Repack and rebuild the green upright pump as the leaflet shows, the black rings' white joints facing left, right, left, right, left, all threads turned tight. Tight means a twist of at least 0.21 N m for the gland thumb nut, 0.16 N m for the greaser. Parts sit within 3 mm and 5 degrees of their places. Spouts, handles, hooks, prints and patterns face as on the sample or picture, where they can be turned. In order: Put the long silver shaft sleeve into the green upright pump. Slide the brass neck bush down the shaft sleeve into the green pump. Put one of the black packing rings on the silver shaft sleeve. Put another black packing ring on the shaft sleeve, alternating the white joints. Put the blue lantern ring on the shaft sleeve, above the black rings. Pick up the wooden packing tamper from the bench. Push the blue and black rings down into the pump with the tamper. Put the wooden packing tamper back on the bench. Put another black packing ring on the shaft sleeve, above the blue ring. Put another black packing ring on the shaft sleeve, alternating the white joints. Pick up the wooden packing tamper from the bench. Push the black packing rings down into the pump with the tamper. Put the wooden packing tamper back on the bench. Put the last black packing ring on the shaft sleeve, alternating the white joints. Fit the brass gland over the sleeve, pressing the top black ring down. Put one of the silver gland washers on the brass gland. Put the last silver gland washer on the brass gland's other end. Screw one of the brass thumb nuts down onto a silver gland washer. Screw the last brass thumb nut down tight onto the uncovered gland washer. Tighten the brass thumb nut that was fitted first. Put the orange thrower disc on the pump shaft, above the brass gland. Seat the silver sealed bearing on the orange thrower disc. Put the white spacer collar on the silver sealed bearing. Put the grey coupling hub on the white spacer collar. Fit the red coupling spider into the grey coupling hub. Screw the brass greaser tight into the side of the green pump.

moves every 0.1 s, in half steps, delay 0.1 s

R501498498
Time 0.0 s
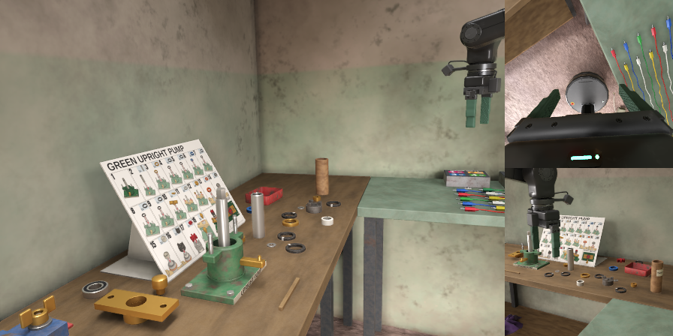C510 R655525511500600500572500570110e702433439

B502501501
B508503505
B517506510
R496502501 B527509514
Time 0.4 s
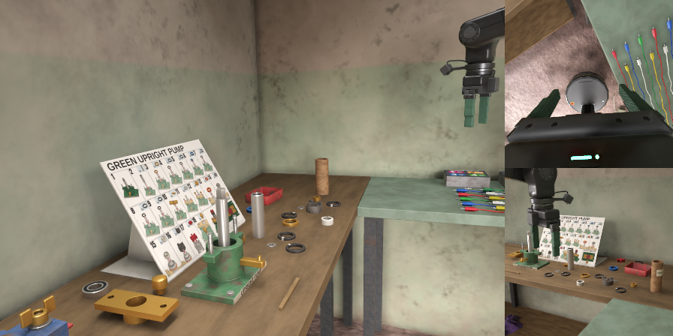C510 R653524511500600500571500570110e701432439

B535512518
B541515523
B547518527
B553520529
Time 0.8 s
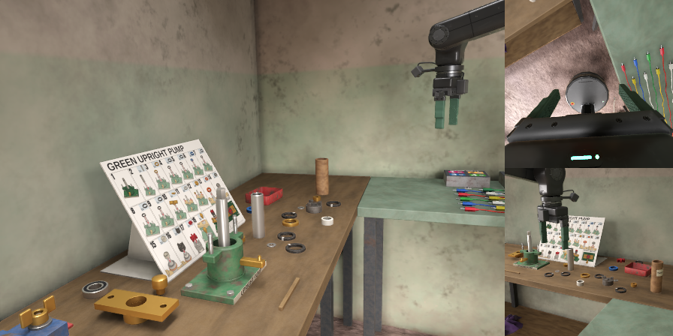C510 R631525514500600500567500575110e686433444

B558521532
B562523534
B565524536
B566525537
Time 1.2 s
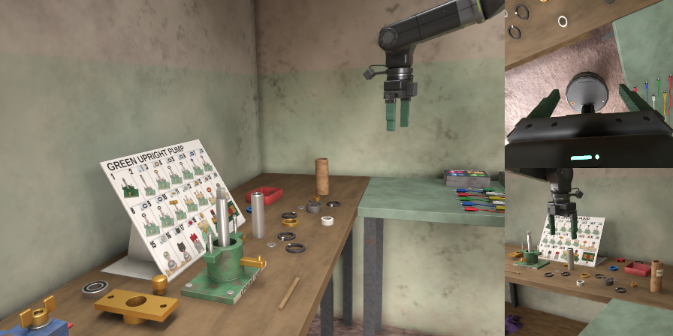C510 R597525515500600500559500581110e659433450

B566525537
B565525536
B563524535
B560522534
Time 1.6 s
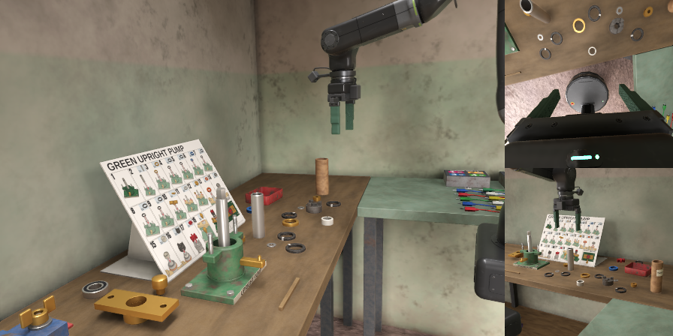C510 R558525511500600500550500587110e627433455

B556521531
B551519528
B545516525
B538514522
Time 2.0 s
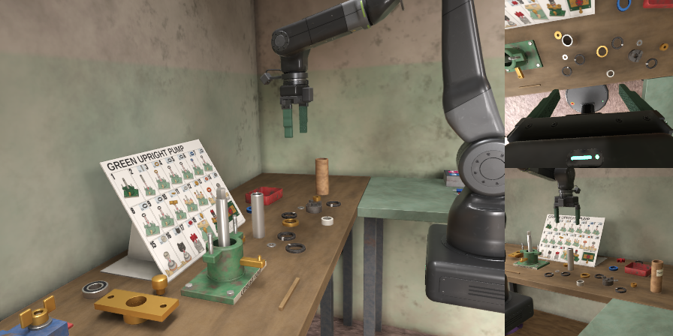C510 R527525506500600500542500591110e600433455

R504498501 B531511517
B523508512
B514505508
B506502504
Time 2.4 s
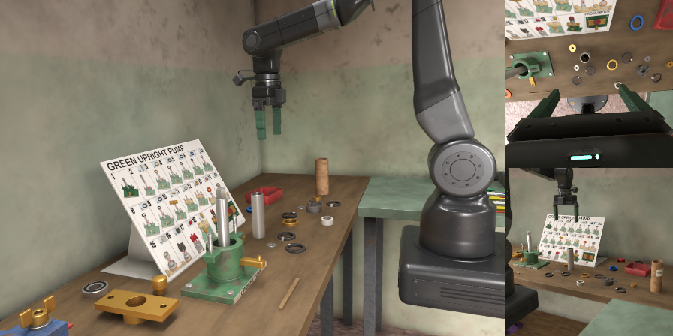C510 R511525502500600500538500593110e585432454

hold
hold
hold
hold
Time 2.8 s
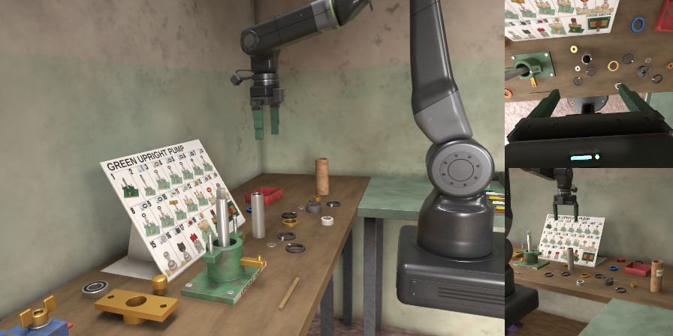C510 R510524501500600500537500593110e583432454

hold
hold
E492504
E469516
E436534
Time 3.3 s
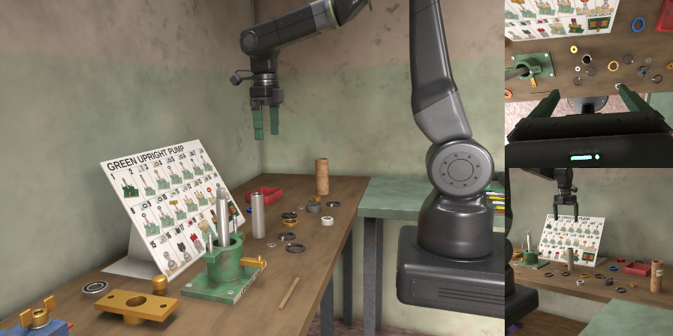C510 R510525501500600500537500593110e583433454

E403551
E382562
E379564
E393556
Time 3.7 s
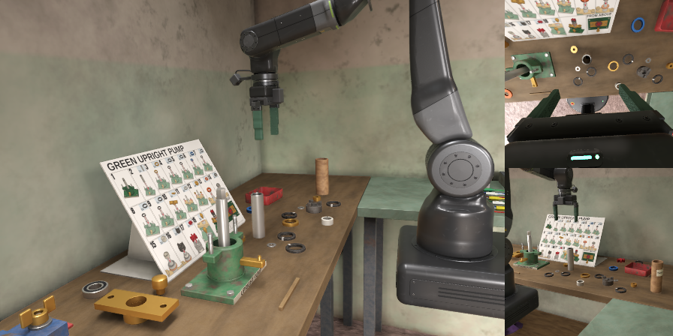C510 R510525501500600500537500593110e583433454

E424540
hold
hold
hold
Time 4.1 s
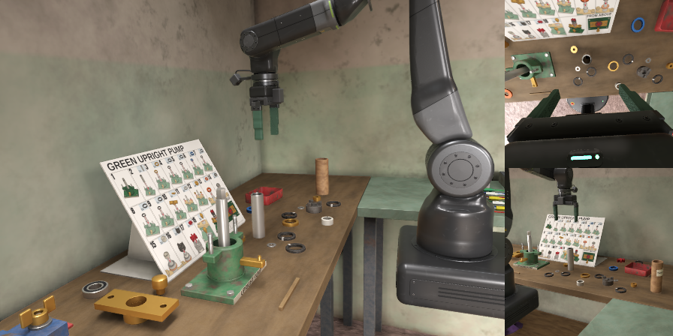C510 R510525501500600500537500593110e583433454

hold
hold
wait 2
R497506499500500500490
R492520503500500500474
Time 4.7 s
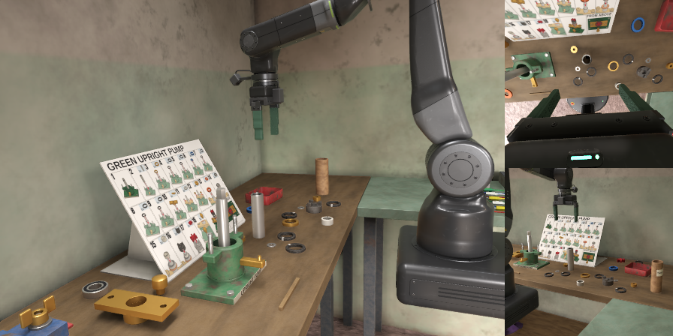C510 R510525501500600500537500593110e583433454

R484546505
R480568506500500500460
R477584505500500500460
R477590505501500502464
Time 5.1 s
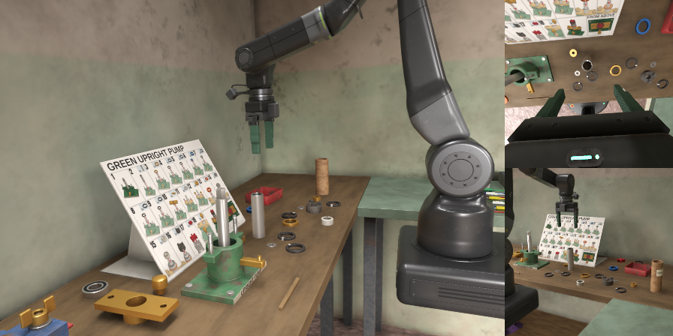C510 R506536502501600500537500593080e576434457

R480588506
R483580506501500502496
R489558505
R494536502
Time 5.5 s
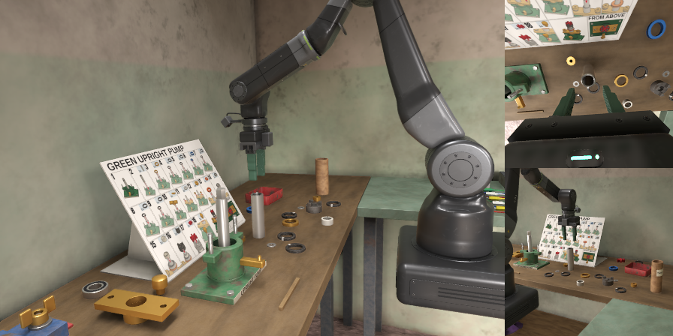C510 R502554504500600500537500593051e564440461

R499514498
R502504499
hold
hold
hold
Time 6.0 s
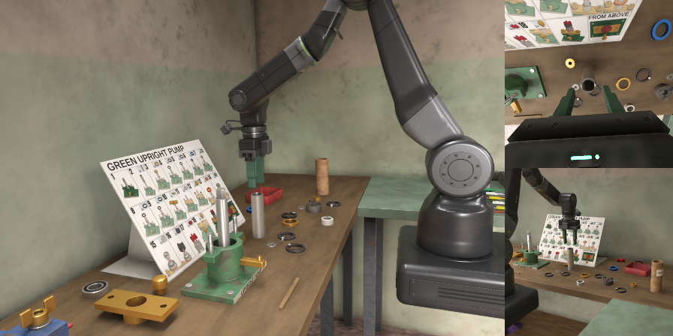C510 R501558504500600500537500593051e561441463

hold
hold
R503496498
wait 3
R502510499
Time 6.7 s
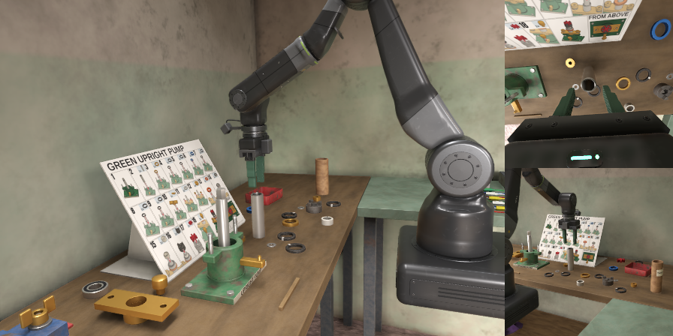C510 R501557504500600500537500593051e561441463

R502522499500502500496
R502536499
R502542499499500498494
R502538499
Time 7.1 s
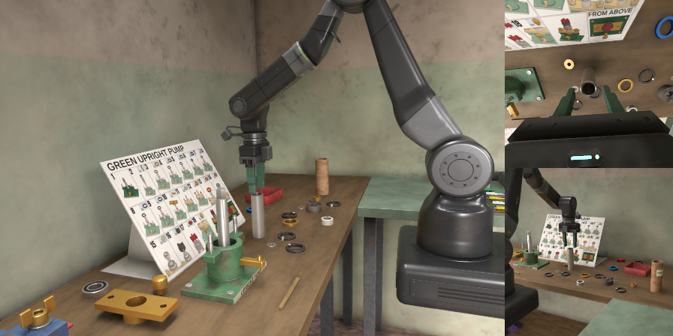C510 R501563504500600500538500593051e559442464

R502528499
R502514499
hold
hold
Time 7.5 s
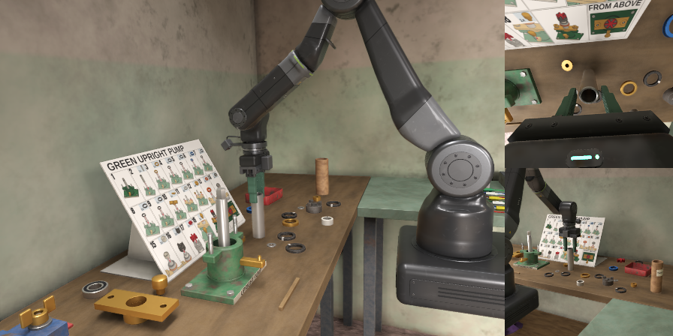C510 R501568504501600500538500593045e555445465

R502498499501500502483
hold
hold
hold
hold
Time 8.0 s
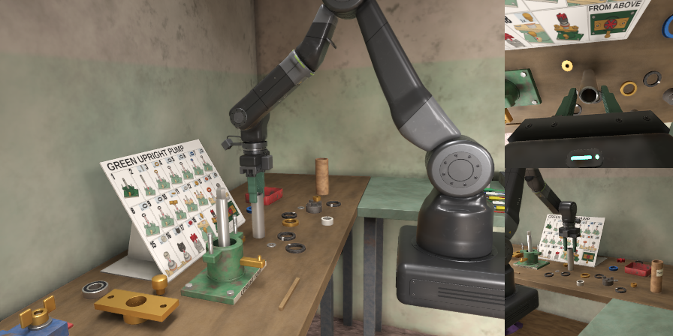C510 R501568504500600500538500593039e555445465

hold
R502490499
R502472499
R500444493500500500490
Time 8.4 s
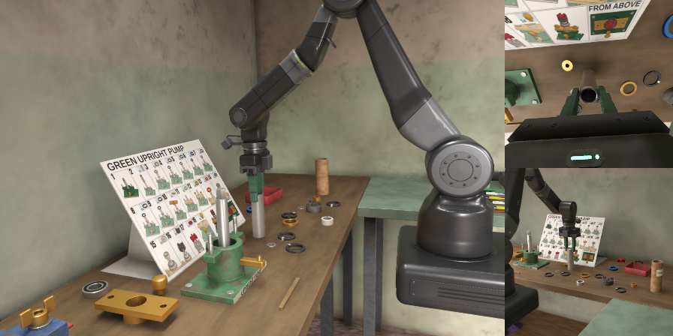C510 R501567504500600500538500593035e555445465

R497416481
R490398463
R484400446
R480410432
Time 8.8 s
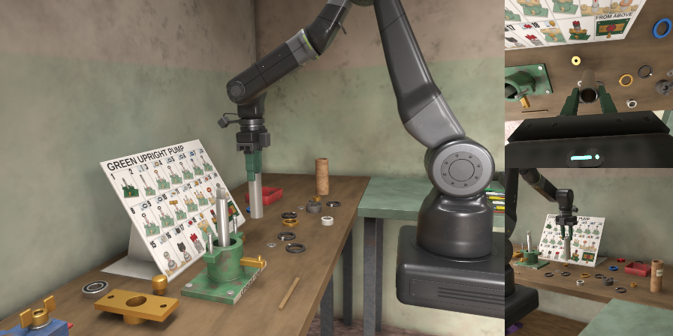C510 R500550498500600500538500593035e564439460

R478420421
R475426414
R473430410
R475434409
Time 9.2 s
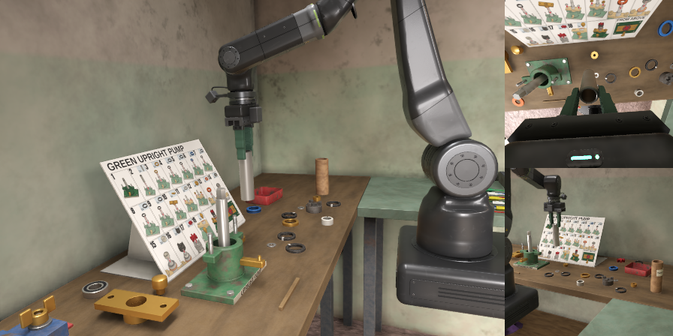C510 R495533481501600500538500593034e572435452

R475434409
R473436408
R473438408
R473442408
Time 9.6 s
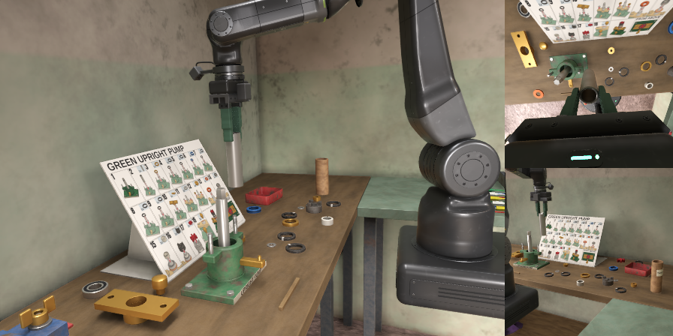C510 R489520462501600500538499593034e575434445

R472450406
R477470420
R487498447
R495510474
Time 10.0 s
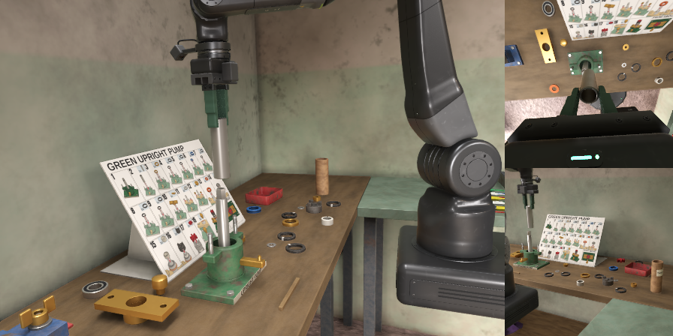C510 R483512443500600500538500593034e574434440

R500506493
hold
hold
hold
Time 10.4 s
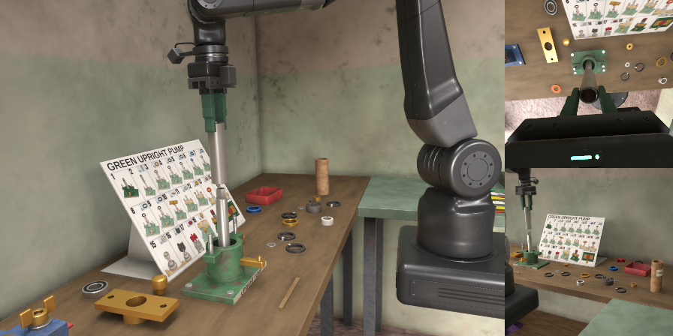C510 R483514441500600500538500593034e573435439

hold
hold
hold
R504496502
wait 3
R503508501
R503522501
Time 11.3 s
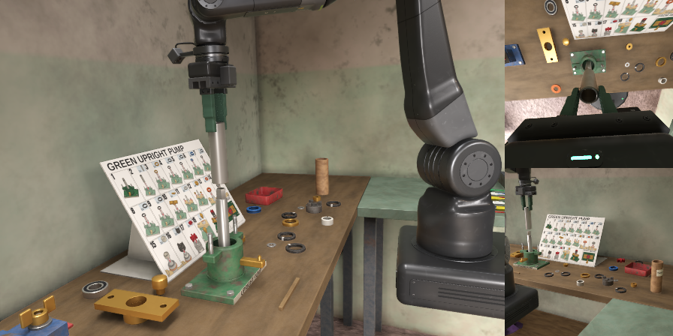C510 R483514442500600500538500593034e573435439

R502530499
R502534499
R503538501
R503544501
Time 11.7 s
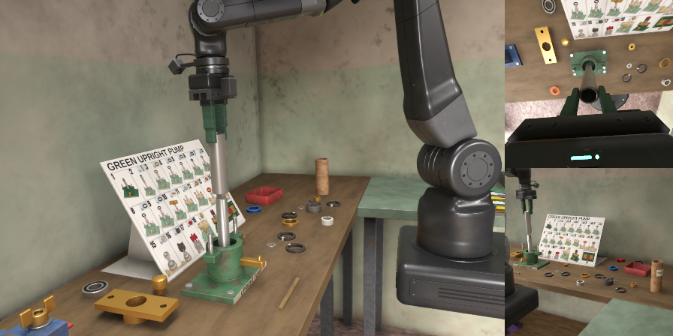C510 R483520441500600500538500593034e572435439

R503560501
R503578501
R503588501
R503590501
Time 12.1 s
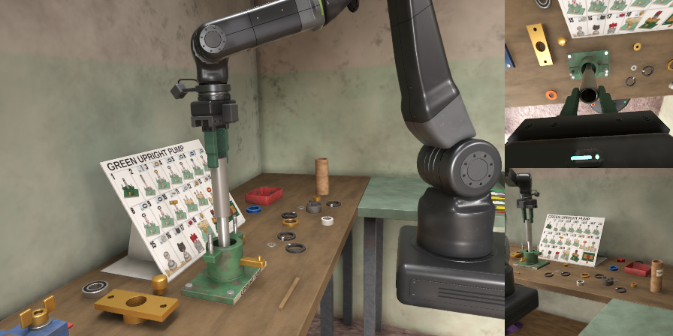C510 R483534441500600500538500593034e567437438

R503592501
R503588501
R503570501
R503550501
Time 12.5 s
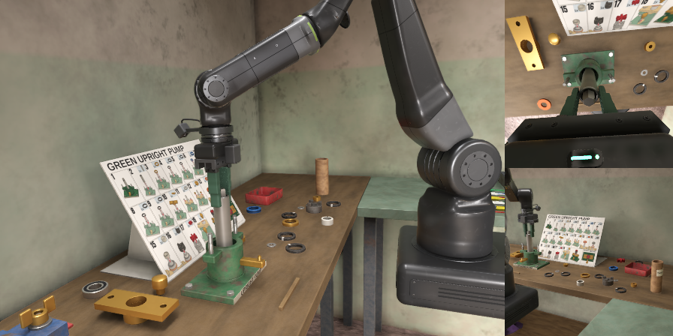C510 R483555441500600500538500593035e558442437

R503532501
R503520501
hold
hold
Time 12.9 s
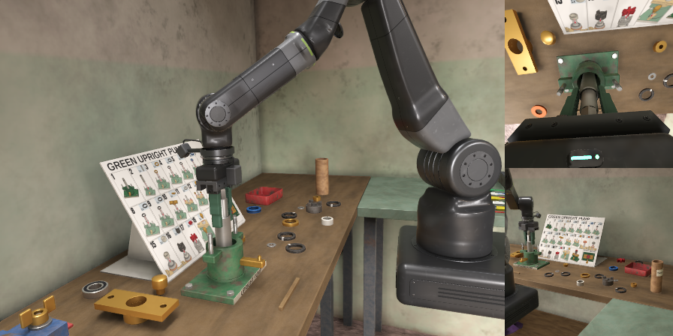C510 R483564441500600500538500593035e553444436

R503502501500500500510
hold
hold
hold
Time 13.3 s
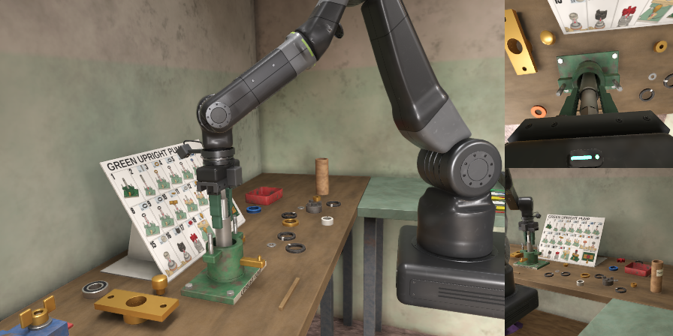C510 R483564441500600500538500593044e553444436

R501496502
R503480501500502500500
R503460501499504498500
R504430500497508495500
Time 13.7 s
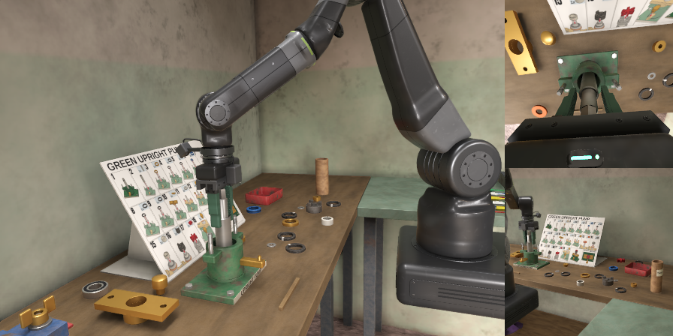C510 R483561441500600500539500592045e553444436

R504404502496514493503
R509390511495518492500
R516394521494522487506
R529420545490526485500
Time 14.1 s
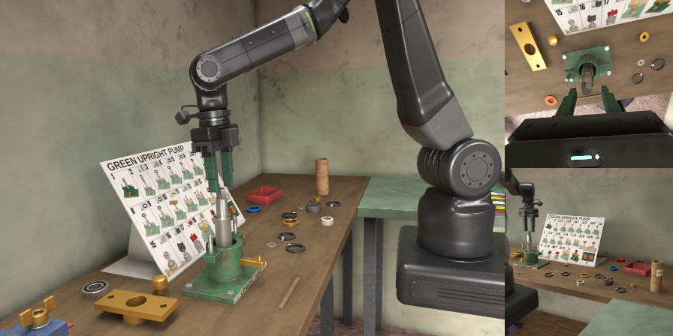C510 R484541443506600496548501588045e561440438

R540456569489530483505
R547498587490528485500
R548532588490524488500
R547552587491522489500
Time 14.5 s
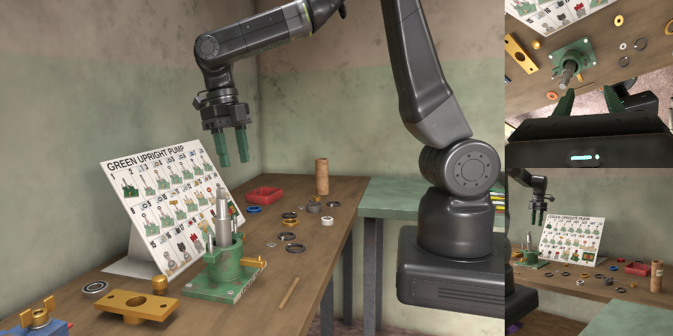C510 R492535458515598487565500576053e565438445

R544560583492520491504
R543562582492520491500
R546560582492520491500
R544558583493520493500
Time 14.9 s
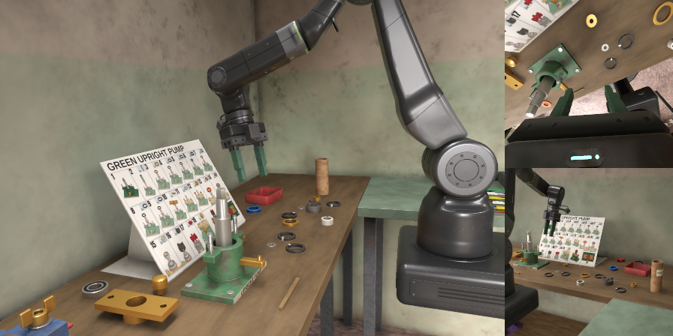C510 R501548476519595477576500565057e561440454

R543558582491518494503
R543560582491518494500
R543560582491520494500
R542558580491520494500
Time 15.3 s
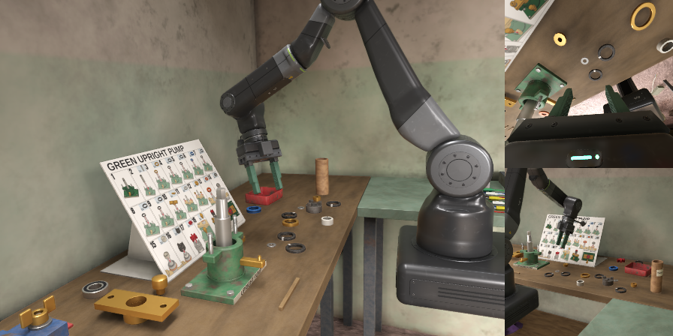C510 R511561493520592467585501553060e555445467

R541558581491520494504
R541560581490520495500
R542560580490518495500
R541560578490518495500
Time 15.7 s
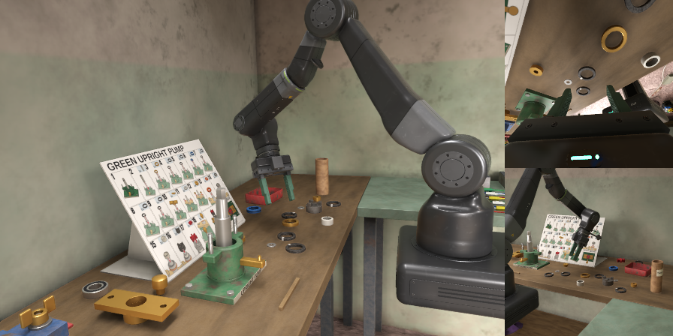C510 R519574511518589457592501540064e551454484

R536560570491518497500
R527548552493514497500
R517532530496508498503
R508516512
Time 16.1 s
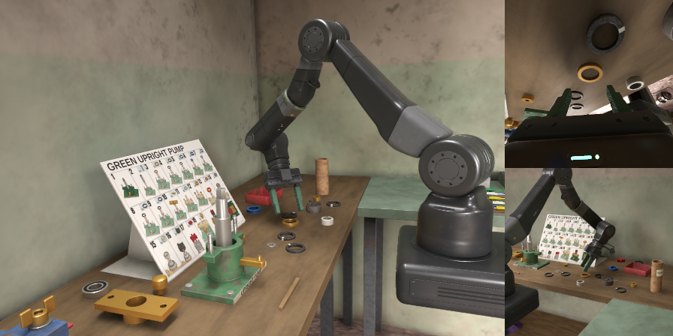C510 R526586525515585449596500529064e549465500

hold
hold
hold
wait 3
R501498497
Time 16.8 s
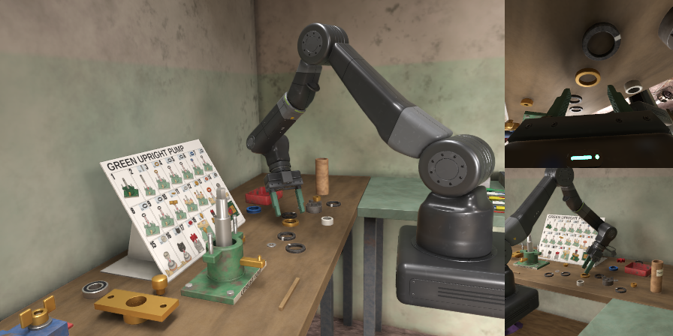C510 R526587526515585449596500528067e549467502

R500498496
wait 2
R501498497
hold
R501500497500502500496
R502512499
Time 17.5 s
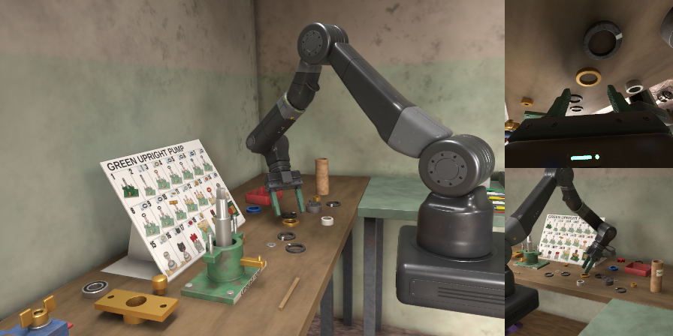C510 R526587525515585449596500528067e548467502

R502524499500500500493
R501528497
R502526496
R502516499
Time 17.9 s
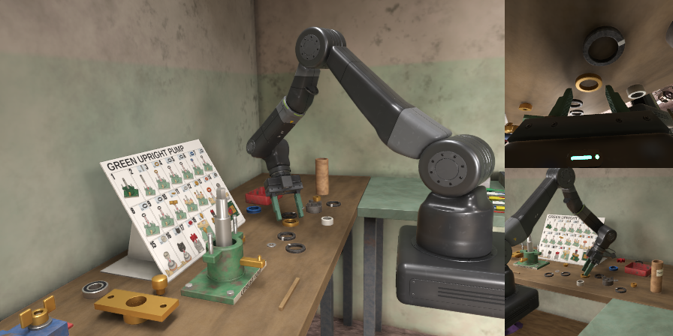C510 R526591525515585449596500528060e547470504

R502504499
hold
R501498497500500500483
hold
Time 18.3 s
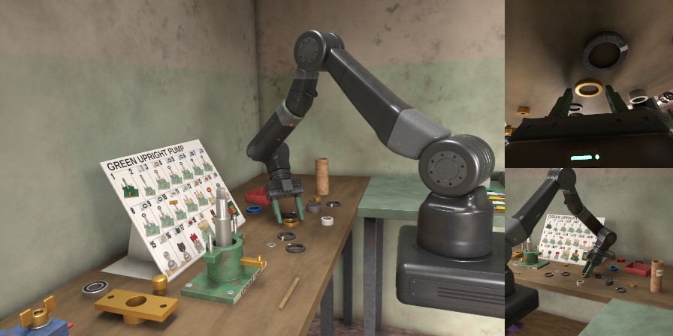C510 R526593525515585449596500528060e546471504

hold
hold
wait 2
R501496497
R501484494
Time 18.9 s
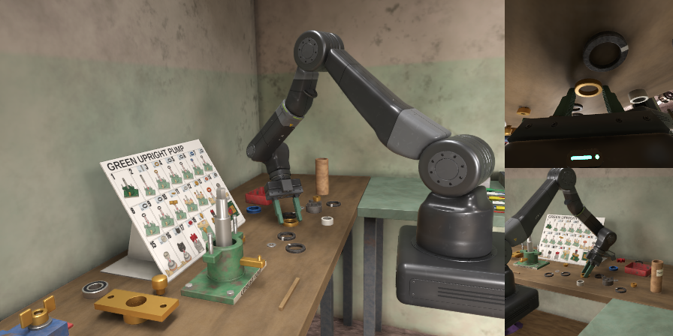C510 R526593525515585449596500528050e546471504

R496468486501500502490
R482450461
R469438437500500500500
R461436421
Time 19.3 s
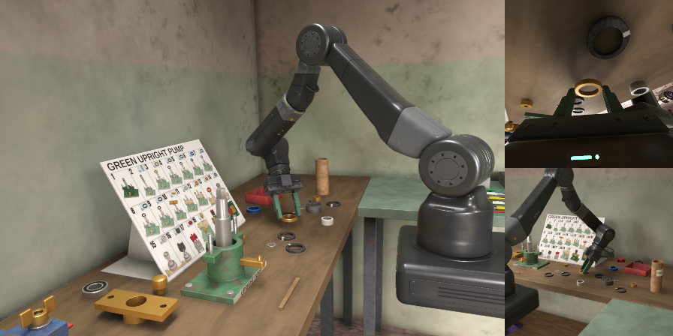C510 R524588522514585449596501528050e548466500

R459438415
R458440413
R458442413
R457442416
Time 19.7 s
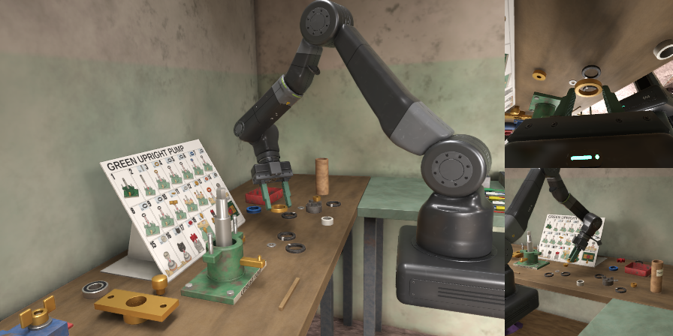C510 R516574504515585449596500528049e549456486

R459442415
R458442413
R458442413
R459442415
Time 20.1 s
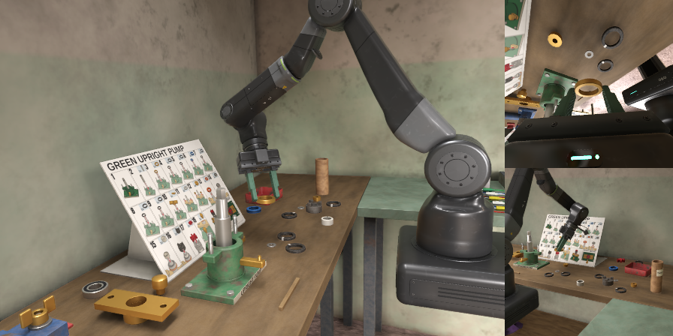C510 R506562486515585449596500528049e551449472

R459442415
R457442416
R457442416
R459442415
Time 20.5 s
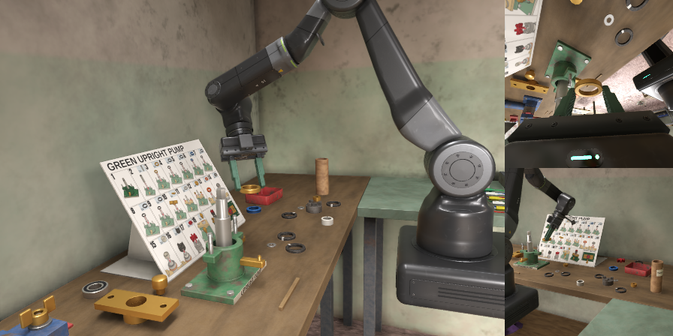C510 R497550467515585449596500528049e554445461

R458446413
R458454413
R458466417
R471490440
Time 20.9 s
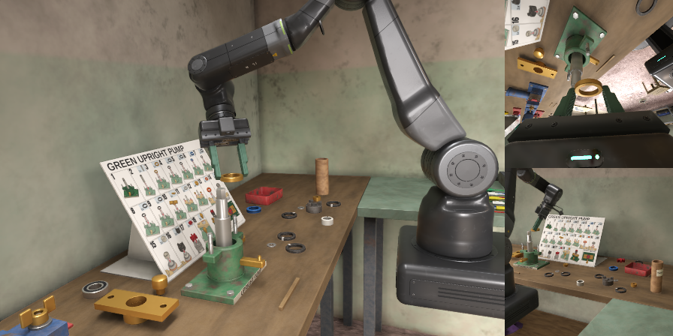C510 R487539449515585449596500528049e556443452

R484510465
R496512486
hold
hold
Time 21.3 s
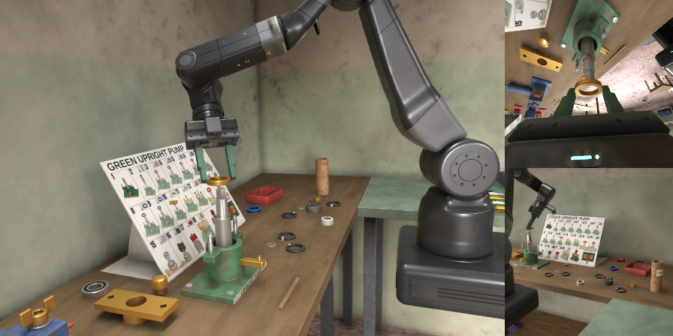C510 R483539440515585449596500528049e553444449

hold
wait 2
R504498502
hold
R502498503
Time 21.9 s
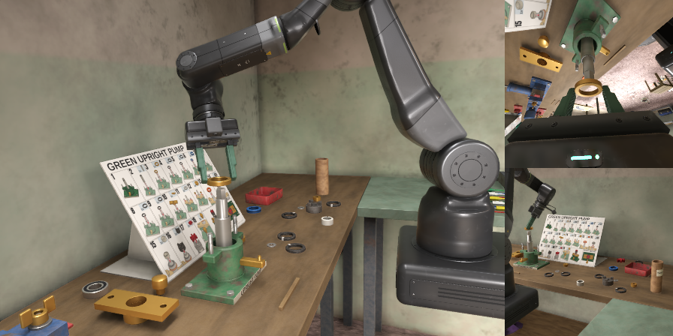C510 R483539440515585449596500528049e553444449

hold
hold
hold
R504512500
R506528498
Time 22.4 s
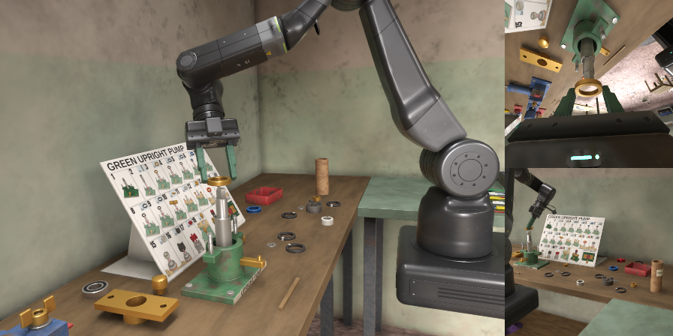C510 R483539440515585449596500528049e553444449

R506550498
R502564499
R502562499
R503548501
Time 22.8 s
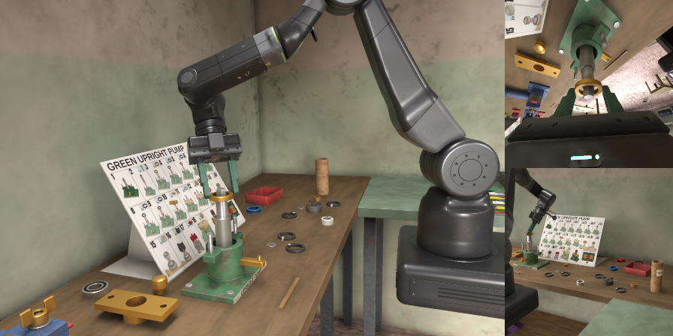C510 R483549440515585449596500528049e549446450

R503532501
R503526501
R503532501
R501544502
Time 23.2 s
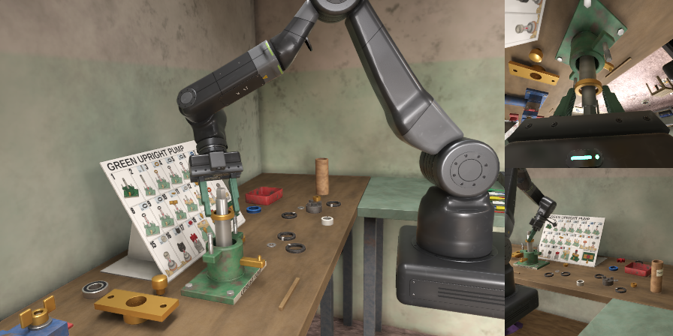C510 R483558440515585449596500528049e545449450

R500550500
R502548499
R503536501
R503522501
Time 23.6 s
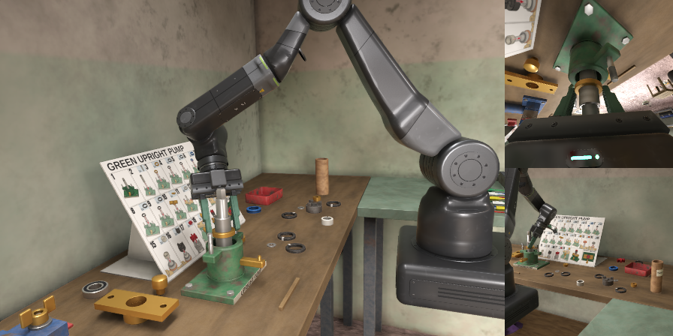C510 R483568440515585449596500528049e539453450

hold
hold
hold
hold
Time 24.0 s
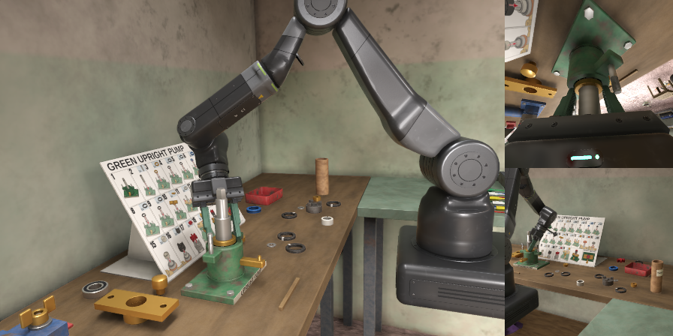C510 R483572440515585449596500528049e538455451

R501500502500500500510
hold
R503498501
hold
hold
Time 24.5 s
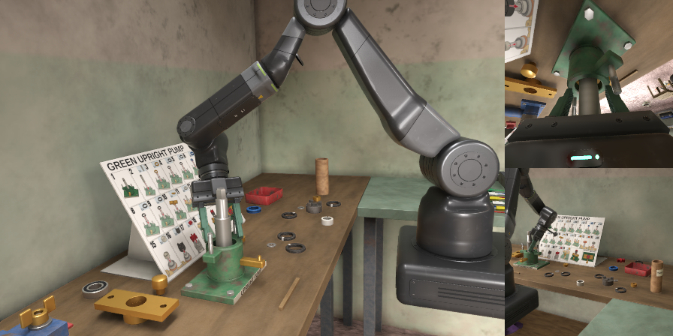C510 R483572440515585449596500528059e538455451

hold
R500496500
R500484500
R503464501503500501500
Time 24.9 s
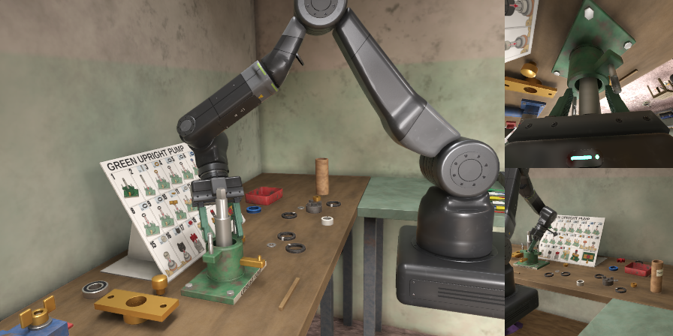C510 R483571440515585449596500528059e538455451

R503434501504502502500
R504410502506502501500
R505398508506504501500
R511398517508504502500
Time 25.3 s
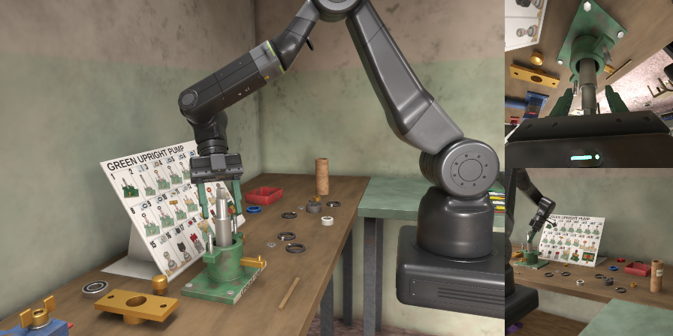C510 R484556440513587452596500527059e545449449

R524408537511506502500
R537424557511506502503
R550456577511506502500
R557488587511506502500
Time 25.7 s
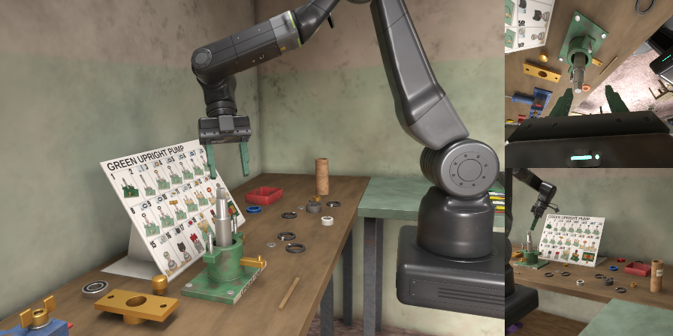C510 R489538450509590458597500522059e560440450

R560514590511506502500
R559526588510504501500
R559532588510504501500
R558534589508504502500
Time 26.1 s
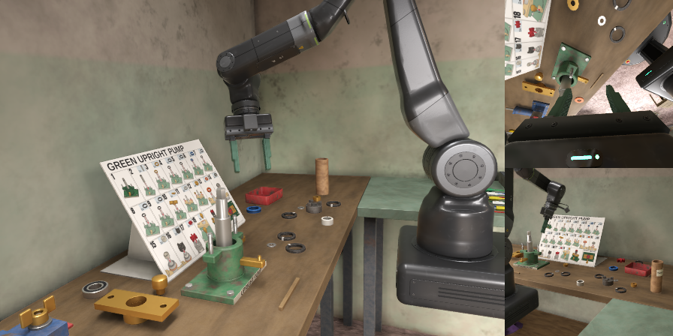C510 R501541469507593464598500518062e568437454

R559534588508504502500
R558534586510504501500
R558534586510504501500
R557534587510506501500
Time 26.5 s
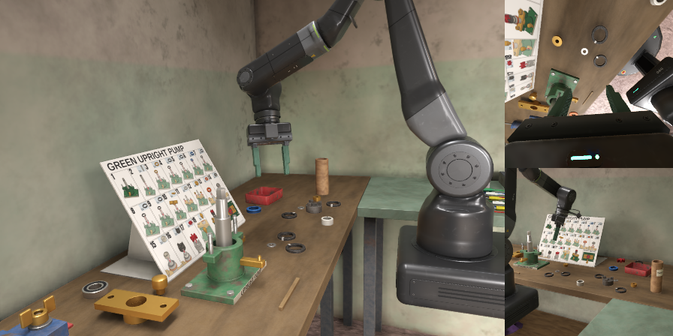C510 R514549488504595470599500515062e571437460

R558532589510506501500
R558532586510504501500
R558532586510504501500
R557534587510504501500
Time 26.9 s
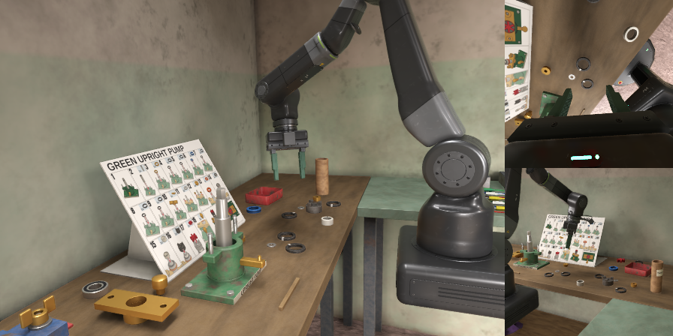C510 R526556507502597476599500511062e572438468

R558534589512504500500
R558532586512504500503
R558532586510506501500
R558532586510506501500
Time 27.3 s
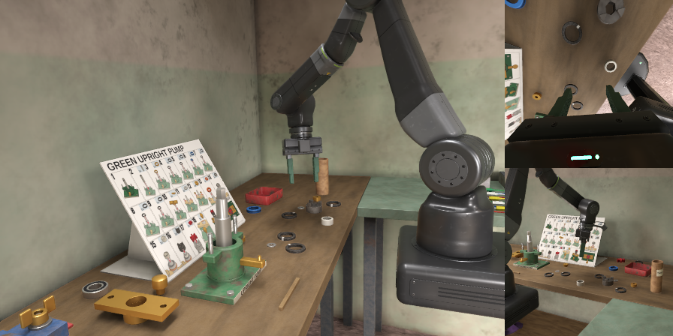C510 R538563526501598482600500508062e572441478

R557534587510504501500
R557532587510504501500
R557532587512504500500
R558532586512504500500
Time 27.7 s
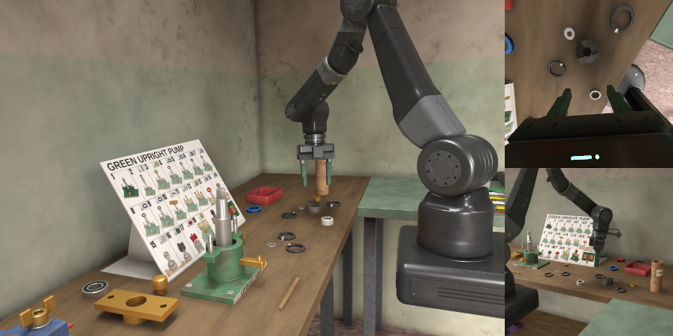C510 R550571545500599489600501504065e573445490

R555536586510506501500
R556540583510506501500
R551546579511504498500
R545550569509504499500
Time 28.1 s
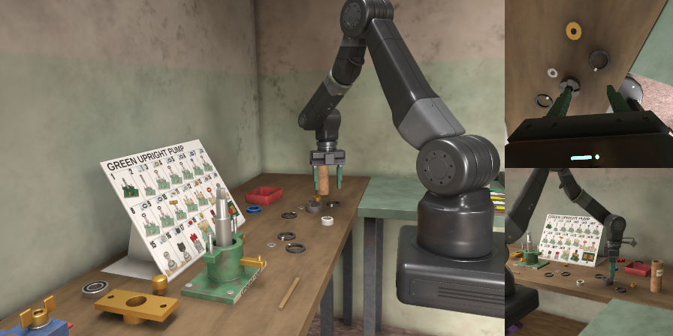C510 R563579564500600495600500501065e576452503

R529546545507504500500
R516534521
R505516504504500500500
R502504499
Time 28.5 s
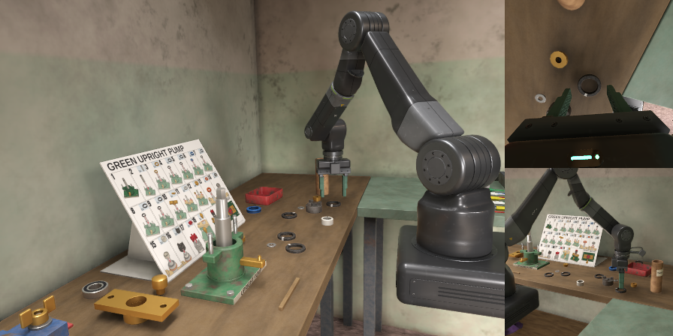C510 R568588572500600499600500499065e577459512

hold
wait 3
R500498496
hold
R500498496
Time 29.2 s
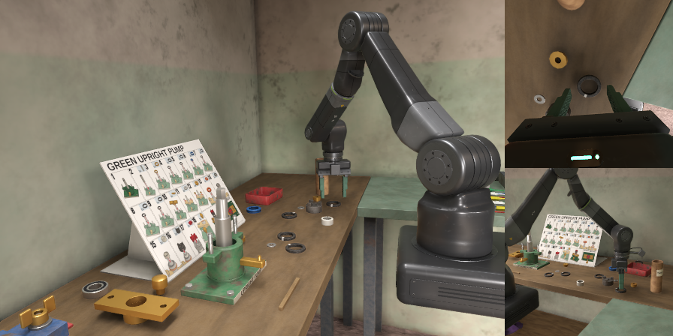C510 R568588572500600500600500499065e577459513

hold
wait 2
R501510497500500500497
R501524497500500500494
R502530499
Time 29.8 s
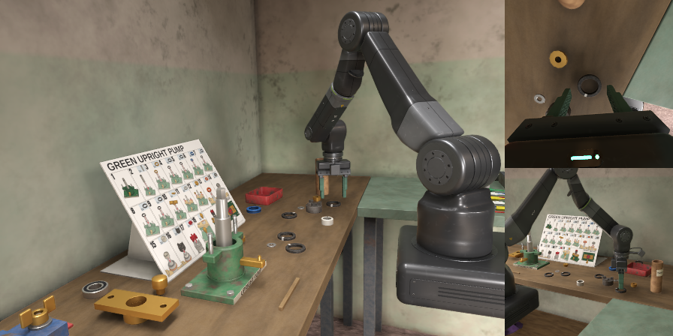C510 R568589572500600500600500499065e576459513

R503526498
R502516496
hold
hold
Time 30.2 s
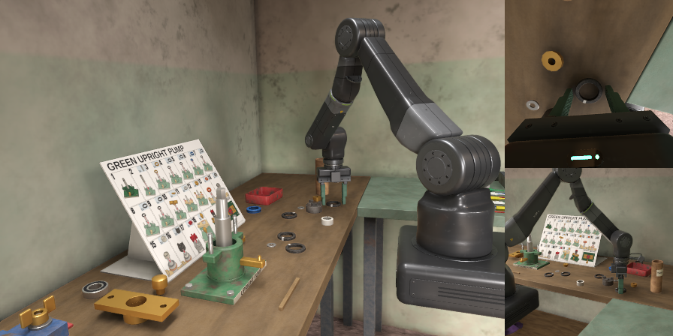C510 R568595572500600500600500499059e575462516

R502498499500500500481
hold
hold
hold
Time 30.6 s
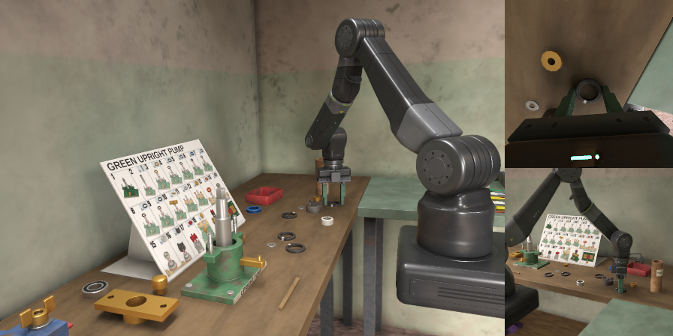C510 R568595572500600500600500499047e575462516

R499496498
R498482497
R497464492500500500490
R484446472
R468436447500498500500
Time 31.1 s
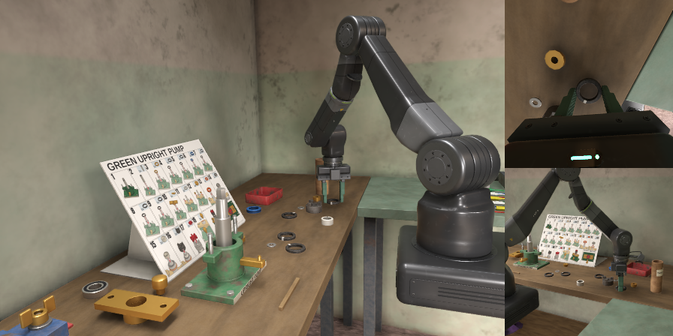C510 R568591571500600500600500499047e576460514

R453438428
R449448418500498500500
R446456413
R445460412500498500500
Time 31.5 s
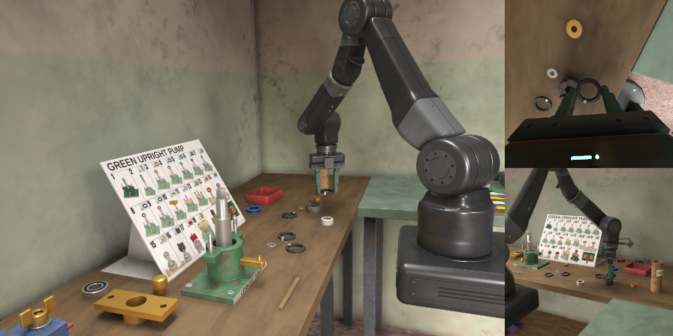C510 R559579558500600500600500500046e574450499

R443464413
R443466413498498501500
R442466411
R444464410498498501500
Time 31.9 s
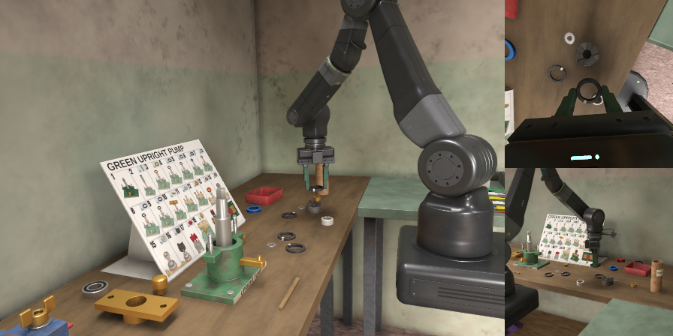C510 R547571539501600500600499501046e573443484

R444464410
R444464410500498500500
R444466410
R443466413498498501500
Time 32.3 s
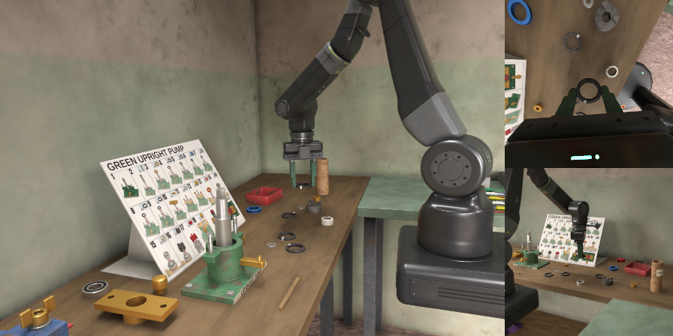C510 R534564520501600500600499502046e573438470

R443466413
R443464413498498501500
R443464413
R443466413498498501500
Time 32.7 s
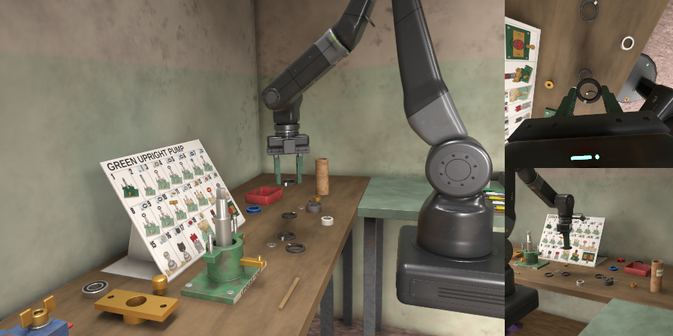C510 R522557501500600500600500504046e575435459

R442466411
R442466411500498500500
R443464413
R443466413498498501500
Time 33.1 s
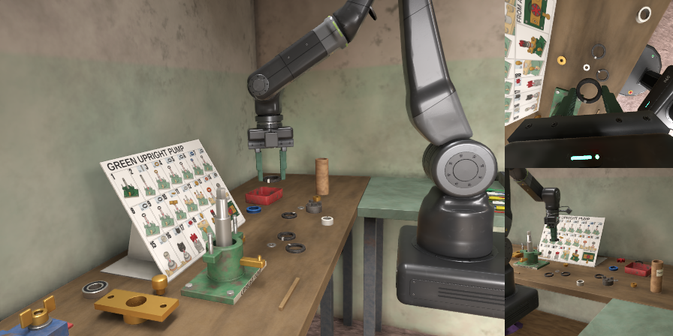C510 R510549482501600500600499505046e576434451

R443466413
R443466413498498501500
R443466413
R443472413500498500500
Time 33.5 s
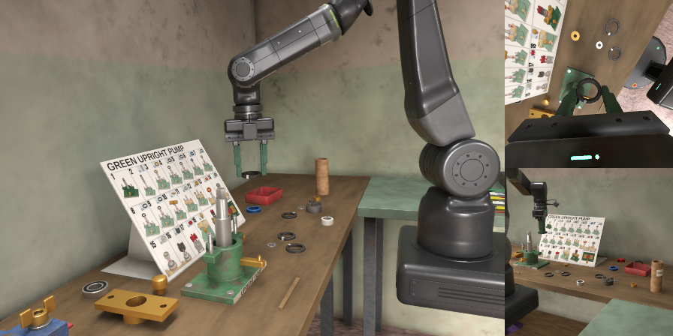C510 R498542463500600500600500506046e574434445

R445482414500498500500
R448492419498498501500
R463508443498498501500
R480518470
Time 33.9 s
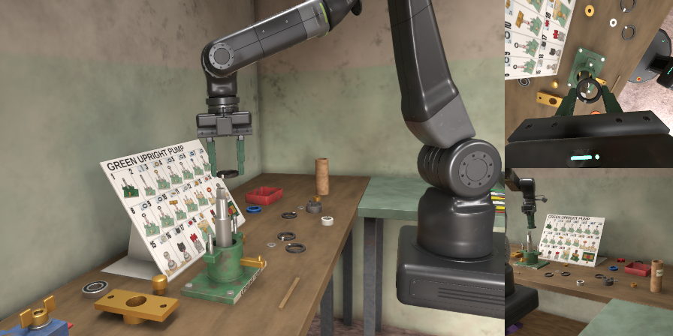C510 R485538445500600501600499507046e567437439

R493514490
hold
hold
hold
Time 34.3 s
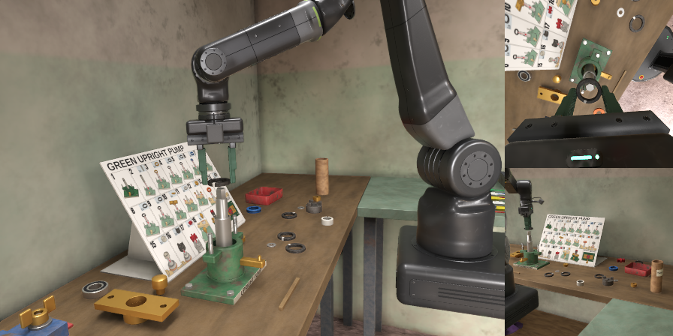C510 R482541441500600500600500508046e564438438

hold
hold
R505500504
hold
hold
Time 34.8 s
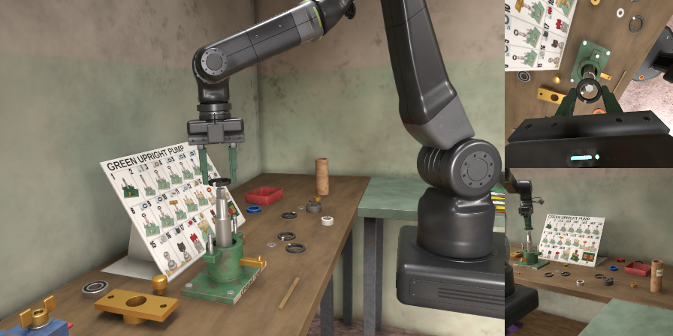C510 R483541441500600500600500508046e564438438

hold
R503514501
R503532501
R503556501
R502570499
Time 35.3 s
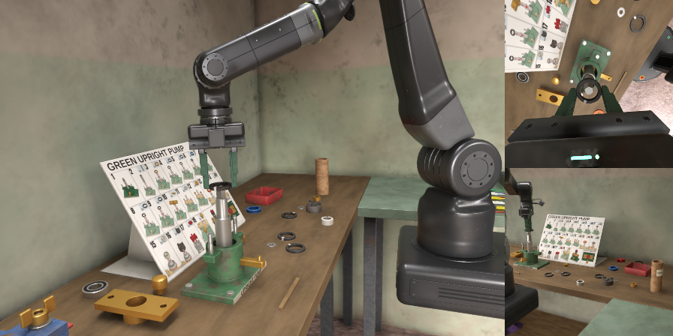C510 R483544441500600500600500508046e563439438

R502562499
R502542499
R503526501
R503520501
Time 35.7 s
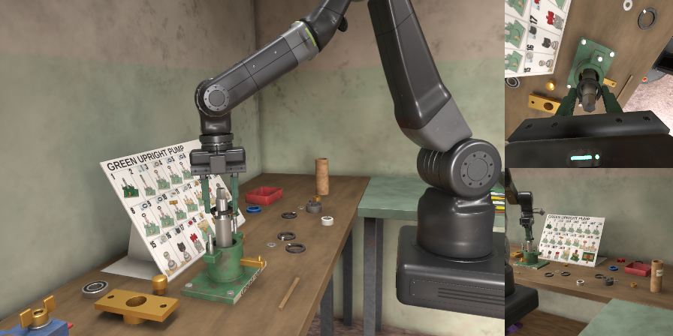C510 R483557441500600500600500508046e556442436

R503510501
hold
hold
R503502501500500500510
R503500501500500500513
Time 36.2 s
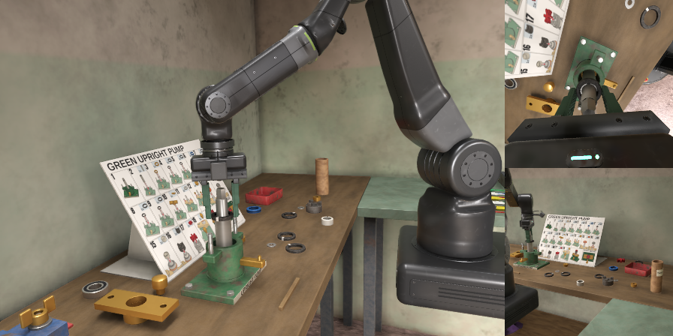C510 R483559441500600500600500508046e555443436

hold
R501498502
hold
R501494502
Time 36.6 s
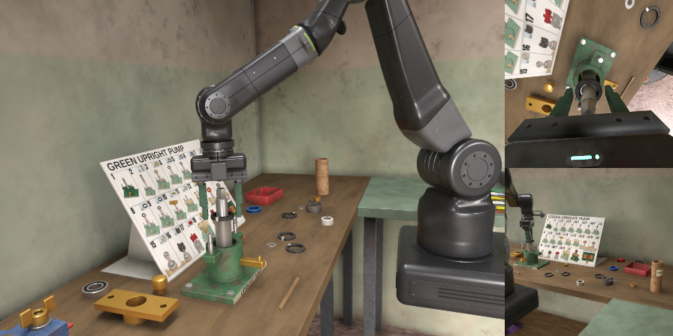C510 R483559441500600500600500508059e555443436

R504482502
R507470510
R519472540
R532482572
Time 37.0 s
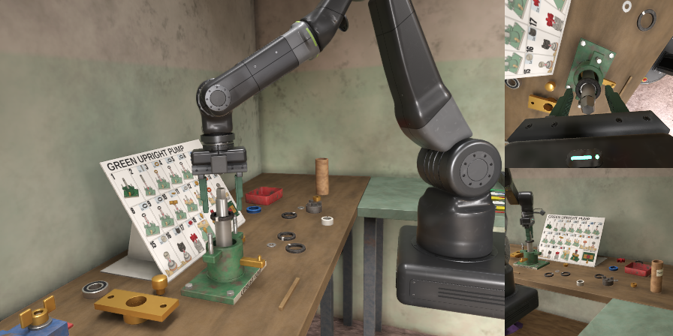C510 R484555443500600500600500508059e557442437

R541498593
R543516596500500500503
R541526597
R540530595
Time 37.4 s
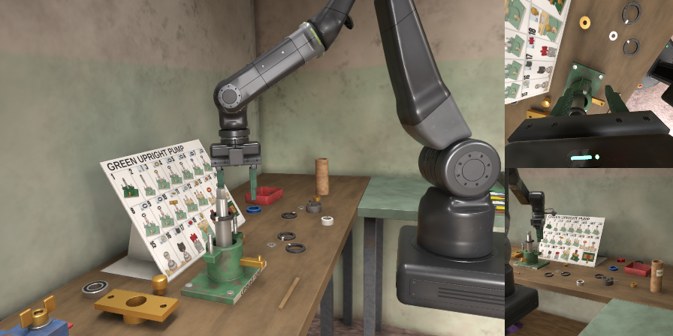C510 R492557462500600500600500508059e561439444

R542532594
R542534594
R540532595
R542532594
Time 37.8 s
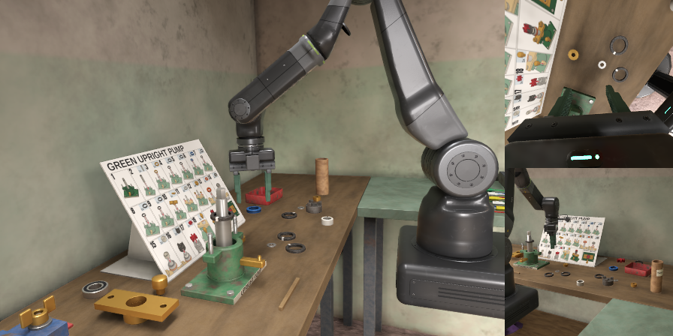C510 R500564483500600500600500508062e560440453

R542532594
R542532594500500500503
R540532595
R540532595
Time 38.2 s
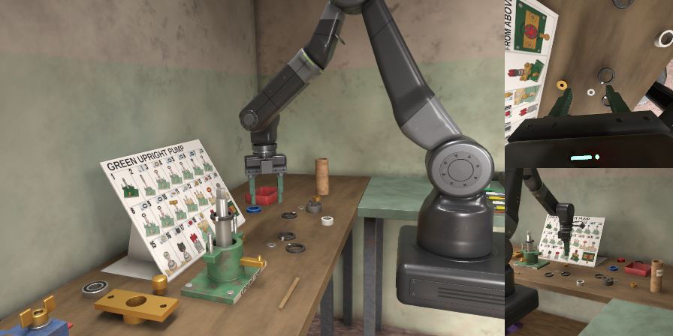C510 R509571503500600499600500508063e558443464

R539532594
R541532593
R541532593
R541532593503498501500
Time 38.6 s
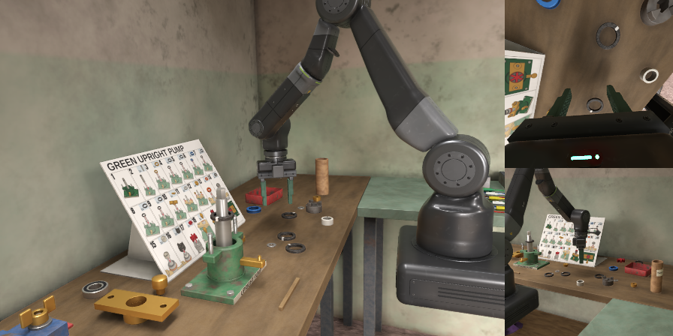C510 R517578524500600499600500508065e556448477

R539534589
R536536581
R526530559
R517522534
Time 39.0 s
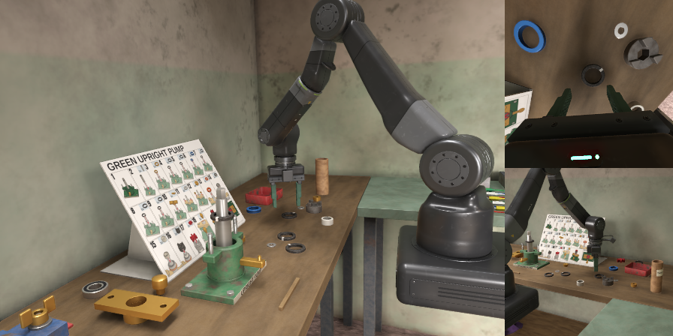C510 R525586542500600499600500509065e555454491

R509510513
R502502503
hold
hold
hold
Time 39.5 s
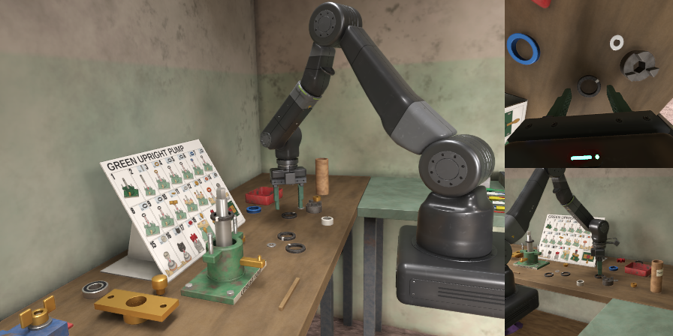C510 R526588545500600500600500509065e555457495

hold
R500498496
hold
R500498496
hold
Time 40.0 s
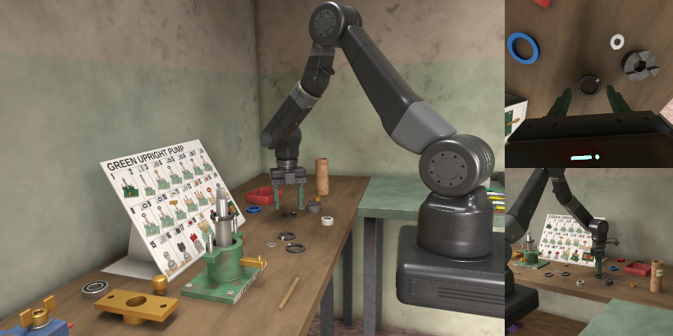C510 R526588545500600500600500509065e555457495

hold
hold
R502512499500500500497
R503524498
R503530498
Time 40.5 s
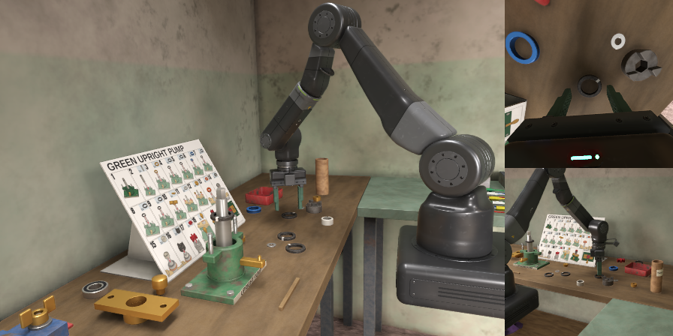C510 R526590545500600500600500509065e554457495

R503528498
R502516499
hold
hold
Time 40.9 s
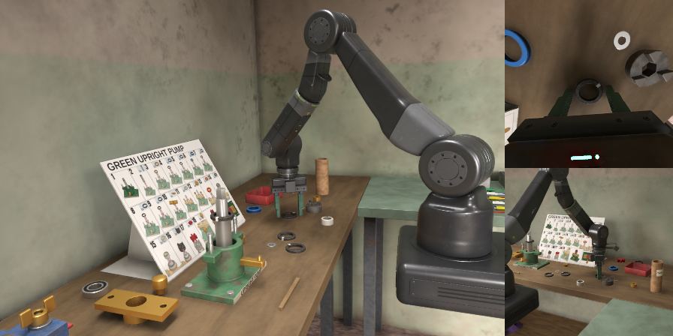C510 R526595545500600500600500509062e552461498

R501498497500502500478
hold
R501500497500500500500
hold
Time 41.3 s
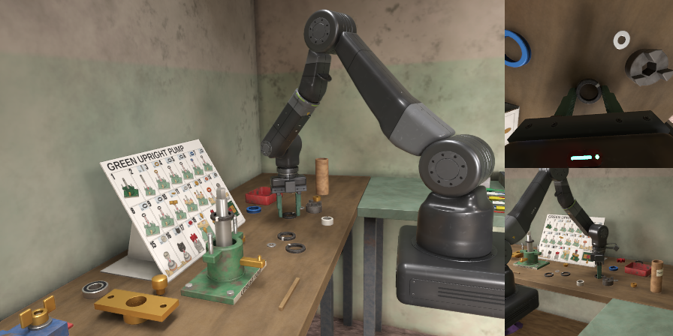C510 R526595545500600500600500508046e552461498

R500490496
R499476491500498500500
R490460470500496500490
R476448441500492500500
R467442419500488500500
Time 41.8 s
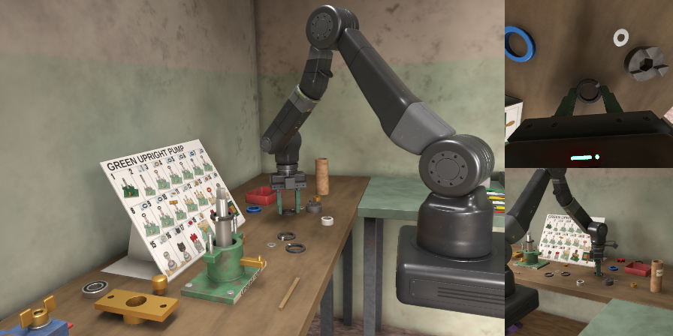C510 R526590542500600500600500510046e554458494

R465442409500488500500
R462444405500488500500
R461446406500488500500
R462448405498488501500
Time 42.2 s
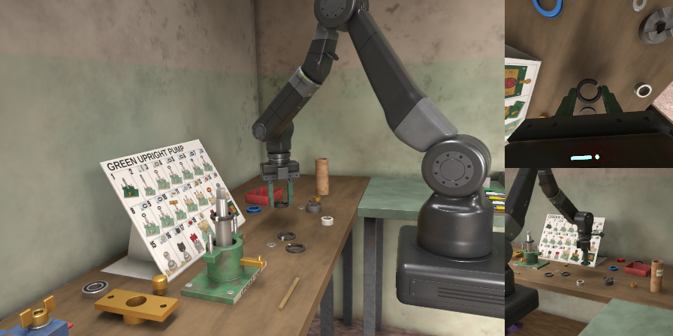C510 R518578524500600500598500518046e556448479

R462448405498488501500
R462448405500488500500
R461448406500488500500
R462448405498490501500
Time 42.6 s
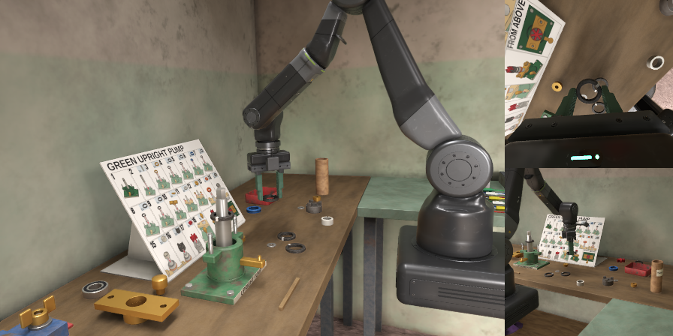C510 R509567504500600501596500527046e560442464

R462448405498490501500
R461448406498488501500
R462450408499488498500
R462448408499488498500
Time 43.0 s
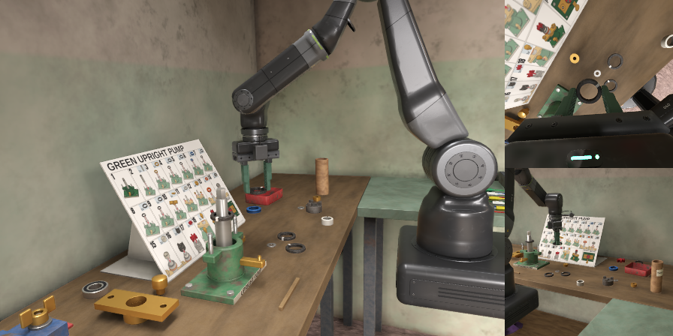C510 R501556484500600500594500535046e565438453

R462448405498488501500
R462448405498488501500
R462450405498488501500
R461458406498488501500
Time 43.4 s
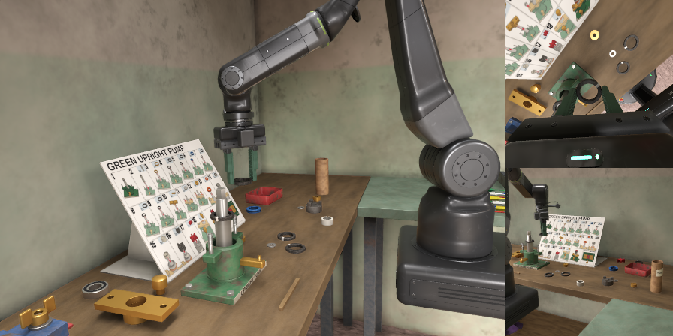C510 R492545464500600500590500543046e568437445

R462466405500488500500
R468484421500488500500
R479506449498490501500
R493516478
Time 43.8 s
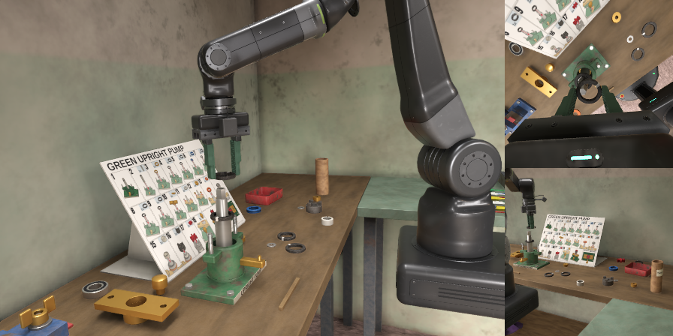C510 R484538444500600501586499551046e566437439

R500508493
hold
R501498502500500500500
hold
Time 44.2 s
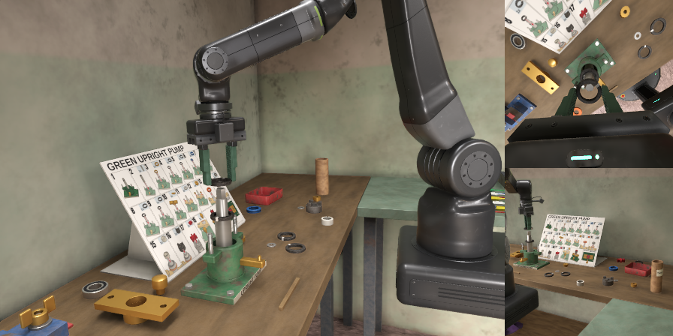C510 R483541441500600500585500553046e565438438

R501506502
R503516501
R504536502
R504556502
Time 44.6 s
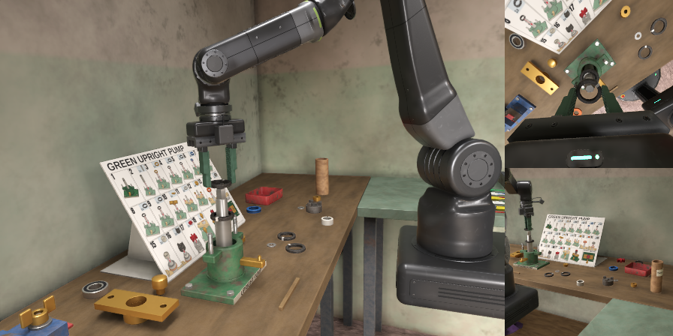C510 R483542441500600500585500553046e564439438

R501562502
R501554502
R501540502
R503528501
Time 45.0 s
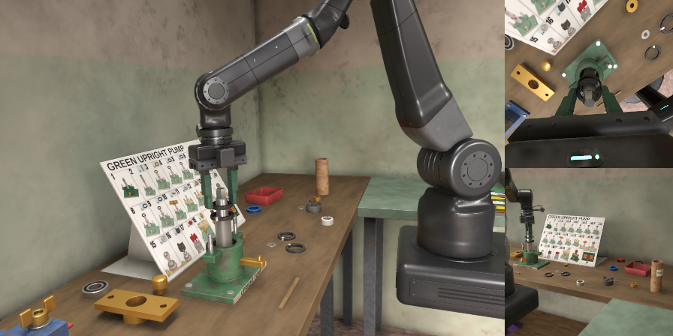C510 R483554441500600500585500553046e558441437

R503520501
R503520501
R503520501
hold
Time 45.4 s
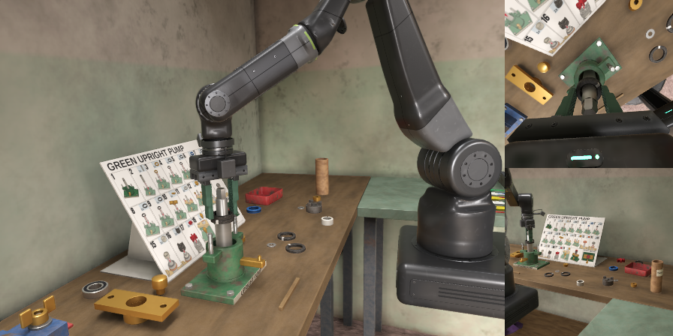C510 R483559441500600500585500553046e555443436

hold
R503506501500500500510
R503502501500500500513
R503500501
hold
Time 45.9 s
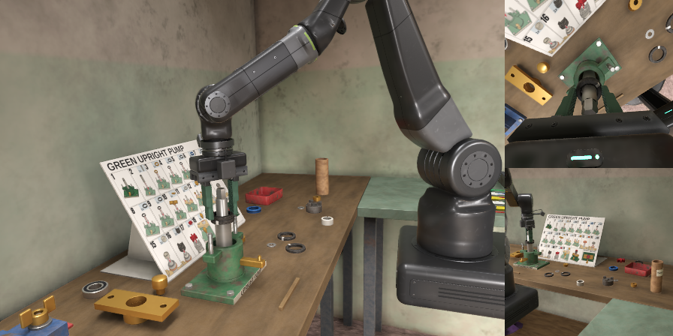C510 R483559441500600500585500553046e555443436

hold
R503494501
R503482501
R503464505
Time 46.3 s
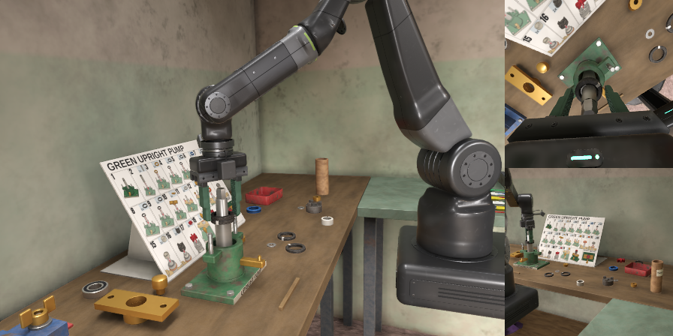C510 R483559441500600500585500553059e555443436

R505442523
R507432548500502500503
R511448576
R514476596500502500500
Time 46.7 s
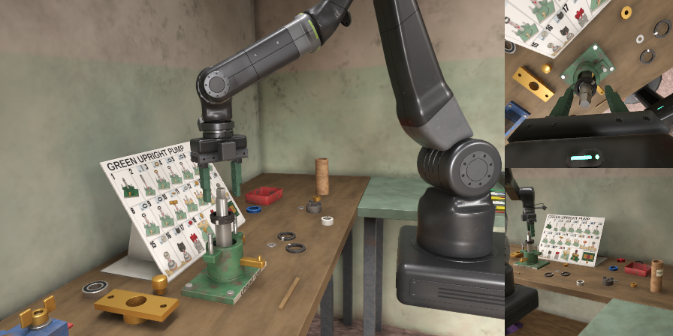C510 R484548446500600500585500553059e561440439

R515502604
R514514606500502500500
R514522606
R515526604500502500500
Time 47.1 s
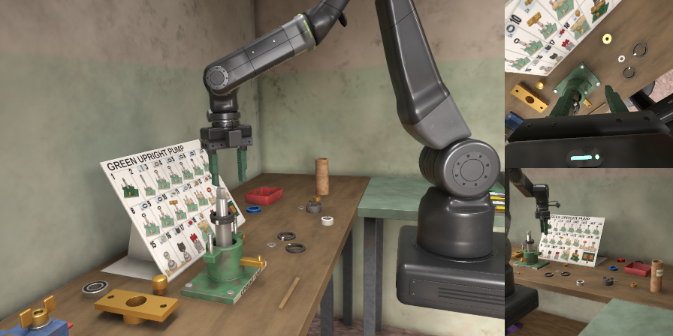C510 R486547468500600500586500551061e562439447

R517528603
R515526604
R515526604503502501500
R514524603503502501503
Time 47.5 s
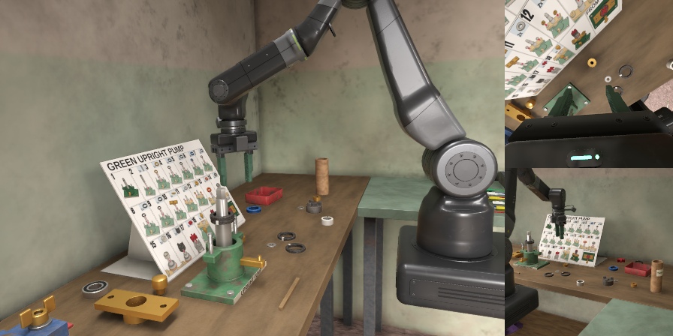C510 R489553490500600499586500551062e558442457

R514526603500502500500
R514526603500502500500
R514526603
R516524602
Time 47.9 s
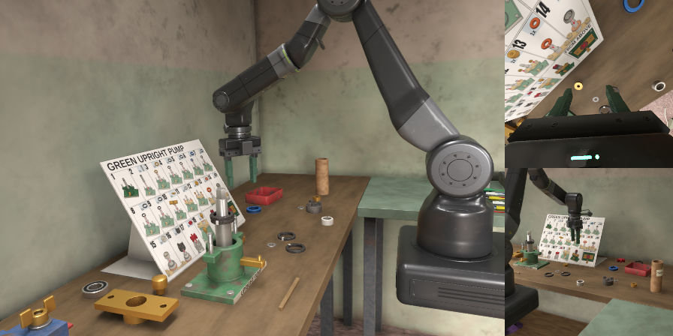C510 R492559513500600499587500549062e553447468

R514526603502502499500
R514526603
R514530603501502502500
R515532600501502502500
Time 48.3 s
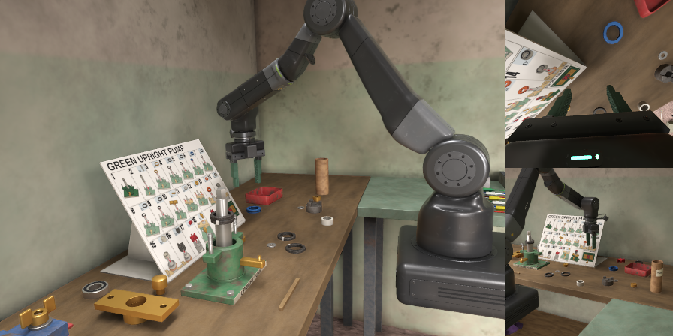C510 R494565535501600499587500549065e549454481

R513542594
R512554588502502499503
R511568572
R509574554
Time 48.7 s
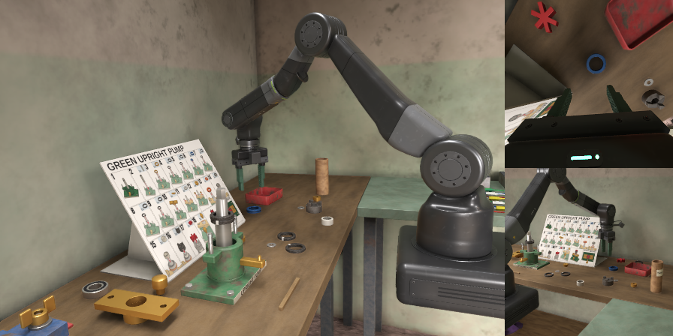C510 R497574556500600499588500547065e545465495

R504562528
R502542511501502502500
R500520500
hold
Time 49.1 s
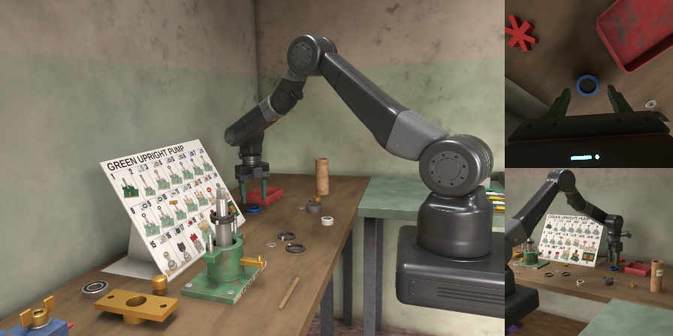C510 R498587564500600499588500547068e542474503

hold
hold
R501508497500500500496
R500520496500500500493
R498528497
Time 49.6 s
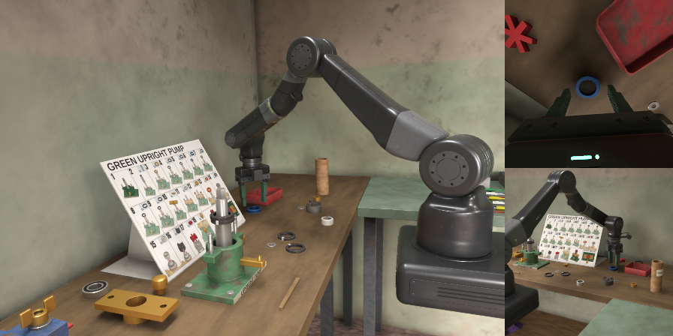C510 R498589564500600500589500546068e541475503

R498526497
R501516497
hold
hold
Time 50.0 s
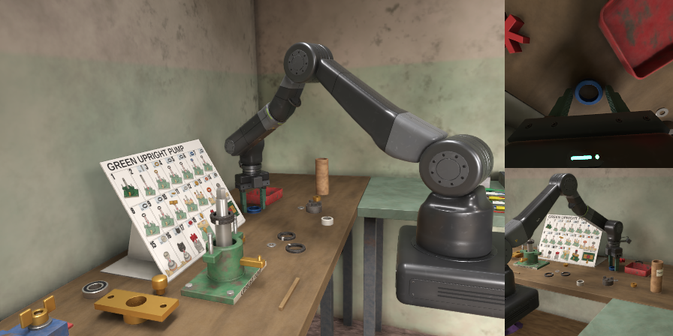C510 R498595563500600499589500546061e540478505

R499496498503500501475
hold
R501498497500500500500
hold
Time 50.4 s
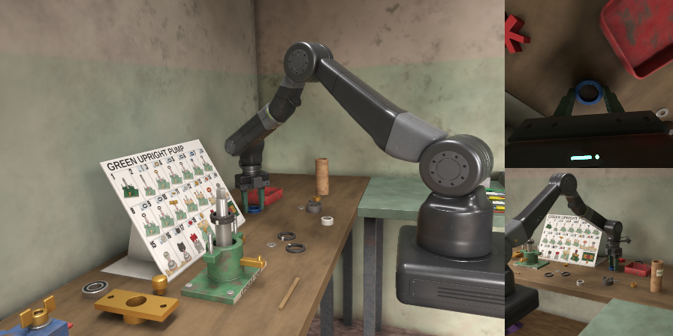C510 R497594563500600500589500546050e539477504

R502496499
R501480497
R499462491
R497442466
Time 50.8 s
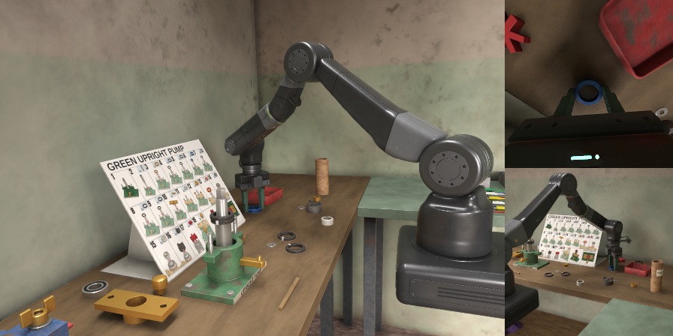C510 R498593563500600500589500546050e540477504

R495430437
R492430414
R489440402
R489450398
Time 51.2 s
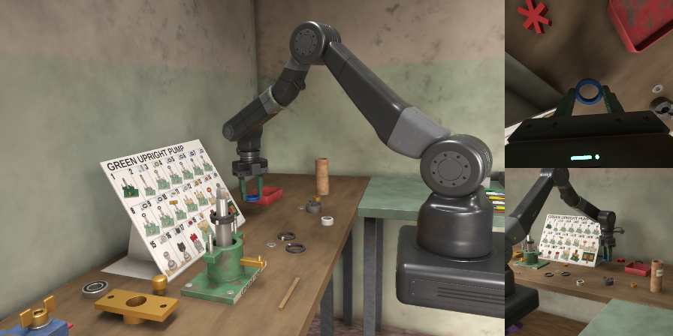C510 R496580552500600500589500546049e543465494

R487454396
R489454395
R489454395
R489456395
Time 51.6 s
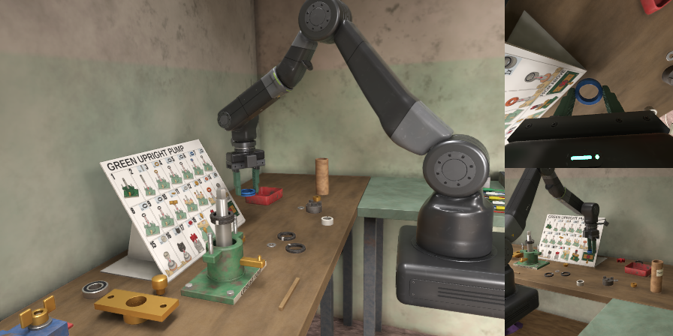C510 R493570530500600500589500546049e547454480

R489456395
R489456395
R487456396
R487456396
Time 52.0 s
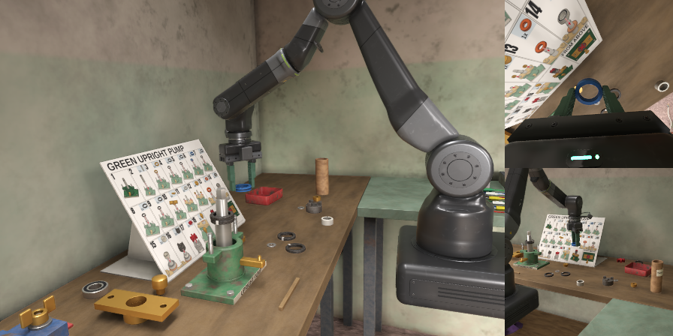C510 R491561508500600501589500546049e553446466

R490456397
R490456397
R489456395
R489456395
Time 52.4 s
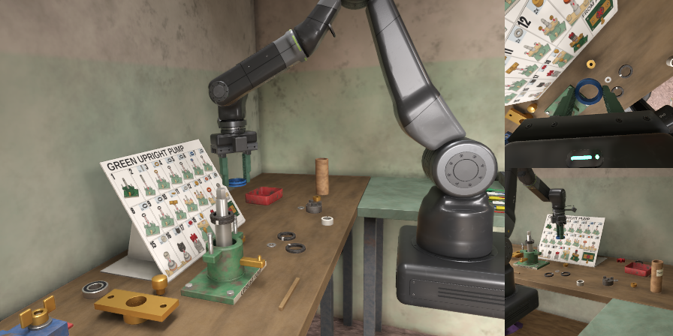C510 R488551485500600501589500546049e559441454

R490456397
R490456397
R489460395
R489470395
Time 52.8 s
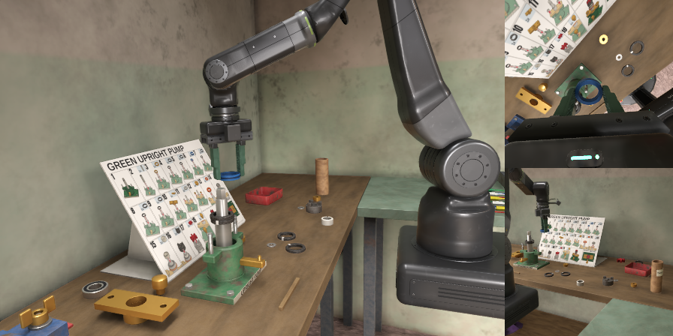C510 R486542463500600501589500546049e564438445

R489482402
R493500431
R497516462
R500516486
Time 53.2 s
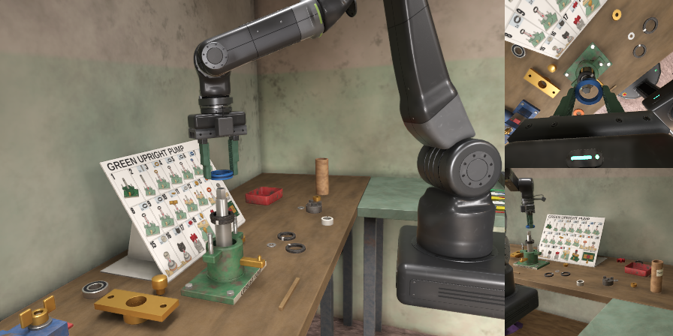C510 R483538443500600501589499546049e566438439

hold
hold
hold
hold
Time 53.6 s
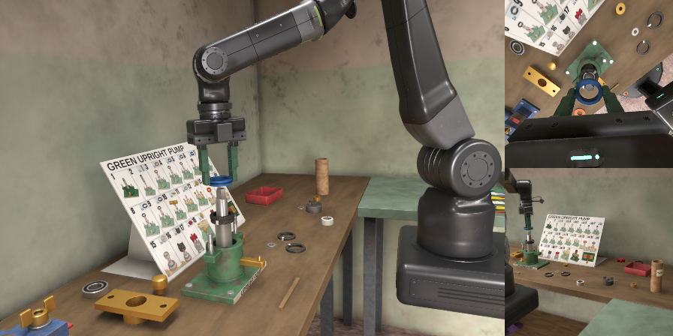C510 R483541441500600500589500546049e565438438

hold
R502498503
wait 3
R503514501
R503532501
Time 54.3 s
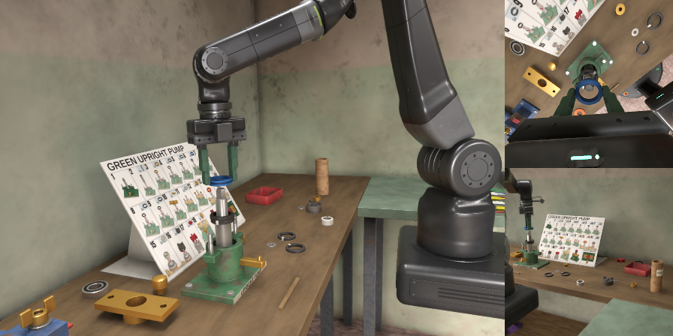C510 R483541441500600500589500546049e565438438

R503556501
R503570501
R503562501
R503544501
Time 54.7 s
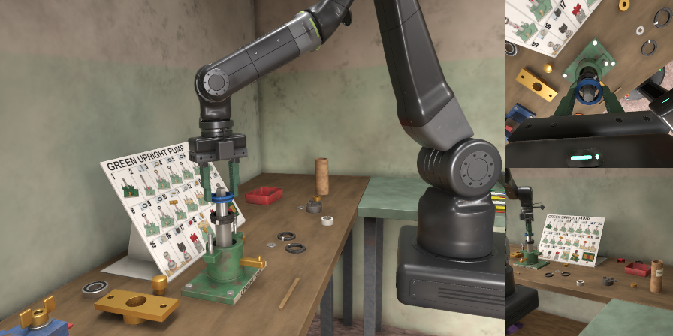C510 R483552441500600500589500546049e559441437

R503530501
R503524501
R503530501
R501532502
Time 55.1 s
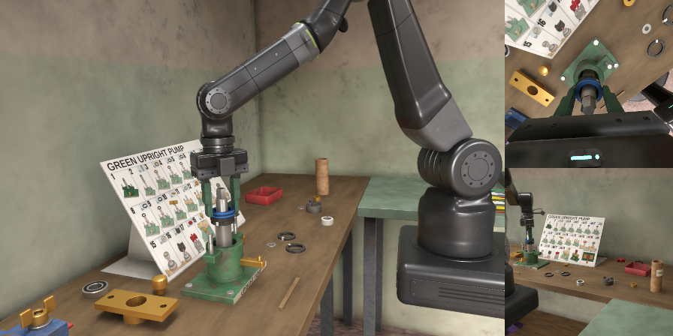C510 R483558441500600500589500546049e556442436

R501526502
hold
hold
hold
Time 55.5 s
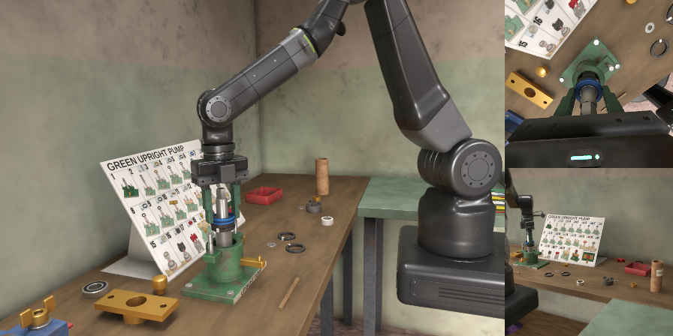C510 R483561441500600500589500546049e554443436

R503504501500500500510
R503500501500500500511
hold
hold
hold
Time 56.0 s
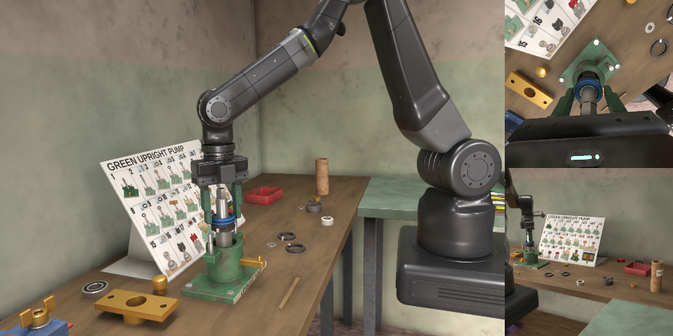C510 R483561441500600500589500546060e554443436

R501494502
R501480502
R504462502
R505434508
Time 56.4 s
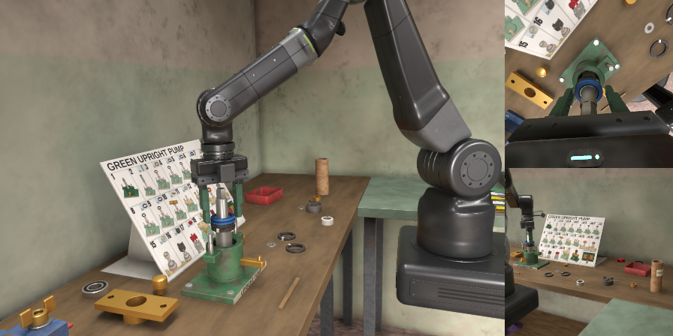C510 R483560442500600500589500546060e555443436

R512412518
R521406539500498500500
R531416559
R538442578
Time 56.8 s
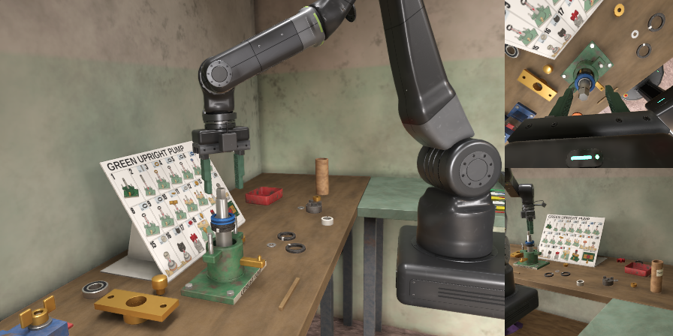C510 R485543446500600500588500547060e565438439

R546468589
R549490597
R550502599
R550510599
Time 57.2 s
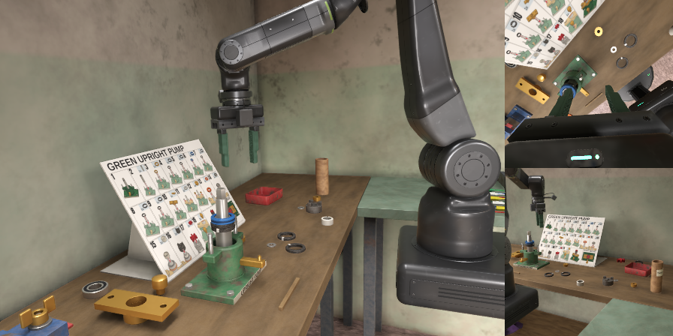C510 R494535464500600500588501547060e575434446

R550512599502498499503
R548512600
R548512600
R550512599
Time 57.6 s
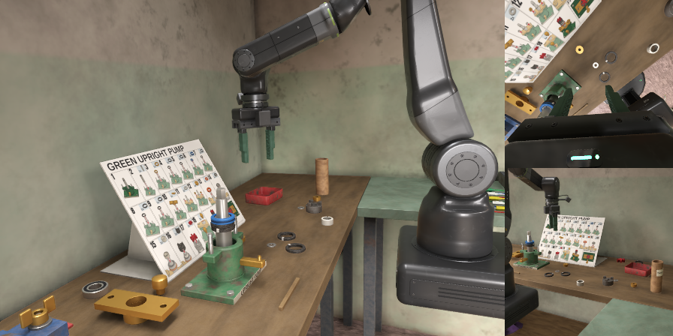C510 R504538485500600500588500548060e578434452

R550512599
R549512597
R547512598
R547512598
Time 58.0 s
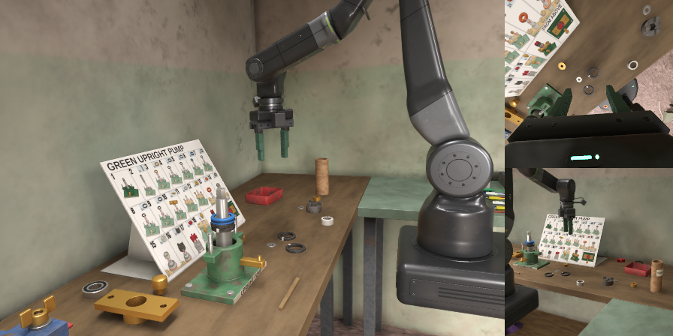C510 R515540507500600500588500548063e578434458

R550512599
R549510597
R549510597502498499500
R549512597
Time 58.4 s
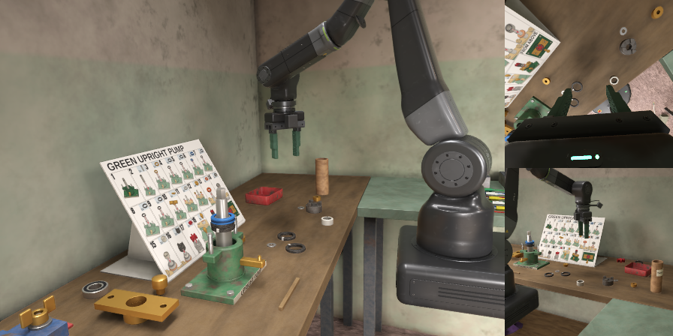C510 R525543528500600500588500548063e577436468

R549512597
R549512597
R549510597
R549510597
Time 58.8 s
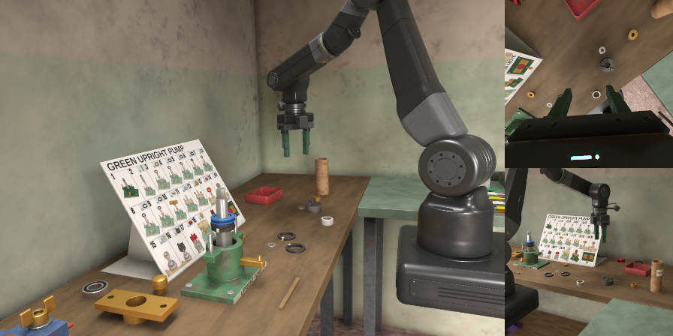C510 R535546549500600500587500549063e575440480

R549510597
R548512595
R548512595501498502500
R548510595
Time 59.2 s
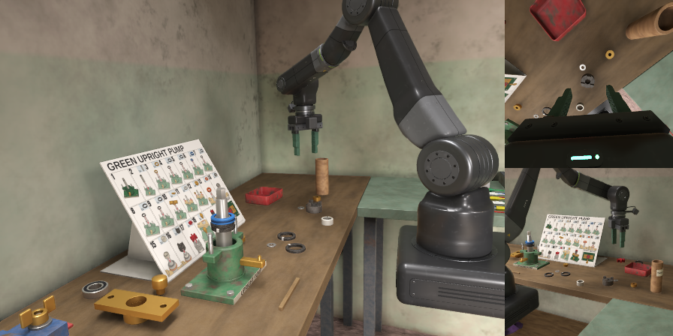C510 R546548571500600500587500549063e575447494

R550510596502500499503
R549512594502500499500
R548512595
R546514594
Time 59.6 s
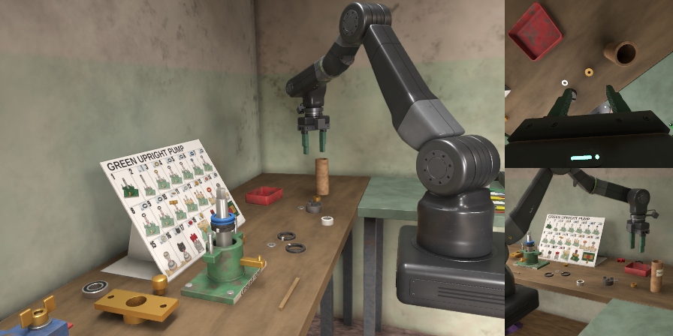C510 R556551592500600500587500550063e577456509

R544516586
R533516562
R521514536
R510508515
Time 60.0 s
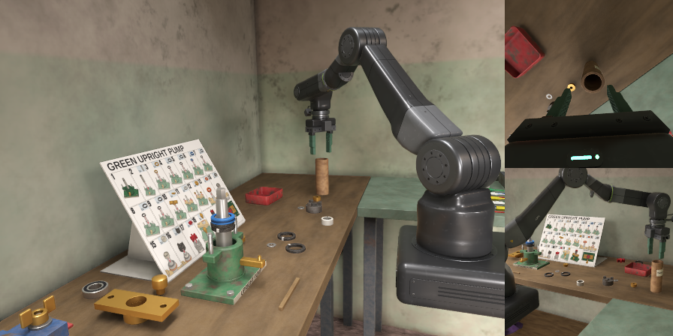C510 R565555610500600500587500550066e579468523

hold
hold
hold
hold
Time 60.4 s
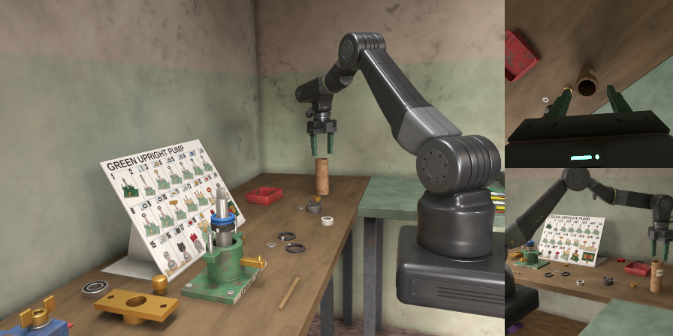C510 R566556612500600500587500550066e579470524

hold
R500498496
hold
R500496496
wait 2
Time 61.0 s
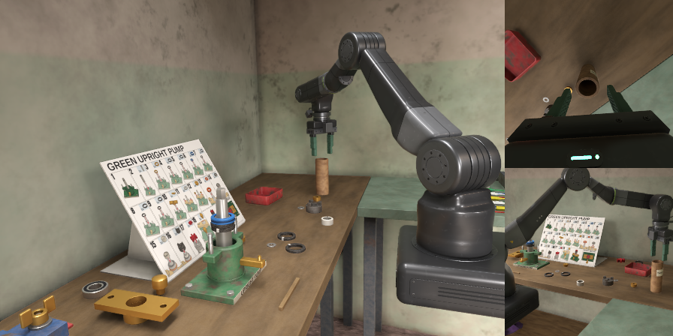C510 R566556612500600500587500550066e579470524

R501510497
R500522496500502500495
R500536496500504500500
R500540496500504500494
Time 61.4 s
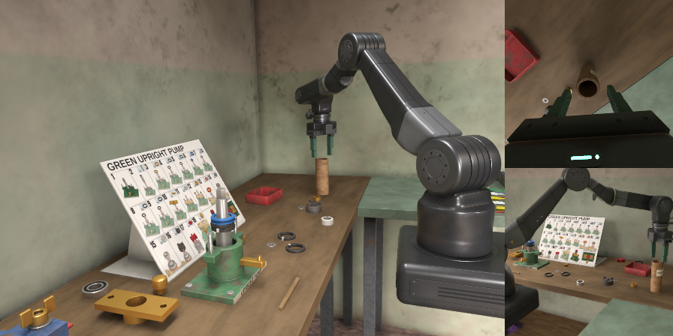C510 R565559612500600500587500549066e579470525

R500538496500504500500
R500528496500504500500
R501514497
hold
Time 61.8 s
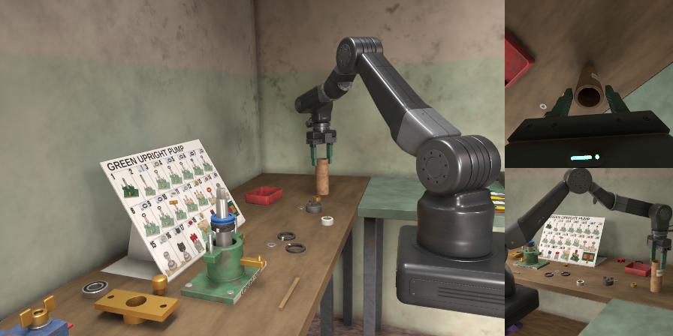C510 R565567611500600500589500546060e578473526

hold
R501498497500500500475
hold
hold
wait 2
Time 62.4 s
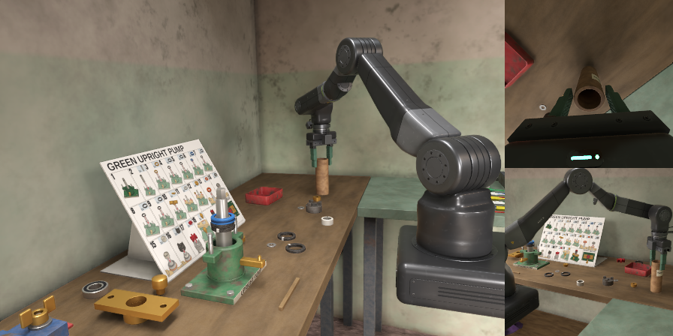C510 R565567611500600500589500546060e578473526

hold
R501494497
R500482493
R494468483
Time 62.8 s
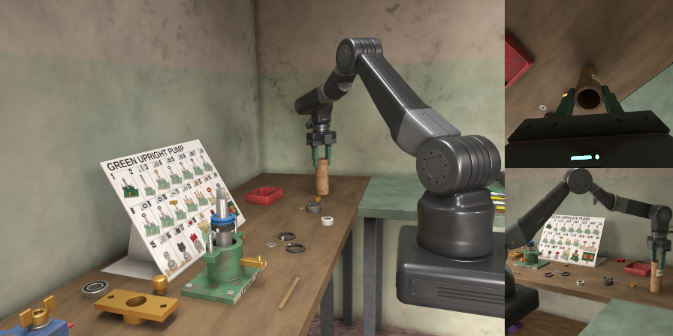C510 R565567611500600500589500546048e578473526

R480458454
R464456423
R458456406
R456460402
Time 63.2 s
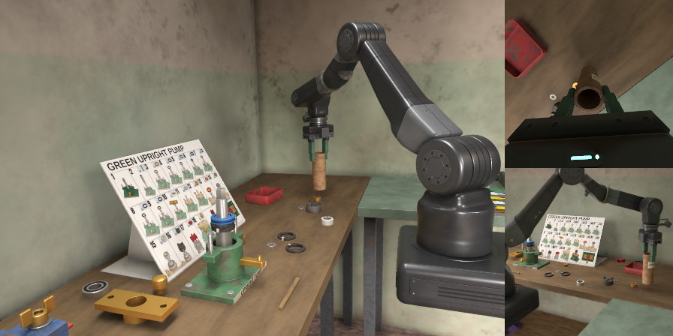C510 R559559600500600500589500546048e577464518

R455464401
R453466402
R455466401
R455466401
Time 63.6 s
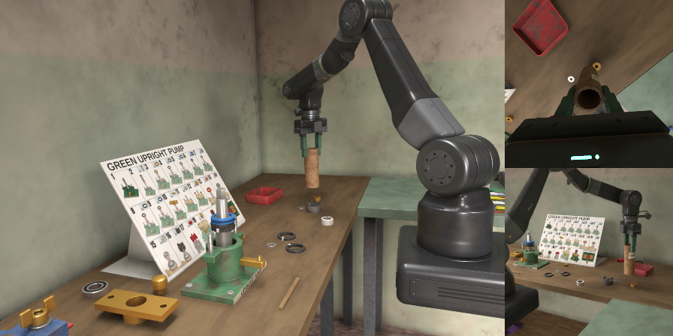C510 R549551579500600500589500546048e575452502

R454464399
R453464402
R453466402
R455466401
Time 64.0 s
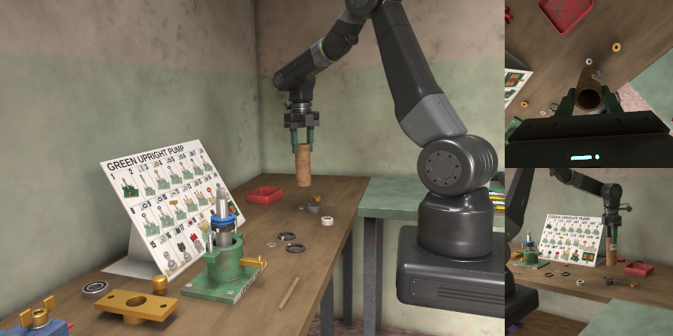C510 R539544558500600500589500546048e575443487

R455466401
R455466401
R455466401
R455466401
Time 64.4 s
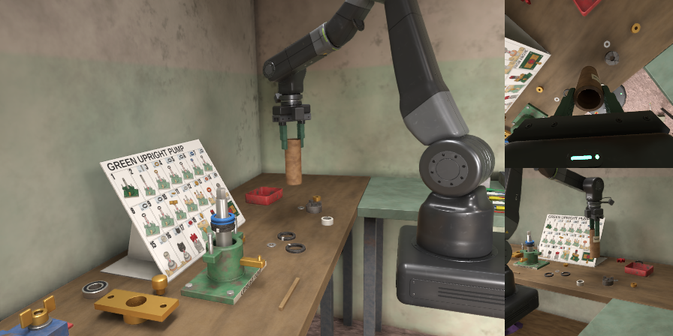C510 R529538537500600500589500546048e578437472

R453466402
R453466402
R453466402
R453466402
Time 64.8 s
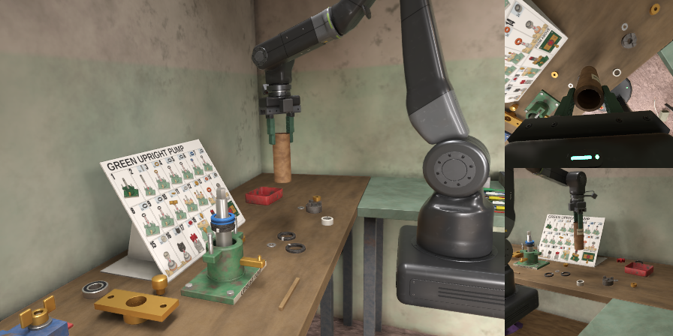C510 R519531516500600500589499546048e581434461

R455466401
R455466401
R454466403
R452466405
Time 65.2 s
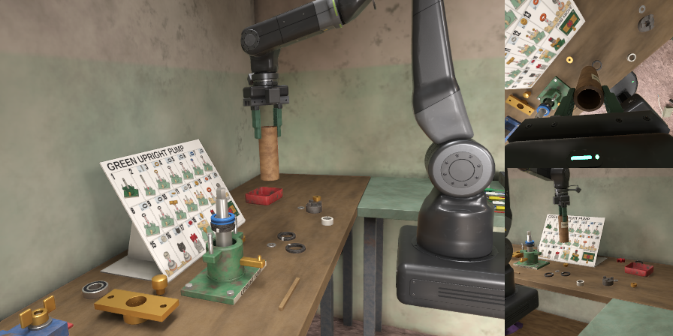C510 R509524495501600500589499546048e584432453

R453466402
R453466402
R454466403
R454468403
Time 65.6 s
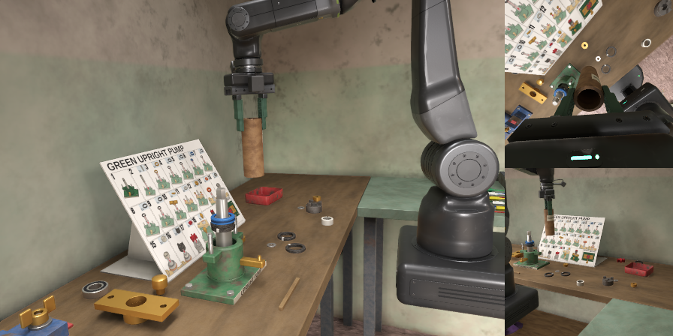C510 R499516474500600500589499546048e584432448

R453470402
R453472402
R454482403
R456492410
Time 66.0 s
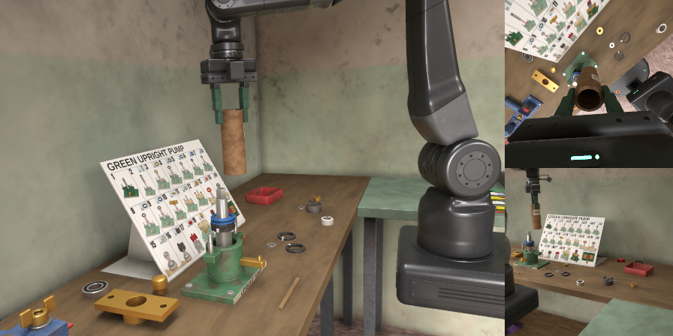C510 R489511453500600500589500546048e580433443

R469508437
R485520467
R497516488
hold
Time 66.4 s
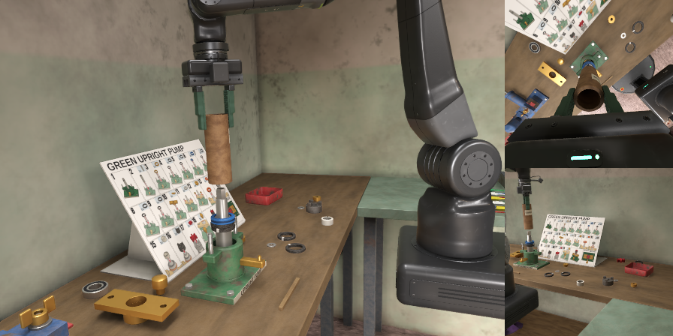C510 R483513441500600500589500546048e573435439

hold
R502498503
hold
hold
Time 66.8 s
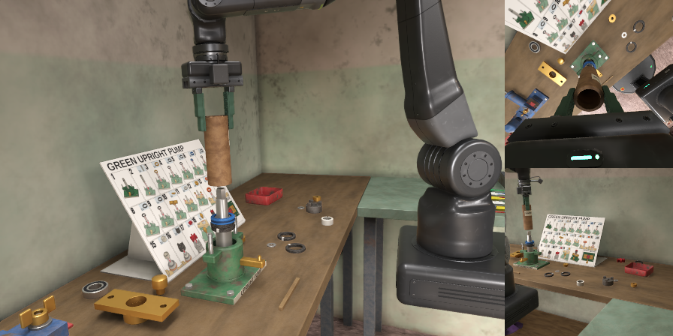C510 R483513441500600500589500546048e573435439

R504498502
R503498505
hold
hold
hold
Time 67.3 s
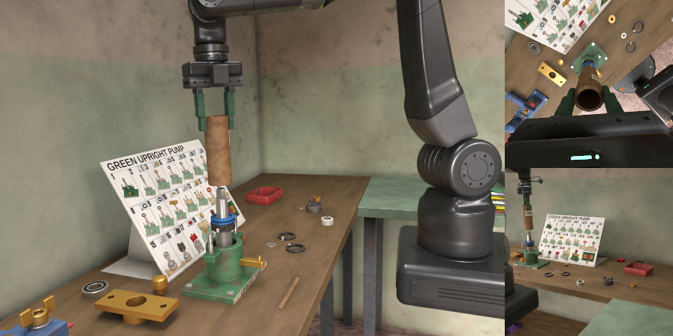C510 R483513441500600500589500546048e573435439

R504514500
R503534498
R503558498
R503572501
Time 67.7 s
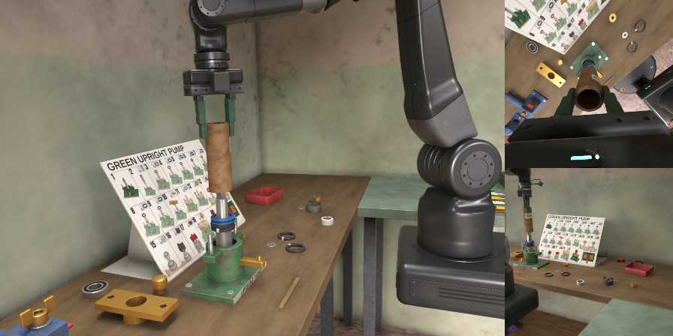C510 R483518441500600500589500546048e573435439

R503564501
R503546501
R503540501
R503544501
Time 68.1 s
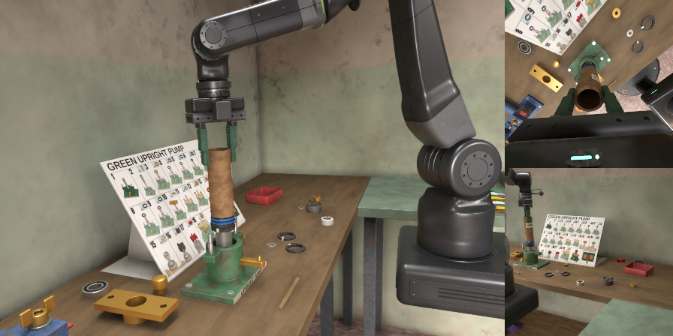C510 R483531441500600500589500546048e569436438

R503558501
R501570502
R501572502
R501572502
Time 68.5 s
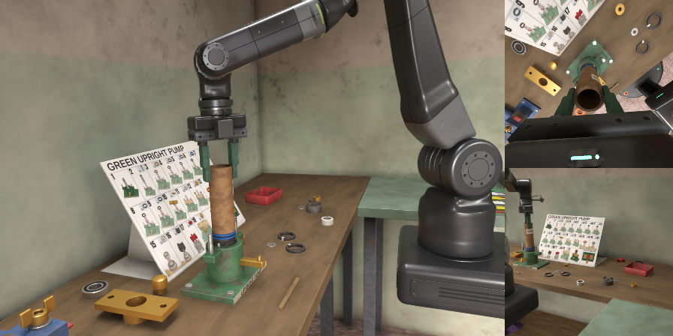C510 R483541441500600500589500546048e565438438

R501566502
R503558501
R503548501
R502538499
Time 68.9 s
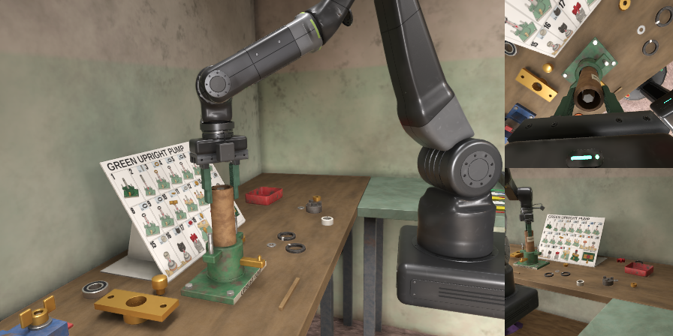C510 R483551441500600500589501546048e560440437

R500528500
hold
hold
R501504502
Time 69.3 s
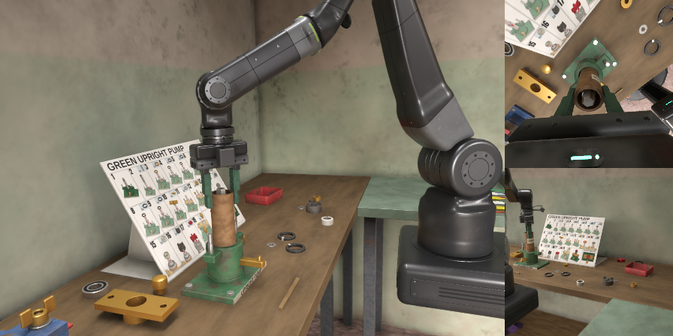C510 R483553441500600500589500546048e558441437

R501484502
R503450501
R502418499
R502408499
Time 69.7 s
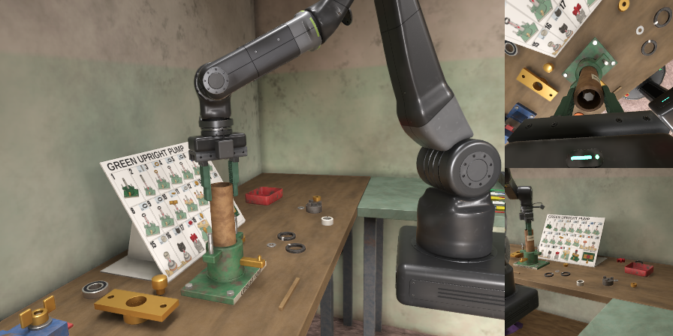C510 R483546441500600500589500546048e561440437

R503408501
R503404501
R503398501
R505396508
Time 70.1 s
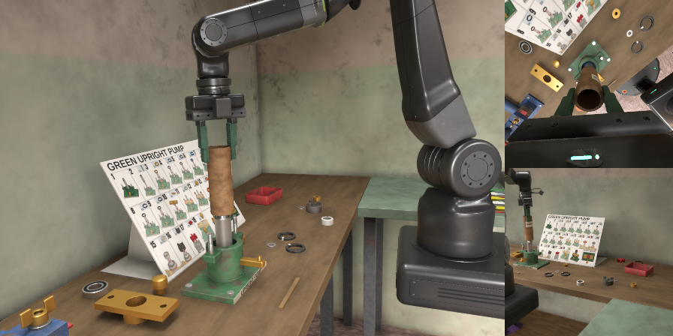C510 R483526441500600500589500546048e569436439

R510402520
R527438552
R541480581
R549508597
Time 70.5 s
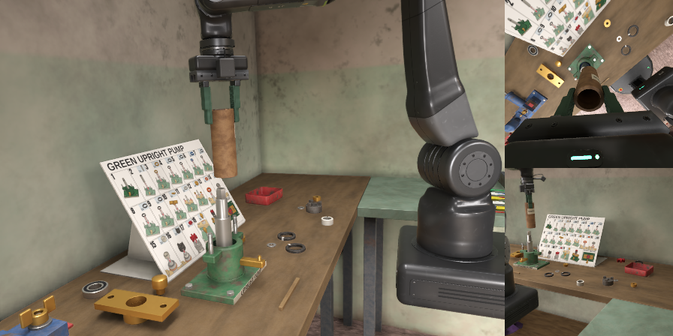C510 R487510449500600500589500546048e576434441

R549520597
R548526595
R546530594
R548532595
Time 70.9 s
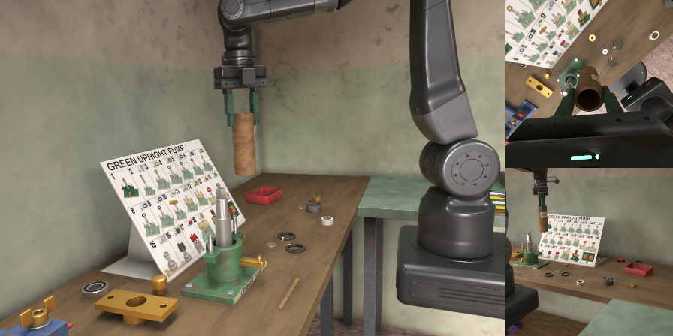C510 R497515469500600499589500546048e583432446

R548532595
R546532594
R546530594
R546530594
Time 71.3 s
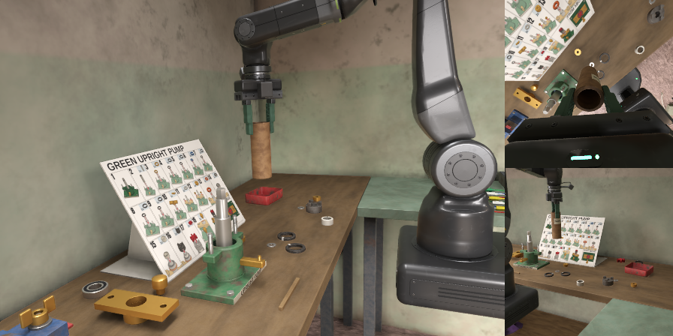C510 R507522490500600499589500546048e585432450

R546530594
R546530594
R546530594
R548532593
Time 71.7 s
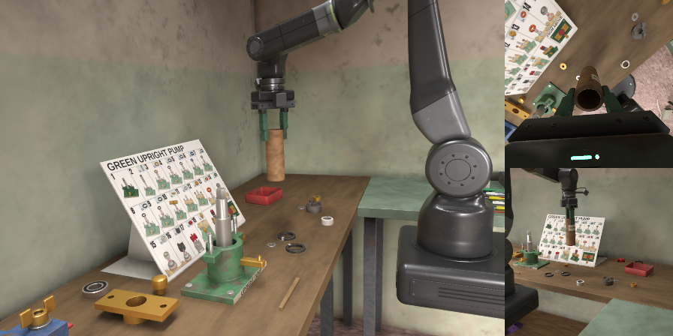C510 R516528510500600499589500546048e583433456

R546532594
R545530592
R545530592
R545530592
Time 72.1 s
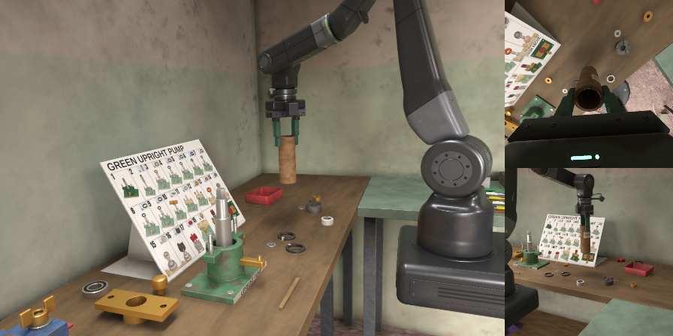C510 R526535530500600499589500546048e580435465

R546530594
R546530594
R545530592
R545530592
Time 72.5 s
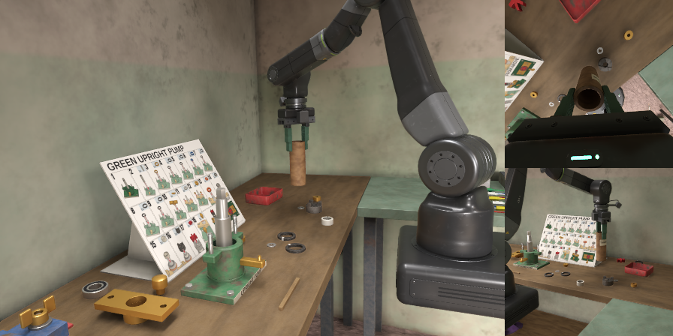C510 R536542551500600499589500546048e577439478

R547528591
R547530591
R547530591
R545530592
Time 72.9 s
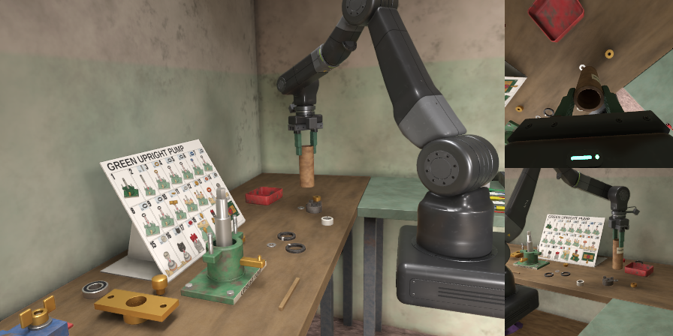C510 R546549571500600499589500546048e575446493

R545528592
R546528589
R546530589
R546532589
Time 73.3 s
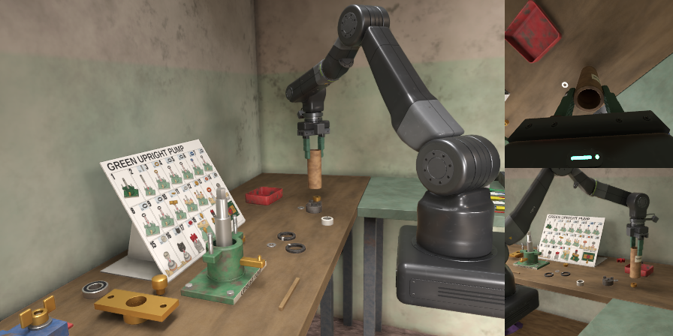C510 R556556591500600499589500546048e576456508

R543534589
R539534575
R529532555
R516526528
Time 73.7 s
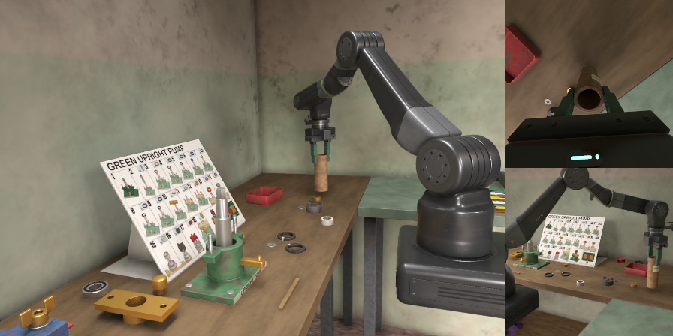C510 R564564609500600499589500546048e578469523

R505520508
R500510500
hold
hold
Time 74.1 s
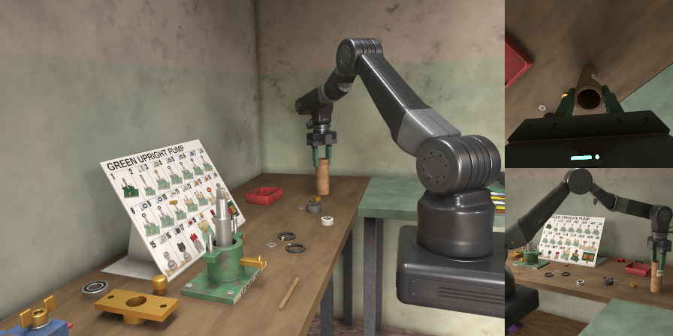C510 R565567612500600500589500546048e578473527

R501498497
hold
hold
hold
R501498497500500500511
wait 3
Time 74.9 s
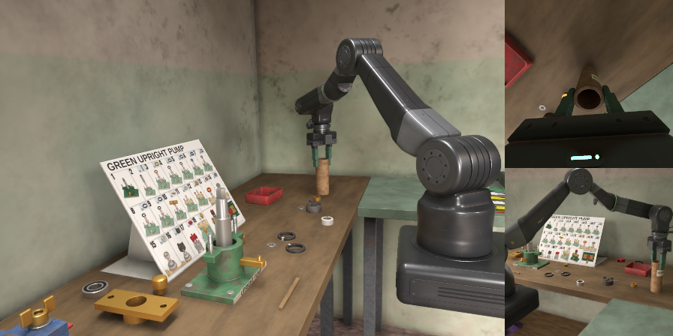C510 R565567612500600500589500546058e578473527

R502492499
R501478497503500501500
R501456497504498502500
R501424497504496502500
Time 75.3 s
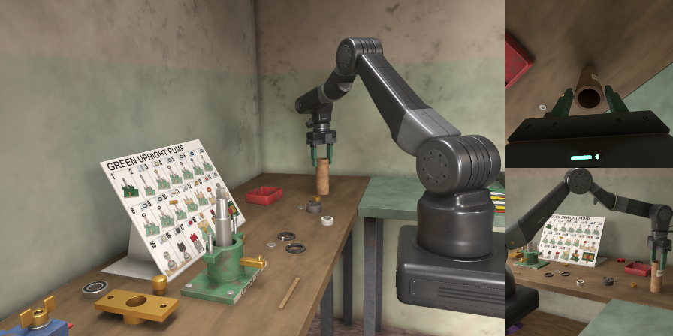C510 R565566612500600500589500546059e578472526

R497400499504496502500
R489390498507494503500
R471402495508492505503
R440424491509490506500
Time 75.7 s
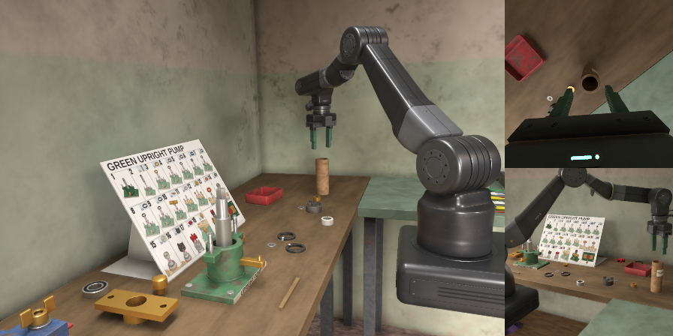C510 R564547612498600504587500549059e580465521

R415460491509490506500
R403502489509490506500
R403534489509492506500
R404550488508494505500
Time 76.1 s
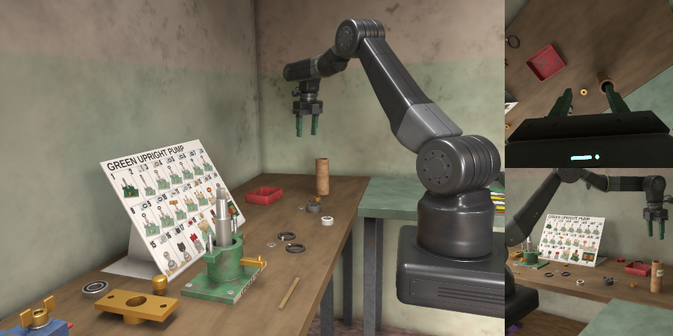C510 R548538610493599510583500555062e574463516

R406554487508494505500
R406554487508492505500
R406556487506492506500
R407554489506494506500
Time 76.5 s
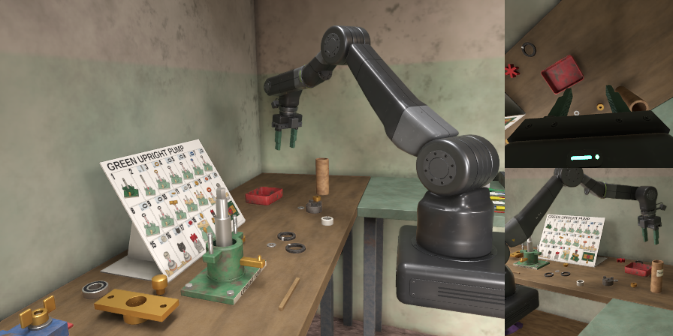C510 R527550608490598515580500560062e565468515

R407556489506494506503
R406556487506494506500
R406556487507494507500
R407554489507492507500
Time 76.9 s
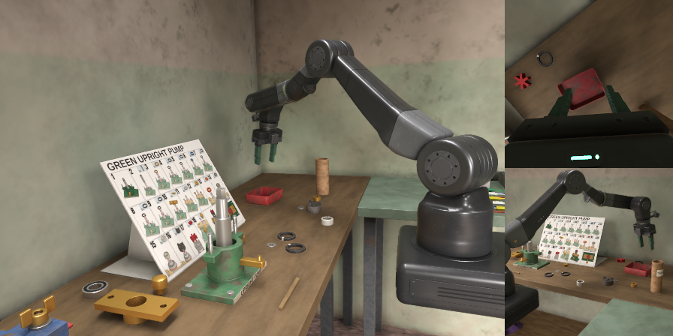C510 R506562606485597518577500563062e554476516

R407554489506492506500
R407556489506494506500
R409556488506494506500
R411556488506494506500
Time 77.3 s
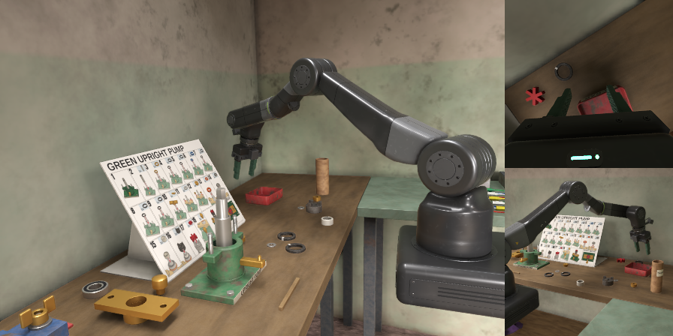C510 R486575604481596521574500567065e543488516

R424552490506494506500
R448540493505496504500
R472524494
R491510497502498503500
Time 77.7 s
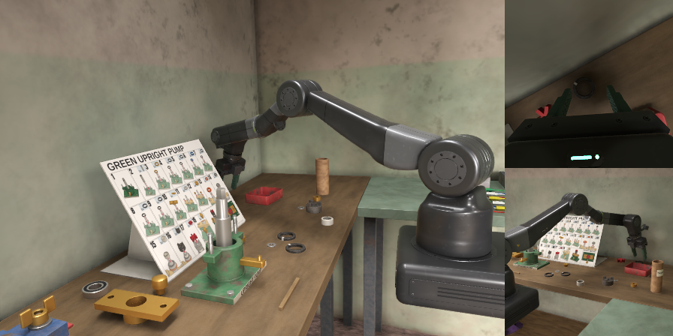C510 R470586602477594524571500570065e534501516

hold
hold
hold
hold
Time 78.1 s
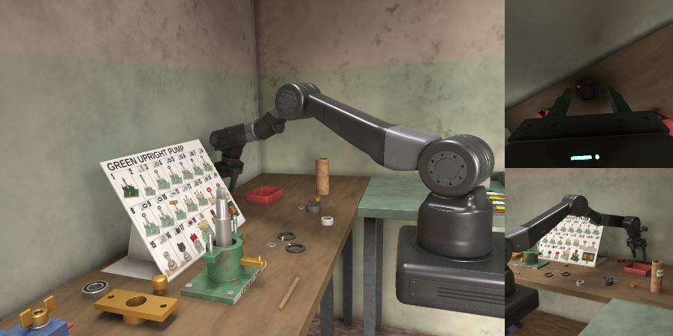C510 R469588602475594524571500571065e534502516

hold
R500496496
hold
R500496496
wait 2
R498510497
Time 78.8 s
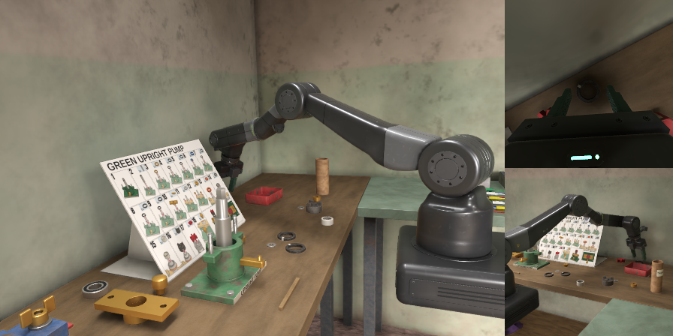C510 R468587602475594524571500571065e534502516

R494522499500500500495
R494530499
R499528498
R501514497
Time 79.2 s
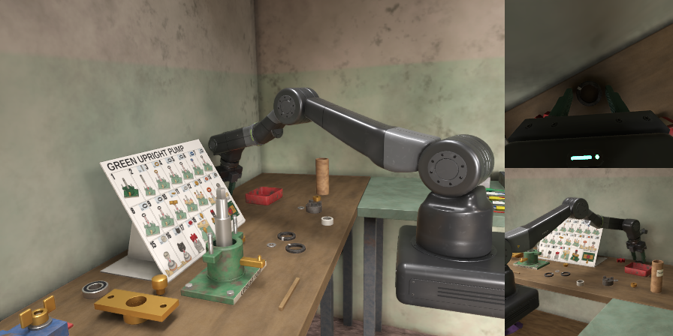C510 R467593602475594524571500571060e533505516

hold
R501498497
R501498497500500500481
hold
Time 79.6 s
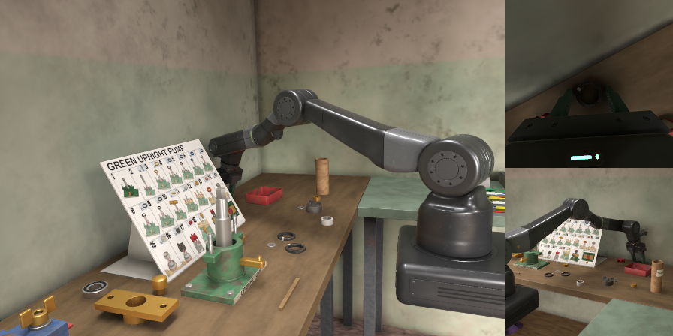C510 R467594602475594524571500571051e532506516

hold
hold
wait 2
R502482496500500500490
R505462492500498500500
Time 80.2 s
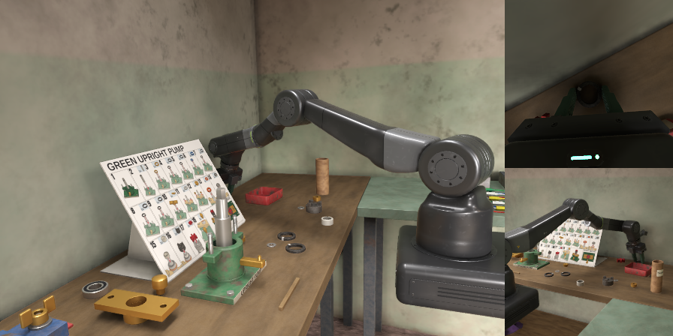C510 R467594602475594524571500571047e532506516

R511432481500492500500
R518412469500488500500
R523402454500486500500
R525408439499484498500
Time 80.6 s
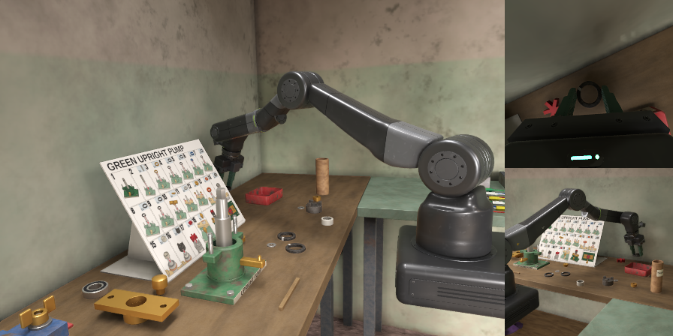C510 R470579597474594523566500575046e535495514

R525420424499482498500
R526434414500480500500
R526448404500482500500
R526460397500482500500
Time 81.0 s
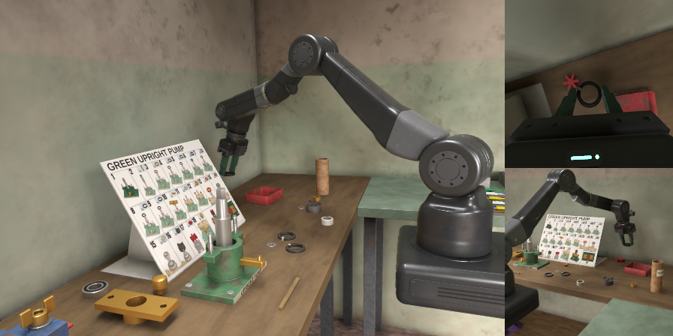C510 R475563581471594519555500583046e543473503

R526470393499482498500
R526476393499484498500
R525478391500484500500
R525478391500482500500
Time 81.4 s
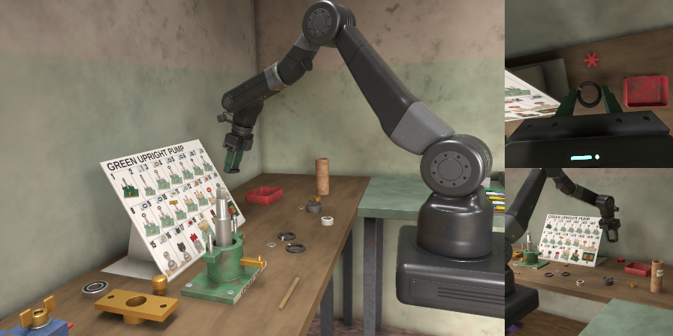C510 R481557559469594516545500589046e550457490

R526478390499482498500
R525480391499484498500
R523480392500484500500
R522478390500484500500
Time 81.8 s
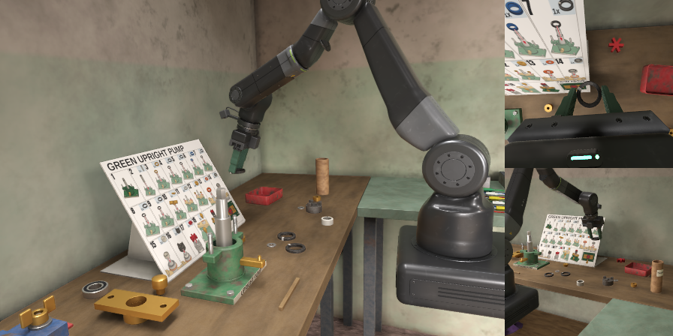C510 R486553535468594512533499594046e558446476

R518476391498482501500
R513476391497482499500
R508478390499482498500
R505476390500484500500
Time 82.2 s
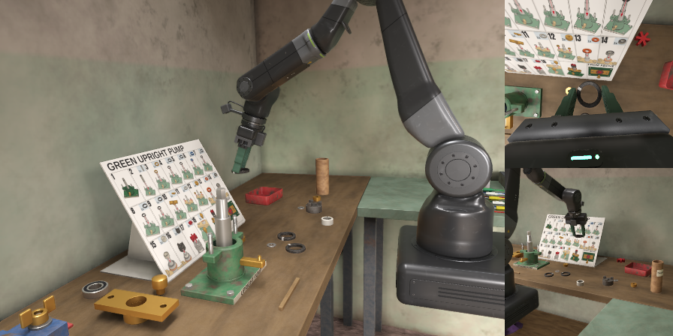C510 R489548512466594507521500598046e567439464

R500476390500484500500
R496474391498482501500
R490474389498482501500
R487474392500484500500
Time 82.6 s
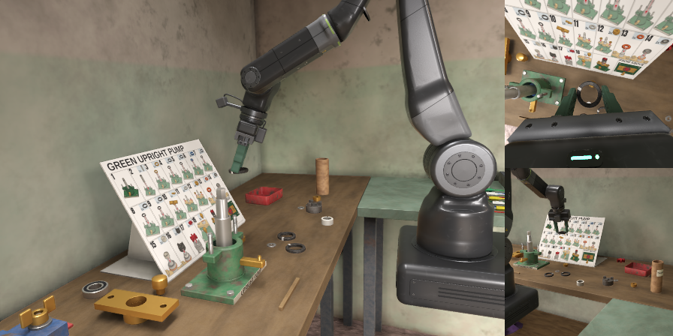C510 R488543488465594503508500600046e575435454

R487476392499484498500
R485476393497482499500
R484476391498482501500
R484478391500482500500
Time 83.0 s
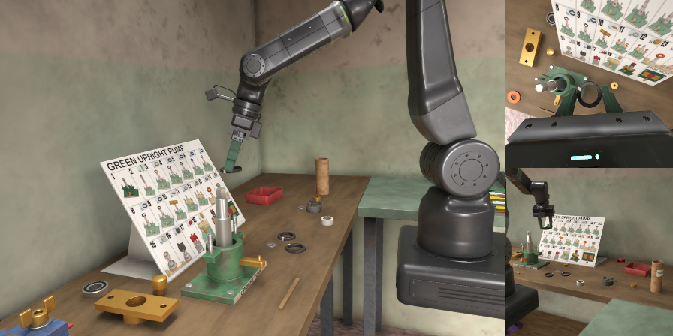C510 R485538465466594499496500600046e580433447

R485490393500482500500
R486502402498482501500
R491514432498486501500
R496522464498492501500
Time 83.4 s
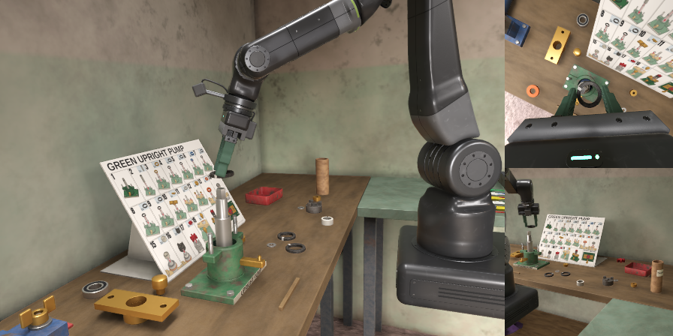C510 R482537443466594495483499599046e580433441

R500516488498496501500
hold
hold
hold
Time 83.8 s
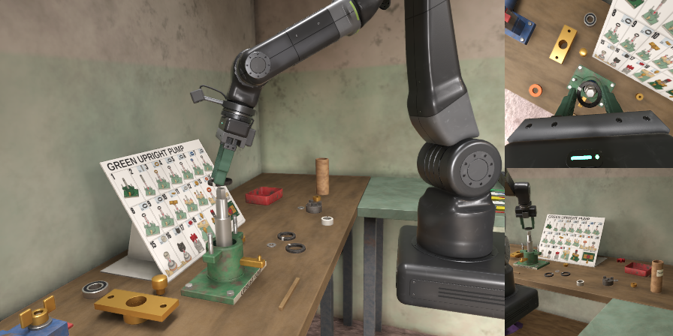C510 R481540440466594493480500598046e578433440

hold
R501500502
R502502503
hold
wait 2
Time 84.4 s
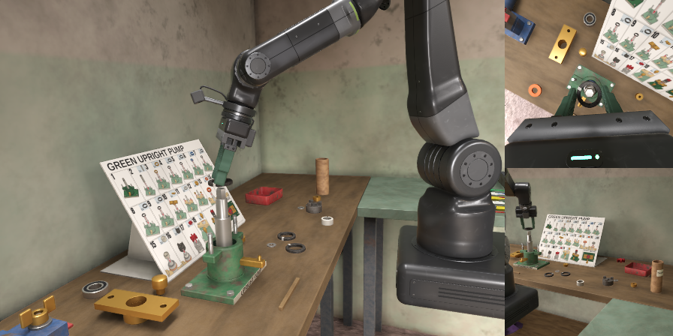C510 R482540441466594493480500598046e578433440

R500514500
R500532500
R501556502
R501568502
R503562501
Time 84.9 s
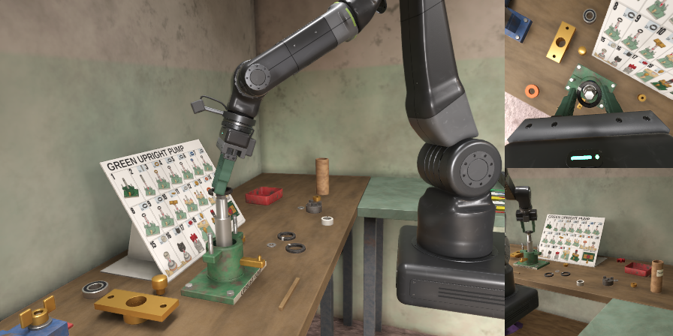C510 R481547441466594493480500598046e574435440

R502542499500500500500
R503528501
R501520502
R501510502
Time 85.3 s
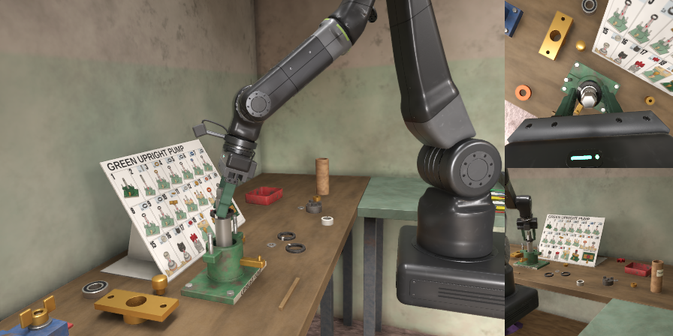C510 R481557441466594493480500598046e567437438

R503504501
hold
hold
R501502502499500498510
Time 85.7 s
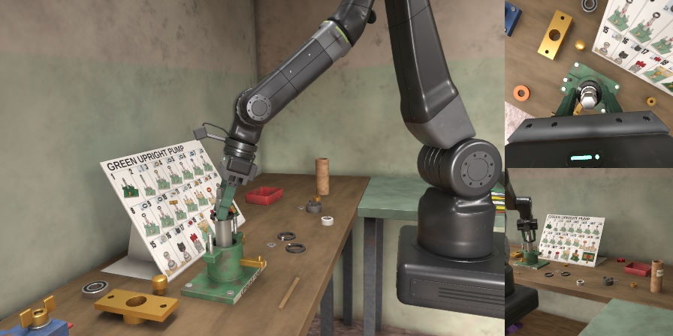C510 R481558441466594493480500598046e566437438

R501500502499500498513
hold
hold
hold
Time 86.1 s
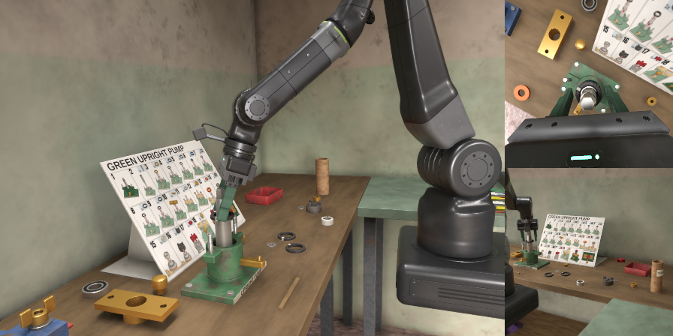C510 R481559441467594493480500598059e566438439

R503494501
R503484501502500499500
R509474506501500497500
R531480525502500492500
R557496547503500486503
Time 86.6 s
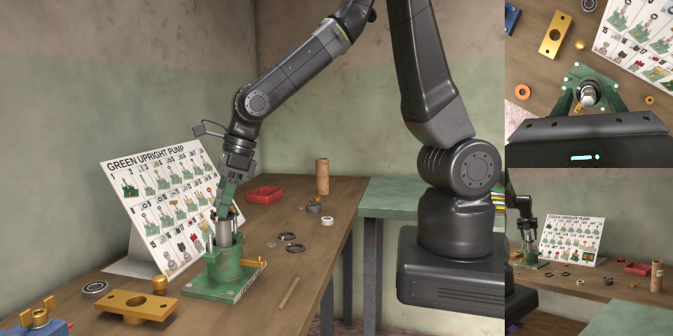C510 R482556441468594493480500598059e568437439

R570518560504498483500
R574536562504498483504
R572546560505500485500
R572550560503500486500
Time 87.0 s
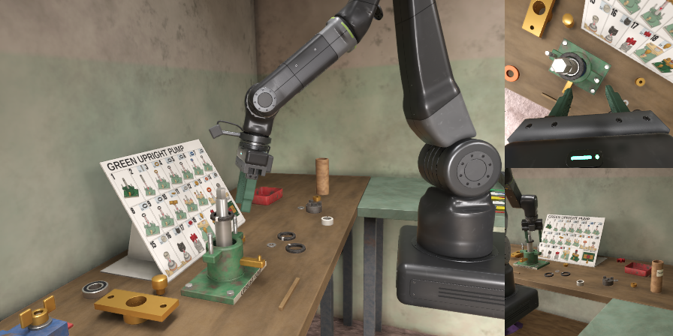C510 R495559453478597495479500598063e571435443

R570552560503500486500
R567554559503500486500
R568554556503500486500
R566558555503500486503
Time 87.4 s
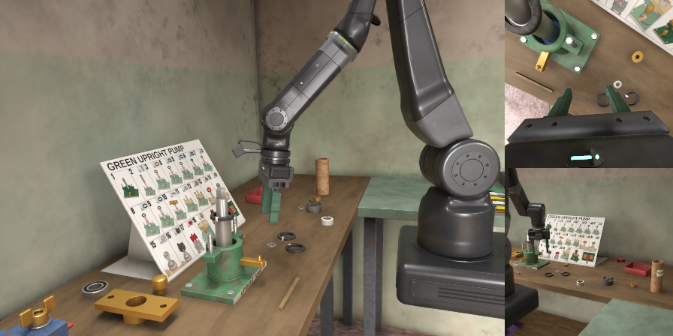C510 R510570465488599497479500598063e568437447

R559562550503500486500
R549562542504500488500
R535550528503500491500
R518536512
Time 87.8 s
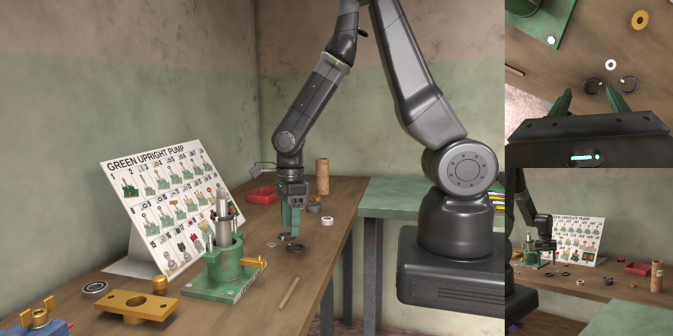C510 R522583476498600499479501598066e558442454

R508518505
hold
hold
hold
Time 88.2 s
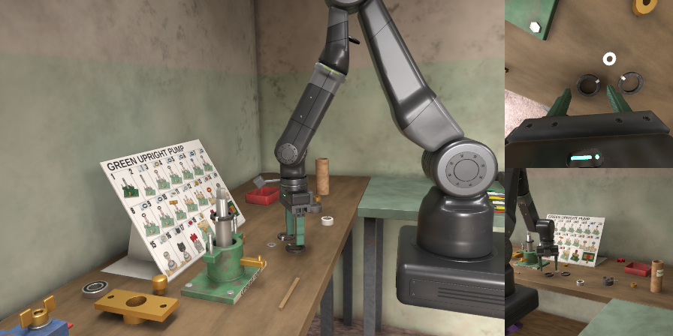C510 R525588478500600500479500598066e553444456

hold
hold
R501500497
hold
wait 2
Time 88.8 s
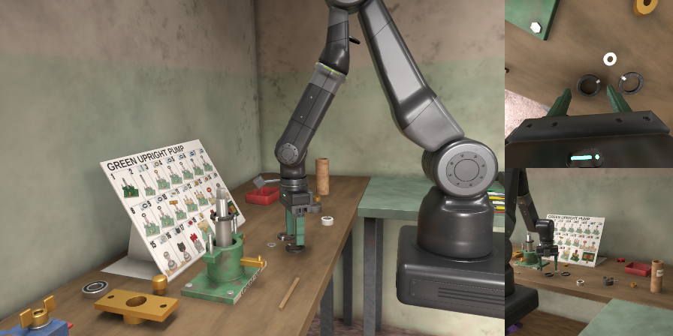C510 R524588478500600500479500598066e553444456

R502512499502500499497
R502524499
R500530500500498500500
R501526502
R501516502
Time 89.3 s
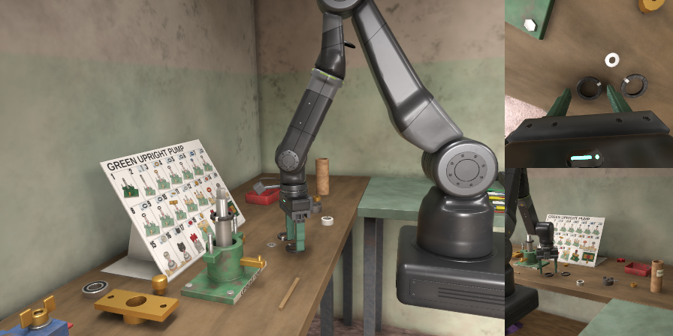C510 R524592478500600500479500598066e549447456

R502506499500500500497
R502500499
R502498499500500500481
hold
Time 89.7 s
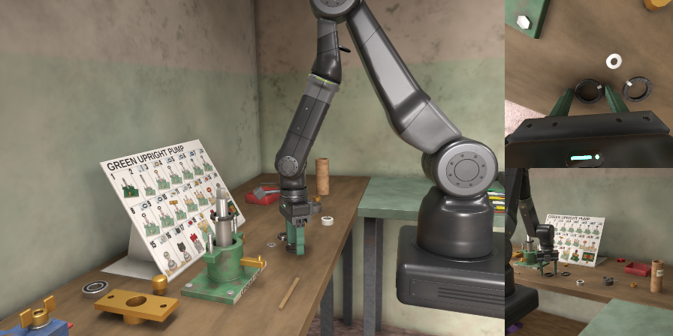C510 R524595478500600500478500598060e546449457

hold
hold
R503496501
R503482501500504500500
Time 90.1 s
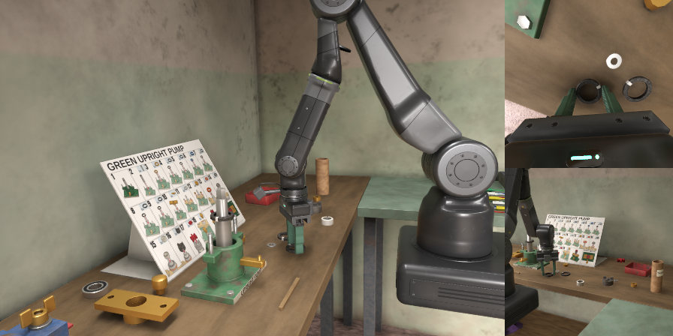C510 R525595478501600500478500598047e546449457

R500462500500508500490
R497430495501518502500
R491404489500528500500
R483394480500534500500
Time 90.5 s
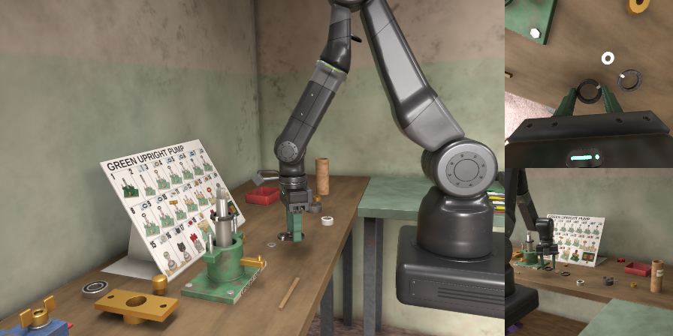C510 R524584477500600500488500599046e555443455

R471398474500538500500
R461408466500540500500
R454416458500538500500
R444426450500538500500
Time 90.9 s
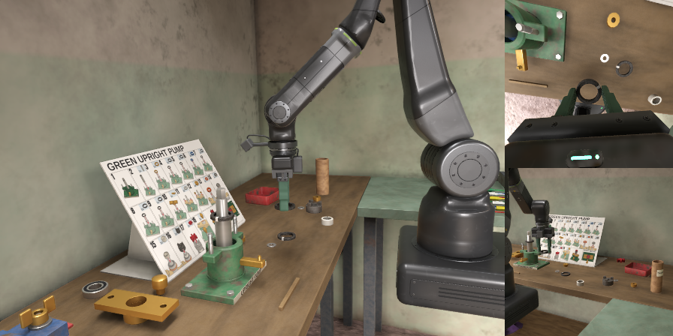C510 R517563471500600501516499599046e573435449

R437432443498538501500
R432438439498540501500
R429442439498540501500
R428448437498538501500
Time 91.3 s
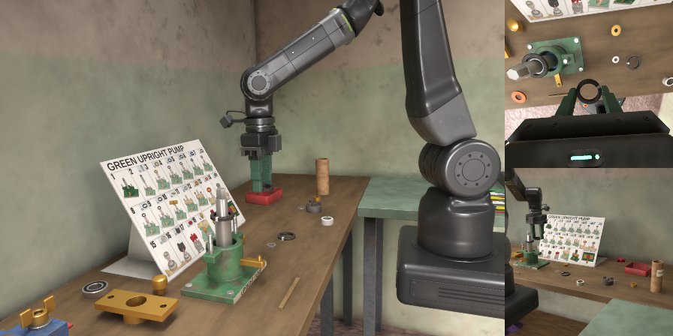C510 R503548459500600501544499590046e576434444

R431452438499538498500
R435462440500540500500
R439474447498538501500
R456496462498530501500
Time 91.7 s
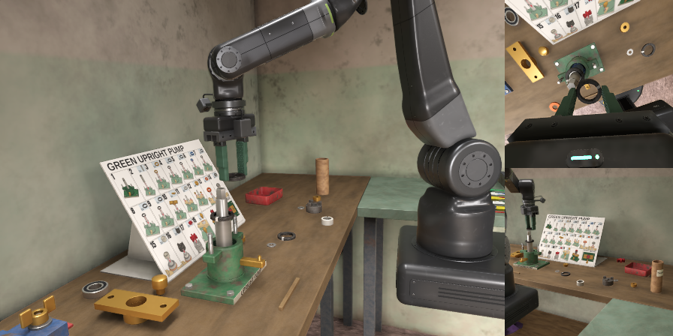C510 R488539446501600501568499573046e570436440

R474514479498522501500
R491514489
R500504496500504500500
R503498501
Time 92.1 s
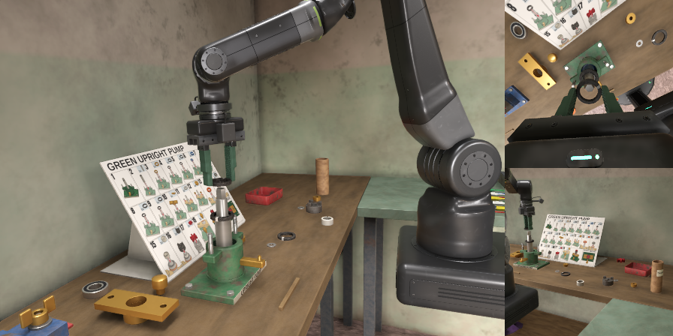C510 R483541441500600500577500564046e564438438

hold
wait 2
R504498502
hold
hold
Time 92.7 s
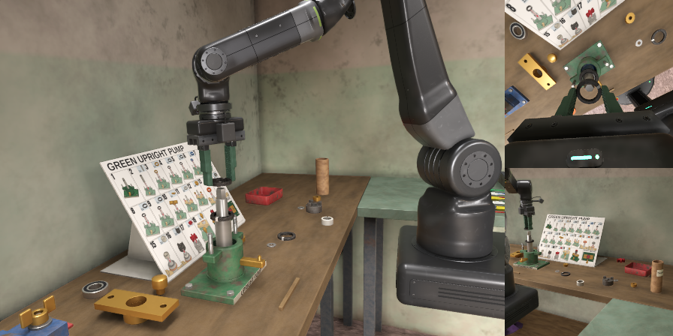C510 R483541441501600500577500563046e564438438

hold
R503510501
R503524501
R501546502
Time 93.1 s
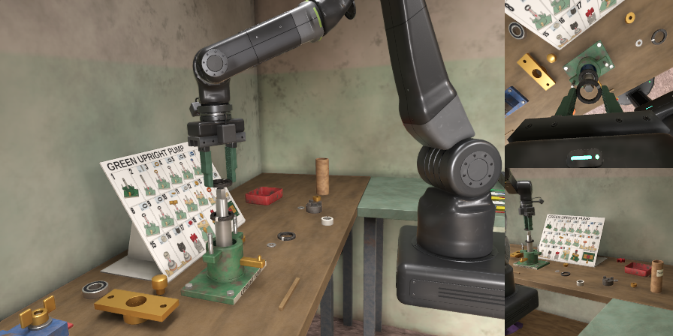C510 R483542441501600500577500563046e564438438

R501562502
R501560502
R503546501
R503532501
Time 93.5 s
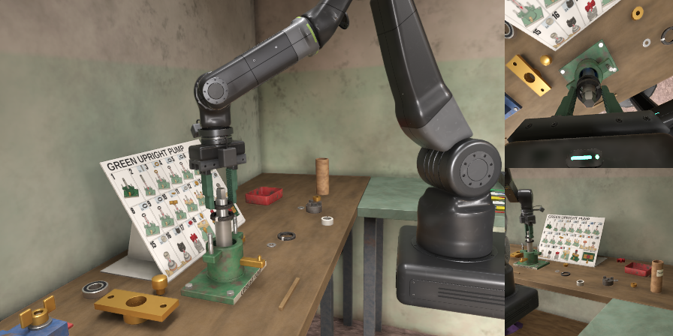C510 R483554441501600500577499563046e558441437

R503524501
R503520501
R503522501
R503516501500500500500
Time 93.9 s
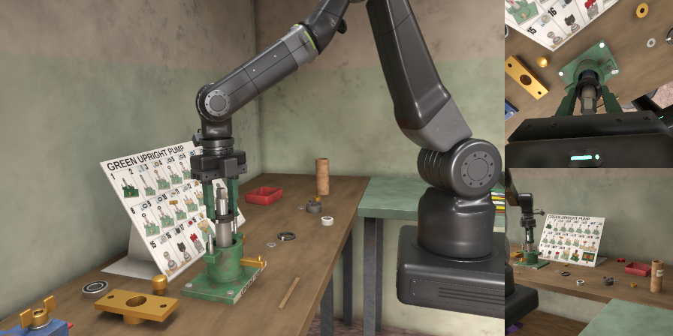C510 R483559441500600500577500563046e555443437

hold
R503510501
hold
R503510501500500500510
R503504501500500500503
R503500501500500500513
hold
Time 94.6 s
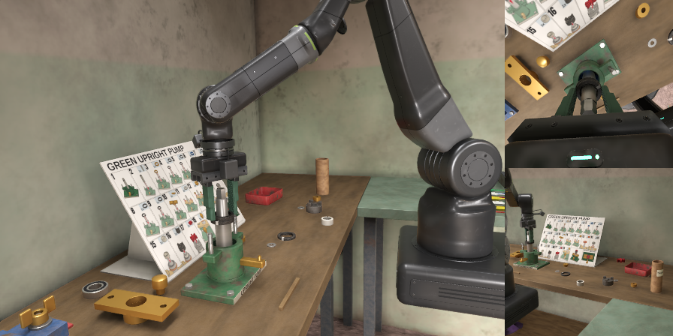C510 R483559441500600500577500564046e555443436

R503496501
hold
R503494501
R501482502500498500500
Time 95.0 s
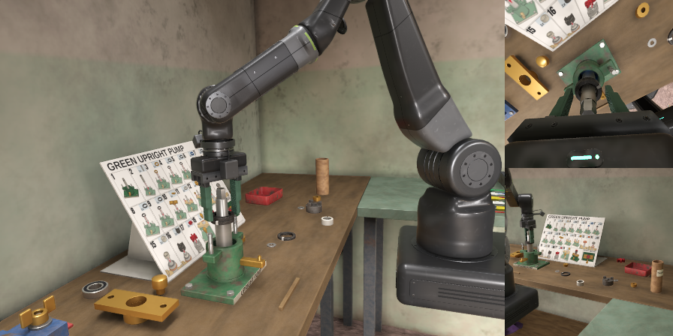C510 R483559441500600500577500564059e556443436

R501464502500496500500
R505434508500490500500
R512410518500484500500
R522406538500478500500
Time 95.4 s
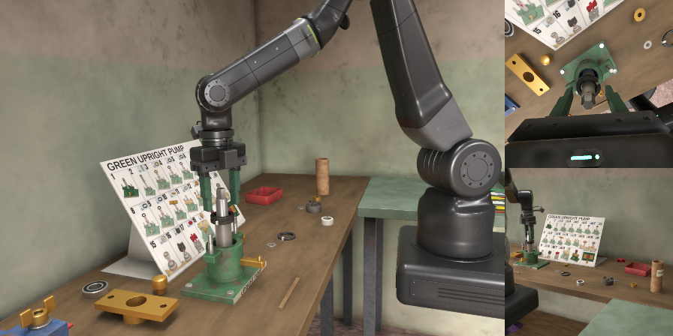C510 R483552442500600500575500566059e560440437

R531420559500474500500
R539444579500474500500
R545468592500474500500
R549490597502476499500
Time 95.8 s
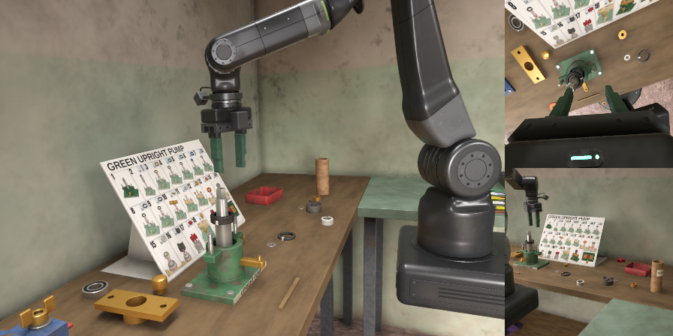C510 R489535454500600500562500579059e572435443

R550504599502478499500
R550512599500480500500
R547512598500480500503
R549512597502478499500
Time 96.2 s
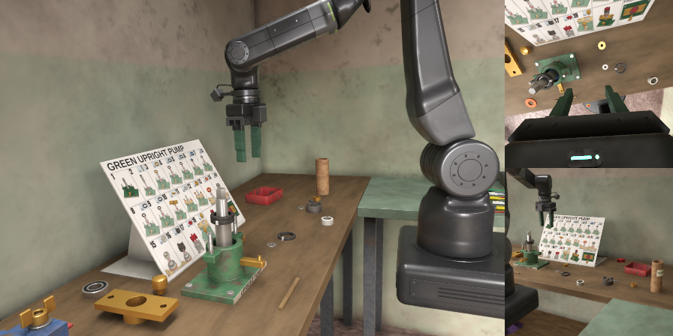C510 R499535475499600500548501588059e577434448

R550512599502478499500
R550514599502480499500
R547514598502480499500
R547514598502480499500
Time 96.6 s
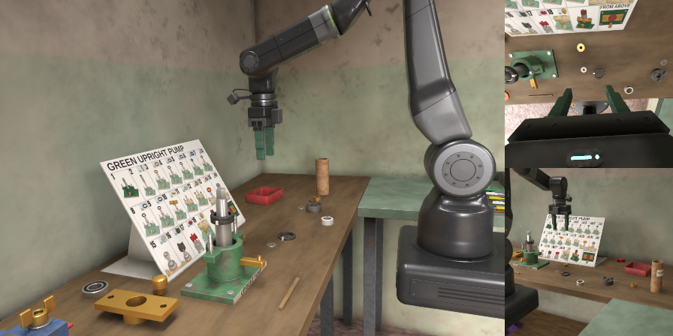C510 R509537496500600499533501594062e579434455

R549512597500480500500
R549512597500478500500
R550512599503478501500
R550512599503480501500
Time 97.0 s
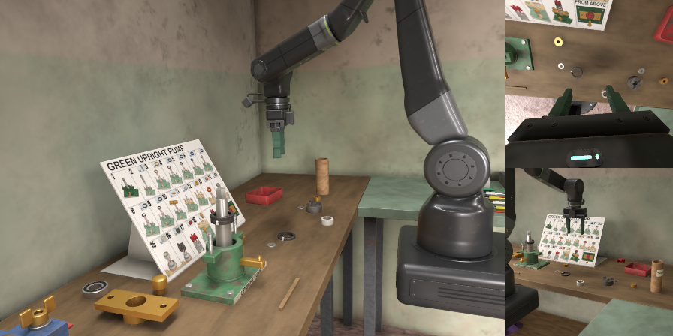C510 R520540517500600499518501598062e578435463

R549512597502480499500
R548514595502480499500
R548514595502480499500
R549512597502478499500
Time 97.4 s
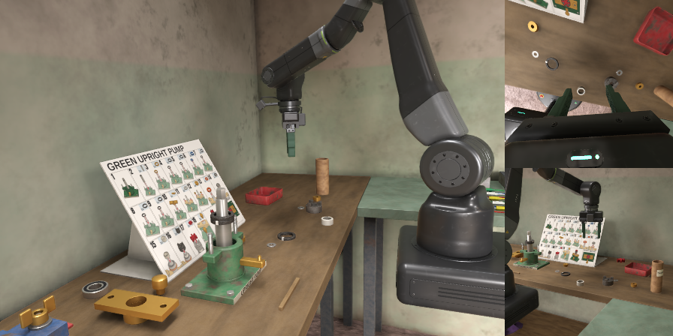C510 R530543538500600499503501600062e576438473

R547512598500478500500
R549512597501480502500
R548512595503480501503
R549512594502480499500
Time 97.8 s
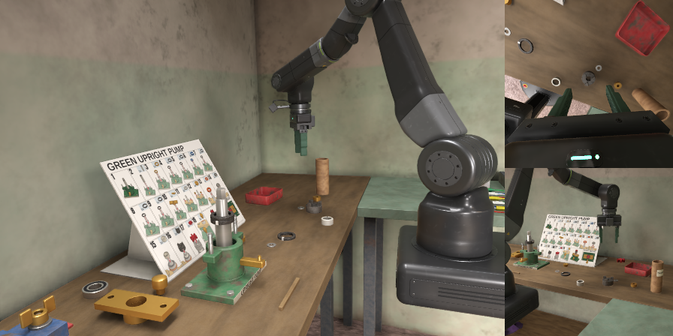C510 R540546560500600499487501599062e575443487

R548512595502480499500
R548512595502480499500
R548510595502478499500
R549512594500478500500
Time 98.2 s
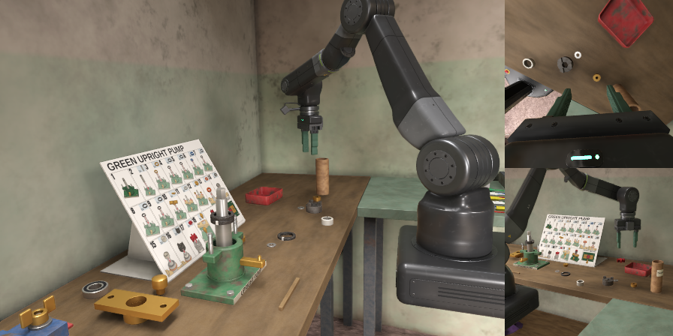C510 R550549581500600500472500596065e576451501

R549514594501480502500
R548516593503480501500
R544516586502480499500
R531516563500486500500
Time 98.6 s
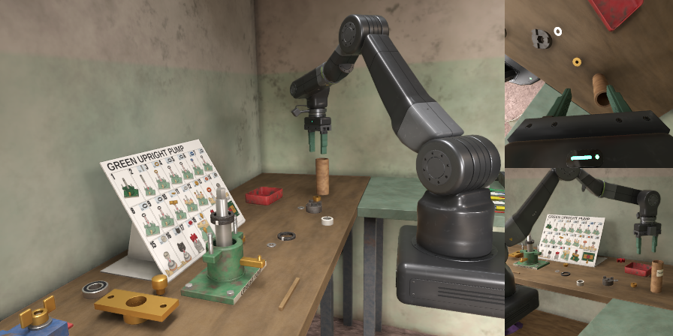C510 R561553602500600500457500590065e578462516

R519516537500492500500
R510508515503496501500
hold
hold
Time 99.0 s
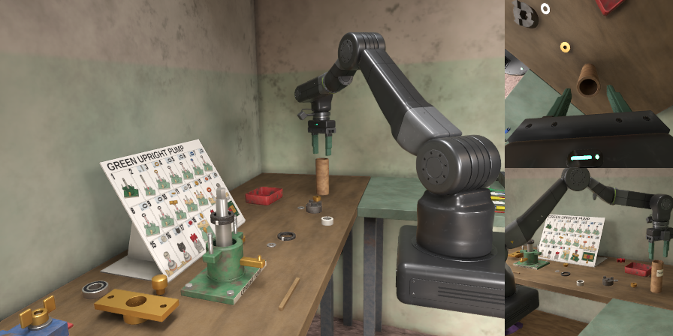C510 R565556612500600500450500587065e579470524

hold
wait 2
R500498496
R498496494
hold
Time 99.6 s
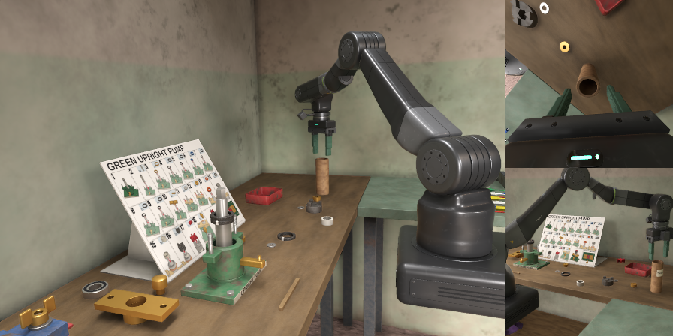C510 R565556612500600500450500587065e579469524

hold
hold
R501510497
R502522496500502500496
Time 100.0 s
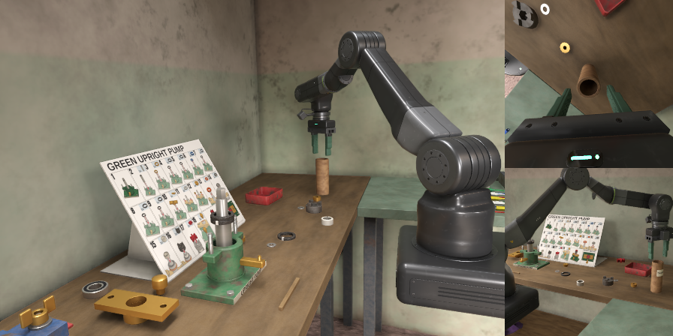C510 R565556611500600500450500587065e579469524

R503536498
R504542500500504500495
R502540499500504500500
R502528499
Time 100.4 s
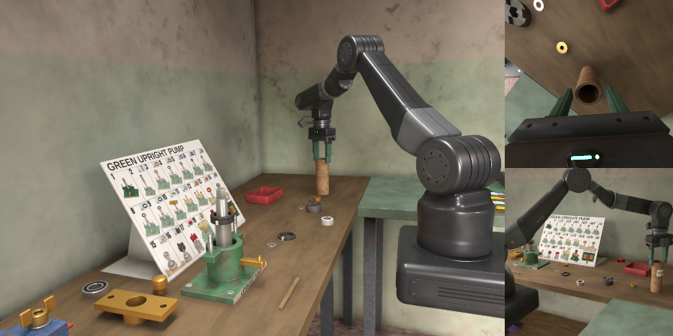C510 R565564612500600500452500588060e578471525

R501512497500502500500
hold
R501498497
R502498499500500500475
hold
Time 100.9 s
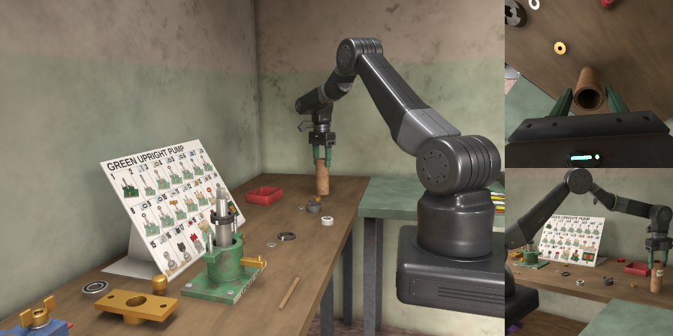C510 R565567611500600500453500588060e578473527

hold
R501498497
hold
hold
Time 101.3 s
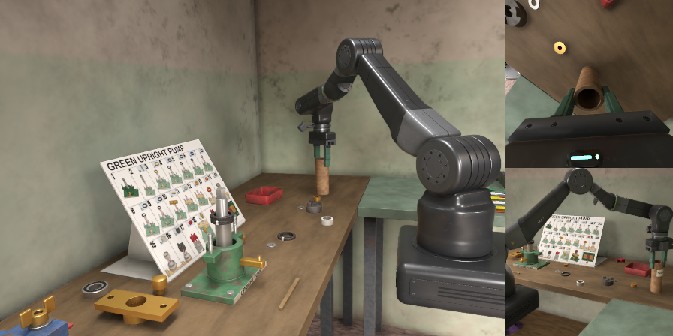C510 R565567612500600500453500588048e578473527

R500496496
R497484492
R494468483
R480458454
R465454425
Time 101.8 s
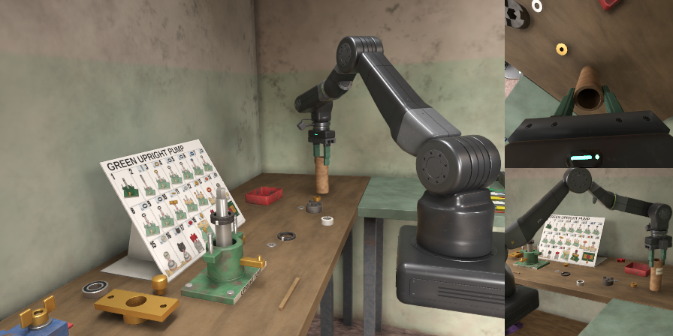C510 R565564610500600499453501588048e578471525

R458456406
R455460401500498500500
R455464401
R453466402
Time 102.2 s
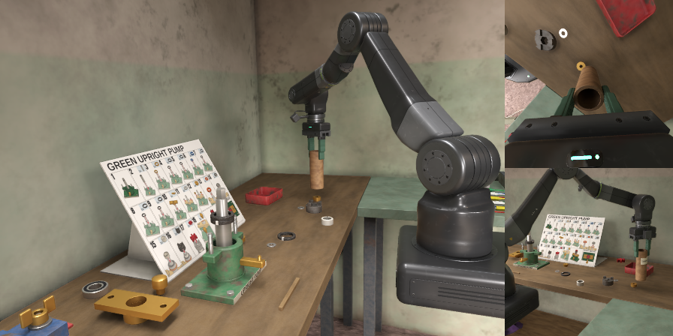C510 R556556592500600500453500588048e576457510

R455466401
R455464401
R455464401
R452466400
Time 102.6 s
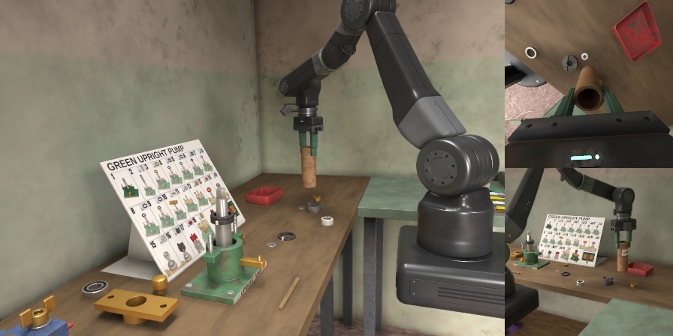C510 R546549571500600500453500588048e575447494

R452466400
R455466401
R455466401
R455466401
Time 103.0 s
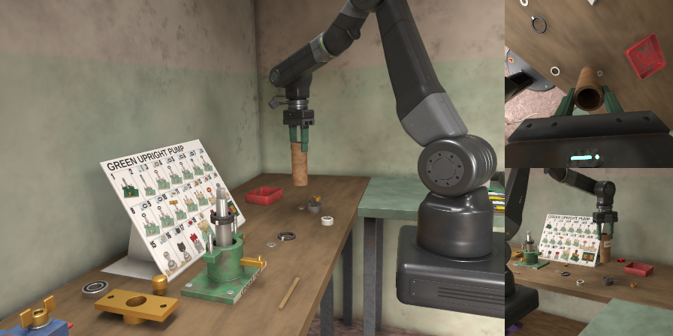C510 R536542550500600500453500588048e576440479

R455464401
R455464401
R453466402
R453468402
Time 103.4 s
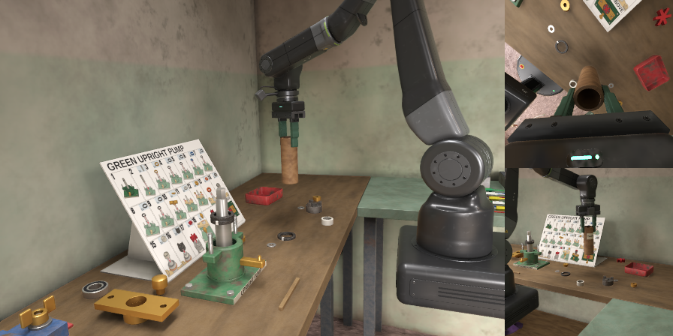C510 R526535529500600500453500588048e580435466

R453466402498498501500
R453466402
R453466402
R453466402
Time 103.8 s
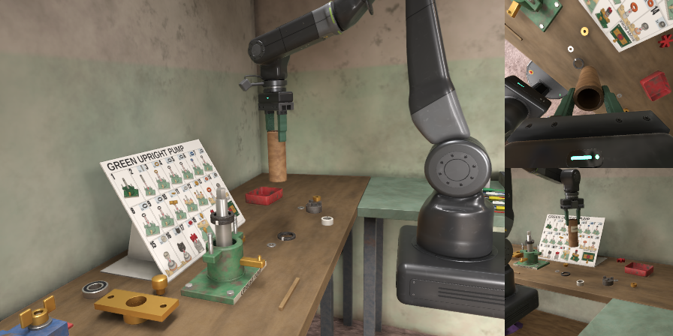C510 R515528508500600500452500588048e583433457

R453466402
R453466402
R453466402
R454466403
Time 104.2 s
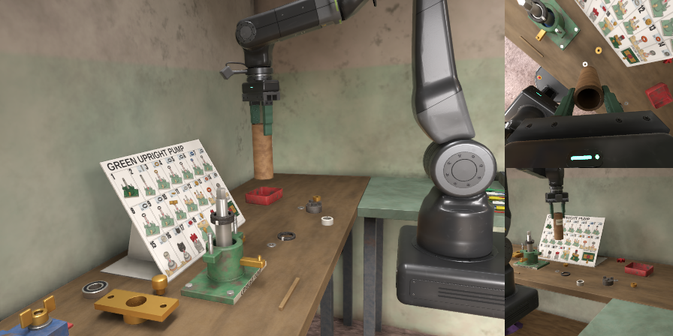C510 R505521487500600500452500588048e585432450

R452466405
R451468403500498500500
R453470402
R453472402
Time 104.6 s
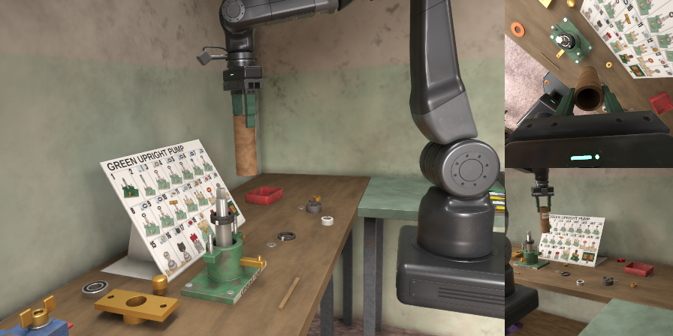C510 R495514466500600500451500587048e582432446

R454480403
R456492410
R470508436
R484520465
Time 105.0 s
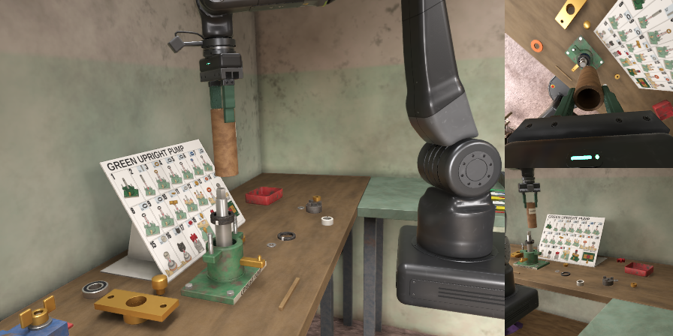C510 R485510446501600501451500587048e576434441

R495516489
hold
hold
R504498502
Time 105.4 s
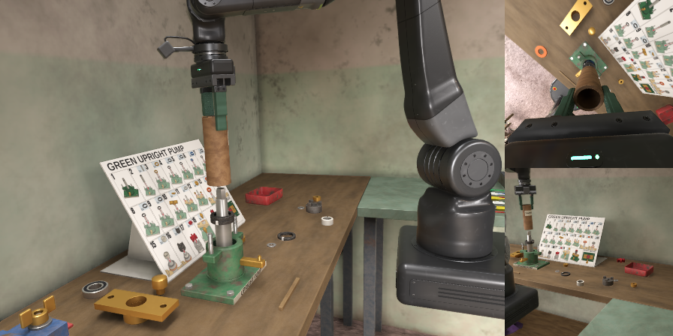C510 R482513441500600500451500587048e573435439

hold
R504498502
R505498504
hold
hold
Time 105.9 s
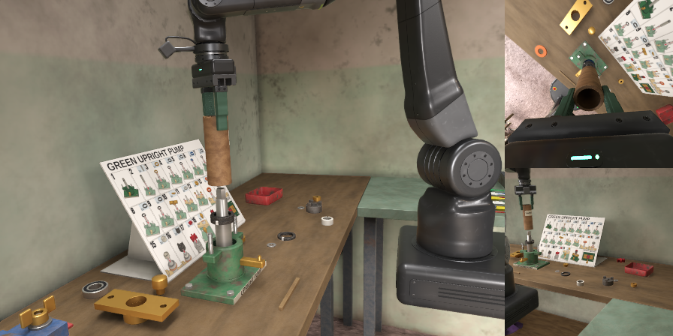C510 R483513441500600500451500587048e573435439

hold
R503512501
R503530501
R503554501
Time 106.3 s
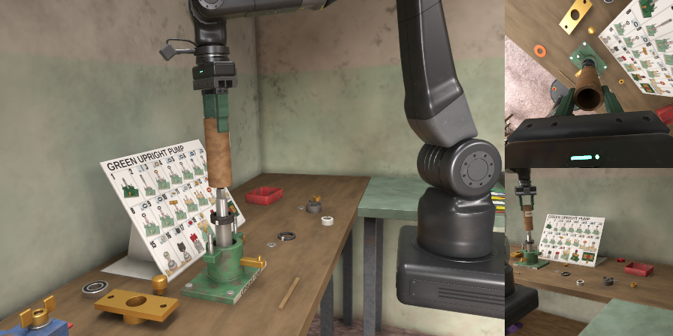C510 R483515441500600500451500587048e573435439

R503568501
R503562501
R503546501
R503536501
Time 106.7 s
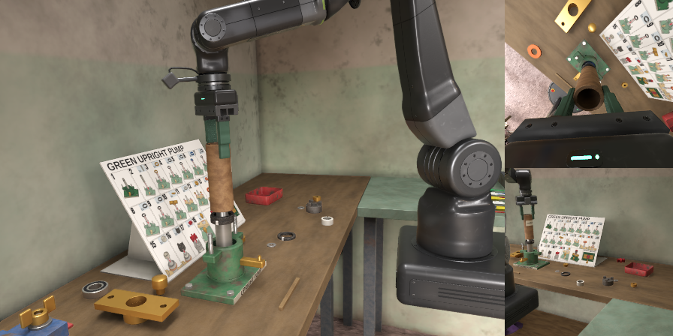C510 R483528441500600500451500587048e570436439

R503536501
R501552502
R501566502
R501570502
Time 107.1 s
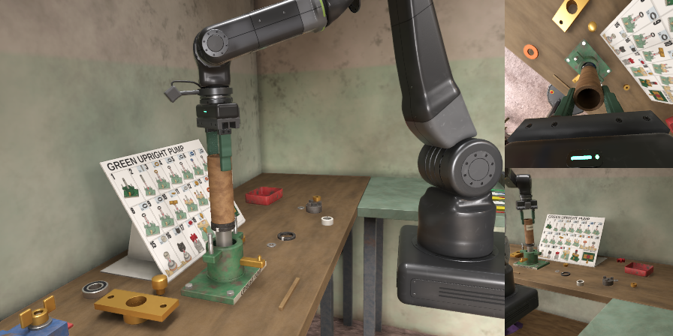C510 R483535441500600500451500587048e567437438

R501570502
R501562502
R501554502
R501546502
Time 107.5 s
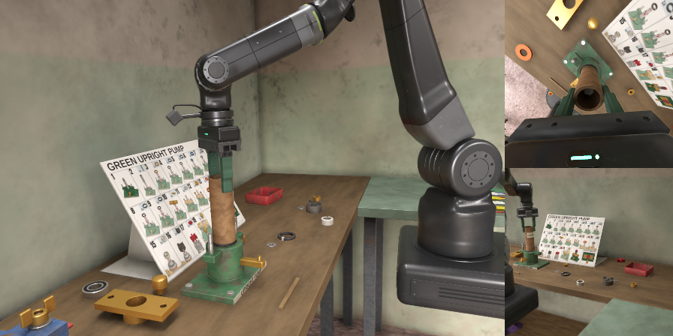C510 R483545442500600500451500587048e563439438

R502538499
R501528502
R501520502
hold
hold
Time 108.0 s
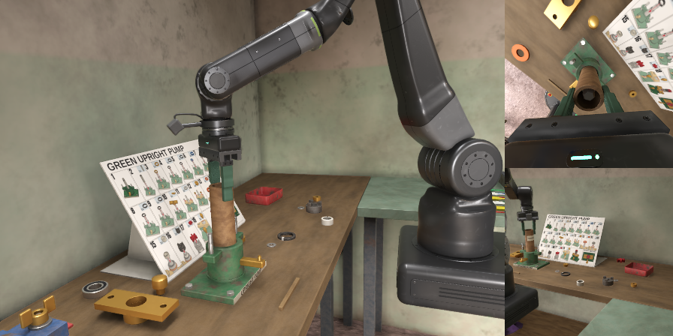C510 R483549441500600500451500587048e561440437

R501502502
R501482502
R501448502
R503416501
R503404501
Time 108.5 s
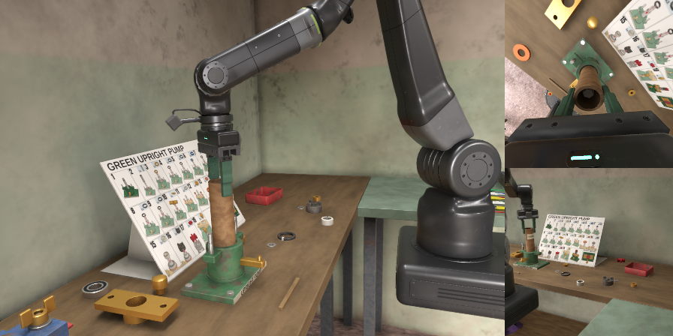C510 R483544442500600500451500587048e563439438

R503402501
R503396501
R505394504
R517410530
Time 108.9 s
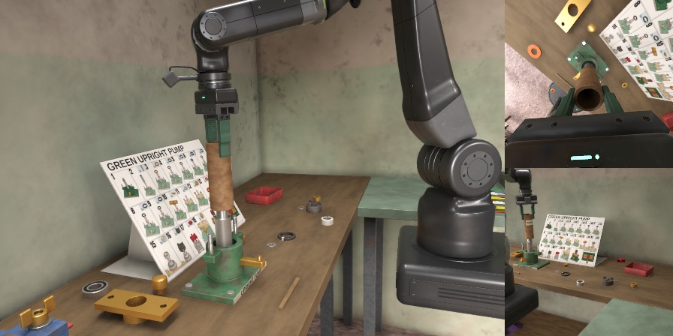C510 R483523442500600500451500587048e571436439

R531438559
R542476583
R548506595
R548524600
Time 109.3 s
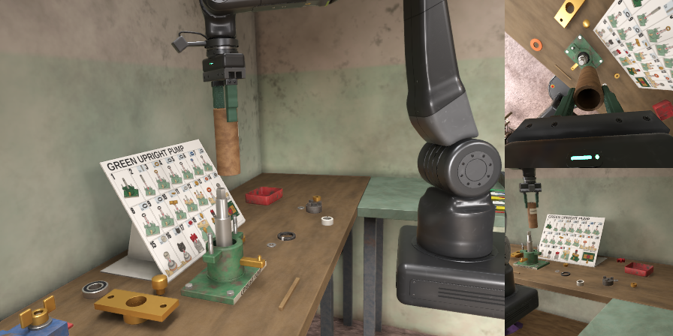C510 R489510452500600500451500587048e579433443

R550528599
R549532597
R549532597
R549532597
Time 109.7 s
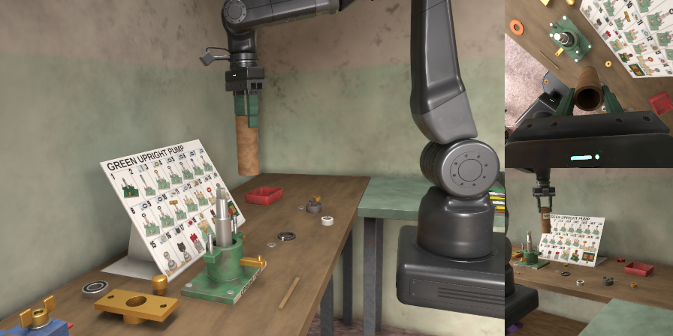C510 R499516473500600500451500587048e584432447

R549532597500502500500
R548532595
R548532595
R549532597
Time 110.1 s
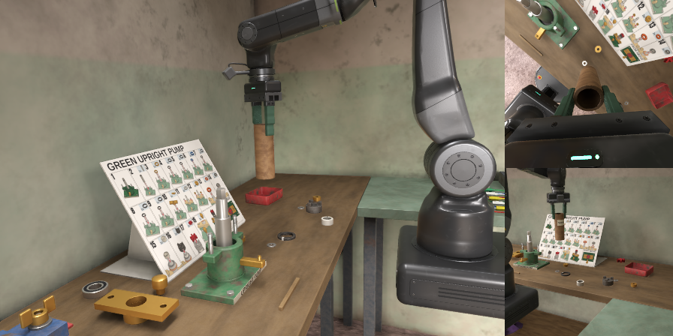C510 R509523494500600499452501588048e585432452

R549532597
R548532595
R548532595
R548530595
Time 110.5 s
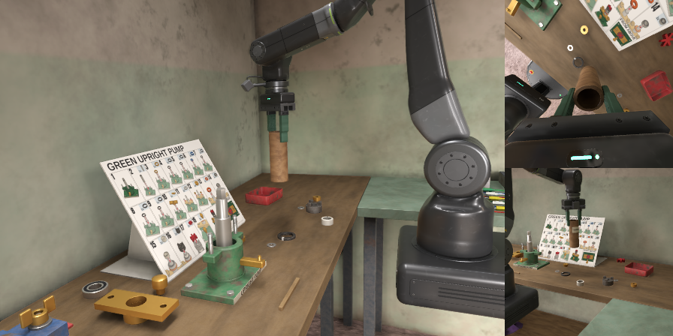C510 R519530515500600499452501588048e582433459

R548530595
R549532597
R549532597
R546532597503502501500
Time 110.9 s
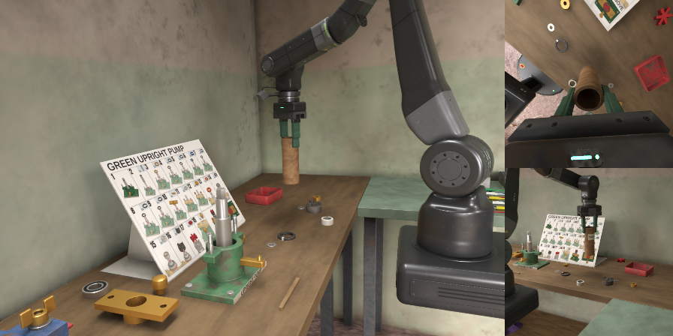C510 R529537536500600499452501588048e579436470

R546530594
R546530594
R548530595
R548532595
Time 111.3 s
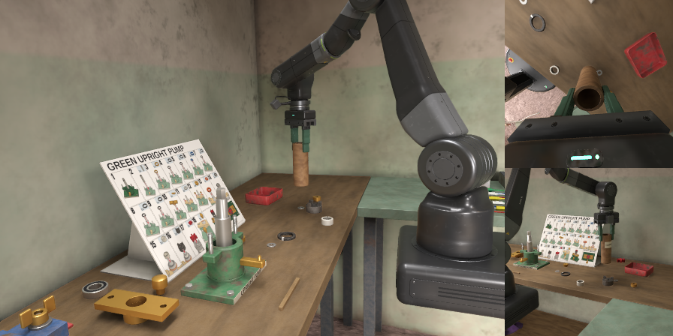C510 R539544557500600499452500588048e576442484

R549532594
R548530593
R546530594
R546530594
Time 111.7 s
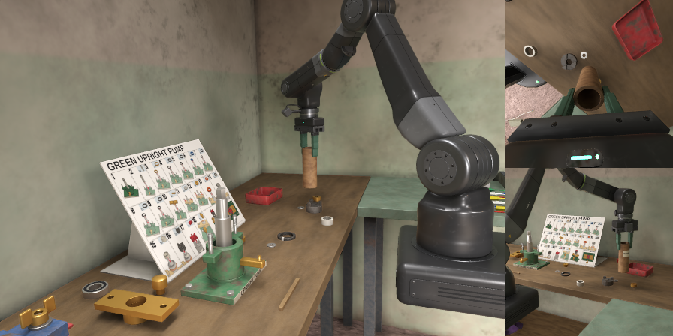C510 R550551578500600499452500588048e576450500

R546530594
R548532593502502499500
R546534589
R540536577
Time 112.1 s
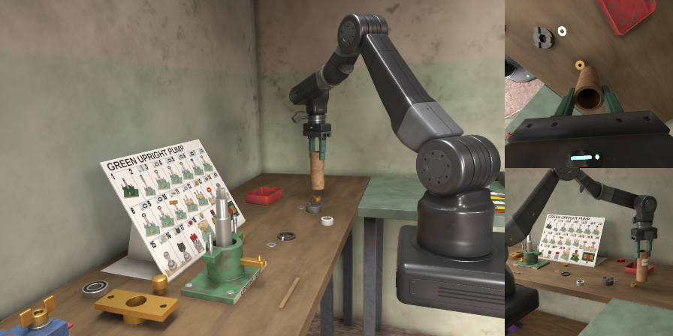C510 R560559599500600500453500588048e577462516

R532534560
R518528531
R505520508
R499510498
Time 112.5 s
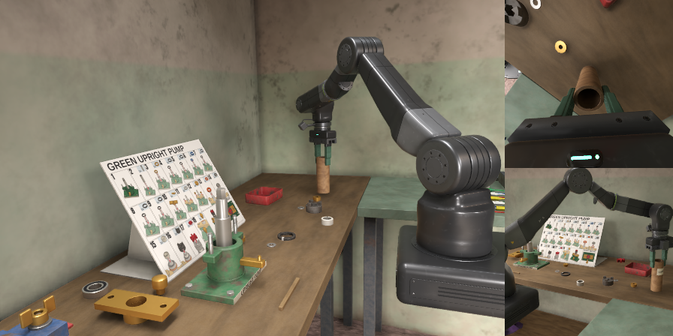C510 R566566612500600500453500588048e579473527

hold
hold
R502498499
hold
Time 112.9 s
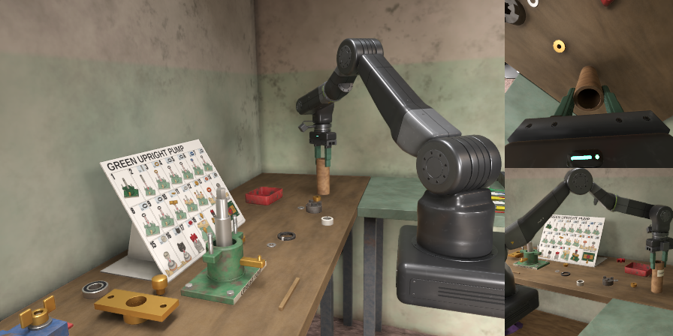C510 R566567612500600500453500588048e578473527

R501498497
hold
R500498496500500500511
hold
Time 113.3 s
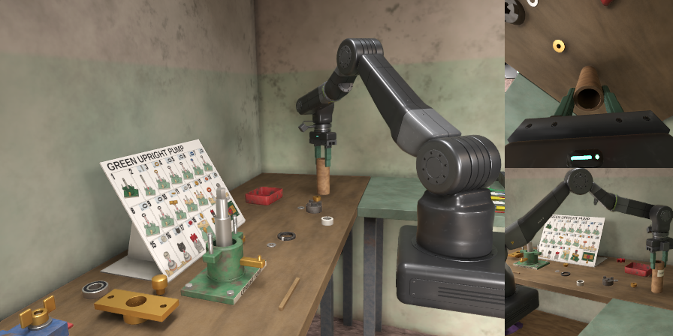C510 R566567612500600500453500588048e578473527

hold
hold
hold
R501488497500498500500
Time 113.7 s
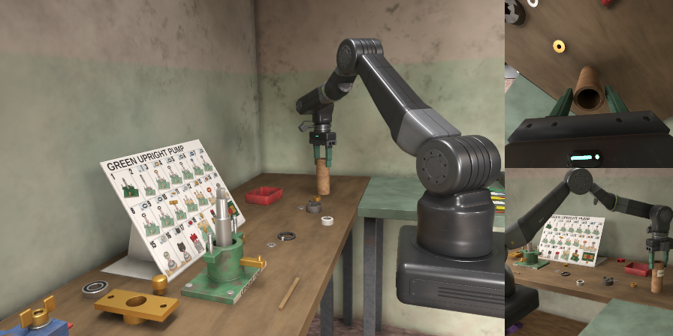C510 R566567612500600500453500588059e578473527

R501476497500496500500
R497448492500490500500
R495420484500480500500
R489410464500472500500
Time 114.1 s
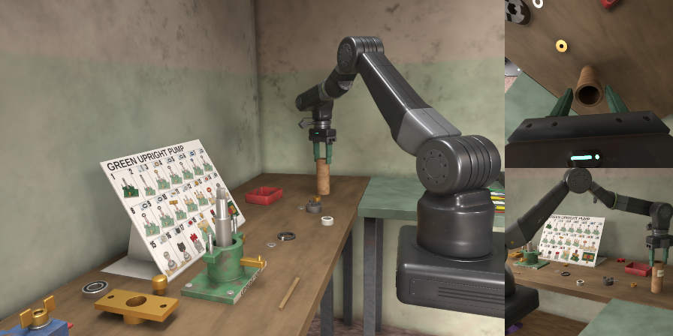C510 R566562612500600500450500587059e579471525

R480424444500466500503
R472454423500464500500
R466486410500464500500
R461512404500468500500
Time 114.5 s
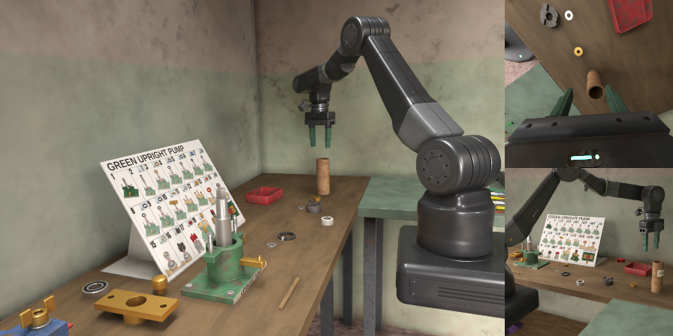C510 R562547601500600500431500572059e579460514

R463528402498470501500
R464534404498472501500
R464536404500474500500
R461538404500474500500
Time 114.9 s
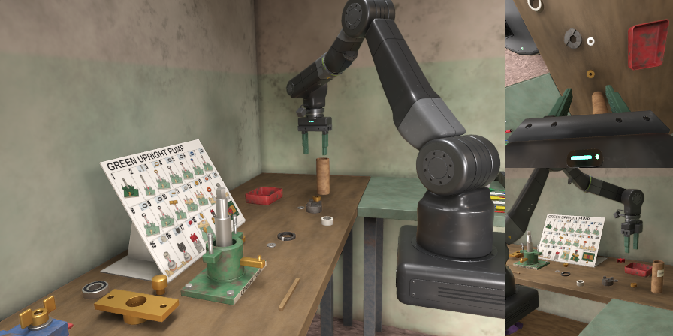C510 R554552581500600500416500555062e577451502

R464538404500474500500
R465536406500474500500
R464536404498472501503
R462538405498472501500
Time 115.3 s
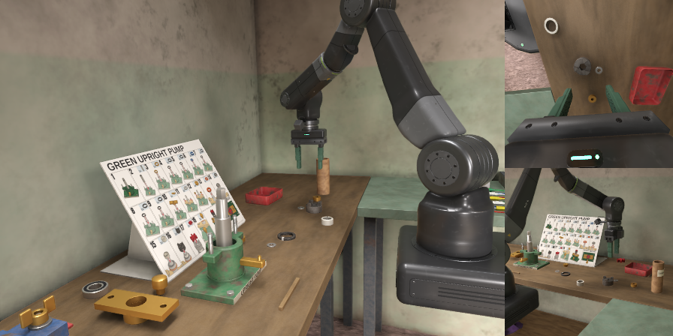C510 R545561561500600500407500537062e574446492

R462538405500474500500
R462536405500474500500
R464536404500474500500
R464538404498474501500
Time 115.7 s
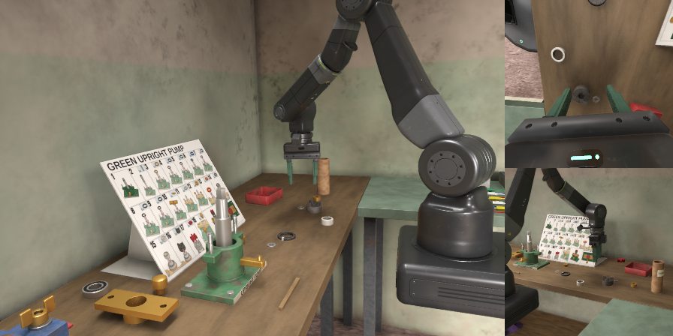C510 R537569540501600500402501518065e569444484

R464538404498472501500
R462538405500472500500
R462538405501474502500
R465540409499474503500
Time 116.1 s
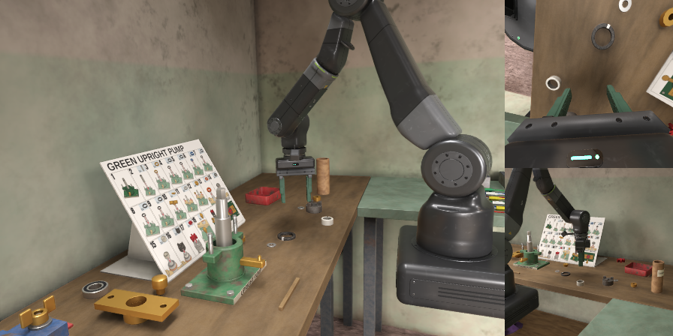C510 R529577520501600500400501497065e562444476

R468542414498474501500
R475536433500480500500
R483528456500486500500
R493516478498492501500
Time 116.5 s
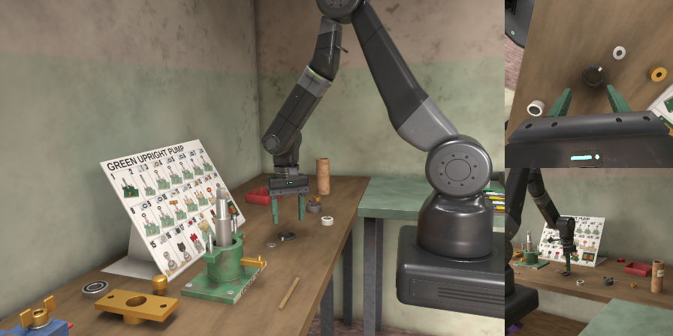C510 R522586503500600501402501479065e553447470

hold
hold
R502498499
hold
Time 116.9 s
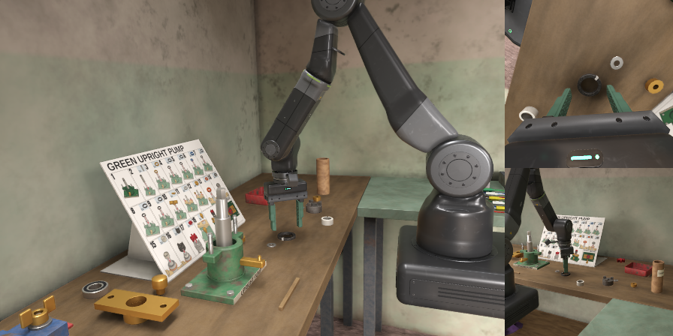C510 R521588500500600500403500476065e551448469

R501498497
R500498496
hold
hold
hold
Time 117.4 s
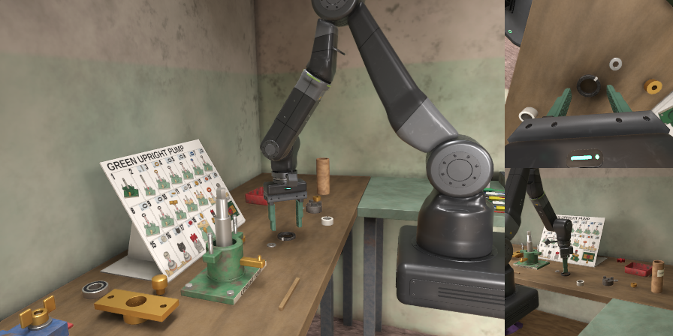C510 R521588499500600500403500476065e551448469

R503512501500500500497
R503524501
R500530500
R500526500
R502516499
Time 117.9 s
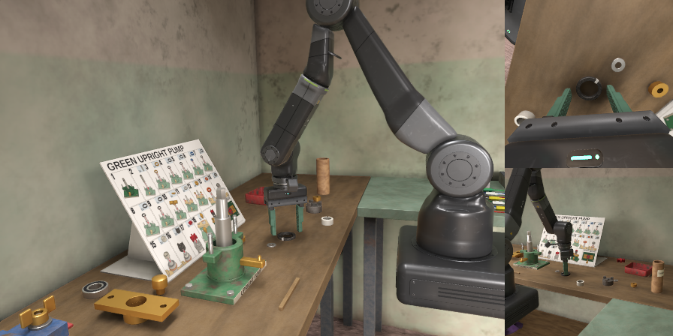C510 R521593500500600500403500476065e548451470

hold
hold
R502498499500500500479
hold
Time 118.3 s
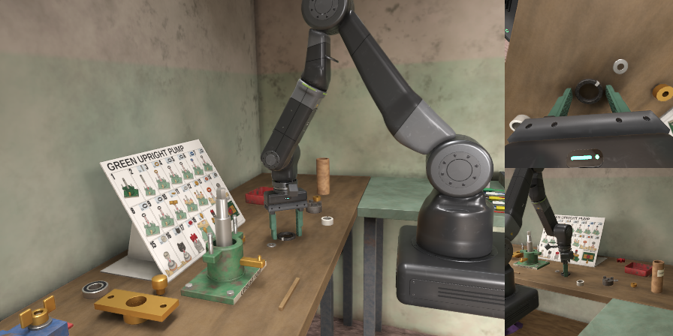C510 R521595500500600500403500476062e546452471

hold
hold
R500496500500500500491
R500482500
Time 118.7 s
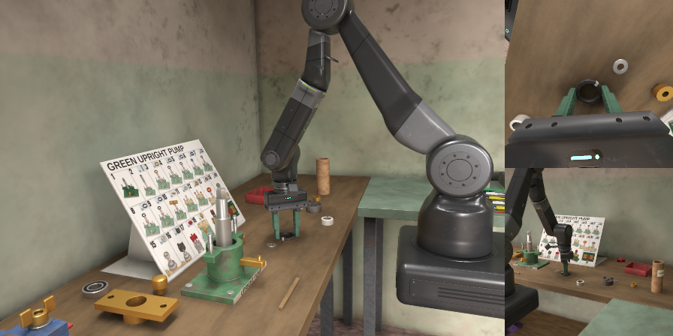C510 R521595500500600500403500476046e546452471

R502464499
R498434494501498502504
R494410487
R488400477500496500500
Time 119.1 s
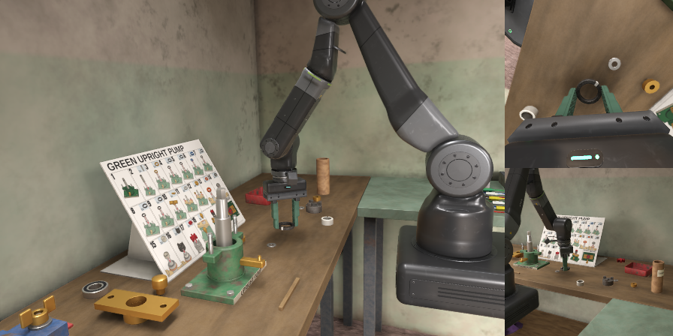C510 R520585499500600500403500475045e552447468

R480402465499494498500
R470408453
R463416443500496500500
R458428432500496500500
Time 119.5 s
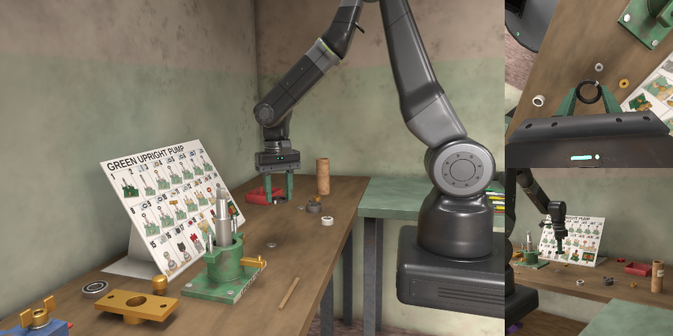C510 R515564491500600500404500472045e566438458

R453438423500494500500
R448446419
R447452418498496501500
R448454417498496501500
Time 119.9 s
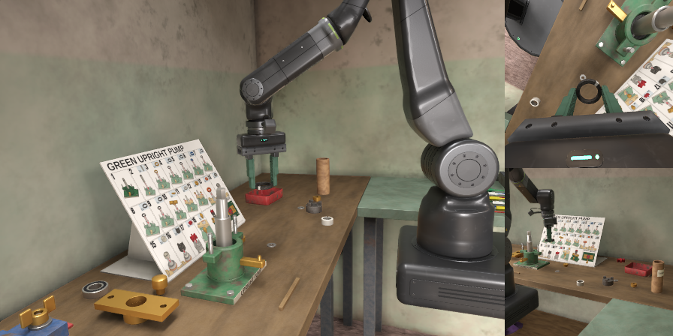C510 R504551474500600501405501469045e572435450

R448454417498494501500
R448456417
R447460418500496500500
R446468416500494500500
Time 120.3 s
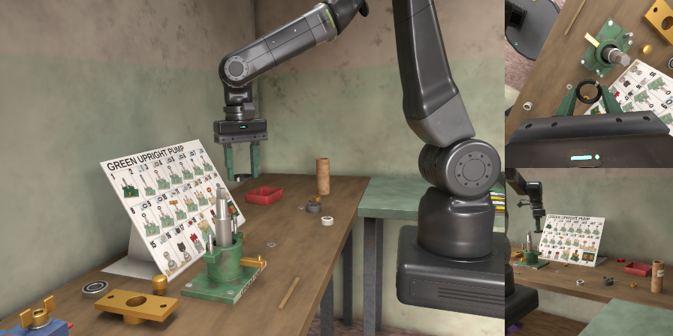C510 R493542456500600501406500466045e572435444

R451480420
R466500444498496501500
R483516470
R493514490
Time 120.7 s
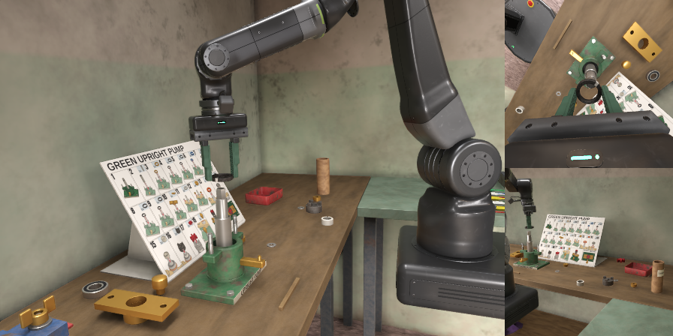C510 R483540442500600501407500462045e566438438

hold
hold
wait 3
R504498502
hold
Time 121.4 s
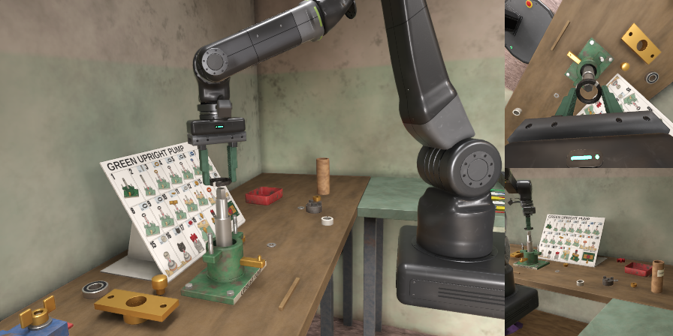C510 R483541441500600500407500462045e564438438

hold
hold
R501514502
R501534502
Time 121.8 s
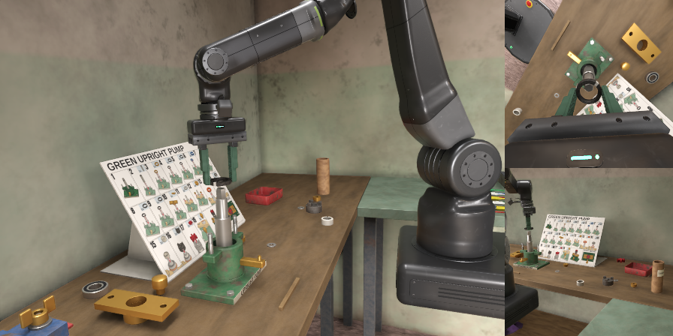C510 R483541441500600500407500462045e565438438

R503558501
R503570501
R503562501
R503542501
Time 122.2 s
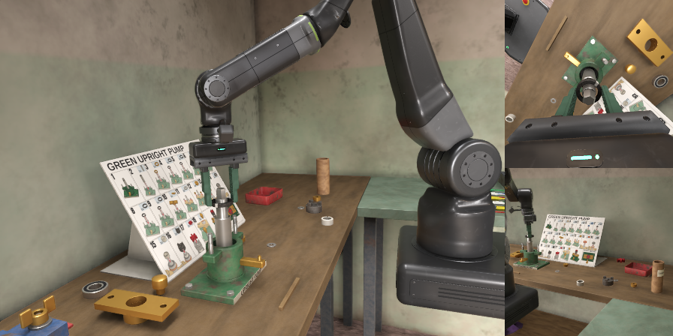C510 R483554442500600500407500462045e559441437

R503526501
R503520501
hold
R503504501
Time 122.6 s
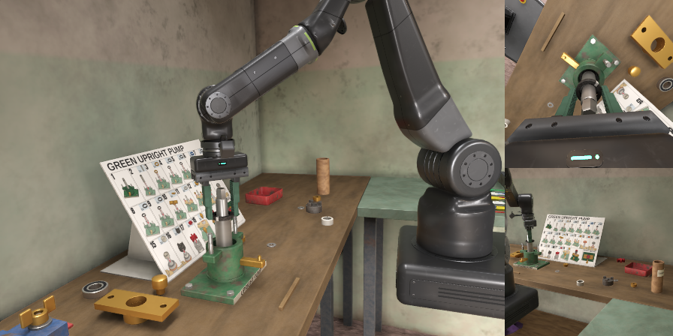C510 R483559442500600500407500462045e555443436

hold
hold
R503502501499500498510
R503500501499500498513
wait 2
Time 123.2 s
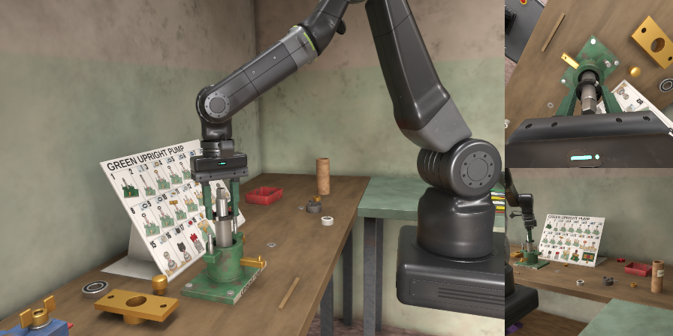C510 R483559442500600500407500462045e555443437

hold
R503494501501498502500
R502484496504496502500
R501474487506492501503
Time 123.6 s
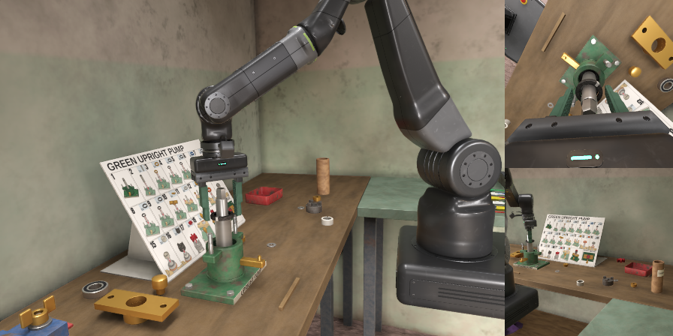C510 R483559442500600500408500462058e555443437

R497476462510482505500
R489486438515474509500
R474494431517470511500
R454498437517470511503
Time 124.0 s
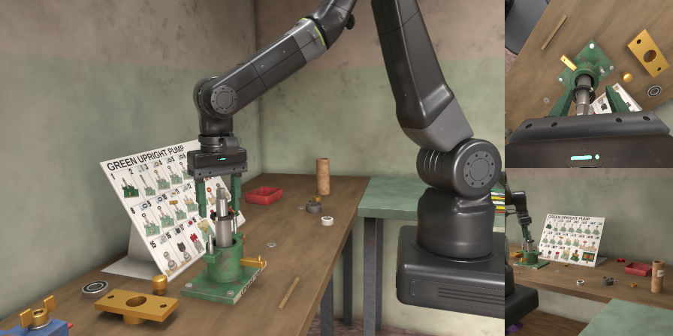C510 R482555434496600507413500451061e558442432

R436500446516470514500
R426500452516470514500
R422500457514470515500
R419504460513468516504
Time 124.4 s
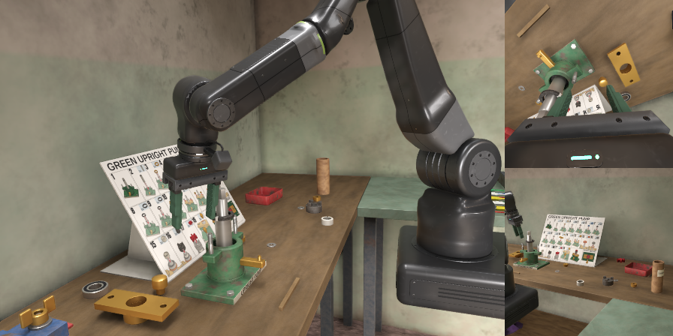C510 R469555422485597518426501433064e553446424

R425516465513468516500
R430530469512470518500
R442552473510470520500
R453568478509470518503
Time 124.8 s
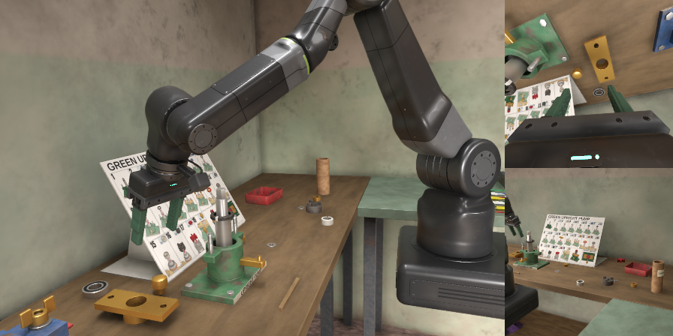C510 R452559413469593522443501418068e545453417

R465582487509472518500
R478586493506476517500
R493570497503482512500
R500546500500488507500
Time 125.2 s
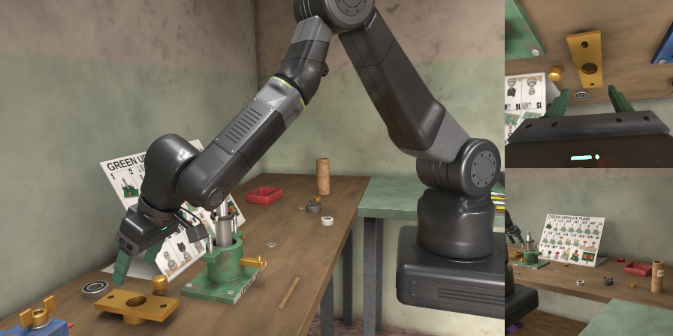C510 R444575409454586520461501408071e536462413

R502522503
hold
hold
R503498501
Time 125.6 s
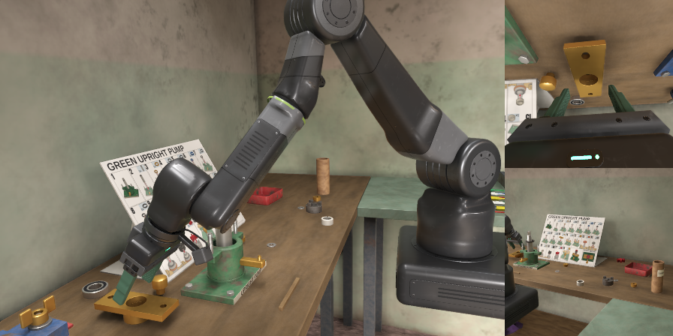C510 R443582409450585518466500406071e533465413

R503500501
R503506501
R503516501500500500496
R503526501
R503532501500500500495
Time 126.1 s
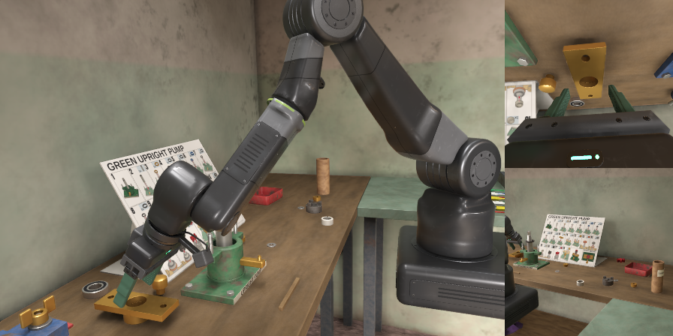C510 R443584409450585518466500406071e532466413

R503528501
R503520501
R503508501
hold
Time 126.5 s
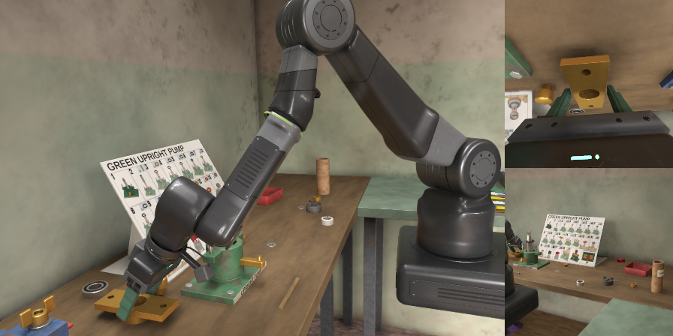C510 R444590409451585518466500406066e529470412

hold
R500498500501500502479
hold
R503498501500500500500
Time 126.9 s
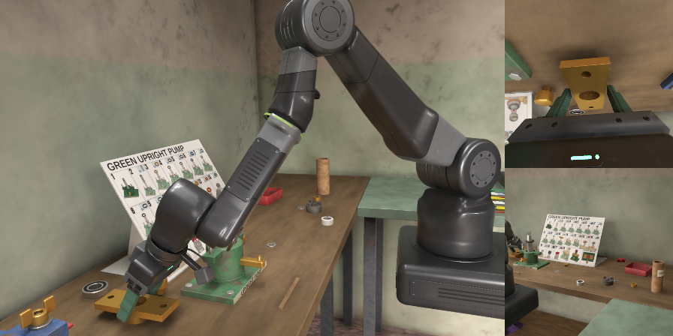C510 R443590409450585518466500406066e529470412

hold
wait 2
R503496501
R504482502500504500500
R502464503500508500500
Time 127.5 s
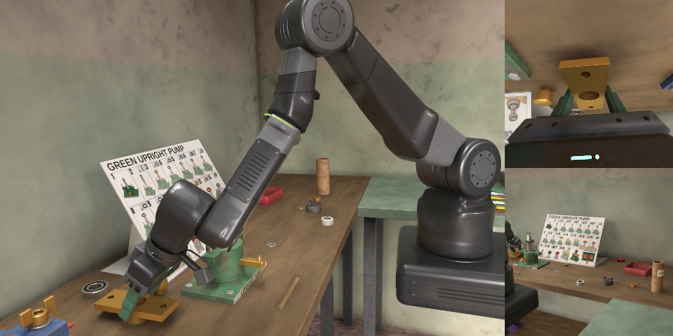C510 R443590409450585518466500406056e529470412

R501434502498518501500
R504410502499530503500
R508402505501536502500
R509406506501536502500
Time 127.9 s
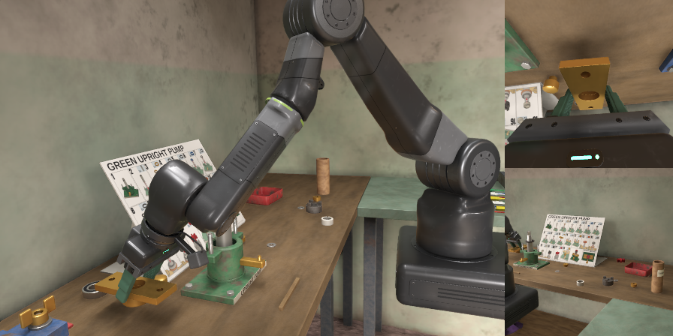C510 R444580410453585524454500411056e534465412

R511414510500536500500
R516418514501538502500
R521424517501538502500
R525428520501538502500
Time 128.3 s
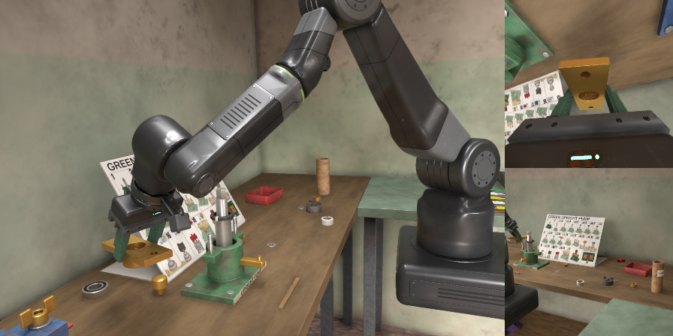C510 R446562412462585536431500427056e540459412

R528434525501536502500
R532440527501536502500
R535442532501538502500
R539448534501538502500
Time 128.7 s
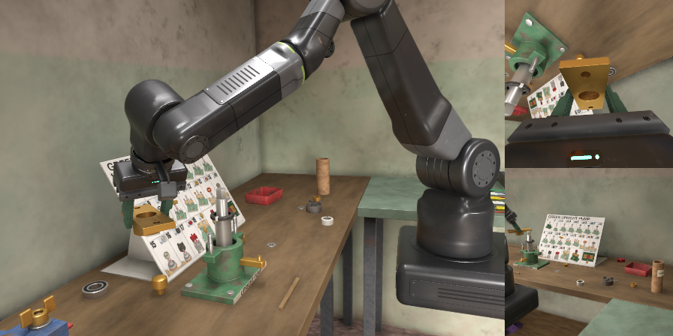C510 R451550416473585545414500448056e544455413

R543452537501536502500
R547456539501536502500
R551460541501538502500
R553464545500538500500
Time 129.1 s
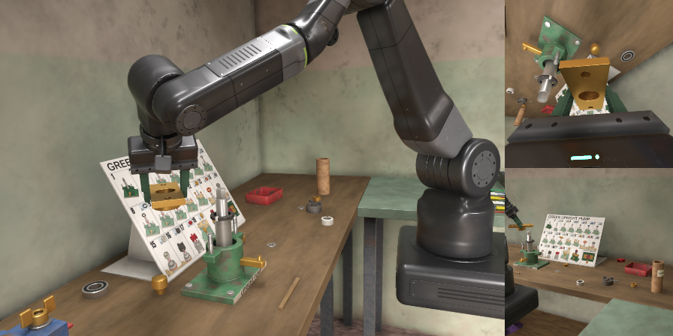C510 R460541424486585551404500473056e548451417

R553466545502538499500
R554470543503538501500
R553474542503538501500
R551478541500536500500
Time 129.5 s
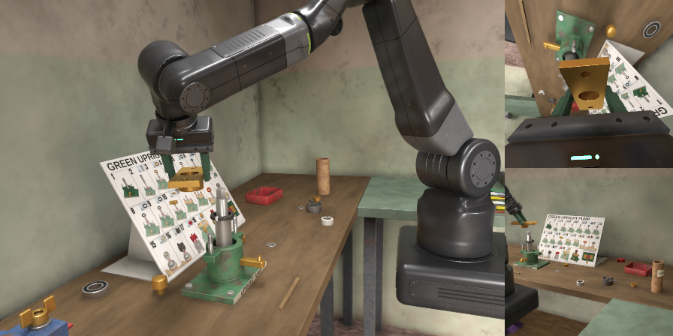C510 R471535433501585553400500501056e552447421

R548486538500536500500
R544494536503536501500
R532504524503530501500
R520512513502522499500
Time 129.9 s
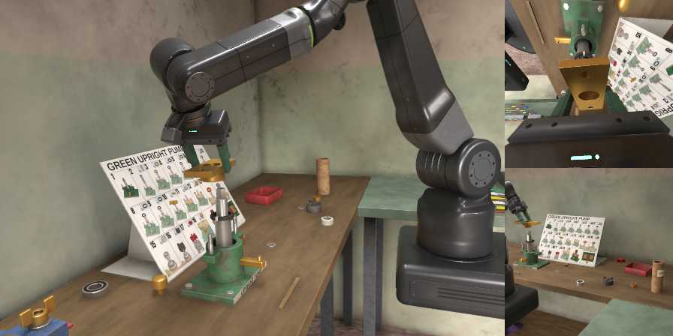C510 R481534441515585551404500528056e554445425

R510510505500512500500
hold
hold
R503492501
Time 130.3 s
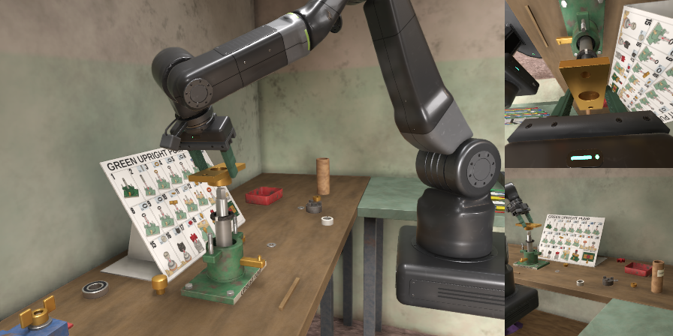C510 R483536442520585549407500538056e553446426

R503496501
R503510501502500499500
R503530501
R502554499
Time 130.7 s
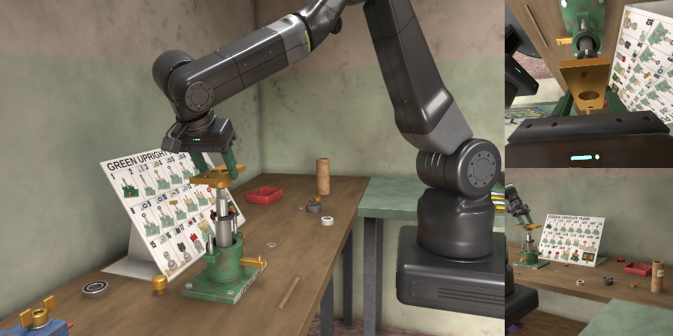C510 R483539442520585549407500538056e552446426

R503566501
R504554500
R503534501
R503526501
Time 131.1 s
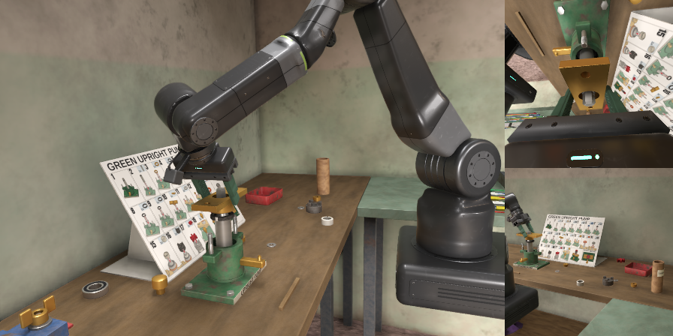C510 R483552442520585549407500538056e547450424

R503528501
R503540501
R501546502
R501542502
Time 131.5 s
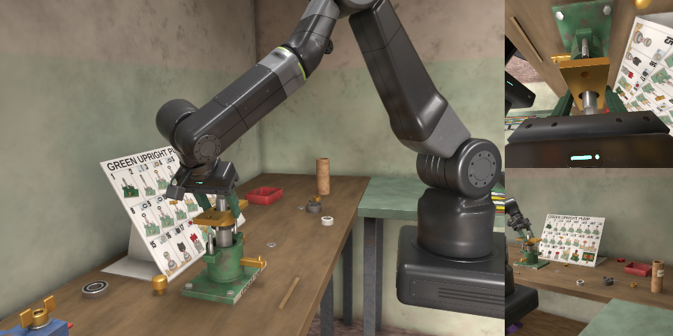C510 R484559442521585549407501538056e544452423

R501532502
R501528502
R501528502
R501528502
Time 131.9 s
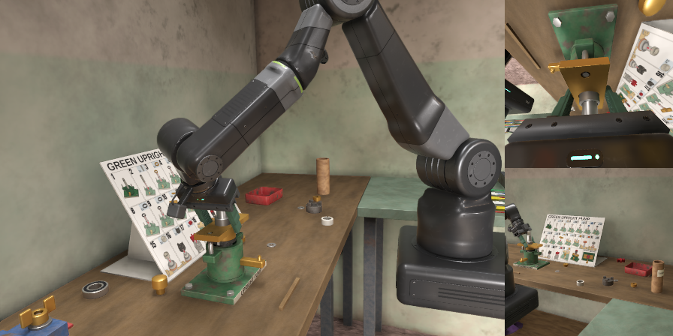C510 R483567442521585549408501538056e540456421

R501524502
R501512502
hold
hold
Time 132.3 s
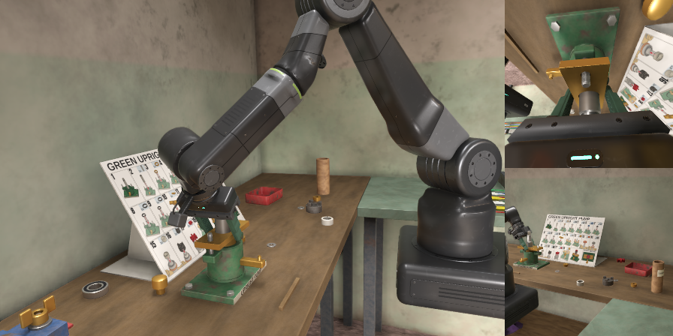C510 R483570442521585549407501538056e538458421

R502506503501500502510
R502500503501500502509
R502498503
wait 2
R504496502
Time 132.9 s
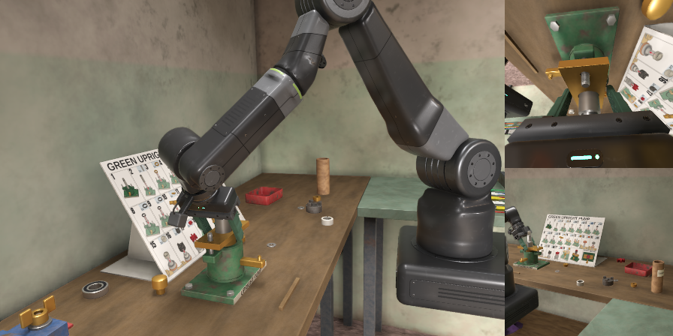C510 R483570442520585549407500538065e538458421

R503482501498502501500
R503464501497504502497
R506438506491512504500
R512420511485520507496
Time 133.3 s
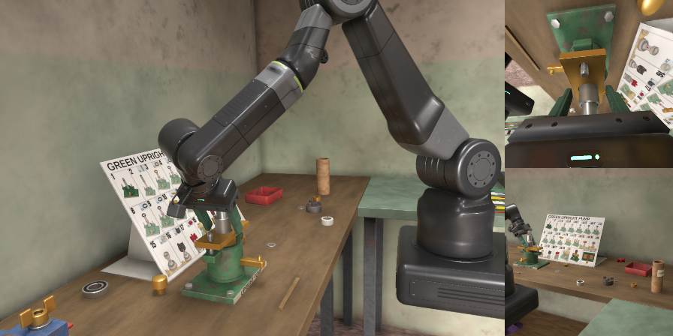C510 R484565442520586547408500540062e540456422

R519428526480524510500
R528454539479526511496
R535492554480528513500
R540522562483528514497
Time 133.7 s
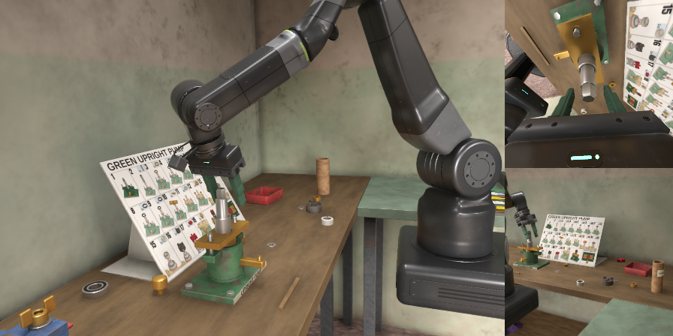C510 R488553449521593531417500556054e550446431

R544546567484526513500
R543560570484524513497
R541566571485524514500
R541566571488522515497
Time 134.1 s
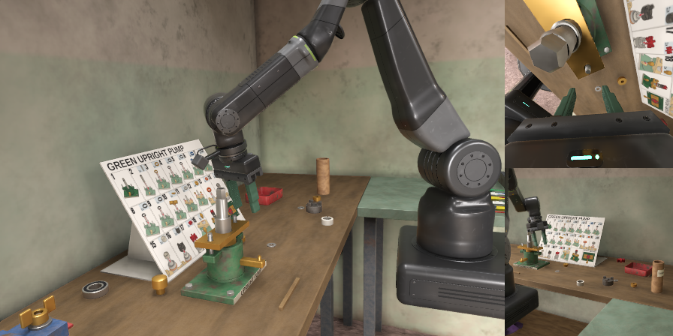C510 R497564463516598515429500571048e554443441

R543566570488522515500
R542568568490522514497
R538568566491522515500
R534564559491520515500
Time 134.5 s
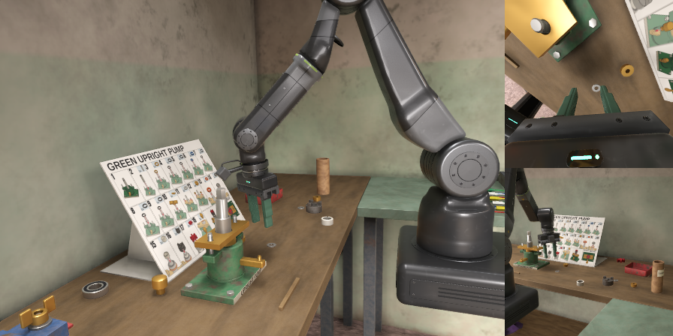C510 R505579478507600505442500582042e551445451

R526550543493514512500
R515534526497508507500
R507516510499504503500
hold
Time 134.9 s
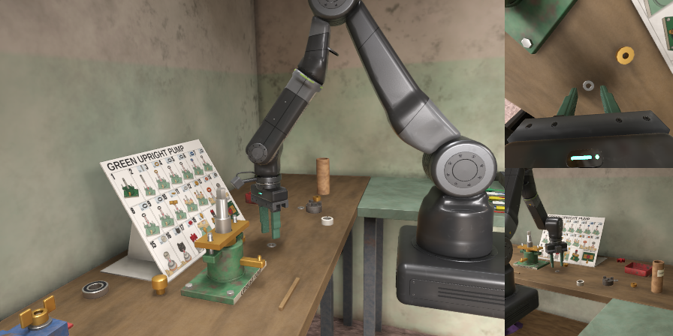C510 R509588486500600500450500587042e547449460

hold
hold
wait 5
R502512499500500500496
R503524498500500500493
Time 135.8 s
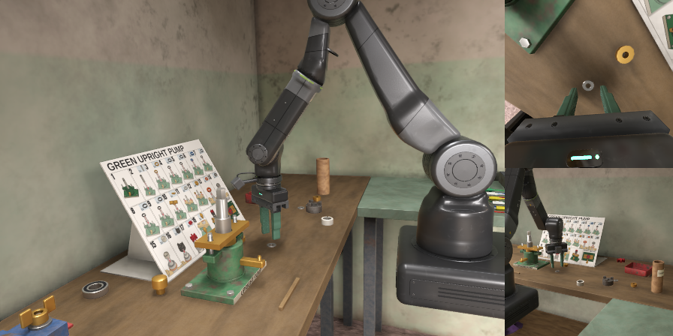C510 R509589486500600500451500587042e546449460

R502532496
R502528499
R502516499
hold
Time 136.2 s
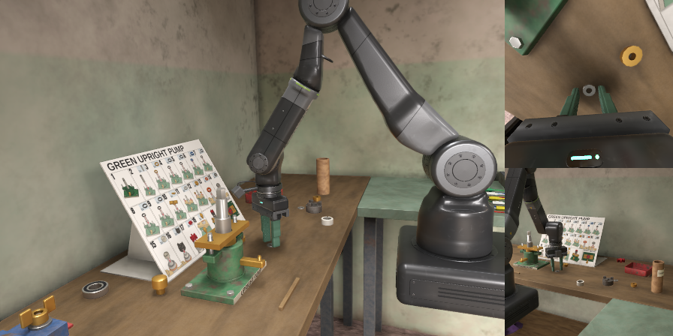C510 R509595486500600500451500587035e542453461

hold
R503500501500500500485
hold
hold
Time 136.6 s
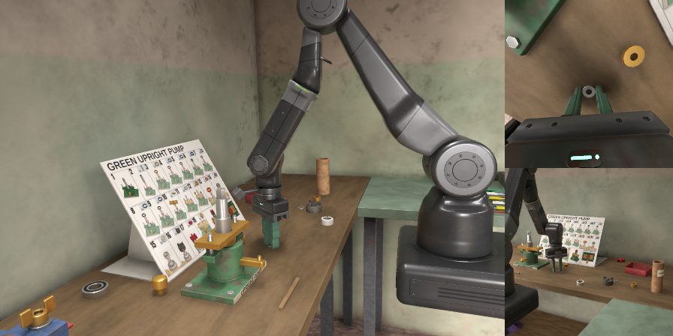C510 R510595486500600500451500587023e541453461

hold
R501486497500500500496
R497468492
R491444475
R485428455
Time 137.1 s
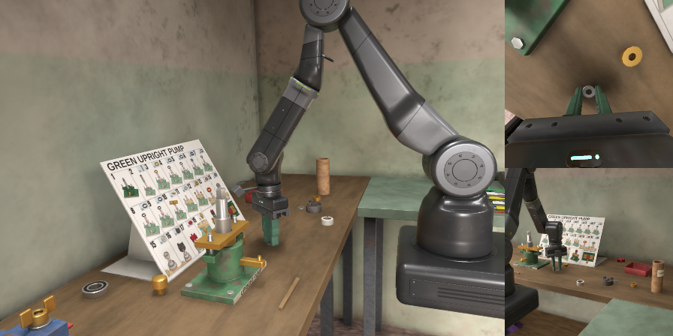C510 R509592485500600500451500587022e544451460

R479420442
R479420438
R478420436
R476420434
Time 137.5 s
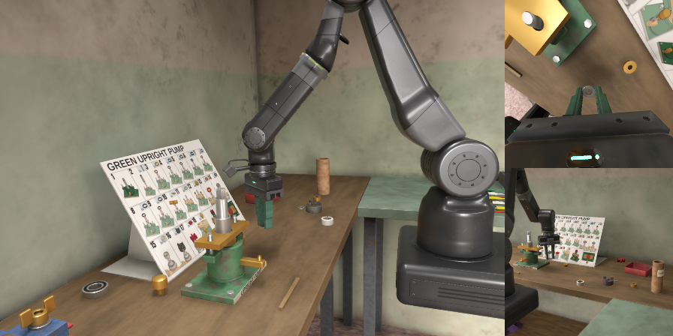C510 R505576474500600500451500587022e555443451

R476420434
R476420434
R476420437
R478422436
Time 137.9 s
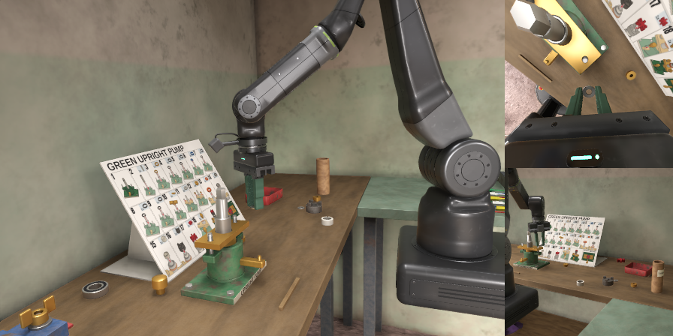C510 R500559460500600500451500587022e566437444

R478422436
R476422434
R473426432
R469436430
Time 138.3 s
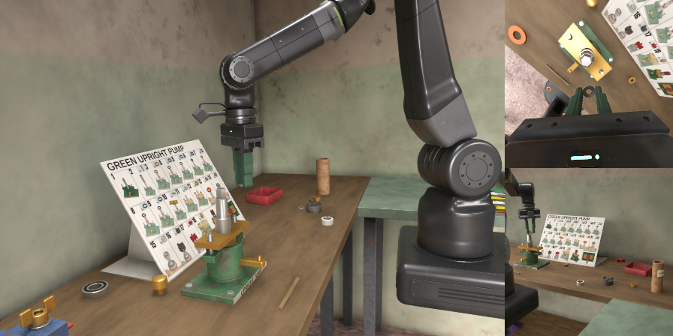C510 R494542446500600500451500587022e573435440

R459470429
R452512433
R455556453
R465584475
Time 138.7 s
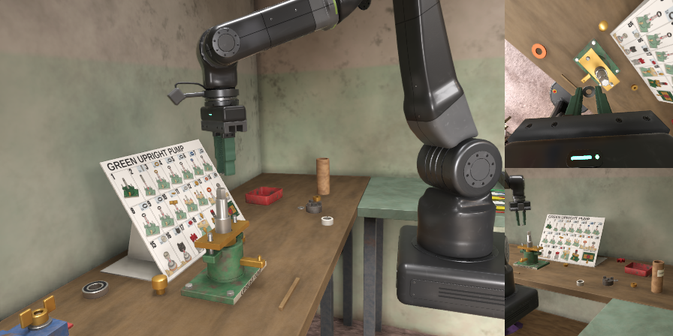C510 R486536431501600500451500587022e569437435

R474596493
R478592500
R484568501
R491542501
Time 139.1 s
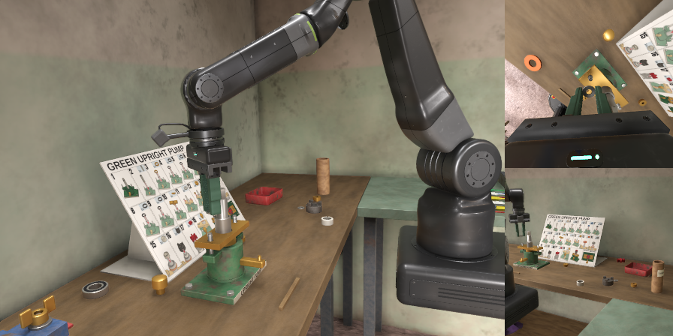C510 R479555428501600500451500587022e555444431

R498518501
hold
hold
hold
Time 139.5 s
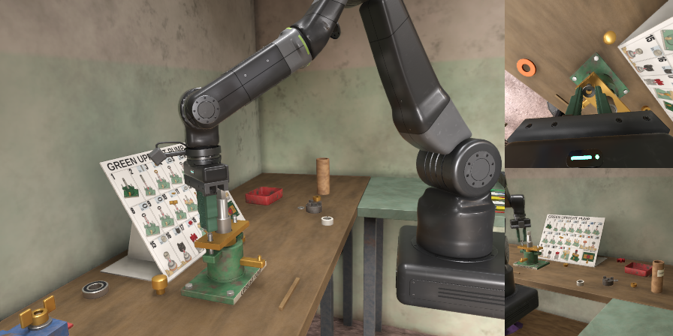C510 R477561428500600500451500587022e551446430

hold
hold
R504498502
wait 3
R501506502
R501514502
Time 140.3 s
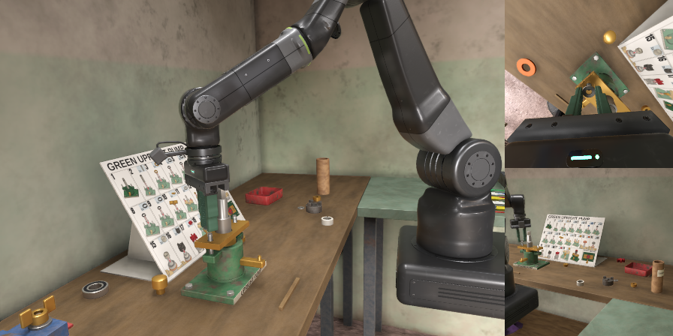C510 R478561428500600500451500587022e551446430

R501518502
R503518501
R503518501
R503516501
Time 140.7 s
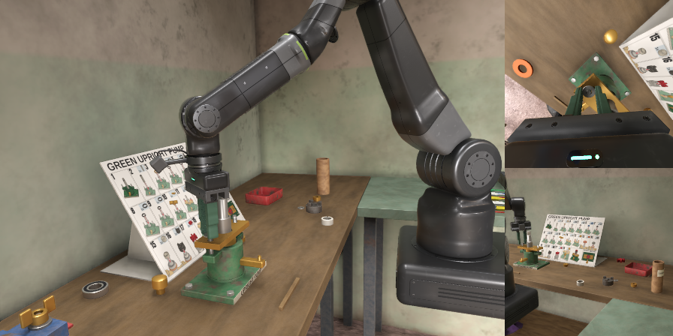C510 R478565428501600500451500587022e549447430

R503510501
hold
hold
R501498502500500500511
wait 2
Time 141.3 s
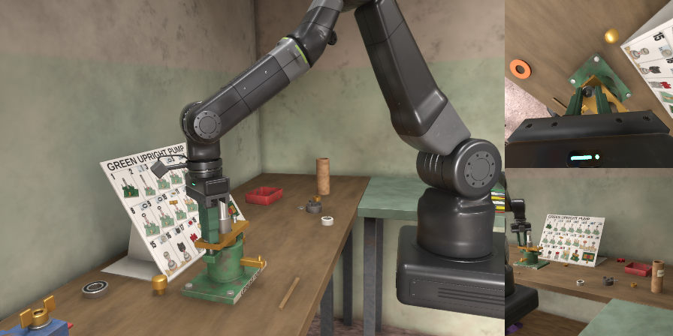C510 R477567428501600500451500587022e548448429

R503498501
R503490501499502503500
R503474501
R503448501500506500500
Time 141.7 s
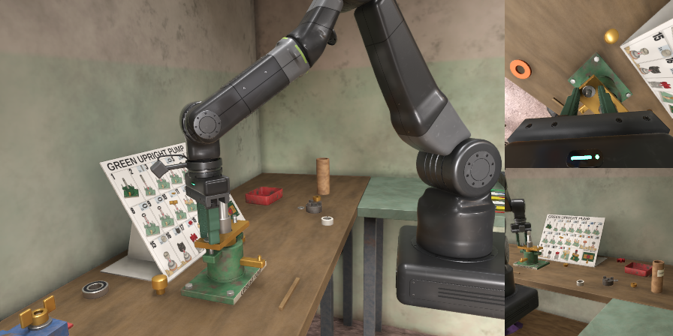C510 R477566428500600500451500587033e548448430

R503420501500512500500
R503402505500516500500
R508394512500518500500
R514402529500522500503
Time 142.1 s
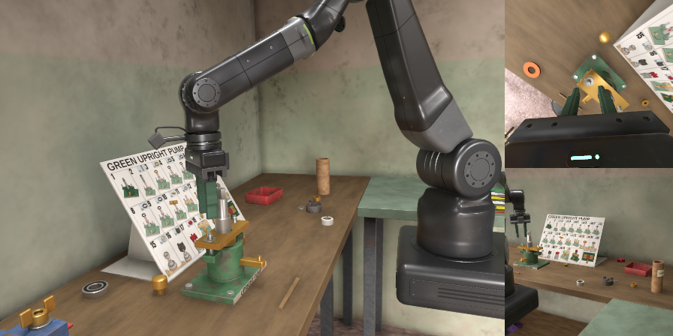C510 R478551428500600500458500591033e556443432

R525414550500526500500
R535442573499528498500
R542476590500528500500
R543506596500526500500
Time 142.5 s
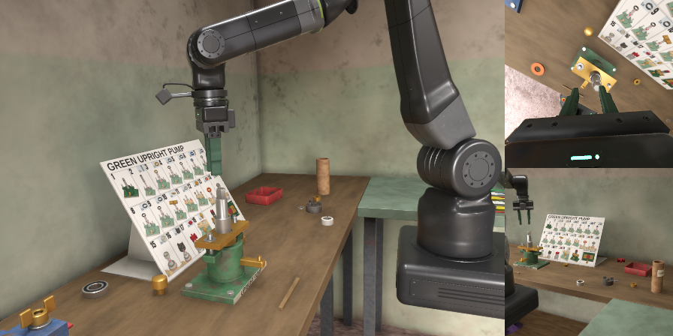C510 R482533438500600500475500597036e567437437

R543524596500524500500
R542534594500522500500
R544538593502520499500
R544536593502520499500
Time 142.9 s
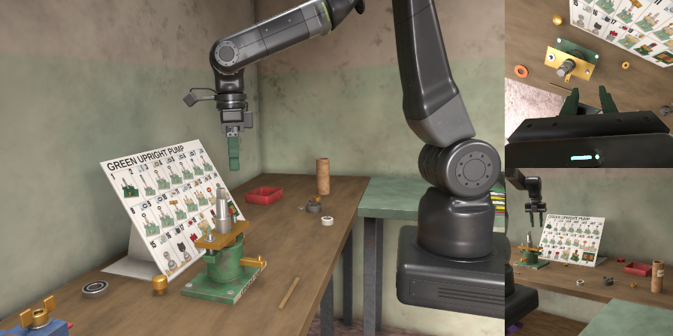C510 R491537458500600499493501600036e572435444

R544536593502520499500
R543536592500520500500
R541536593500520500500
R542536594503520501500
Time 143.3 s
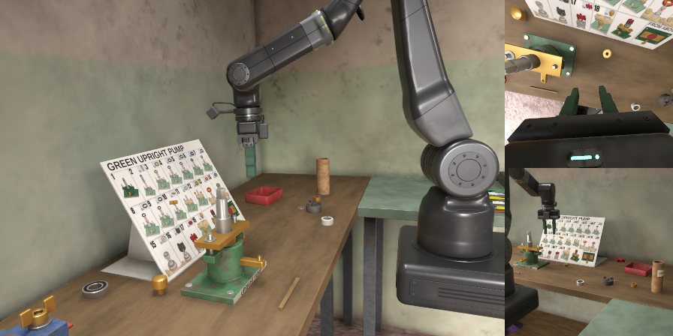C510 R500546478500600499508501600036e572435450

R544536593503520501500
R543536592500520500503
R543536592500520500500
R541536593502520499500
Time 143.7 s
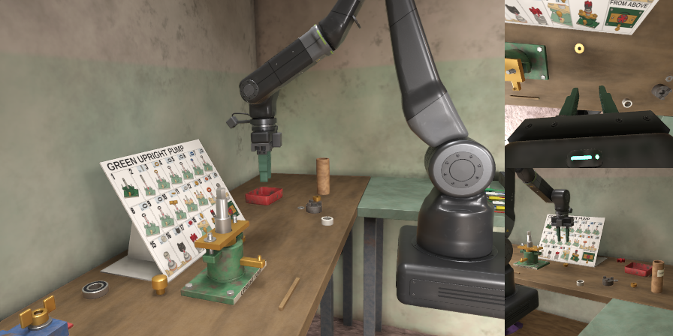C510 R509554498500600499523501597036e569437459

R543536592502520499500
R543536592502520499500
R543536592503522501500
R543536592503522501500
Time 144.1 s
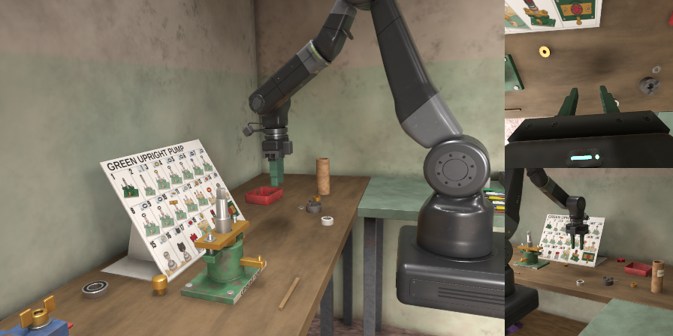C510 R518562519500600499538501593039e566441470

R543536592500520500500
R542536590500520500500
R542536590502520499500
R542538590502520499500
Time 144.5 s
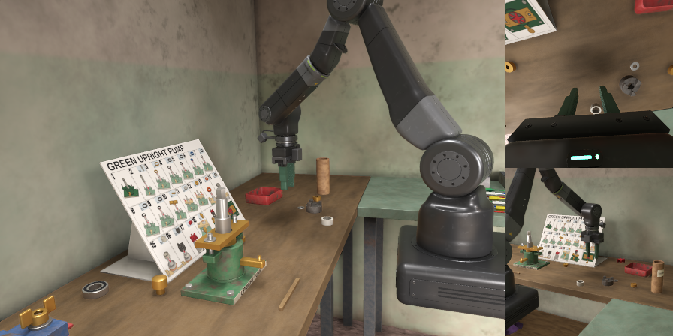C510 R526570538500600499552501586039e563447484

R542540590501520502500
R540546584501520502500
R536552577502520499500
R528550558502516499500
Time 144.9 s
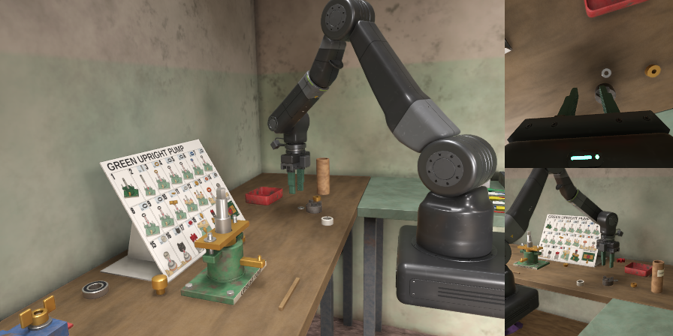C510 R535579558499600499564501577039e563455499

R517542534502512499500
R508526512
hold
R501500497
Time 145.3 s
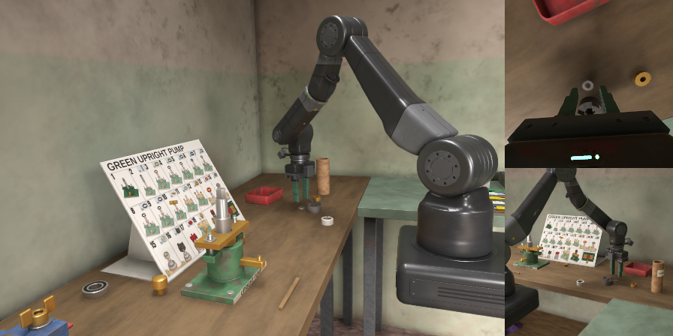C510 R539589567500600500571500571039e562462508

hold
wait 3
R500498496
hold
R500498496
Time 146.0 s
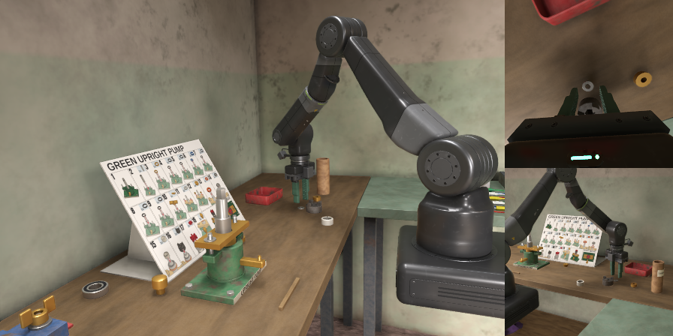C510 R539589567500600500571500571039e561462508

hold
hold
R501510497
R501522497501502502495
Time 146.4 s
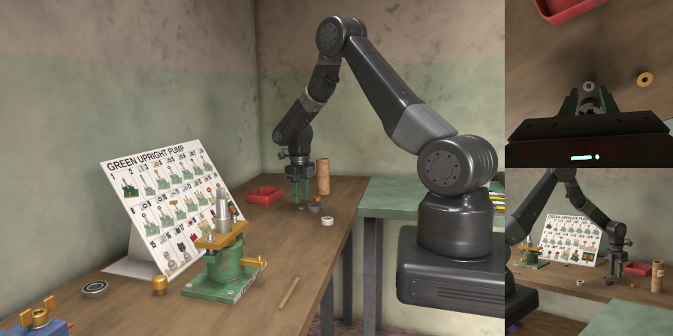C510 R539589566500600500571500571039e561462507

R501528497
R501526497500500500500
R501514497
hold
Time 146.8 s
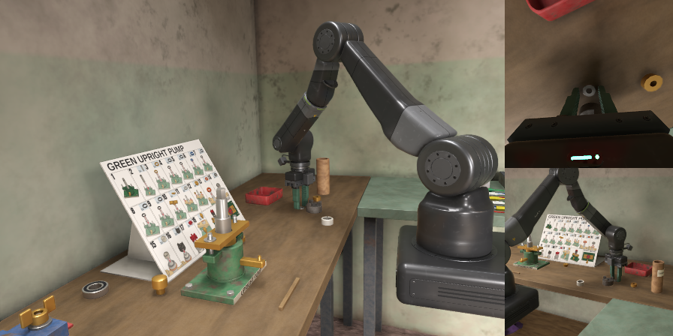C510 R539595566500600500571500570034e560465510

hold
R502498499500500500485
hold
hold
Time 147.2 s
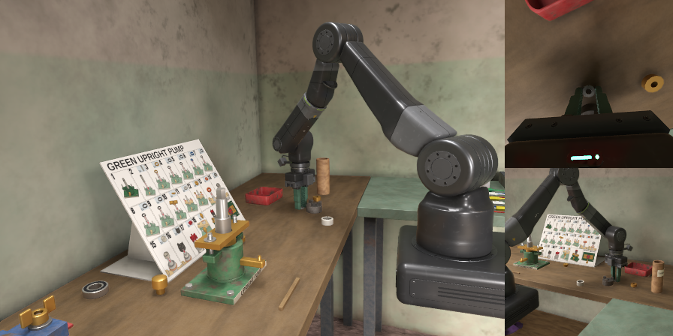C510 R539595566500600500571500571024e559465510

hold
R501484497500498500495
R501464497500496500500
R497436492501490502500
R495414484500482500500
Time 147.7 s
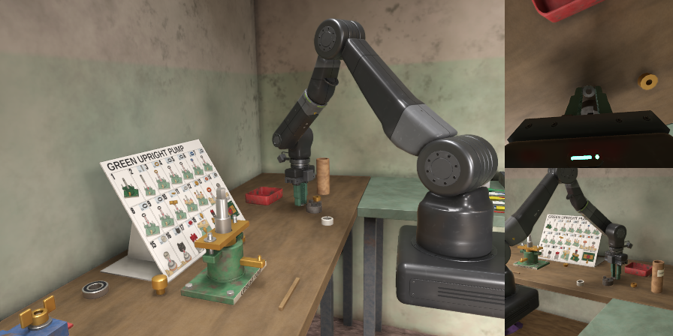C510 R539590566500600500569500572023e560464509

R489404469500476500500
R481408453500472500500
R472424435500470500500
R465442420500470500500
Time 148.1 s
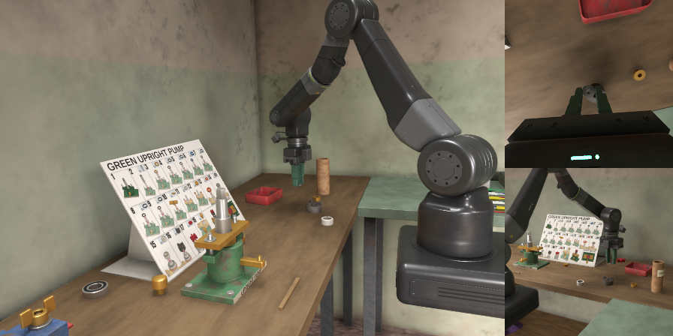C510 R535571559500600500555500584023e565453497

R461462411500472500500
R460476405500472500500
R459486403500474500500
R457490401500474500500
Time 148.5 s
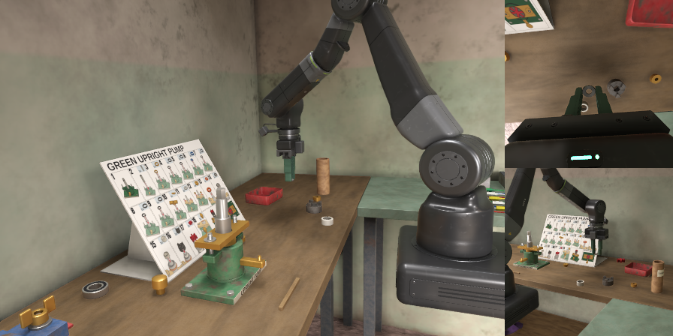C510 R527564540500600501536499593023e566445483

R457492401498474501500
R456492402498476501500
R457492404498476501500
R459492403500476500500
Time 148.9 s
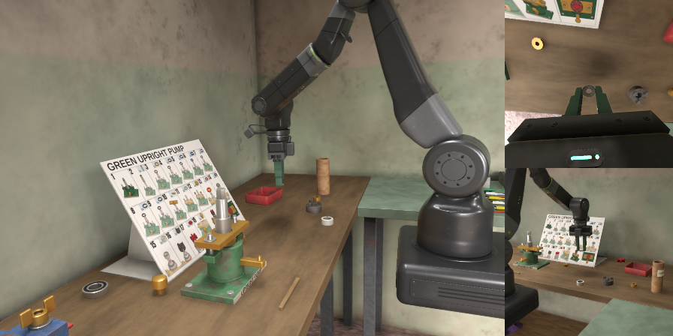C510 R517562519500600500518500598023e565441471

R460492402500474500500
R457492401498474501500
R459492403498476501500
R457492404500476500500
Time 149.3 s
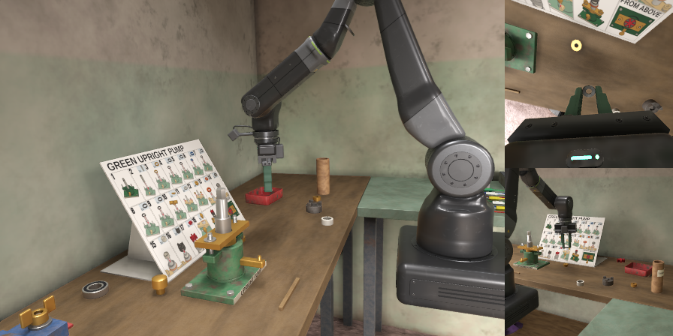C510 R508561498500600500499500600023e565439461

R457492404500476500500
R457492404498474501500
R459492403498474501500
R459494403498476501500
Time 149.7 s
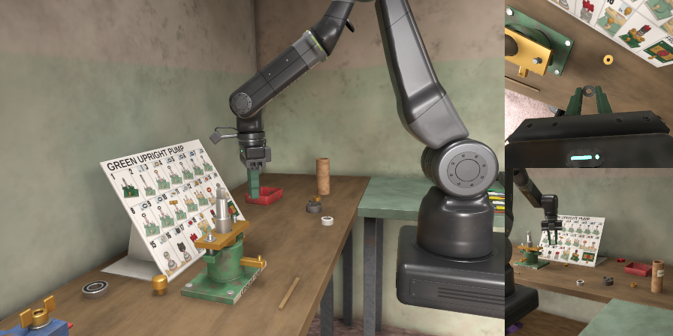C510 R498559477500600501480499598023e563439452

R461498406498476501500
R463500414499476498500
R473504436499482498500
R482506461498488501500
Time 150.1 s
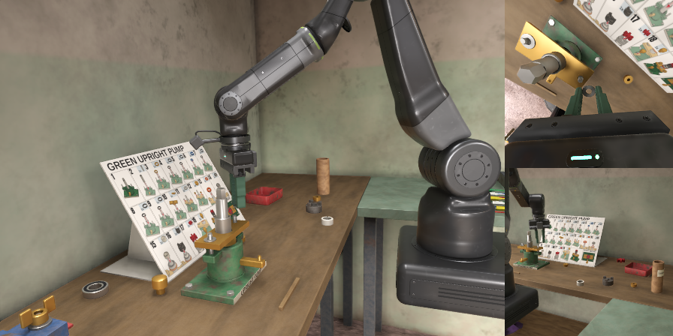C510 R490559458501600501463500593023e559440444

R494506483
hold
hold
hold
hold
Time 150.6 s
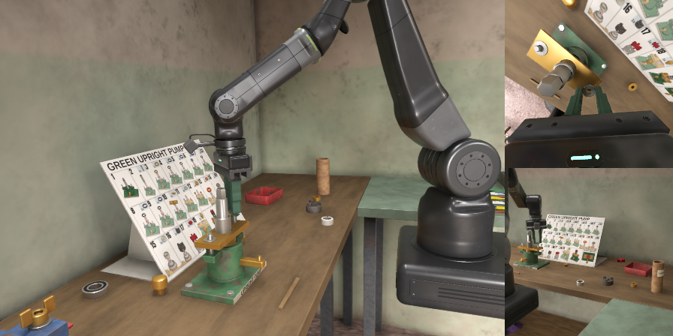C510 R488560454500600500460500592023e557441442

hold
R502498503
hold
R504498502
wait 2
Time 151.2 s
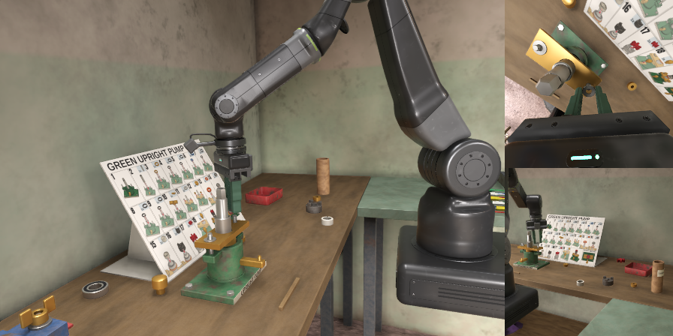C510 R488560455500600500460500592023e558441442

R503508501
R502516499
R502520499
R503520501
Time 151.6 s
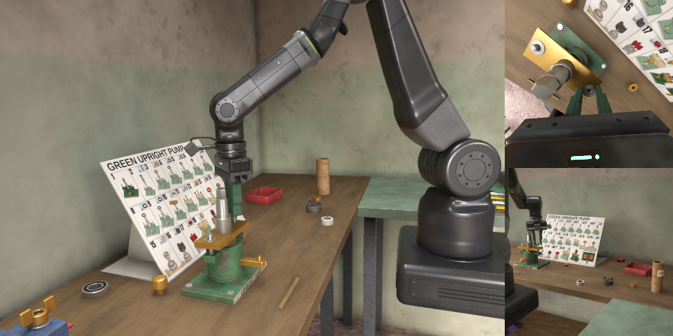C510 R488563455500600500460500592023e557442442

R503520501
R503518501
hold
hold
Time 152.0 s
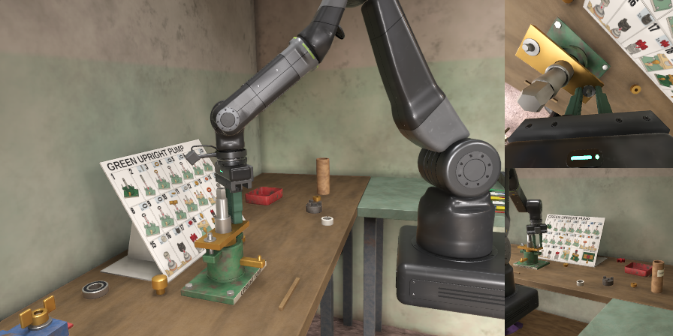C510 R489567455500600500460500592023e554443442

R500500500
hold
R502500499500498500510
R503500501
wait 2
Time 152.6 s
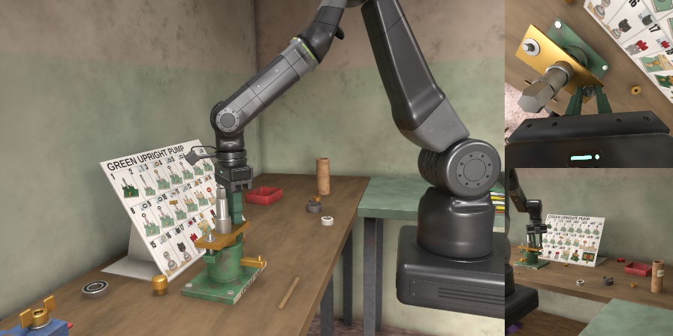C510 R488567455500600500459500591023e554443442

hold
hold
R503496501
R509488506500498500500
R516480518501494502500
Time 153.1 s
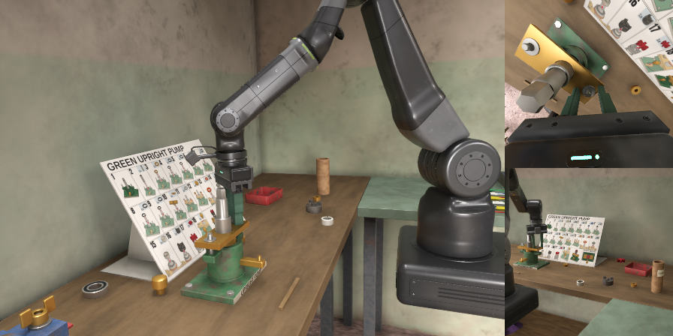C510 R489567455500600500459500591033e554443442

R534486549501486502500
R548498578500480500500
R553506597500478500500
R553512599500476500500
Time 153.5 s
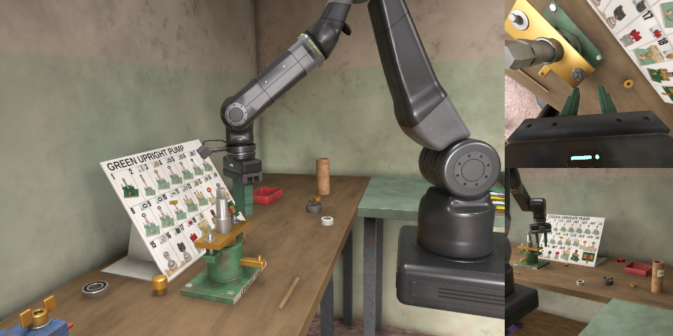C510 R495565464500600500451500587033e558441446

R553514599502476499500
R553514599502476499500
R553516599502478499500
R551516601500478500503
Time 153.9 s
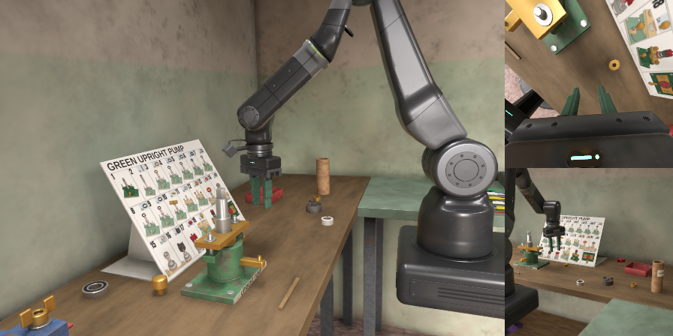C510 R506568486500600500436500577033e561440456

R551516601500476500500
R551516601502476499500
R550514599503478501500
R550514599503478501500
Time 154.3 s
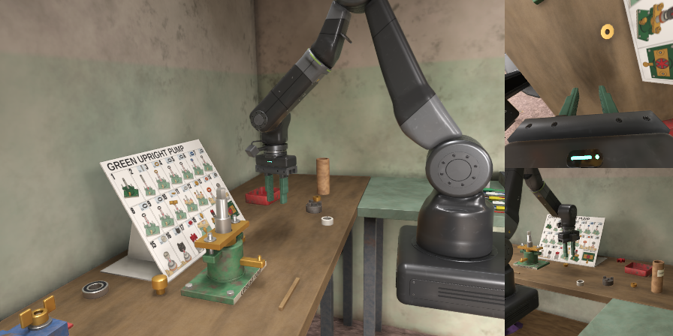C510 R516571508500600499424500565036e561442467

R550516599502476499500
R550516599502476499500
R551516598500476500500
R551514601500476500500
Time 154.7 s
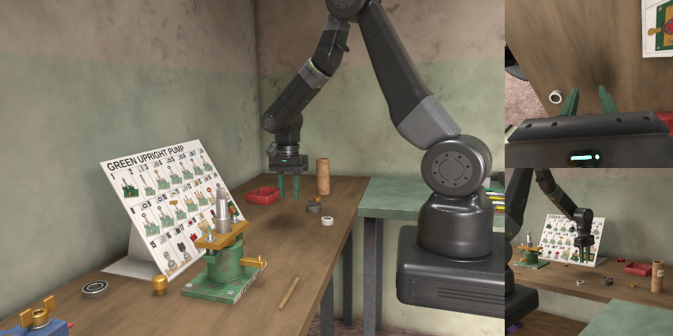C510 R527575529500600500414500551036e562446480

R551514601502478499500
R551516598503478501500
R550516596503476501500
R549514597502476499503
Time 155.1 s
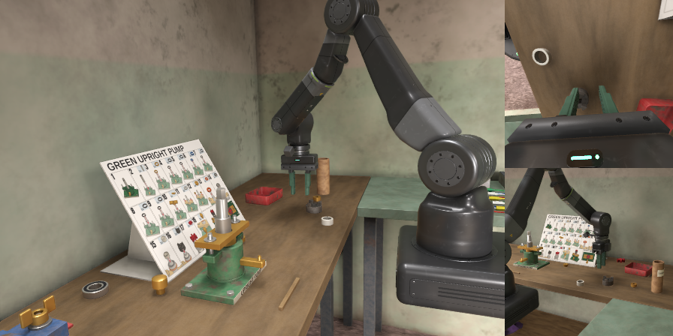C510 R538578551500600499407500536036e565451494

R550514599502478499500
R550516599500478500500
R549518594500478500500
R545520588503478501500
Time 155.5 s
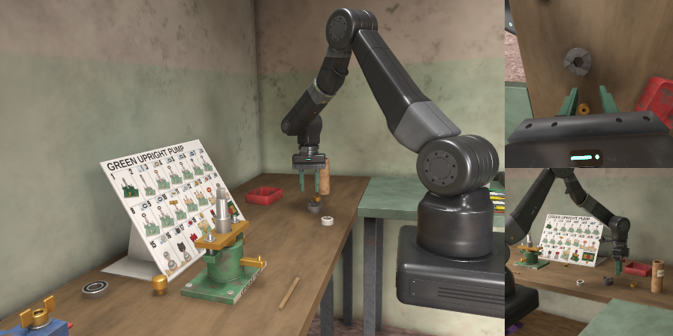C510 R548582572500600499402500519039e568459509

R534520564503482501500
R522518538502488499500
R510510515
R502500503
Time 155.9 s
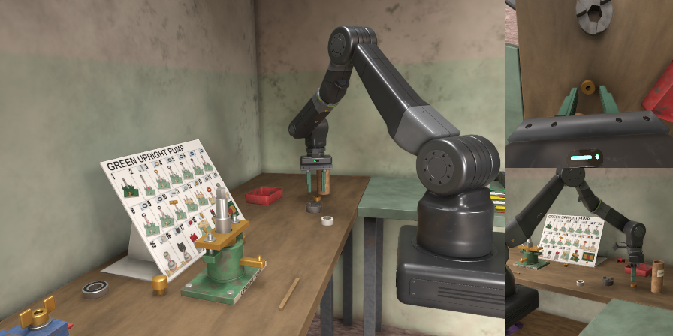C510 R556587587500600500400500506039e571467519

hold
hold
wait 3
R500498496
hold
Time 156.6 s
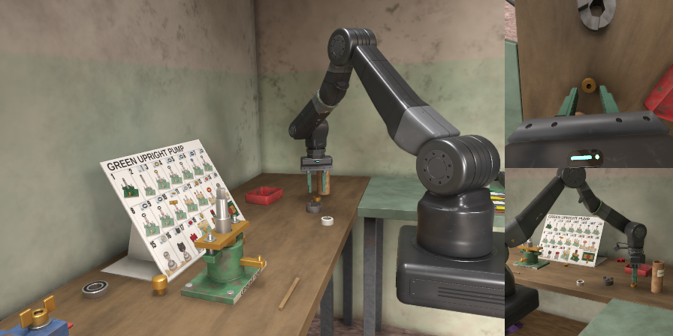C510 R556587588500600500400500506039e571468519

hold
hold
R501488497500494500500
R501480497500488500500
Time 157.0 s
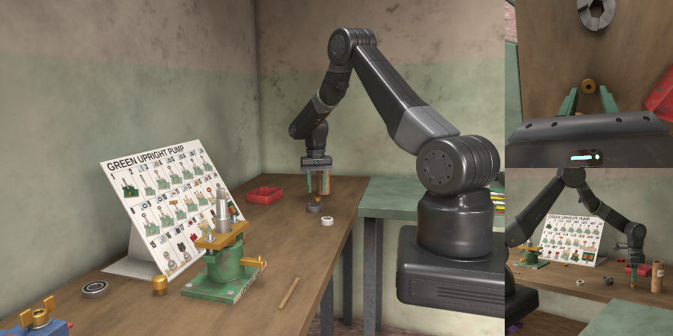C510 R556587587500600500400500505039e571467519

R501492497501486502500
R501510497500488500500
R502514499500492500500
R502504499
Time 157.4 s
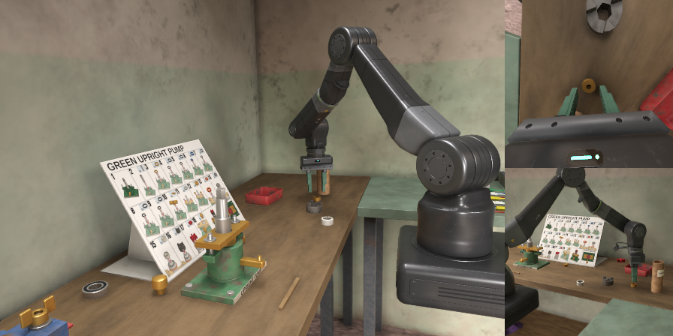C510 R556587587500600500400500496039e571467518

hold
hold
R501500497500494500500
R501504497500484500500
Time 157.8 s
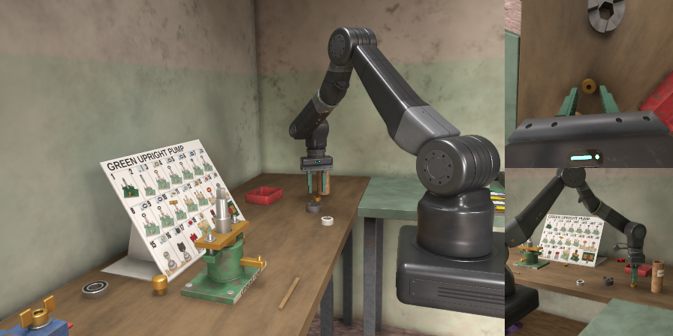C510 R556587587500600500400500495039e571467519

R501512497500476500500
R501518497500472500500
R501524497500482500500
R501526497
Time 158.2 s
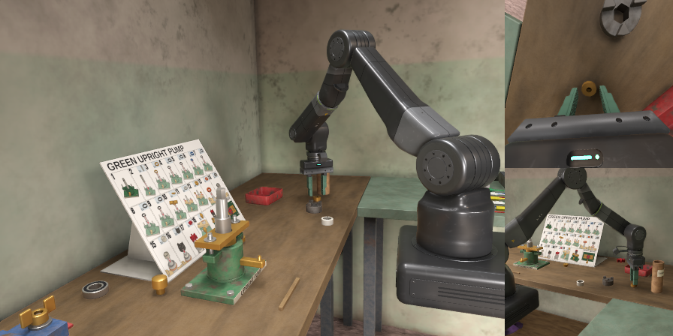C510 R556590587500600500402500478039e570469520

R502516499
hold
R501498497
R501498497500500500483
hold
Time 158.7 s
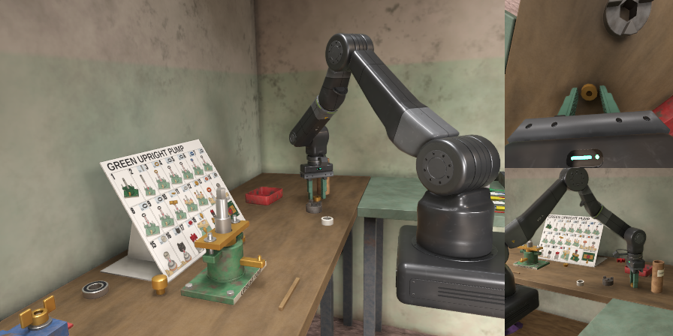C510 R556594587500600500403500477039e570471521

hold
hold
hold
hold
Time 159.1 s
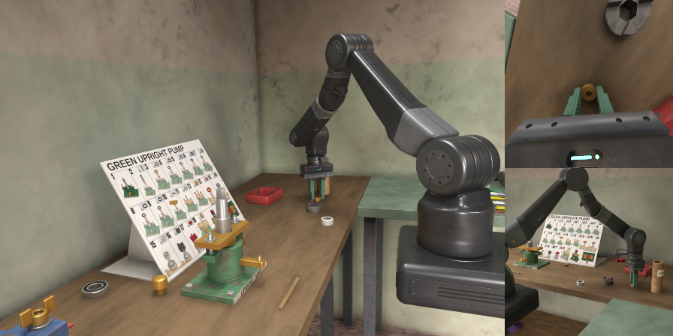C510 R556594587500600500403500477027e570471521

R501496497500498500494
R498484494
R493468485500496500500
R479456456501488502500
R465452427501482502500
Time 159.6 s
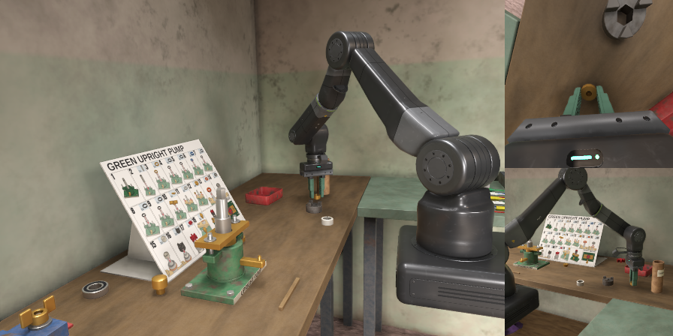C510 R555591586500600500403500476027e570469519

R457450411500478500500
R455454408499478498500
R454456406500478500500
R454458406500478500500
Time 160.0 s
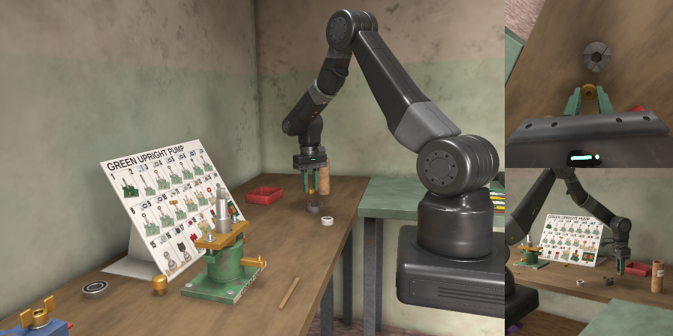C510 R547581569500600500408500461027e568457506

R455458405498478501500
R455458405498478501500
R454458406500478500500
R452458405500478500500
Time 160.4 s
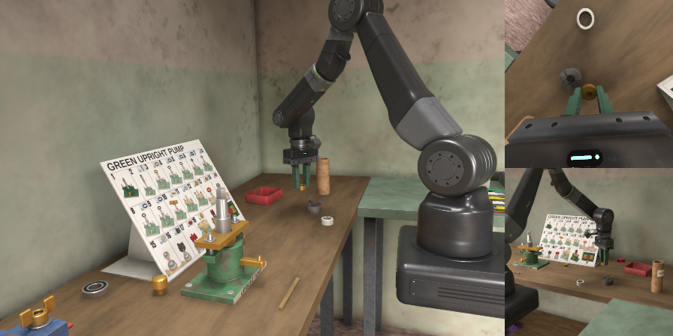C510 R537572549500600500415500447027e567448490

R452458405498480501500
R455458405498480501500
R454458406500478500500
R454458406500478500500
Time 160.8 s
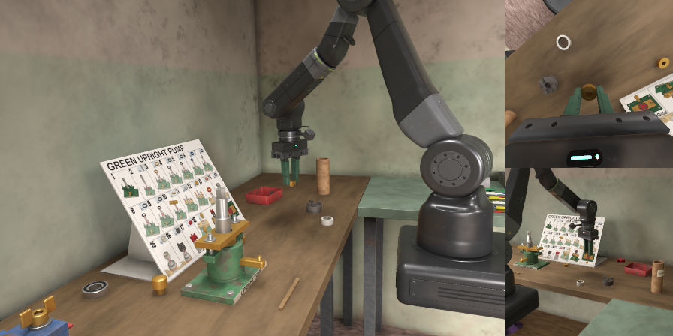C510 R526563529500600500425500434027e568441475

R454460406498478501500
R454460406498478501500
R454458406500478500500
R454458406500478500500
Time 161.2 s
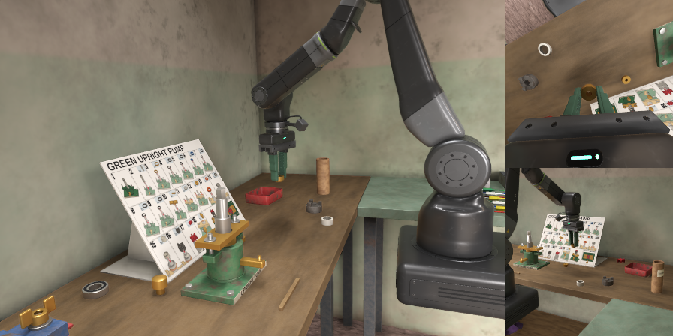C510 R516555509500600500437500422027e571437463

R455460408498478501500
R455460408497480499500
R454458406497480499500
R454460406500478500500
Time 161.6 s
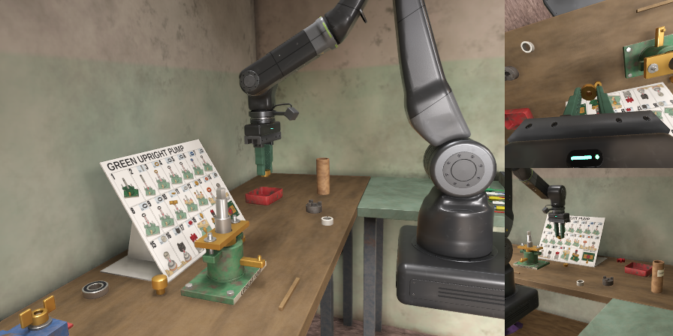C510 R506546489500600500450500413027e573435454

R454466406500476500500
R452478405498476501500
R453506409498474501500
R458536417498472501500
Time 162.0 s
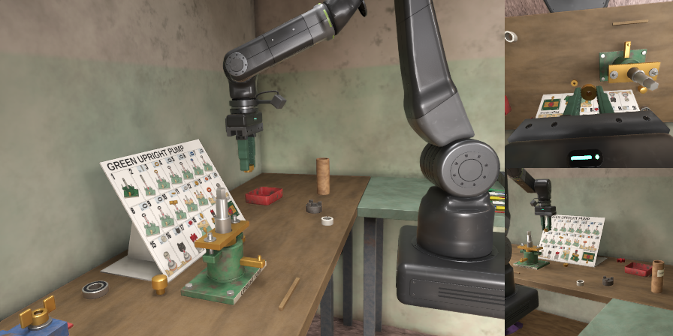C510 R496540469500600501466501406027e573435447

R471568440498474501500
R482584464498480501500
R493574485500486500500
R500550496
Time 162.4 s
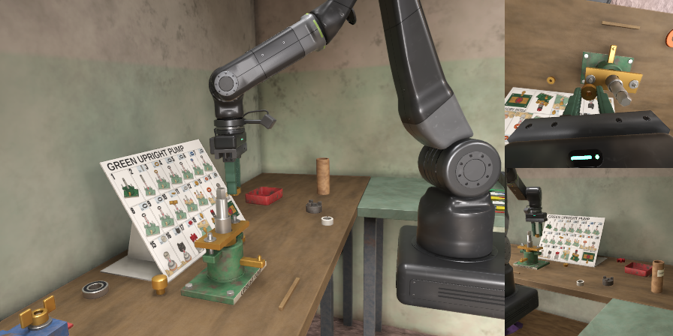C510 R489552455500600500484500401027e562439442

R504522500
R503506501498498501500
hold
hold
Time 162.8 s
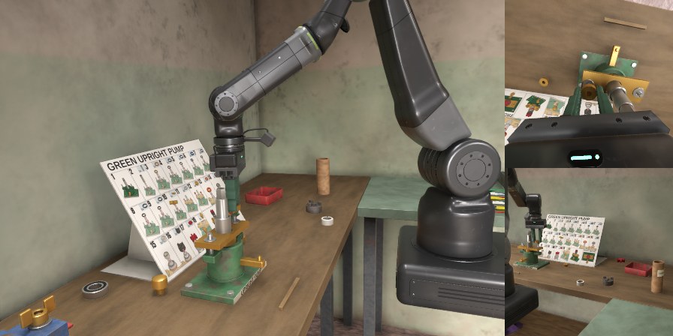C510 R488559454500600500487500401027e558441442

hold
hold
R504498502
hold
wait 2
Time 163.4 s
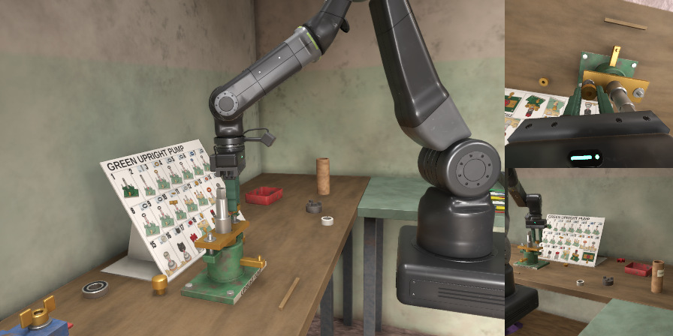C510 R488559455500600500487500401027e558441442

R503504501
R503510501501500502500
R501512502
R501512502
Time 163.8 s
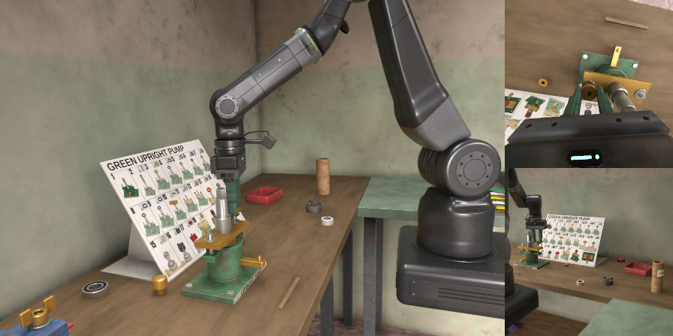C510 R488561455500600500488500401027e558441442

R503512501
R503510501
hold
hold
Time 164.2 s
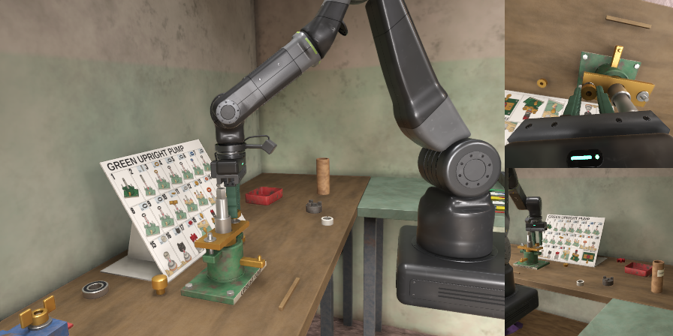C510 R488563455500600500487500401027e556442442

R501502502500502500500
R501502502500512500500
R501502502500550500500
R501502502500590500500
R501502502500608500500
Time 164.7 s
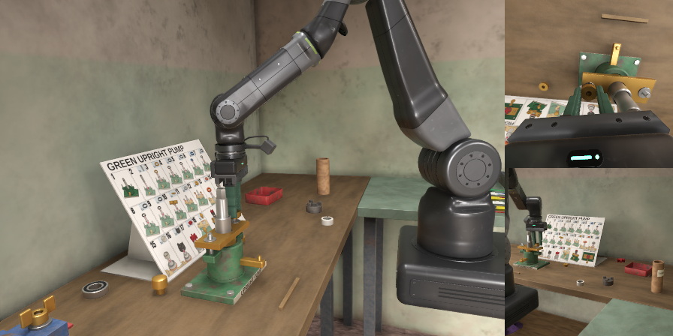C510 R488563455500600500472500404027e556442442

R501502502500612500500
R501502502500614500500
R501502502500614500500
R501502502500614500500
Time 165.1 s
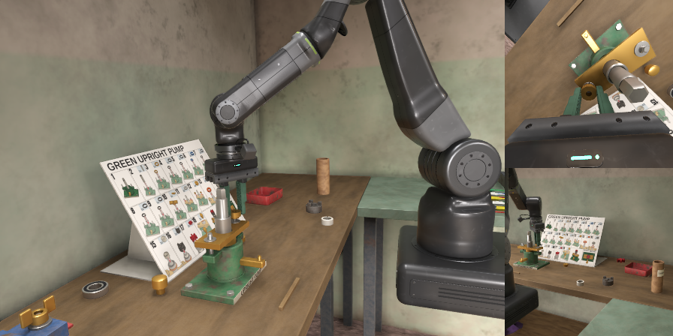C510 R488563455500600500411500454027e556442442

R501502502500614500500
R501502502500614500500
R501502502500614500500
R501502502500614500500
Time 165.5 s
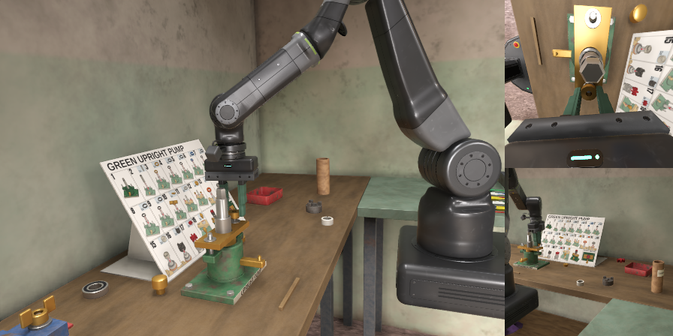C510 R488563455500600500406500534027e556442442

R501502502501614502500
R501502502501614502500
R501502502500614500500
R503500501500614500500
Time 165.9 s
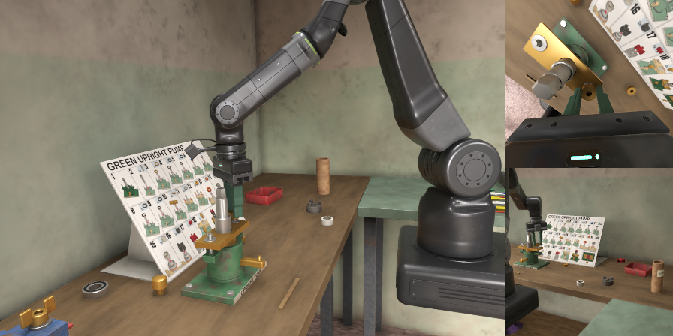C510 R488563455500600500462500593027e556442442

R503500501501614502500
R503500501501614502500
R503500501500612500500
R503500501498612501500
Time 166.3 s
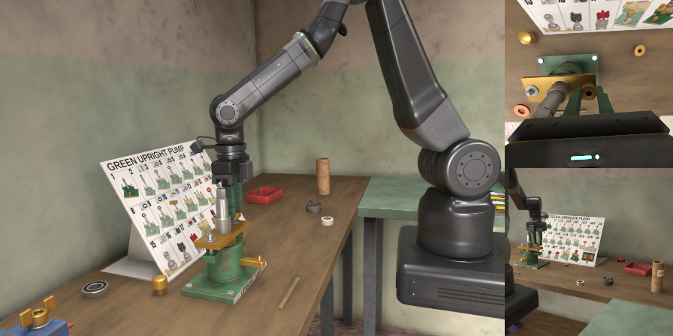C510 R488563455500600500544500590027e556442442

R503500501498612501500
R503500501500612500500
R503500501500612500500
R501500502500612500500
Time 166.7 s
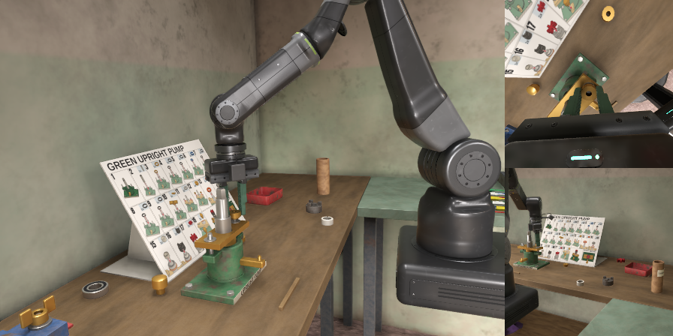C510 R488563455500600500596500529027e556442442

R501500502501614502500
R501500502501614502500
R503500501500612500500
R501500502501612502500
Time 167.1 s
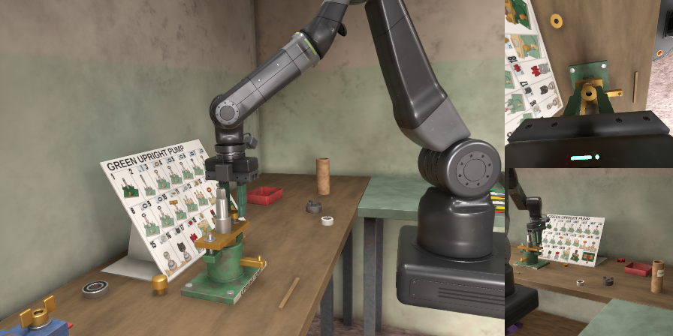C510 R488563455500600500585500448027e556442442

R501500502501604502510
R501500502500564500509
R501500502500514500500
R501500502501456502500
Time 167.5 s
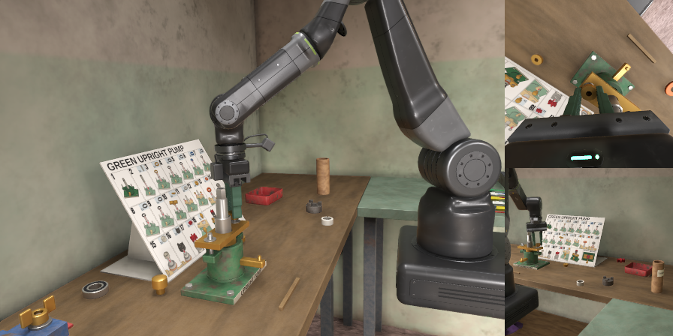C510 R488563455500600500533500406029e556442442

R503498501501412502500
R502498499500392500500
R502498499500388500500
R502498499500388500500
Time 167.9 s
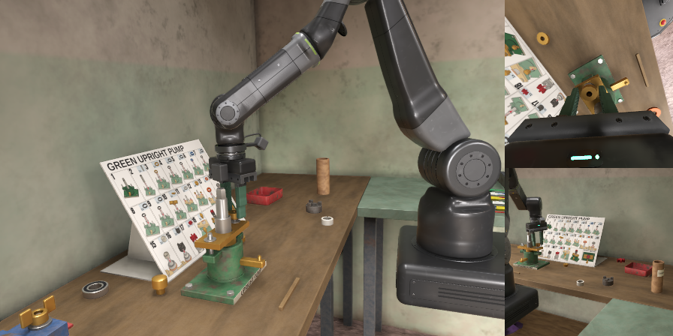C510 R488563455500600500576500435036e556442442

R503498501500388500500
R503500501500388500500
R503500501500388500500
R503498501500388500500
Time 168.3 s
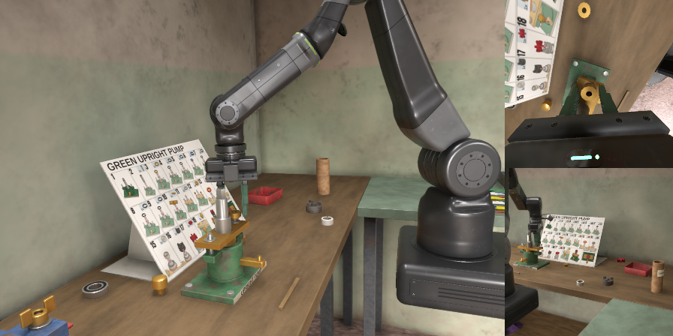C510 R488563455500600500599500512036e556442442

R503498501500388500500
R501498502500390500500
R500498500500390500500
R502498499500388500500
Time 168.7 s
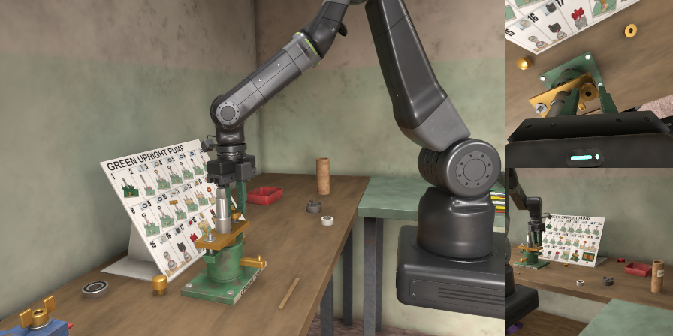C510 R489563455500600500558500581036e556442442

R503500501500388500500
R503500501500388500500
R503498501500388500500
R502498499500388500500
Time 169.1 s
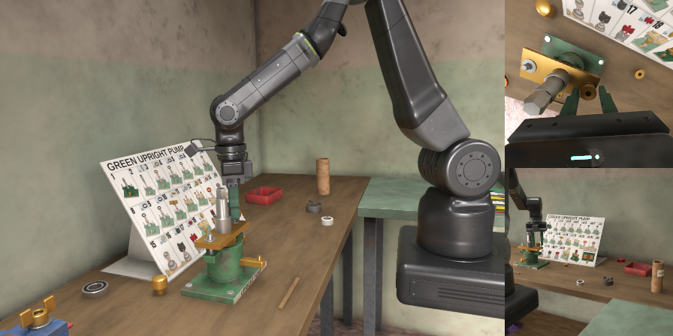C510 R488563455500600500480500598036e556442442

R502498499501390502500
R503500501501390502500
R503498501500388500500
R501498502502388499500
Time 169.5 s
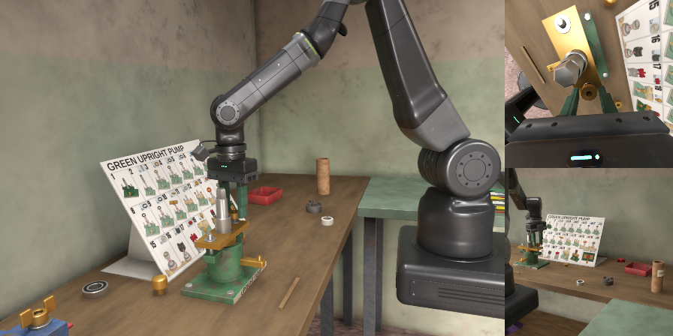C510 R489563455500600500415500552036e556442442

R501498502500388500500
R503500501500388500500
R503500501500388500500
R502498499500388500500
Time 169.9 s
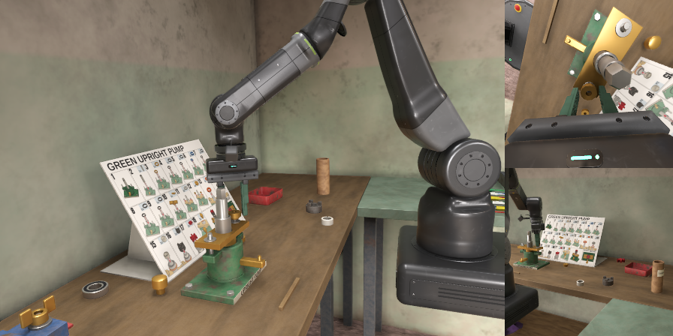C510 R488563455500600500404500472036e556442442

R502498499500390500500
R503498501500390500500
R503498501500396500500
R501498502500434500500
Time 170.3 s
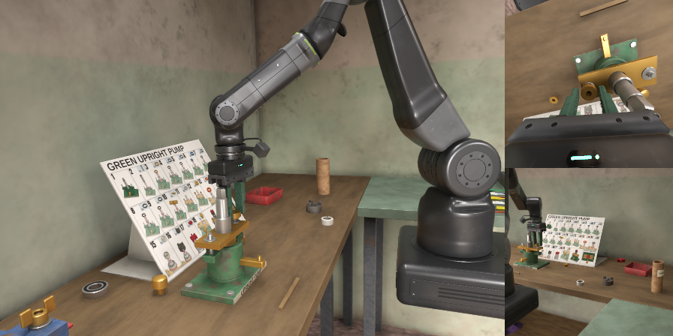C510 R488563455500600500455500411036e556442442

hold
R503500501498496501500
hold
hold
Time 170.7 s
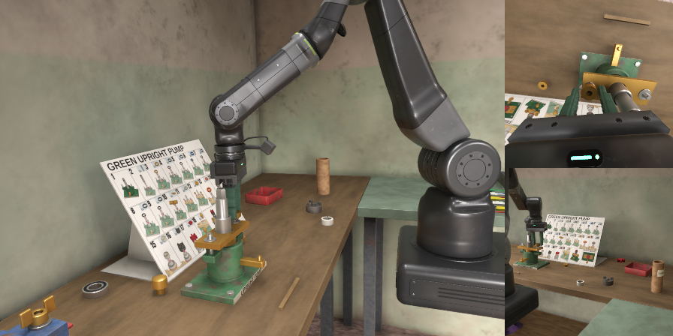C510 R488563455500600500483500401036e556442442

R502498499501504502487
R502500499501512502500
R503500501500548500500
R501498502500588500500
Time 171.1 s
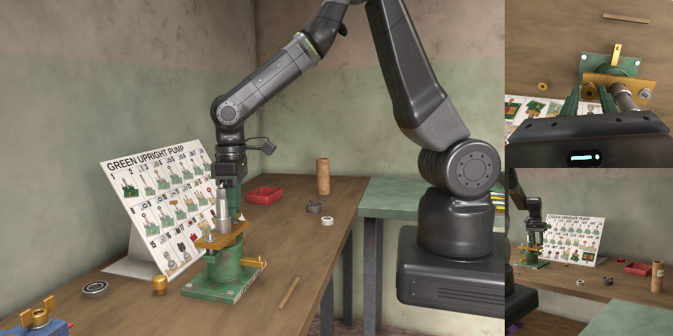C510 R488564455499600500480500402036e556442442

R501498502500608500500
R501498502500612500500
R501498502500614500492
R501498502500614500500
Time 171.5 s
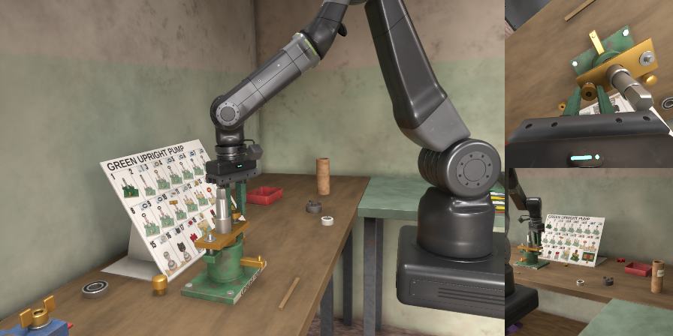C510 R488564455500600500420500440028e556442442

R501498502500612500500
R501498502500612500500
R501498502500612500500
R501498502501612502500
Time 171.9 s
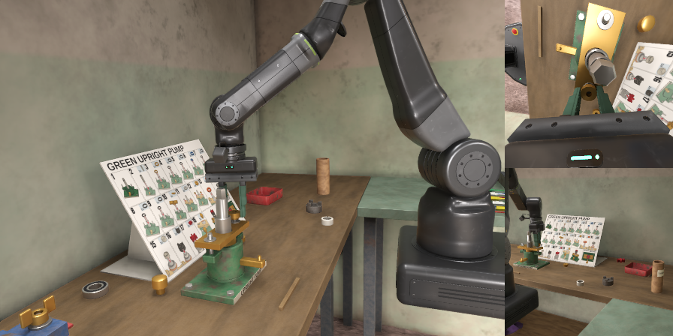C510 R488564455500600500402500519028e555442442

R501498502501612502500
R503498501500612500500
R501498502498614501500
R501496502498614501500
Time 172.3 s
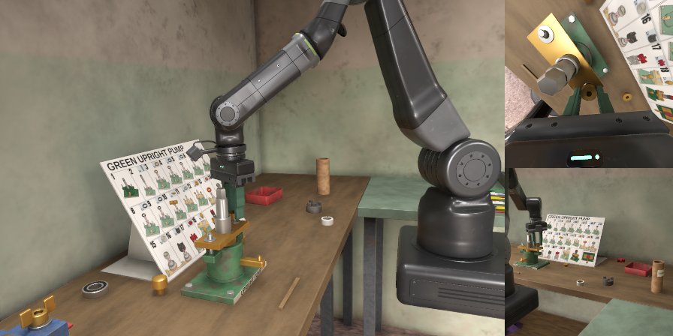C510 R488564455500600500448500585028e555442442

R501496502500612500500
R501496502500612500500
R503496501501612502500
R503498501501612502500
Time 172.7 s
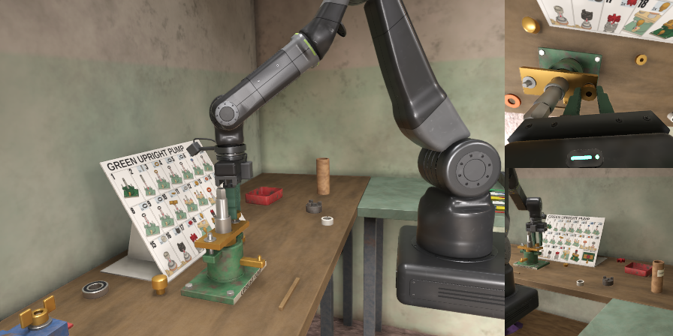C510 R488564455500600500528500596027e555442442

R503498501500612500500
R503496501500612500500
R503496501500614500500
R503496501500614500500
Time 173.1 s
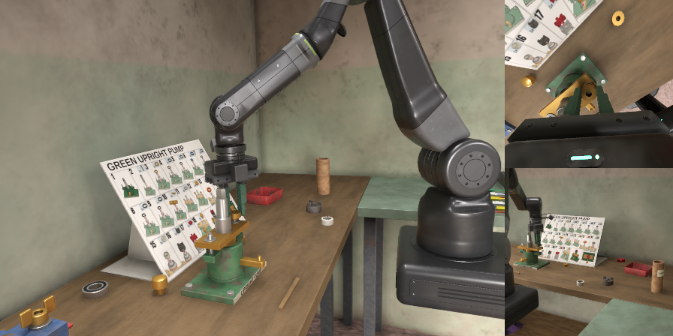C510 R488564455500600500590500544027e556442442

R503496501501612502500
R503496501501612502500
R503496501500612500500
R501496502500612500500
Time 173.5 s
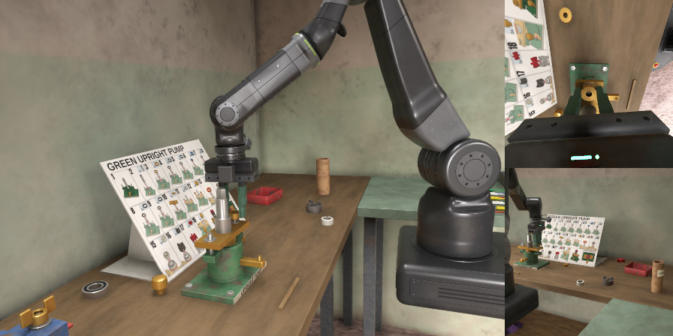C510 R488564455500600500593500463027e556442442

R501496502501612502500
R501496502501604502510
R501496502501564502509
R501496502501514502500
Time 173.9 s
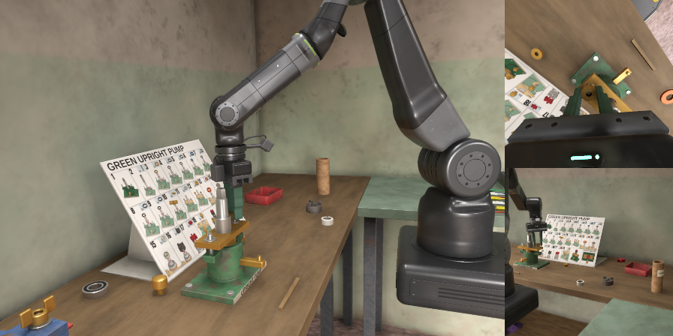C510 R489564455500600500538500407027e555442442

R503498501500456500500
R502500499500412500500
R502500499500392500500
R503498501500388500500
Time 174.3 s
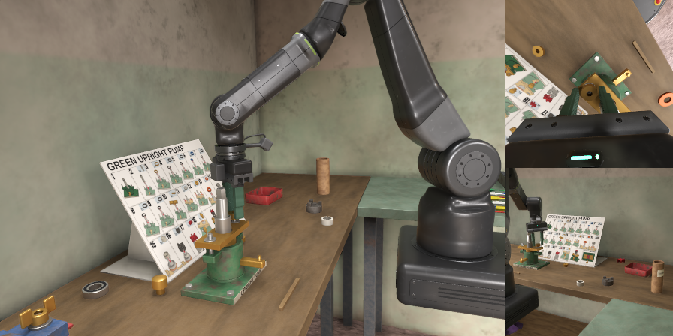C510 R488564455500600500558500418036e556442442

R503498501500386500500
R503498501500386500500
R503500501500388500500
R503498501500388500500
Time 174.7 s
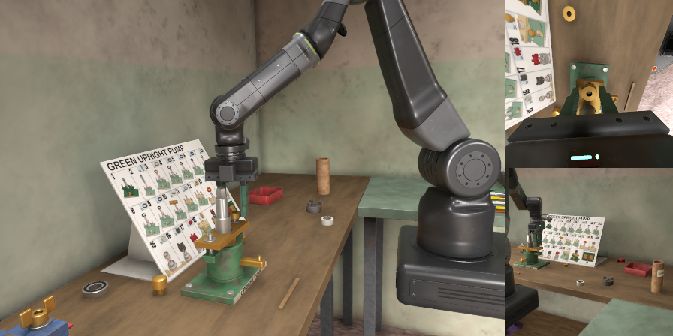C510 R488563455500600500599500488036e556442442

R502498499500388500500
R502498499500388500500
R503500501500388500500
R503500501500388500500
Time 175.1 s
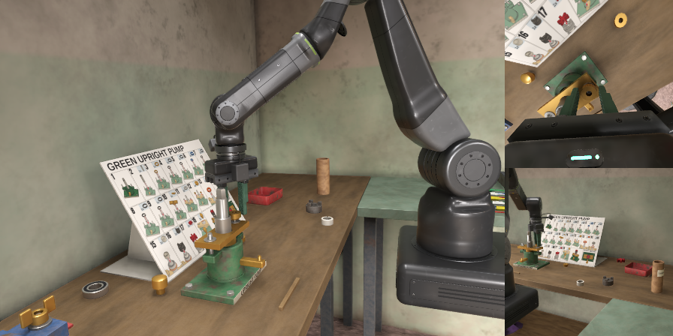C510 R488563455500600500576500565036e556442442

R503498501500388500500
R501498502500388500500
R501498502501388502500
R502498499501388502500
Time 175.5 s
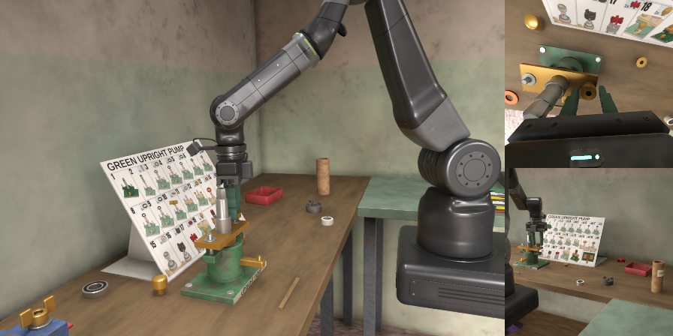C510 R488564455500600500503500600036e556442442

R502498499502388499500
R503498501502388499500
R503500501500386500500
R503498501500386500500
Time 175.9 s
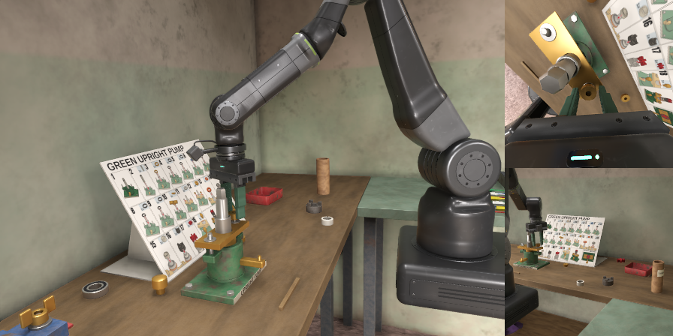C510 R488564455500600500428500570036e556442442

R503498501500388500500
R502498499500388500500
R502500499500388500500
R501500502500388500500
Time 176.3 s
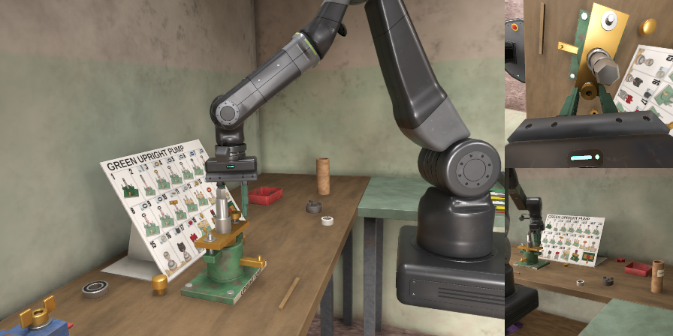C510 R489563455500600500400500493036e556442442

R501498502500388500500
R503498501500388500500
R502498499500388500500
R503498501500396500500
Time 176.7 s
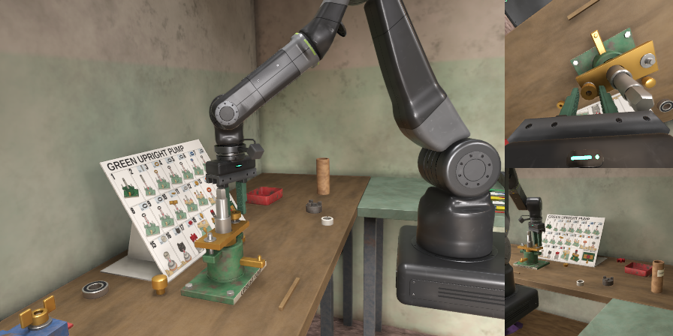C510 R488564455500600500438500422036e556442442

R503498501500434500500
R503498501500474500500
hold
hold
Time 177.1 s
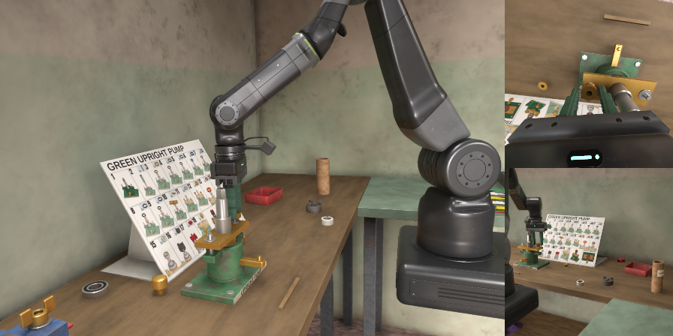C510 R488563455500600500483500401036e556442442

R503500501498504501487
R503500501498512501500
R503500501501550502500
R500500500501590502500
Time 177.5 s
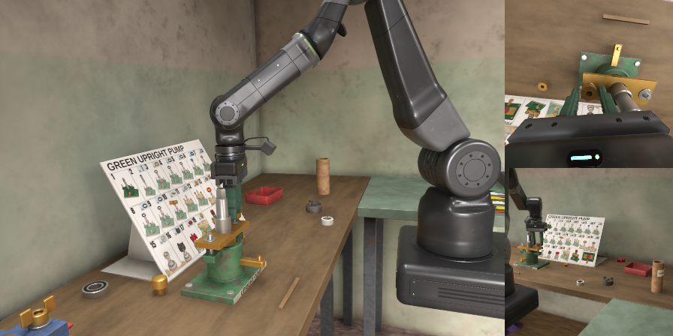C510 R489564455500600500480500402034e556442442

R501498502500608500500
R501498502500612500500
R501498502500612500491
R501498502500612500500
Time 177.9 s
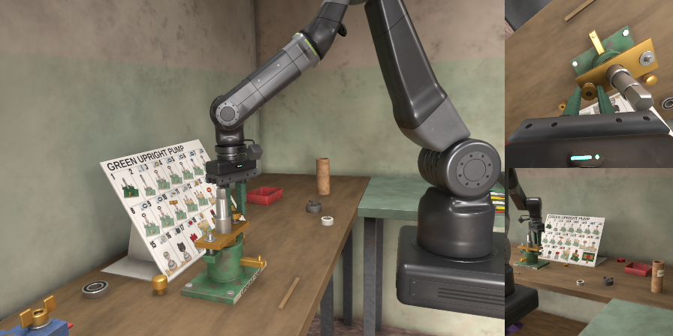C510 R489564455500600500420500440029e556442442

R501498502500614500500
R501498502500614500500
R501498502500612500500
R501498502501612502500
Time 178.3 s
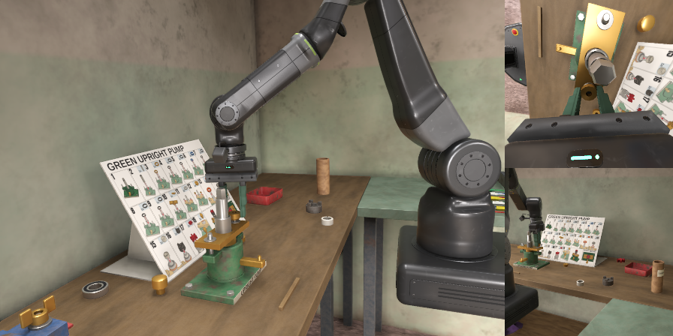C510 R488564455500600500402500519028e555442442

R501498502501612502500
R501498502500612500500
R503498501500612500500
R503498501501612502500
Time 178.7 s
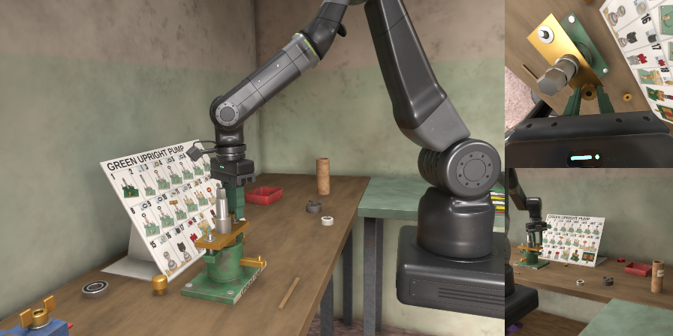C510 R488564455500600500448500585028e555442442

R503498501500612500500
R503498501500614500500
R503498501501614502500
R503498501501612502500
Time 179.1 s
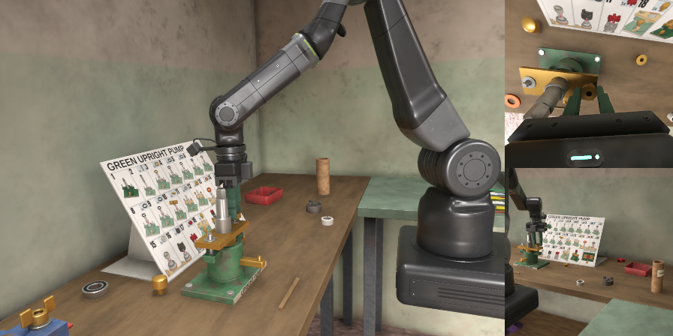C510 R488564455500600500528500596028e555442442

R503498501500612500500
R503498501498612501500
R503498501498612501500
R503498501500612500500
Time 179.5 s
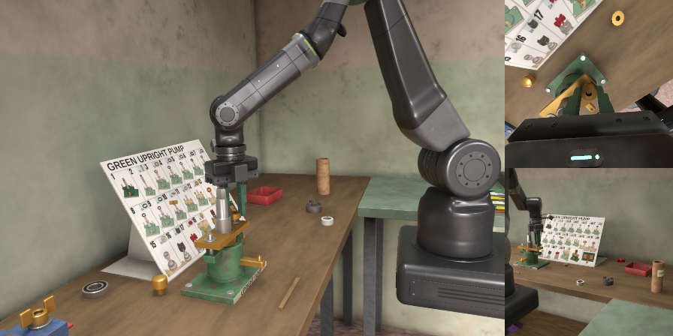C510 R488564455500600500590500544028e555442442

R503498501500612500500
R503496501500612500500
R503496501500614500500
R501496502500614500500
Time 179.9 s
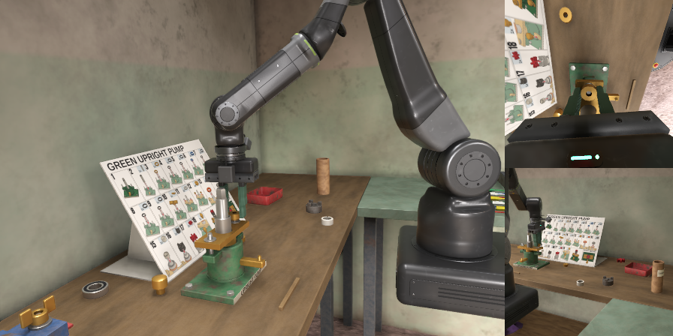C510 R488564455500600500593500464028e555442442

R501496502500612500500
R501496502501604502510
R501496502501564502508
R501496502500514500500
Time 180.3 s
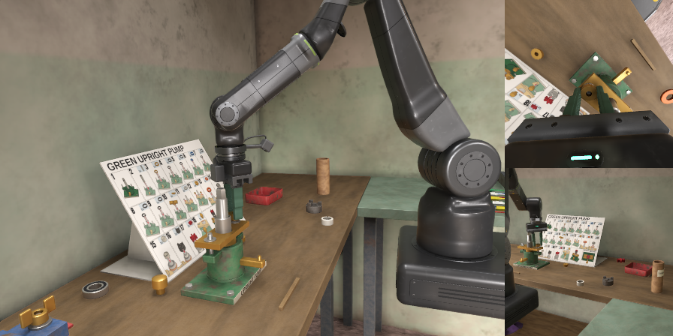C510 R489564455500600500537500407028e555442442

R501496502500454500500
R501496502500410500500
R502498499500392500500
R502500499500388500500
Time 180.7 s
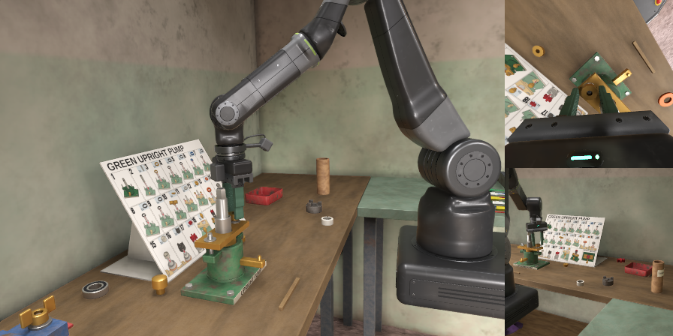C510 R488564455500600500558500419036e556442442

R503500501500386500500
R503500501500388500500
R503498501500388500500
R503498501500388500500
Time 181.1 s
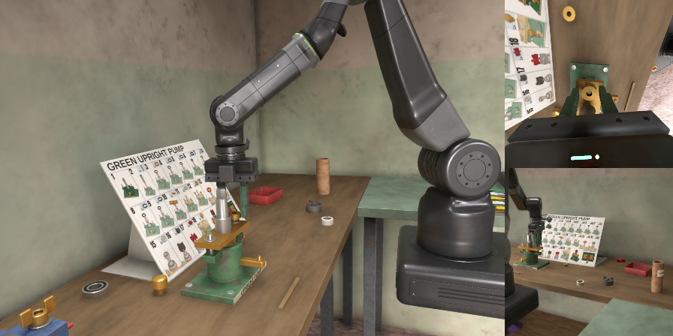C510 R488564455500600500599500488036e555442442

R503498501500388500500
R502498499500388500500
R502498499500388500500
R503498501500388500500
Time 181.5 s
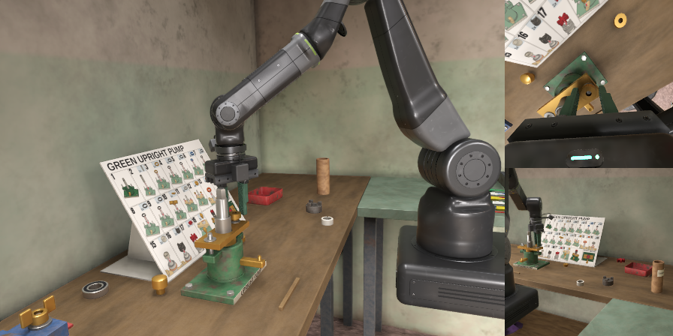C510 R488564455500600500576500565036e556442442

R503500501500388500500
R503500501500386500500
R503498501500386500500
R503498501500388500500
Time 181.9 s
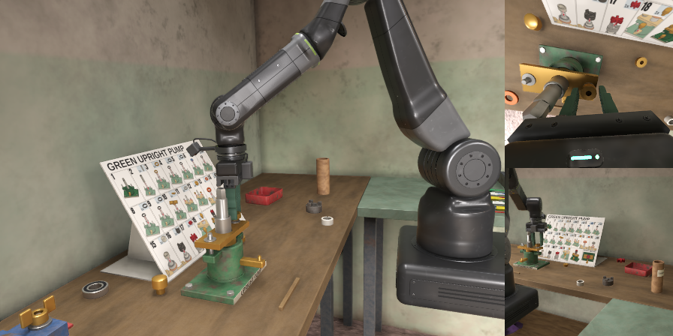C510 R488564455500600500502500600036e556442442

R500498500501388502500
R500500500501388502500
R503498501502388499500
R503498501502388499500
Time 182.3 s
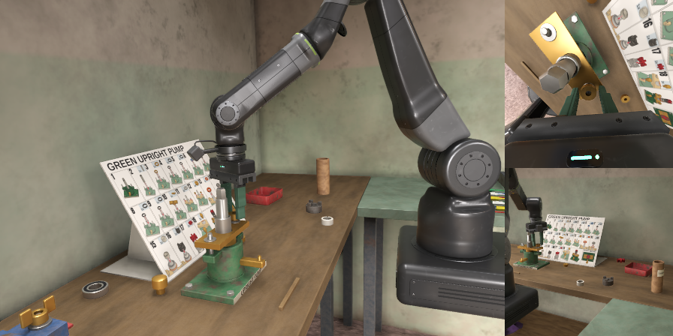C510 R488564455499600500428500569036e556442442

R502498499500388500500
R503500501500388500500
R503498501500388500500
R503498501500388500500
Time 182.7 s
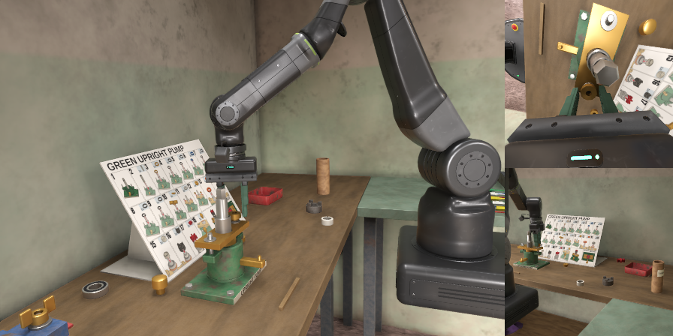C510 R488564455500600500400500493036e556442442

R502498499500388500500
R501500502500388500500
R501500502500388500500
R503498501500394500500
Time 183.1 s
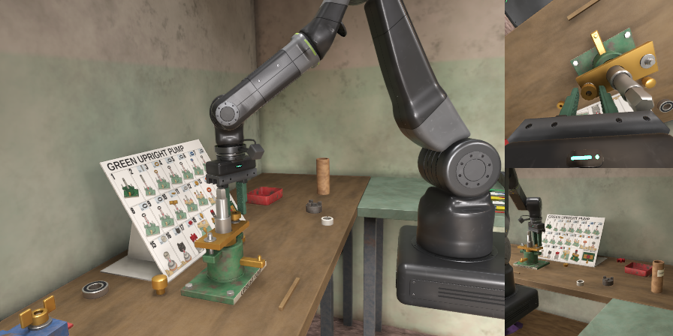C510 R488564455500600500437500422036e555442442

R502498499500432500500
hold
hold
R503498501
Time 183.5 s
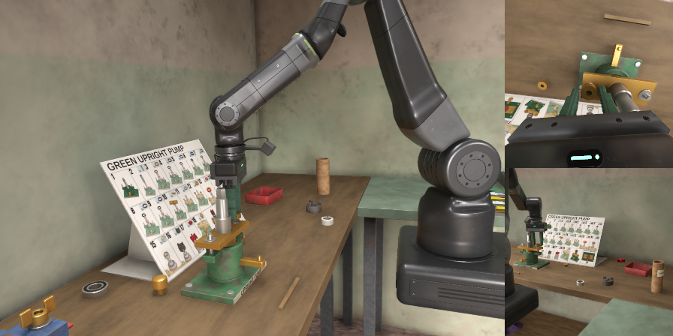C510 R488564455500600500483500401036e555442442

R503498501498500501487
R503498501498502501500
R503500501500512500500
R503500501500550500500
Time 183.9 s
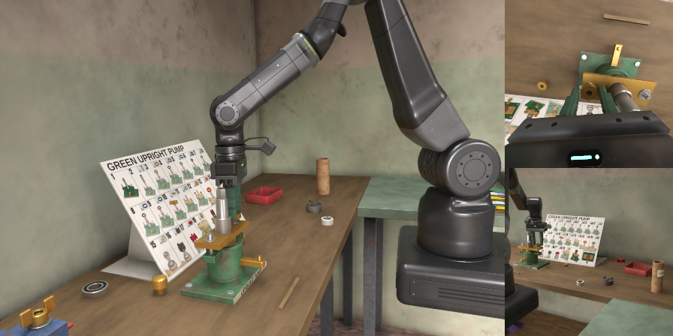C510 R488564455500600500482500402036e556442442

R503500501500590500500
R503500501500608500500
R503500501500612500500
R503500501500612500490
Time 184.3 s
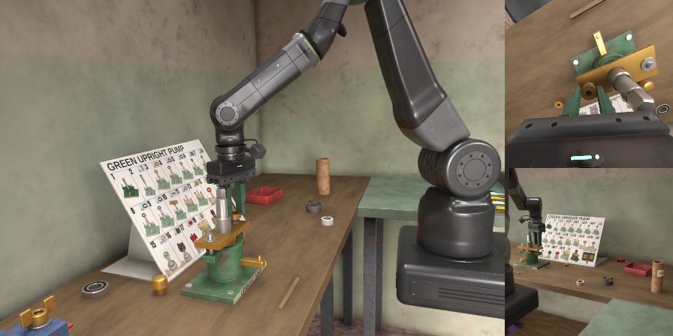C510 R488564455500600500426500432029e556442442

R503500501500612500500
R503498501500612500500
R503498501500612500500
R503498501500612500500
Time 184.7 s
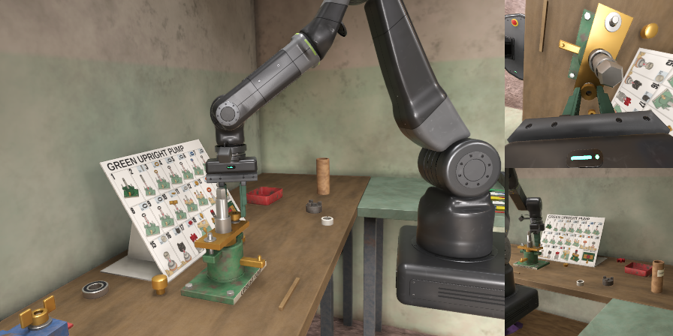C510 R488564455500600500400500509029e556442442

R503498501500614500500
R501498502500614500500
R501498502500612500500
R501498502500612500500
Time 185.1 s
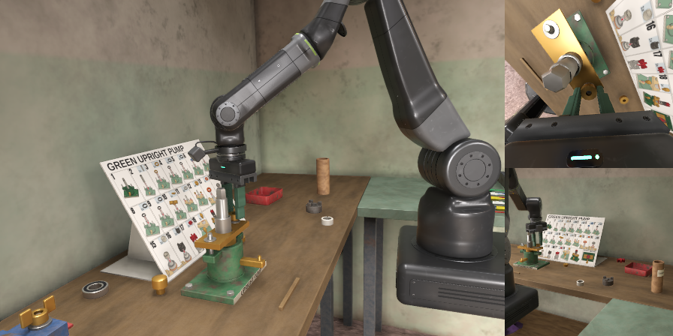C510 R489564455500600500440500580029e556442442

R501498502500612500500
R501498502500612500500
R501498502500612500500
R501498502500612500500
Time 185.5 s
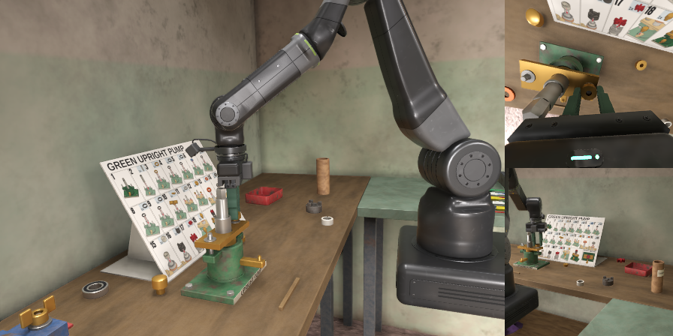C510 R489564455500600500518500598029e555442442

R501498502500612500500
R501498502501614502500
R501498502501614502500
R501498502500612500500
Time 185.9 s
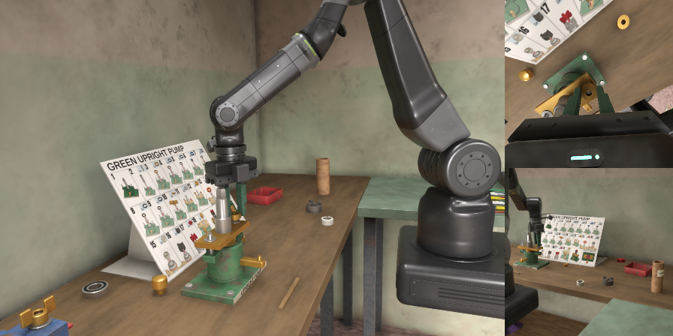C510 R488564455500600500585500553029e555442442

R501498502498612501500
R501498502501612502500
R501498502501612502500
R501498502501612502500
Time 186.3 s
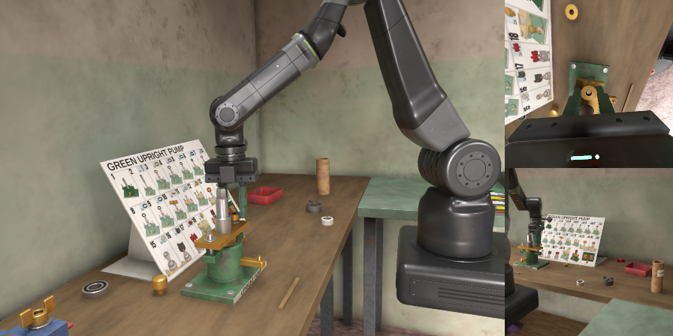C510 R488564455500600500596500473029e555442442

R501498502501612502500
R501496502501614502500
R501496502501606502500
R501496502501566502500
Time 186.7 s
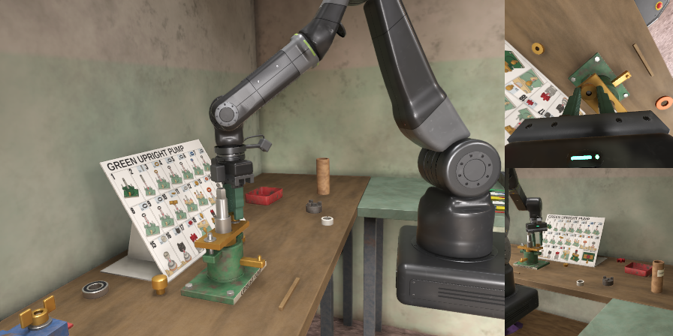C510 R488564455500600500545500411029e555443442

R503496501501524502500
hold
hold
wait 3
R503494501
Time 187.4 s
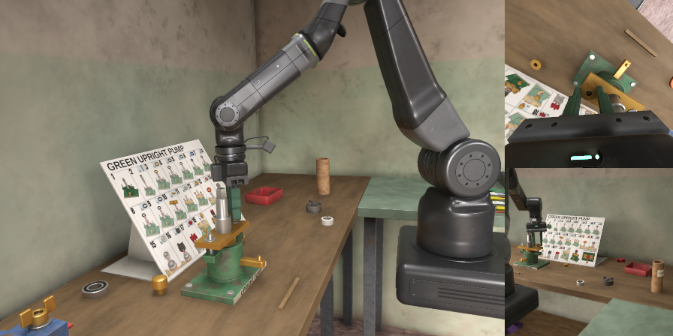C510 R488564455500600500527500404029e555442442

hold
hold
R503494501500500500510
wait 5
R501492502500498500500
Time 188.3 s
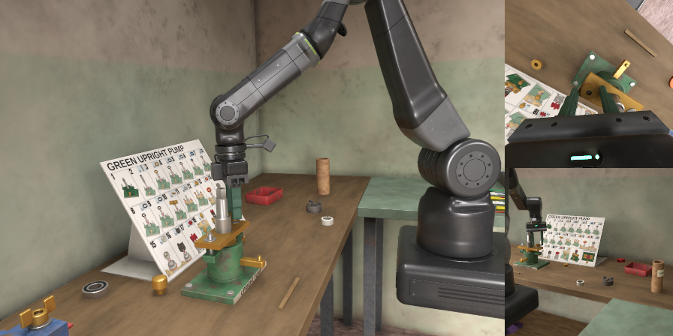C510 R489563455500600500527500404039e556442442

R503476505500494500500
R503468519501484502500
R503474541500472500503
R501492564500464500500
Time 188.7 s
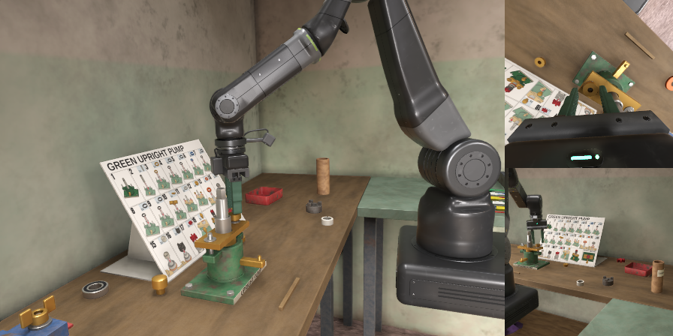C510 R489559456500600500533500405039e558441443

R501510578500462500500
R502526584500462500504
R502536587500462500500
R502546587500462500500
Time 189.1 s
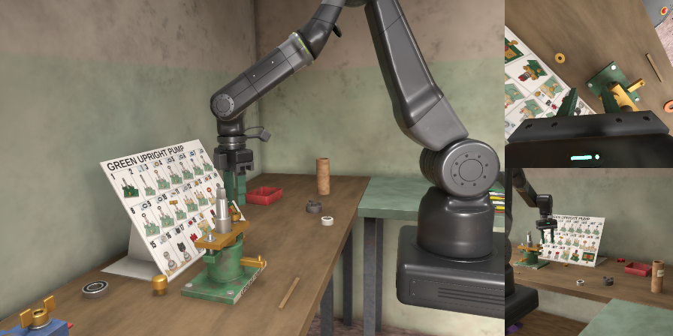C510 R489561472500600500557500418043e556442449

R500556581501460502500
R501568568503462501503
R502580554503464501500
R502578537500470500500
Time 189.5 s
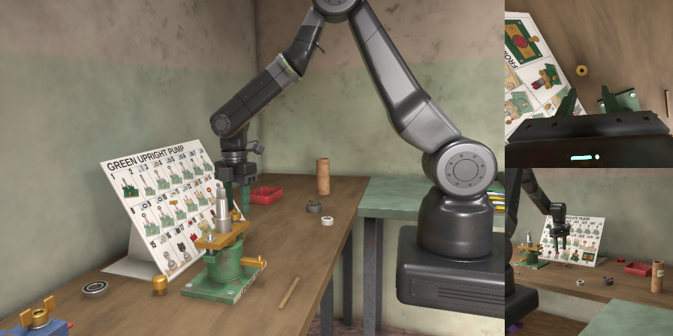C510 R488573489500600500578500437046e546449459

R502560518500480500500
R500534504501490502500
hold
hold
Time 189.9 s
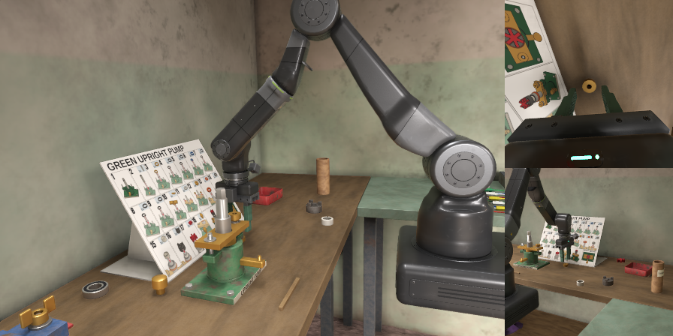C510 R488587494500600500587500451046e538456463

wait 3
R500500500
R500502500
hold
R502498499
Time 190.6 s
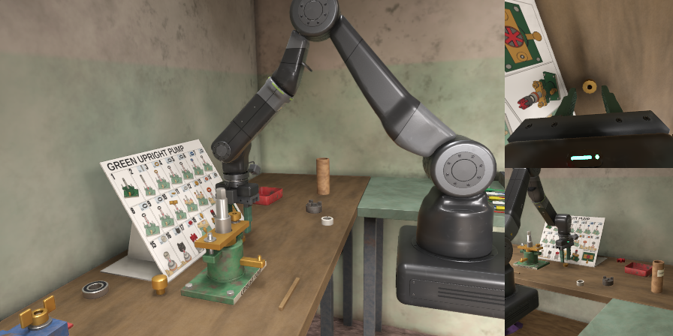C510 R488587494499600500587501451046e538456464

hold
R502500499500500500497
R502512499
R502524499
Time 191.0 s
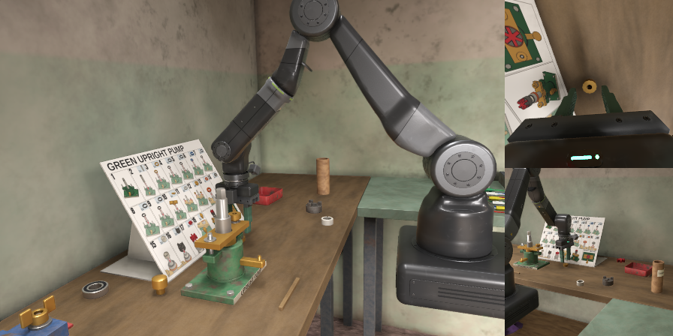C510 R488587494499600500587501451046e538456464

R503528498499500498496
R503526498
R502516499
hold
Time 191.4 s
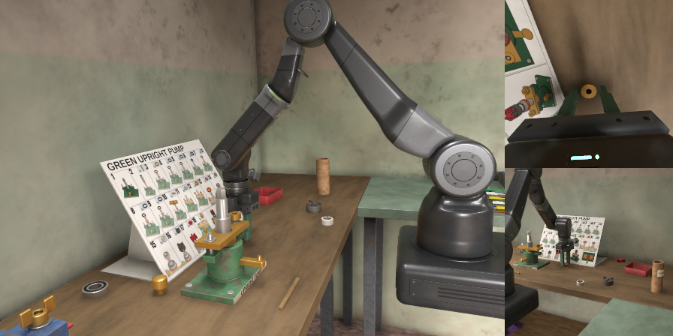C510 R488593494500600500587499451040e535460464

hold
R503498501501500502483
hold
R502500499500500500492
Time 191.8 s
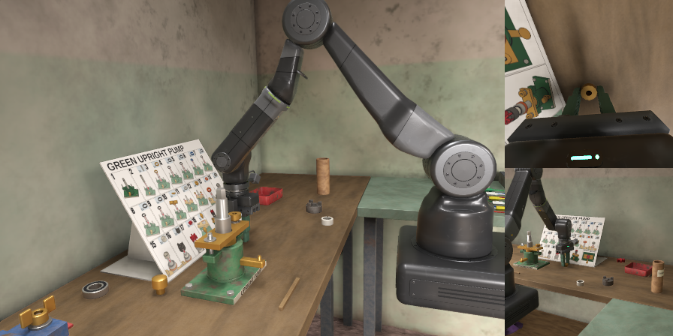C510 R488593494500600500587500451028e534460464

hold
R502496499
R502482499500498500500
R501462497500494500500
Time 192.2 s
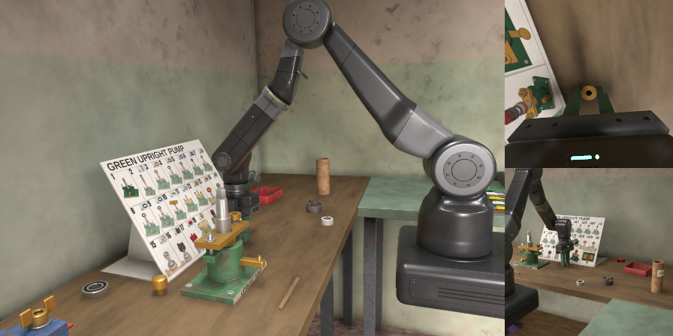C510 R488593494500600500587500451028e534460464

R500432488500488500500
R498410478500480500500
R496400460500474500500
R493404445500472500500
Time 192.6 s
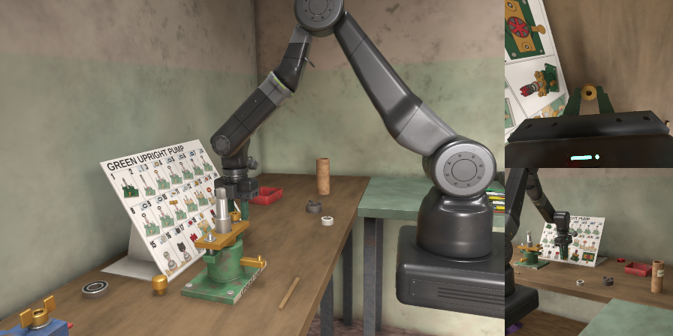C510 R488580491500600500591500459028e542453461

R490412433500472500500
R488418427500470500500
R488422422500470500500
R489426417500472500500
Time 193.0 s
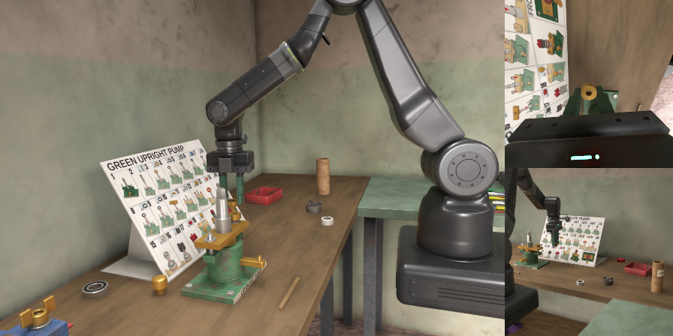C510 R486561478500600500598500479028e553444452

R488428415499472498500
R488428415499472498500
R488428415498472501500
R488428415498472501500
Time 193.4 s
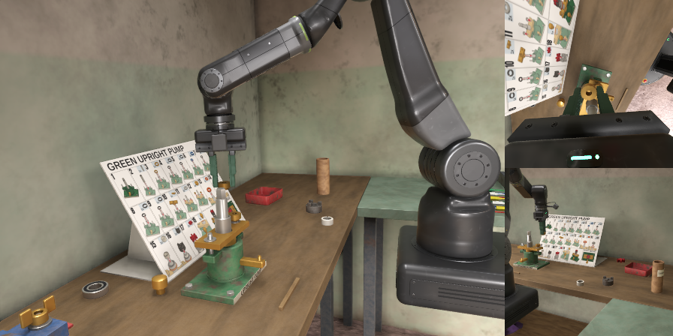C510 R483546460501600501600499500028e561440444

R488434412500470500500
R488444412500468500500
R488472415500466500500
R489506424497464499500
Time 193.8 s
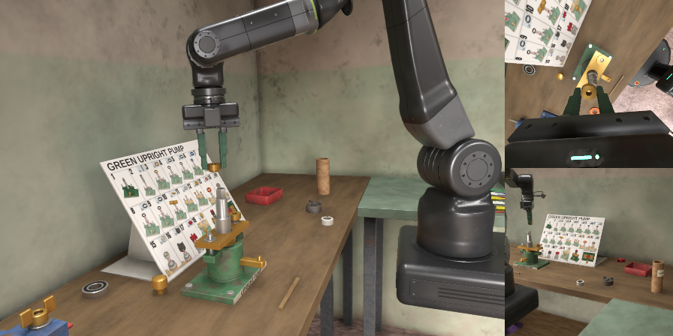C510 R480532441500600501597500523028e565438438

R492552443497466499500
R495586467498470501500
R500604486500476500500
R502600496500482500500
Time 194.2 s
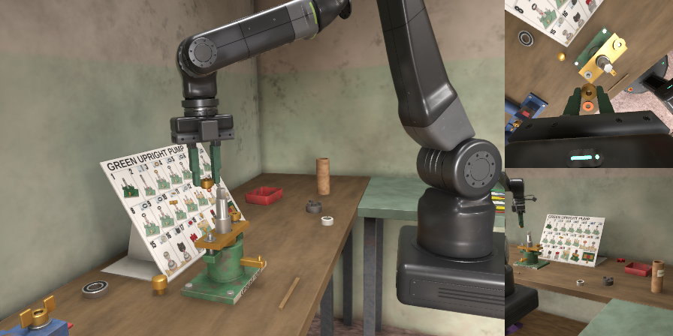C510 R478541428500600500589500546028e560441433

R503576501500488500500
R501548502499492503500
R503520501
R503504501
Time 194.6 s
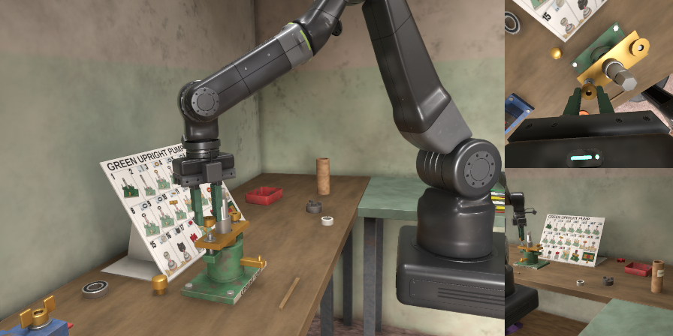C510 R477558428500600500583500555028e552445430

hold
hold
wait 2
R502496503
hold
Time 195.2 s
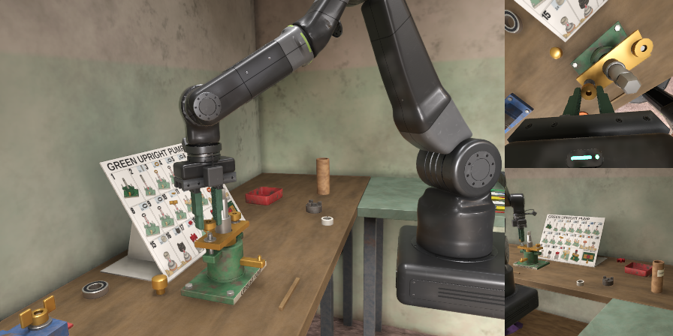C510 R477559428500600500583500555028e552445430

hold
R504498502
hold
R503500501
R503504501
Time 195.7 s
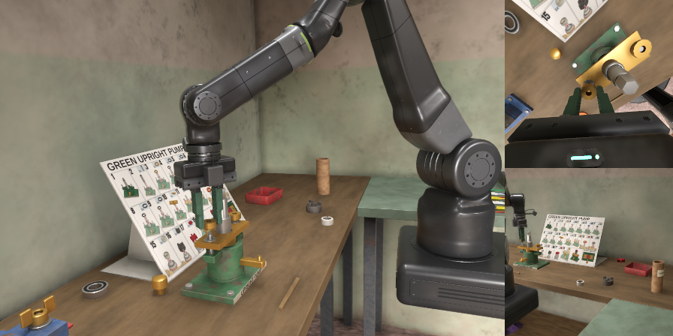C510 R478559428500600500583500555028e552445430

R503510501
R503512501
R503512501
R503512501
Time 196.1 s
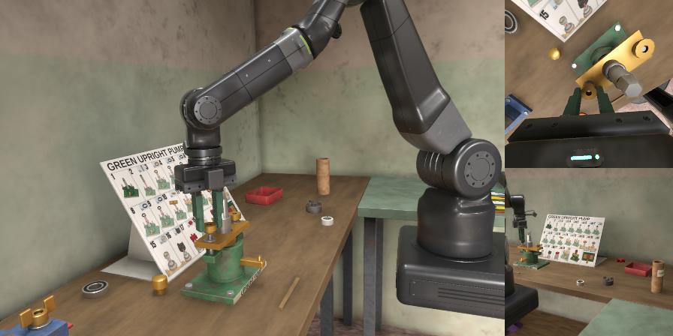C510 R478561428500600500583500555028e551446430

R503510501
hold
R503504501499500498504
hold
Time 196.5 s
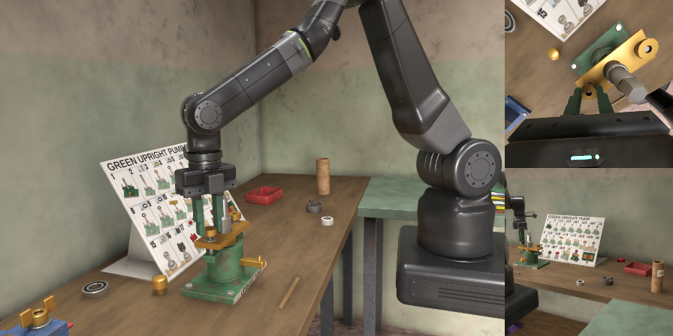C510 R478563428499600500583500555027e550446430

hold
hold
R503504501500500500500
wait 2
R503504501500502500500
R503504501500512500500
R503504501500550500500
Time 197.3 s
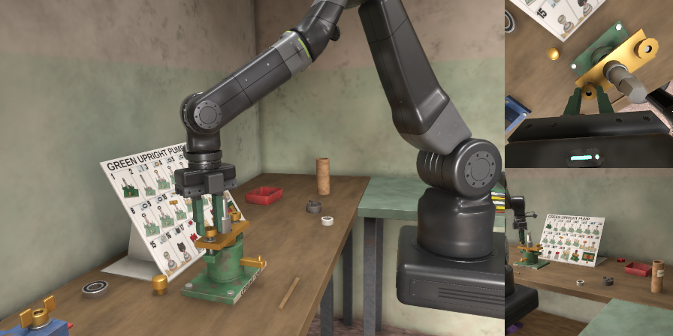C510 R478563428500600500584500555027e550447430

R503504501500588500500
R503504501500608500500
R503504501500614500500
R503502501500614500500
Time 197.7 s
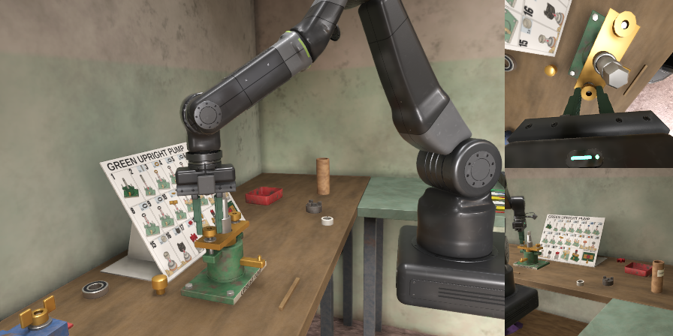C510 R478563428500600500600500504027e550447430

R503502501500614500500
R503502501500614500500
R503502501500606500510
R503502501500564500509
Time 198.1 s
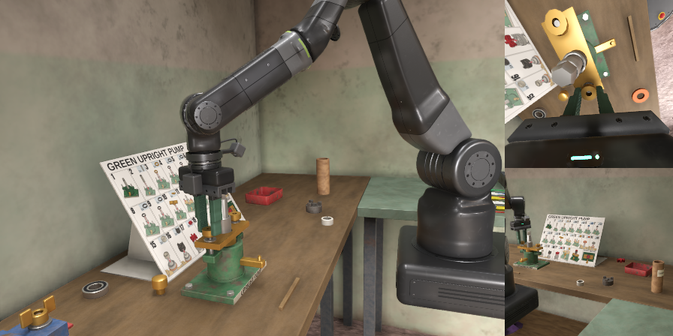C510 R478563428500600500570500429027e550447430

R503502501500514500500
R503502501500456500500
R503502501500412500500
R501500502500392500500
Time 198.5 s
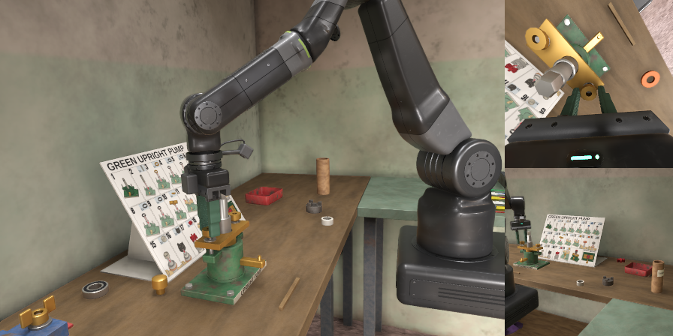C510 R478563428500600500559500419036e550447430

R501498502500388500500
R501498502500388500500
R503498501500388500500
R503498501500388500500
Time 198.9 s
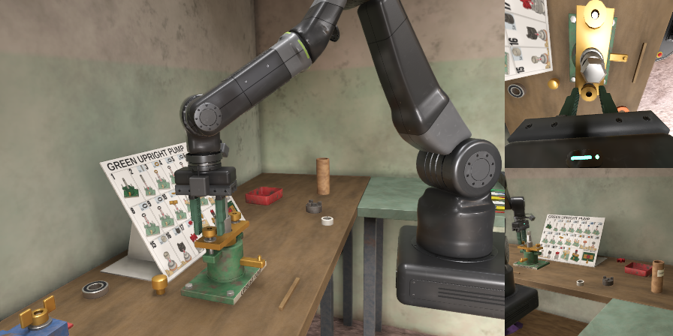C510 R478563428500600500599500488036e550447430

R503498501500388500500
R503498501500388500500
R503498501500388500500
R501498502500388500500
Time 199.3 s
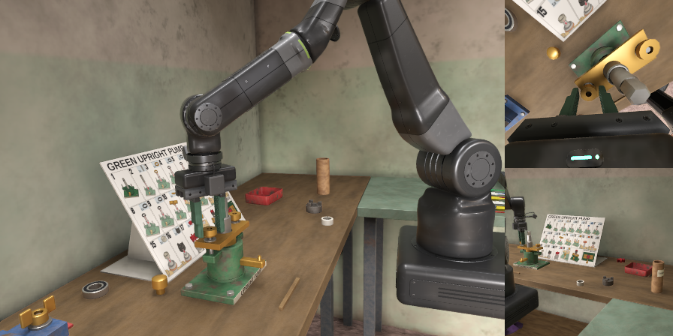C510 R478563428500600500576500565036e550447430

R501498502500386500500
R503498501500386500500
R503498501500388500500
R503498501500388500500
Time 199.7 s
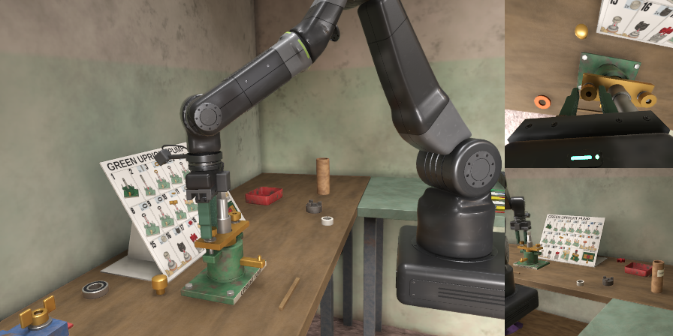C510 R478563428500600500503500600036e550447430

R503498501500388500500
R503498501500388500500
R501498502500388500500
R501500502500388500500
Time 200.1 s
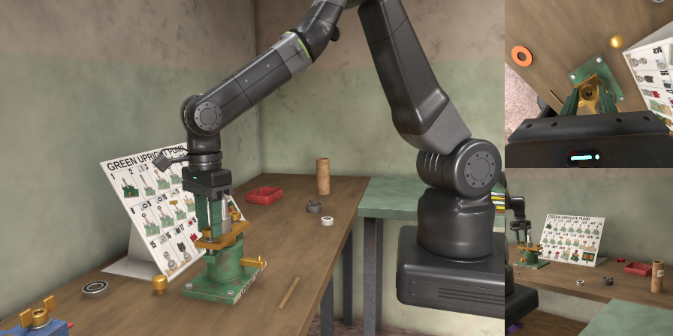C510 R478563428500600500428500570036e550447430

R503500501500388500500
R503498501500388500500
R503498501500388500500
R503498501500388500500
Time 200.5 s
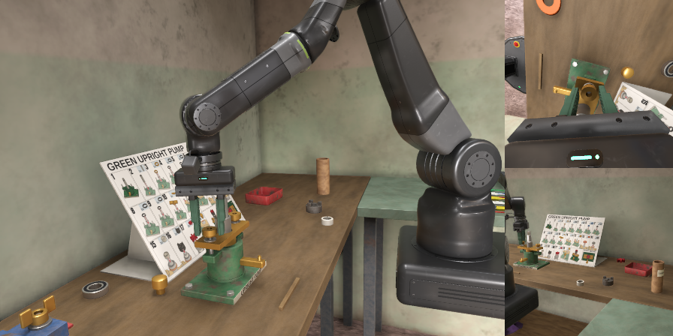C510 R478563428500600500400500494036e550447430

R503498501500388500500
R503498501500388500500
R501498502498388501500
R501498502498386501500
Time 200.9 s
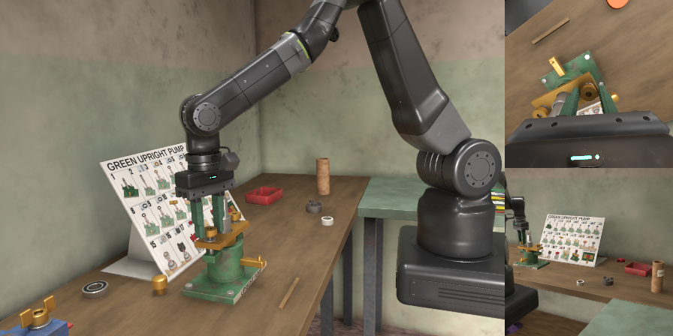C510 R478563428501600500437501422036e550447430

R504498502500394500500
R503498501500434500500
R503498501500476500500
hold
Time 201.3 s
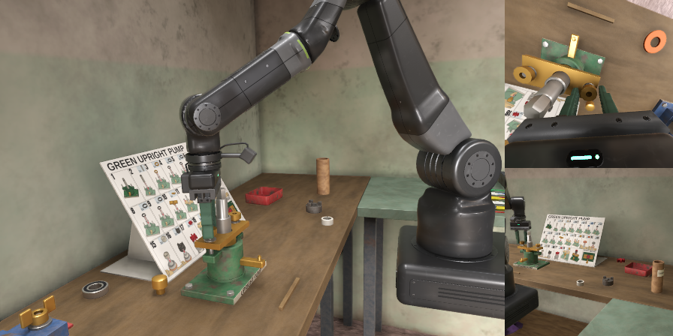C510 R478563428501600500502500400036e550447430

hold
R503498501498504501487
R503500501500512500500
R501500502501548502500
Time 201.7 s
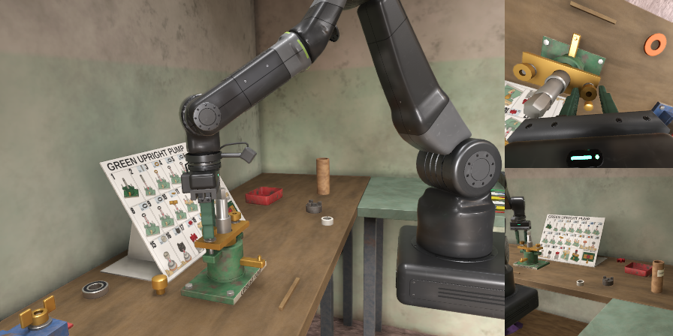C510 R478563428500600500503500400036e550447430

R501498502501588502500
R501498502500610500500
R501498502500614500500
R501498502500612500490
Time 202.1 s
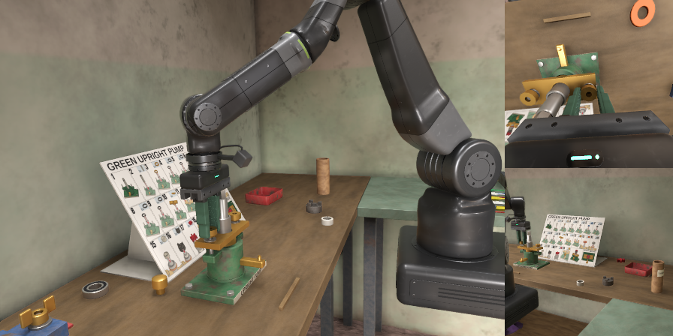C510 R478563428500600500450500413029e550447430

R501498502501612502500
R501498502501612502500
R501498502500612500500
R501498502500612500500
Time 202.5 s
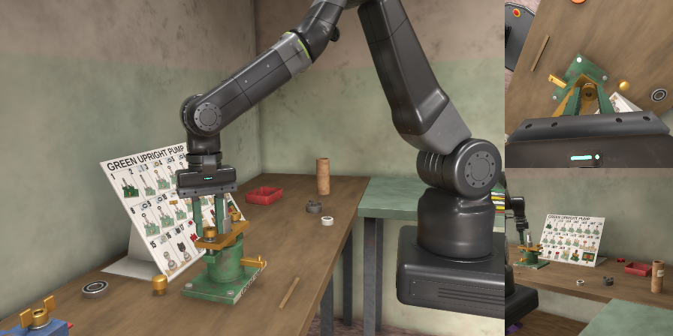C510 R478564428500600500402500478029e550447430

R504498502500612500500
R504498502500612500500
R504498502500614500500
R504498502500614500500
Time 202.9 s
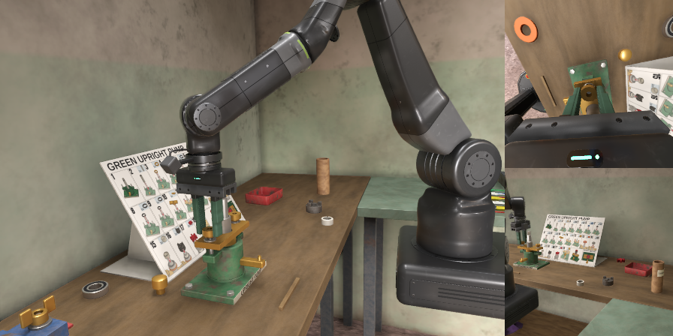C510 R477564428500600500418500557029e550447430

R504498502500612500500
R504498502500612500500
R504498502500612500500
R503498501500612500500
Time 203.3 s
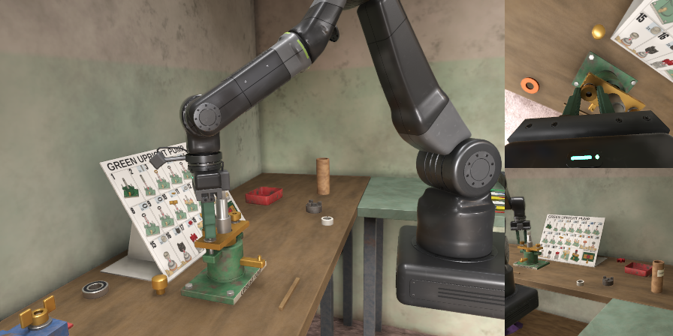C510 R477564428500600500488500599029e550447430

R503498501500612500500
R503498501500612500500
R503496501500612500500
R503496501500614500500
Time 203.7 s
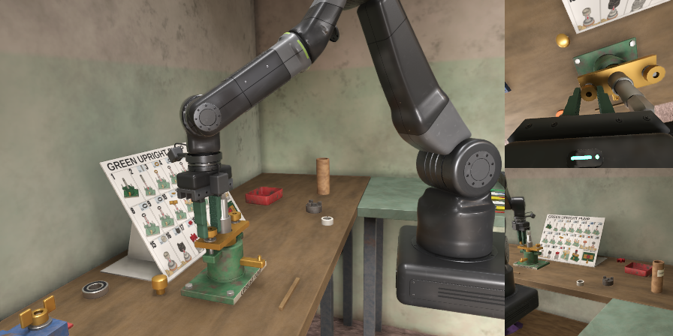C510 R477564428500600500565500576029e550447430

R503496501500614500500
R503496501500612500500
R503496501500612500500
R503496501500612500500
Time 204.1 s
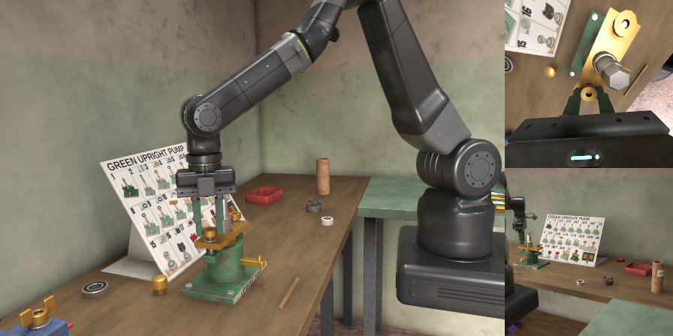C510 R478564428500600500600500503029e550447430

R503496501500612500500
R503496501500612500500
R503496501500604500510
R503496501500564500507
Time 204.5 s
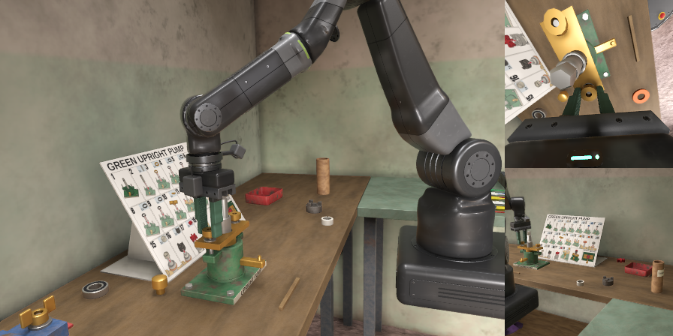C510 R478564428500600500570500429029e550447430

R503496501500514500500
R503496501500456500500
R503498501500412500500
R501500502500392500500
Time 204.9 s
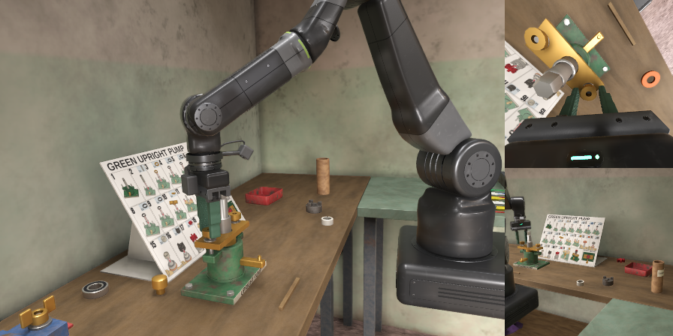C510 R478563428500600500559500419036e550447430

R501500502500388500500
R503498501500386500500
R503498501500386500500
R503498501500388500500
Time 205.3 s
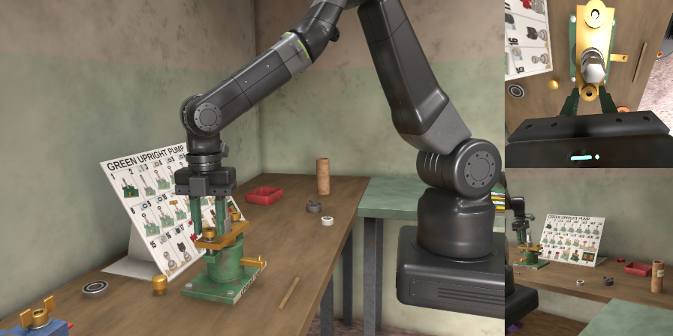C510 R478564428500600500599500488036e550447430

R503498501500388500500
R503498501500388500500
R503498501500388500500
R501498502500388500500
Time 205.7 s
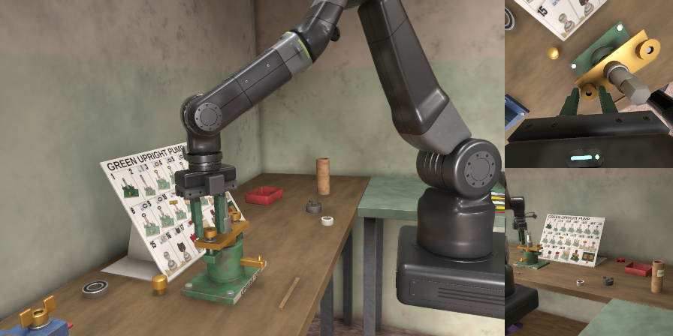C510 R478563428500600500576500565036e550447430

R501498502500388500500
R503498501500388500500
R503498501500388500500
R503498501500388500500
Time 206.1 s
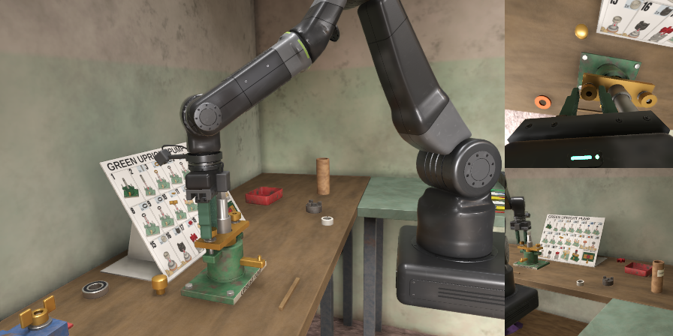C510 R478563428500600500503500600036e550447430

R501498502500388500500
R503498501500388500500
R503500501500388500500
R503500501500388500500
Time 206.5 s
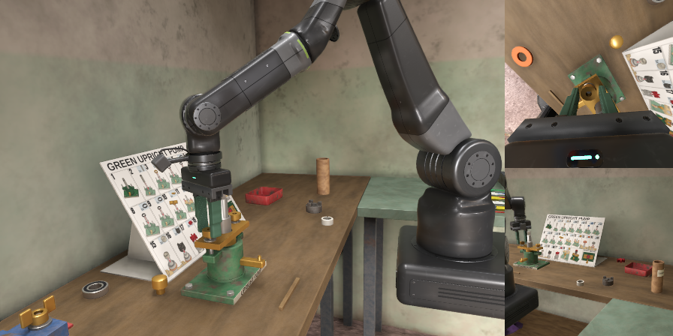C510 R477563428500600500429500570036e550447430

R501498502500388500500
R504498502500386500500
R504498502500386500500
R503498501500388500500
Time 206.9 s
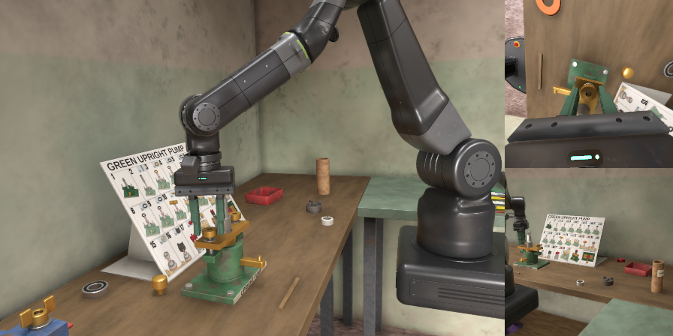C510 R478564428501600500400501494036e550447430

R503498501498388501500
R503498501498388501500
R501498502501388502500
R501498502501388502500
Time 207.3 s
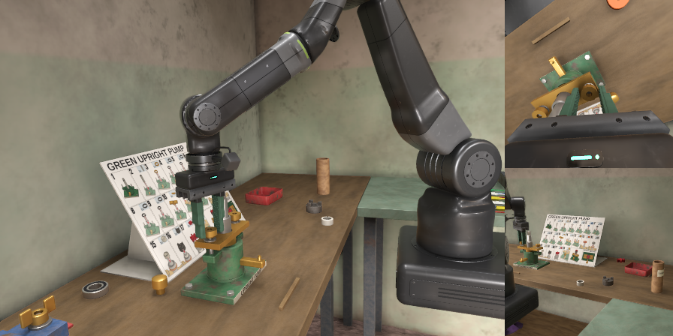C510 R478564428500600500437500422036e550447430

R503498501500396500500
R503498501500434500500
hold
R503498501500496500500
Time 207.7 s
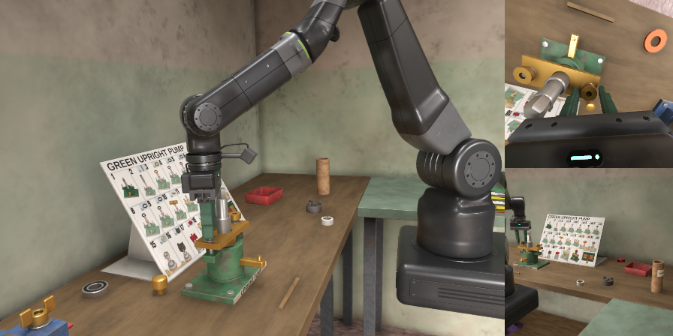C510 R478564428500600500501500400036e550447430

hold
R501498502
R501498502498500501487
R503498501498502501500
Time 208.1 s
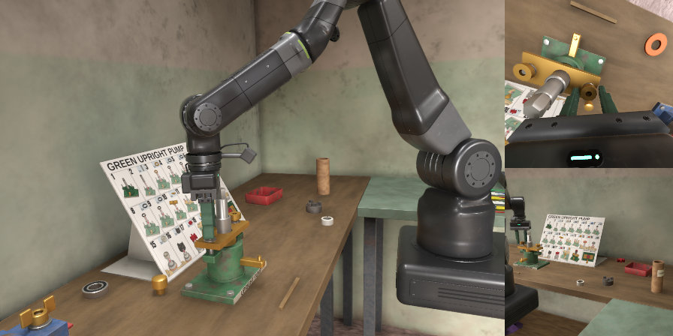C510 R478564428500600500503500400036e550447430

R503500501500512500500
R503500501500550500500
R503500501500590500500
R503500501500608500500
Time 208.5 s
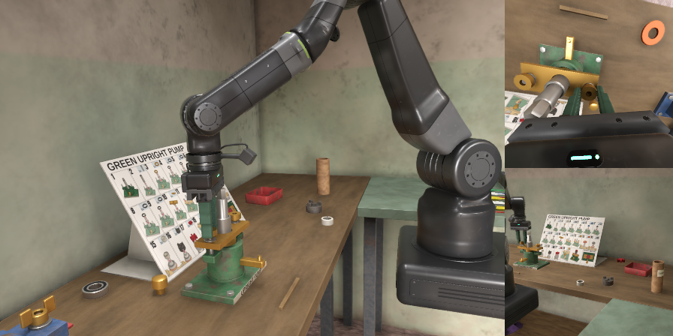C510 R478564428500600500478500402028e550447430

R503500501500612500492
R501500502500612500500
R501500502500612500500
R503500501500612500500
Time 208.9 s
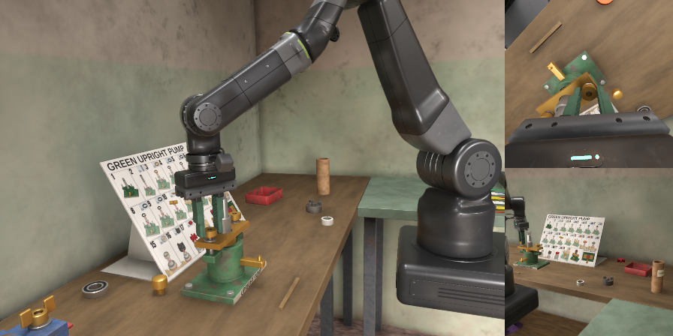C510 R478564428500600500414500449028e550447430

R503498501500614500500
R503498501500614500500
R503498501500612500500
R503498501500612500500
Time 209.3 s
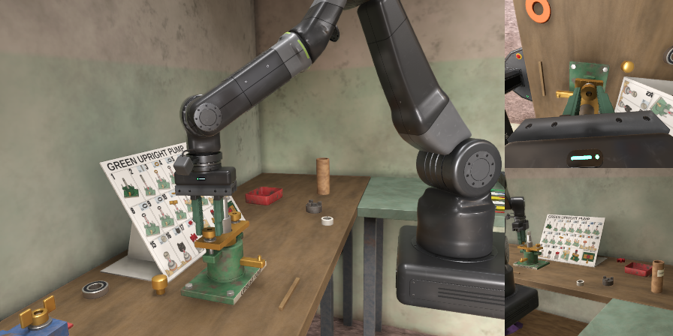C510 R478564428500600500405500530028e550447430

R503498501500612500500
R503498501500612500500
R503498501500612500500
R503498501500612500500
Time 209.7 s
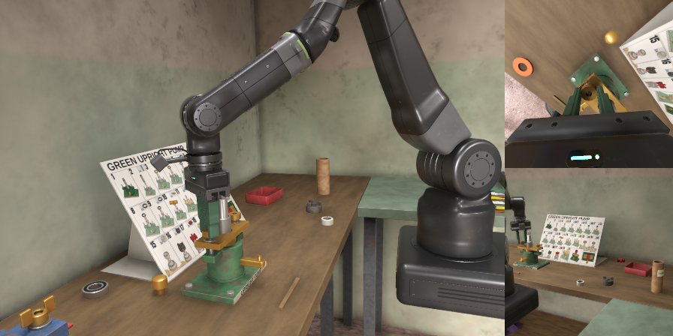C510 R478564428500600500458500591028e550447430

R503498501500612500500
R503498501500614500500
R503498501500614500500
R503498501500612500500
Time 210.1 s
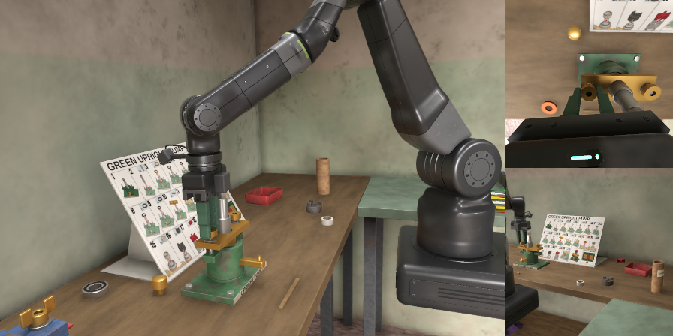C510 R478564428500600500539500592028e550447430

R503498501500612500500
R503498501500612500500
R503498501500612500500
R503498501500612500500
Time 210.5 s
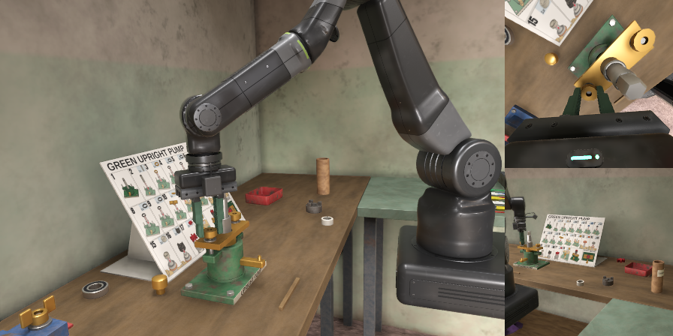C510 R478564428500600500594500534028e550447430

R503498501500612500500
R503498501500614500500
R503498501500614500500
R503498501500612500500
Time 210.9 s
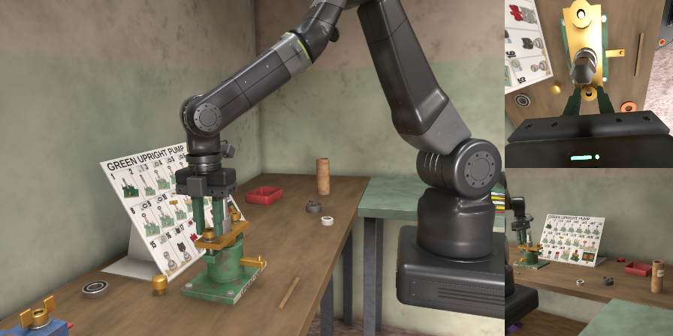C510 R478564428500600500588500453028e550447430

R503496501500604500510
R503496501500564500508
R503496501500514500500
R503498501500454500500
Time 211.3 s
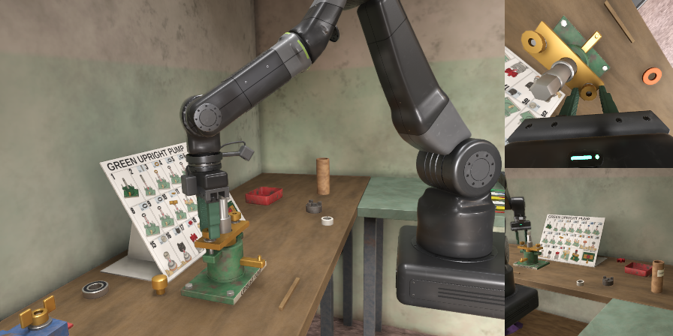C510 R478564428500600500547500412038e550447430

R501498502500410500500
R501498502500392500500
R503498501500388500500
R503500501500388500500
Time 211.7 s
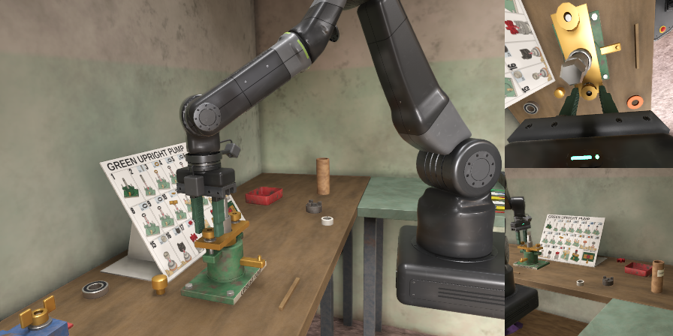C510 R477564428500600500591500458036e550447430

R503498501500388500500
R503498501500388500500
R503498501500388500500
R501498502500388500500
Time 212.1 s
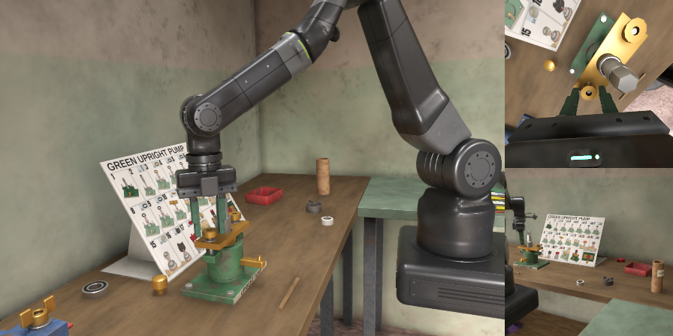C510 R478564428500600500592500538036e550447430

R501498502500388500500
R503498501500388500500
R503498501500386500500
R503498501500386500500
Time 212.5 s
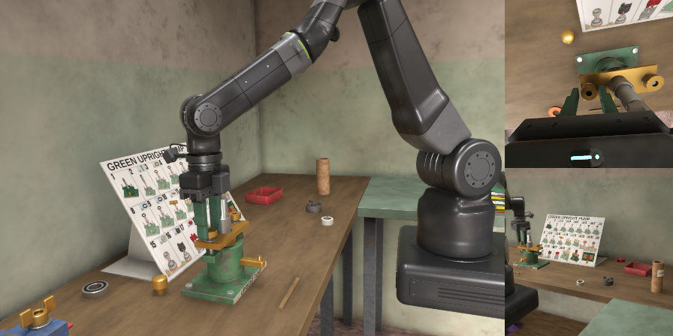C510 R478564428500600500534500594036e550447430

R501498502500388500500
R503498501500388500500
R503498501500388500500
R503498501500388500500
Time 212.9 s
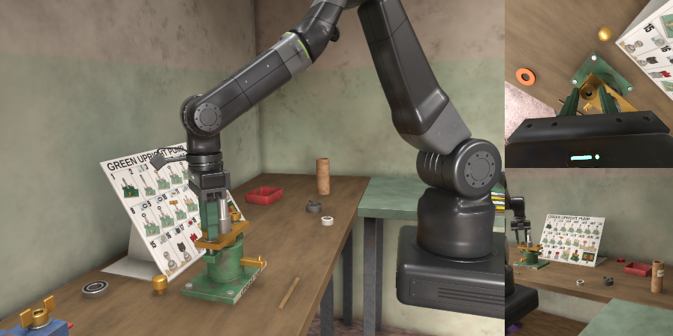C510 R478564428500600500453500588036e550447430

R501498502500388500500
R502500503500388500500
R504500502500388500500
R503498501500388500500
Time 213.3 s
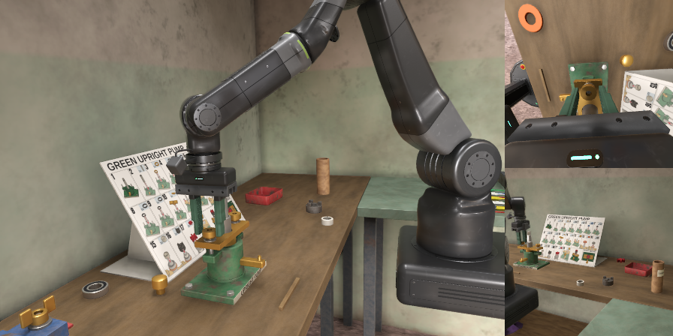C510 R478564428500600500403500525036e550447430

R502498499500388500500
R503498501500388500500
R503498501500388500500
R503498501500388500500
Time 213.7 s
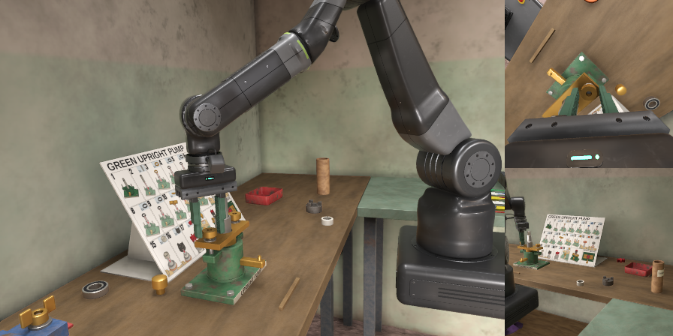C510 R478564428500600500416500445036e550447430

R503498501500388500500
R501498502500386500500
R501498502498394501500
R503498501498434501500
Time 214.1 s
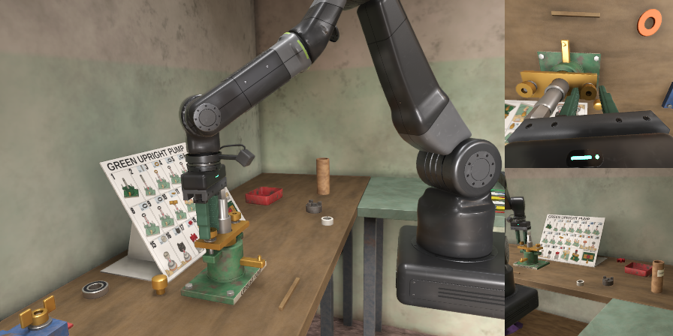C510 R477564428500600500484501401036e550447430

R504498502500476500500
hold
hold
R503498501500504500487
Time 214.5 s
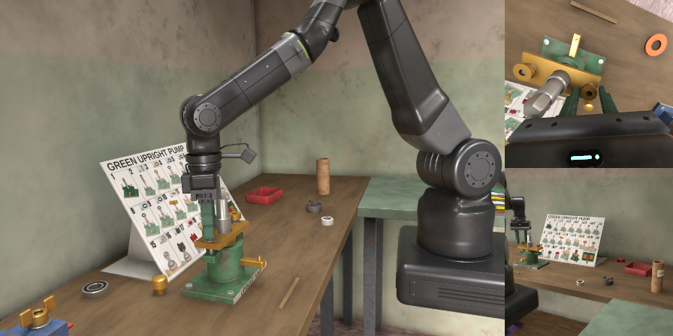C510 R478564428500600500504500400036e550447430

R503500501500512500500
R503500501500548500500
R503498501500588500500
R501498502501608502500
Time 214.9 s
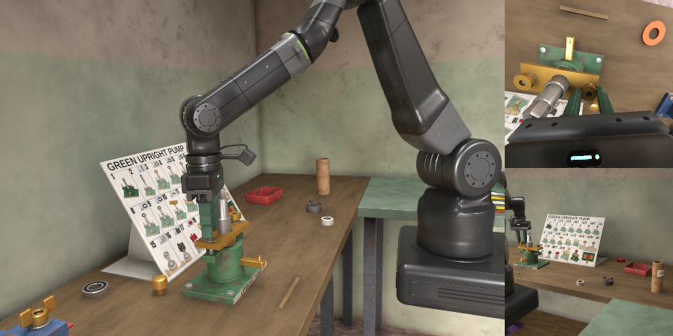C510 R478564428501600500479500402028e550447430

R501498502501612502493
R503498501500614500500
R503498501500614500500
R503498501501612502500
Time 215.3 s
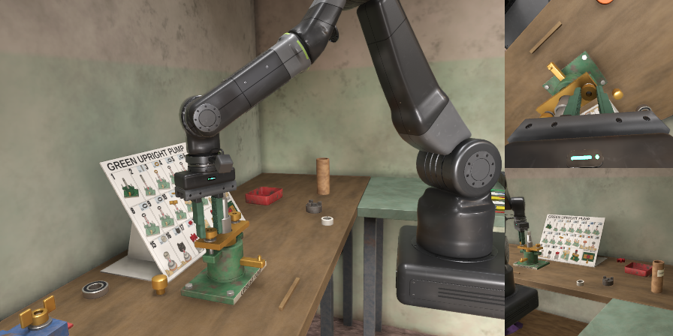C510 R478564428501600500413501450027e549447430

R503498501500612500500
R503498501500612500500
R503496501501612502500
R503496501501612502500
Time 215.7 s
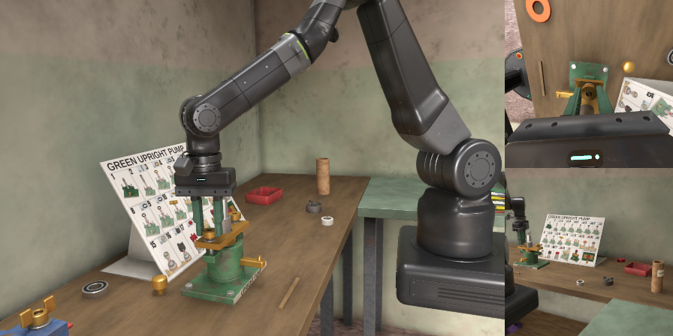C510 R478564428501600500405501530027e549447430

R503496501501612502500
R503496501501614502500
R503496501500614500500
R503496501500612500500
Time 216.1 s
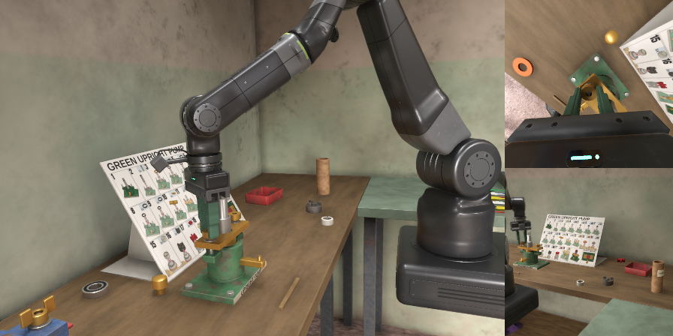C510 R478564428500600500458500591027e550447430

R503496501500612500500
R503496501500612500500
R503496501500612500500
R503496501500612500500
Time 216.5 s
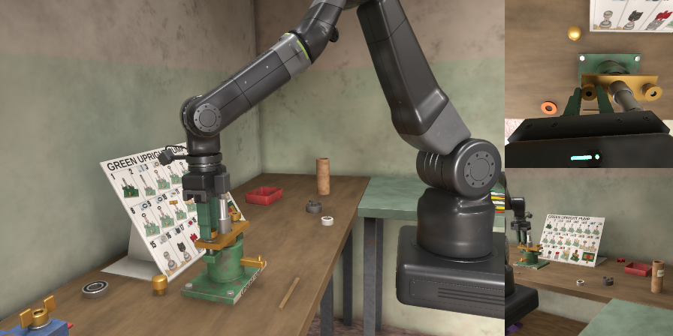C510 R478564428500600500538500592027e550447430

R503496501500612500500
R503496501500612500500
R503496501500614500500
R503496501500614500500
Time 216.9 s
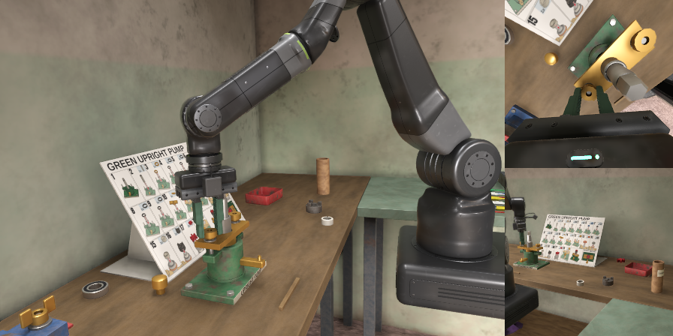C510 R478564428500600500594500534027e550447430

R503496501500612500500
R503496501500612500500
R503496501500612500500
R503496501500612500500
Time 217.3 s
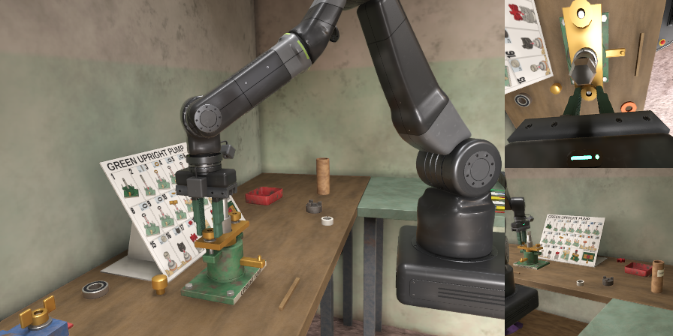C510 R478564428500600500588500453027e550447430

R503496501500604500510
R503496501500564500509
R503496501500514500500
R503496501500456500500
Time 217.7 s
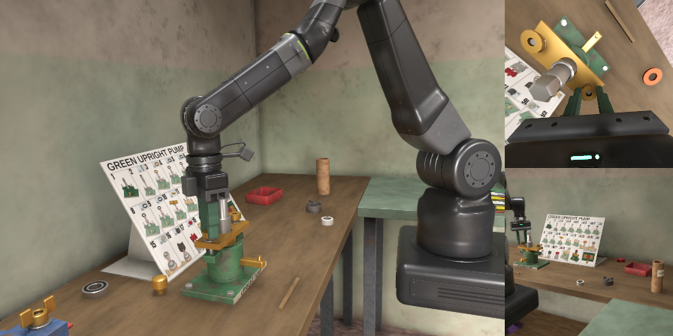C510 R478564428500600500548500412028e550447430

R503496501500412500500
R501498502500392500500
R501498502500388500500
R503498501500386500500
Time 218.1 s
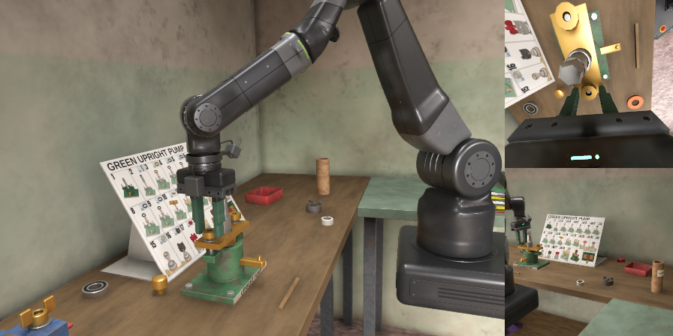C510 R478564428500600500590500457036e550447430

R503498501500386500500
R503498501500388500500
R503498501500388500500
R504498502500388500500
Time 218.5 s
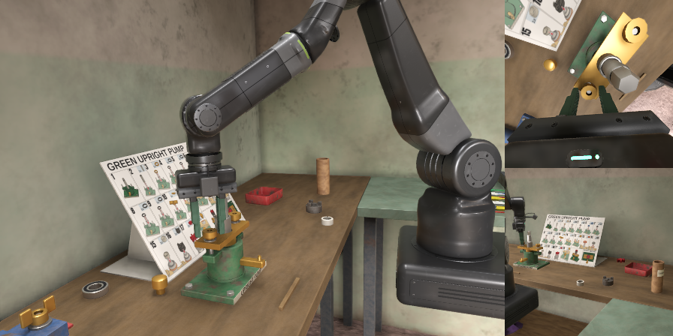C510 R478564428500600500592500539036e550447430

R501498502500388500500
R501498502500388500500
R503500501500388500500
R503500501500388500500
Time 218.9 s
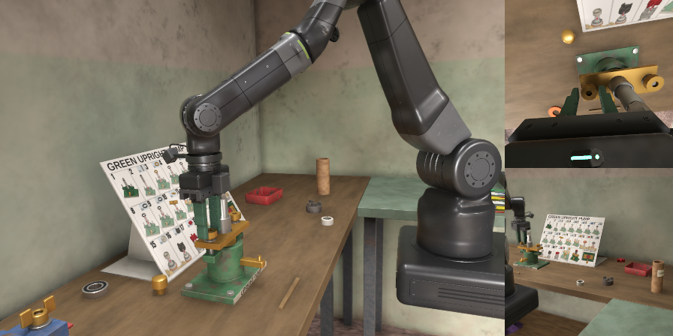C510 R478564428500600500534500594036e550447430

R503498501500388500500
R503498501500388500500
R503498501500388500500
R501498502500388500500
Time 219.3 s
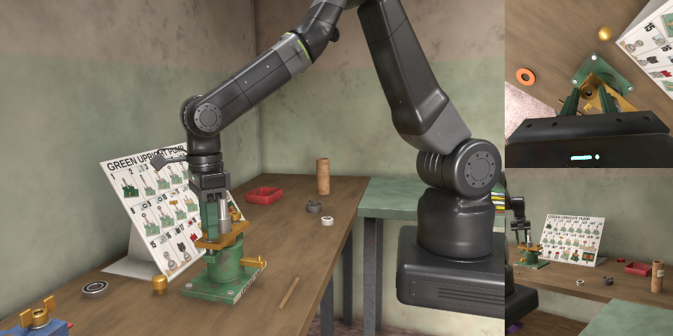C510 R478564428500600500453500588036e550447430

R501498502500388500500
R503498501500388500500
R503498501500386500500
R503498501500386500500
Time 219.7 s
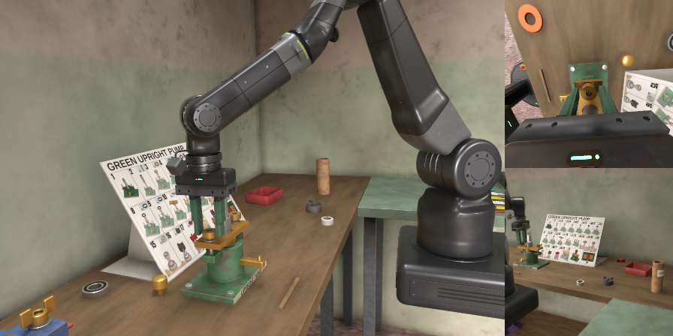C510 R478564428500600500403500525036e550447430

R503498501500388500500
R503498501500388500500
R502498503500388500500
R502498503498388501500
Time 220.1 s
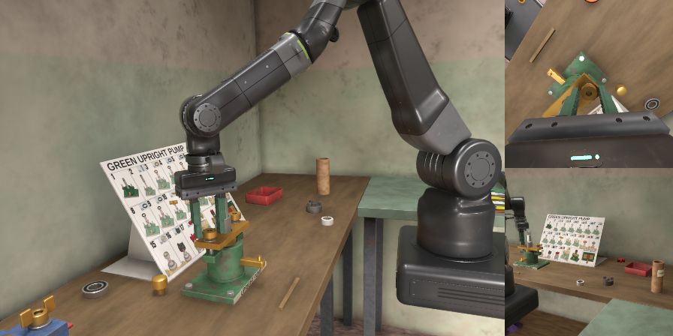C510 R478564428500600500416501445036e550447430

R503498501498388501500
R503498501500388500500
R503498501500396500500
R503498501500434500500
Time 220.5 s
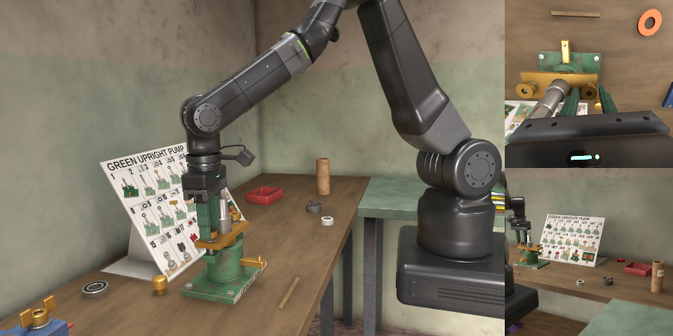C510 R478564428500600500483500401036e550447430

hold
R501498502500496500500
hold
hold
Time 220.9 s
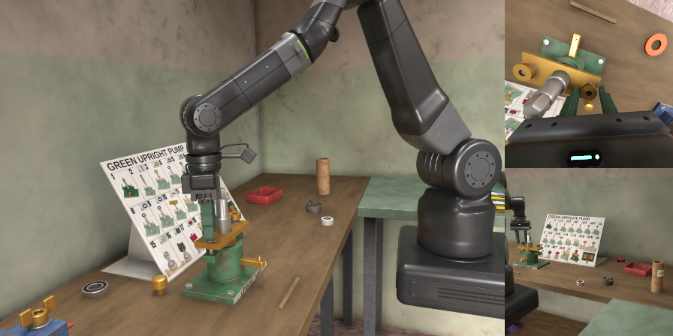C510 R478564428501600500503500400036e550447430

R503500501500502500481
R503500501500512500500
R503498501498550501500
R503498501499590503500
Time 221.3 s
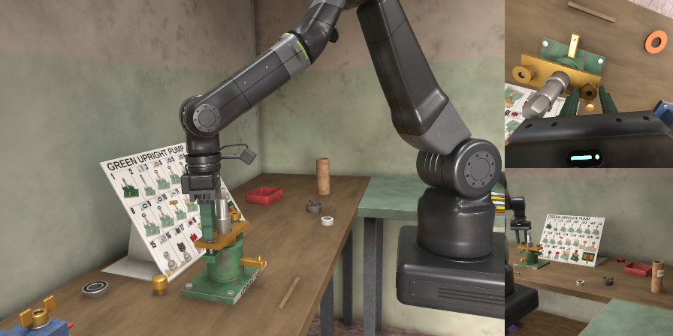C510 R478564428501600500495500400036e549447430

R503498501501608502500
R503498501500610500500
R503498501500612500500
R503498501500608500500
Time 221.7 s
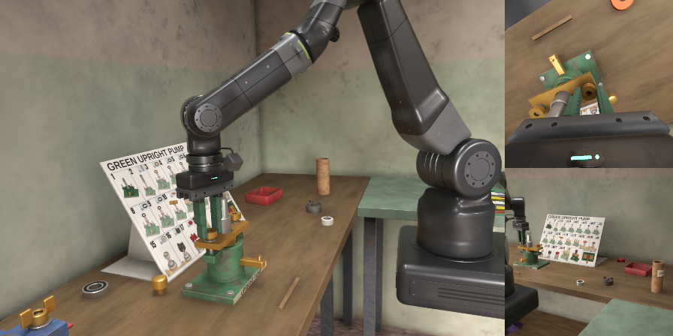C510 R478564428500600500426500433027e550447430

R503498501500582500500
R503498501500554500500
R503498501500540500500
R503498501500538500500
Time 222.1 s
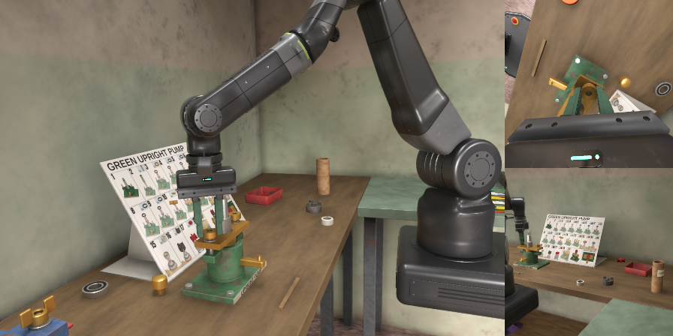C510 R478564428500600500402500481027e550447430

R503498501500538500500
R503498501500536500500
R503498501500536500500
R503498501500536500500
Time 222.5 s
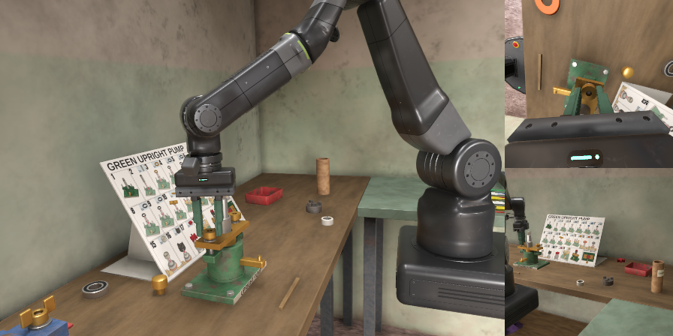C510 R478564428500600500400500509027e550447430

R503498501500536500500
R503498501500538500500
R503498501500538500500
R503498501500542500500
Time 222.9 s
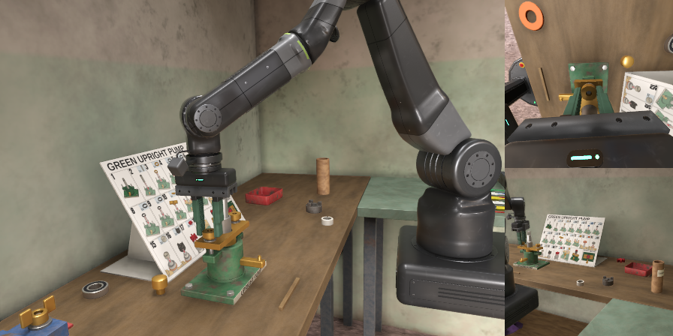C510 R478564428500600500407500536027e550447430

R503498501500568500500
R503498501500594500500
R503498501500608500500
R503496501500612500500
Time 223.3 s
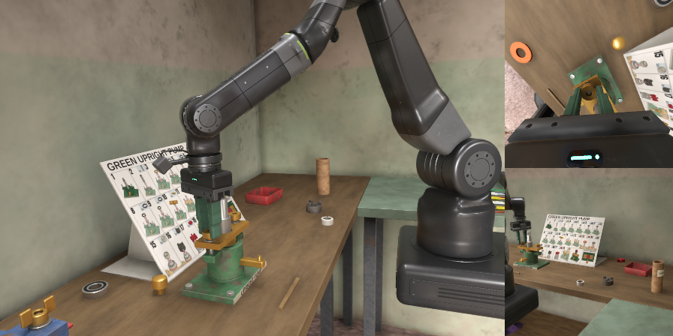C510 R478564428500600500440500580027e550447430

R503496501500614500500
R503496501500608500500
R503496501500582500500
R503496501500554500500
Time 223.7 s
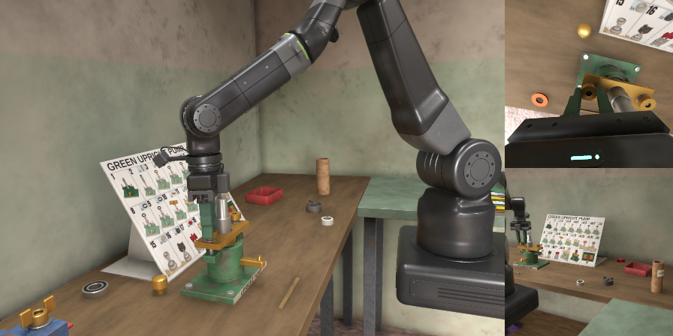C510 R478564428500600500515500599027e550447430

R503496501500540500500
R503496501500536500500
R503496501500536500500
R503496501500542500500
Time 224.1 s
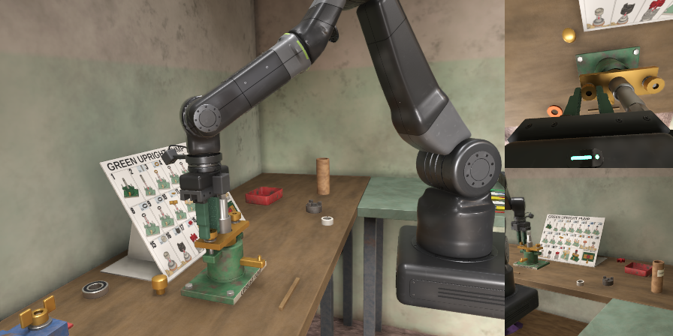C510 R478564428500600500544500590027e550447430

R503496501500568500500
R503496501500590500500
R503496501500578500500
R503496501500554500500
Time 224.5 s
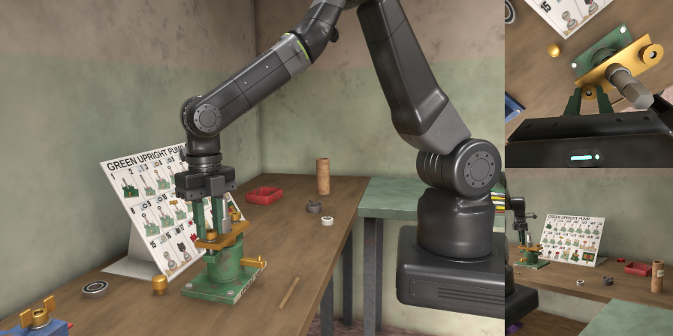C510 R478564428500600500583500556027e550447430

R503496501500540500500
R503496501500538500500
R503496501500538500500
R503496501500542500500
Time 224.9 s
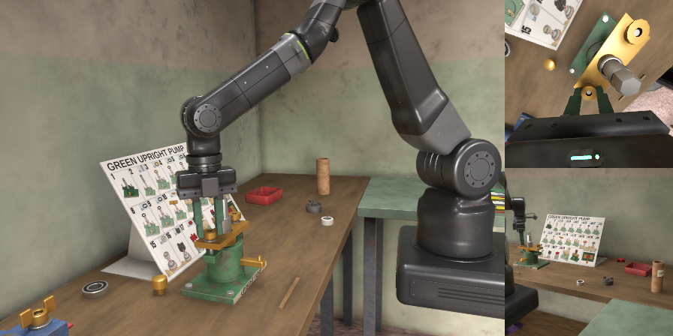C510 R478564428500600500596500528027e550447430

R503496501500566500500
R503496501500594500500
R503496501500610500500
R503496501500608500500
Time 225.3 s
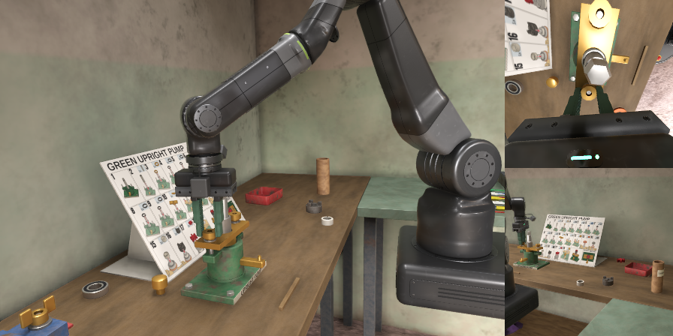C510 R478564428500600500596500473027e550447430

R503496501500582500500
R503496501500554500500
R503496501500540500500
R503496501500536500500
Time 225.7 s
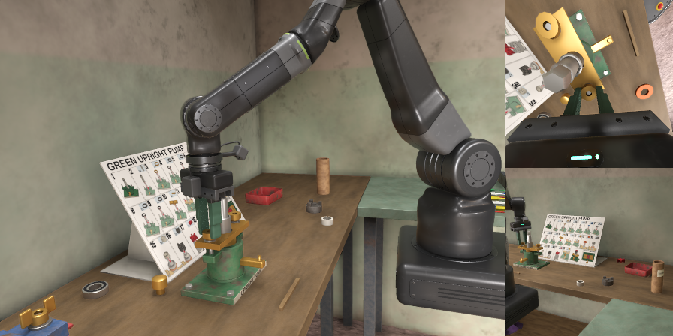C510 R478564428500600500568500426027e550447430

R503496501500536500500
R503496501500534500510
R503496501500520500509
R503496501500502500500
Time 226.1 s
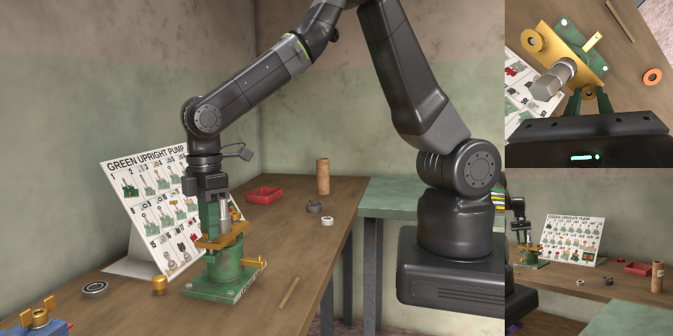C510 R478564428500600500547500412028e550447430

R503496501500484500500
R501498502500470500500
R501498502500464500500
R503498501500462500500
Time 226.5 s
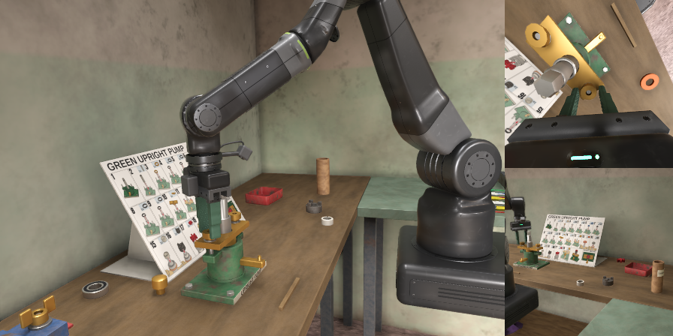C510 R478564428500600500559500419036e550447430

R503498501500464500500
R504500502500460500500
R504500502500434500500
R503498501500406500500
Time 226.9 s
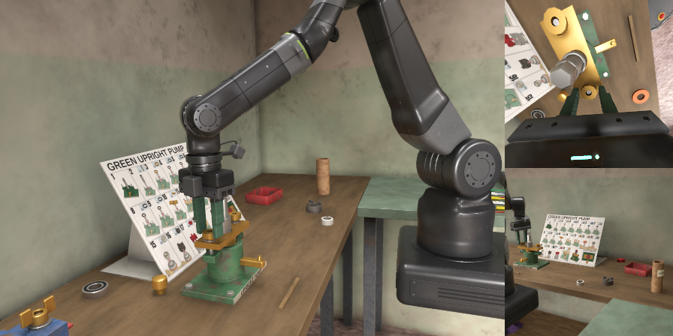C510 R478564428500600500581500441036e550447430

R500498500500394500500
R501498502500392500500
R503498501500392500500
R503498501500392500500
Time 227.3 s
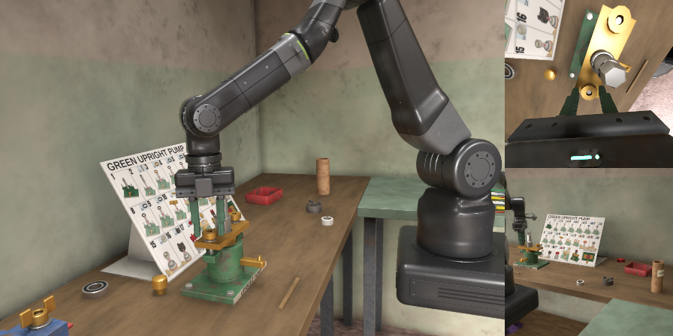C510 R478564428500600500599500515036e549447430

R503498501500390500500
R503498501500390500500
R503498501500392500500
R501498502500392500500
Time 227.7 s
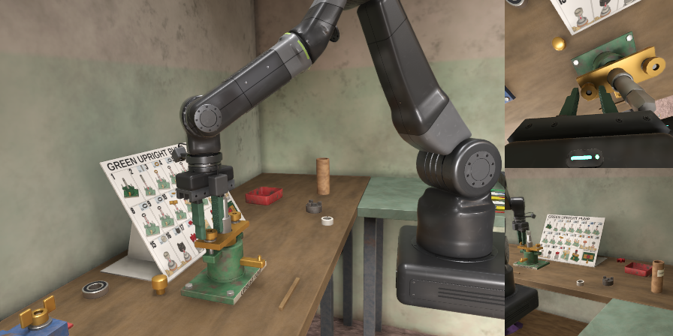C510 R478564428500600501557500582036e550447430

R501498502500390500500
R503498501500390500500
R504498502500392500500
R503498501500392500500
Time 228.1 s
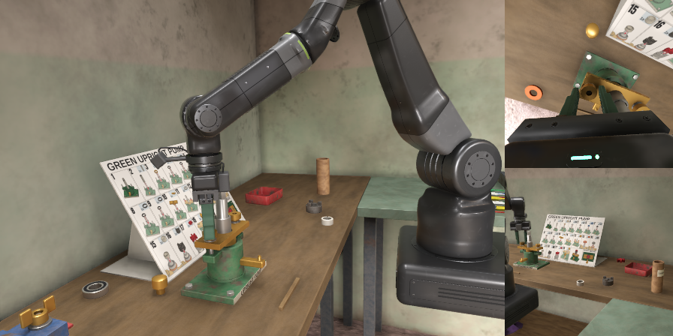C510 R478564428500600500481500598036e550447430

R501498502500392500500
R503498501500390500500
R503498501500390500500
R503498501500392500500
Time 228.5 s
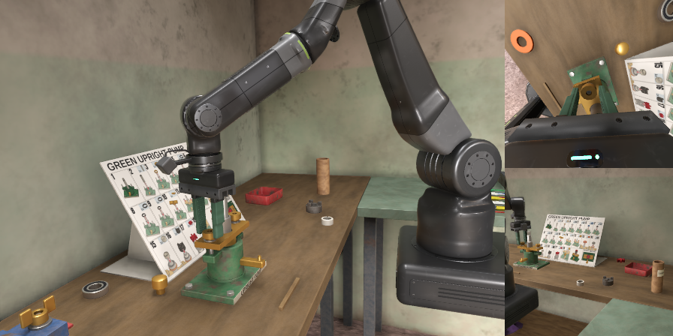C510 R478564428500600500416500554036e550447430

R501498502500392500500
R501498502500398500500
R503498501500436500500
R503498501500476500500
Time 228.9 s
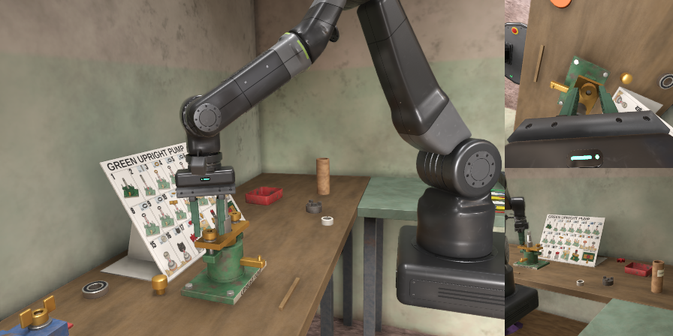C510 R478564428500600500402500482036e550447430

hold
hold
R503498501500504500481
R503498501500512500500
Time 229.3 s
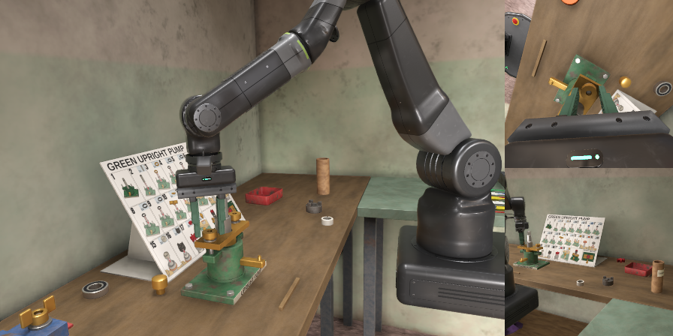C510 R478564428500600500402500478036e550447430

R503498501500548500500
R503500501500586500500
R503498501500604500500
R503498501500608500500
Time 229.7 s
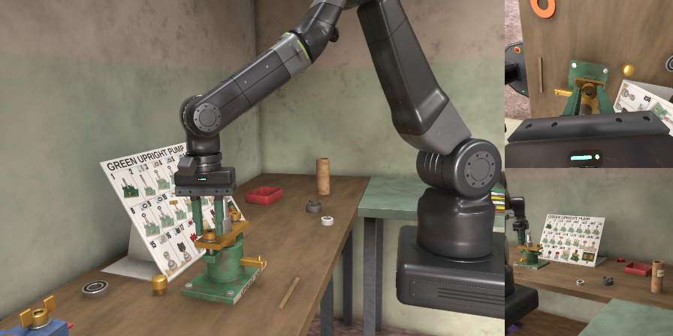C510 R478564428500600500402500521029e550447430

R503498501500610500500
R503498501500610500500
R503498501500610500500
R503498501500610500500
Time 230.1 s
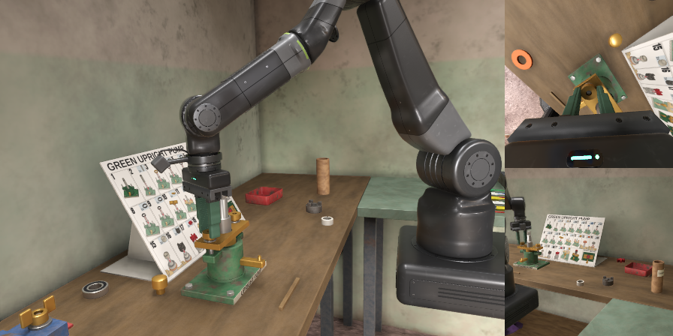C510 R478564428500600500448500585029e550447430

R503498501500610500500
R503498501500610500500
R503498501500610500500
R503498501500482500500
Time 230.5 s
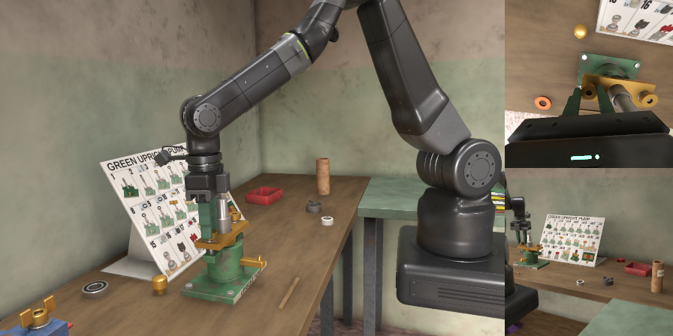C510 R478564428500600500525500597029e550447430

hold
hold
hold
hold
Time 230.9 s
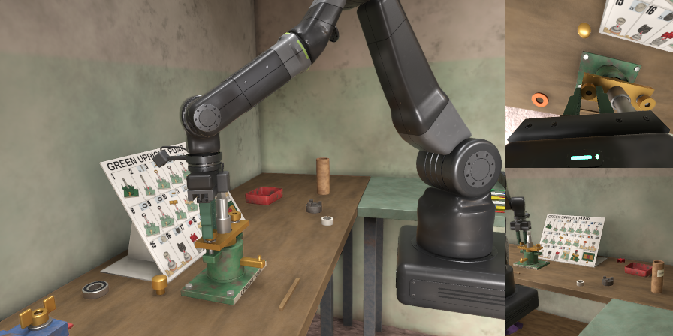C510 R478564428500600500507500600027e550447430

R503498501498508501500
R501498502499516503500
hold
R501498502500506500500
hold
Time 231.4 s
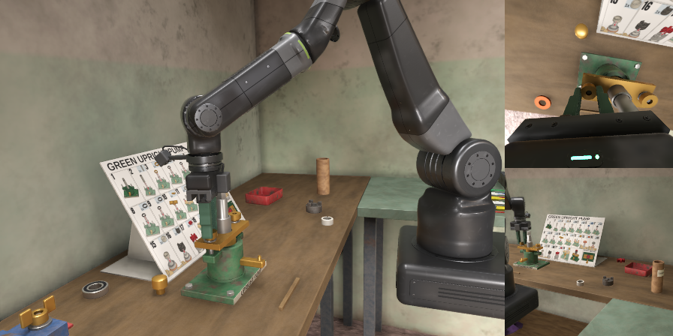C510 R478564428500600500514500599027e550447430

hold
R503498501500510500500
R503498501500518500500
hold
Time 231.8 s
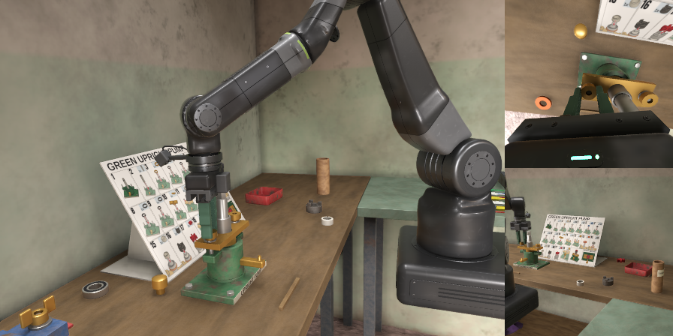C510 R478564428500600500517500599027e550447430

hold
hold
R501498502500512500500
R501498502500518500500
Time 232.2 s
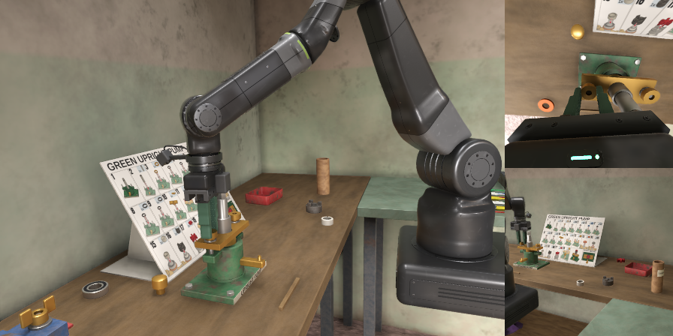C510 R478564428500600500522500598027e550447430

R501498502498514501500
hold
hold
R503498501500512500500
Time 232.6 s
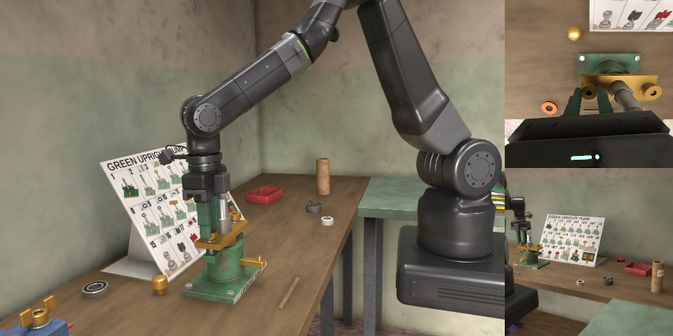C510 R478564428500600500529500596027e550447430

R503498501500518500500
R503498501500514500500
hold
hold
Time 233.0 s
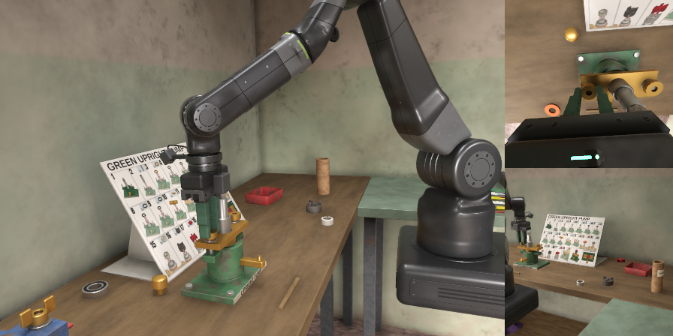C510 R478564428500600500536500593027e550447430

R503498501500512500500
R503498501500518500500
R501498502500514500500
hold
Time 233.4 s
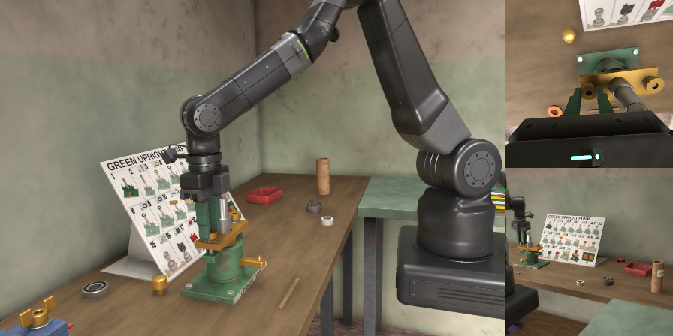C510 R478564428500600500542500591027e550447430

hold
R503498501501504502512
hold
hold
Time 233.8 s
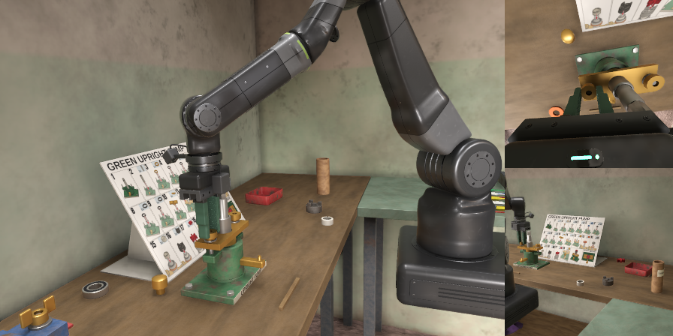C510 R478564428500600500544500590027e550447430

hold
hold
hold
R501496502
R501482502498496501500
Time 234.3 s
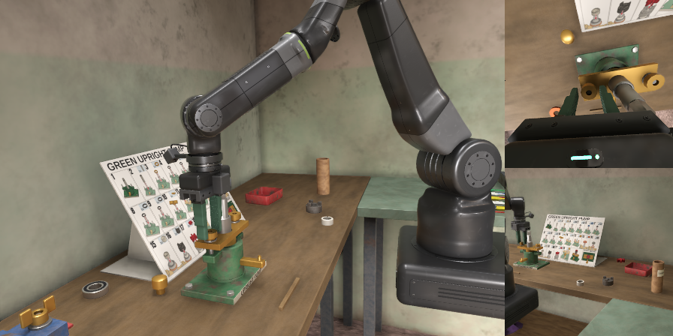C510 R478564428500600500545500589039e550447430

R503464501498492501500
R507436503500482500500
R510418505502472499500
R518414510500466500500
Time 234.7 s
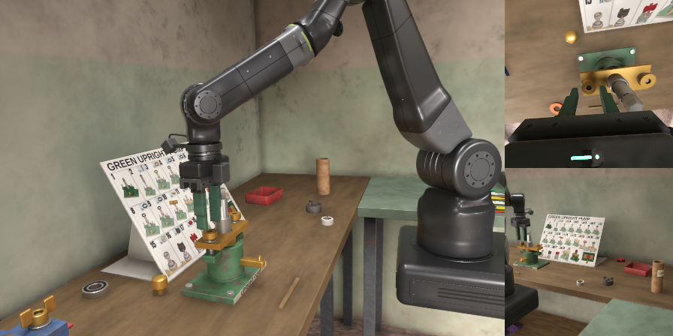C510 R478557428499600500539500592039e554444431

R526426514500462500500
R536450522500462500500
R546472527500462500500
R558500534500464500500
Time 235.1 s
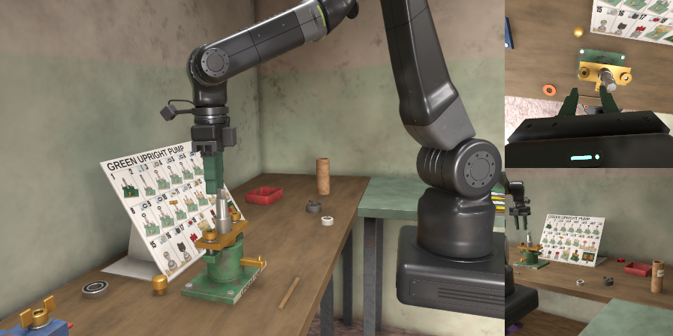C510 R483541431499600500513500599039e564439434

R562522541500464500500
R552536547500462500500
R534542549502462499500
R509546554502464499500
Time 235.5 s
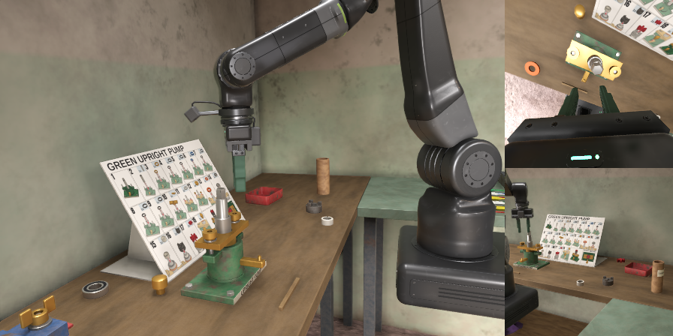C510 R494545439499600499485500599039e572435438

R484548556500464500500
R467552555500464500500
R462556551500466500500
R473550532500478500500
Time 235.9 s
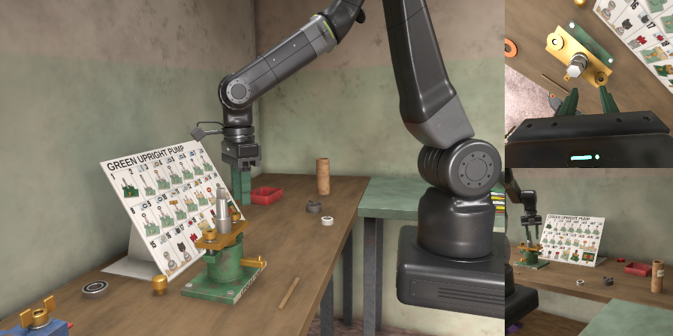C510 R492555451500600499459500591039e564438441

R490538514501490502500
R501520502
hold
hold
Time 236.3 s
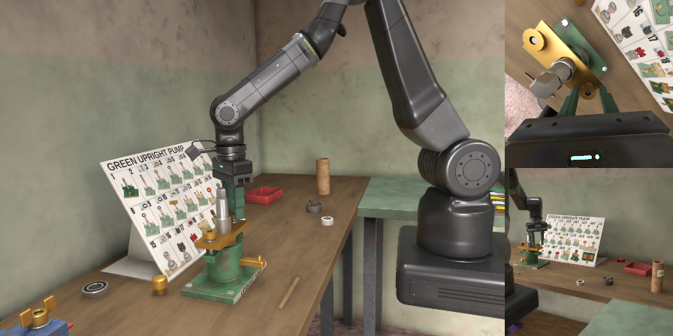C510 R488564455499600500449500586039e556442442

hold
R500498500500500500478
hold
hold
hold
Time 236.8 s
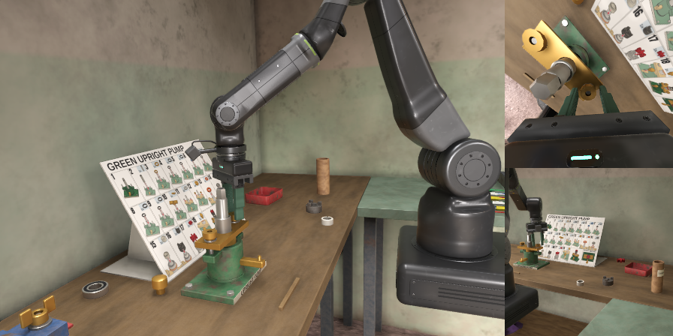C510 R488564455499600500449500586039e555442442

hold
hold
hold
hold
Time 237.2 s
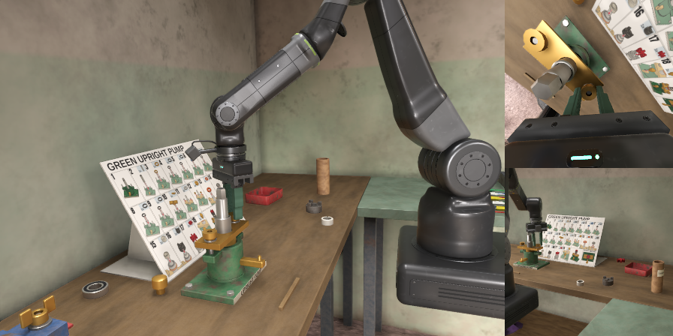C510 R488564455499600500449500586027e555442442

R501498502502504499500
R503498501502512499500
R503498501502546499500
R501498502500582500500
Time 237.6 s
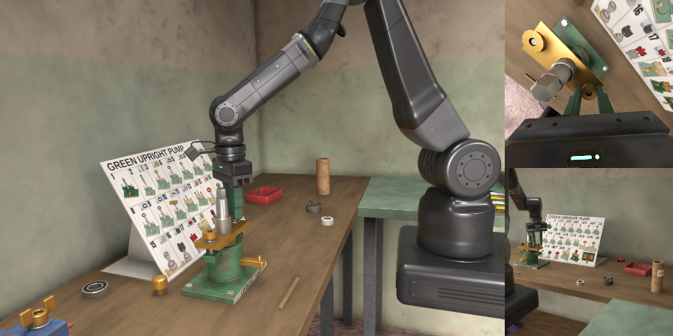C510 R488564455500600500452500588027e555443442

R501498502500598500500
R503496501500600500500
R503496501500602500500
R503496501500604500500
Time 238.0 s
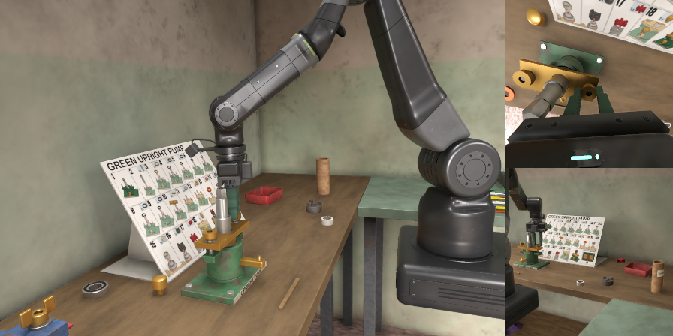C510 R488564455500600500515500599027e555443442

R503496501500604500500
R503496501500604500500
R502496499500604500500
R502496499500600500500
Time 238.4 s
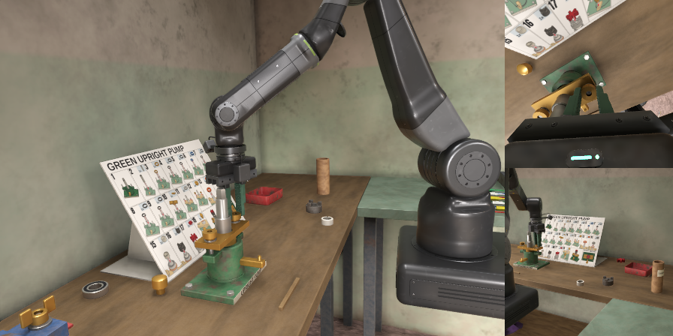C510 R488564455500600500578500562027e555442442

R502496499500576500500
R502496499500552500500
R503498501500496500500
hold
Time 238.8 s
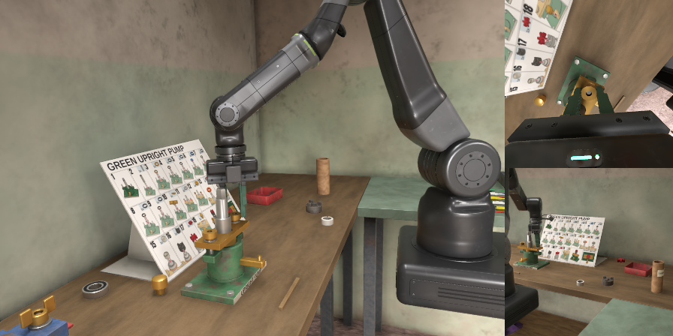C510 R488564455500600500599500513028e555442442

hold
hold
hold
R502498499500508500500
R502498499500516500500
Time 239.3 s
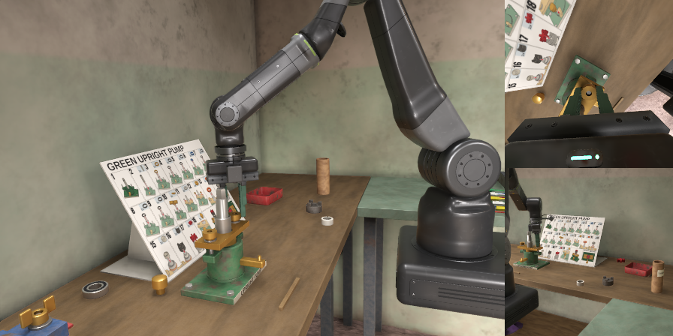C510 R488564455500600500598500521027e555442442

hold
R503498501500510500500
hold
hold
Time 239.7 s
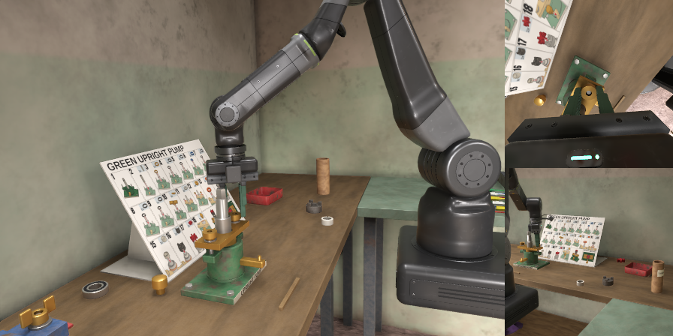C510 R488564455500600500599500516027e555443442

R503498501500506500512
hold
hold
hold
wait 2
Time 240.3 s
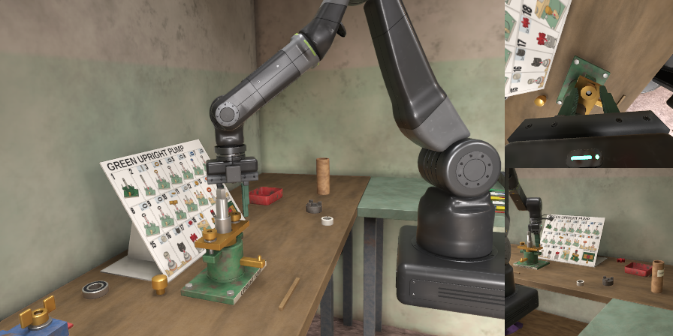C510 R489564455500600500599500515039e555442442

hold
R506486498
R515474493500500500505
R536468474
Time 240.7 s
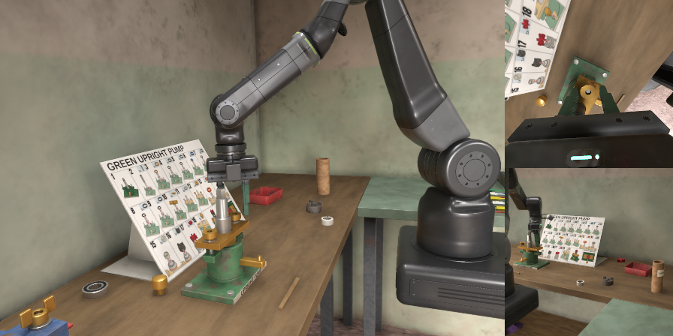C510 R489562455500600500599500514044e556442442

R557472451500498500504
R564490433
R560512420498498501505
R553526416
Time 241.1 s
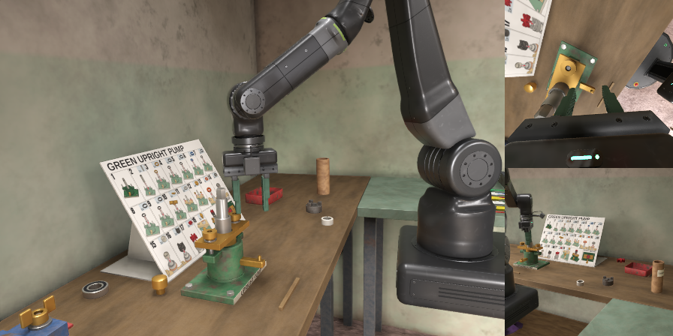C510 R500559443500600500599500515053e567437439

R546532413500498500504
R534534409
R523536407500498500504
R510536405
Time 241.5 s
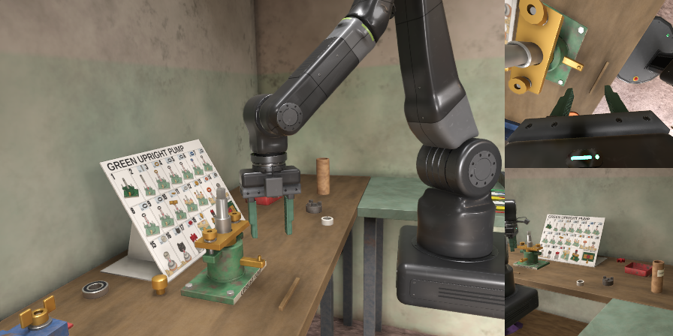C510 R509566424500600501599500516061e569437431

R497534404497498499504
R483532404
R473532408498498501504
R467536409
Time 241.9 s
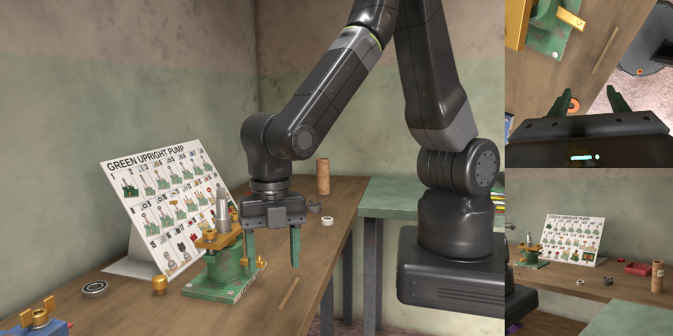C510 R507573403500600500599500517069e564441420

R465540413500498500504
R462544422
R462546434
R472542456
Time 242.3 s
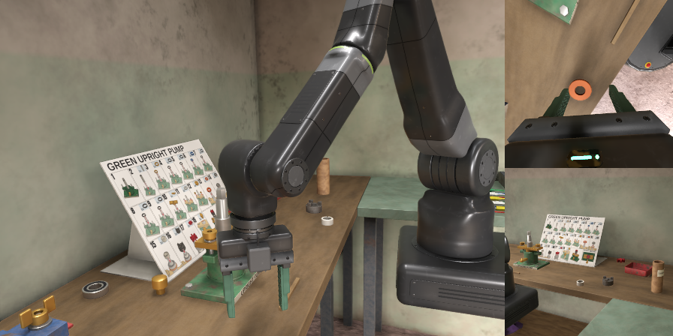C510 R499583385500600501598500518073e555451407

R481530479
R490514492
R497504499498498501500
hold
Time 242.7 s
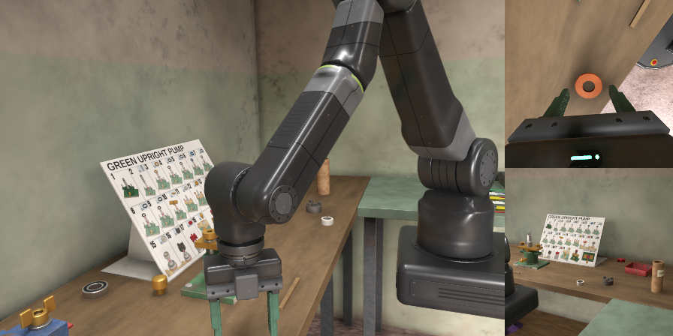C510 R495588380500600501598500518073e549457401

hold
R503510501500502500497
R503522501500502500495
R501528502
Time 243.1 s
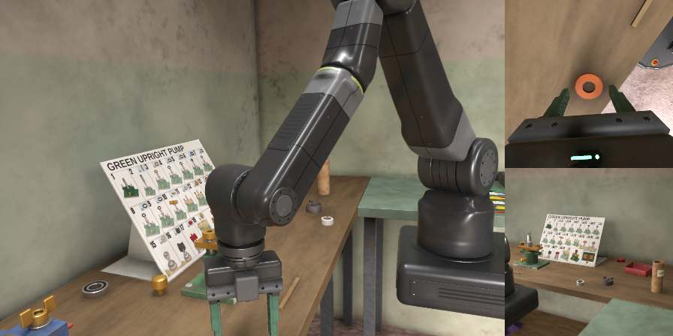C510 R495590380500600500598500518073e549457401

R501526502
R501516502
hold
hold
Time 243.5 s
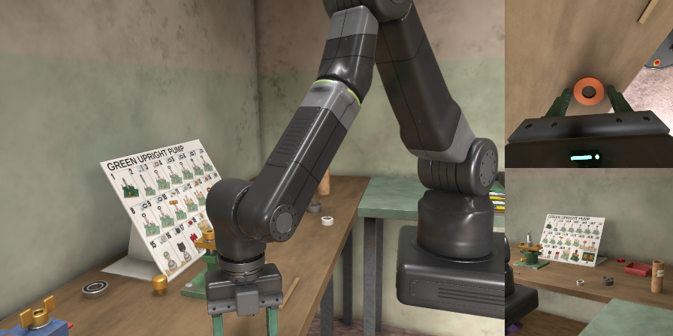C510 R495595380500600500598500518068e546461399

R501498502498500501478
hold
hold
hold
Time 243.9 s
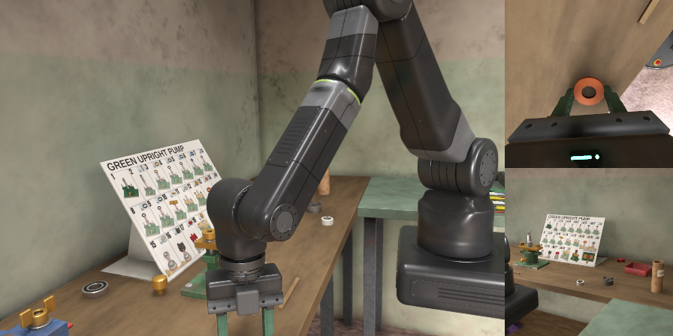C510 R495595381500600500598500518055e546460399

R503496501
R503484501
R501466502
R499440506
R500416512
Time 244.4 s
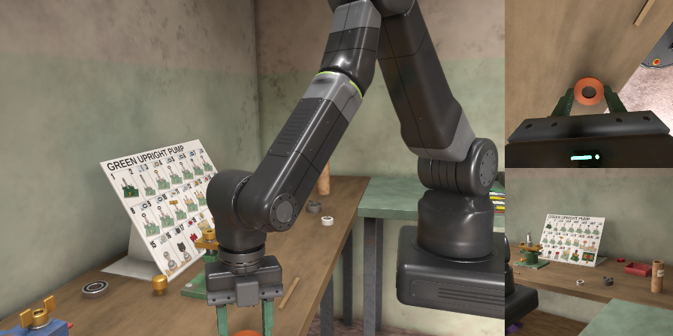C510 R495590381500600500598501518055e548458400

R498404523
R496404534
R492410546
R489414557
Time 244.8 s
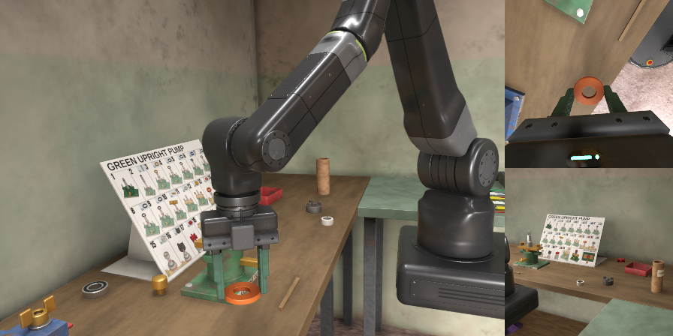C510 R494570386499600499598501518055e557449409

R488424570
R486434578
R483442585502500499500
R484448589
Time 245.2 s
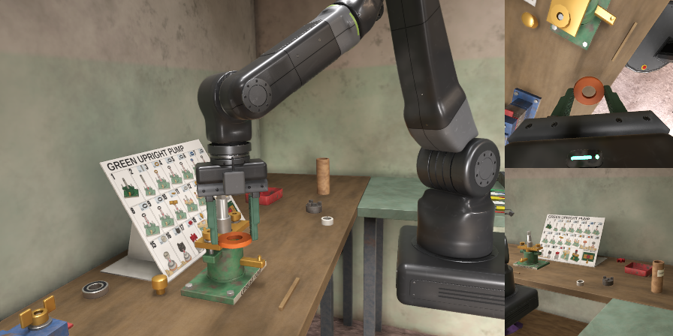C510 R491555401500600499598501518055e563442420

R483452592
R483452592
R483454592
R483456592
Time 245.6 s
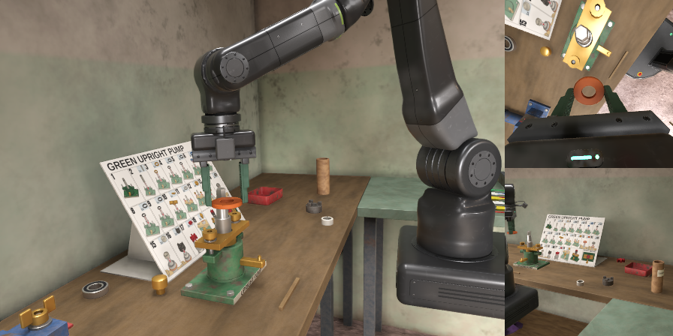C510 R487544420500600500598500518055e566438430

R483468592
R484480586
R490498561
R495512532
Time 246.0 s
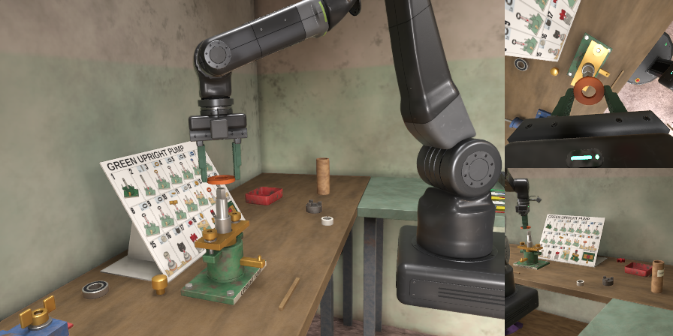C510 R484538439500600500598500518055e566438437

R500514512
hold
hold
hold
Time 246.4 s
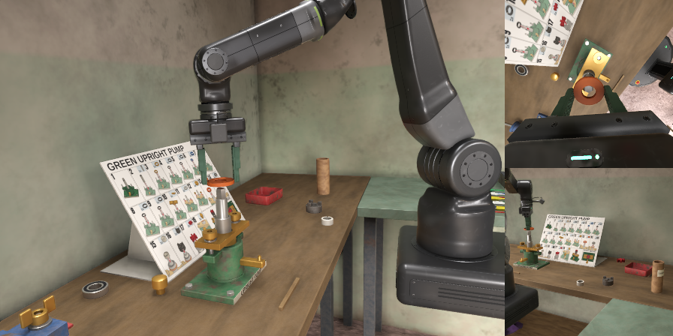C510 R483541442500600500598500518055e565438438

R502512499
R501528497
R502536499
R503534501
R503538501
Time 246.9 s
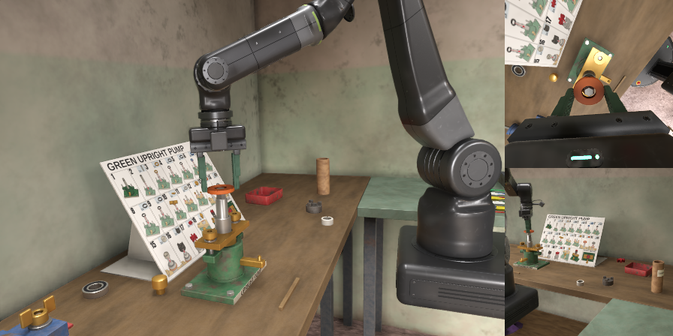C510 R483545441500600500598500518055e562439437

R503542501
R503544501
R503546501
R503544501
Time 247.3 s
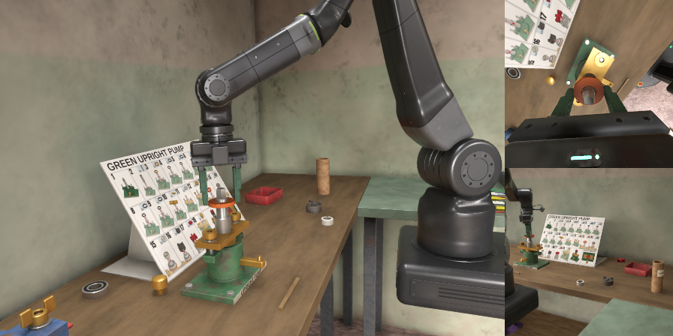C510 R483553441500600500598500518055e559441437

R503538501
R503524501
hold
hold
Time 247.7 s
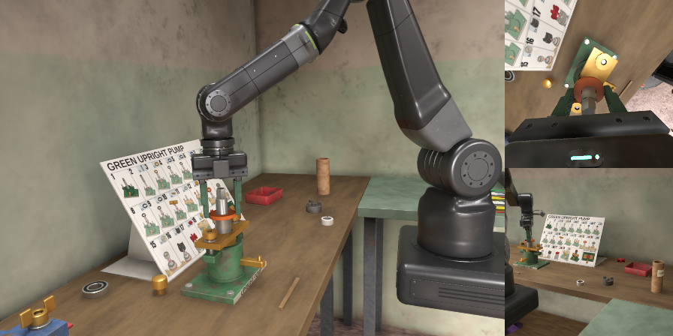C510 R483558441500600500598500518055e556443436

R503506501500500500510
R503500501500500500512
R503498501
hold
hold
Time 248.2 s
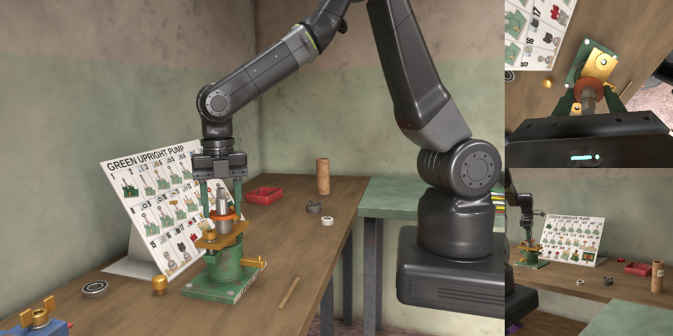C510 R483558441500600500598500518055e556442436

R501494502
R501480502
R500462500
R492432498
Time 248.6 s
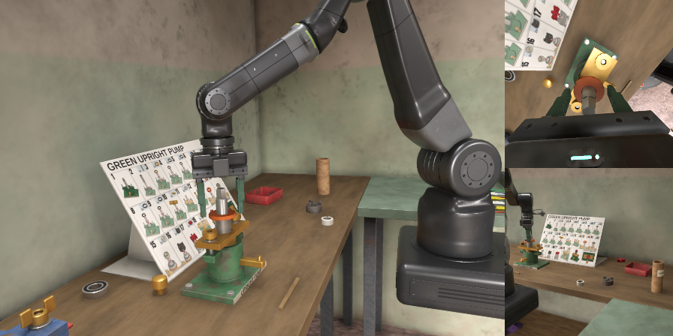C510 R483557441500600500598500518067e557442437

R479410497
R453410494
R428428492
R407462489
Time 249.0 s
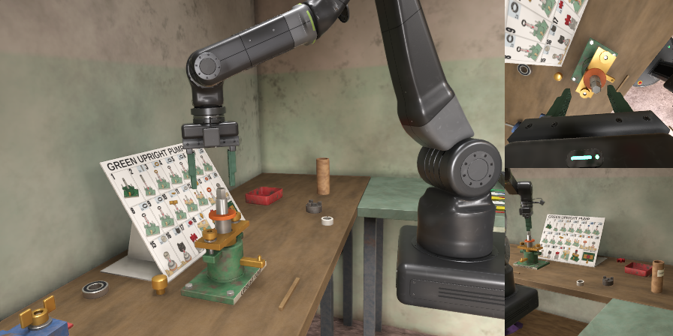C510 R478540441499600500598500518067e560440437

R396492486
R390514485
R390524485
R393530486
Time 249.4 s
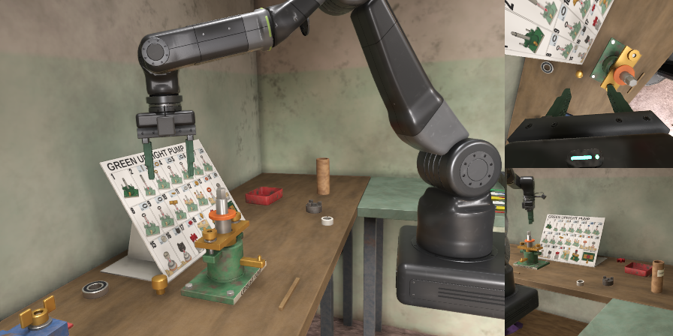C510 R456537438500600500598500518067e544450435

R398534485
R403544487
R409556488
R422574491
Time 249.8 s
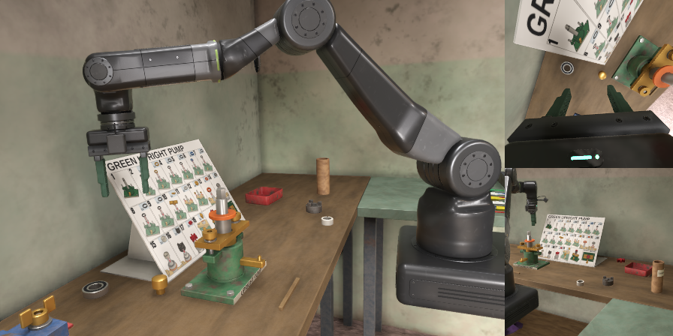C510 R433544434500600500598499518067e524469432

R436588494
R456598495
R472604497
R487604499
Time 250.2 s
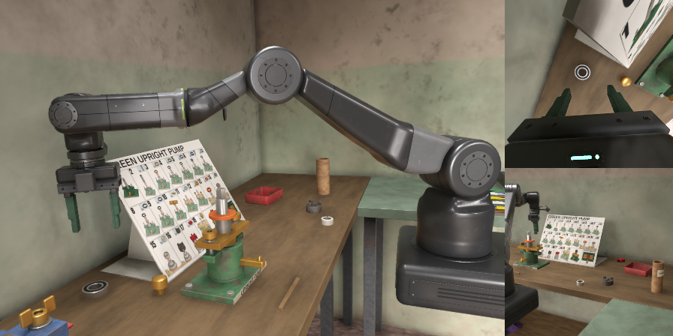C510 R419563433500600500598499518067e511491430

R497600499
R503578501
R503550501
R503522501
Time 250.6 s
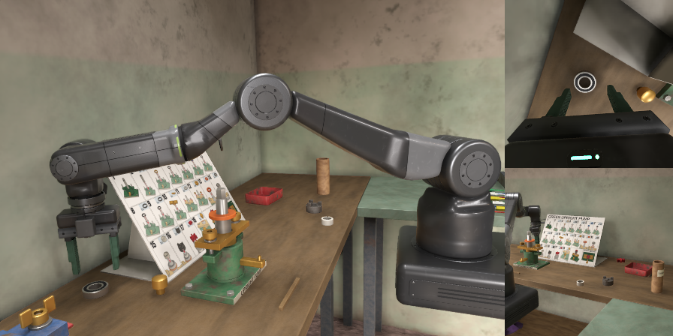C510 R417584432500600500598500518067e506500429

hold
hold
hold
R494508502
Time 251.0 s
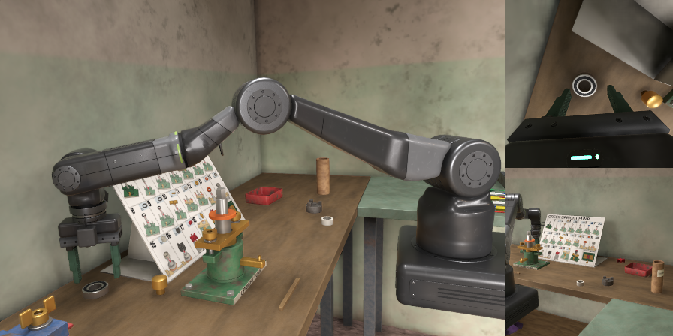C510 R417587432500600500598500518067e506502429

R488520503500500500495
R491530504
R497528502
R501516502
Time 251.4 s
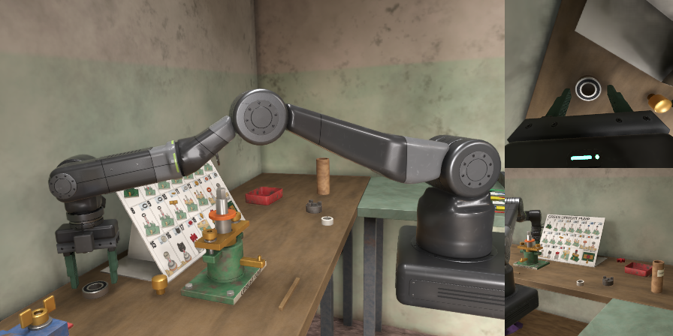C510 R415591433500600500598500518067e504507429

hold
hold
R503498501500500500481
hold
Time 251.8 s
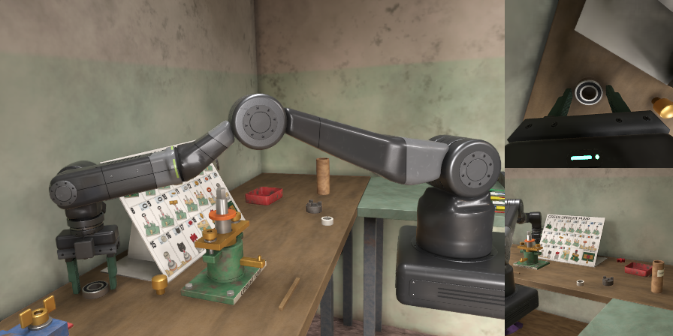C510 R415593433500600500598500518062e504508429

hold
hold
R502496499
R503480501500500500490
R503460501
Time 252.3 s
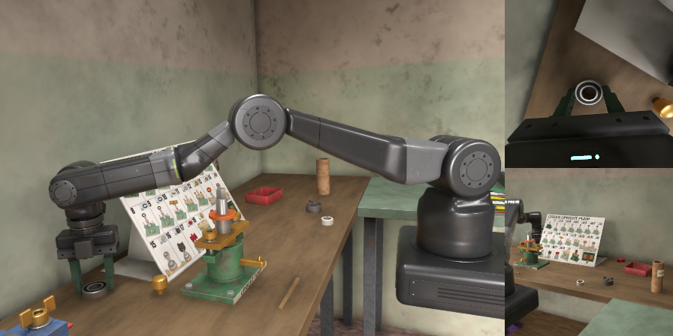C510 R415593433500600500598500518051e504509429

R507426503
R513402501
R521386503
R531388504
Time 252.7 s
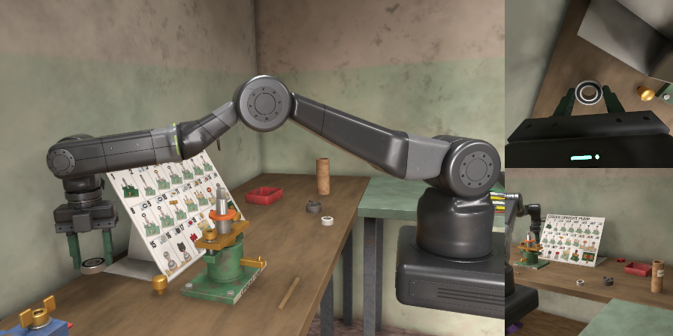C510 R416577433500600500598500518051e506501430

R540392507
R548396507
R558398508
R565402508
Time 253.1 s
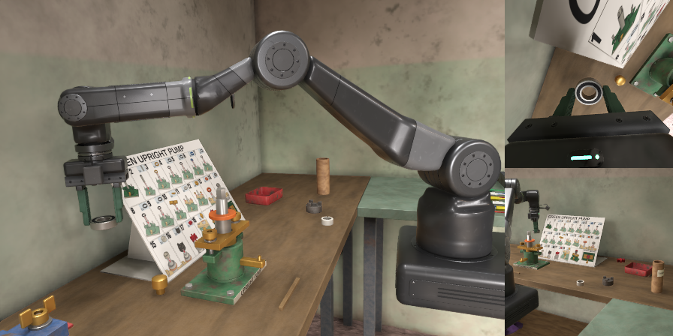C510 R425554434500600500598500518051e515482431

R570406509
R573412510
R576412510
R576412510
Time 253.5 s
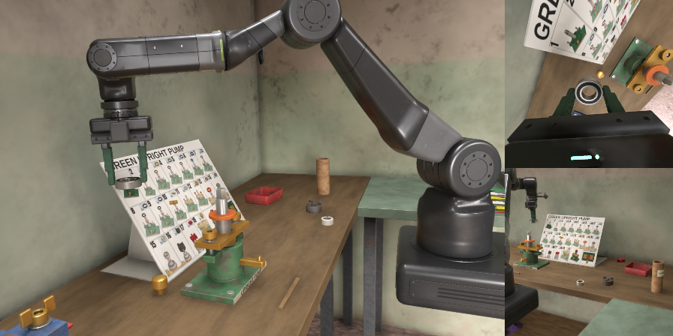C510 R439535436500600500598500518051e529463433

R576412510
R576412510
R576412510
R576412510
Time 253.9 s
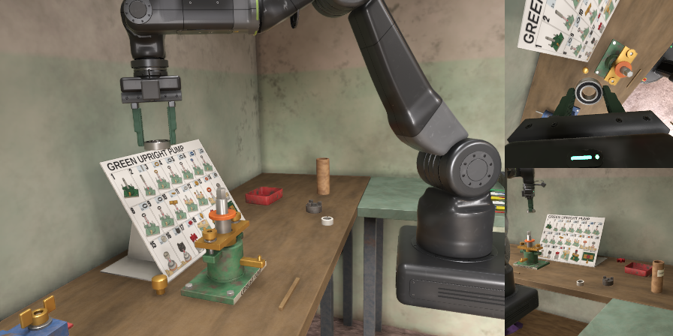C510 R455517438500600500598500518051e546449435

R579414511
R581420512
R586450511
R586490511
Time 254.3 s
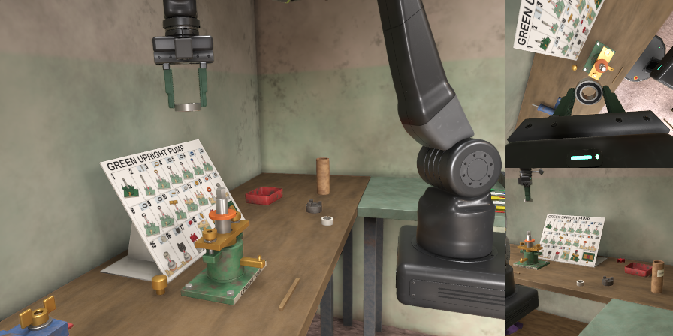C510 R472500440500600500598500518051e563439438

R563544509
R535586506
R511610502
R503612501
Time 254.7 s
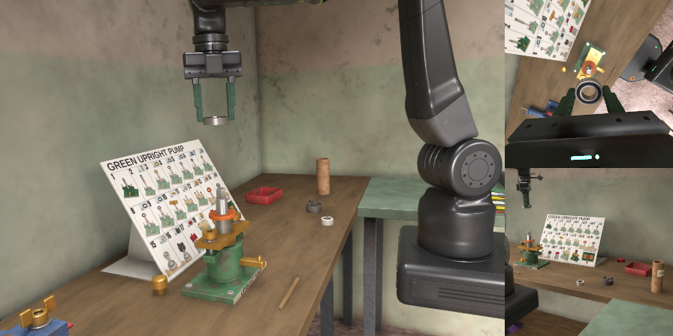C510 R483512441500600500598500518051e574435439

R500608500
R503600501
R503576501
R503550501
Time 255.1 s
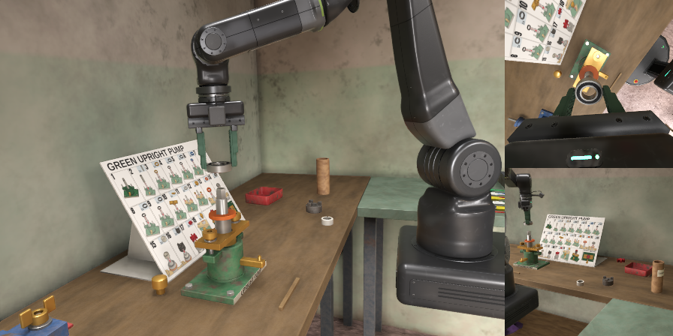C510 R483535441500600500598499518051e568437438

R503522501
hold
hold
R501510502
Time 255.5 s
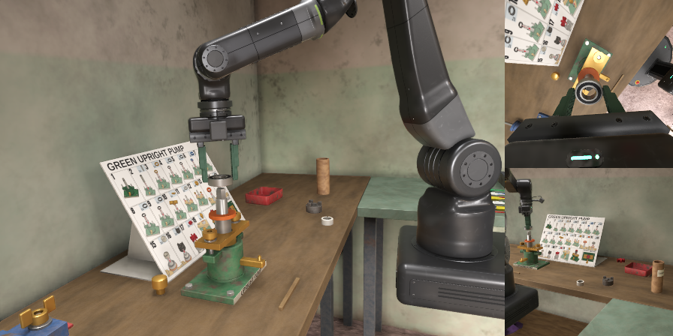C510 R483539441500600500598500518051e565438438

R501524502
R501532502
R503532501
R503530501
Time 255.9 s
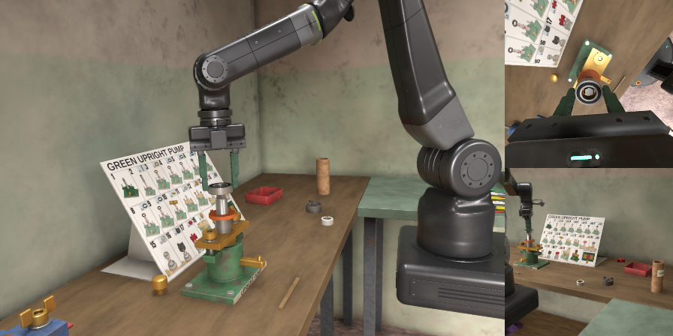C510 R483545442500600500598500518051e563439438

R503526501
R503522501
R503520501
hold
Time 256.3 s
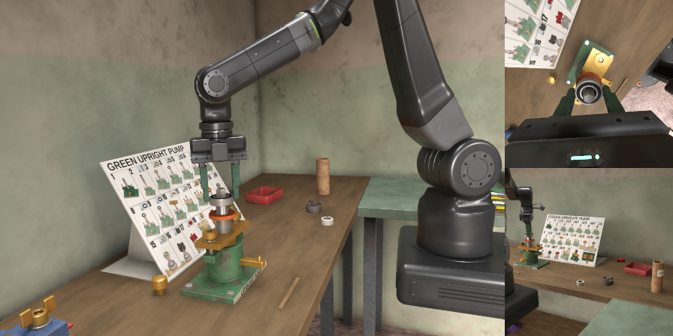C510 R483551442500600500598500518051e560440437

hold
hold
R501502502500500500510
R501498502500500500508
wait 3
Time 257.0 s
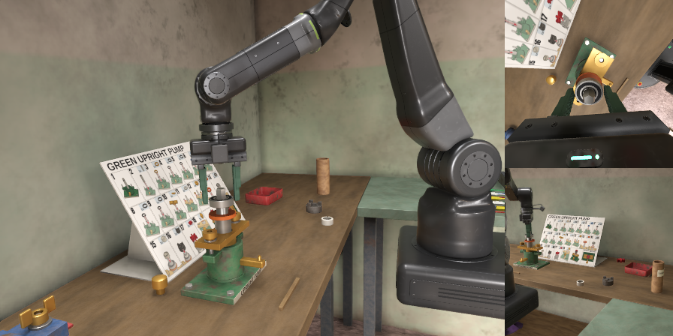C510 R483551442500600500598500518061e560440437

R503496501
R503490501
R502486499
R502484499
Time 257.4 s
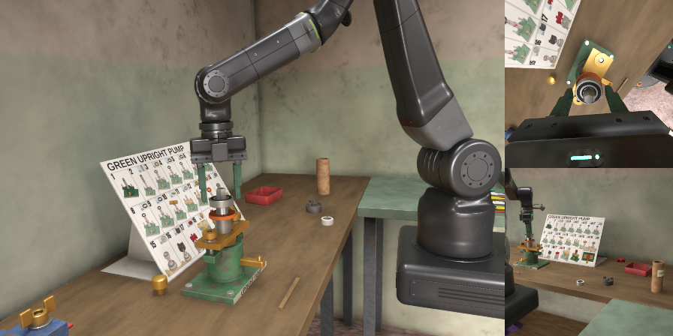C510 R483550442500600500598500518059e560440437

R502484499
R503488501
hold
hold
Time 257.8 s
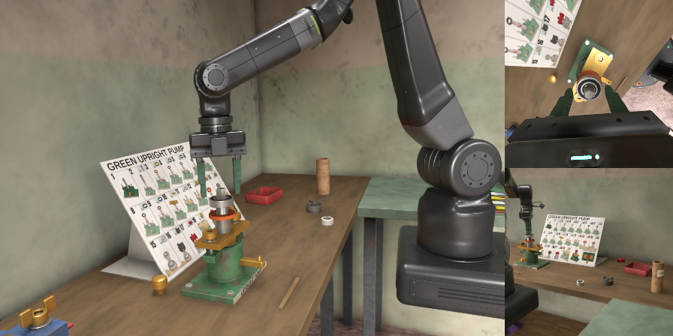C510 R483547441500600500598500518059e561440437

R503500501498500501472
hold
R503498501500500500500
hold
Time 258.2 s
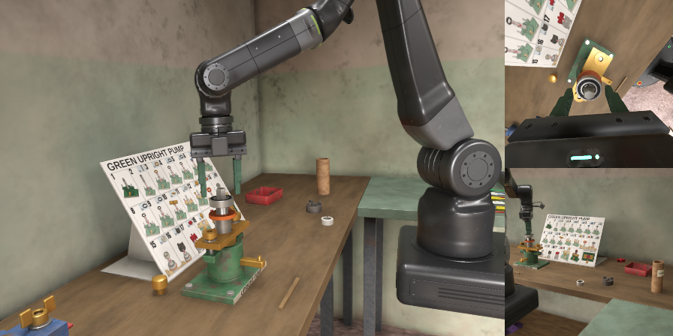C510 R483547441500600500598500518059e562439438

hold
hold
hold
hold
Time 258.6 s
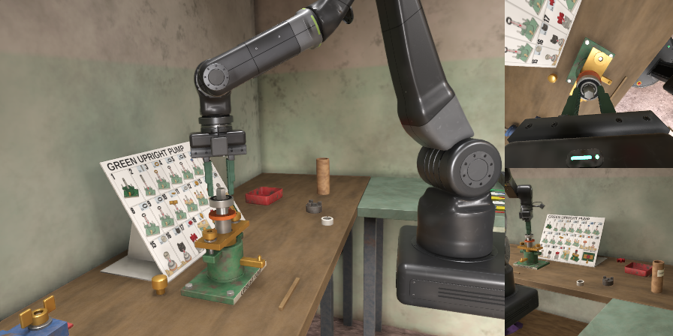C510 R483547441500600500598500518031e562440437

R503500501
R503508501
R503516501
R501522502
R503528501
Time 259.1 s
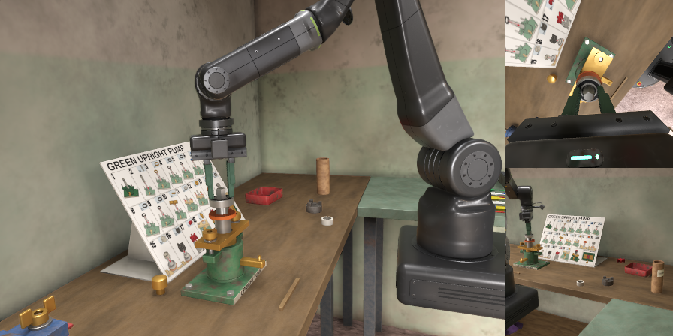C510 R483549441500600500598500518031e561440437

R503538501
R503550501
R501552502
R501548502
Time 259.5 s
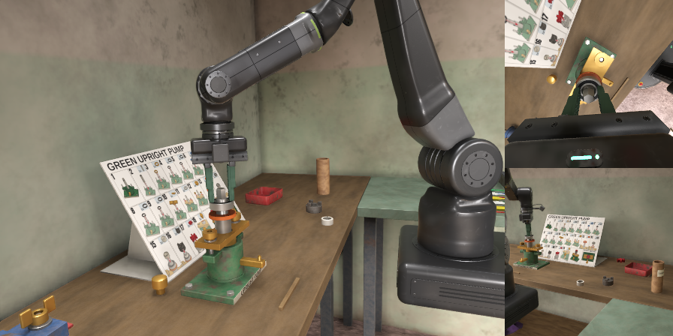C510 R483551441499600500598501519031e559440437

R503540501
hold
hold
R503516501
R503498501
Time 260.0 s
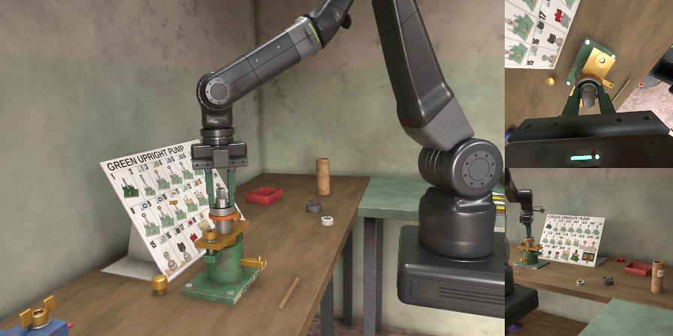C510 R483553441499600500598501519031e558441437

R503482501
R501460502500500500503
R507432507
R516412518500500500505
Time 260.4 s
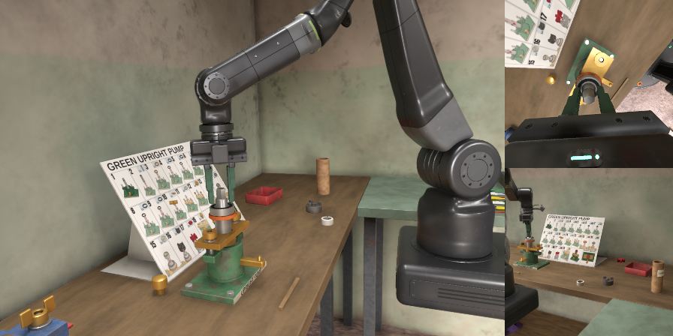C510 R483550441500600500598500519031e561440437

R536420541
R554446561
R565488575
R569522577500500500504
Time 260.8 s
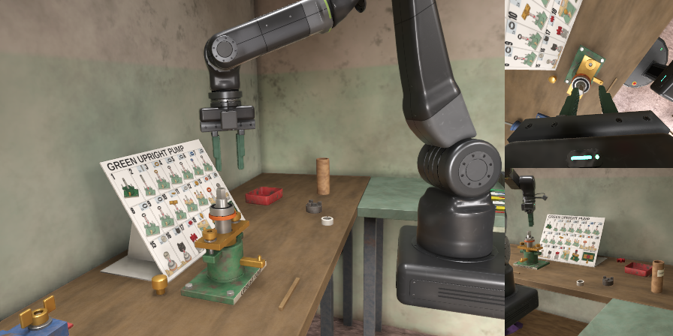C510 R490534449500600500598500519036e573435441

R566542576
R565548575
R564552573
R564554573502500499503
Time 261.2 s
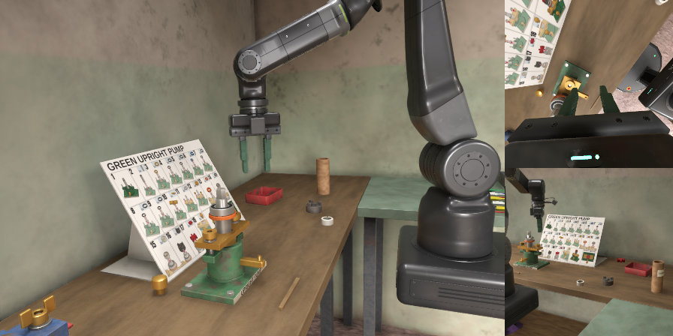C510 R504541466500600499598500519040e579433446

R564554573
R564552573
R564552573
R564552573500500500504
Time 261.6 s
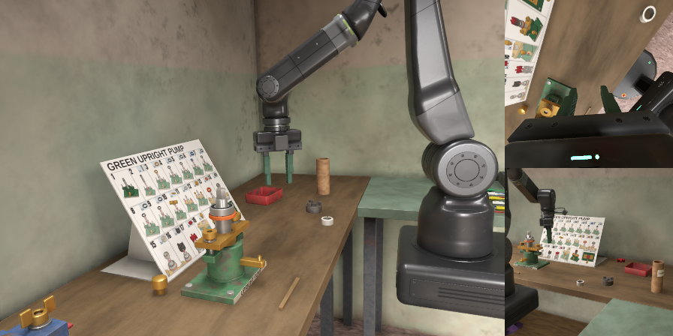C510 R517553481500600500598500519043e579433451

R564552573
R564552573
R564554573
R564554573502500499503
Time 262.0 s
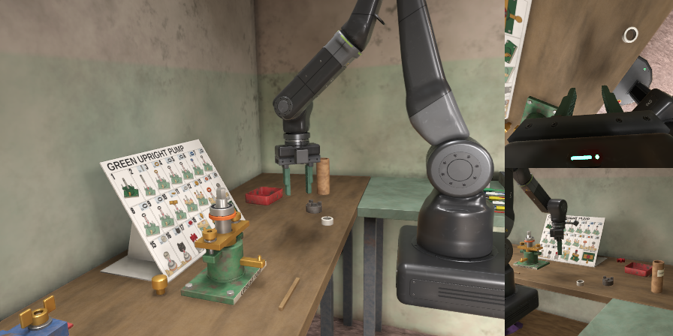C510 R531564497500600499598500519047e576435459

R564554573
R562554574
R560554571
R556552564
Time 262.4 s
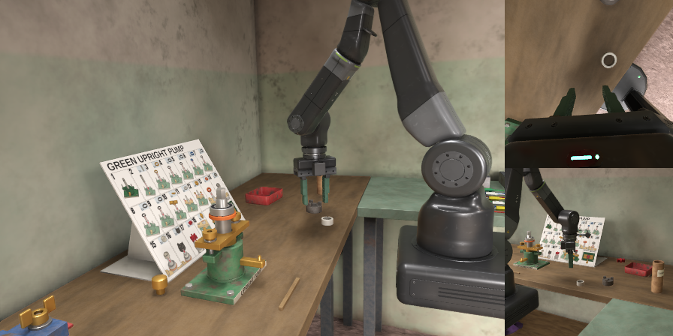C510 R544576513500600499598500519050e571439472

R542544547
R525532527503500501503
R509514511
hold
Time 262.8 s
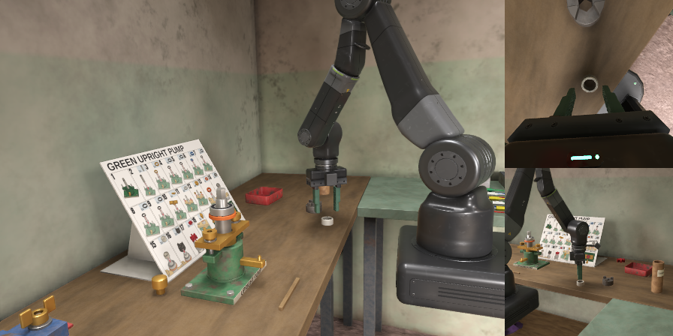C510 R553586523500600499598500519050e568445484

R500498500
hold
hold
hold
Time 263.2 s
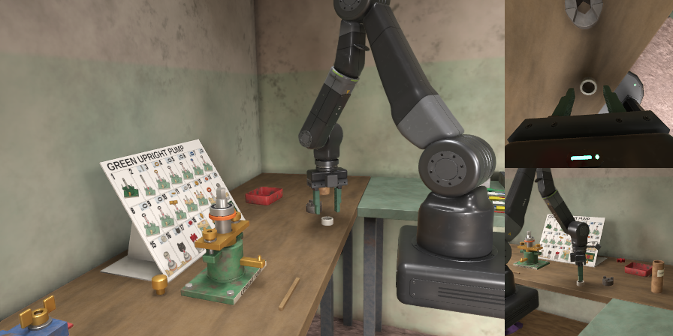C510 R554586524500600500598500519053e568445485

hold
R501500497
R500500496
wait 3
R502514499500500500496
R502528499500500500493
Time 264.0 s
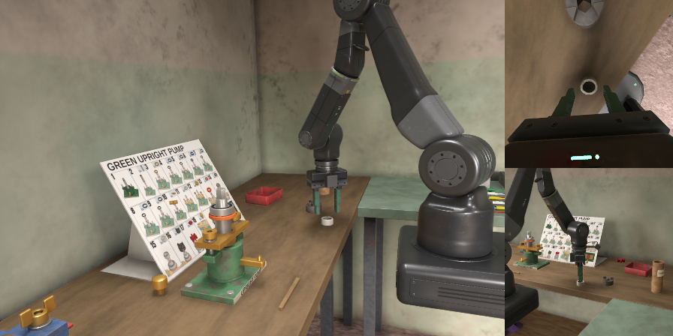C510 R553587524500600500598500519053e568445485

R499534498
R499530498
R502520499
R502506499
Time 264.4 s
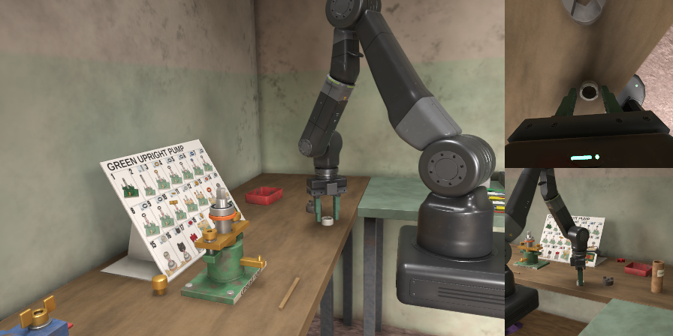C510 R553593524500600500598500519046e564449489

hold
R501498497500500500484
hold
hold
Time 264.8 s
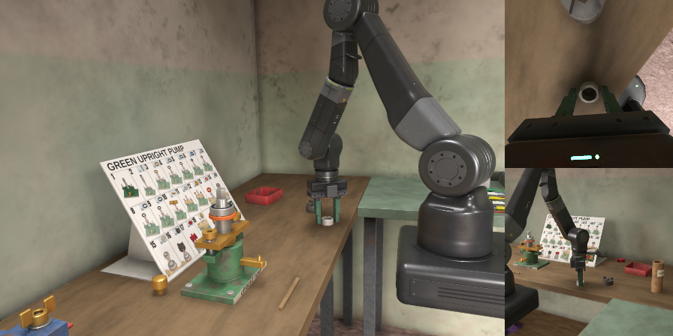C510 R553594523500600500598500519046e563450490

hold
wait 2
R501496497500500500493
R498484497500500500504
R492468488
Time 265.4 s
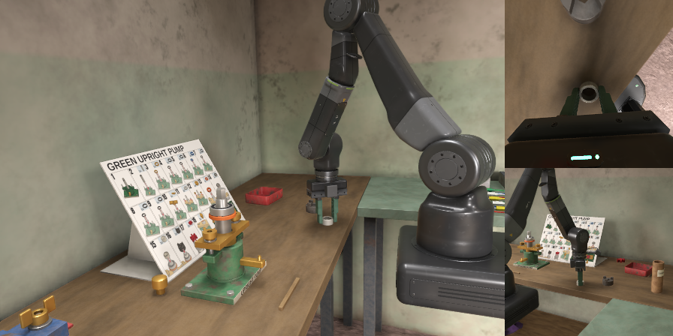C510 R553593523500600500598500519035e563449490

R474454467
R454446444
R443442430
R438444426
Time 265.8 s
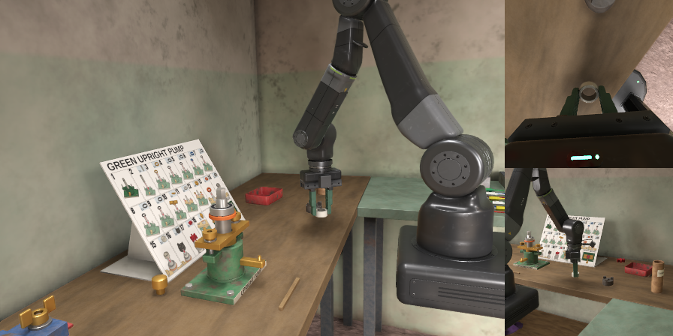C510 R546584515500600500598500518035e566444480

R437446424
R437448424
R437448424
R437448424
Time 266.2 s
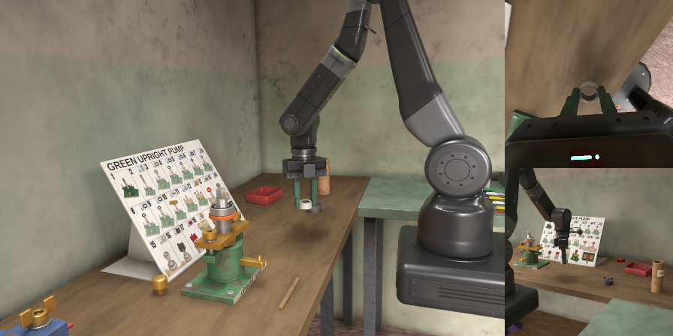C510 R533572499500600500598499519035e570438464

R437448424
R435448425
R435448425
R437448424
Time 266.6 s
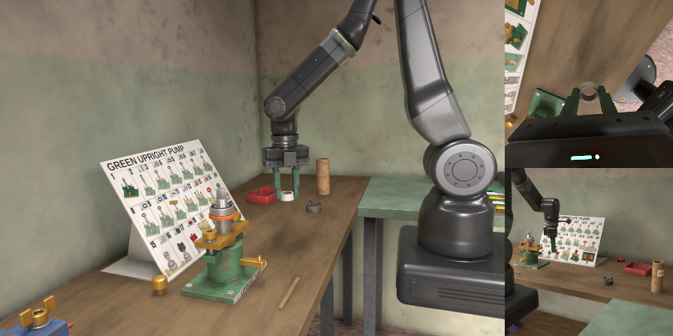C510 R519561483500600500598499519035e574435454

R437448424
R437448424
R438448426
R438450426
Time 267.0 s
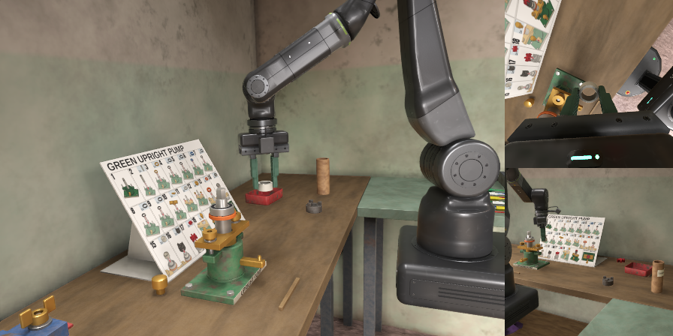C510 R505550467500600500598500519035e575434447

R435452425
R435454425
R437460424
R442472428
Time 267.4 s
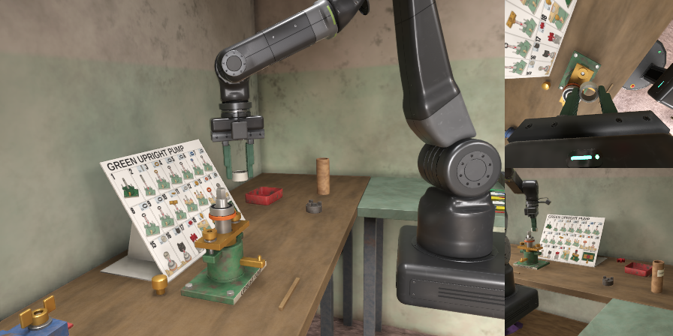C510 R491540451500600500598500519035e572435442

R457496449
R477514472
R491512489
R499504498
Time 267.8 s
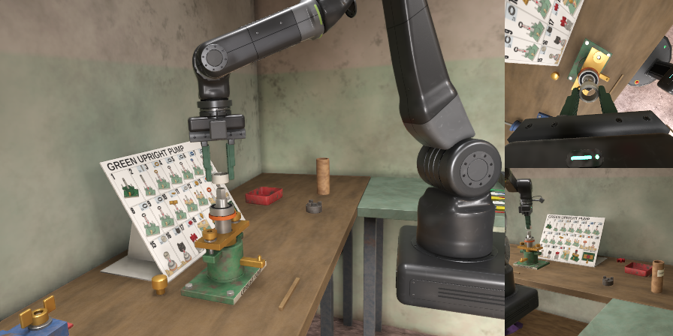C510 R483540441500600500598500519035e565438438

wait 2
R503498501
hold
R504498502
hold
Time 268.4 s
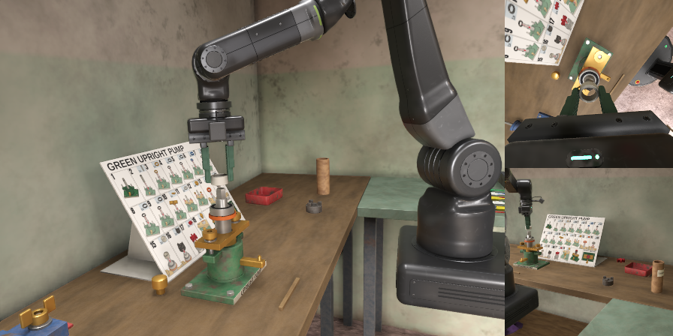C510 R483540441500600500598500519035e565438438

R504498502
hold
hold
R503512501
R502526499
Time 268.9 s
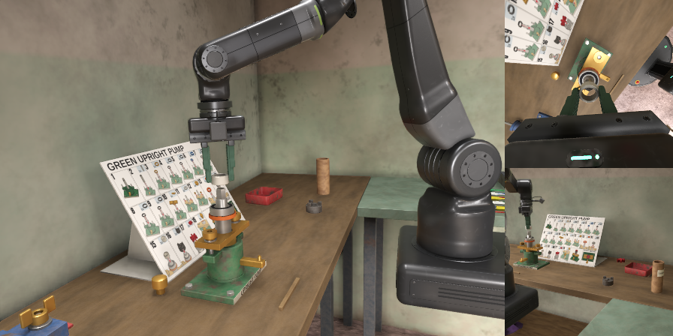C510 R483540441500600500598500519035e565438438

R502534499
R503534501
R503530501
R503526501
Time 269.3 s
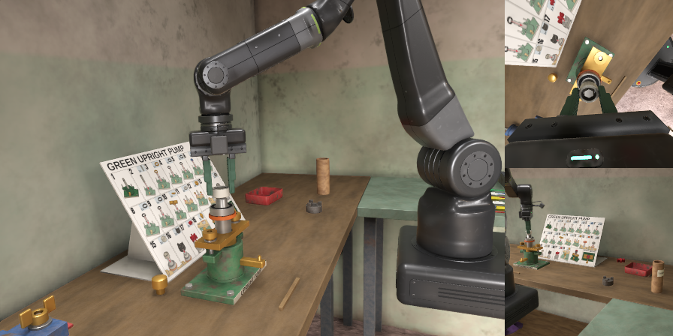C510 R483547441500600500598500519035e562439437

R503522501
R503518501
R501510502
hold
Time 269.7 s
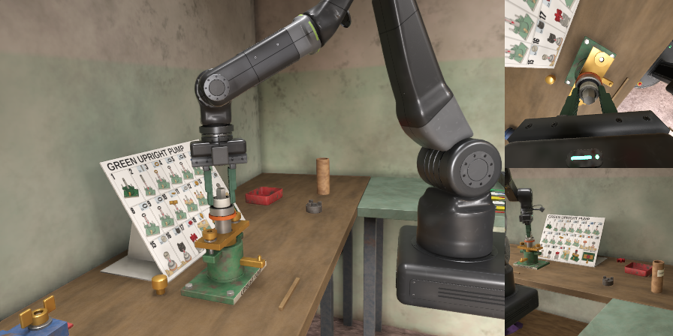C510 R483552441500600500598500519035e559441437

hold
R503498501
hold
hold
hold
R501498502500500500510
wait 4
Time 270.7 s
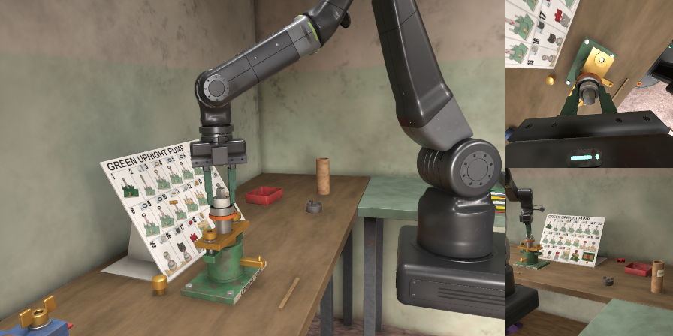C510 R483552441500600500598500519035e559441437

hold
R503494501
R503480501
R508460509500500500503
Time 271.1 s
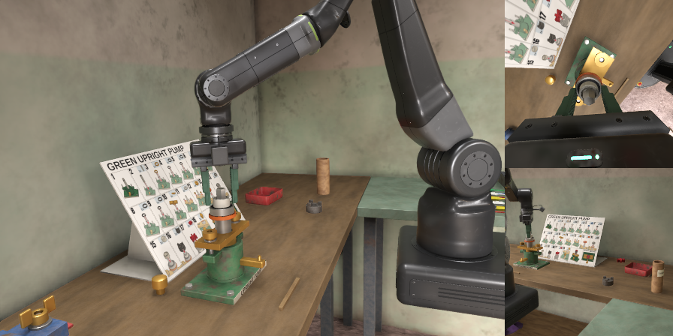C510 R483552441500600500598500519045e559441437

R518438529500498500500
R532438553500496500500
R545466576500494500500
R554498591500494500505
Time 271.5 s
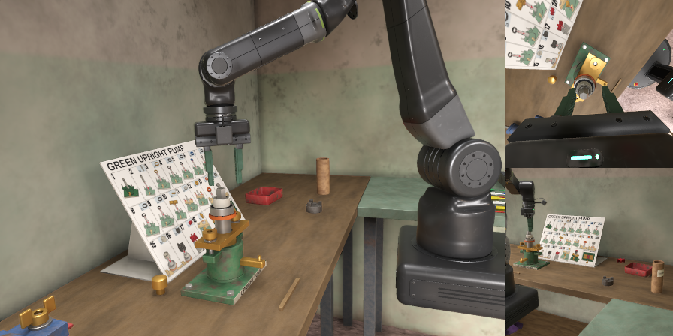C510 R486541447500600500598500520048e567437440

R554518594500496500500
R554528591500496500500
R554534591500496500500
R553536592501496502503
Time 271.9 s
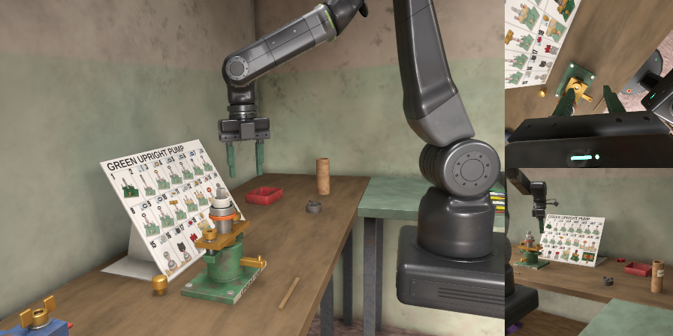C510 R497544466500600499597500524053e573435447

R553536592503496501500
R553536589502496499500
R553536589502496499500
R553536589502496499504
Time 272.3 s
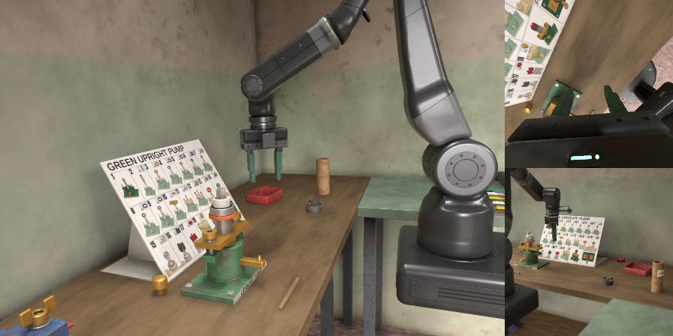C510 R509552486500600499596500527056e573435453

R552536591500496500500
R552536591500496500500
R553534589502496499500
R553534589503496501504
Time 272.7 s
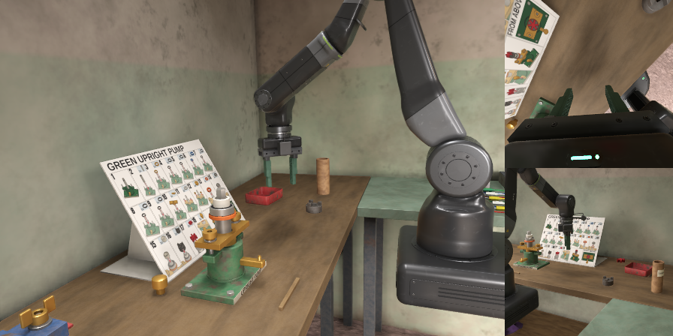C510 R520559506500600499596501530060e571437463

R552536591503496501500
R552536591502496499500
R553536589502496499500
R553536589502496499504
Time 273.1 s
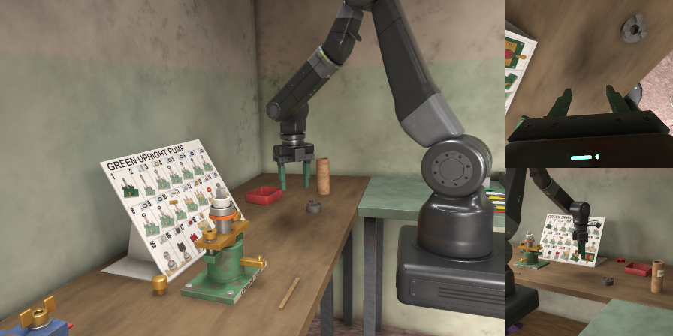C510 R531567525500600499595500533064e569441475

R552536588500496500500
R549536587500496500500
R550538584502496499500
R542538573
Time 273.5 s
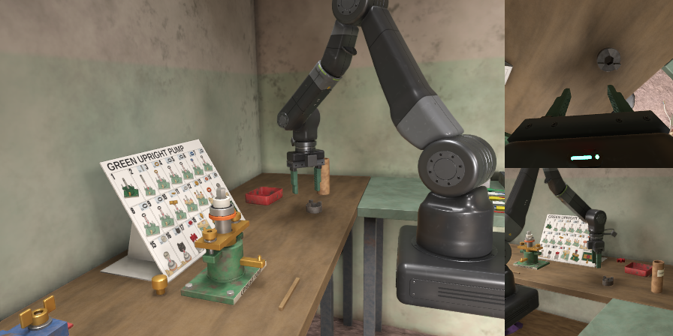C510 R542576545500600499594501535068e568447490

R530530550503498501500
R517520527503498501503
R508508509
R501500502500500500500
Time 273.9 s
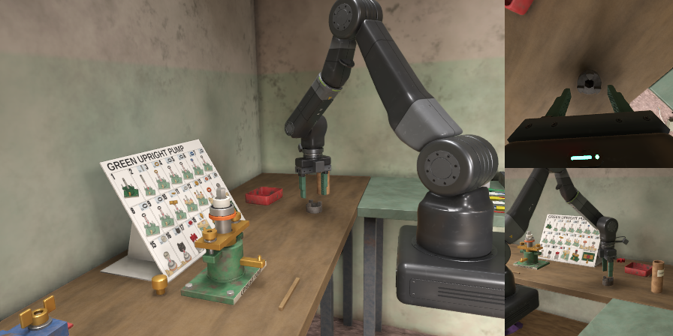C510 R549583556500600500593500537068e568453500

hold
hold
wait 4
R500498496
R498498494
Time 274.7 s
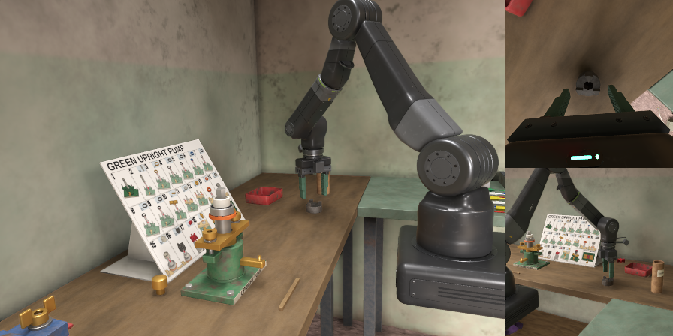C510 R549583557500600500593500537071e568453500

hold
hold
hold
R501510497500500500497
R501522497
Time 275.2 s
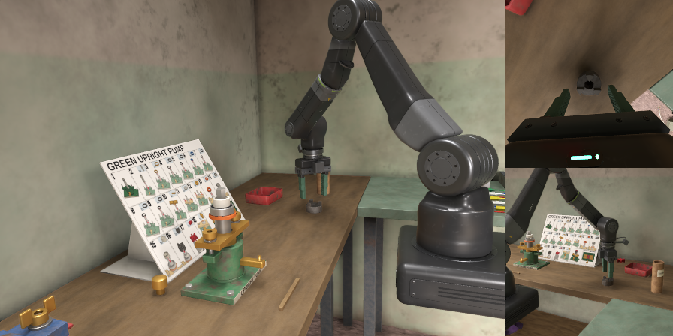C510 R548583556500600500593500537071e568453500

R502534499
R502540499502500499496
R501538497
R501528497501500502500
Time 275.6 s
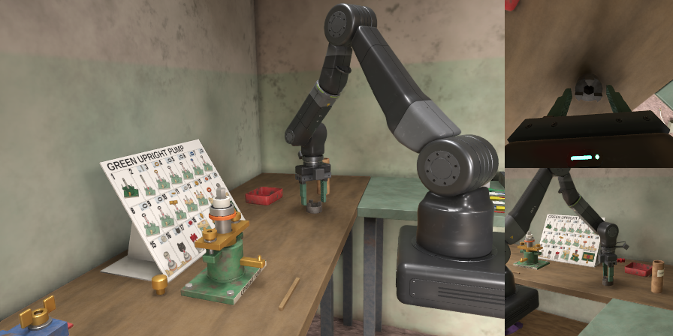C510 R549590557500600500593500537064e566457504

R501514497
hold
hold
R501496497500500500476
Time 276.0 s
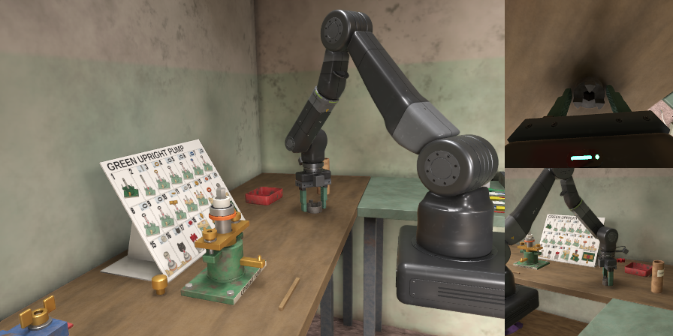C510 R548594556500600500593500537064e564459506

hold
R502498499
hold
hold
hold
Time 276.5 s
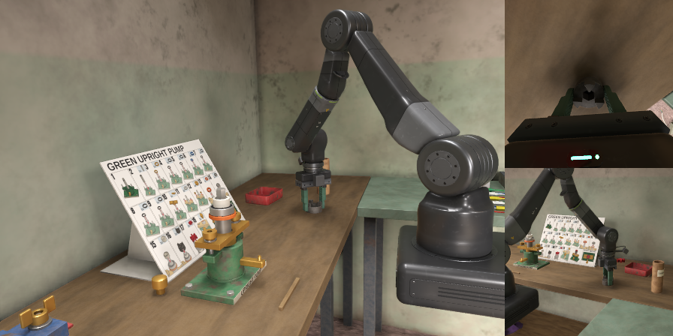C510 R548594557500600500593500537053e564459506

R501496497
R498484494
R493468485
R478454459
R464446433500502500500
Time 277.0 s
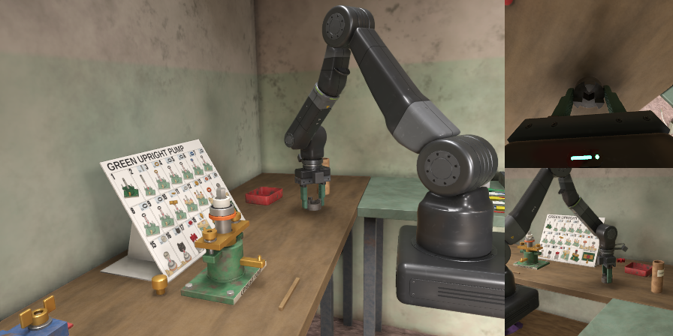C510 R547590555500600500593500537053e565457504

R456446417
R453448413500502500500
R452452412
R451454410500502500500
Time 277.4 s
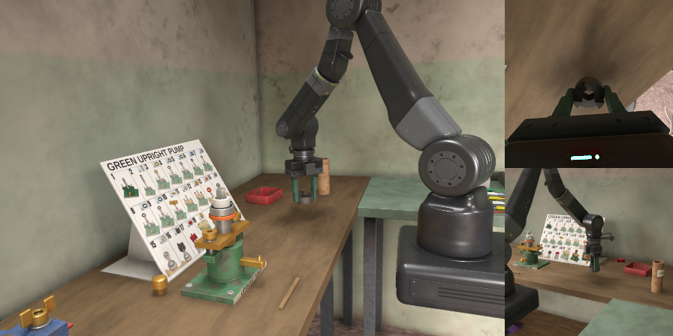C510 R537579537500600500593500536053e565448489

R451454410
R451454410498502501500
R451454410498502501500
R450454411
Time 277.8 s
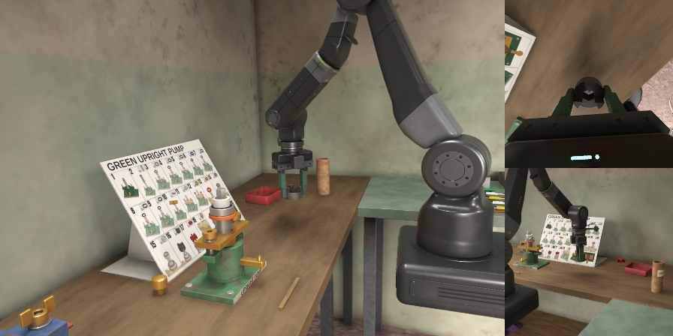C510 R527570518500600500594500535053e566442474

R450454411500502500500
R452454412
R452454412498502501500
R450454411498504501500
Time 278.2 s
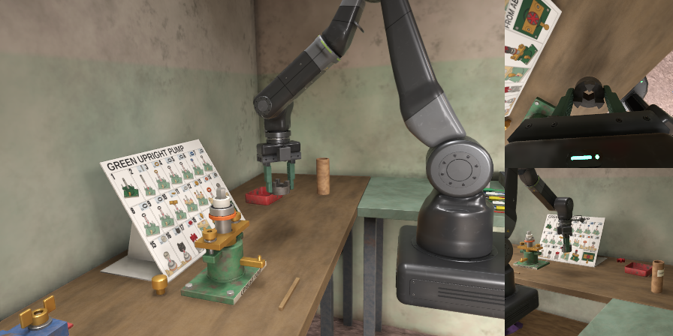C510 R516561499500600500594499534053e569438461

R450454411
R450454411
R450454411498502501500
R450454411
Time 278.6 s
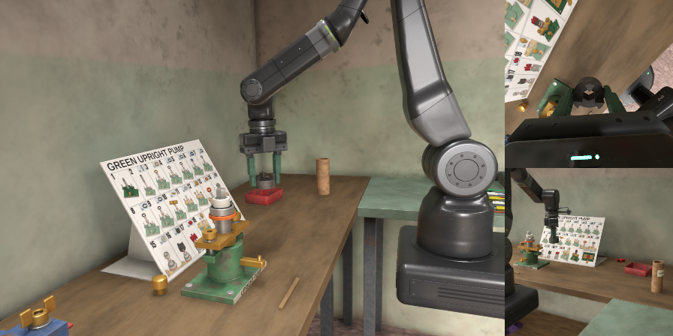C510 R505551481500600500595500532053e572435452

R451454413500502500500
R451454413500502500500
R450456411
R450458411498502501500
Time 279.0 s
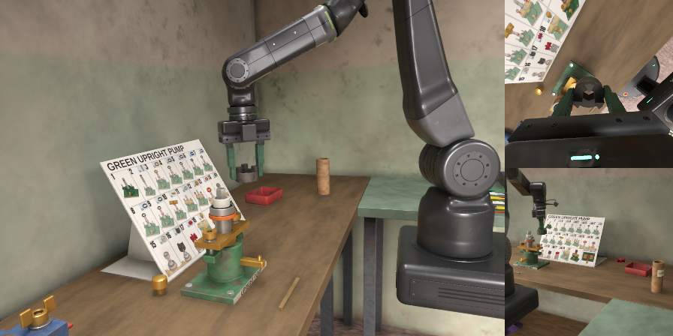C510 R495542462501600500595499530053e572435446

R450468411
R453480416498502501500
R466500441500502500500
R484514468
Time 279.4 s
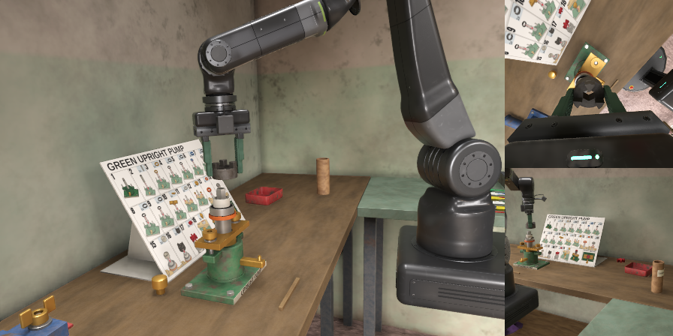C510 R484537443500600500596500529053e568437440

R495512489
hold
hold
hold
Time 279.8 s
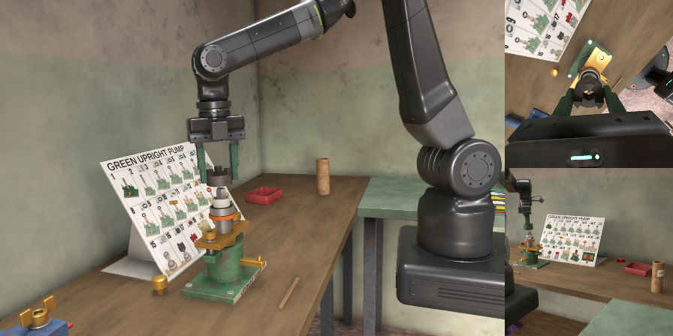C510 R483540441500600500596500529053e565438438

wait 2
R504496502
R505498504
hold
R502496503
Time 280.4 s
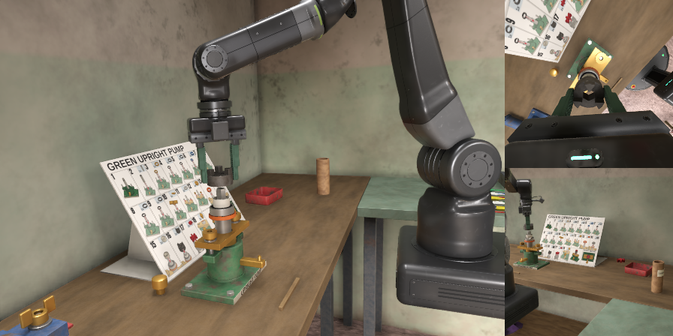C510 R483540441500600500596500529053e565438438

hold
R503496501
R503500501
R503506501500502500500
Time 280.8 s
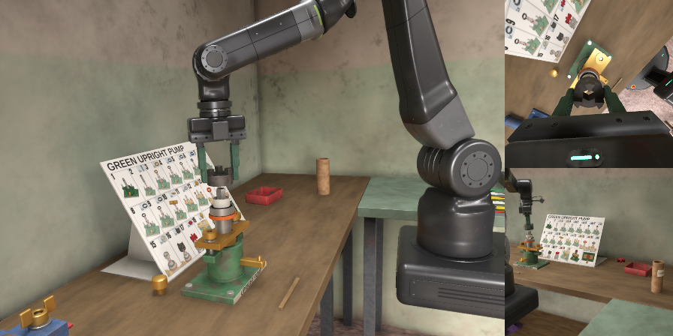C510 R483540441500600500596500529053e565438438

R502512499
R503514498
R503514501
R503516501
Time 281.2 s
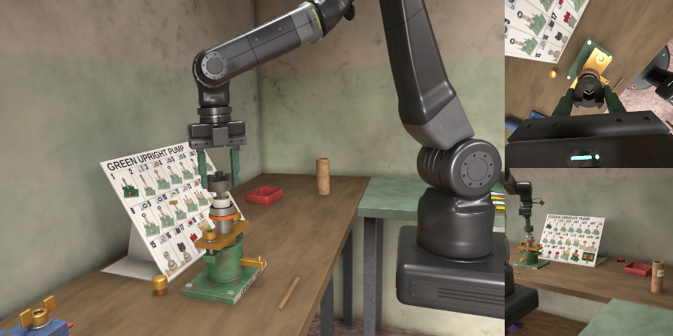C510 R483543441501600500596499528053e564439438

R503518501
R503530501500502500500
R503536501
R503538501
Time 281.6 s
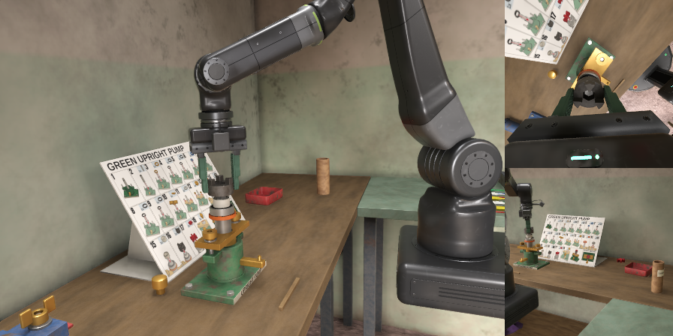C510 R483546441500600500596500527053e562439437

R503532501
R503526501
hold
hold
R503514501500500500510
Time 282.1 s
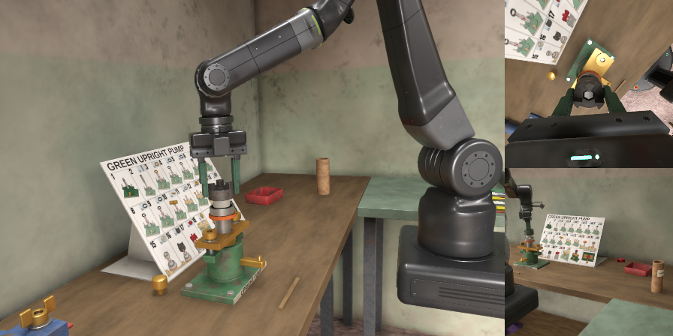C510 R483547441500600500596500527053e561440437

R503502501
R503500501
R503498501
hold
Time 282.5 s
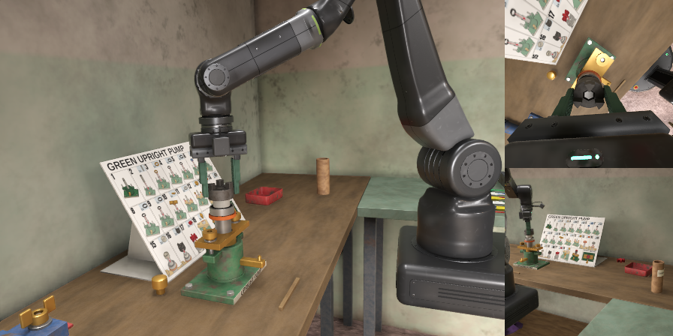C510 R483547441500600500596500527055e562440437

R503496501
R503482501500496500500
R502464506500492500500
R501444521504480502500
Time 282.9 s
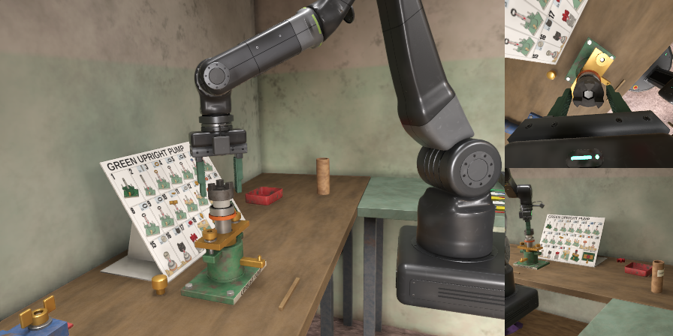C510 R483546441500600500596500528063e562439437

R502432539508470505500
R501442561509464503500
R501464578509464503500
R499484594510464505500
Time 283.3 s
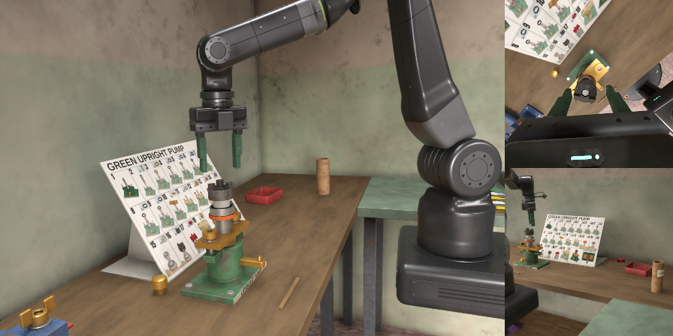C510 R483534449497600504589500546063e568436440

R500496603509462506500
R499506608509462506500
R498514611507464507500
R499516613507464507500
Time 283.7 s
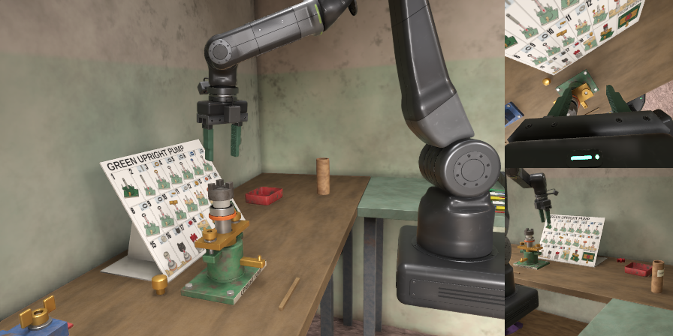C510 R482532470491599509572500569063e569436446

R501516612508462509503
R500516610507462510500
R498516611505464508500
R498514611505464508500
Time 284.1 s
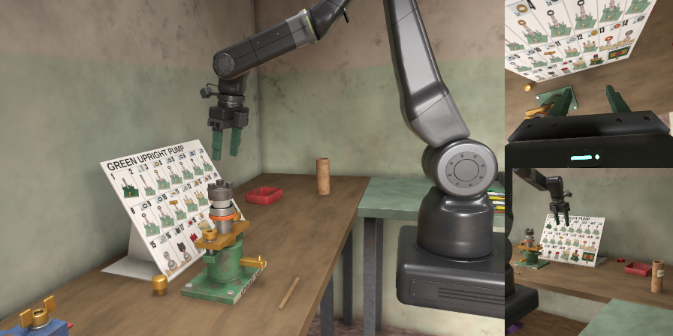C510 R482536494482598510551501586063e567437454

R497514609507464510500
R499514608505464511500
R499514608504462509500
R499514608502462511500
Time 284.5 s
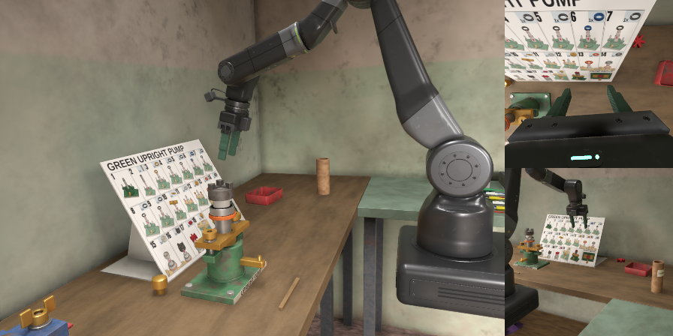C510 R481540518473596507526500596066e563441465

R498518606502464511500
R495524603502464511500
R490532599502462511500
R484544594499462510500
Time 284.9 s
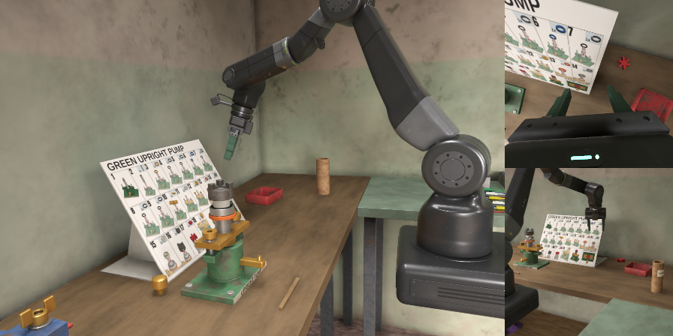C510 R480544541465594499499501600066e558448480

R477556586499464510500
R471568576499468510500
R468576564498470508500
R464584552498474508500
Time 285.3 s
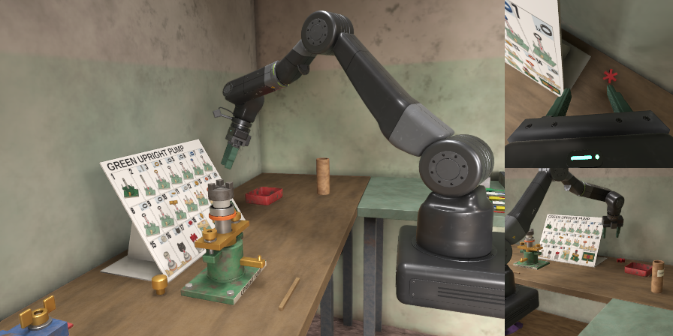C510 R475556560460591488473501596066e549464499

R461588542500476507500
R459590536500478507500
R460586531499480506500
R471566521498486504500
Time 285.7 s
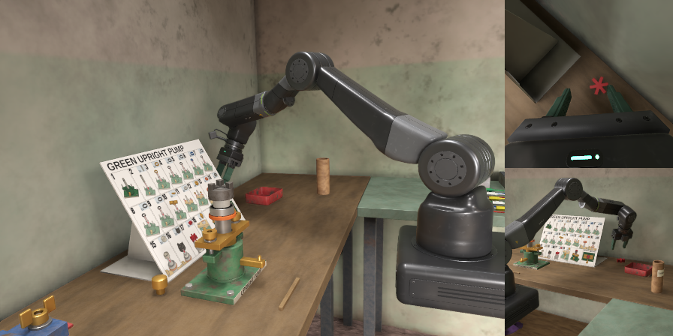C510 R467575571459589479455500589066e540486512

R482540512499490503500
R492516505
hold
hold
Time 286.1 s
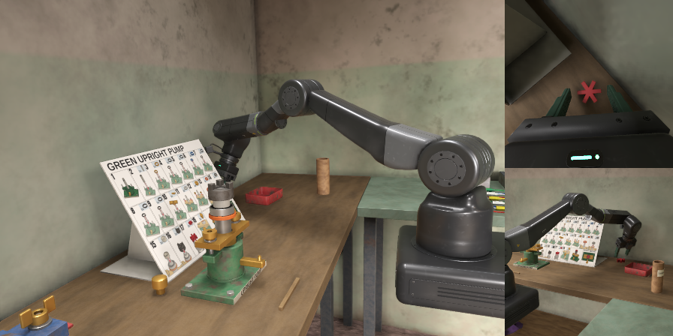C510 R462585574460588475448500585066e536500517

hold
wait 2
R498498494
hold
hold
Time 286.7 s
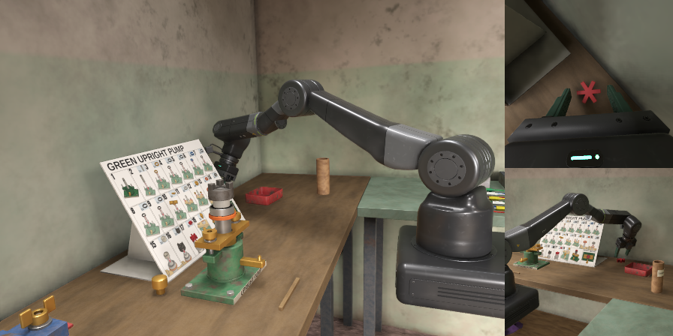C510 R462586574459588475448500585066e536500517

hold
R501508497
R502522496500500500496
R502530496
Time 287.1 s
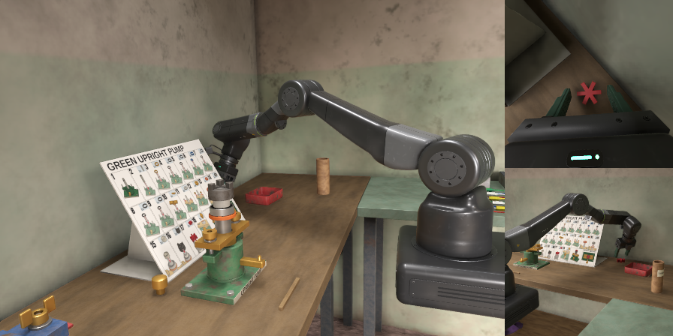C510 R461587574459588475448500585066e536500517

R502526499
R502514499
hold
hold
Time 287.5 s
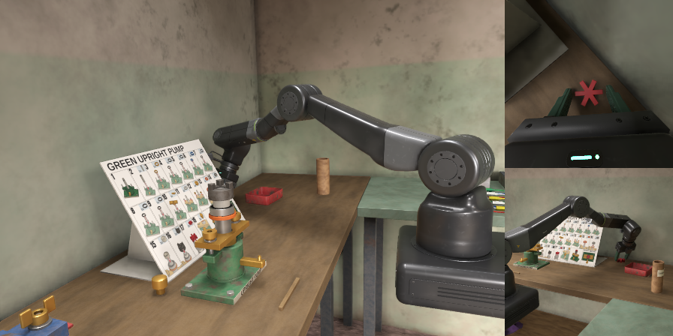C510 R462592574459588475448500585062e535503518

R501496497501500502485
hold
R501498497500500500500
hold
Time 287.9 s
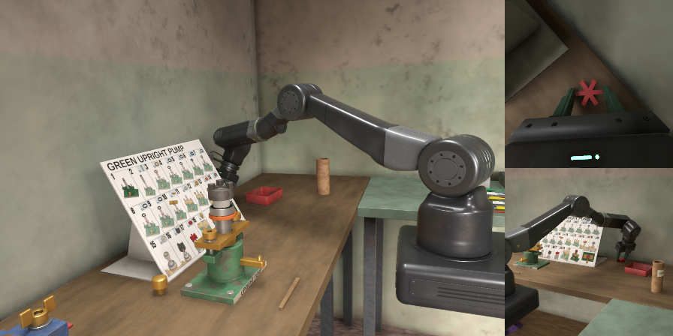C510 R462592574459588475448500585051e535502518

R502498499500500500495
hold
hold
R502480496
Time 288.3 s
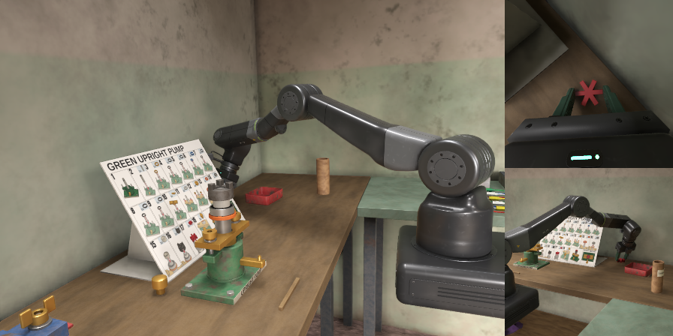C510 R462592574459588475448500585051e535503518

R505460492500496500500
R511430488500490500500
R519410481500486500500
R522394479500484500500
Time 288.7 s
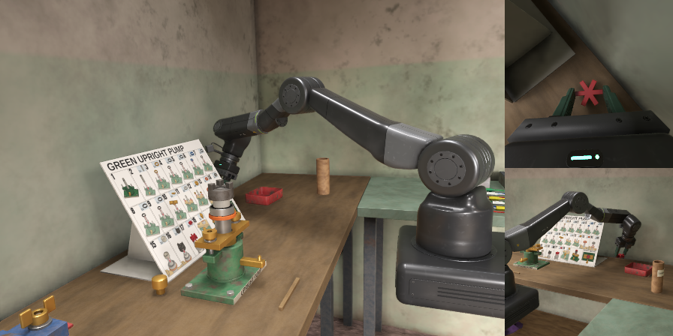C510 R463582573460588473444500583051e537498517

R524390478500482500500
R523390476500482500500
R522392471500482500500
R523398459500480500500
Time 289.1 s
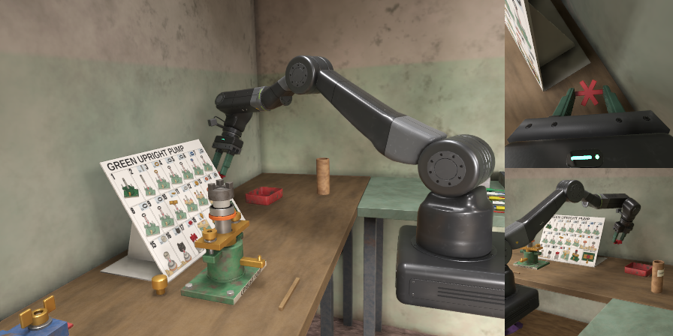C510 R468559568464588469434499575051e541485512

R523404444500478500500
R521416426499476498500
R519432411499474498500
R517452401500474500500
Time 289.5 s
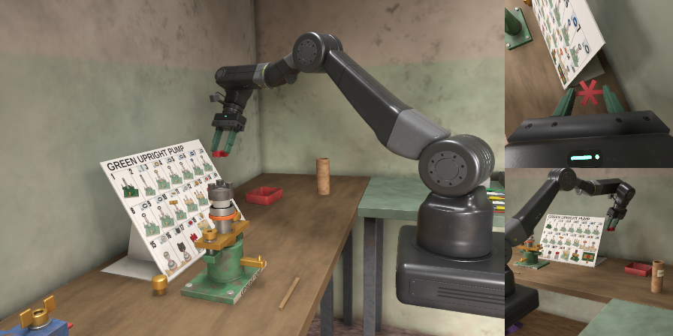C510 R472540555470588463423500563051e546472505

R516468392500476500500
R514482389500476500500
R510490386500478500500
R510494386500478500500
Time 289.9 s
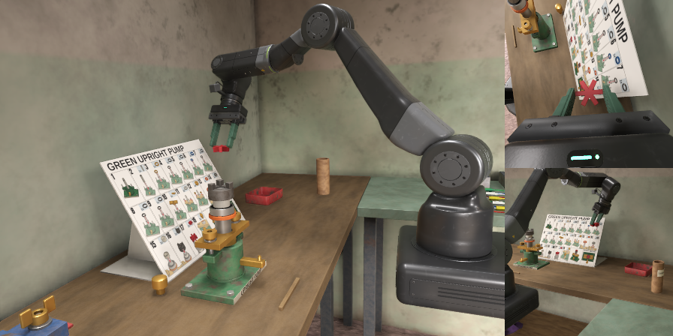C510 R475534532477588458412499548051e550459492

R511494385499478498500
R511496388499478498500
R511496388500478500500
R511494388500478500500
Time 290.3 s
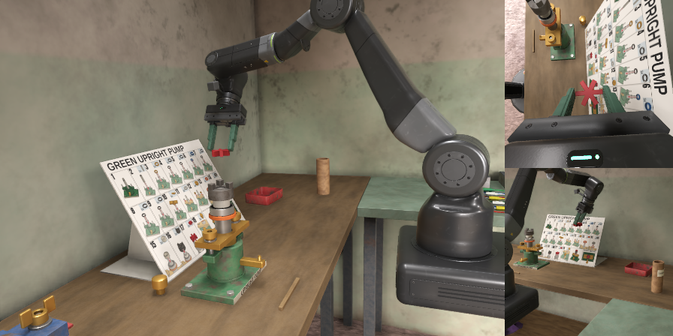C510 R477533508484588455406500533051e553450479

R510494386500478500500
R511496388500478500500
R511496388498478501500
R511494388498478501500
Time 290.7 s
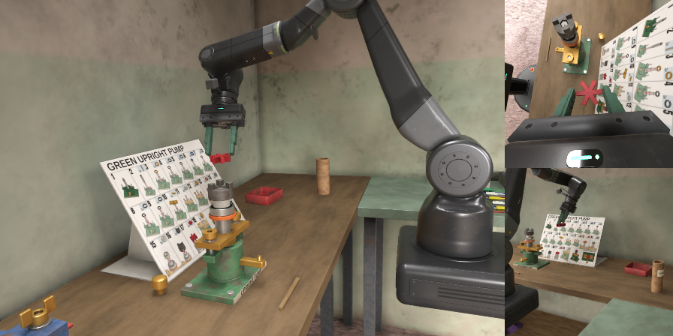C510 R479533484491588453402500517051e557444467

R511496388500478500500
R512496390500478500500
R510496391499478498500
R511498393499478498500
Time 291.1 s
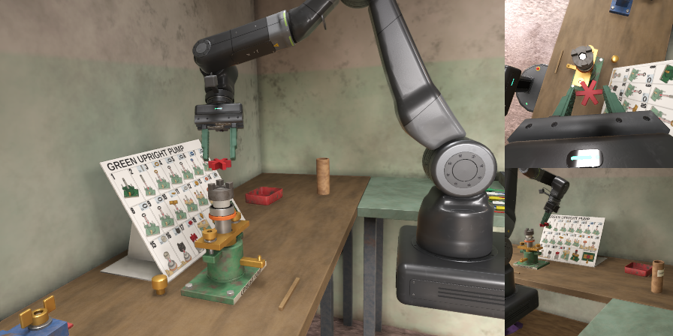C510 R481532460499588452400500501051e560441457

R511502400500480500500
R509506425498484501500
R506508453498490501500
R503508479
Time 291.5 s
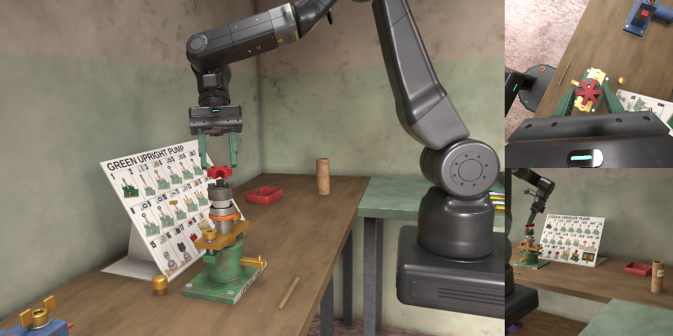C510 R483533442506588453401500487051e561440449

hold
R503498501
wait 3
R504498502
hold
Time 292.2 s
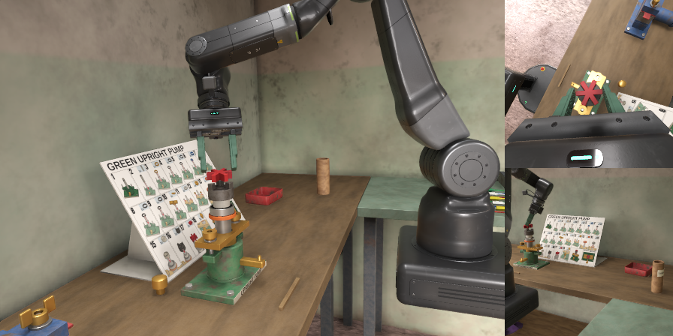C510 R483534440506588452401500487051e560440448

hold
hold
R502504503500502500500
R502508506500504500500
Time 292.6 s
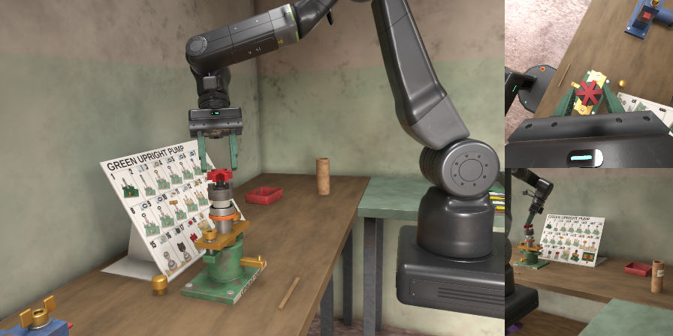C510 R483534440506588452401500487051e560440448

R502512506
R501514502
R502516499
R503516501
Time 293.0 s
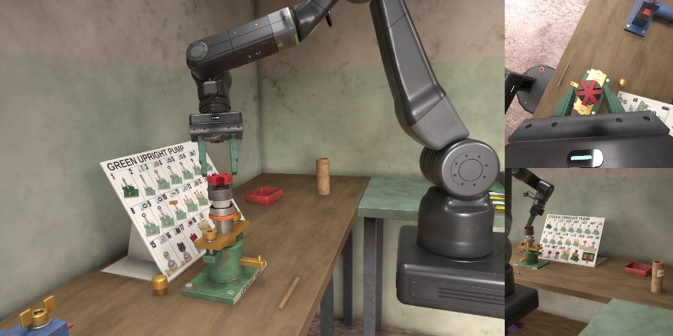C510 R483537441506588452401500488051e559440448

hold
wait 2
R501500502500500500510
hold
hold
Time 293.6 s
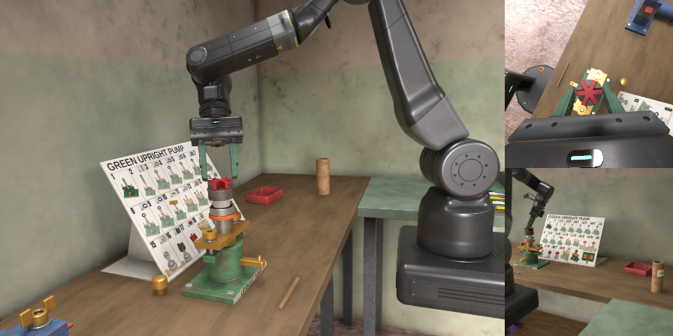C510 R483539441506588452401500488051e558441449

hold
R503490501503502501500
R502474499
R480468491510506501497
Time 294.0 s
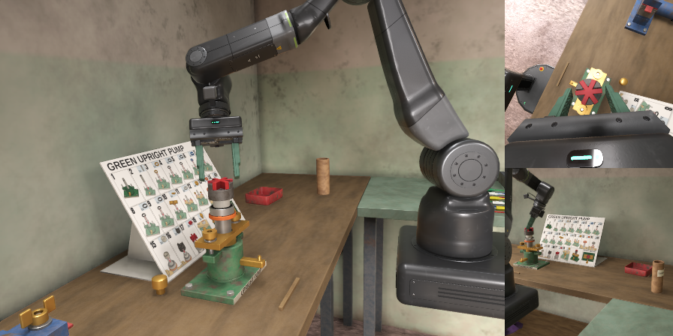C510 R483538441506588453401500489061e559441448

R446474480520510501500
R420492468525514503500
R409516463525514503500
R411540465525514503500
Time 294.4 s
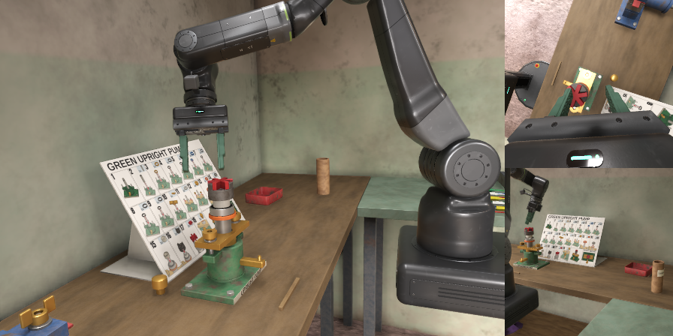C510 R473534438502593464400501495061e556442444

R418558470524512501495
R434574476522512500493
R450588482520512501500
R467598490520512501500
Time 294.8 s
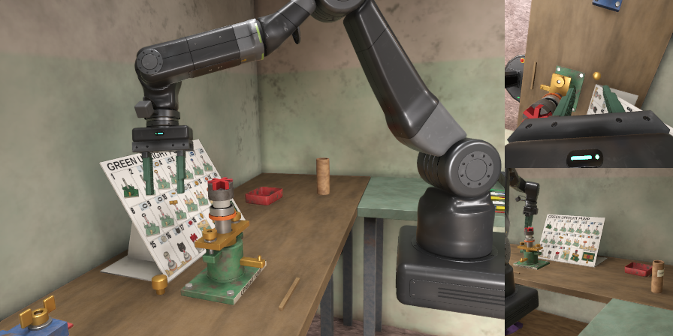C510 R455545431500598481400501505051e541452437

R481604496517510501500
R493606500514508500500
R498604504513508499500
R502586503512506500497
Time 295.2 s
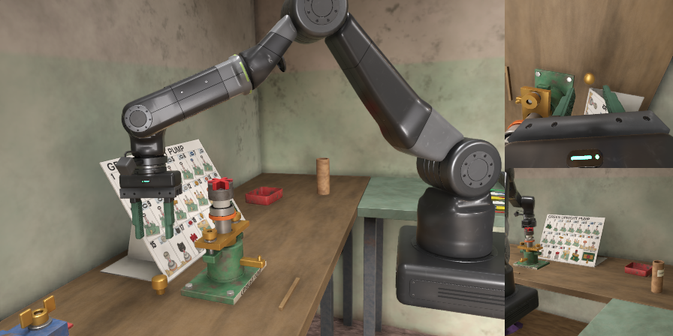C510 R450568429499600494401500512051e530462431

R502560503507504500500
R504530502504502500500
R504512502
hold
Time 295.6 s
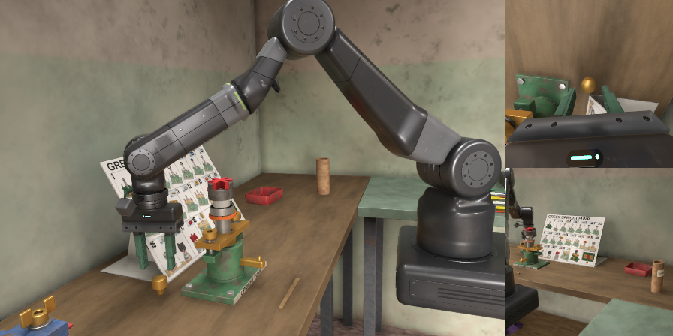C510 R450582430500600500401500516048e525469428

hold
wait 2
R501512502500500500497
R501526502498500501494
R501532502
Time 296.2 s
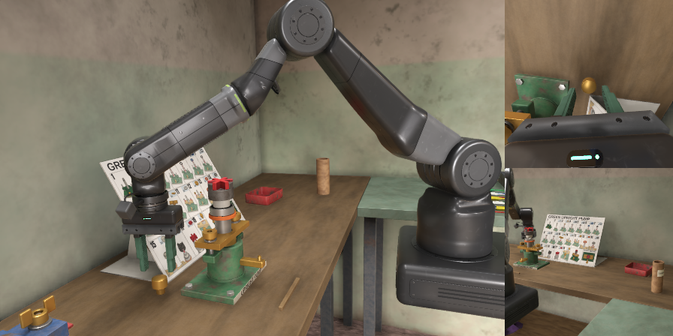C510 R450583430500600500401500516048e524470428

R503528501
R503518501
hold
hold
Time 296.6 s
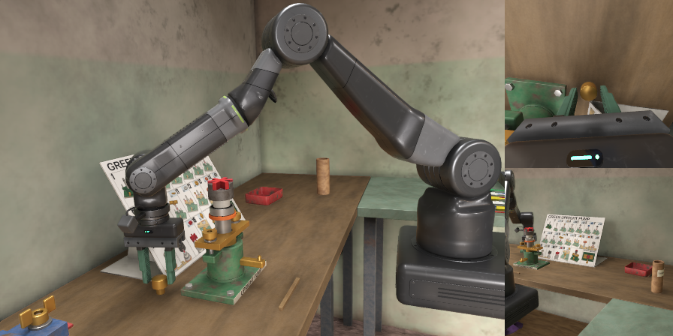C510 R450589430500600500401500516042e522473428

R503498501501500502484
hold
R500498500500500500500
hold
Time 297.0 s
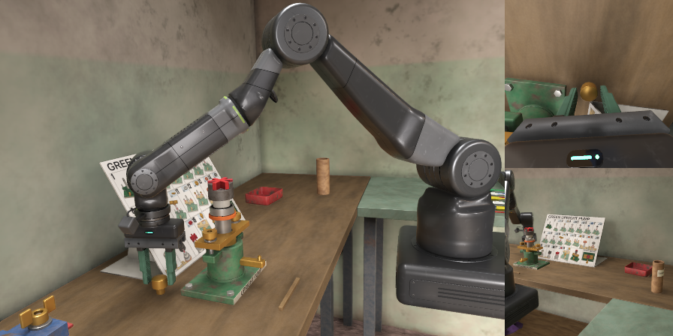C510 R450589430500600500401500516042e522472428

R501498502
hold
R504496502500500500493
R506482501500502500504
R507462500500504500500
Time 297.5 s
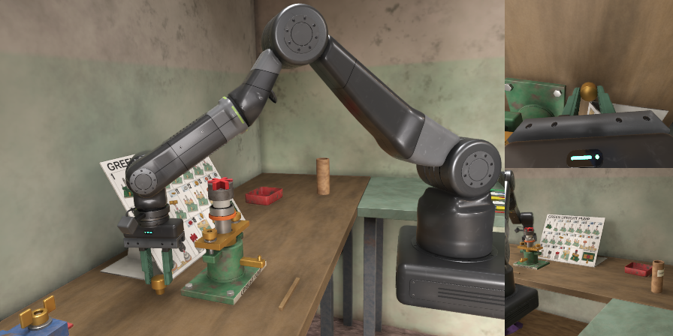C510 R449589430500600500401500516030e522473428

R514432500500508500500
R523410502500514500500
R528396503500516500500
R530394502500516500500
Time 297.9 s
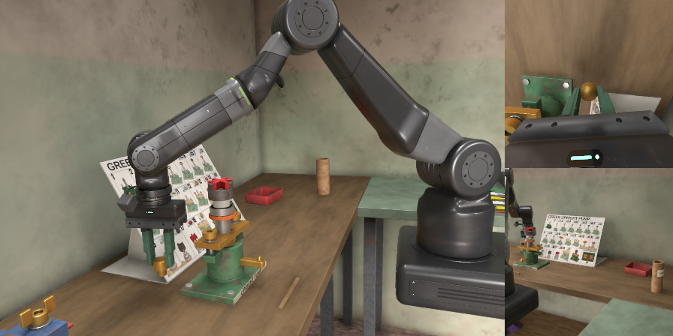C510 R452577430500600500402500522030e528465429

R529392500500516500500
R527392501500518500500
R528392503500518500500
R530394502500518500500
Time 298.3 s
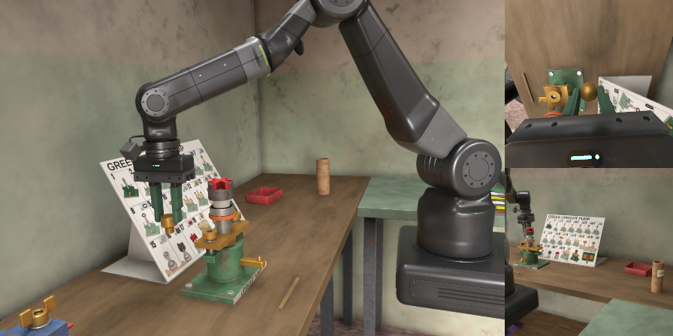C510 R458554430499600500406499534030e541453431

R534394502500518500500
R543400503499520498500
R563416505499524498500
R580438505500528500500
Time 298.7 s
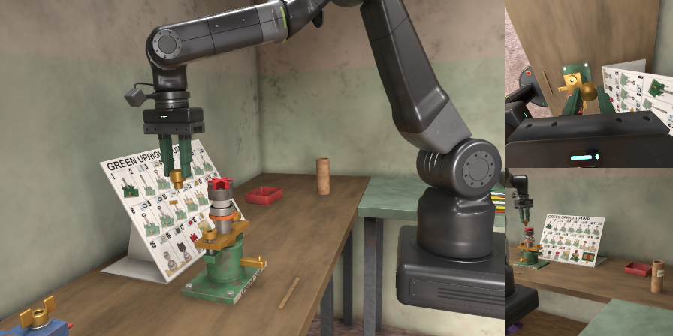C510 R465532430499600500412500547030e553444433

R593476507500530500500
R598516508500528500500
R595548507499524498500
R590564506499522498500
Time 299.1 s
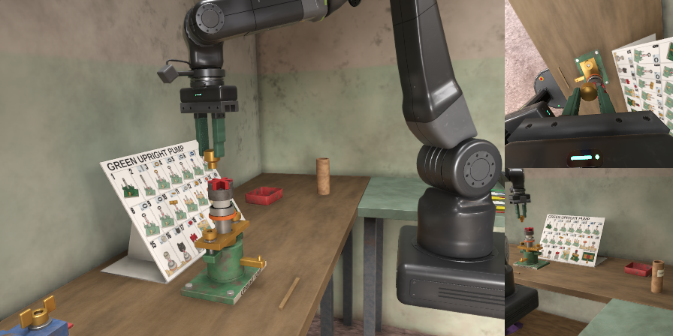C510 R483526432499600500424499564030e571436436

R578576507500522500500
R566584507500524500500
R545592507500524500500
R523600506500522500500
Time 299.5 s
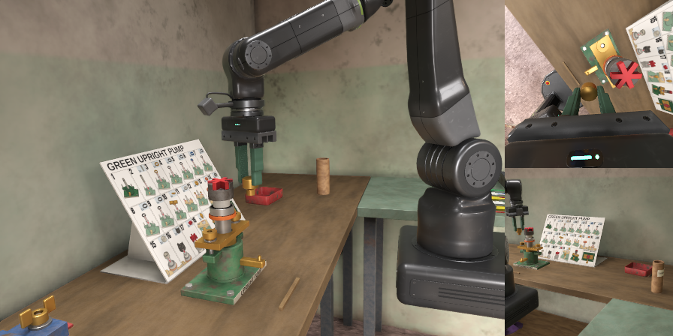C510 R500542433499600500436500577030e578433437

R505602504500520500500
R497598502500518500500
R494574502500512500500
R494546502500506500500
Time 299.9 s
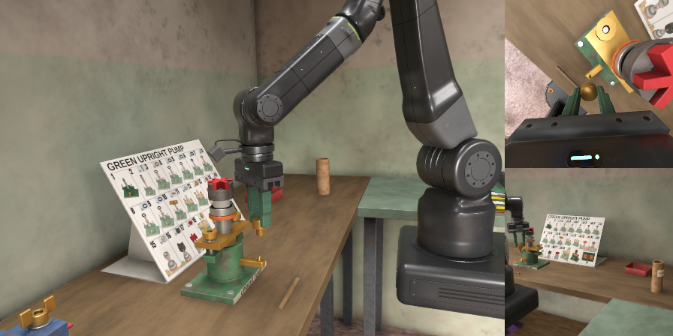C510 R503564434500600500448500586030e566438434

R498520501
R500504500500502500500
hold
hold
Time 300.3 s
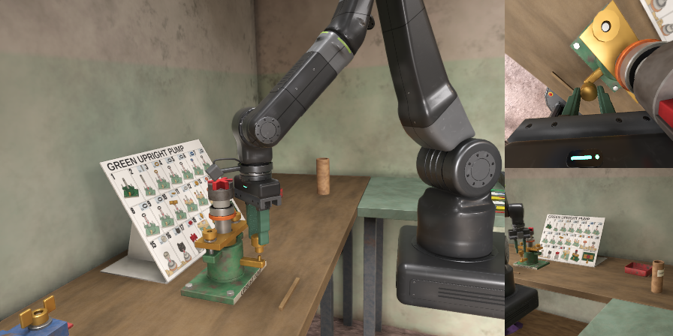C510 R502571434500600500451500587030e561440432

R501504502
R501510502
R501514502
R503512501
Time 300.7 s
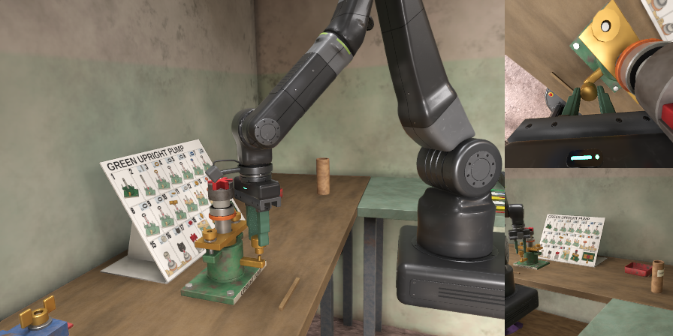C510 R501572434500600500451500587030e560441432

R503512501
R503510501
hold
hold
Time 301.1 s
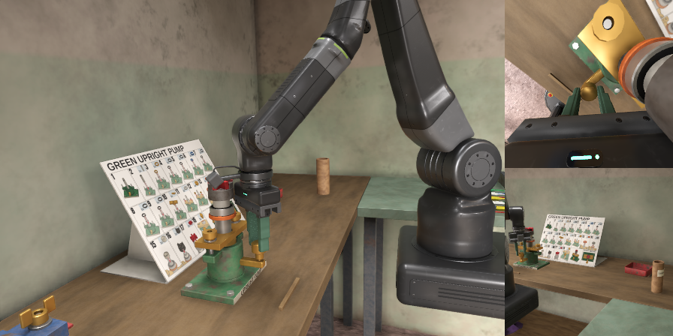C510 R502574434500600500451500587030e558442432

R503502501500510500492
R501500502500526500500
R501500502500560500500
R503500501500592500500
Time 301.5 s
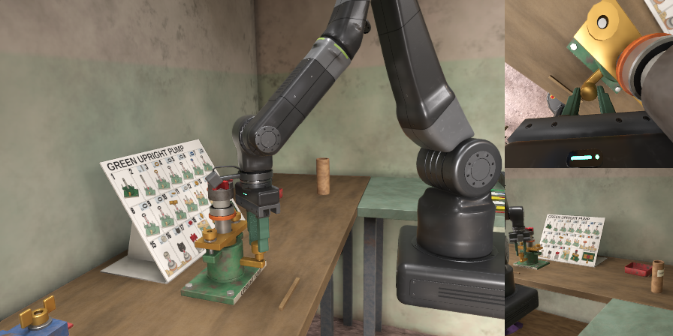C510 R501574434500600500459500591030e558442432

R503500501500606500500
R503500501500610500500
R503500501500610500500
R503500501500610500500
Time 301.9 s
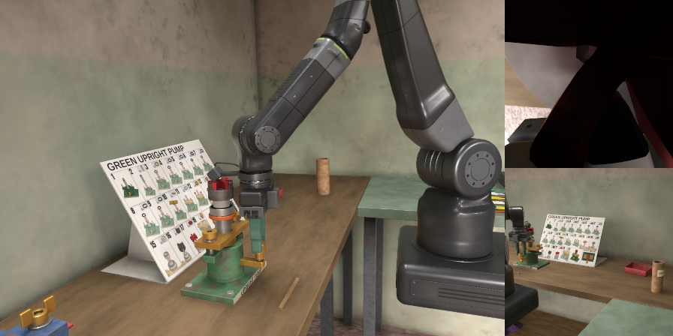C510 R501574434500600500530500595030e558442432

R503500501500610500500
R503500501498602501510
R503500501500562500508
R503500501500512500500
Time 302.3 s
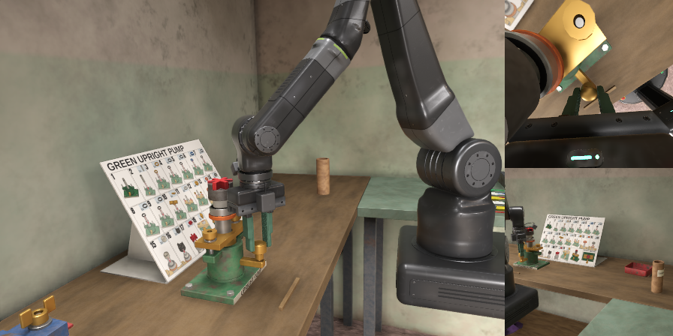C510 R502574434500600500589500545030e558442432

R501500502500456500500
R501498502500414500500
R500498500500394500500
R502500499498390501500
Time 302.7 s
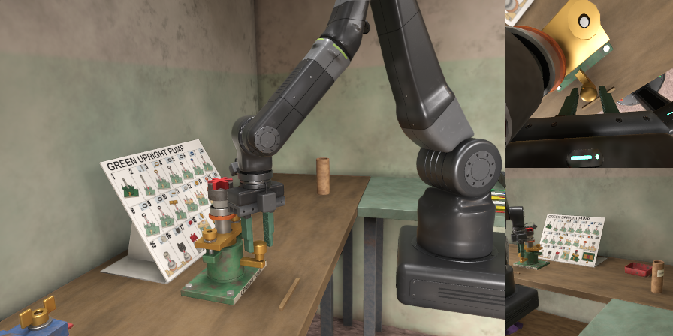C510 R502575434500600500576499565038e557442432

R501500502498390501500
R501498502500390500500
R501498502500390500500
R502498499500398500487
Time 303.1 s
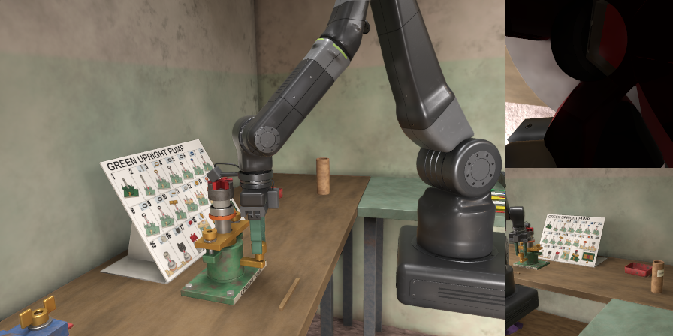C510 R502575434500600500506500600038e557442432

R503500501500438500500
R503500501501488502500
R501500502501544502500
R501498502500588500500
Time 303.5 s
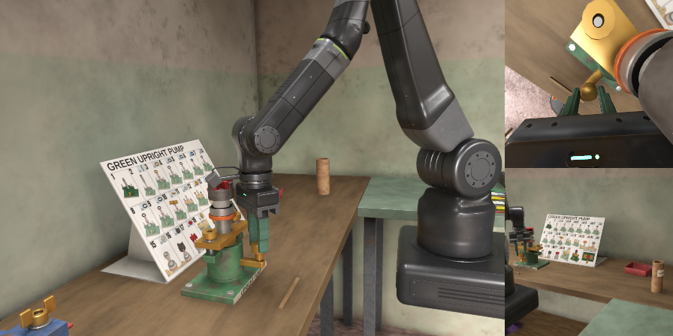C510 R502575434500600500461500592031e557442432

R501498502500606500500
R501498502500610500492
R501498502500610500500
R501498502500610500500
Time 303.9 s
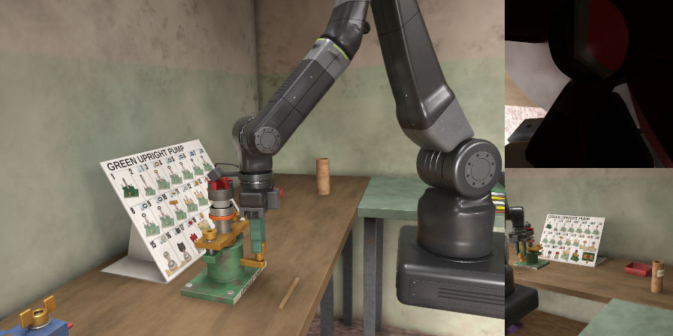C510 R502575434500600500531500595030e557442432

R501498502500608500500
R501498502500602500510
R501498502500562500508
R501498502500512500500
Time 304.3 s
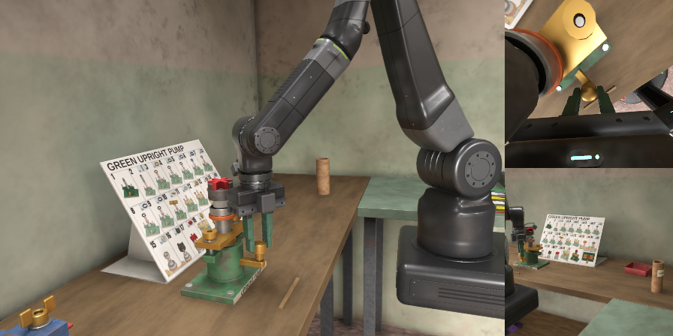C510 R502575434500600500589500545030e557442432

R503498501500456500500
R503498501500414500500
R503498501500394500500
R501500502500390500500
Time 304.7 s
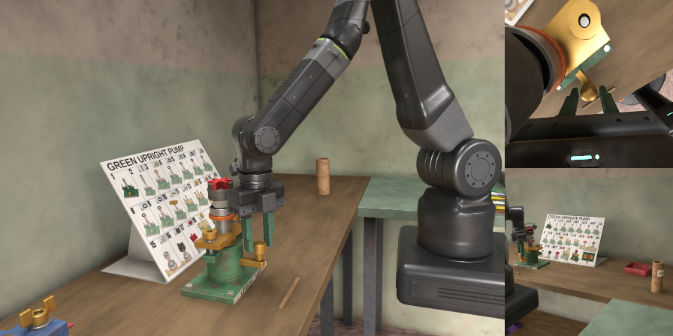C510 R502575434500600500576500565038e557442432

R501500502500390500500
R502498499500392500500
R502498499500392500500
R503498501500398500487
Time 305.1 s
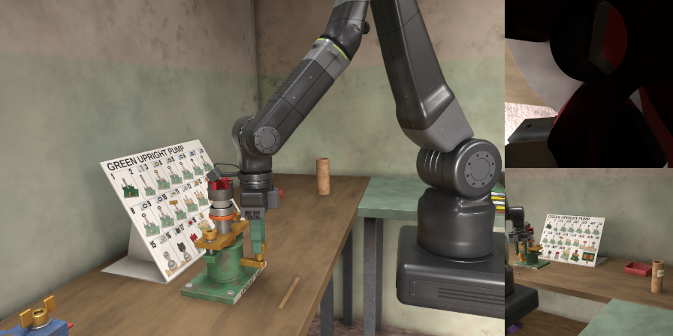C510 R502575434500600500506500600038e557442432

R501500502500438500500
R501500502500488500500
R501500502500544500500
R501500502500586500500
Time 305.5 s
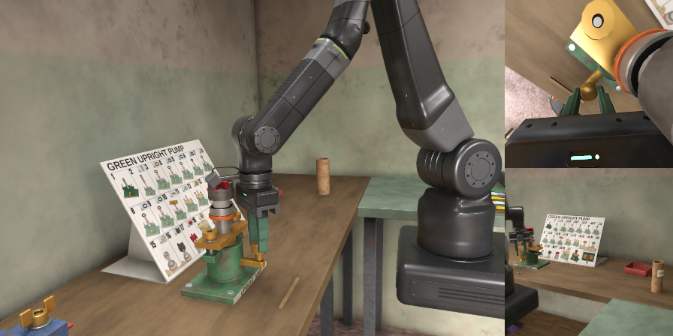C510 R502575434500600500461500592030e557442432

R501500502500606500492
R501500502500610500500
R501498502501610502500
R501498502501610502500
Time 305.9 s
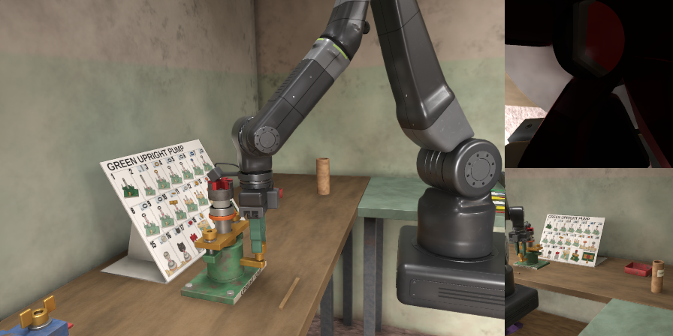C510 R502575434500600500531500595030e557442432

R501498502500608500500
R501498502500602500510
R501498502500562500508
R501498502500512500500
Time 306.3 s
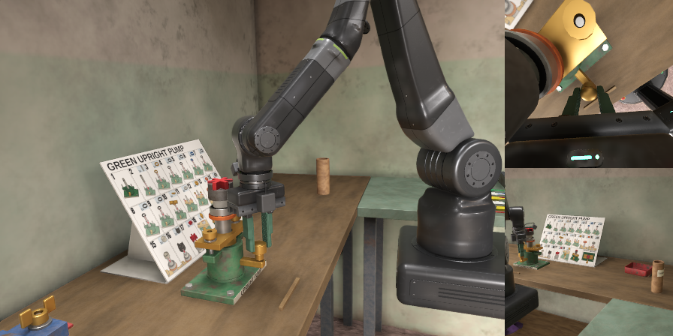C510 R502575434500600500589500545030e557442432

R501498502500456500500
R503498501500414500500
R503500501500394500500
R503500501500390500500
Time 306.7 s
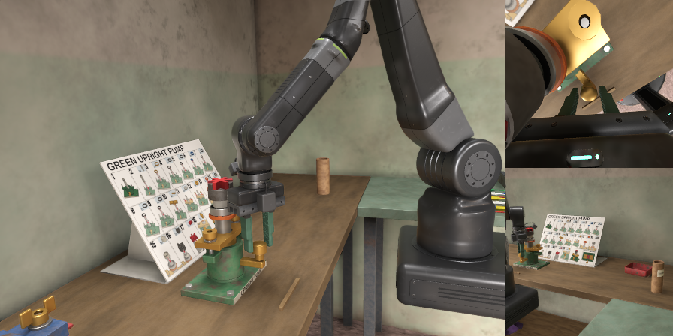C510 R501575434500600500576500565038e557442432

R501500502500390500500
R500498500500390500500
R502498499500392500500
R503498501500398500500
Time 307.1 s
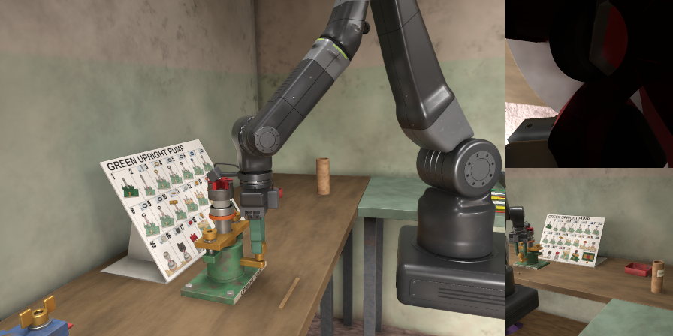C510 R501575434500600500505500600038e557442432

R503500501500436500500
R501500502500476500500
hold
hold
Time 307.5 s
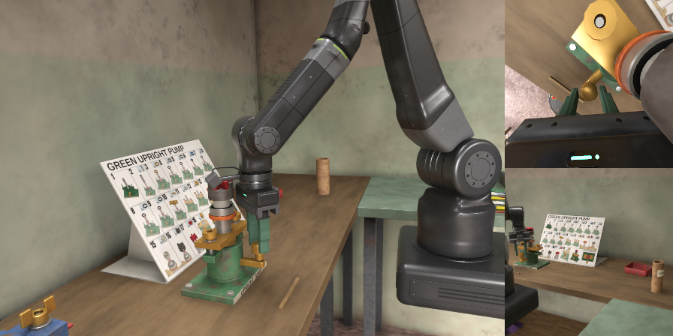C510 R502575434500600500458500591038e557442432

R503498501500504500487
R503500501500512500500
R503500501500548500500
R501500502500586500500
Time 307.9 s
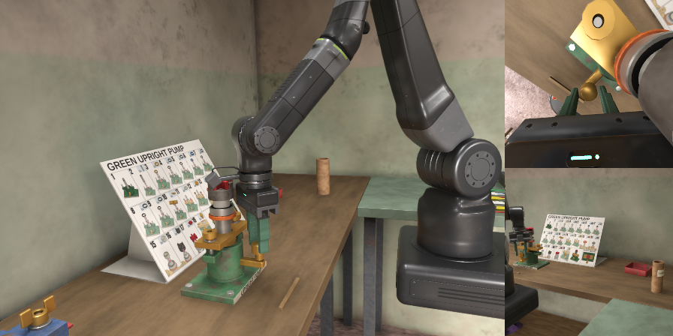C510 R502575434500600500461500592036e557442432

R501500502501606502500
R501500502501610502500
R501498502500610500492
R501498502500610500500
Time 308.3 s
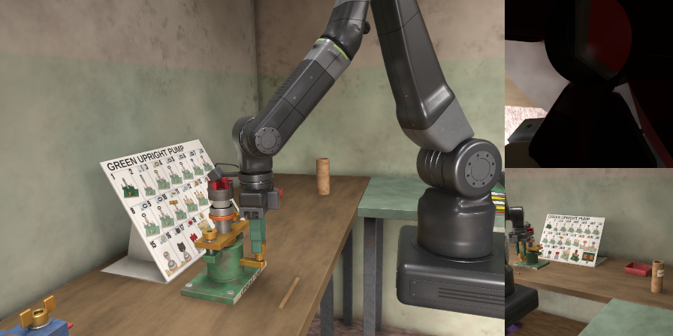C510 R502575434500600500531500595030e557442432

R501498502500608500500
R501498502500602500510
R501498502501562502508
R501498502501512502500
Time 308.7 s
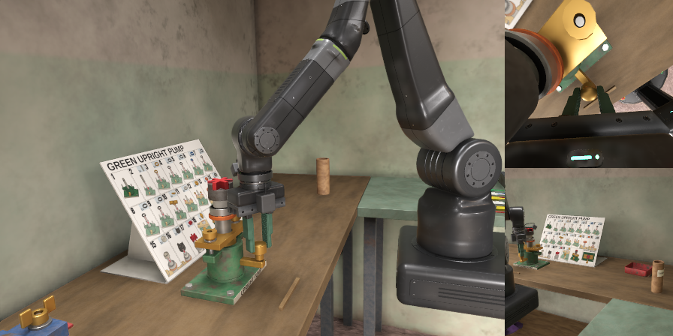C510 R502575434500600500589500545030e557442432

R501498502500456500500
R503498501500414500500
R503500501500394500500
R503500501500390500500
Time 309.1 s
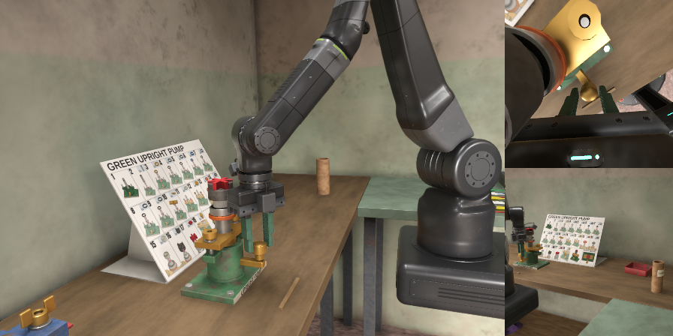C510 R502575434500600500576500565038e557442432

R501500502500390500500
R501498502500392500500
R500498500500392500500
R502498499500398500487
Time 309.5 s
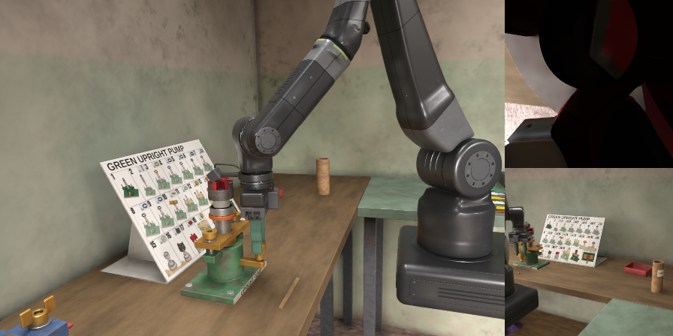C510 R502575434500600500506500600038e557442432

R503500501500436500500
R503500501500488500500
R501498502500544500500
R501498502500586500500
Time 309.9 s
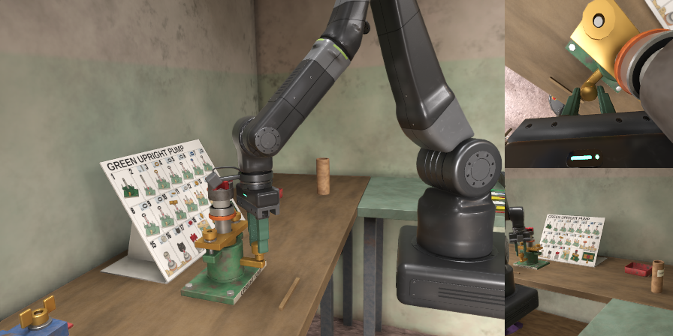C510 R502575434500600500461500592030e557442432

R501498502500606500500
R501498502500610500492
R501498502500610500500
R501498502500610500500
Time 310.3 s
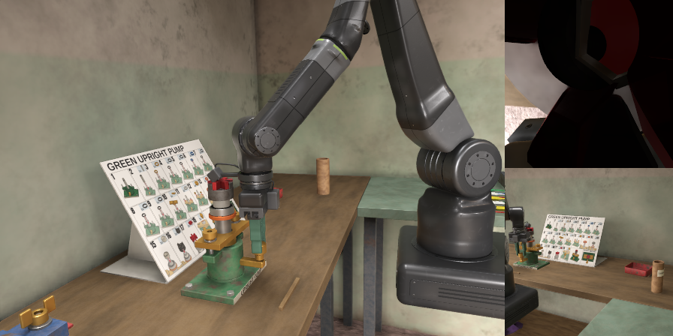C510 R502575434500600500530500595030e557442432

R501498502500610500500
R501498502500602500510
R501498502500562500508
R501498502500512500500
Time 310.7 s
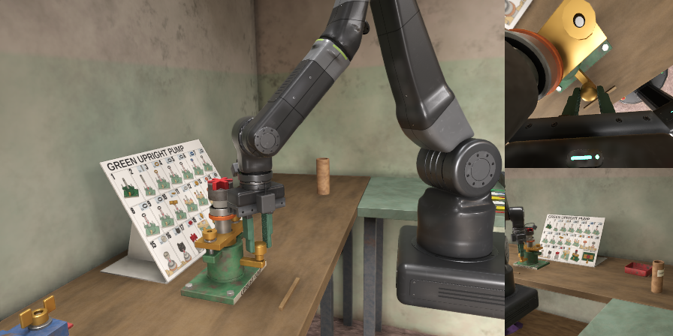C510 R502575434500600500589500545030e557442432

R503498501500456500500
R503498501500414500500
R503498501500394500500
R503500501500390500500
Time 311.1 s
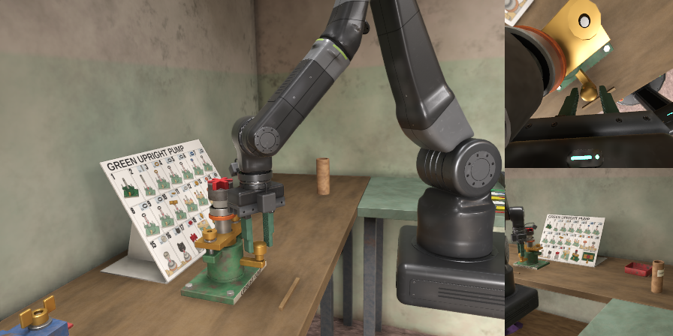C510 R502575434500600500576500565038e557442432

R502500499500390500500
R500500500500390500500
R501498502500392500500
R501498502500400500487
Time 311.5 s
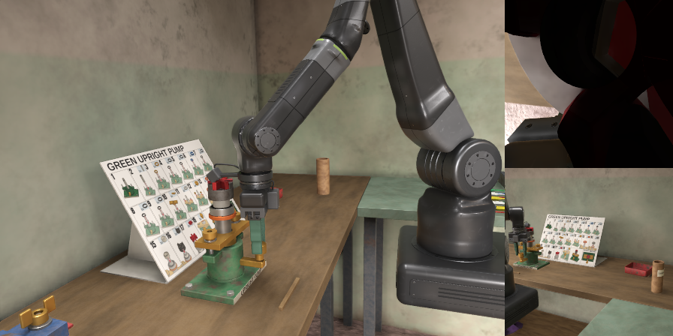C510 R501575434500600500505500600038e557442432

R503498501500438500500
R503500501500486500500
R503500501500544500500
R501498502500586500500
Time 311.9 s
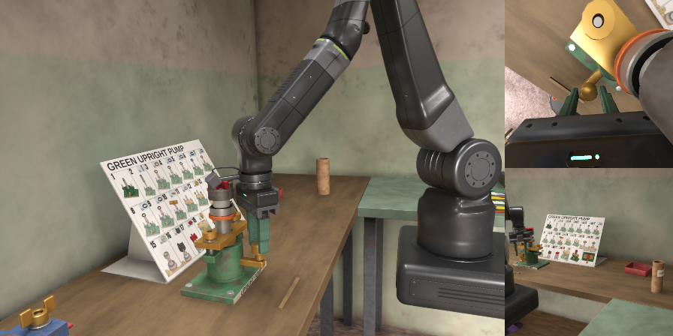C510 R502575434500600500461500592032e557442432

R501498502500606500500
R501498502498610501500
R501498502500610500492
R501498502500610500500
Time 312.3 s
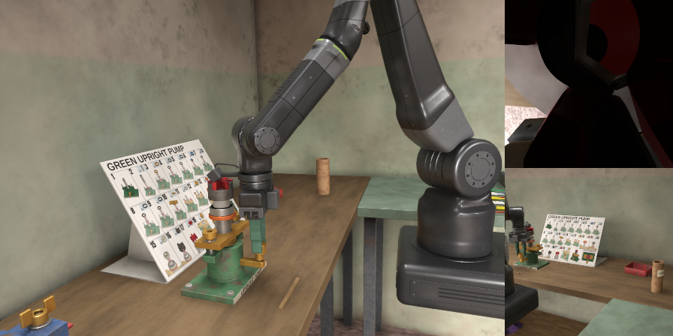C510 R502575434500600500530500595030e557442432

R501498502501610502500
R501498502501602502510
R501498502500562500508
R501498502500512500500
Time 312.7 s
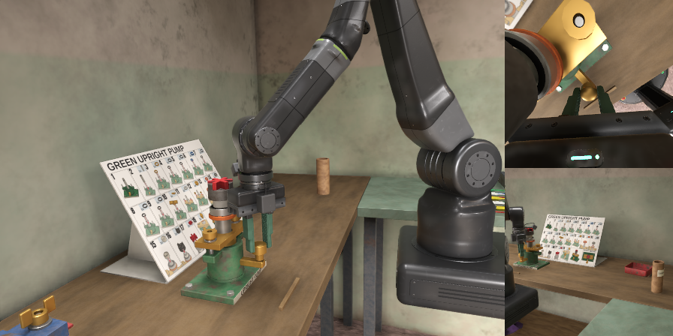C510 R502575434500600500589500545030e557442432

R503498501500456500500
R503498501500414500500
R503500501500394500500
R502500499500390500500
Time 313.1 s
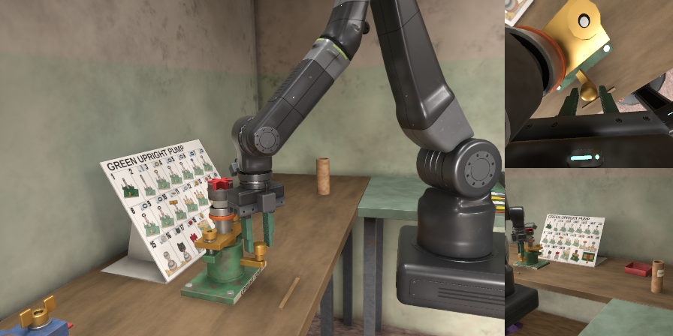C510 R502575434500600500576500565038e557442432

R502500499500390500500
R501498502500390500500
R501498502500390500500
R501498502500398500500
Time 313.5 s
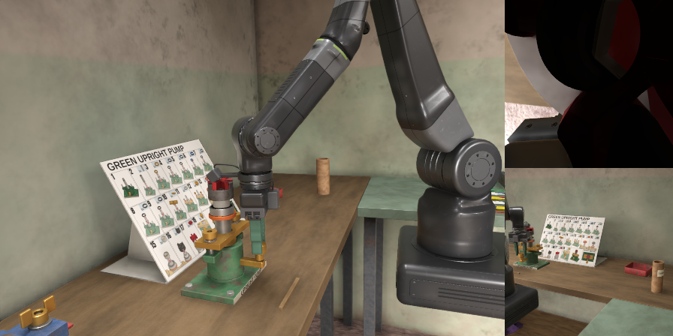C510 R502575434500600500505500600038e557442432

R503500501500436500500
hold
hold
R501498502498500501500
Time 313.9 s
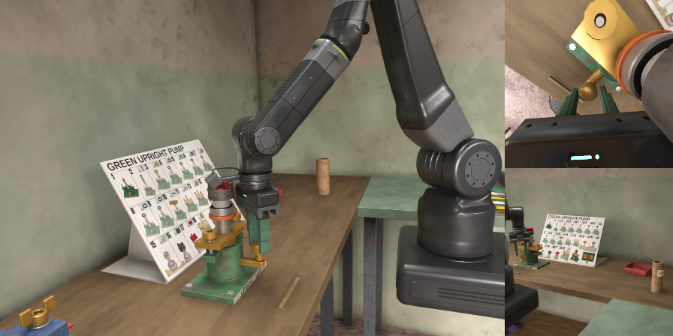C510 R502575434500600500458500591038e557442432

hold
R501498502500500500500
hold
R502500499500500500487
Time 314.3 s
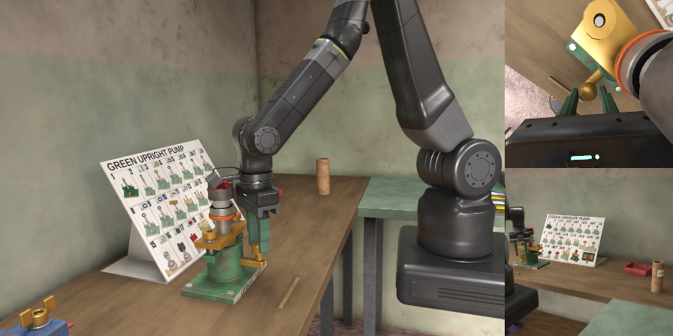C510 R502575434500600500458500591038e557442432

R503500501500502500500
R503500501500512500500
R501500502500548500500
R501500502500586500500
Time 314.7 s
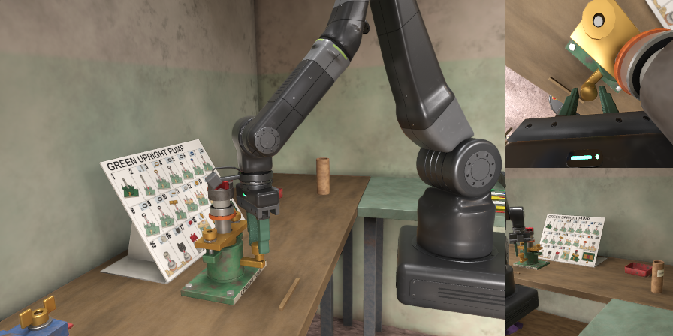C510 R502575434500600500461500592031e557442432

R501500502500606500500
R501500502501610502492
R501498502501610502500
R501498502500610500500
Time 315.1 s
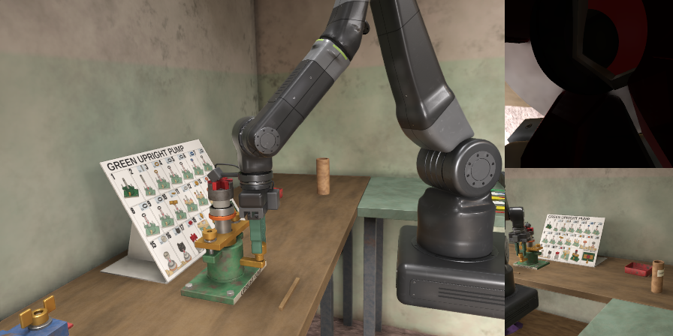C510 R502575434500600500531500595030e557442432

R501498502500608500500
R501498502500602500510
R501498502500562500508
R501498502500512500500
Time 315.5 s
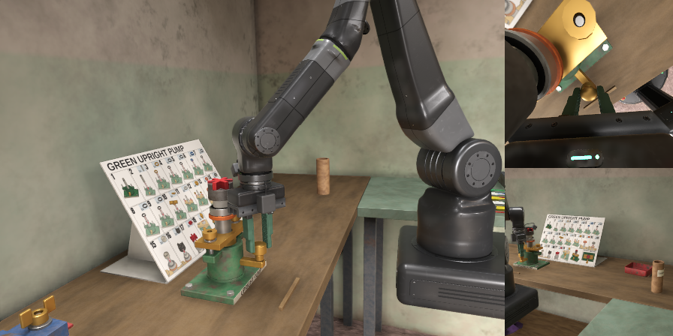C510 R502575434500600500589500545030e557442432

R501498502500456500500
R501498502500414500500
R503498501500394500500
R503500501500390500500
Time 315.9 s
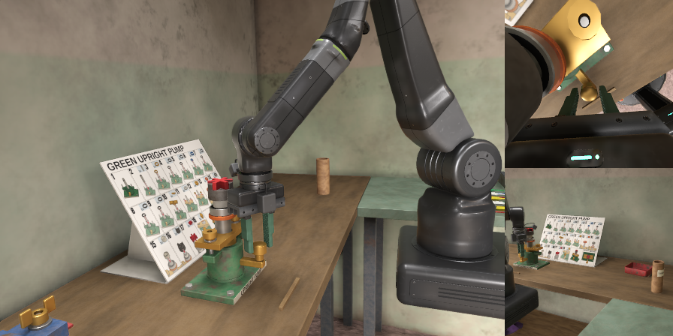C510 R501575434500600500576500565038e557442432

R503500501500390500500
R501500502500390500500
R501498502500390500500
R502498499500398500487
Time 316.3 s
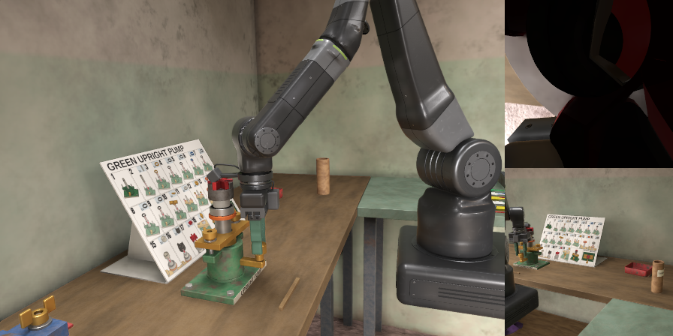C510 R502575434500600500505500600038e557442432

R502498499500438500500
R501500502500488500500
R501500502500544500500
R501500502501588502500
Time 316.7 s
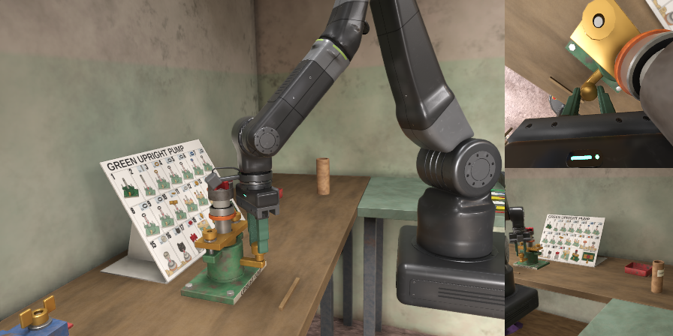C510 R502575434500600500461500592030e557442432

R501500502501606502492
R503500501500610500500
R503500501500610500500
R503498501500610500500
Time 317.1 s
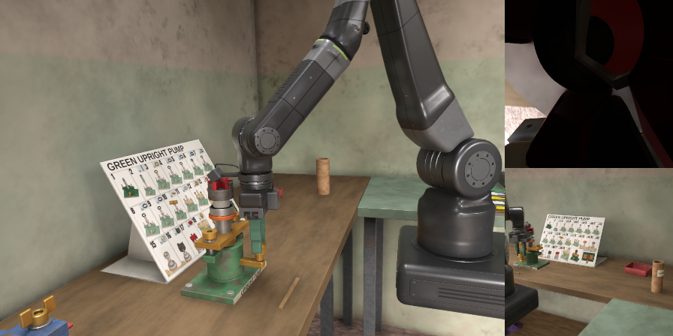C510 R502575434500600500530500595030e557442432

R503498501500610500500
R501498502500602500510
R501498502500562500508
R501498502500512500500
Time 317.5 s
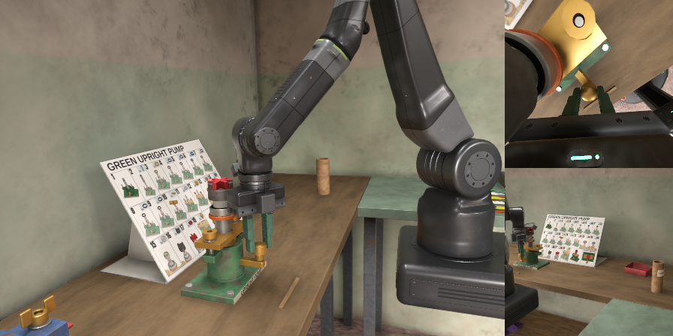C510 R502575434500600500589500545030e557442432

R503498501500456500500
R503500501500414500500
R502500499500394500500
R500500500500390500500
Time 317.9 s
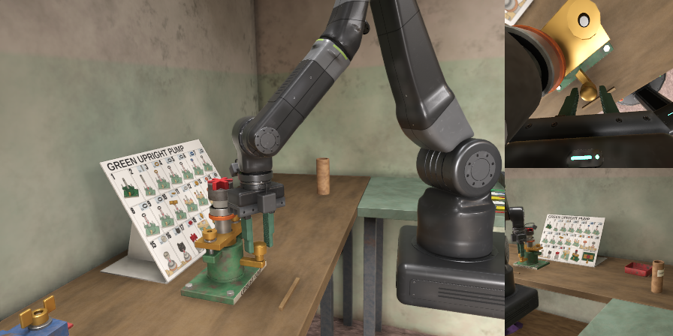C510 R502575434500600500576500565038e557442432

R501498502500390500500
R501498502500390500500
R503498501500390500500
R503500501500398500487
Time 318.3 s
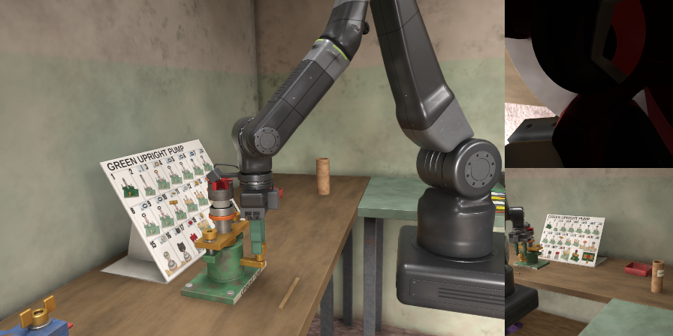C510 R501575434500600500505500600038e557442432

R503500501500438500500
R501498502500488500500
R501498502500544500500
R501498502500588500500
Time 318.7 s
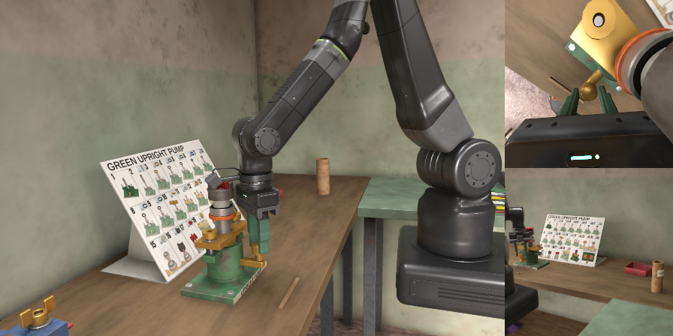C510 R502575434500600500461500592031e557442432

R501498502500606500500
R501498502501610502492
R501498502501610502500
R501498502500610500500
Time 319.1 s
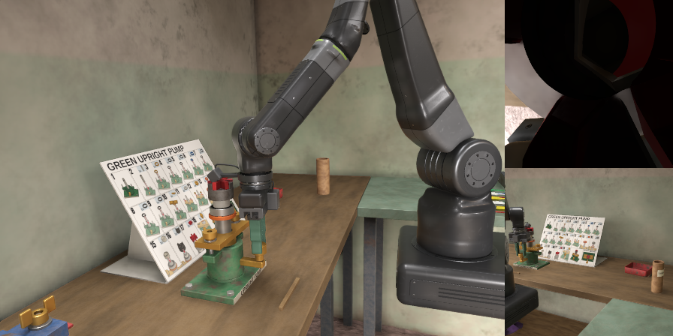C510 R502575434500600500531500595030e557442432

R501498502500608500500
R501498502501602502510
R501498502500562500508
R501498502500512500500
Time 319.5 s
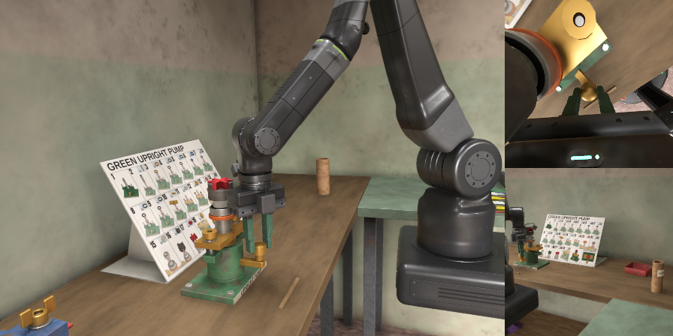C510 R502575434500600500589500545030e557442432

R501498502500456500500
R501498502501414502500
R503498501500394500500
R503498501500390500500
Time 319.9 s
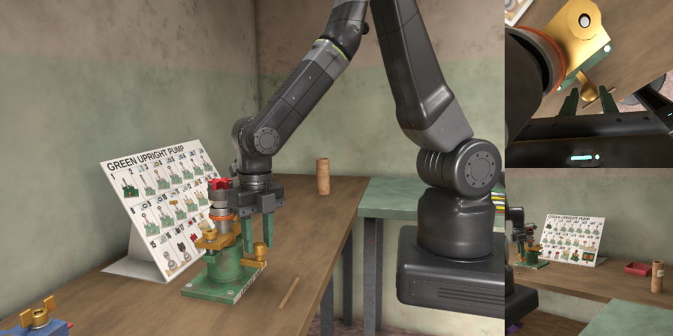C510 R501575434500600500576500564038e557442432

R501498502500390500500
R503500501500390500500
R503500501500390500500
R503500501500398500500
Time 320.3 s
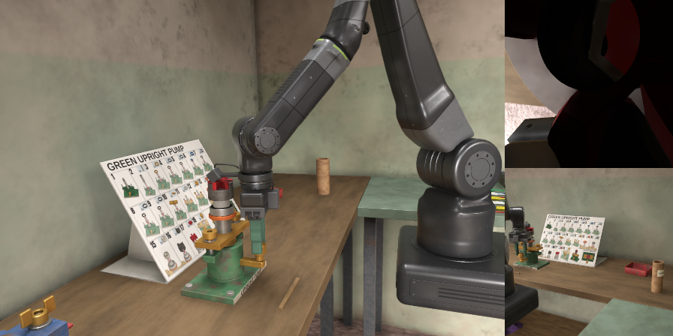C510 R502575434500600500506500600038e557442432

R501498502500436500500
hold
hold
R502498499500500500500
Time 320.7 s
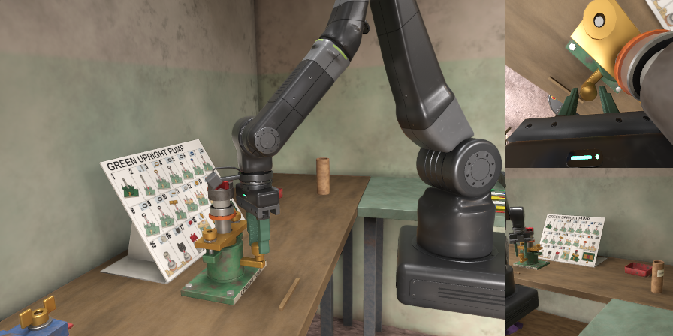C510 R502575434500600500458500591038e557442432

R502500499500500500480
R501500502500502500500
R501500502500512500500
R503500501500548500500
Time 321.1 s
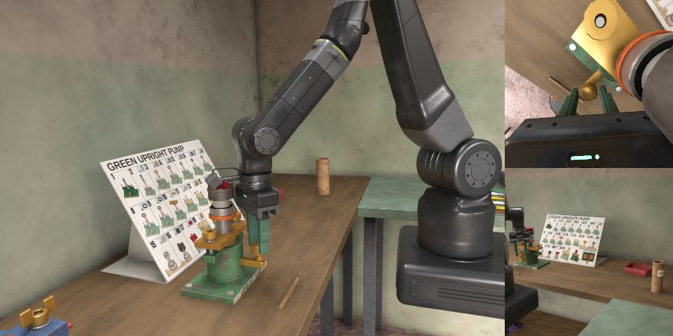C510 R502575434500600500458500591038e557442432

R503500501501586502500
R503500501501606502500
R503500501500610500500
R503500501500610500500
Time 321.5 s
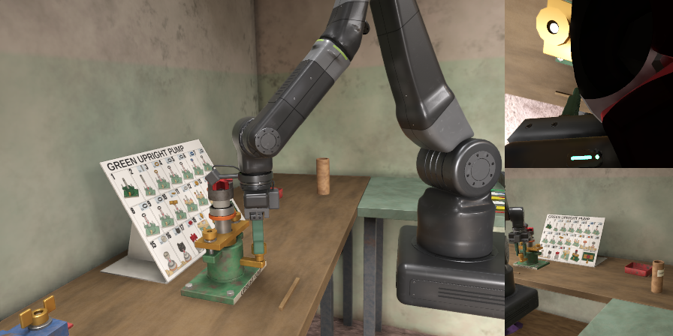C510 R502575434500600500511500599030e557442432

R503498501500608500500
R503498501500608500500
R503498501500602500510
R503498501500564500508
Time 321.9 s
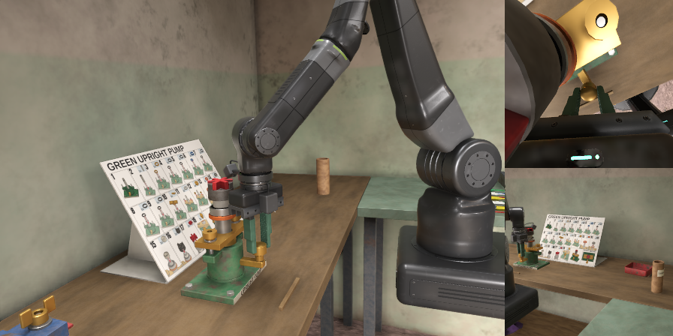C510 R502575434500600500579500561030e557442432

R503498501500514500500
R503498501500456500500
R501498502500412500500
R500500500500394500500
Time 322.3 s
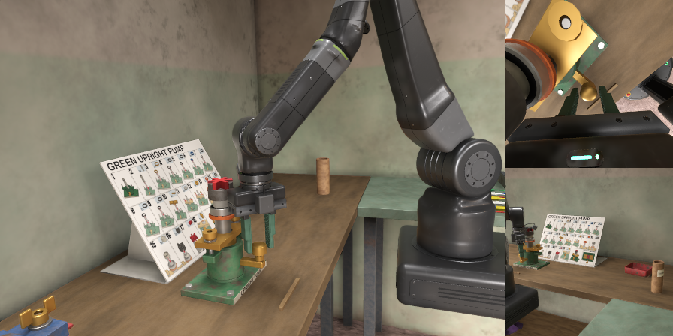C510 R502575434500600500587500549038e557442432

R500500500500392500500
R501498502500390500500
R501498502500394500500
R503498501500420500500
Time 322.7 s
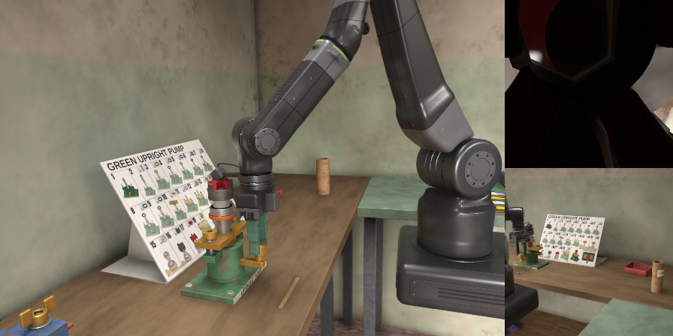C510 R501575434500600500526500597038e557442432

R503500501500448500500
R503500501500462500500
R501500502500464500500
R501498502500464500500
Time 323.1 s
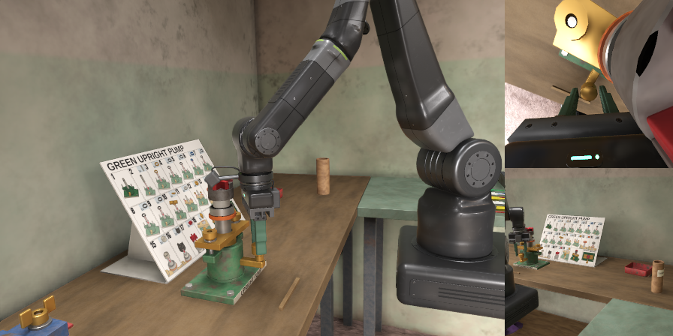C510 R502575434500600500480500598038e557442432

R501498502500468500480
R502498499500482500500
R502498499500504500500
R503498501500548500500
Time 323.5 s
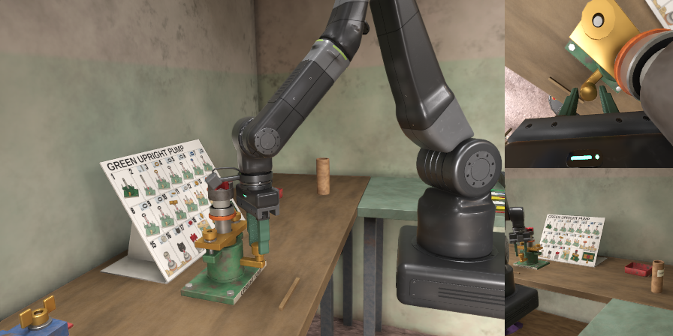C510 R502575434500600500459500591038e557442432

R503500501498586501500
R503500501500606500500
R503500501500610500500
R503500501500610500500
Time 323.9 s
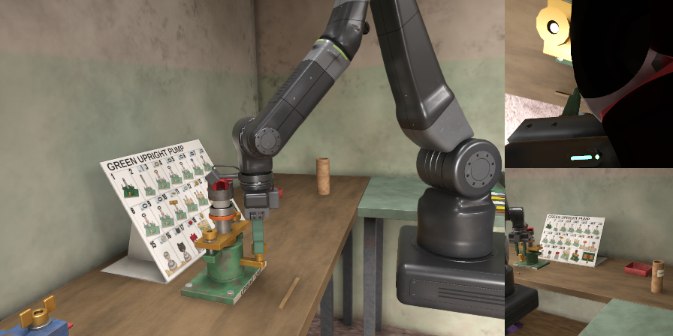C510 R501575434500600500511500599030e557442431

R503500501500610500500
R503498501500610500500
R503498501500602500510
R503498501500562500508
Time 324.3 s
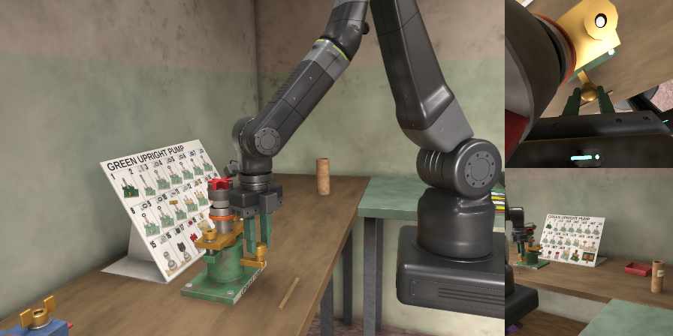C510 R502575434500600500580500561030e557442432

R503498501500512500500
R503498501500456500500
R500498500500414500500
R500500500500394500500
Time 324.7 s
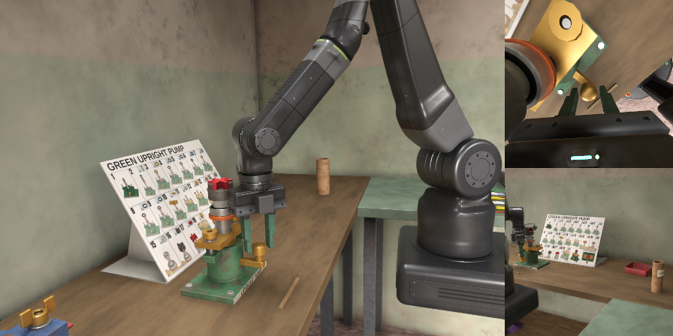C510 R502575434500600500587500549038e557442432

R501500502500390500500
R503498501500390500500
R503498501500390500500
R501500502500390500500
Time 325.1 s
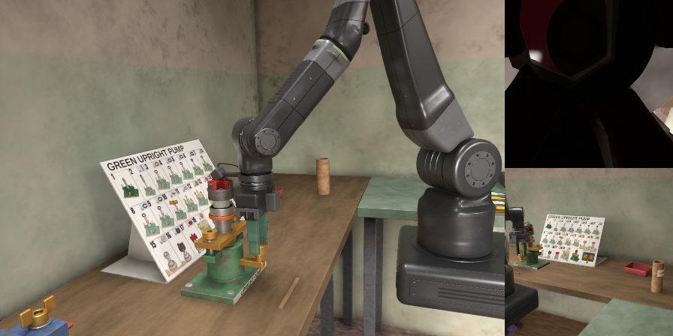C510 R502575434500600500526500597038e557442431

R501500502500398500480
R501498502500438500500
R503498501500488500500
R503498501500544500500
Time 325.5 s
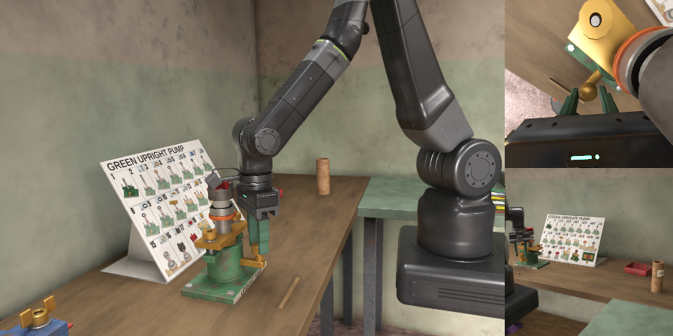C510 R502575434500600500460500592038e557442432

R502498499500586500500
R501498502500606500500
R501498502498610501500
R501498502500610500500
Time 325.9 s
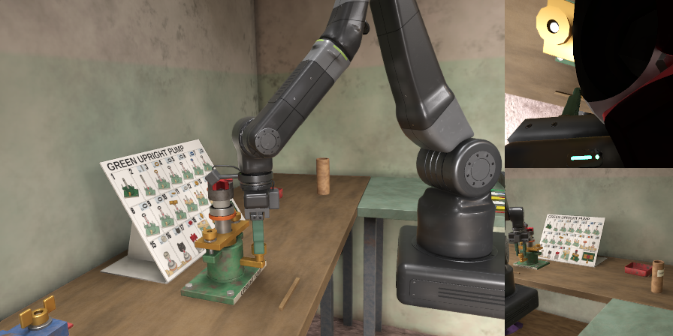C510 R502575434500600500510500599030e557442431

R501498502500610500500
R501498502500610500500
R501498502500602500510
R501498502500564500508
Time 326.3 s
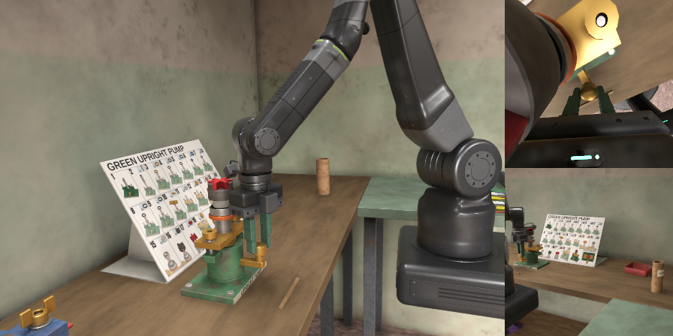C510 R502575434500600500579500561030e557442432

R501498502500520500500
R503500501500484500500
hold
hold
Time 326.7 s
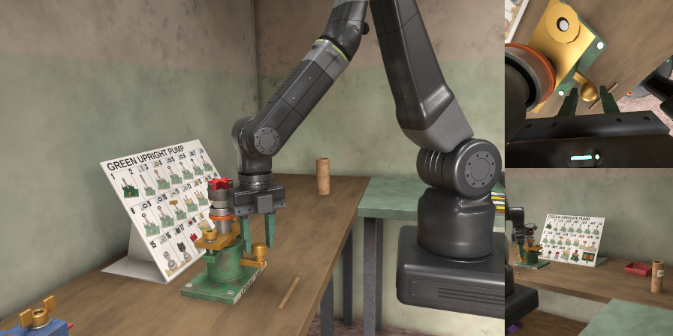C510 R501575434500600500591500542040e557442432

hold
hold
R501498502500498500500
R501498502500488500500
R500498500501452502500
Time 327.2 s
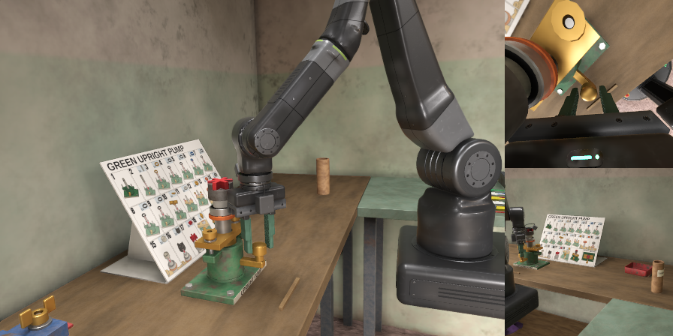C510 R502575434500600500589500545038e557443432

R502498499501420502500
R503498501500438500500
hold
hold
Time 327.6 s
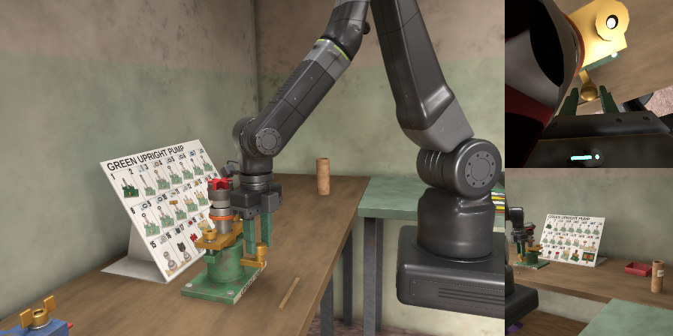C510 R502575434500600500564500577038e557442431

R503500501500500500480
hold
hold
hold
hold
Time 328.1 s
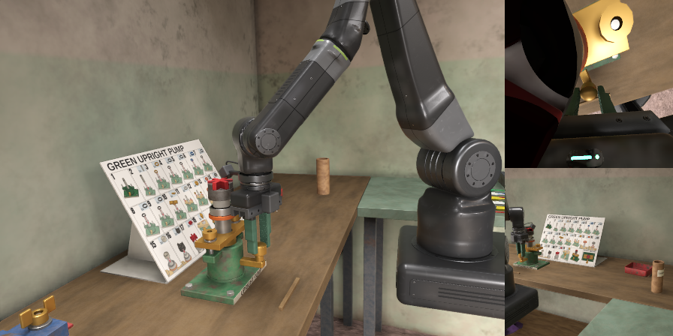C510 R502575434500600500562500578030e557442431

R501498502
R501498502500504500500
R501498502498522501500
R501498502498540501500
R503498501500534500500
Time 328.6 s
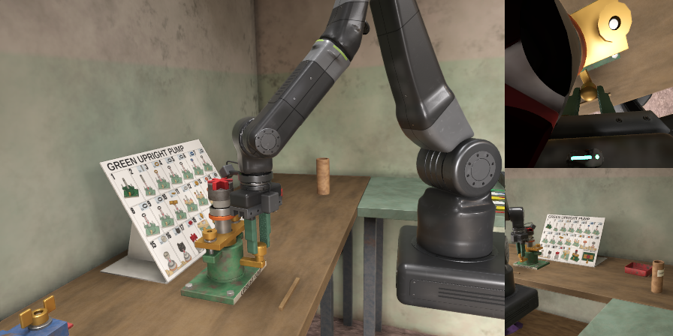C510 R501575434500600500566500575030e557442432

hold
hold
R501498502500512500500
R501498502500520500500
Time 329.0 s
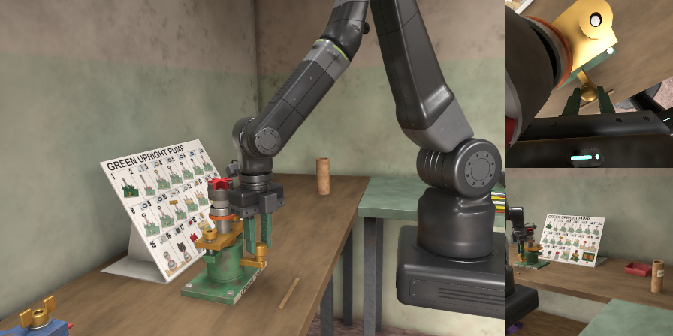C510 R502575434500600500576500565030e557442432

hold
hold
R503498501500504500500
hold
hold
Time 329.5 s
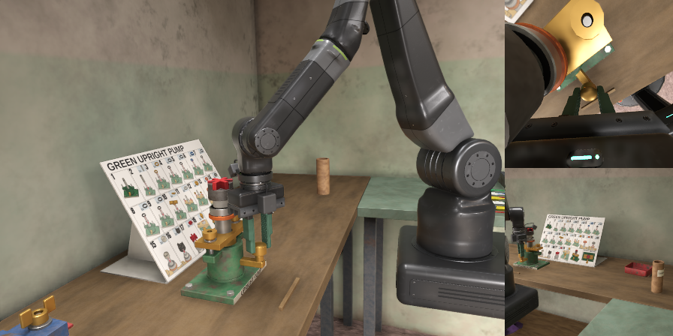C510 R502575434500600500581500559030e557442432

R503498501500504500511
hold
hold
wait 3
R500498500
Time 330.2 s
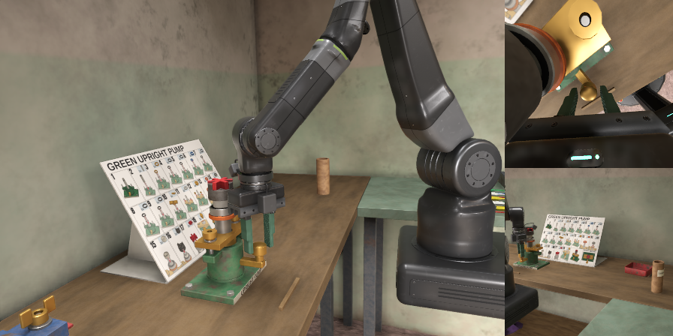C510 R502575434500600500582500558041e557442432

R501486502500498500500
R503468501500498500511
R508440497498494501500
R512418497498490501522
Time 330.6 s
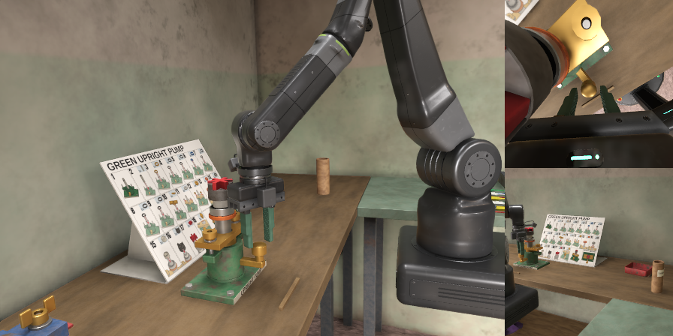C510 R502571434500600500581500559041e559441432

R515404497500488500500
R514400496500488500526
R515398493500488500500
R517398494500486500511
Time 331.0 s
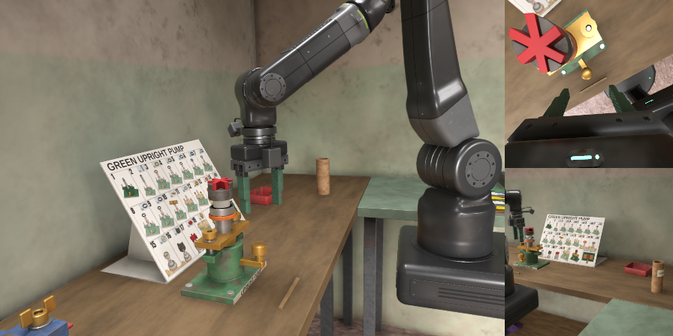C510 R504550433500600500576501565073e575435436

R517400494502486499500
R516400495500488500510
R514404496500488500500
R514410496500488500506
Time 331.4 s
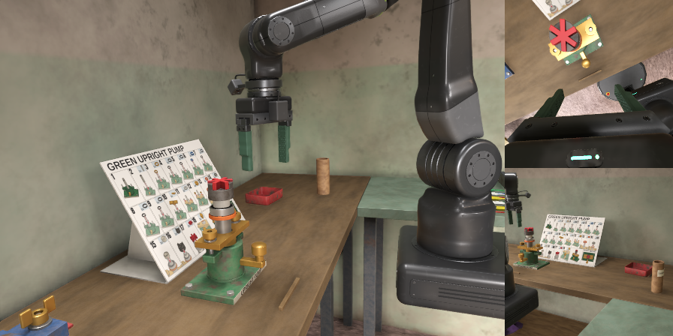C510 R508529431499600500569501573094e590431439

R512436497499490498500
R509462496499492498500
R503482498
hold
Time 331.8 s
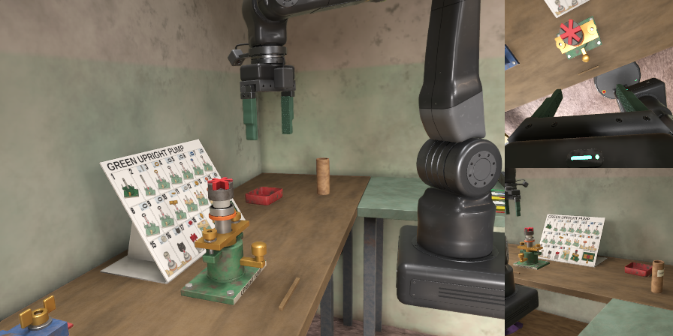C510 R510516430500600500564500577100e597430442

hold
hold
R501500502
hold
R501502502
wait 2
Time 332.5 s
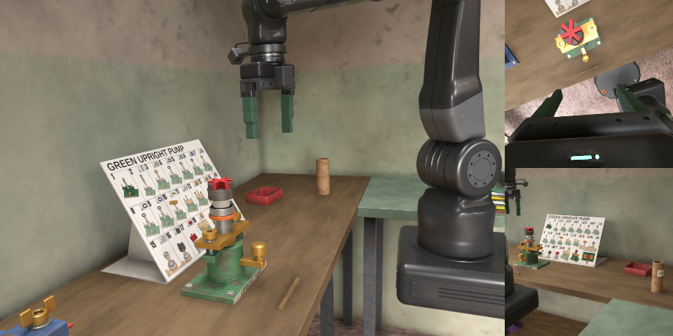C510 R510516430500600500564500577100e597430442

hold
hold
hold
hold
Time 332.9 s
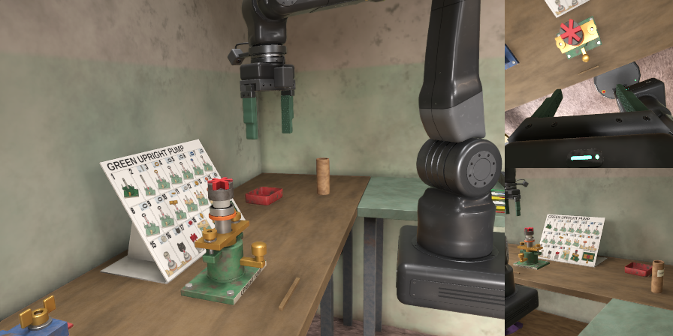C510 R510516430500600500564500577100e597430442

hold
hold
hold
hold
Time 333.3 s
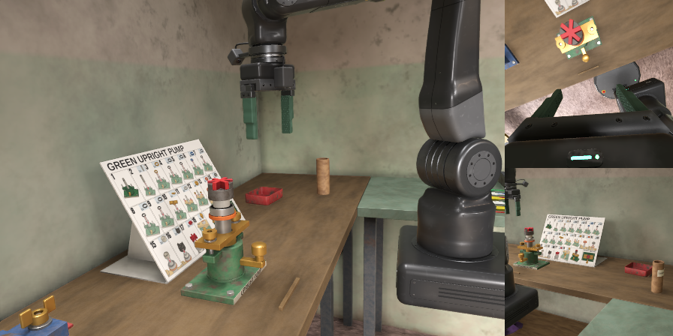C510 R510516430500600500564500577100e597430442

done
